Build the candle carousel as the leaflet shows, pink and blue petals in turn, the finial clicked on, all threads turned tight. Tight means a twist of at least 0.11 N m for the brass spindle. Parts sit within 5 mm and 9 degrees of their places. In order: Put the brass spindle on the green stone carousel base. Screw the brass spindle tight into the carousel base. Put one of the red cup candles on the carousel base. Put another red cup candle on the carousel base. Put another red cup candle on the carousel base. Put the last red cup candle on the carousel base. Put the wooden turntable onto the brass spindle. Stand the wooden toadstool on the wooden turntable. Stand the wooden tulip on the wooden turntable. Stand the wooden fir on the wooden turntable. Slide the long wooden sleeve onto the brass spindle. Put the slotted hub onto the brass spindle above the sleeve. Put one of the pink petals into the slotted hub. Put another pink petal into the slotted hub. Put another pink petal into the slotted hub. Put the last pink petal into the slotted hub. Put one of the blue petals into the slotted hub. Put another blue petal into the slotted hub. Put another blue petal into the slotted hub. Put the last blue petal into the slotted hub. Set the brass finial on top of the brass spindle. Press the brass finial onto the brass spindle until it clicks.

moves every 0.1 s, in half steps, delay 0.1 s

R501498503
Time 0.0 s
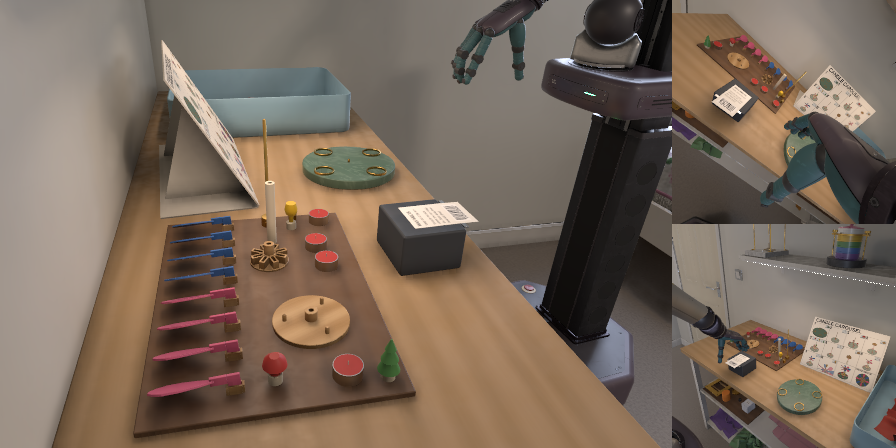C529 R575553490500600500405500468096t515488623i521606624m504606625r487607622l472604602e650446549

hold
Ri501500500r500489501l500498501
R501500503i502500500m501500500r500458494l502476507
Ri502500500m502500500r502437467l506446496
Rm502500500r503449447l507439468
Rr502477457l505461455
Rl501489465
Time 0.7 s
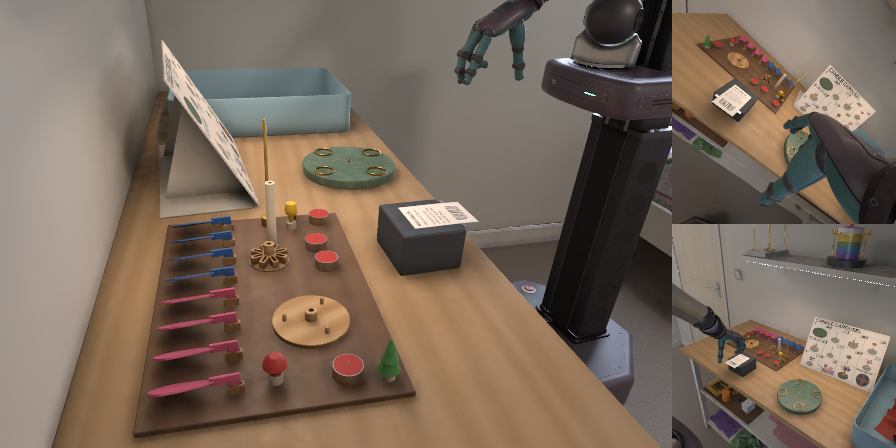C529 R575553490500600500405500468096t515488623i523605624m506606625r489543591l477550598e650446549

Rr500500496l500500486
Rr500500498l501500497
Rr500500498l501500498 B501502500
Rr500500498 B505508499
Rr500500498l500500498 B511516498
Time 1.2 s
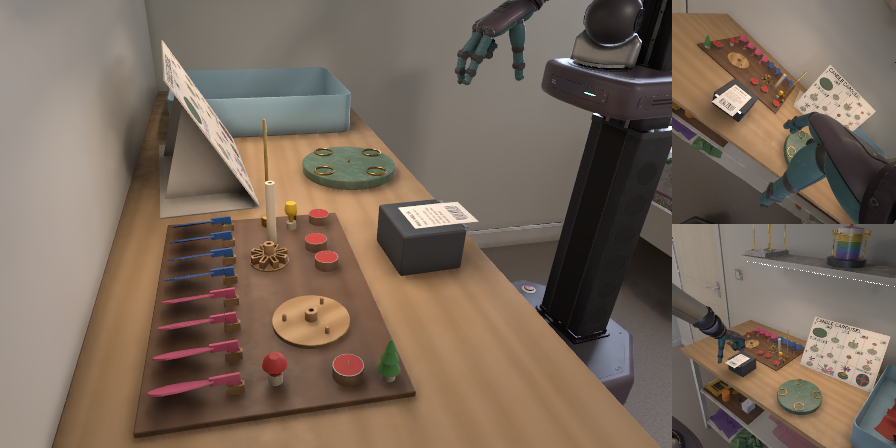C529 R575553490500600500405500468096t515488623i523606624m506606625r490539570l479538563e650446549

Rr500500498 B516523496
Rl500500499 B521530495
Rl500501499 B525537495
Rr500501499 B529542494
B532547493
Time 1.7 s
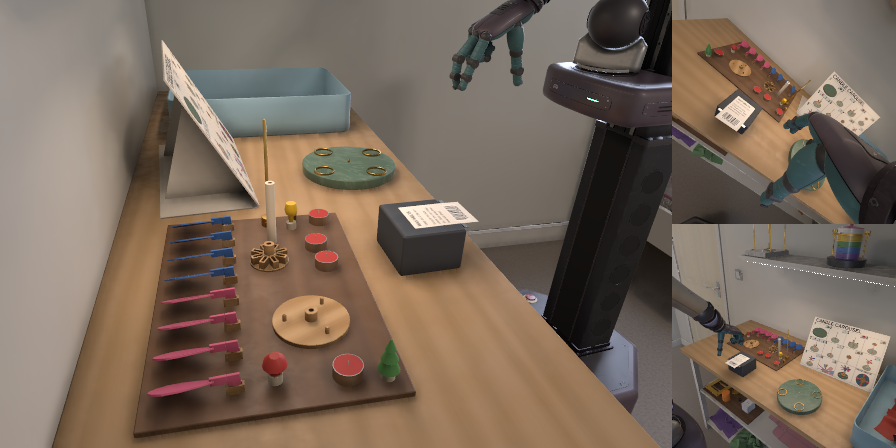C529 R570553475500600500405500469096t515488623i523606624m506606625r490539567l479538560e646446533

B535550493
B537553492
B538555492
B538556492
B538556492
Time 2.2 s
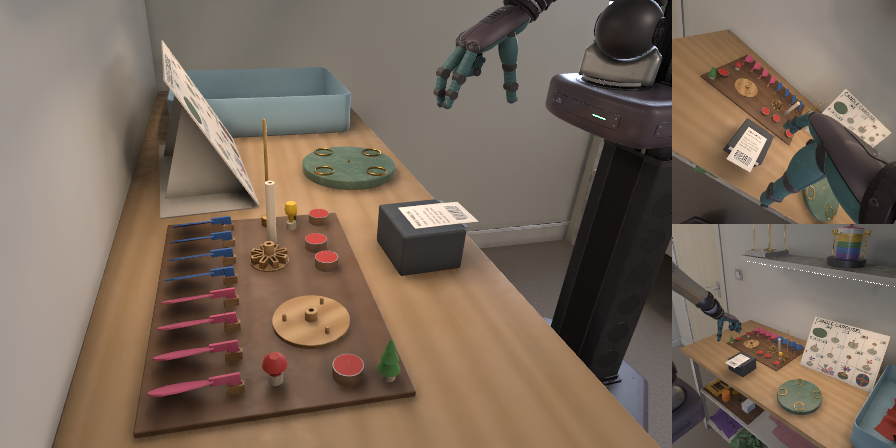C529 R557553445500600500404500472096t515488623i523606624m506606625r490540566l479539560e635446501

B537555492
B536552492
B534548493
B530544493
B526539494
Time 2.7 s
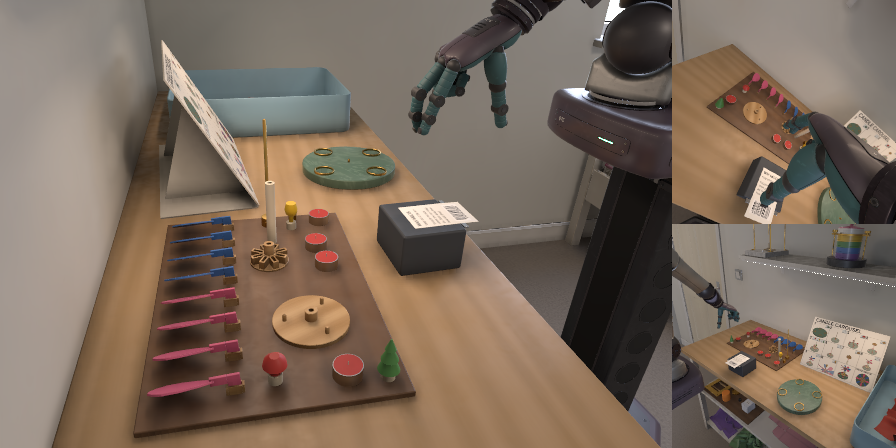C529 R544553414500600500403500475096t515488623i523606624m506606625r490540566l479539560e623446468

B523534495
B519527496
B513520497
B508512499
hold
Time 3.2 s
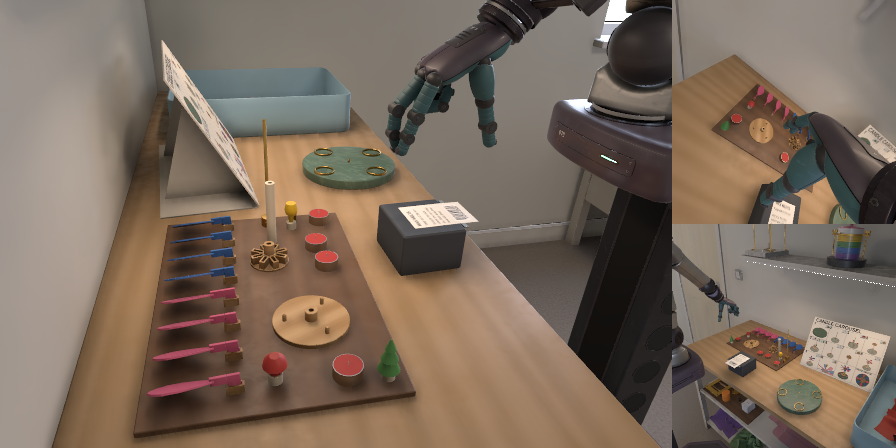C529 R536553396500600500403500477096t515488623i523606624m506606625r490540566l479539560e617446449

hold
hold
hold
hold
hold
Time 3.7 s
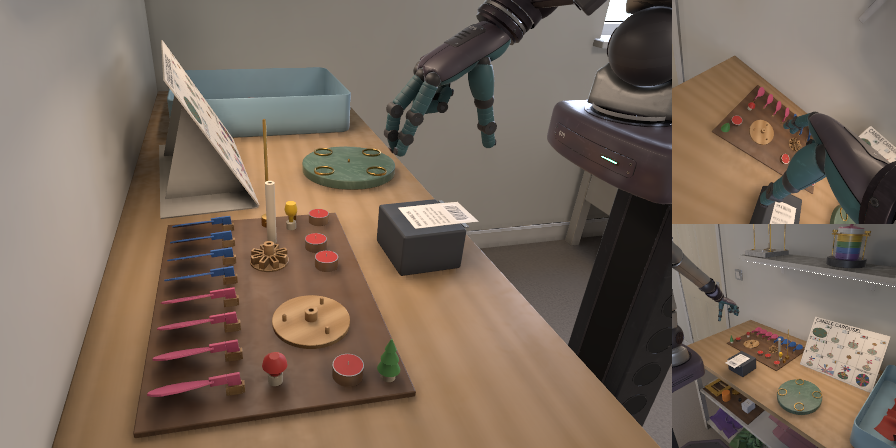C529 R535553396500600500403500477096t515488623i523606624m506606625r490540566l479539560e616446448

hold
hold
R501502503
R501516503e500516500
R501534503e500534500
R501550503e498548499
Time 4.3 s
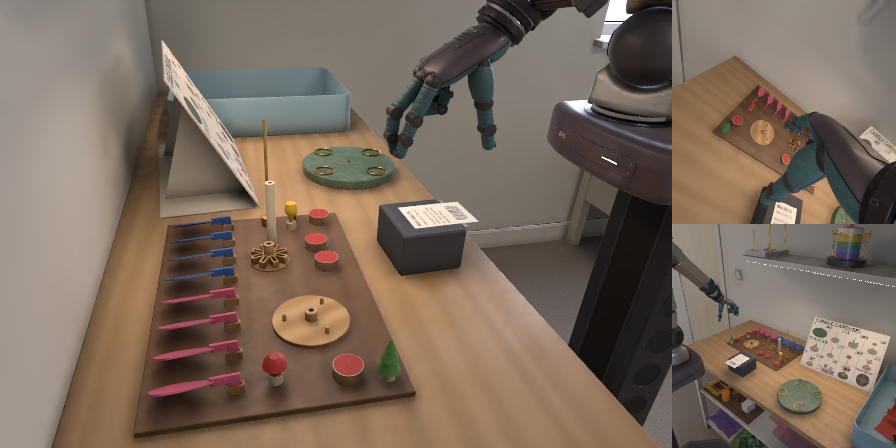C529 R535554395500600500403500477096t515488623i523606624m506606625r490540566l479539560e616447447

R501558503e495552496
R501556503e497550496
R501552503e499550497
R501548503e500548500
R501540503e505548504
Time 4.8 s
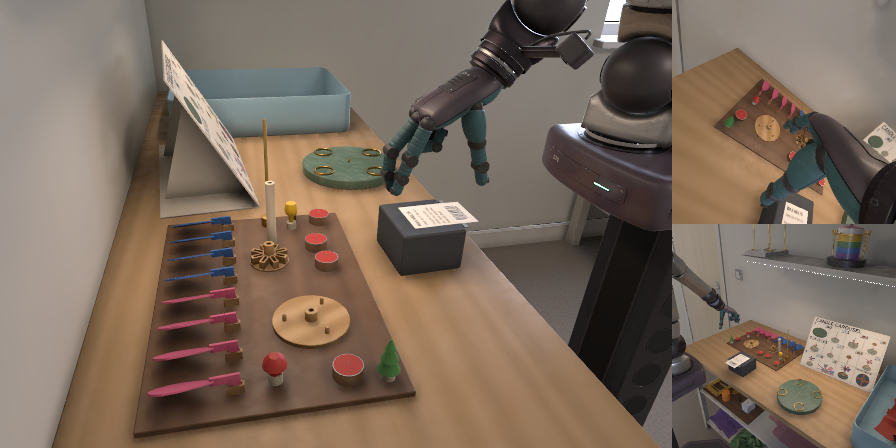C529 R535567395500600500403500477096t515488623i523606624m506606625r490540566l479539560e615458446

R502526501e507538508
hold
R501500503
R501498503
hold
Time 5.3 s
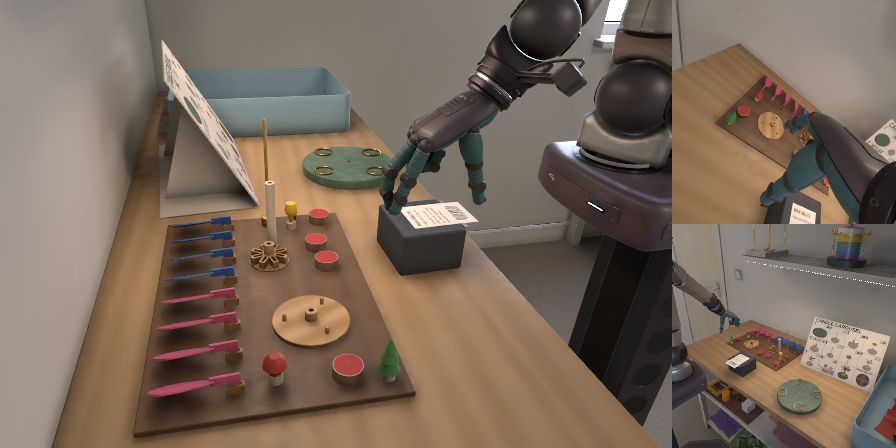C529 R535572395500600500403500477096t515488623i523606624m506606625r490540566l479539560e616465447

hold
hold
R493496501499500502500
R475488501495502506500
R447478499489504513500
R420464499485504517500
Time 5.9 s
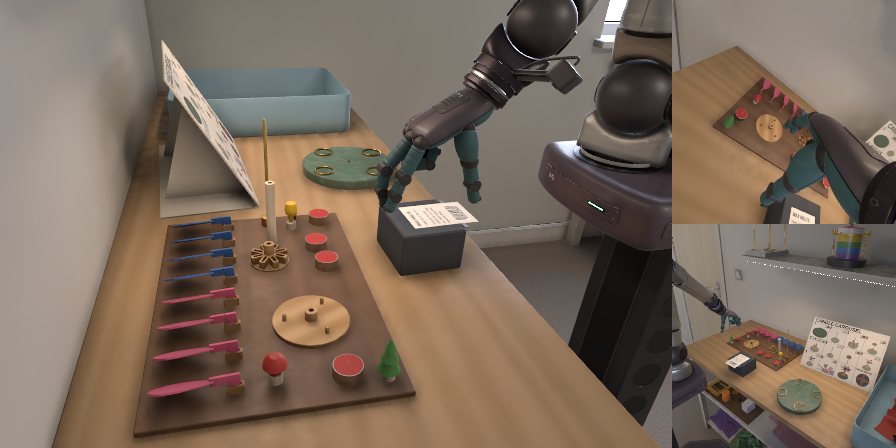C529 R532571395498600499403498477096t515488623i523606624m506606625r490540566l479539560e615465447

R395452500481504524500e469504490
R376442504478504527500e462506491
R362434513474502530500e453508491
R355428523473500529500e448512492
R357428537473496527500e443514499
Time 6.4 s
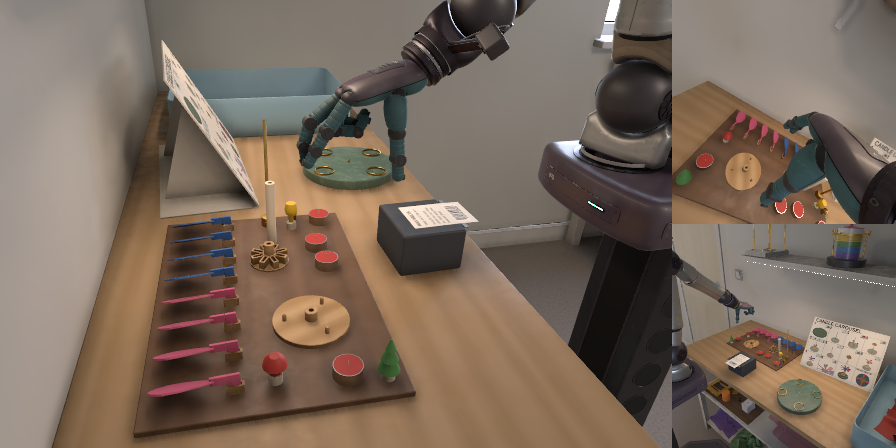C529 R505559395478596483405475482096t515488623i523606624m506606625r490540566l479539560e608467445

R362432555476492522500e437516505
R373440574480490515500
R390454593482488505500
R408472611487488496500e435522528
R429490628492490489500e436524540
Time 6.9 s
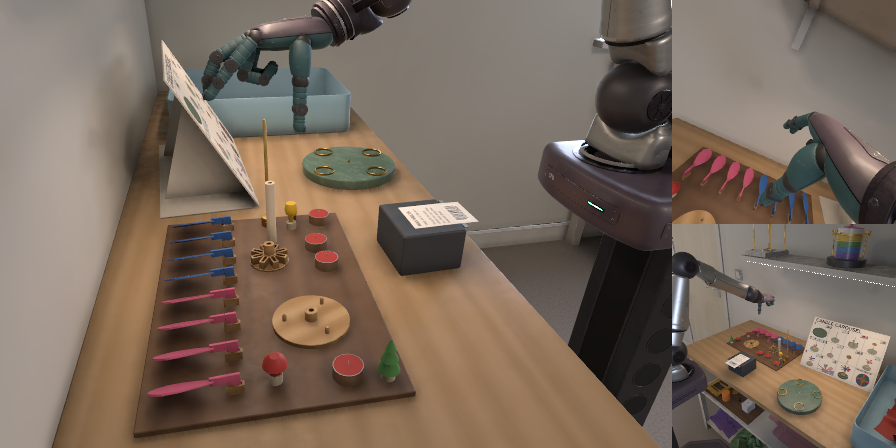C529 R475546409470589465410462481096t515488623i523606624m506606625r490540566l479539560e594470446

R449508642496494480500e440526546
R468522651500498473500e447526550
R485530655504502469500e453526551
R500534651505506467500e460524550
R509532640507508468500e468522547
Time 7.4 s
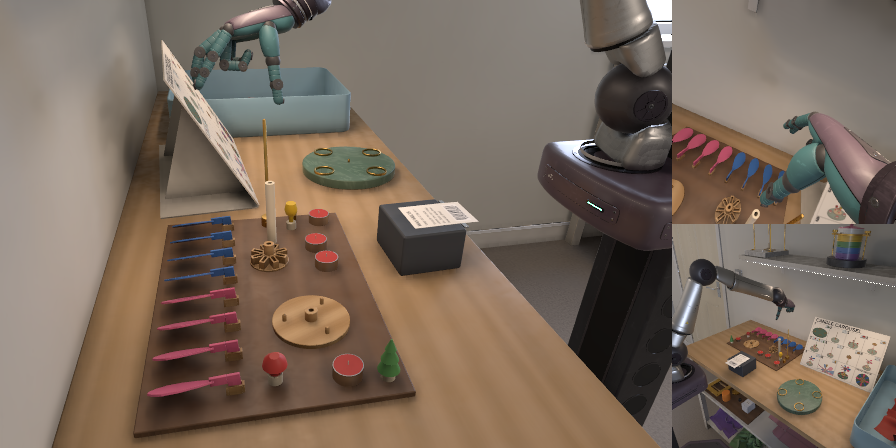C529 R467549438485592463405476478096t515488623i523606624m506606625r490540566l479539560e581476457

R516528623505510471500e476518540
R518522600505510476500e482516531
R516516572504508482500e489512523
R511510541
R506502516502502496500
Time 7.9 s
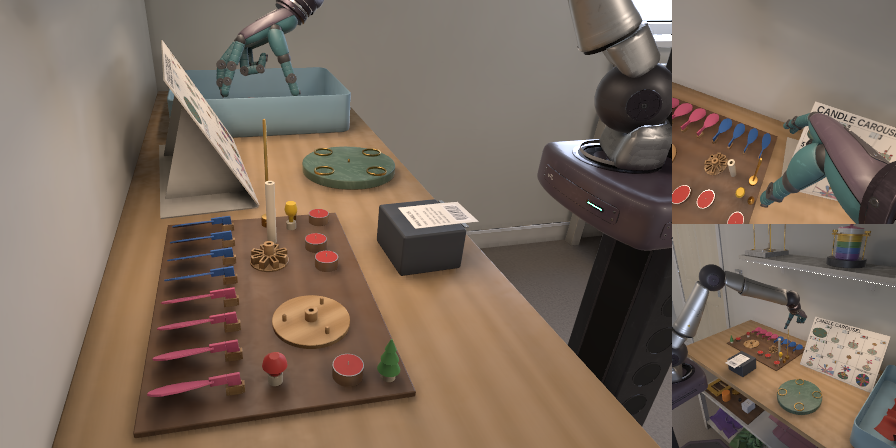C529 R470556466504594467401499485096t515488623i523606624m506606625r490540566l479539560e575480465

R504500502
hold
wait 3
R504498502
R504496500
hold
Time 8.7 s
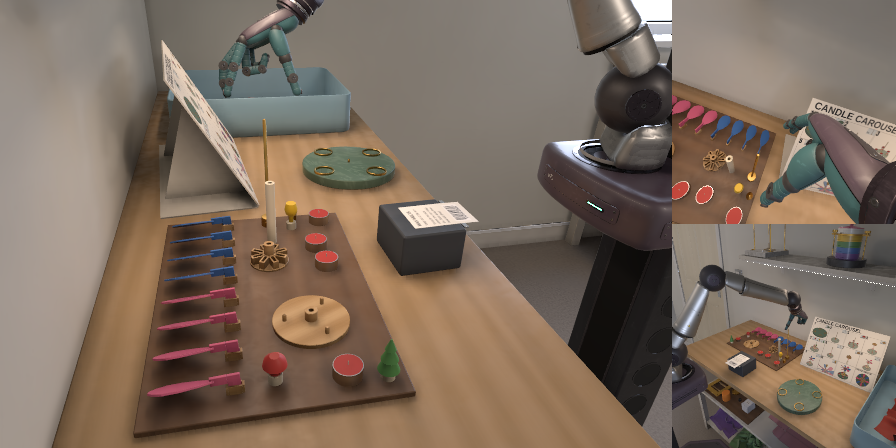C529 R471556467505594468401500485096t515488623i523606624m506606625r490540566l479539560e575480466

hold
hold
R502490501t500502501i500497501m500498500
R504484502t500512501i500485501m500488500
R504488502t500511501
R503502499t500513501i501489500m500488500
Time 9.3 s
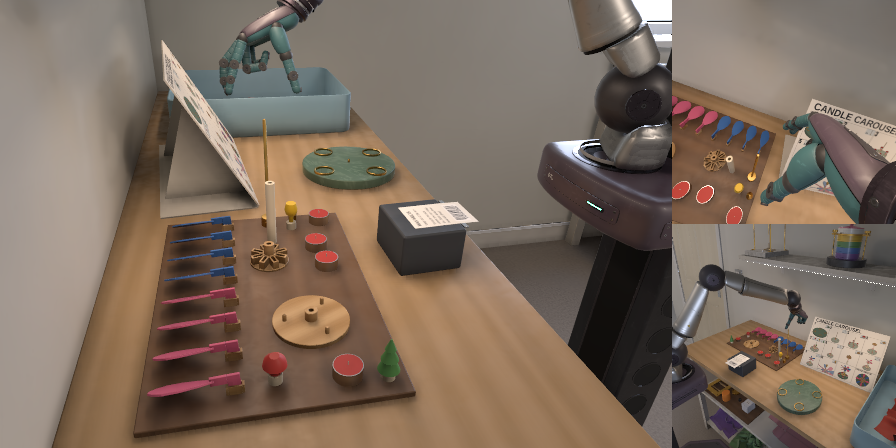C529 R471555467505594468401500485095t515492624i523600626m506603625r490540566l479539560e576480466

R500526500t500512500i501490500m500488500
R500550500t500512500i500489500m500488500
R502576501t500511500i500489500m500488500
R502598501t500511500i500490500m500488500e472524520
R503616499t500509500i500495500m500495500e465532527
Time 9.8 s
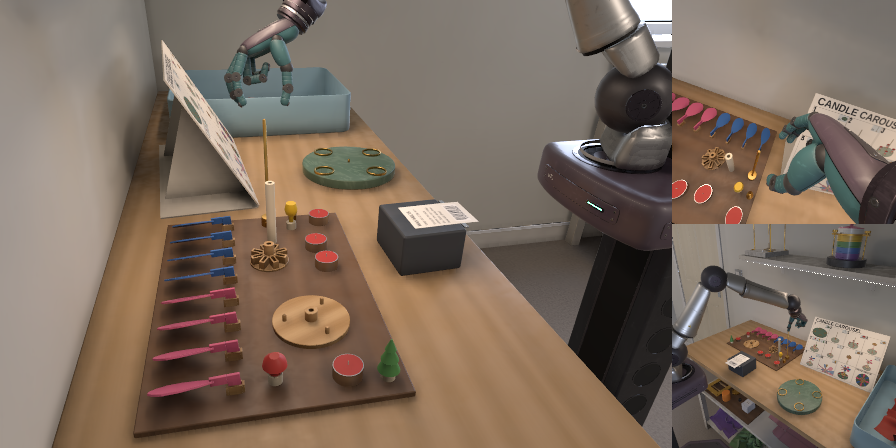C529 R471562467505594468401500485055t515511625i524580626m506582625r490540566l479539560e573482467

R502626501t500502500i500496500m500495500e460540532
R502626501502500501500t500503500e456546532
R504624502t500502499i500497499r500500499l500500499e457550534
R503610499t500510498i499494499m500495499r500500497l500500498e461548534
R503594499t500501500i500501500m500499500r500500499l501500500
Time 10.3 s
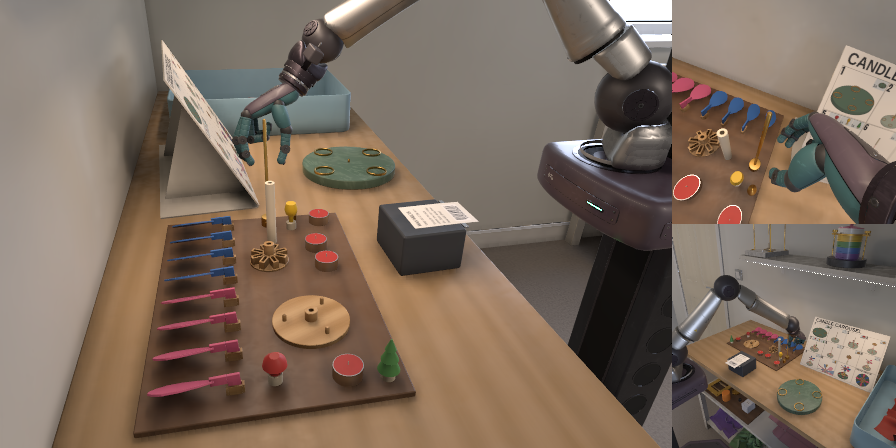C529 R471591467505595468401500485039t515519624i524573625m506574625r490540566l479539560e564491474

R503568499i500502501r500500501
R502546501l500500501
R502522501i500501500
hold
hold
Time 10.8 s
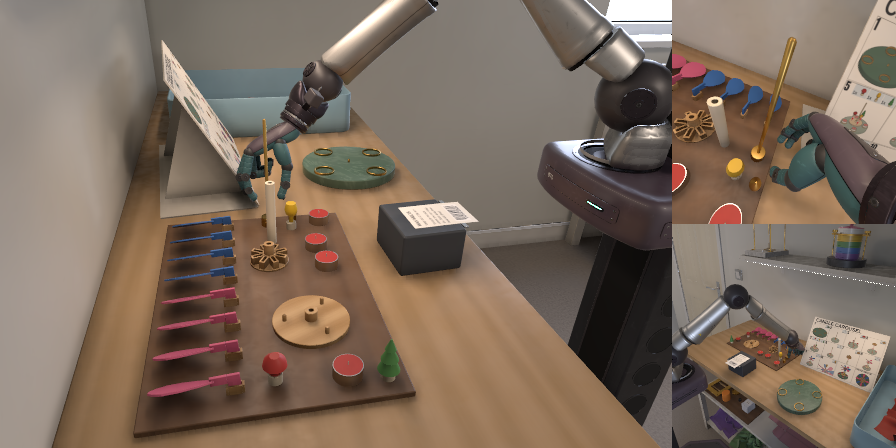C529 R471606467505595468401500485037t515521624i524573626m506573625r490540566l479539560e559498479

R503498499
hold
R504498497
R503498488
R504498478
R506502465
R509506458
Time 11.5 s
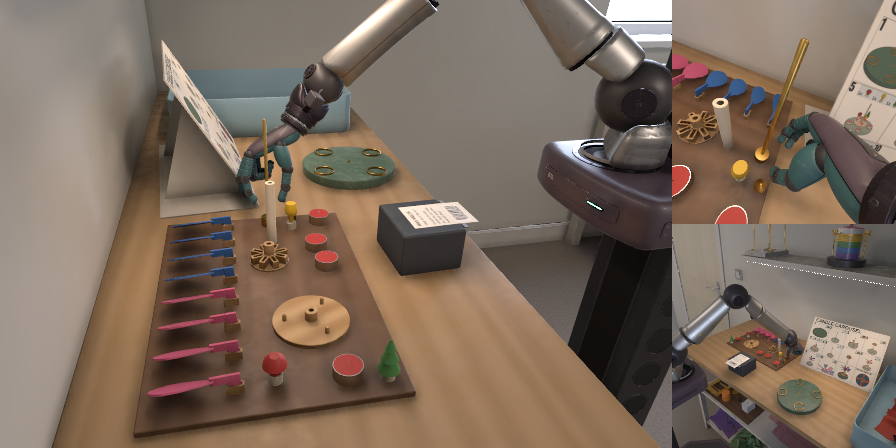C529 R471606465505595468401500485037t515521624i524573625m506573625r490540566l478539560e559498478

R509518462
R507526472e491514509
R505532485e490520515
R503526495
R503516499
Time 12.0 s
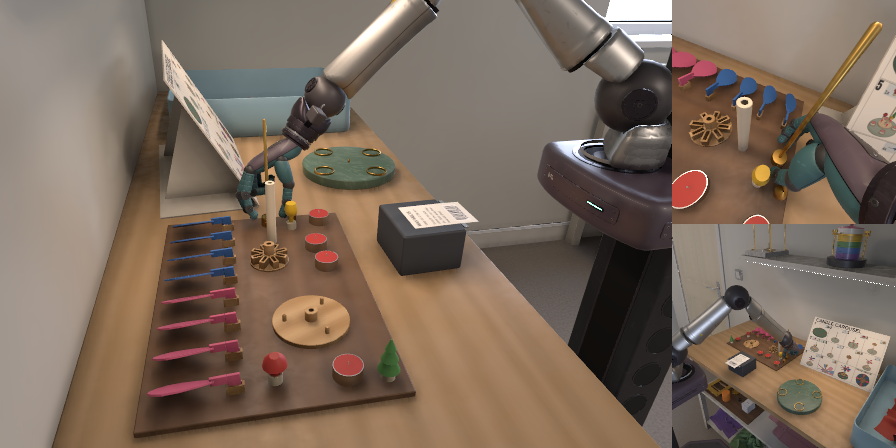C529 R472611458505595468401500485038t515521624i524573625m506573625r490540566l478539560e558499478

hold
hold
hold
Rt500506500i500495500m500495500
hold
Ri500495500m500495500
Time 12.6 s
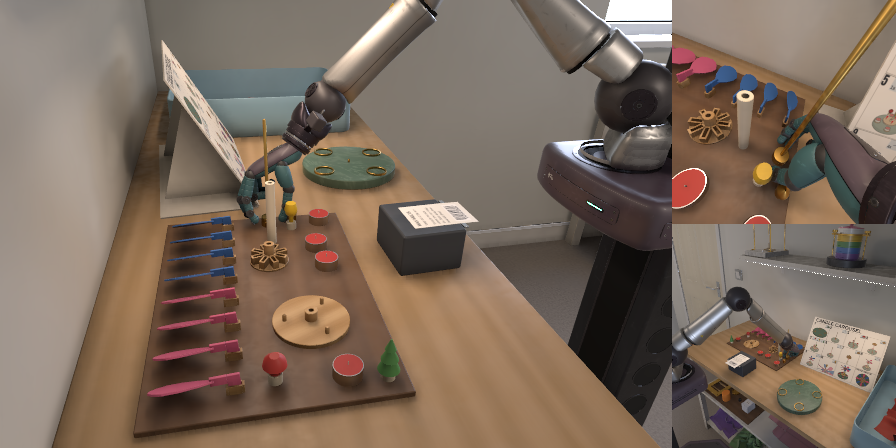C529 R472613458505595468401500485032t515523624i524571625m506570625r490540566l478539560e557501479

Rt500504500i500495500m500495500
Rt500504500i500495500m500495500
Rt500504500i500495500m500495500
Rt499500500i500495500m500499500
Rt500499500i500494500
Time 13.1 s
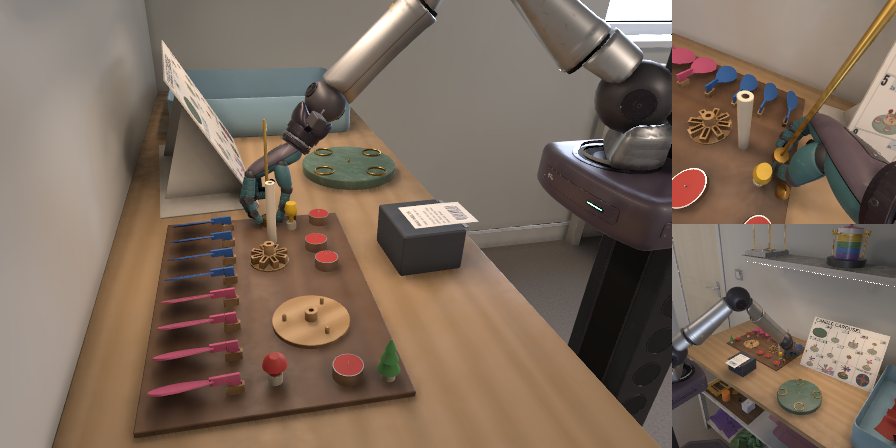C529 R472613458505595468401500485021t515528625i524564626m506564626r490540566l478539560e557501479

Rt500503499i500499499m500498499
Rt501510498i499497499m500495498r500500499l501500499
Rt501515496i499496498m500492497r500500497l501500497
Ri499494498
Rr500500497l501500497
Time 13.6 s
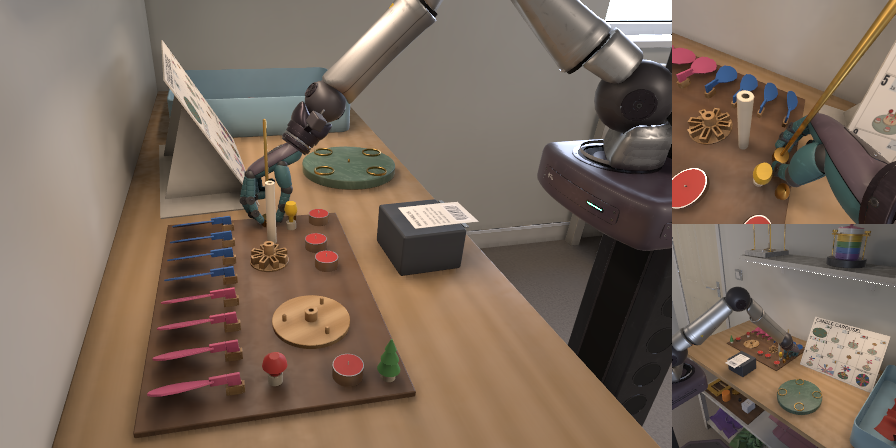C529 R472613458505595468401500485019t515529624i524562625m506564625r490540564l479539558e557501479

R502490501r500500497l501500497
R502478501t501514496
R501464498i499494498m500492497r500500497l500500498
R503456499r500500497l500500498
R502454501t501515496i499493498l500500498
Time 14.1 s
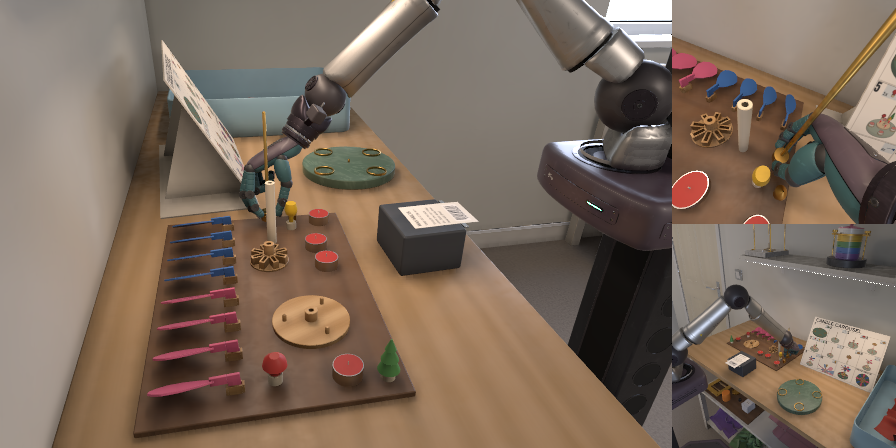C529 R472609458505595468401500485018t515529624i524562625m506564625r490540560l479539554e558499477

R502460501t501517495m499491497r500501498l500501498
R502474501i499492498
Rr500501499
Rm500490496r500501499l500501499
hold
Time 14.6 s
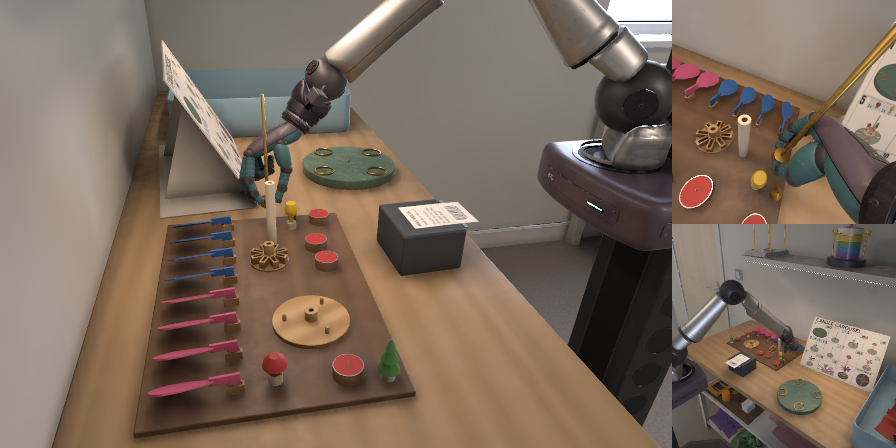C529 R472603458505595468401500485018t515530624i524561625m506564626r490541557l479540552e561495474

hold
R503488504500498500500r499501499l500501499
R507478512500496500500
R519468534500492500500
R534468559500486500500e524486532
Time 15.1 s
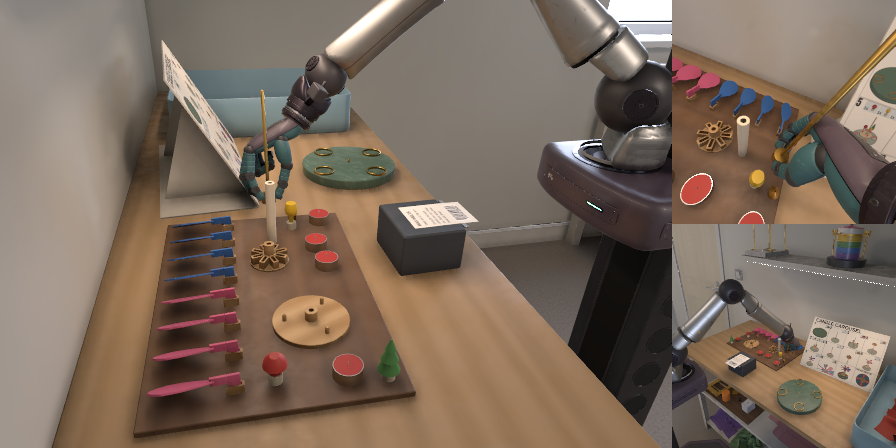C529 R473601459505595468401500484018t515529624i524561625m506563626r490542556l478542551e561494474

R548472588500478500500e526492551
R557478610502472501500e527498560
R564486625502468501500e523506562
R567492626502466501500e520514563
R569494627502466501500e518520564
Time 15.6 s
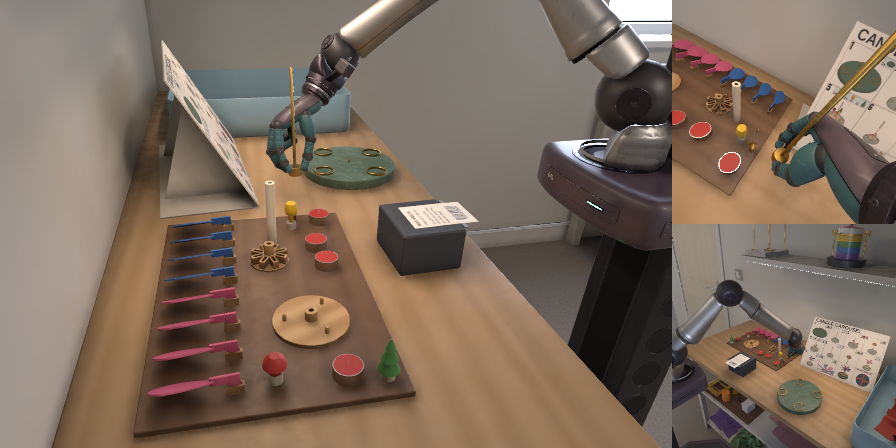C529 R485596482511595471406500465018t515529624i524561625m506563626r490542556l478542551e568492484

R569494627502466501500
R569492627502466501500
R567496626502466501500
R566502625502468501500e509544564
R565514618502468501500e507554568
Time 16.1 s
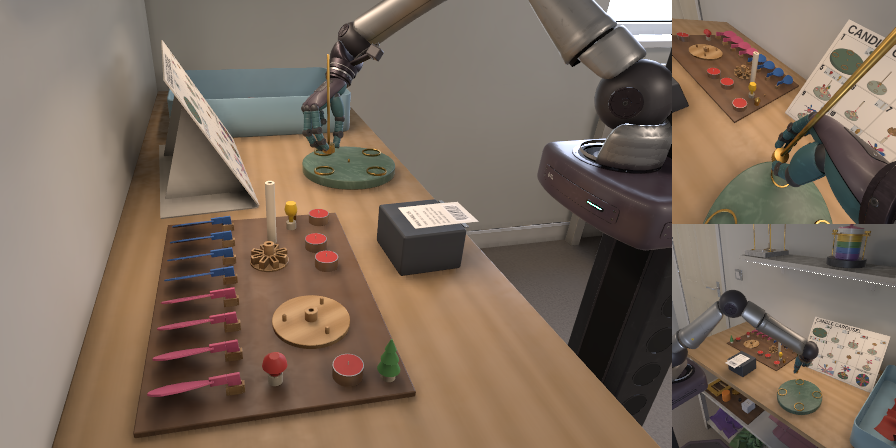C529 R499595508516596476418499443018t515529624i524561625m506563626r490542556l478542551e571497498

R555532598500474500500
R541546571500480500500
R523546540
R512534517502494501500
R506520505e486514497
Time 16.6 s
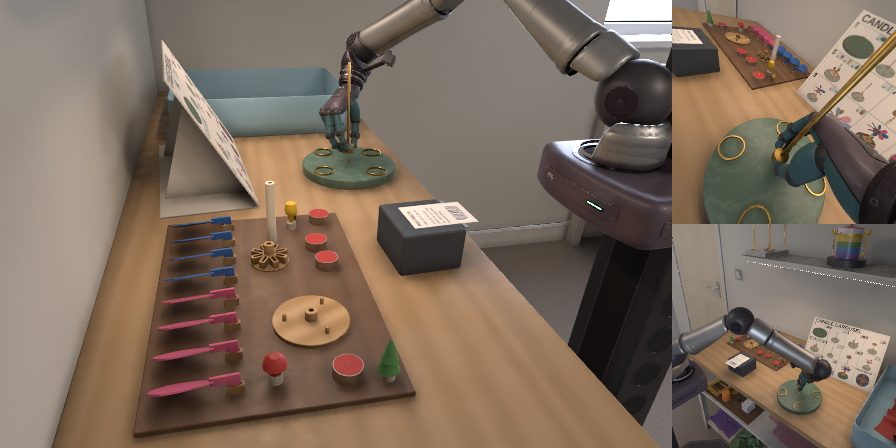C529 R510603530520596479430499429018t515529624i524561625m506563626r490542556l478542551e572509510

Re485506490
hold
Rt502518494r500501500
hold
hold
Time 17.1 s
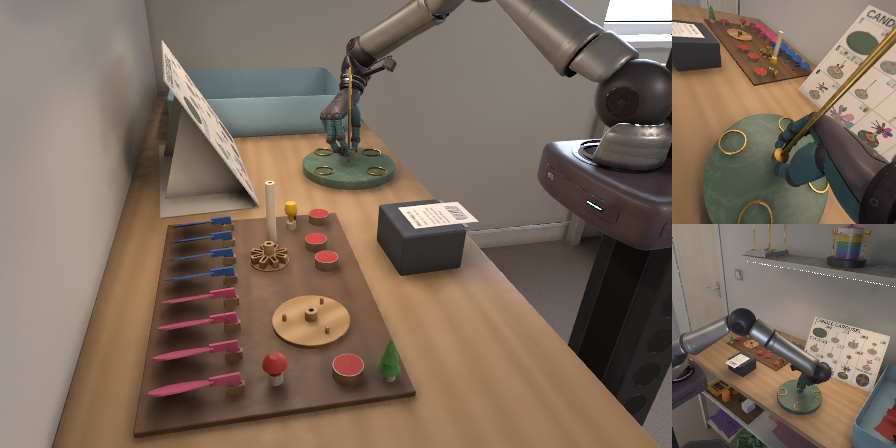C529 R511605530520596480431499428018t516530624i524561625m506563626r490542556l478542551e570511509

R502500496501500503500
R504504495502500505500
R504504495
R504504497
R501506498
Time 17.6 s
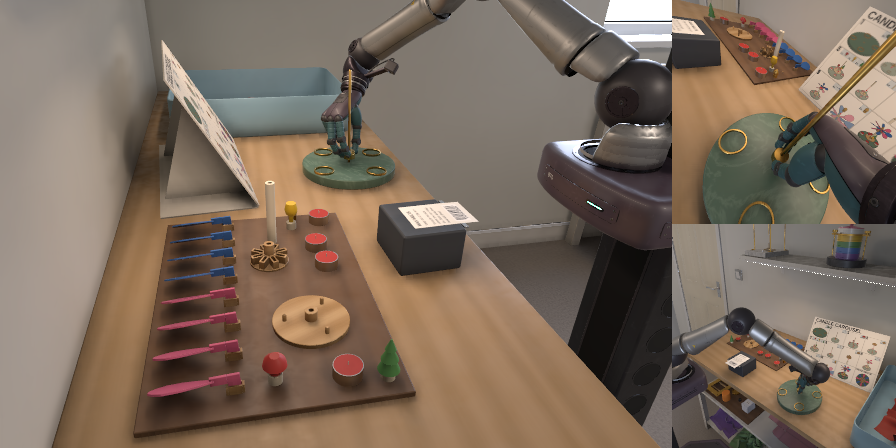C529 R511606530518596481431498428018t516530624i524561626m506563626r490543556l478542550e570510509

R503510499
R503508499
hold
Rt501517495i498492497m500491497
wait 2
R501496498500504500500
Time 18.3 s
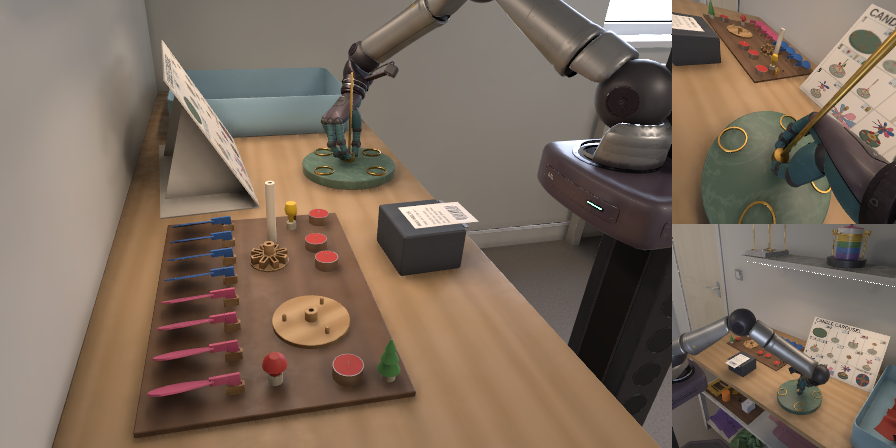C529 R511608530518597481431498428018t516529624i524561625m506563625r490543556l478542550e570511510

R503496499500510500500
R503496499500516500500
R503496499501524498500
R502496501500536496500
R502496501501552494500
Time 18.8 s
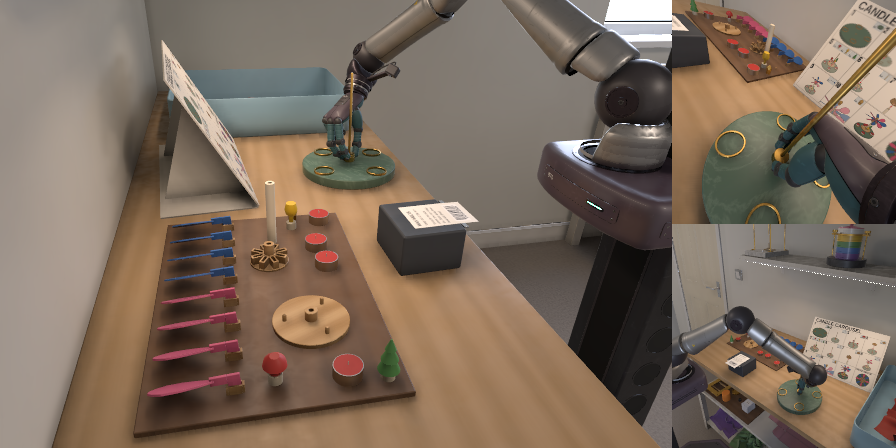C529 R511608530516596479423499437018t515529624i524561625m507563626r490543556l478542550e571509509

R502496501499570493500e523454480
R504496502498584490500
R504496502495600488500
R505496503495610488500e522438455
R505496503495618493500
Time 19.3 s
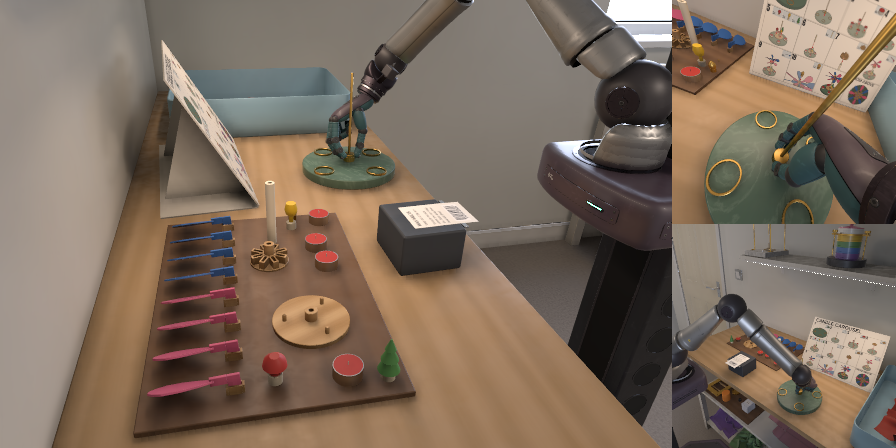C529 R510608530507595469400505495018t515529625i524560625m507563626r490543556l478542550e575499503

R508496502497616496500t503519494i499495498
R509496500500596500500
R507496499500570500500e519472476
R505498498500554500500e521482493
R504496500500548500500e523488502
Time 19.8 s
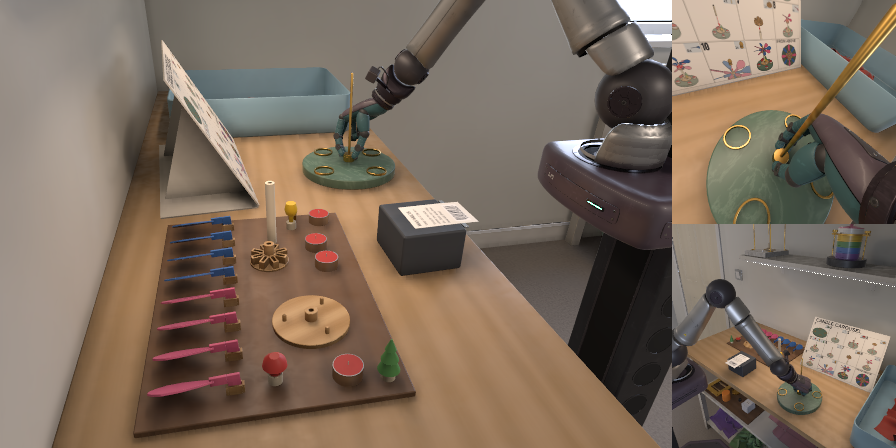C529 R511608530484594470424508565018t515529624i524560625m507563626r490543556l478542550e580488494

R505498498501546498500e499488479
R506498496499550497500
R507500495499558497500e432496393
R507498495500562500500e425504379
R507498495500566500500e430514375
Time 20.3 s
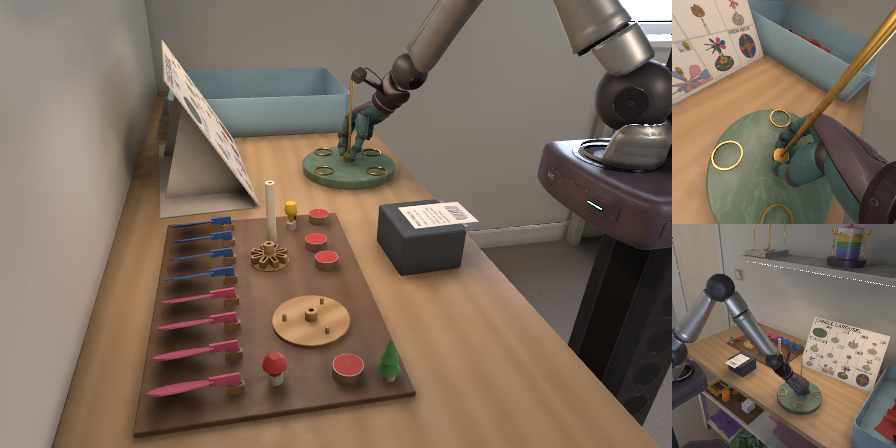C529 R511608530475594477452509587018t515529624i524561625m507563626r490543556l478542550e576485484

R507498495500576500500e430528366
R505498494500588500500e433542363
R504498493500602500500e437554369
R504498491500612500500
R503498490500620500500
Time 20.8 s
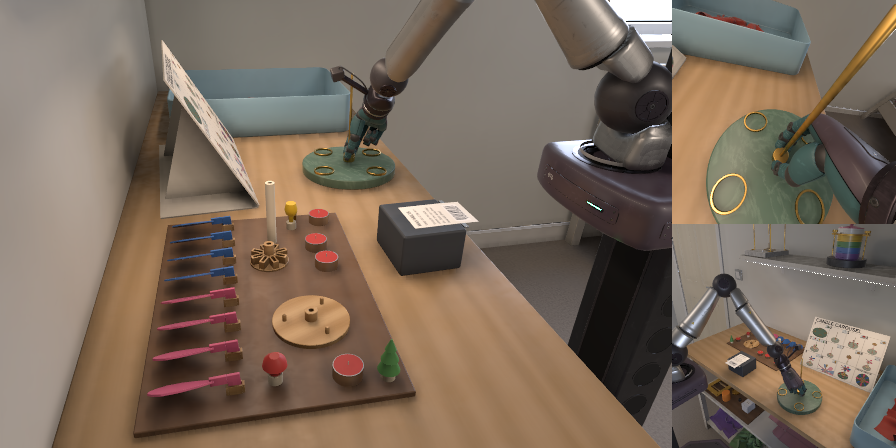C529 R511608530466594499522509597018t516530624i524561625m507564626r490543556l478542550e560492455

R500498491500622500500
R500498491500616500500t502517495i498493498m499490496e449574491
R500498491498606499500
R499498493498586499500
R501498494498564499500
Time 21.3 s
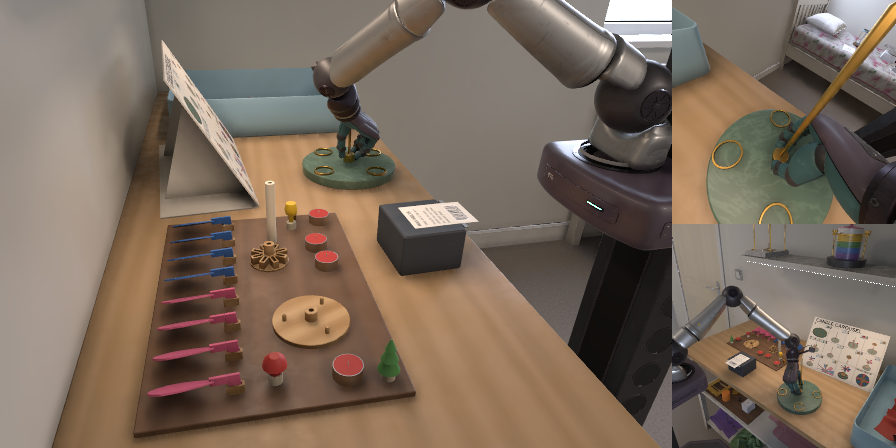C529 R511608530478594527590509542018t517530624i523562625m506564626r490543556l478542550e548508445

R501498494498540499500
R502498496
hold
hold
R504498497499496502500t499513496i499494498m500493497
R504498497499492502500t500504499i500498499m500497499
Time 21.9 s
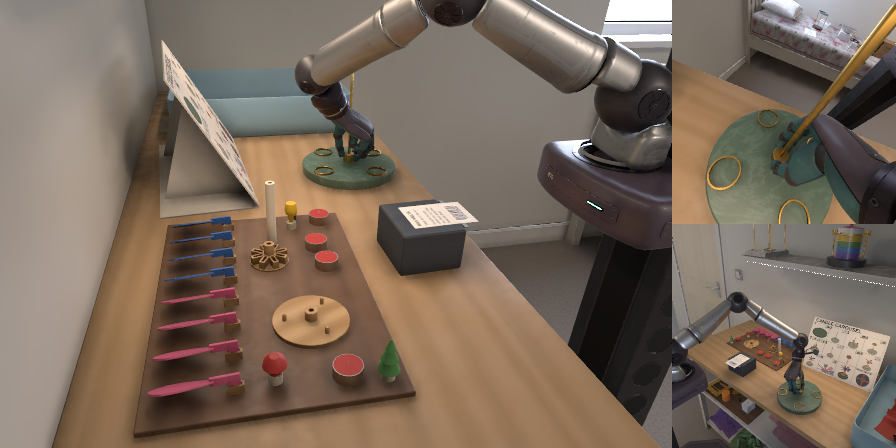C529 R511608529486594531598508519018t518530624i523562625m506563626r490543556l478542550e544515450

R504498497500484500500t500499500i500501500m500501500
R505498498500474500500t500497500i500503500m500503500
R505498498500460500500t500495500i499505500m500505500
R506498501500446500500t498494500i500507500m500507500r500499502l500498504
R507498504500428500500t498496500i500506500m500504500r500498506l500499503
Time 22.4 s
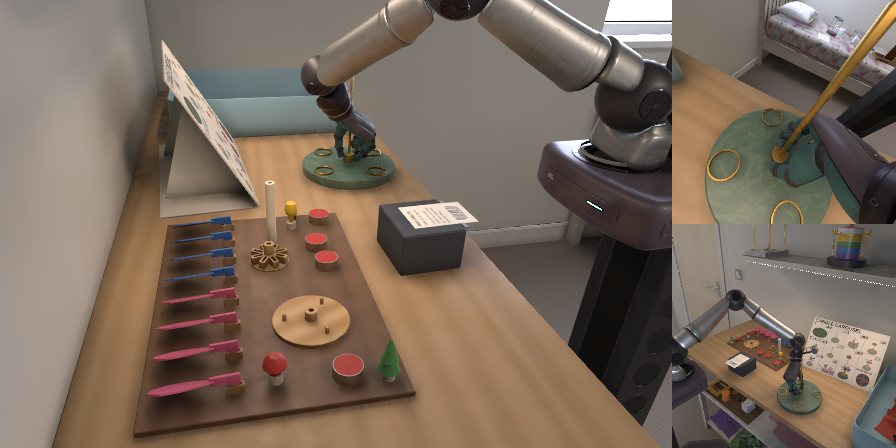C529 R511608529481594528594509534025t518527625i524566625m507567626r490543556l478542550e546511447

R506498505500412500500i500503500r500499504l501498506
R505498507502396501500t499500500l501499503
R505498507502386501500i500499500r500500502l500500502
R504498506500378500500l500500502
R504500506500380500500r500500502
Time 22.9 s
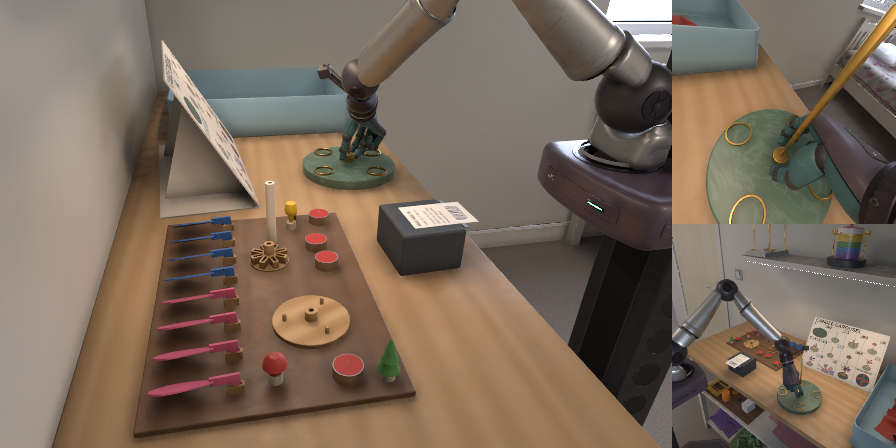C529 R511608530469594512557509582033t516523625i523571625m507571626r490541561l478539556e555499446

R502498505502396501500t499500500r500500502
R500498504501412503500r500500502l501500502
R500496504499424502500r500500502
R499496506499434502500e577478633
R499494506499446502500r500499501
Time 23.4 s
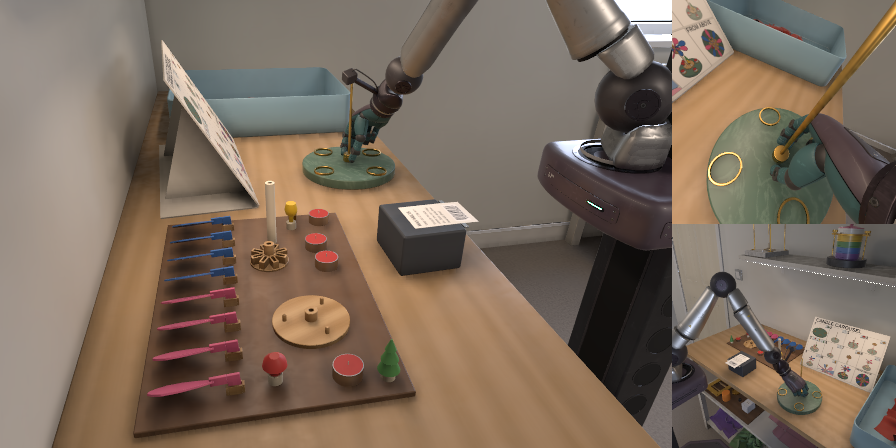C529 R511608529471594483472509596033t515523625i524570625m507571626r490541565l479539559e569486473

R499498502500454500500r500499501
R501498503500460500500
R501500503500460500500
R501498503499460502500e617546644
R498496504501458503500
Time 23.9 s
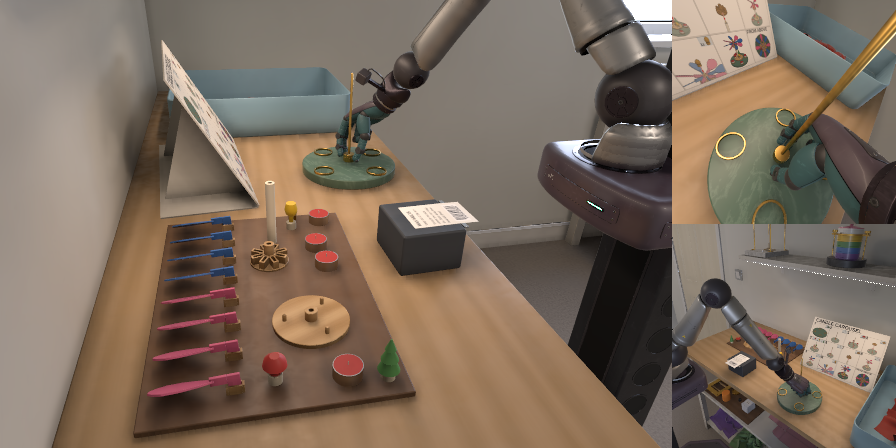C529 R511608529479594474441509580033t515523625i524570625m507571626r490540566l479539559e587487500

R499494502499452502500
R496494503499446502500e627628633
R497492505498444504500
R496492500498440504500
R495496497499426502500
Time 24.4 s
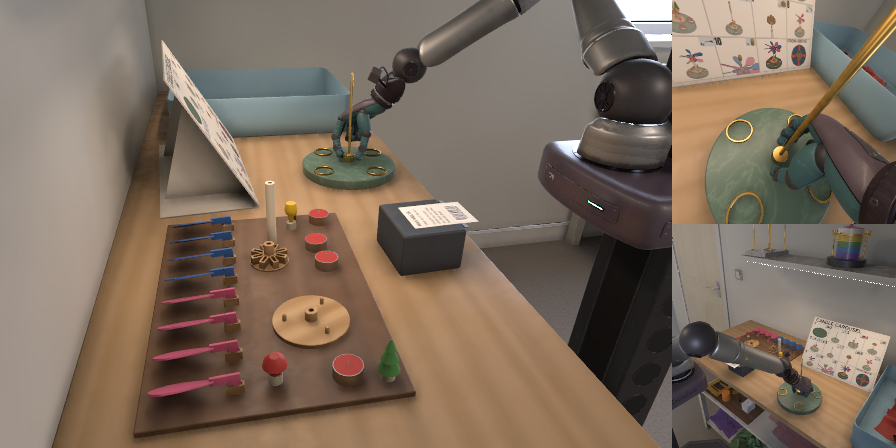C529 R511608530491594468413509549033t515523625i524570625m507571626r490540566l479539559e615509530

R495496497501410503500e517662553
R495498497499394502500
R495500496500384500500
R495500491500386500500e402580497
R496500489500394500500e390550484
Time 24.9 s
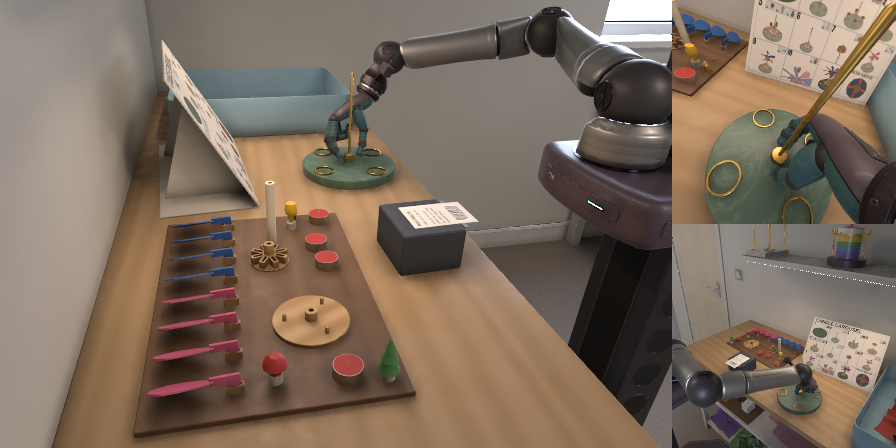C529 R511608531514594469402508480033t515523625i524570625m507571626r490540566l479539559e615542541

R499500493500416500500e405534480
R501498494500438500500
R502498496500464500500
hold
hold
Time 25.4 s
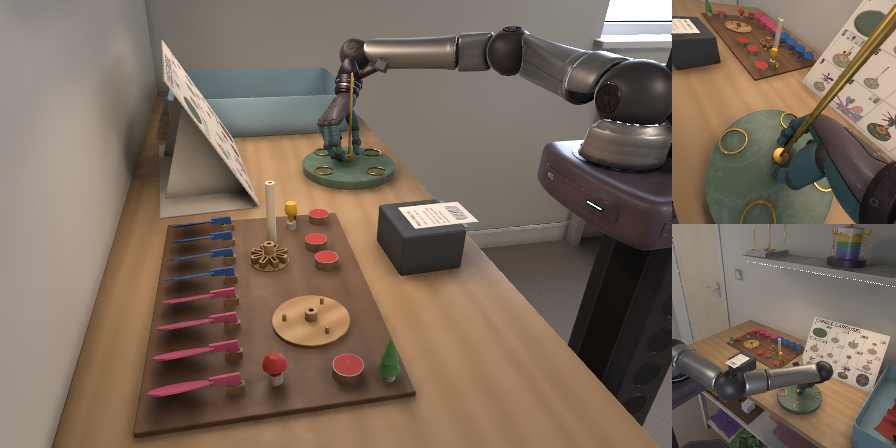C529 R510608530529594483431507428033t515523625i524570625m507571626r490540566l479539559e597550537

hold
R503498499502502501500t500503500i500498500m500497500
R503498499502504501500t500506500i500495500m500494500
hold
R502498501500506500500t500505500i500495500m500494500
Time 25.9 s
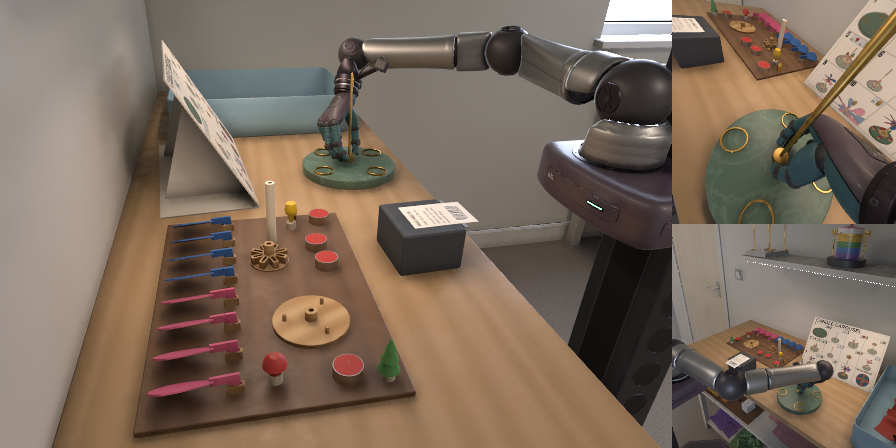C529 R510608530529594483432508427025t515527625i524567625m506567626r490540566l479539559e596550537

R502498501500508500500t500500499i500495500m500494500
R503498499500508500500i500495500m500499499
R503500499500512500500i500495500
R504500500500520500500t501507499i500498499m500495498
R504498502500536500500t501514497i499497498m499491497r500500497l500500497
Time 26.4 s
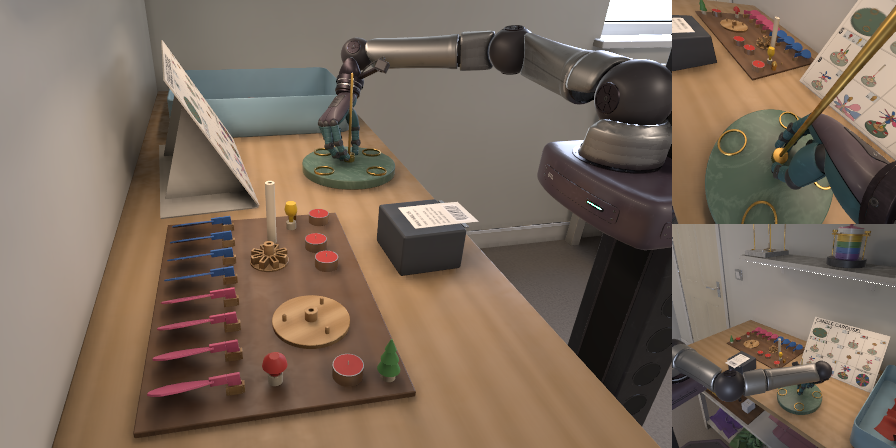C529 R510608530528594481427508432021t515527624i524562626m507565625r490540566l479539559e598549538

R505498503500552500500t502518496i499494498m499490497
R505498503500570500500t502517495i498493497m499489496r500500497e580478514
R507498504500586500500t501515496i499493498m500490497r500500497l501501498
R507498504502602501500t501513497i499494498m500491497l501501498
R508498502501610503500t501515496i499493498m500490496r500500497l501501498e572396489
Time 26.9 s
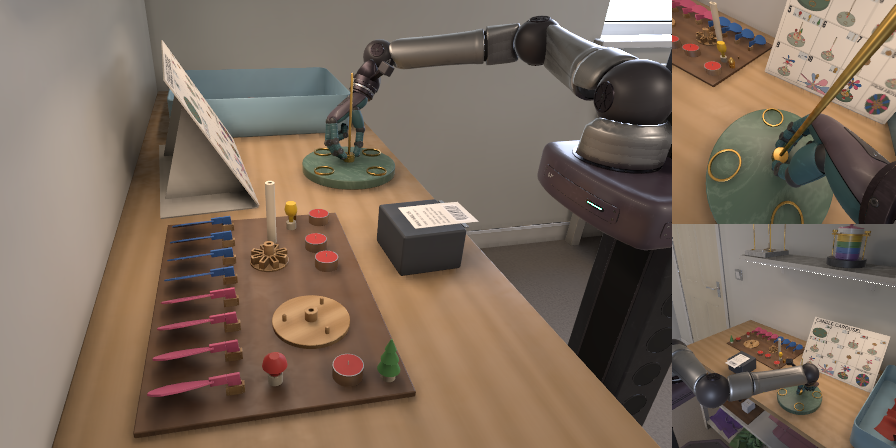C529 R511608530516594470403509476018t515530624i524562625m506564626r490540562l479540556e612544540

R509498500501604503500t501516495r500500497l500500498
R509500500499592502500l500500498
R508500497500584500500r500501497l500500498
R508500497500568500500t500514496i499494498m499491496l500501498
R505500498500554500500t500515495i498493498m499490496
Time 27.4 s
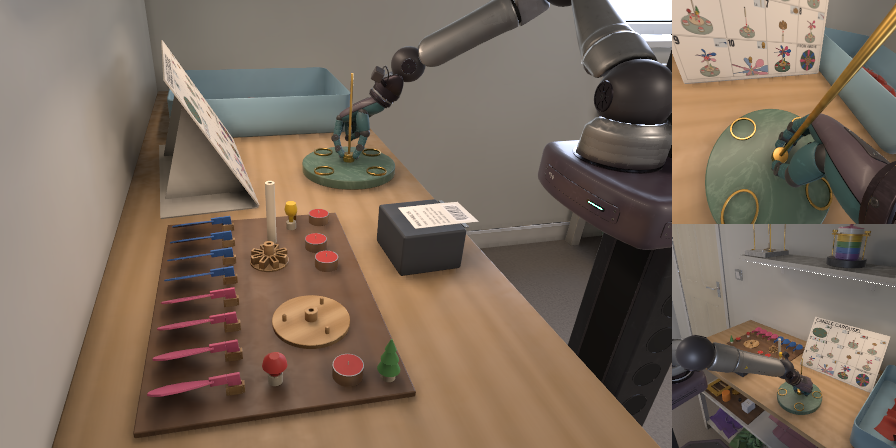C529 R511608530491594468414508550018t516530624i524562625m507564626r490541558l479541553e617514532

R505500498500544500500t501516495m499489496r500501499l500501499e401398394
R505500498500540500500
R506500496501540498500r499502499
R505500498501540498500
R505498498501544498500
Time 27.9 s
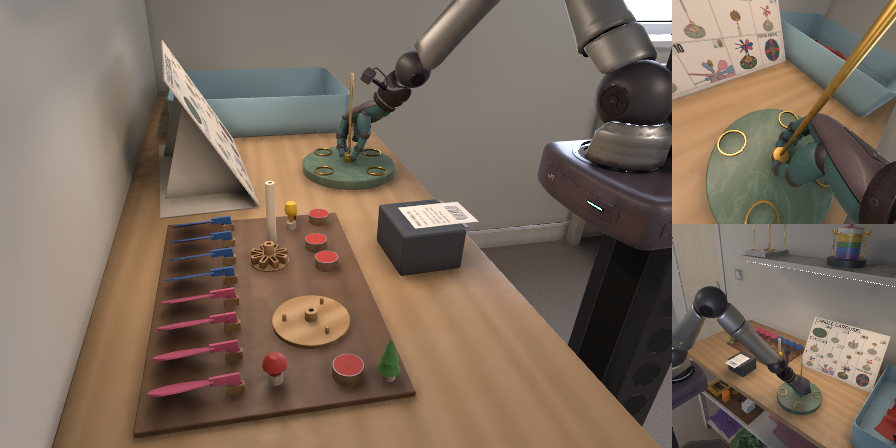C529 R511608530480594473436508576018t516530624i523563625m506564626r490542556l478542551e593489506

R505498498501550498500e404486369
R505498498501556498500
R506498496501558498500
R506500496501562498500t499516495m500490496
R506500496501572498500
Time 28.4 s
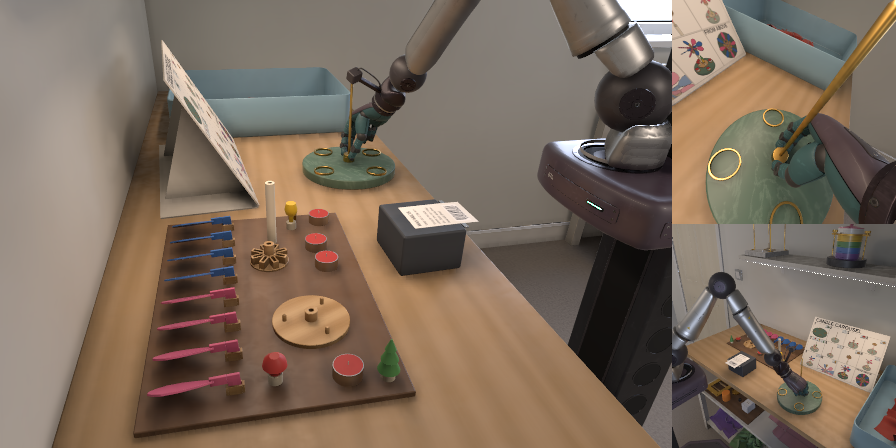C529 R511608530470594483472508596018t516530624i523563625m506563626r490543556l478542551e571486476

R505500494501582498500
R505498494500594500500e433566358
R504498493500606500500e437582374
R502498492500616500500e443592403
R500498491501622498500e445594444
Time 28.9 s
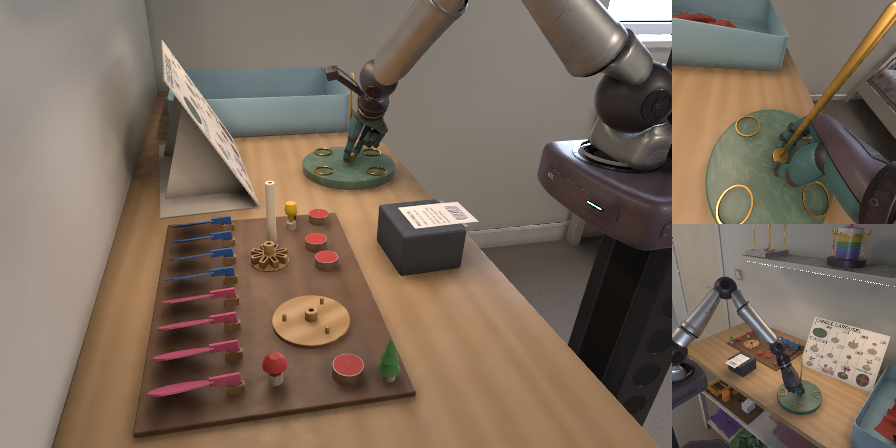C529 R511608530466594507542509590018t515529624i523562625m507563626r490543556l478542551e556497446

R500498491498616499500e450586484
R499498493498604499500e455576516
R501500494498584499500
R501498494498562499500
R503498495498536499500t501514496i500495498m499492497
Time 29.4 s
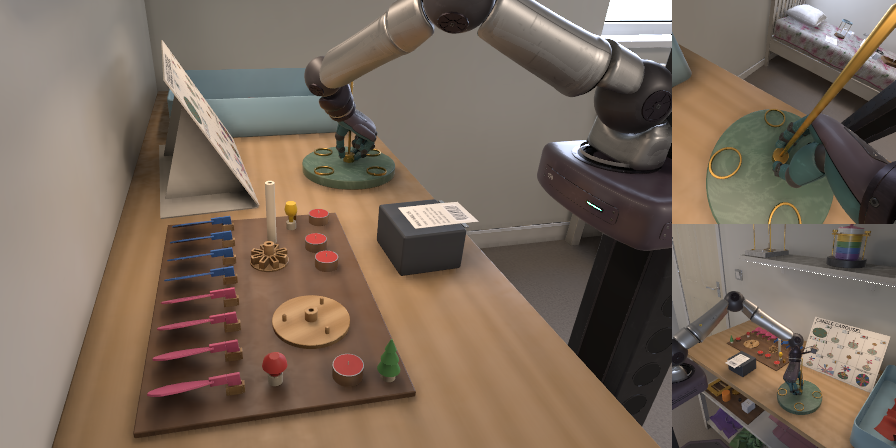C529 R511608530482594529595509531018t514529624i523562625m507563626r490543556l478542551e545516442

R504498497500516500500t501512497
Rt501514496
Rt501516495i499494498m500491496
Rt501517495
Rt501516495
Rt500508498i499497499m500496498
R504498497498494499500t500499500i500501500m499500500
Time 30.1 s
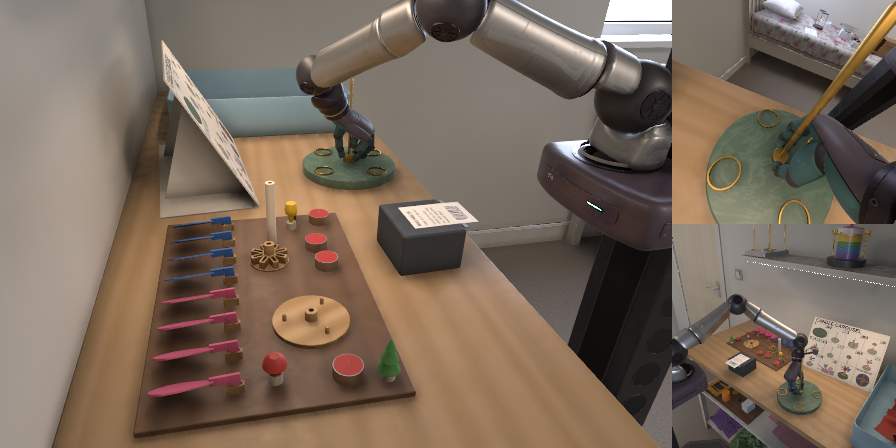C529 R511608529485594531598509520018t514529624i524561625m506563626r490543556l478542551e543519445

R504498497498488499500t500498500i500503500m499502500
R505498498500480500500t500496500i500504500m500504500
R504498500500466500500t500495500i500506500m500508500r500499502l500499502
R505498503500452500500i500506501m500506500r500499504l501498503
R505498503500436500500t500498500m500503500r501497505l501498506
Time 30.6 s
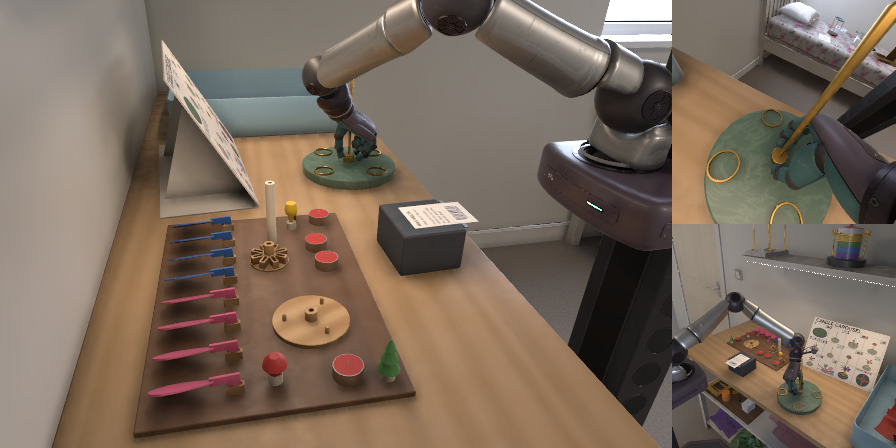C529 R511608529481594528593508535030t515524624i524567625m506570626r490542557l478541552e544517442

R507498504500420500500r500499506l500500504
R505500504500402500500l500500503
R504500506502388501500t500501500r500501503l500500502
R504500506502382501500r500500502
R504500506500382500500r500500502
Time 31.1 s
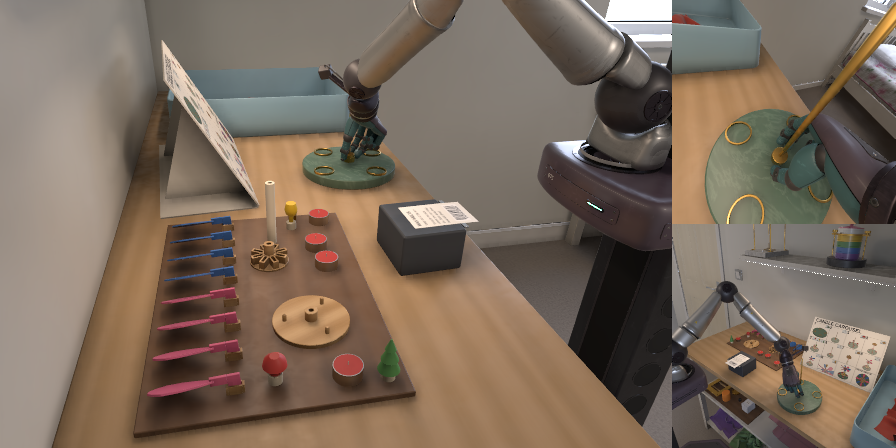C529 R512608530467594508547509588033t515523624i524570626m506571626r490541564l478540558e552503441

R504498506500392500500l501500501
R501496507502408501500
R497494505501424503500l500499501
R498496504501432503500l500499501
R498496504499438502500
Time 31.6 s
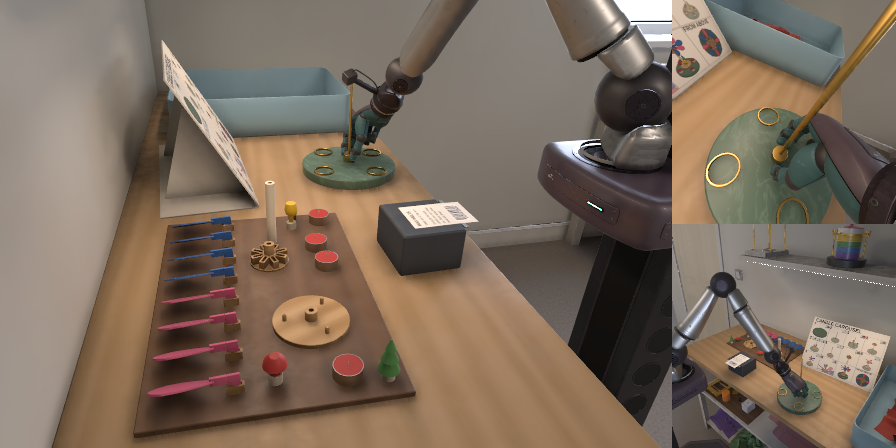C529 R512608530471594484474508596032t515524624i524570626m506571626r490541566l479539559e567487469

R500496504499444502500
R497496505499448502500
R500498504500452500500
R500498504500452500500
R500496504500448500500
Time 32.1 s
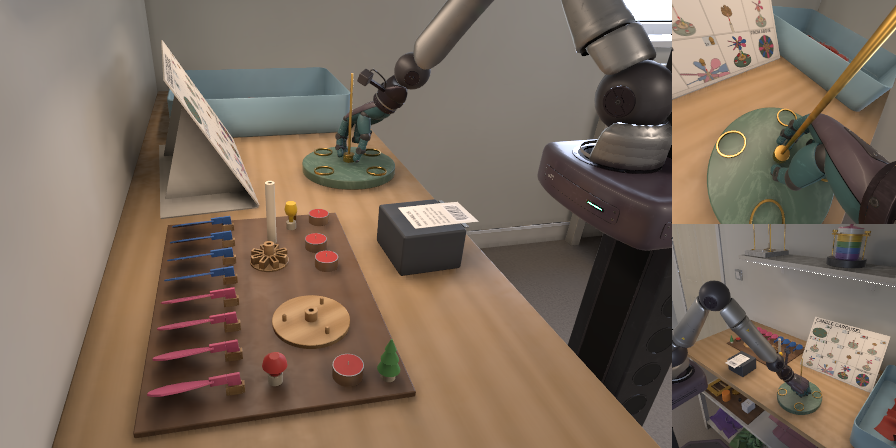C529 R512609529481594473436508576032t515524624i524570626m506571626r490541566l478539560e587487499

R497496505499444502500
R496492507499442502500
R497492505499440502500e612654617
R496494503499426502500e585672595
R496496500499410502500
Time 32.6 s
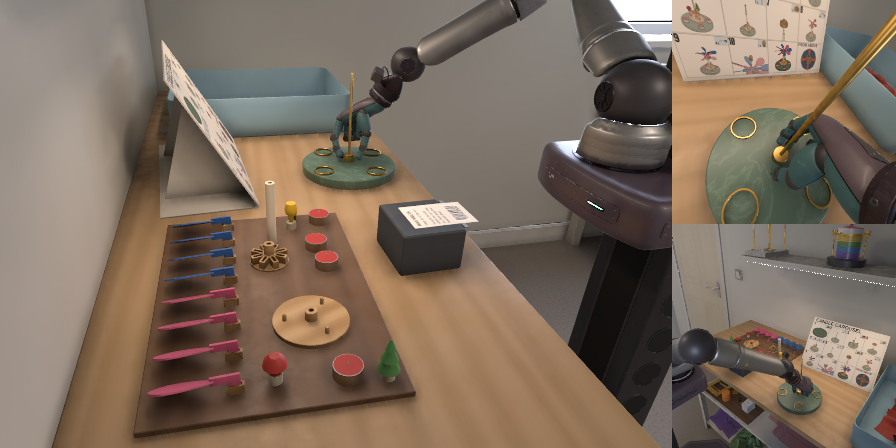C529 R511608530495595468409509539032t515524624i524570626m506571626r490541566l478539560e615510530

R495496497499394502500
R494498495499384502500
R495500493499384502500e407594504
R495500491498392499500e390566489
R498500490500412500500
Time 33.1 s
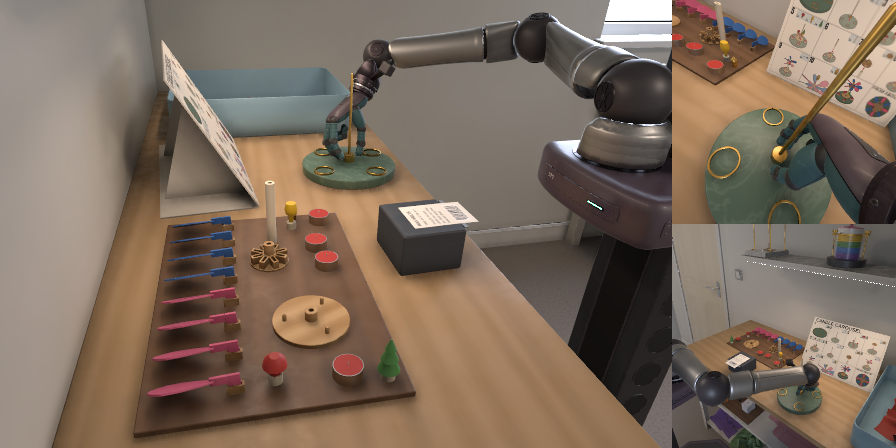C529 R511608531520594474409508458032t515524624i524570626m506571626r490541566l478539560e612543540

R500498491500434500500
R502496496500460500500
R502498496501480498500
hold
hold
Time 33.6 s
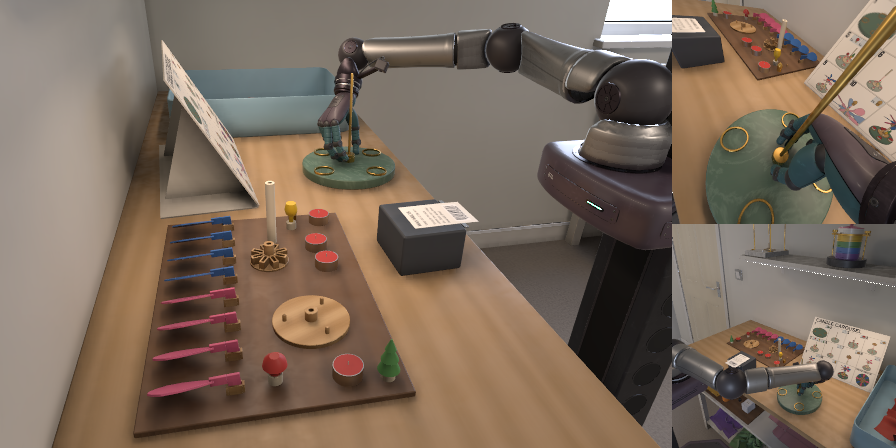C529 R511608530529594484433508426032t515524624i524570626m506571626r490541566l478539560e596548537

R503498499
hold
Rt500505500i500494500m500494500
R501498498500502500500
R501498498500504500500t500505500i500493499m500494499
R500498500500506500500t500504500i499493499m500494499
R502498501500508500500t500499500m500494500
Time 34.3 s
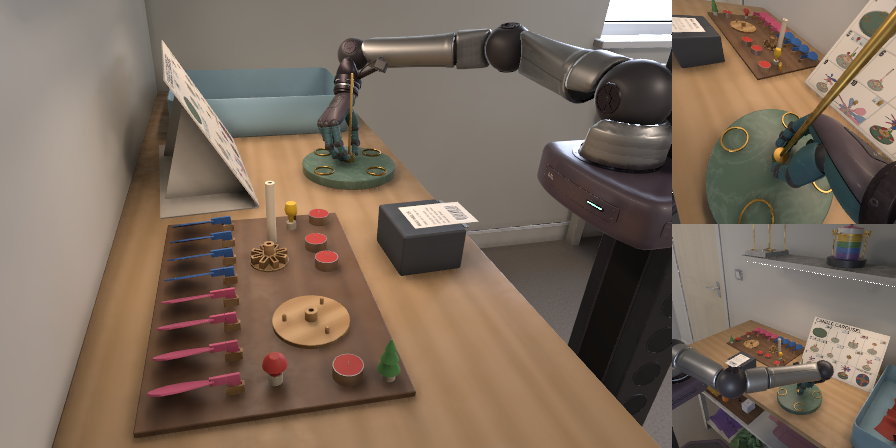C529 R511608530529594484432508427022t515528624i524564626m506565626r490541566l478539560e596548537

R503498499500508500500t500502499i499500500m500499499
R504498502501510503500t501510497i499498499m500497498r500500499l500501498
R504498502499516502500t502517495i499495498m500494496r500500497l501500497
R504498502500528500500t502517495i499492497m500492496l501501497
R504498502500542500500m500491497r500500497l501501497e552492512
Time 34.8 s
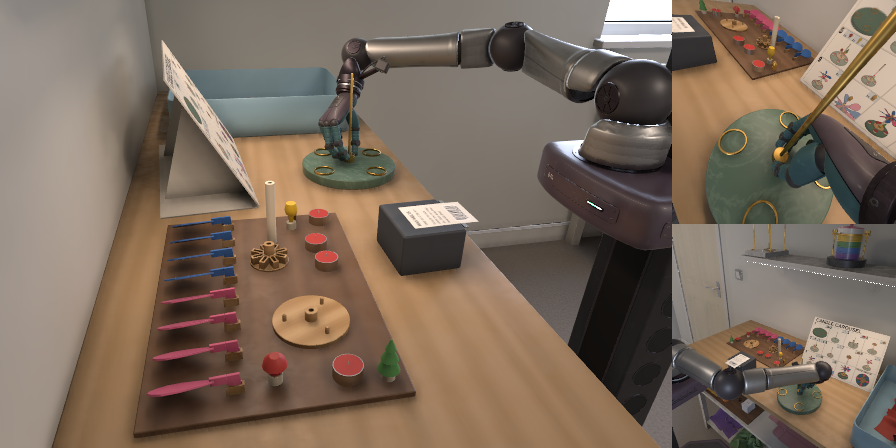C529 R511608530527594481427508432019t515530624i524563625m506564625r490541565l478539558e599547538

R504498502502560501500r500500497
R505498503500578500500l500500498
R507498504500596500500r500500497l500500498e590444506
R507498504499610502500e581408493
R510498503501612503500r500501497l500501498e553370474
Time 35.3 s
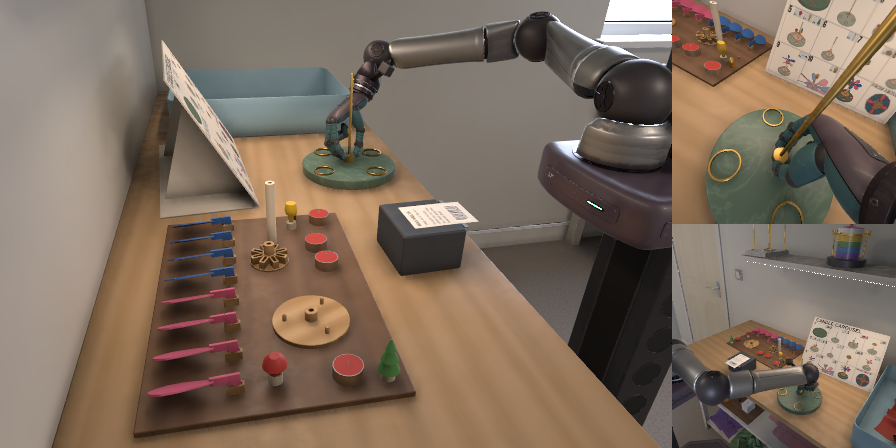C529 R511608530516594470403509476018t515530624i524562625m507564625r490541560l479540554e614541540

R509498500501604503500
R508500497500594500500
R508500497500578500500r500501498l500501498
R508500497500564500500
R506500496500552500500
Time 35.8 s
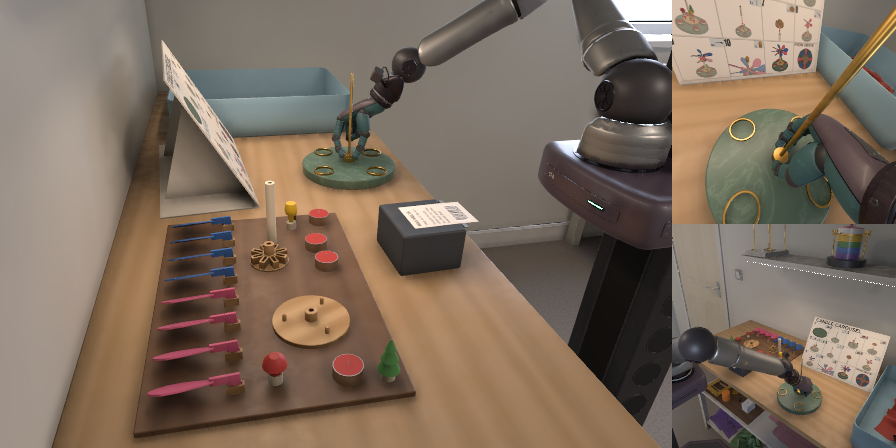C529 R511608530490594468415508552018t515530624i524562625m507564625r490542557l478541552e612506527

R506500496500548500500
R505500498500548500500
R505498498501550498500
R505498498501554498500
R505498498501556498500
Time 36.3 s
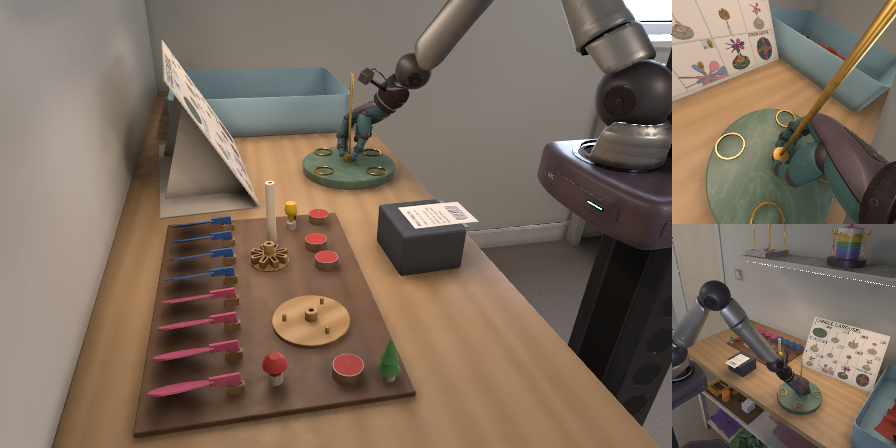C529 R511608530477594474442508581018t516530624i524563625m507564625r490542556l478542551e585486496

R505498498501558498500t500515496m499491496r499501500
R506498496501562498500
R506500496501570498500
R504498495501578498500
R504498495501590498500
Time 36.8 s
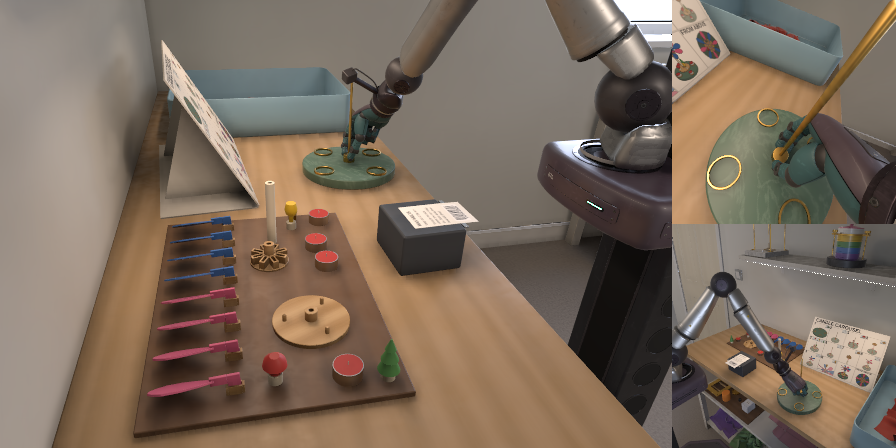C529 R511608530468594488486508599018t516530624i524562625m506564625r490543556l478542551e565488465

R504498493500604500500
R504498493500614500500
R502498492500620500500
R499498493500618500500
R499498493500608500500
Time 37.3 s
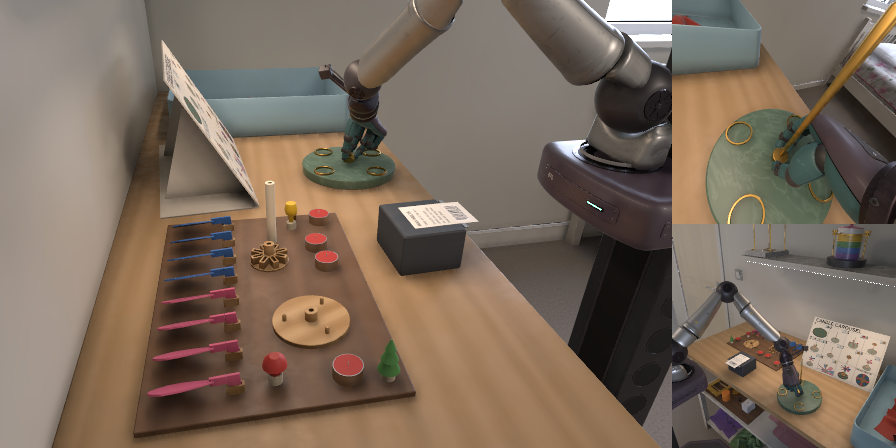C529 R511608530469594515563509577018t515529624i524562625m506563625r490543556l478542551e551506439

R501498494498588499500
R502498496498564499500
R502498496498542499500
R504498497
R504498497500508500500
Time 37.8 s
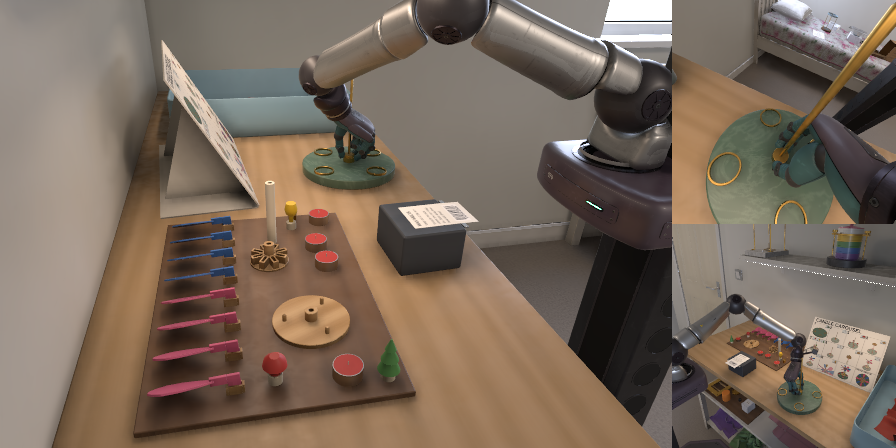C529 R511608529484594530597509523018t515530624i524562625m506563625r490543556l478542551e543520442

hold
hold
hold
R505498498498496499500t500509498i499496499m500496499
R505498498498492499500t500501500i500499500m500499500
R505498498500484500500t500498500i500502500m500502500
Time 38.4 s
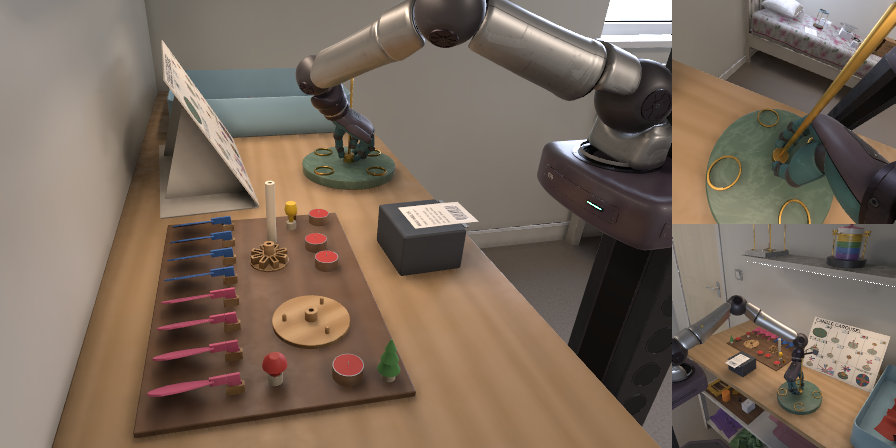C529 R511608529485594531598509520019t515529624i524562625m506563625r490543556l478542551e542521443

R505498498500474500500t500497500i500504500m500504500
R504498500500460500500t500495500i500507500m500506500r500499502l500499501
R505498503500446500500l500498504
R505498503500428500500r500498506l501497504
R505498504500412500500t500499500r500499504l501499505
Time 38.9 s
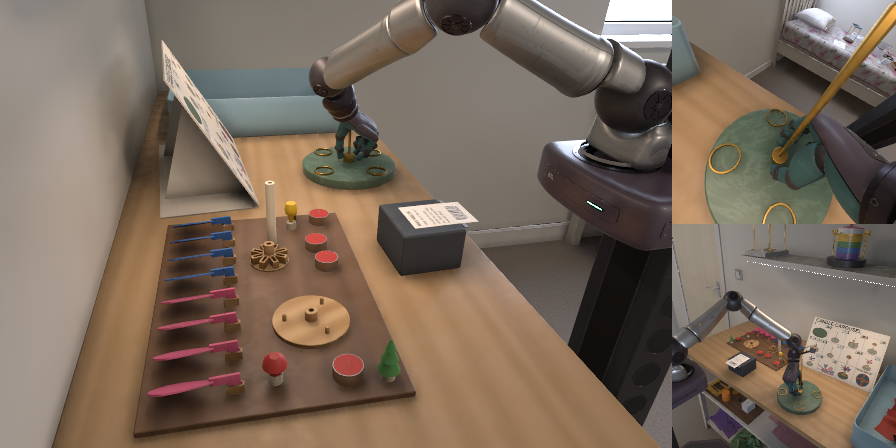C529 R511608529479594526590509542030t515524625i524569625m506569625r490542558l478541552e545516439

R506498505502396501500
R505500507502386501500r500500502l501500503
R505500507503386499500i500501500r500500502l501499502
R503500508500390500500r500500502l500500502
R499498506500402500500r500500502
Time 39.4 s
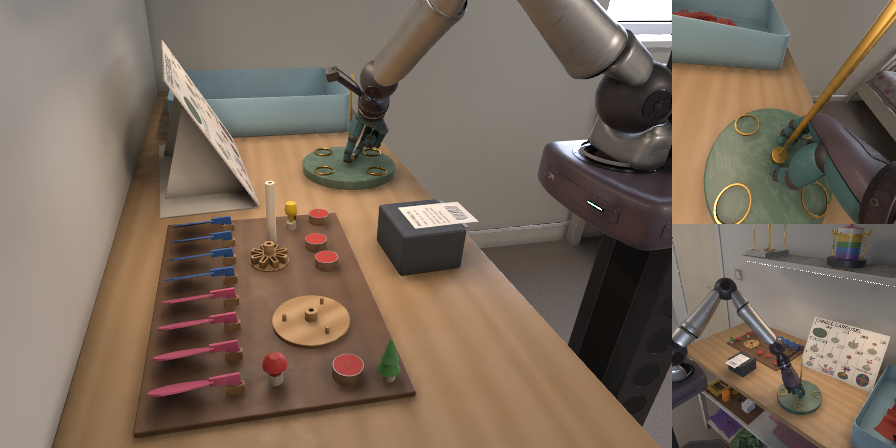C529 R512608530467594503532508594032t515523625i524570625m506570625r490541563l479539558e555499444

R499494506501416503500r500500502l500500501
R498494504501428503500
R498496504501434503500
R498496504499438502500
R500496504500442500500
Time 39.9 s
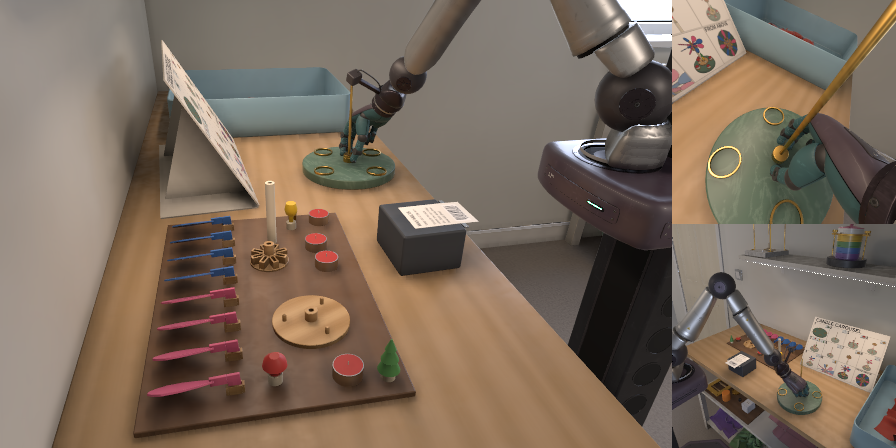C529 R512609530473594481462508592032t515523625i524571625m506570625r490541565l478539560e571486477

R500496504500446500500
R500498504500448500500
R498498504499448502500
R497496505499444502500
R498494508499440502500e637618647
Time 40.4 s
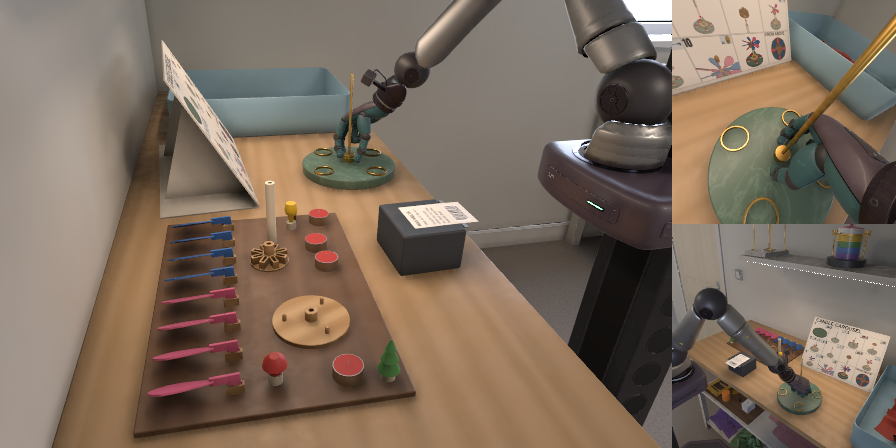C529 R511609529483595472430509571032t515523625i524571625m506570625r490541565l478539560e594490508

R498492508499438502500e619636625
R497494505499426502500e593658605
R495496502499408502500
R496498500499390502500
R495498497499382502500
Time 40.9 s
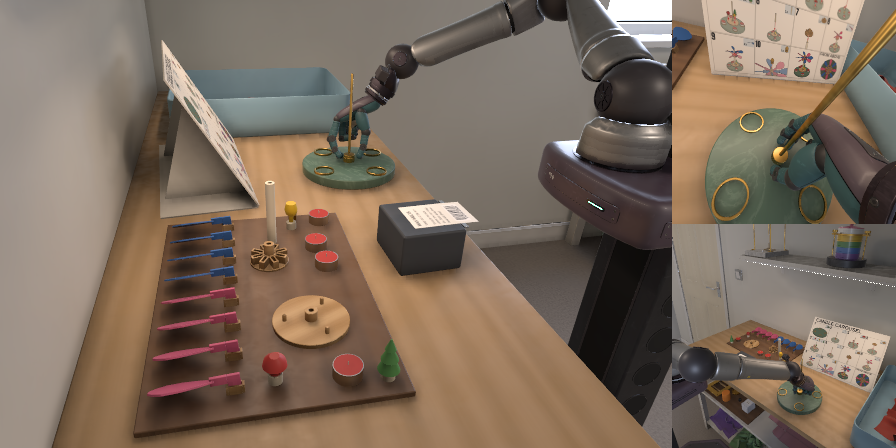C529 R511608530503594467401509514032t515523625i524571625m506570625r490541565l478539560e618521536

R496498494500382500500
R495498491500390500500e397570492
R497498492500408500500e403548484
R501500494500432500500
R503500495501456498500
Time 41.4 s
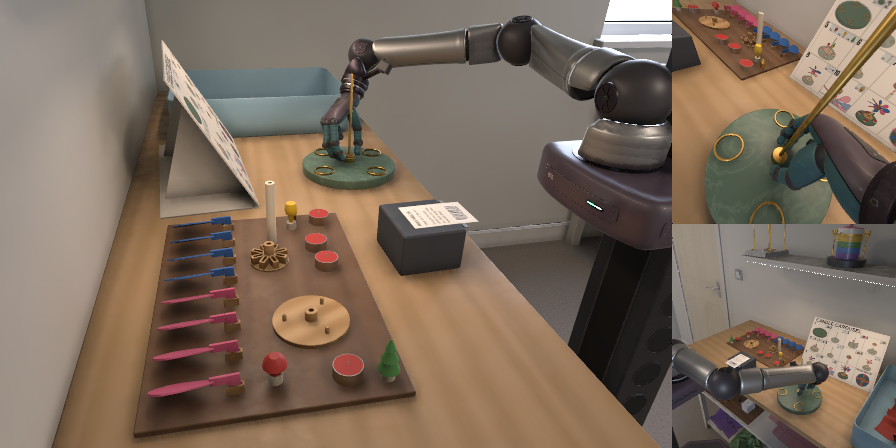C529 R510608530526595480423508436032t515523625i524571625m506570625r490541565l478539560e602544539

hold
hold
hold
R501496498500500500500
hold
R501498498
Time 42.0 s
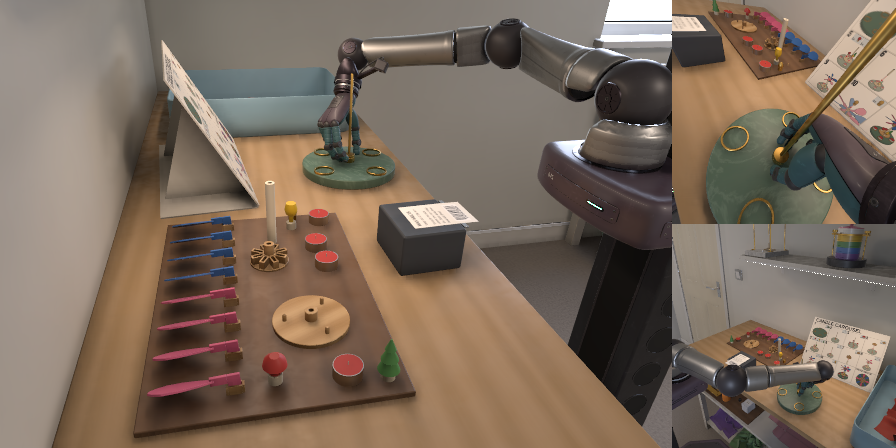C529 R511608530529594484433508426032t515523625i524571625m506570625r490541565l478539560e596546537

Rt500506500i500496500m501495500
R501500498500502500500
R501498498500504500500t500506500i500496500m500495500
R501498498500506500500t500505500i500496500m500495500
R503498499500506500500t500500499i500496500m500495500
R503498499500508500500t500500499i500496500m500500499
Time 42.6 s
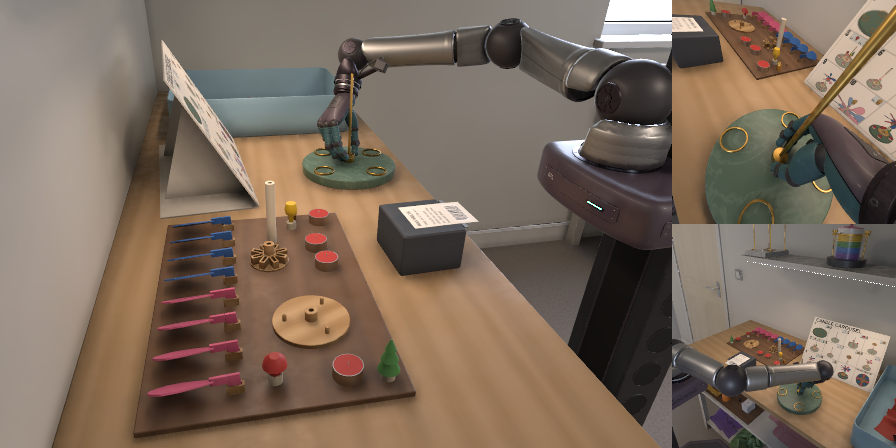C529 R510608530529594483431508428022t515528625i524566625m506565626r490541565l478539560e596546537

R503498499500510500500i500496500m500500499
R502498501500516500500i500496500
R504498502499526502500t500502500i499499500m500498500
R504498502500540500500t501508499i499497499m500496499r500500499l501500499
R505498503502558501500t501514497i498495498m499494498r500500497l501500497e571482514
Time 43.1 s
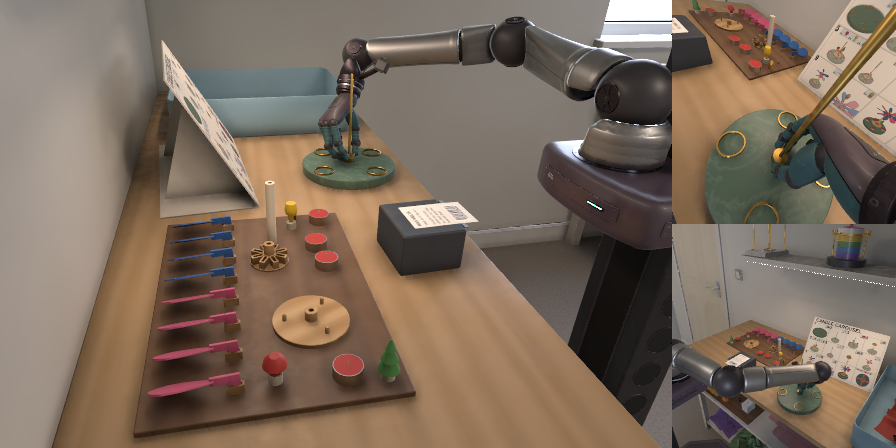C529 R510608530527594480424508436021t515527624i524562626m507564625r490541565l478539560e599545538

R505498503502578501500t502516496i499493498m499492497
R508498502499594502500t502511497i499495498m500494498r500500497l501500497
R508498502499608502500m500495498r500500497l501501497
R509500500499612502500i499494498
R508500497499606502500t501513496i499493498m500494497r500501497l500500498
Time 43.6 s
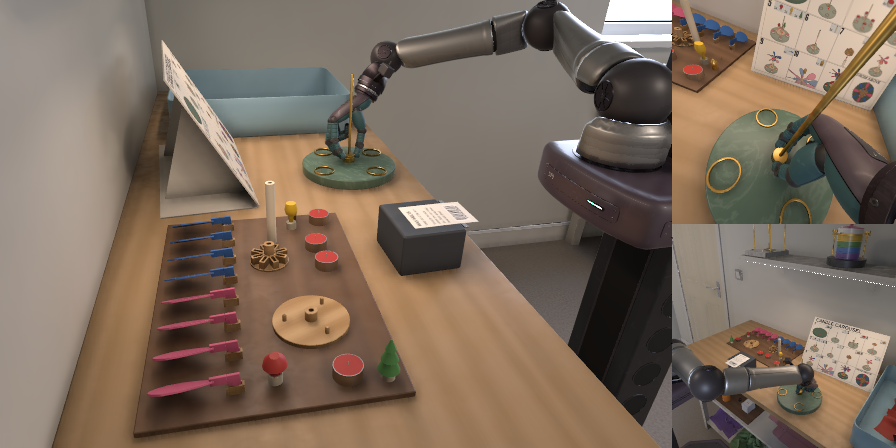C529 R511608530510594468401509493019t515529624i524562625m506563625r490541561l479539556e617534539

R508500497499596502500t501515496i499492498m500492497l500500498
R506500496500582500500r500501497l500500498
R506500496500568500500l500501498
R506500496500558500500t502514496i498492497r500501498
R504500495500554500500
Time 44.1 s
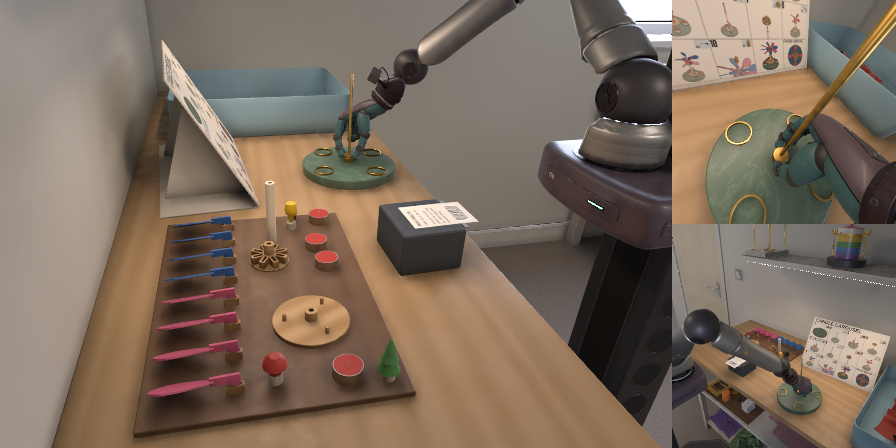C529 R511608530486594469421508560018t514530624i524562625m507564625r490542557l479540552e605497520

R504500495501552498500
R504498495501554498500t502514496i498491497r500501499l500501499
R504498495501556498500
R504498495501556498500
R503498495501558498500
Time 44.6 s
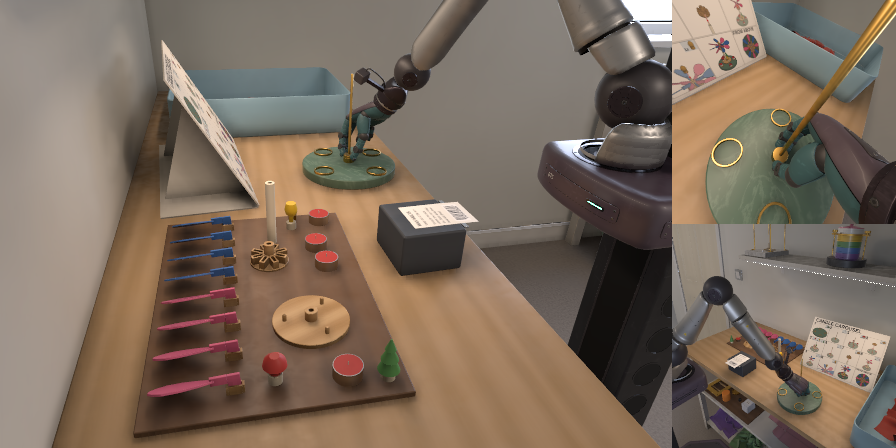C529 R511608530475594476449508586018t515530624i524562625m507564625r490543556l478541551e579485489

R503500495501564498500
R503500495501576498500e416546339
R504498493501584498500
R502498492501598498500
R500498491501610498500
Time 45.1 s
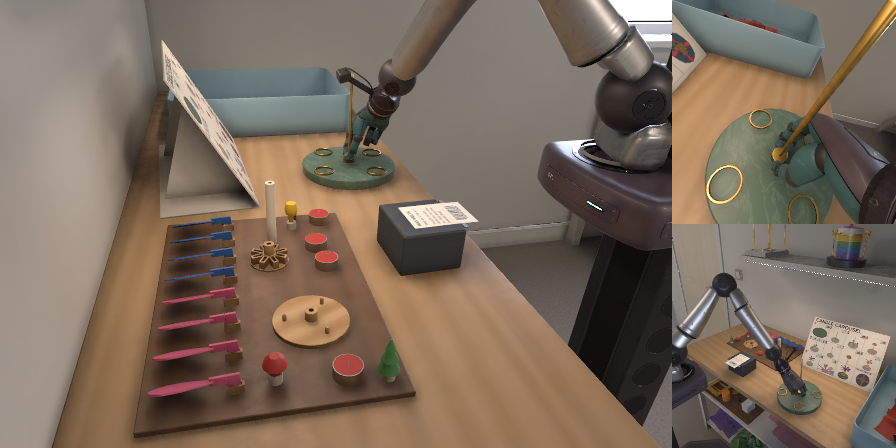C529 R512608530466594491499509600018t516529624i524562625m507563625r490543556l478541551e560492456

R498498490500618500500t500514496i499493498m499494498
R498498490500620500500t501516495m499494497e447596454
R497498492500612500500m499493497
R499498493500600500500i498492498
R500498496498578499500e467562526
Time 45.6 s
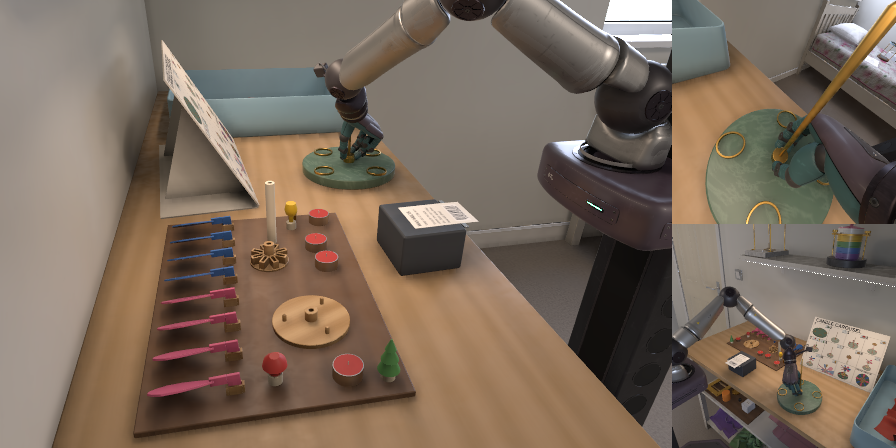C529 R511608529474594523582509557018t515529624i524562625m506563625r490543556l478541551e547513438

R500498496498554499500
R502498496498530499500t501510497i499494498m500495498
hold
Rt501511497m500494498
Rt501514496i499493497
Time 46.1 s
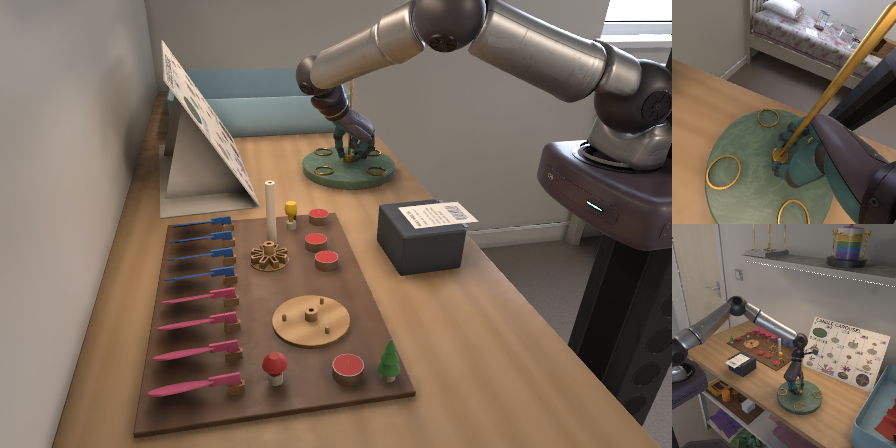C529 R511608529486594531598508520019t515529624i524562625m506563625r490543556l478541551e542522442

Rt502516495i498492497m500493497
Rt501513497i499494498m500494498
R503498499500498500500t500505499i499498500m500498499
R503498499500494500500t500499500i500501500m500501500
R503498499500486500500t500497500i500503500m500503500
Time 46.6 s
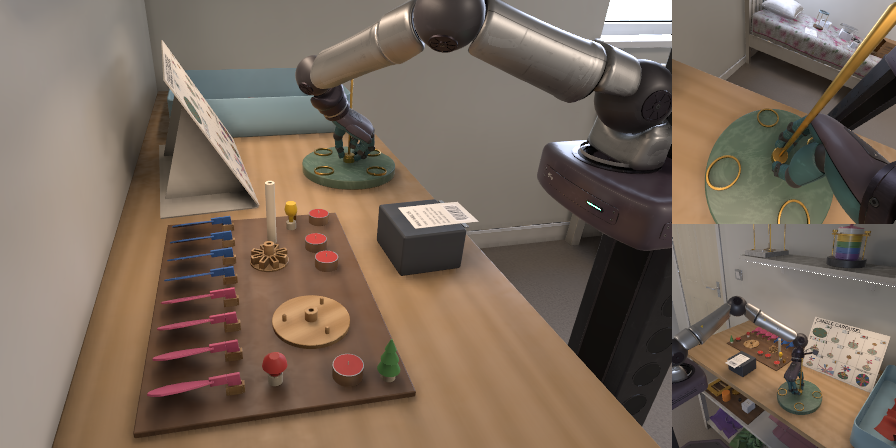C529 R511608529486594531598508520019t515529624i524562625m506563625r490543556l478541551e542522442

R503498499500476500500t500495500i500505500m500505500
R504498500500462500500t500495500i500508500m500507500r500499502l501498502
R506498501500448500500t500497500i500506500m500505500r500498506l501498505
R505498503500430500500i500503500m500502500r500499505l500499504
R506498505500414500500r500499503l499501504
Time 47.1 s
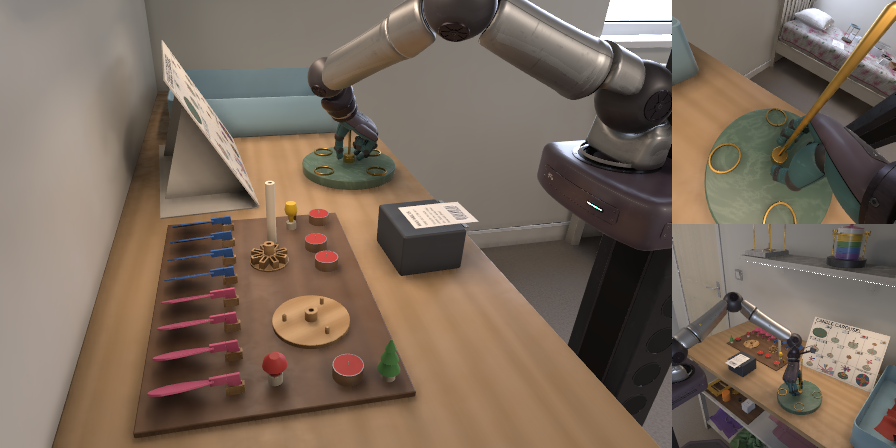C529 R511608529478594525588508546033t515523624i524571625m506571625r490541560l479539554e545518438

R505498507502398501500r500498503l500500504
R505500507502388501500r500498504l501499504
R504500506500386500500
R504500506500388500500
R501498507502400501500r500501501
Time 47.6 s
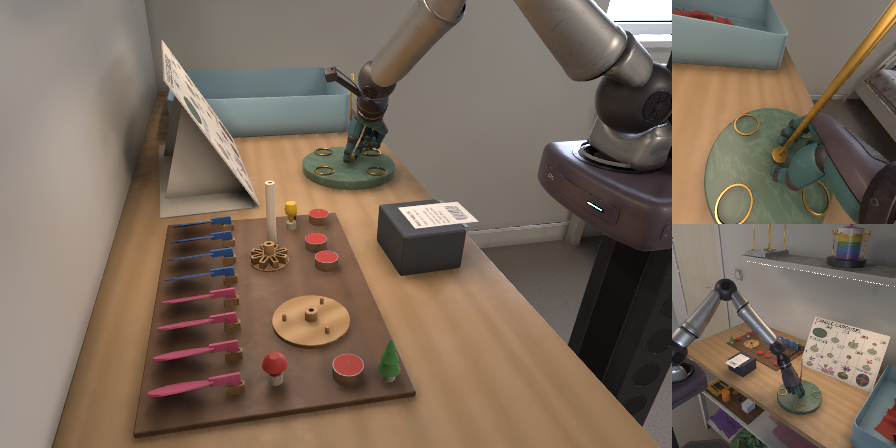C529 R512609530467594501526509596033t515523624i524571625m506570625r490539565l479539559e554500443

R499496506501416503500
R498494504501428503500
R498494504499432502500
R498496504499436502500
R497496505499442502500
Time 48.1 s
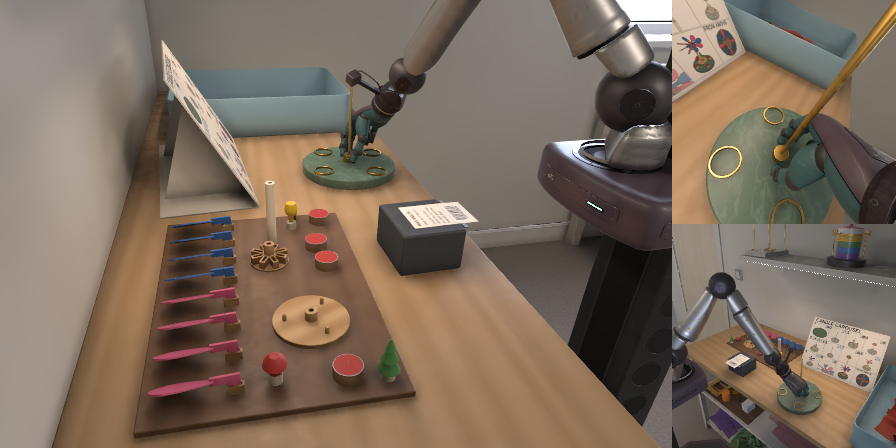C529 R512609529473594481463508593033t515523624i524571625m506570625r491540565l479539559e571486476

R497496505499446502500
R500496504500448500500
R499498506500446500500
R499496506499442502500
R498494508499438502500e637616649
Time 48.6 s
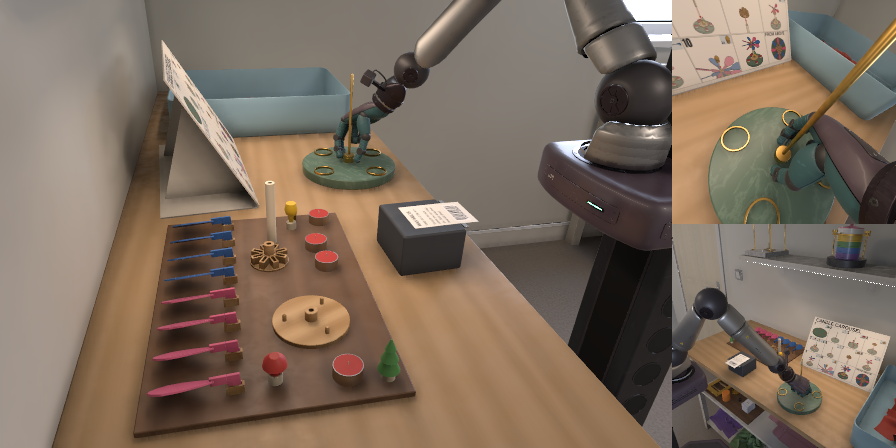C529 R511609529485595471427509567033t515523624i524571625m506570625r491540566l479539559e594490508

R498492508499436502500e618634627
R497494505499422502500e592660607
R496496503499406502500
R495496502499390502500
R494498499499382502500
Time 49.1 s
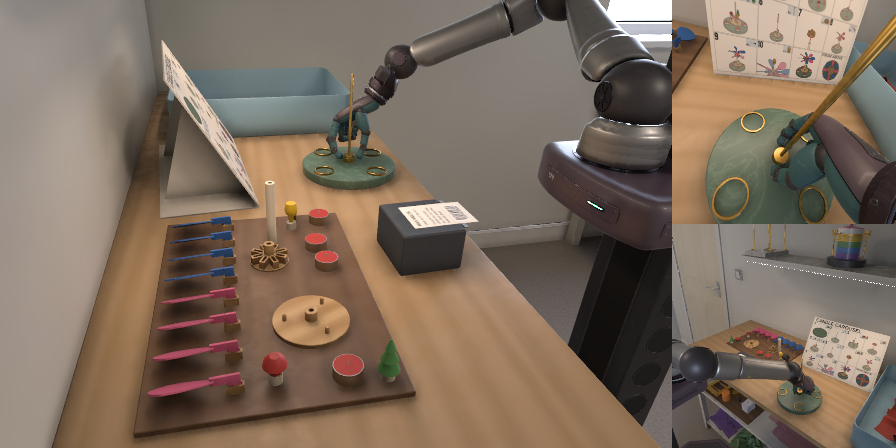C529 R511608530504594467401509512033t515523624i524571625m506570625r491540566l479539559e617521535

R496500494500382500500e412608511
R497500492500392500500
R499500493500412500500
R501498494500434500500
R503498495500458500500
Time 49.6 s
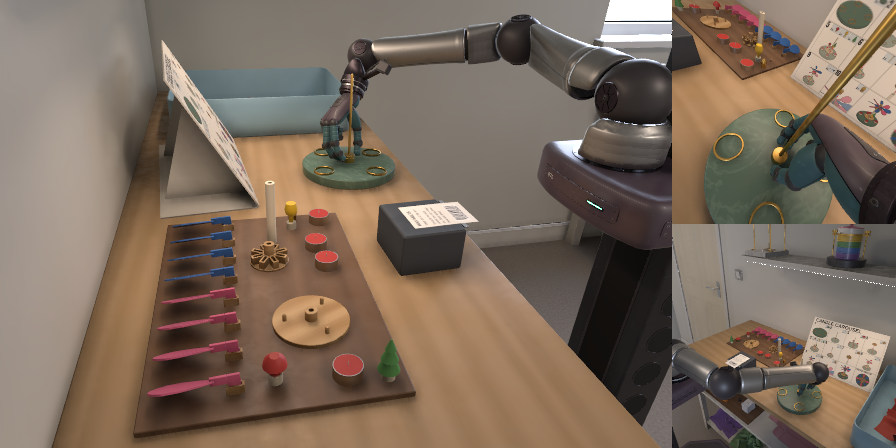C529 R510608530526594480424508436033t515523624i524571625m506570625r491540566l479539559e602544538

hold
hold
hold
hold
R501498498501502498500t500505500i500495500m500495500
R503498499501504498500
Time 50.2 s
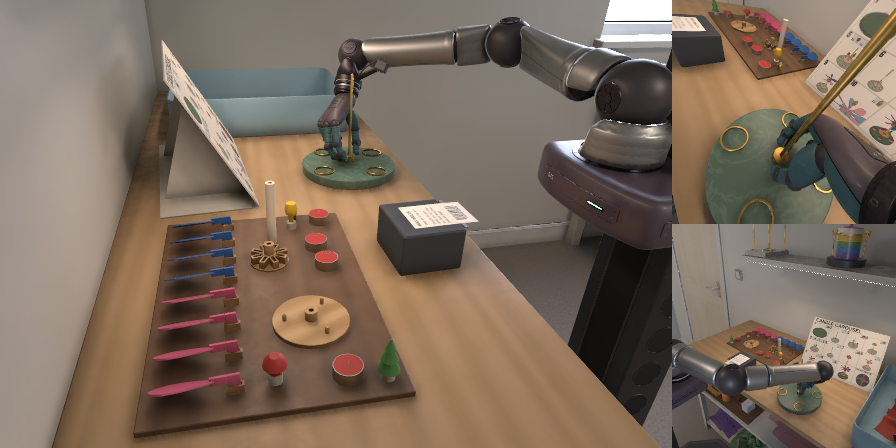C529 R511608530529594484433508426032t515523624i524571625m506570625r491540566l479539559e596545537

Ri500495500m500495500
R503498499500506500500t500504500i500495500m500495500
R503498499500506500500t500504500i500495500m501500500
R502498501500508500500t500499500i500495500m500501500
R502498501500514500500t500501500i500499500m500498500
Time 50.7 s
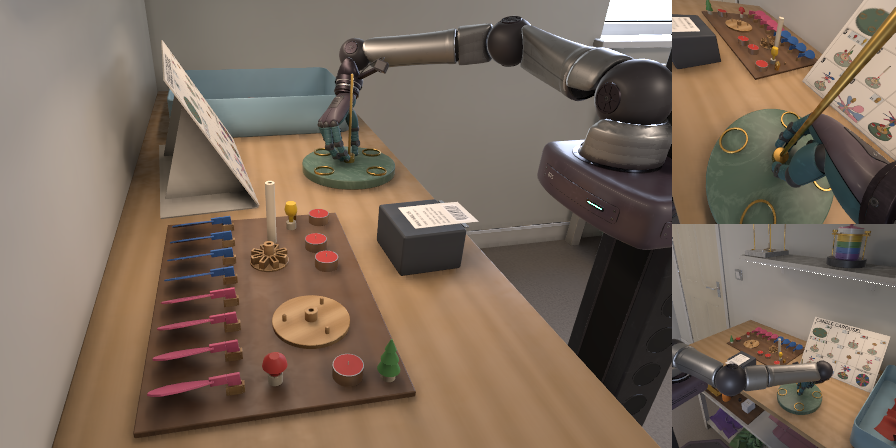C529 R511608530529594483430508429021t515528625i524563626m507565626r491540566l479539559e596545537

R503498499499520502500t501507498i499497498m499494498l500500499
R504498500499534502500t502513497i499494498m500493498r500500497l500500497e543494512
R505498503500550500500t501511497i499495498m500495498l501500497
R505498503502572501500t501512497i499495499m500494498r500500497e578470514
R505498503502588501500r500500497l501501497
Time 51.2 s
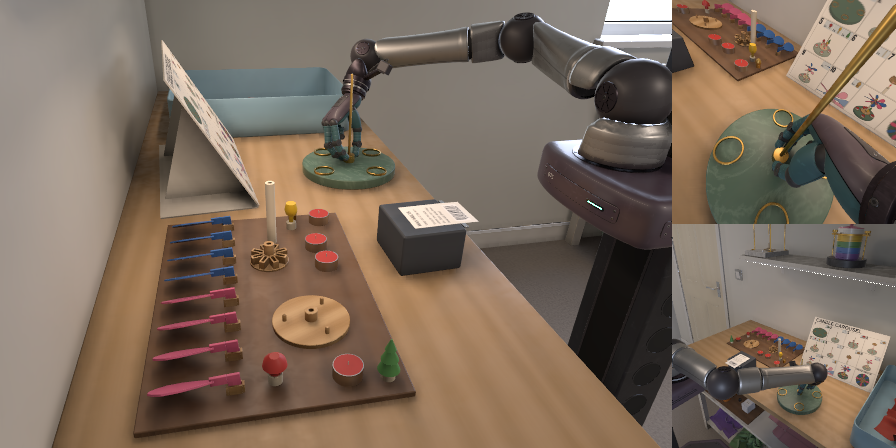C529 R511608530523594476414508450019t515530624i524562625m506564625r491540563l479539557e603543539

R507498504501604503500t502513496i499494498m499493497
R508498502499612502500t502514496i499493498r499500497e560384478
R509498500499610502500t502515496i498492498m500492497r499500497l500500498e518352453
R507500499499600502500t501516495i498492497l500500498
R508500497500588500500r500501498
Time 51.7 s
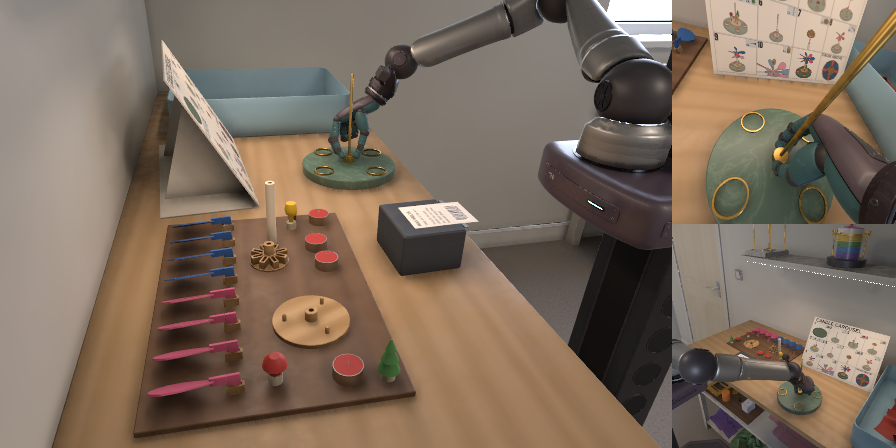C529 R511608530498594467404508528018t515530624i524562626m506564625r490540559l479540553e618522536

R507500499500574500500l500501499
R507500499500562500500
R505500498500556500500
R505500498501554498500t502515496m499490497r500501499l500501499
R505498498501554498500
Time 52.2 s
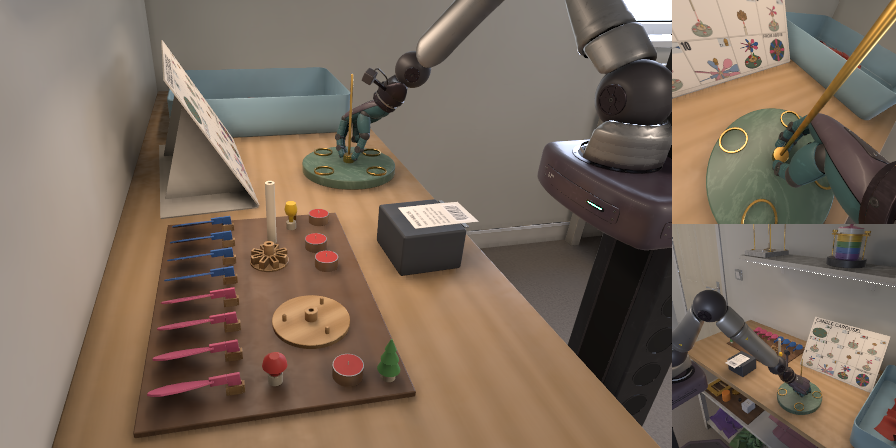C529 R511608530480594472433508574018t515531624i524562625m507565625r490541557l478541552e596491510

R505498498501556498500
R505498498501558498500r500501499
R506498496501558498500
R504498495501562498500
R504500495501570498500
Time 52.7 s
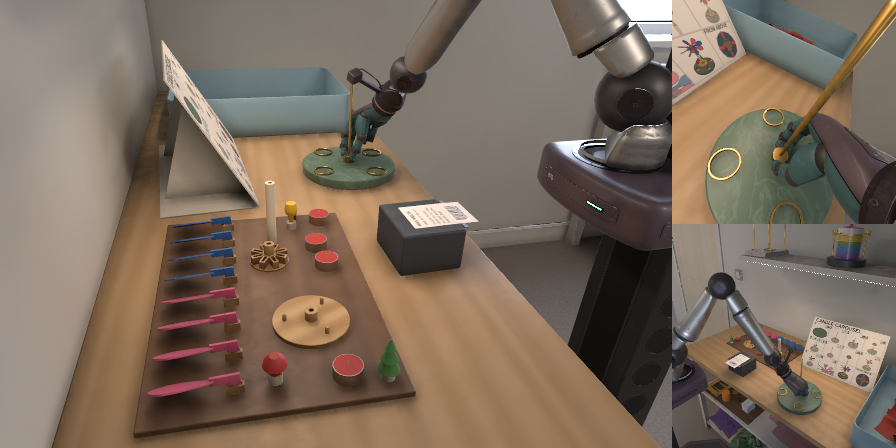C529 R511608530470594483472509596018t516530624i524562625m506564626r490542556l478542551e572486478

R504500495501578498500t499516495m500492497r499501500
R504498493501590498500e424578341
R502498492501606498500e431596353
R500498491501616498500
R501498489501622498500
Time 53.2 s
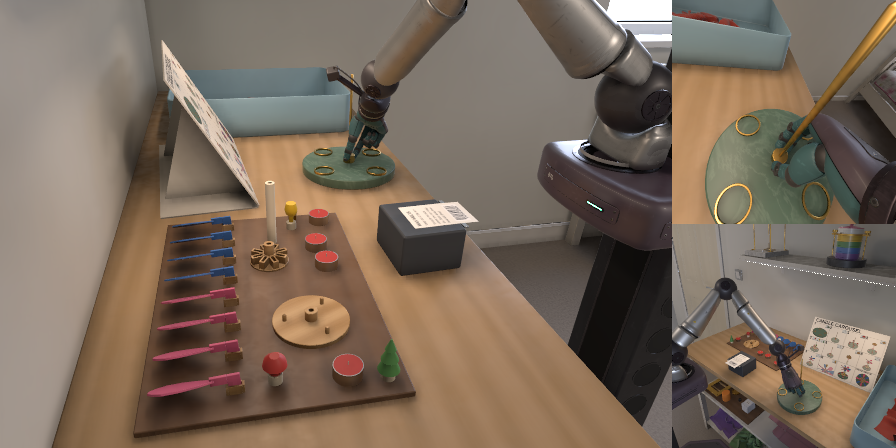C529 R511608530465594502531509594018t516529624i524561625m506563625r490543556l478542551e555498445

R498498490501616498500i499494499
R498500490499606497500
R500500491499588497500
R499500493498564499500
R501500494498540499500
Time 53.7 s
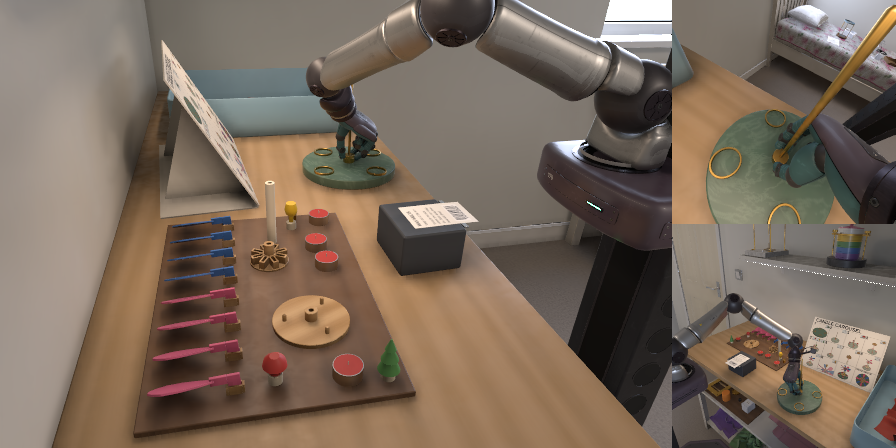C529 R511608530481594530594509532018t513529624i524560625m507563626r490543556l478542551e544519438

Rt503518494i499495498m499493496
hold
hold
hold
Rt503513497i499496499m500495498
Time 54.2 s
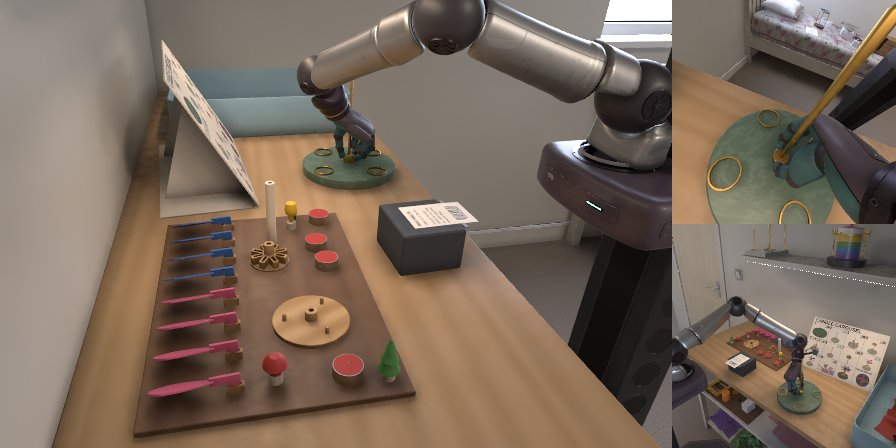C529 R511608530485594532598509520018t513529624i524560625m506563625r490543556l478542551e542523441

R503500495498494499500t501505499i500499499m500498499
R504500495499484497500t500499500i500501500m500501500
R504500495499474497500t500497500i500503500m500503500
R502500496499460497500t500496499i500505500m500506500
R504500497498446499500t501496499i500508500m500506500r500498503l500498504
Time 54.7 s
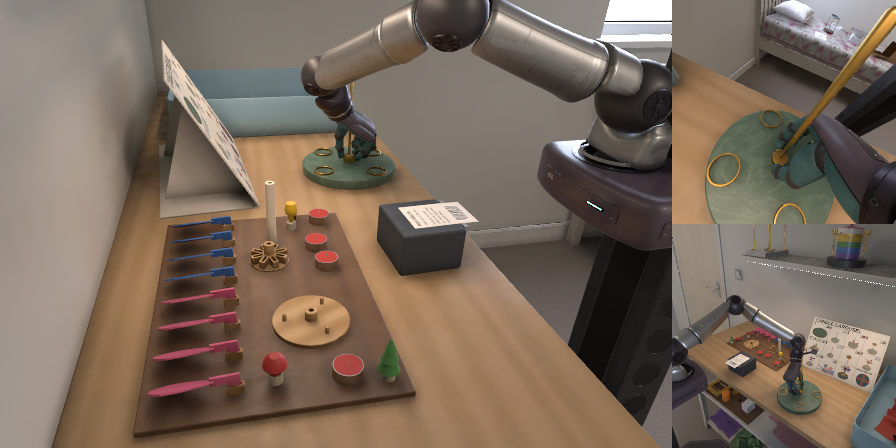C529 R512608530482594530595508530024t513525624i524562625m506565625r490543556l478542551e543521440

R503500499498428499500t501498500r501497504l500499503
R504500502500412500500r500498507l501498506
R505500504500396500500t501501501i500502501
R504498506500386500500r500500504l500500503
R503500508500386500500l500500502
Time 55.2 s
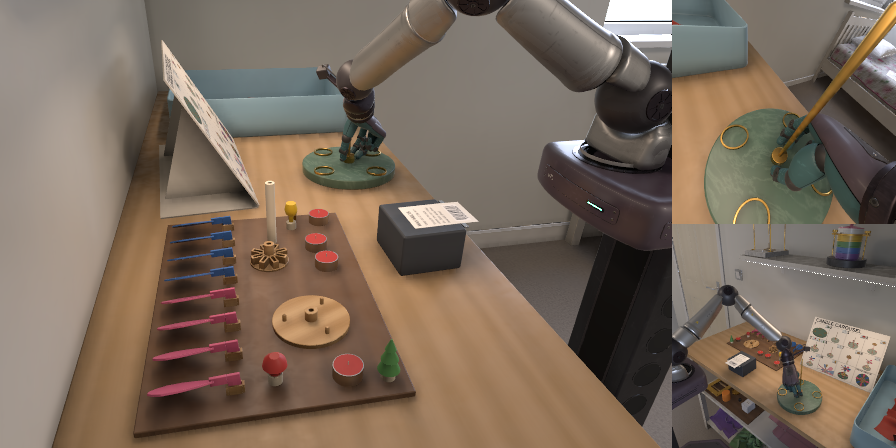C529 R512608530469594512557509582032t514523624i524570625m506570625r490540563l479539557e549509436

R501500507502388501500r500500502
R500498504502402501500
R498494504502416501500l501500501
R498494504501428503500
R497496505499432502500
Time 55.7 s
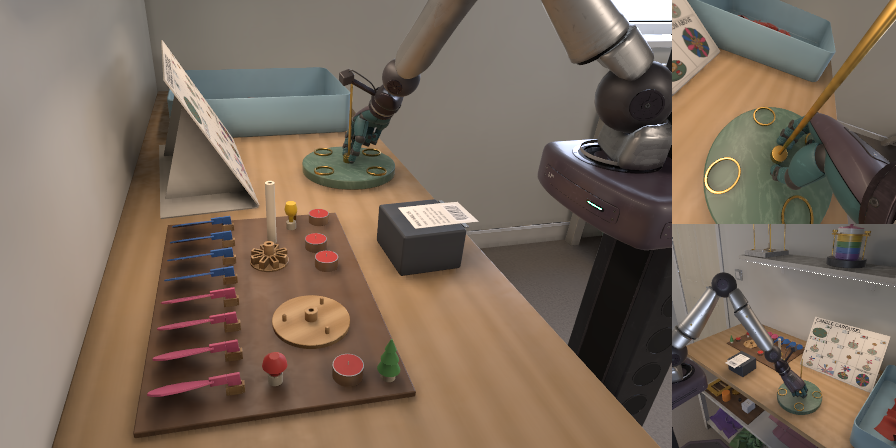C529 R512609530470594487482508598032t515523625i524570626m506570625r490540566l479539559e564489464

R497496505499436502500
R497496505499442502500
R498496504499444502500
R498498504500446500500
R497496505500444500500
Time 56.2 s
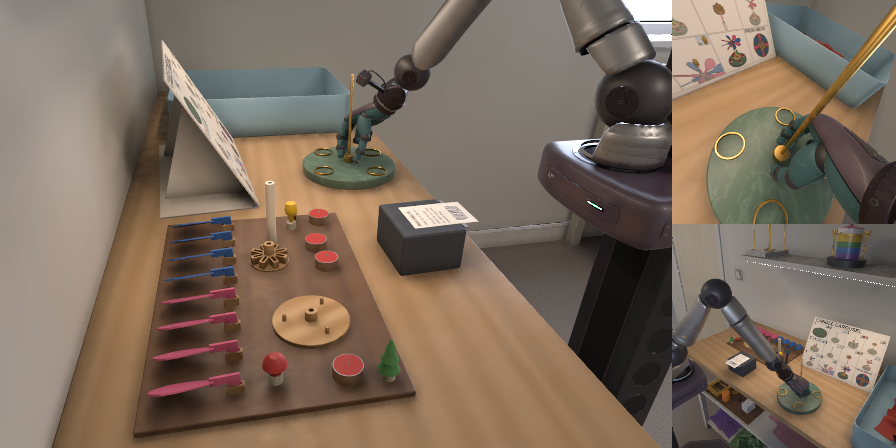C529 R512609529480594474439508578032t515523625i524570626m506570625r490540566l479539559e585486496

R497496505499440502500
R496494507499436502500e636622646
R496492507499432502500m501501501e615642625
R496494505499416502500e587666605
R496496503499400502500
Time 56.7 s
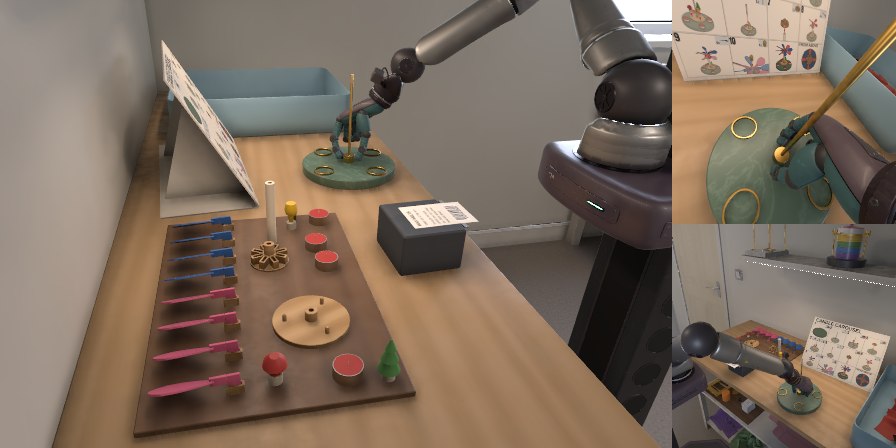C529 R511608530495595468408509539032t515523625i524570626m506570625r490540566l479539559e612507528

R496498500497386501500
R495498497499380502500
R495500493500384500500e409596505
R497500492500396500500e398568490
R499498493498418499500
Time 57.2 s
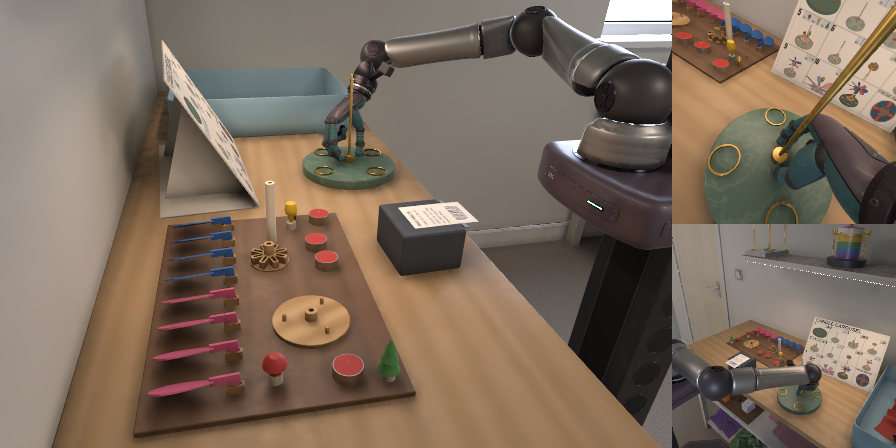C529 R511608530522595475412508454032t515523625i524570626m507571626r490540566l479539559e609540539

R501498494498442499500
R502496496500466500500
hold
hold
hold
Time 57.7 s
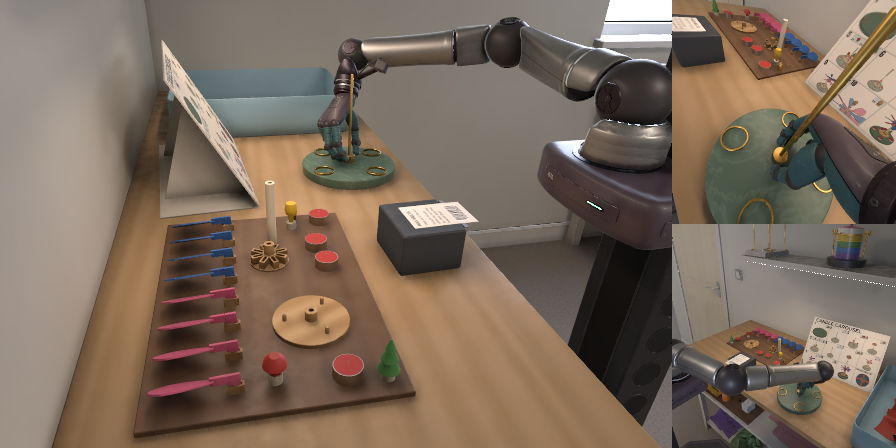C529 R511608530529594484433508426032t515523625i524570626m507571626r490540566l479539559e595545537

hold
R502500496500502500500t500506500i500493500m500494500
R502500496500504500500
R504500497500506500500t500506500i500493500m500494500
R503500499500506500500i500493500m500494500
R503500499500506500500t500500499i500493499m500499499
R503500499500508500500t501505499i499497499m499497499
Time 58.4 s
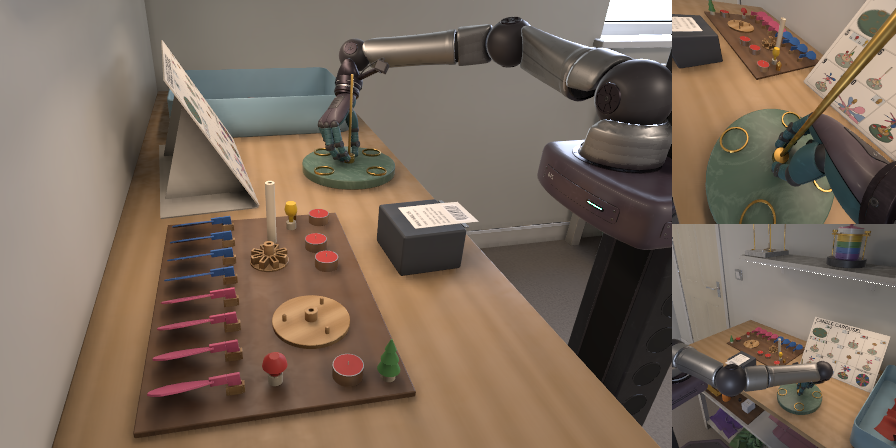C529 R511608530529594483431508428021t515528625i524562626m507565626r490540566l479539559e596545537

R504498502500514500500t501512497i499496498m499495498r500500499l500500499
R504498502500520500500t502518495i498494497m499492497r500500497l500500497
R504498502502534501500t502514496m500493497
R504498502502550501500r500500497l501500497
R505498503502572501500i499493498r500500497l501501498e578470514
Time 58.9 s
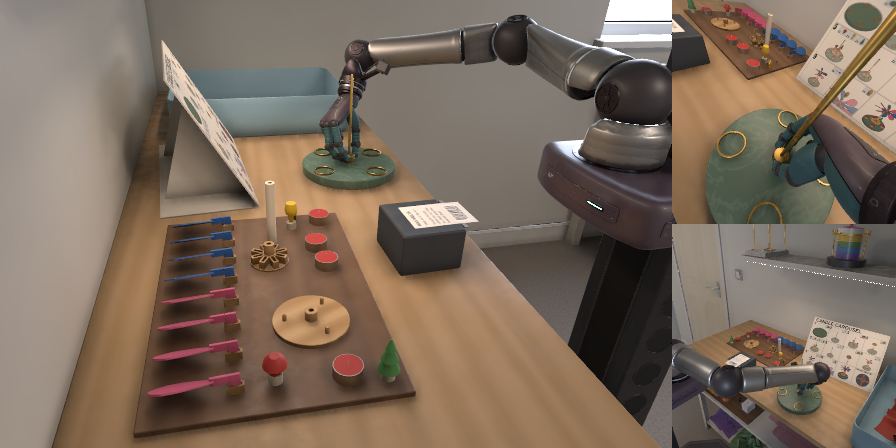C529 R511609530526594479422508438018t515530624i524561625m506564625r490540563l479539557e601544538

R505498503500588500500t501514496i499492498m500492497l501501498
R507498504499604502500t501516495i499491497r500500497l500500498
R508498502499612502500t501518495i498490497m499491497l500500498
R509498500499610502500i498491497r500501497l500500498
R510500498500600500500l500501498
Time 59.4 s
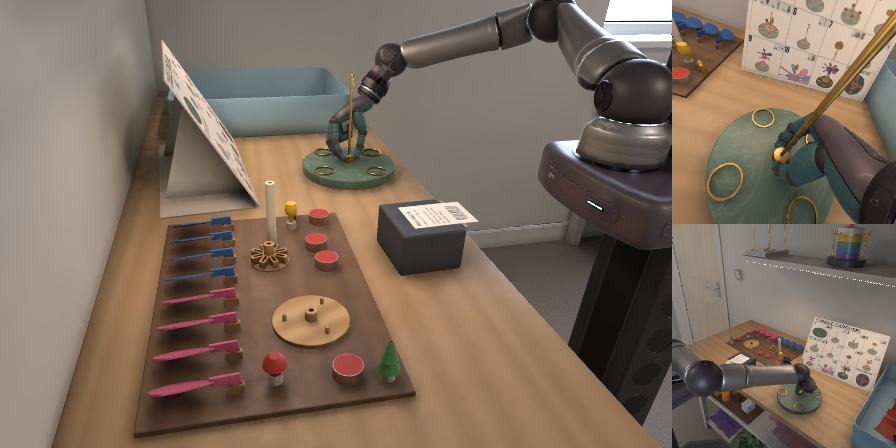C529 R511609530507594467400509503018t515530624i525561625m507564625r490540559l479540554e617529538

R508500497500588500500r500501498
R507500499500574500500
R507500499500564500500
R508500497500558500500t502517495i498490497m500490496r500501499l500501499
R508500497503556499500
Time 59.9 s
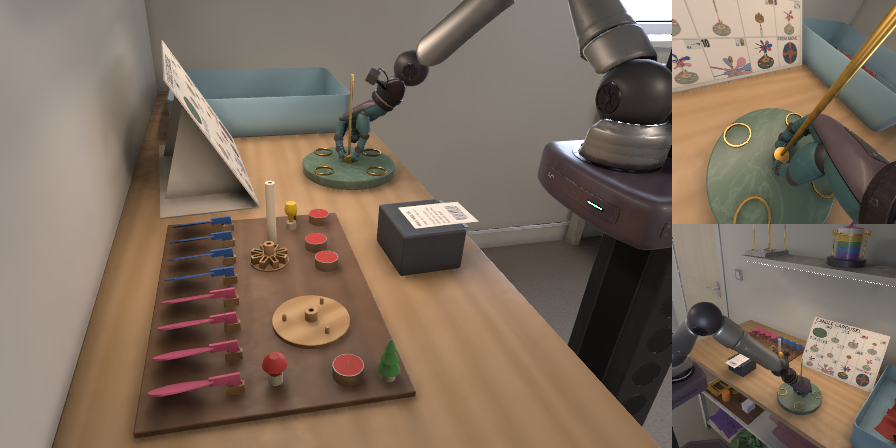C529 R511609530484594469424509565017t515531624i524562626m506564626r490541557l478541552e600494515

R508500497501556498500
R506498496501556498500r499501499
R506498496501558498500
R506498496501558498500
R506500496501564498500
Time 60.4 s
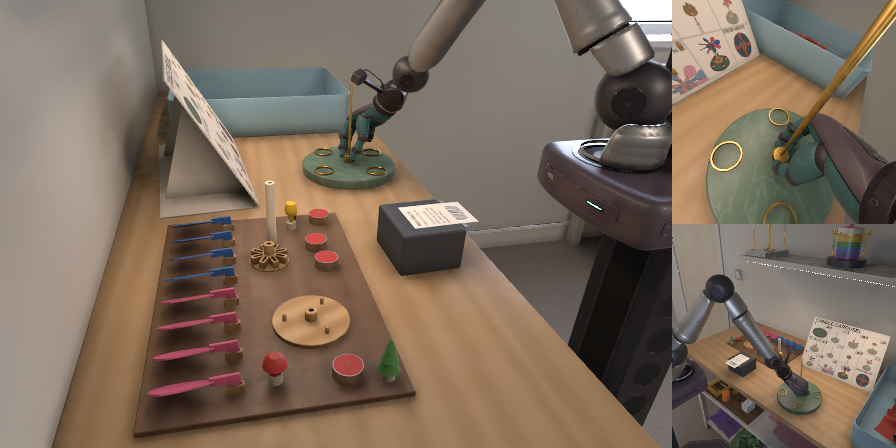C529 R511609530472594479460508591018t516531624i525562626m506564626r490542556l478542551e575485484

R506500496501574498500
R505498494501582498500e420560336
R504498491501594498500t499518494m500492497r500501500e430580343
R504498491501608498500
R503498490501618498500
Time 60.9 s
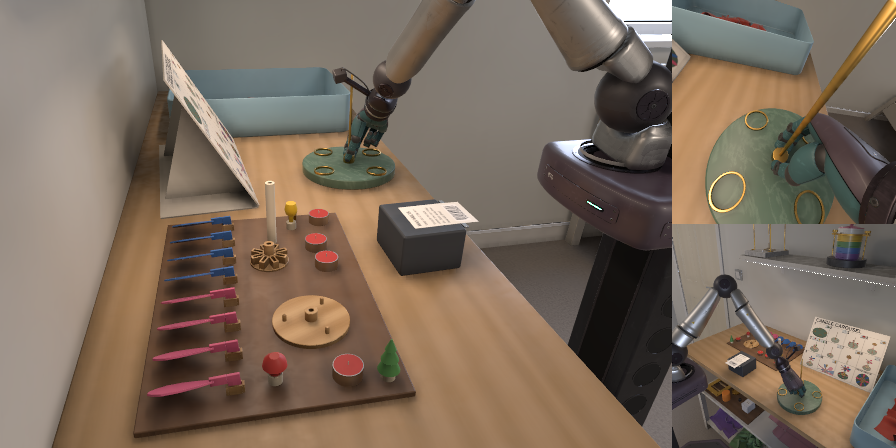C529 R511609530465594498518509598018t516530625i524561626m506563625r490543556l478542551e557495450

R501498489499622497500
R501498489499614497500
R500498491499604497500
R500500491499582497500
R502500492499560497500
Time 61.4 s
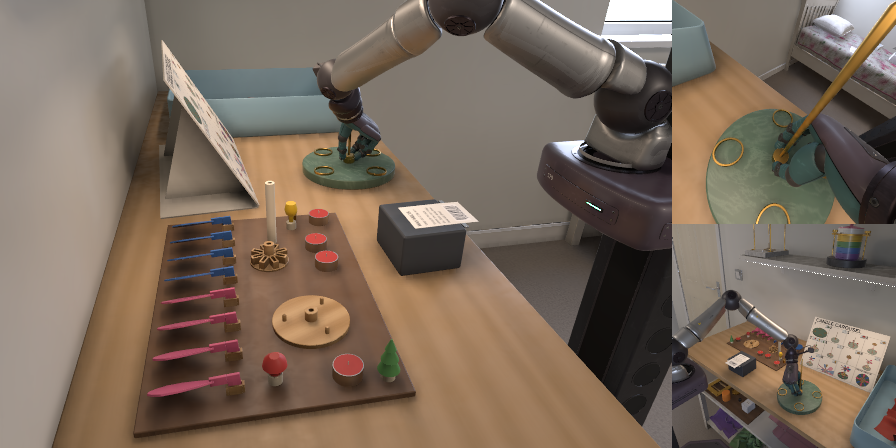C529 R511608530477594526588509547018t514529625i524560625m507563625r490543556l478542551e545517437

R504498493498536499500
hold
hold
hold
R503498495497496496500t501513497i499495498m500495498
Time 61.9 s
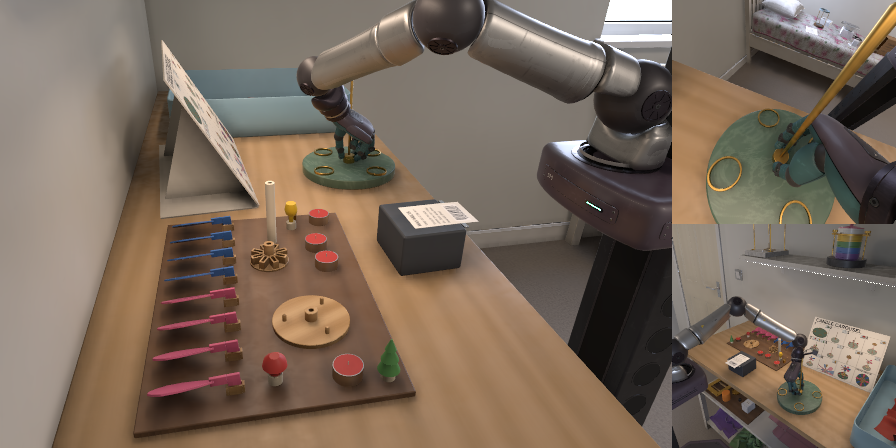C529 R511608530485594532598509520018t514529625i524560625m507563625r490543556l478542551e542523441

R504498495497492496500t500503500i500499500m500499500
R504498495499484497500t500498500i500502500m500502500
R504500495498476499500t500497500i500504500m500504500
R504500495498462499500t500495499i500509500m500507500r500499501l500500501
R504500497500446500500t501495499i500509500r500498503l500498504
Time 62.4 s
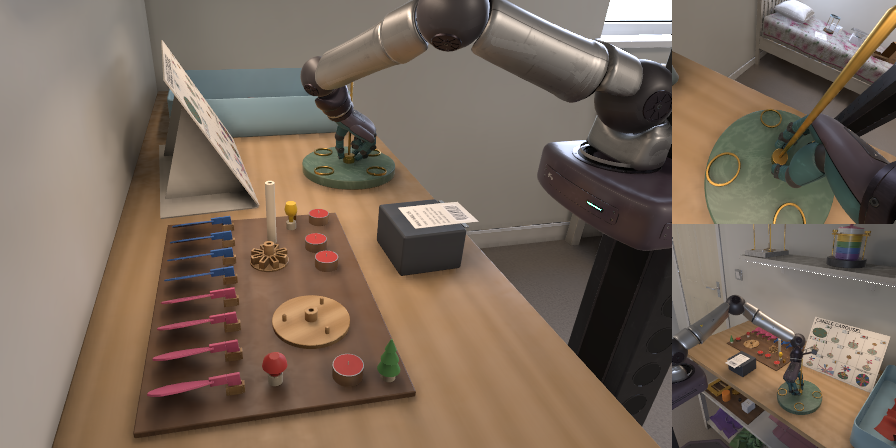C529 R512608530482594529595509530024t514525625i524563625m507566626r490543556l478542551e543521440

R504500500500428500500t501497499r500499503l500499503e528448474
R504500502501412498500t501500500r500499506l501498505
R505500504501396498500l500500503
R504500506500386500500r500500503l500500503
R504500506500386500500r500500502l500500502
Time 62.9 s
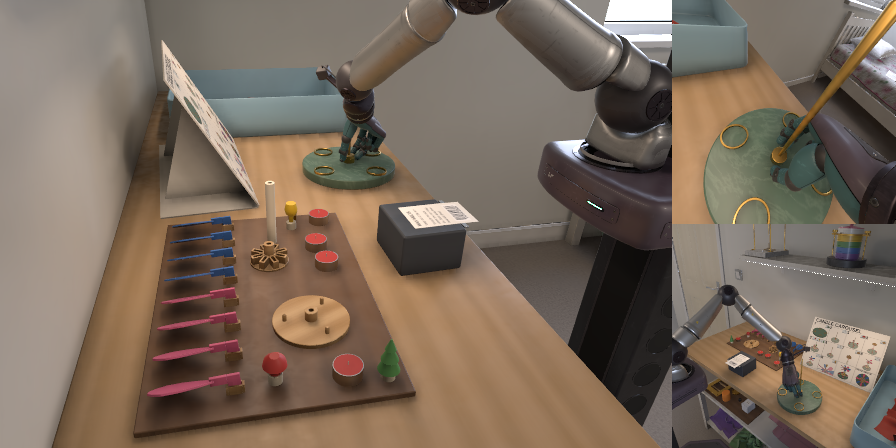C529 R512609529470594515564508576034t515522624i524571625m507571626r490541562l478540556e549509436

R503500508500390500500t500501500r500500502
R499498506502402501500r500500502l501500501
R497496505501416503500m499501500l501500501
R496496503501426503500r500499501
R498496504499432502500
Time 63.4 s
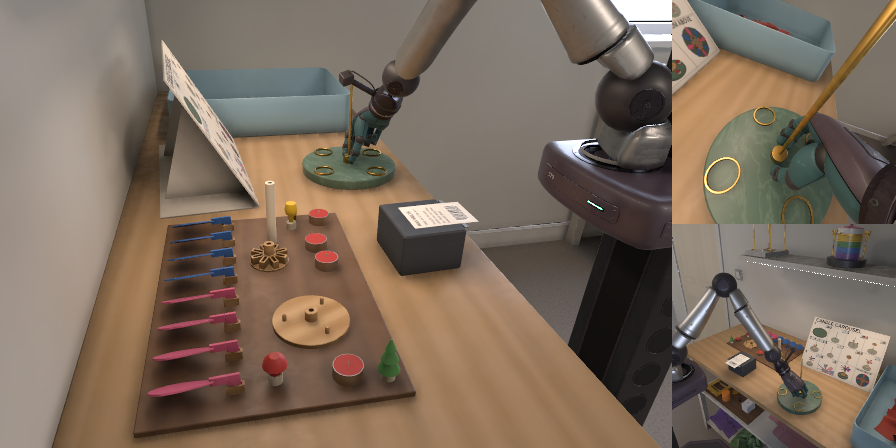C529 R512609530470594487482508598032t515523624i524571625m506570625r490541565l478540559e563489464

R498496504499438502500r500499501l500499501
R498496504499444502500
R498498504499446502500
R500498504500446500500
R499498506500446500500
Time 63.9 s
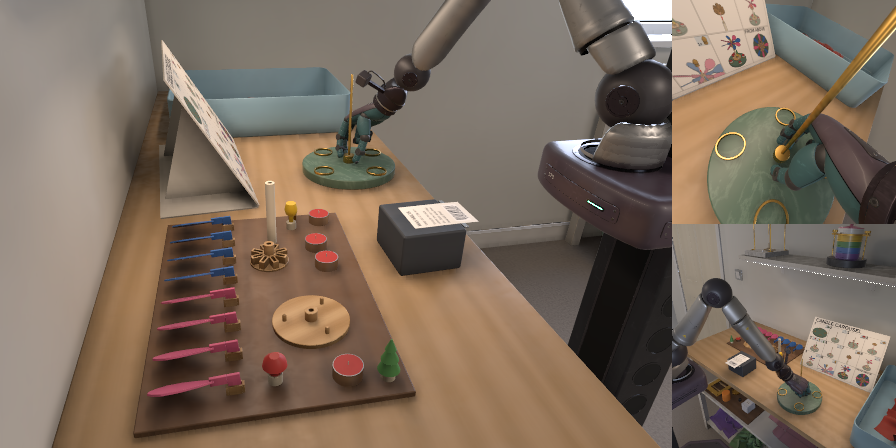C529 R511609529479594474439508579032t515523624i524571625m506570625r490540566l478539560e584486495

R497498505499442502500
R497496505499440502500m501500501e636618646
R497494505497438501500m501501501
R496496503497424501500e590658604
R495496502499406502500
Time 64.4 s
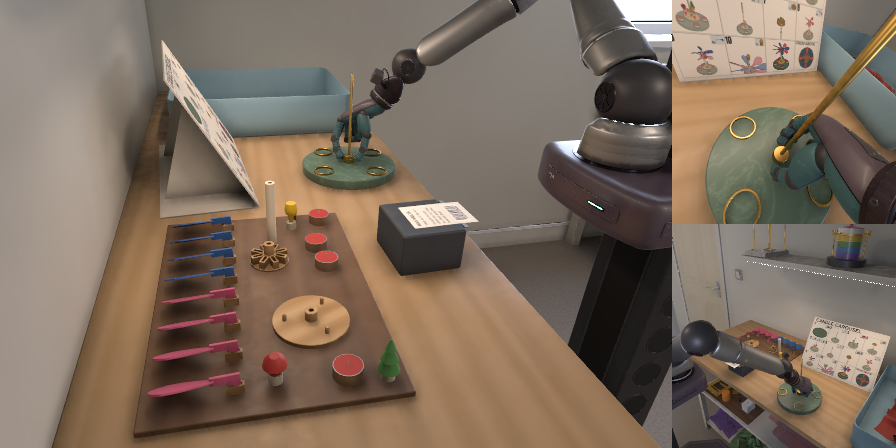C529 R511609530494595468410509542032t515523624i524571625m507570626r490540566l478539560e612506527

R494496499499390502500
R494498495499380502500e450646534
R495500491500382500500e417610511
R496500489500392500500
R499498493500412500500
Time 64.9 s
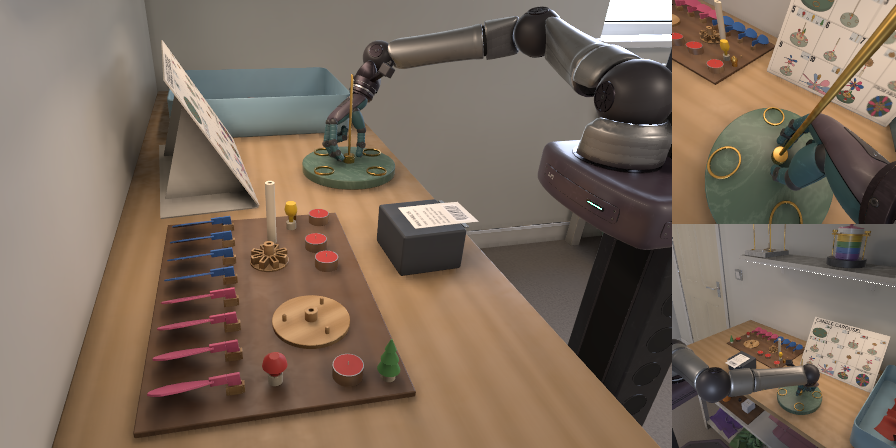C529 R511609530520594474409508458032t515523624i524571625m507571626r490540566l478539560e611540540

R499498493498434499500
R502498496501458498500
hold
hold
hold
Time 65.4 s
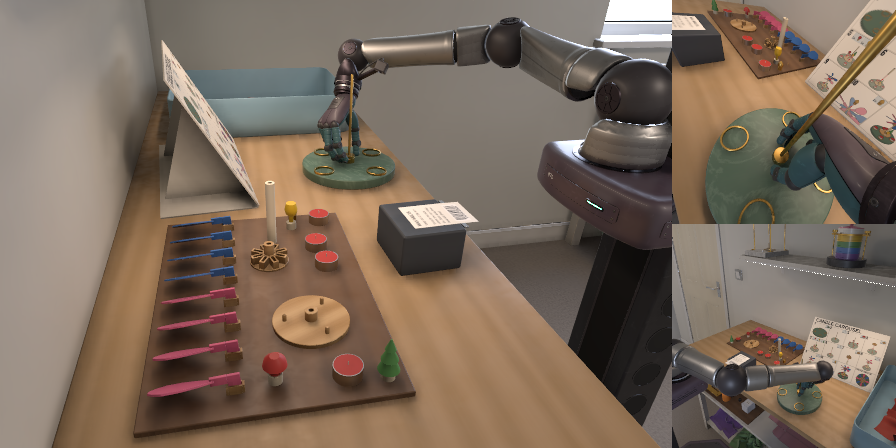C529 R511609530529594484433508426032t515523624i524571625m507571626r490540566l478539560e596545537

R501498498500500500500
hold
hold
R501498498500502500500t500505500i499495500m500494500
R501498498500504500500
R501498498500506500500t500505500i500495500m500494500
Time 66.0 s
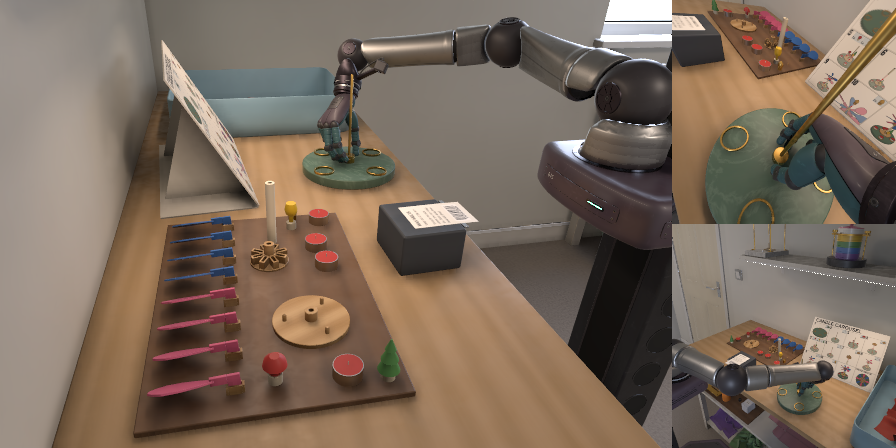C529 R511609530529594484432509427027t515526624i524568626m507568626r490540566l478539560e595545537

R501498498500506500500t500505500i500495500m500494500
R501498498499506502500t501500500i500495500m500499500
R503498499499508502500t500499500i500494500
R503498499500514500500i500494500
R504498500500520500500t501507498i500498499m499495498
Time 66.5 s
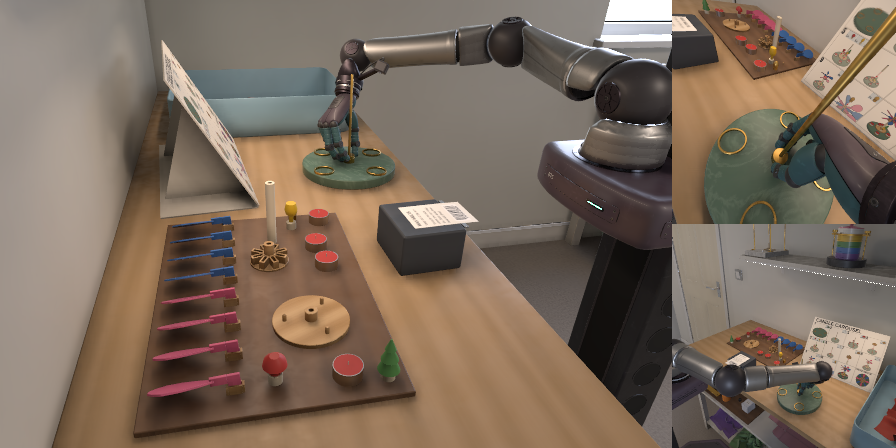C529 R510608530528594482428508431022t515526625i524562626m507565626r490540566l478539560e597545537

R504498502500534500500t501513497i499496498m499492497r500500498l501501498e544494510
R505498503500550500500t501516496i499495497m499492497r500500497
R505498503500570500500t501513497l501501497
R505498503502588501500i499494498r500500497
R507498504501604503500t501514496i498493498m500491497r500500497l501500498e586420497
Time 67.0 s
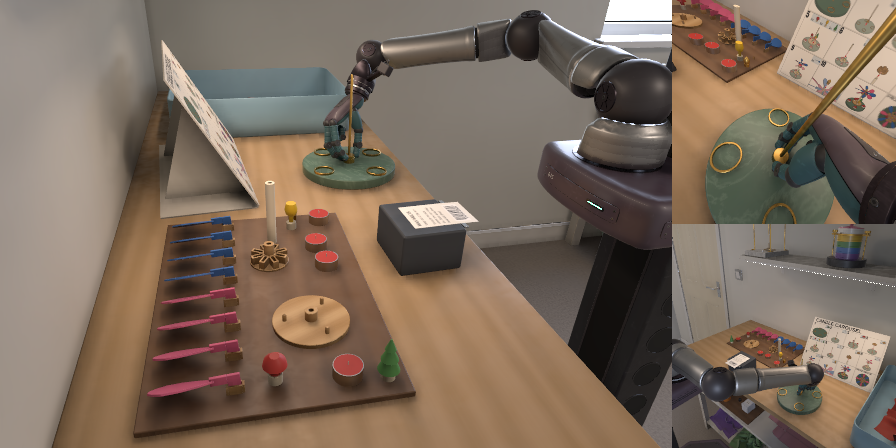C529 R510609530520594473408509462018t515529624i524561625m506563625r490540563l479540557e607542539

R510498503501612503500t501515496r500500497l500500498e560384478
R509498500499608502500t502517495i498492497m500490496r500500497l500500498e517354455
R508500497500600500500l500500498
R508502497500590500500r500501497l500501498
R508500497500574500500l500501498
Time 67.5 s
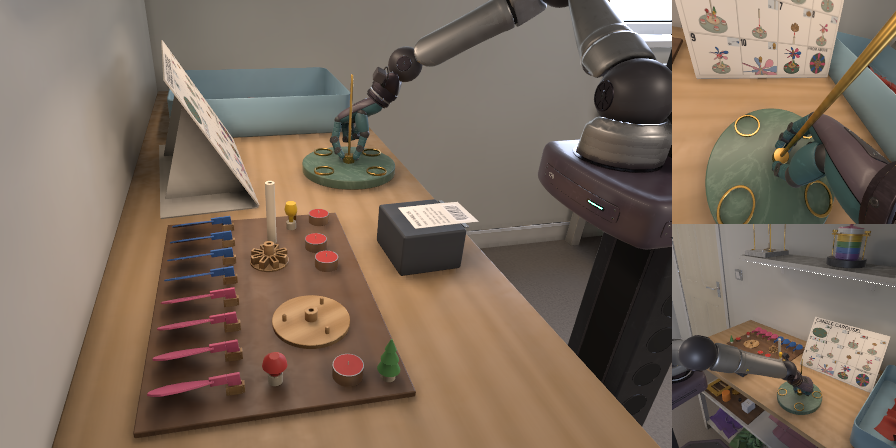C529 R511609530494594467410509542018t515529624i524561625m506563626r490540559l479540554e616514533

R508500497500562500500
R506500496500556500500t501516495r500501498l500501498
R506498496500554500500
R506498496501554498500
R506498496501556498500r499502499
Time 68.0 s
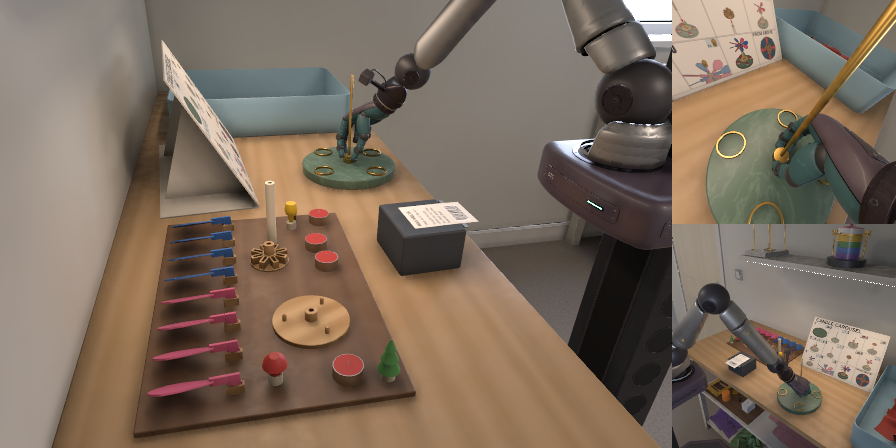C529 R511609530478594473440508579018t515530624i524562625m506564626r490541556l478542551e589488503

R506498496501556498500
R507498495501556498500
R505498494501562498500
R505500494502572496500
R505498494502580496500
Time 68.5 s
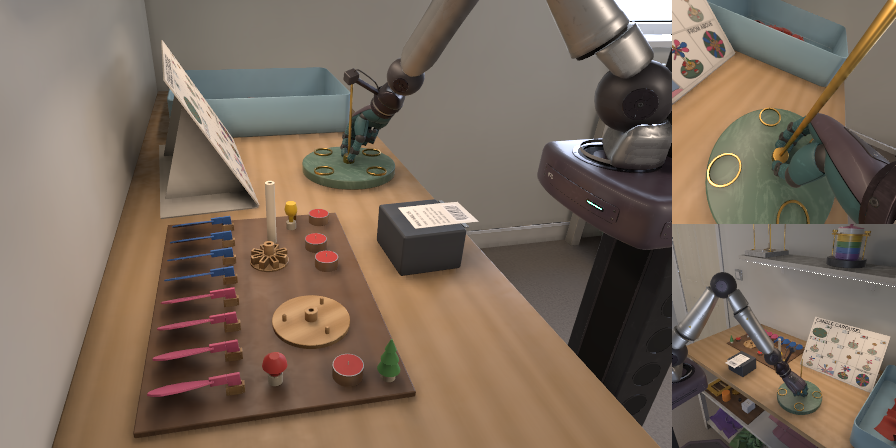C529 R511609530468594486482509598018t515530624i524562625m507564626r490543556l478542551e568487472

R504498491501590498500e429578341
R503498490501604498500e437594356
R501498489501616498500
R499498488501622498500
R499498488500616500500t501518495i499493498
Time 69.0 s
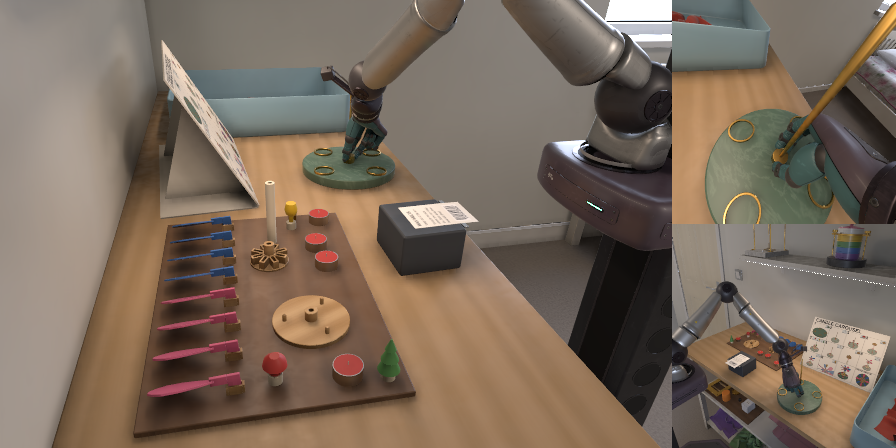C529 R511609530468594512557509582018t513529624i524561625m506563625r490543556l478542551e552504439

R498498490498606499500
R497500492498586499500t506514497i499494499m499491497
R498500495498564499500t508512497m499493497
R499500497498540499500t509513497i498493498m500492497
Rt509515496i498491497
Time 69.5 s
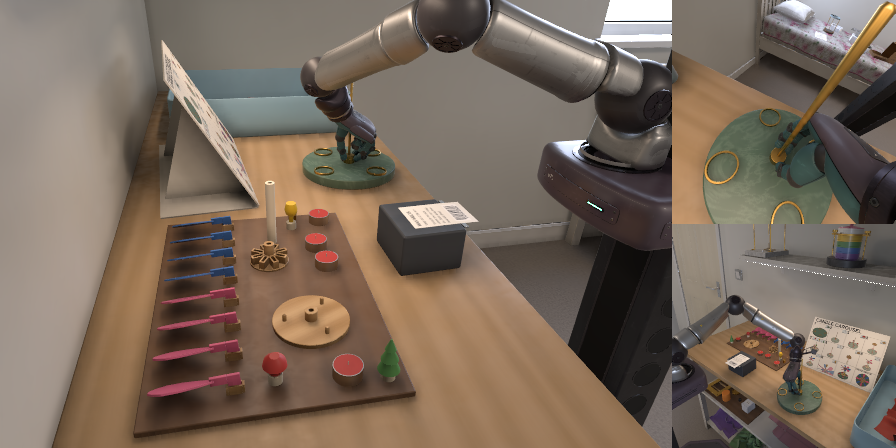C529 R512608529484594530597508525016t510530623i524562626m506561625r490543556l478542551e543521439

R499500502t509516496i498490497m500493497
R499500502t510516496
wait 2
R499500502500496500500t506508498i499495498m500496498
R499500502500492500500t499500500i500499500m501500500
R501500503499484502500t500498500i500502500m500502500
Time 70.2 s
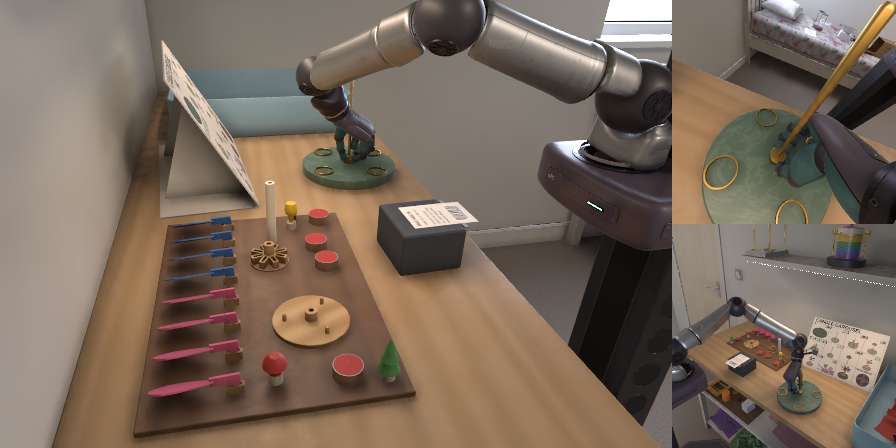C529 R512608529486594530598508520016t510531624i525562626m506561625r490543556l478542551e542523441

R501500503499476502500t500496500i500504500m500504500
R501500503500462500500t503492500i500509499m499509500r500499502l500499501
R504500502502450501500t505493500i499508499m500509500r501497503l501497503
R505498503502434501500t504497501i499504500r500498506l500499504
R505498503500420500500m500501500r500499504l501499503
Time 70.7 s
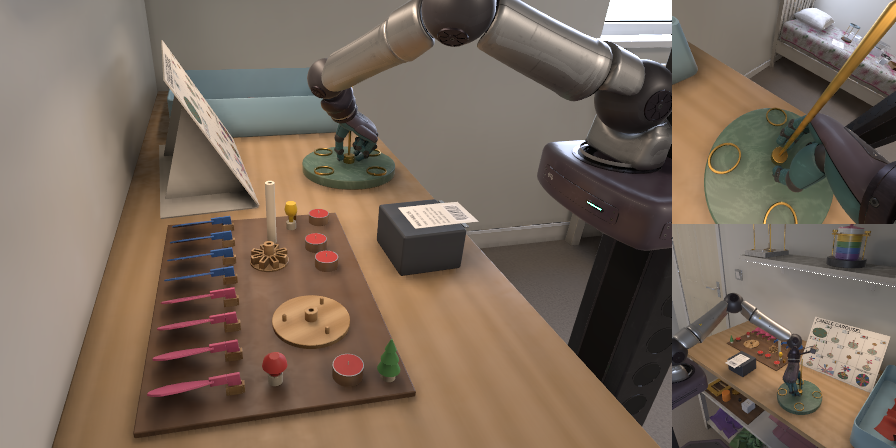C529 R511609529478594526589509546033t512522624i524571625m506570625r490541558l478540553e544519437

R505498504500406500500t502501500l500501504
R504500506500396500500r500500502l501499504
R505500507500390500500t501500500r500500502l501499504
R503500508500388500500r500500502
R501498507502396501500r500500502
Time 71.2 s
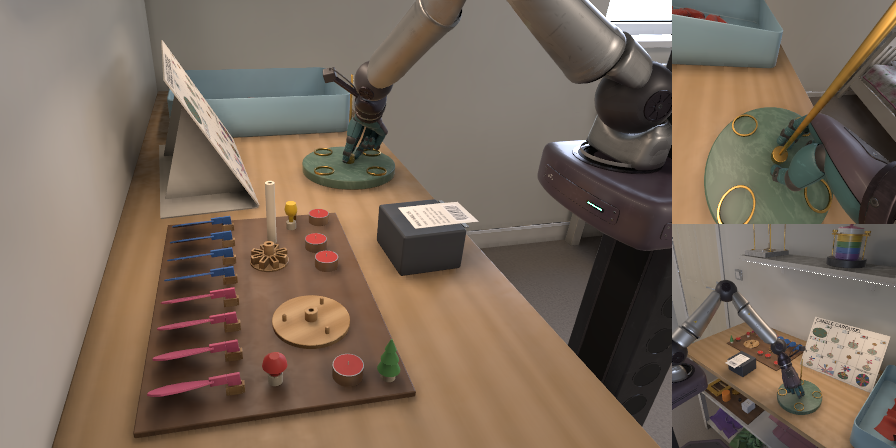C529 R512609529467594502531509595032t515523624i524570626m506570625r490540563l479539559e553502441

R499496506501410503500r500500502
R498494504501430503500m500501501r500500502
R498494504501452503500
R499494502501474503500
hold
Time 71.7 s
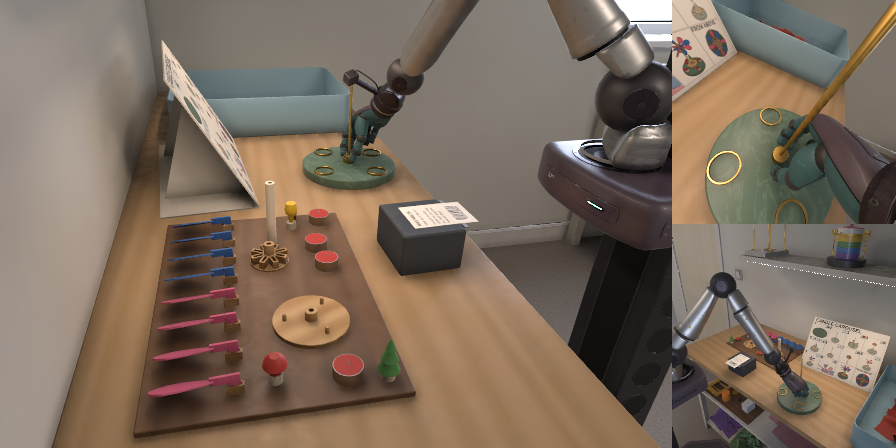C529 R511609530471594484473508596033t515523624i524570626m506571626r490540566l479539559e568487472

hold
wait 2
R502500501t500505500i500494500m500494500
R501500503498504499500
Rt500505500i500494500m500494500
R502500501500504500500t500504500i500494500m500494500
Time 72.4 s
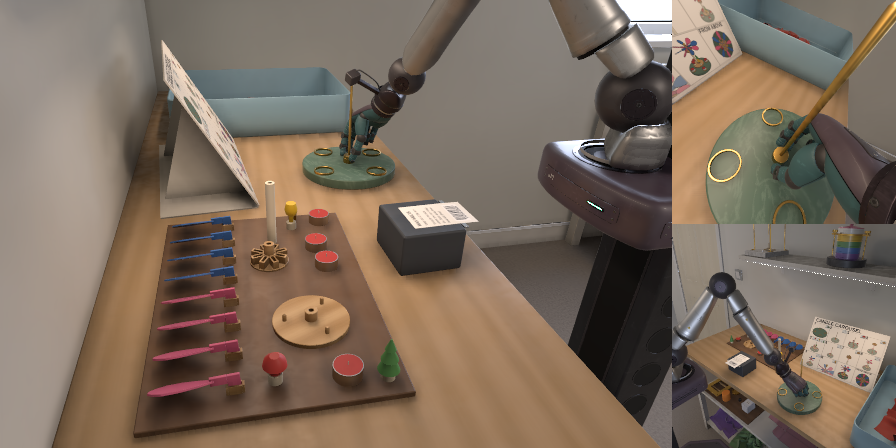C529 R511609530471594483471508595025t515526624i524566626m506566626r490540566l479539559e570486475

R503500499500504500500t500504500i500494500m500497500
R503500499500506500500t500499500m500500499
R501500498500510500500t501510497i499495498m500494497r500500499l500500499
R502500496500516500500t502519494i498491497m499489496r500500497l500500498
R504500497500530500500t503527491i497488495m499487495l501500497
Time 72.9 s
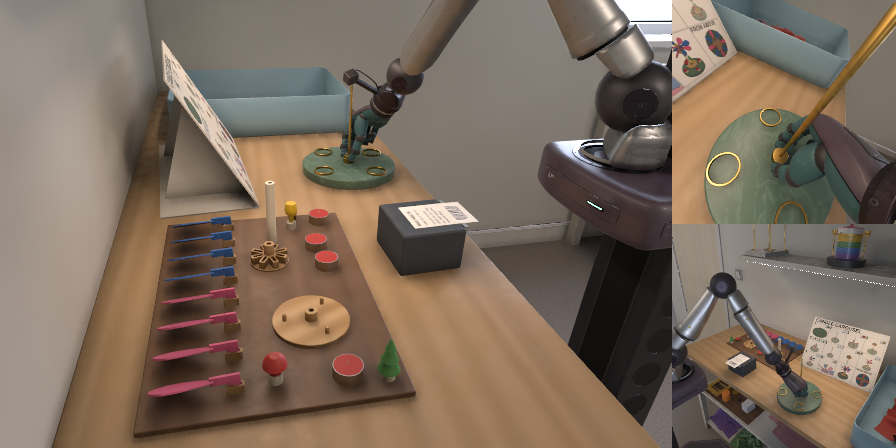C529 R511609530470594484476508597020t515528625i524562626m506564625r490540566l479539559e568487472

R504500495500544500500t503518495i498491497m500491497r500500497
R504500495500558500500t504520494i498490497m500489496r500500497l501501497
R504500495500566500500t506522493i498489496m500488495e443558379
R504500495500572500500t506525491i498488495m499486493r500500497l500500498
R503500495501572498500t507524491r500501497l500500498
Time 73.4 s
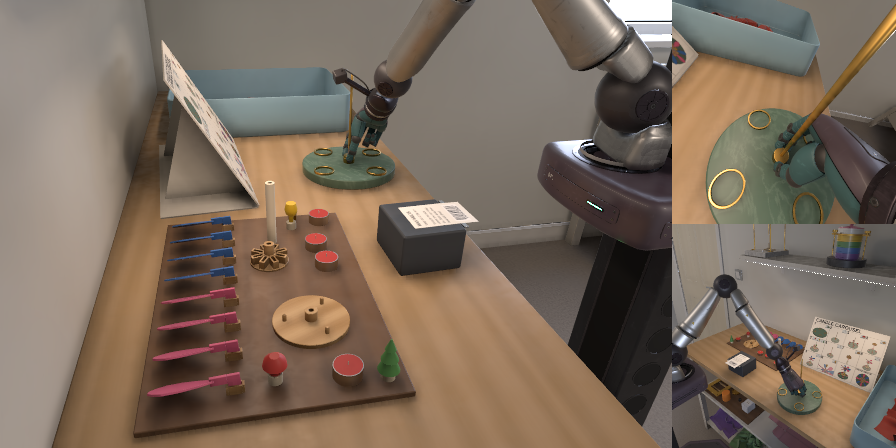C529 R511609530466594495510509599017t512530624i524561626m507564626r490540561l479540555e558494452

R504500493501568498500t508524491i498489496l500500498e465566425
R504500495500560500500t510523492m498484493r500501498l500501498e474556449
R504500497500546500500
R501500498500532500500t512522492i496487495r500501498l500501499
R501500498500518500500
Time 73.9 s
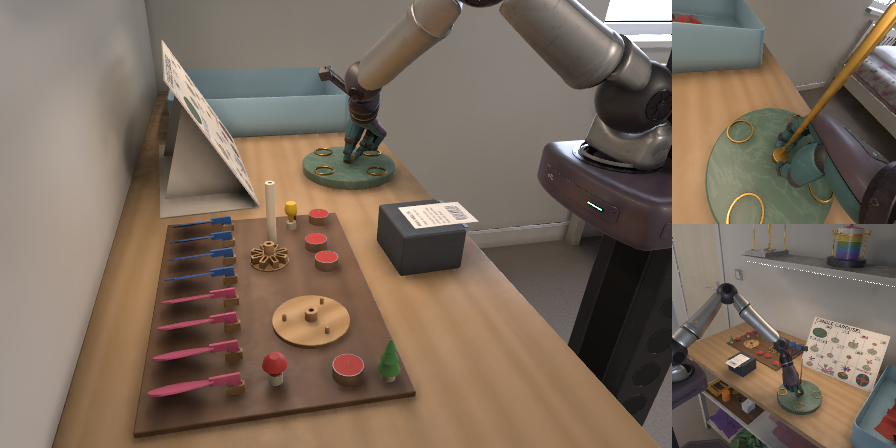C529 R511609530468594512556508583016t510532623i525561625m505563625r490541557l479540552e550507436

hold
Rt513522492m500486494r499501499l500501499
hold
hold
R500500500500514500500t513523492i497485495m500488495r500501500
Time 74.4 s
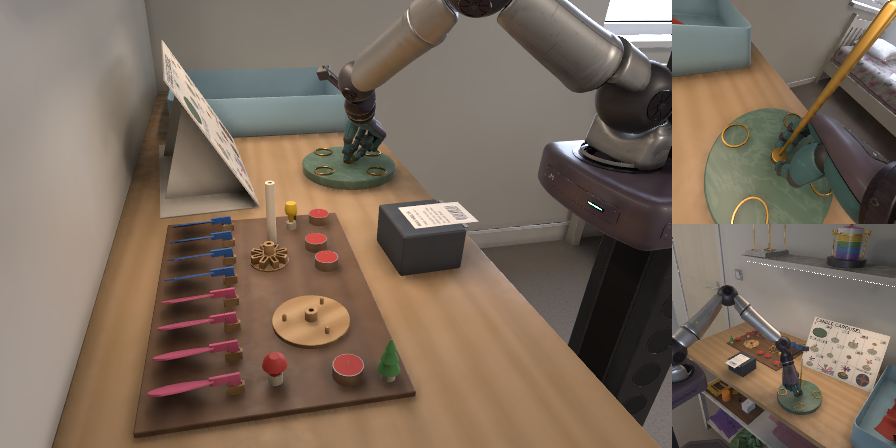C529 R512609529469594515562508578016t511531623i524562626m505562625r490542556l478542551e549510435

R498500499500528500500
R498500499500538500500
R498500499499542502500
R498500499499538502500t515523492i498484494
R495500502499532502500
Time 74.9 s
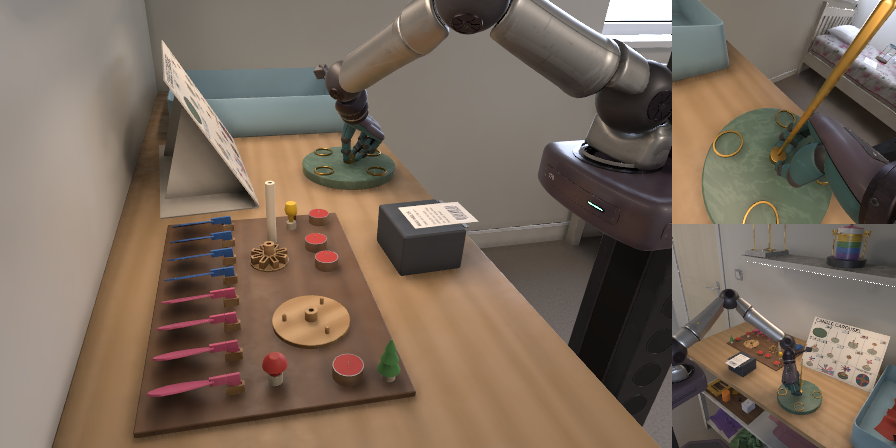C529 R512609529474594521578508562015t510532623i523563626m505560625r490543556l478542551e547515434

R496500505499520502500
R496500505t516522491i496483493
hold
hold
R496500505500514500500
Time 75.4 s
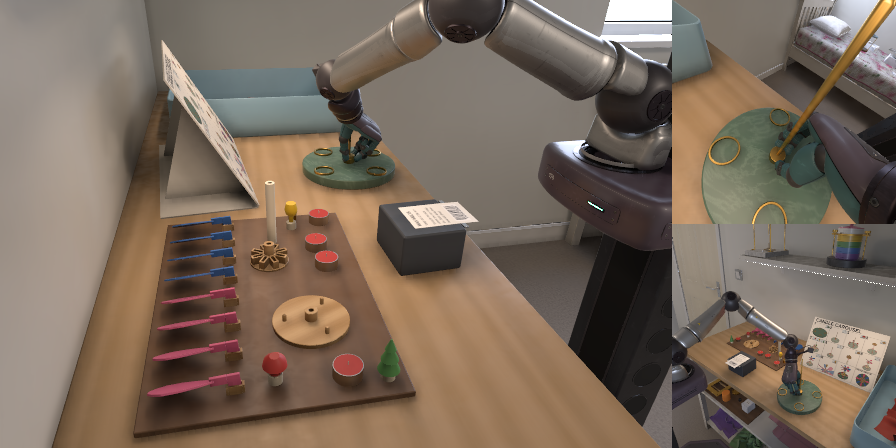C529 R512609529476594524585508552015t512532623i524563626m505560625r490543556l478542551e545518435

R496500505500528500500
R496500505499540502500
R496500505499542502500
R495500506501538503500t515522492i497482493m501493497
R496500509501532503500
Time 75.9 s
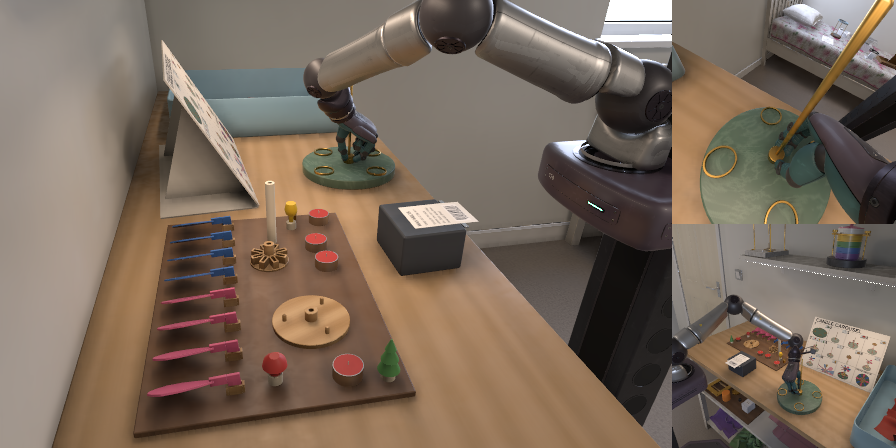C529 R512609528483594528595508531012t512533623i524563626m505557624r490543556l478542551e543522437

R495500511501520503500
R497500512
Ri496481492
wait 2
Rt508511497i499490497m500497498
Rt501500500i501500500m500501500
Rt500498500i501502500m500502500
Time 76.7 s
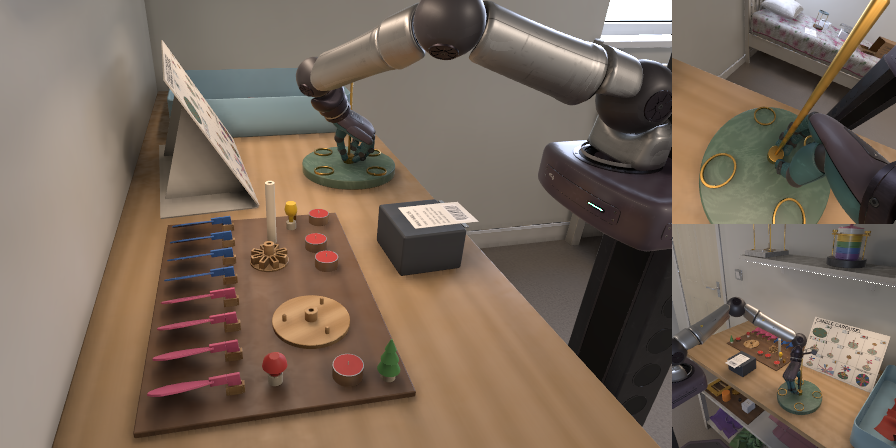C529 R512609528486594530598508520012t512533623i523563625m506558624r490543556l478542551e542524440

R498496513t501496500i500504500m500504500
R500486509t503489501i500510500m500512501r500499502l500499501
R501472503500500500500t505484501i499513500m500518501r500500504l501497503
R506450483t504486501i499509500r500497505l500499504
R508434461t502494501i500503500m500506500r500498507l501499503
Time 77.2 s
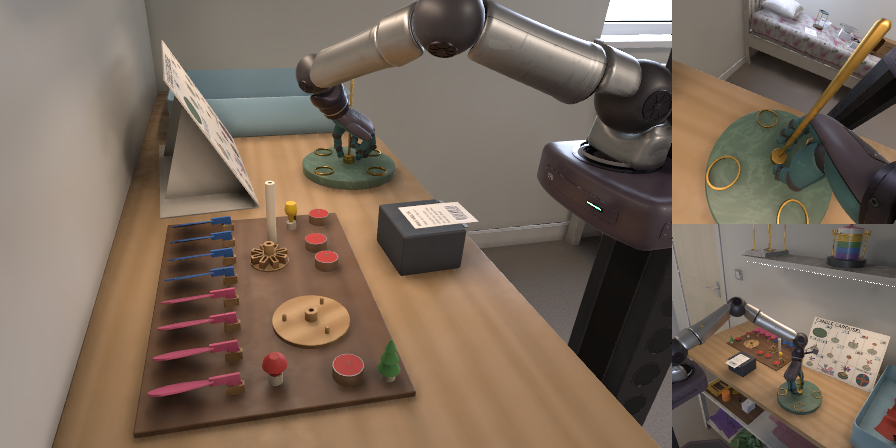C529 R511607529486594530598508520035t513523624i524573626m506571625r490542558l478540552e542523441

R513430442l500501504
R514438435t500502500i500499500m500498500r500500504l501499504
R508448446500498500500r500500502l501499504
R501460461498492499500
R492474461495480497500l500500501
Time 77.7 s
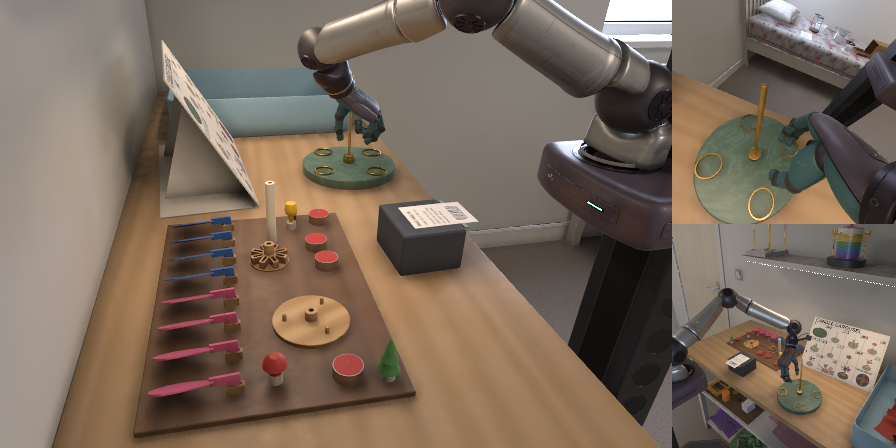C529 R513593517485594530598509520045t515517624i524576626m506577625r490540565l479539558e549513431

R486488446492466494500
R476500422487452489500
R469506403486440489500
R466512392485434486500
R464514387487430485500
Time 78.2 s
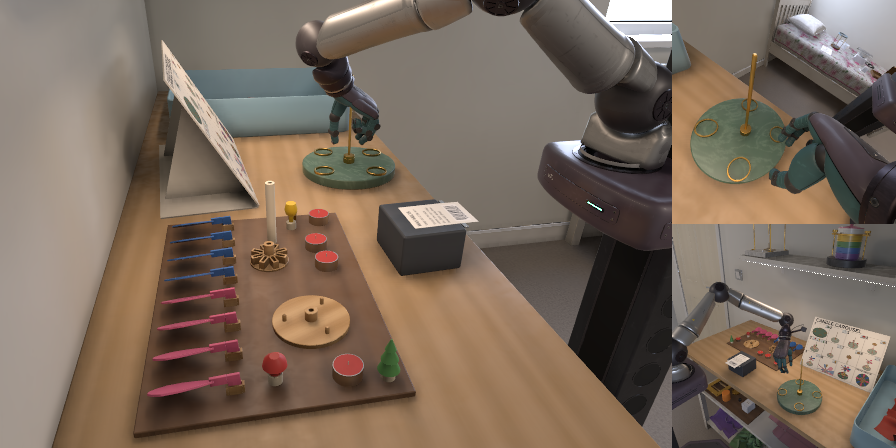C529 R509590502483597519588506547044t515517624i524576626m506576625r490540566l479539559e555507423

R463514384489430481500
R461516383491428482500
R462520386494430481500
R465528394495436482500
R470544414496448485500
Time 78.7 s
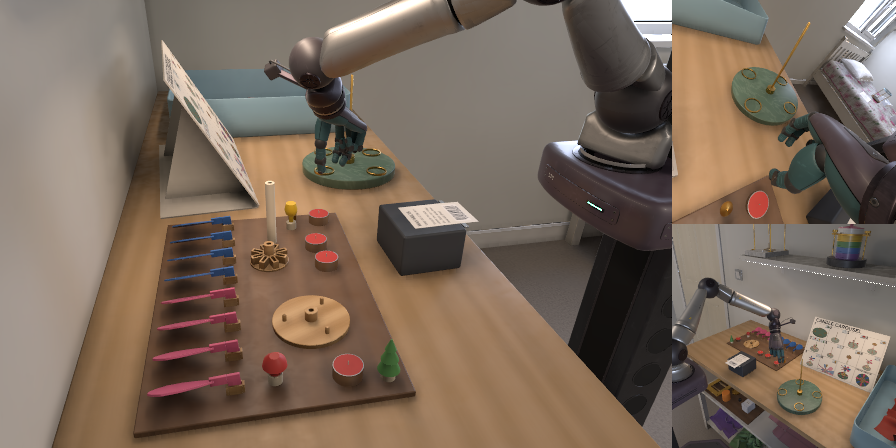C529 R500594475492600503550502587044t515517624i524576626m506576625r490540566l479539559e564503412

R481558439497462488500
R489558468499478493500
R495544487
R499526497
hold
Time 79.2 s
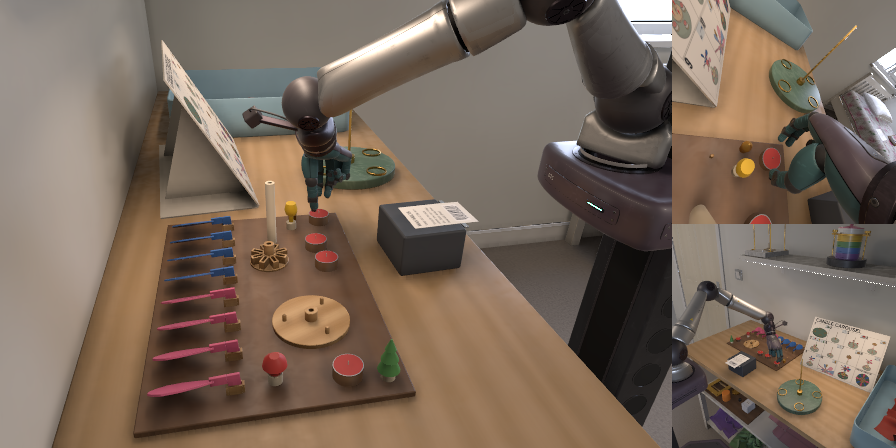C529 R495605462500600500524500597044t515517624i524576626m506576625r490540566l479539559e563509408

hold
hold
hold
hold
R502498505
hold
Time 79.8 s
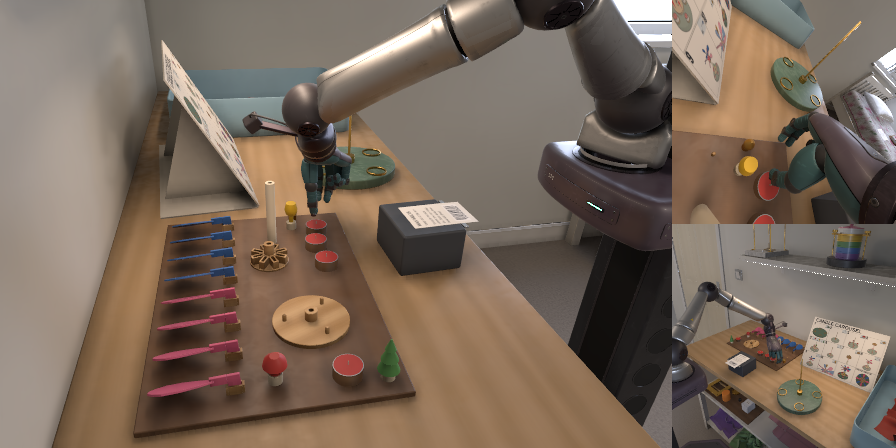C529 R495607461500600500524500597044t515517624i524576626m506576625r490540566l479539559e563509408

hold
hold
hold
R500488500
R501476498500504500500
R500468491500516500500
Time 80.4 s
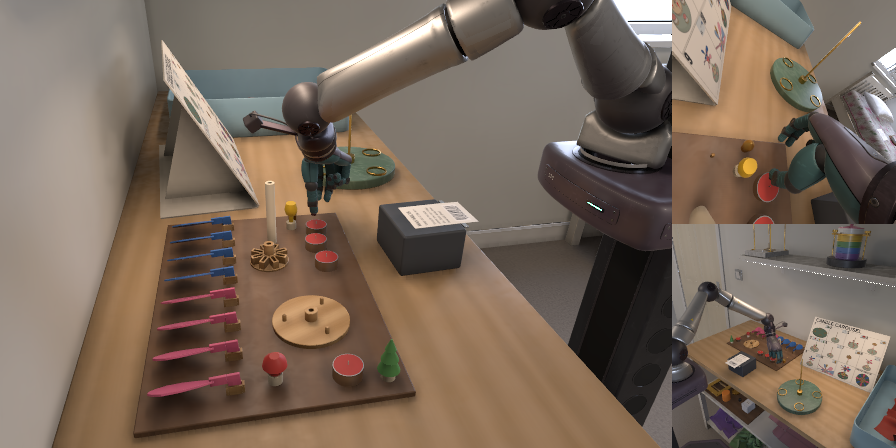C529 R495606462500600500524500597044t515517624i524576626m506576625r490540566l479539559e563509408

R502474483500532500500
R501490471500550500500
R500504464500562500500
R499514462498566499500
R499516466498560499500
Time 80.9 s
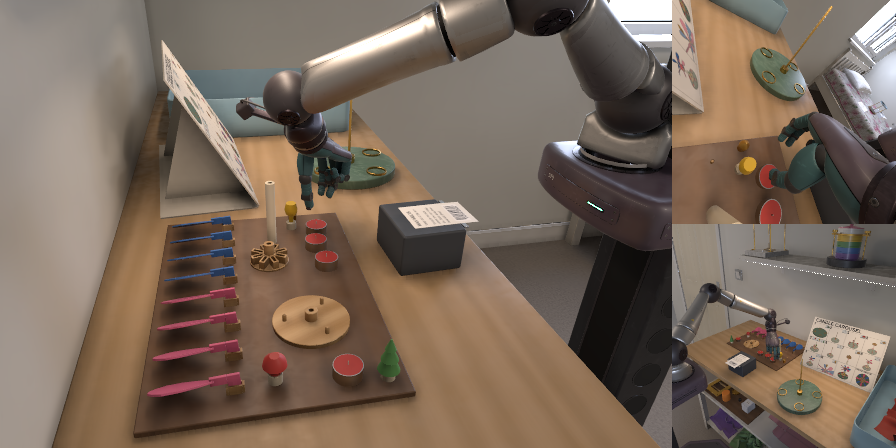C529 R495602458500600501546500589044t515517624i524576626m506576625r490540566l479539559e560512408

R501520476498544499500
R502520487499526502500
R503514495499512502500
hold
hold
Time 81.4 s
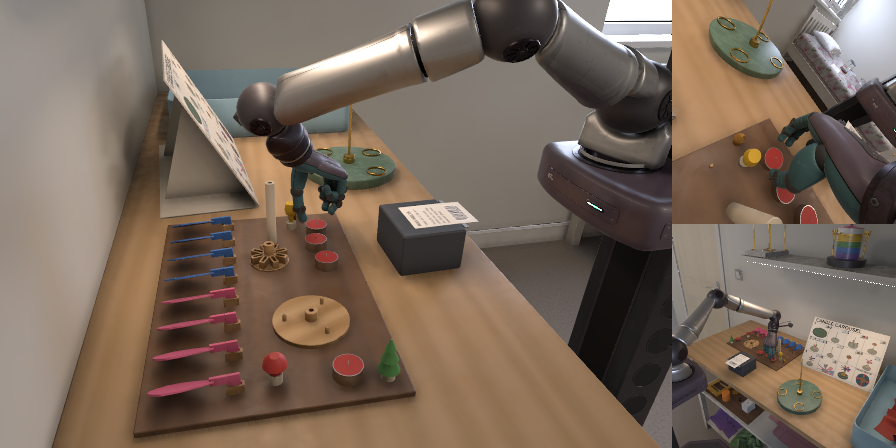C529 R495606451499600501575500566044t515517624i524576626m506576625r490540566l479539559e555519411

R501500503
hold
R501502503
R502510501498500499500
R504520502
R503526504
R501528503
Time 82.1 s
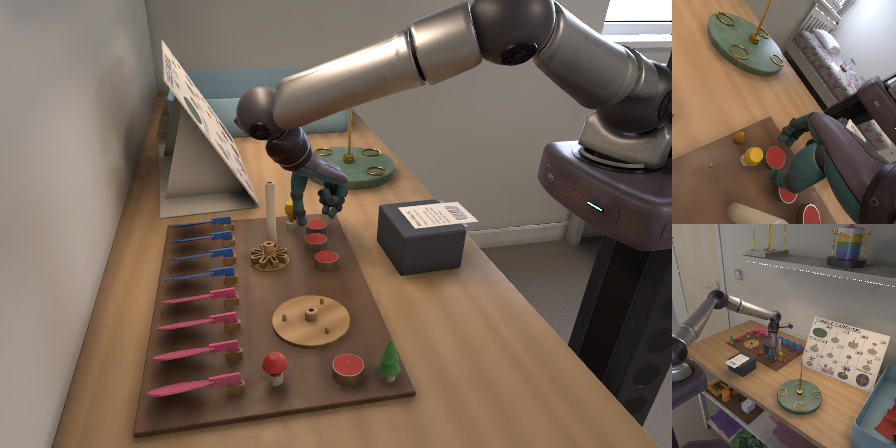C529 R495609451500600500575500566044t515517624i524576626m506576625r490540566l479539559e554520411

R502520501
hold
R502500501
hold
hold
Rt500505500i500494500m500495500
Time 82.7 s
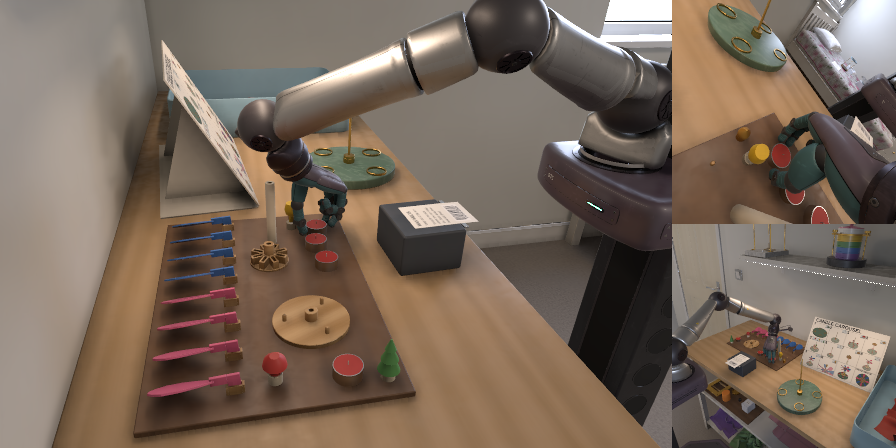C529 R495613451500600500575500566044t515517624i524576626m506576625r490540566l479539559e553523411

hold
Ri500494500m500495500
Rt500504500i500494500m500495500
Rt500499500i500496500m500495500
Rt501500500i500498500m500499500
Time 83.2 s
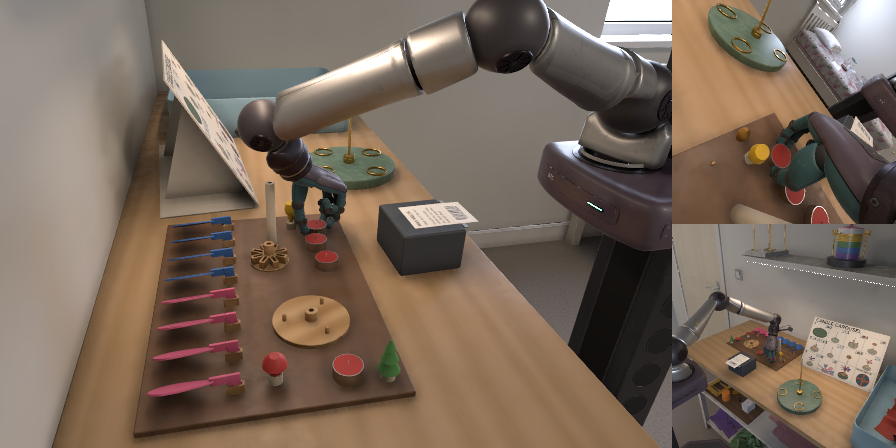C529 R495612451500600500575500566034t515521624i524569626m506570626r490540566l479539559e553523411

Rt501507499i499497499m500499499l500500499
Rt501514497i499495498m500497498r500500497l501500497
Rt501516497i499493498m500495498
Ri499492498m500494498r500500497l501501497
R501494503i499491498m500493498r500500497l501501497
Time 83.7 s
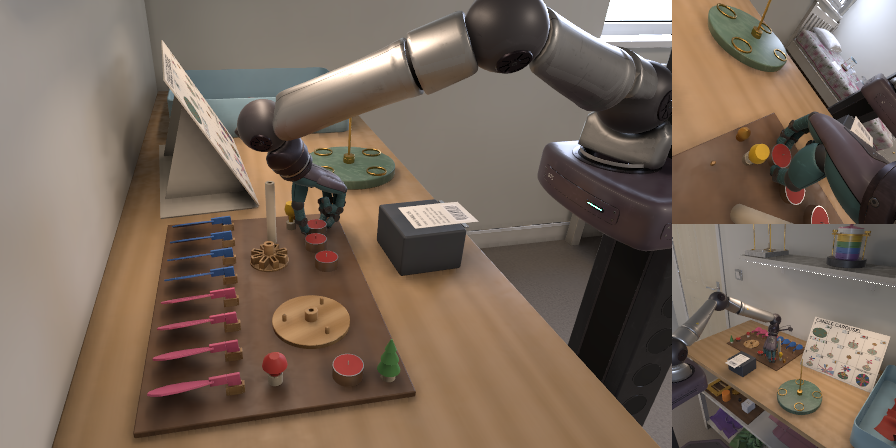C529 R495612451500600500575500566032t515523624i524569626m506570625r490540563l479539557e553523411

R501488503
R501478503r500500497l500500498
R502470501
R502468501r500501497l500500498
R502470501
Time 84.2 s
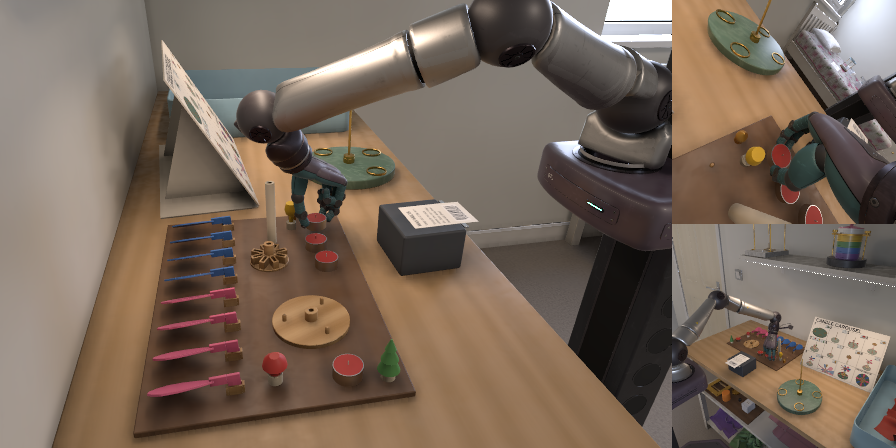C529 R495608451500600500575500566031t515522624i524568625m506569625r490540559l479540553e554521411

R501476503
Rr500501498l500501499
R503496504501500498500
hold
R502500501r499501499l500501499
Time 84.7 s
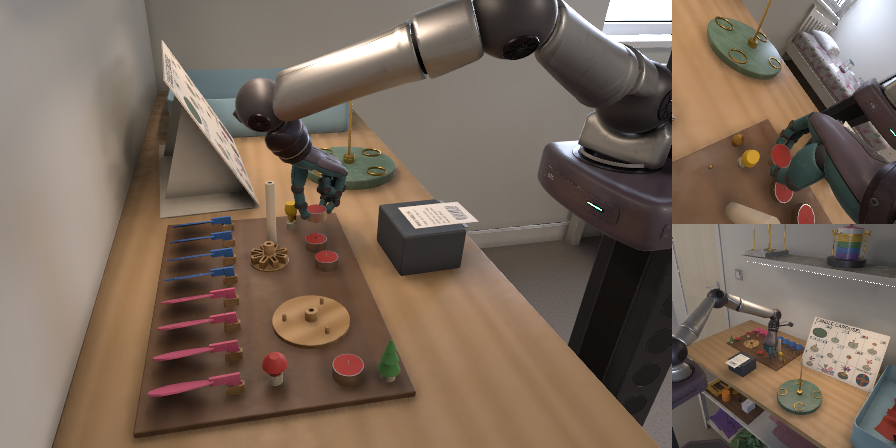C529 R495605451500600500575500566031t515522624i524568625m506569625r490542556l479541551e555519412

hold
R501492503
R501480507499496502500
R503470521499488502500
R504464542501474503500
R502468568503456504500
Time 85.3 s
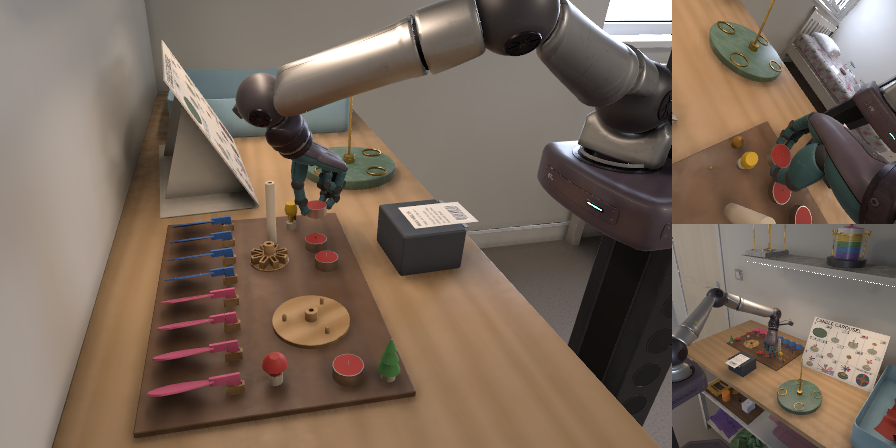C529 R495602453500600500573500568031t515522624i524568625m506569625r490542556l478542551e556517412

R503476590504442506500
R505484605504432506500
R506486612504426506500
R507488614503424508500
R506490616503424508500
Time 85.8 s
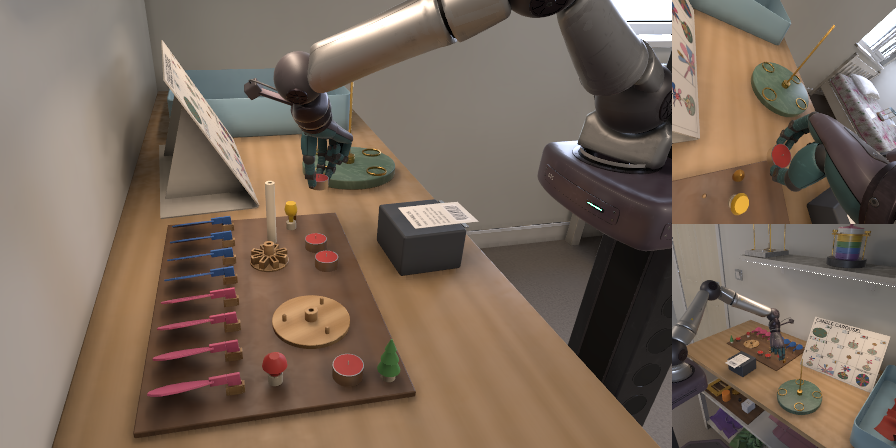C529 R495597472496600501537501593031t515522624i524568625m506569625r490542556l478542551e562505413

R506492616500424509500
R506492616500424509500
R506494616498426508500
R504500611498430508500
R503514599498438508500
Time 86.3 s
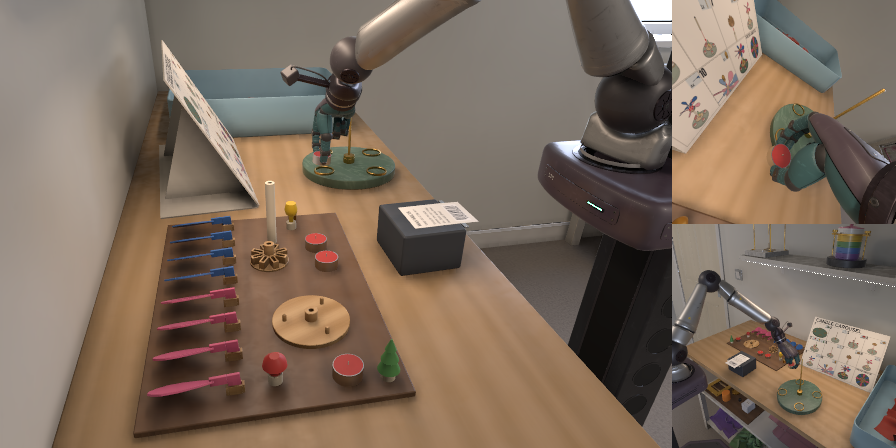C529 R496596498491600496477502597031t515522624i524568625m506569625r490542556l478542551e566491431

R504534580498450508500
R502544555499466506500
R501544530498482504500
R502534510499492502500
R501518503
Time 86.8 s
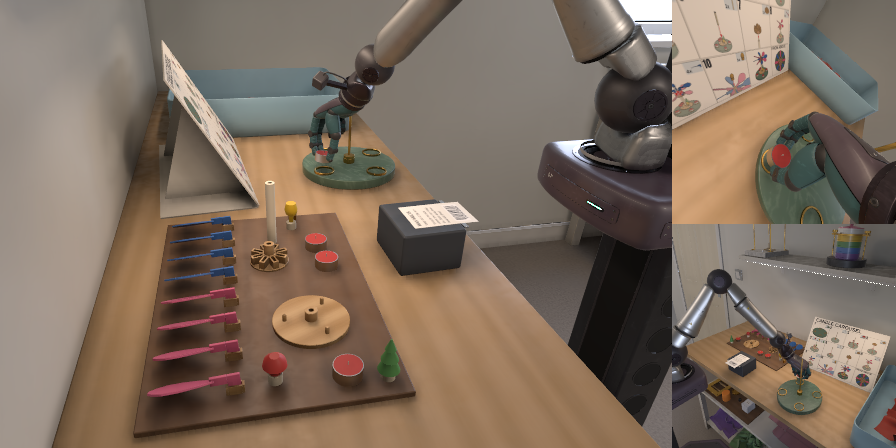C529 R496603514490599491445502583031t515522624i524568625m506569625r490542556l478542551e566487459

hold
hold
Rt500514497m500494499r500501500
hold
hold
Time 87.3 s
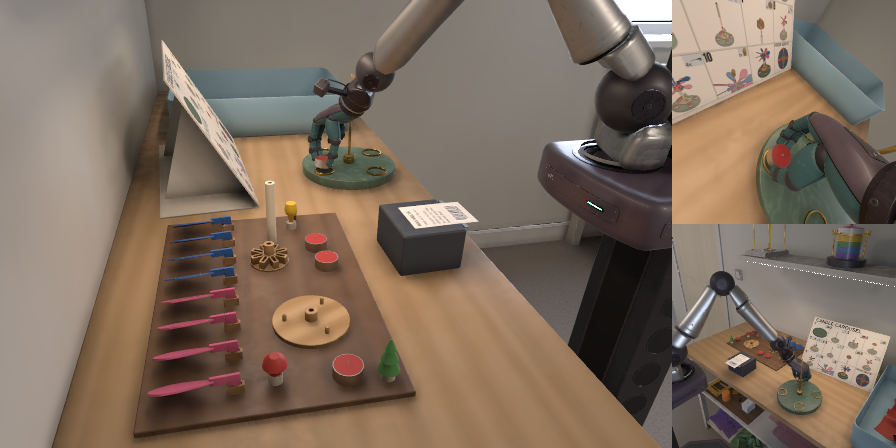C529 R496605515489599491444501583031t515522624i524568625m506569625r490543556l478542551e564488460

hold
R503500499
hold
R504498497
hold
R503498499
hold
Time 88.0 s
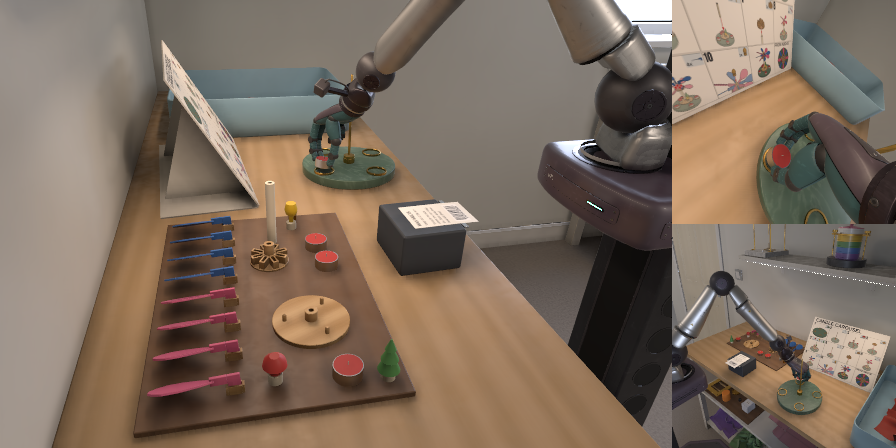C529 R496606514489599491444501583031t514522624i524568625m506570626r490543556l478542551e564488460

hold
R501504498503500499500
R501506498504500500500
R502508496504500500500
R503508499
R507508504
R508504506501500498500t502514497i499492498m500493497
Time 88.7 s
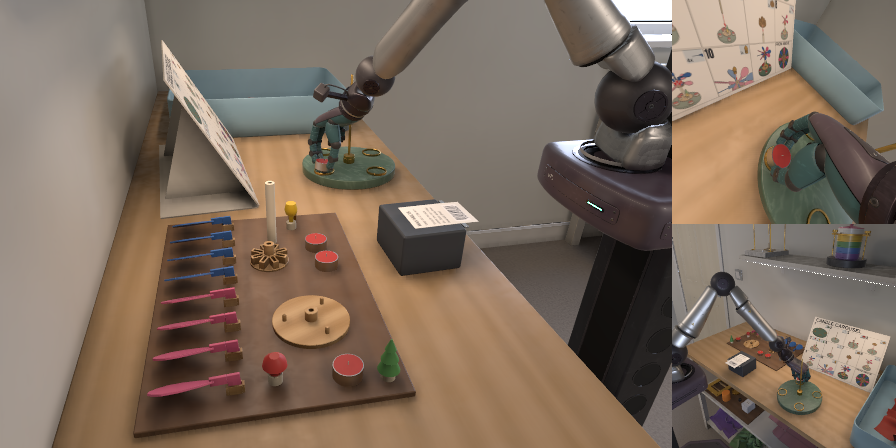C529 R496607514489599493444500583031t514522624i524568625m506570626r490543556l478542551e563490457

R505502503505500494500
R501502498509500486500
R496506494512500484500
R495504496512500484500
hold
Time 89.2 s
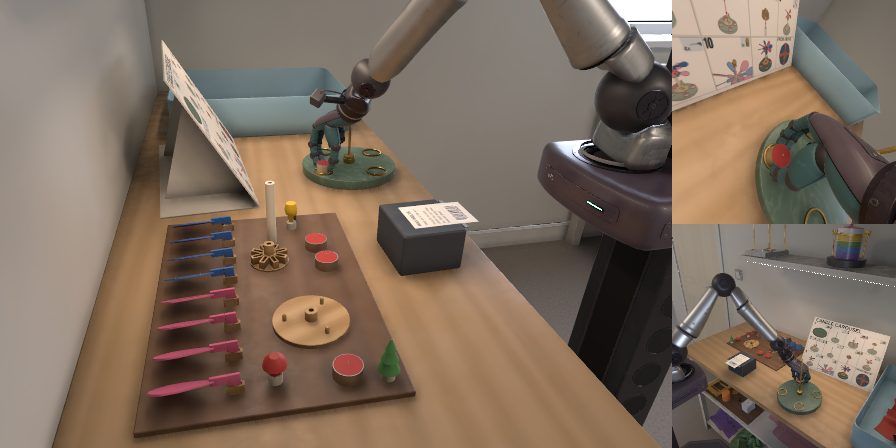C529 R497608514496600498444500583031t515522624i524568625m507569625r490543556l478542551e560492453

hold
R502500501501500498500
hold
hold
Rt500511498i499494499m500496499
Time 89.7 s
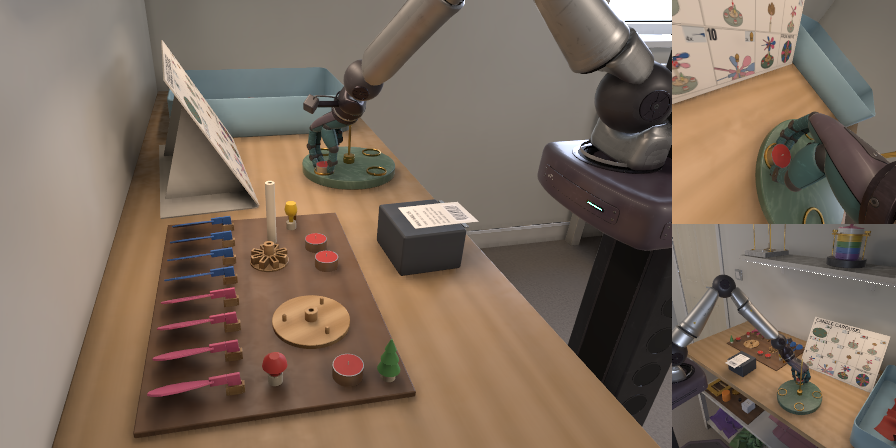C529 R497609514501600501444500583031t515522624i524568625m507569625r490543556l478542551e558494449

R502498501500498500500t500504500i500498500m500498500
Rt500499500i500501500m500501500
R502496501500500500500t500497500i500503500m500503500
R503486499t500495500i500505500m500505500
R501472498t500495500i500508500m500506500r500498503l500499504
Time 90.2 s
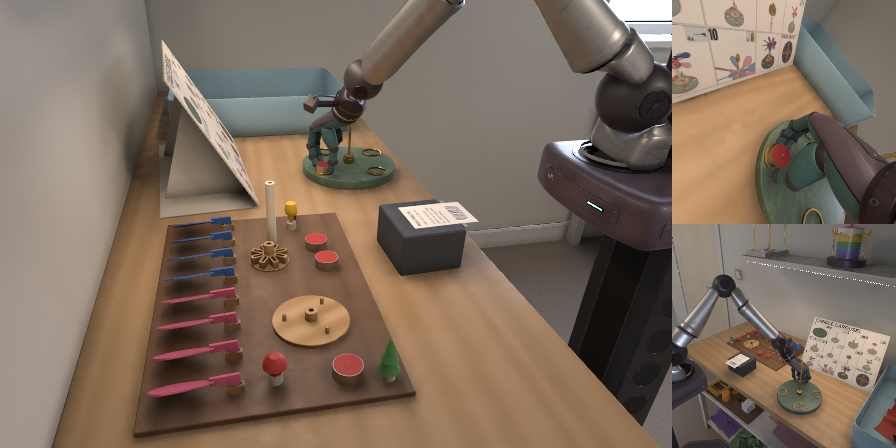C529 R497609514501600501443500582035t515520624i524570626m507571625r490543556l478542551e558494449

R501460494t500498500i500505500m500504500r500497504l500499503
R502456483499496502500r500499505l501498506
R502460454499486502500r500499503l500500503
R503468421500478500500l500500503
R501478385500468500500r500500502l500500502
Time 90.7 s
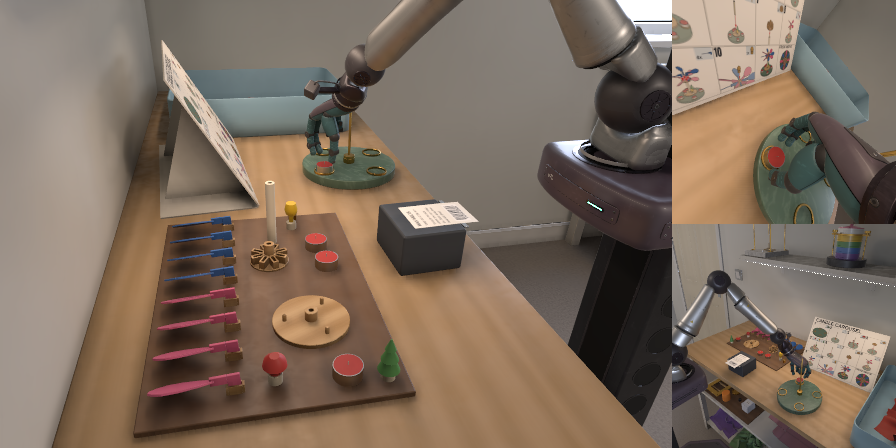C529 R496602512501600501442500582045t515517624i524577626m507576625r490541561l478540555e564489448

R499484361500462500500r500500502
R500488349499456502500r500500502
R500490344497456501500r500500502l501500501
R501492343498456499500r500500502
R501494343498456499500r500500502
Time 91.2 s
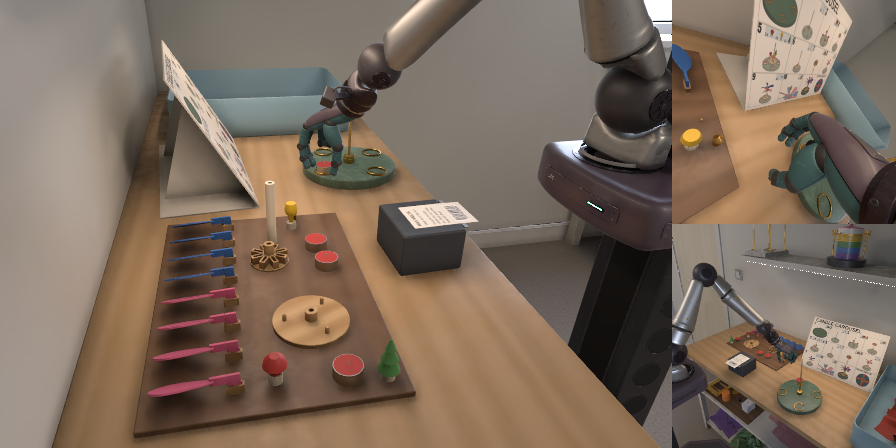C529 R496597484500600501422499562045t515517624i524577626m507576625r490540564l478540558e574482437

R500500344498456499500l500499501
R499508351497458501500
R501526376497464501500
R502544405497472501500
R502550445500484500500
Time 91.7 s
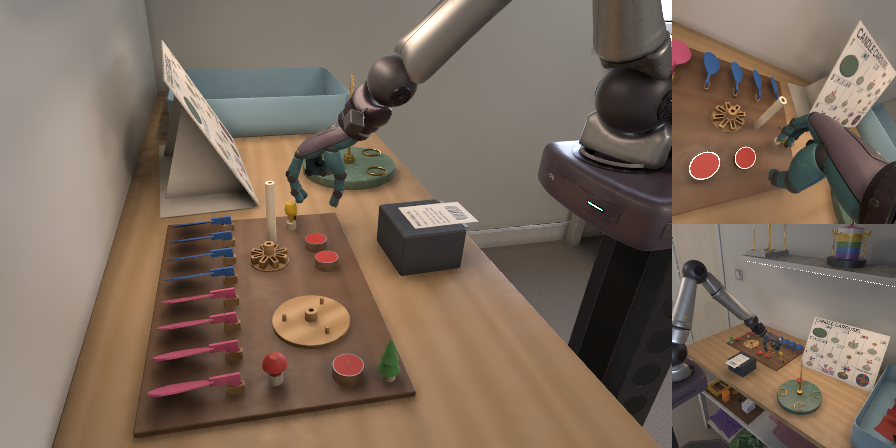C529 R495598448500600500405500532045t515517624i524577626m507576625r490540566l478539560e580481428

R502542474500492500500
R501524494
hold
hold
hold
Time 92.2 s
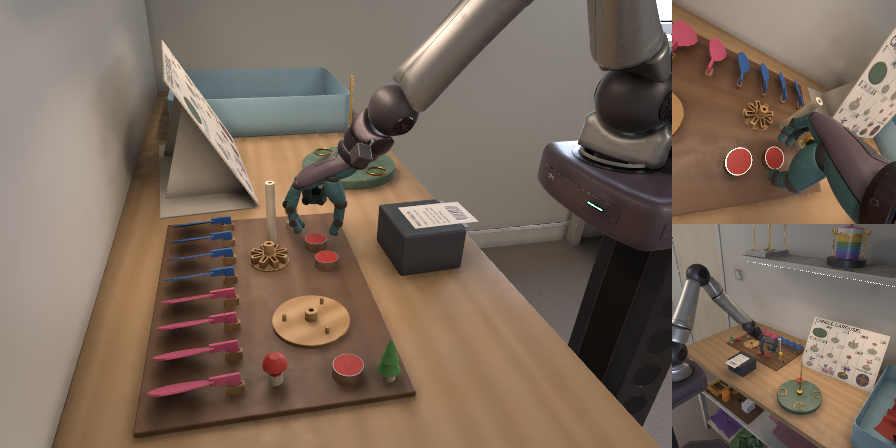C529 R495607438500600500403500522045t515517624i524577626m507576625r490540566l478539560e576485423

hold
hold
R500498504
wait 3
R501510503
R501522503499500502500
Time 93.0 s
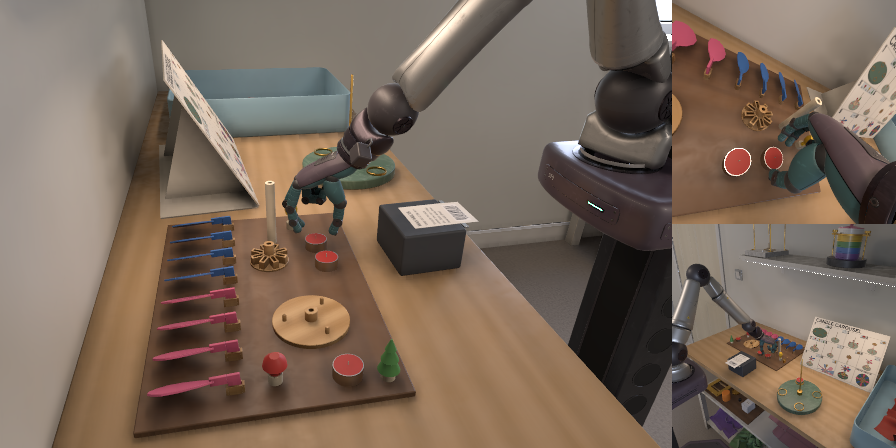C529 R495607438500600500403500522045t515517624i524577626m507576625r490540566l478539560e576485424

R501530503
R501528503
R502518501
R502508501
hold
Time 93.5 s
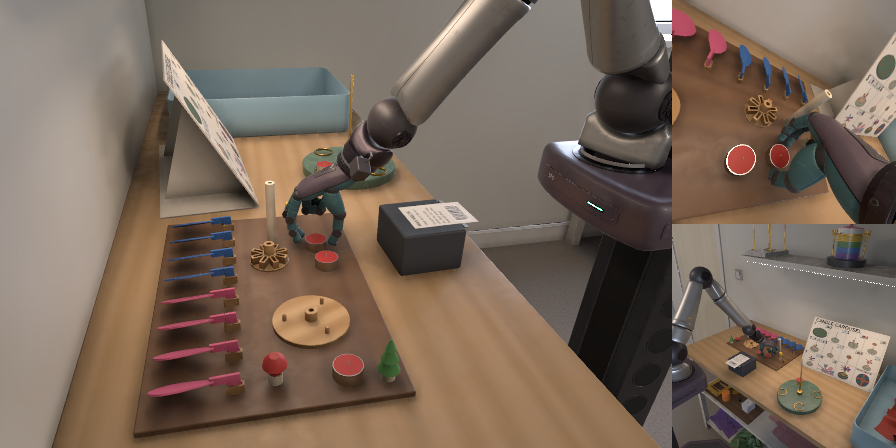C529 R495612438499600500403499522045t515517624i524577626m507576625r490540566l478539560e573489421

hold
Rt500505500i500494500m500495500
hold
Rt500505500i500493500m500495500
Rt500504500i500493500m500495500
Rt500499500i500496500m500495500
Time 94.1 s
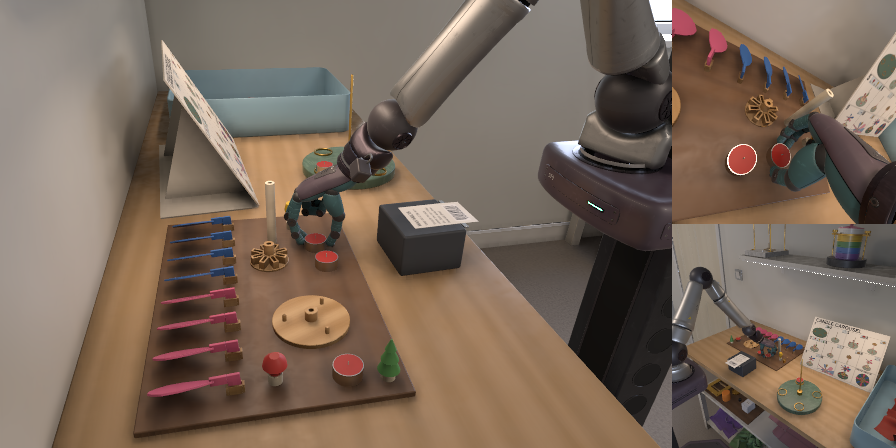C529 R495612438499600500403499522035t515521624i524571626m507572625r490540566l478539560e573489421

Rt500501500m500499500
Rt500507499i499496499m500499499l501500499
Rt501514497i499494498m500497498r500500497l501500497
Rt501517496i499492498m499494498
R501492503r500500497
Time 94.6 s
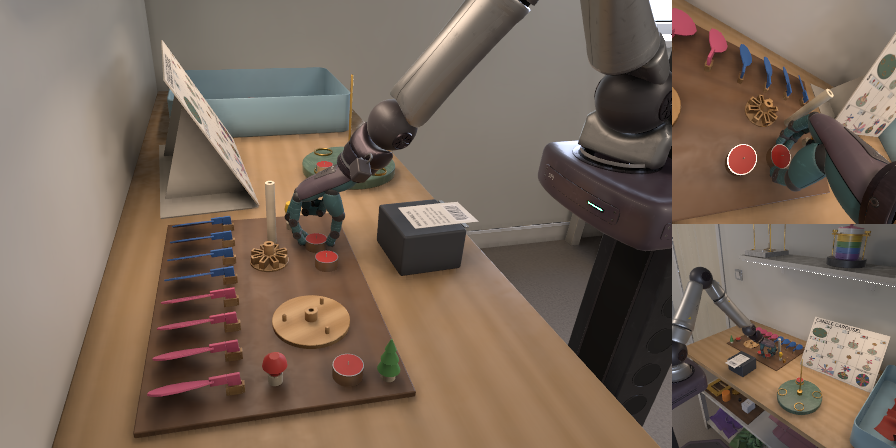C529 R495612438499600500403499522032t515522624i524568626m507570625r490540565l479539559e573489421

R501482503t502515497i498491498m500493498r500500497l501501497
R501472503
R502468501r500500497
R502468501r500501497l500500498
R502472501
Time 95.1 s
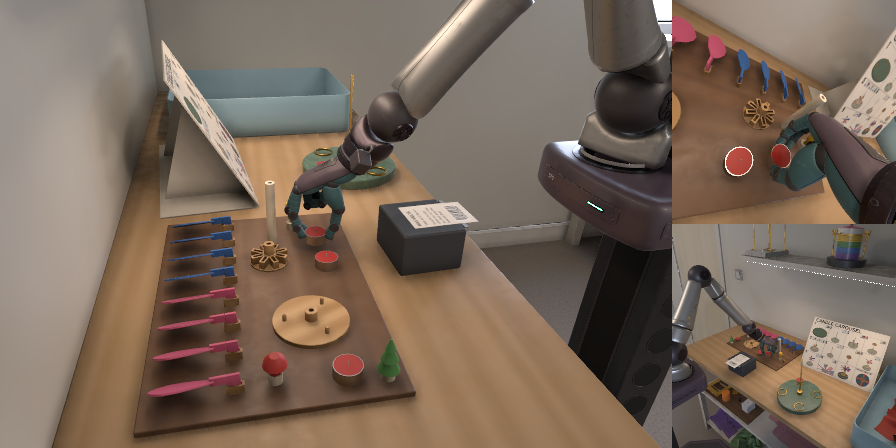C529 R495608438499600500403499522031t515523624i524568626m506569625r490540561l479540554e575486423

R501482503r500501497l500500498
hold
hold
Rr499501499l500501499
hold
R503496504
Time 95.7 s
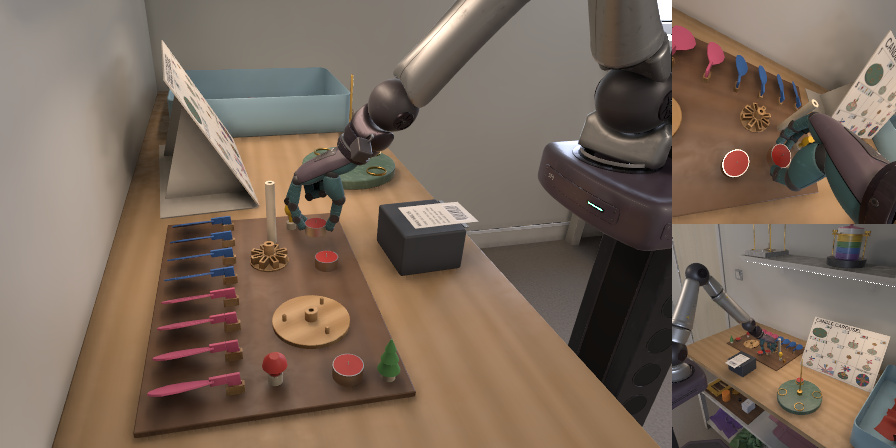C529 R495605438499600500403499522031t515523624i524568626m506569625r490542557l479541552e577484425

R504488506r500502499l500501499
R508478515
R517470539499502502500
R528466567497504501500
R541470598495508502500
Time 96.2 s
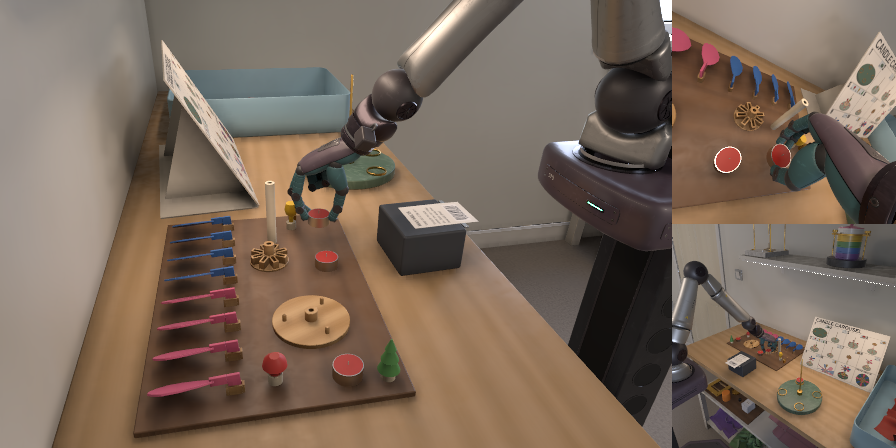C529 R497601442499600500403499523031t515523624i524568626m506569625r490543556l478542550e579482428

R550478620493508501500
R555484634492508503500
R555488638492508503500e527474622
R555490638494508504500e533482616
R555490638492508503500e538488610
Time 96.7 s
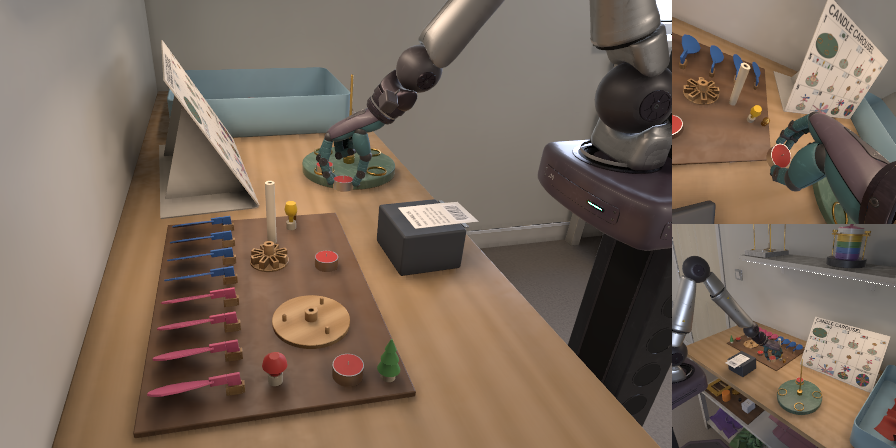C529 R508597470497600495404498529031t515523624i524568626m506569625r490543556l478542550e585474451

R557490639492510503500e541492602
R559494640493510501500e540498591
R559502640495510502500e528504580
R556514632495508502500e513512569
R547530610495506502500
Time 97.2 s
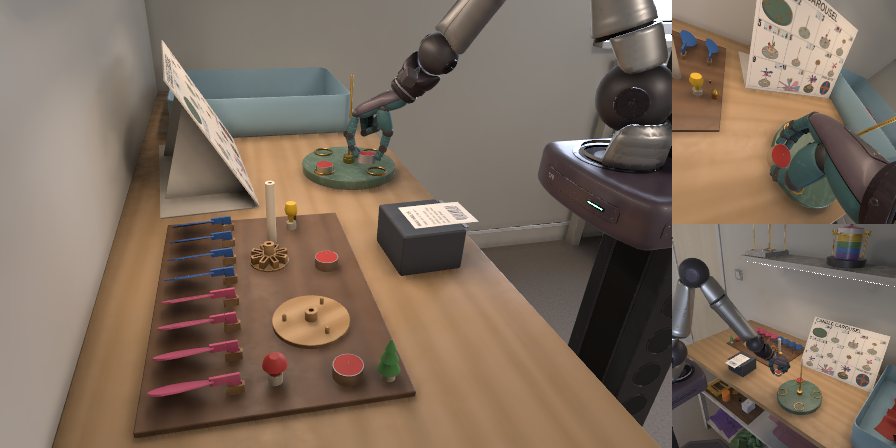C529 R520596501494599489407498536031t515523624i524568626m506569625r490543556l478542550e593472473

R537544585496504503500
R522546551499504502500
R510536525
R505522507
hold
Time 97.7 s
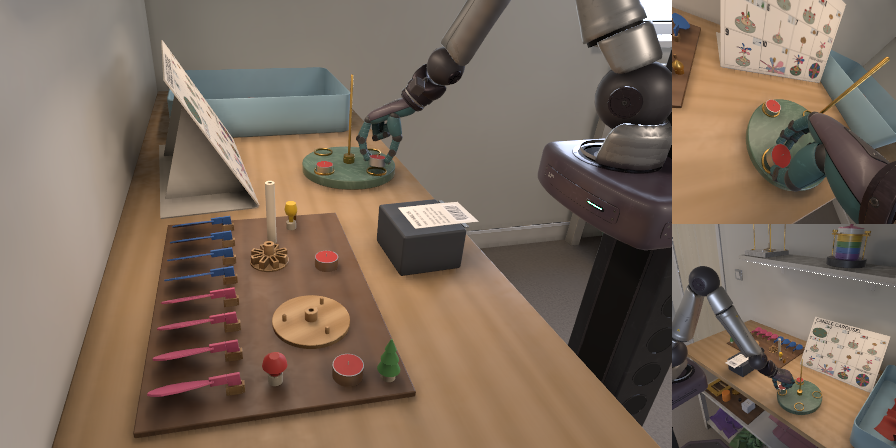C529 R526605516492599487408498539031t515523624i524568626m506569625r490543556l478542550e589478484

hold
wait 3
R501498498
R502498496
hold
hold
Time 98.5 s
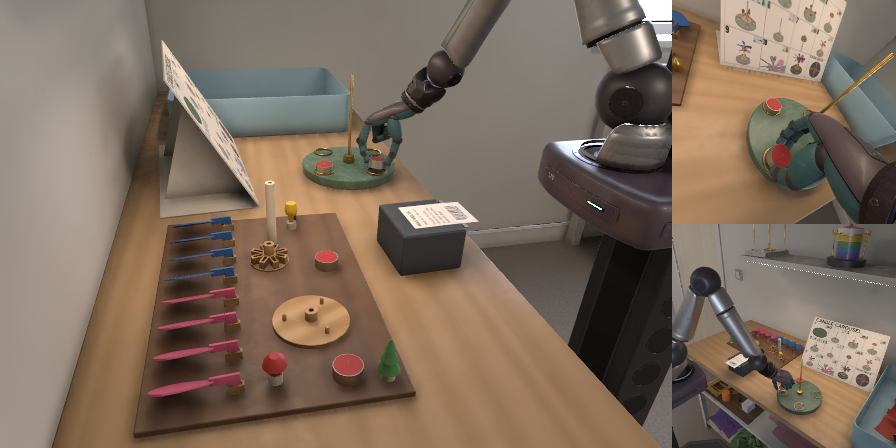C529 R527605515492599488408498539031t515523624i524568626m506569625r490543556l478542550e588478485

hold
R501504498498500499500
R498508499
R498510499
R500510500
R503508504
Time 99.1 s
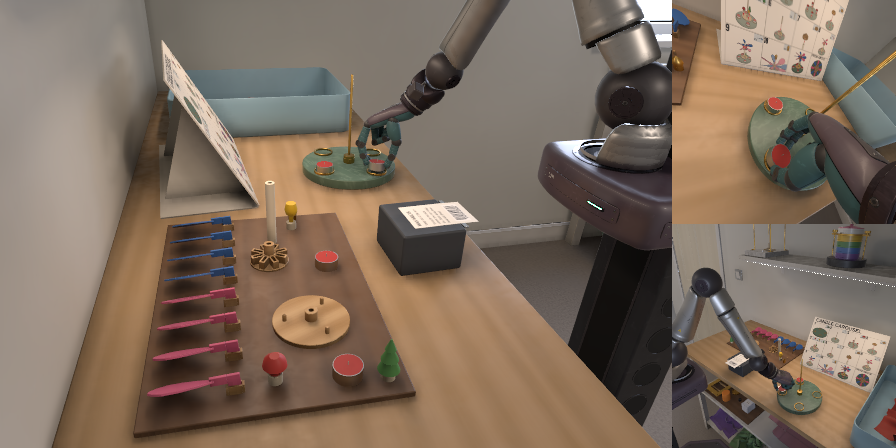C529 R526607515493599487408499539031t515523624i524568626m506569625r490543556l478542550e587479485

R505504507
R505502504506500496500
R501502498514500494500
R499504493520500492500
R498504490519500494500
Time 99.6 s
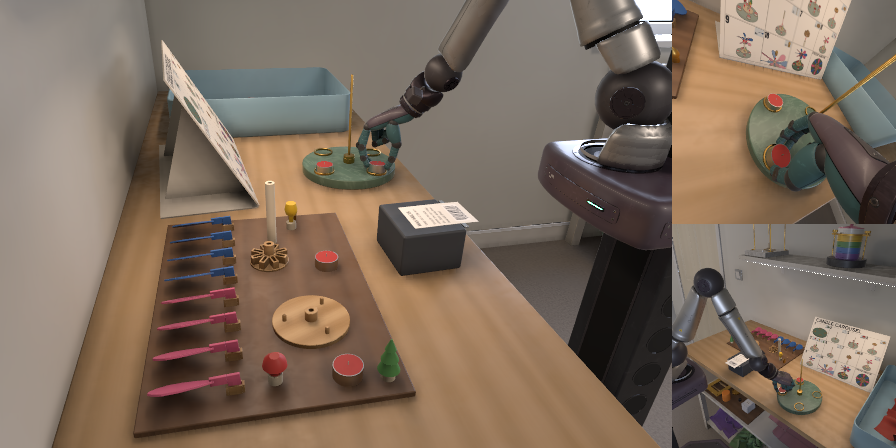C529 R526608516495600492408499539031t515523624i524568626m506569625r490543556l478542550e585480484

R499502493513500495500
hold
hold
hold
R503500499500498500500t500511498i499493499m500495499
Rt500504500i500498500m500498500
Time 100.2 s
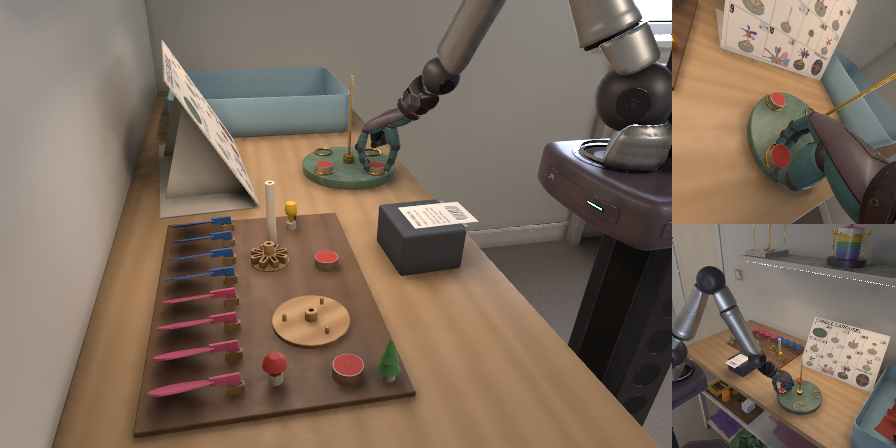C529 R526609515498600500408499539031t515523624i524568626m506569625r490543556l478542550e581479478

Rt500499500i500501500m500501500
R503496499t500497500i500503500m500503500
R502486501t500495500i500505500m500505500
R501472498t500494500i499509499m500506500r500498504l500499504
R498460495t500497500i500506499m500504500r500499503l500499503
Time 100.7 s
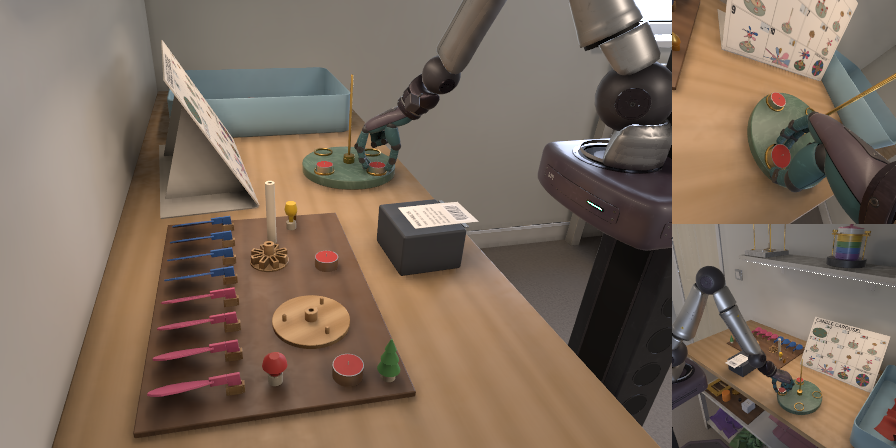C529 R526608515499600500408499538038t515519624i524572626m506573625r490543556l478542550e582479478

R495456482i500502500r500498507l501498506
R485462453t500501500i500499500r500499504l500499502
R474470421500498500500r500500504l501498503
R462478386500496500500r500500502l501499503
R454484366500494500500r500500502
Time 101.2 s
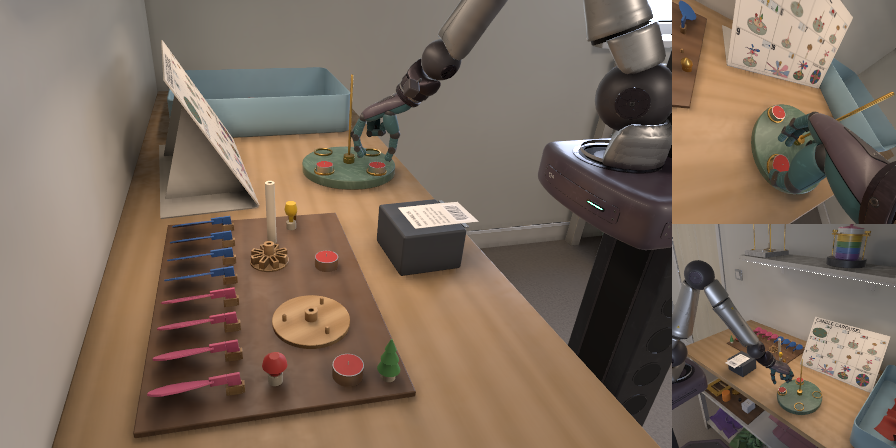C529 R524600508498600500408499538045t515517624i524576626m506577625r490541563l478539556e589474473

R450488356500494500500r500500502
R448492355500494500500r500499501l500501501
R448492355500494500500r500499501
R448494350501492498500r500499501
R449494348
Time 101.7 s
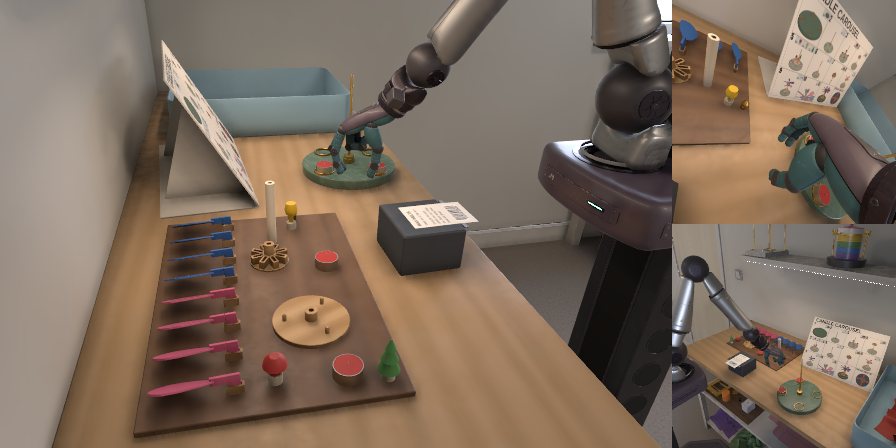C529 R512597476499600500406499534044t515517624i524576625m506577625r490540565l479539559e586474450

R452498348500494500500
R458508348500494500500
R464520349500494500500
R477534364500494500500
R492542385
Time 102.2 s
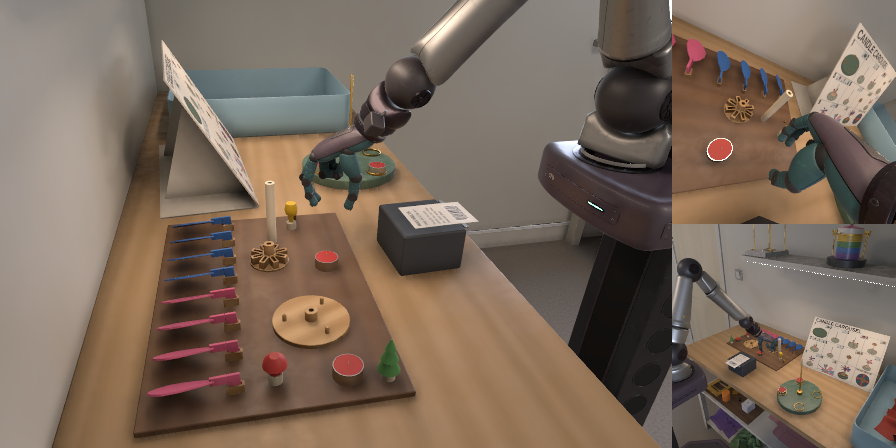C529 R501598442500600500405500530044t515517624i524576625m506577625r490540566l479539559e584479425

R503540421
R507532450
R506518478
R504508493
hold
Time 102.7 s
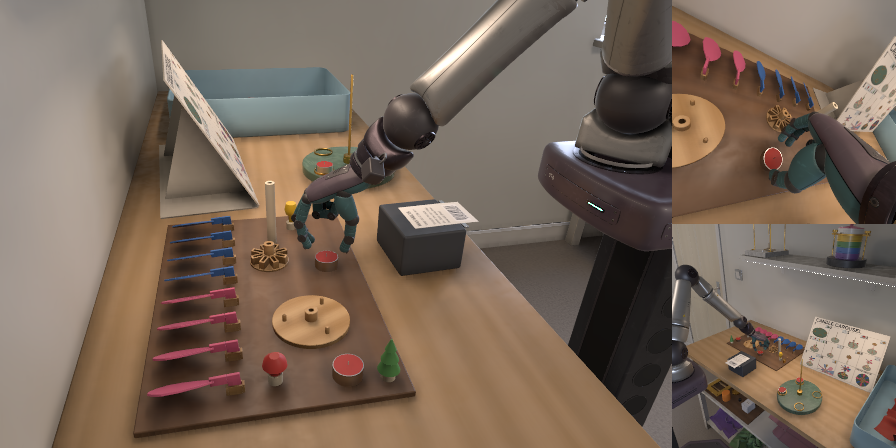C529 R500606423500600500404500528044t515517624i524576625m506577625r490540566l479539559e584488410

hold
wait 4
R502498505
hold
hold
hold
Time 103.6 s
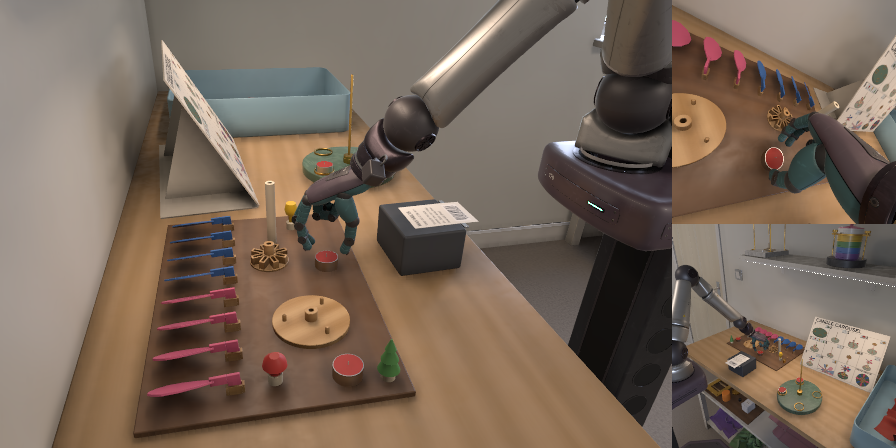C529 R500607424500600500404500528044t515517624i524576625m506577625r490540566l479539559e584488410

R501510503
R503522504
R503530504
R501528503
R501518503
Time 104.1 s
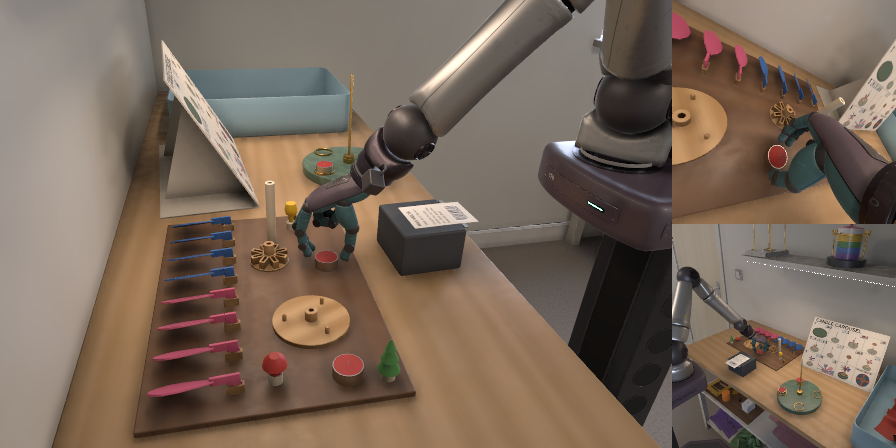C529 R500610424500600500404500528044t515517624i524576625m506577625r490540566l479539559e583490408

hold
hold
hold
Rt500505500i500495500m500495500
hold
Rt500505500i500495500m500495500
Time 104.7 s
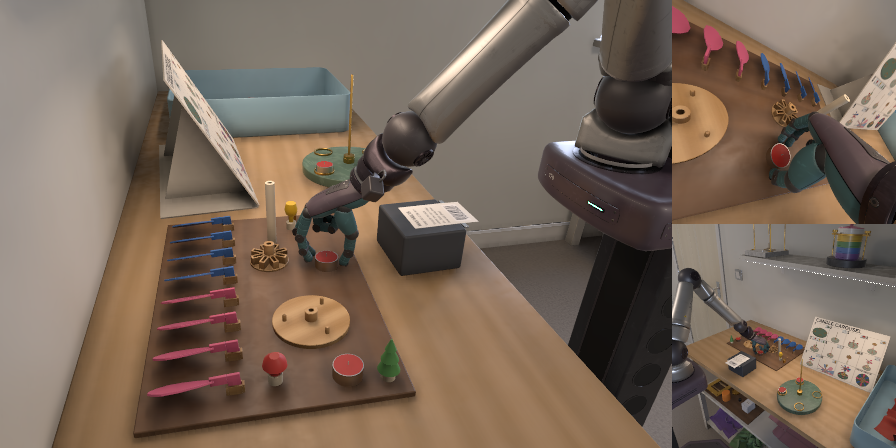C529 R500612424500600500404500528040t515519625i524574625m506574626r490540566l479539559e581492407

Rt500505500i500495500m500495500
Ri500495500m500495500
Rt500501500i500499500m500499500
Rt501507498i500497499m500498498r500500499
Rt501513497i499495499m500495498r500500497l500500497
Rt502516496i499493498m500493497l501500497
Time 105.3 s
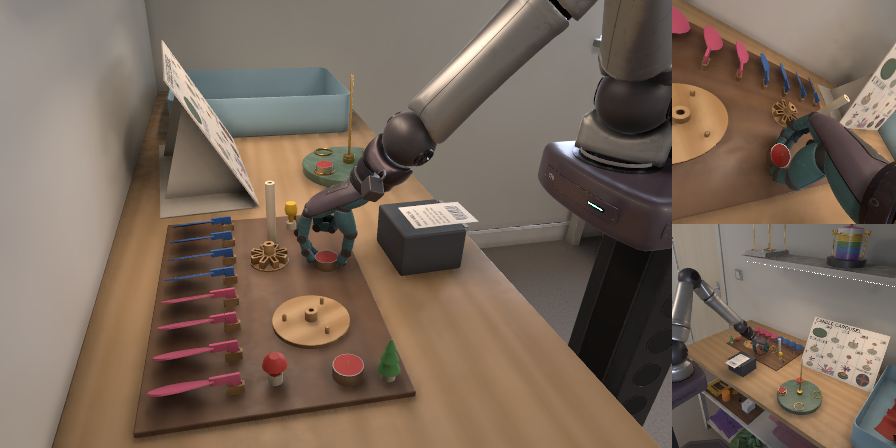C529 R500612424500600500404500528033t515522624i524570626m506570625r490540566l479539559e581492407

Rt501514497r500500497
R501496503t501514497i499492498m499492498r500500497l501501498
R501488503l500500498
R501478503r500500497l500500498
R502470501m500493498r500500497l500500498
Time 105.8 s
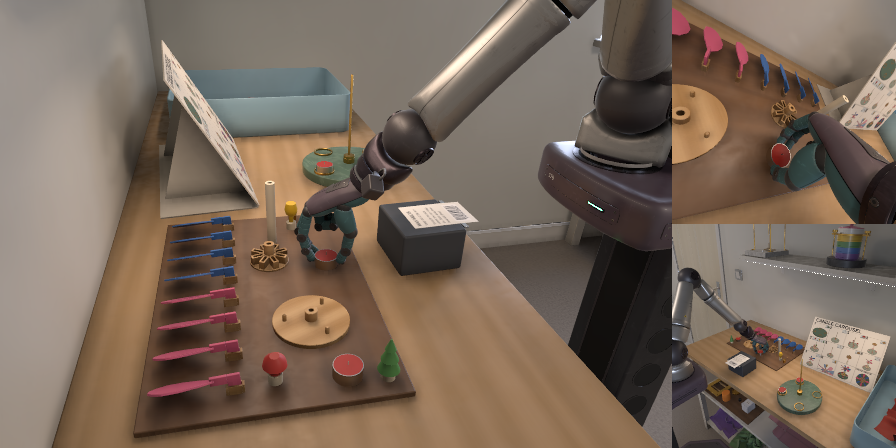C529 R500611424500600500404500528031t515523624i524569625m506569625r490540561l479540555e582491407

R502466501
R501468503t501515497r500501498l500501498
R503476504
hold
Rr500501499l500501499
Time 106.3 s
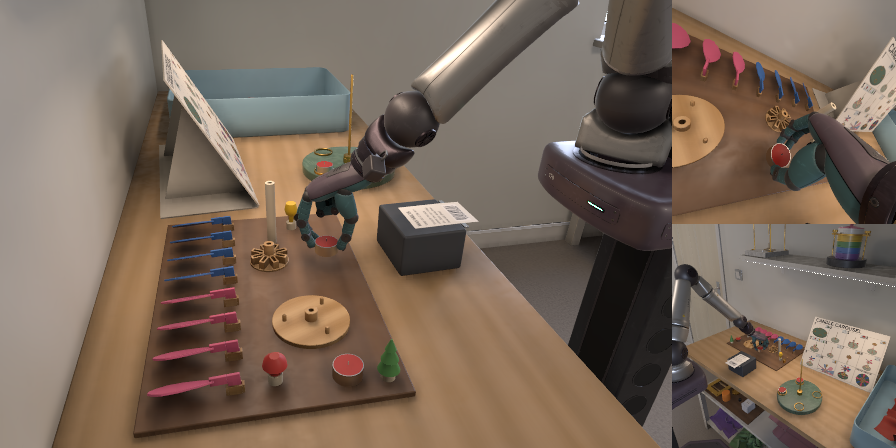C529 R500605424500600500404500528031t515523624i524569625m506569625r490541558l478541552e585487410

hold
hold
R502488510r499501499
R506478521498502499500
R513470551497508501500
R522470582497514501500
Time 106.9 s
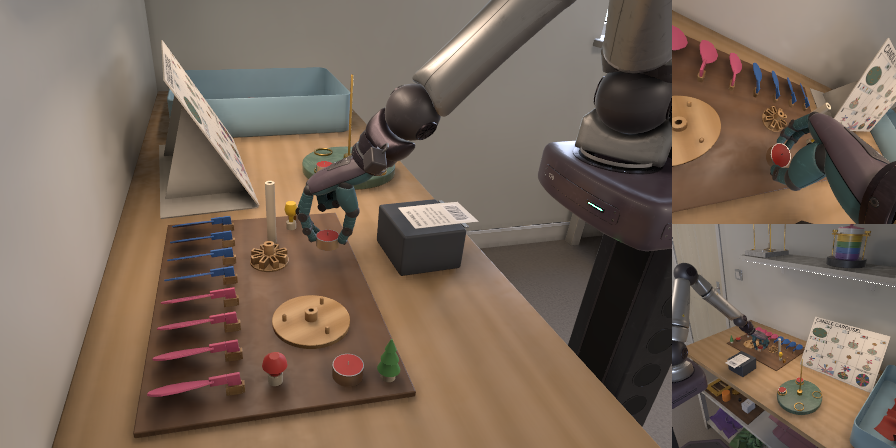C529 R501603426500600500404500529031t515523624i524569625m506569625r490542556l478542551e586485412

R530472617495520502500
R535478639495522502500
R537484652495524502500
R539490653495526502500
R541492653495526502500
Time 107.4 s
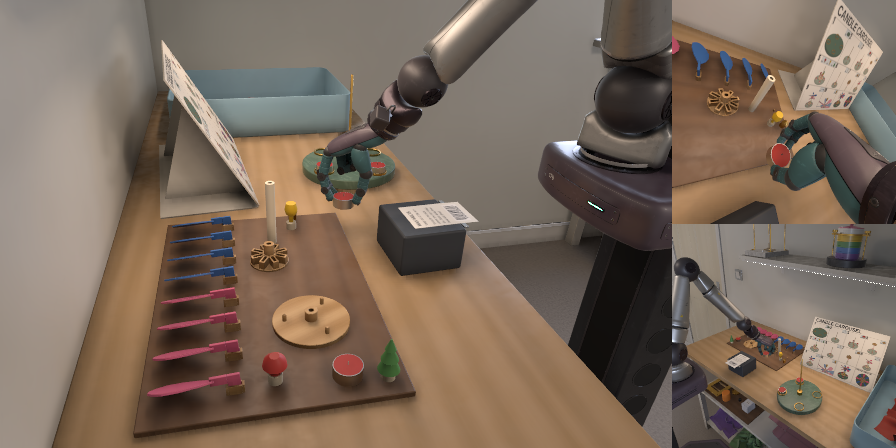C529 R507598451498600497409500542031t515523624i524569625m506569625r490542556l478542551e587478426

R540492655496526503500
R540492655496526503500
R541494653496526505500
R540494655496526505500
R542494656496526505500
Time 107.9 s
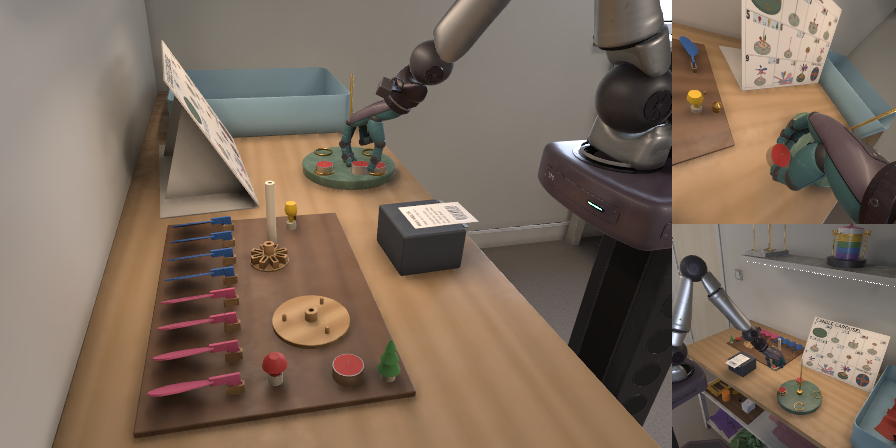C529 R517596489495600493421500562031t515523624i524569625m506569625r490542556l478542551e586473447

R539496657496524505500
R537502656496524505500
R532512658498524504500
R528522654498522504500
R518534638498518504500t500515497r500501499
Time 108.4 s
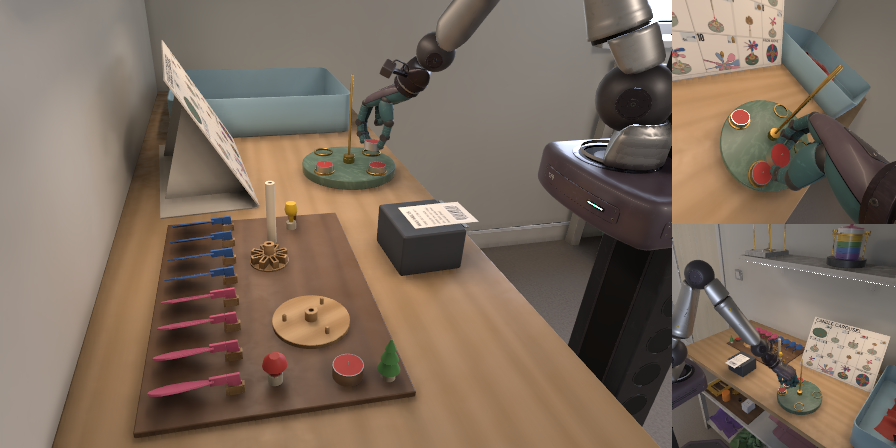C529 R524597524490599491434500575031t515523624i524569625m506569625r490542556l478542551e589474474

R508540615498512504500e489542590
R500536578499508502500
R497528547
R497516521
R500506509
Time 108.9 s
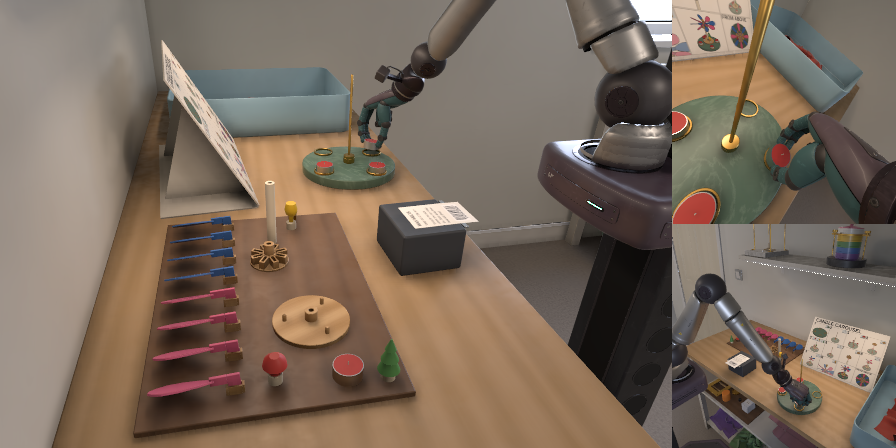C529 R525605545488599491440500580031t514523624i524569625m506569625r490543556l478542551e587483493

hold
hold
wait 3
R502498496
hold
R502498496
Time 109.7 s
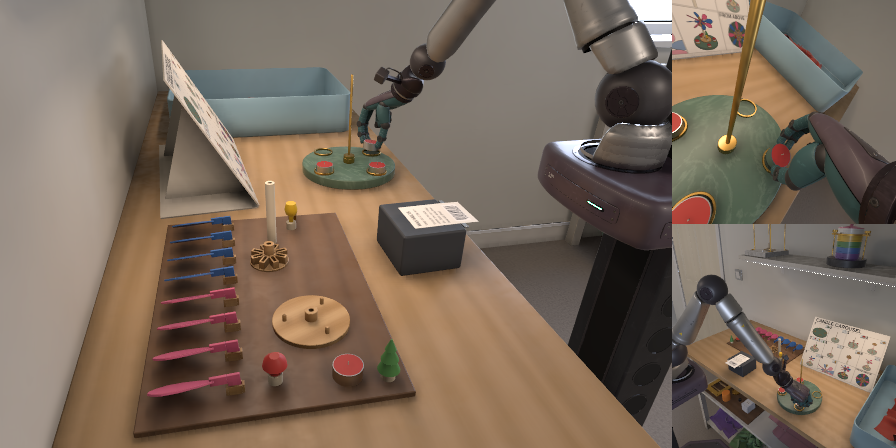C529 R525606546488599491440500580031t514523624i524569625m506569625r490543556l478542551e586483493

hold
hold
R503504495504500502500
R504508493508500502500
R503508495
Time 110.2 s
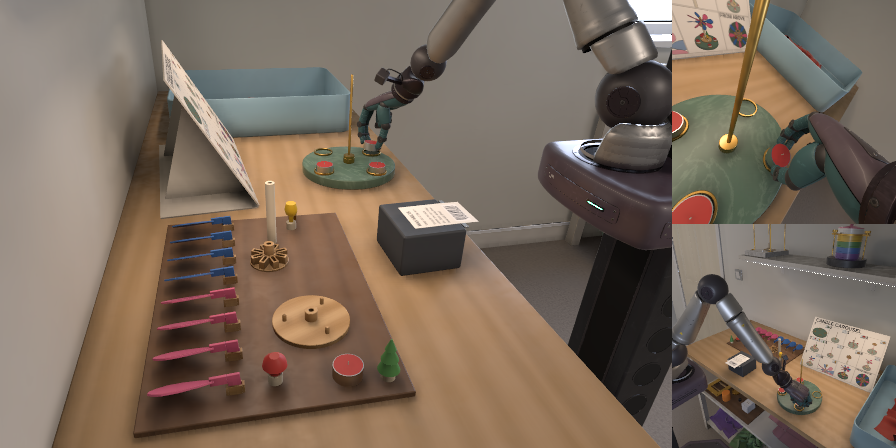C529 R525606545488599492440499580031t514523624i524569625m506569625r490543556l478542551e585483492

R503506499
R507506504
R509506504503500499500
R506504501505500494500
R500504496511500487500
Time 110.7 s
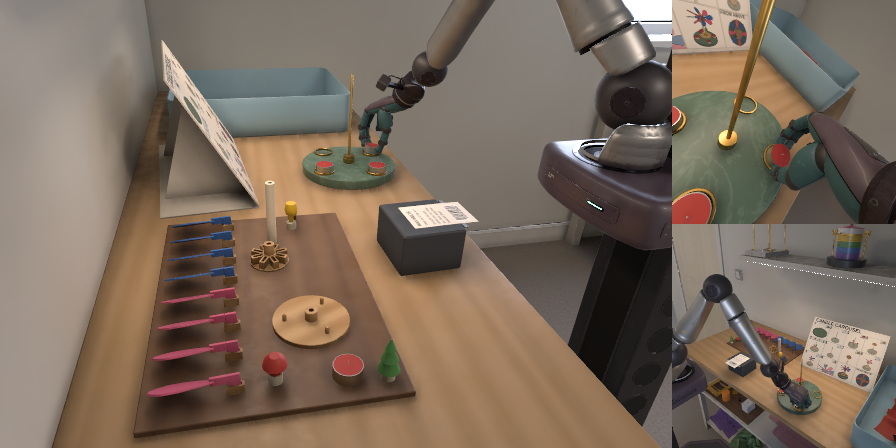C529 R526608545488599495440496580031t514523624i524569625m506569625r490543556l478542551e580484488

R496504494512500484500
R496504494512500484500
hold
R501502498504500495500
hold
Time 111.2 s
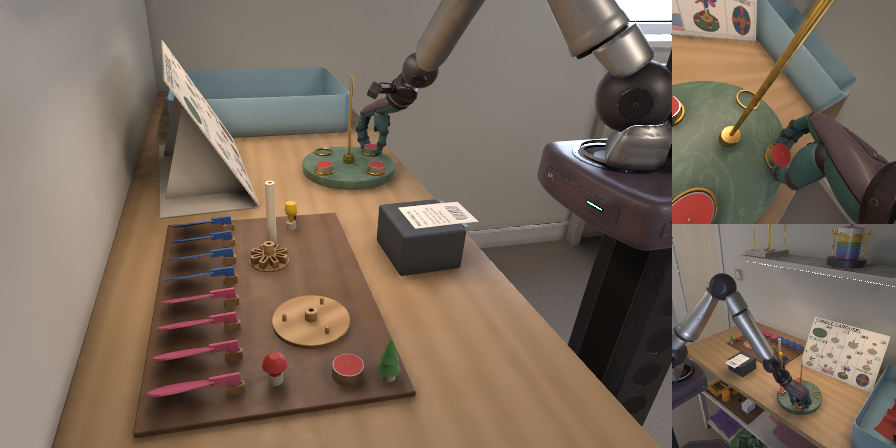C529 R525609545498600503440496580031t514524624i524570625m506570625r490543556l478542551e572486479

hold
hold
Rt501507499i499496499m500496499
R503500499500498500500t500499500i500499500m500499500
Rt500498500i500502500m500502500
R501498498500500500500t500496500i500504500m500504500
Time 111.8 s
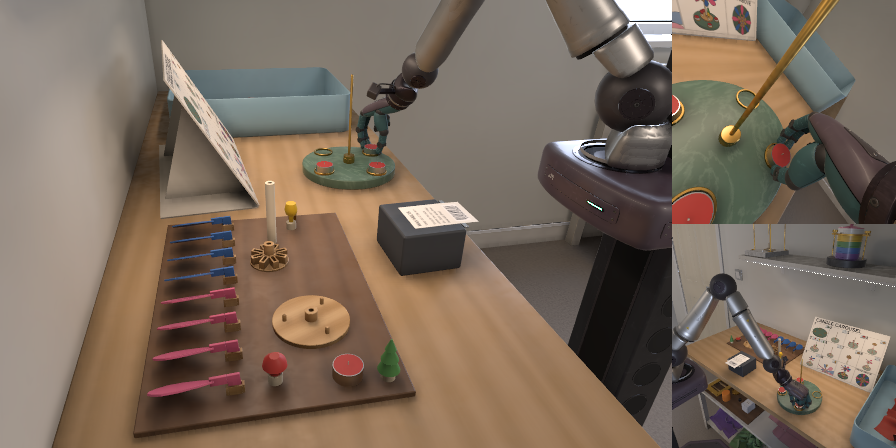C529 R525609545498600503440496580032t514523625i524570625m506570626r490543556l478542551e571487478

R502486496t500494500i500506500m500506500r500499502l500499501
R503468495t501495500i500505500r500497503l500500503
R508440479t501498500i500502500r500498506l500499504
R511420459499498502500r500499504
R513408424500490500500l501497504
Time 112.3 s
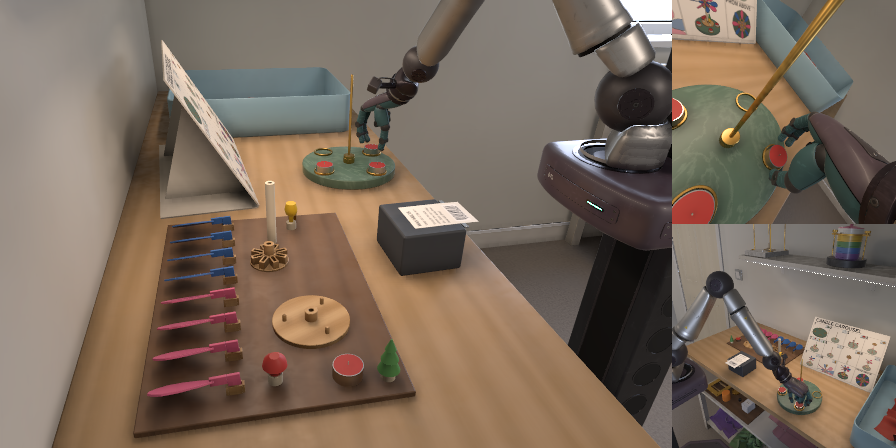C529 R526604544498600503440496580045t515517624i524577625m506577626r490540559l478541554e575483477

R510408393500482500500m500499500r500500502l501498503
R504426368498474499500r500500502l501499503
R499448355498470499500r500500502
R492472347498464499500r500500502
R488488343498460499500r500500502l500500501
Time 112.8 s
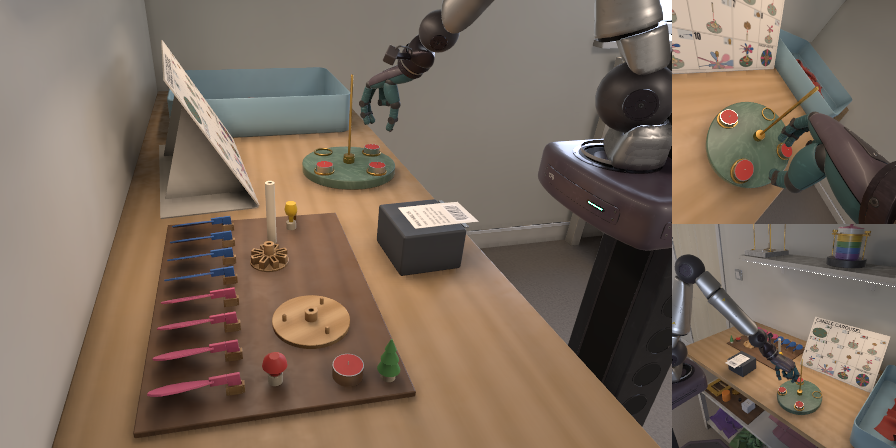C529 R527586520498600503429496570044t515517624i524576625m506576626r490540564l479539559e595470463

R485500344498460499500r500500502
R485508344498460499500
R485512344498458499500
R485512344498458499500
R485512344498458499500
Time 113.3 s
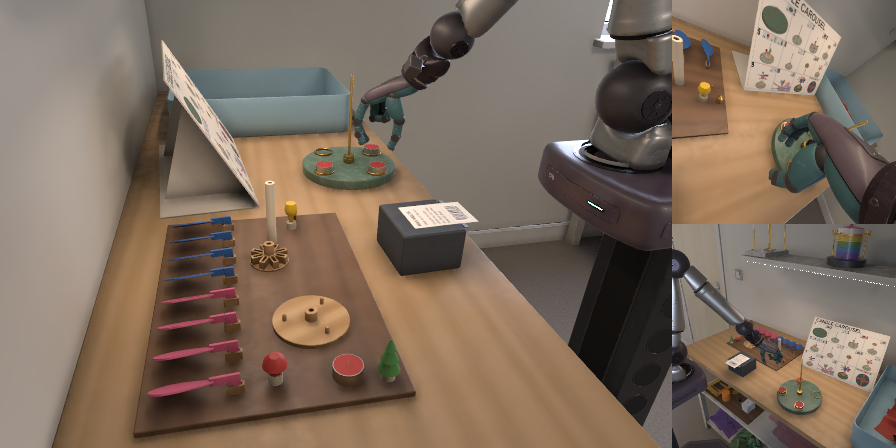C529 R523585484498600502410497544044t515517624i524576625m506576626r490540566l478539560e603467451

R485514344498458499500
R485514344500458500500
R484512345500458500500
R484512345498458499500
R484512345498458499500
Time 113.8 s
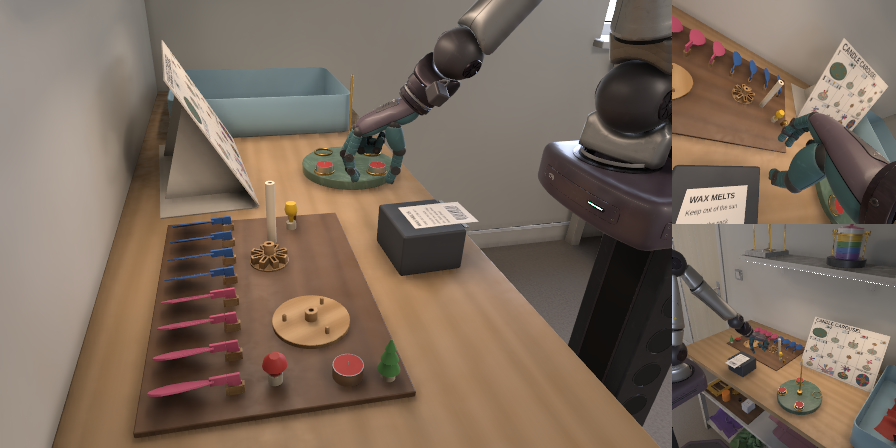C529 R519588448498600501401498512044t515517624i524576625m506576626r490540566l478539560e602469440

R484512345498458499500
R484512345498458499500
R483512347498460499500
R485512348498460499500
R486514346498458499500e439526488
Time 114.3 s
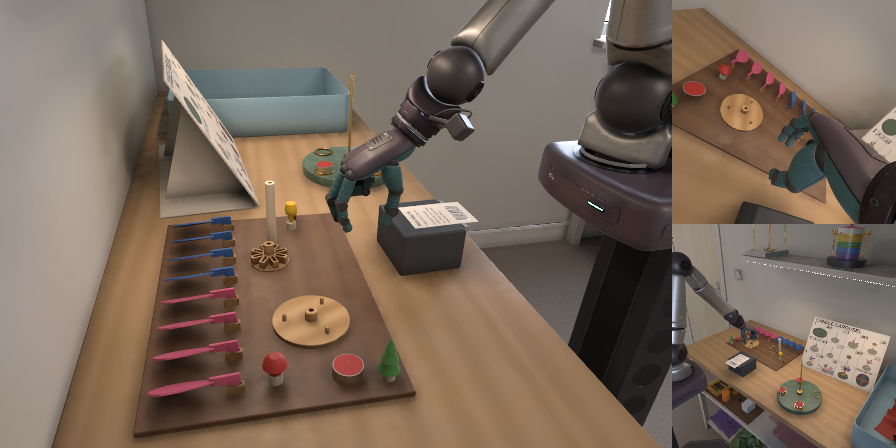C529 R514591412499600501402499479044t515517624i524576625m506576626r490540566l478539560e595472435

R485516348498458499500e431534491
R483524352500460500500e422542486
R483532356500462500500e419552478
R487542376497466501500e425556470
R489550404497474501500e438556463
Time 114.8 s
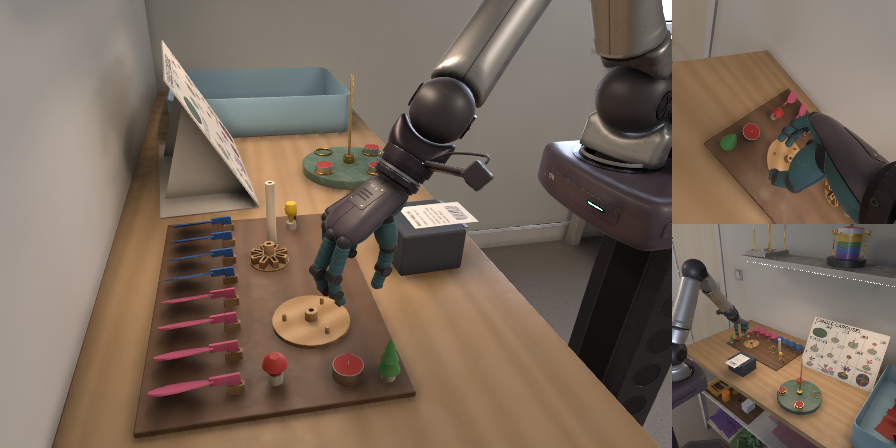C529 R510597376500600501414500449044t515517624i524576625m506576626r490540566l478539560e579480431

R493548441497484501500e459546465
R497538470500492500500e477532469
R500522491500496500500
hold
hold
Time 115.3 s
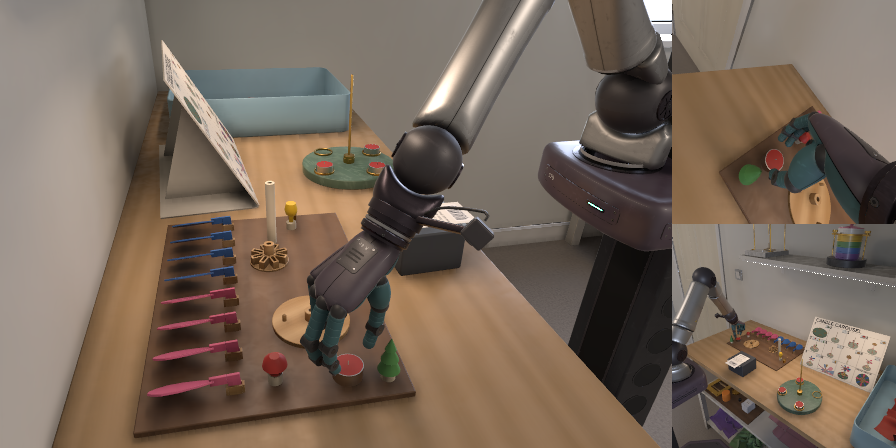C529 R508606362500600501422500438044t515517624i524576625m506576626r490540566l478539560e570489424

hold
hold
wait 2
R502498505
hold
hold
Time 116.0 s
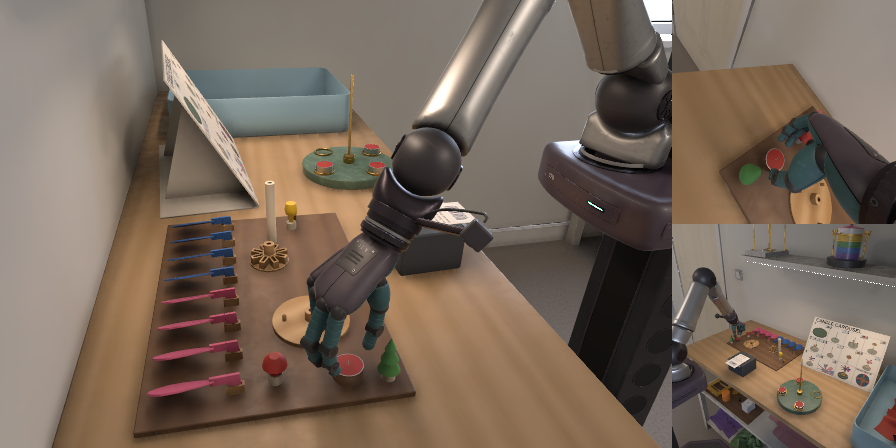C529 R508607362500600500422500438044t515517624i524576625m506576626r490540566l478539560e570489424

R500498504
hold
hold
hold
R500510504497500501500
R499520506
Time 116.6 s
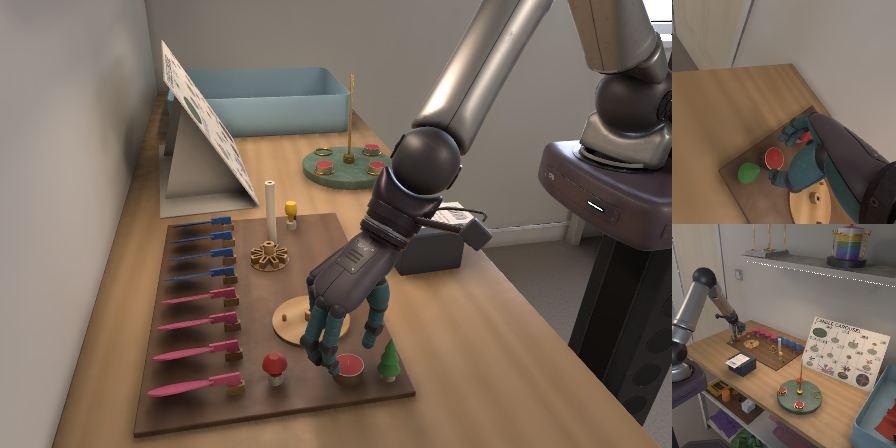C529 R508607363500600500422500438044t515517624i524576625m506576626r490540566l478539560e570489425

R500528504
R501528503
R501518503
hold
hold
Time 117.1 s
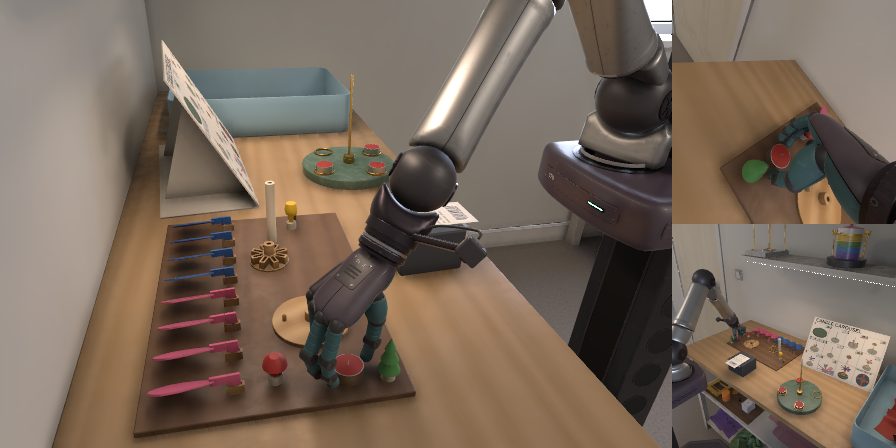C529 R508612363500600499422499438044t515517624i524576625m506576626r490540566l478539560e570492420

hold
Rt500505500i500495500m500494500
hold
Rt500505500i500495500m500494500
Rt500505500i500495500m500494500
Rt500499500i500495500m500499500
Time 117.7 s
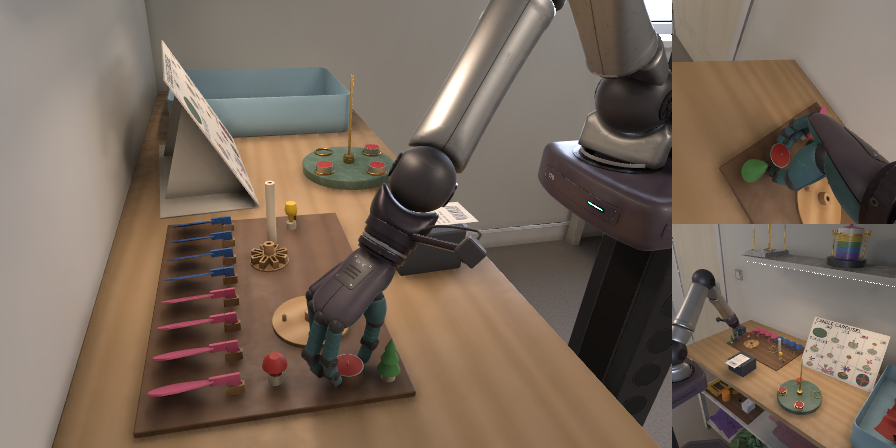C529 R508612363500600499422499438034t515521625i524571626m506570626r490540566l478539560e570492420

Rt500502500i500499500m500498499
Rt501508498i499498499m500496498r500500499l501500499
Rt501515497i499496499m500494498r500500497l501500497
Rt501517496i499494498m500493497
R502492501t501515497r500500497l501500497
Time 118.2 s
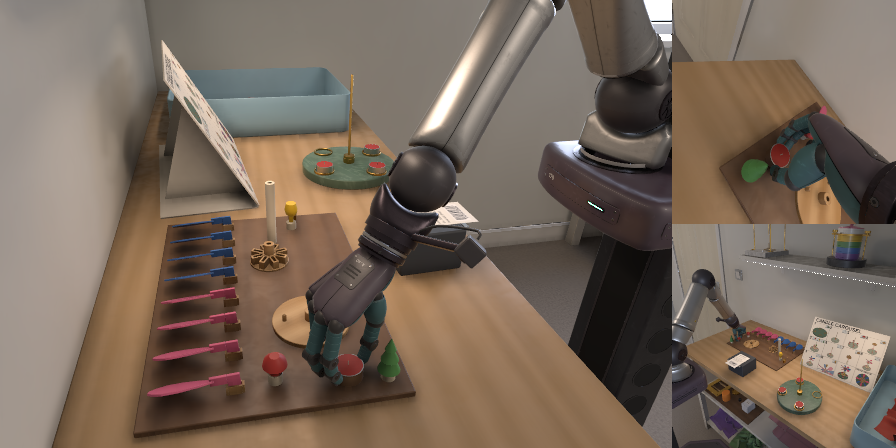C529 R508612363500600499422499438032t515523624i524570625m506569626r490540564l479539558e570492420

R502482501i499492498m500492497r500500497l501501497
R501472503m500492498
R503468504r500500497l500500498
R503468504r500501497l500500498
R501472503
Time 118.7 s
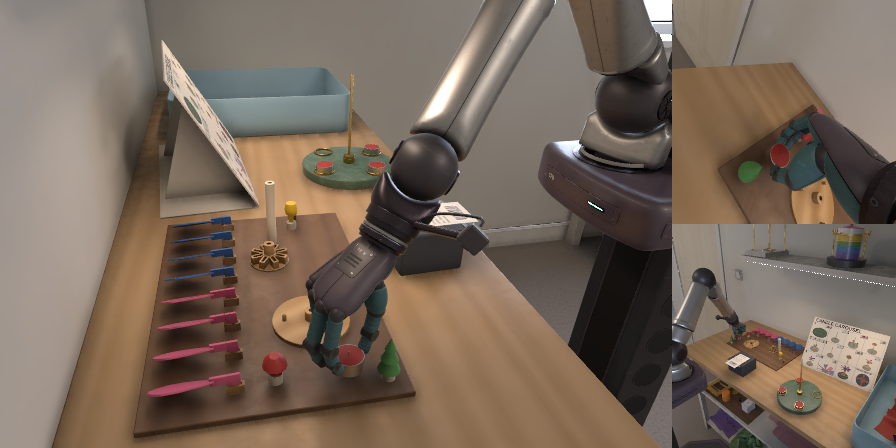C529 R508608363500600499422499438031t515523624i524569625m506569625r490540560l479539554e570490423

R501482503
Ri499493499r500501498l500501499
hold
hold
R501488507500502500500r499501499l500501499
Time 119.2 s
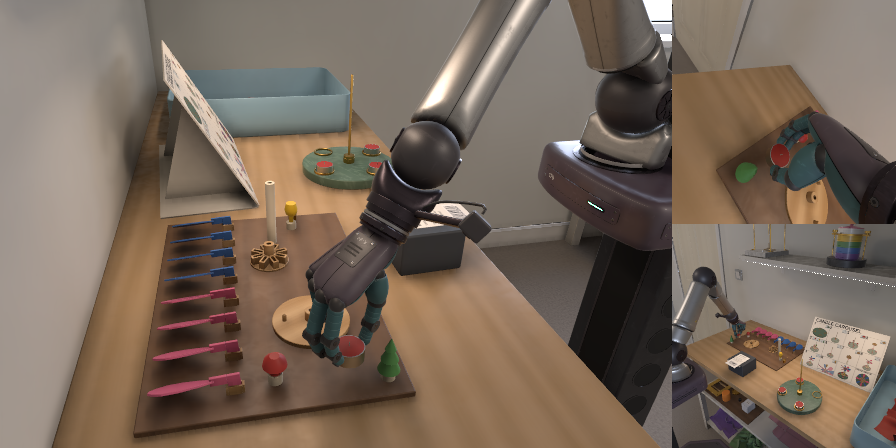C529 R508605363500600499422499438031t515523624i524569625m506569625r490541557l479541552e570488426

R500478518500506500500
R497472543500516500500
R494472568498528499500
R488474599498540499500
R484480624498550499500
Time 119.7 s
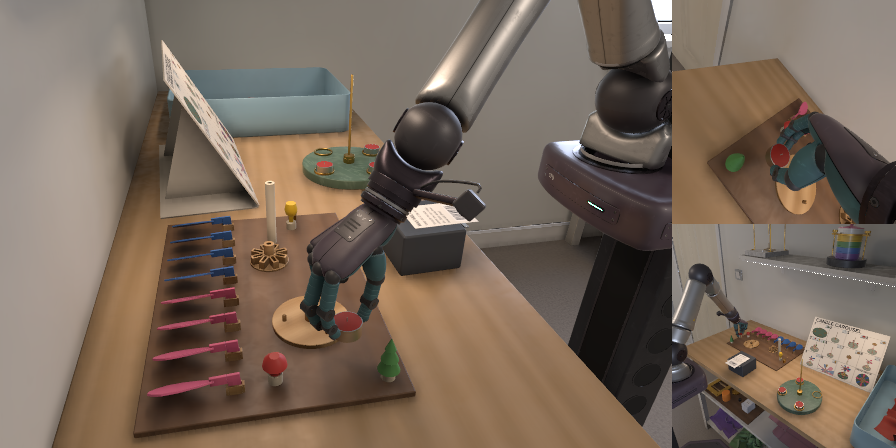C529 R507600372500600499415499448031t515523624i524569625m506569625r490542556l478541551e575485428

R483484641498556499500
R481488649496560498500
R482492651496560498500
R481494653498560499500t500515496r500501499
R481496653498562499500
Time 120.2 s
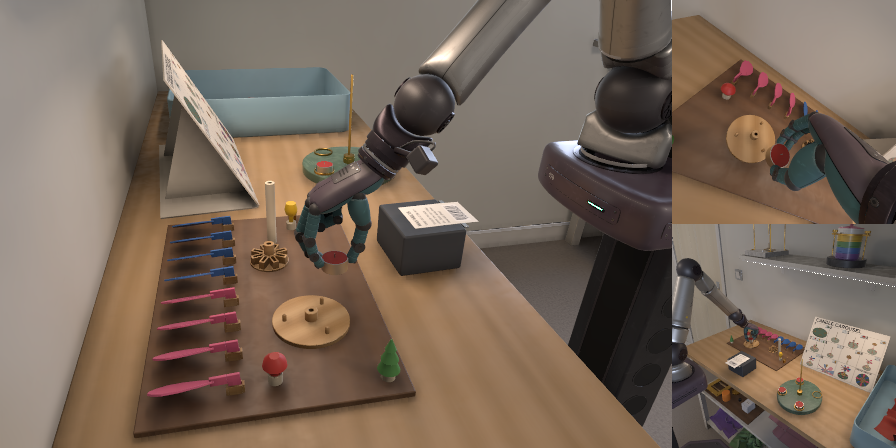C529 R503598404500600496400500490031t515523624i524569625m506569625r490542556l478541551e585479426

R481494653497562501500
R481494653497562501500
R481494653497560501500
R484496652497560501500e475508515
R484496652497560501500e469512518
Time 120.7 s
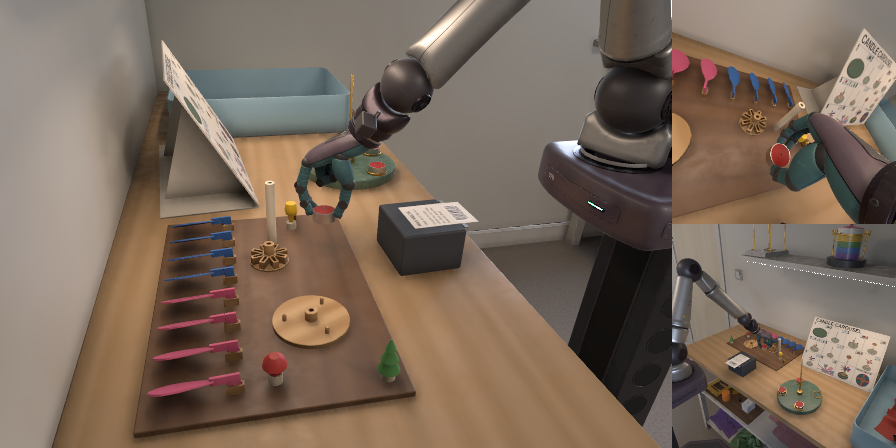C529 R498597439498600494408500538031t515523624i524569625m506569626r490543556l478541551e585479426

R484496652499562502500e464514520
R482494651499562502500e458518522
R482494651499562502500
R482496651499560502500
R482496651499560502500
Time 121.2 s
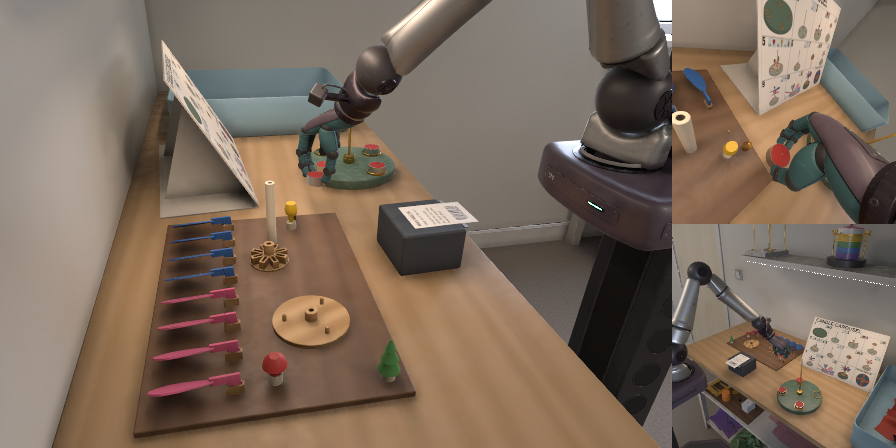C529 R494596473494600494437500578031t515523624i524569625m506569626r490543556l478541551e576482432

R483494650498560504500
R483494650498562504500
R485496650498562504500
R486500651501560503500
R492504649501560503500e438558563
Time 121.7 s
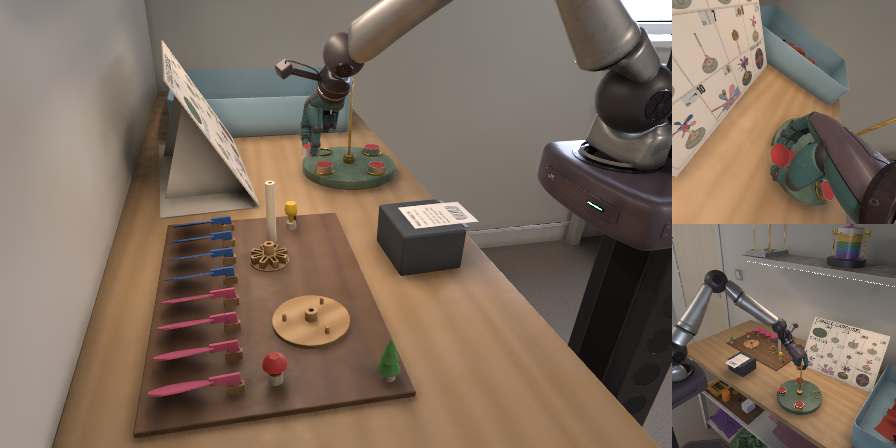C529 R490595508489599497481501598031t515523624i524569625m506569626r490543556l478541551e563490441

R501514645501556503500
R513524638500552504500
R525536612501542503500
R536542586501530503500
R535538552500516500500
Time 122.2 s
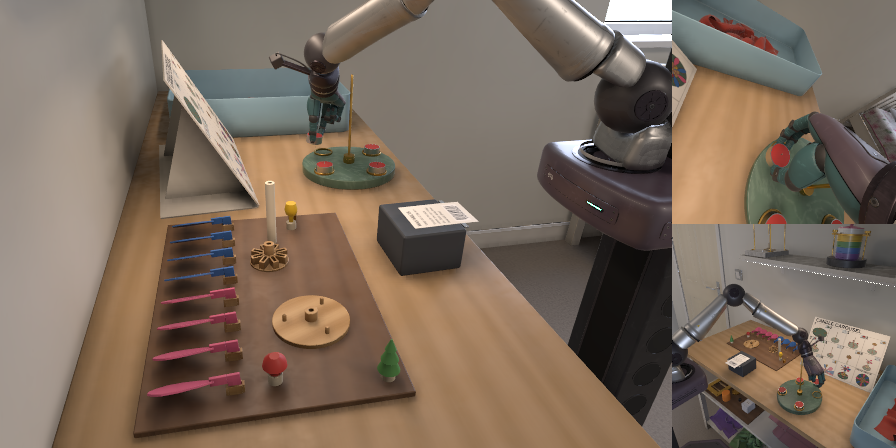C529 R491600539487599502521501598031t515523624i524569625m506569626r490543556l478541551e551503456

R529528527
R517514511500502500500
hold
R504500500
hold
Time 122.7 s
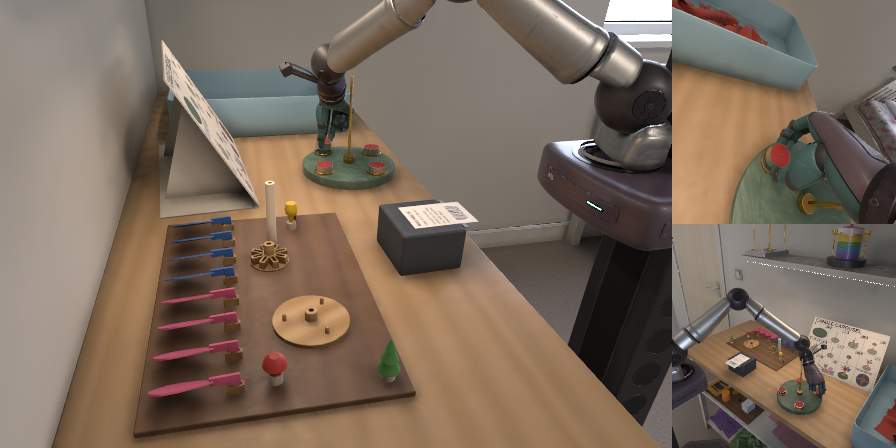C529 R496605544487599502527501596031t515523624i524569625m506569626r490543556l478541551e549507460

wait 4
R502498496
hold
hold
hold
R501502498504500502500
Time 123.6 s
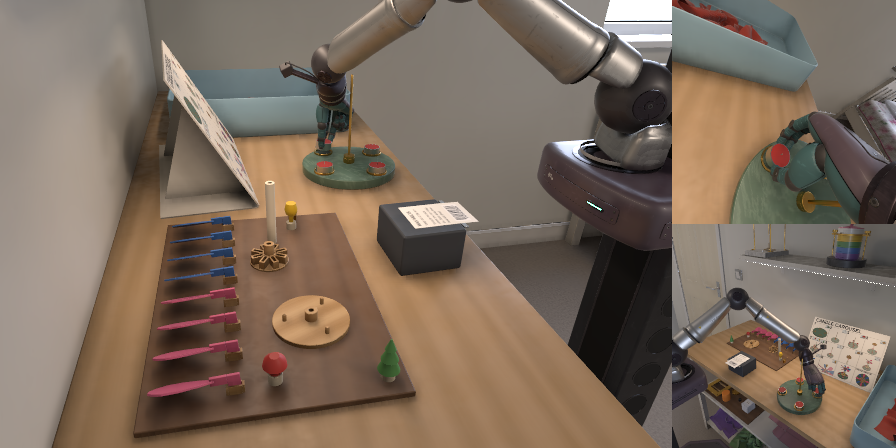C529 R496605544487599502526501596031t515523624i524569625m506569626r490543556l478541551e549507460

R499506497505500503500
R499510497
R501510498
R505506498
R508504497
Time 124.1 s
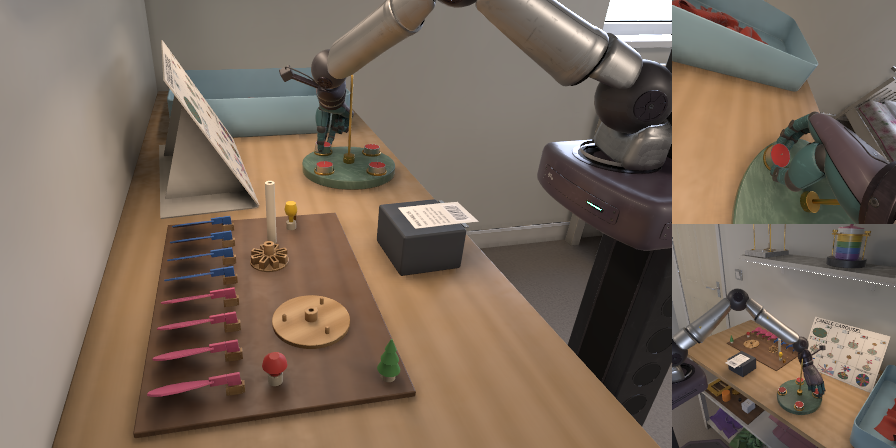C529 R496607544486599505526499596031t515523624i524569625m506569626r490543556l478541551e548509458

R505502498499500493500
R501502498496500485500
R496504500494500479500
R496506500494500479500
R497504501
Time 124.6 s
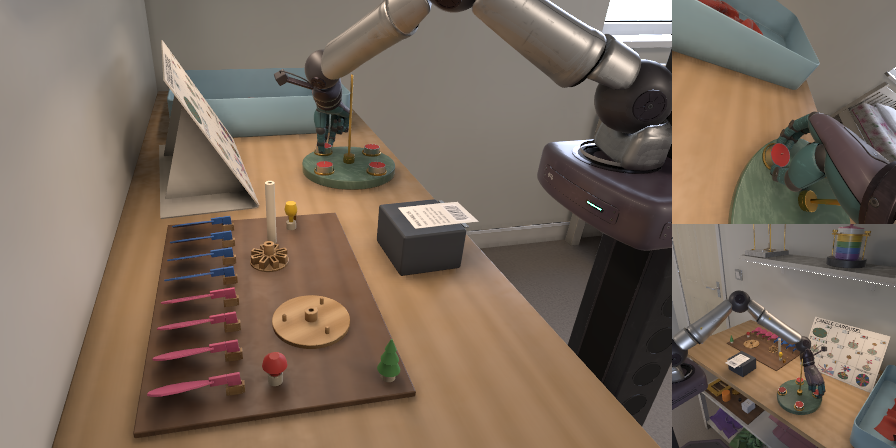C529 R496608544495600502526499596031t515523624i524570626m506569626r490543556l478541551e547511459

R500500500498500495500
hold
R503500499
hold
Rt501511498i500494498m499494498
Rt500504500i500498500m500498500
Rt500499500i500501500m500501500
Rt500497500i499503500m501503500
R501498498t500495500i499505500m500505500
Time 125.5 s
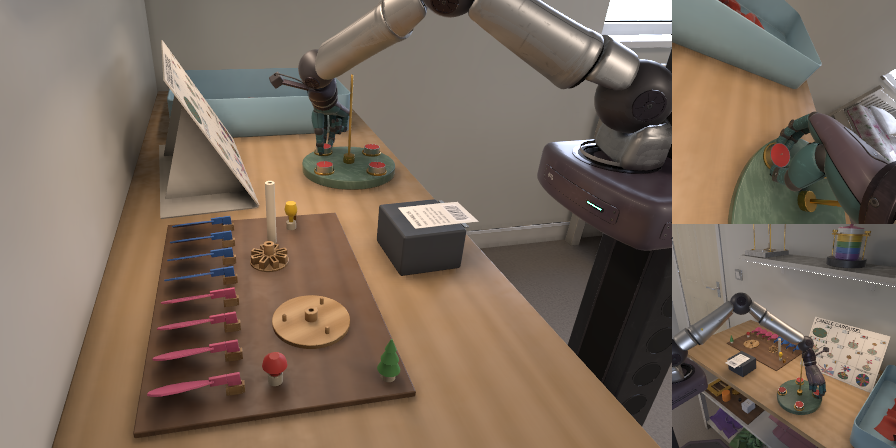C529 R496609544500600501526499596032t515522624i524570626m506569626r490543556l478541551e546513461

R503488499
R502472501t500499500i500503500m500504500r500499501l500499501
R502446501r500499502l501498503
R502424501r500498506l501498505
R503410499r500499504
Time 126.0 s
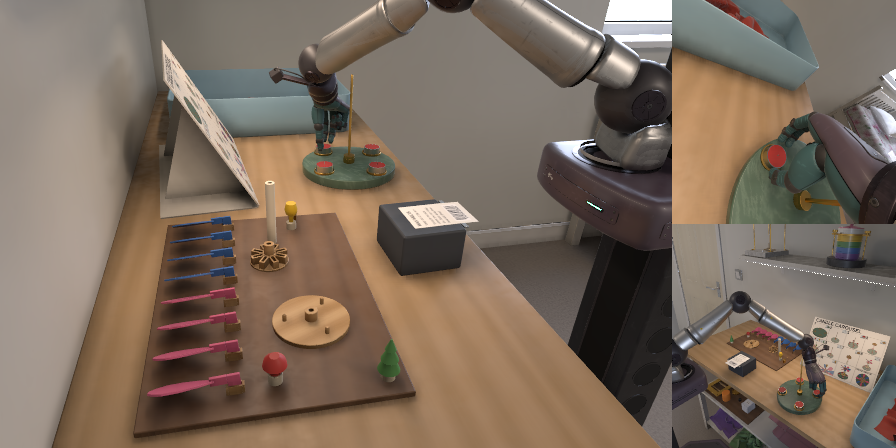C529 R496605544500600501526499596042t515518624i523576626m506576626r490542557l478540552e547510461

R503410499m500500499
R503428499r500498503l500500502
R503452499r500498503
R503476499r500499503l500500502
hold
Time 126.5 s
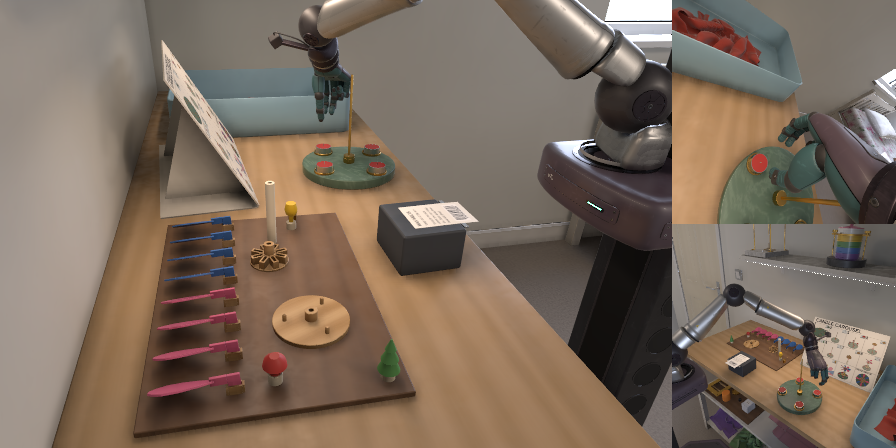C529 R496587544499600501526499596042t515519624i523576626m506576625r490539563l478539557e552502460

Rr500501502l501500502
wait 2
Rt500499500i500501500m500499500
Rt500492501i499509501m499490497
Rt500482501i496519501m498475480
Rt500476500i493525499m499470459
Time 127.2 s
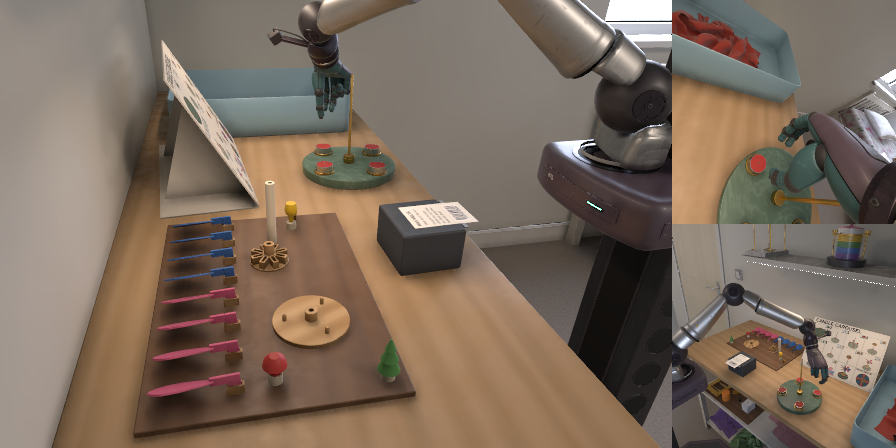C529 R496586544500600501526499596044t515517625i523578626m506573624r490540566l479539559e552501460

Rt500477498m501479459
Ri496511497m501493475
Rm501500488
Rm501500495
Rm500500497
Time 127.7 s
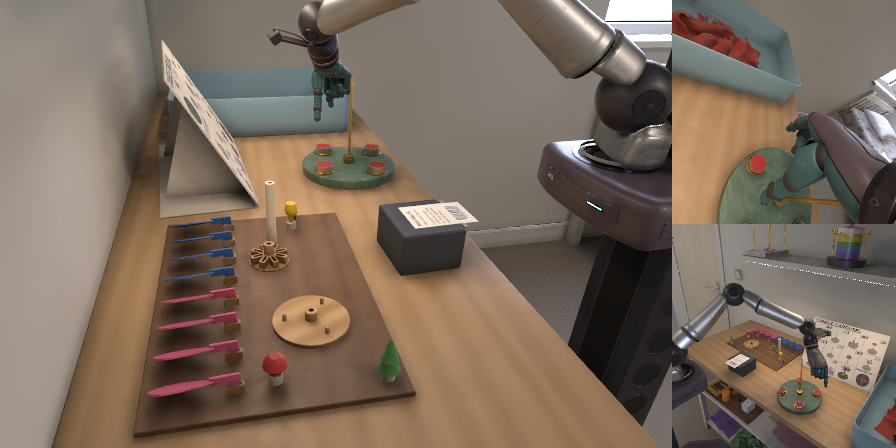C529 R496586544500600501526499596069t515489623i516604624m506543579r490540566l479539559e552501460

R500492496t500511501i499489501
R497484488i499488502m500500499
R492470467500496500500t500514501i500487501
R488458443501492503500t500512500i500488500
R487454412502482505500t500512500i500489500
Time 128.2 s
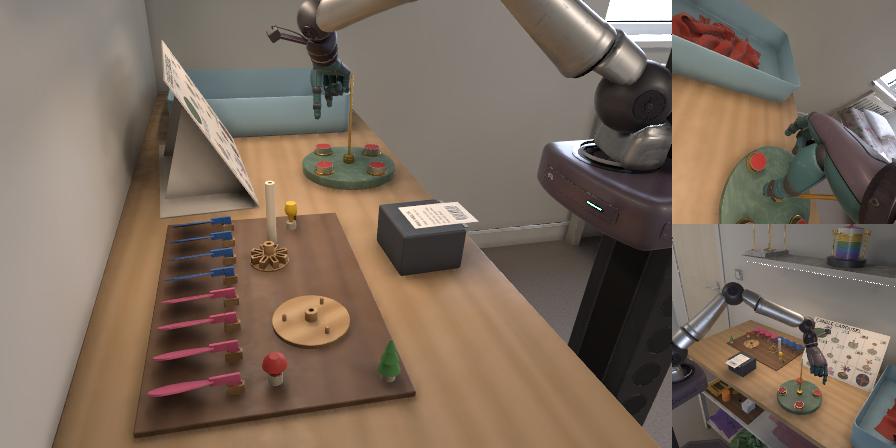C529 R495584541500600501526499597053t515500624i515594626m506543574r490540566l479539559e553500458

R489462381501472507500t500512500i500489500
R492474361502462510500t500511500i500488500
R497488352501456512500t500510500i500488500e575436432
R503502348498452513500t500509500i500489500e580442441
R507514350497448514500t500508500i500494500e576450450
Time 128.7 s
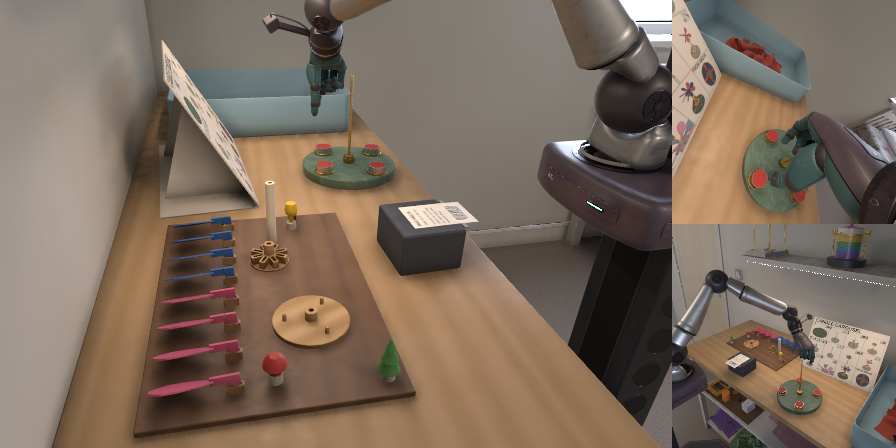C529 R492577518494600502507498600029t515516625i515576626m506543574r490540566l479539559e565488443

R508520351496446513500t500500499i500496499
R510522351496446513500t500506498i501491498m500500498r500500499l500500499
R510524351494446513500t500502500i500497500m500501500r500500501l500500501
R509524353493446514500t501507499i501494499m500500499r500500499l500500499
R509524353491446514500t501511498i501491498m500500497r500500497l500500497
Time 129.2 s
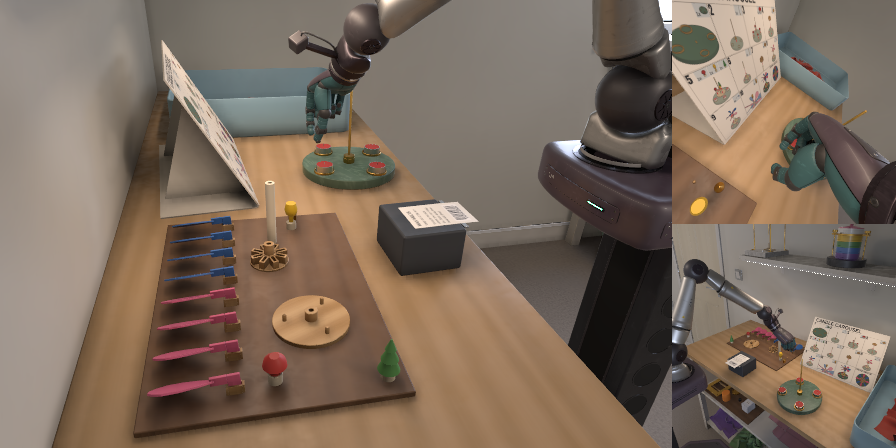C529 R493581480483598494462499592013t515526623i516564624m506543573r490540565l479539559e581479432

R508522355490446511500t500499501i500504501m500500501r500501500l501500500
R507524354490446511500i499507501r500500502l500500501
R507524354488446510500r500500502
R507524352487446509500i499503500r500500501l500500501
R508522355487448509500t500499500
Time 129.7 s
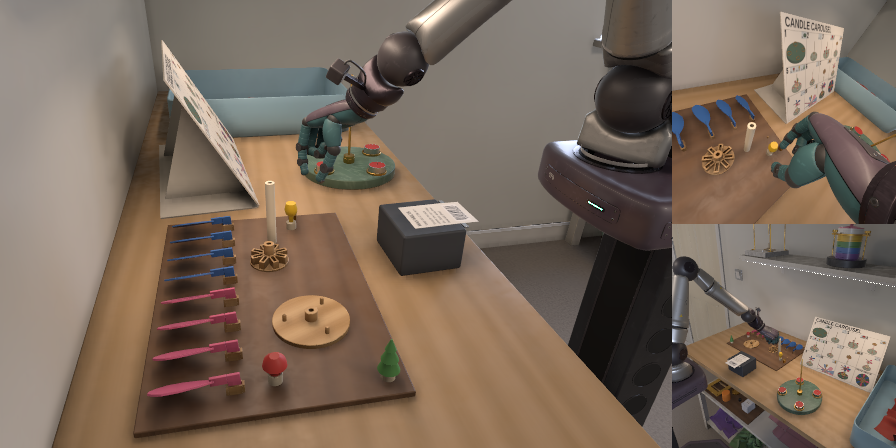C529 R494587445480596479426499568013t515527625i516567625m507544574r490540566l479539559e588477426

R506524356488446507500
R506528356486446506500
R504534360485448504500e458520508
R502540363485450504500e448528501
R503548379488454503500e443538494
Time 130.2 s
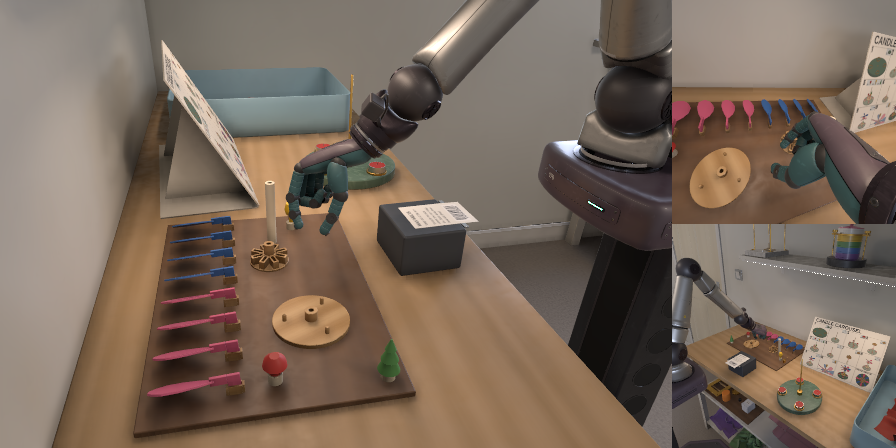C529 R495593410487592462405499531015t515526625i515567625m507544574r490540566l479539560e585479426

R503556403488464501500e443544485
R502556436491476500500
R501546465496486500500
R500530487
R501514498
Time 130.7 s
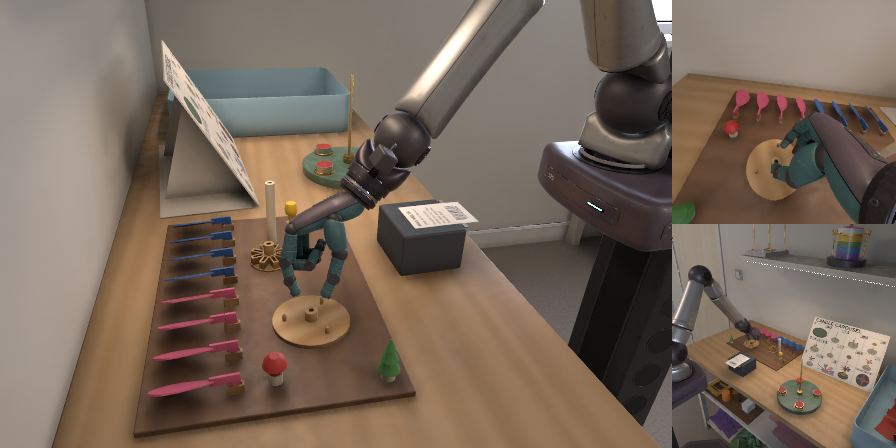C529 R495604390497589454400500506015t515526625i515567625m507544574r490540566l479539560e574488423

hold
R501500503
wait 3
R501498503
R500498504
hold
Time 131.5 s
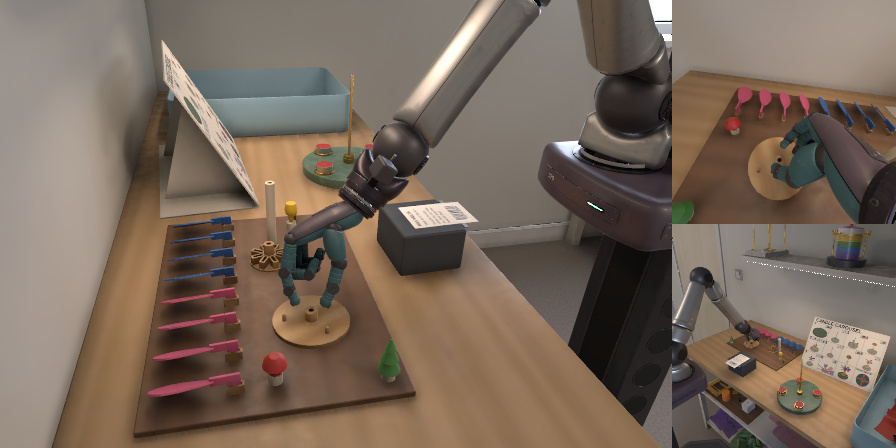C529 R495607388498589454400500505015t515526625i515567625m507544574r490540566l479539560e572489421

R500498504
hold
hold
hold
R505508503497500501500
R507520504
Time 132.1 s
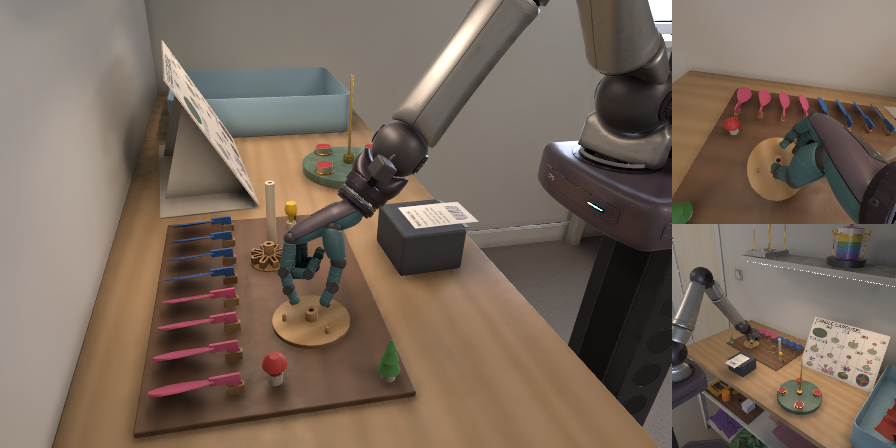C529 R495607389498589454400500505015t515526625i515567625m507544574r490540566l479539560e572489422

R505528504
R503526504
R501516503
hold
hold
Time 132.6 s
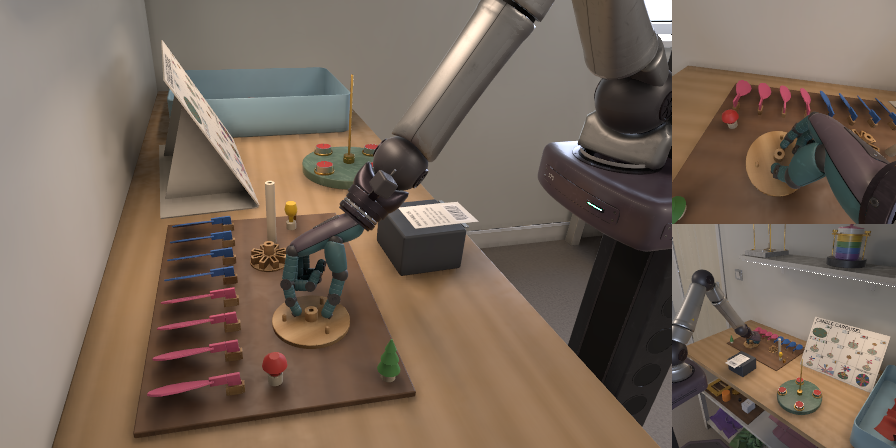C529 R496612389497588453400500505015t515526625i515567625m507544574r490540566l479539560e570493419

hold
Rt500506500i500496501
hold
Rt499506500i500495500
Rt499505500i501493500
Rt499505500i501493500
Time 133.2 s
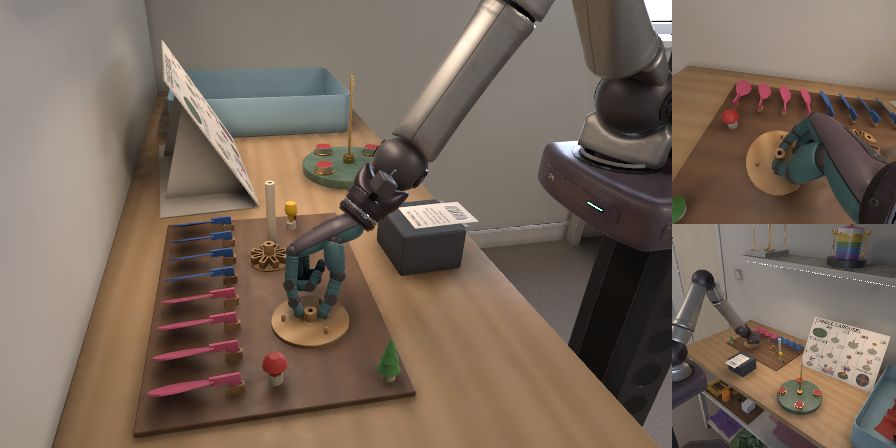C529 R496612389497588453400500505007t516531625i515564626m507544574r490540566l479539560e570493418

Rt499506499i500498499
Rt500505498i501494498
Rt500509496i501489496m500500498r500500498l500500498
Rt501513496i503484495m500500497r500500497l501500497
Rt501511497i502487496m500500497
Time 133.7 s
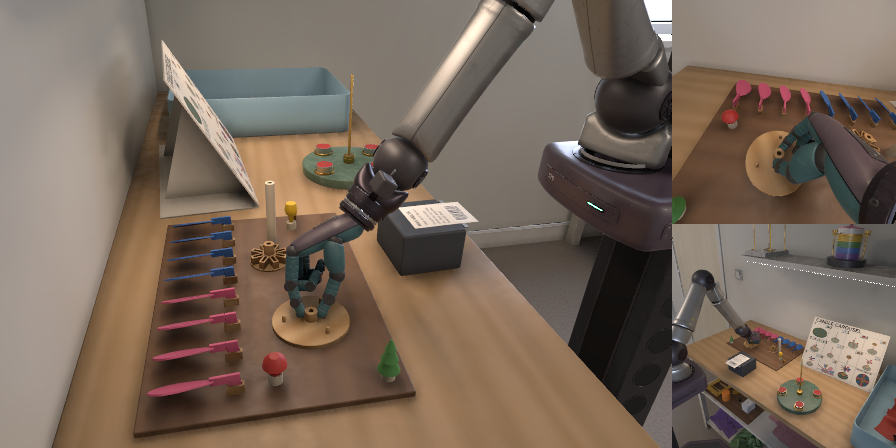C529 R496612389498588453400500505004t515533624i515561626m507544573r490540565l479539559e570493418

R502494501t500507498i501492498m500500497r500500497l501501497
R502486501m500500497r500500497
R501476503m500500497l500500498
R501464503t500499502i500500502m500500504r500500504l500499504
R501462503t500499502
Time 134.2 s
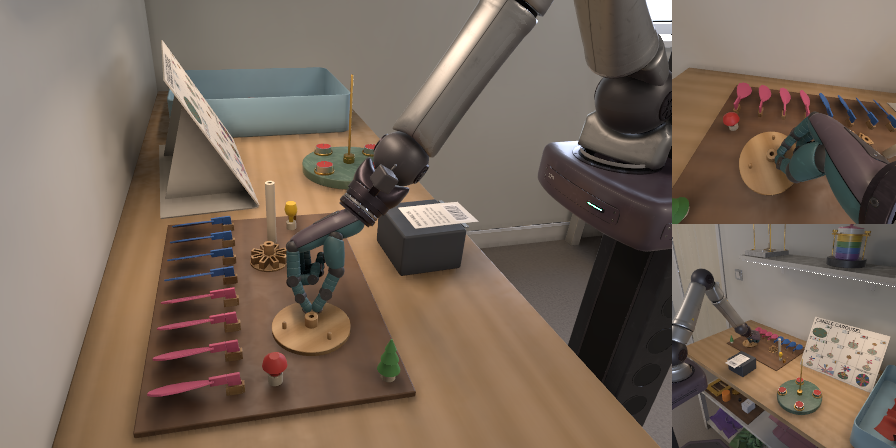C529 R496610389497588453400500505000t515540623i517553624m507544569r490540561l479540555e571491420

R502464501t500501501i500498501
R502474501t500504500i500497499
R501484503t500502500i500497499
Rt500506498i501492497m500500499r500500499l500500499
Rt501507497m500500497r500500497l500500497
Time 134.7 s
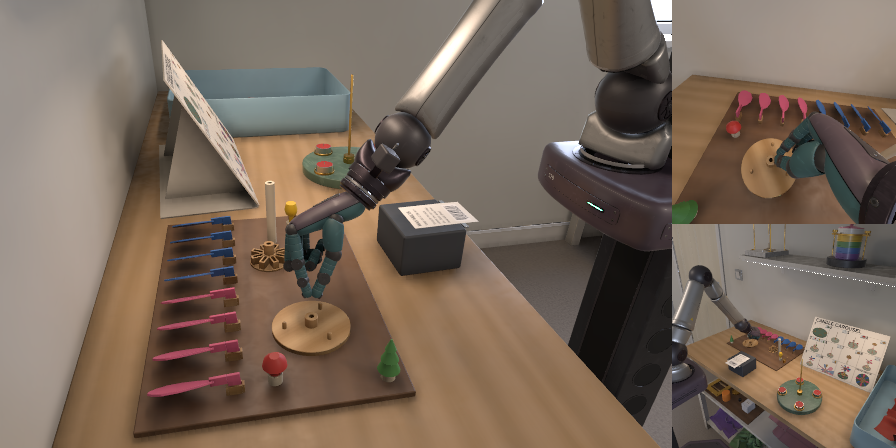C529 R496604389497588453400500505000t515540625i516552626m507544574r490540566l479539559e574487424

Rt501504499i501495499r500500498l501500498
R501490503t500500499i500499500
R502482501t500492500i499509500m500500502r500500501l500500501
R501478498t500487500i498517501m500500503r500500502l500500502
R503482495t500488501i498516500
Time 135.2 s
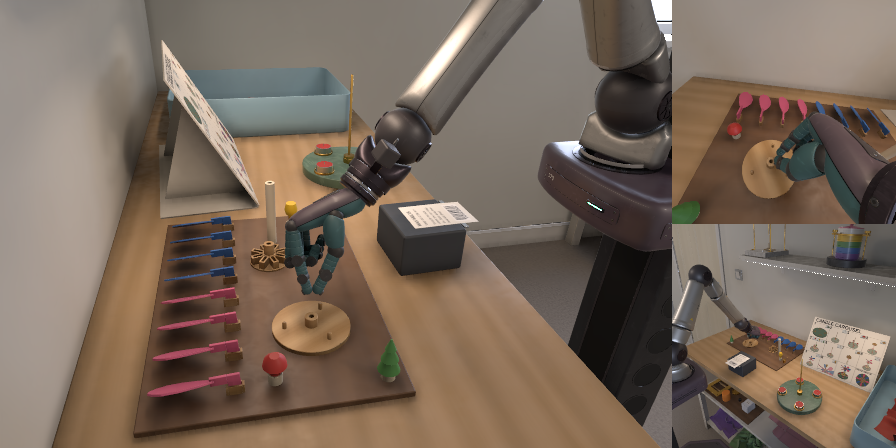C529 R496602389497588453400499505000t515536624i516555626m507544572r490540564l479539558e574486425

R502502487500498500500
R503524486500496500500i500503499l500500501
R502534487
R501530494
R501516498
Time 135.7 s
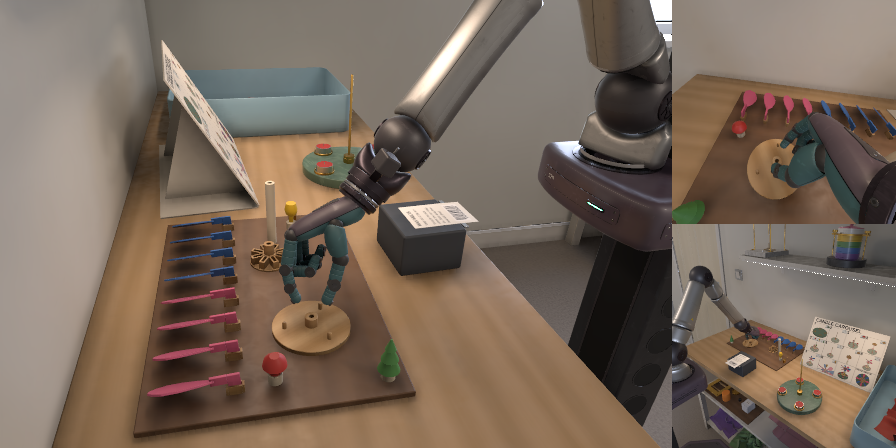C529 R496605386498588453400500503015t515526625i515568625m507544574r490540566l479539560e573487424

hold
hold
hold
R502510501502500501500
R502520501
R502528501
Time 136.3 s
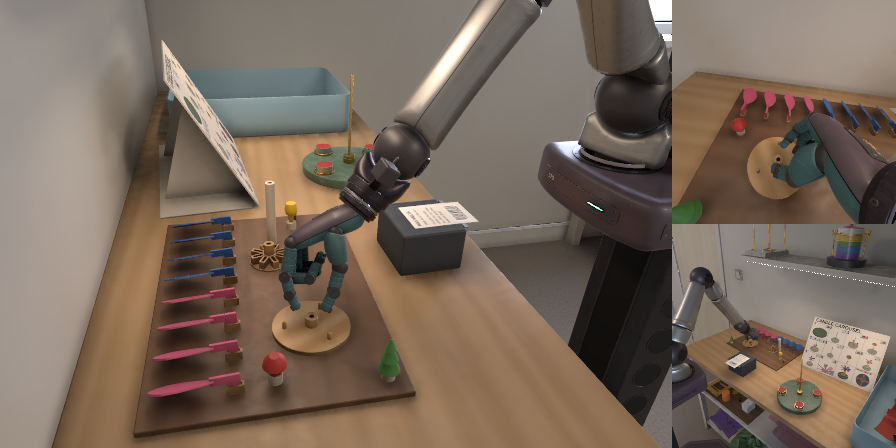C529 R496607386498588453400499503015t515526625i515568625m507544574r490540566l479539560e572489421

R501528503
R503518504
hold
hold
R502498501
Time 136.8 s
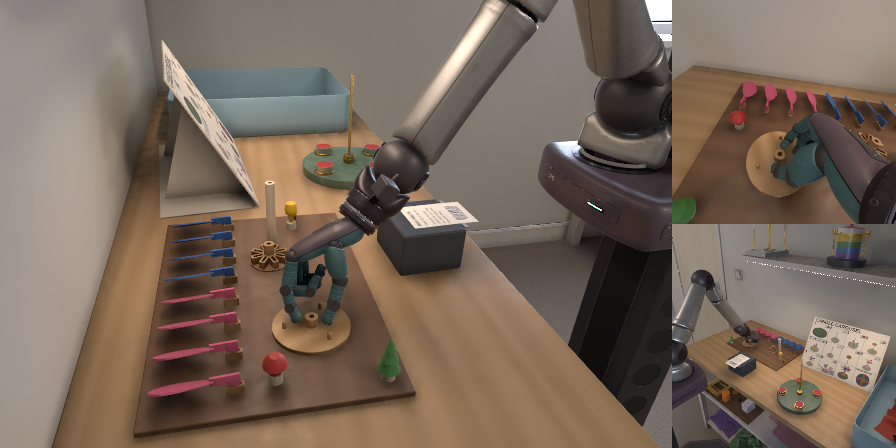C529 R496612386498589454400499503015t515526625i515568625m507544574r490540566l479539560e571493418

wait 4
R502498501498500499500
hold
hold
hold
Rt500507499i500496500
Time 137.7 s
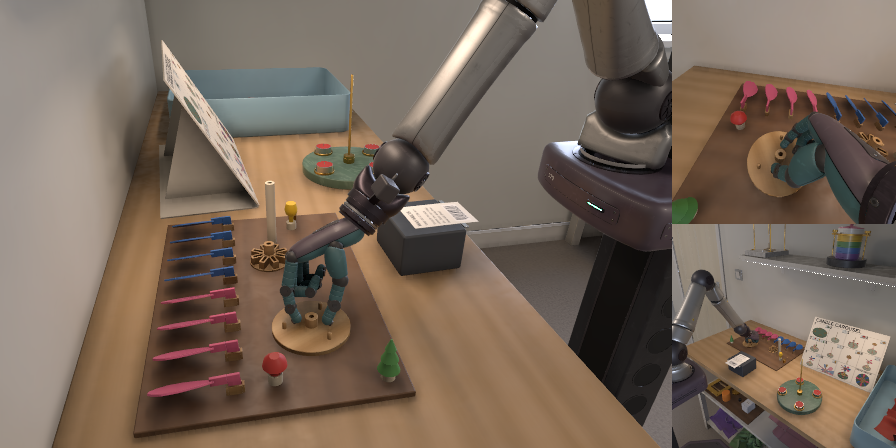C529 R496612385498588453400500503015t515526625i515568625m507544574r490540566l479539560e570493418

hold
Rt500506500i500496500
Rt500504500i500495500
Rt500504500
Rt500501500i500499500
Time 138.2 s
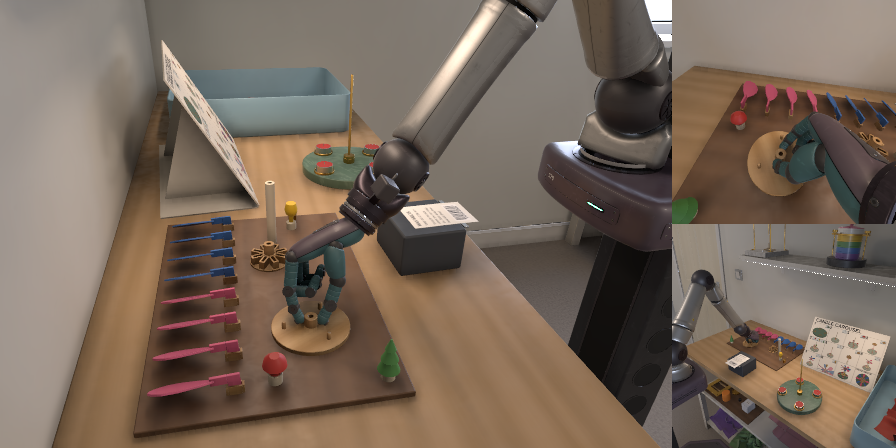C529 R496612385498588453400500503006t515533625i515563626m507544574r490540566l479539560e570493418

R501500503t501505498i501495498l500500499
Rt501510497i502490497m500500497r500500497l500500497
Rt501513496i502487496l501500497
Ri502488496m500500497r500500497
R501494503t501513496m500500497r500500497l501501497
R501486503m500500497
R501474503t501509497i501493498m500500497r500500497l500500498
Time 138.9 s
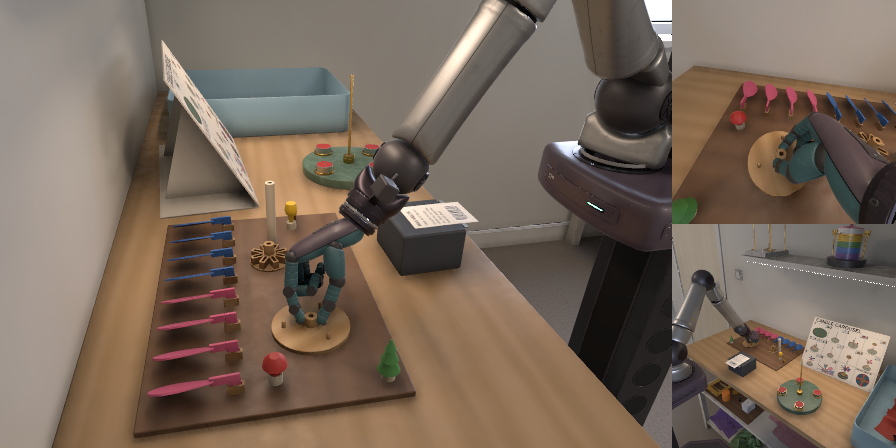C529 R496612385498588453400500503004t515534624i516561625m507544570r491540562l479539556e570493418

R502464501t500507498i500495499m500500497r499500497l500500498
R502460501m500500497r499501498
R502462501t501506498i501493498m500500497l500501499
R501472503l500501499
Re508494502
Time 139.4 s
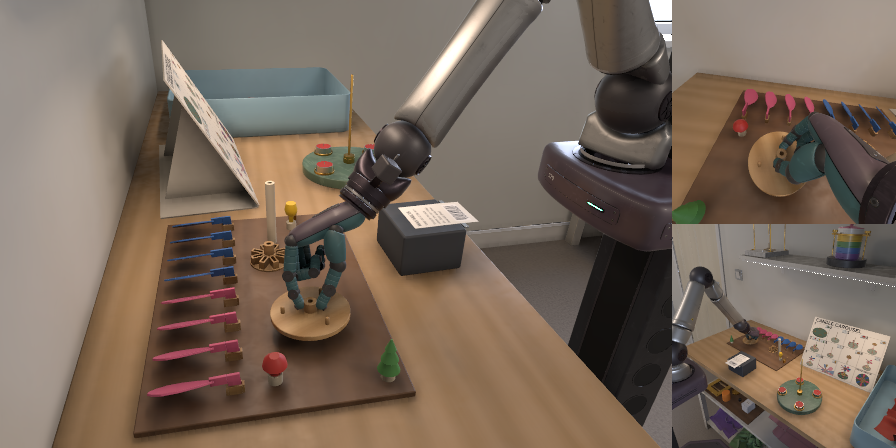C529 R496605385498588453400500503004t515534624i515563625m507544565r490540558l479540553e573488423

Rr500502499l500501499
hold
hold
hold
R503486508499502502500
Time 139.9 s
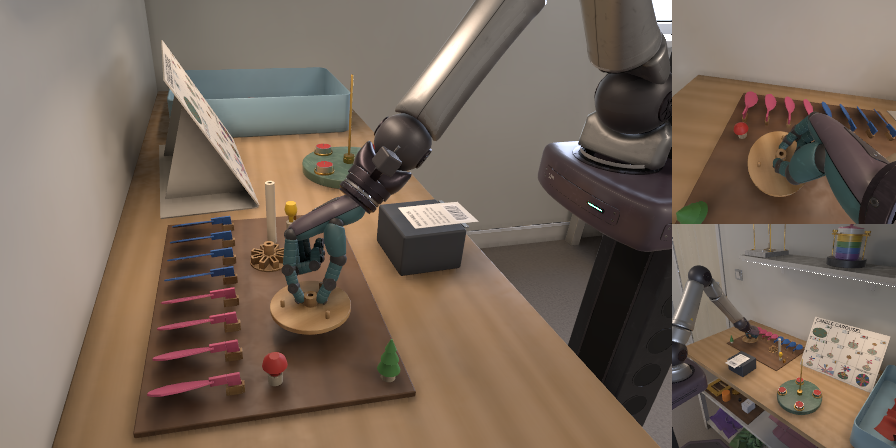C529 R496603385498588453400500503004t515534624i516562625m507544564r490542557l478541552e574487423

R504476515499506502500
R507460537500514500500
R511452559500524500500
R513444591500538500500
R517442611500550500500
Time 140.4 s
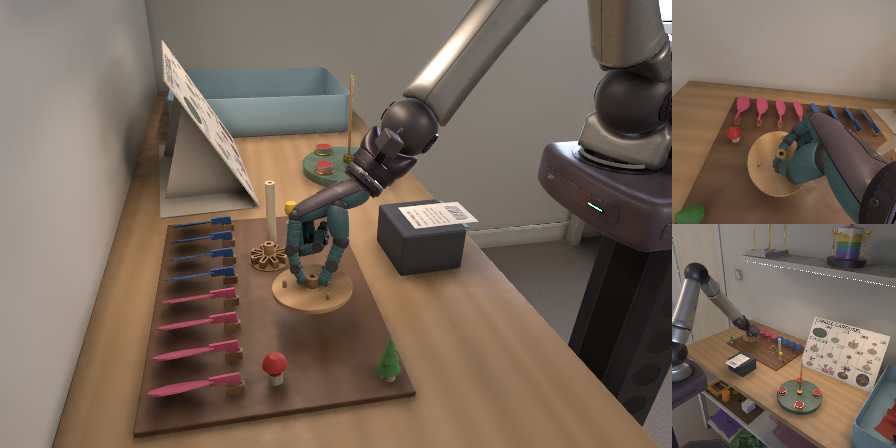C529 R496597391494588453401499511004t515534624i516562625m507544564r490542557l478541552e579483425

R519442630500558500500t501507498
R520442637500560500500t501509498i501492498m500501499r500500499
R520444641500562500500t501510497i501491497r500501499
R520446641500562500500t501511497i501489497l500500499
R518448640500564500500t501512496i501488496m500500499
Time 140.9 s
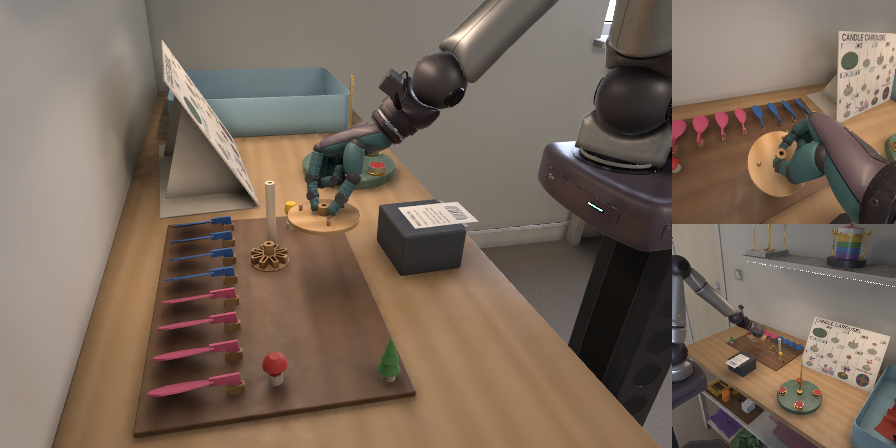C529 R500584420475588460415499552004t516534624i516562625m507545564r490542557l478541552e597475424

R518446640500564500500
R518448642500564500500i502488496
R518446642500564500500e521508470
R516446641502564501500e507510472
R516446641502564501500
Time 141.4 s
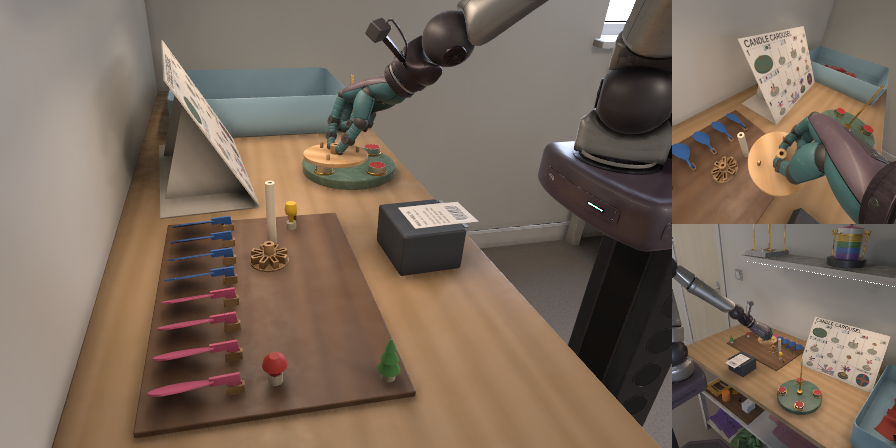C529 R504573452459588476450500587004t516534624i515562625m507545563r490543556l478541551e607475418

R516446641502564501500
R516446641502564501500
R516446641502564501500
R516446641501564498500
R516448641501564498500
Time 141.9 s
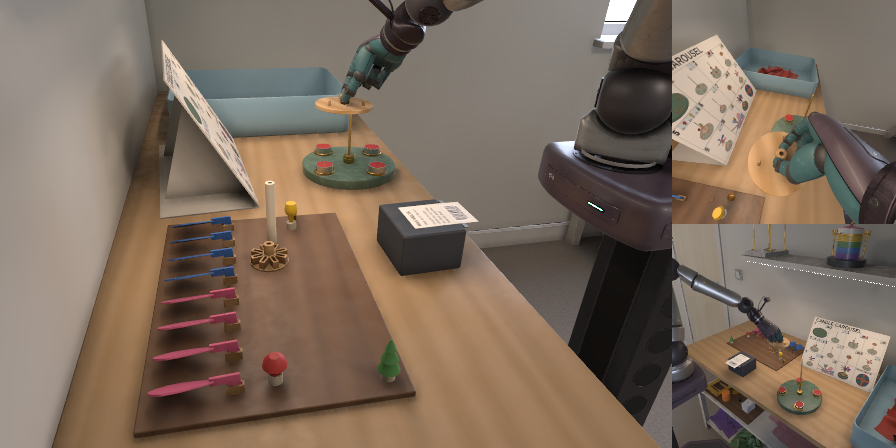C529 R507561485452588499498500600004t516534624i515562625m507545563r490543556l478541551e601478414

R514452640500562500500
R514462636502562501500
R515474630500558500500
R511494610500550500500
R509512587500538500500
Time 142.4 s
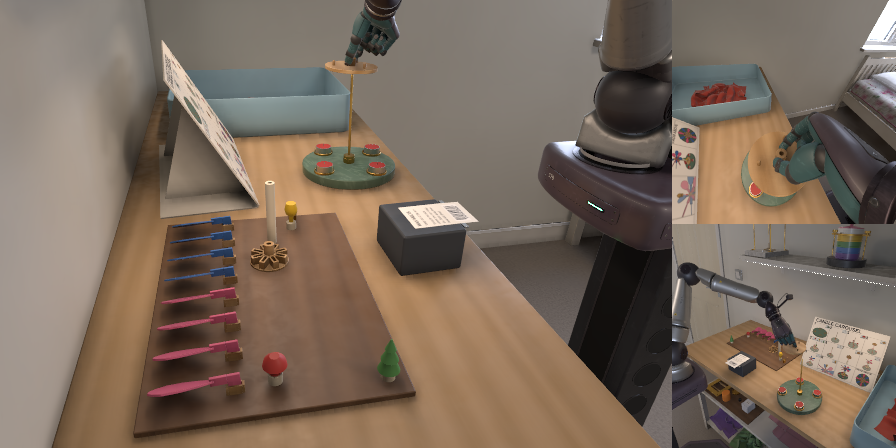C529 R510551517458588522546500589004t516534624i515562625m507545563r490543556l478541551e581485417

R507524554500524500500
R505526527500512500500
R504518511
R503508504502502501500
hold
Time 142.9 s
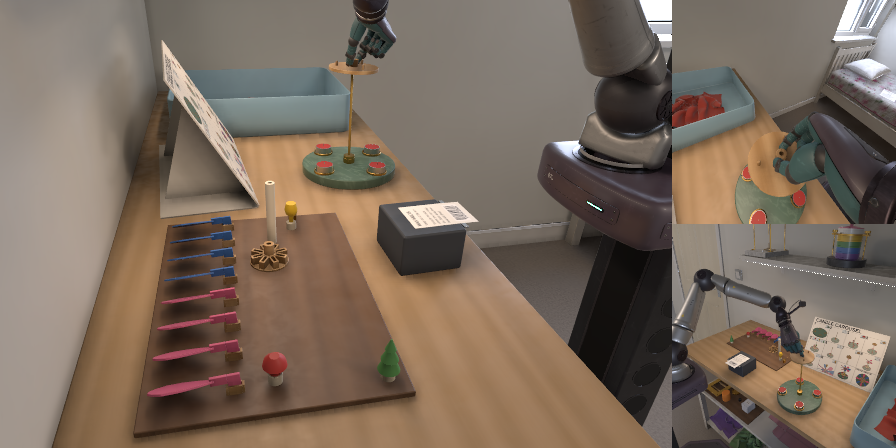C529 R512555529463588529562500578004t516534624i515562625m507545563r490543556l478541551e569492423

hold
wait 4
R503500499
hold
hold
hold
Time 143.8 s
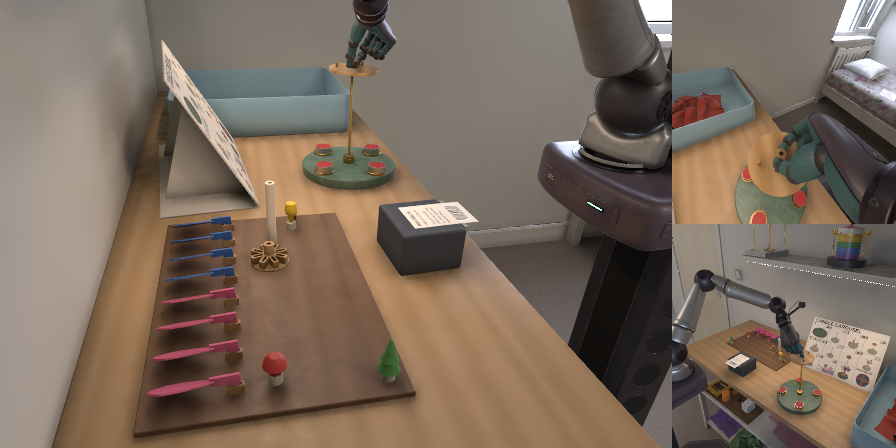C529 R512556529463588530562499578004t516534624i515562625m507545563r490543556l478541551e569492422

R502500501501496498500
R499502502501494498500
R497504501501492498500
R499504502501492498500
R499506502501494498500
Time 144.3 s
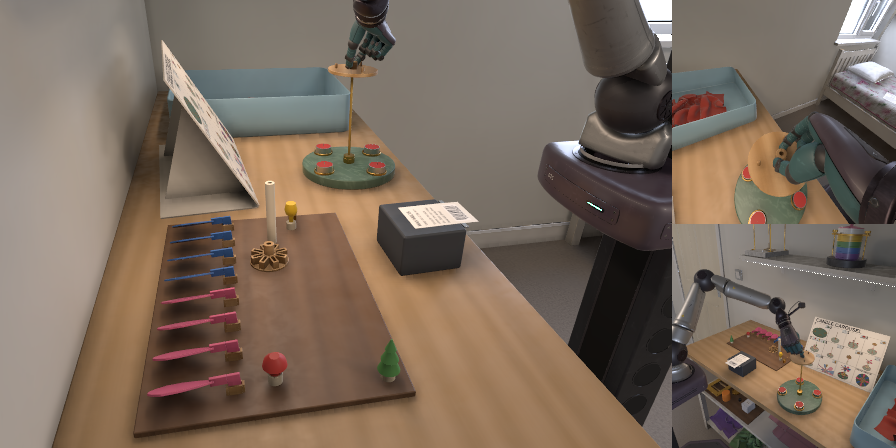C529 R511556529463588529559498580004t516534624i515562625m507545563r490543556l478541551e569492422

R502506501
R502508501
R502510501
R502510501
R502510501
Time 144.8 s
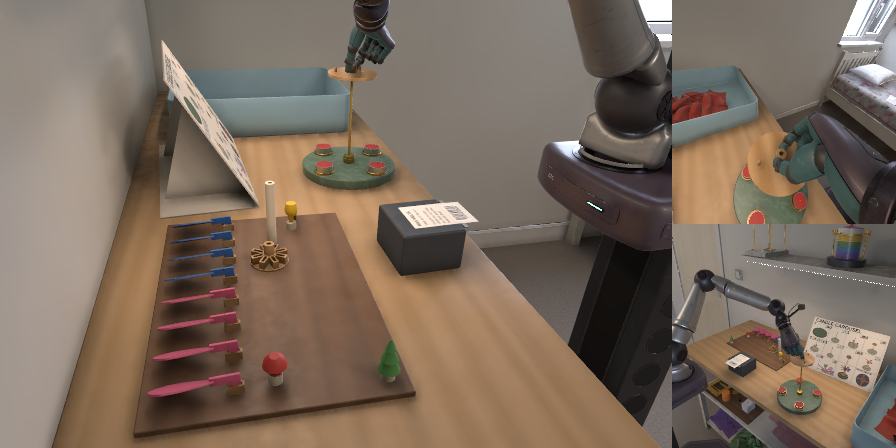C529 R511558529463588529558497582004t516534624i515562625m507545563r490543556l478541551e568492422

hold
hold
hold
R502510501
R502526501
R502550501t500511497r500500499e483514503
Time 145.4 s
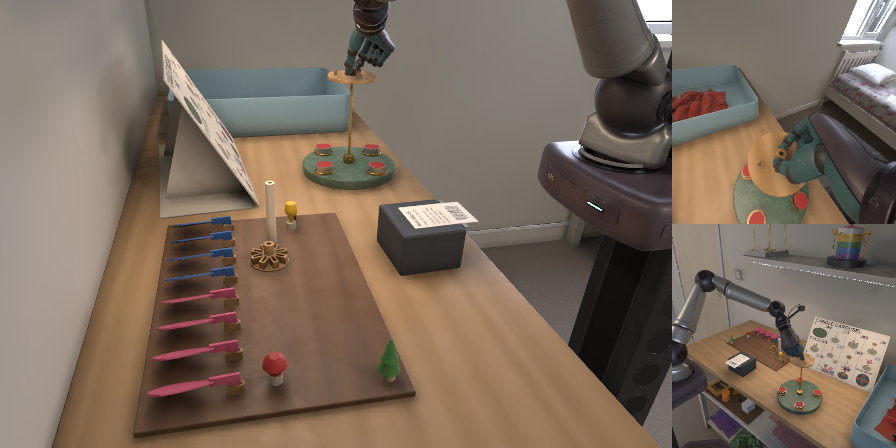C529 R511560529463588529558498582004t516534624i515562625m507545563r490543556l478541551e568493422

R502570501
R502584501
R502590501
R503590499
R502588501
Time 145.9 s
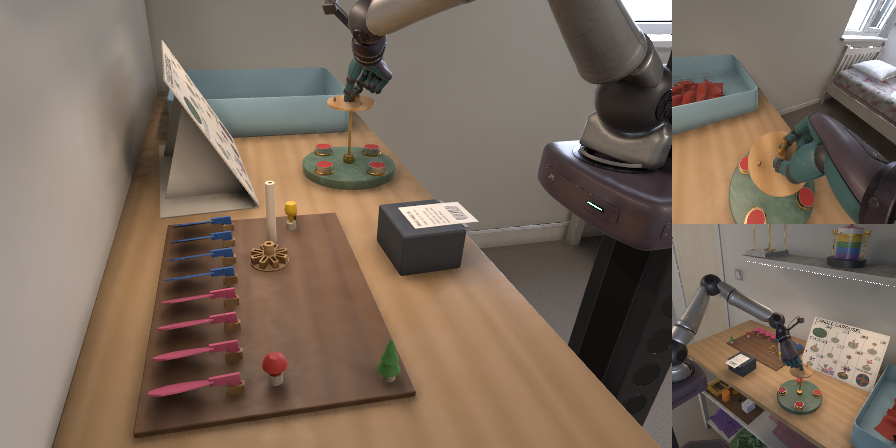C529 R511576529463588529558497581004t515534624i515561625m507545563r490543556l478541551e562499422

R504590502
R502588501
R503582499
R503570499
R503550499
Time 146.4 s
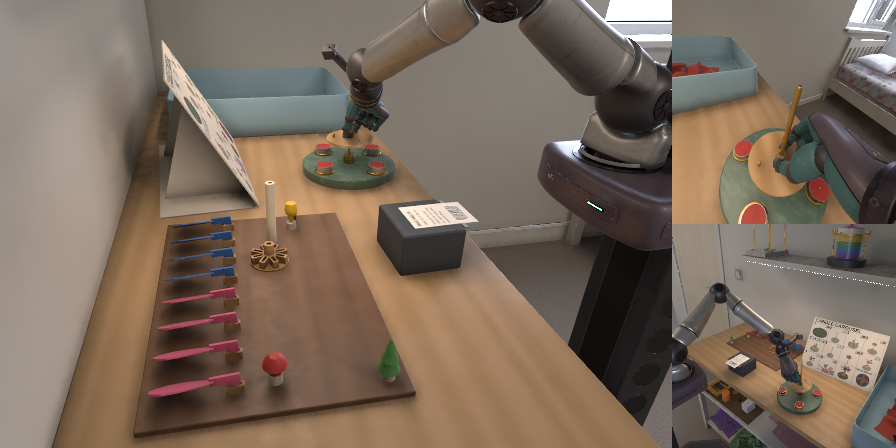C529 R511596529463588529558497582004t515534624i515561625m507545563r490543556l478541551e553510422

R502530501
R502514501
hold
hold
R502500501500498500500t500509497i501491497
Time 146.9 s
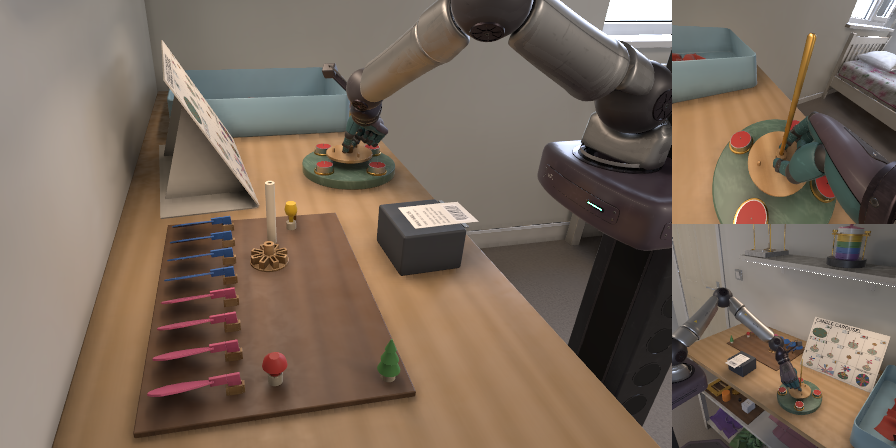C529 R511604529463588529558497582004t515534624i515561625m507545563r490543556l478541551e551515423

Rt500503499i500497499
Rt500499500i500501500
R502496501t500497500i500503500
R502488501t500495500i500505500
R503476499500502500500t500485500i500513500m500498503r500498504l500500503
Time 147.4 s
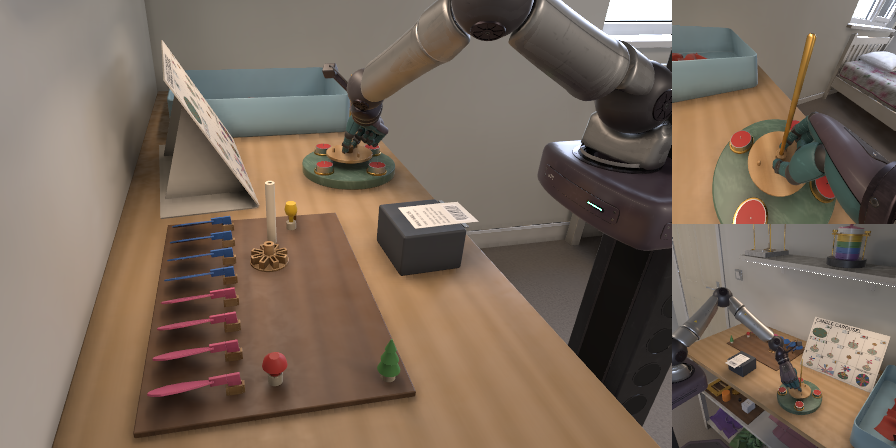C529 R511603529463588529557497582008t515532624i515564625m507545563r490543556l478541551e551515423

R512458493t500488500i500510500m500498507r500499504l500499503
R523444485i500506500m499499509r500498507l501498506
R541442475l501499504
R551450469m500501504r500500504
R547466472m500500502r500500502l500500502
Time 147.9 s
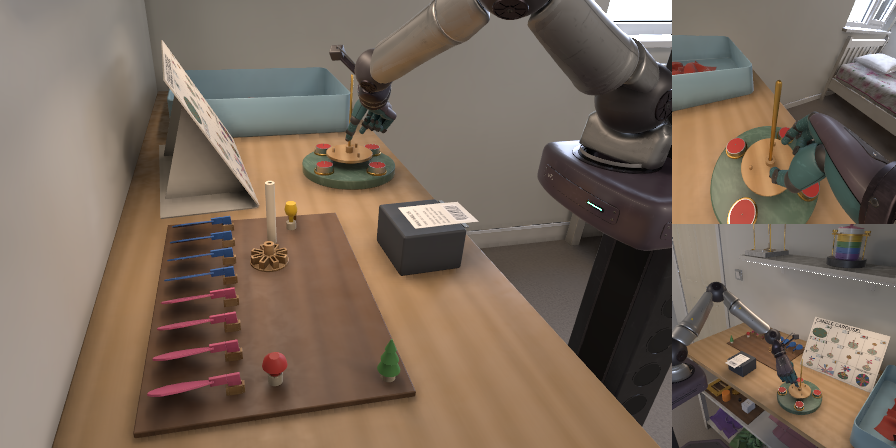C529 R516593526463588529558497582025t515519624i515575625m506543572r490541563l478540557e556508419

R535480479m500500502r500500502
R519490489l500500502
Rr500499502
Rl501500501
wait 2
Rt500499501i500501501m500500501
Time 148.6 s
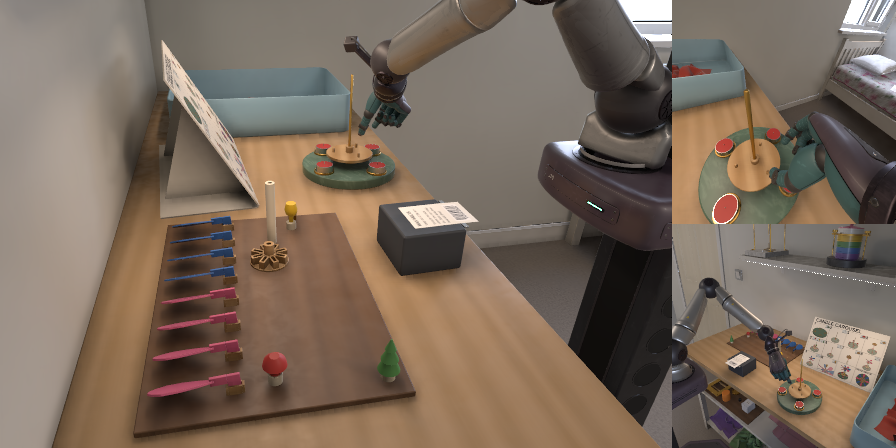C529 R521589522463588529558497582025t515519624i515575625m506543574r490540566l479540559e563503415

Rt500493502i501508502m499501510
Rt500482501i503518501m498514534
Rt500474499i506522500m498537547
Rt500476497i505519498m499557538
Ri505513497m502544517
Rm502526501
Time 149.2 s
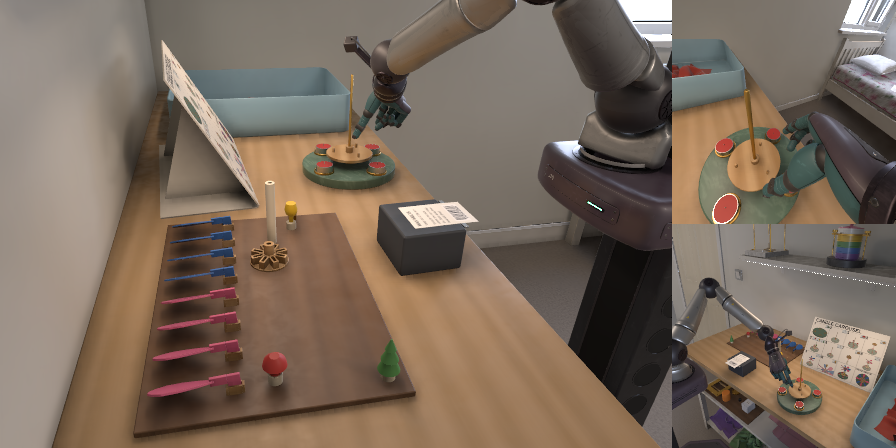C529 R521589522463588529558497582080t515493625i521599626m504577623r490540566l479540559e563503415

Rm502512499
hold
R501494498500498500500t500511501i501491499m500487500
R499486493498496499500m500488500
R497480474498490499500t500515501m500489500
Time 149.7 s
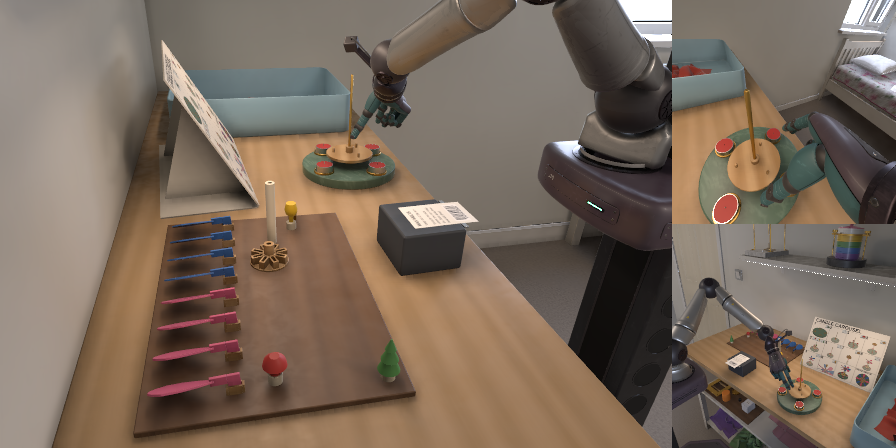C529 R521589522463588529558497582096t515490624i523600626m506603626r490540566l479540559e563503415

R491476449498482499500t500512500i500490499m500488500
R486478420497472496500t500513500i500487500m500488500
R478484394496464494500t500513500i500486501m500488500
R474492376497456492500t500512500i500489500m500488500e581464462
R473498364497452492500t500509500i500495500m500495500
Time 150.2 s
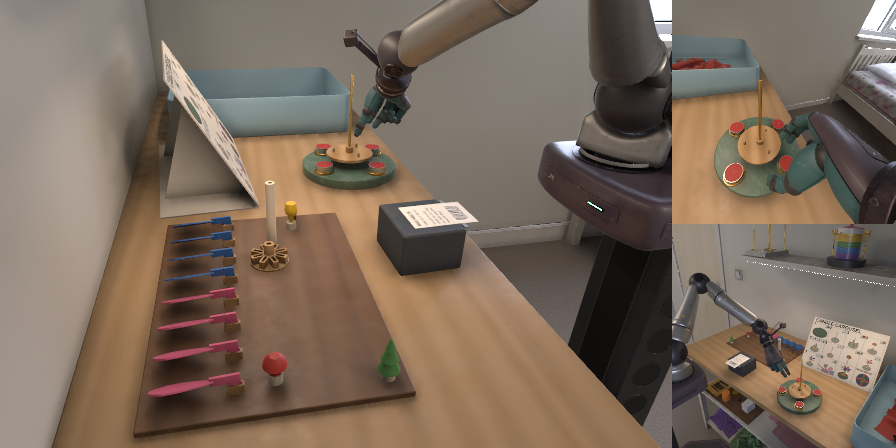C529 R518585508461590521543498590054t515512624i524580625m506582625r490540566l479540559e573497408

R472502362497450492500t500502500i500496500m500495500
R471504359497452492500t500502500
R470504361497452492500i500498500m500497500r500500499
R470504361498450490500t500502500m500499500
R470504361498450490500
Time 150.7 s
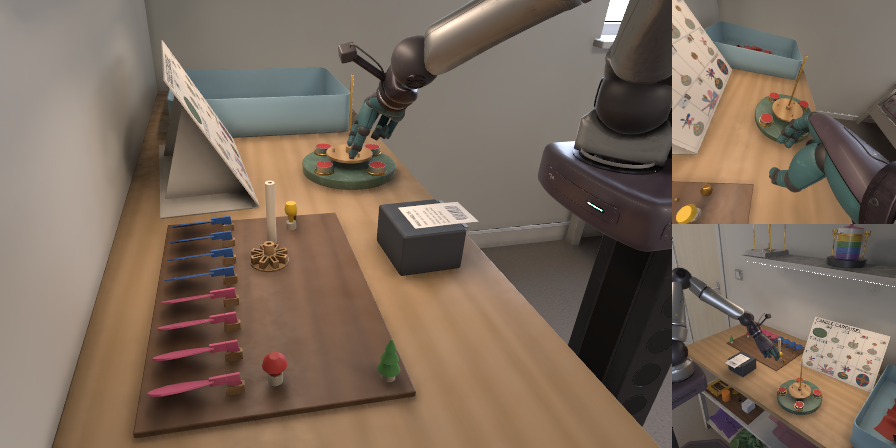C529 R511585475462592505506498600038t515519624i524573626m506573625r490540566l479540559e591491401

R469506358500450491500
R469506358500450491500
R468506360502450492500
R468504360502452492500
R469504358502452492500
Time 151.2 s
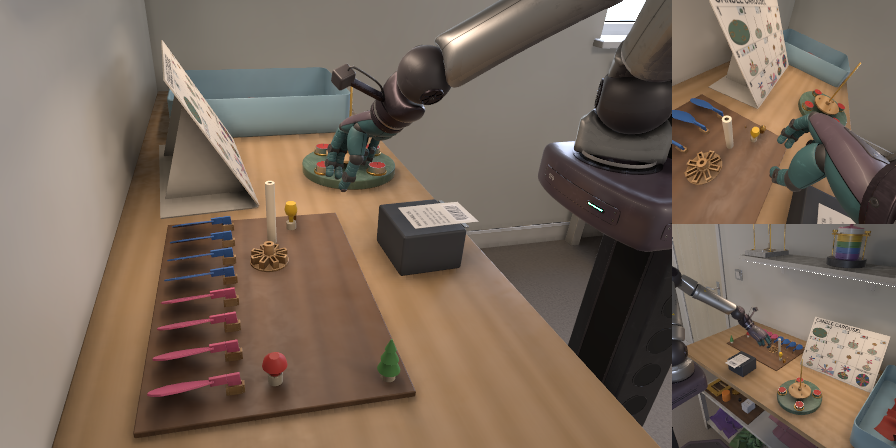C529 R504587442471595492467498594037t515520624i524572625m506573625r490540566l479540559e600489398

R469504358502450492500
R471504359504450493500e491498505
R470504361504450493500
R469504358504452493500
R469506358505452494500
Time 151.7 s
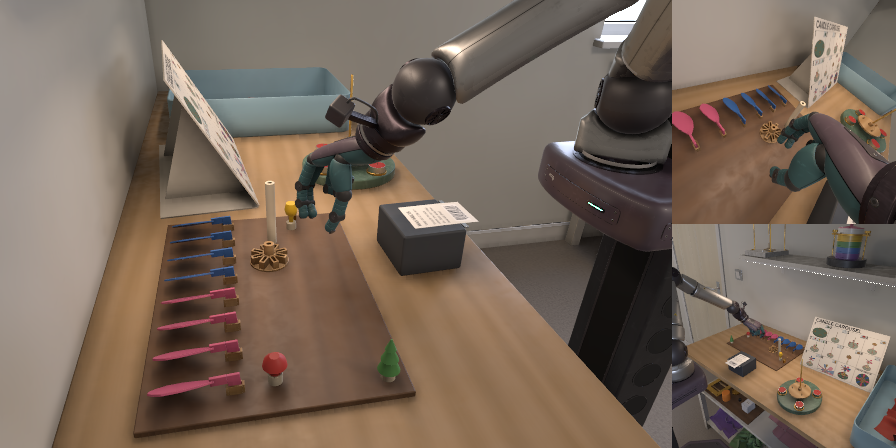C529 R497588408482597485433499574037t515520624i524572625m506573625r490540566l479540559e600489398

R469510358504450495500
R470516361506450496500
R470522365506454496500
R475532379506460496500
R479544401504466497500
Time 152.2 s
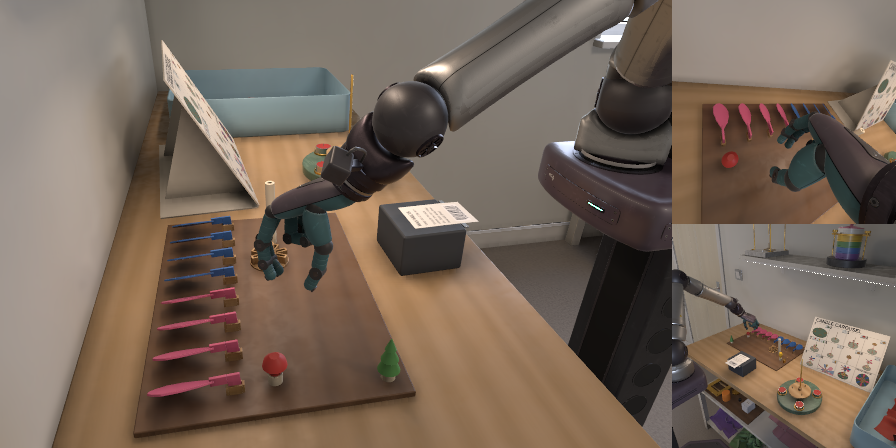C529 R489592375492599486410499543037t515521624i524572625m506573625r490540566l479540559e592495396

R487546436501476498500
R494542466500486500500
R499528488
hold
hold
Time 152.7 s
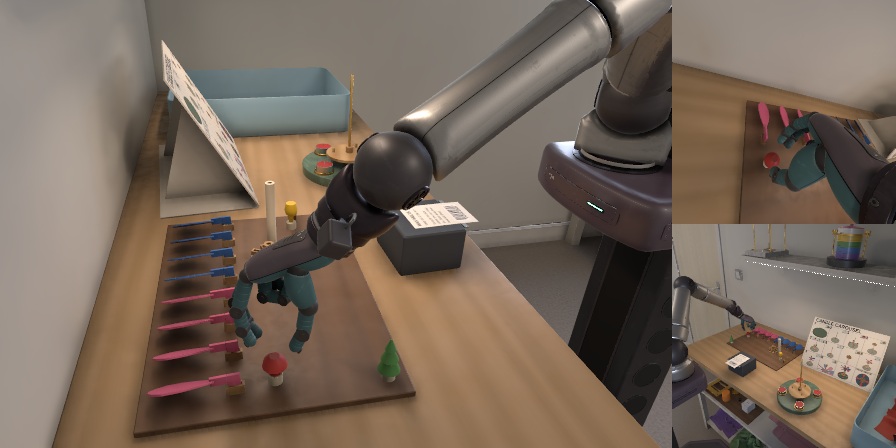C529 R486601361496599487404500527037t515521624i524572625m506573625r490540566l479540559e585503392

R501498503
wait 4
R500498504
hold
hold
hold
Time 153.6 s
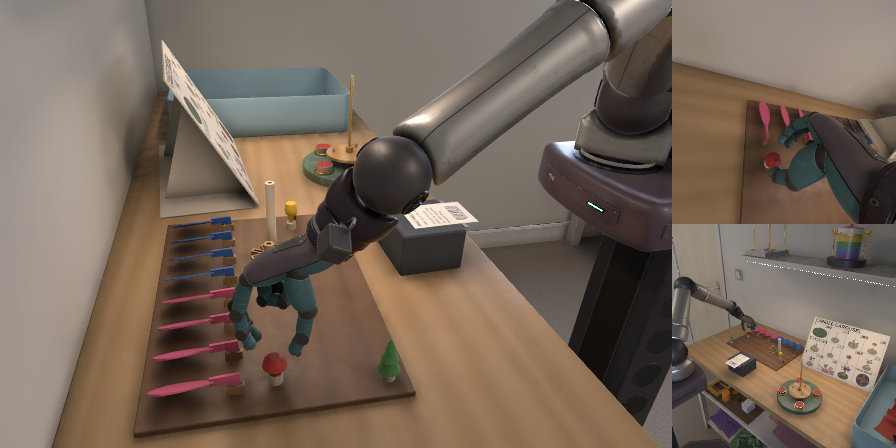C529 R486602361496599487404500527037t515521624i524572625m506573625r490540566l479540559e585504392

R502510501
R502524501
R501534503
R501534503
R503520504
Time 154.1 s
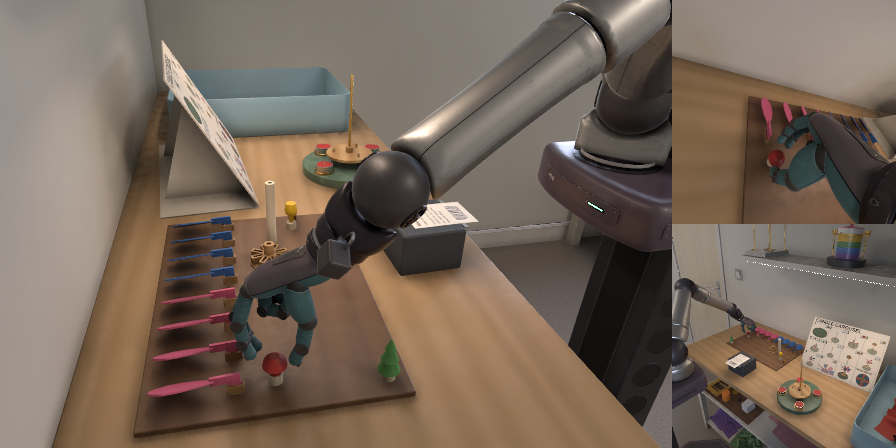C529 R486606361496599487404500527037t515521624i524572625m506573625r490540566l479540559e584506391

R503508504
hold
hold
Rt500505500i500495500m500495500
hold
Rt500505500i500495500m500495500
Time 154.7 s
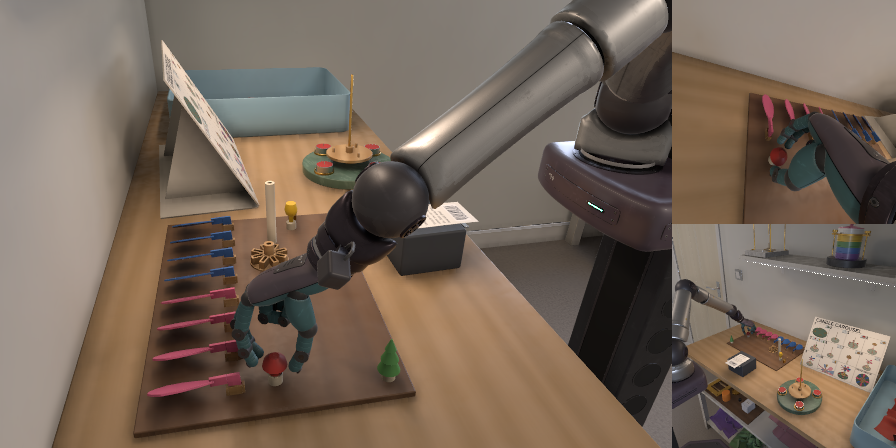C529 R486608361496599487404500527032t515523625i524570625m506570626r490540566l479540559e584507390

Rt500505500i500495500m500495500
Rt500505500i500495500m500495500
Rt500505500i500495500m500495500
Rt500502499i500499499m500499499
Rt500507498i499498499m500498498l500500499
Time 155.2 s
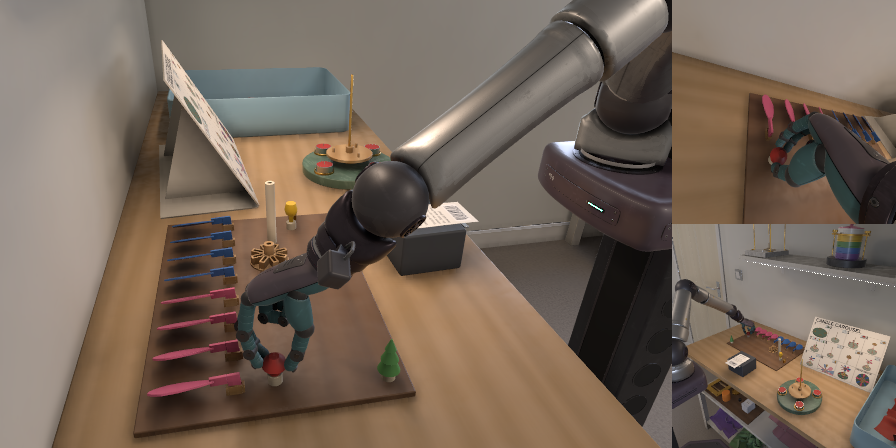C529 R486608361496599487404500527022t515527625i524564626m506564626r490540566l479540559e584507390

Rt501511497i499496499m500496498r500500497l500500497
Rt501512497i499494499m500495498
Rm500494498r500500497
R502490501t501511497r500500497l501500498
R502482501i499494498l501501498
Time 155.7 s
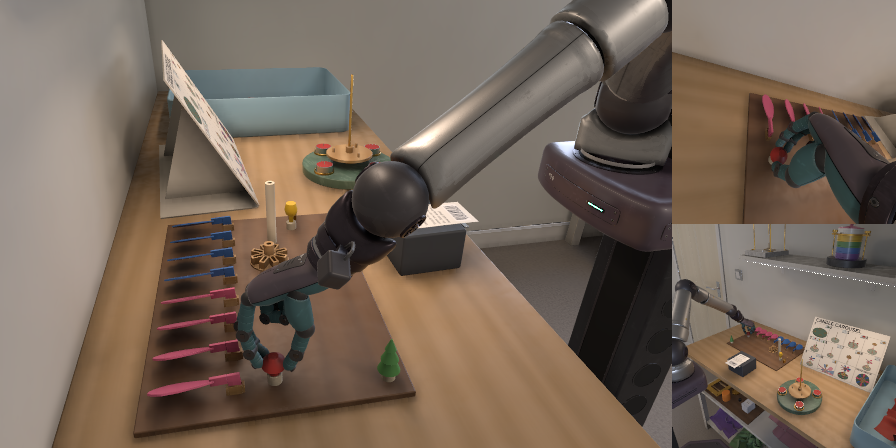C529 R486608361496599487404500527021t515528624i524564626m506564625r490540562l479540556e584507390

R501468503r500500497l501501498
R501462503r500500497l500500498
R501462503
R501466503r500501498l500500498
R501478503
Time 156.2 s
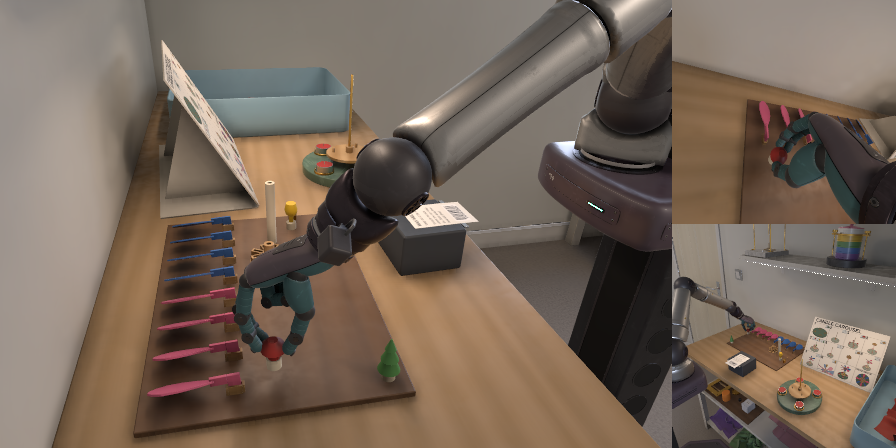C529 R486601361496599487404500527021t515529624i524564625m506564625r491539558l479540553e585504392

hold
Rr499501499l500501499
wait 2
R505488509500502500500r500501499l500501499
R506478521500506500500
R510470547499514502500
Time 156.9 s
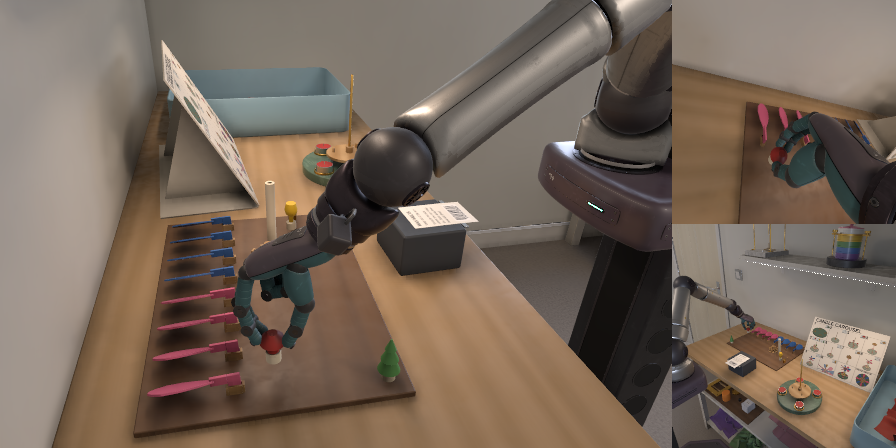C529 R486599361496599487404500527021t515529624i524564625m506564625r490541557l478542551e586502393

R516468577499524502500r500502499
R524470612500534500500
R527472636500540500500
R529478650500544500500
R529484654500546500500
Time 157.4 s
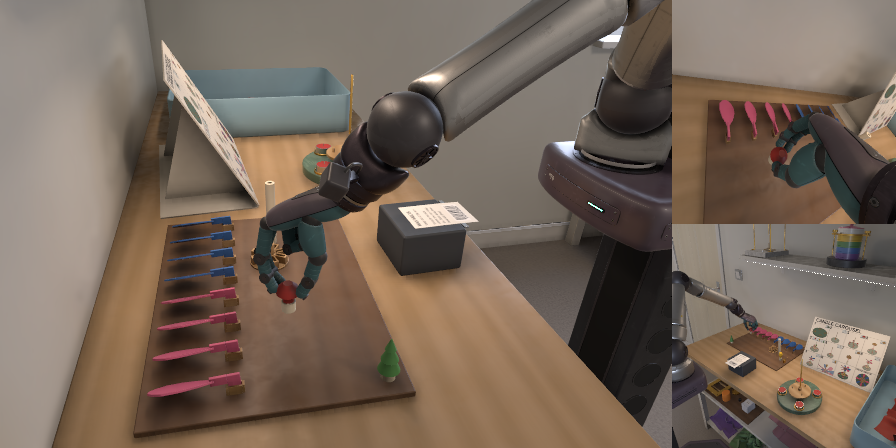C529 R490593380493599488411499546021t515529624i524564625m506564625r490543555l478542551e592495396

R529486654501548498500
R531488655503548499500
R531488655503546499500
R531488655502546501500
R529488654500546500500
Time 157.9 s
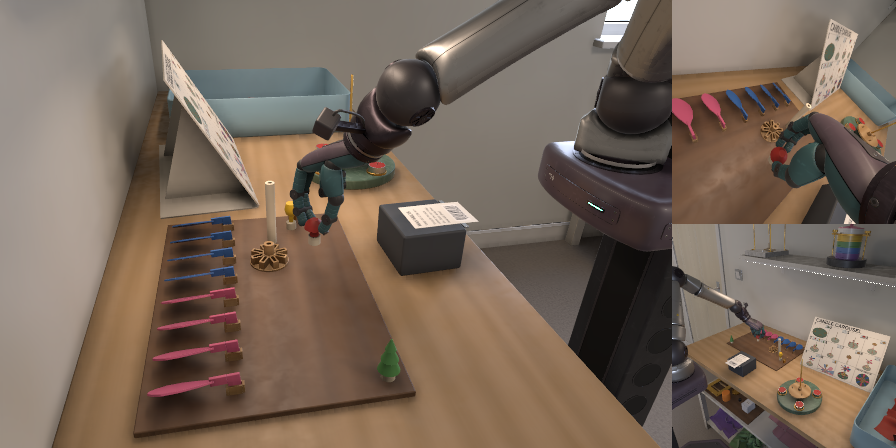C529 R497590415489599491434499575021t515529624i524564625m506564625r490543555l478542551e596489400

R531490655500548500500
R531490655501548498500e474492525
R531490655503548499500e467494526
R529488654503546499500e461498530
R528488656503546499500
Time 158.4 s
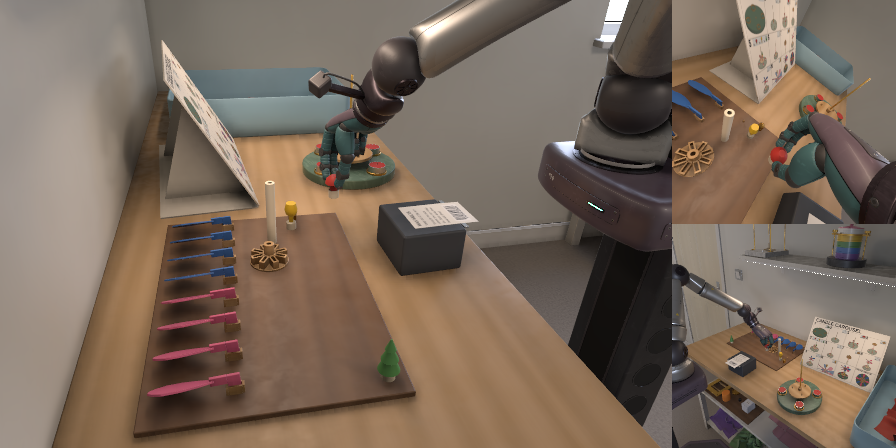C529 R503587450487599496466499594021t515529624i524564625m506564625r490543555l478542551e592487405

R529488654500546500500
R531488655500546500500
R529492654500546500500
R529494654501548498500
R529502654501548498500
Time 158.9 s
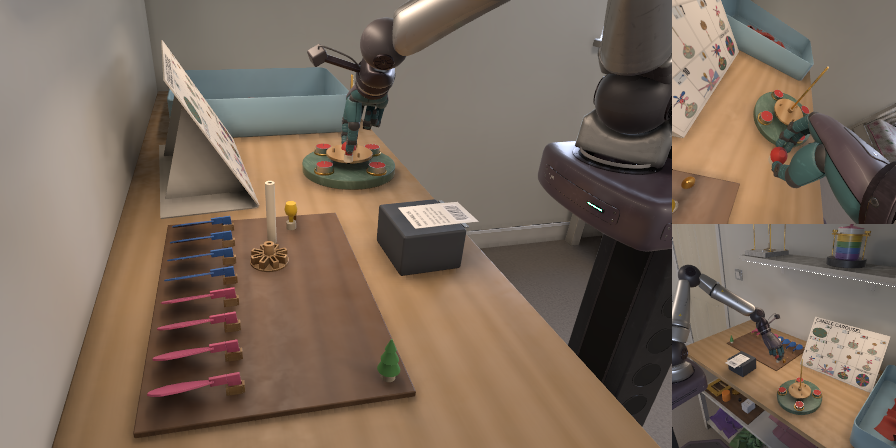C529 R510585486487599501502499600021t515529624i524564625m506564625r490543555l478542551e580488414

R527510649503546499500
R526526629502538501500
R522536602502530501500
R513540564500520500500
R507534532
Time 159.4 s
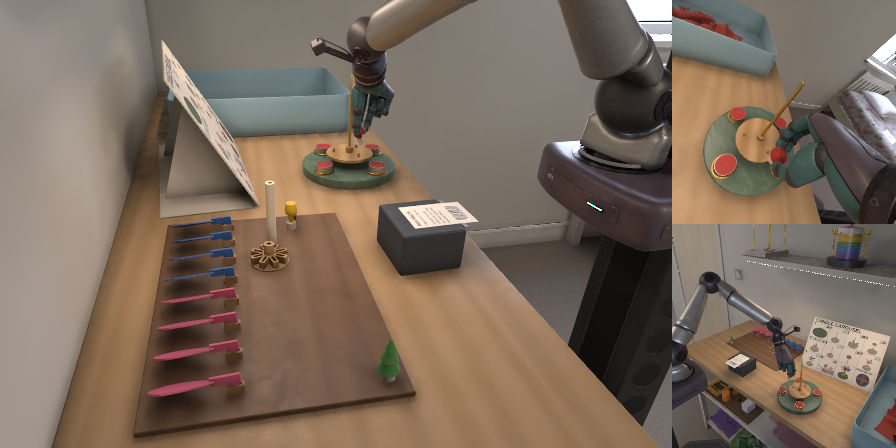C529 R516589517489599506535498594021t515529624i524564625m506564625r490543555l478542551e563495427

R504522511
R503510504
hold
hold
hold
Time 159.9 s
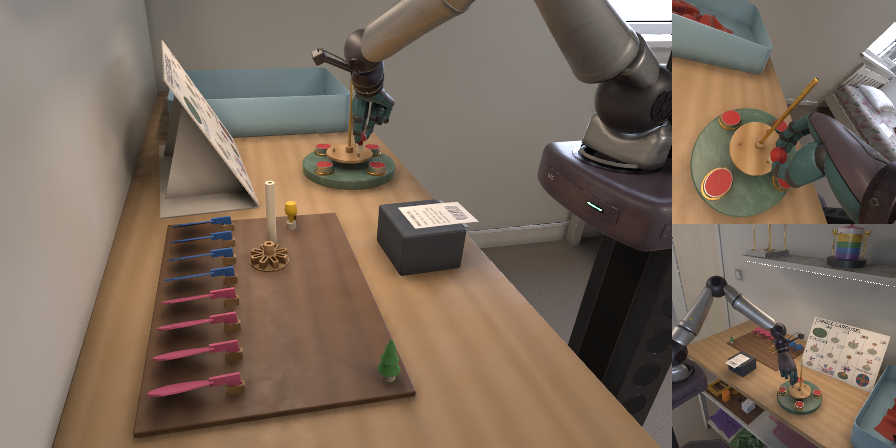C529 R517594522489599507539498592021t515529624i524564625m506564625r490543555l478542551e559499429

hold
hold
R503500499
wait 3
R498500499
R496504500501500498500m500496499
R496506500
R500508500
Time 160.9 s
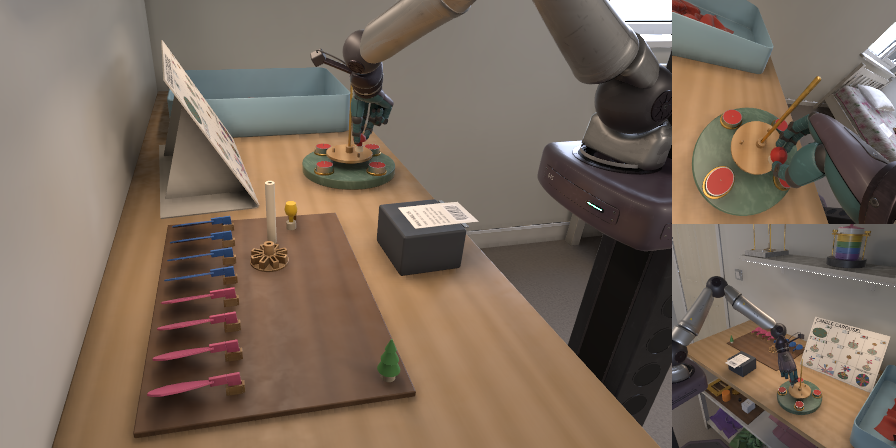C529 R516594521490599507539498592021t515529624i524564625m506564625r490543555l478542551e559499429

R502510501
R502512501
R502514501
R503512499
R503508499
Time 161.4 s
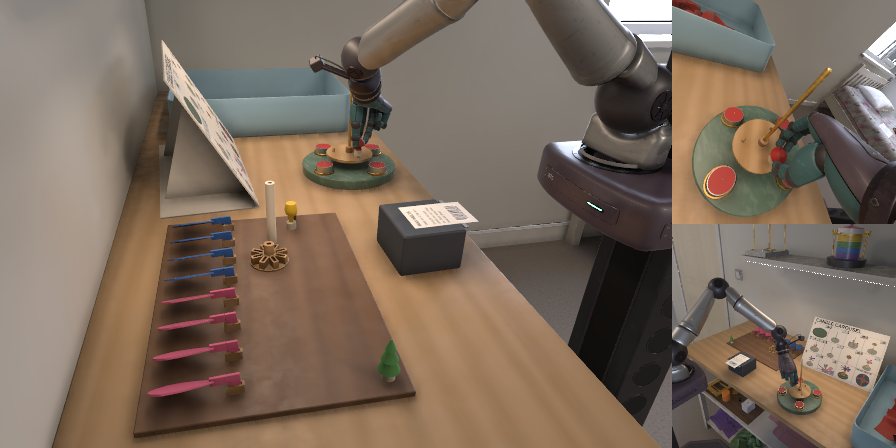C529 R516597521490599507539497592021t515529624i524564625m506565625r490543555l478542551e557501429

hold
R502500501
hold
hold
Rt500505499i500497499m500497499
Rt500501500i500500501m500499500
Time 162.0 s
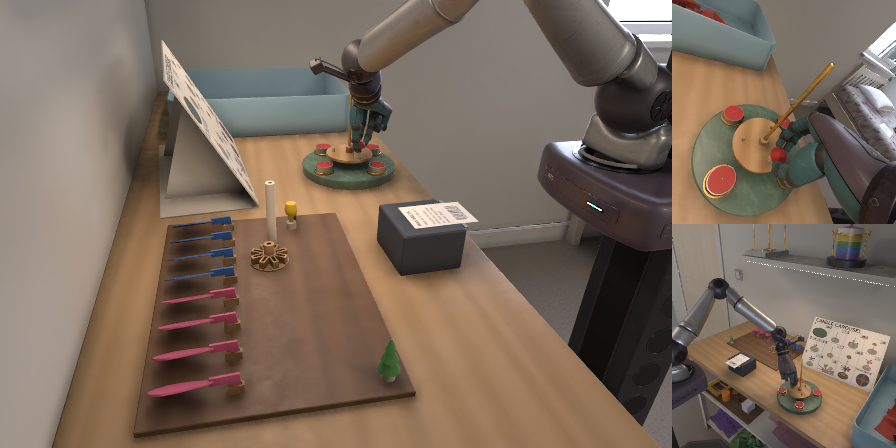C529 R516598521490599507539497592021t515529624i524564625m506565625r490543555l478542551e557502429

Rt500498500i500502500m500502500
R502496501t500496500i500504500m500505500
R502486501t500494500i500507499m500507500r500499502l500499501
R502472501r500498506l501497503
R501458498i500503500r500498504l500499504
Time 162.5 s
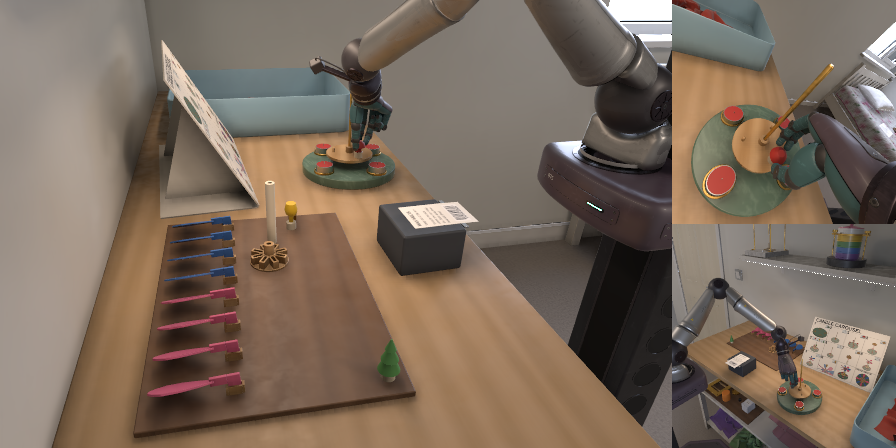C529 R516597521490599507539497592030t515524624i524569625m506569625r490543556l478542551e557501429

R497452492500496500500t500499500r500498506l500499503
R490458475500484500500r500499505l500499505
R478468454500470500500
R465480425499454502500l501499504
R453488404499440502500r500500502
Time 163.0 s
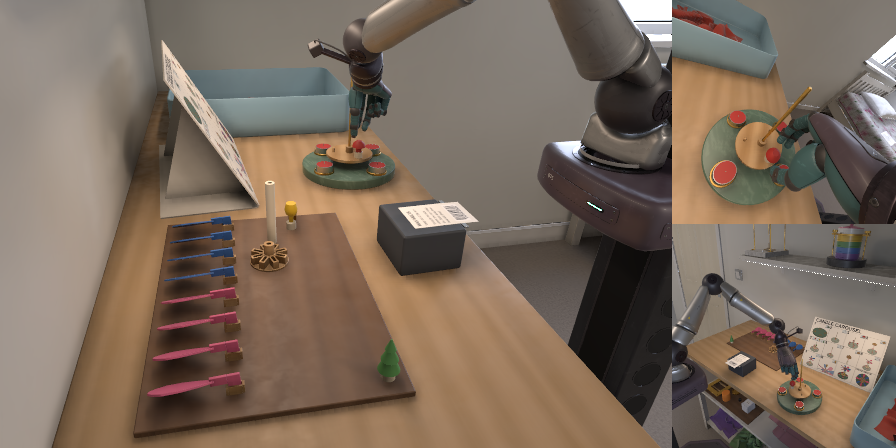C529 R514588517489599506531497595035t515522624i524572625m507572626r490540564l478539558e563495427

R447496390499430502500
R443500383499426502500
R442500381497424501500
R441500378497424501500
R441500378497424501500
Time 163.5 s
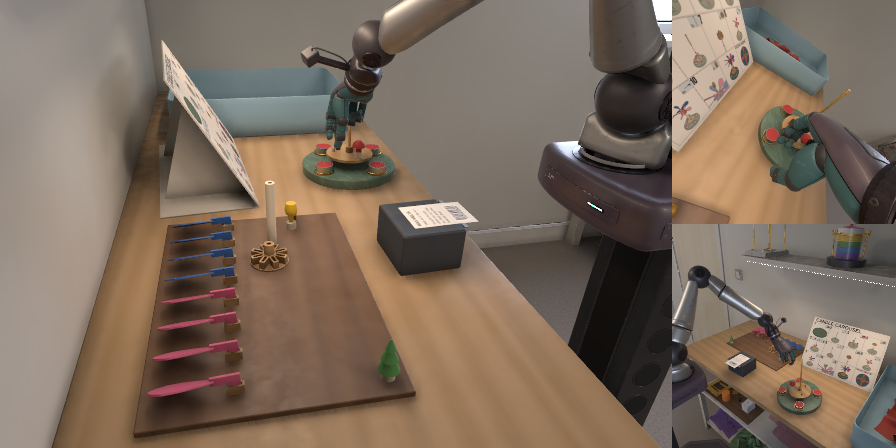C529 R502587492487599499478498597035t515522624i524572625m507572626r490540566l479539560e575487422

R441502380497424501500
R441506384497426501500
R444514391497430501500
R455532409497442501500
R465548434497456501500
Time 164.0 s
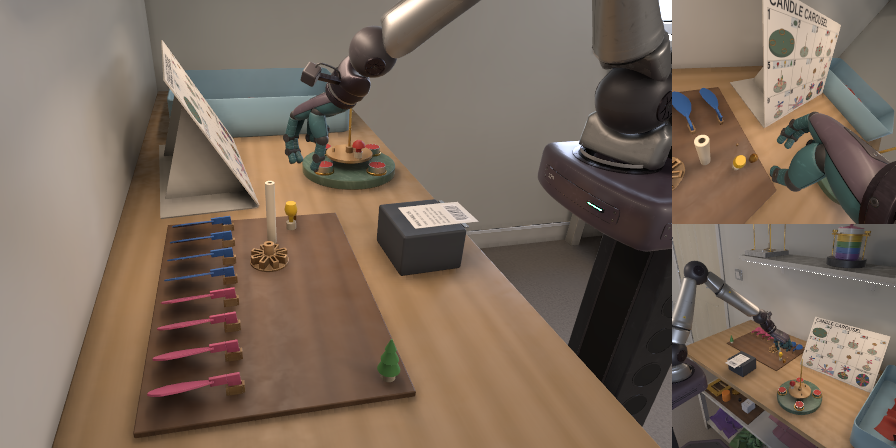C529 R488589464491599491427500568035t515522624i524572625m507572626r490540566l479539560e579481430

R481552462497474501500
R490544484497488501500
R499526497
hold
hold
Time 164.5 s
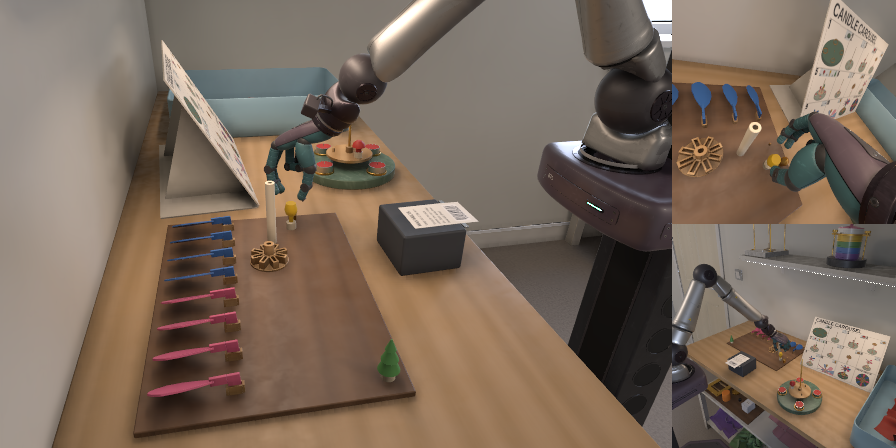C529 R483598455493599488414500551035t515522624i524572625m507572626r490540566l479539560e572484435

hold
hold
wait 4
R503506504502498501500t500503500i500498500m500498500
R503514504t501508499i499496500m500496499r500500498l500501498
R503524504t500502500i500498500m500498500r499500500l500501500
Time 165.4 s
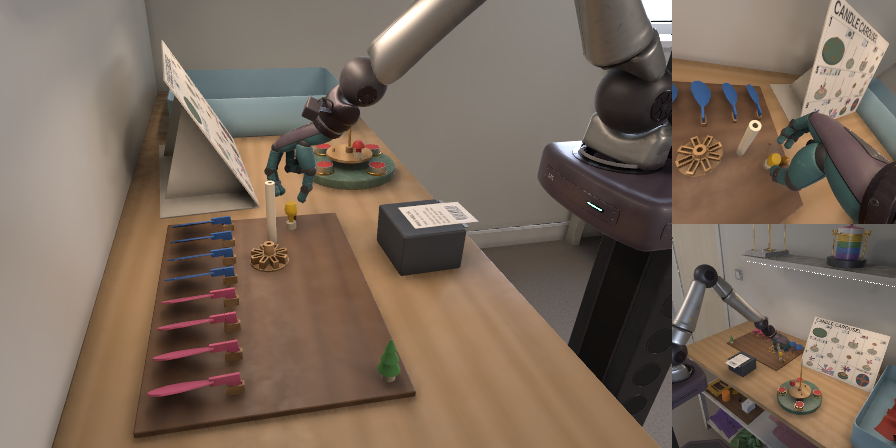C529 R483599455493599488414500551033t515523624i524571625m506571626r490540566l479539560e572485435

R502530501t500499500i500501500
R502528501i500501500m500501500r500500501l500500501
R502522501i500501500
R502512501
hold
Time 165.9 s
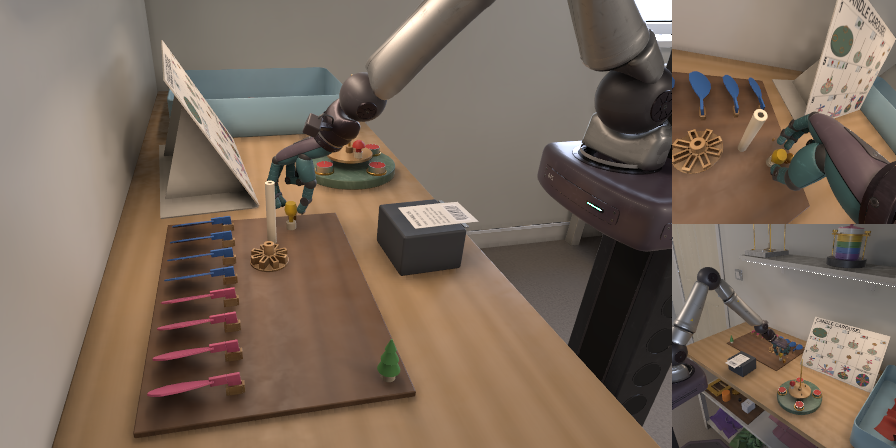C529 R483605455493599488414500550031t515524624i524570625m507570625r490540566l479539559e568488433

hold
hold
Rt500505500i500495500m500495500
hold
Ri500495500m500495500
Rt500504500i500494500m500495500
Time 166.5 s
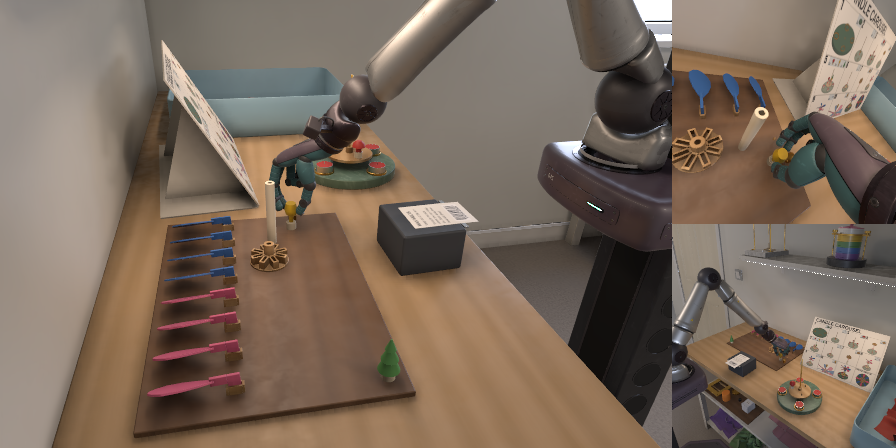C529 R483606455493599488414500550023t515528624i524566626m507566625r490540566l479539560e568488433

Ri500495500m500495500
Rt500504500i500494500m500495500
Rt500502499i500498499m500499499
Rt500507498i499497499m500498499r500500498l500500499
Rt501512497i499496498m499497498r500500497l501500497
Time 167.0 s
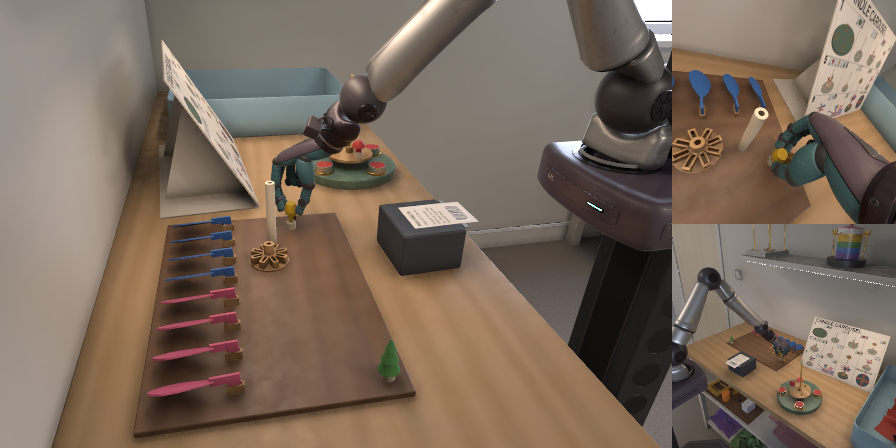C529 R483606455493599488414499550019t515528625i524562626m507562625r490540566l479539559e568488433

Rt501512497m499496498
Rt501512497i499494498m500494498r500500497l501501497
R501490503i499493498r500500497
R501480503l500500498
R502468501r500500497l500500498
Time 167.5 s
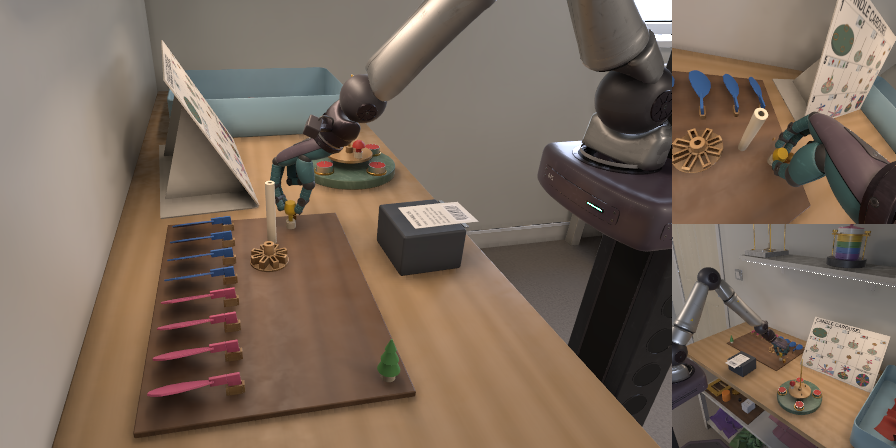C529 R483605455493599488414499550017t515530624i524562625m507562625r490540561l479540555e568488433

R504464502
R502462501r500501497l500501498
R502468501
R502478501
R502490501r499501498l500501498
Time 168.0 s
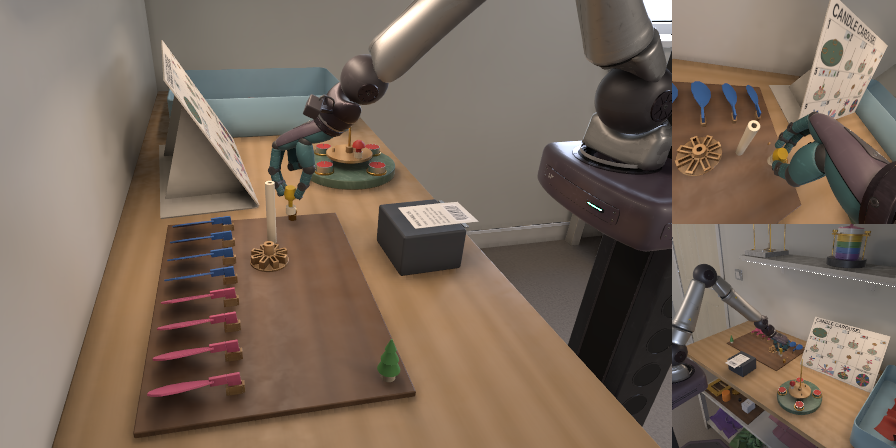C529 R483598455493599488414499550017t515530624i524562625m507562625r490541558l479541553e572484435

hold
hold
R505488504r500502499
R510476512
R526462533500502500500
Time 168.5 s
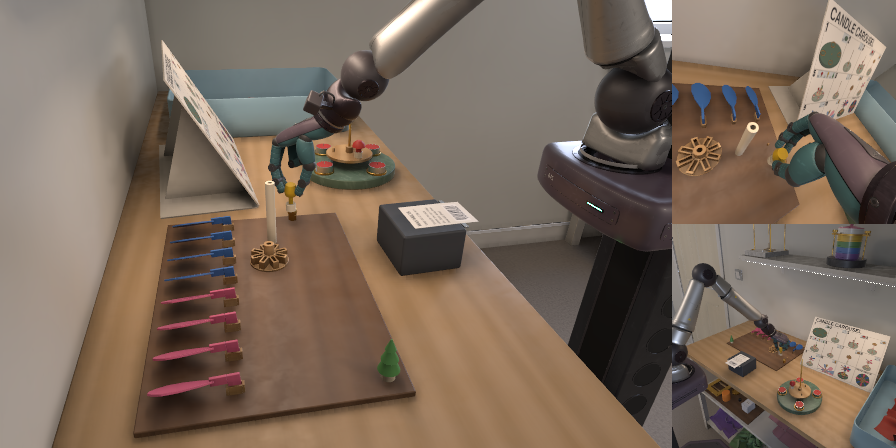C529 R483596455493599488414500550017t515530624i524562625m507562625r490543556l478542551e573483435

R546456556500504500500
R566454583498506499500
R581458599
R587462609498506499500
R590464613498506499500
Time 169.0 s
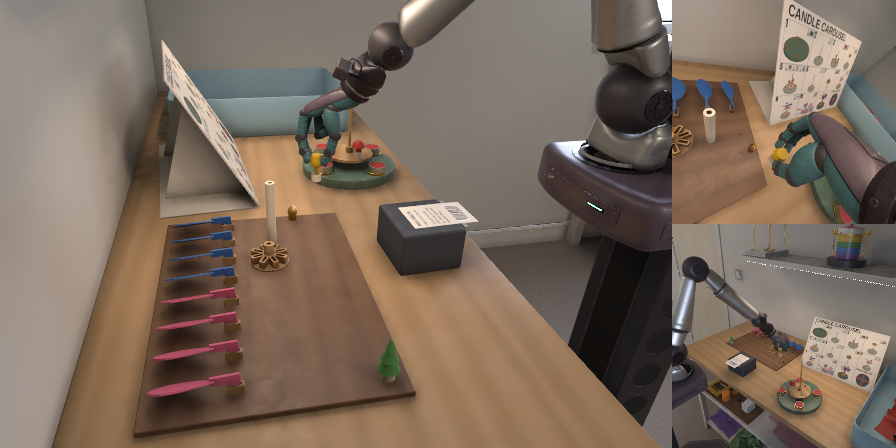C529 R496587471493599488415500553017t515530624i524562625m507562625r490543556l478542551e584475446

R592466614498506499500
R593468614498506499500
R593468614498506499500e580480555
R592468616498506499500e572486535
R588472616498506499500e560490527
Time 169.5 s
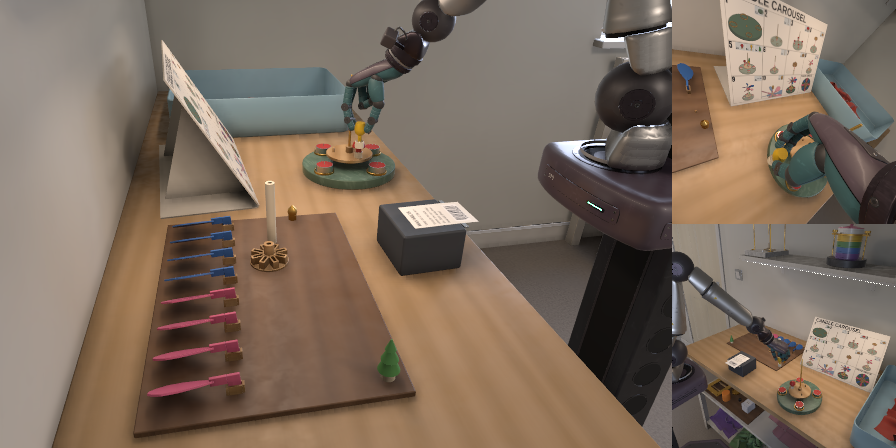C529 R517579497492599487418501557017t515530624i524562625m507562625r490543556l478542551e602468463

R581476617500506500500
R558492617500506500500
R533508616
R492534607499504497500
R460554596
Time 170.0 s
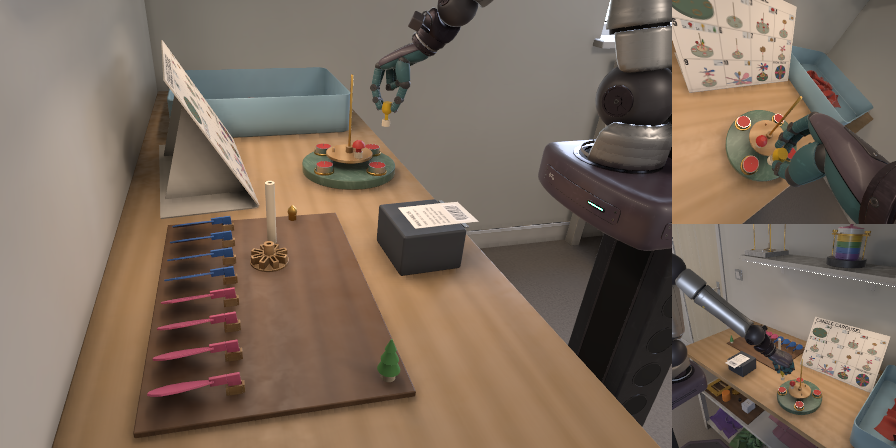C529 R530577523492599486420502561017t515530624i524562625m507562625r490543556l478542551e611468472

R437564574
R432562553
R444546533t502512497
R463530517
R480514508
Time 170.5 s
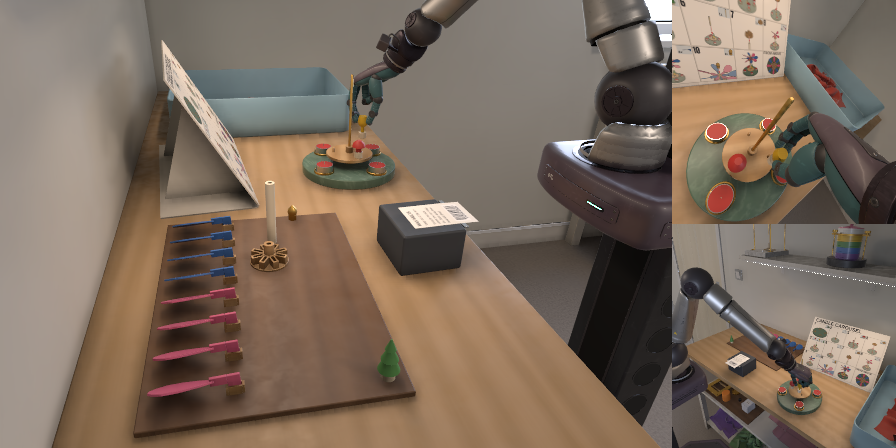C529 R518590537493599486421503561016t515530624i524562625m507562625r490543556l478542551e597477490

hold
hold
hold
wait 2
R502498496
hold
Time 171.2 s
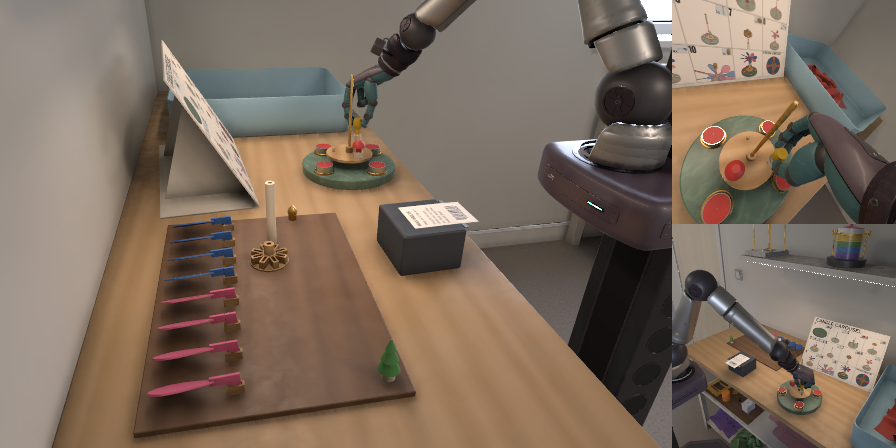C529 R516591538493599486421503561016t516530624i524562625m507562625r490543556l478542551e594479492

R502498496
hold
hold
R501502498499500502500
R500506500
R502510501
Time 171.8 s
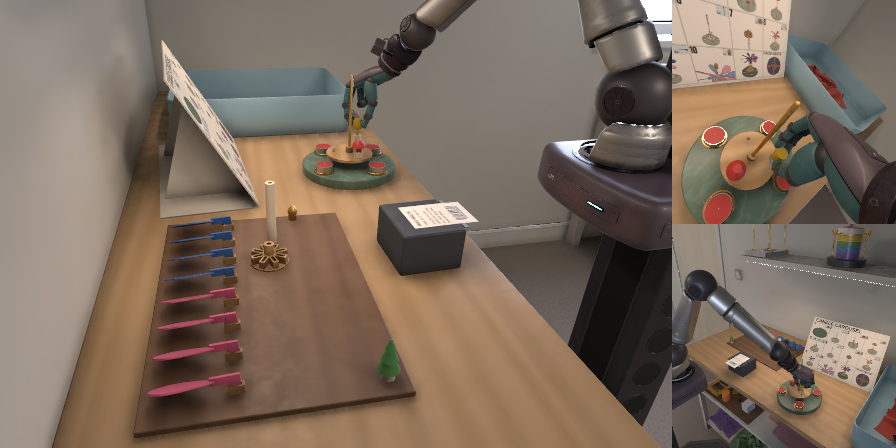C529 R516591538492599486421502561016t516530624i524562625m507562625r490543556l478542551e594479492

R500510500
R501510498
R501512498
R503514499
R503514499
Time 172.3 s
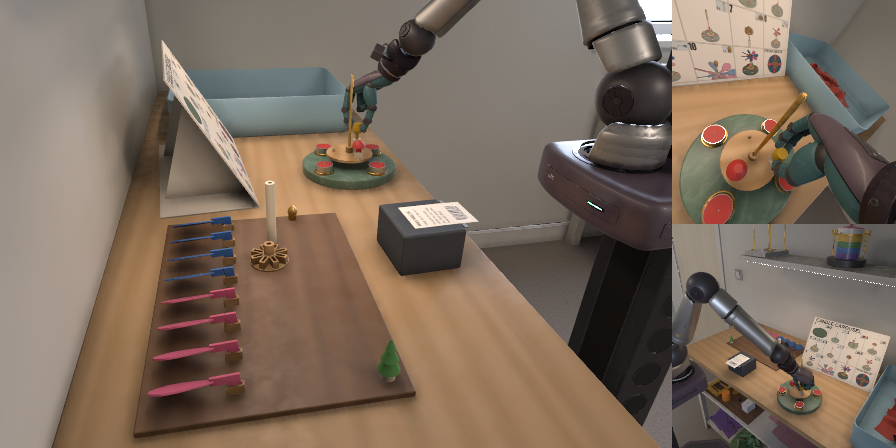C529 R515594538492599486421502561016t516530624i524562625m507562625r490543556l478542551e594480494

hold
hold
hold
Rt501509498i499496499m500497499
R501498498500498500500t500503500i500499500m500499500
Rt500499500i500501500m500501500
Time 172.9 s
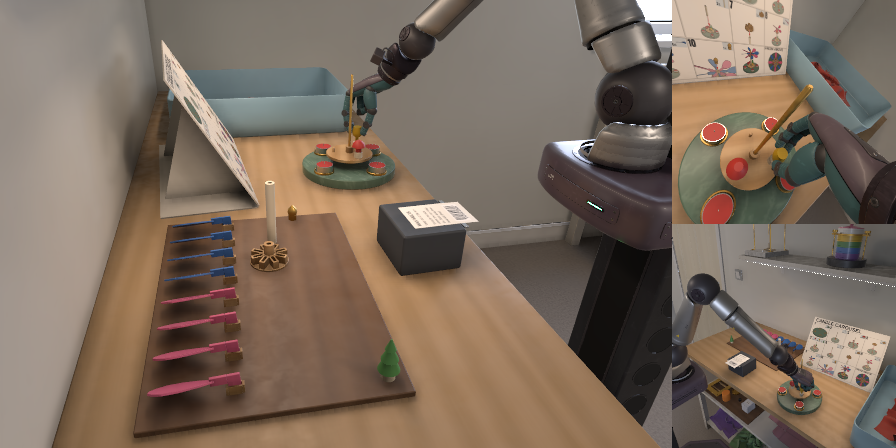C529 R516596538492599486421502561017t516530624i524562626m507562625r490543556l478542551e594481496

R502496501500500500500t500497500i500503500m500503500
R502486501500502500500t500495500i500505500m500505500
R505472498t500493500i500508500m500508500r500498504l500498504
R519462489t500496500i500506500m500506500l500499503
R537456478i500503500r500498507l501498506
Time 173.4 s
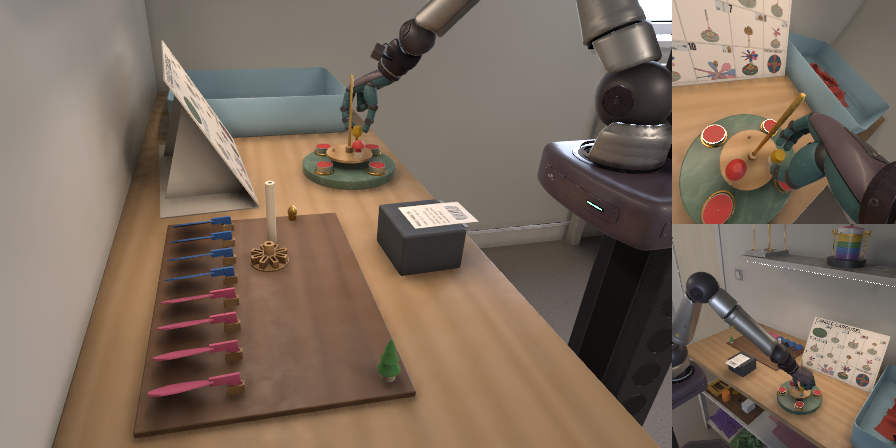C529 R516593538492599486421503561030t515523625i524569626m507569625r490542558l478541553e594480494

R561452456500496500500r500500504l500500503
R578450431500492500500r500500504l500500503
R582452400503486499500l500500502
R574458376503480499500r500500502
R554470357503474499500r500500502
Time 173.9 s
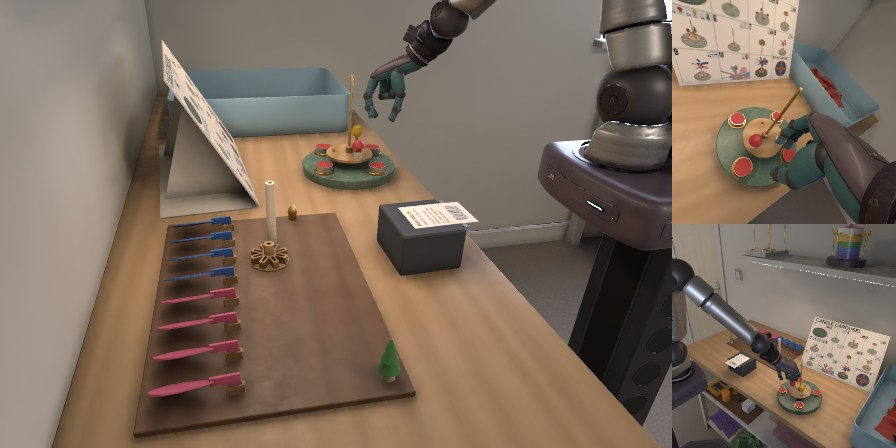C529 R530582523493599487418502557033t515523625i524571626m507571625r490541564l478540558e608471482

R534482348502468496500l501500501
R514492344504464497500r500499501
R499500342504462497500
R490504342503462499500l500499501
R486506342503462499500
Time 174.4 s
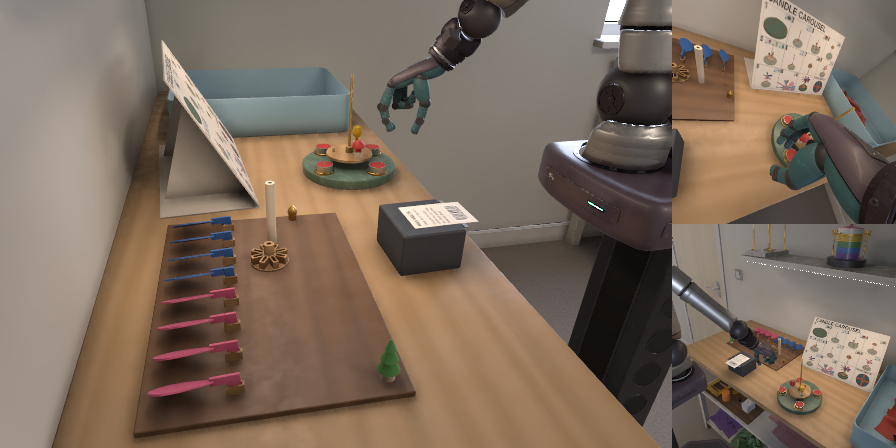C529 R536579488497599489406501534033t515523625i524571626m507571625r490540566l479540559e620465463

R483508343503462499500
R481508346503462499500
R482508355502464501500
R482506369502468501500
R483504376502470501500
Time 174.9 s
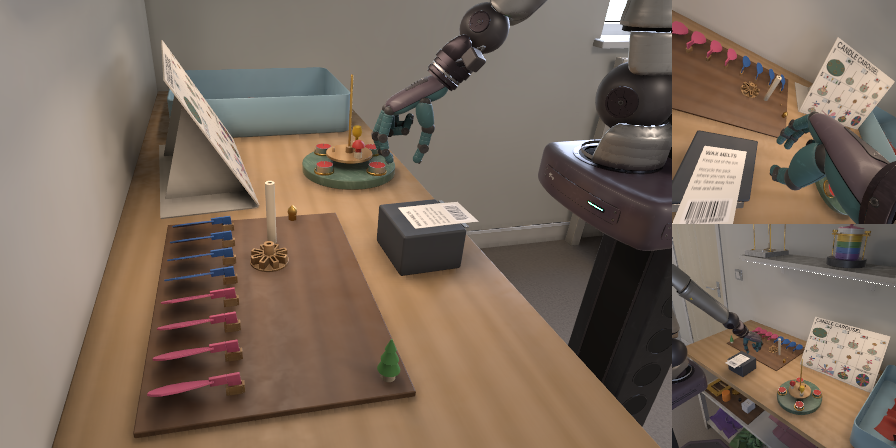C529 R532581454501600491400501505033t515523625i524571626m507571625r490540566l479539560e620465458

R484504379502472501500e463502498
R485506379502472501500e459504493
R485506375503470504500e452506485
R485508366504468502500
R486508355504464502500
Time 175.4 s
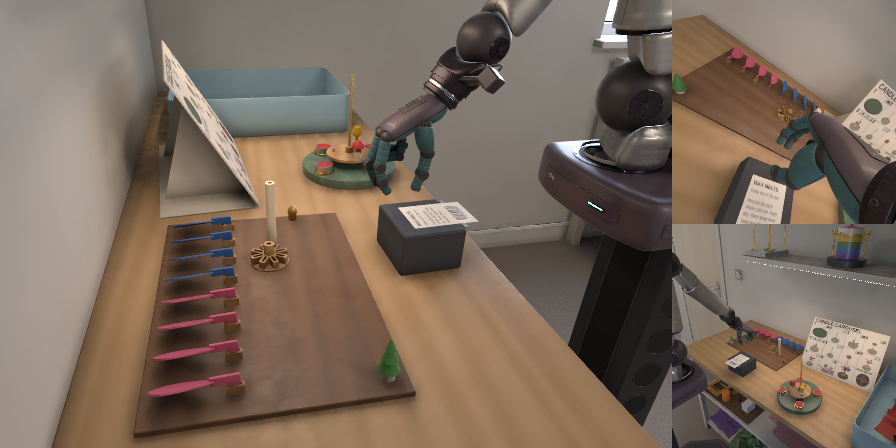C529 R528582426502600495402501482033t515523625i524571626m507571625r490540566l479539560e612466457

R485508348504462502500
R484508345503462504500
R484510345503462504500
R484516345503462504500
R485524348503462504500
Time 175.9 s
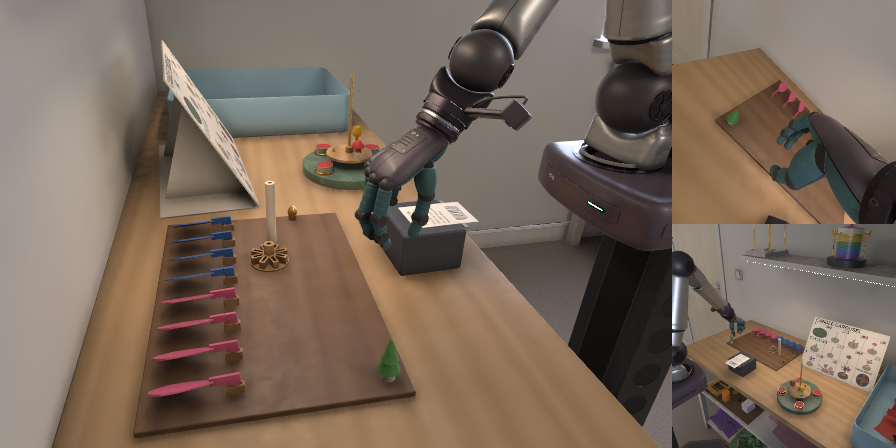C529 R523585391502600499411501454033t515523625i524571626m507571625r490540566l479539560e597469446

R485534362501466503500
R490544384501472503500
R493548419499480502500
R497544456499488502500
R497530483
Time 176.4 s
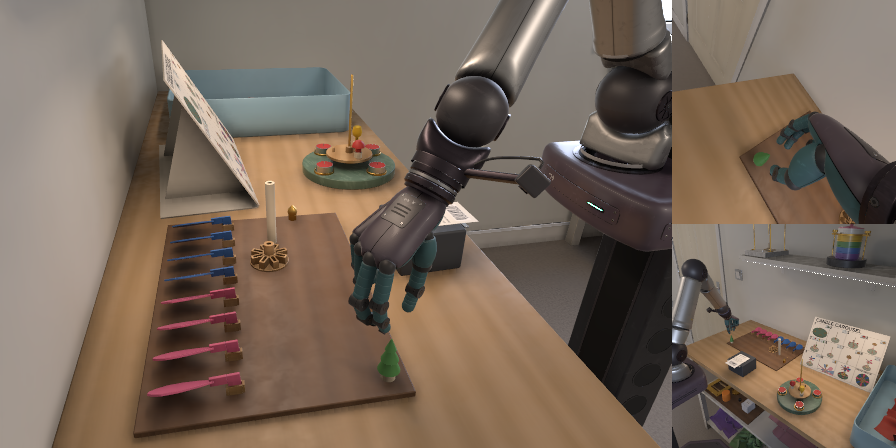C529 R520593365500600501424501435033t515523625i524571626m507571625r490540566l479539560e581479432

hold
R502502501
hold
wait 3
R500498504
hold
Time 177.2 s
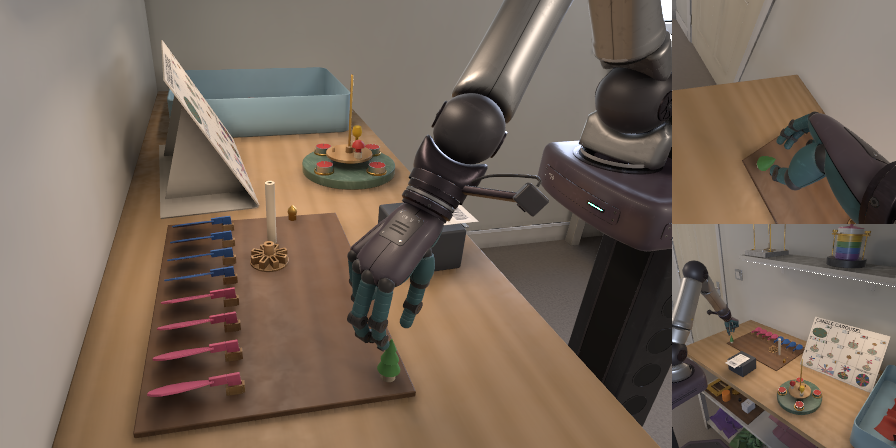C529 R520597362500600500425500434033t515523625i524571626m507571625r490540566l479539560e580481428

hold
hold
R504508506
R505518509
R505530507
R505538504499498502500
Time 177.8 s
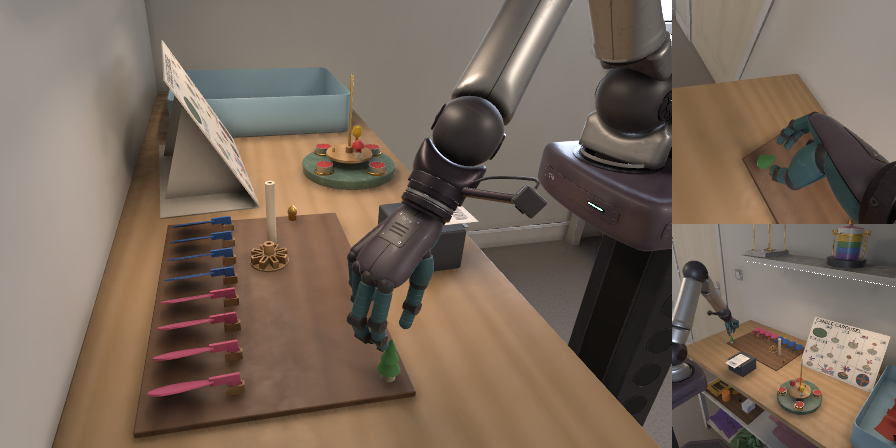C529 R520599363500600500425500434033t515523625i524571626m507571625r490540566l479539560e580481427

R503542504
R501542503
R499536502
R501528503
R501516503
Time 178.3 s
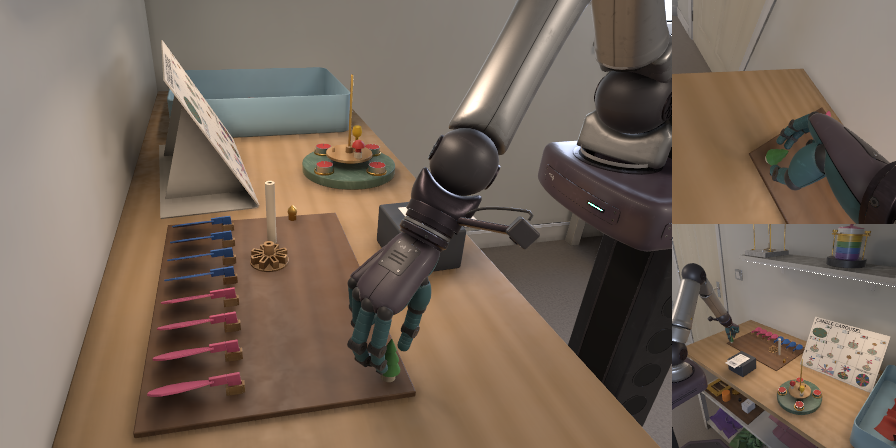C529 R520608363499600500426500433033t515523625i524571626m507571625r490540566l479539560e579486419

hold
hold
hold
R503496499
R503496499498502499500
hold
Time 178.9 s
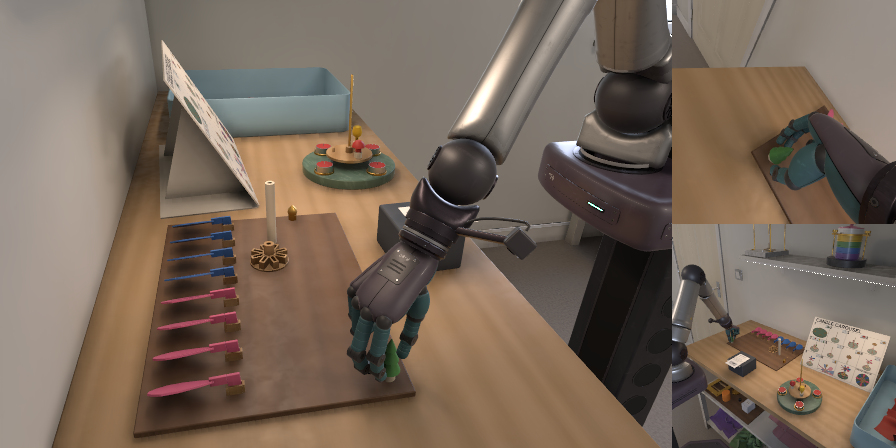C529 R520610363499600500426500433033t515523625i524571626m507571625r490540566l479539560e579487417

R502498501
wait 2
Rt500506500i500494500m500495500
hold
Rt499506500i500494500m500495500
Rt499505500i500494500m500494500
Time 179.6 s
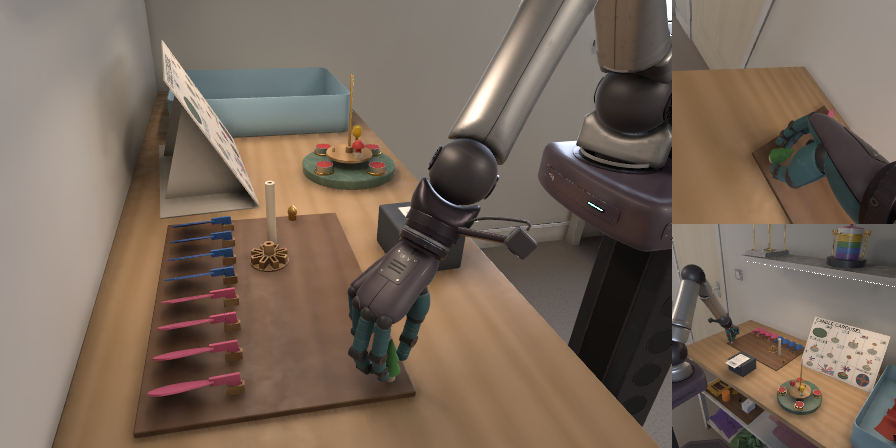C529 R520610363500600499425499434025t516527625i524566626m507567626r490540566l479539560e579487417

Rt500505500i500494500m500494500
Rt500505500i500493500m500494500
Rt500501500m500499500
Rt501505498i499497498m499497498l500500499
Rt501510497i498497498m499495498r500500497l501501498
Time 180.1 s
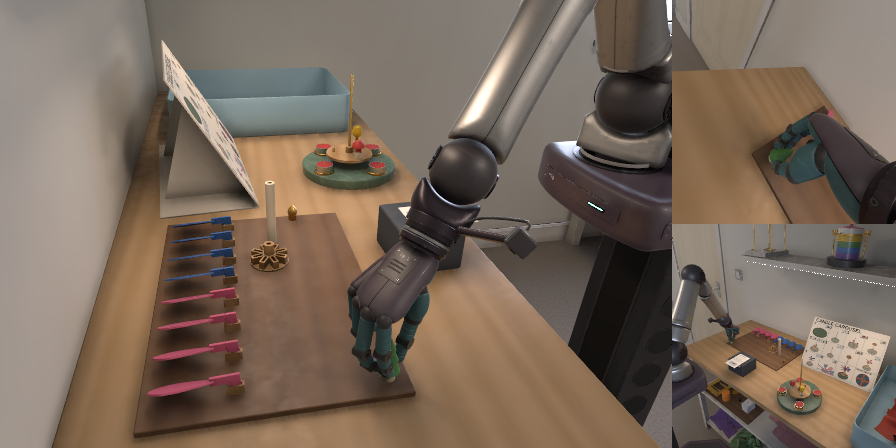C529 R520610363500600499425499434015t515531625i525559626m507562626r490540566l479539560e579487417

Rt501512496i499497498m500495498l501500497
R501494503t501509497m500496498r500500497l501501497
R501486503t501508498r500500497
R501476503t501508498i499496499m500495498r500500497l501500498
R501466503r500500497l500500498
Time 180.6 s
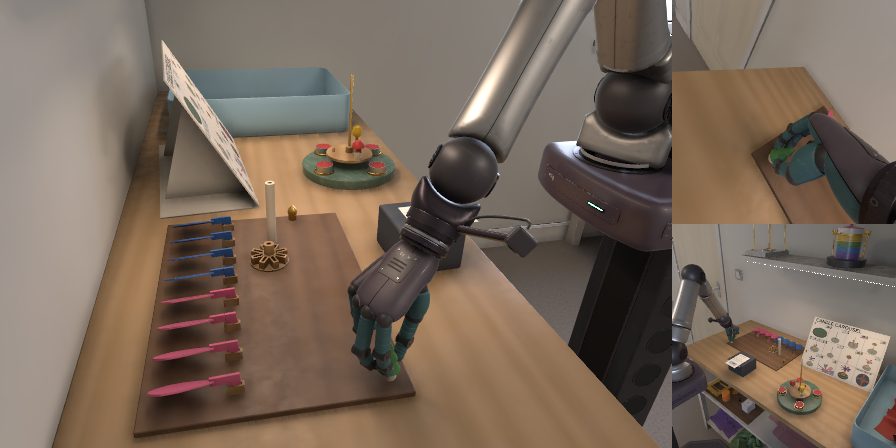C529 R520609363500600499425499434012t515533624i524559625m506561625r490540562l479540556e579486417

R501462503r500500497l500500498
R502462501i499495499l500500498
R501472503t501509498r500501497l500501498
R501484503l500501498
Rm499494497
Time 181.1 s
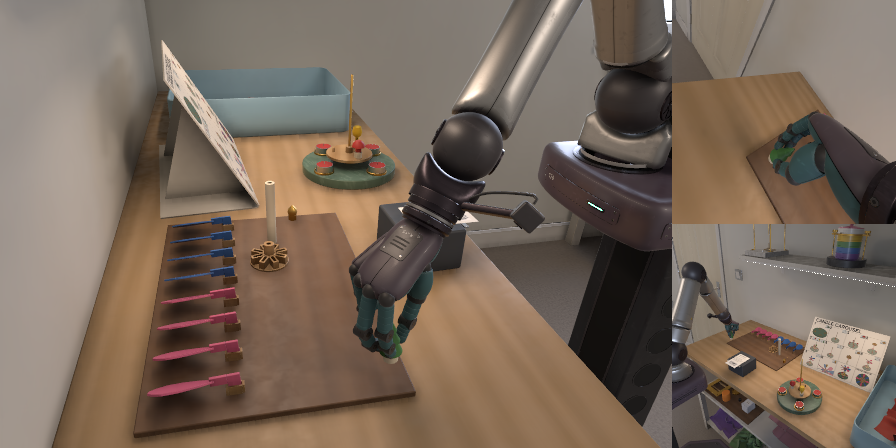C529 R520602363500600500425499434012t515533624i524559626m507561626r490540558l479540553e580483424

Ri499495498r499501499l500501499
Rt501510497
Rr500502499l500501499
R502494505501500498500
R499484511502498496500
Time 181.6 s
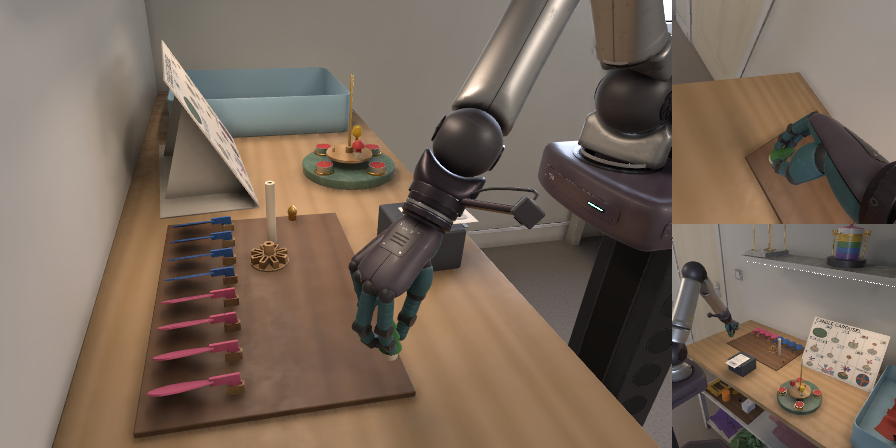C529 R520601363500600499425499434012t515533624i524559625m506561625r490542556l478542551e580482425

R495476529505496494500
R490470553509492491500
R487468582516488486500
R481470608521484479500
R478474627527480476500
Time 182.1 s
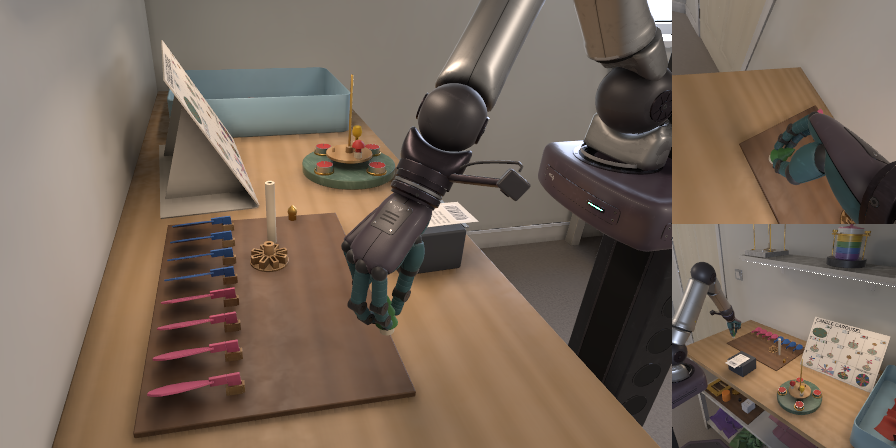C529 R519597369504600504427506432012t515533624i524559625m506561625r490543556l478542551e573482441

R477480638528478474500
R477484642530478475500
R476488644529478476500t500510497
R477490642528478480500
R479492643526478484500
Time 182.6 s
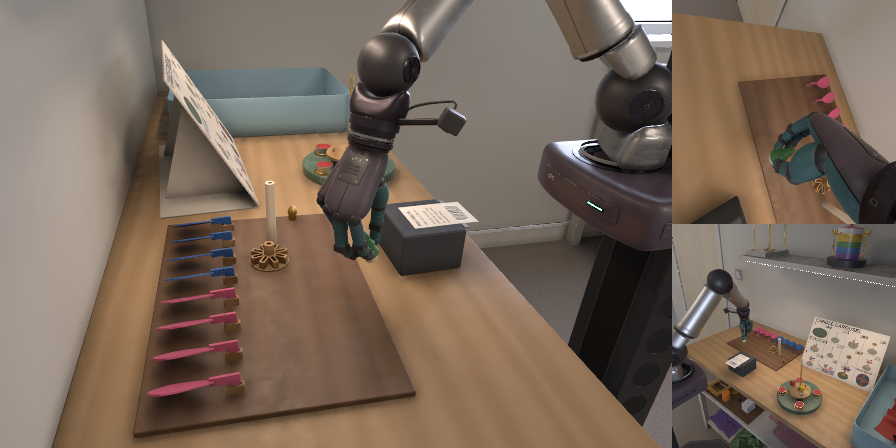C529 R514592403521593530444536425012t515533624i524559625m506561625r490543556l478542551e568486465

R478490645521478488500
R478490645515478492500
R480490646508478497500e520506568
R482488647503478499500e528508576
R481488649495478502500e535510584
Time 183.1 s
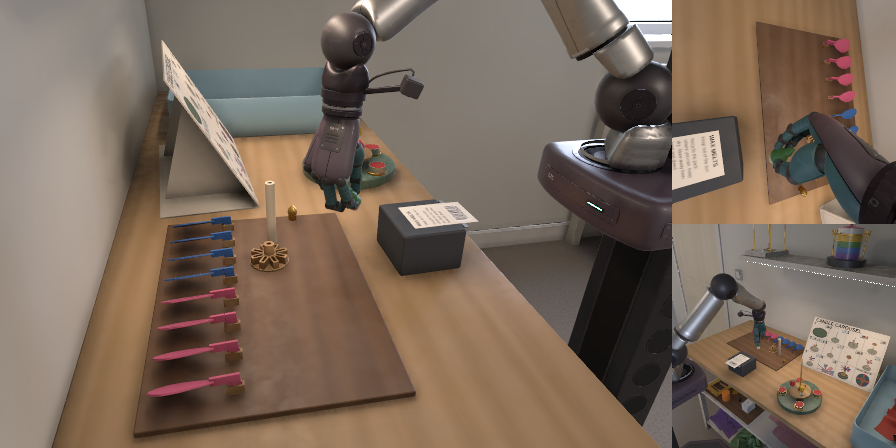C529 R509590437522586546461551423012t514533624i524559625m506561625r490543556l478542551e570487478

R481488649488478505500e538516590
R481488649480478508500e545526600
R483486650475478510500e548538608
R484486652469478509500
R483488654464478509500
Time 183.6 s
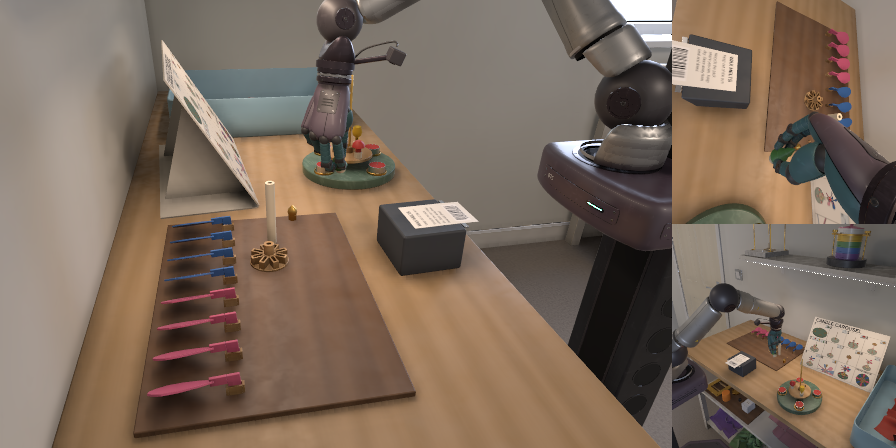C529 R505587467512590541472543414012t514533624i524559625m506561625r490543556l478542551e580492499

R483492654460478509500
R485498653458478508500
R491506651462480506500
R497516648464480505500
R503526635471484504500e476608540
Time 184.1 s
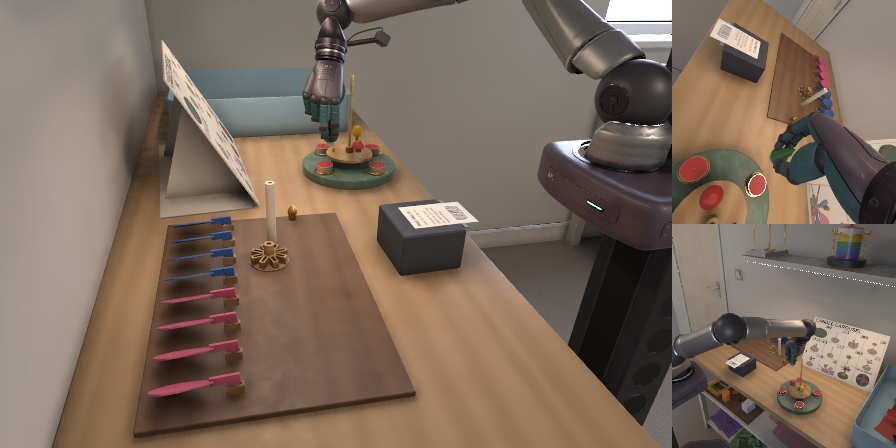C529 R500586505499599510487510401012t514533624i524559625m506561625r490543556l478542551e586512522

R509536614479488503500
R513536582488492501500
R513530551496496500500
R510518525
R505510512
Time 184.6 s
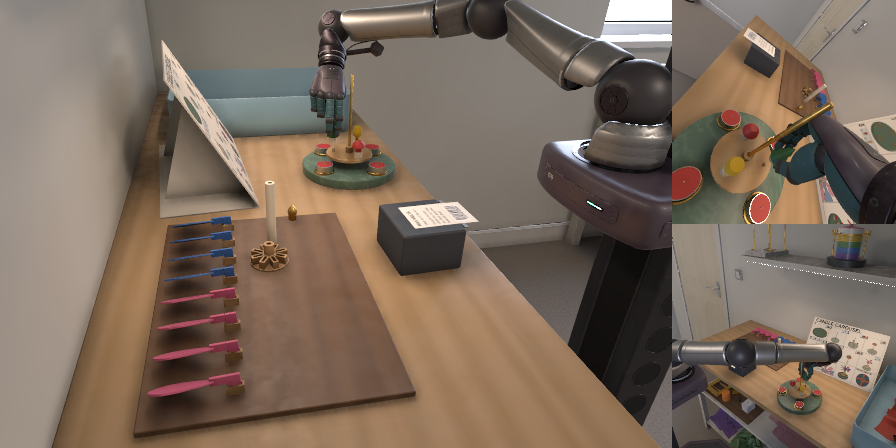C529 R502593529497600493496493400012t514533624i524559625m506561625r490543556l478542551e581531528

hold
R503500499
hold
hold
hold
hold
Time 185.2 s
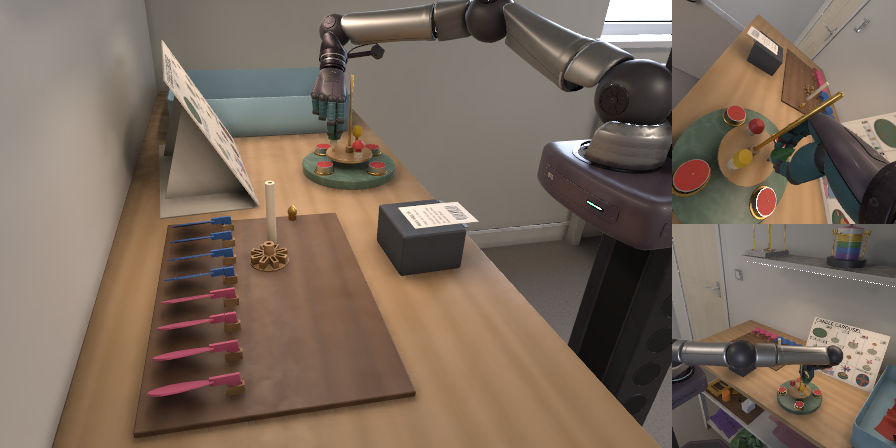C529 R502595530497600494496494400012t514533624i524559625m506561625r490543556l478542551e581532528

R502498496
R503498495
hold
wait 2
R503502499498500499500
R504504497
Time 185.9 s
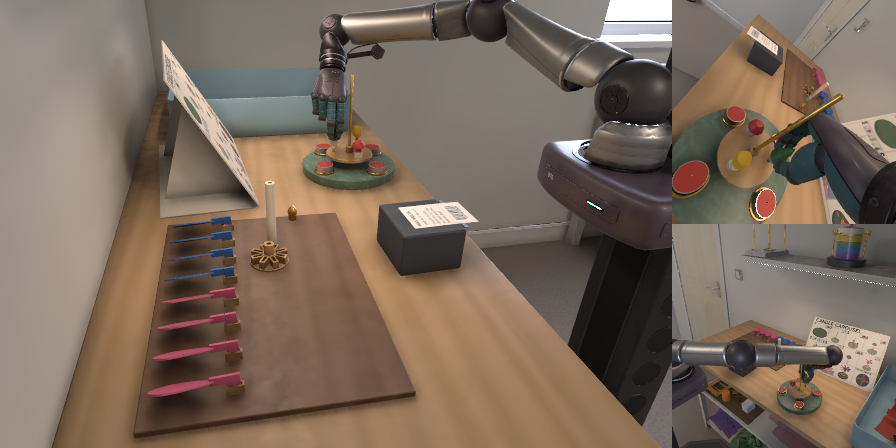C529 R502595530497600494496494400012t514533624i524559625m506561625r490543556l478542551e581531528

R504506497
R503506499499500502500
R503510499
R503512499
R503512499
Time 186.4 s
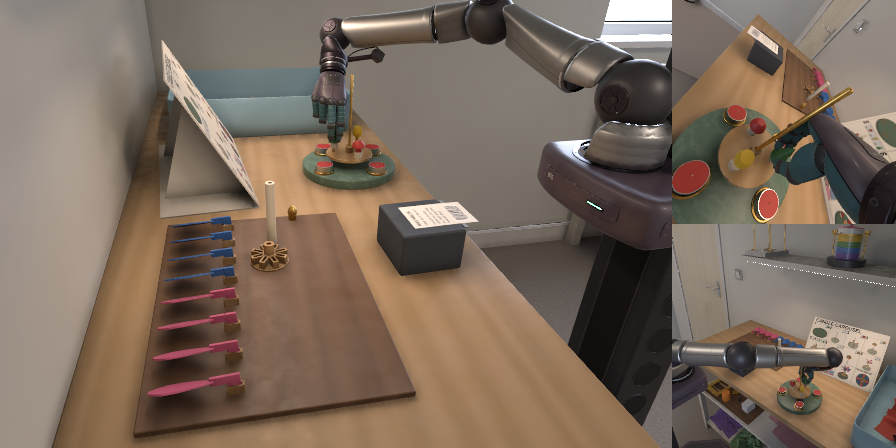C529 R502597530497600493496493400012t514533624i524559625m506561625r490543556l478542551e581532528

R503512499
hold
hold
hold
Rt500507498m500495498
R501498498500498500500t500502499i500499499m500498499
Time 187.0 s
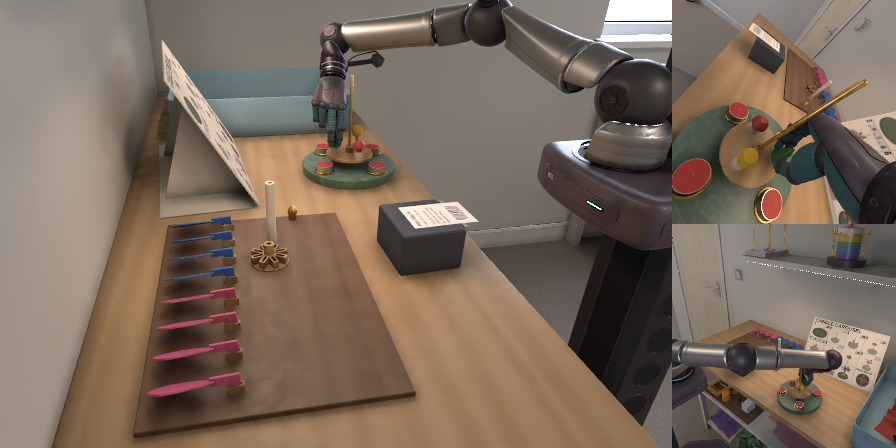C529 R502599530497600493496493400012t514533624i524559625m506561625r490543556l478542551e581534528

Rt500499500i500501500m500501500
R503496499500500500500t500497500i500504500m500504500
R503486499t500495500i500505500m500506500
R503472499t501492500i500510500m500509500r500500503l500498504
R504448497t501494500i500508500m500505500r500499504l500499503
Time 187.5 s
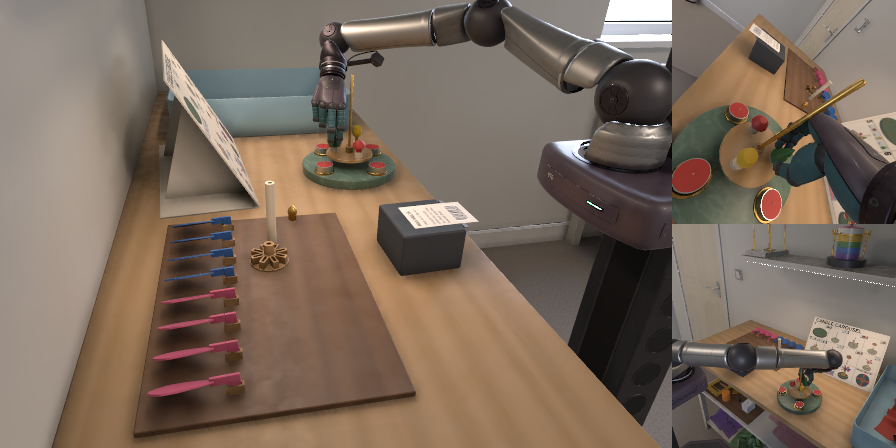C529 R502599530497600493497492400019t514530624i524562625m506565625r490543556l478542551e581533528

R504432497t501497500m500502500r500498507l501498506
R503432495500502500500r500499504l501500503
R499442488500506500500r499501503l500500503
R493456468501514498500r500500502l500500502
R485464444501526498500r500500502
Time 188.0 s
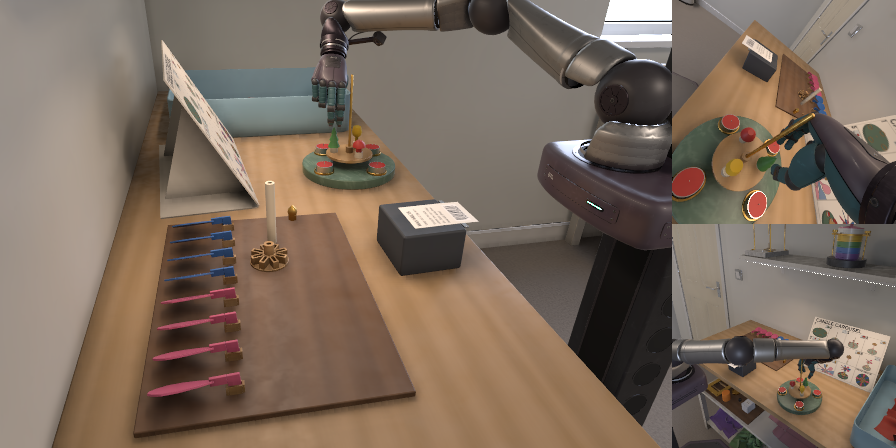C529 R502586529497600493495493400031t515524624i524570625m506570625r490541563l479540557e582527527

R477470415502540496500e537450498
R472474393502550496500r500499501l500500501
R466476372500558496500r500499501
R462478364500564496500r500499501
R461480356500568496500l501499501
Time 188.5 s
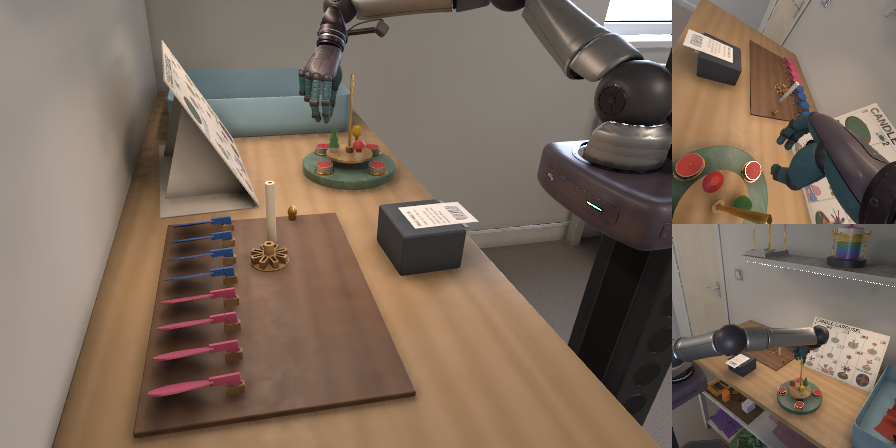C529 R496579510498600495465495407031t515524624i524570625m506570625r490541565l478540559e589514525

R459482356500568496500r500500501
R459484356498568495500
R459484356497568496500
R461482356497568496500
R460484358497568496500
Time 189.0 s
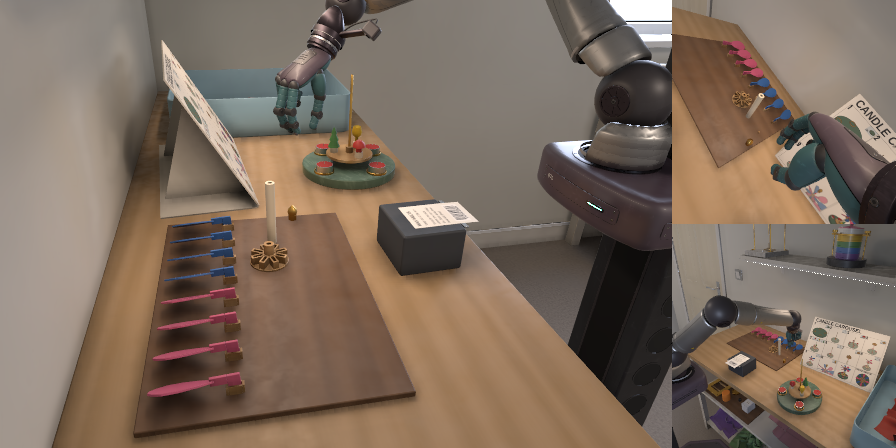C529 R486576477501600495422498438031t515524624i524570625m506570625r490540566l479539560e588494509

R462492364497564496500
R464502373496560498500e461452347
R472518397498548499500e463474371
R480534423497536501500
R490540457498522499500
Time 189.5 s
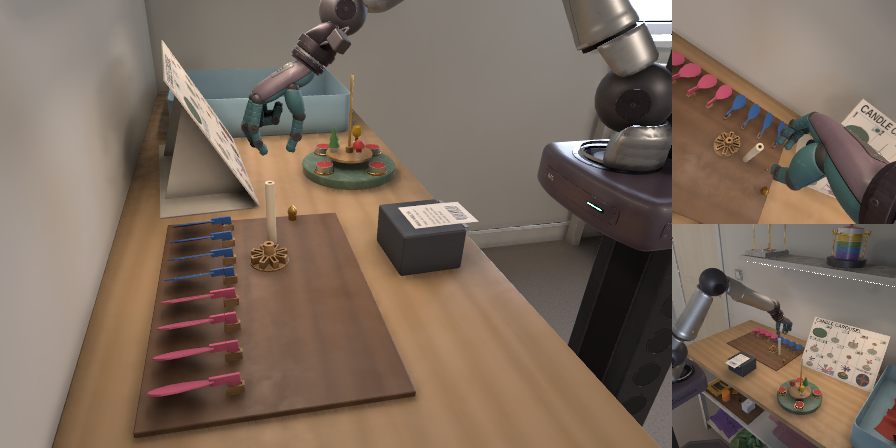C529 R478576447501600492402500482031t515524624i524570625m506570625r490540566l479539560e579481476

R496536480
R500522496500504500500
hold
hold
hold
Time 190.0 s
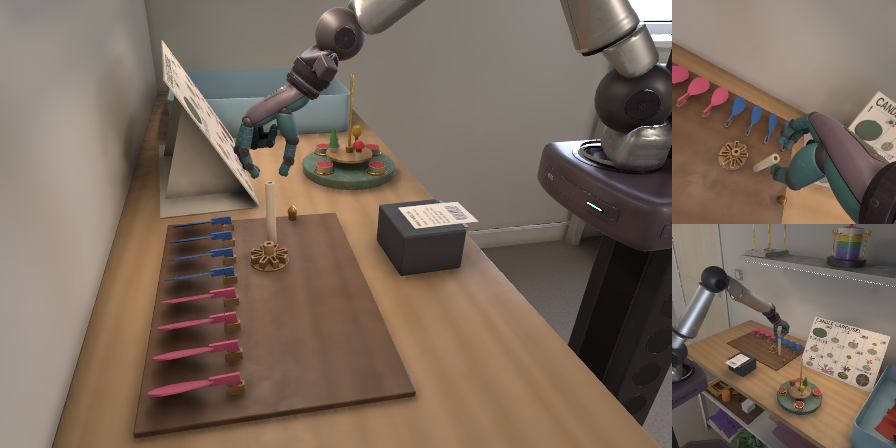C529 R476583442501600491400500492031t515524624i524570625m506570625r490540566l479539560e574481467

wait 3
R501498503
hold
hold
R502500501
hold
hold
R502506501t500502500i499500500m501499500
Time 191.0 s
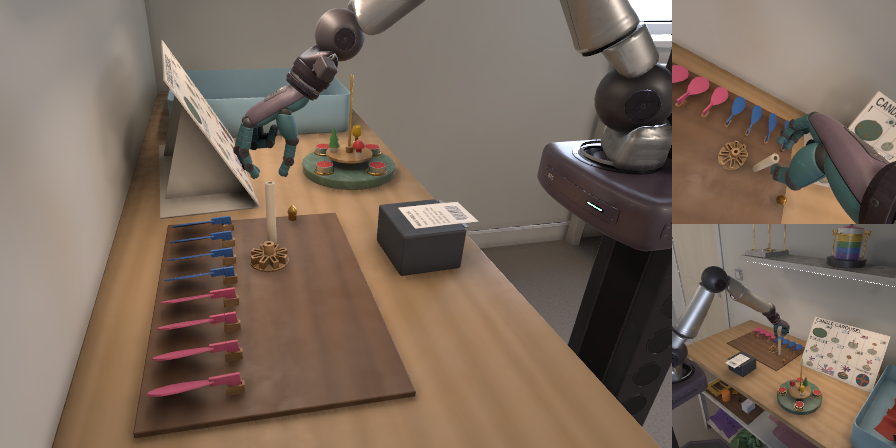C529 R476583442501600491400500491031t515524624i524570625m506570625r490540566l479539560e574482467

R502512501t501506499i499498500m500497499r500500498l500501499
R502524501t500501500i499500500m500499500r499500500
R502530501t500504499i500497499m500498499r500500499l500500499
R504530502t500499500i501500500m500501500r500500501l500500501
R504522502t500504500i500498500m500498500r500500499l500500499
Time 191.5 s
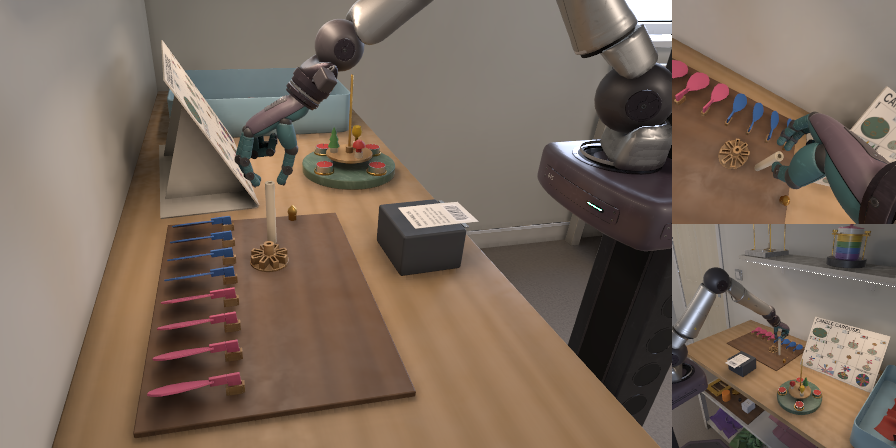C529 R476588442501600491400500491025t515528624i523568625m506568624r490540565l479539559e572483467

R502512501t501507499i500497500m500497500r500500497l500500497
Rt501509498i499496499m500495499l501500497
Rt500499500i500501500m500500501r500500502l500500502
Rt499493502i500501501r500500502l500500502
Rr500500502
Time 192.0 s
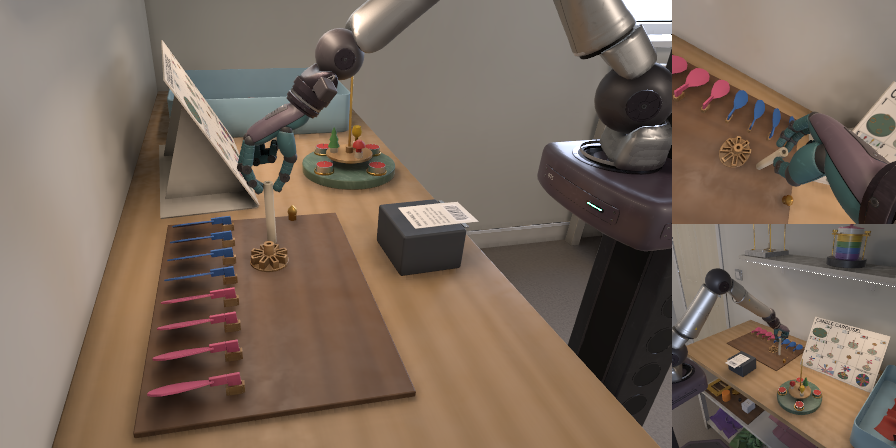C529 R476590442501600491400500491017t516533623i523566625m506565625r490540564l479539558e571484467

Rt499499501m500498500r500500501l500500501
Rt500505500i500495500m500495500
Rt500506500i500495500m500495500
Rt500505500i500495500m500495500
Rt500505500i500495500m500494500
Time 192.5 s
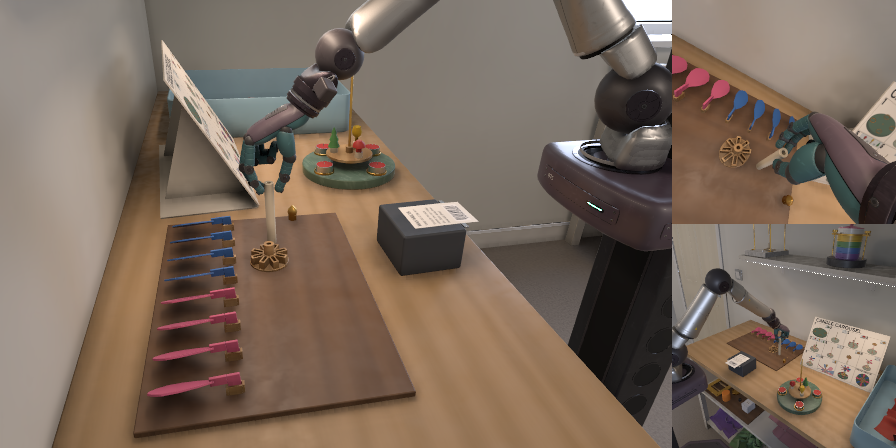C529 R476590442501600491400500491014t515533625i523562626m506561626r490540566l478539560e571484467

Rt500505500i500495500m500494500
Rt500500499i500494500m500497500
Rt500505498i500498499m500499499
Rt501510497i499497498m500497498r500500498l501500498
Rt502514496i499497498m500496497r500500497
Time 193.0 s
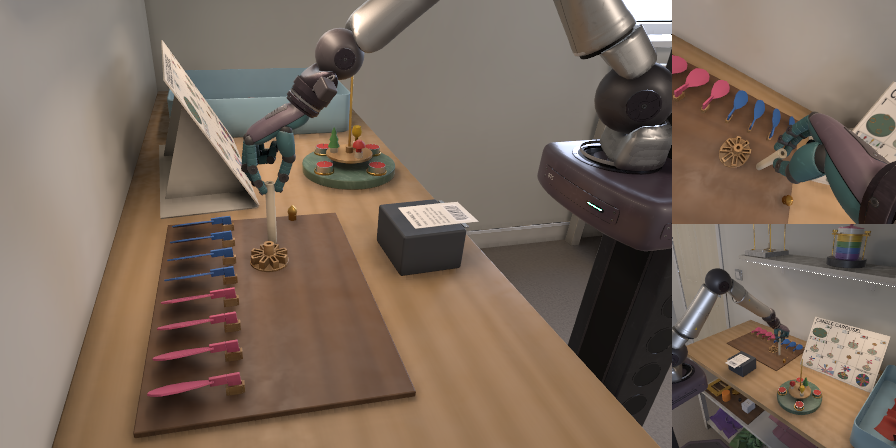C529 R476590442501600491400500491009t515534624i524558626m506557626r490540566l478539560e571484467

R502498501i499495498l501500497
R502492501i499494498m500494497r500500497
R502484501i499493498r500500497l501500497
R502474501r500500497
R502466501
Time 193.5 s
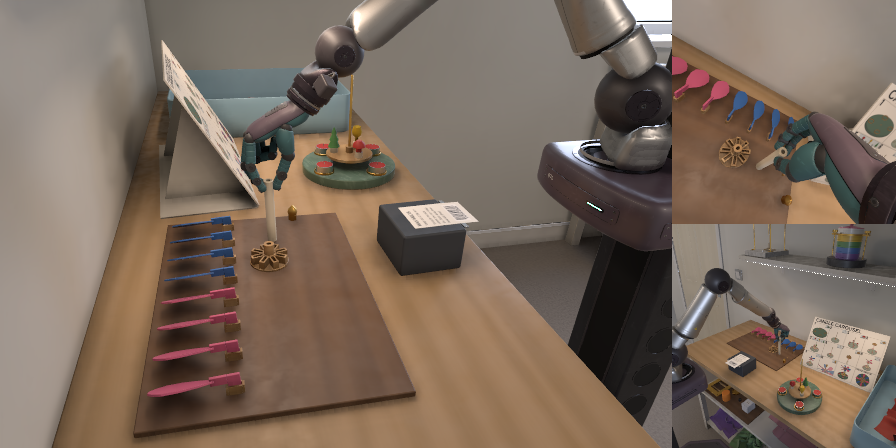C529 R476588442501600491400500491007t515537624i524559625m506558625r490540561l479539555e571484467

R502456501r500500497l500500498
R502446501
R502448501
R502458501r500501498l500501498
R502476501
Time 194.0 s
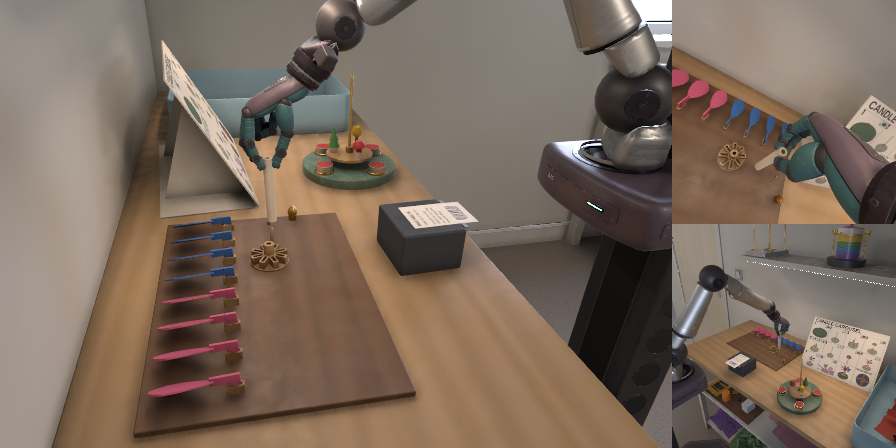C529 R476578442501600491400500491007t515537624i524559626m506557625r491540558l479539553e576480467

R502486501
Rr499501499l500501499
hold
R502500501
Rr500502500l500501500
hold
R503496504
R505484507499502502500
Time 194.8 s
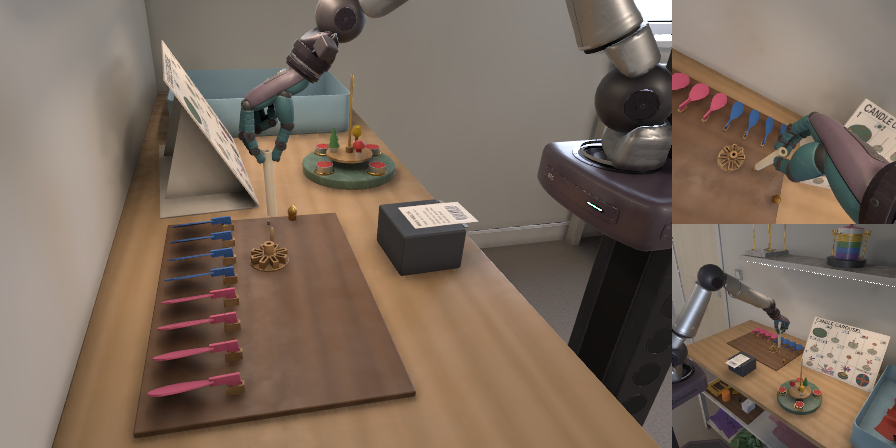C529 R476576442501600491400500491007t515537624i524559626m506557625r490543556l478542551e577479468

R509468518501504503500
R518448540501510503500
R529434568500516500500
R542426596500522500500
R550422616500524500500
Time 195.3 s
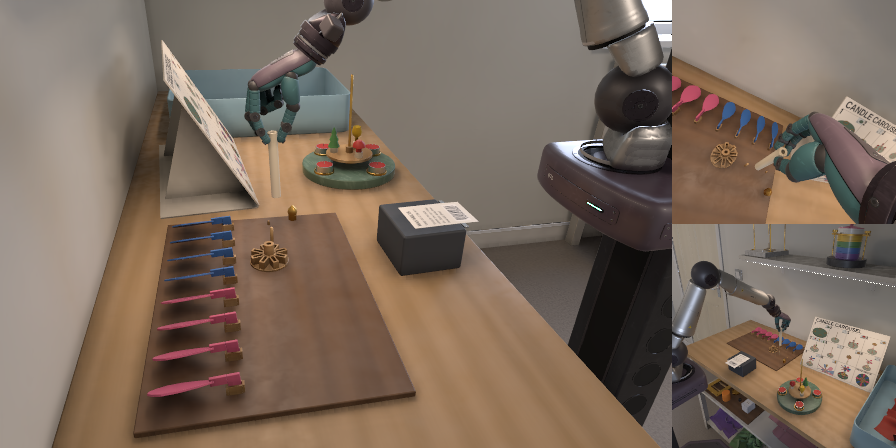C529 R478568449499600491400499497007t515537624i524559626m506557625r490543556l478542551e584476468

R554422626500528500500
R555426629502528501500
R557428630502530501500
R557428630501530503500
R556428632499530502500
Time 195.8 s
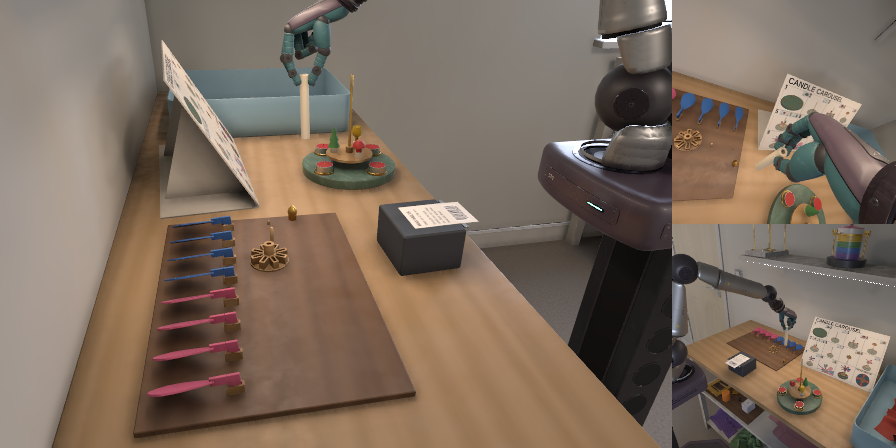C529 R490551477496600492402498519007t515537624i524559626m506557625r490543556l478542551e602469468

R556428632500528500500
R556428632502528501500
R557432630502528501500
R555438629502530501500
R553452624502528501500
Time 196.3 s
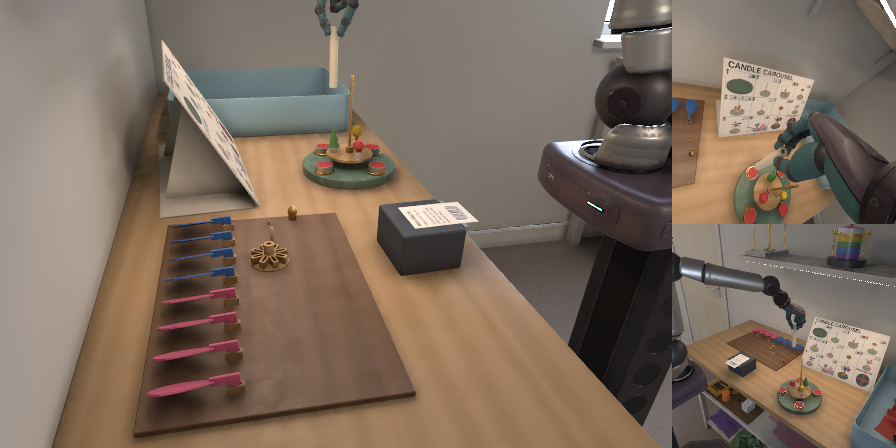C529 R503535507493600494409497541007t515537624i524559626m506557625r490543556l478542551e612467466

R545478604502524501500
R535504579500518500500
R521522548500512500500
R509526522
R504520506
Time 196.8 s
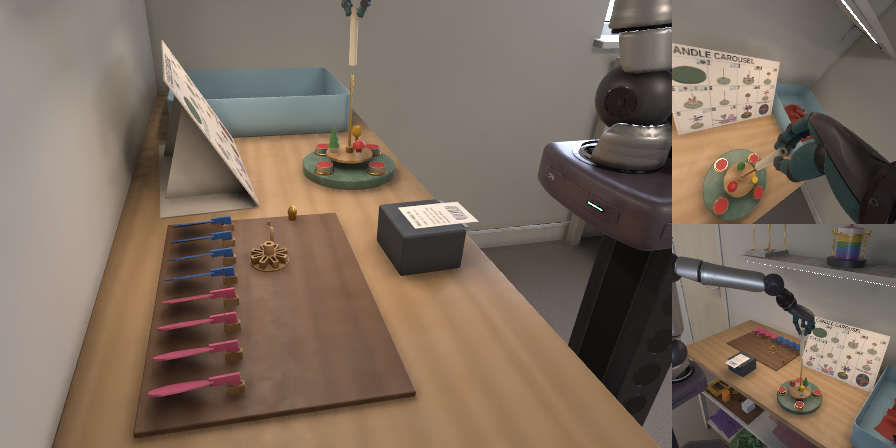C529 R512531529492600495417496556007t515537624i524559626m506557625r490543556l478542551e612467468

R504510502
hold
Rt503511496i498493497m499495498r500500499
hold
hold
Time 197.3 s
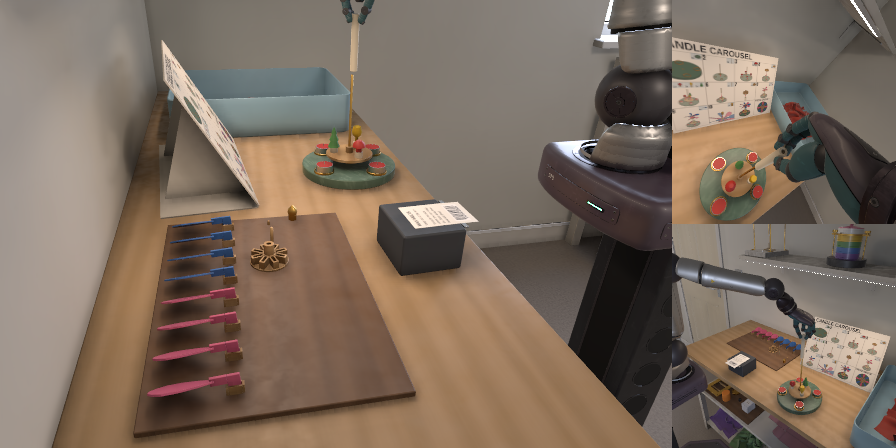C529 R512534530492600495418496557006t516537624i524559625m506557625r490543556l478542551e612467468

hold
R498502499501500498500t501507498i499494498m501498499
R496506498
R496508498
R498508499
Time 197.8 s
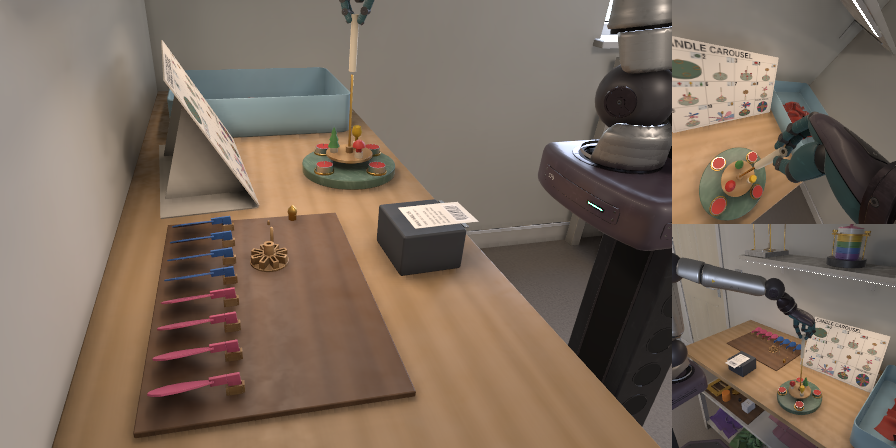C529 R512534530493600496418496557007t516536624i524559625m506557625r490543556l478542551e611467469

R501508498
R501510498
R501510498
R503512499
Rt500509497i498494498
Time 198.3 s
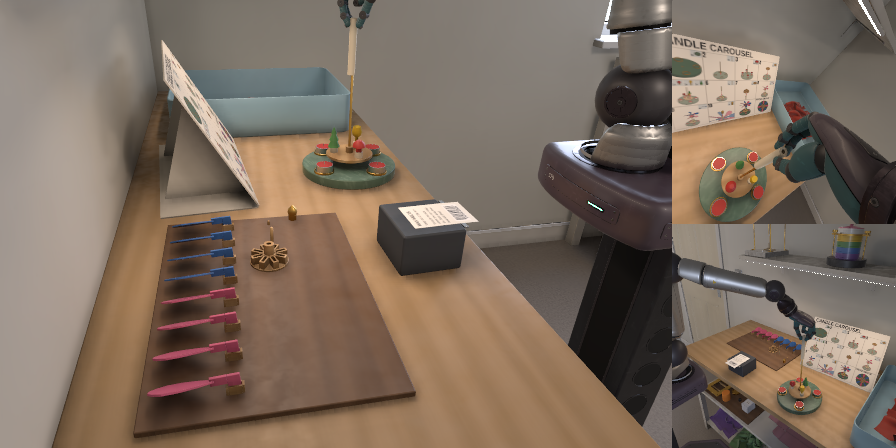C529 R511536530493600496418496557007t516536624i524559625m507557625r490543556l478542551e611467469

Rt500510497i498493498
Rt500511497m499496499
hold
hold
R500500500
R502496501
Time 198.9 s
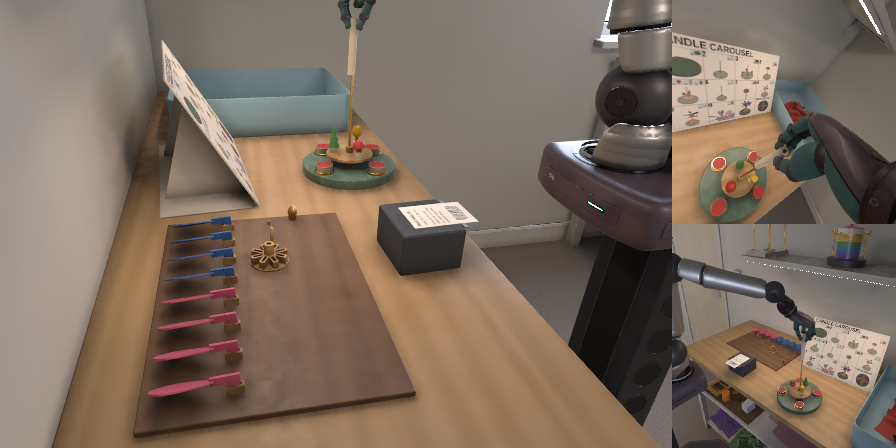C529 R512536530492600496418496557006t516537624i524559625m506557625r490543556l478542551e611467469

R504496502
R507496504
R505498503
R504502502e505500507
R503506499
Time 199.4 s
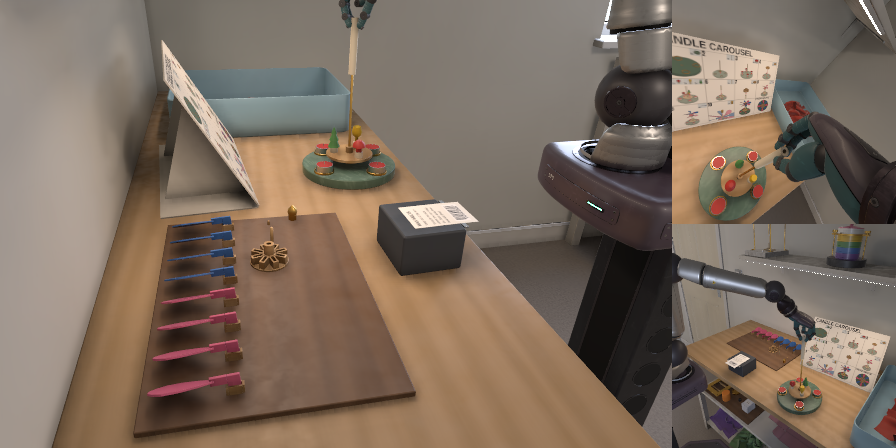C529 R512536530493600496418496557006t516537624i524559625m506557625r490543556l478542551e611467469

R502508501
R503508499
R501510498
hold
hold
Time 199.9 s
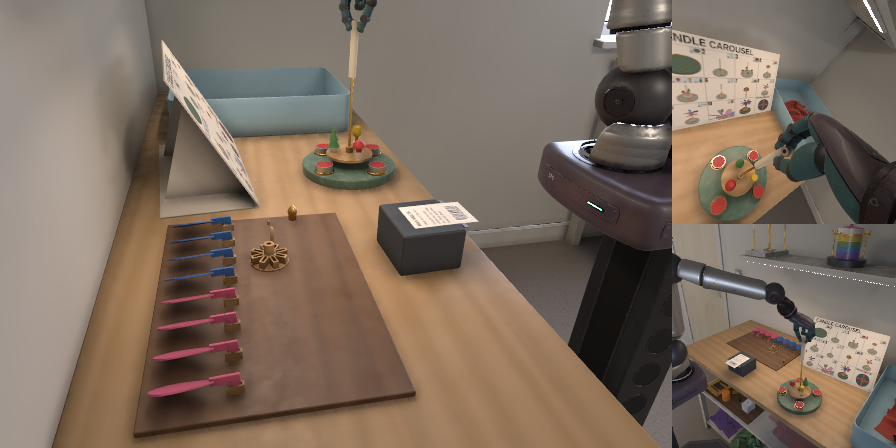C529 R512538530493600496418496557006t516537624i524559625m506557625r490543556l478542551e611467470

hold
R502512501t499510496i498492497
R502528501
R502556501
R500576500
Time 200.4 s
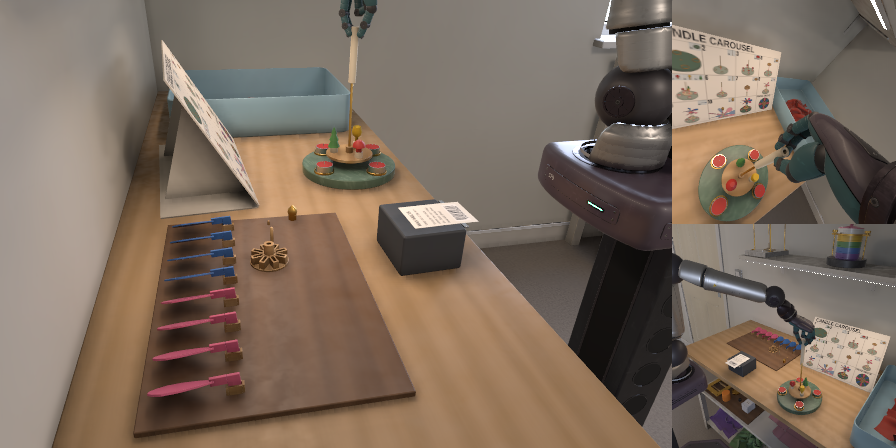C529 R512542530493600496418496557006t515536624i523559625m506557625r490543556l478542551e611468471

R501590498
R501596498
R502598501
R502596501
R502588501
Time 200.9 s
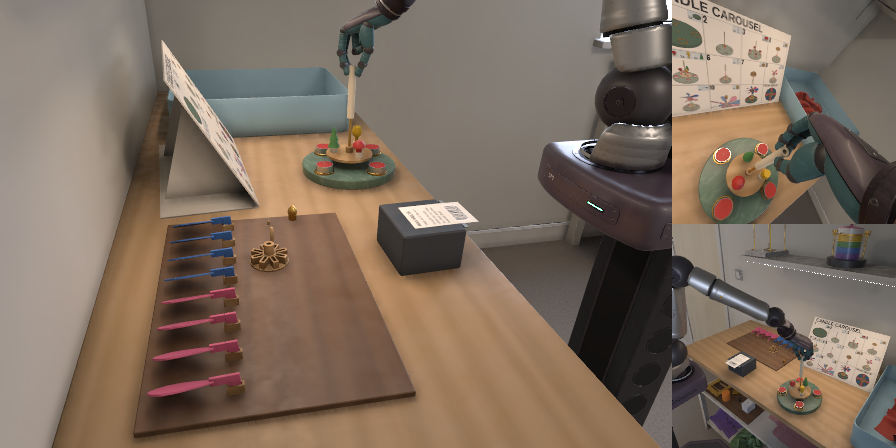C529 R512563530493600496418497557006t514536624i523559625m506557625r490543556l478542551e606470476

R502578501
R502558501
R504536502
R504516502
hold
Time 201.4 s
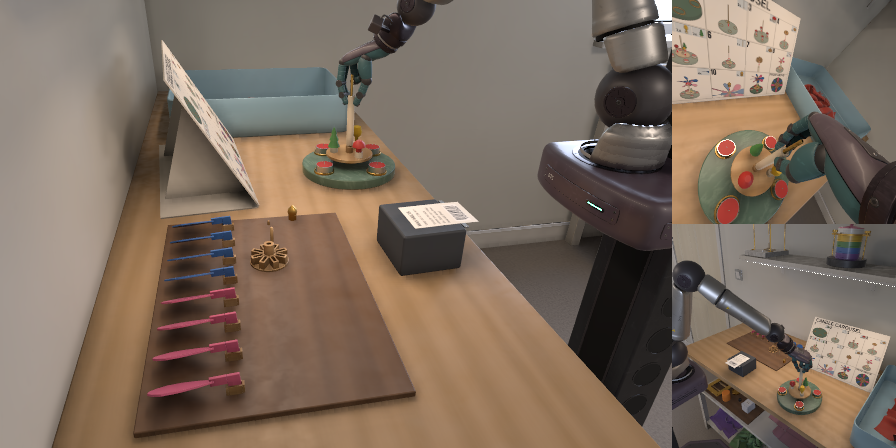C529 R512577530493600496418497557006t514536624i523559625m506557625r490543556l478542551e600473482

hold
Rt501508498i499495499m500497499
R502500501500498500500t500503500i500498500m500499500
Rt500499500i500501500m500501500
R502498501500500500500t500497500i500503500m500503500
R502486501500502500500t500495500i500505500m500505500
R503470499t500492500i500508500m500510500r500498504l501498503
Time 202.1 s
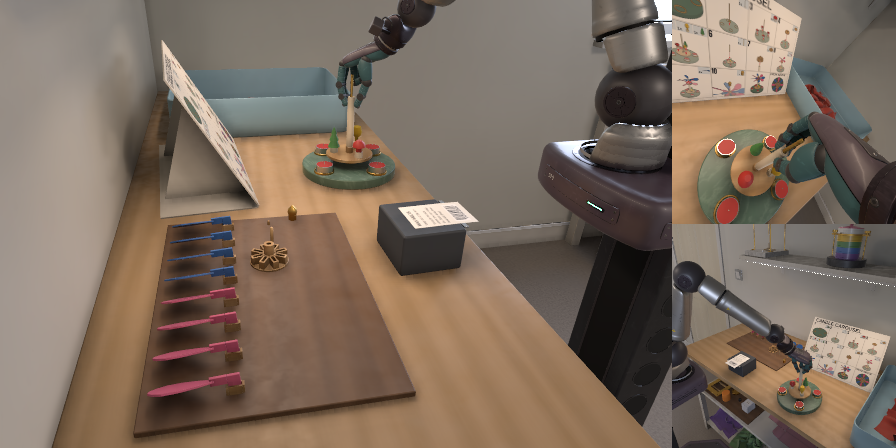C529 R512577530493600496417497556010t515534624i524561626m506558625r490543556l478542551e600473483

R503444499i500505500m500507500r500499504l500499503
R503426499t500496500r500498507l501498505
R503416499m501501500l500499503
R502420496r500500504
R499440488500498500500r500500502l500500502
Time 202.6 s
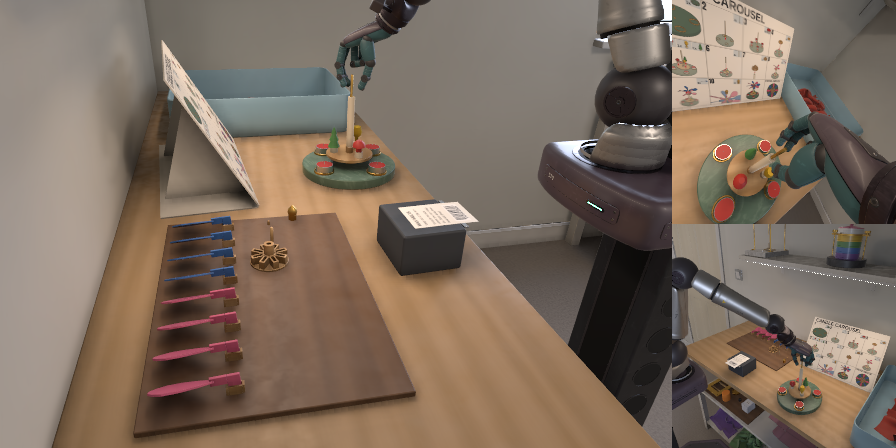C529 R512565530493600496418496557025t515527624i524567626m506567625r490540563l479540556e604470478

R492462476500496500500r500500502
R484488450501492498500r500500502
R475506423501486498500l500500502
R465524394501482498500r500500501
R458536375501478498500
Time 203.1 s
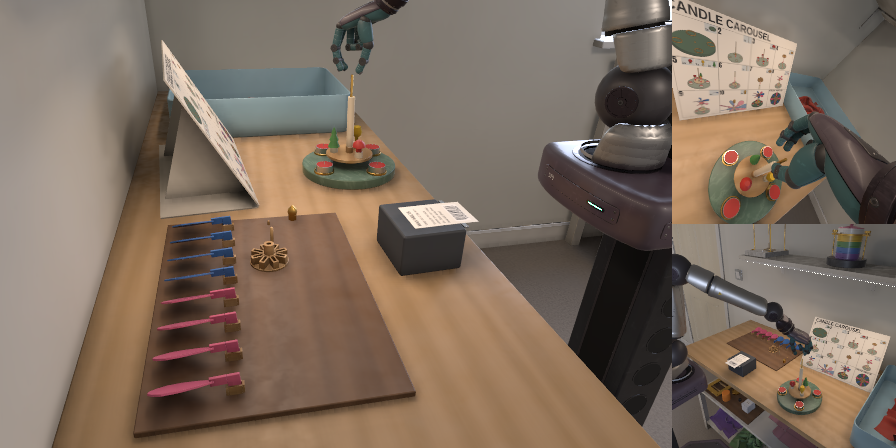C529 R509558522494600496415497553026t515526624i524567626m507567625r490541566l478540558e606469472

R457544365501478498500
R456548363501478498500
R456550363503478499500l501499500
R456550363503476499500
R457550364504476497500
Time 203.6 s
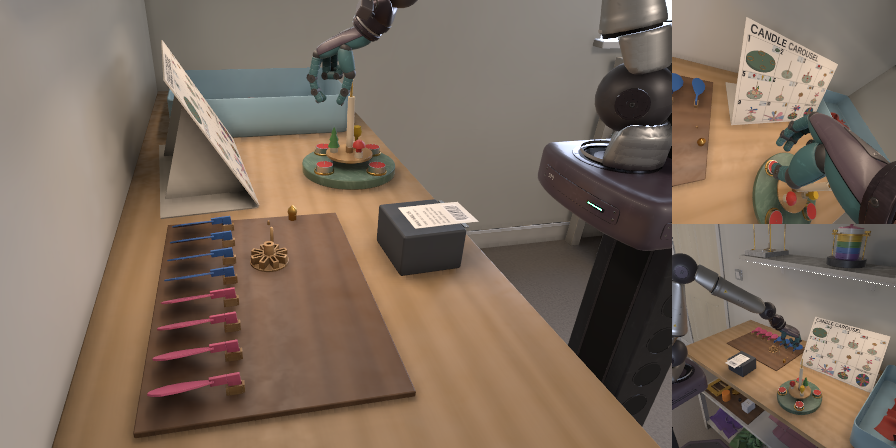C529 R500566495496600496408498539026t515526624i524567626m507567625r490540566l478540559e599469467

R457548365502476496500
R455548365503476499500
R457548365503478499500e438524459
R457550365503478499500e437528451
R457552368502478501500
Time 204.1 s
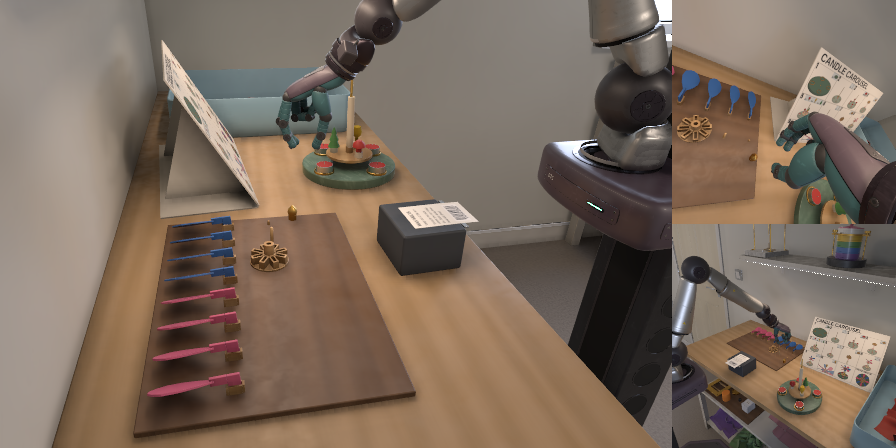C529 R488579461499600498402499519026t515526624i524567626m507567625r490540566l479539559e586473458

R458560371502478501500
R462568377501480498500
R468574397501482498500
R477574424500486500500
R486560455
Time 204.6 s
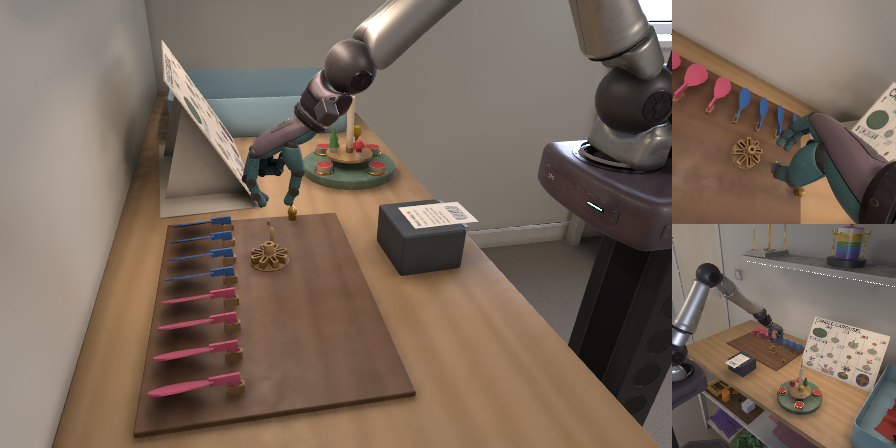C529 R478594432500600500400500503026t515526624i524567626m507567625r490540566l479539559e571483445

R494544479
R500522496
R502510501
R501500503
hold
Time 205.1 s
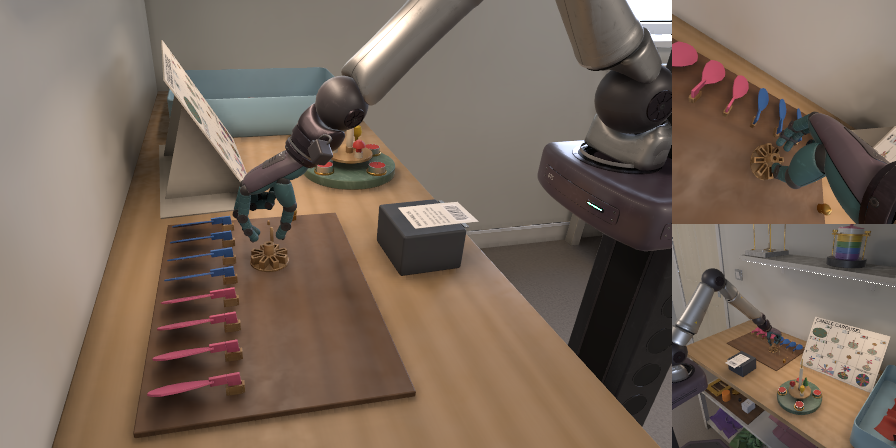C529 R476603426500600500400500499026t515526624i524567626m507567625r490540566l479539559e565489439

hold
R504508502502498501500
R505520503
R506528501
R504528502
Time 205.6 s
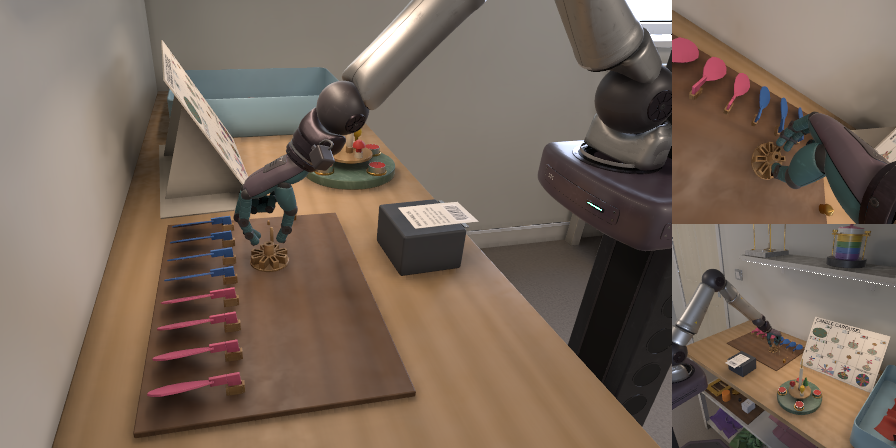C529 R476606426499600500400499498026t515526624i524567626m507567625r490540566l479539559e565489438

R502518501
hold
hold
hold
Rt500505500i500494500m500495500
hold
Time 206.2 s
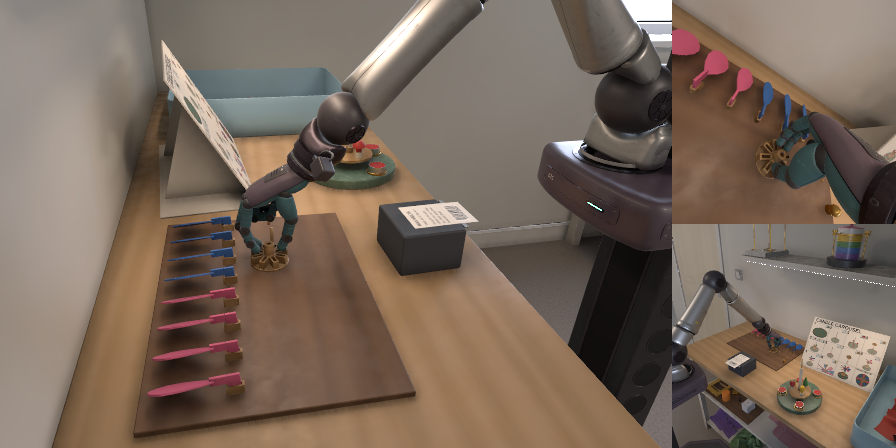C529 R477609426499600501400499498025t515527624i524567626m507567625r490540566l479539559e563491436

Rt500505500i500494500m500495500
Rt500504500i500494500m500495500
Rt500504500i500494500m500495500
Rt500504500i500494500m500495500
Rt500499500i500499500
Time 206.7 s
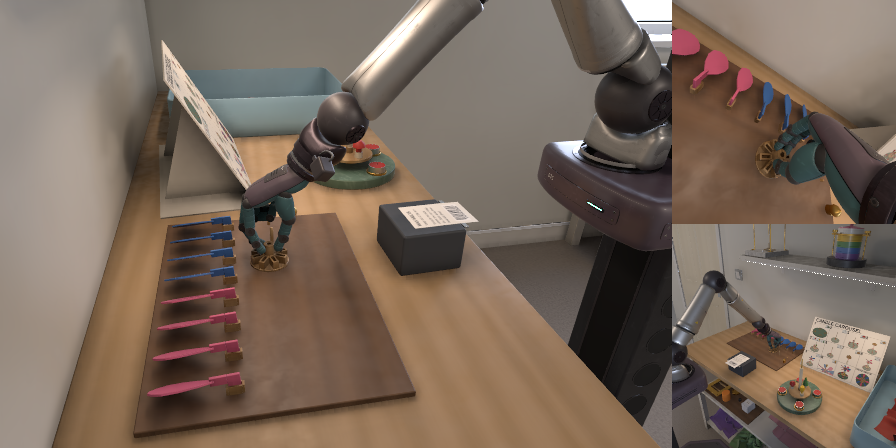C529 R477609426499600501400499498011t515533625i524558626m507559626r490540566l479539559e563492436

Rt501506498i499497498m499498498r500500499
Rt501512496i499495497m499496497r500500497l500501498
Ri499495498l501500497
R501496503r500500497l501500497
R501488503r500500497l501500498
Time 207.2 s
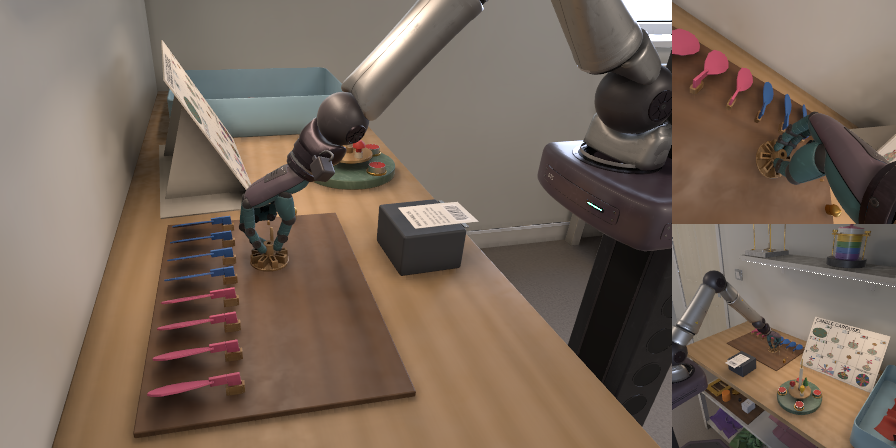C529 R477609426499600501400499498008t515534624i524557625m506557625r490540564l479539557e563492436

R502478501i499494498r500500497l500500498
R502470501r500500497l500500498
R502466501
R502468501r500500497l500501498
R501476503
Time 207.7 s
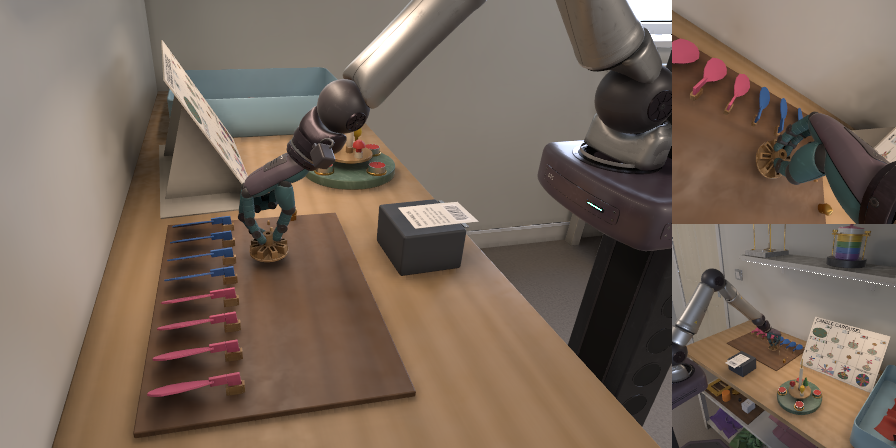C529 R477604426499600501400499498008t515534624i524556625m506558625r491540560l479539554e565489438

hold
Rm500495498r499501498l500501498
Rt501510497
Ri498494498
Rt501511497r500502499l500501499
R503492504
R505480509
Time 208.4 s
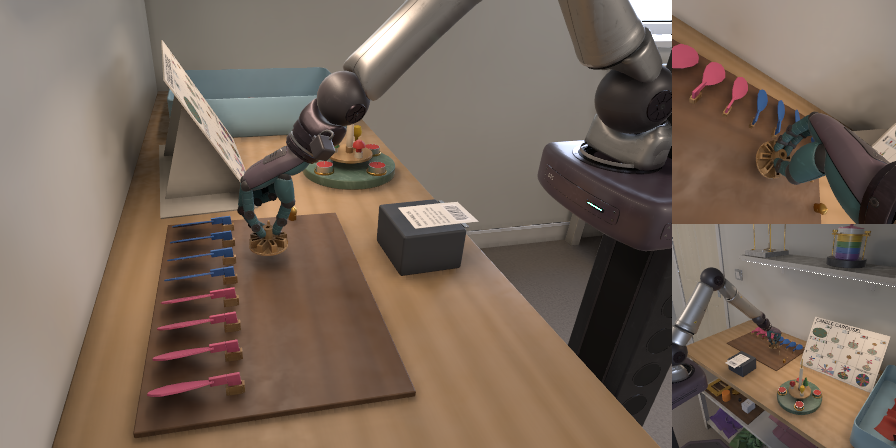C529 R476602426499600501400499498008t515534624i524556625m506557625r490542556l478541551e566488439

R511462528500502500500
R518444553498506499500
R529432583497510501500
R537424607499512502500t501512496
R542422623499514502500i498493498
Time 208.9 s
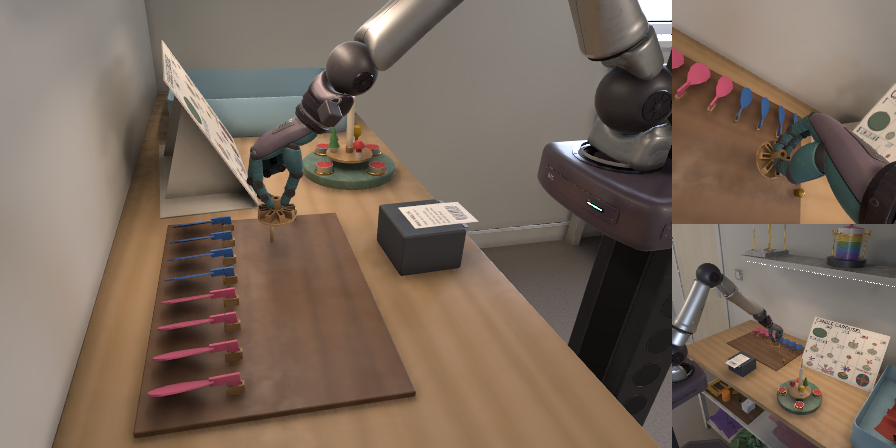C529 R480591437499600500400499503008t515534624i524556625m506558625r490543556l478542551e572482447

R545424631500514500500
R545428635498514499500t502512496
R545430635498514499500m500494497
R545428635500516500500i499492497
R548428635500516500500t501513496
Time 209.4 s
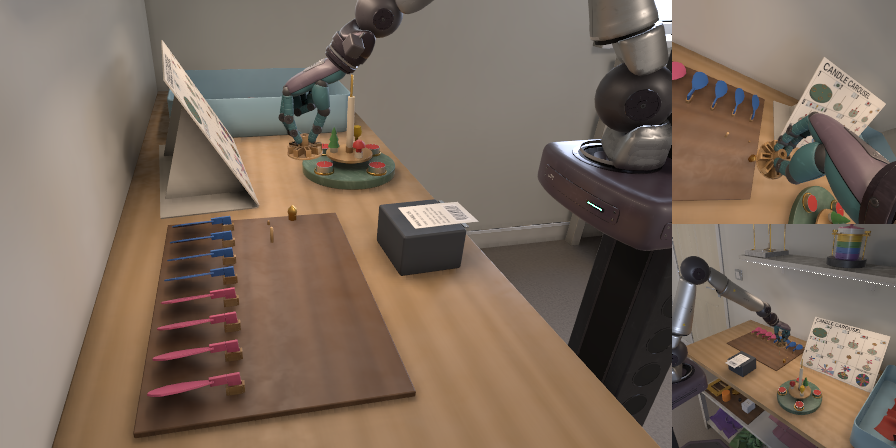C529 R490574467499600499401499514007t515535624i524557626m506558625r490543556l478542551e589472464

R546428634500514500500
R546430634499514502500
R545430635499516502500
R547430636500516500500
R547434636500516500500
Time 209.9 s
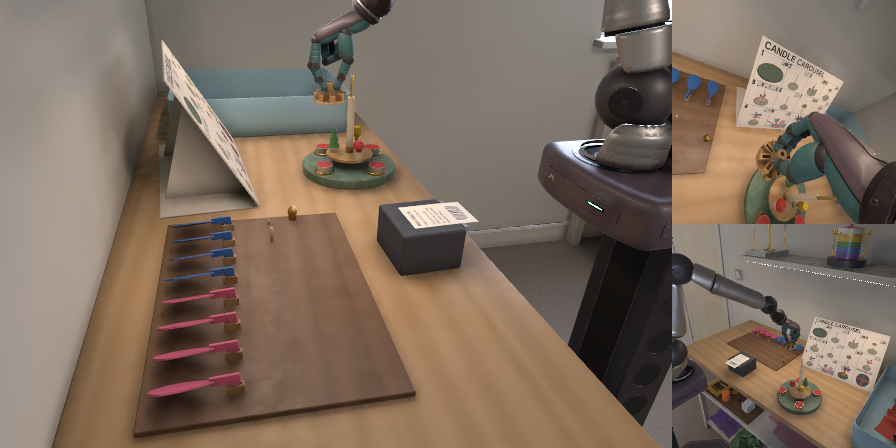C529 R500558498497600499404498526007t514535624i524556626m506558625r490543556l478542551e605469471

R548442635500514500500e529500523
R544460624500514500500
R539484608500512500500
R527506578499508502500
R517522544500506500500
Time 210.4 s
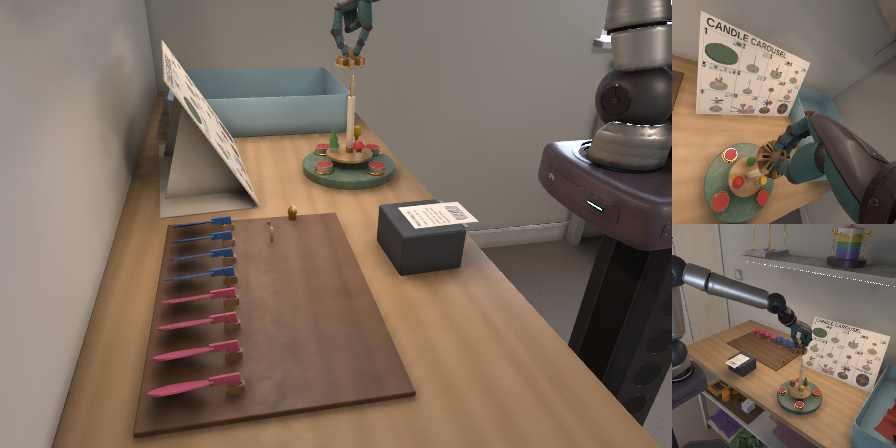C529 R510549526497600499407498536007t514535624i524556626m506558625r490543556l478542551e610469476

R508524520
R503516504
hold
hold
hold
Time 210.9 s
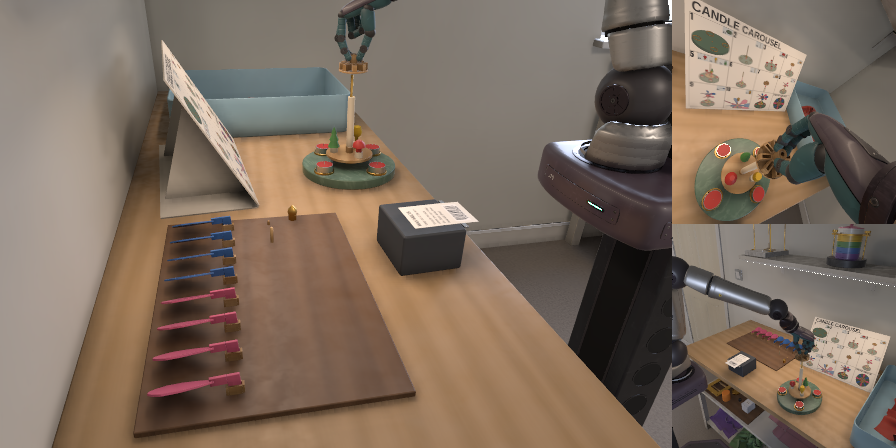C529 R511552530497600499408498538007t514535624i524556626m506558625r490543556l478542551e609470479

hold
Rt503513496m500494498
hold
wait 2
R501502498498502504500
R501506498497504505500
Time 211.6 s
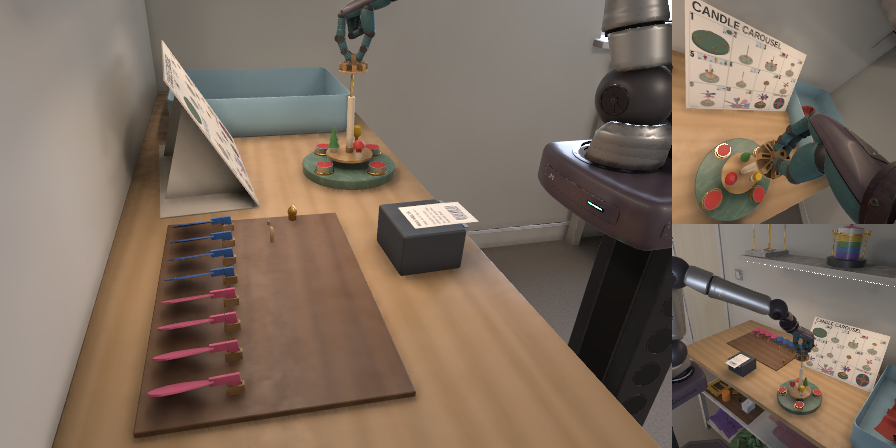C529 R511552530497600499408498538007t515534624i524556626m506557625r490543556l478542551e609470479

R501508498
R503508499
R503508499
R503510499
R503510499
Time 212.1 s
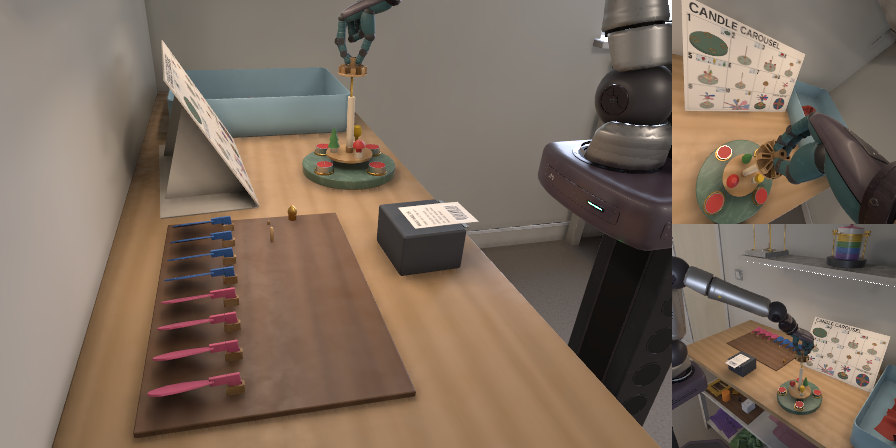C529 R511554529495600498408496540007t515534624i524556626m506557625r490543556l478542551e609470479

R503510499
R502510501
R502510501
hold
hold
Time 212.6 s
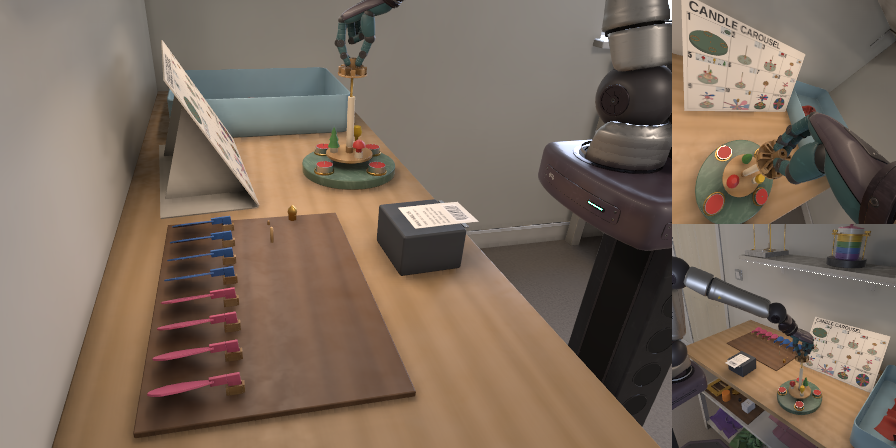C529 R511555529494600498408496540007t515534624i524556625m506557625r490543556l478542551e609470479

R503502499
R503496499
R502496501
hold
R502496501
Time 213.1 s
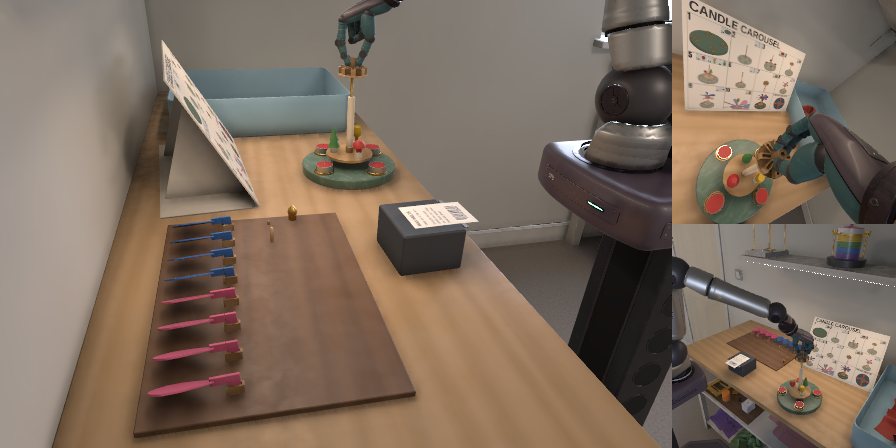C529 R511555529495600498408496540007t515534624i524556626m506557625r490543556l478542551e609470479

hold
R502498501
R502504501
R503508499
R503510499
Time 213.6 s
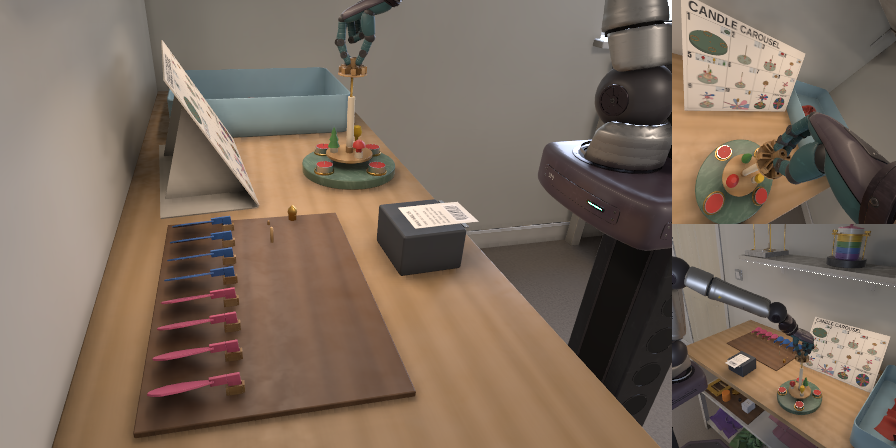C529 R511555530495600498408496540007t515534624i524556626m506557625r490543556l478542551e609470479

hold
Rt501513496i497492497
hold
hold
R501510498
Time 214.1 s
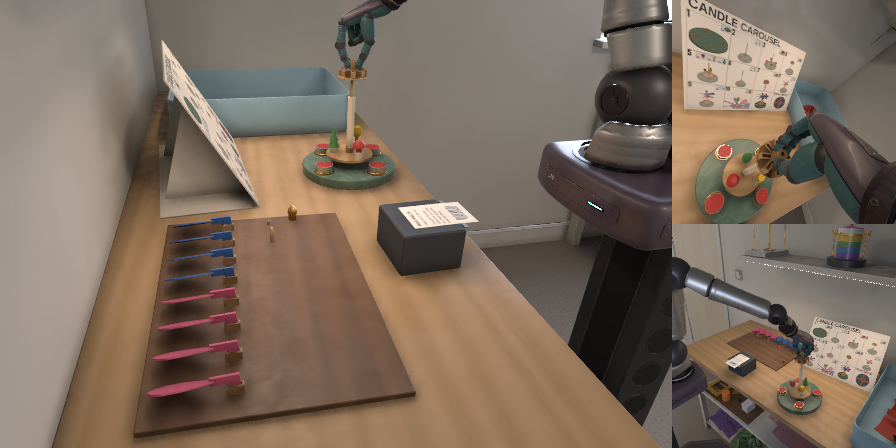C529 R511556530495600498408496540007t515534624i524556626m506557625r490543556l478542551e609470480

R501524498
R503540499
R503548499
R503542499
R503530499
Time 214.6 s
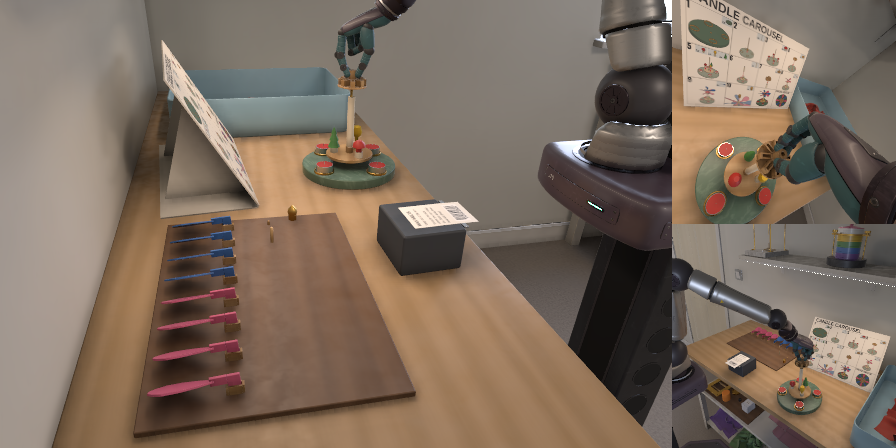C529 R511561530495600498408496540007t515534624i523556626m506557625r490543556l478542551e608471482

R503514499
hold
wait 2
Rt500507498i499496499m500497499
R503498499500498500500t500499500i500499500m500499500
Rt500498500i500502500m500502500
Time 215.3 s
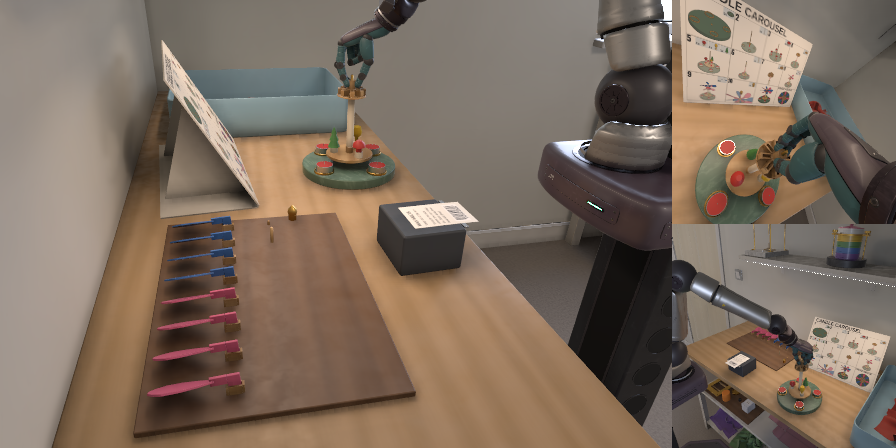C529 R511566530495600498408496540008t515534624i523557626m506558626r490543556l478542551e606472484

R500498500500500500500t500496500i500504500m500504500
R500490500t500490500i500512500m500511500r500499502l500499501
R503480499t500486500i501519499m500517499r500497503l501498505
R503464499t500490500i500513499m500513499r500498506l500499504
R503454499m500506500r500499504l501498504
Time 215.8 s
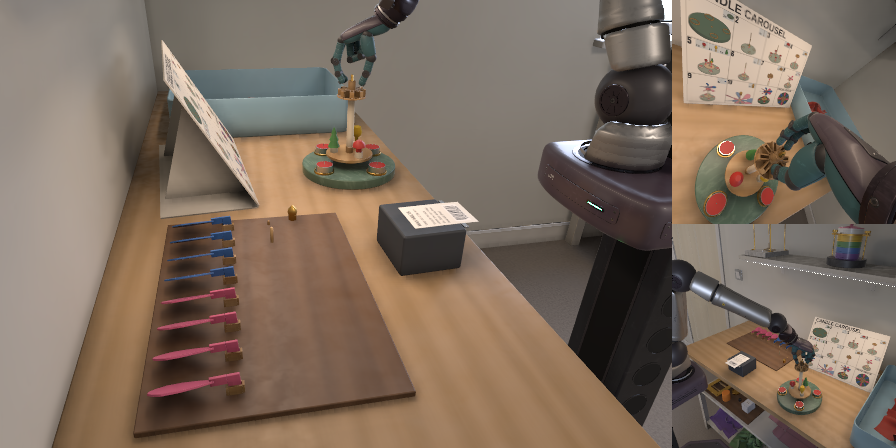C529 R511564530495600498408496539035t515522624i524572626m506572625r490540558l478540553e607472483

R501456498r500500503l500499504
R503466499i500499500r500500502l501499504
Rr500500502
Rr500500502
Rr500500502l500500501
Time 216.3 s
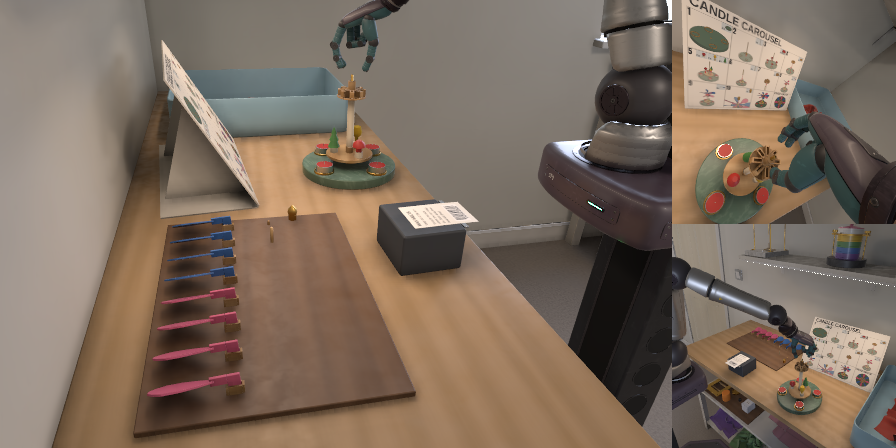C529 R511557530495600498408496539040t514519624i524574625m506575625r490540563l479539559e609470480

R500498500r500500502
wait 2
Rt500497501i499505501m499496498
Rt500487502i497515502m499483487
Rt500477500i494525500m499470467
Rt501474498i494522498m500476458
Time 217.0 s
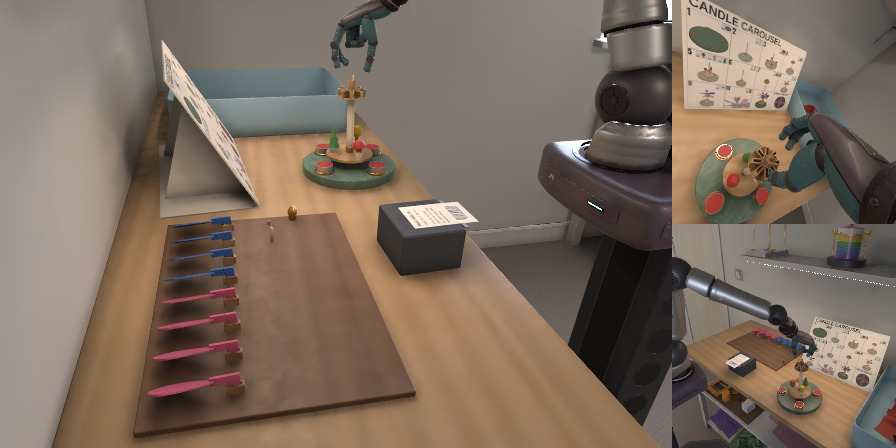C529 R511557530495600498408496539047t514511626i522585627m506562617r490540565l479539559e609470480

Rt501481497i495516497m501488465
Ri497508498m501498485
Rt500496499m501499494
Rm500500497
R502498496t500510502i499495502
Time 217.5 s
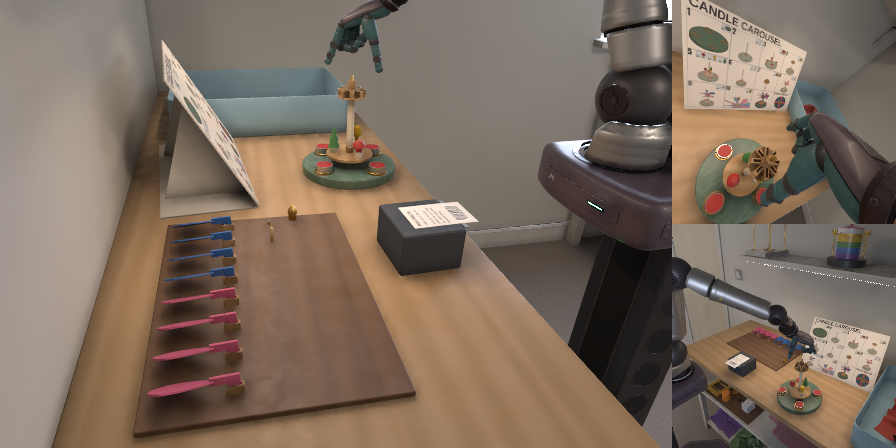C529 R511557530495600498408496539072t515488623i516606624m506543577r490540565l479539559e609470480

R500490491500502500500t500514502i499488502
R494484479498506499500t500514501
R484486455495510493500t500510500i500488500
R473498427488516488500t500509499i501490499
R461512397483522485500t500511500i500491500
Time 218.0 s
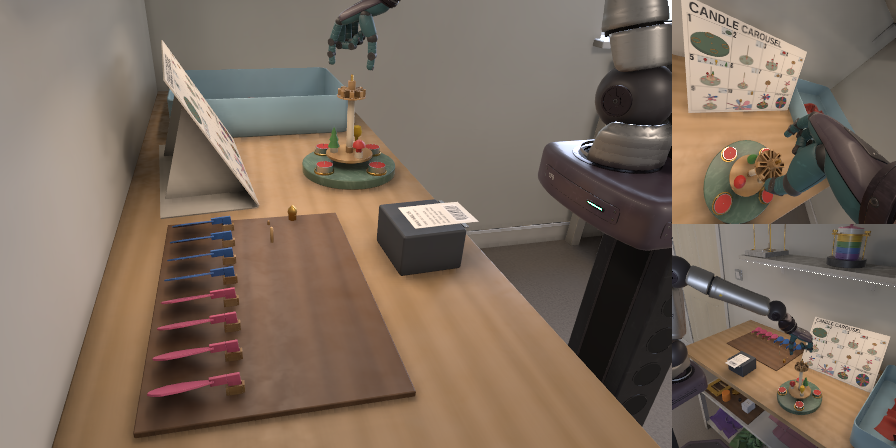C529 R509555524497600496410499543047t515505625i515590626m506544575r490540565l479539559e608469477

R453526377479526483500t500512500i500489500
R450534365479528483500t500511500i500488500
R449540362477528482500t500509500i500489500e444512482
R451542363478528487500t500508500i500488500
R451544363478528489500t500509500i500488500
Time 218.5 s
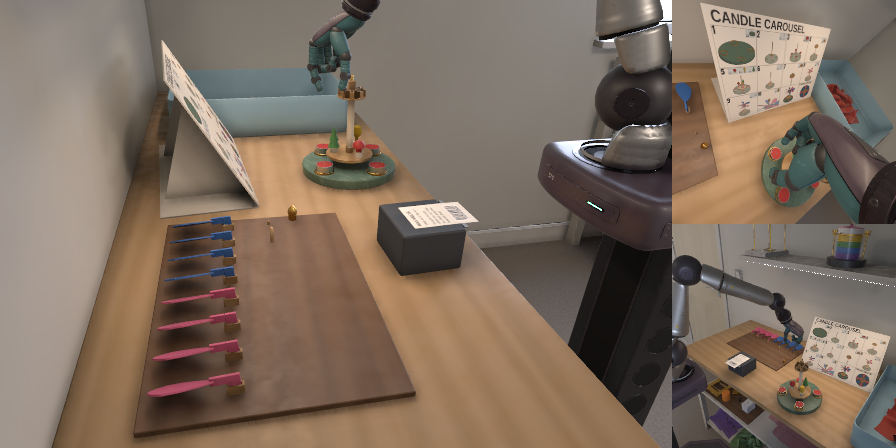C529 R498562495508597479422519559023t515520625i515573626m506544574r490540565l479539559e597470470

R451544363482528496500t500510500i500494500
R454546362485530499500t500504500i500495500
R454544362488530503500t500502500i500498500
R455544360492532507500t500504499i501493499m500500499
R455544360497532512500t500501500i500498500m500500499
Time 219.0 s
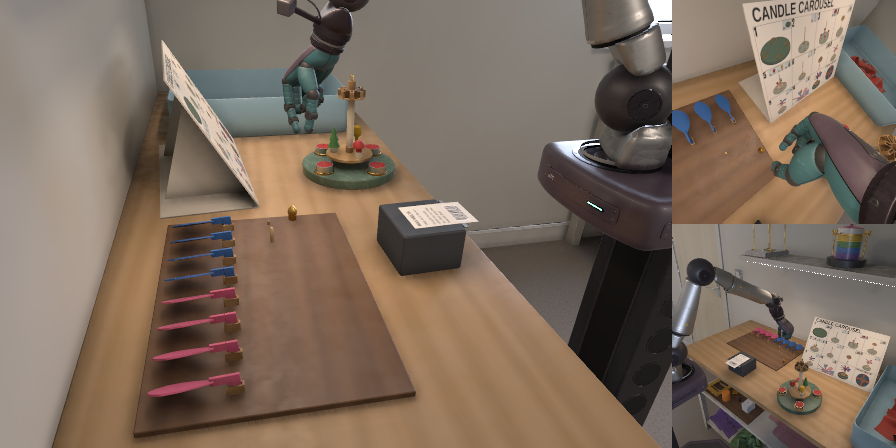C529 R487572463504594465437529572009t515529625i515563626m506544574r490540565l479539559e584475463

R457544359502534514500t500501500i500501500m500499500
R457542359506534516500m500500501e452538397
R456542356512536517500i500501500e454548384
R456546356515536519500t500501500
R456550356518538518500
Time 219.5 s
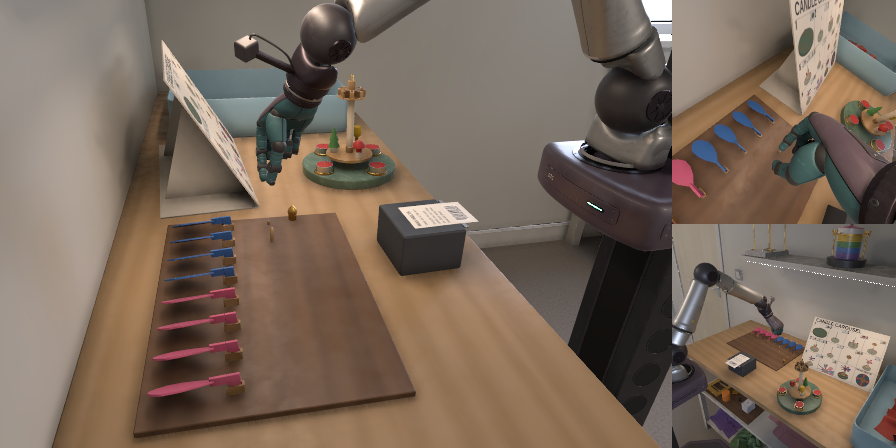C529 R476582434487594469454522586007t515531625i516562626m506544575r490540566l479539559e573482442

R457556359518538518500
R458562366519536516500
R466568388515530514500
R475570414513524511500
R486560451
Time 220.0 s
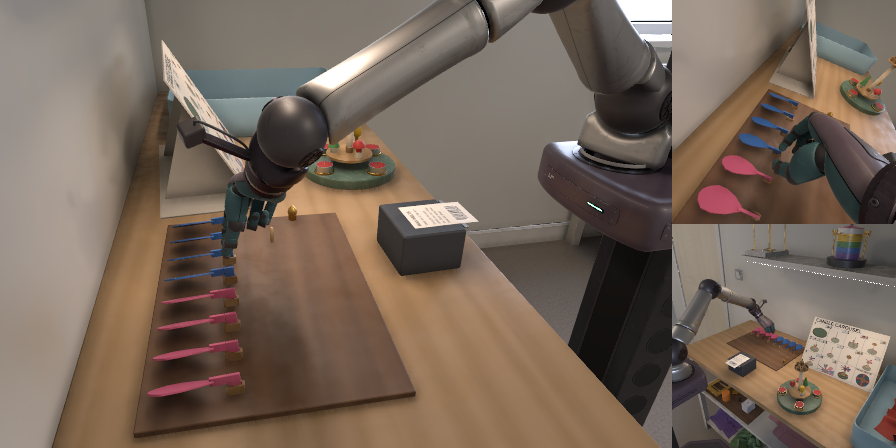C529 R465597401468594491481502598006t515531625i516562626m506544575r490540566l479539559e563505412

R493544477503508504500
R498524495
hold
hold
hold
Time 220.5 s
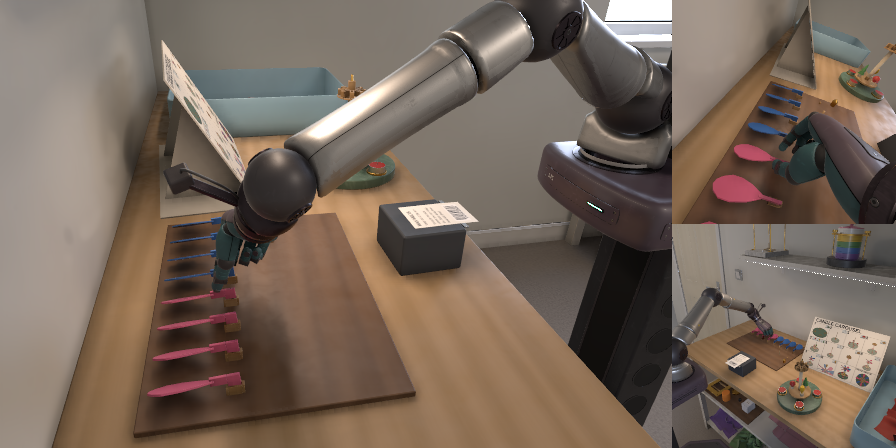C529 R463605396466594495486500599006t515531625i516562626m506544575r490540566l479539559e559518405

hold
hold
R502498505
R501498507
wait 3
R502508501
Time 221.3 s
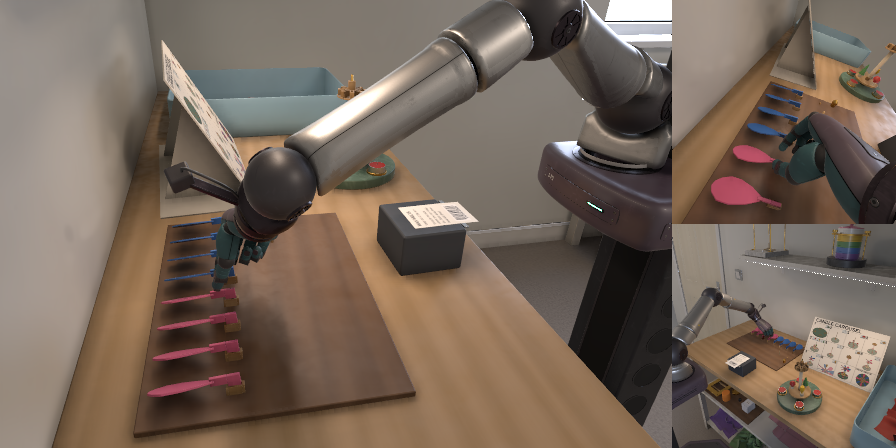C529 R463605397466594495486500599006t515531625i516562626m506544575r490540566l479539559e559518406

R503518499
R503528499
R502528501
R503518504
hold
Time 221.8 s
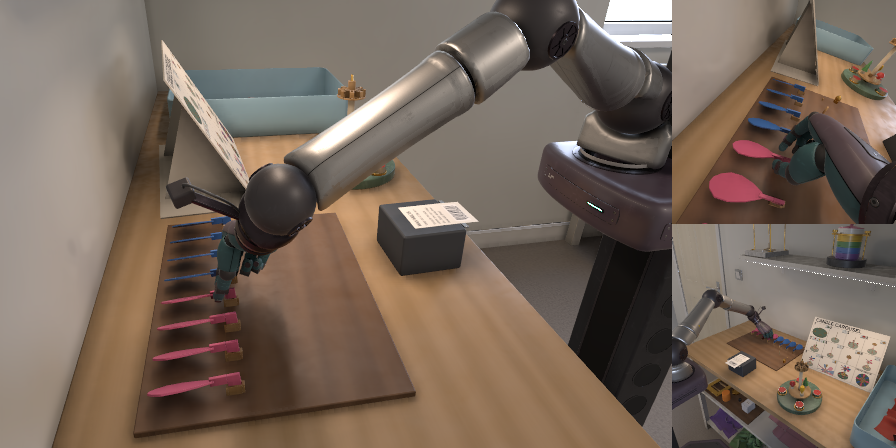C529 R463610397466594495486500599006t515531625i516562626m506544575r490540566l479539559e558520405

hold
hold
Rt500506500i500495500
hold
Rt500506500i501494500
Rt500505500i501494500
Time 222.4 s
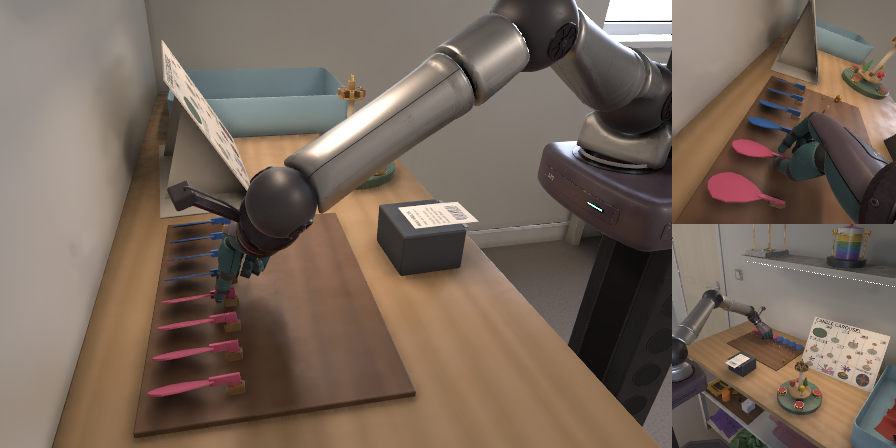C529 R463610397466594495486500599000t515536625i516558626m506544575r490540566l479539559e558521405

Rt500505500i501494500
Rt500502499i500497499
Rt501506497i501494497m500500498r500500499l500500499
Rt501510496i502491496m500500497r500500497l501500497
Rt501514495i501492496m500500497
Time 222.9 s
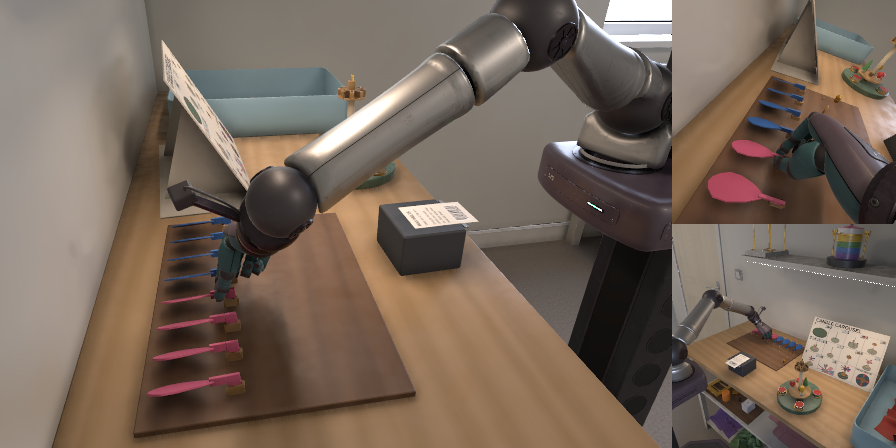C529 R463610397466594495486500599000t515537625i517552626m506544574r490540565l479539559e558521405

R502492501i501494496m500500497r500500497l501501497
R502484501t501513496m500500497r500500497l501501497
R502474501t502513496i502492496m500500497
R501468503t502510497m500500497r500500497l500500498
R501468503
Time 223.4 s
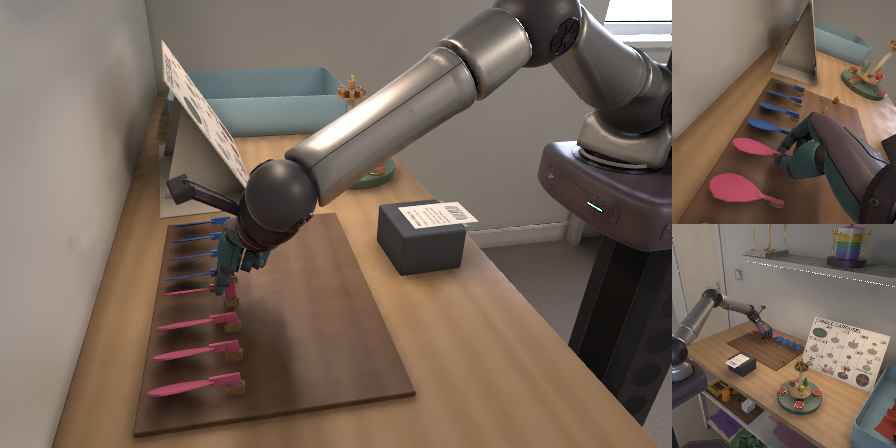C529 R463607396466594495486500599000t515540624i517554625m506544569r490540560l479540554e559520405

R501474503t501509497i501488496m500500497r500501497l500500498e499488511
R501484503
Rm500500497l500501498
hold
Rm500501498r499501499l500501499
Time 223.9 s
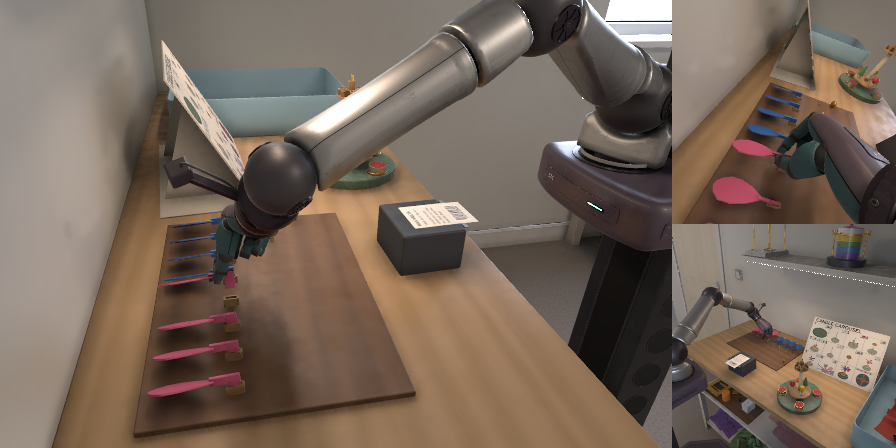C529 R463603397466594495486500599000t515540624i516554626m506544565r491541557l479540552e559517406

hold
R504496502
R504486506498498499500m500500499r500502499l500501500
R505472513496496498500
R511456537492492494500
R520444563487486489500
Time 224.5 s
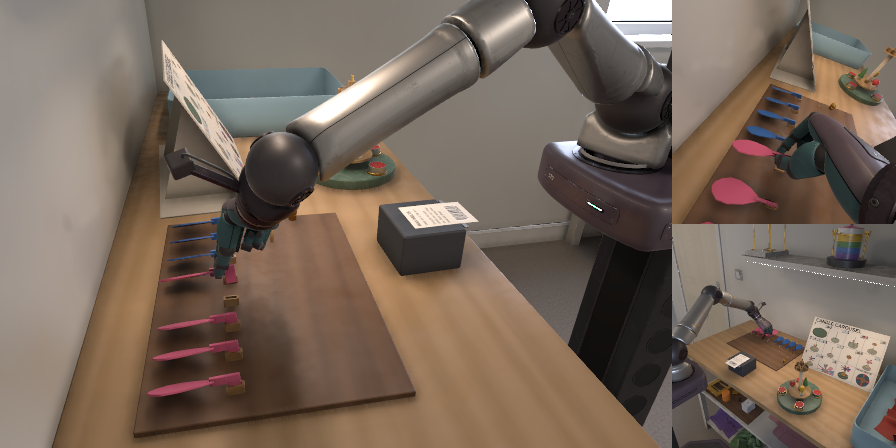C529 R463601397466594494485501599000t515540624i516554626m506545563r490543556l478542551e560514407

R530440599481478484500
R537442625478470481500
R543446639477468482500
R546448643478468489500
R546448643481468498500
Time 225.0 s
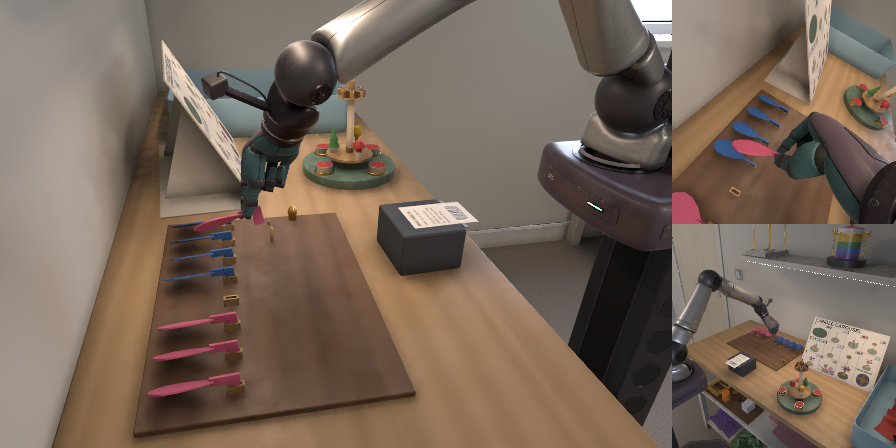C529 R470589419480595476468517593000t515540624i516554626m506545563r490543556l478542551e566492428

R548448644485468504500
R548448644490470511500e569442609
R549448642497474516500
R550448640503478521500
R552448639510480525500
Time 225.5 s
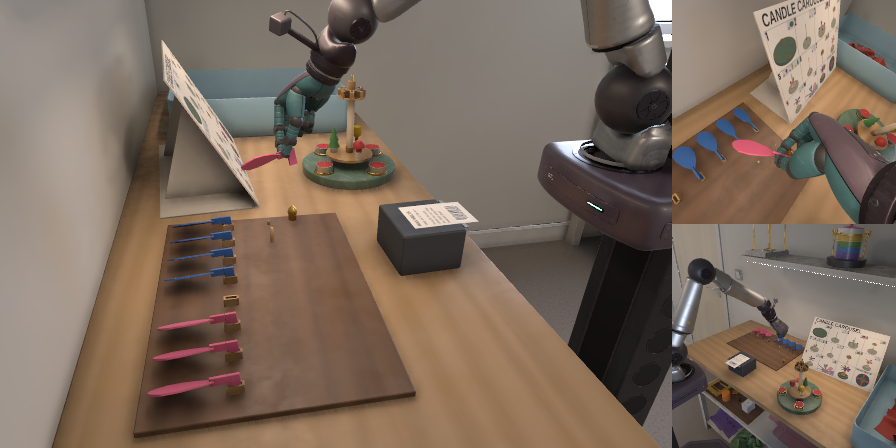C529 R482576454483591462444523580000t515540624i516554626m506545563r490543556l478542551e581476454

R553448637518484527500
R551448636524488527500
R552448635532490527500
R551448632535494524500
R548454617536498518500
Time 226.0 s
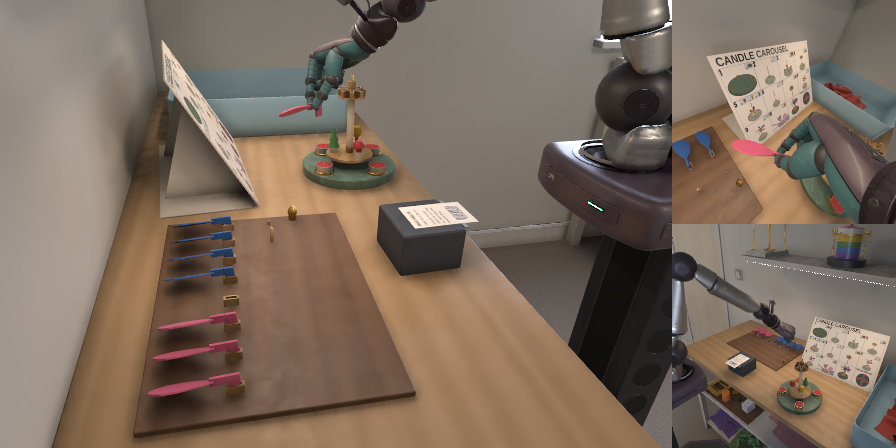C529 R493564485468591475433496574000t515540624i516554626m506545563r490543556l478542551e599469462

R541460602536500513500
R535464593534500508500
R532470589535502506500
R533474592537504502500
R529494581533504501500e460512449
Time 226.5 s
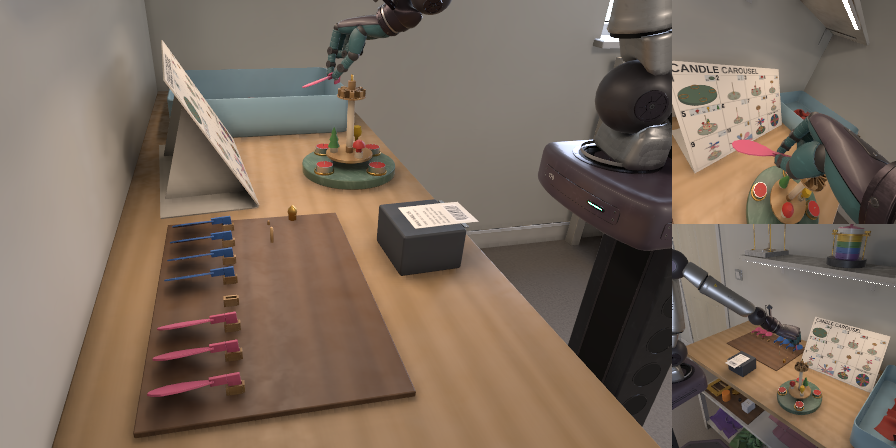C529 R502557509460592500434471570000t515540624i516554626m506545563r490543556l478542551e604467455

R526516570529504501500e443518461
R519534547519504502500
R510538525511502501500
R505526509
R503514504
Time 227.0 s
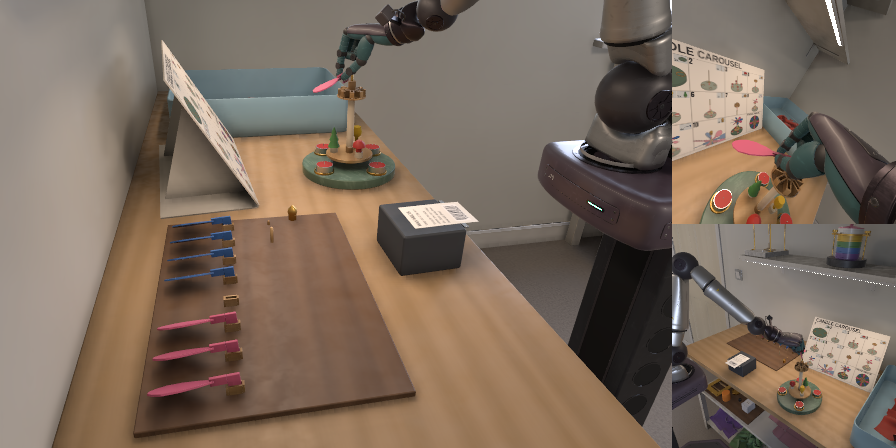C529 R506561521460590516435459565000t515540624i516554626m506545563r490543556l478542551e593471447

hold
hold
R502500501
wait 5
R503500499
hold
hold
hold
R502502501
R504506502
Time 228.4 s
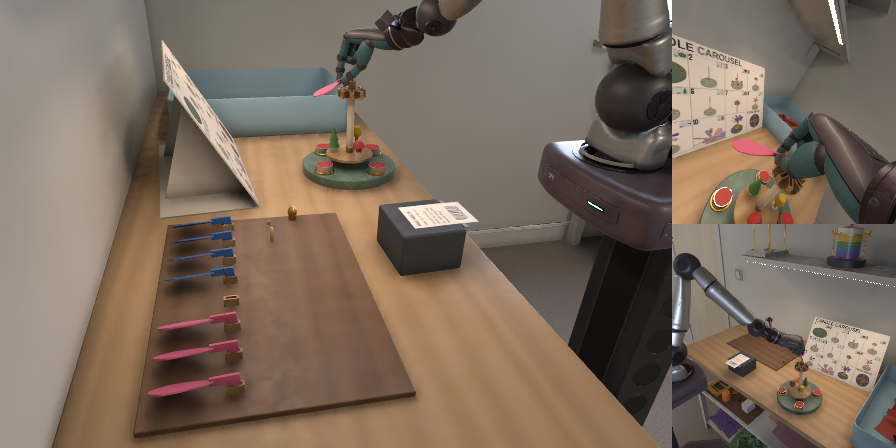C529 R506562521460590517436460565000t515540624i516554626m506545563r490543556l478542551e591471446

R504510502
R502508501
R503506499
hold
R504502497500498500500
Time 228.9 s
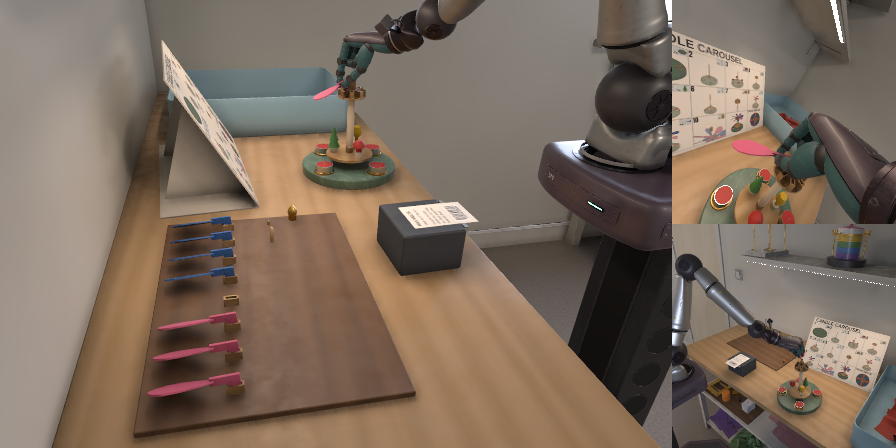C529 R506564521460590517436460565000t515540624i516554626m506545563r490543556l478542551e589472446

R502500496498496499500
R499502497493496496500
R497500501490498493500
hold
R501498503495500496500
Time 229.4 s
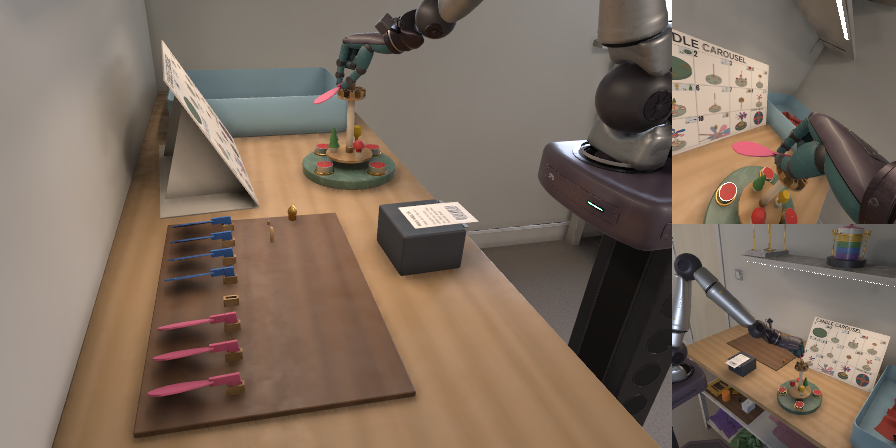C529 R506565521462592513434463565000t515540624i516554626m506545563r490543556l478542551e591471449

hold
hold
R503498499
R503500499
R502500501494496499500
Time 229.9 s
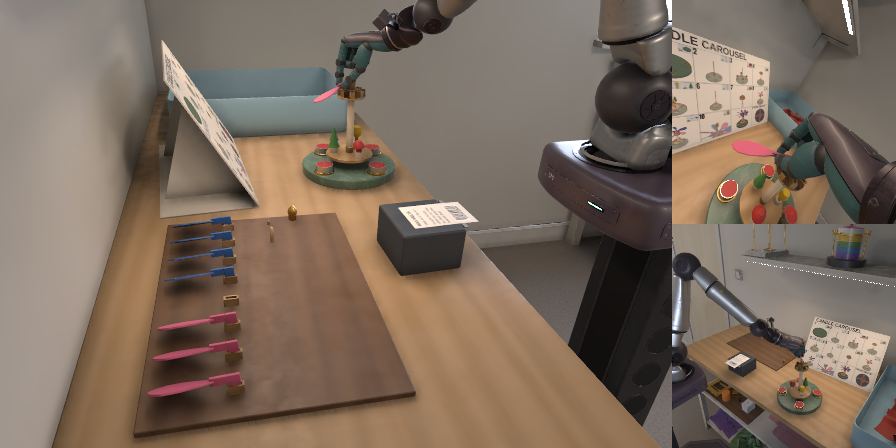C529 R506565521464593511433466566000t515540624i516554626m506545563r490543556l478542551e593470451

R501502503487492496500e526492553
R502498505482492496500
R504498506482496496500
R501496507483500498500e528496552
R501498507483502498500
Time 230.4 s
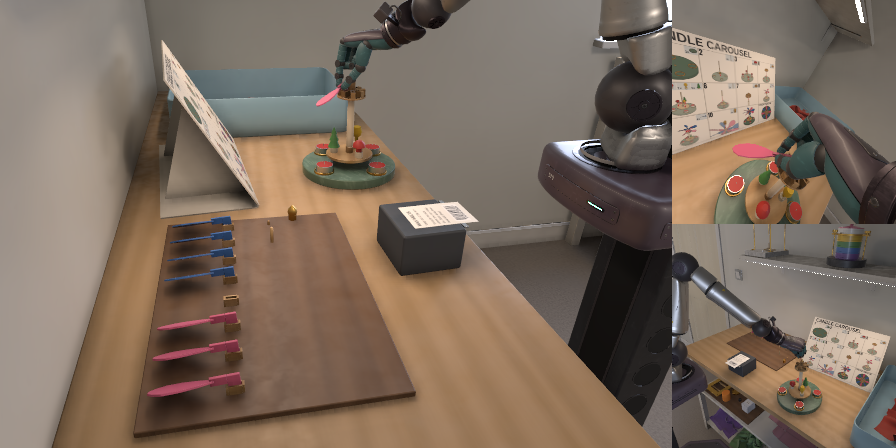C529 R506565521466594501430474566000t515540624i516554626m506545563r490543556l478542551e598469462

R499498506482504500500e507502523
R501500507480504499500
R502502510479506498500t502509497i502488495
R502504510477506498500
R501506507479506498500
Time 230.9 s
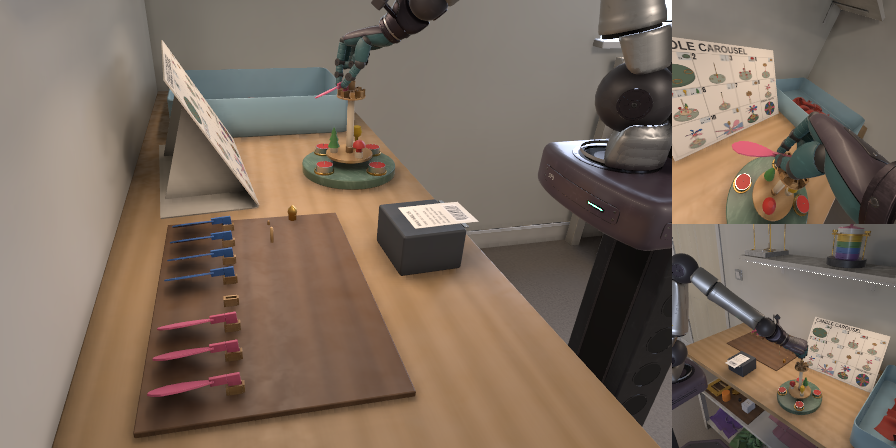C529 R506565522466593488431484571000t515540624i516554626m506545563r490543556l478542551e599469467

R502508505485506499500
R503506504
R502504501498502499500
R502502501
hold
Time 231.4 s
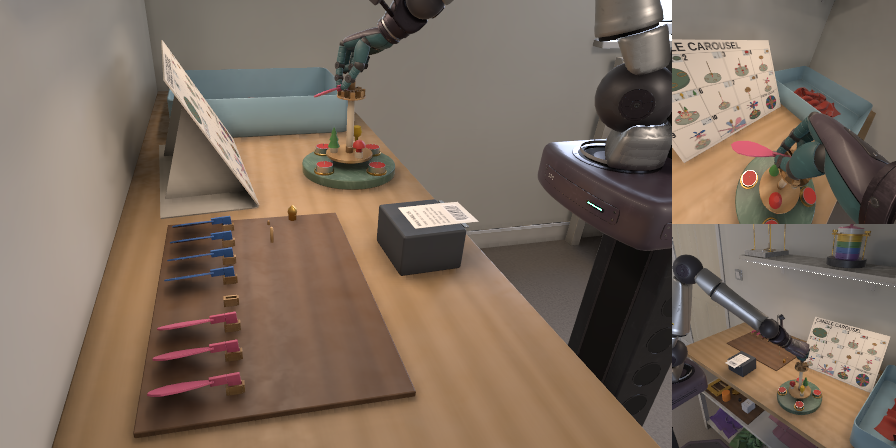C529 R506567523466592480434492575000t515539624i516553625m506545563r490543556l478542551e596470467

hold
Rt502509497i502490496
Rt501504499i501496499
Rt500499500i500501500
R503496499t500497500i500502500
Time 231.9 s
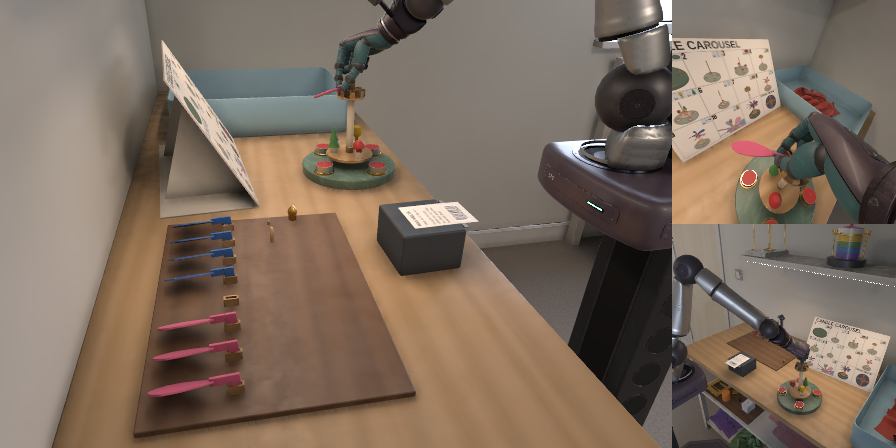C529 R506567523467592480434493575000t515539624i517554626m506545563r490543556l478542551e595471467

R503486499t500495500i499504500
R503474499t500493500i499507500m500500502r500499502l500499501
R501464498499502502500t500495500m500499507r500498506l501498505
R500462491501504503500m500499505r500499504l500499503
R495472469505508507500m500498505r500497504l501498504
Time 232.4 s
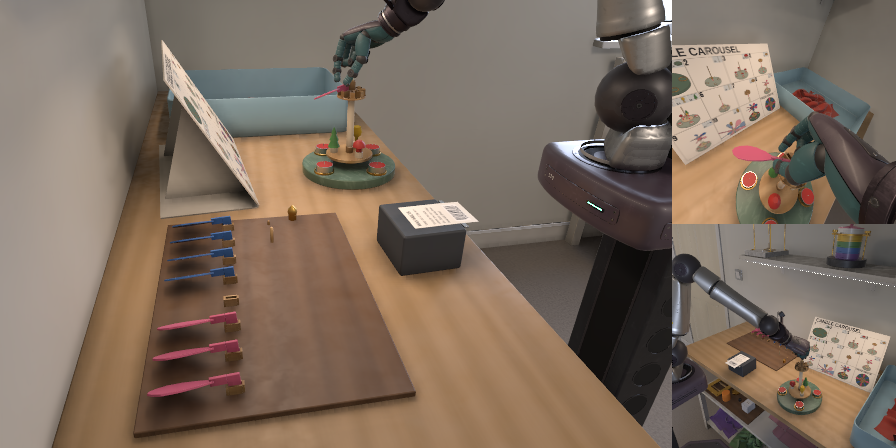C529 R506562523466592480435492575006t515532624i516561626m506544567r490541559l478540554e596470464

R490486448510512512500m500498504r500498504l500499504
R487500436512514512500m500499504
R487508436512514512500e530492506
R490512439511514510500m500501502r500500502l501500502e526494519
R489508441512514512500
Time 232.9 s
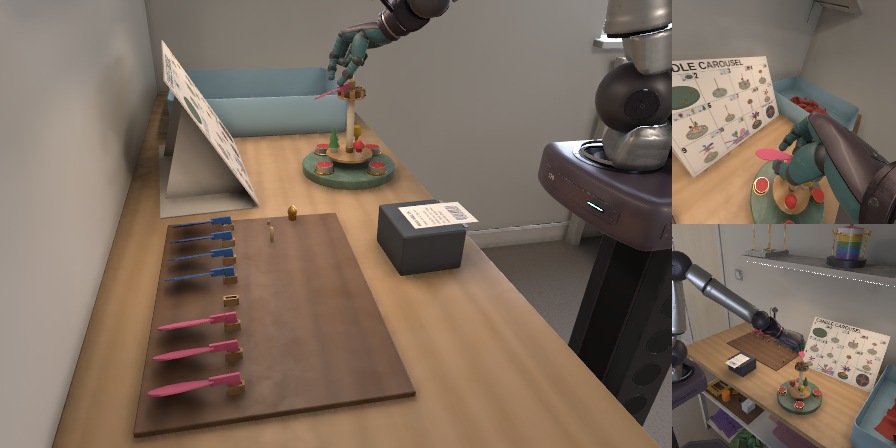C529 R502561512458590491443482580006t515531624i516562626m506542572r490539564l478539559e603468460

R483516421514518516500r500501501
R474526389521526521500m500501501r500501501
R466534363525532526500
R465536354525534526500
R465536354524532523500
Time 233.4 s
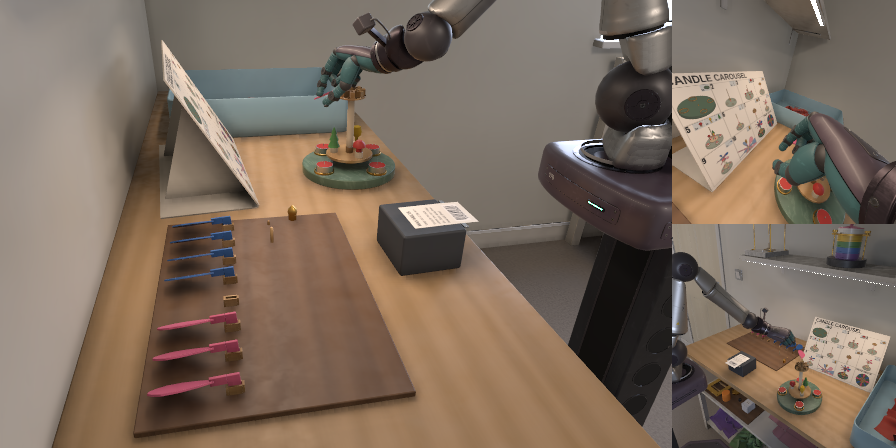C529 R496566489445582513463462585006t515531624i516562626m506543574r490540566l479539560e598469462

R464538355520530519500
R465538356515528514500
R465538356509524509500
R466536359502520505500
R464536360496516505500
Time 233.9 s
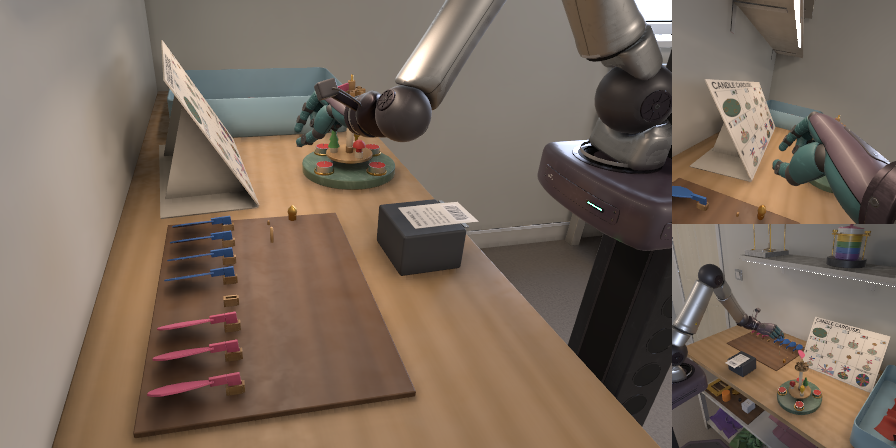C529 R487574457441573535487448585006t515531624i516562626m506544574r490540566l479539560e571482449

R463536362488512501500
R462534364481508498500
R463534366473504496500
R462532368467500495500e467554462
R462534368463496493500e469554467
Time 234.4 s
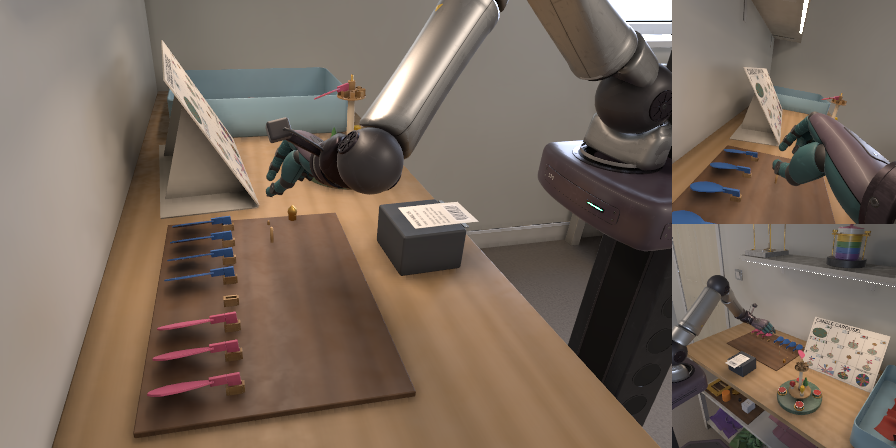C529 R478583424444577530494460591006t515531624i516562626m506544574r490540566l479539560e559497433

R461538370461492494500e470556470
R464544373462492497500e474560467
R464552378462492497500
R469558394466492497500
R476564417471494499500
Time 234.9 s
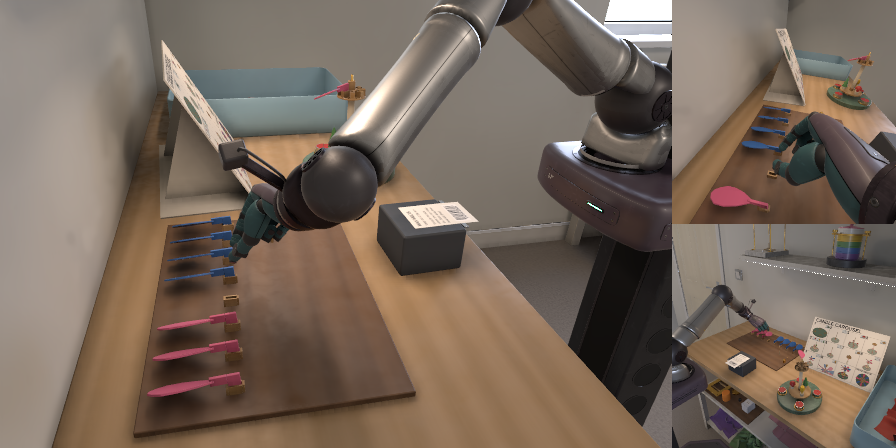C529 R469594393447585504489489599006t515531624i516562626m506544574r490540566l479539560e552511425

R484558446482496500500
R492546471488498501500
R498528490
hold
hold
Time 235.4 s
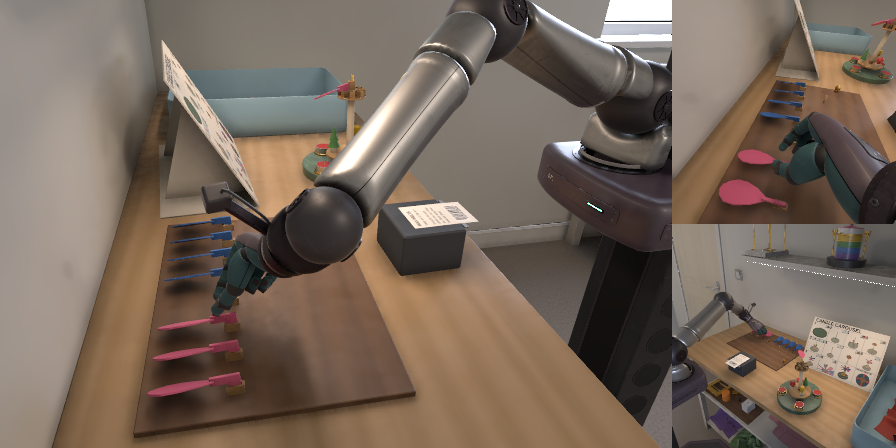C529 R466605383447585493486500599006t515531624i516562626m506544574r490540566l479539560e549521420

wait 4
R500498504
hold
hold
hold
R504508502500498500500
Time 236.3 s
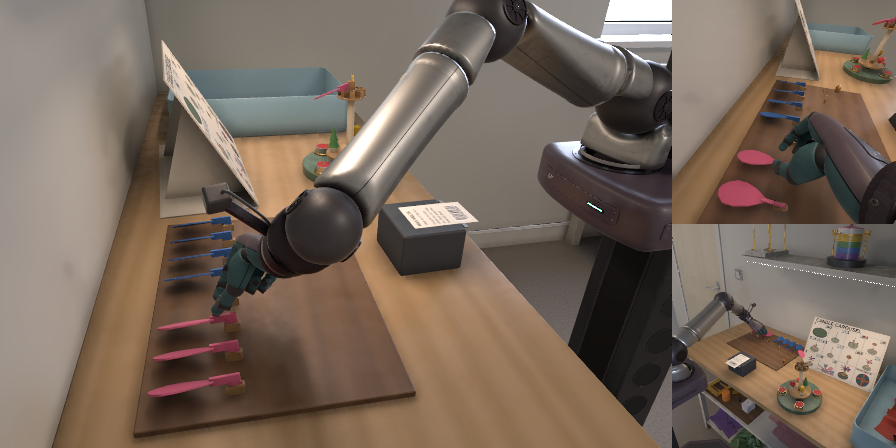C529 R466605383447585493486500599006t515531624i516562626m506544574r490540566l479539560e549522420

R506518501
R505528503
R504526502
R501518503e493518501
hold
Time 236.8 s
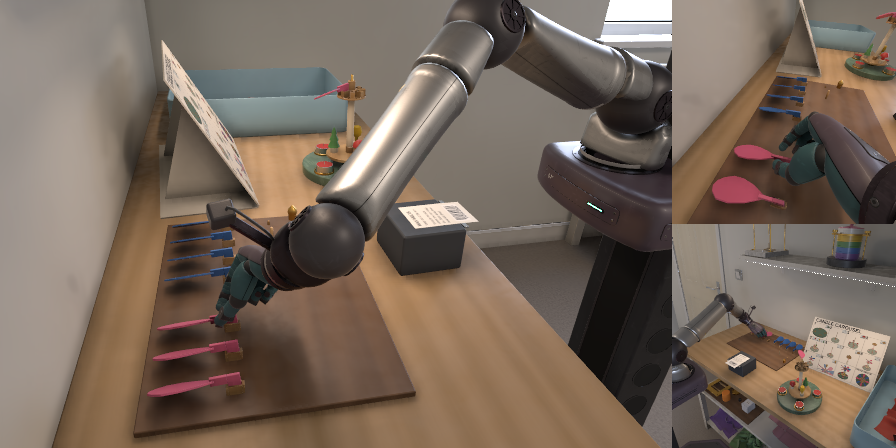C529 R466610383447585492485500599006t515531624i516562626m506544574r490540566l479539560e549523419

hold
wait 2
R502498501t500505500i500495500
hold
Ri501494500
Rt500504500i501494500
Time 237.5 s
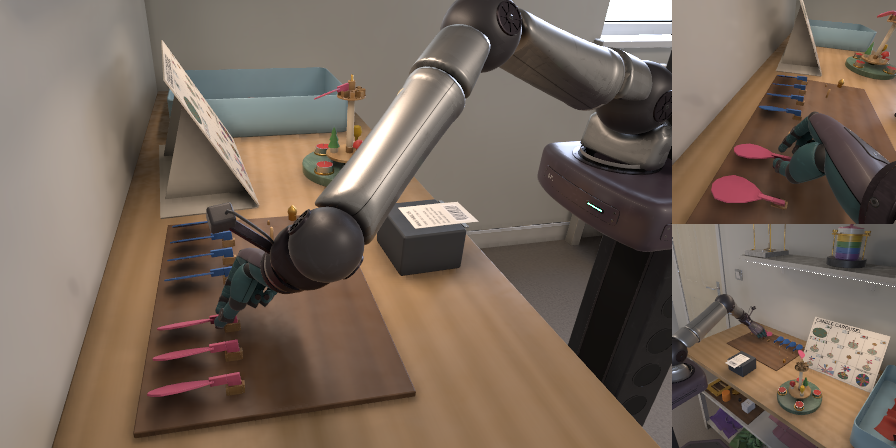C529 R466610383447585492485500599001t515535624i516559626m506544574r490540566l479539560e548525420

Rt500504500i501494500
Rt500504500i501495499
R501494503t500501500
R501488503t501506498i501493498m500500499r500500499l500500499
R501478503t501510496i501489496m500500497r500500497l500500497
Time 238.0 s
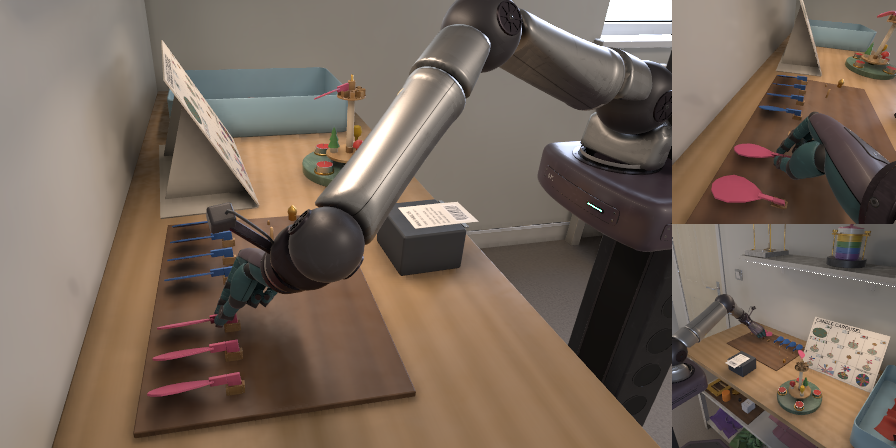C529 R466610383447585492485500599000t515537625i517554626m506544574r490540566l479539560e548524420

R501472503t501512495i501488495l501500497
R502468501t501513495i502488495m500500497r500500497
R502470501t502513496i502488496m500500497r500500497l501500497
R504478502m500500497
R503488504m500500497r500500497
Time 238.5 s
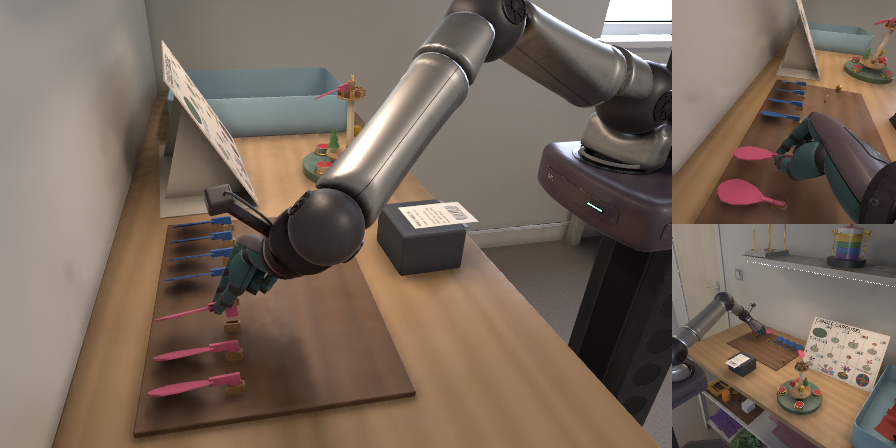C529 R466605383447585492485500599000t515539624i516553626m506544570r490540562l479539556e549521420

Rt502512496m500500497r500500497l500500498
hold
Rm500500497r500501498l500501498
hold
R502492505
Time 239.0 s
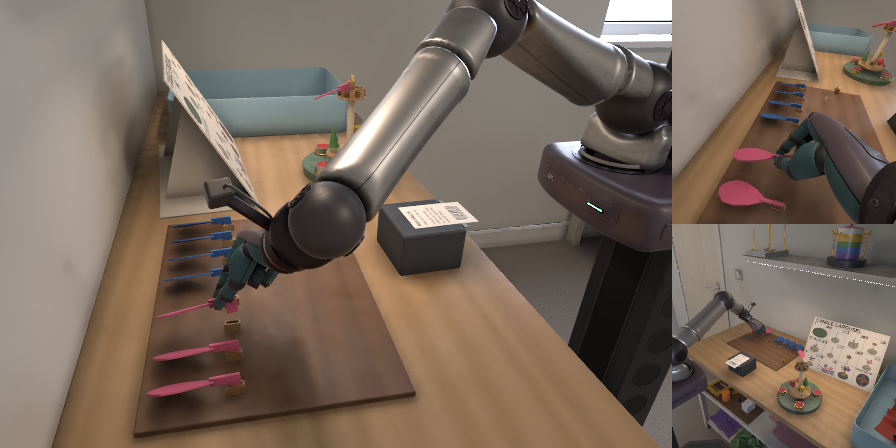C529 R466603383447585492485500599000t514538624i517552626m507544565r491540558l479540553e549520421

R502482510502502501500m500501498r499501499l500501499
R507468526506508501500
R514458549513516500500
R520448577518524500500r500501499l500501499e506474516
R523444604525532499500e503474521
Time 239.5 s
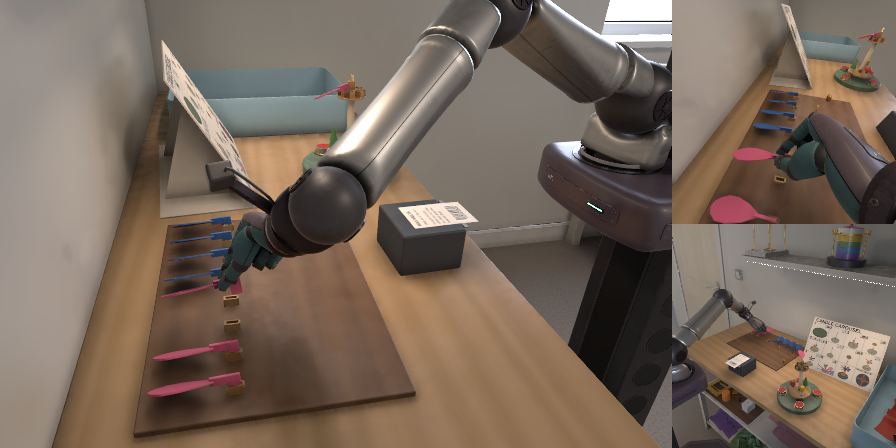C529 R468598389447585500492495600000t514538624i517552626m507545563r490541557l479541552e550517421

R527444622530538499500e502476523
R529446632532540498500e499482520
R530450635533542496500e500486522
R530452639534542494500e502486519
R530454639530540493500e513480502
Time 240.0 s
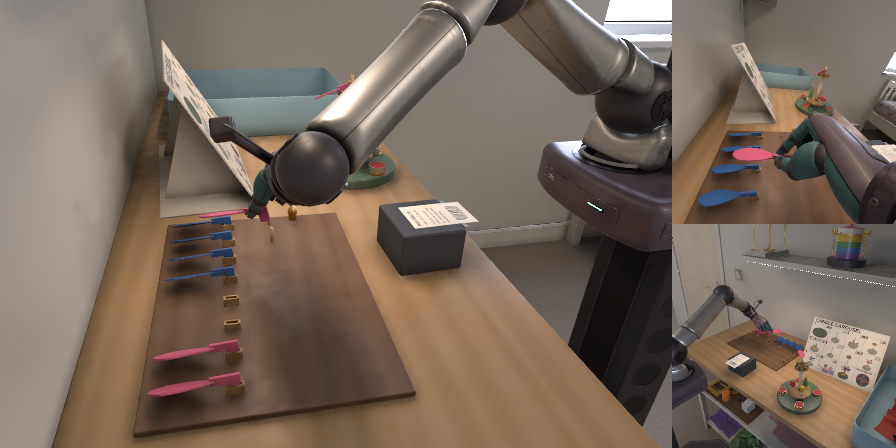C529 R474585418454581535520472594000t514538624i517552626m507545563r490542556l478542551e551511427

R530454639528538493500e522474486
R529452641523534493500e526470484
R529450641519532494500e521472494
R528450643512530493500e515472510
R528452643509528495500e509472531
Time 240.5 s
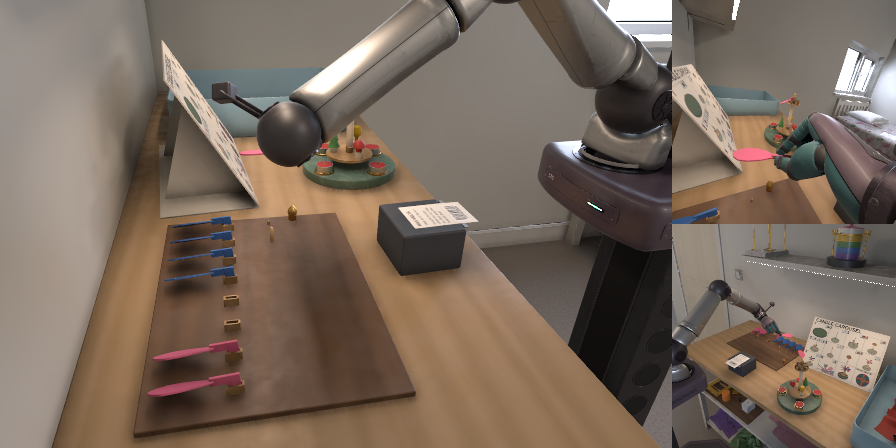C529 R482575451471575560542453578000t514538624i517552626m507545563r490542556l478542551e556504427

R529452645504526495500t503513496i502489496r500501499
R531452646502524496500
R531452646497522496500
R532452645494520499500
R532454645491518500500e518466569
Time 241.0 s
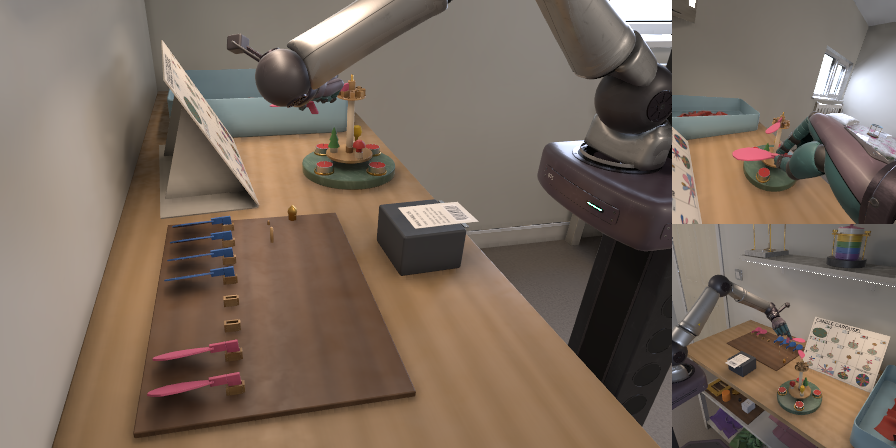C529 R489564484486574565554451568000t515539624i517552626m507545563r490543556l478542551e558496437

R534460645489516499500e517470570
R537470647491516500500e513476569
R539480648490514502500e511484563
R537496638492512503500e508492557
R537512620495510502500e501500549
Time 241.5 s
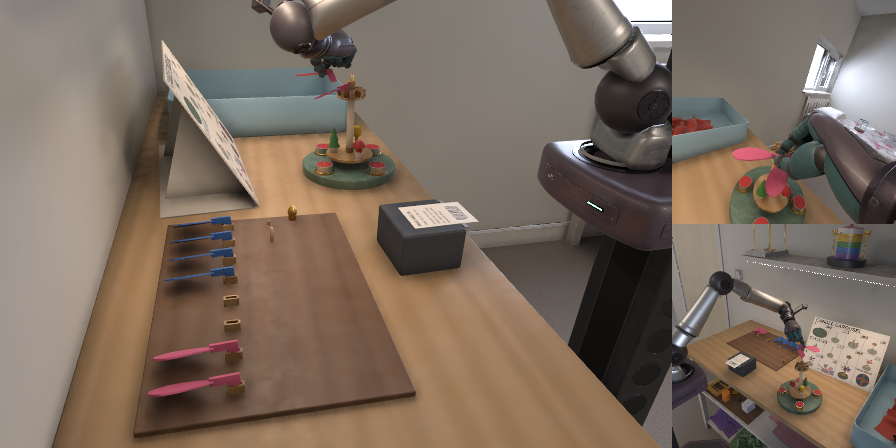C529 R497557518494579560563456564000t515539624i517552626m507545563r490543556l478542551e562490452

R531524591497506501500
R523526558
R515518529
R508508511
R505502504
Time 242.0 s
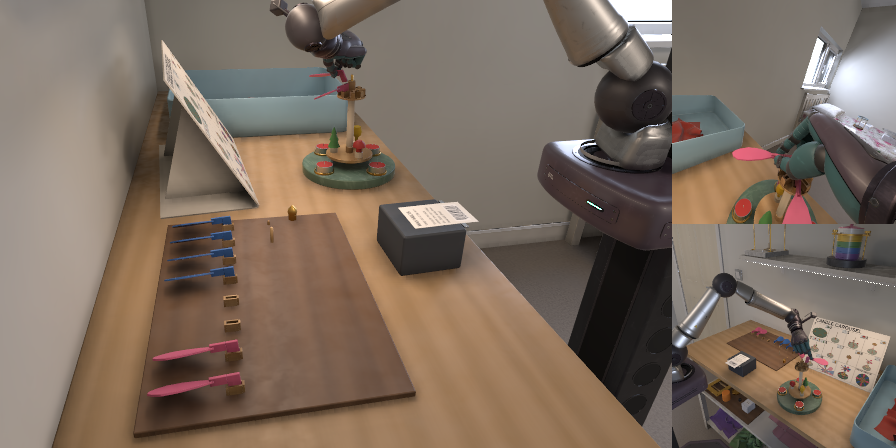C529 R503562534496581559566458563000t515539624i517552626m507545563r490543556l478542551e562490460

hold
hold
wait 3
R504498497
hold
R504500497
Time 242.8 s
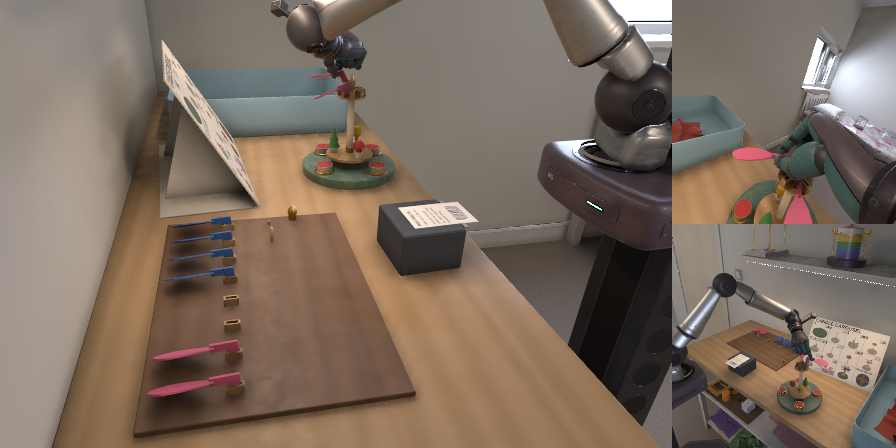C529 R503562534495580559566458562000t515539624i517552626m507545563r490543556l478542551e562490460

hold
hold
Rt504512496
hold
R503500499
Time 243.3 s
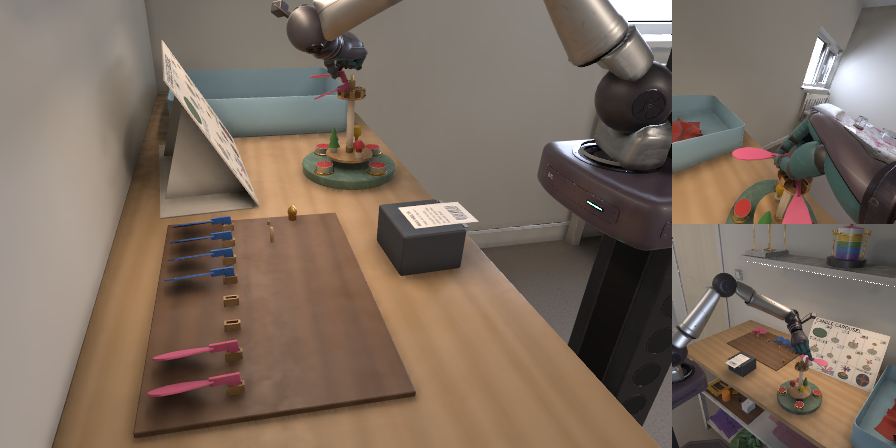C529 R503562534495580559566458562000t515539624i517552626m507545563r490543556l478542551e562490460

R502506501
R502510501
R502510501
R503506499
R501504498
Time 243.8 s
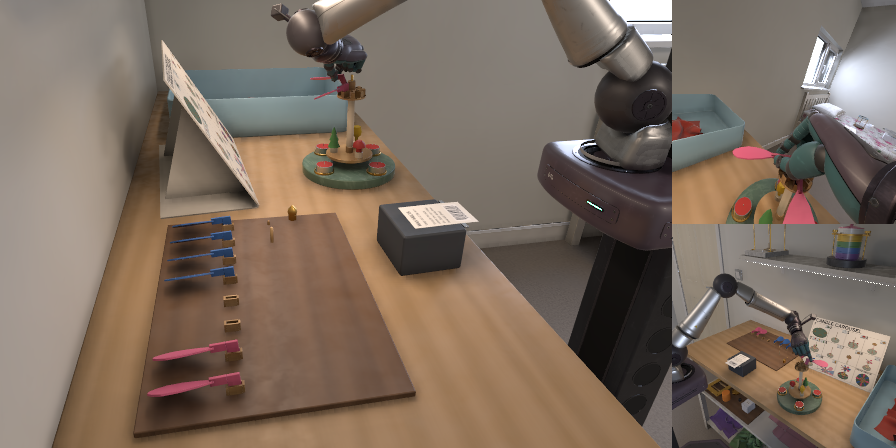C529 R503564534496580559566458562000t516539624i517552626m507545563r490543556l478542551e561491460

R500502500
R498502499497496501500
R499500502494496504500
R503500504490496506500
R503498504489498508500
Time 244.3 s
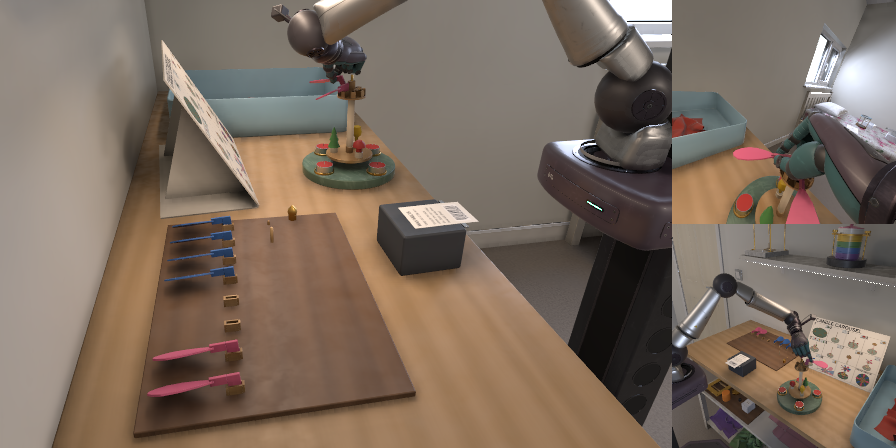C529 R502565534494582557565460565000t516539624i517552626m507545563r490543556l478542551e562491460

hold
hold
R502500501
hold
hold
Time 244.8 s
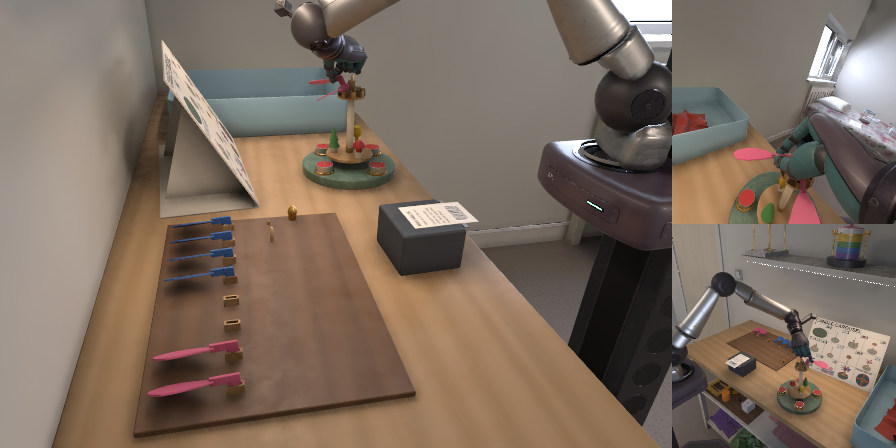C529 R502565534491584554566464566000t516539624i517552626m507545563r490543556l478542551e563489461

hold
hold
R504500500497488510500
R506500501495480520500
R513500502493484532500
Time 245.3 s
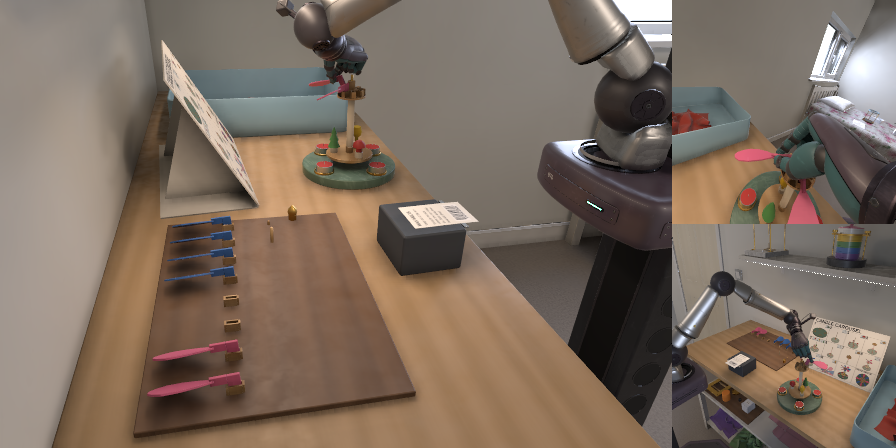C529 R502565534489584554565465568000t516539624i517552626m507545563r490543556l478542551e564488461

R516502503491496540500
R516504503488506534500
R513506504485508522500
R509506504485508508500
R505506503487506500500
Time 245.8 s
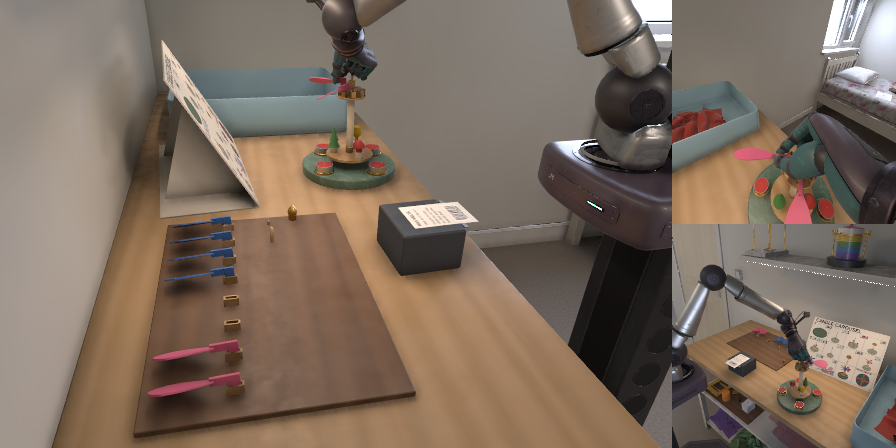C529 R504566534466582547568487572000t516539624i517552626m507545563r490543556l478542551e573481462

R504504502490504497500
R502502501493502496500
hold
hold
hold
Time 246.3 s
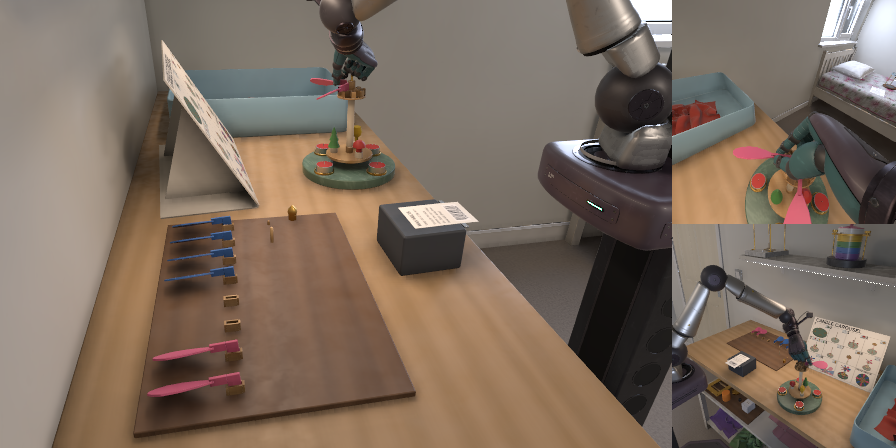C529 R505567535468585542570492571000t516539624i517552626m507545563r490543556l478542551e573481464

Rt501510497i501491497
R502500501500498500500t500503499i500497499
Rt500499500i500501500
R503498499500500500500t500497500i500503500
R503488499t501495500i500505500
R503474495t500491500i499511499m500499505r500498504l500498504e512494503
R510464476t500494500i499508500m500499504r500499503l500499503
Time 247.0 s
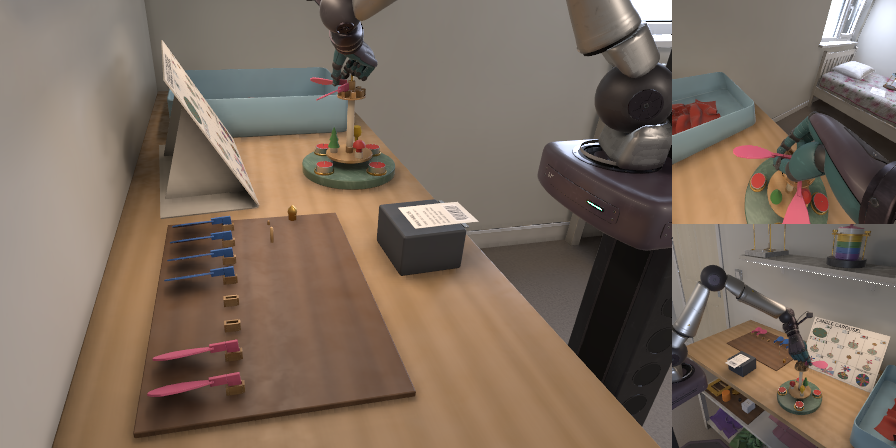C529 R505566534468585541570492571000t516536625i516555626m507545563r490543556l478542551e574481464

R515462452496496503500t499498500m500499508r500498507l501498506
R514470420487484509500i499500500r500499504
R508482397474470516500m500501504l500500503
R498498386460456523500m500500502r500500502l500500502
R488514383451446527500m500500502l500500502
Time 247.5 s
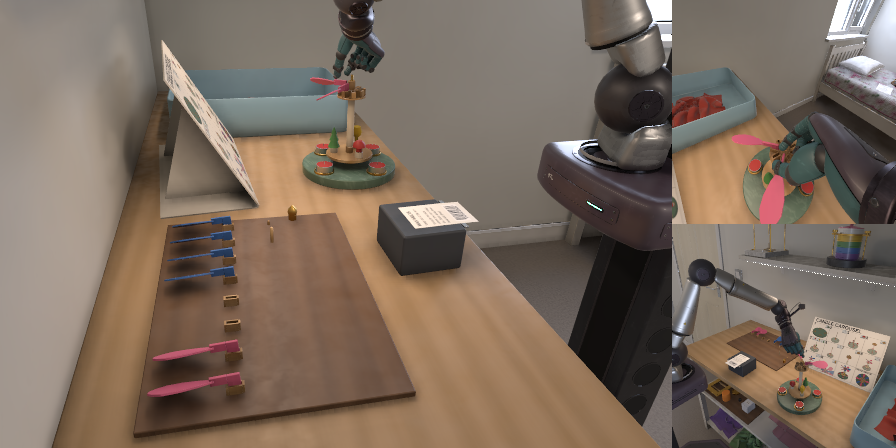C529 R506560521461586532564500577007t515531625i515563626m507544571r490540563l479539557e585474461

R479526379448440530500r500500502
R473532373451440532500m500500502r500500502
R468534369459442534500
R468536364470444534500
R465536361483450534500
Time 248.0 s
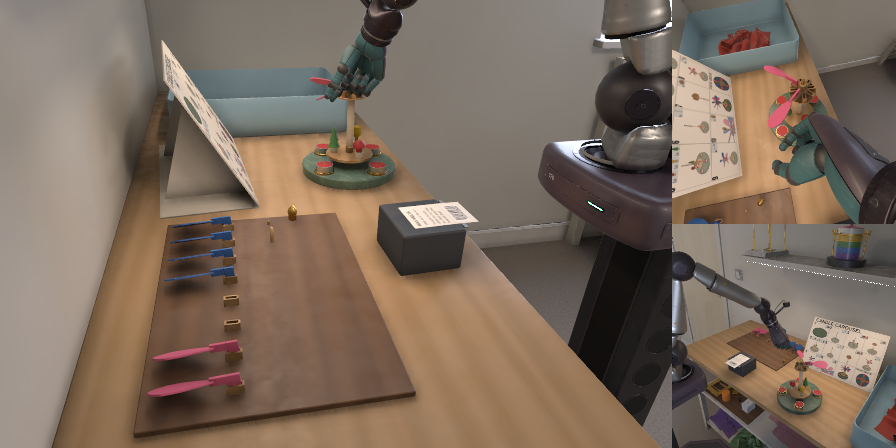C529 R500565490439576478520542588007t515531625i515563626m507543574r490540565l479539559e601468461

R466536363494456530500
R475530388502466523500e471506473
R482522418506476516500
R489514441506484510500
R490514448507488508500
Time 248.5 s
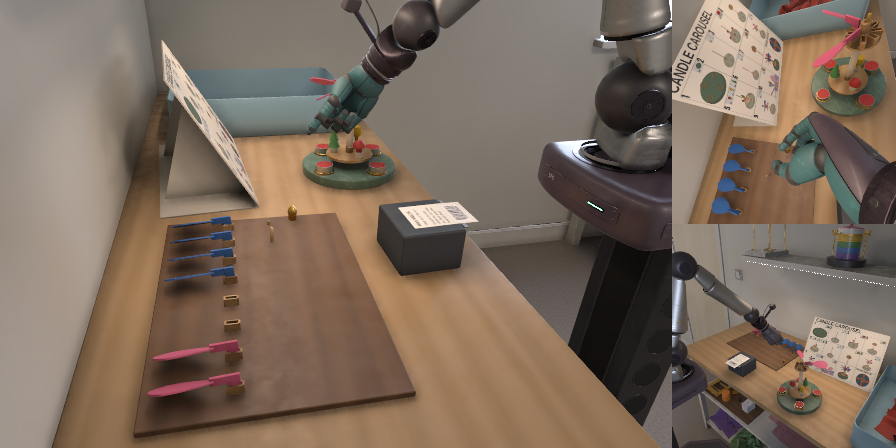C529 R493572462436561454483546587007t515531625i515563626m507543574r490540566l479539559e597469456

R489512450509488509500
R490514448510488507500
R489512446512490508500
R489510446514492509500
R487506445515492510500e501542374
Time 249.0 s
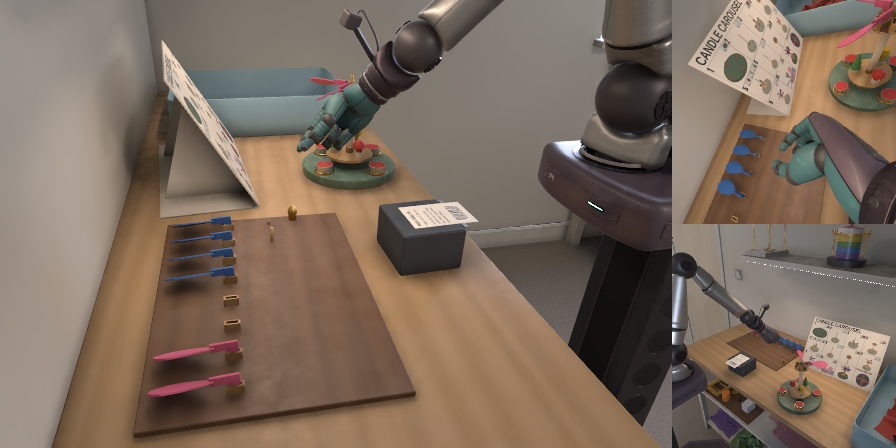C529 R490576450437561453472539588007t515531625i515563626m507543574r490540566l479539559e593472437

R487506445515492510500e505544389
R482512427522494509500e509560376
R475520397529494510500e522584350
R471526368537496507500e532602347
R468530355543500503500e534606367
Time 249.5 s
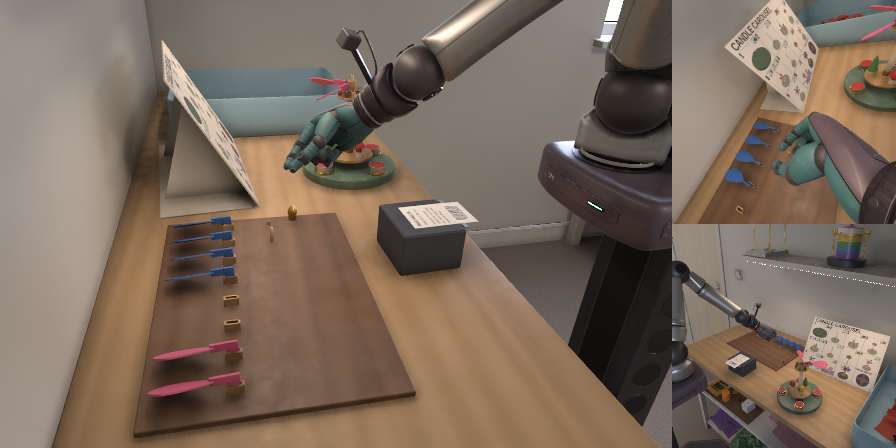C529 R485579434435564459465522591007t515531625i515563626m507543574r490540566l479539559e594485407

R468532351542506496500
R465532352540510491500
R463530353534514481500
R463530357525518472500
R466528370514520467500
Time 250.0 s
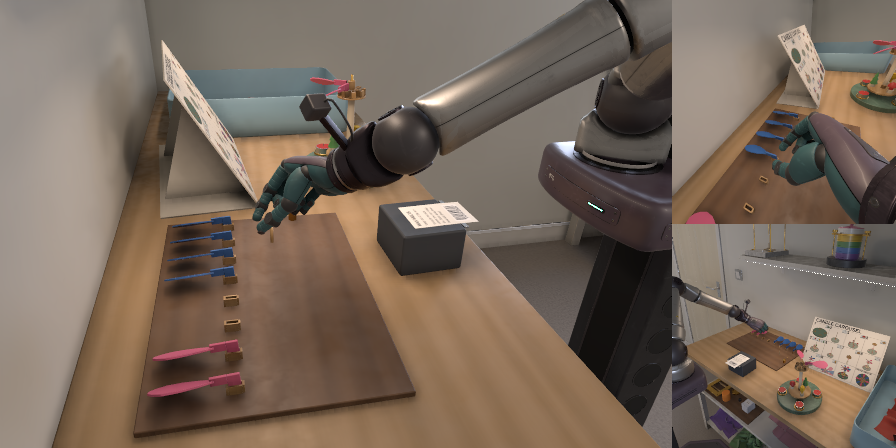C529 R477586401438577484469494595007t515531625i515563626m507543574r490540566l479539559e595504387

R472528388503518466500
R474528403497518465500
R477540420495516469500
R481556435493514474500
R488560456494510484500
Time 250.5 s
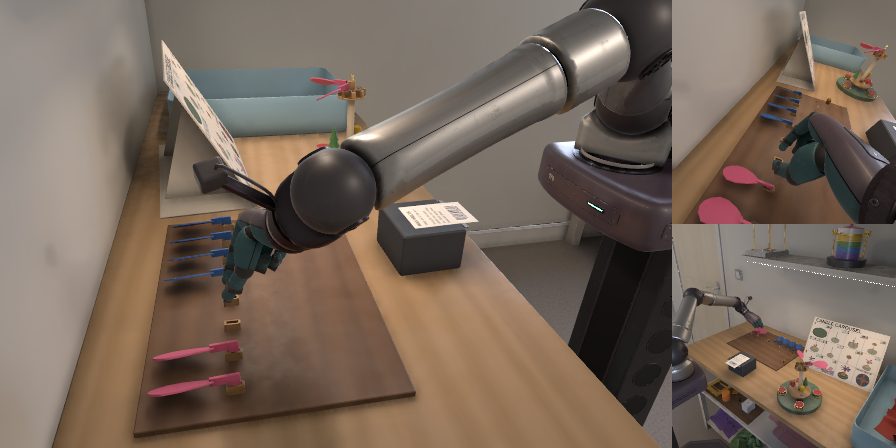C529 R471595375459591496482496598007t515531625i515563626m507543574r490540566l479539559e574522388

R495548478495506491500
R499528493
hold
hold
hold
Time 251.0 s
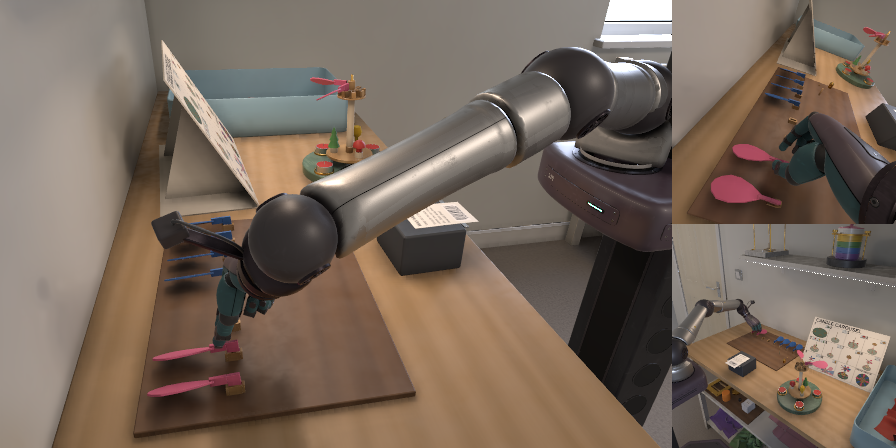C529 R469605369466594496486500599007t515531625i515563626m507543574r490540566l479539559e566536390

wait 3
R502496505
hold
hold
R501498503
hold
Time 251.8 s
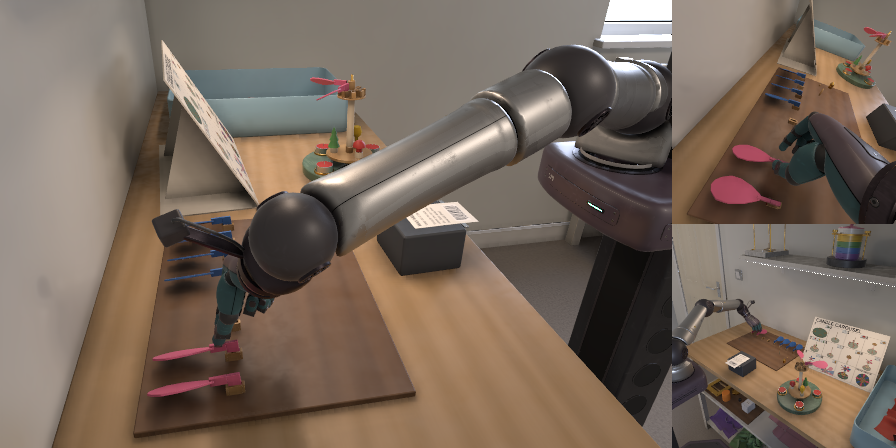C529 R469605369466594496486500599007t515531625i515563626m507543574r490540566l479539559e566536390

hold
R504506502
R504516502499498502500
R502524501
R502526501
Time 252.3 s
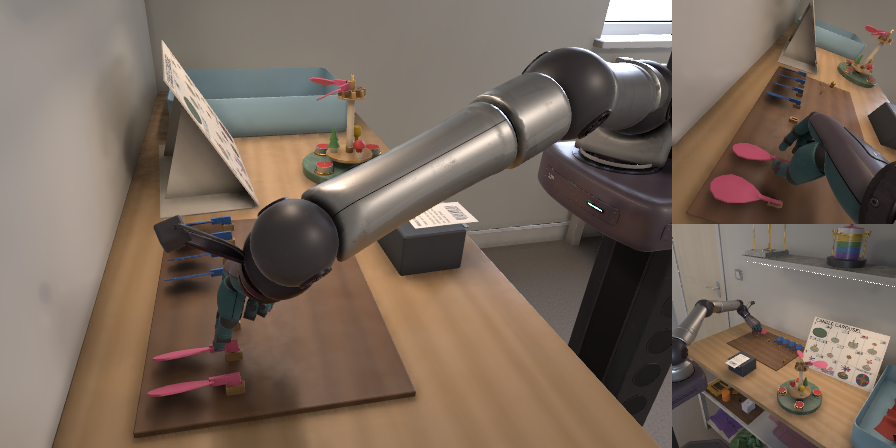C529 R469607369466594495486500599007t515531625i515563626m507543574r490540566l479539559e566536390

R502520501
hold
R503502504
hold
hold
Rt500503500i500497500
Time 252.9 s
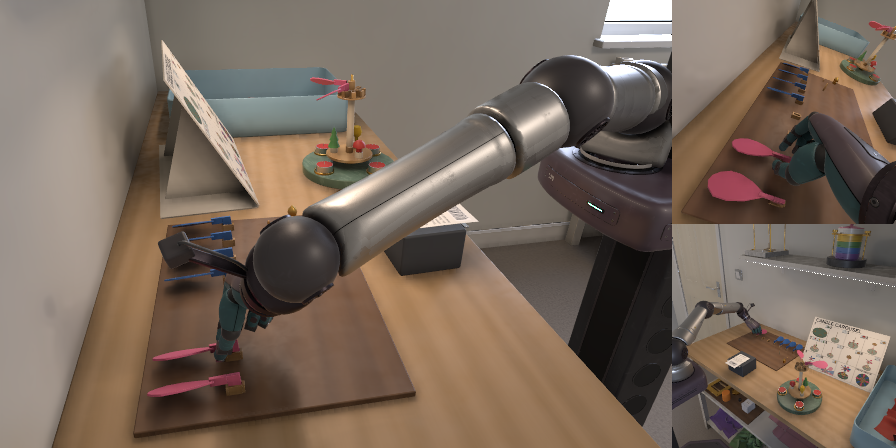C529 R469611369466594495485500599007t515531625i515563626m507543574r490540566l479539559e566538390

Rt500506500i501494500
hold
Rt500505500i501494500
Rt500505500i501494500
Rt500505500i501494500
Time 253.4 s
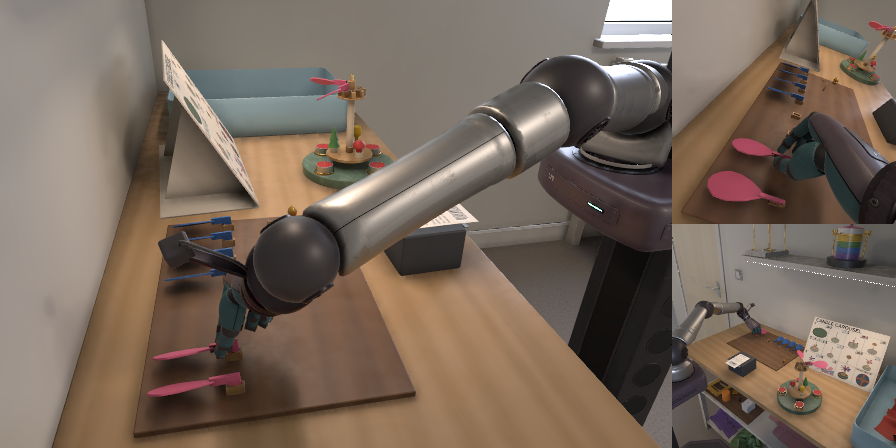C529 R469611369466594495485500599000t515537625i516557626m507543574r490540566l479539559e566538390

Rt500501499i500496499
R501498503t501505498i501494498m500500499
Rt501511496i501491496m500500497r500500497l500500498
Rt502515495i502492496l501500497
Ri501493497m500500497
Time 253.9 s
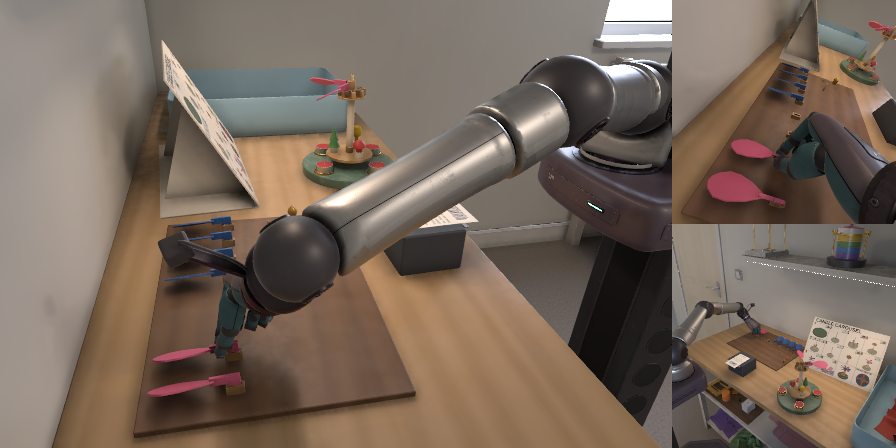C529 R469611369466594495485500599000t515537625i517551625m507543572r490540564l479539558e566538390

R502492501t502514495i501493496m500500497r500500497l501501498
R502486501m500500497l500500498
R501476503i502491496m500500497r500500497l500500498
R503470504m500500497r500500497l500500498
R503468504
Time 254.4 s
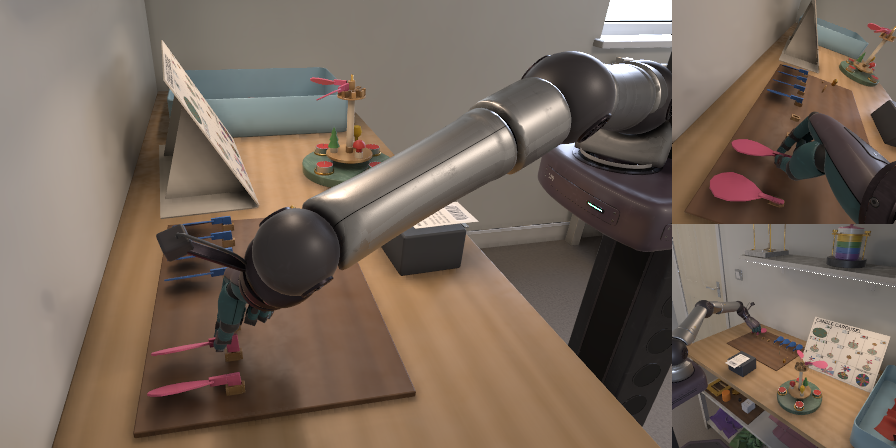C529 R469608369466594495485500599000t515540624i517554626m507544568r491540560l479540555e566537390

R503472504t502510497i502488496m500500497r499501497l500501498
R501480503
hold
Rm500501498r500501499l500501498
hold
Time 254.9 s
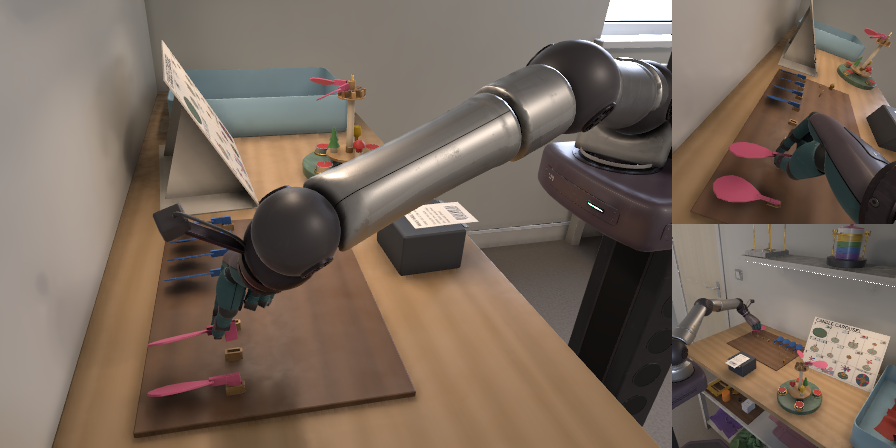C529 R469604369466594495485500599000t515539624i518553626m507544564r490541557l478541551e567534390

hold
Rt502511496m500501499r500502499
hold
hold
R503498504
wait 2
R503488508500498500500
R506476516498494499500
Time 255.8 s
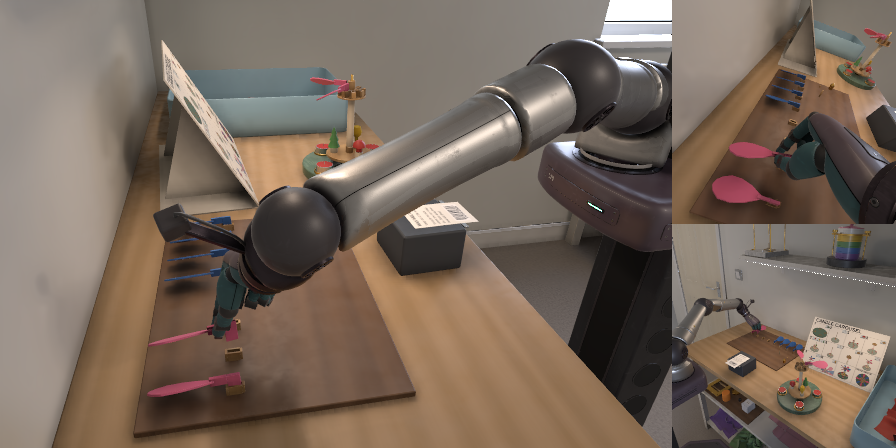C529 R469604369466594495485500599000t515540624i518553626m507545562r490543556l478542551e567534390

R512462539496484498500
R520454563495474497500
R528450589495462496500
R532450607494454495500
R537454625493448492500
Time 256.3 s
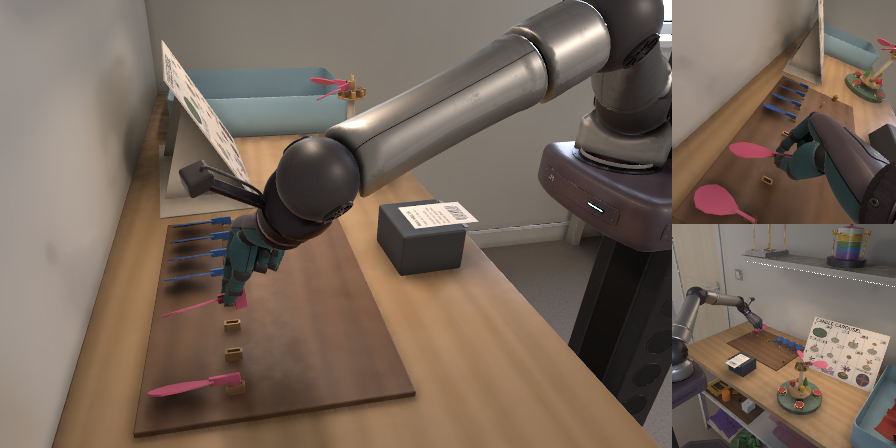C529 R472596379468594488471503596000t515540624i518553626m507545562r490543556l478542551e575514392

R542456638493444492500
R544458644493440492500t503510496
R544458646494438490500
R543458641495438491500
R540460633497442492500e513432660
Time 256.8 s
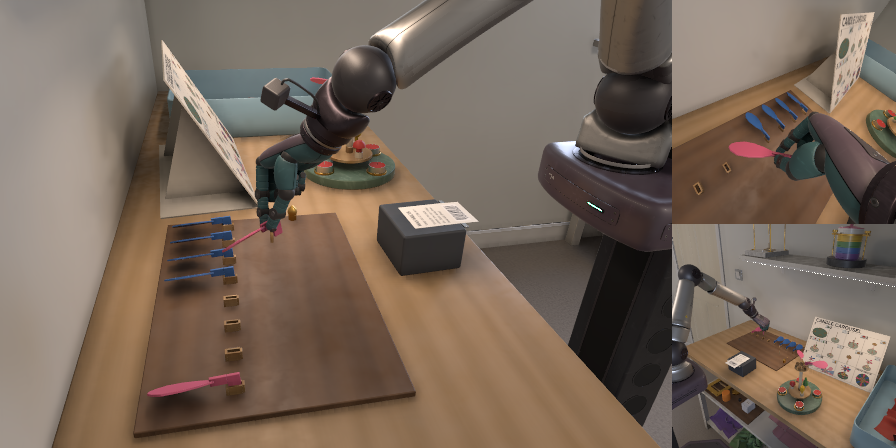C529 R481586408484594471432511573000t516539624i518553626m507545562r490543556l478542551e582484418

R537460625500446496500e523450640
R536462622504448497500e527464622
R536462622504450500500e532474611
R536462622505450503500e536480600
R538462623505448507500e539484588
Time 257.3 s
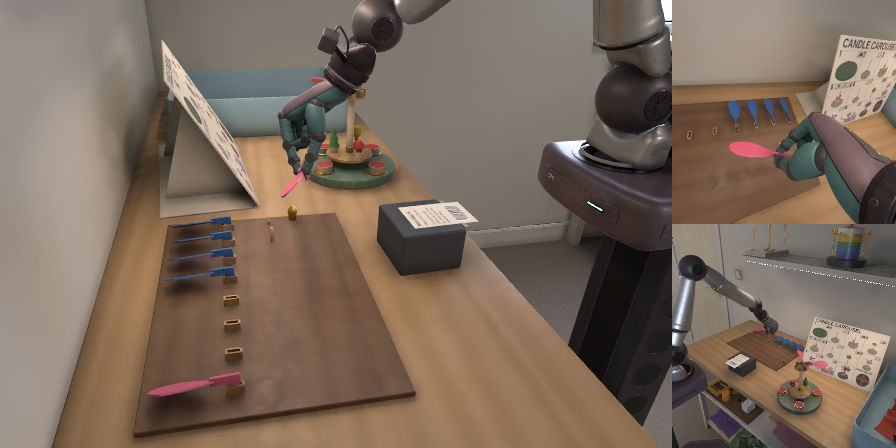C529 R491577437501595468409514538000t516539624i518553626m507545562r490543556l478542551e588473449

R539462626506448510500
R540460628505448513500
R543460632503450517500
R546458638503448521500
R548458644501448525500
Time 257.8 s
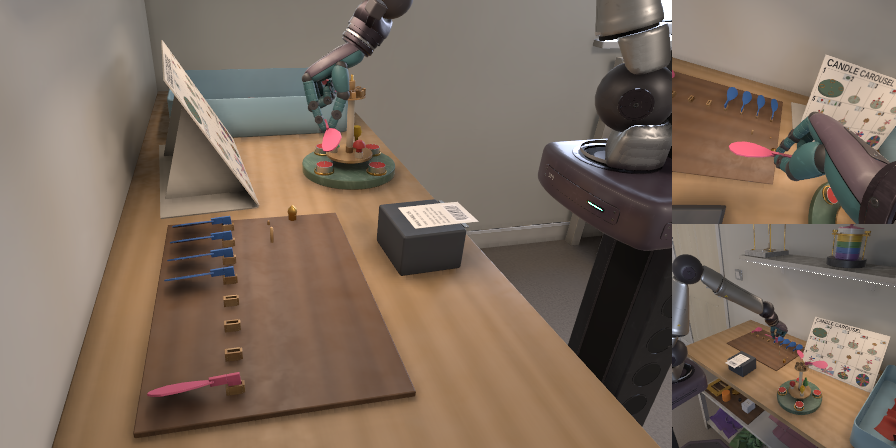C529 R500569465506596473400506500000t516539624i518553626m507545562r490543556l478542551e597470469

R547458645499448530500
R549460646494448530500
R549460646491446531500
R550468644488448530500
R548478639484450528500
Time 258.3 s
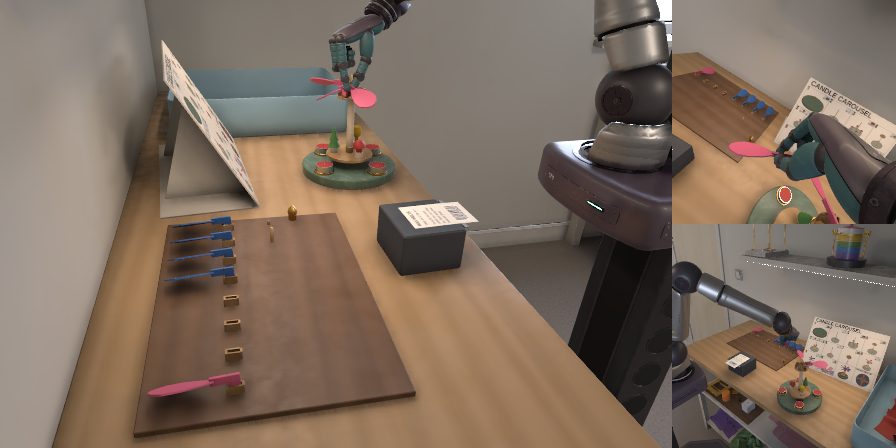C529 R510559498495596471410483460000t516539624i518553626m507545562r490543556l478542551e603474487

R542494625484454523500t504511497
R534514603487462518500
R526528570490474511500
R515534538495484506500
R507526512
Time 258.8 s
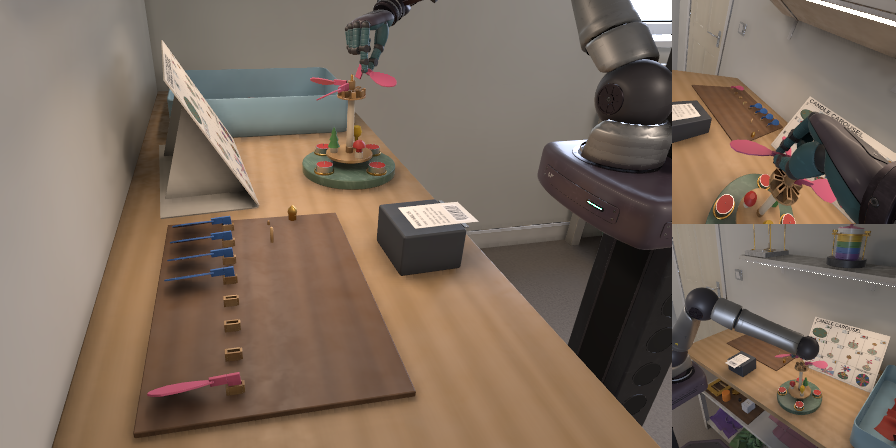C529 R518558524489590459432463437000t517539624i518553626m507545562r490543556l478542551e600490511

R504516502
hold
hold
hold
hold
hold
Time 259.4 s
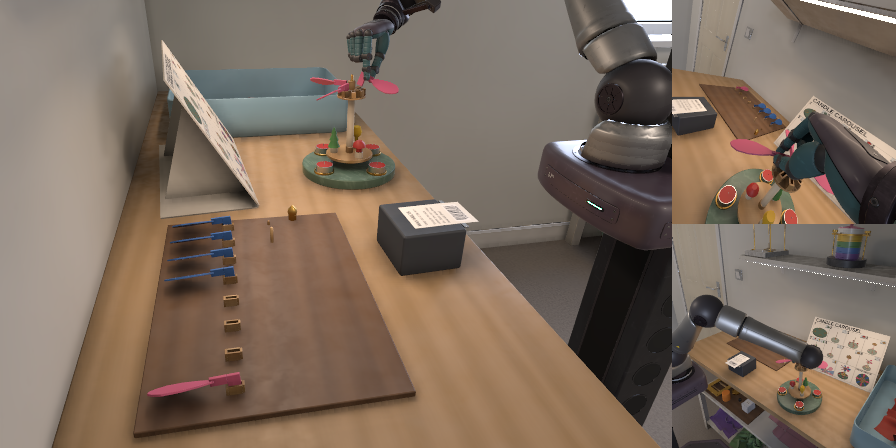C529 R519562526490590457434462435000t517539624i518553626m507545562r490543556l478542551e599493514

R500498496
R501498494
hold
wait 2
R501498498499494502500
R500498500497488505500
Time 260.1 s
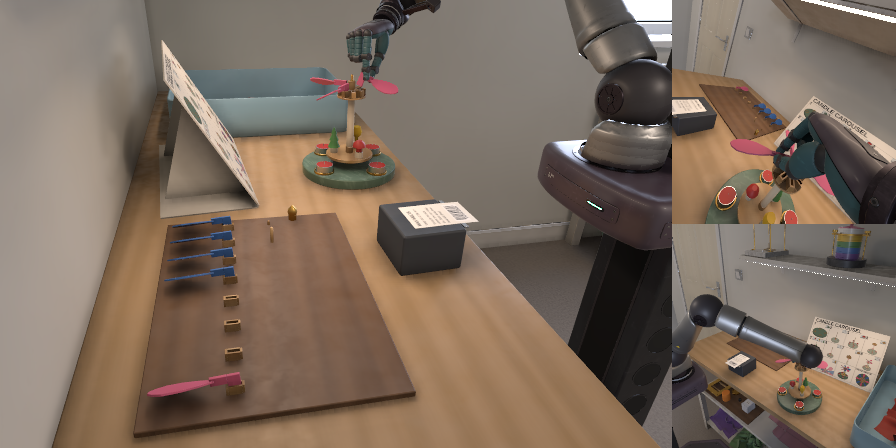C529 R519562526490590457435462435000t517539624i518553626m507545562r490543556l478542551e599493513

R500500500496484507500
R502500501496484507500
Rt502510496i501488495
hold
hold
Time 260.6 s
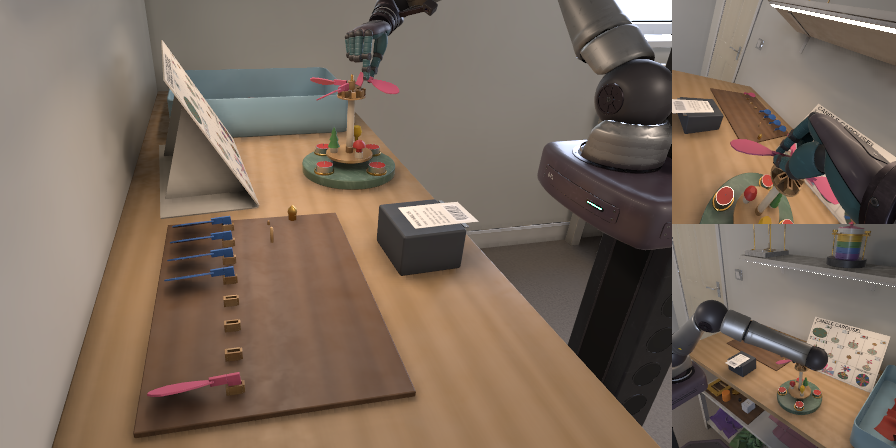C529 R519562526490589455443458430000t517539624i518553626m507545562r490543556l478542551e597497516

hold
R501504498
R501510498
R501510498
R503508499
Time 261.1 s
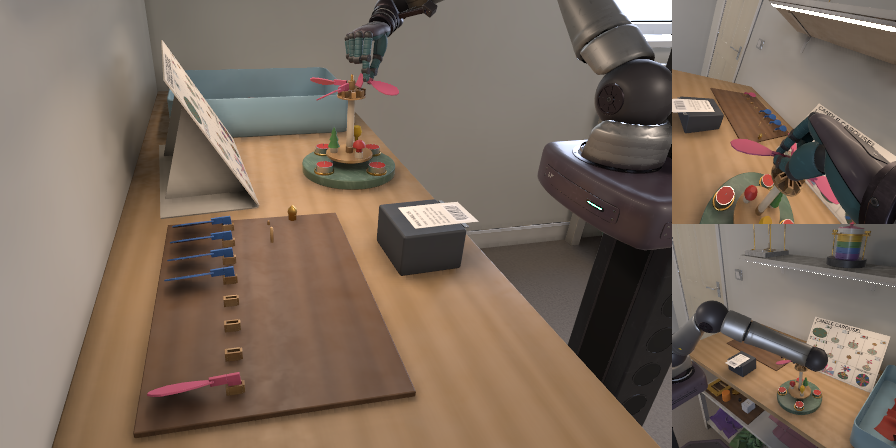C529 R519563526490589454443458430000t517539624i517552625m507545562r490543556l478542551e597497517

R503506499
R504504500502498501500
R505502498503496499500
R505500498505494498500
R503498495510494494500
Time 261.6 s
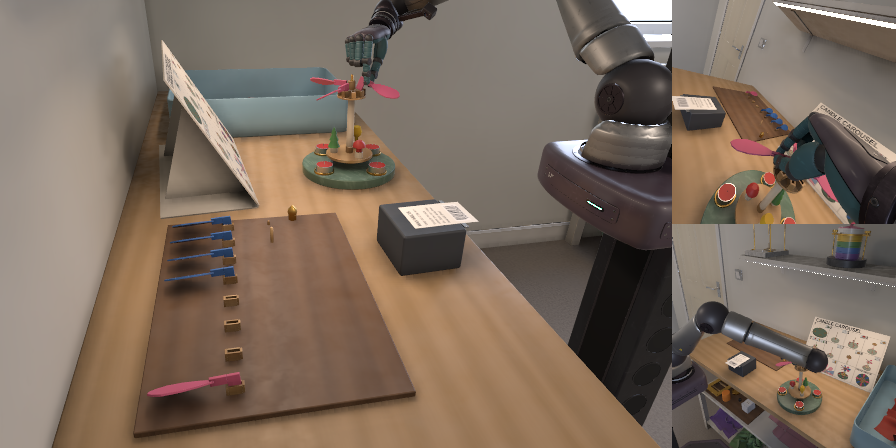C529 R519564526491589455444458429000t517539624i517552625m507545562r490543556l478542551e597498517

R501498494515496492500
hold
R502498496506500496500
hold
hold
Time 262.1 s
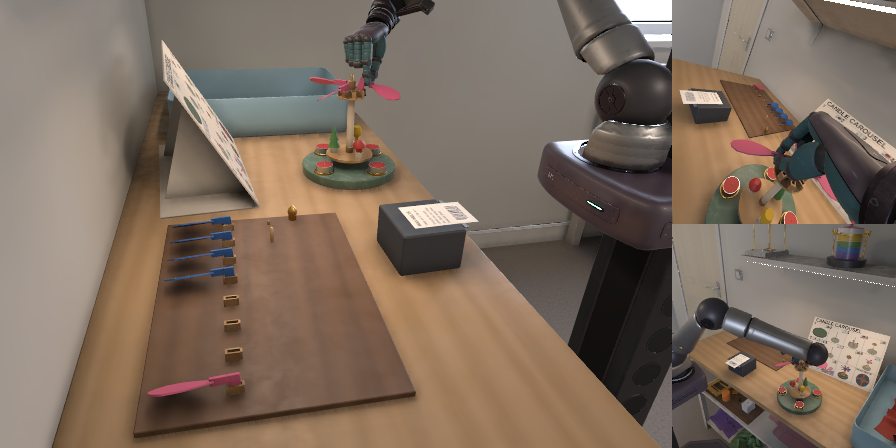C529 R519565526496592462444466424000t517539624i517552625m507545562r490543556l478542551e595496514

hold
R502498496504498493500
R500498496505498485500
R492500494508500470500
R487502494508504461500
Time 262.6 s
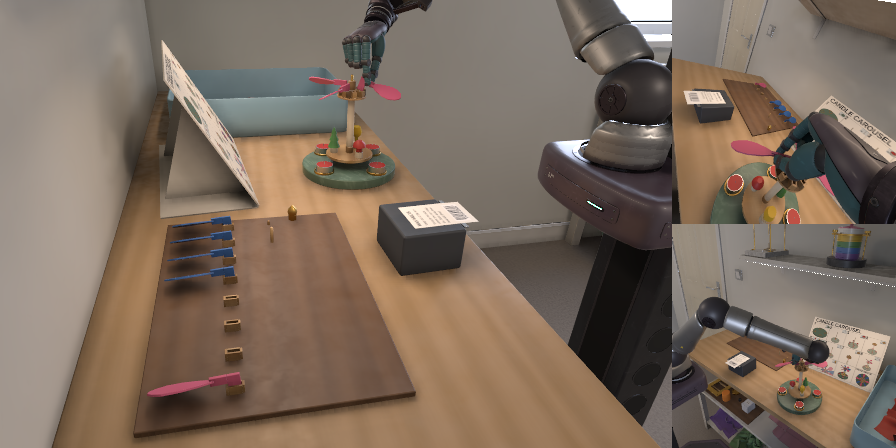C529 R519565525502593464443471423000t517539624i517552625m507545562r490543556l478542551e594495514

R487504496508508461500
R488506497505508467500
R493506496504506478500
R497506496504504487500
R501504498
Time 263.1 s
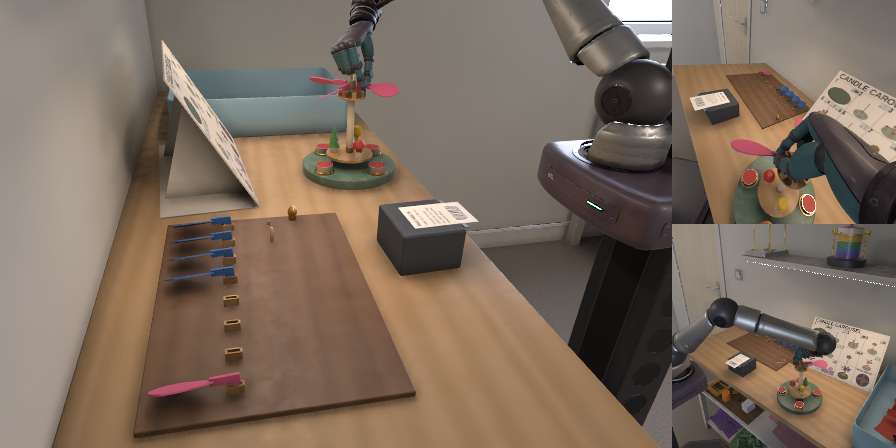C529 R517566525525591467434490425000t517539624i517552625m507545562r490543556l478542551e585498511

R501502498501504498500
R501500498500508500500
R500496496499514502500
R501494494499526502500
R497496492500540500500
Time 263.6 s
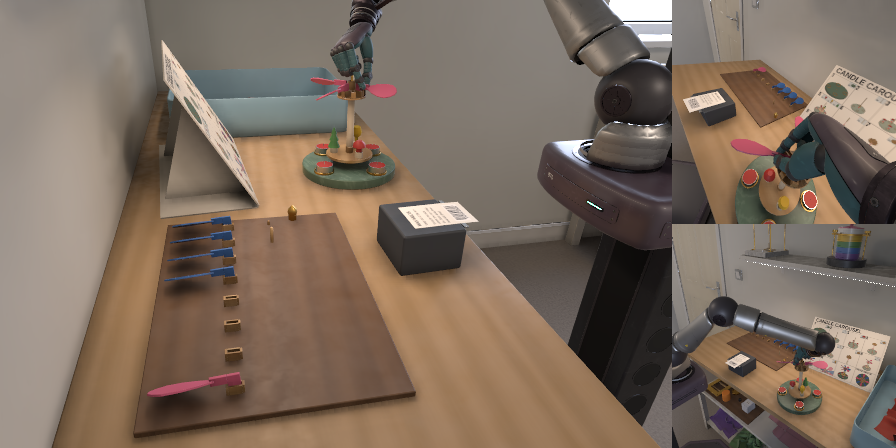C529 R516567525523591466429492430000t517539624i517552625m507545562r490543556l478542551e585497511

R495498491500554500500
R494498490500564500500
R493498492502570501500
R490498493502572501500
R487498494500572500500
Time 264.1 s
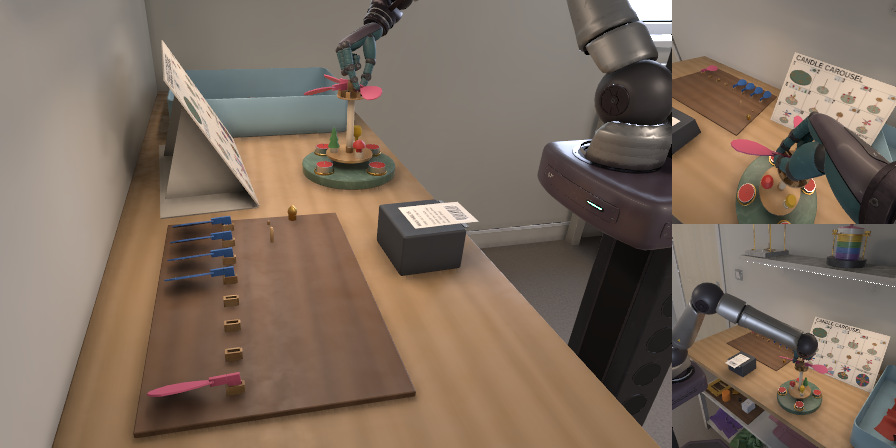C529 R514566523506591459405492469000t517539624i517552625m507545562r490543556l478542551e594487504

R488498497499572502500
R488498497499572502500
R487498498502572501500
R487498498502570501500
R488498501502570501500
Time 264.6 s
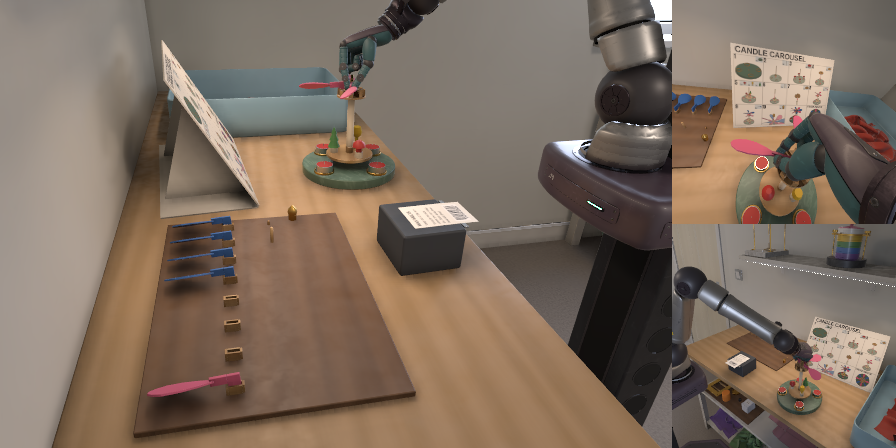C529 R510566522484591461402492520000t517539624i517552625m507545562r490543556l478542551e602476491

R489498504500572500500
R490498506500570500500
R490500506501566498500t501511497
R492500507501560498500
R492498507502554501500
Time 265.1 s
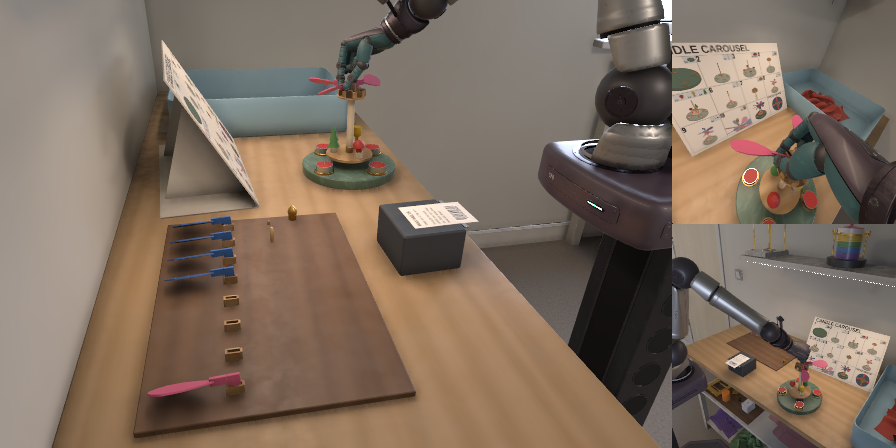C529 R506567524466591476431493572000t516539624i517552625m507545562r490543556l478542551e603471478

R495498506502546501500
R495498506502538501500e454504426
R497500505500536500500e449510422
R497500505500536500500
R499500506500540500500
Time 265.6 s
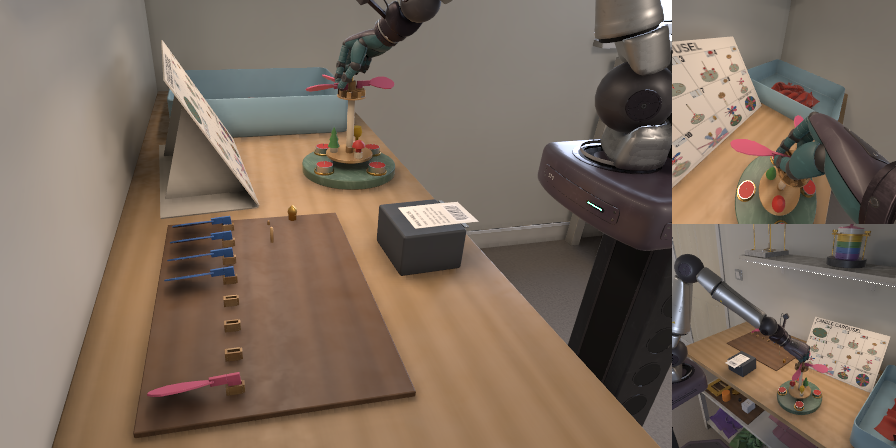C529 R505567526460591488456492590000t516539624i517553625m507545562r490543556l478542551e593471462

R498498508500542500500e425540390
R497496510500544500500e425552390
R499494511500548500500e425566390
R500496509502546501500
R501494507502538501500
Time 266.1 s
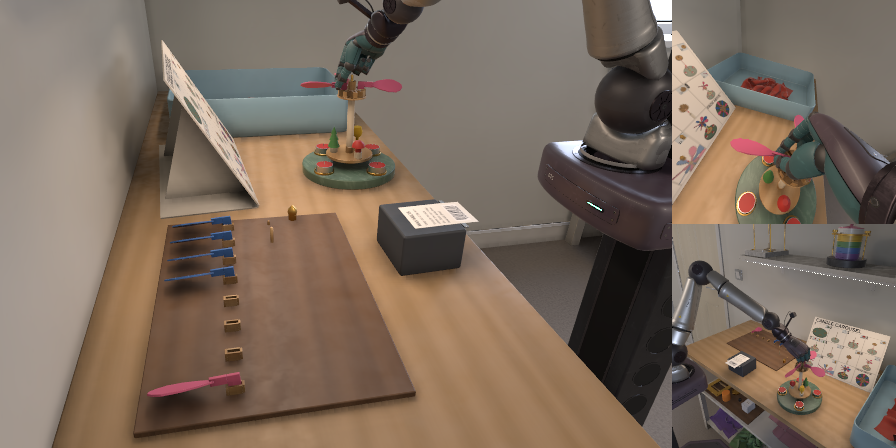C529 R504567529459591503492493599000t516539624i517553625m507545562r490543556l478542551e577480438

R502496505502526501500
R502500505
hold
hold
hold
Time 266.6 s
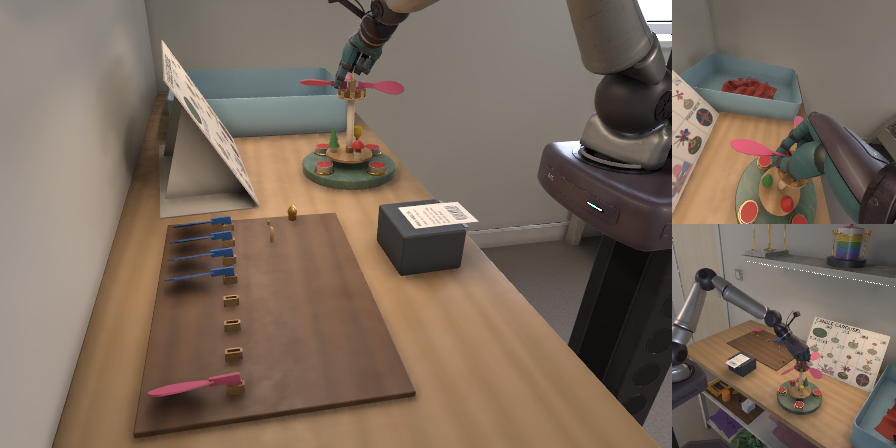C529 R504566530459591510507492599000t516539624i517553625m507545562r490543556l478542551e569490427

hold
R502500501
hold
R503502504
hold
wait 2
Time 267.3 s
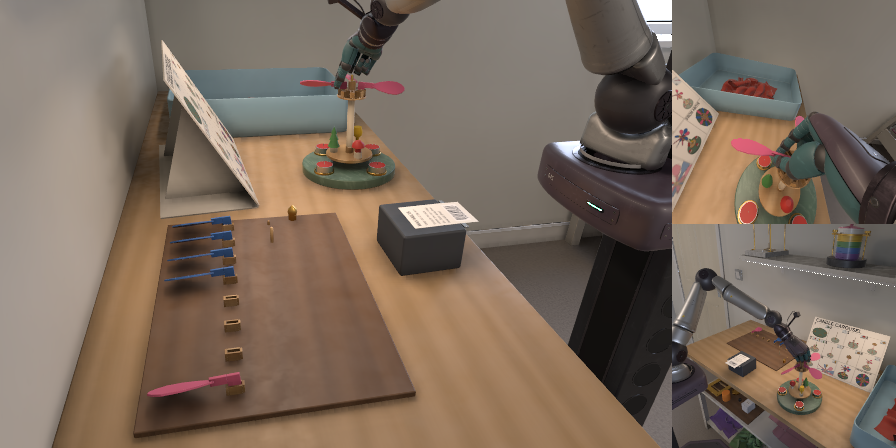C529 R504567530459591510507492599000t516539624i517553625m507545562r490543556l478542551e568490427

hold
R502498501t502509497i501491496
Rt500503499i500497499
Rt500499500i500501500
R502496501t500497500i500503500
R502486501t500495500i500504500
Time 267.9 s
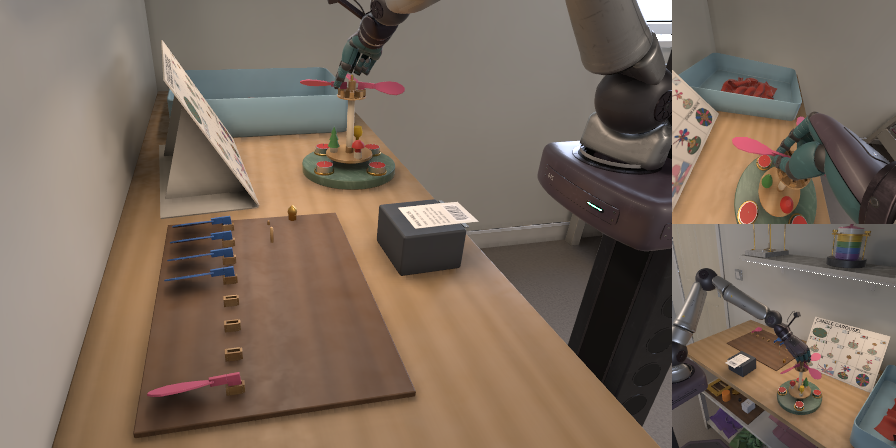C529 R504567530459591510507492599000t516538624i517554626m507545562r490543556l478542551e568490427

R503474499t500492500i499509500m500500502r500499502l500499501
R502464496t499495500i498507500m500497505r500498506l501498505
R500464491497498501500t499498500m500499506r500498504l500498504
R496472471491496500500i499501500m499499508r500497504l501499506
R492486447484492501500r500499505
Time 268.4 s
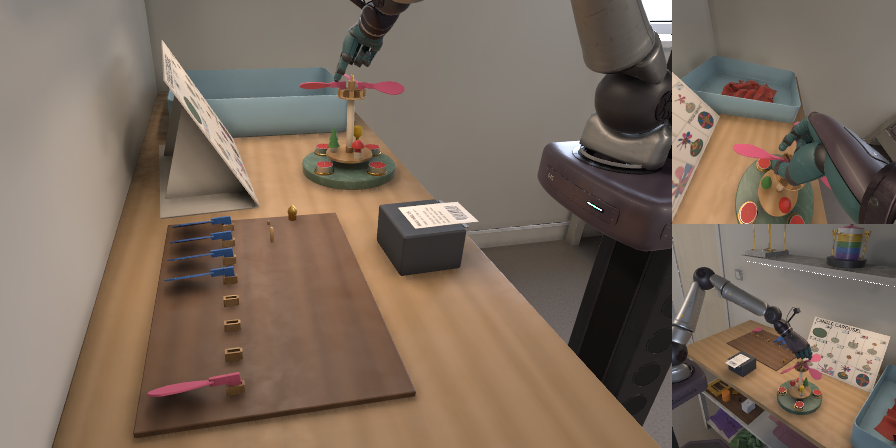C529 R504561529459591510506492599007t516531624i516562626m507543567r490541560l478540554e571488426

R487500413477488502500m500500505l501500504
R483512389470484501500r500501503l500500502
R478518371466480501500r500500502
R476524366463480502500
R476528362463478502500
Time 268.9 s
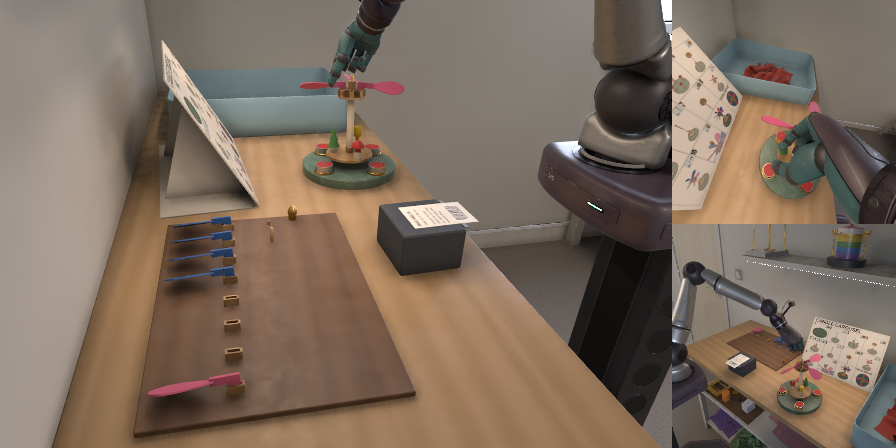C529 R500562508459590489496511599007t515531624i515563626m507544574r490540565l479539559e581482426

R476530362463478502500
R475530359466480501500
R474530361470482501500
R475530359475484501500e506502487
R475530359479486501500e502508477
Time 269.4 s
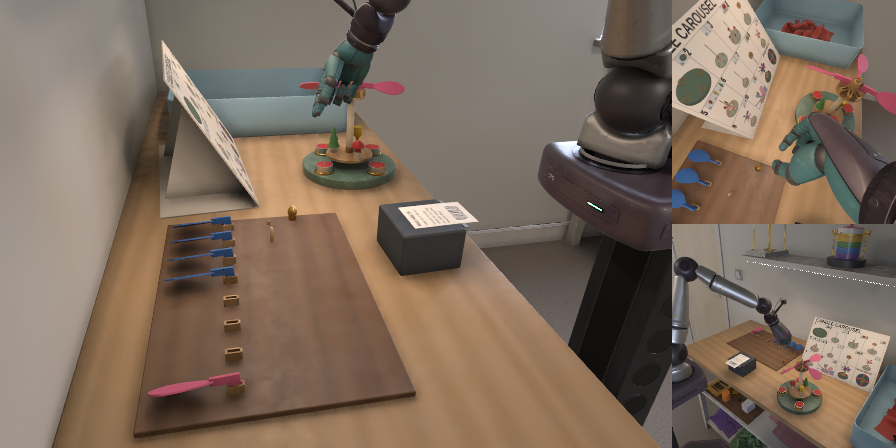C529 R494568475461583459481536591007t515531624i515563626m507544574r490540566l479539559e588477428

R476530357484488501500e500514464
R476530357488490501500
R476530357495494502500
R476530357501496503500
R478528354505498503500
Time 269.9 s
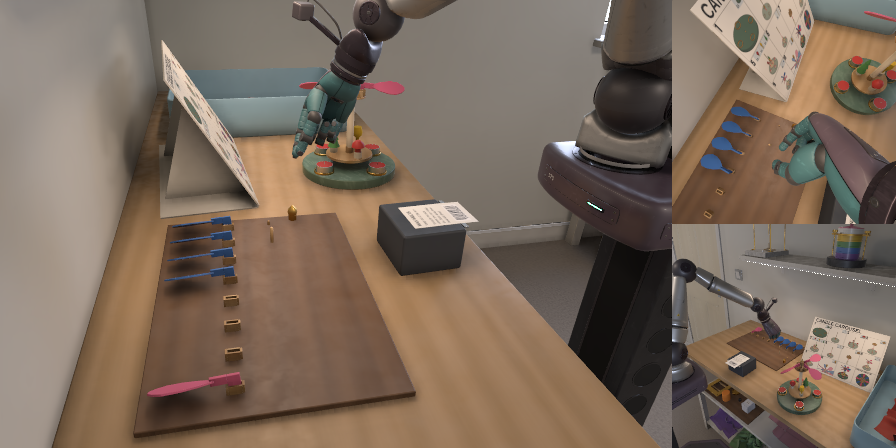C529 R487575441465577447473546584007t515531624i515563626m507544574r490540566l479539559e588481419

R478528354510500503500
R478528354516504503500
R478528354521506503500
R477528351526510506500
R477528351529512505500e520638390
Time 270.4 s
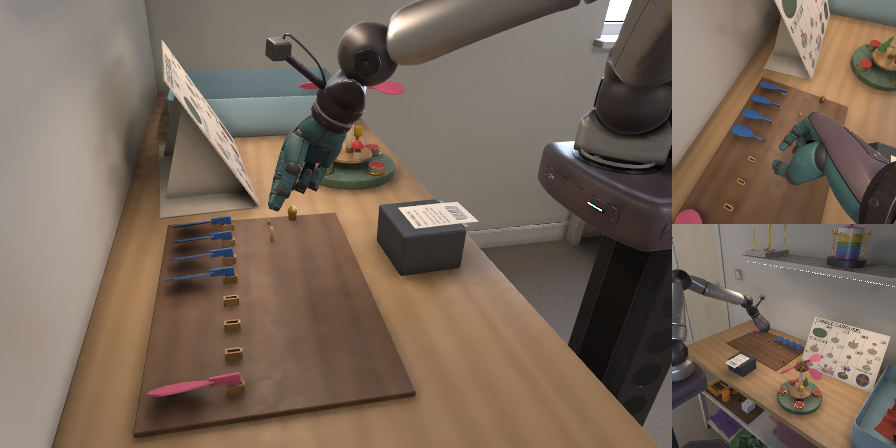C529 R482583408463581455473537589007t515531624i515563626m507544574r490540566l479539559e591496395

R477532351530512506500
R478534354530512506500
R480540363528510507500
R479544374526510506500
R482552391522508506500
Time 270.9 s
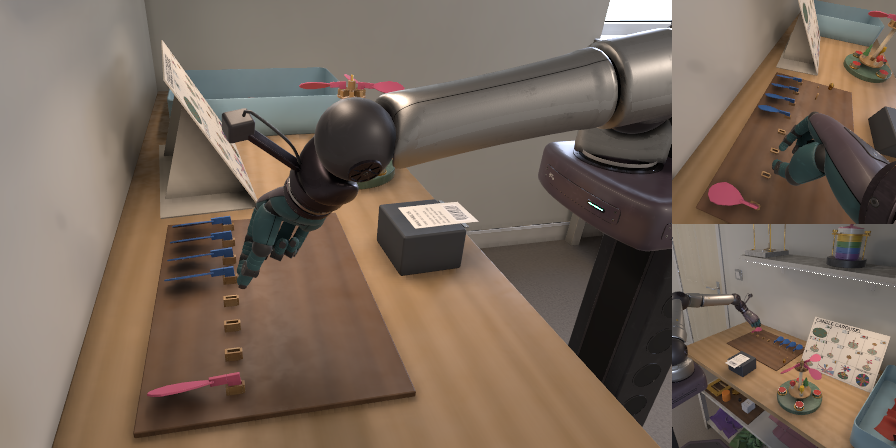C529 R476590374457588479481513597007t515531624i515563626m507544574r490540566l479539559e591527376

R487558409518508504500
R492556438510504503500
R499544466504502502500
R502526487
hold
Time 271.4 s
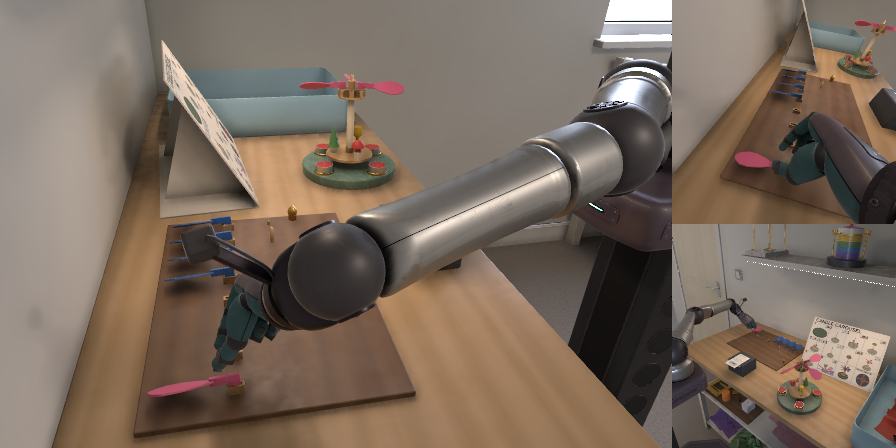C529 R472603356453588494486500599007t515531624i515563626m507544574r490540566l479539559e576549380

hold
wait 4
R501496503
hold
hold
R503496504
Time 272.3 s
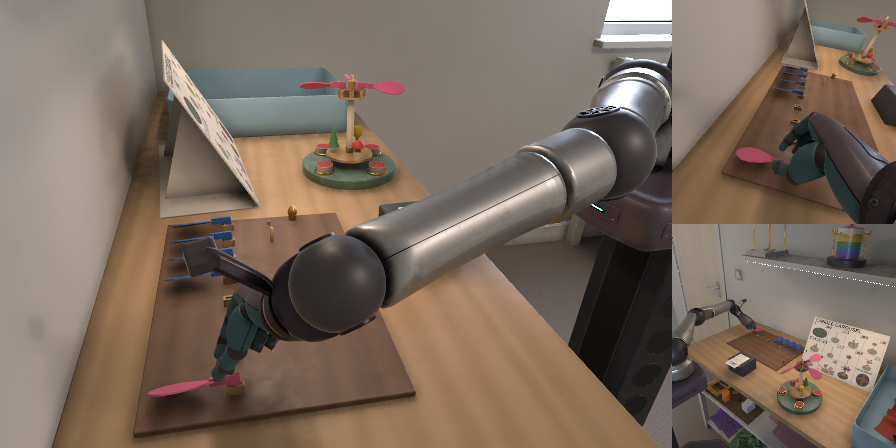C529 R472605355453588493486500599007t515531624i515563626m507544574r490540566l479539559e576550381

hold
hold
R501510503502500501500
R503522504
R502530505
R503528504
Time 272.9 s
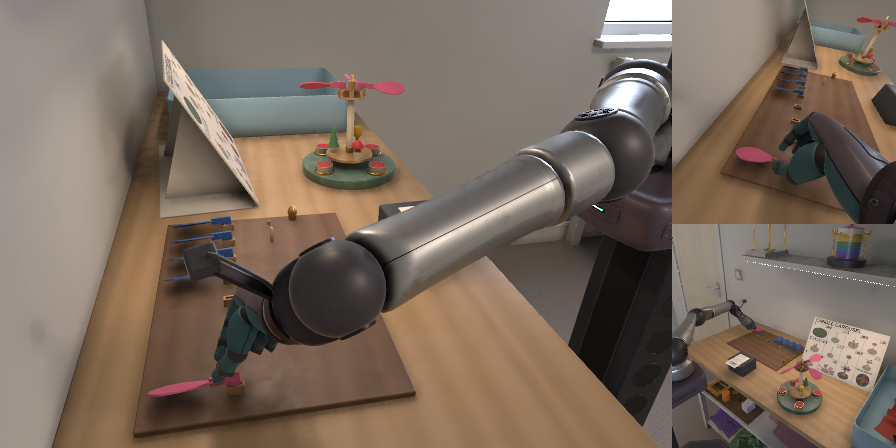C529 R472606356453588494486500599007t515531624i515563626m507544574r490540566l479539559e576551381

R503520504
hold
hold
hold
Rt500505500i501495500
hold
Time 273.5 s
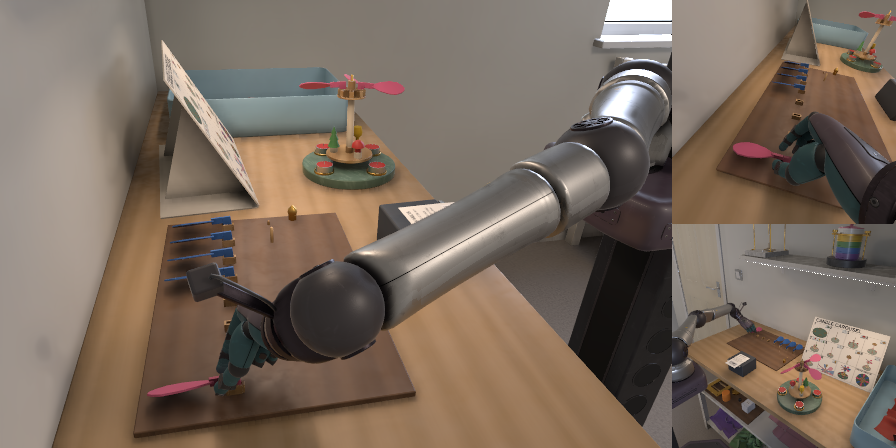C529 R472610356453588494486500599007t515531624i515563626m507544574r490540566l479539559e575553381

Rt500505500i501494500
Rt500505500i500494500
Rt500505500i500495500
Rt500505500i501494500
R501496503t500503499i501496499
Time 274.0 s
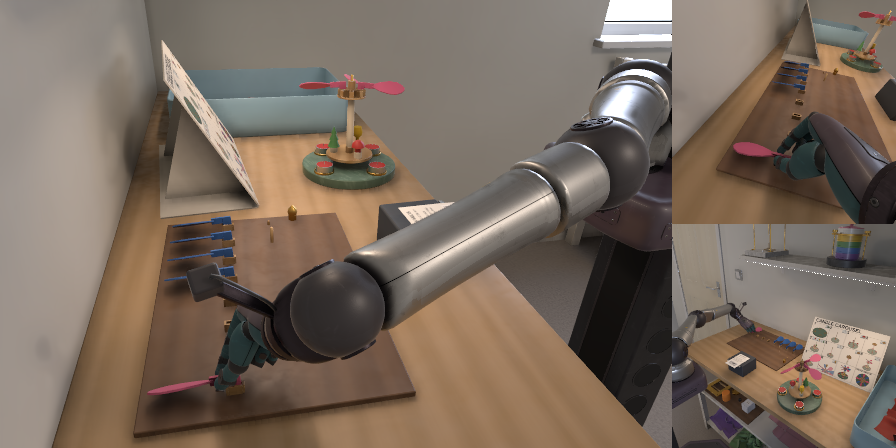C529 R472610356453588494486500599000t515538625i516555626m507544574r490540566l479539559e575553381

R501490503t500507497i501492497m500500498r500501498l500500499
R501484503t501512495i501489495m500500497r500500497l501500497
R501474503t502514495i502492496m500500497
R503468504i501493497m500500497r500500497
R503468504t502513496i501494497m500500497r500500497l500500498
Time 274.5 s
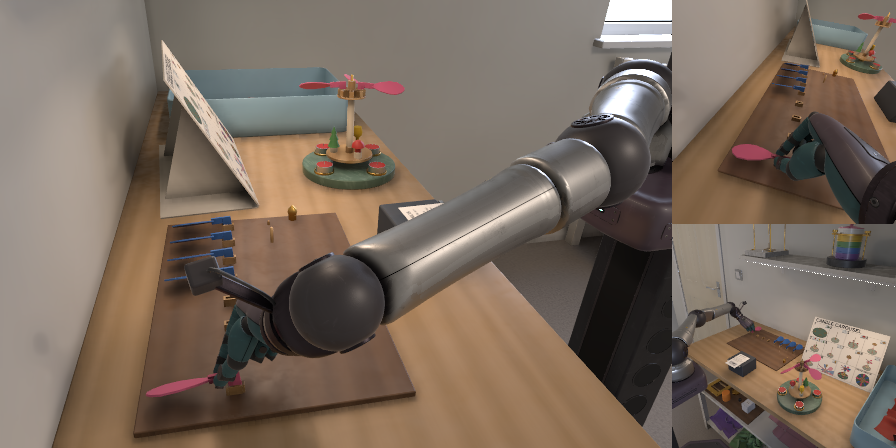C529 R472608356453588494486500599000t515537625i517550625m507544571r490540563l479539557e575552381

R504474502i501494497m500500497l500500498
R501482503i501494497m500500497r500500497l500501498
R501490503
Ri501494497m500500497r500500497l500501498
hold
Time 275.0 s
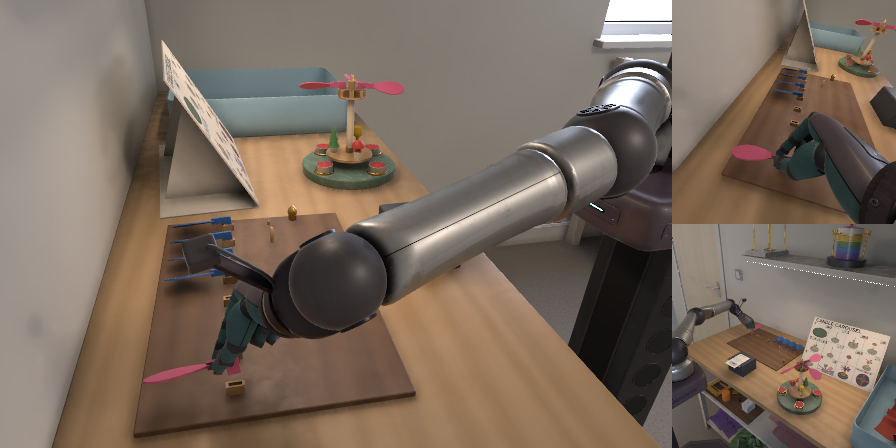C529 R472603356453588494486500599000t515537625i517550625m507544567r491540559l479540554e576549381

hold
Rt503514495i501494497m500501498r499501499l500501498
Re493492505
Re489484508
Ri501494497r500502499e486478511
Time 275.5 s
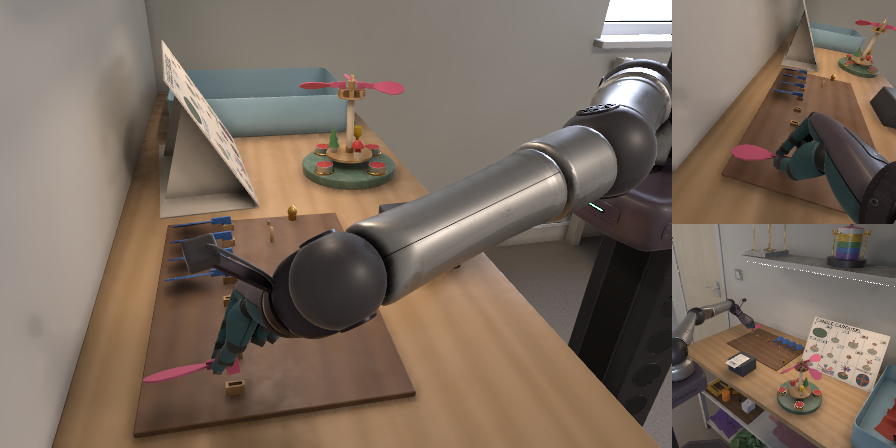C529 R472603356453588494486499599000t515537625i517550625m507545563r490541557l478541551e576549381

Re484482510
Re483482512
Re482482514
Re481482515
Re480486515
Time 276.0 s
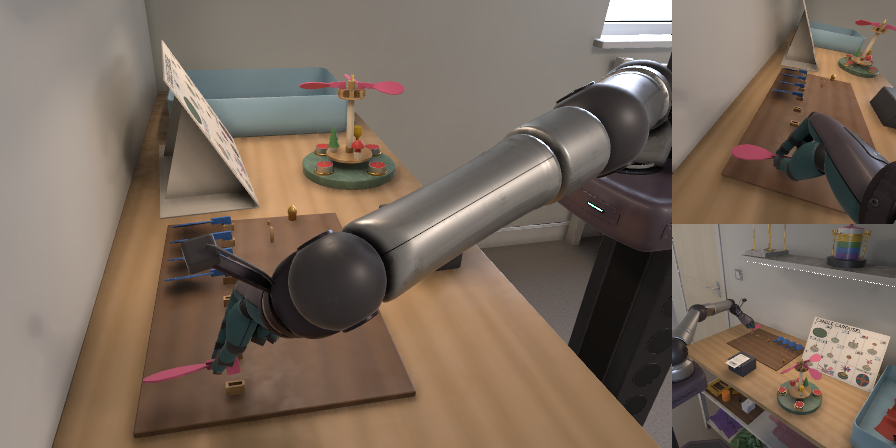C529 R472603356453588494486499599000t515537625i517550625m507545563r490542556l478542551e573543383

Re483488516
Re479490516
Re479492516
hold
hold
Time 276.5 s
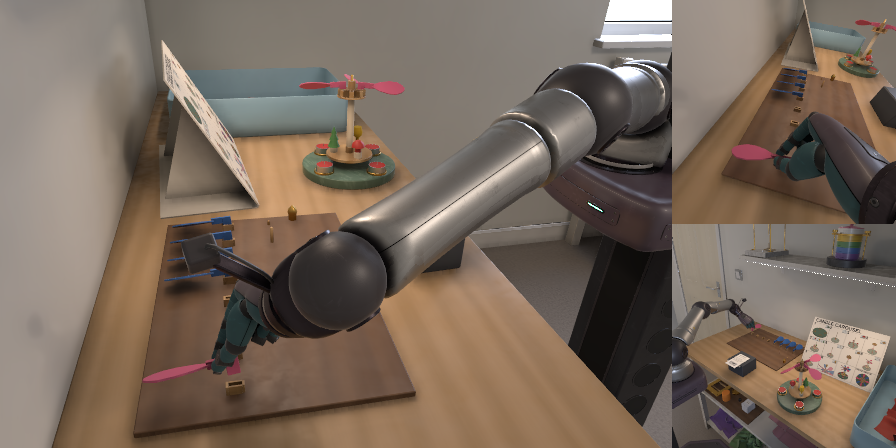C529 R472603356453588494486499599000t515537625i517550625m507545563r490542556l478542551e569539387

hold
hold
R505486509500498500500
R506476519501496498500
R510460543503490499500e522412509
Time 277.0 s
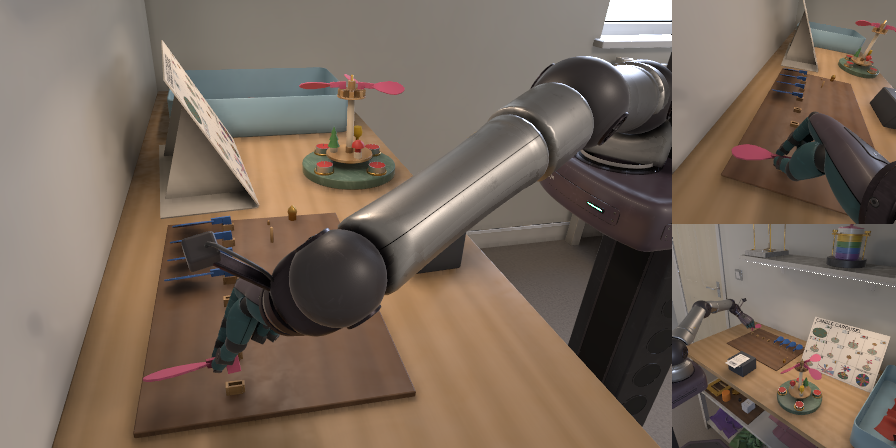C529 R472602356453588494486499599000t515537625i517550625m507545563r490542556l478542551e569538387

R516454568503486499500t504514495i501495497
R522450595504480500500
R528450616507476499500
R534452632508472497500
R535454642508470497500
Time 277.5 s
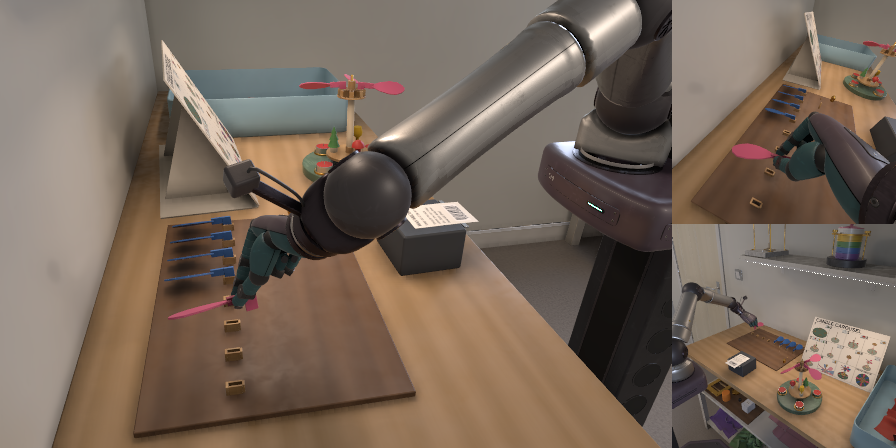C529 R476592374455589490471496596000t516537625i517550625m507545563r490542556l478542551e578512392

R536458649508468497500
R538460650509468500500
R536460651509468500500
R536458649509468500500e544428570
R536458651509468500500e540436568
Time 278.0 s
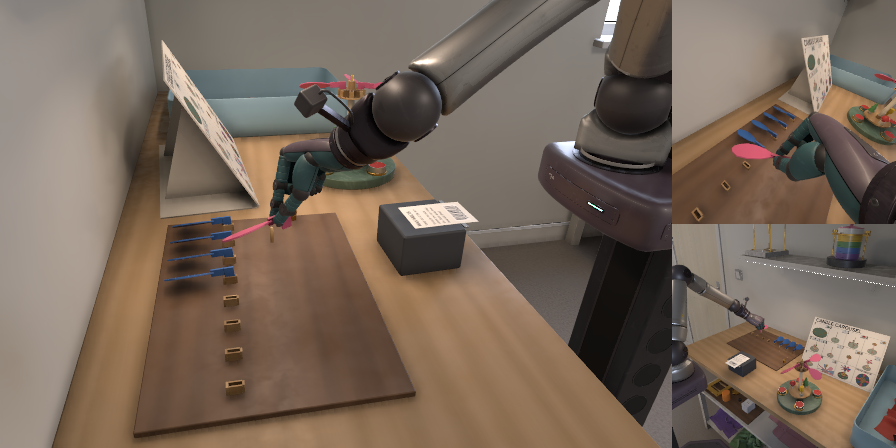C529 R484582407459590485448490585000t516537625i517550625m507545563r490542556l478542551e590488406

R536460649510468503500e541448562
R535460646510468503500e540464542
R535462642508468502500
R535462642508468502500e520506477
R535460644507468504500e499514475
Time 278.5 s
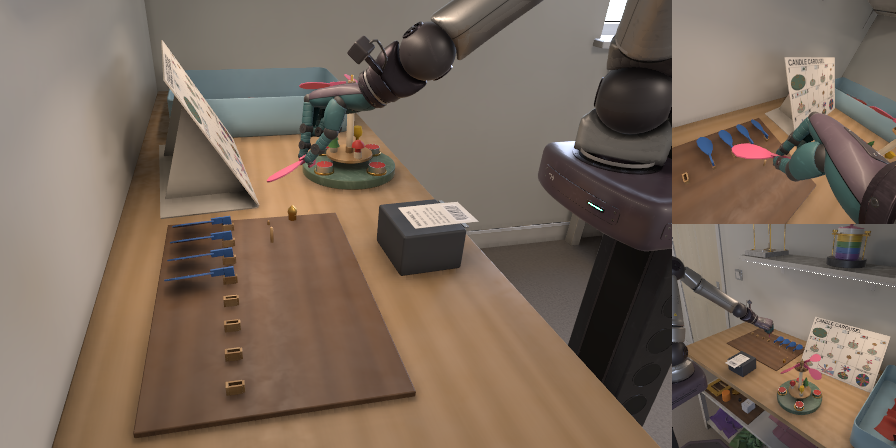C529 R492573441462590481428484567000t516537625i517550625m507545563r490542556l478542551e599477417

R534456645506468505500e477506502
R535454648506468505500e462492542
R534456650505466507500e452486566
R535458648505466507500e443490581
R535458648505466507500e435496588
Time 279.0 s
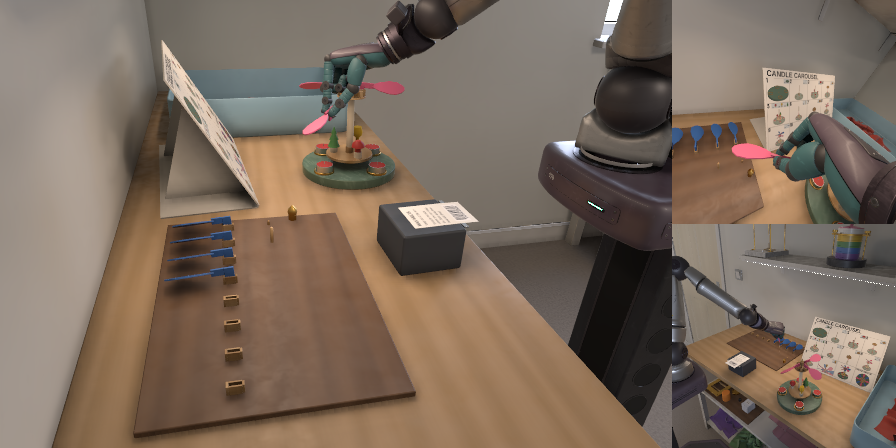C529 R500564474465590476414478545000t516537625i517550625m507545563r490542556l478542551e595477421

R535460648505466507500e426506593
R536466649505466507500e416518604
R536474649505466507500e411530615
R534490635504470506500e416538617
R531510615502474505500e428544612
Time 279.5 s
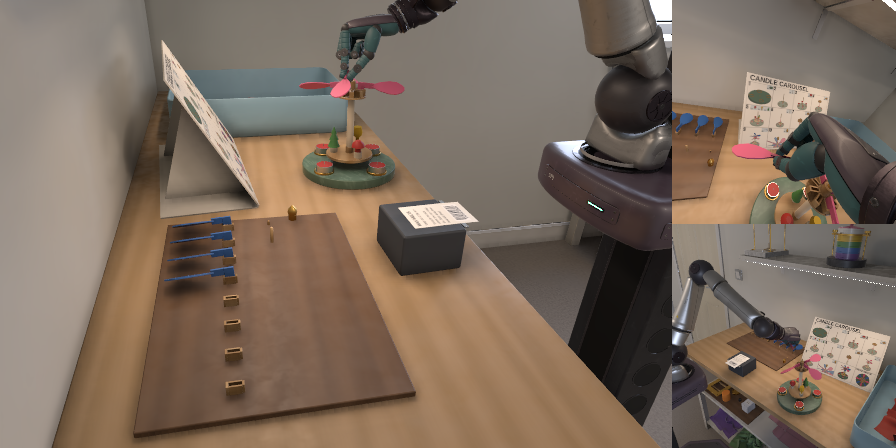C529 R508556507467590471406472519000t516537625i517550625m507545563r490542556l478542551e577479443

R523524580500482504500
R515530547501490503500
R506524519
hold
R503502499499500502500
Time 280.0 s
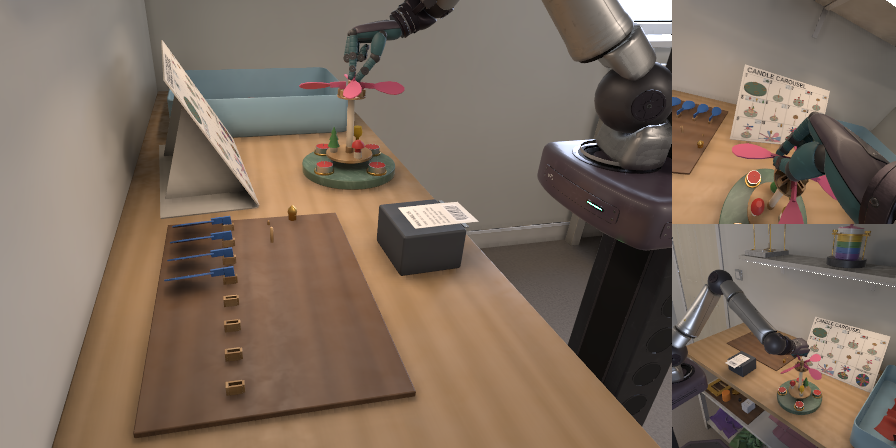C529 R511561521469590469405470509000t516537625i517550625m507545563r490542556l478542551e566486460

R503498499
hold
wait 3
R504500497
hold
hold
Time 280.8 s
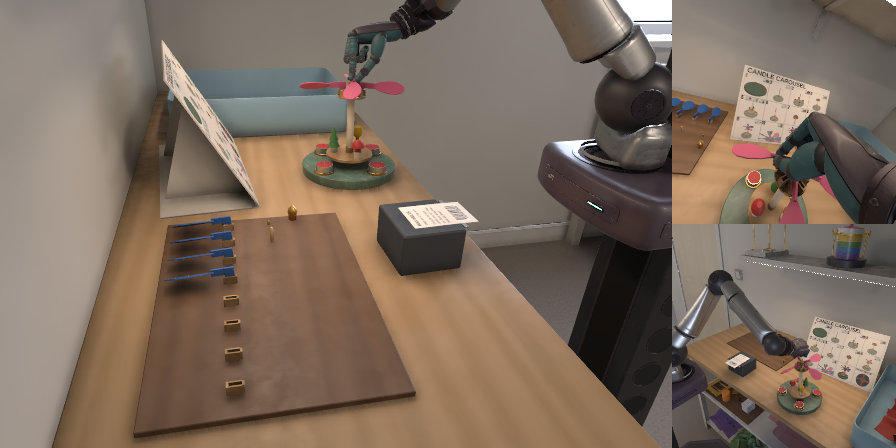C529 R511562521468589468405469509000t516537625i517550625m507545563r490542556l478542551e566487461

hold
R503506499
R504512500
R504514500
R504510500
R504506500
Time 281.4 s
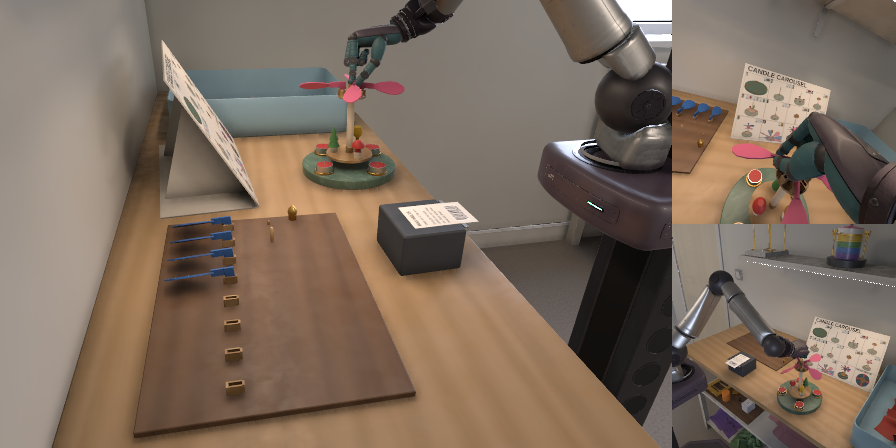C529 R511564521468589468405469509000t516537625i517550625m507545563r490542556l478542551e565487461

R504504500500498500500
R505502498501496498500
R504502497502492496500
R502500496502492492500
R501500498501494489500
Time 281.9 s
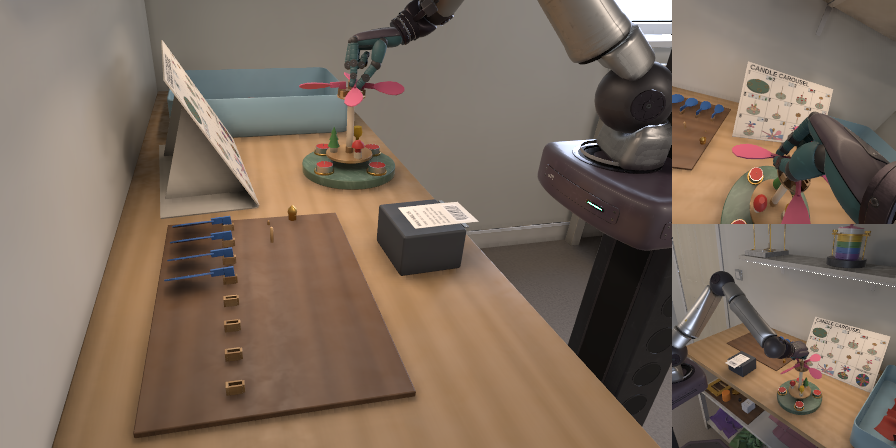C529 R512565521470590468405470506000t516537624i517550625m507545563r490542556l478542551e565488462

R501498498500498491500
hold
R503498499501500498500
hold
hold
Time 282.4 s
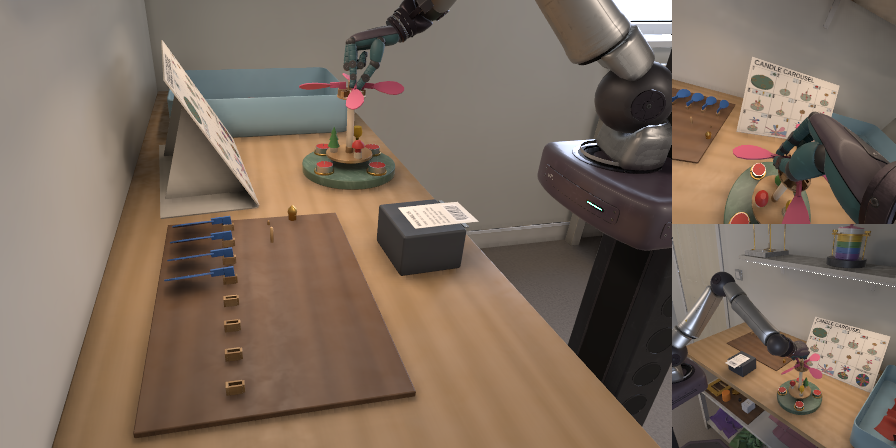C529 R512565520476591467403476504000t516537624i517551625m507545563r490542556l478542551e564488461

R500498500490494493500
R498498504478492485500
R494500508469496476500
R491504509467504471500
R491506509471508473500
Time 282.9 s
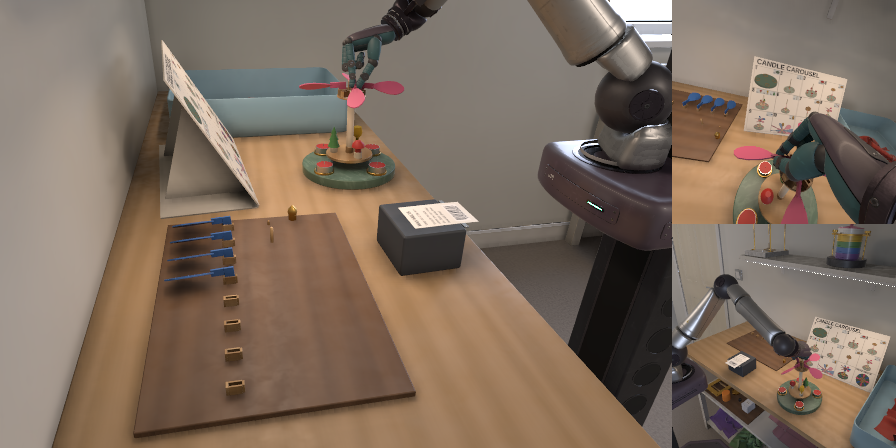C529 R512565521484589457401484503000t516537624i517551625m507545563r490542556l478542551e562491466

R494508508478508476500
R497506505490506484500
R499506502503506490500
R501504498507504495500
R502502496508502497500
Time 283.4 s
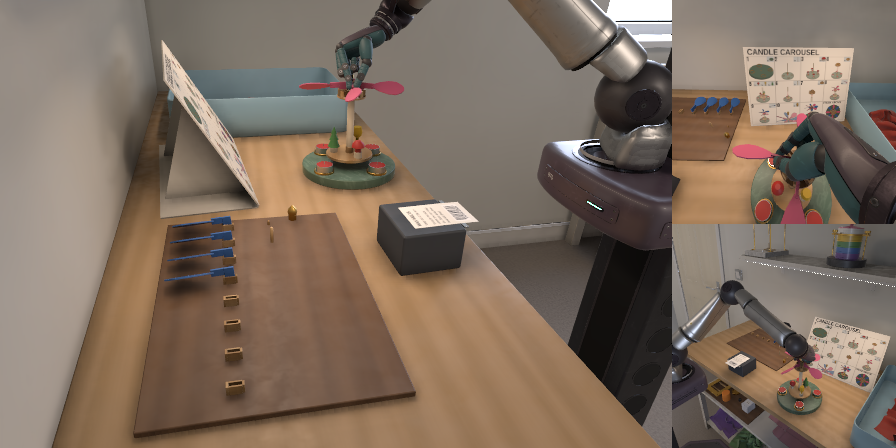C529 R510566522496584446400502509000t516537624i517551625m507545563r490542556l478542551e558496469

hold
R503500499
hold
hold
hold
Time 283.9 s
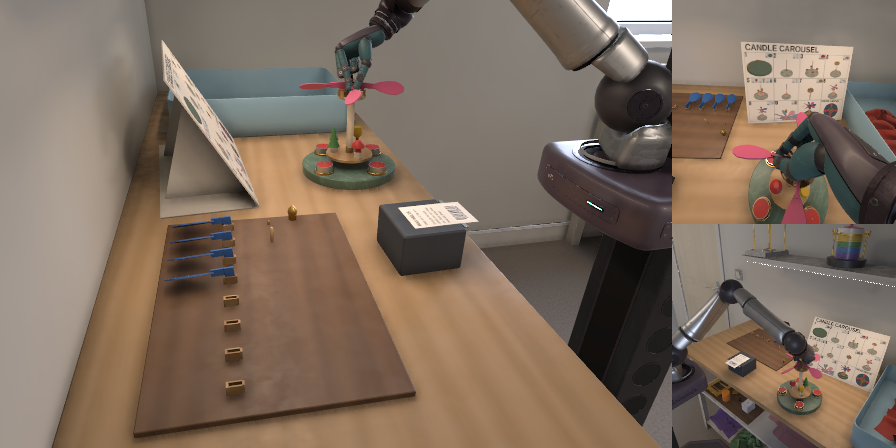C529 R510567522497586449401503510000t516537624i517551625m507545563r490542556l478542551e558495468

Rt502511496i500496498
Rt501504499i500499500
Rt500499500i500501500
R503496499t500497500i500503501
R503484499t500495500i499505501
R501472498t500490499i498516500m500499505r500500503l500499504
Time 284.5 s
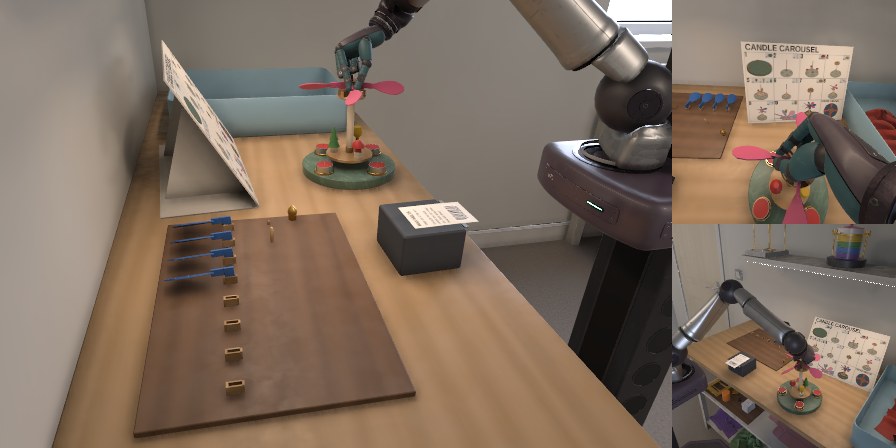C529 R510567522497586449401503510000t515534625i517551626m507545563r490542556l478542551e558496468

R500462496499504502500t500493500i498513500m500498507r500499504l500499503
R495462488500508504500t500499500m500498505r500500505l501498506
R483474472503518508500t500504500i500501499m500500505r500499505l500499503
R470494452506532514500m499501504r500500503l500500503
R451516427512548521500i500498500r500500502l500500502e529468385
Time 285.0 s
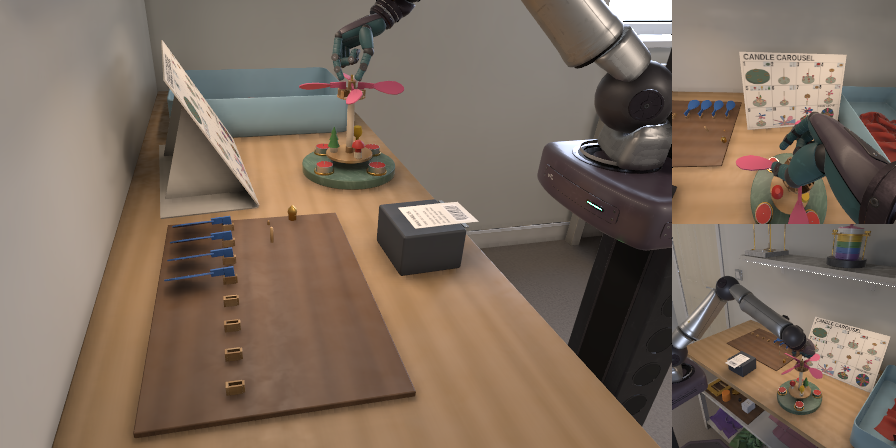C529 R508560520492586449401500516010t515529624i515565626m507543570r490542562l479540556e561492464

R436532407515560525500i500499500m500500502r500500502e540472359
R426546391519570525500e545486339
R421554384521574521500m500500501l501500501e543508330
R420558381520572514500r500499501e534540325
R418560380515570505500e524564336
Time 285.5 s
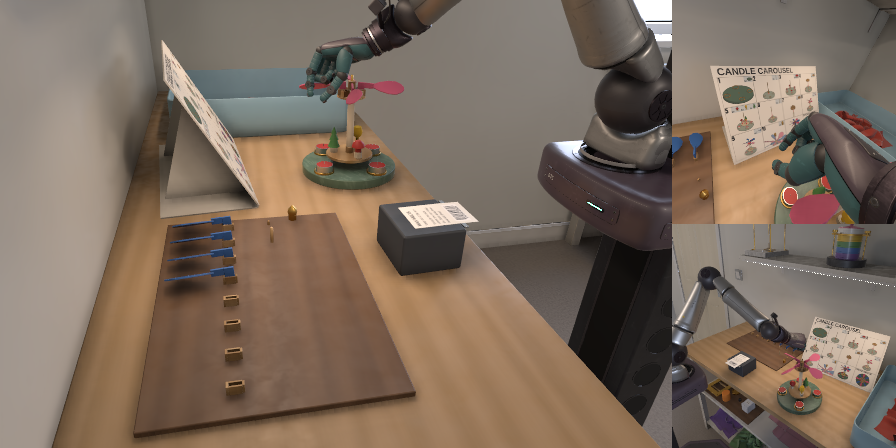C529 R491568500458586472420480557007t515531624i515563625m506543574r490541565l478539558e569487433

R414560380510564498500r500499501e520552385
R408560379504560493500
R404558382494554486500
R405556385485550481500
R409558394477546480500
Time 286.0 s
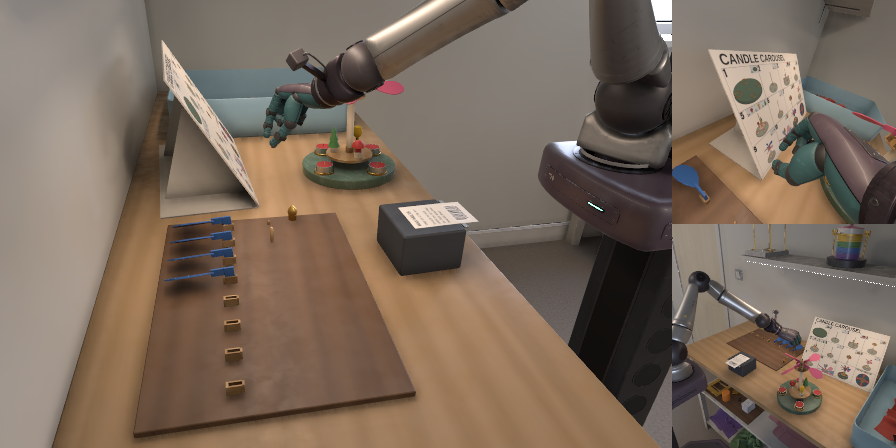C529 R470582474453588500456477587007t515531624i515563625m506543574r490540566l479540559e571495414

R419568401474542481500
R437578420477534484500
R455578442481524489500
R476566468489514495500
R488548488
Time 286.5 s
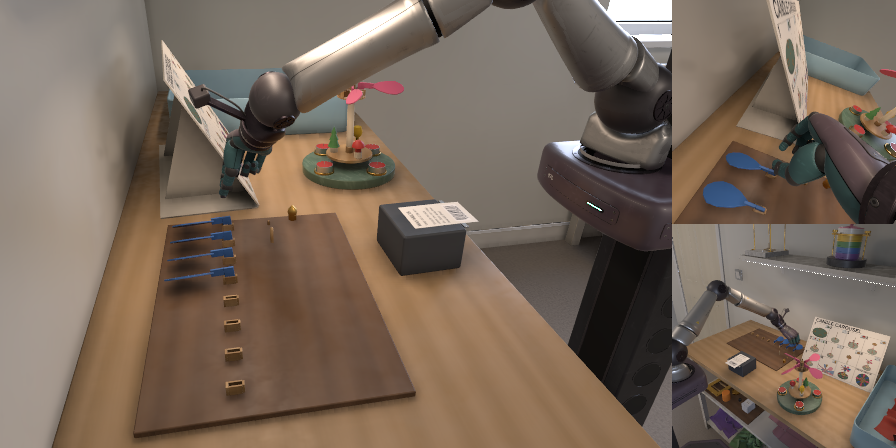C529 R453598453465594497483497598007t515531624i515563625m506543574r490540566l479540559e555507423

R497526496
hold
hold
hold
R501498503498500499500
hold
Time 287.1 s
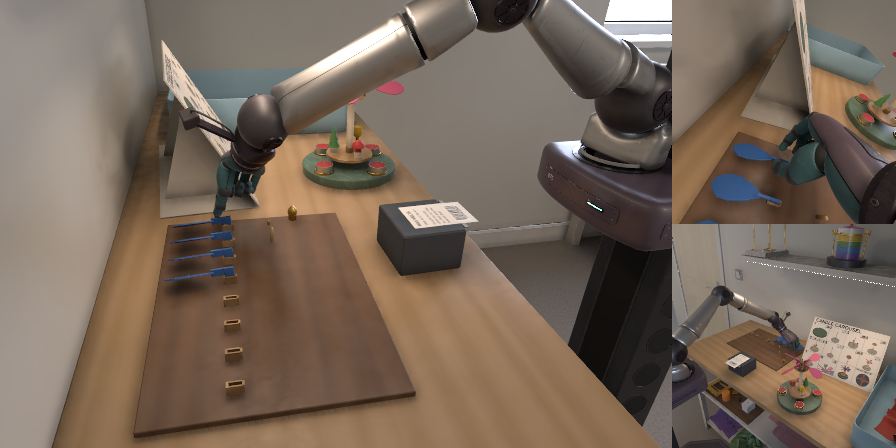C529 R451605451466594496485499599007t515531624i515563625m506543574r490540566l479540559e552512422

R501508503
R501518503
R501526503
R501526503
R501518503
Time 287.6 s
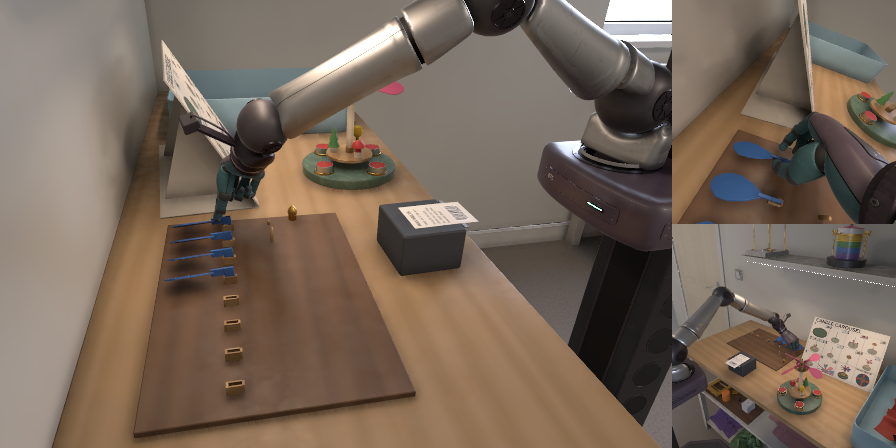C529 R451607451466594495485500599007t515531624i515563625m506543574r490540566l479540559e551514423

R501508503
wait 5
R501498503
hold
hold
Rt499504500i500495500
hold
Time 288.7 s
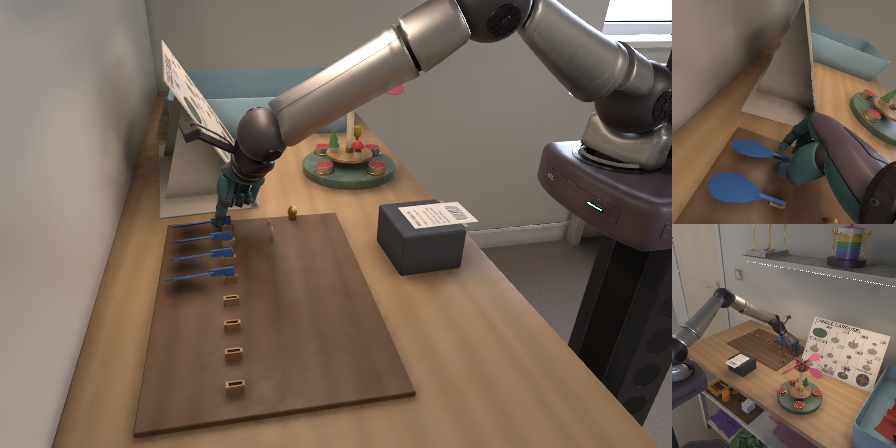C529 R451610451466594495485500599007t515531624i515563625m506543574r490540566l479540559e550516422

Rt500504500i501495500
Rt500504500i500495500
Rt500504500i500495500
Rt500504500i501495500
Rt500504500i501495500
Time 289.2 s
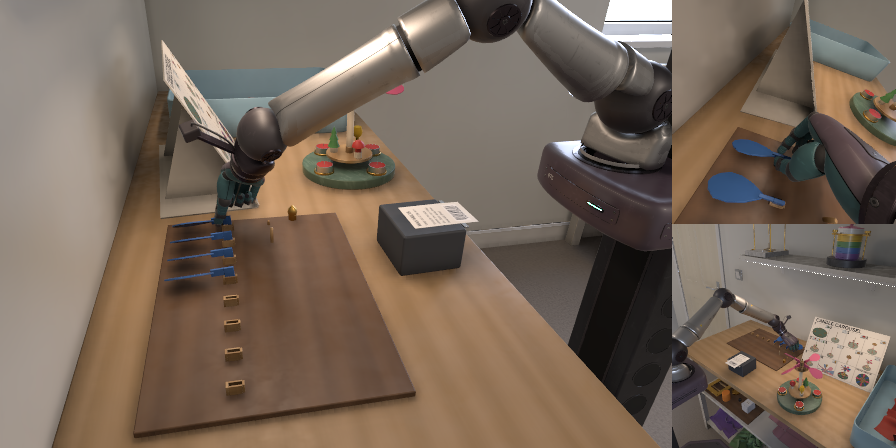C529 R451610451466594495485500599000t515537624i516555626m506543574r490540566l479540559e550516422

Rt501503499i501496499
Rt501507497i501492496m500500498r500500498l500500499
Rt501512495i501489495m500500497r500500497l500500497
R502496501i501491496m500500497
R502488501t501512496i502489496m500500497r500500497
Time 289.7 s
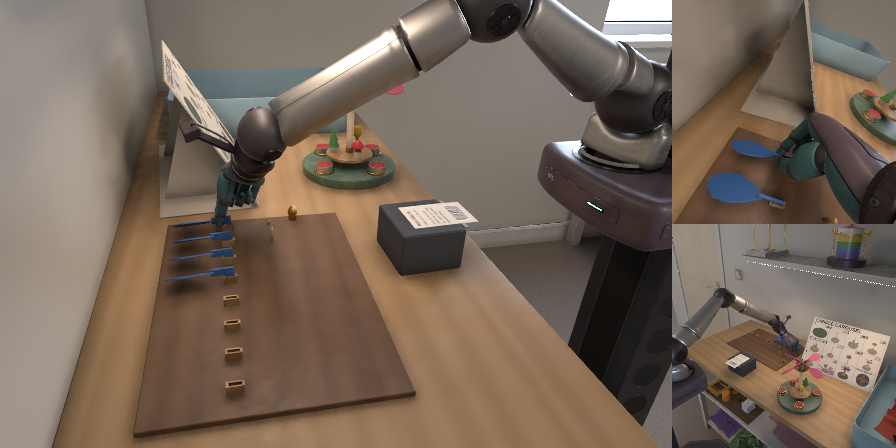C529 R451610451466594495485500599000t515538624i516552625m506544572r490540564l479540558e550516422

R501478503m500500497r500500497l501501498
R503472504m500500497l501501498
R503470504m500500497r500500497l500501498
R502472501
R502478501t502511497m500500497r500501497l500500498
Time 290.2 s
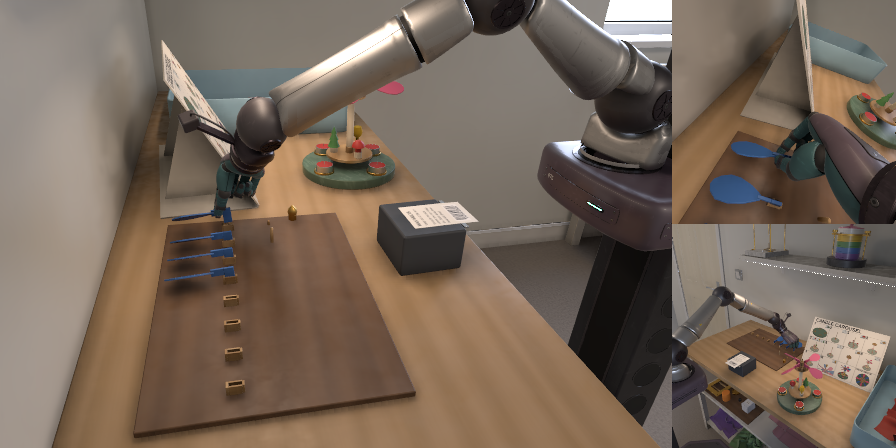C529 R451607452466594495485500599000t515539624i517553626m506544568r490540561l479540555e552513423

hold
Rm500500497l500501498
Rm500501498r499501498
hold
hold
R503488504498498499500r500502499l500500499
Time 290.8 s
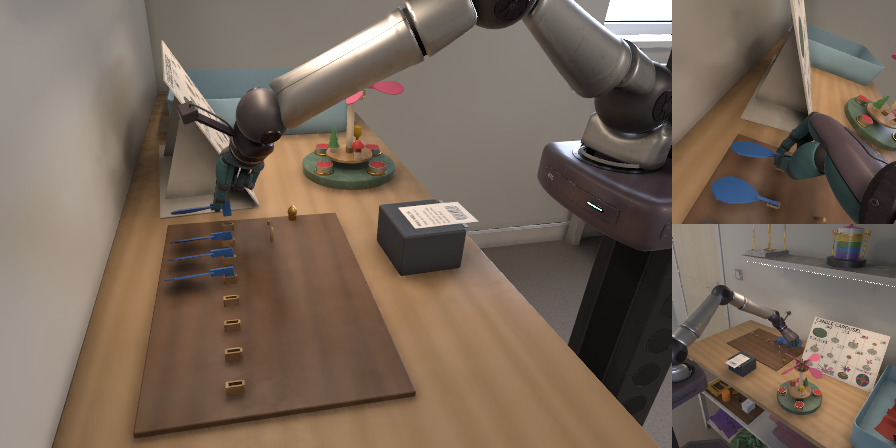C529 R451603452466594495485500599000t515539624i517553626m506545563r490542556l478542552e552512423

R506474510496496500500
R518456527490490497500
R531444546483482494500
R547434572472472489500
R560430592467464486500
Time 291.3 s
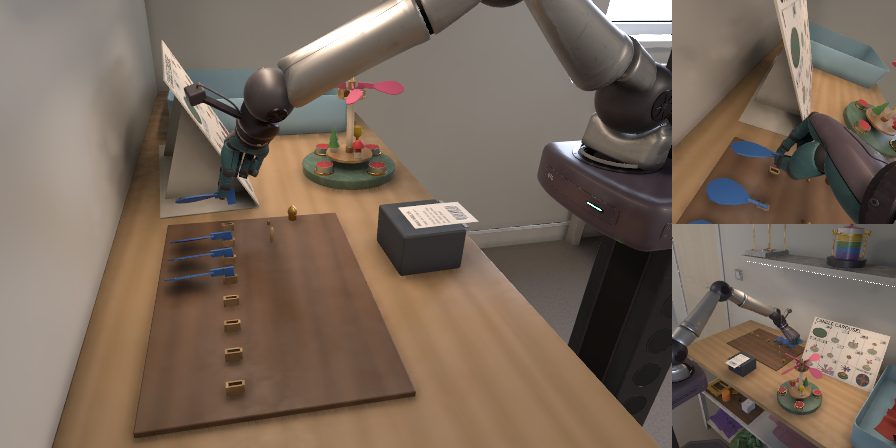C529 R454597455468594488480506598000t515539624i517553626m506545563r490543555l478542551e555503429

R571428606464460482500
R576428608469458482500
R576426608477460484500
R579428607488464488500
R581428604504468495500
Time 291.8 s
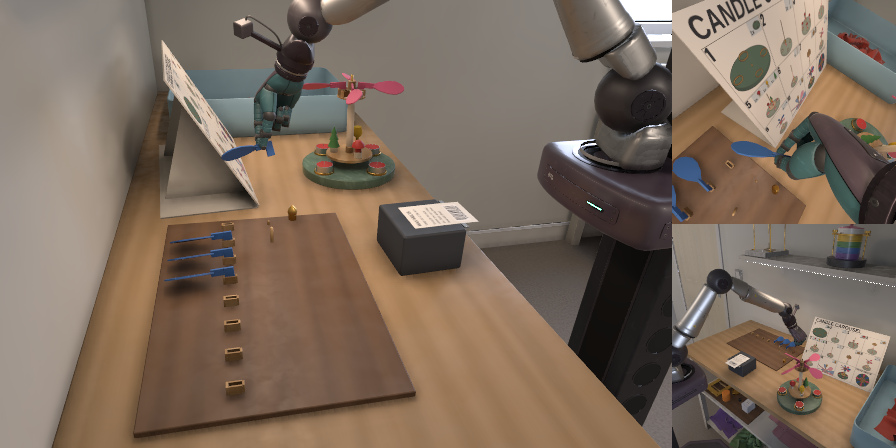C529 R470581477488590459455532583000t515539624i517553626m506545563r490543555l478542551e569485463

R582430600519472502500
R582430596534478512500
R581432593545484522500
R580436586552488530500
R573444578552490534500
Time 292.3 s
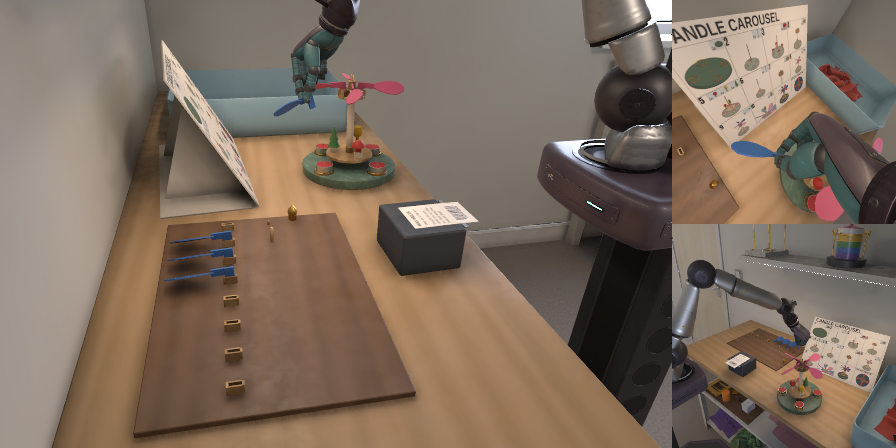C529 R489565500492596473438516577000t515539624i517553626m506545563r490543555l478542551e588474469

R559460558541490529500
R540476542529494523500
R531488533523496518500
R528492529521496517500
R528500525517496515500
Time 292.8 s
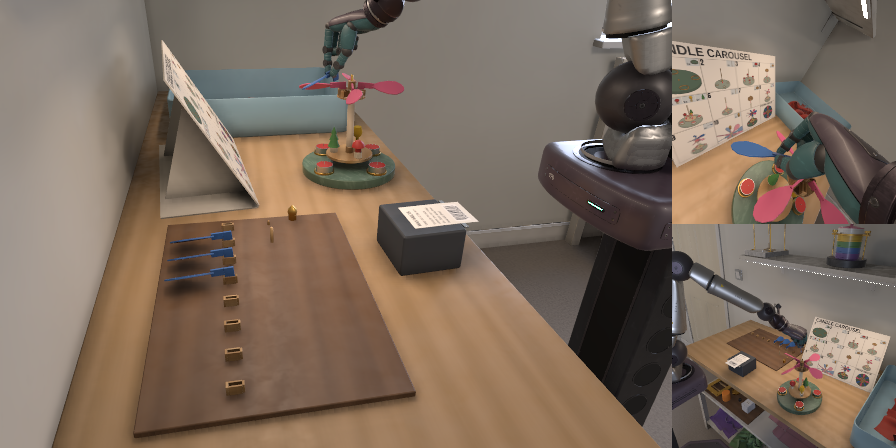C529 R500557515472596502434479572000t515539624i517553626m506545563r490543555l478542551e601468460

R526508524515496514500e469510440
R523518522514496513500e450518433
R521520521514496513500e444522437
R516520517511498510500e447522454
R510520512
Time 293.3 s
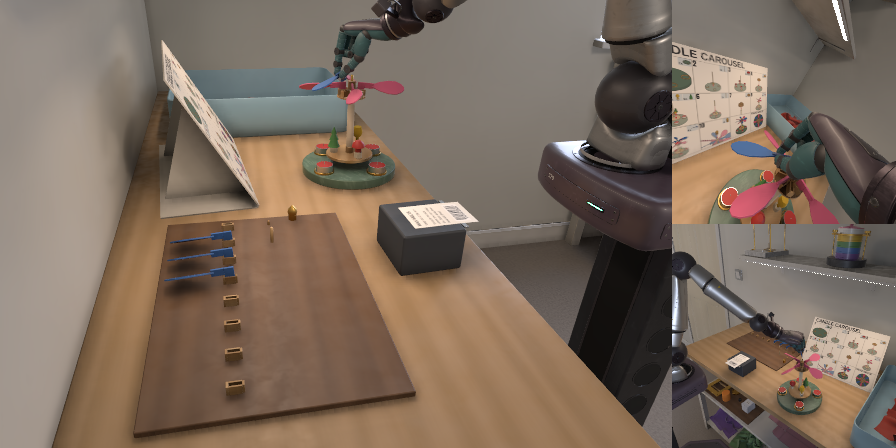C529 R505559520462592511434465567000t515539624i517553626m506545563r490543555l478542551e594470448

R505516507
Rt503511496
hold
hold
R502500501
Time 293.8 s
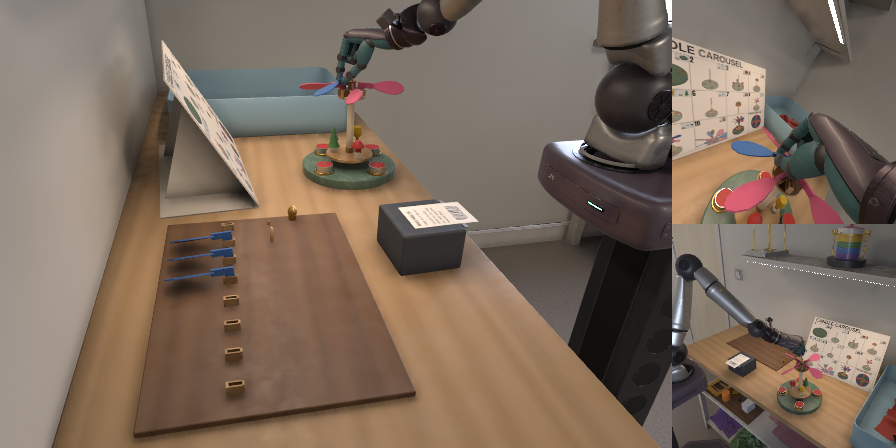C529 R506562522459590514435460565000t515539624i517553626m506545563r490543555l478542551e589473444

hold
hold
R502504501
R504508500
R504510500
R502508501
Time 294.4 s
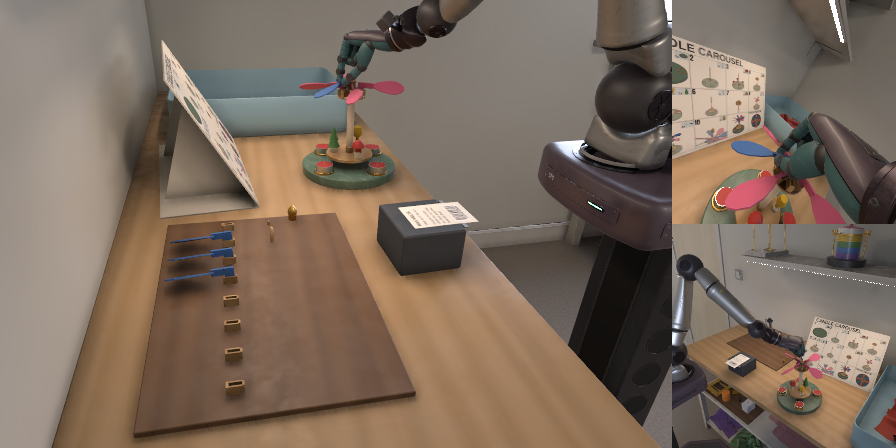C529 R506564522459590515435460565000t515539624i517553626m506545563r490543555l478542551e588473444

R502504501
R503502499
R504502497500498500500
R502502496499494497500
R501502498495494493500
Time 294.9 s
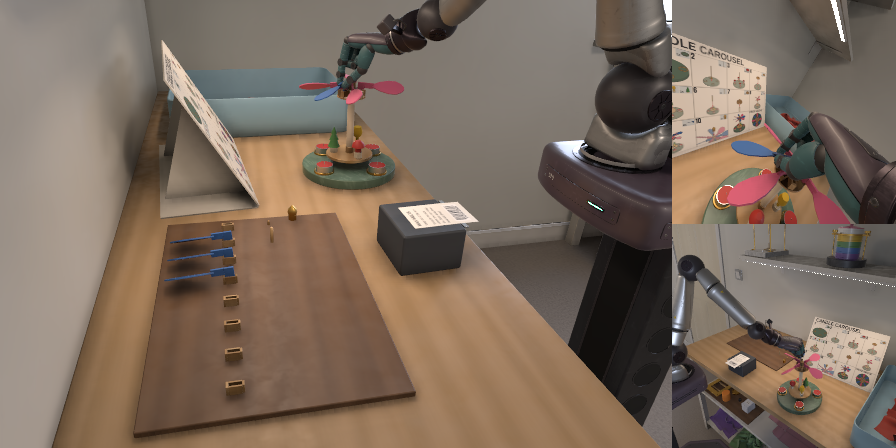C529 R506565521459590514435460564000t515539624i517553626m506545563r490543555l478542551e587474444

R499498502494496490500
R499498502495498493500
R500498500497500496500
hold
hold
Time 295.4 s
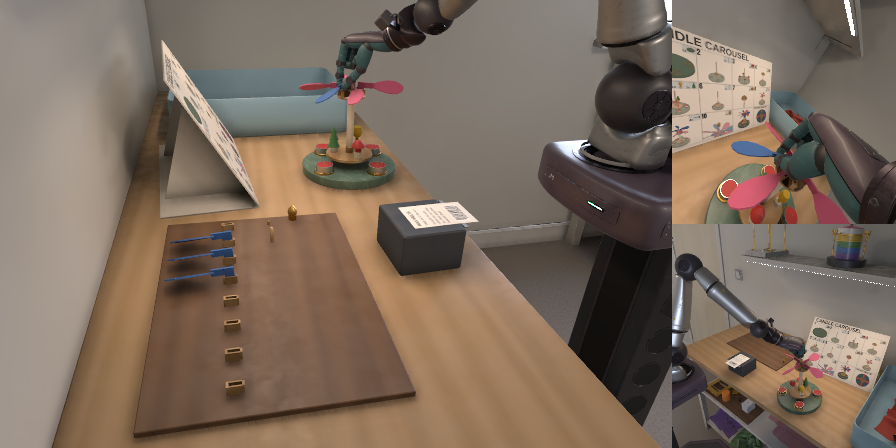C529 R506565521463593510431466564000t515539624i517553626m506545563r490543555l478542551e590472449

hold
hold
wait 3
R504500502491496500500
R504500502482492500500
R505496509473494500500
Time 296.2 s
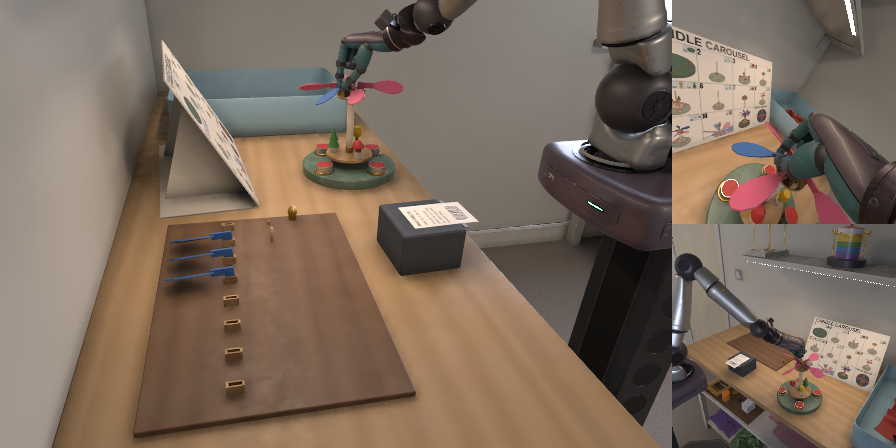C529 R506565521464593510431466564000t515539624i517553626m506545563r490543555l478542551e591471451

R501496512468500498500
R499498515466504497500
R500502513468506498500
R503508512472506498500
R503508508481506498500
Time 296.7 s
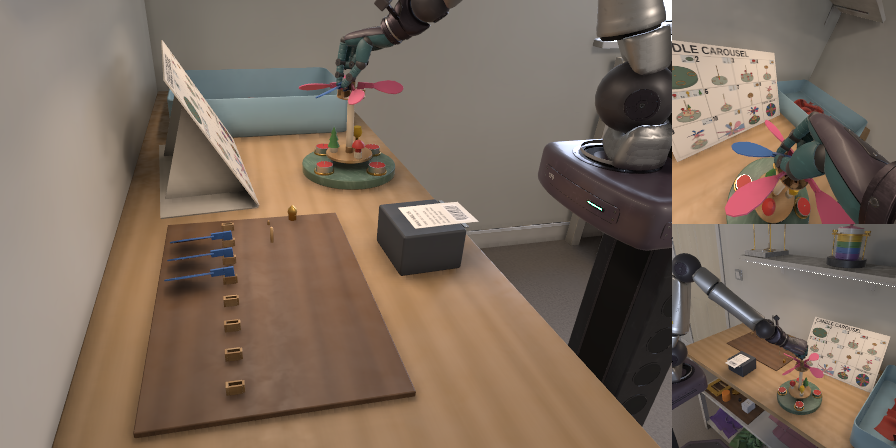C529 R506565523464592486430483570000t515539624i517553626m506545563r490543555l478542551e595470463

R502506505487506498500
R502506501
hold
R502500501
hold
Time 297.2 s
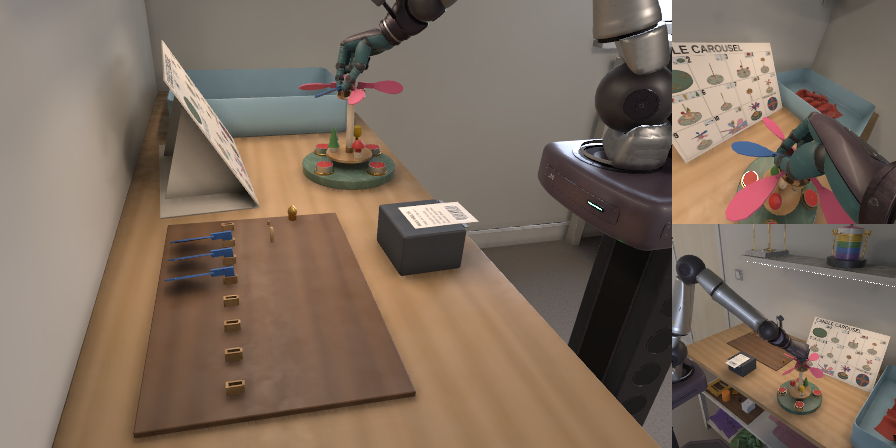C529 R506567523465591479433491573000t515539624i517553626m506545563r490543555l478542551e593471464

hold
Rt501506498i501493497
Rt500501500i500499500
Rt500498500i500502500
R503496499t500496500i500504500
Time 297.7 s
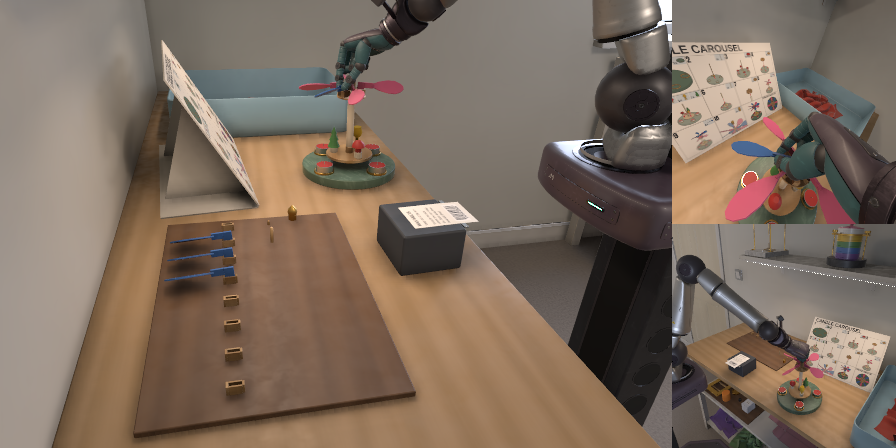C529 R506567524465591479433491573000t515539624i516554626m506545563r490543555l478542551e592471464

R503486499t500493500i499509500m500500502r500499501l500499501
R503474495t500493500i499508500m500499505r500499502
R505466476t500496500m500499503r500498506l500499504
R508468451499504502500t500499500m500498505r500499504l501498505
R496480418492508507500m500498504r500498507l501499506
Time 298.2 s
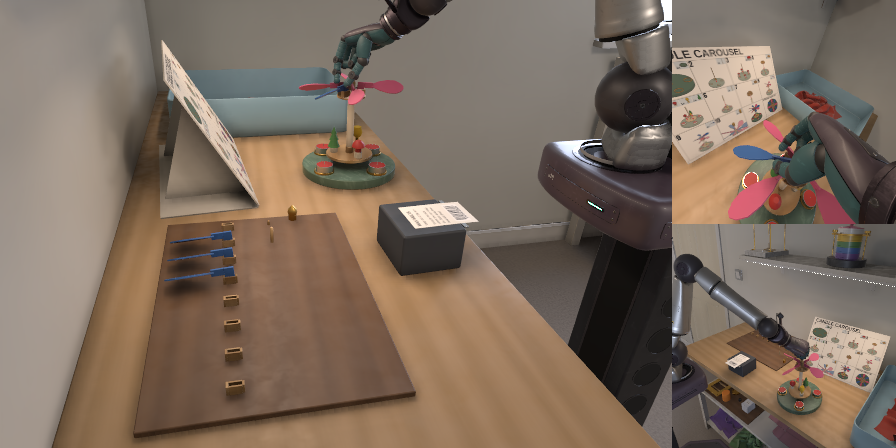C529 R506563522465591479433491573007t515531624i516562626m506544567r490542558l478541552e595470462

R481498397488512512500m500498504r500499505
R469512405485514513500i500499500m500500502r500499504l501500503
R469518427488512512500m500501502r500500502l500500502
R470522443488512510500
R474524449488510510500m500501502
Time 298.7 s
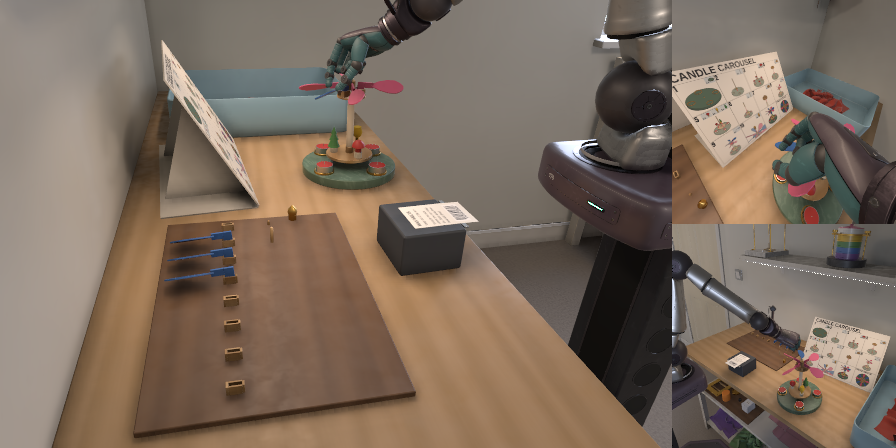C529 R502562504457587475439492579006t515531624i516563626m506542572r490540565l479539559e601468457

R469526445488512510500
R462528437489514513500
R454532431489516513500m500501501
R446536423489518513500
R436542409493520510500
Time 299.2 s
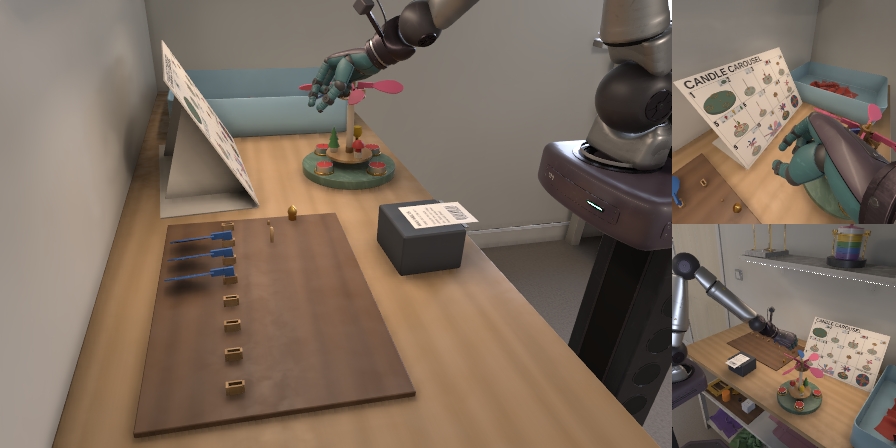C529 R492569489446580473449495586007t515531624i516562626m506543574r490540566l478539560e591472445

R425548394496524505500
R419552383499526497500
R416552379502526487500
R416552381505526476500e458584417
R417556384506526470500e448578452
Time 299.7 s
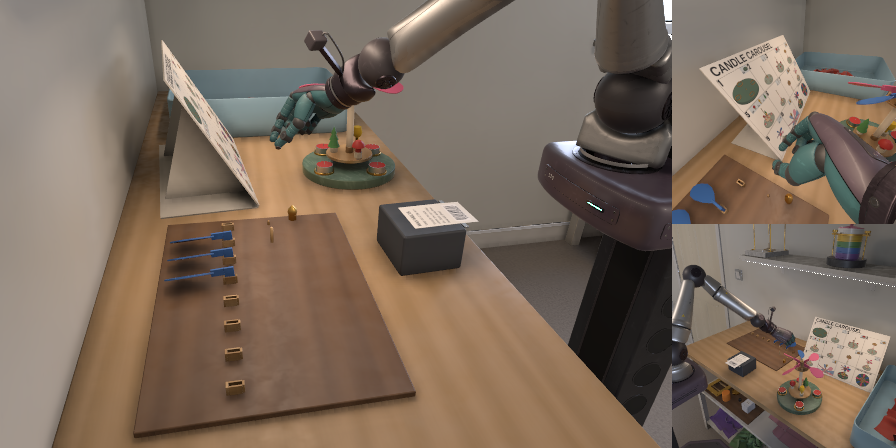C529 R475580466442579481465497594007t515531624i516562626m506544574r490540566l478539560e578489415

R417562391506524465500e432584476
R426570401506522465500e424596487
R442576423503518470500e427598495
R460574445501514480500e440586500
R479558470501508489500
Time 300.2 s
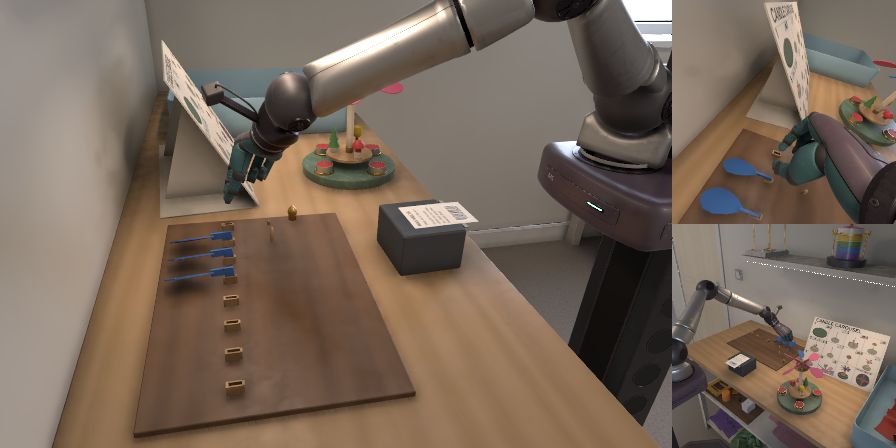C529 R457596442461592494482499598007t515531624i516562626m506544574r490540566l478539560e563509407

R491540487
R496520498
hold
hold
hold
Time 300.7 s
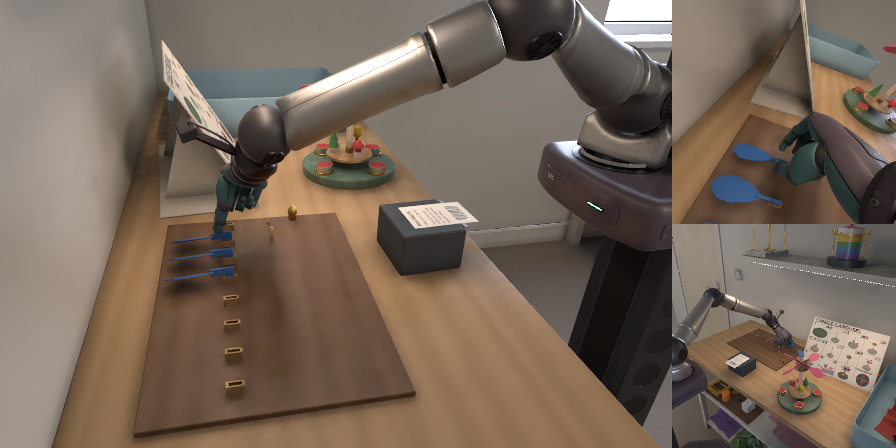C529 R454605438466594496486499599007t515531624i516562626m506544574r490540566l478539560e558518407

hold
hold
R503496504
hold
hold
R501498503
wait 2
R501510503498500499500
R502522501
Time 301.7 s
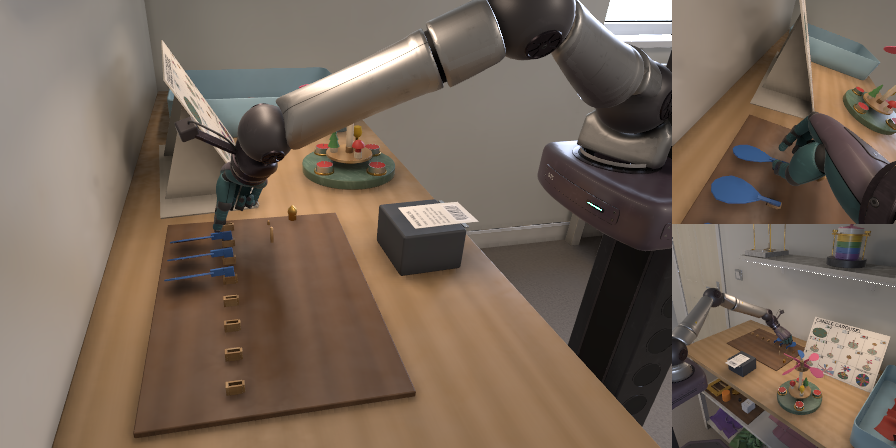C529 R454605438466594496486499599007t515531624i516562626m506544574r490540566l478539560e558518407

R502530501
R502528501
R502518501
hold
hold
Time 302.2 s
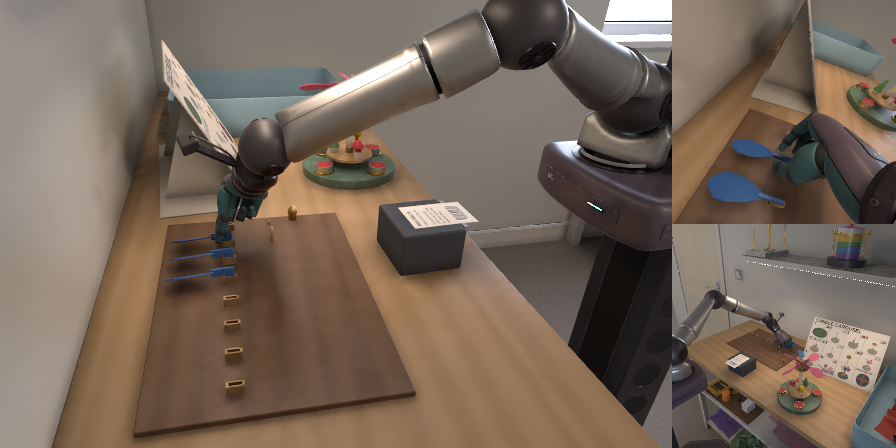C529 R454610438466594495486500599007t515531624i516562626m506544574r490540566l478539560e556521407

hold
Rt500505500i500494500
hold
Rt500505500i501493500
Rt500504500i501493499
Rt500504500
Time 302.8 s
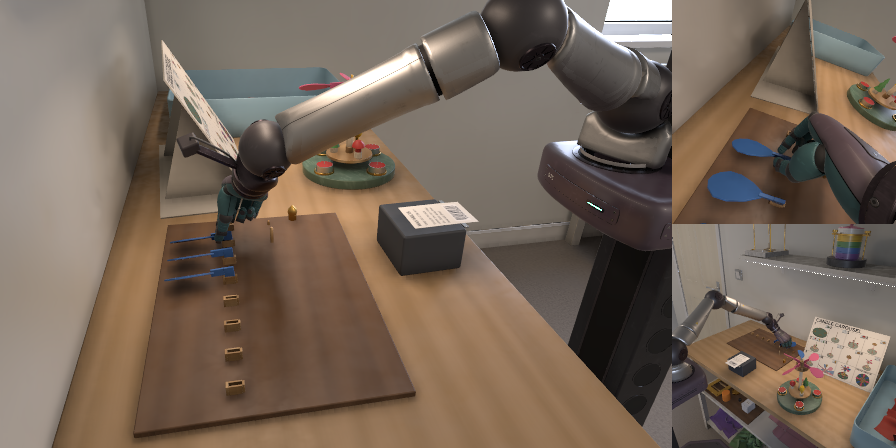C529 R454611438466594495486500599000t515536624i516556626m506544574r490540566l478539560e556521407

Rt500504500
Rt500504499i500496499
Rt501507497i502492497m500500497r500500498l501500498
R501498503t501511495i502488495r500500497
R501492503m500500497l501500497
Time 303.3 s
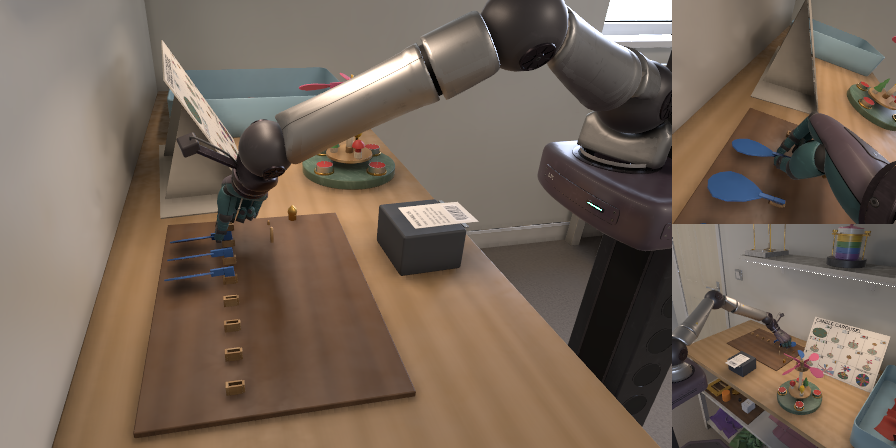C529 R454610438466594495486500599000t515538625i516553626m506544574r490540566l478539559e556521407

R501484503t501511496m500500497r500500497
R501474503i502489496m500500497r500500497l501500498
R501470503m500500497r500500497l500500498
R501468503
R502474501m500500497r500500497l500500498
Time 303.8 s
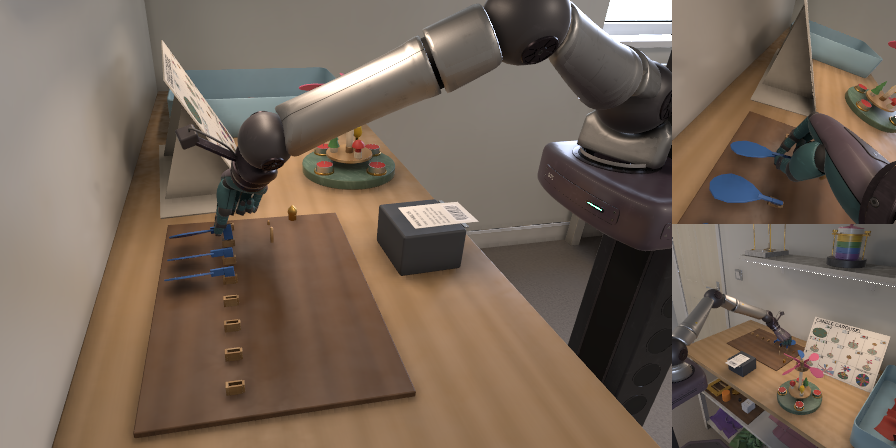C529 R454608438466594495486500599000t515538624i517552625m506544569r490540561l479539556e557519407

R502484501
Rm500500497r500501497l500501498
R501496503
Rm500501497l500501498
Rr499501499
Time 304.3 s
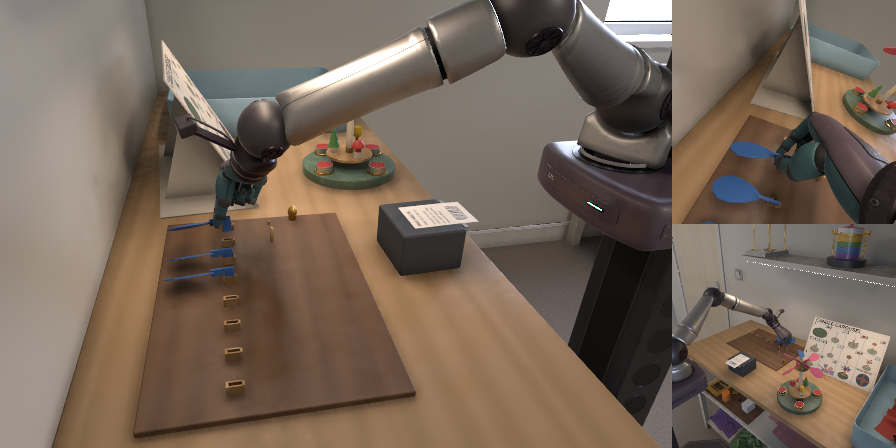C529 R454604438466594495486500599000t515538624i517552625m506544565r491541557l479540552e558517408

R503496504
R504488506498496499500
R508476511496492498500t502511497r500502499l500501500
R516460526491480496500
R526450542485464495500
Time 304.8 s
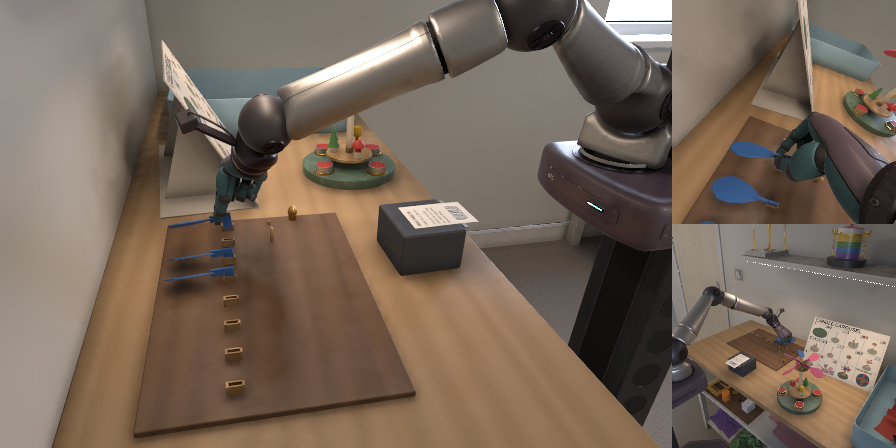C529 R455602438467594494484501599000t515538624i517552625m506545563r490542556l478541551e559515409

R540444564478448489500
R549446577476434486500
R552446581475428483500
R550448580477426482500e527428687
R550448580480426481500e527456664
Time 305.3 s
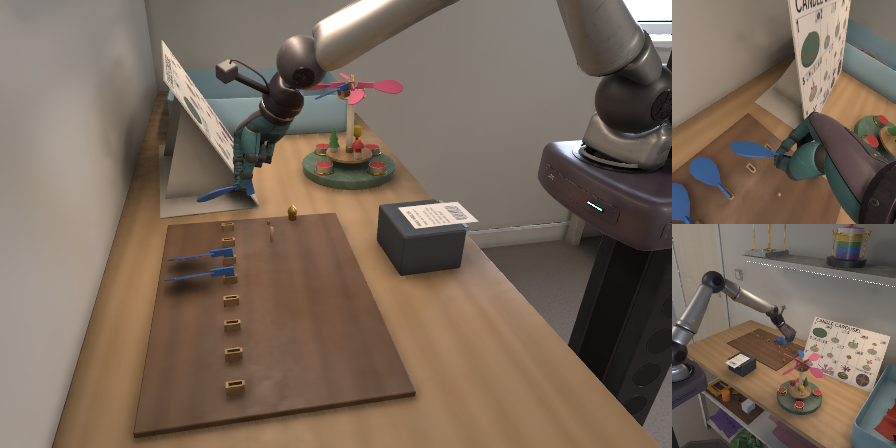C529 R464591451483593468447519583000t515538624i517552625m506545563r490543556l478542551e564491436

R552450581485424481500
R555446583490422484500
R559446584495420487500
R563446586501422494500
R565448585505426503500
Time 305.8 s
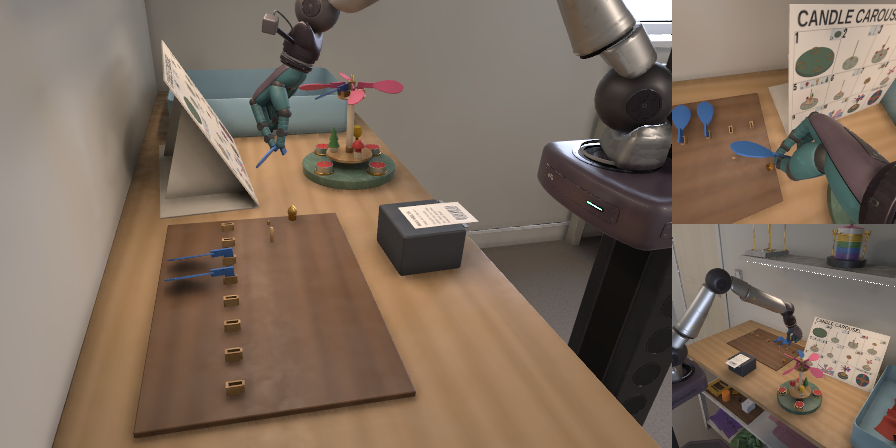C529 R477579469519590460414535537000t515538624i517552625m506545563r490543556l478542551e571484469

R567446582507430512500
R566448579508434520500
R565450576504438529500
R562454573500442536500
R562456570496448540500
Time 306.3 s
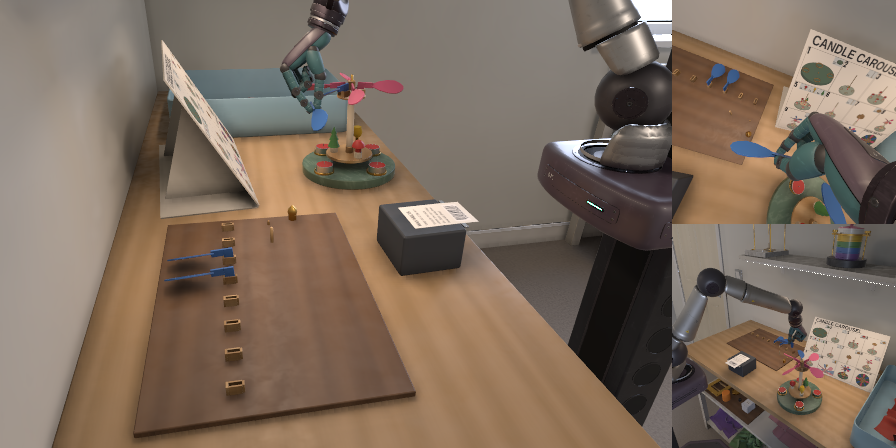C529 R492567488526594478404524488000t515538624i517552625m506545563r490543556l478542551e584480483

R560458569492452545500
R559460571485452544500
R560464574481452544500
R563476582477454542500
R565488590474456539500
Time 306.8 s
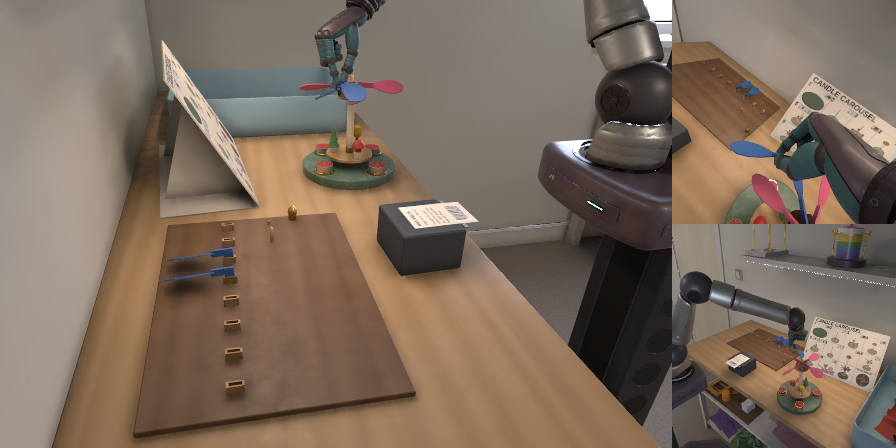C529 R505558504502597477414490450000t515538624i517552625m506545563r490543556l478542551e600480498

R563508591476462531500
R555526584482472523500
R538534563489482513500
R525530541
R513520520
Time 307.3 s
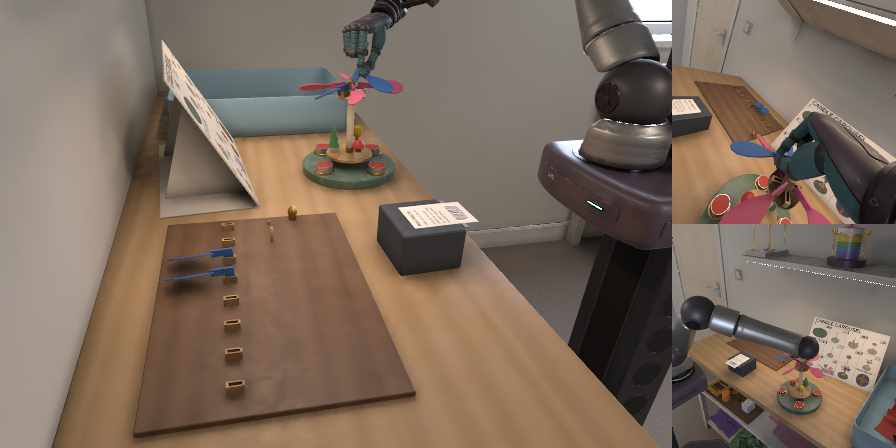C529 R517560523488591461435463434000t515538624i517552625m506545563r490543556l478542551e606493516

hold
hold
hold
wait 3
R501500494
hold
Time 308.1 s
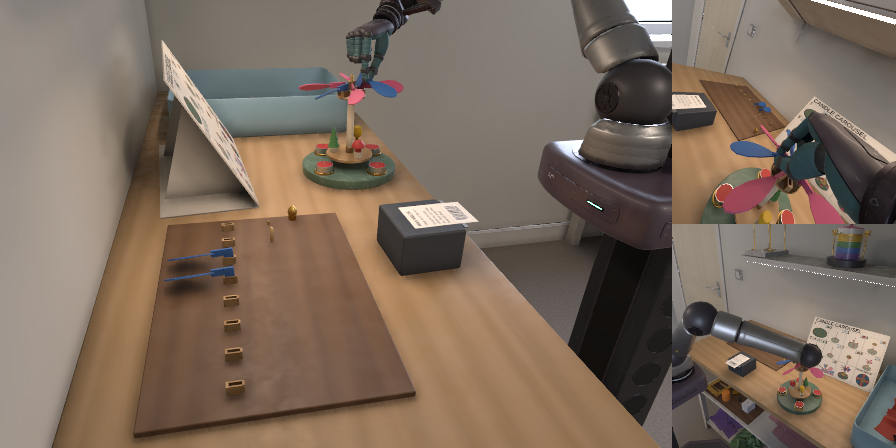C529 R518562526488591460436462433000t515538624i517552625m506545563r490543556l478542551e606496518

hold
hold
hold
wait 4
R503498499t503512496
R504500500
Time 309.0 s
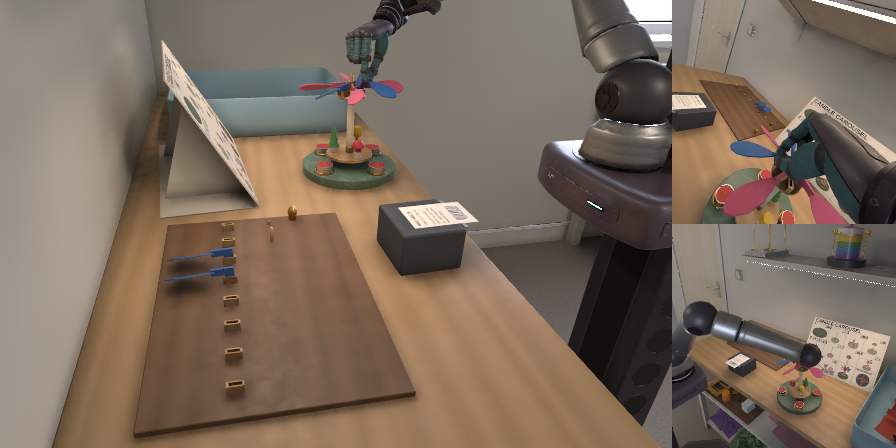C529 R518563525488591460436462433000t515538624i517552625m506545563r490543556l478542551e606495518

hold
R505502498
R504504497
R504504497
R501506498
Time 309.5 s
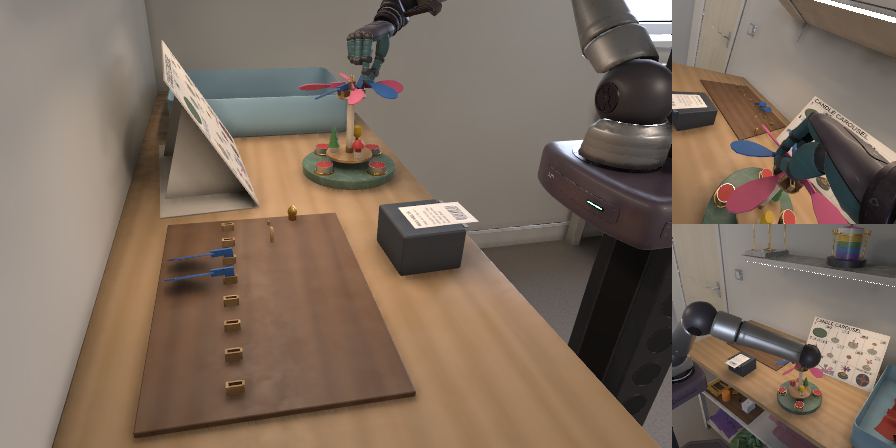C529 R519563525488591460436462433000t516538624i517552625m506545563r490543556l478542551e606495518

R503506499
hold
R505500498501496498500
R505500498504494497500
R502500496508494493500
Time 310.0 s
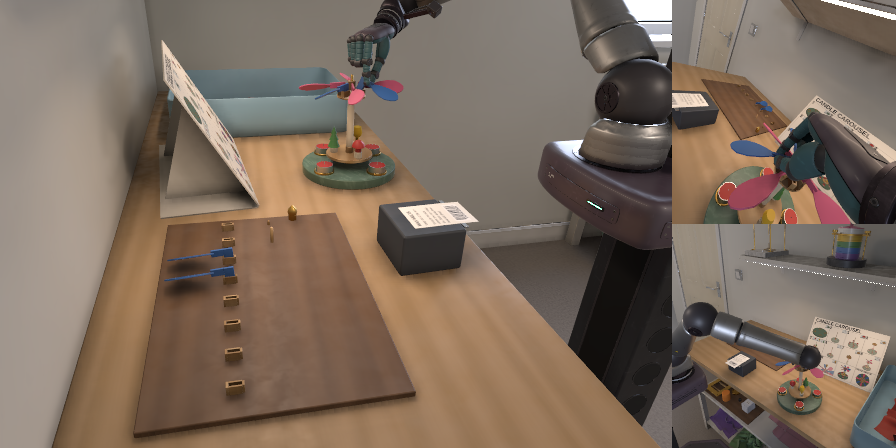C529 R519564525489591460436463432000t516538624i517552625m506545563r490543556l478542551e606496519

R501500494512496490500
R501498494511498492500
hold
hold
hold
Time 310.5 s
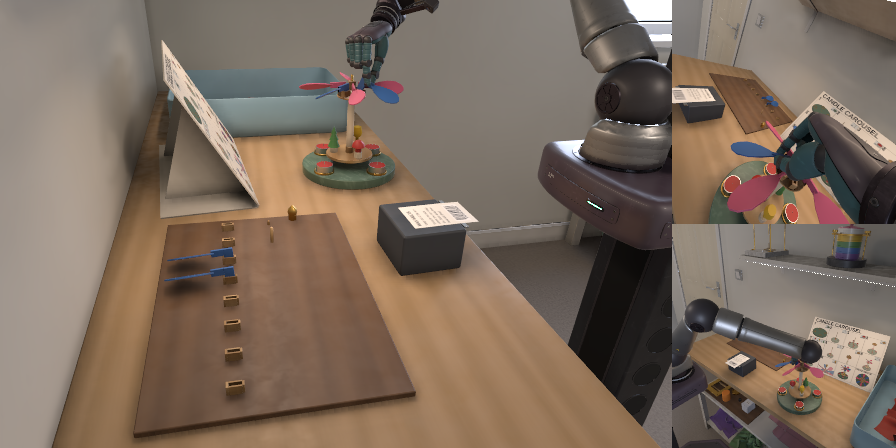C529 R520565525495594466436470429000t516538624i517552625m506545563r490543556l478542551e604494517

R499500497501496494500
R495502497501494485500
R490502497502496472500
R487502496503504462500
R485504495504508460500
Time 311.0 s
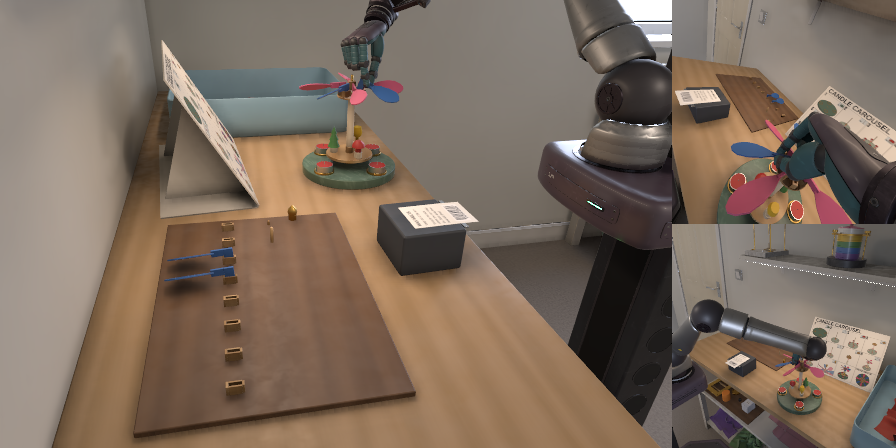C529 R519565525506594466435478427000t516538624i517552625m506545563r490543556l478542551e600496516

R487506496503508466500
R493506496504506478500
R496506498503504488500
R501504498
R501504498501502498500
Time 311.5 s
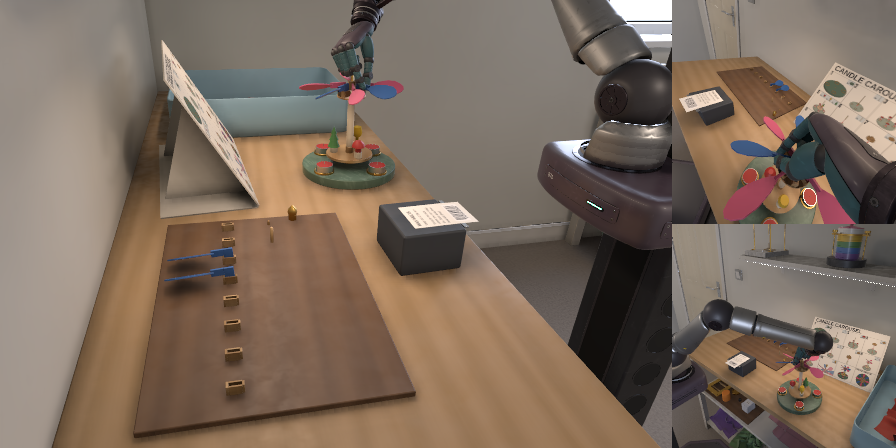C529 R517567525524592468428494430000t516538624i517552625m506545563r490543556l478542551e591498514

hold
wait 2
Rt501509497i501492497
R504498497499498502500t500503499i500497499
Rt500499500i500501500
R503496499500500500500t500497500i500503500
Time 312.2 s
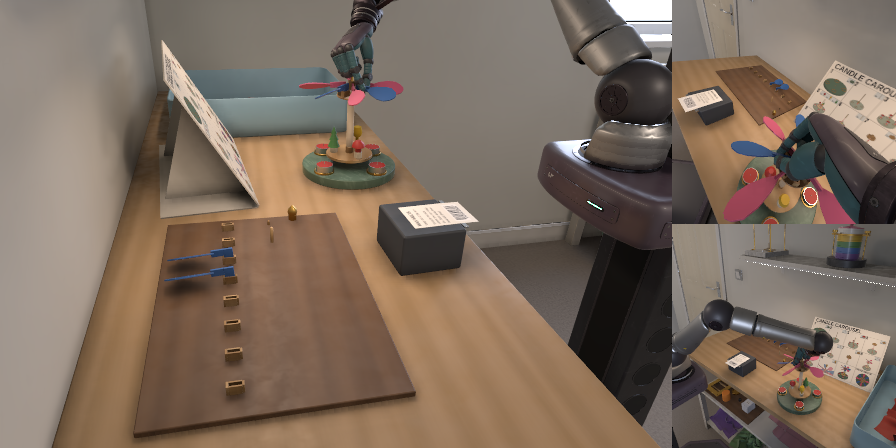C529 R517567525524591468428495431000t515538624i516553625m506545563r490543556l478542551e591498514

R501486498t501495500i500505500
R501474494t500492500i499510500m500499505r500498504l501498502
R493466477500502500500t500496500i499508500m500499504r500499504l500499503
R483464458501506498500i499504500m500499507r500498507l501498506
R467474431504514495500m500500504l500500504
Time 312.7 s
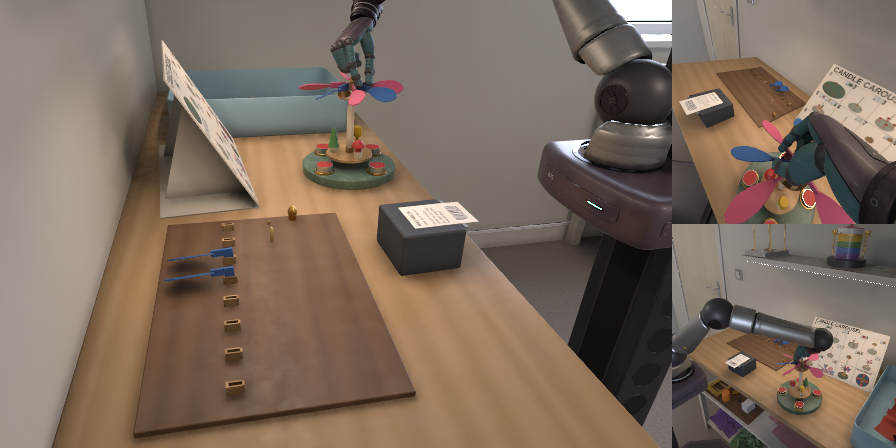C529 R516564523524591468428495431007t515531624i516562625m507544566r490541559l478540553e591496513

R454486411509526491500m500501504r500500504l500500502
R446502396512538488500m500500502r500500502l500500502
R442516391515548483500m500500502r500500502
R443526394514554480500m500500502
R443532399511556478500m500500502r500500502l501500501
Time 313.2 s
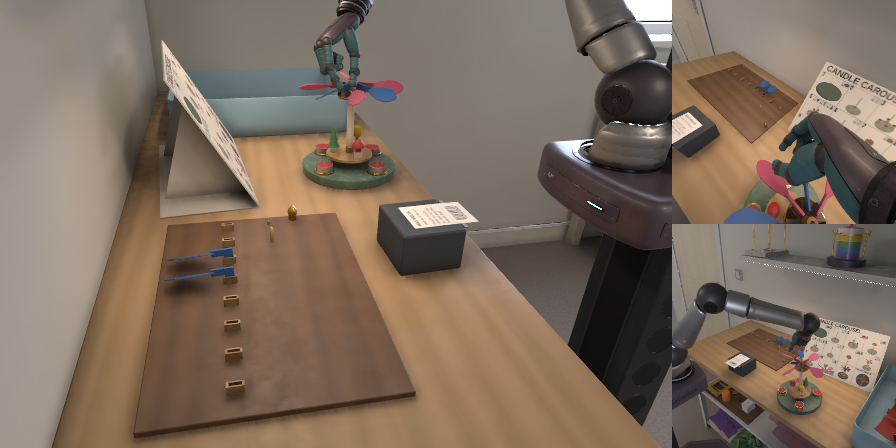C529 R505562504525592468414505449007t515531624i515562625m507544572r490541565l478540558e590486501

R443534403508558479500
R444536404506560483500m500500501
R445538402503564486500l500499501
R446538400502566487500
R444538399502568492500
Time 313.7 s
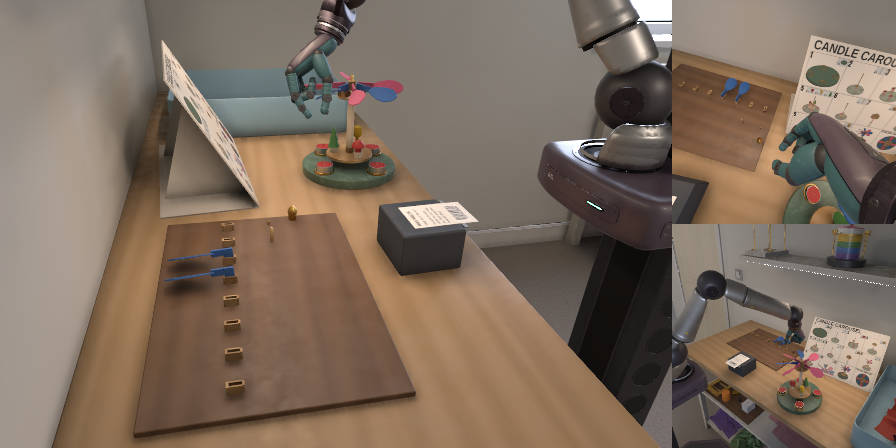C529 R491570481524589462403523493007t515531624i515562625m507544574r490541566l479539559e583481485

R445538398502570496500
R447538399504572502500
R450536402506572505500
R453534406509570509500e472510362
R457532410511568510500e474522352
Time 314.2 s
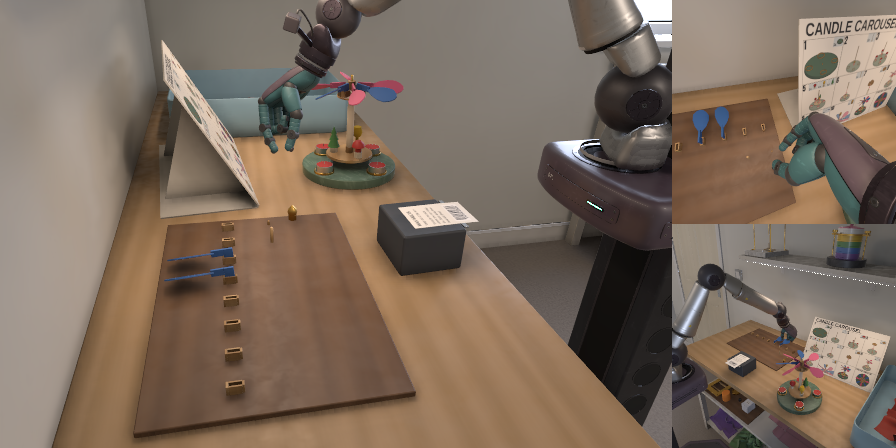C529 R479579460506589455412526540007t515531624i515562625m507544574r490541566l479539560e575479462

R458532413513566511500e475540337
R454534411517568511500e476564317
R452538407519570511500
R452548407522570511500
R456556412521566508500
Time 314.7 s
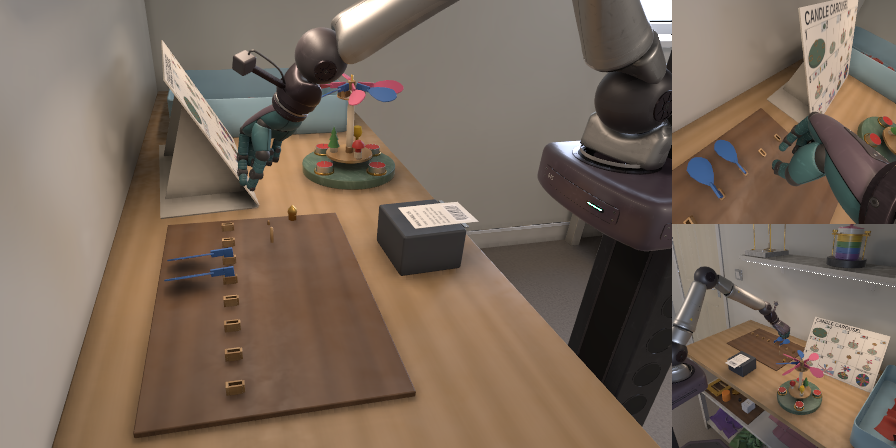C529 R466588438476593471449513585007t515531624i515562625m507544574r490541566l479539560e569490425

R465564430518554504500
R475564450512538503500
R487554476506522501500
R495536491
R500518500
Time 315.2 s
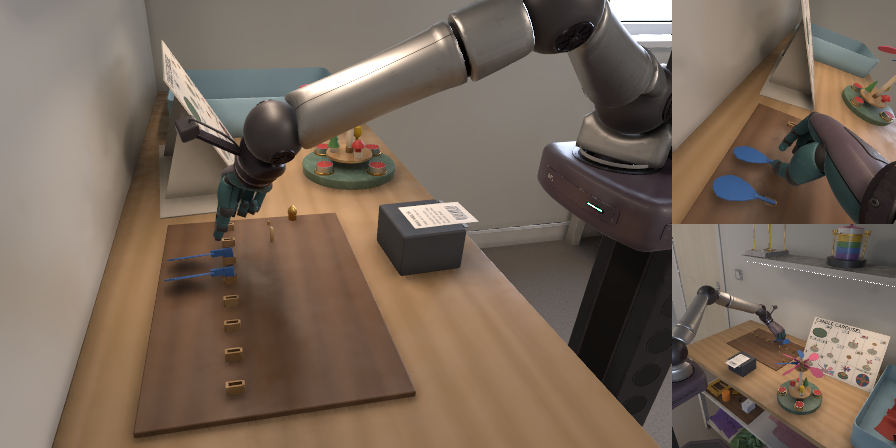C529 R458602424466594494484501599007t515531624i515562625m507544574r490541566l479539560e563516402

hold
hold
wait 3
R502498505
R501498507
hold
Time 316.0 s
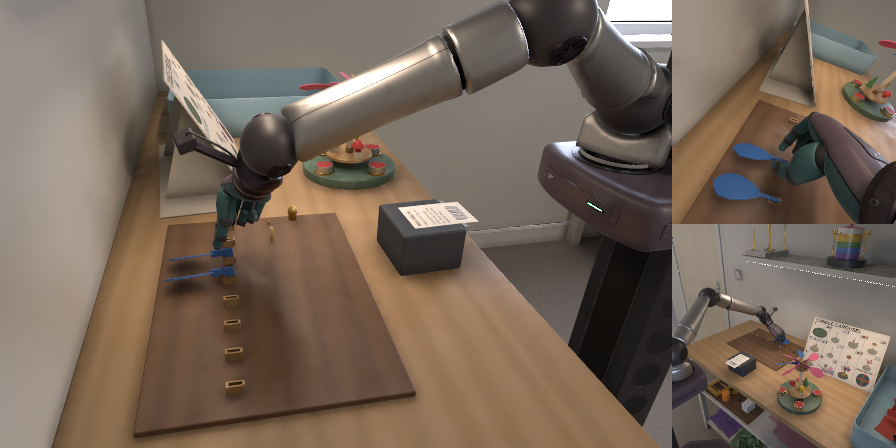C529 R457604423466594494485501599007t515531624i515562625m507544574r490541566l479539560e562519402

hold
hold
R501510503502502501500
R501522503
R501530503
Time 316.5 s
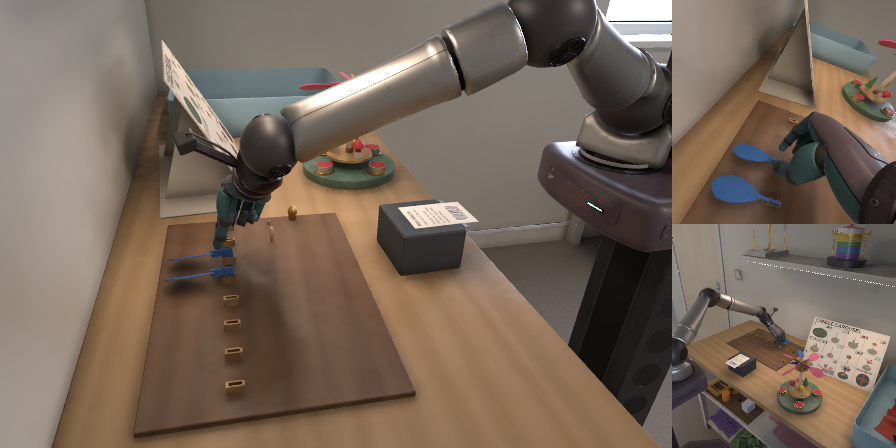C529 R457605424466594495486500599007t515531624i515562625m507544574r490541566l479539560e562519402

R501530503
R501520503499500502500
hold
hold
hold
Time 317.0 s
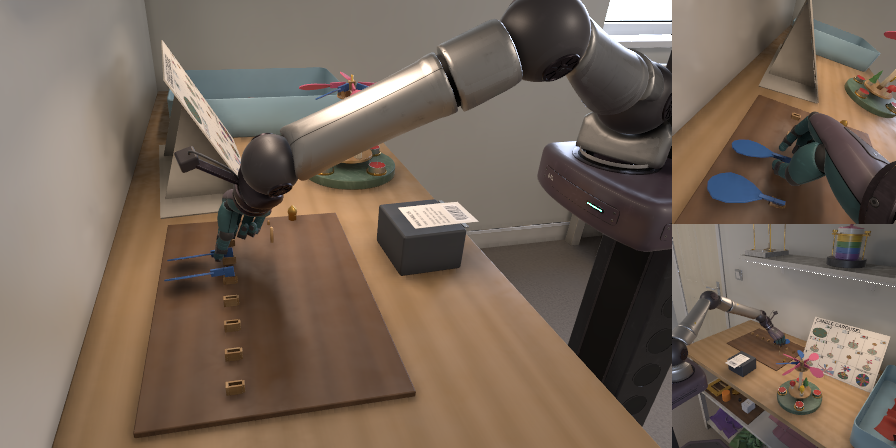C529 R457610424465594495486500599007t515531624i515562625m507544574r490541566l479539560e561523401

Rt500505500i501495500
hold
Ri500495500
Rt499504500i500495500
Rt499504500i500495500
Rt500504500i501494500
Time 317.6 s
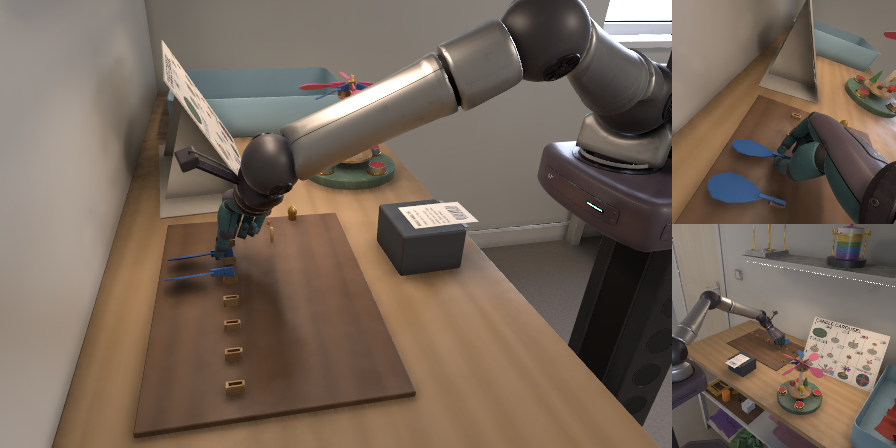C529 R457610424465594495486500599000t515537624i516556626m507544574r490541566l479539560e561523401

Rt500501499i500497499
Rt501505498i501494498r500500499l500501499
Rt501510496i502491496m500500497r500500497l501500497
Rt501512496i502490496
R501494503m500500497r500500497l501501497
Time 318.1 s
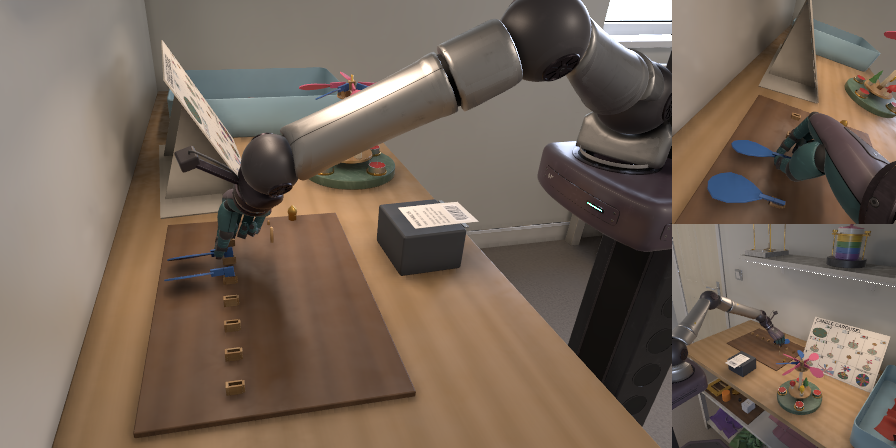C529 R457610424465594495486500599000t515538624i517553625m507544572r490541565l479539558e561523401

R501488503i501490496m500500497r500500497l501500497
R501478503m500500497r500500497l500500498
R504472502m500500497r500500497l500500498
R504470502
R504472502m500500497r500500497l500501498
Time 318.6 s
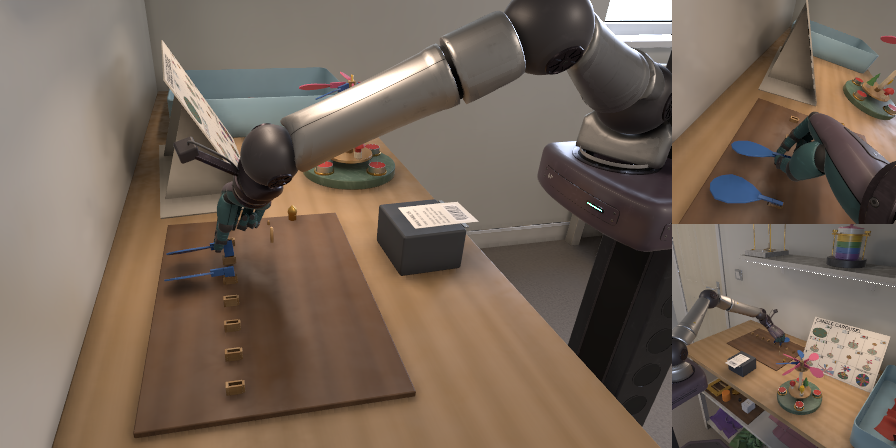C529 R457607424465594495486500599000t515539624i516553625m507544568r490540560l479539554e561521401

R501478503
R501488503
Rm500500497r500501498l500501498
hold
hold
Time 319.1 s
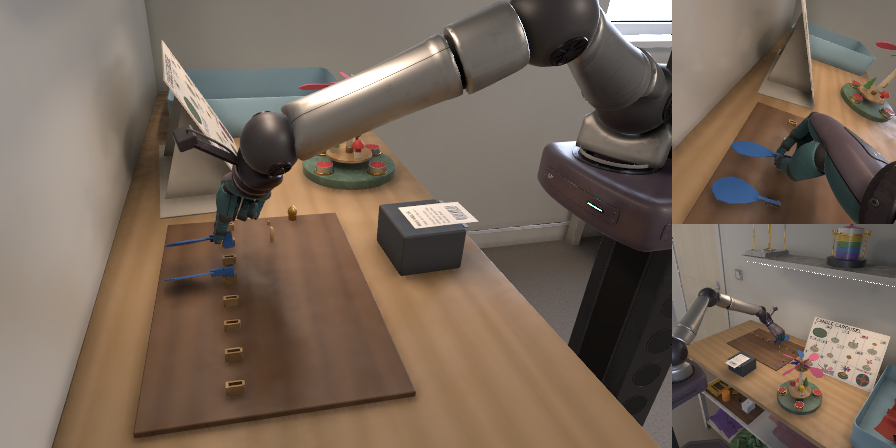C529 R457603424465594495486500599000t515539624i516553625m507544564r491541557l478541552e562519402

R504488506m500501499r499501499l500501500
R506474514503502499500
R512458535504508500500
R518446558507514499500
R529440587509522495500
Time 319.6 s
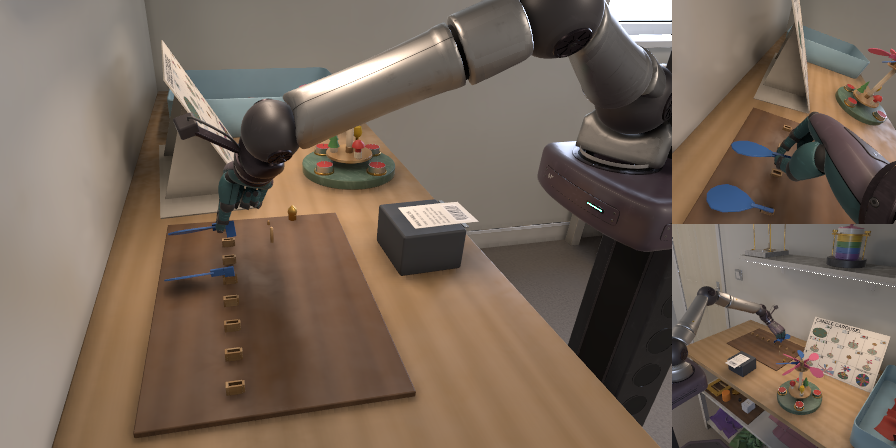C529 R458598428465594498489498599000t515539624i516553625m507545562r490542556l478542551e563516402

R534434608512528495500
R540436619514530494500
R542438625514532494500
R542440627514532494500
R543442632515532492500
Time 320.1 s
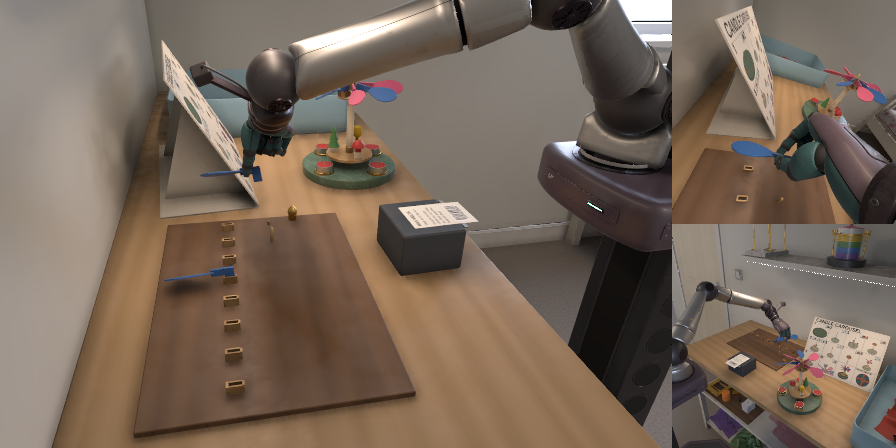C529 R466586450470595513508489599000t515539624i516553625m507545562r490542556l478542551e564509406

R542442629515532492500
R542442629513532491500
R540444628513532491500
R541444631514530489500e469498550
R541444631514530489500
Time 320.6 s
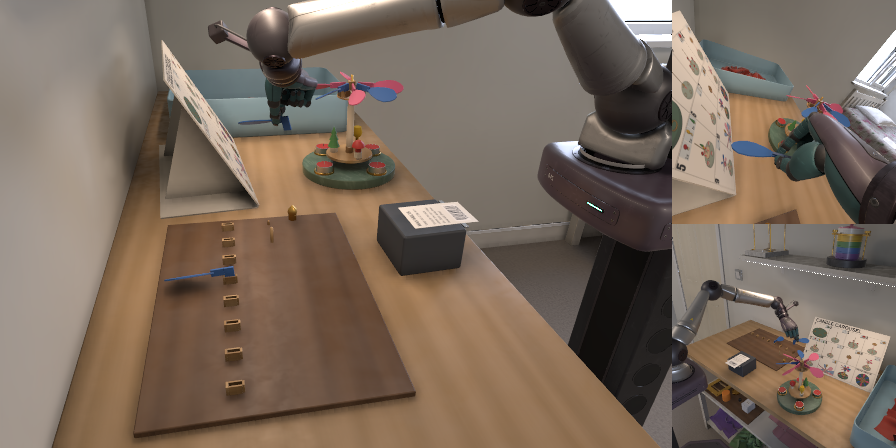C529 R477571483483594531533476591000t515539624i516553625m507545562r490542556l478542551e561507414

R541444631512530488500
R543446630512530488500
R548452630511530487500
R555464629510530489500
R562480624510528489500
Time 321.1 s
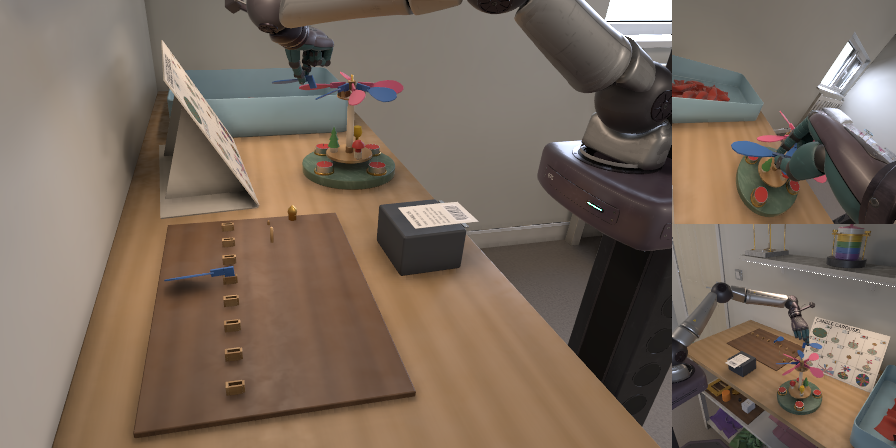C529 R487559514501591541551464578000t515539624i516553625m507545562r490542556l478542551e553507427

R565500605509522491500
R564518578505514494500
R552526548504508497500
R537522525
R520514510t503511496r500501500
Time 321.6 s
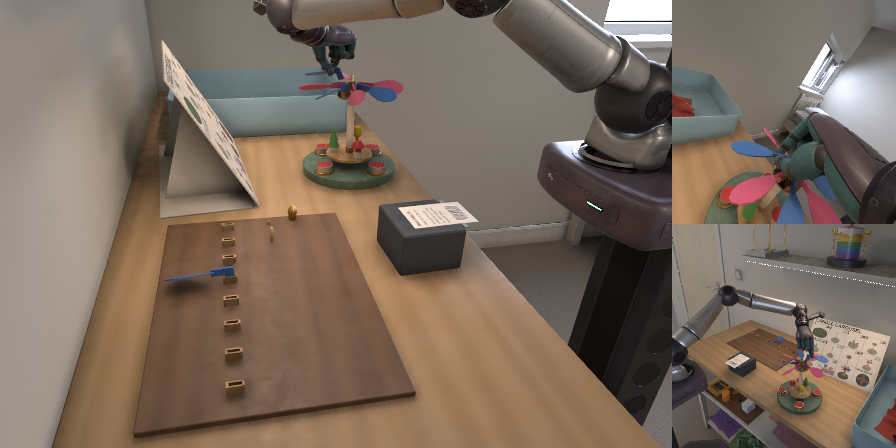C529 R501561533512589544559458569000t515539624i516553625m507545562r490542556l478542551e549510436

R509506504
hold
hold
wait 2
Rt501510497
R503500499
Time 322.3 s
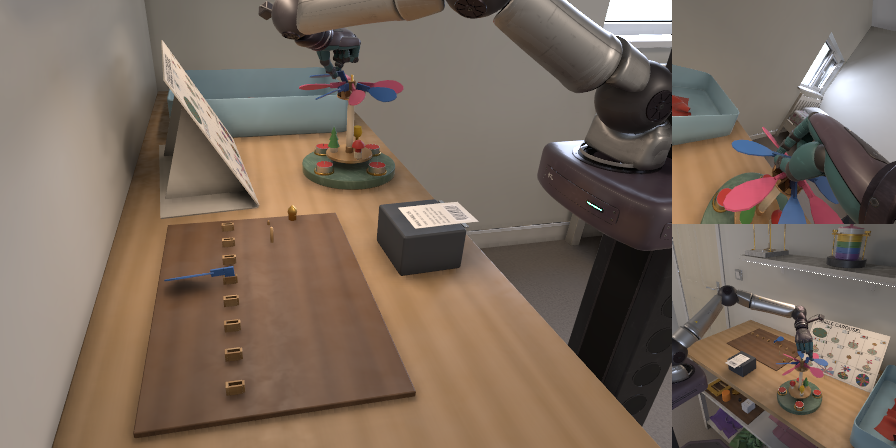C529 R502562534512589545559457569000t516539624i516553625m507545562r490543556l478542551e549510435

R504500497
hold
hold
hold
R502502501
R502506501
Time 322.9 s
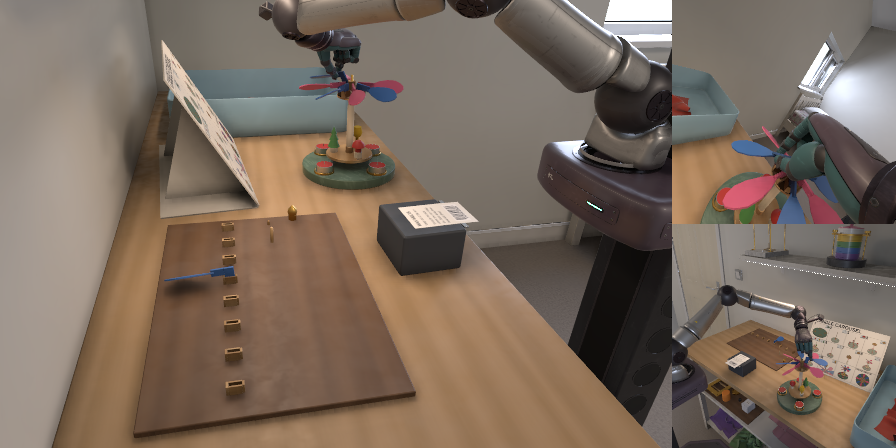C529 R503562534512589545559457569000t515539624i516553625m507545562r490543556l478542551e549510435

R504508502
R504508502
R502506501
R500504500
R500502500497496501500
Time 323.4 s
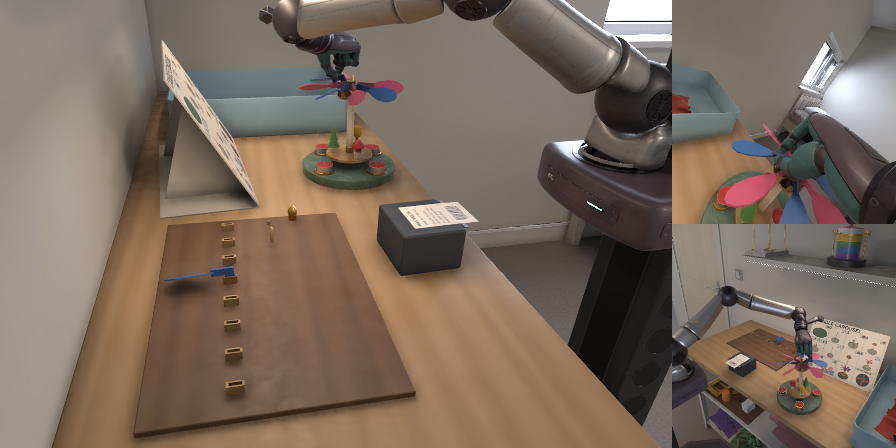C529 R503564534512589545559457569000t515539624i516553625m507545562r490543556l478542551e549510435

R500500500496494503500
R502498501492494507500
R503498504489498513500
R505498504490500511500
hold
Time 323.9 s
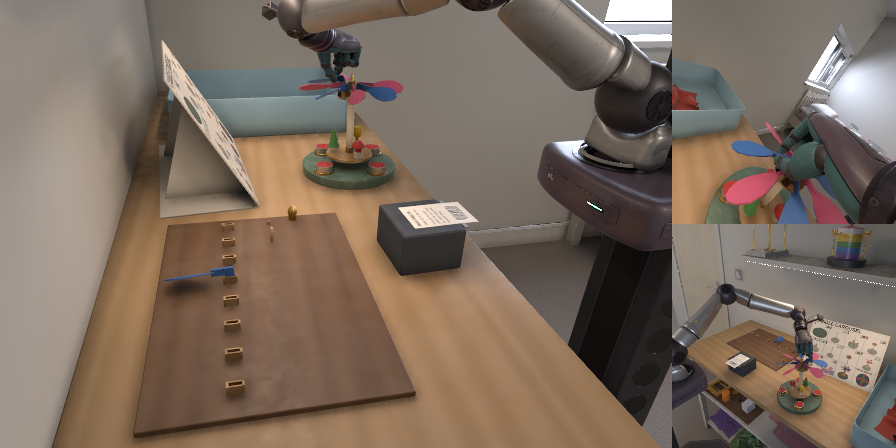C529 R502564534506591540559464572000t515539624i516553625m507545562r490543556l478542551e551508435

hold
hold
hold
R504500502496500507500
R505500504494502517500
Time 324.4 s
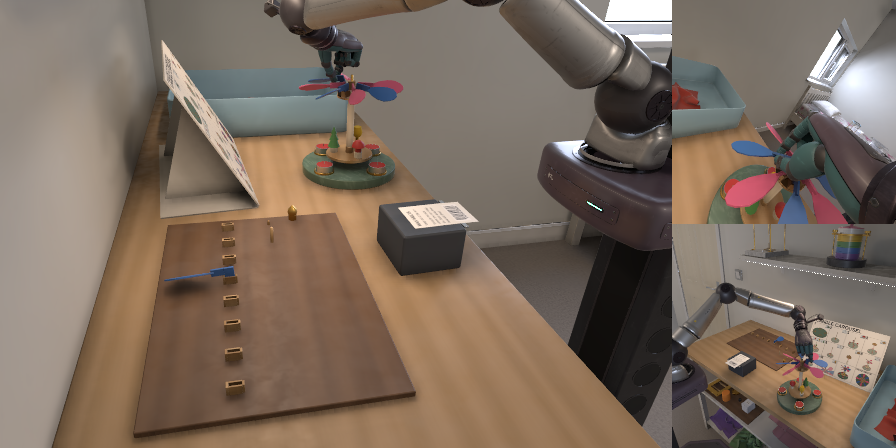C529 R502564534505592539560466573000t515539624i516553625m507545562r490543556l478542551e551506436

R511500505493504532500
R518500504493506541500
R519502502495506542500
R517506502497506534500
R511508501498506523500
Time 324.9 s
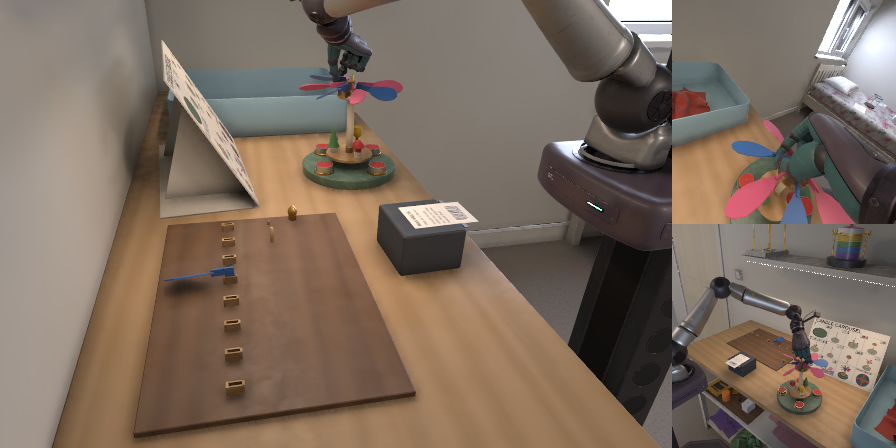C529 R504565535482592535568486572000t515539624i516553625m507545562r490543556l478542551e557499435

R508508502
R504506502497504505500
hold
R503500499500496500500
R502496496500486500500
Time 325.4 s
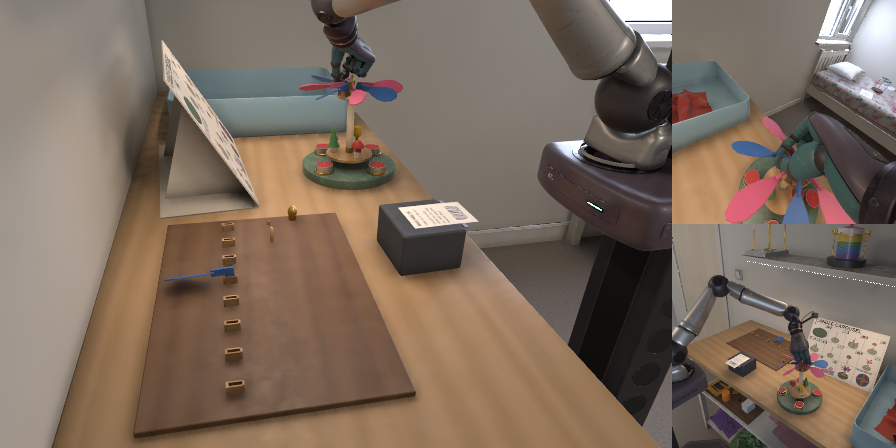C529 R505567535475591535571493570000t515539624i516553625m507545562r490543556l478542551e558497435

R500496496500474500500
R499496493500460500500
R498500490500446500500
R497498488500436500500
R498498486500432500500
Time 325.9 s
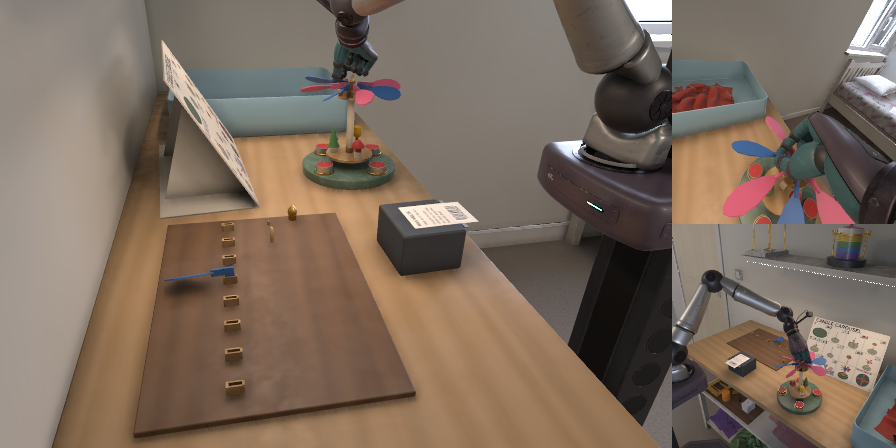C529 R504566533467591526549493587000t515539624i516553625m507545562r490543556l478542551e564491434

R501498485500430500500
R503500486499430502500
R504500487499430502500
R505498489499436502500
R505498489501444503500
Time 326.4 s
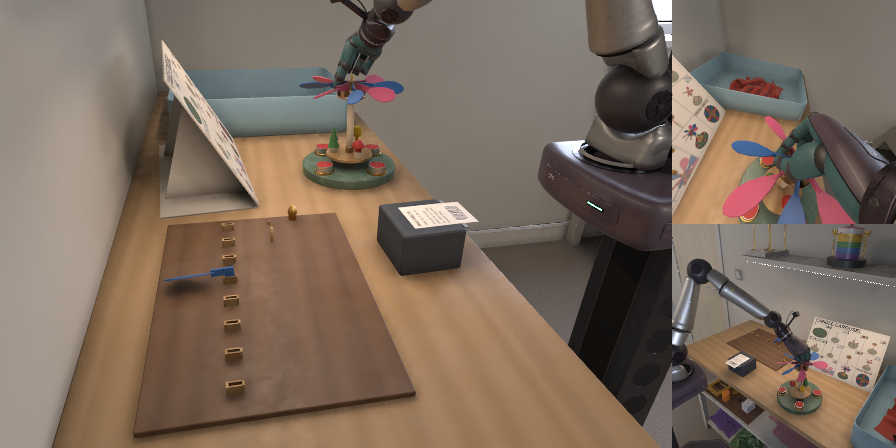C529 R503567529459591506501493600000t515539624i516553625m507545562r490543556l478542551e579478443

R505496489502450501500
R506496492500458500500
R507496495500464500500
R507496495499468502500
R505498494499468502500e550496576
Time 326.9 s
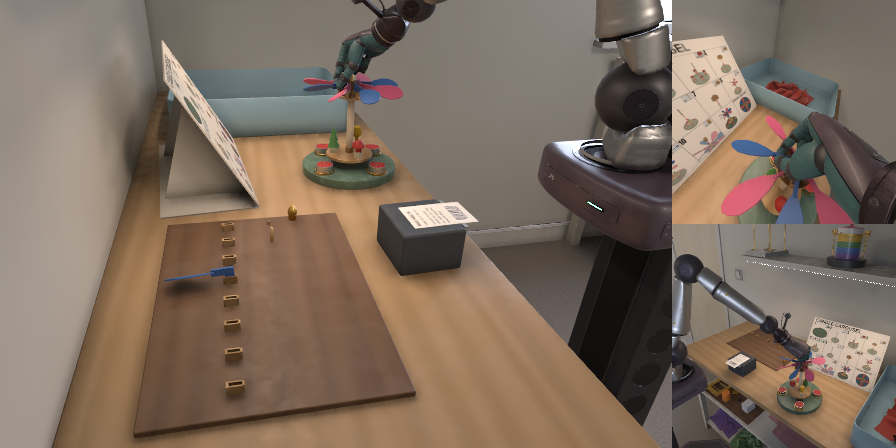C529 R504567526459591490461493592000t515539624i516553625m507545562r490543556l478542551e594470463

R505498494500468500500
R505498494500468500500
R507498495500468500500
R506498496499472502500
R505496498499476502500
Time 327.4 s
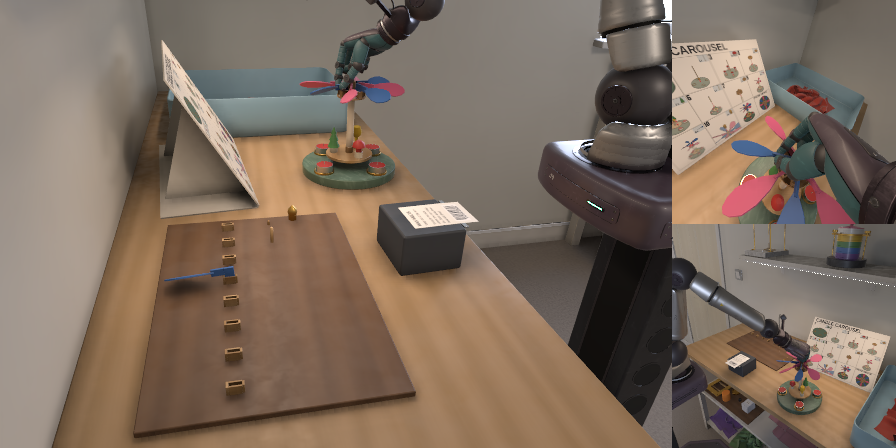C529 R505567524463591480439493579000t515539624i516553625m507545562r490543556l478542551e606471480

R504498497
R501500498500492500500
hold
R501500498
hold
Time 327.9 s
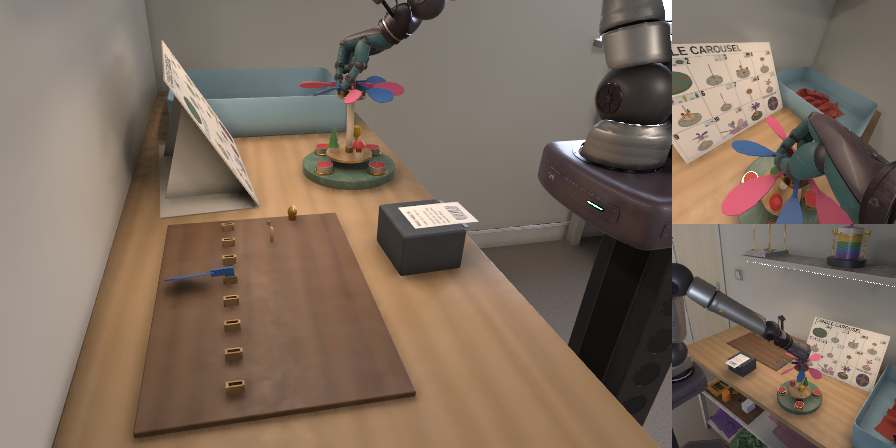C529 R505567524465591477432493573000t515539624i516553625m507545562r490543556l478542551e611473489

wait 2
Rt501508497i501492497
Rt500503499i500497499
Rt500499500i500501500
R503496499t500497500i500503500
R501486498t500495500i499505500
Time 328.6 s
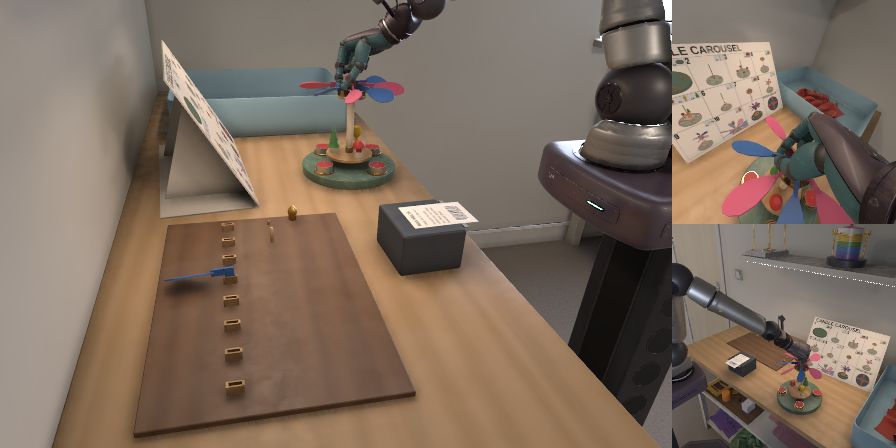C529 R506567524465591477432493573000t515538624i516554625m507545562r490543556l478542551e611473489

R499474493t500493500i499509500m500499505r500499502l501498502
R490466475500502500500t500496500i499507500m500499504r500498506l500499503
R481468453m500499508r500500505l501498505
R472480431500506500500i500501500m499500504r500499503l500499503
R469494418500508500500m499501504r500500502
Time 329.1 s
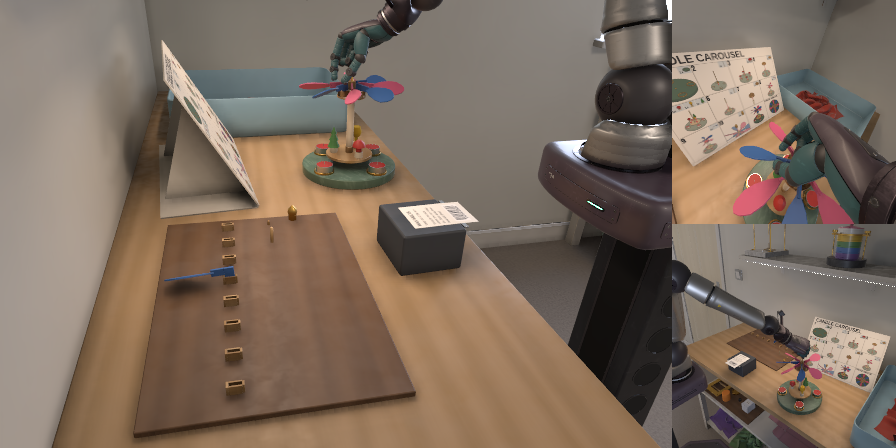C529 R504561520465591477433493574007t515532624i515562625m507544567r490541561l478540554e611471484

R465502412501510498500m500500502r500500502l500500502e460488423
R467506417501510498500m500500502r500500502
R470512421499510497500m500500502r500500502
R471516422498510499500m500500502r500500502l500500502e463502435
R471518419498512499500r500500502e464504438
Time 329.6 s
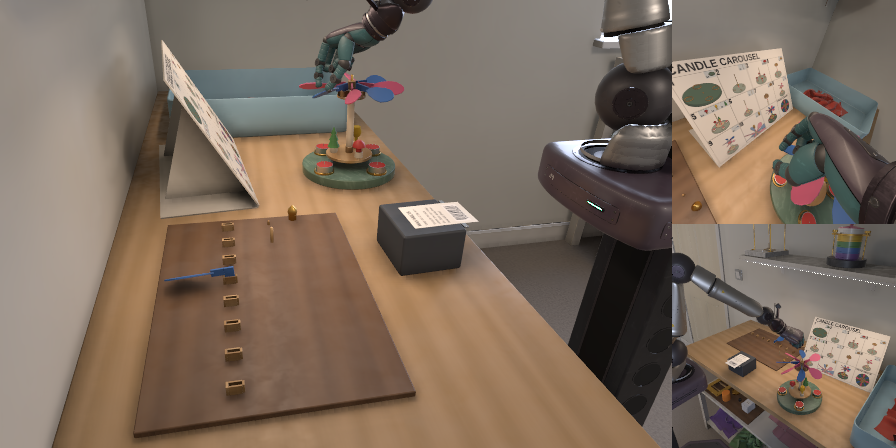C529 R496562502464591479438494578007t515531624i516563625m506544572r490541564l478540558e602468467

R467524408499514497500m500500501e460508436
R460530394499518497500m500500501r500499501l501500501e453514433
R455538378501520498500e446520427
R451544367501522498500
R448546361499524497500
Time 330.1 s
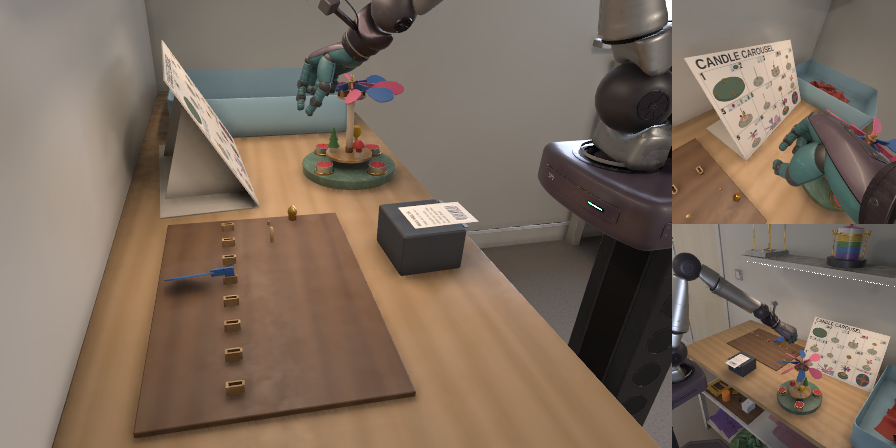C529 R487569480464592483448495585007t515531624i516563625m506544574r490540566l479539560e592471452

R448548359497524496500
R448548359497522496500
R450548360497522496500
R449550362497524496500
R449552362497524496500
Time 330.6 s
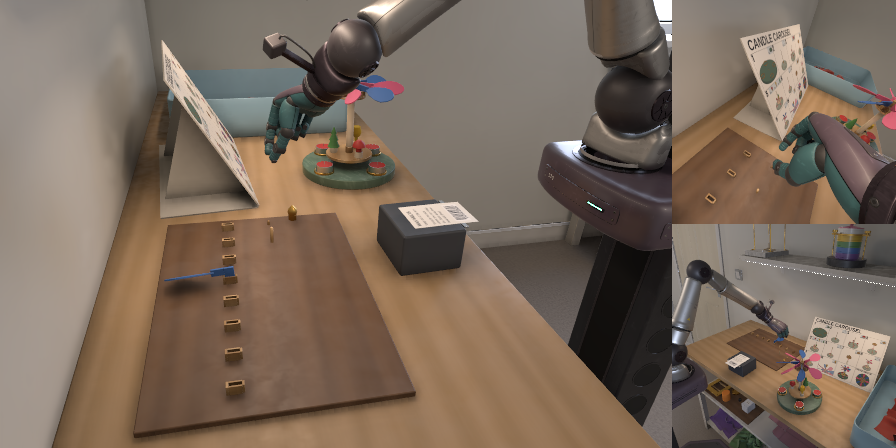C529 R475580448464593489464497593007t515531624i516563625m506544574r490540566l479539560e577481435

R450558365497522496500
R452564370499520497500e431602435
R459572387499518497500
R468576411499516497500
R479566443498510499500
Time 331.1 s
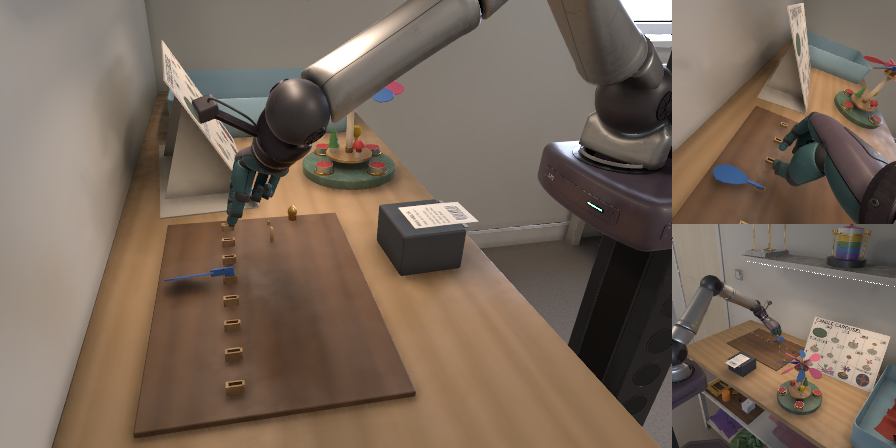C529 R463594418466594495481499598007t515531624i516563625m506544574r490540566l479539560e561502419

R488550470
R495528491
R500512500
hold
hold
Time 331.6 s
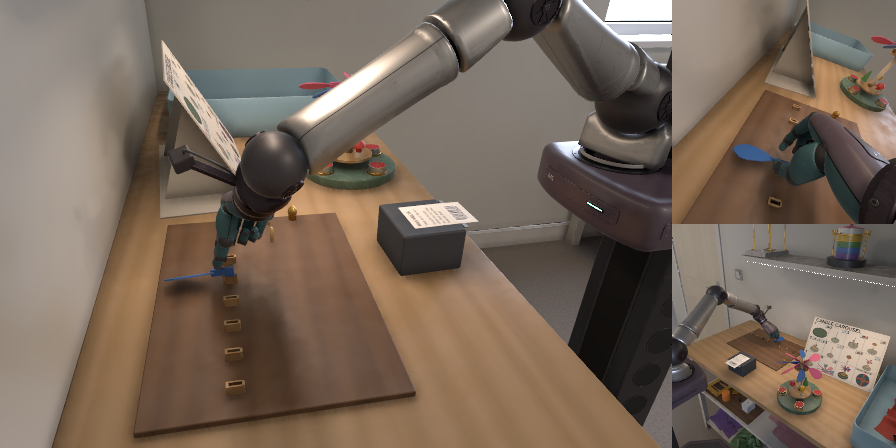C529 R460605410466594496486499599007t515531624i516563625m506544574r490540566l479539560e556514414

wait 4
R500498504
hold
hold
hold
R504508502498500499500
R504520502
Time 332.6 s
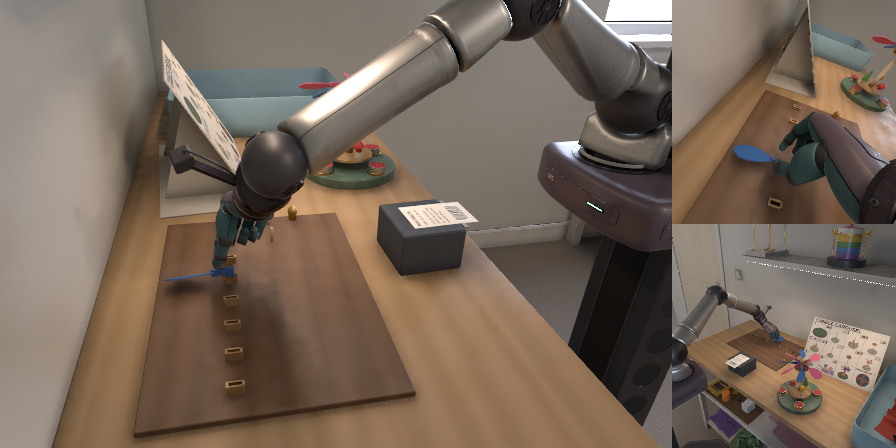C529 R460605410466594496485499599007t515531624i516563625m506544574r490540566l479539560e556514414

R503528504
R503528504
R501518503
hold
hold
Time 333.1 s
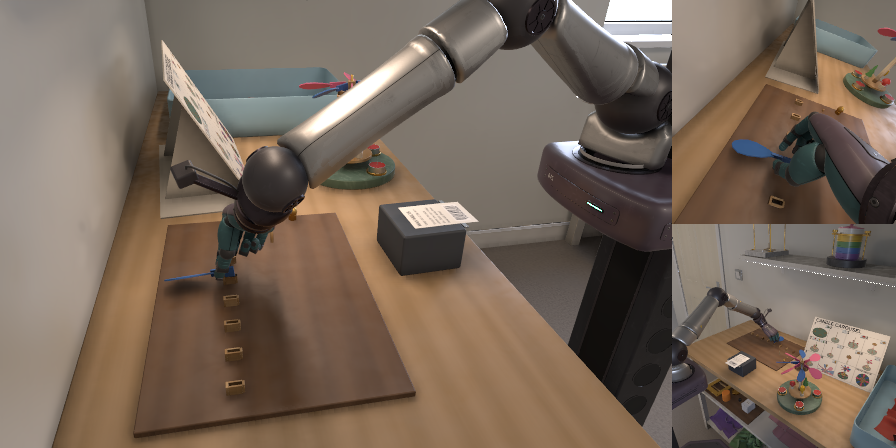C529 R460610410466594495486500599007t515531624i516563625m506544574r490540566l479539560e555516413

hold
Rt500504500i500496500
hold
Ri500495500
Rt500503500i501495500
Rt500503500i501495500
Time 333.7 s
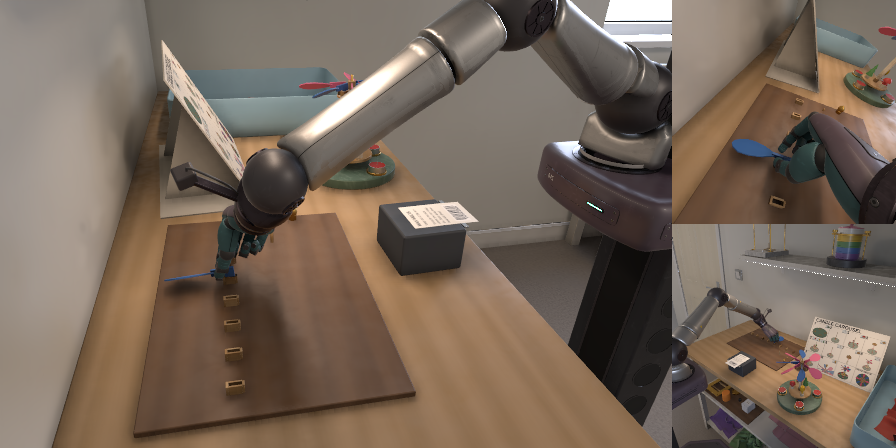C529 R460610410466594495485500599001t515535624i516559625m506544574r490540566l479539560e555517413

Rt500503500i501495500
Rt500503500i500495500
Rt500499500i500497500
Rt501504499i501495498m500500499r500500499l500500499
Rt501509497i502491496m500500497r500500497l500500497
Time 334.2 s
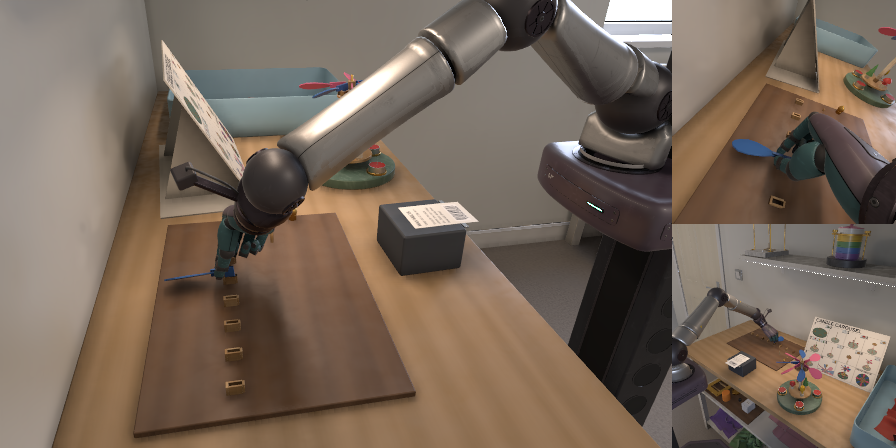C529 R460610410466594495485500599000t515537624i516554626m506544574r490540566l479539560e555516413

R502498501t501512496i502490495
R502490501m500500497r500500497l501500497
R501482503i501490496m500500497r500500497l501501498
R501474503m500500497r500500497l501501498
R501470503m500500497r500500497l500500498
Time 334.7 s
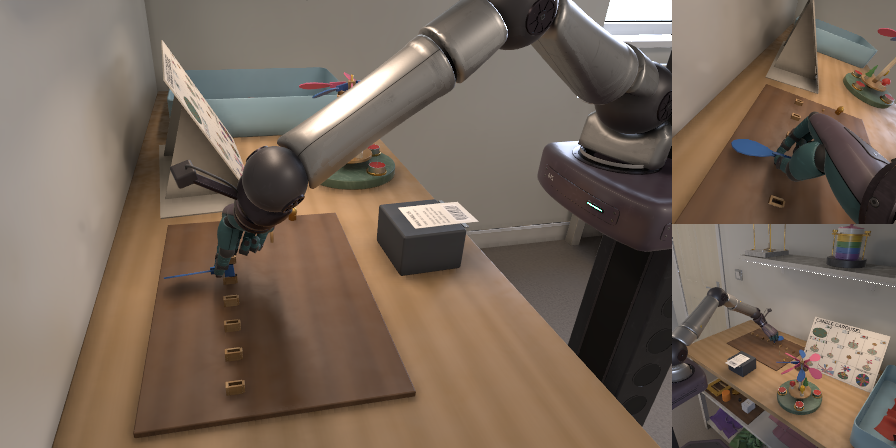C529 R460609410466594495485500599000t515539624i517553625m506544570r490540562l479540556e555516413

R501470503
R503474504i502489496m500500497r500501497l500500498
R503484504
hold
R502496501m500500497r500501498l500501498
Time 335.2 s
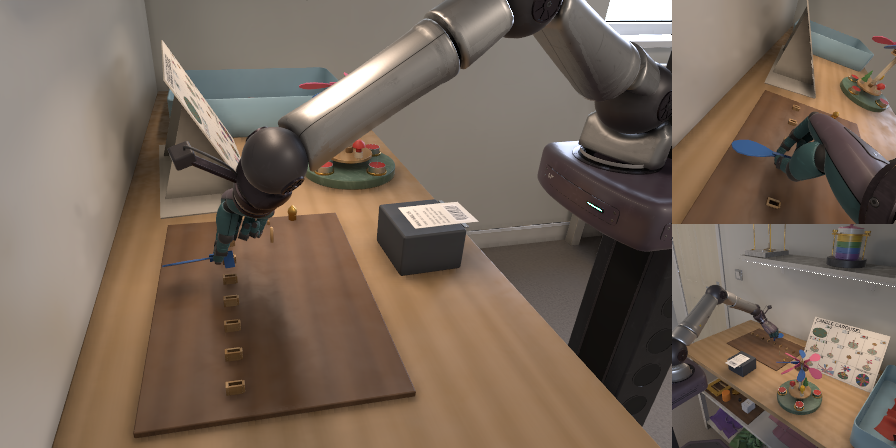C529 R460604410466594495485500599000t515539624i517553625m507544566r490541558l479540553e556513414

hold
hold
Rm500501499r499501499l500501499
R501496503
R503486508500502500500
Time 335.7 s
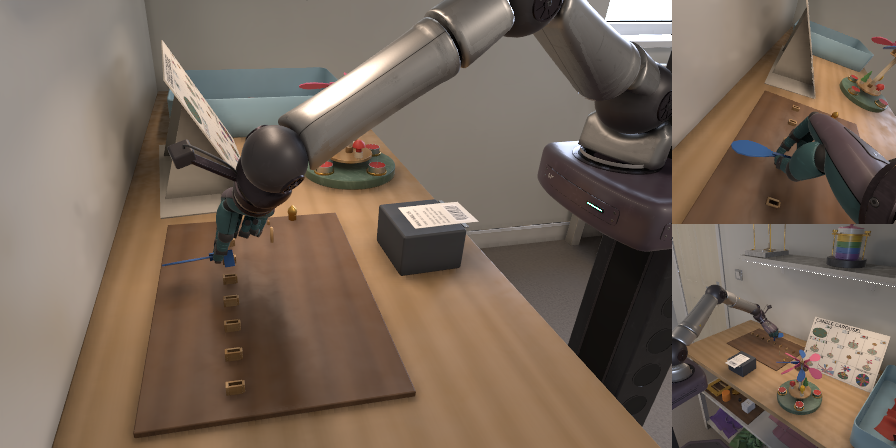C529 R460603410466594495485500599000t515539624i517553625m507545563r490542556l478542551e556513414

R506474516500504500500
R514458540503510499500
R524446565505516498500
R534436594509522495500e517450533
R541432613512526495500e518448540
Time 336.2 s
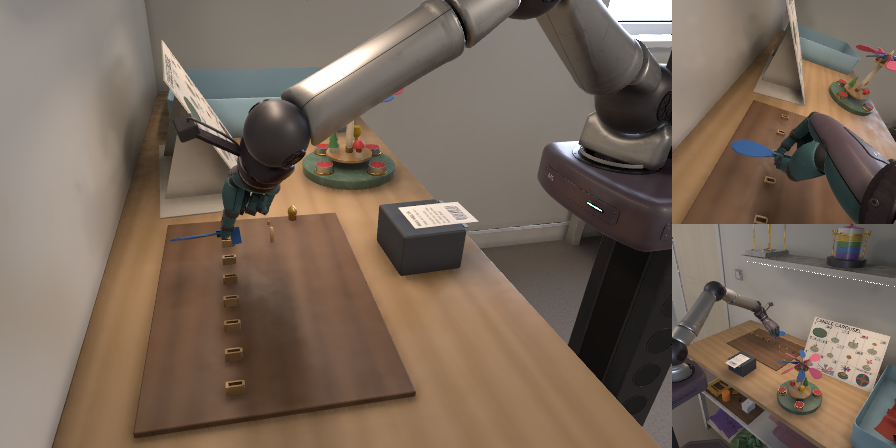C529 R463595418467594499493498600000t515539624i517553625m507545562r490542556l478542551e558508416

R545432627512530495500
R545436631512530495500
R546438634512530493500
R545440635511530492500
R545440635511532492500
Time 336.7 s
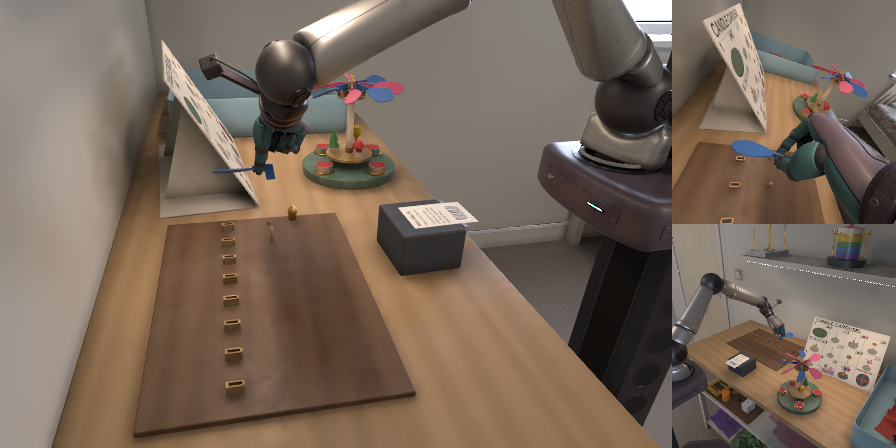C529 R473581448473595515515489598000t515539624i517553625m507545562r490542556l478542551e563496425

R545440635511532492500
R546440634512532490500
R546440634512530490500e500484545
R545440635510530489500
R545440635510530489500
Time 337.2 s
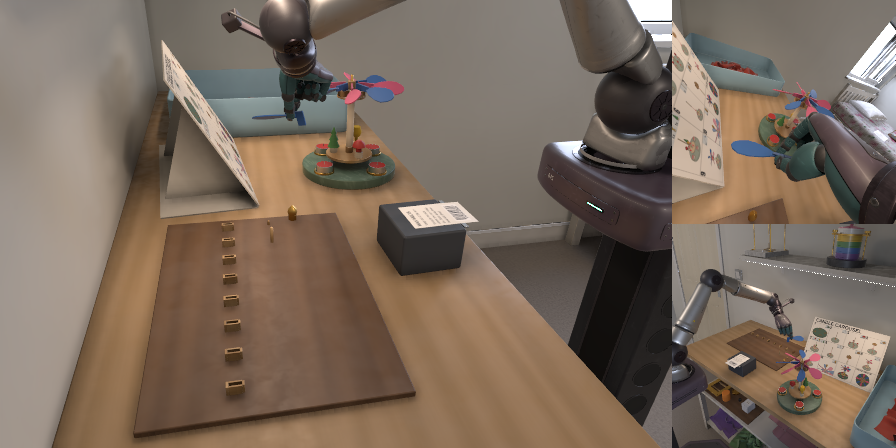C529 R484567479485595528537479590000t515539624i517553625m507545562r490542556l478542551e565490434

R545440635510530489500
R545442635510530489500
R545448635510530489500
R546456638508530488500
R543476635508530488500
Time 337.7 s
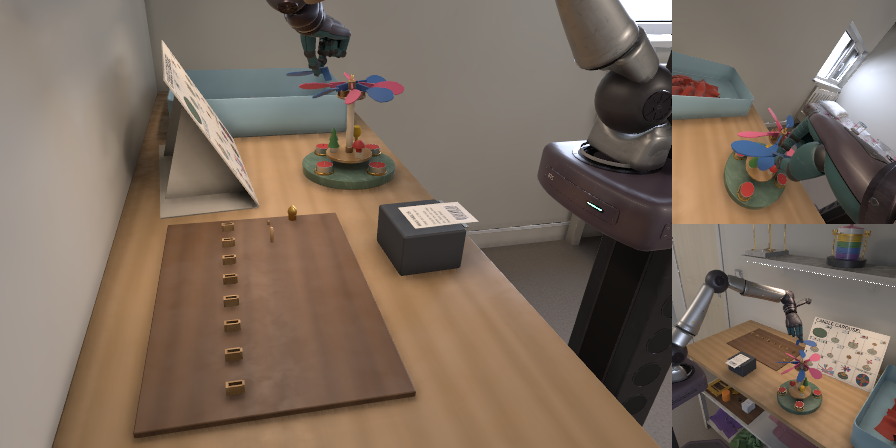C529 R495554510501593536555469577000t515539624i517553625m507545562r490542556l478542551e564489444

R542498625507528490500
R532530598506522492500
R525550568504514493500e470534539
R514554536502508496500
R508542515
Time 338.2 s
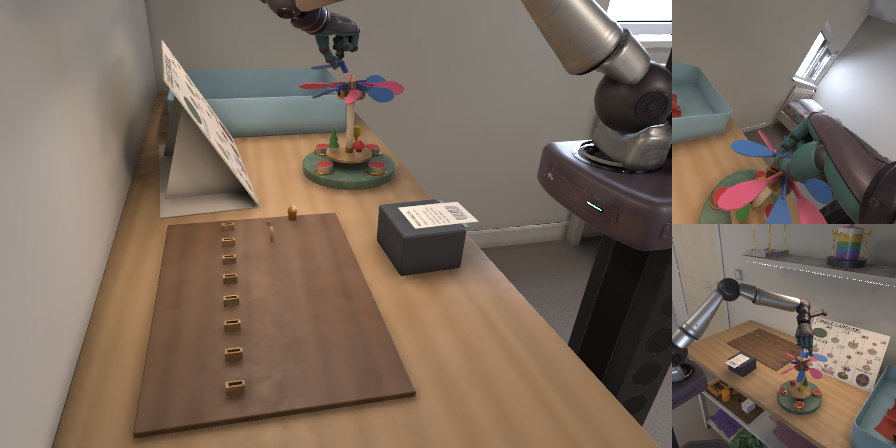C529 R503558534515591538565462565000t515539624i517553625m507545562r490542556l478542551e556497455

R505524504
R502510501
hold
R503500499
hold
hold
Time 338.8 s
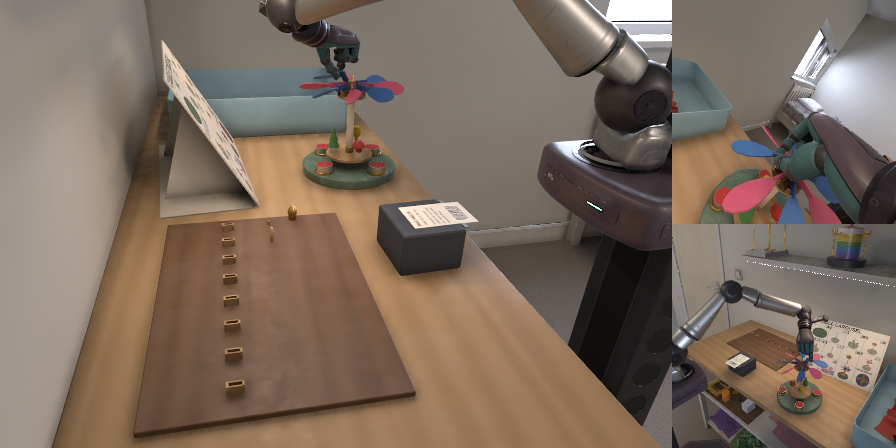C529 R503563535515591539566462564000t515539624i517553625m507545562r490542556l478542551e554499457

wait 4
R502498496t502511496r500501500
hold
hold
hold
R504500502
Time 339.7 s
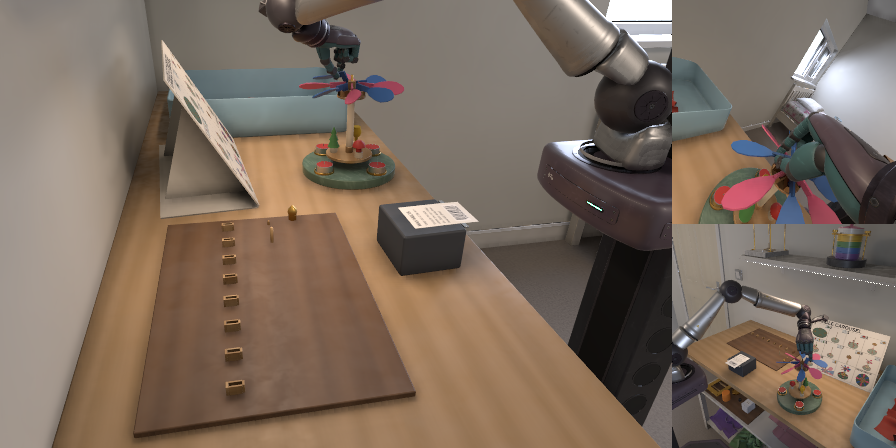C529 R503563535515591539566462565000t515539624i517553625m507545562r490543556l478542551e554499457

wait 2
R501502503
R501504503
R501506503
R502504501
R502506501
R501506498
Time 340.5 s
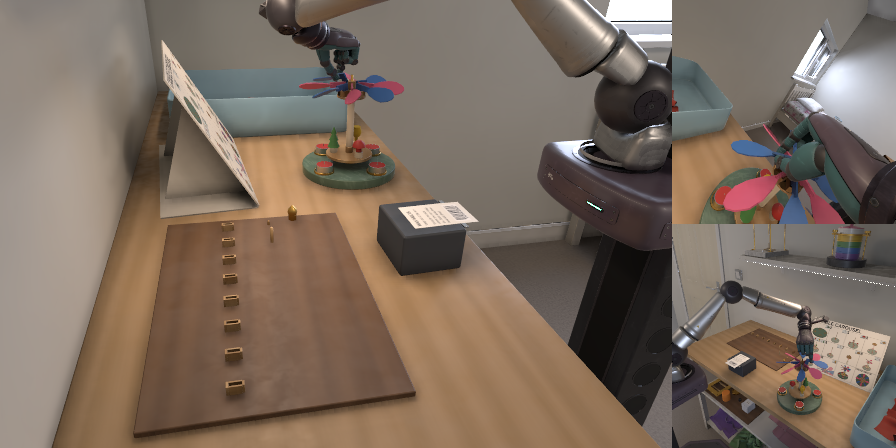C529 R503564535515591539566462564000t515539624i517553625m507545562r490543556l478542551e554499457

hold
R501502498
R500502500499496502500
R500502500497496505500
R501500503493498510500
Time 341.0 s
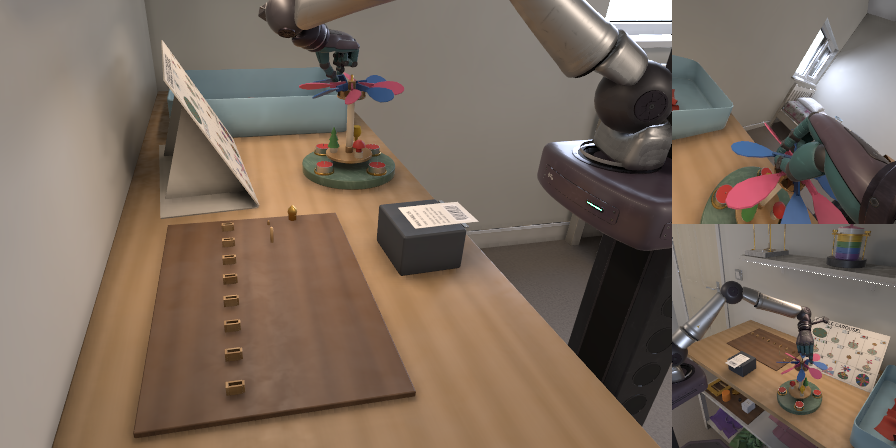C529 R503565535515591539566462565000t515539624i517553625m507545562r490543556l478542551e553500457

R503498504492500512500
hold
hold
hold
R503496499
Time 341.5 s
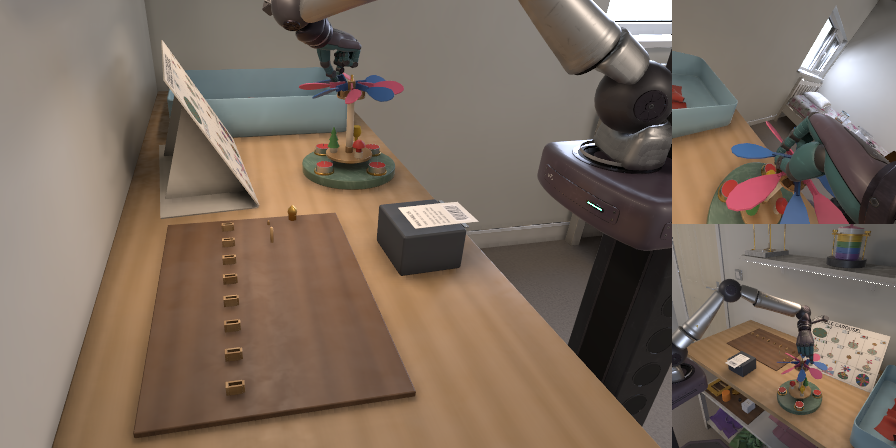C529 R503565535509593535567468567000t515539624i517553625m507545562r490543556l478542551e555497458

R503492499
R503488499
R502488501
hold
hold
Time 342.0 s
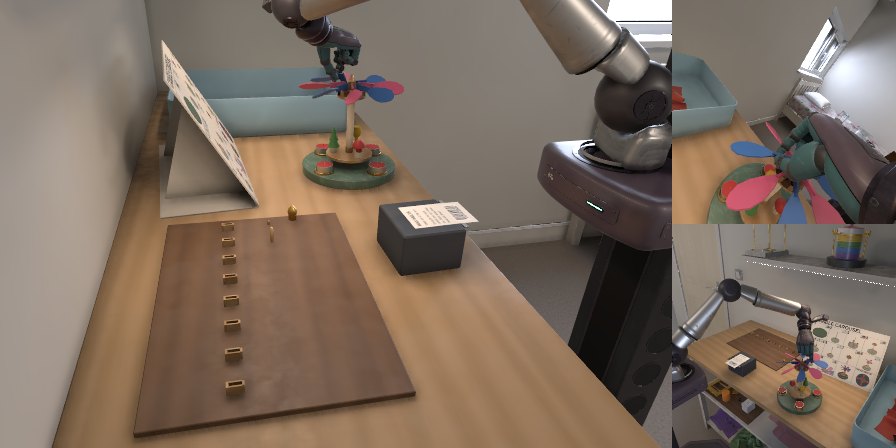C529 R503564535509593535567468567000t515539624i517553625m507545562r490543556l478542551e556497458

hold
R505496498
R507496499
R507498499t503510497
hold
R503504499
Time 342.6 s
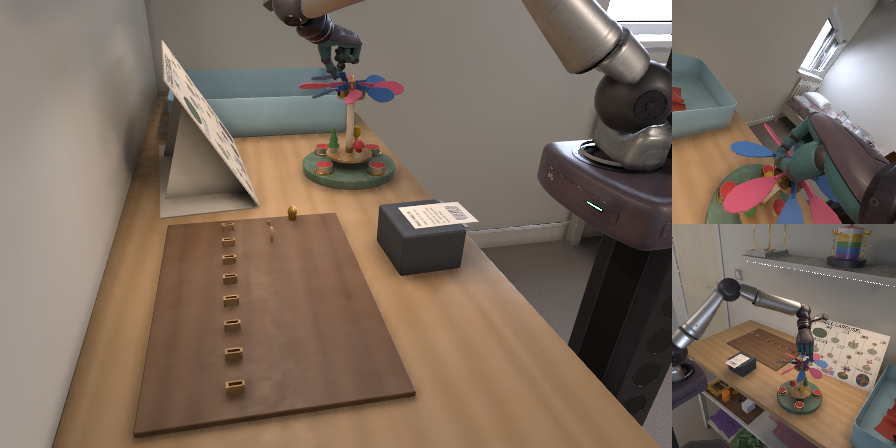C529 R503563535509593535567468567000t515539624i517553625m507545562r490543556l478542551e556496457

R503506499
R503506499498500499500
R500502500
R498502499501498498500
hold
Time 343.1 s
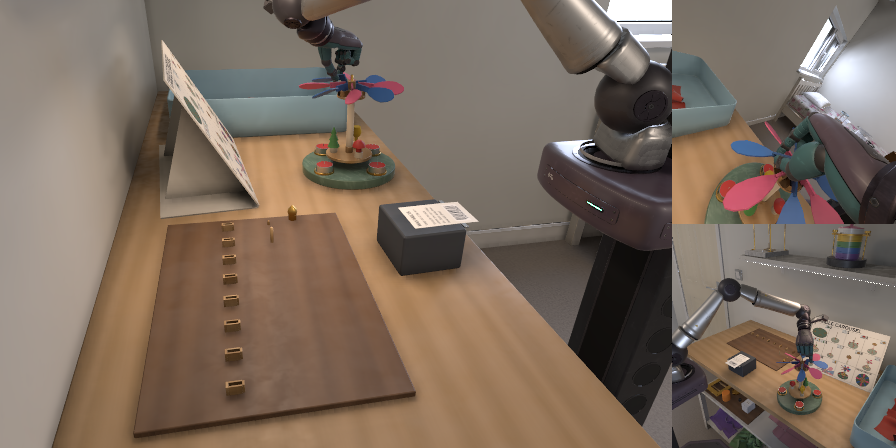C529 R503564535509593535567468567000t516539624i517553625m507545562r490543556l478542551e556497458

R500502500499498502500
R501500503497502505500
hold
hold
hold
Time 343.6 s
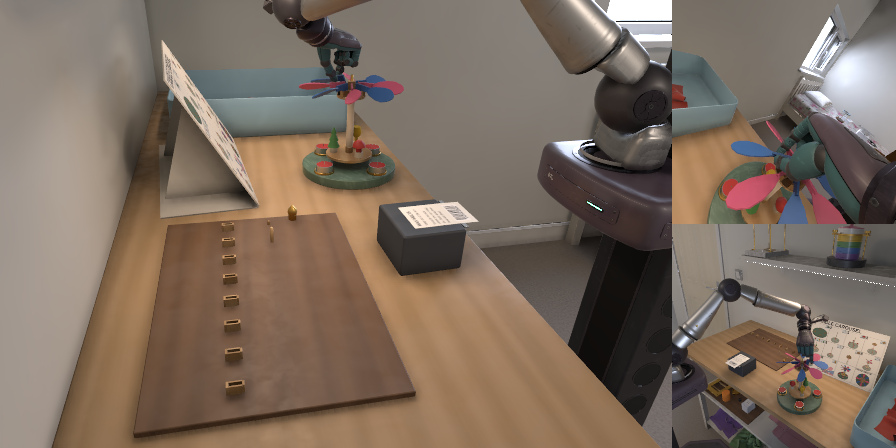C529 R503565535508594534568470567000t516539624i517553625m507545562r490543556l478542551e556497458

hold
R504500497502498505500
R505500498504498511500
R512500499503502526500
R515500501499506538500
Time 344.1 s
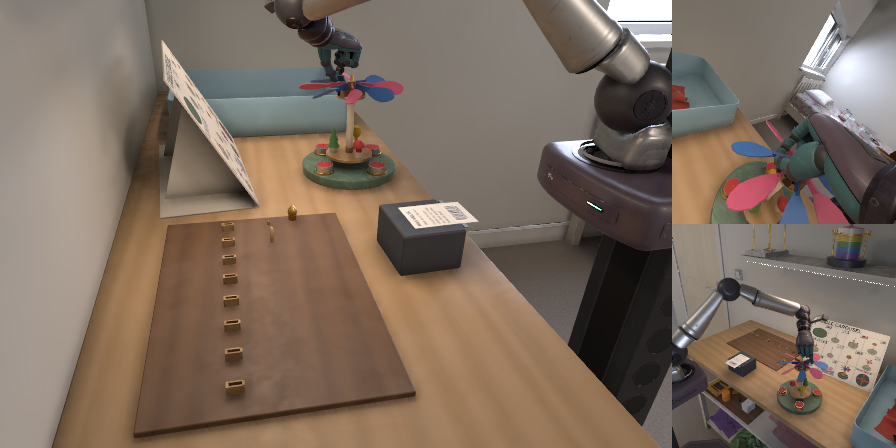C529 R503565535505594535568471567000t516539624i517553625m507545562r490543556l478542551e557495457

R518502500499508539500
R516504499499506533500
R512506499500506522500
R509506500500504513500
R506506501499504506500
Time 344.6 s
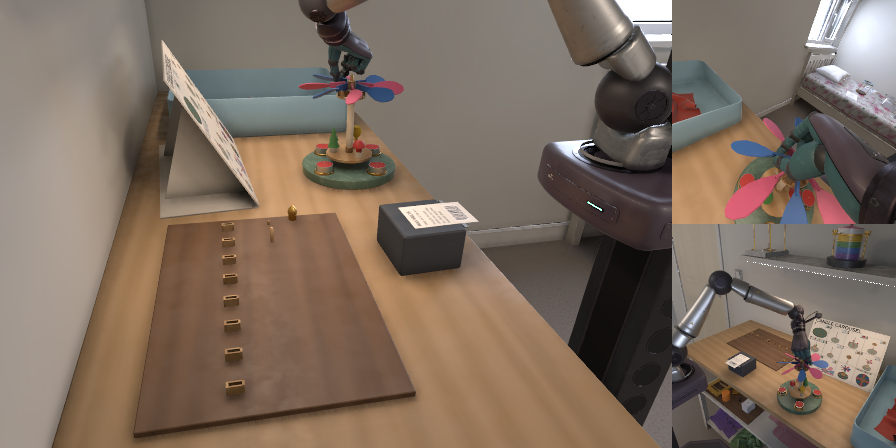C529 R505566535484592536576488564000t516539624i517553625m507545562r490543556l478542551e564488455

hold
hold
hold
hold
Rt501509497i501491497
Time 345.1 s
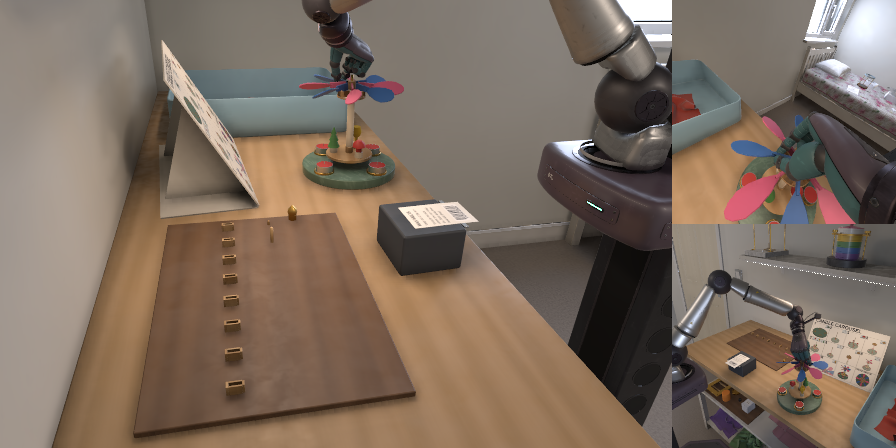C529 R505567535481591536578492563000t516539624i517553625m507545562r490543556l478542551e565488455

R502498501500498500500t500504499i500496499
R502498501500500500500t500499500i500501500
R503496499t500497500i500502500
R503484499t501495500i500504500
R503470499i500504500
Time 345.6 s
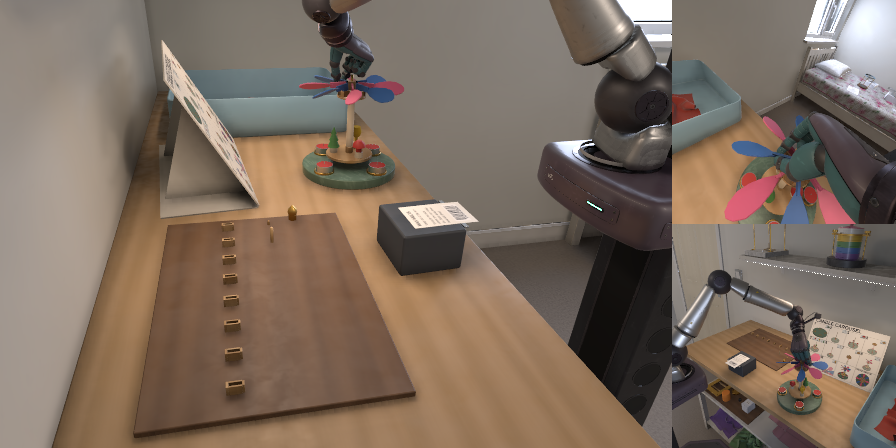C529 R505567535481591536577492563000t515537624i516554626m507545562r490543556l478542551e565488455

R502460501t500498500i499505500m500500502r500499502l500499501
R502460501m500499505r500498504l500498504
R502472501m500497506r500499503l501497504
Rt500499500m500499504r500499506l501499505
Ri500501500
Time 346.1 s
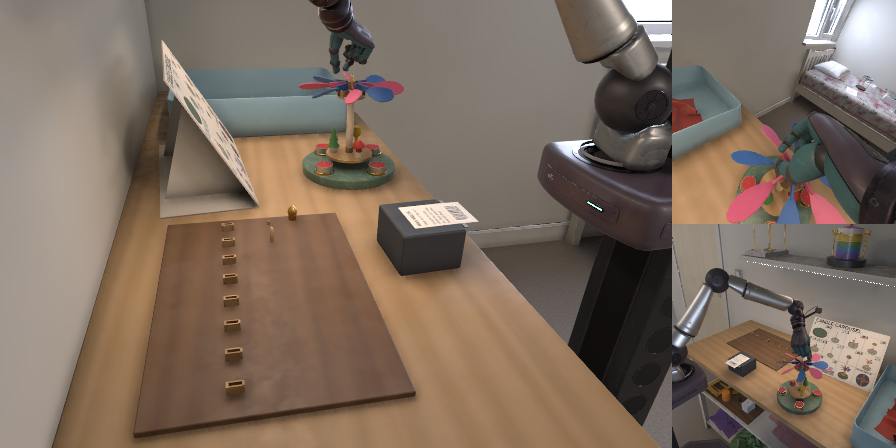C529 R505559535481591536578492563003t515534624i516560626m507544567r490541559l478540554e567486455

Rm500500502r500499505l500500503
Rm500500502r500500502
Rm499500505r500500502l500500502
Rt499495501i500507501m499500507l501500501
Rt499482503i500520502m499502522
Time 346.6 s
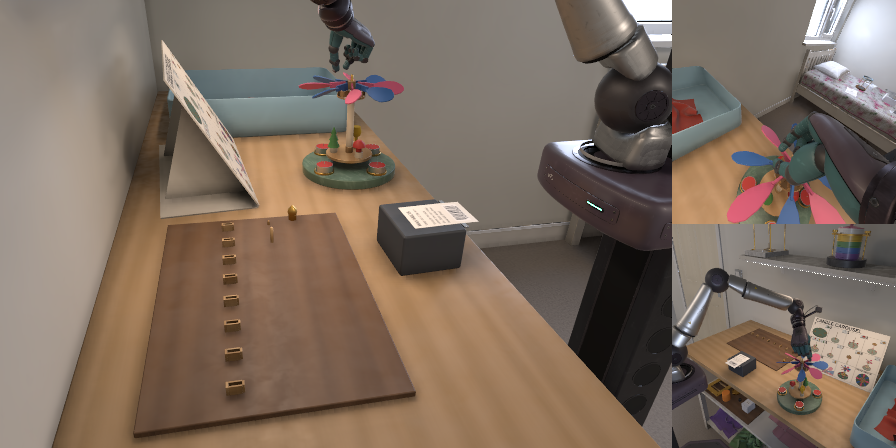C529 R505559535481591536578492563004t515533624i516561626m507543571r490540565l478539558e567486455

Rt499467502i503532501m499522543l501500501
Rt500462498i505532499m498555546
Rt501472496i506523497m501554529
Ri506513497m502540509
Rm502518500
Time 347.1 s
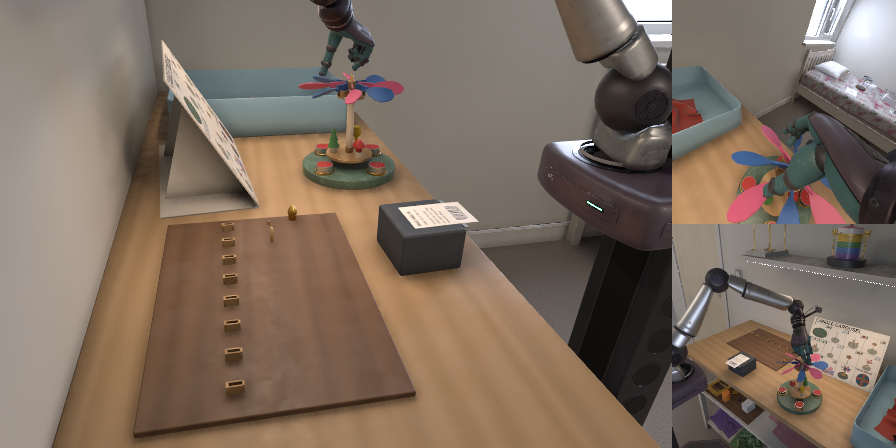C529 R505559535481591536578492563086t515493625i520600626m505588625r490540566l479539559e567486455

hold
R503496499t500505501i500496500m500494499
R505486494t500511501i500489500m500489499
R507470486t500515501m500488500
R510444469500498500500t500513500i500494498m500487500e532476493
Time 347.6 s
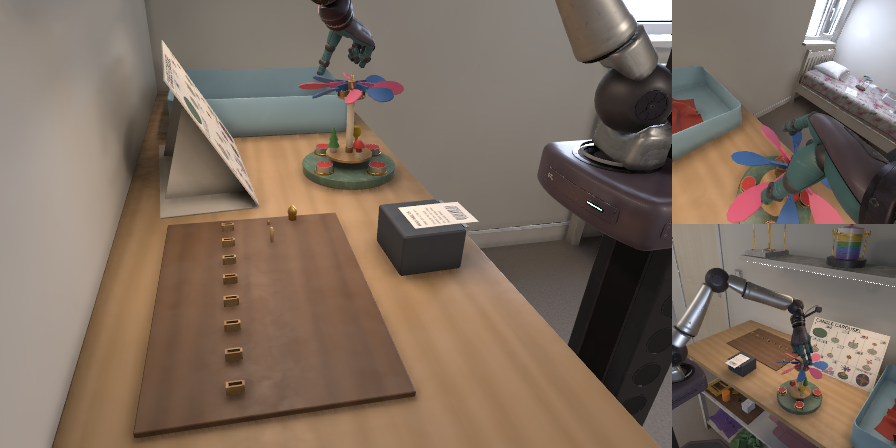C529 R505559535481591536578492563089t515493624i523597627m506599625r490540566l479539559e567485455

R511422454498494499500t500512500i500492499m500487500
R508420437496484498500t500513500i500488500m500488500
R502438423494472495500t500513500i500487500m500488500
R487478412490458493500t500511500i500488500m500488500
R477518406489446490500t500509500i500488500m500488500
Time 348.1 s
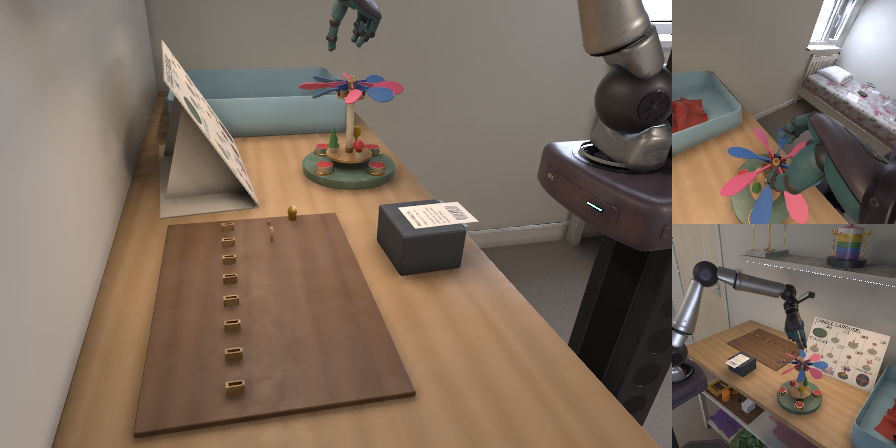C529 R506544524479592532571492570051t515514624i524581625m506580625r490540566l479539559e578478452

R465552403488434488500t500508500i500494500m500495500
R460570400488428483500t500502500i500495500m500496500
R459580398489426481500t500503500i500497500
R457582397491426482500m500498500
R457582397494424481500
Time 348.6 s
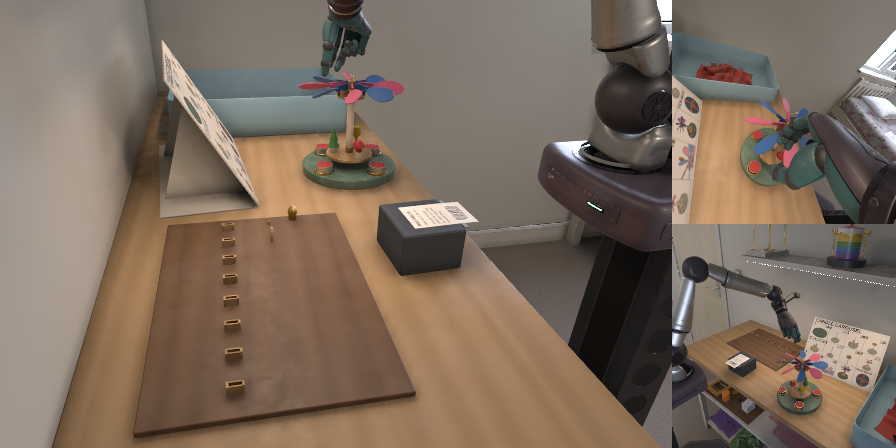C529 R498555500479597512528494596030t515524625i524569625m506568625r490540566l479539559e584474448

R456582398494424479500t500504499i500498500m500498500
R454584398497426479500t500501500i501500500m500501500
R456590398499428479500i500501500m500501500e457524497
R461604407502434483500i500501500e448532492
R466618423503444486500e437542487
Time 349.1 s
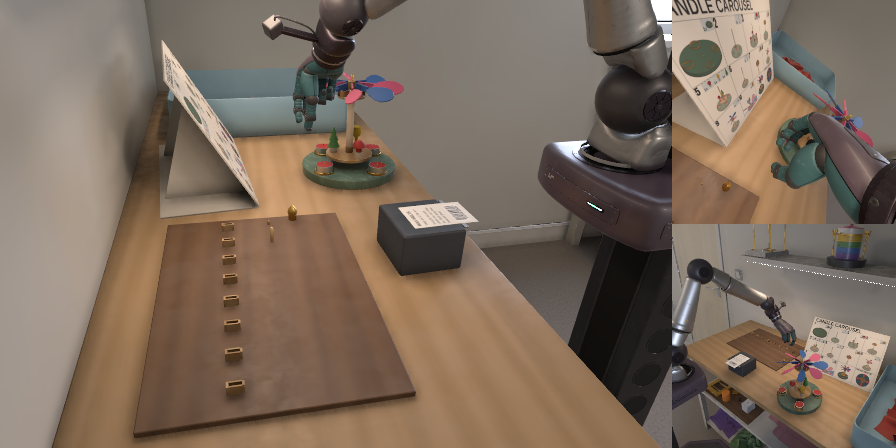C529 R488575476492600500468498595026t515526624i524568625m506568625r490540566l479539559e579478446

R477622447502462492500e434550479
R487612467500476496500
R496584485
R502556496500496500500
R502528501
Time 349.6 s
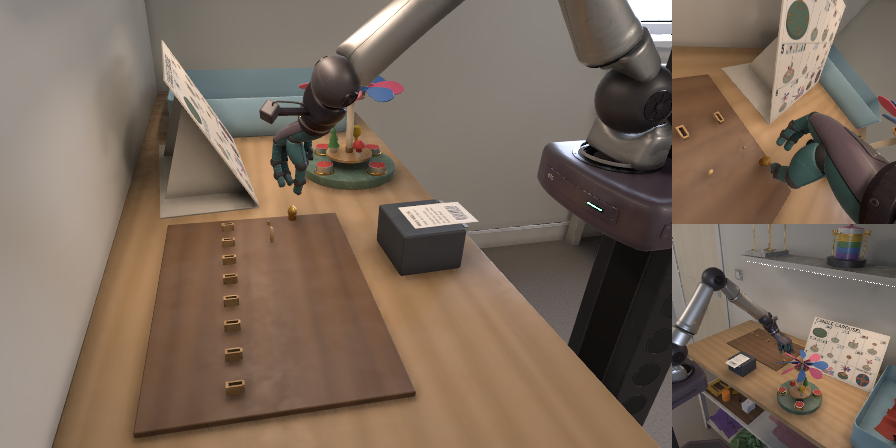C529 R483600464500600500442500581027t515526625i524568625m506568625r490540566l479539559e566488443

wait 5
R501498503
hold
hold
hold
R502506501
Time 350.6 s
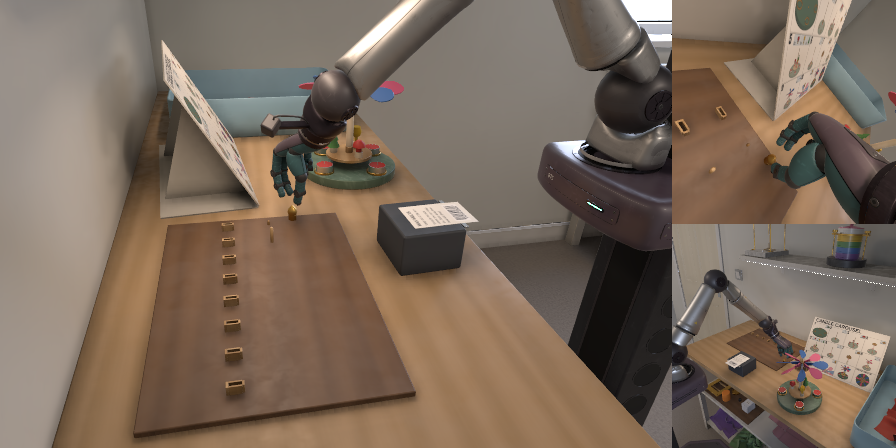C529 R483604464500600500441500581027t515526625i524568625m506568625r490540566l479539559e564490441

R504516502
R504526502
R502532501
R502530501
R502524501
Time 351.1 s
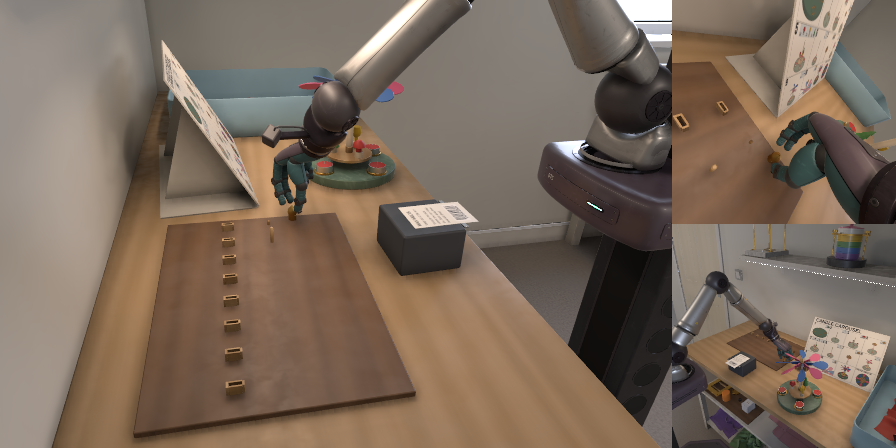C529 R483609464500600500441500581027t515526625i524568625m506568625r490540566l479539559e562492440

R501512503
hold
R502500501
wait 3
Rt500506500i500495500m500495500
hold
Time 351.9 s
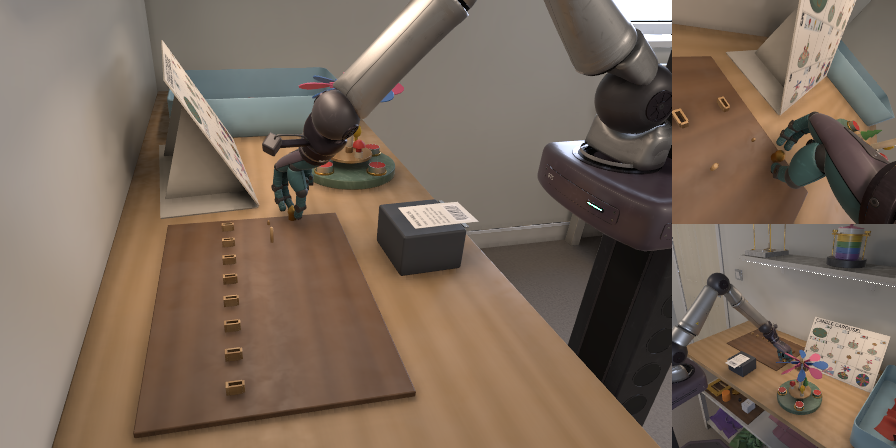C529 R483612464500600500441500581027t515526625i524568625m506568625r490540566l479539559e560494439

Ri500495500m500495500
Rt500505500i500495500m500495500
Rt500505500i500495500m500495500
Rt500502500i500495500m500495500
Rt500503498i500499499m500499499
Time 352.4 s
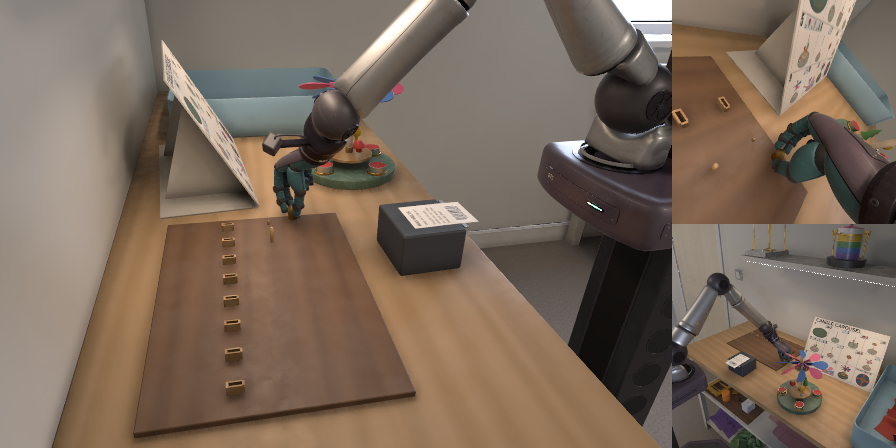C529 R483612464500600500441500581013t515532625i524560626m506561626r490540566l479539559e560494439

Rt500508497i499498498m500498498r500500499l500500499
Rt501514496i499496498m500497498r500500497l500500497
Rm500495498
Rt501511497i499494499r500500497l501500497
R502492501t501509497r500500497l501501498
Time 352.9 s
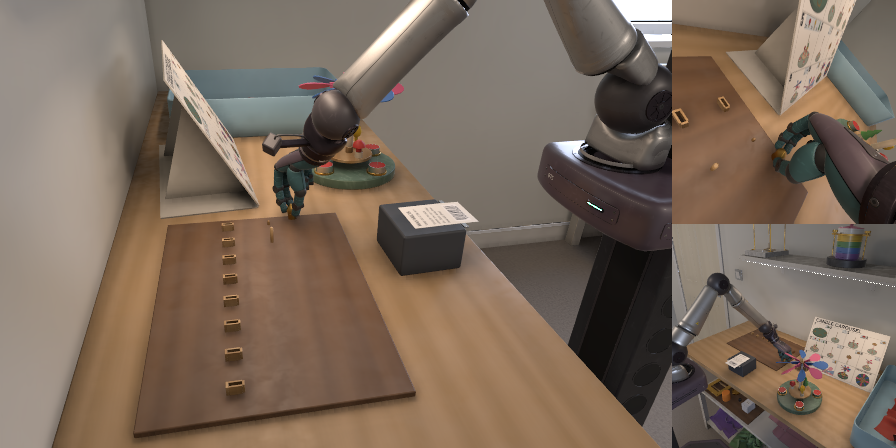C529 R483612464500600500441500581011t515535624i524561625m507561625r490540563l479539557e560494439

R502484501l501501498
R502472501r500500497l500500498
R502466501
R501466503t501510497r500501497l500500498
R501472503
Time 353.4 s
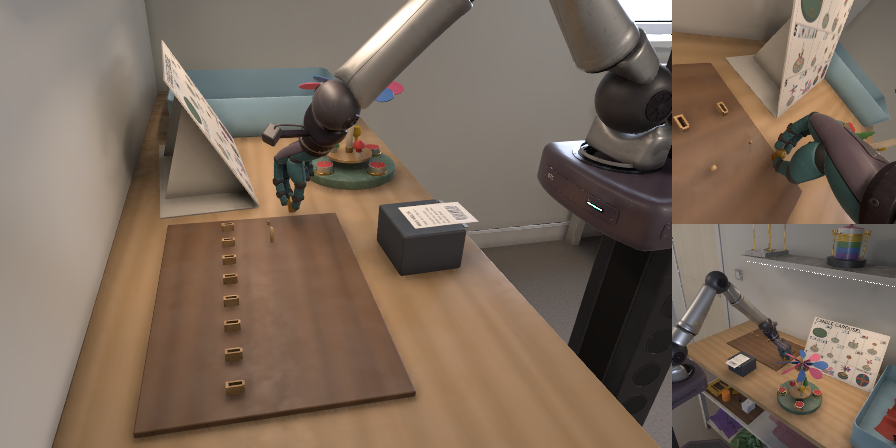C529 R483607464500600500441500581011t515534624i524560626m507561625r490540559l479540554e562491440

hold
Rr500501498l500501498
R502498501
hold
Rr499501499l500501500
R502496501
R503486504
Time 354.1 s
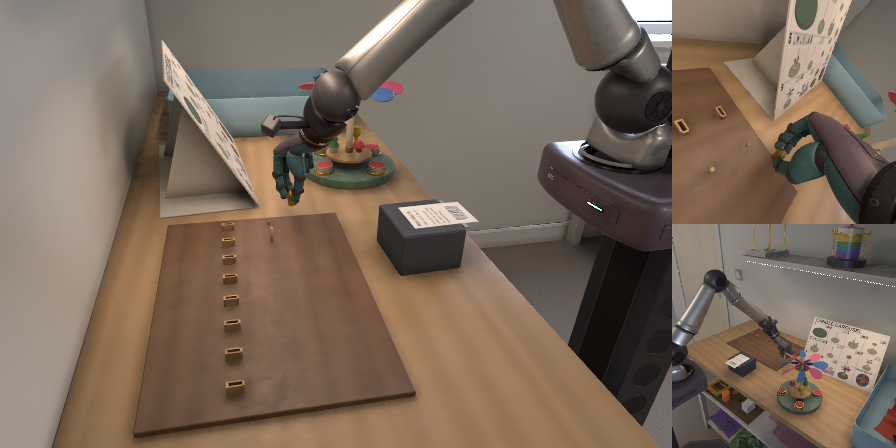C529 R483604464500600500441500581011t515534624i524560626m507561625r490542556l478541551e564490441

R506470510502500501500
R518446527504500502500e532468520
R529424545503500504500
R543408568505500504500
R552400585506500505500
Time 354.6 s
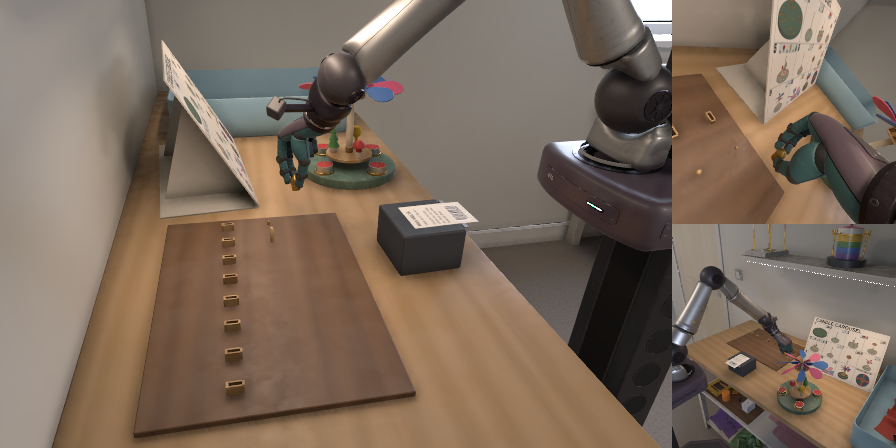C529 R485596468499600501441498581011t515534624i524560626m507561625r490542556l478542551e570484444

R559398598508500506500
R562398601508500506500
R564398602506502505500
R562400601506502505500
R562400601508500506500
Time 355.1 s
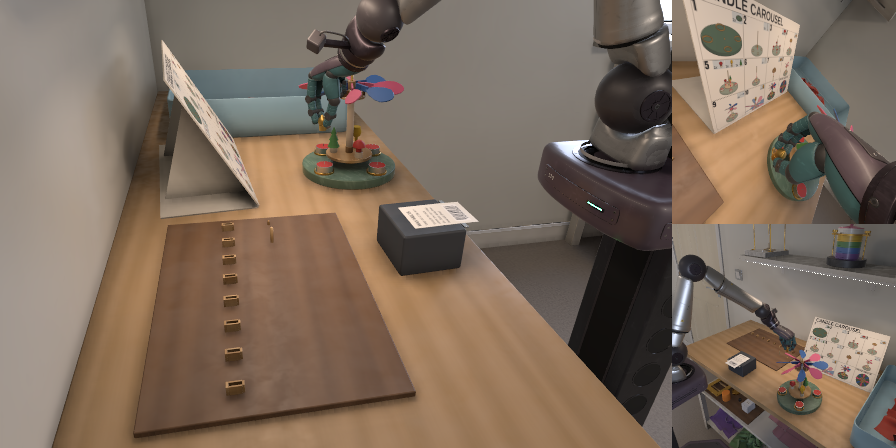C529 R498573489494600507442491581011t515534624i524560626m507561625r490542556l478542551e590472451

R561402603508500506500t502510497m499494497r500501500
R557414608509500504500
R549434613507500504500
R532470609505500503500
R514502598503500504500
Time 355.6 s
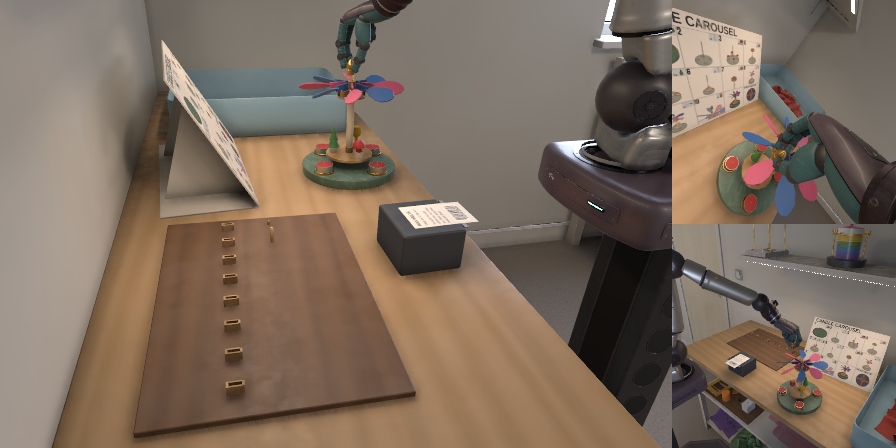C529 R511552514490599513442484580011t516534624i524560626m506560624r490543556l478542551e607466456

R501522572
R495524547
R496516522i498493497m500496498
hold
R501500503502502501500
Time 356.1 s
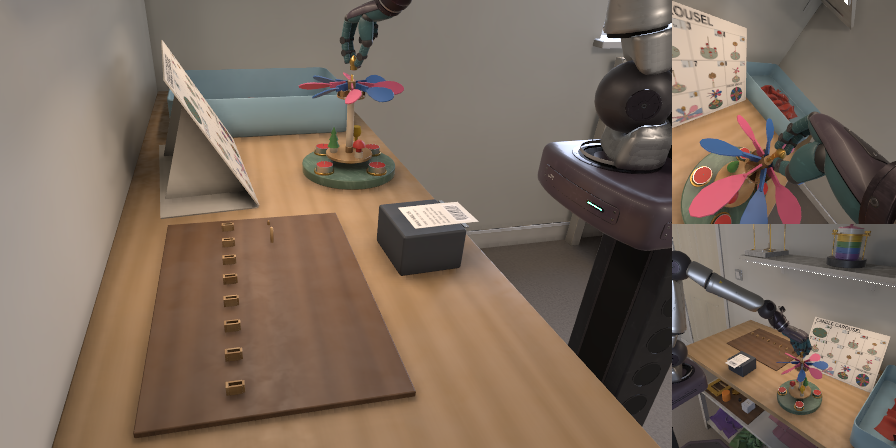C529 R512555529489598514442482580011t516534624i524560626m506560624r490543556l478542551e602468460

hold
hold
hold
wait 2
R504498497
hold
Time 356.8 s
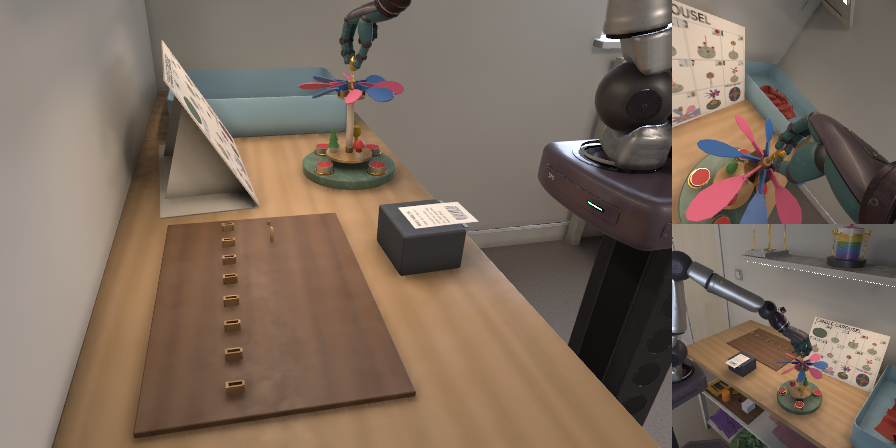C529 R512555529489598515443482580011t516534624i523560625m506560624r490543556l478542551e601468459

hold
Rt500510497m500496499
hold
hold
R500504500499498497500
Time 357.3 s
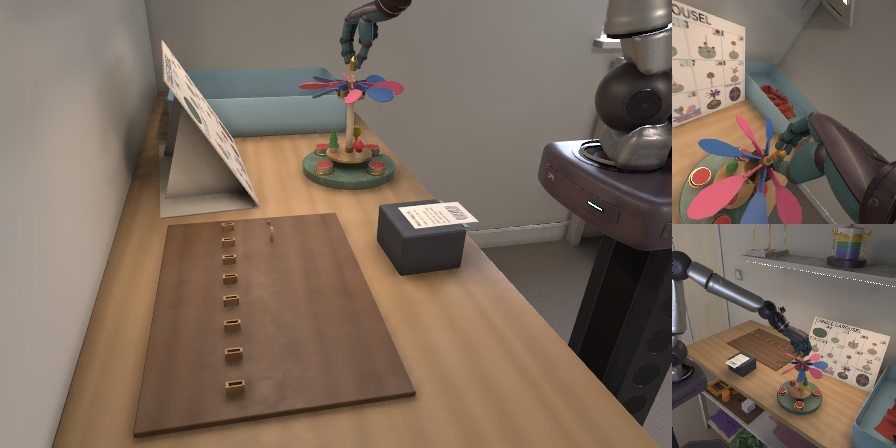C529 R512555529489598515443482580011t515534624i523560625m506560625r490543556l478542551e602468459

R497508501498498495500
R497510501
R497510501
R502510501
R503512499
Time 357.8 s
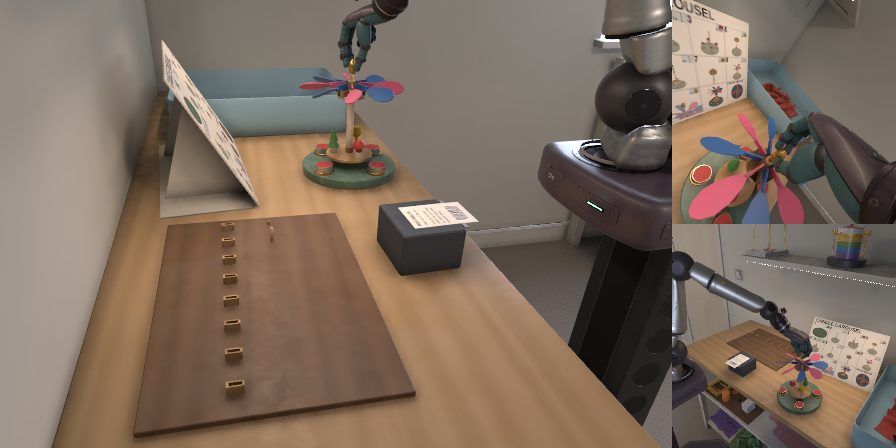C529 R511557529491599514442484580011t515534624i523560625m506560625r490543556l478542551e600468460

R503512499
R503512499
hold
hold
hold
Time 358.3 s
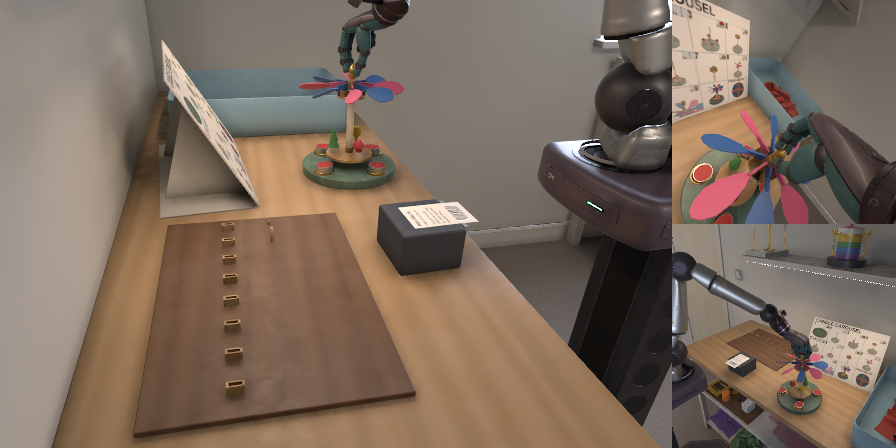C529 R511559529491599514442484580011t515534624i523560625m506560625r490543556l478542551e599469460

Rt501507498i500495499m500497499
Rt500502500i500498500m500499500
Rt500499500i500501500m500501500
R502498501t500498500i499502500m500502500
R502494501
R502488501
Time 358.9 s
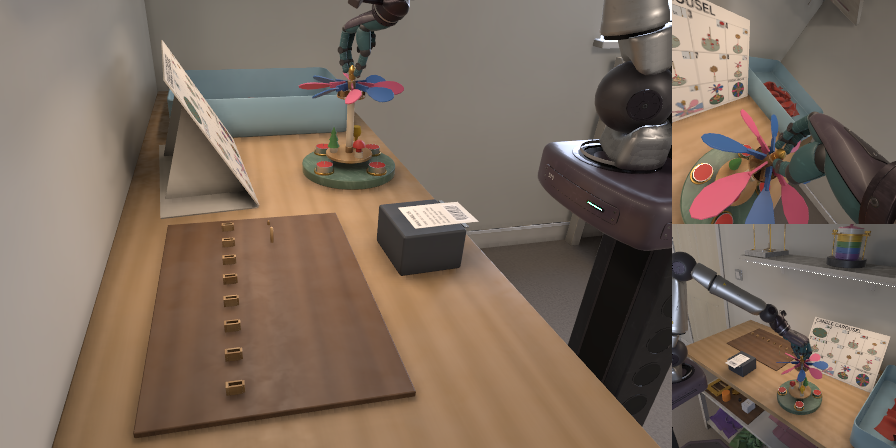C529 R511560529491599514442484580014t515533624i524562625m506562625r490543556l478542551e599469460

R503484499
R503484499t500499500r500499501l500500501
R500488500r500498503l501498503
Rm500501500r500497504l501497504
Rt500499500i501501500r500499506l500499504
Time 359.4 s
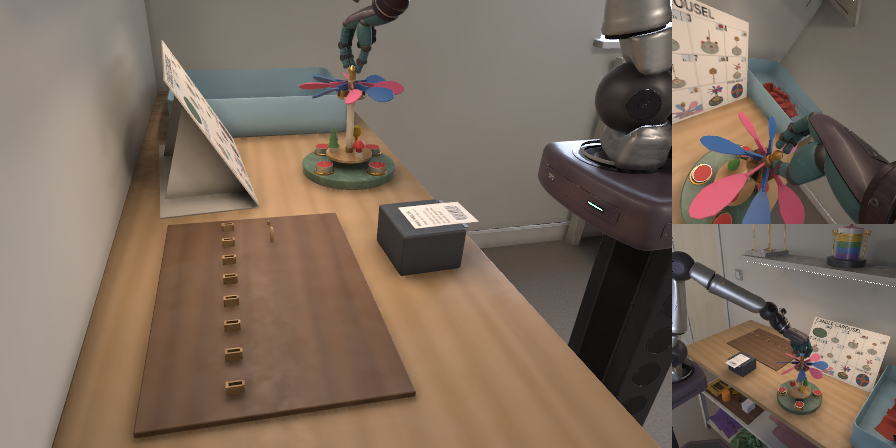C529 R511557529491599514442484580016t515532624i523563626m506562625r490543557l478542552e600468460

Rr500499505l500500503
Rr500499503l500500503
Rt500505500i500494500m500495500r500500504l501499504
Ri500494500l501499503
Ri500494500
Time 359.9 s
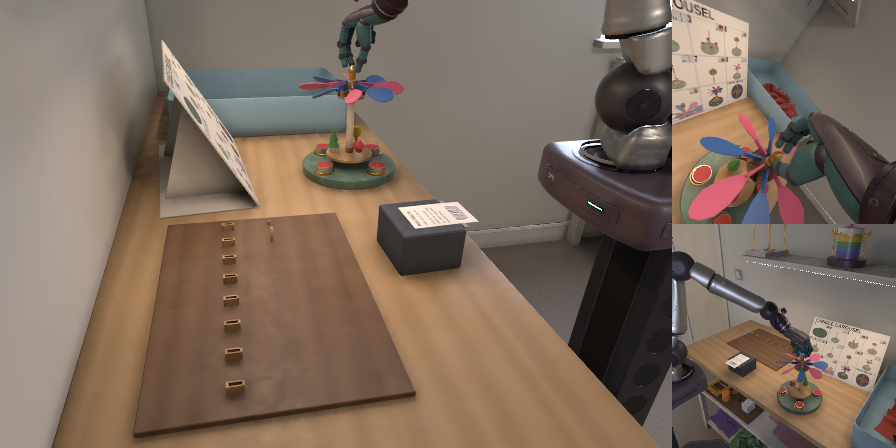C529 R511557529491599514442484580016t515531624i524562626m506562625r490540564l478539558e600468460

Rt500504500i500494500m500495500
Rt500504500i500494500m500495500
Rt500502500i500494499m500498500
R503500499t501507498i499497498m500497498r500500499l500500499
Rr500500498l500500498
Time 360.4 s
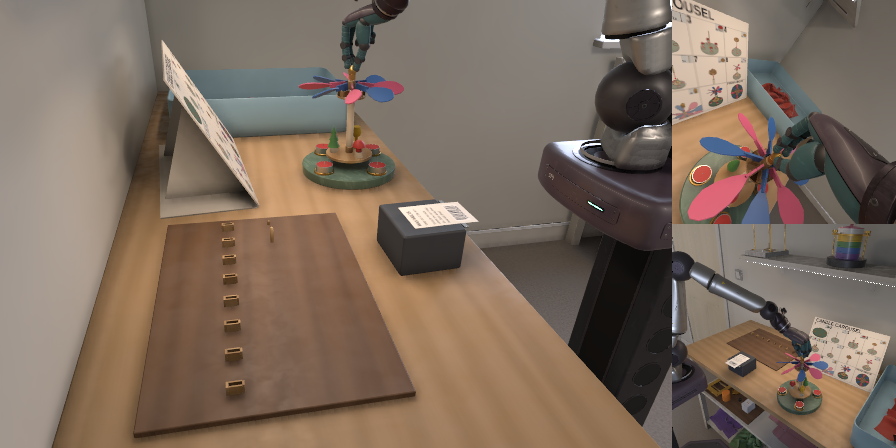C529 R511557529491599514442484580004t515536625i524554626m506557626r490540566l479539560e600468460

Rt501508497i499498499m500494497r500500497
R502504501i499496499m500494498l500501498
R502508501r500501498
R502512501t500506499
R503518499l501500499
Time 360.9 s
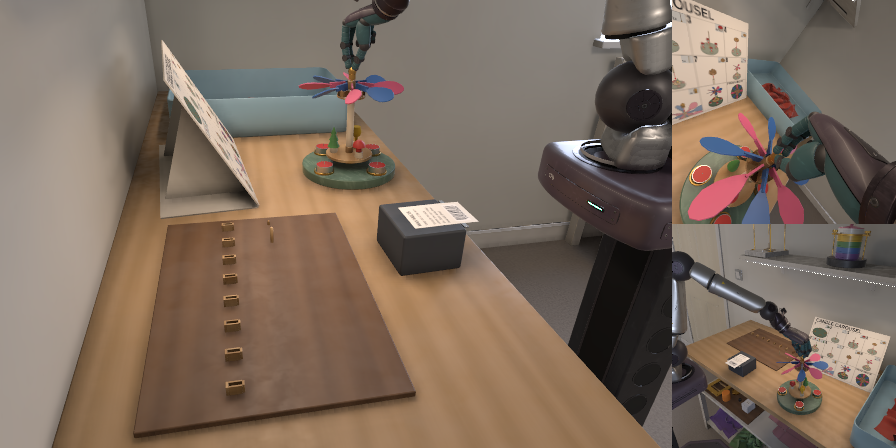C529 R511557529491599514442483580000t515539623i524552625m506557626r490541563l478540557e600468460

R503524499i499497499
R503528499
R502532501
R502534501
hold
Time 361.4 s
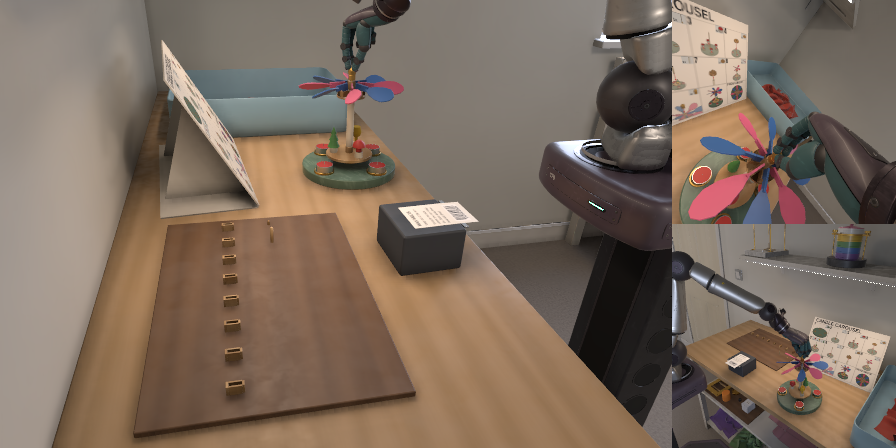C529 R511557529489598515442482580000t515540624i524552625m506558626r490541563l479540556e599468460

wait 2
R501524503t500502499i499498499m500497499
R502516501t500499500i500499500m500499500
R501508503t500497500i500502500m500502500
R501500503t500496500i500504500m500504500
R501502503t500489501i500513500m500510500r500500501l500500501
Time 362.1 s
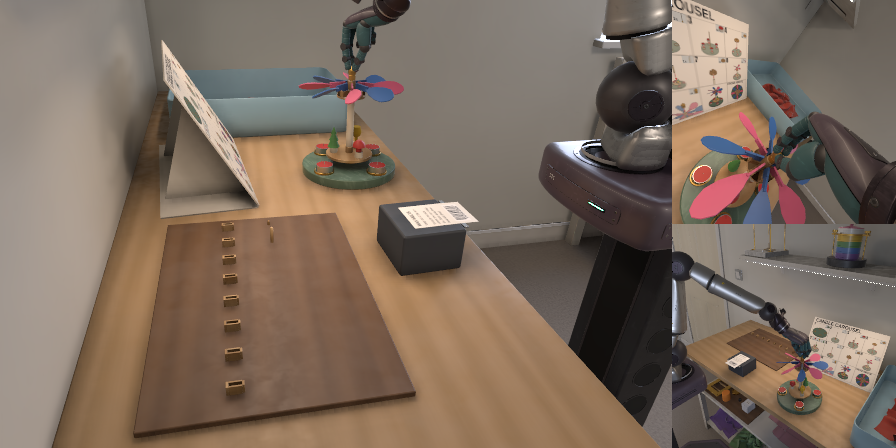C529 R511557529490599514442483580001t515540623i524553625m506559626r490541563l479540556e600468460

R502504501t500487501i500514500m500506499r500500502l500500502
R502508501t500489501
R502510501t500497500i500503500r500500502
R502512501t500501500i500499500l500500501e495500506
R503510499r500499501e497500505
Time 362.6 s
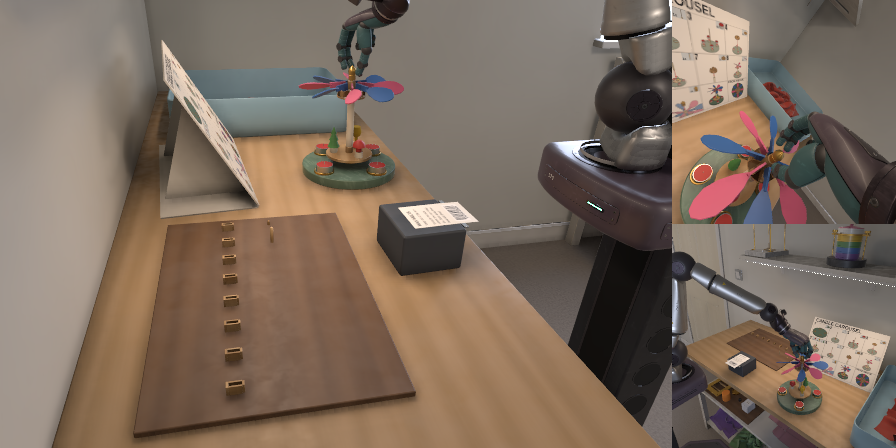C529 R511559529491599514442484580025t515526624i524567625m506566625r490541565l479540558e599469460

R503506499l500499501
hold
hold
hold
Rt500505500i500496500m500495500
hold
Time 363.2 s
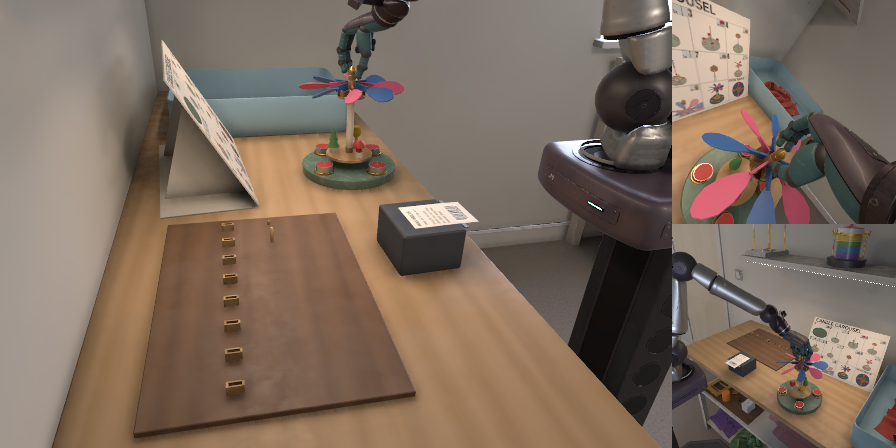C529 R511560529491599514442484580022t515528624i524566625m506566625r490540566l478539559e599469461

Ri500496500m500495500
Rt500504500i500496500
Rt500504500i500495500m501500500
Rt500500499i499500500m500499500
Rt500504499i499498499m500497499
Rt501508497i499496498m500494497r500500497l501501498
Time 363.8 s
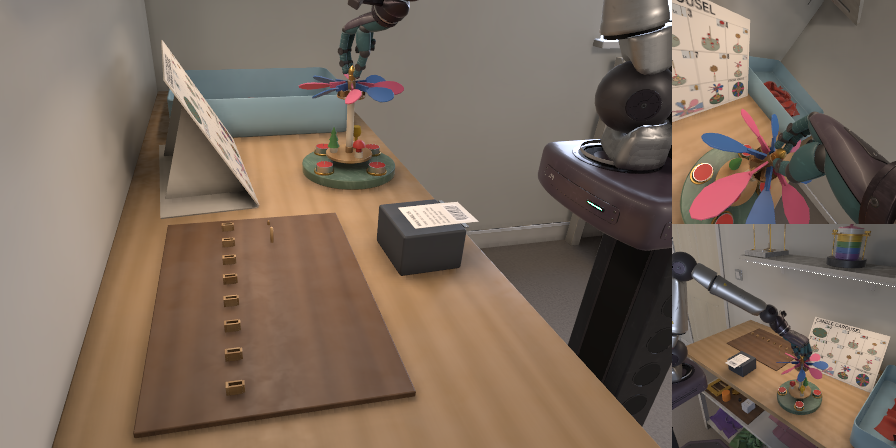C529 R511560529491599514442484580014t515533624i524562626m506562626r490540566l478539559e599469461

Rt501511497i499494498m500494497
Rr500500497l501501497
Rm500494498r500500497
R502496501l500500498
R502494501r500500497l500500498
R503492499r500500497l500500498
R503490499
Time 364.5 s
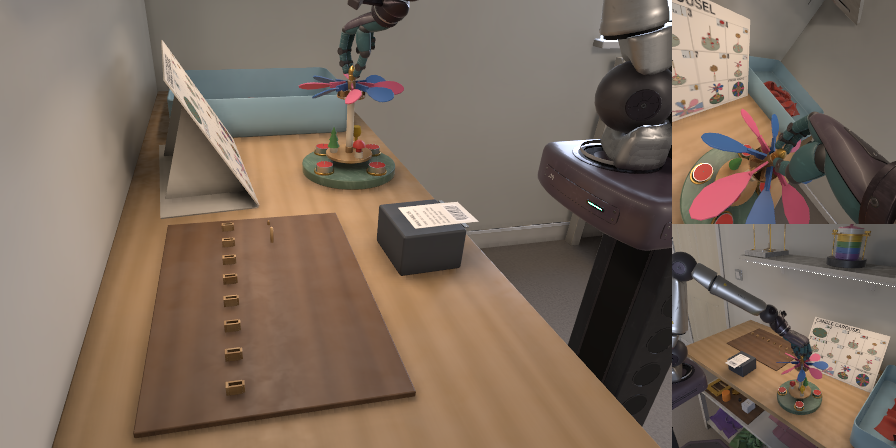C529 R511560529491599514442484580011t515534624i524561625m507561625r490540561l479540555e599469461

R503486499r500501497l500501498
R503486499
R503488499
Rt500510497i499495499r500501499l500501498
R502494501
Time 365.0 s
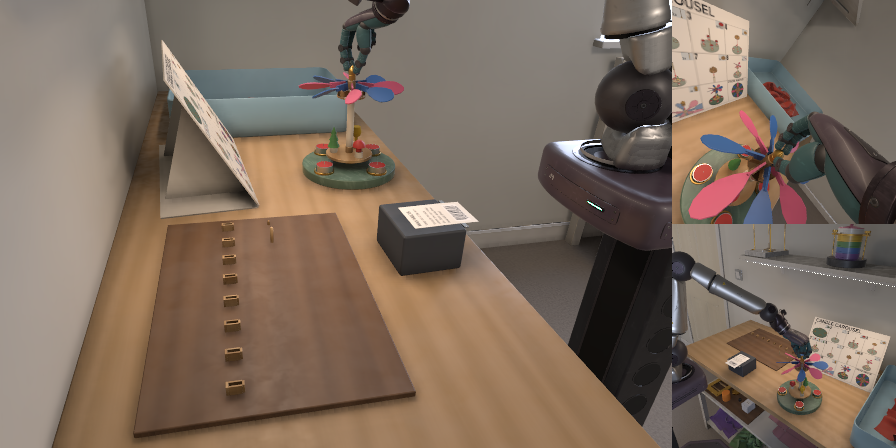C529 R511558529491599514442484580009t516536624i524560625m507559625r490541557l478541552e600468461

hold
Rm499495498r499502499
hold
Rt500506498i500498499
Rt500503500i500499500m500498500r500499500
Rt500499500i500501500m501501500
Rt500498500i500503500m501503500
Rt500496500i500505500m500505500
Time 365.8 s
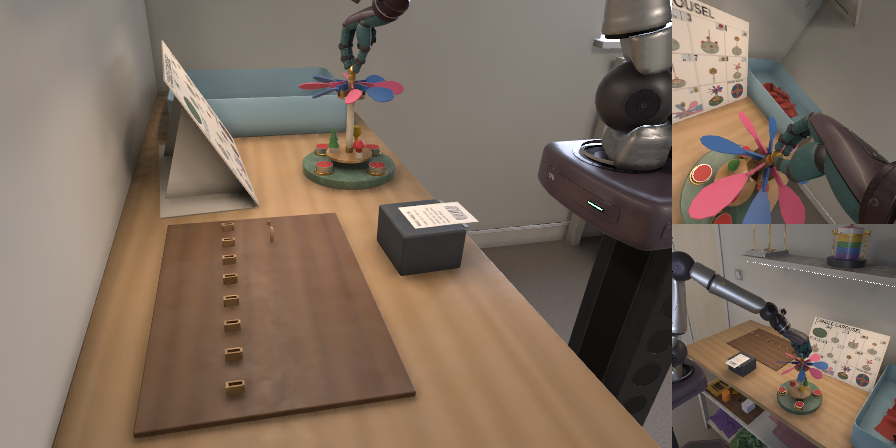C529 R511558529491599514442484580007t515536624i523558625m506558625r490542556l478542551e600468461

R502494501t500489500i500511500m500511500r500500502l500499501
R503480499t500475500i500521500m500520500r500499504l501497503
R501456498i500521500m500520500l500499504
R503428499t500485500m500514500r500499506l500499503
R502414501i500506500l500501504
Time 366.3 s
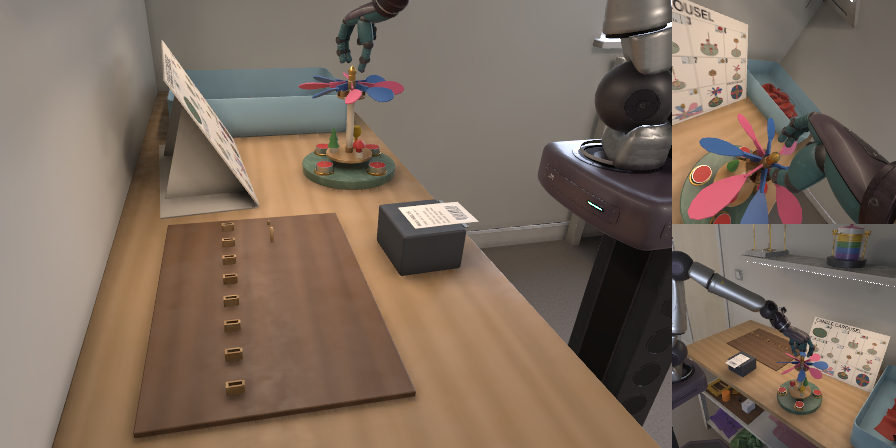C529 R511554529491599514442484580048t515515624i523578625m506578625r490541559l478540553e602468460

R503412499r500500504l501499505
R503426490r500500502
R502442474r500500502
R499456444
R495464411
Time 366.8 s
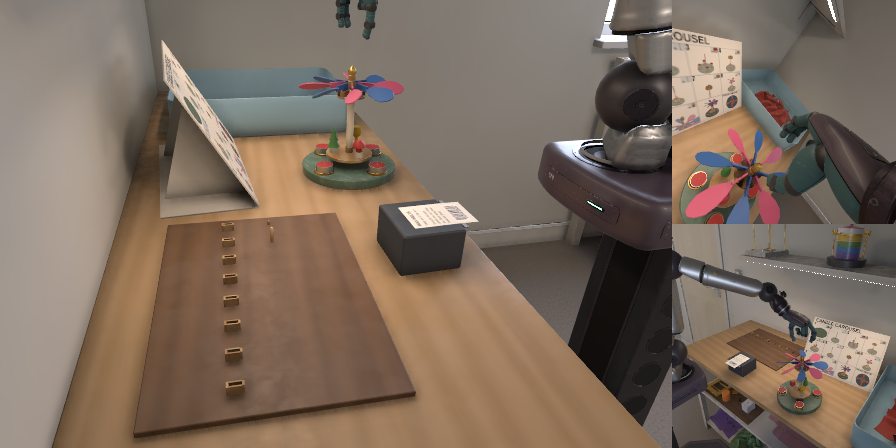C529 R511537527491599514442484580060t515509624i523584625m506584625r490540565l479539559e609466459

R493468381
R493472363
R493476359
R492484361
R493502381
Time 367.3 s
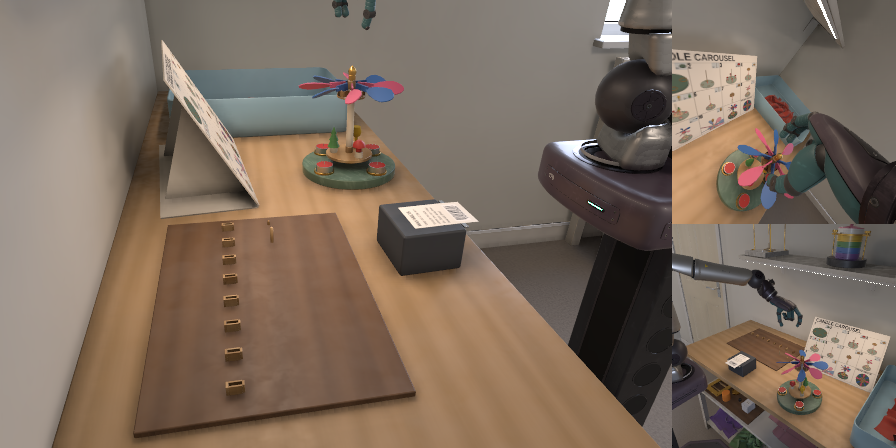C529 R510530501491599514442483580060t515509624i523584625m506584625r490540566l479539559e617465455

R495528411
R498544445
R500546473
R500532491
hold
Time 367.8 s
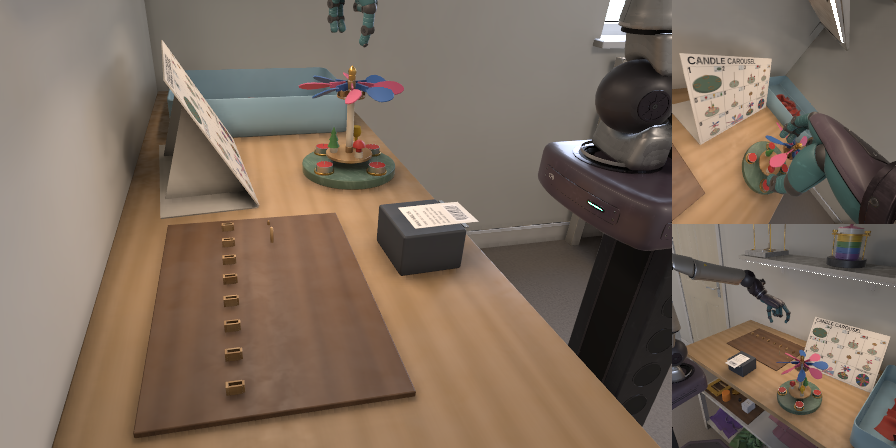C529 R508535482491599514442483580060t515509624i523584625m506584625r490540566l479539559e617465454

hold
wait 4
R503498504
hold
hold
hold
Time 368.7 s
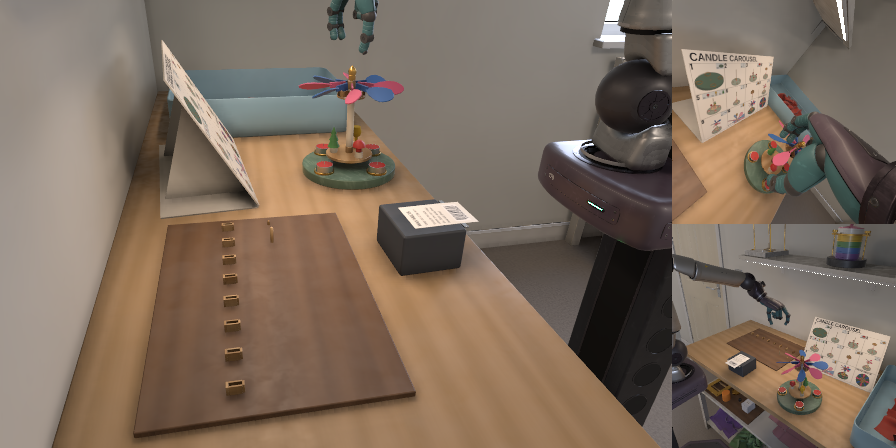C529 R508537482491599514442484580060t515509624i523584625m506584625r490540566l479539559e616465454

hold
hold
hold
hold
hold
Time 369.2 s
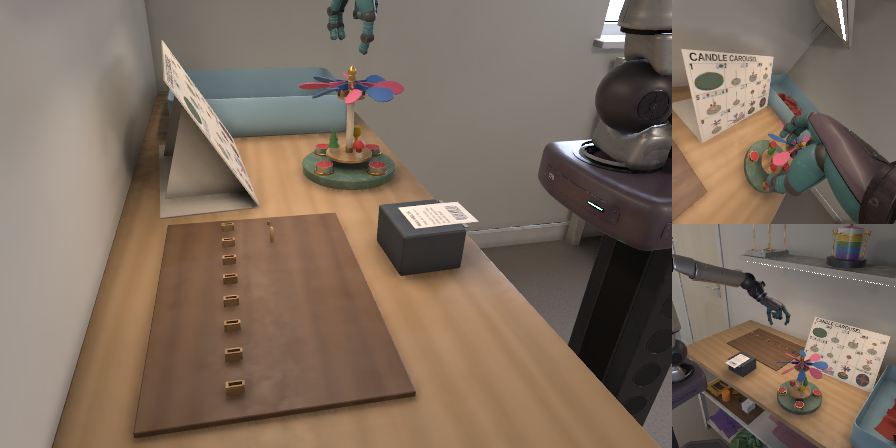C529 R508537482491599514442484580060t515509624i523584625m506584625r490540566l479539559e616465454

hold
hold
hold
hold
hold
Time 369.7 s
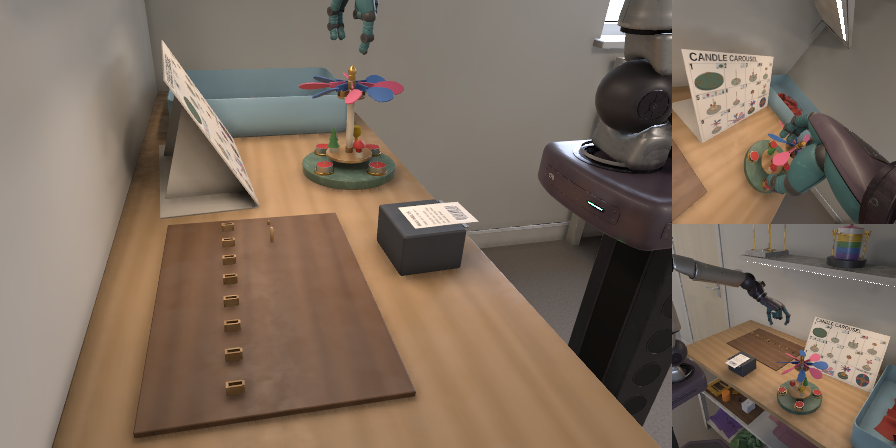C529 R508537482491599514442484580060t515509624i523584625m506584625r490540566l479539559e616465454

done
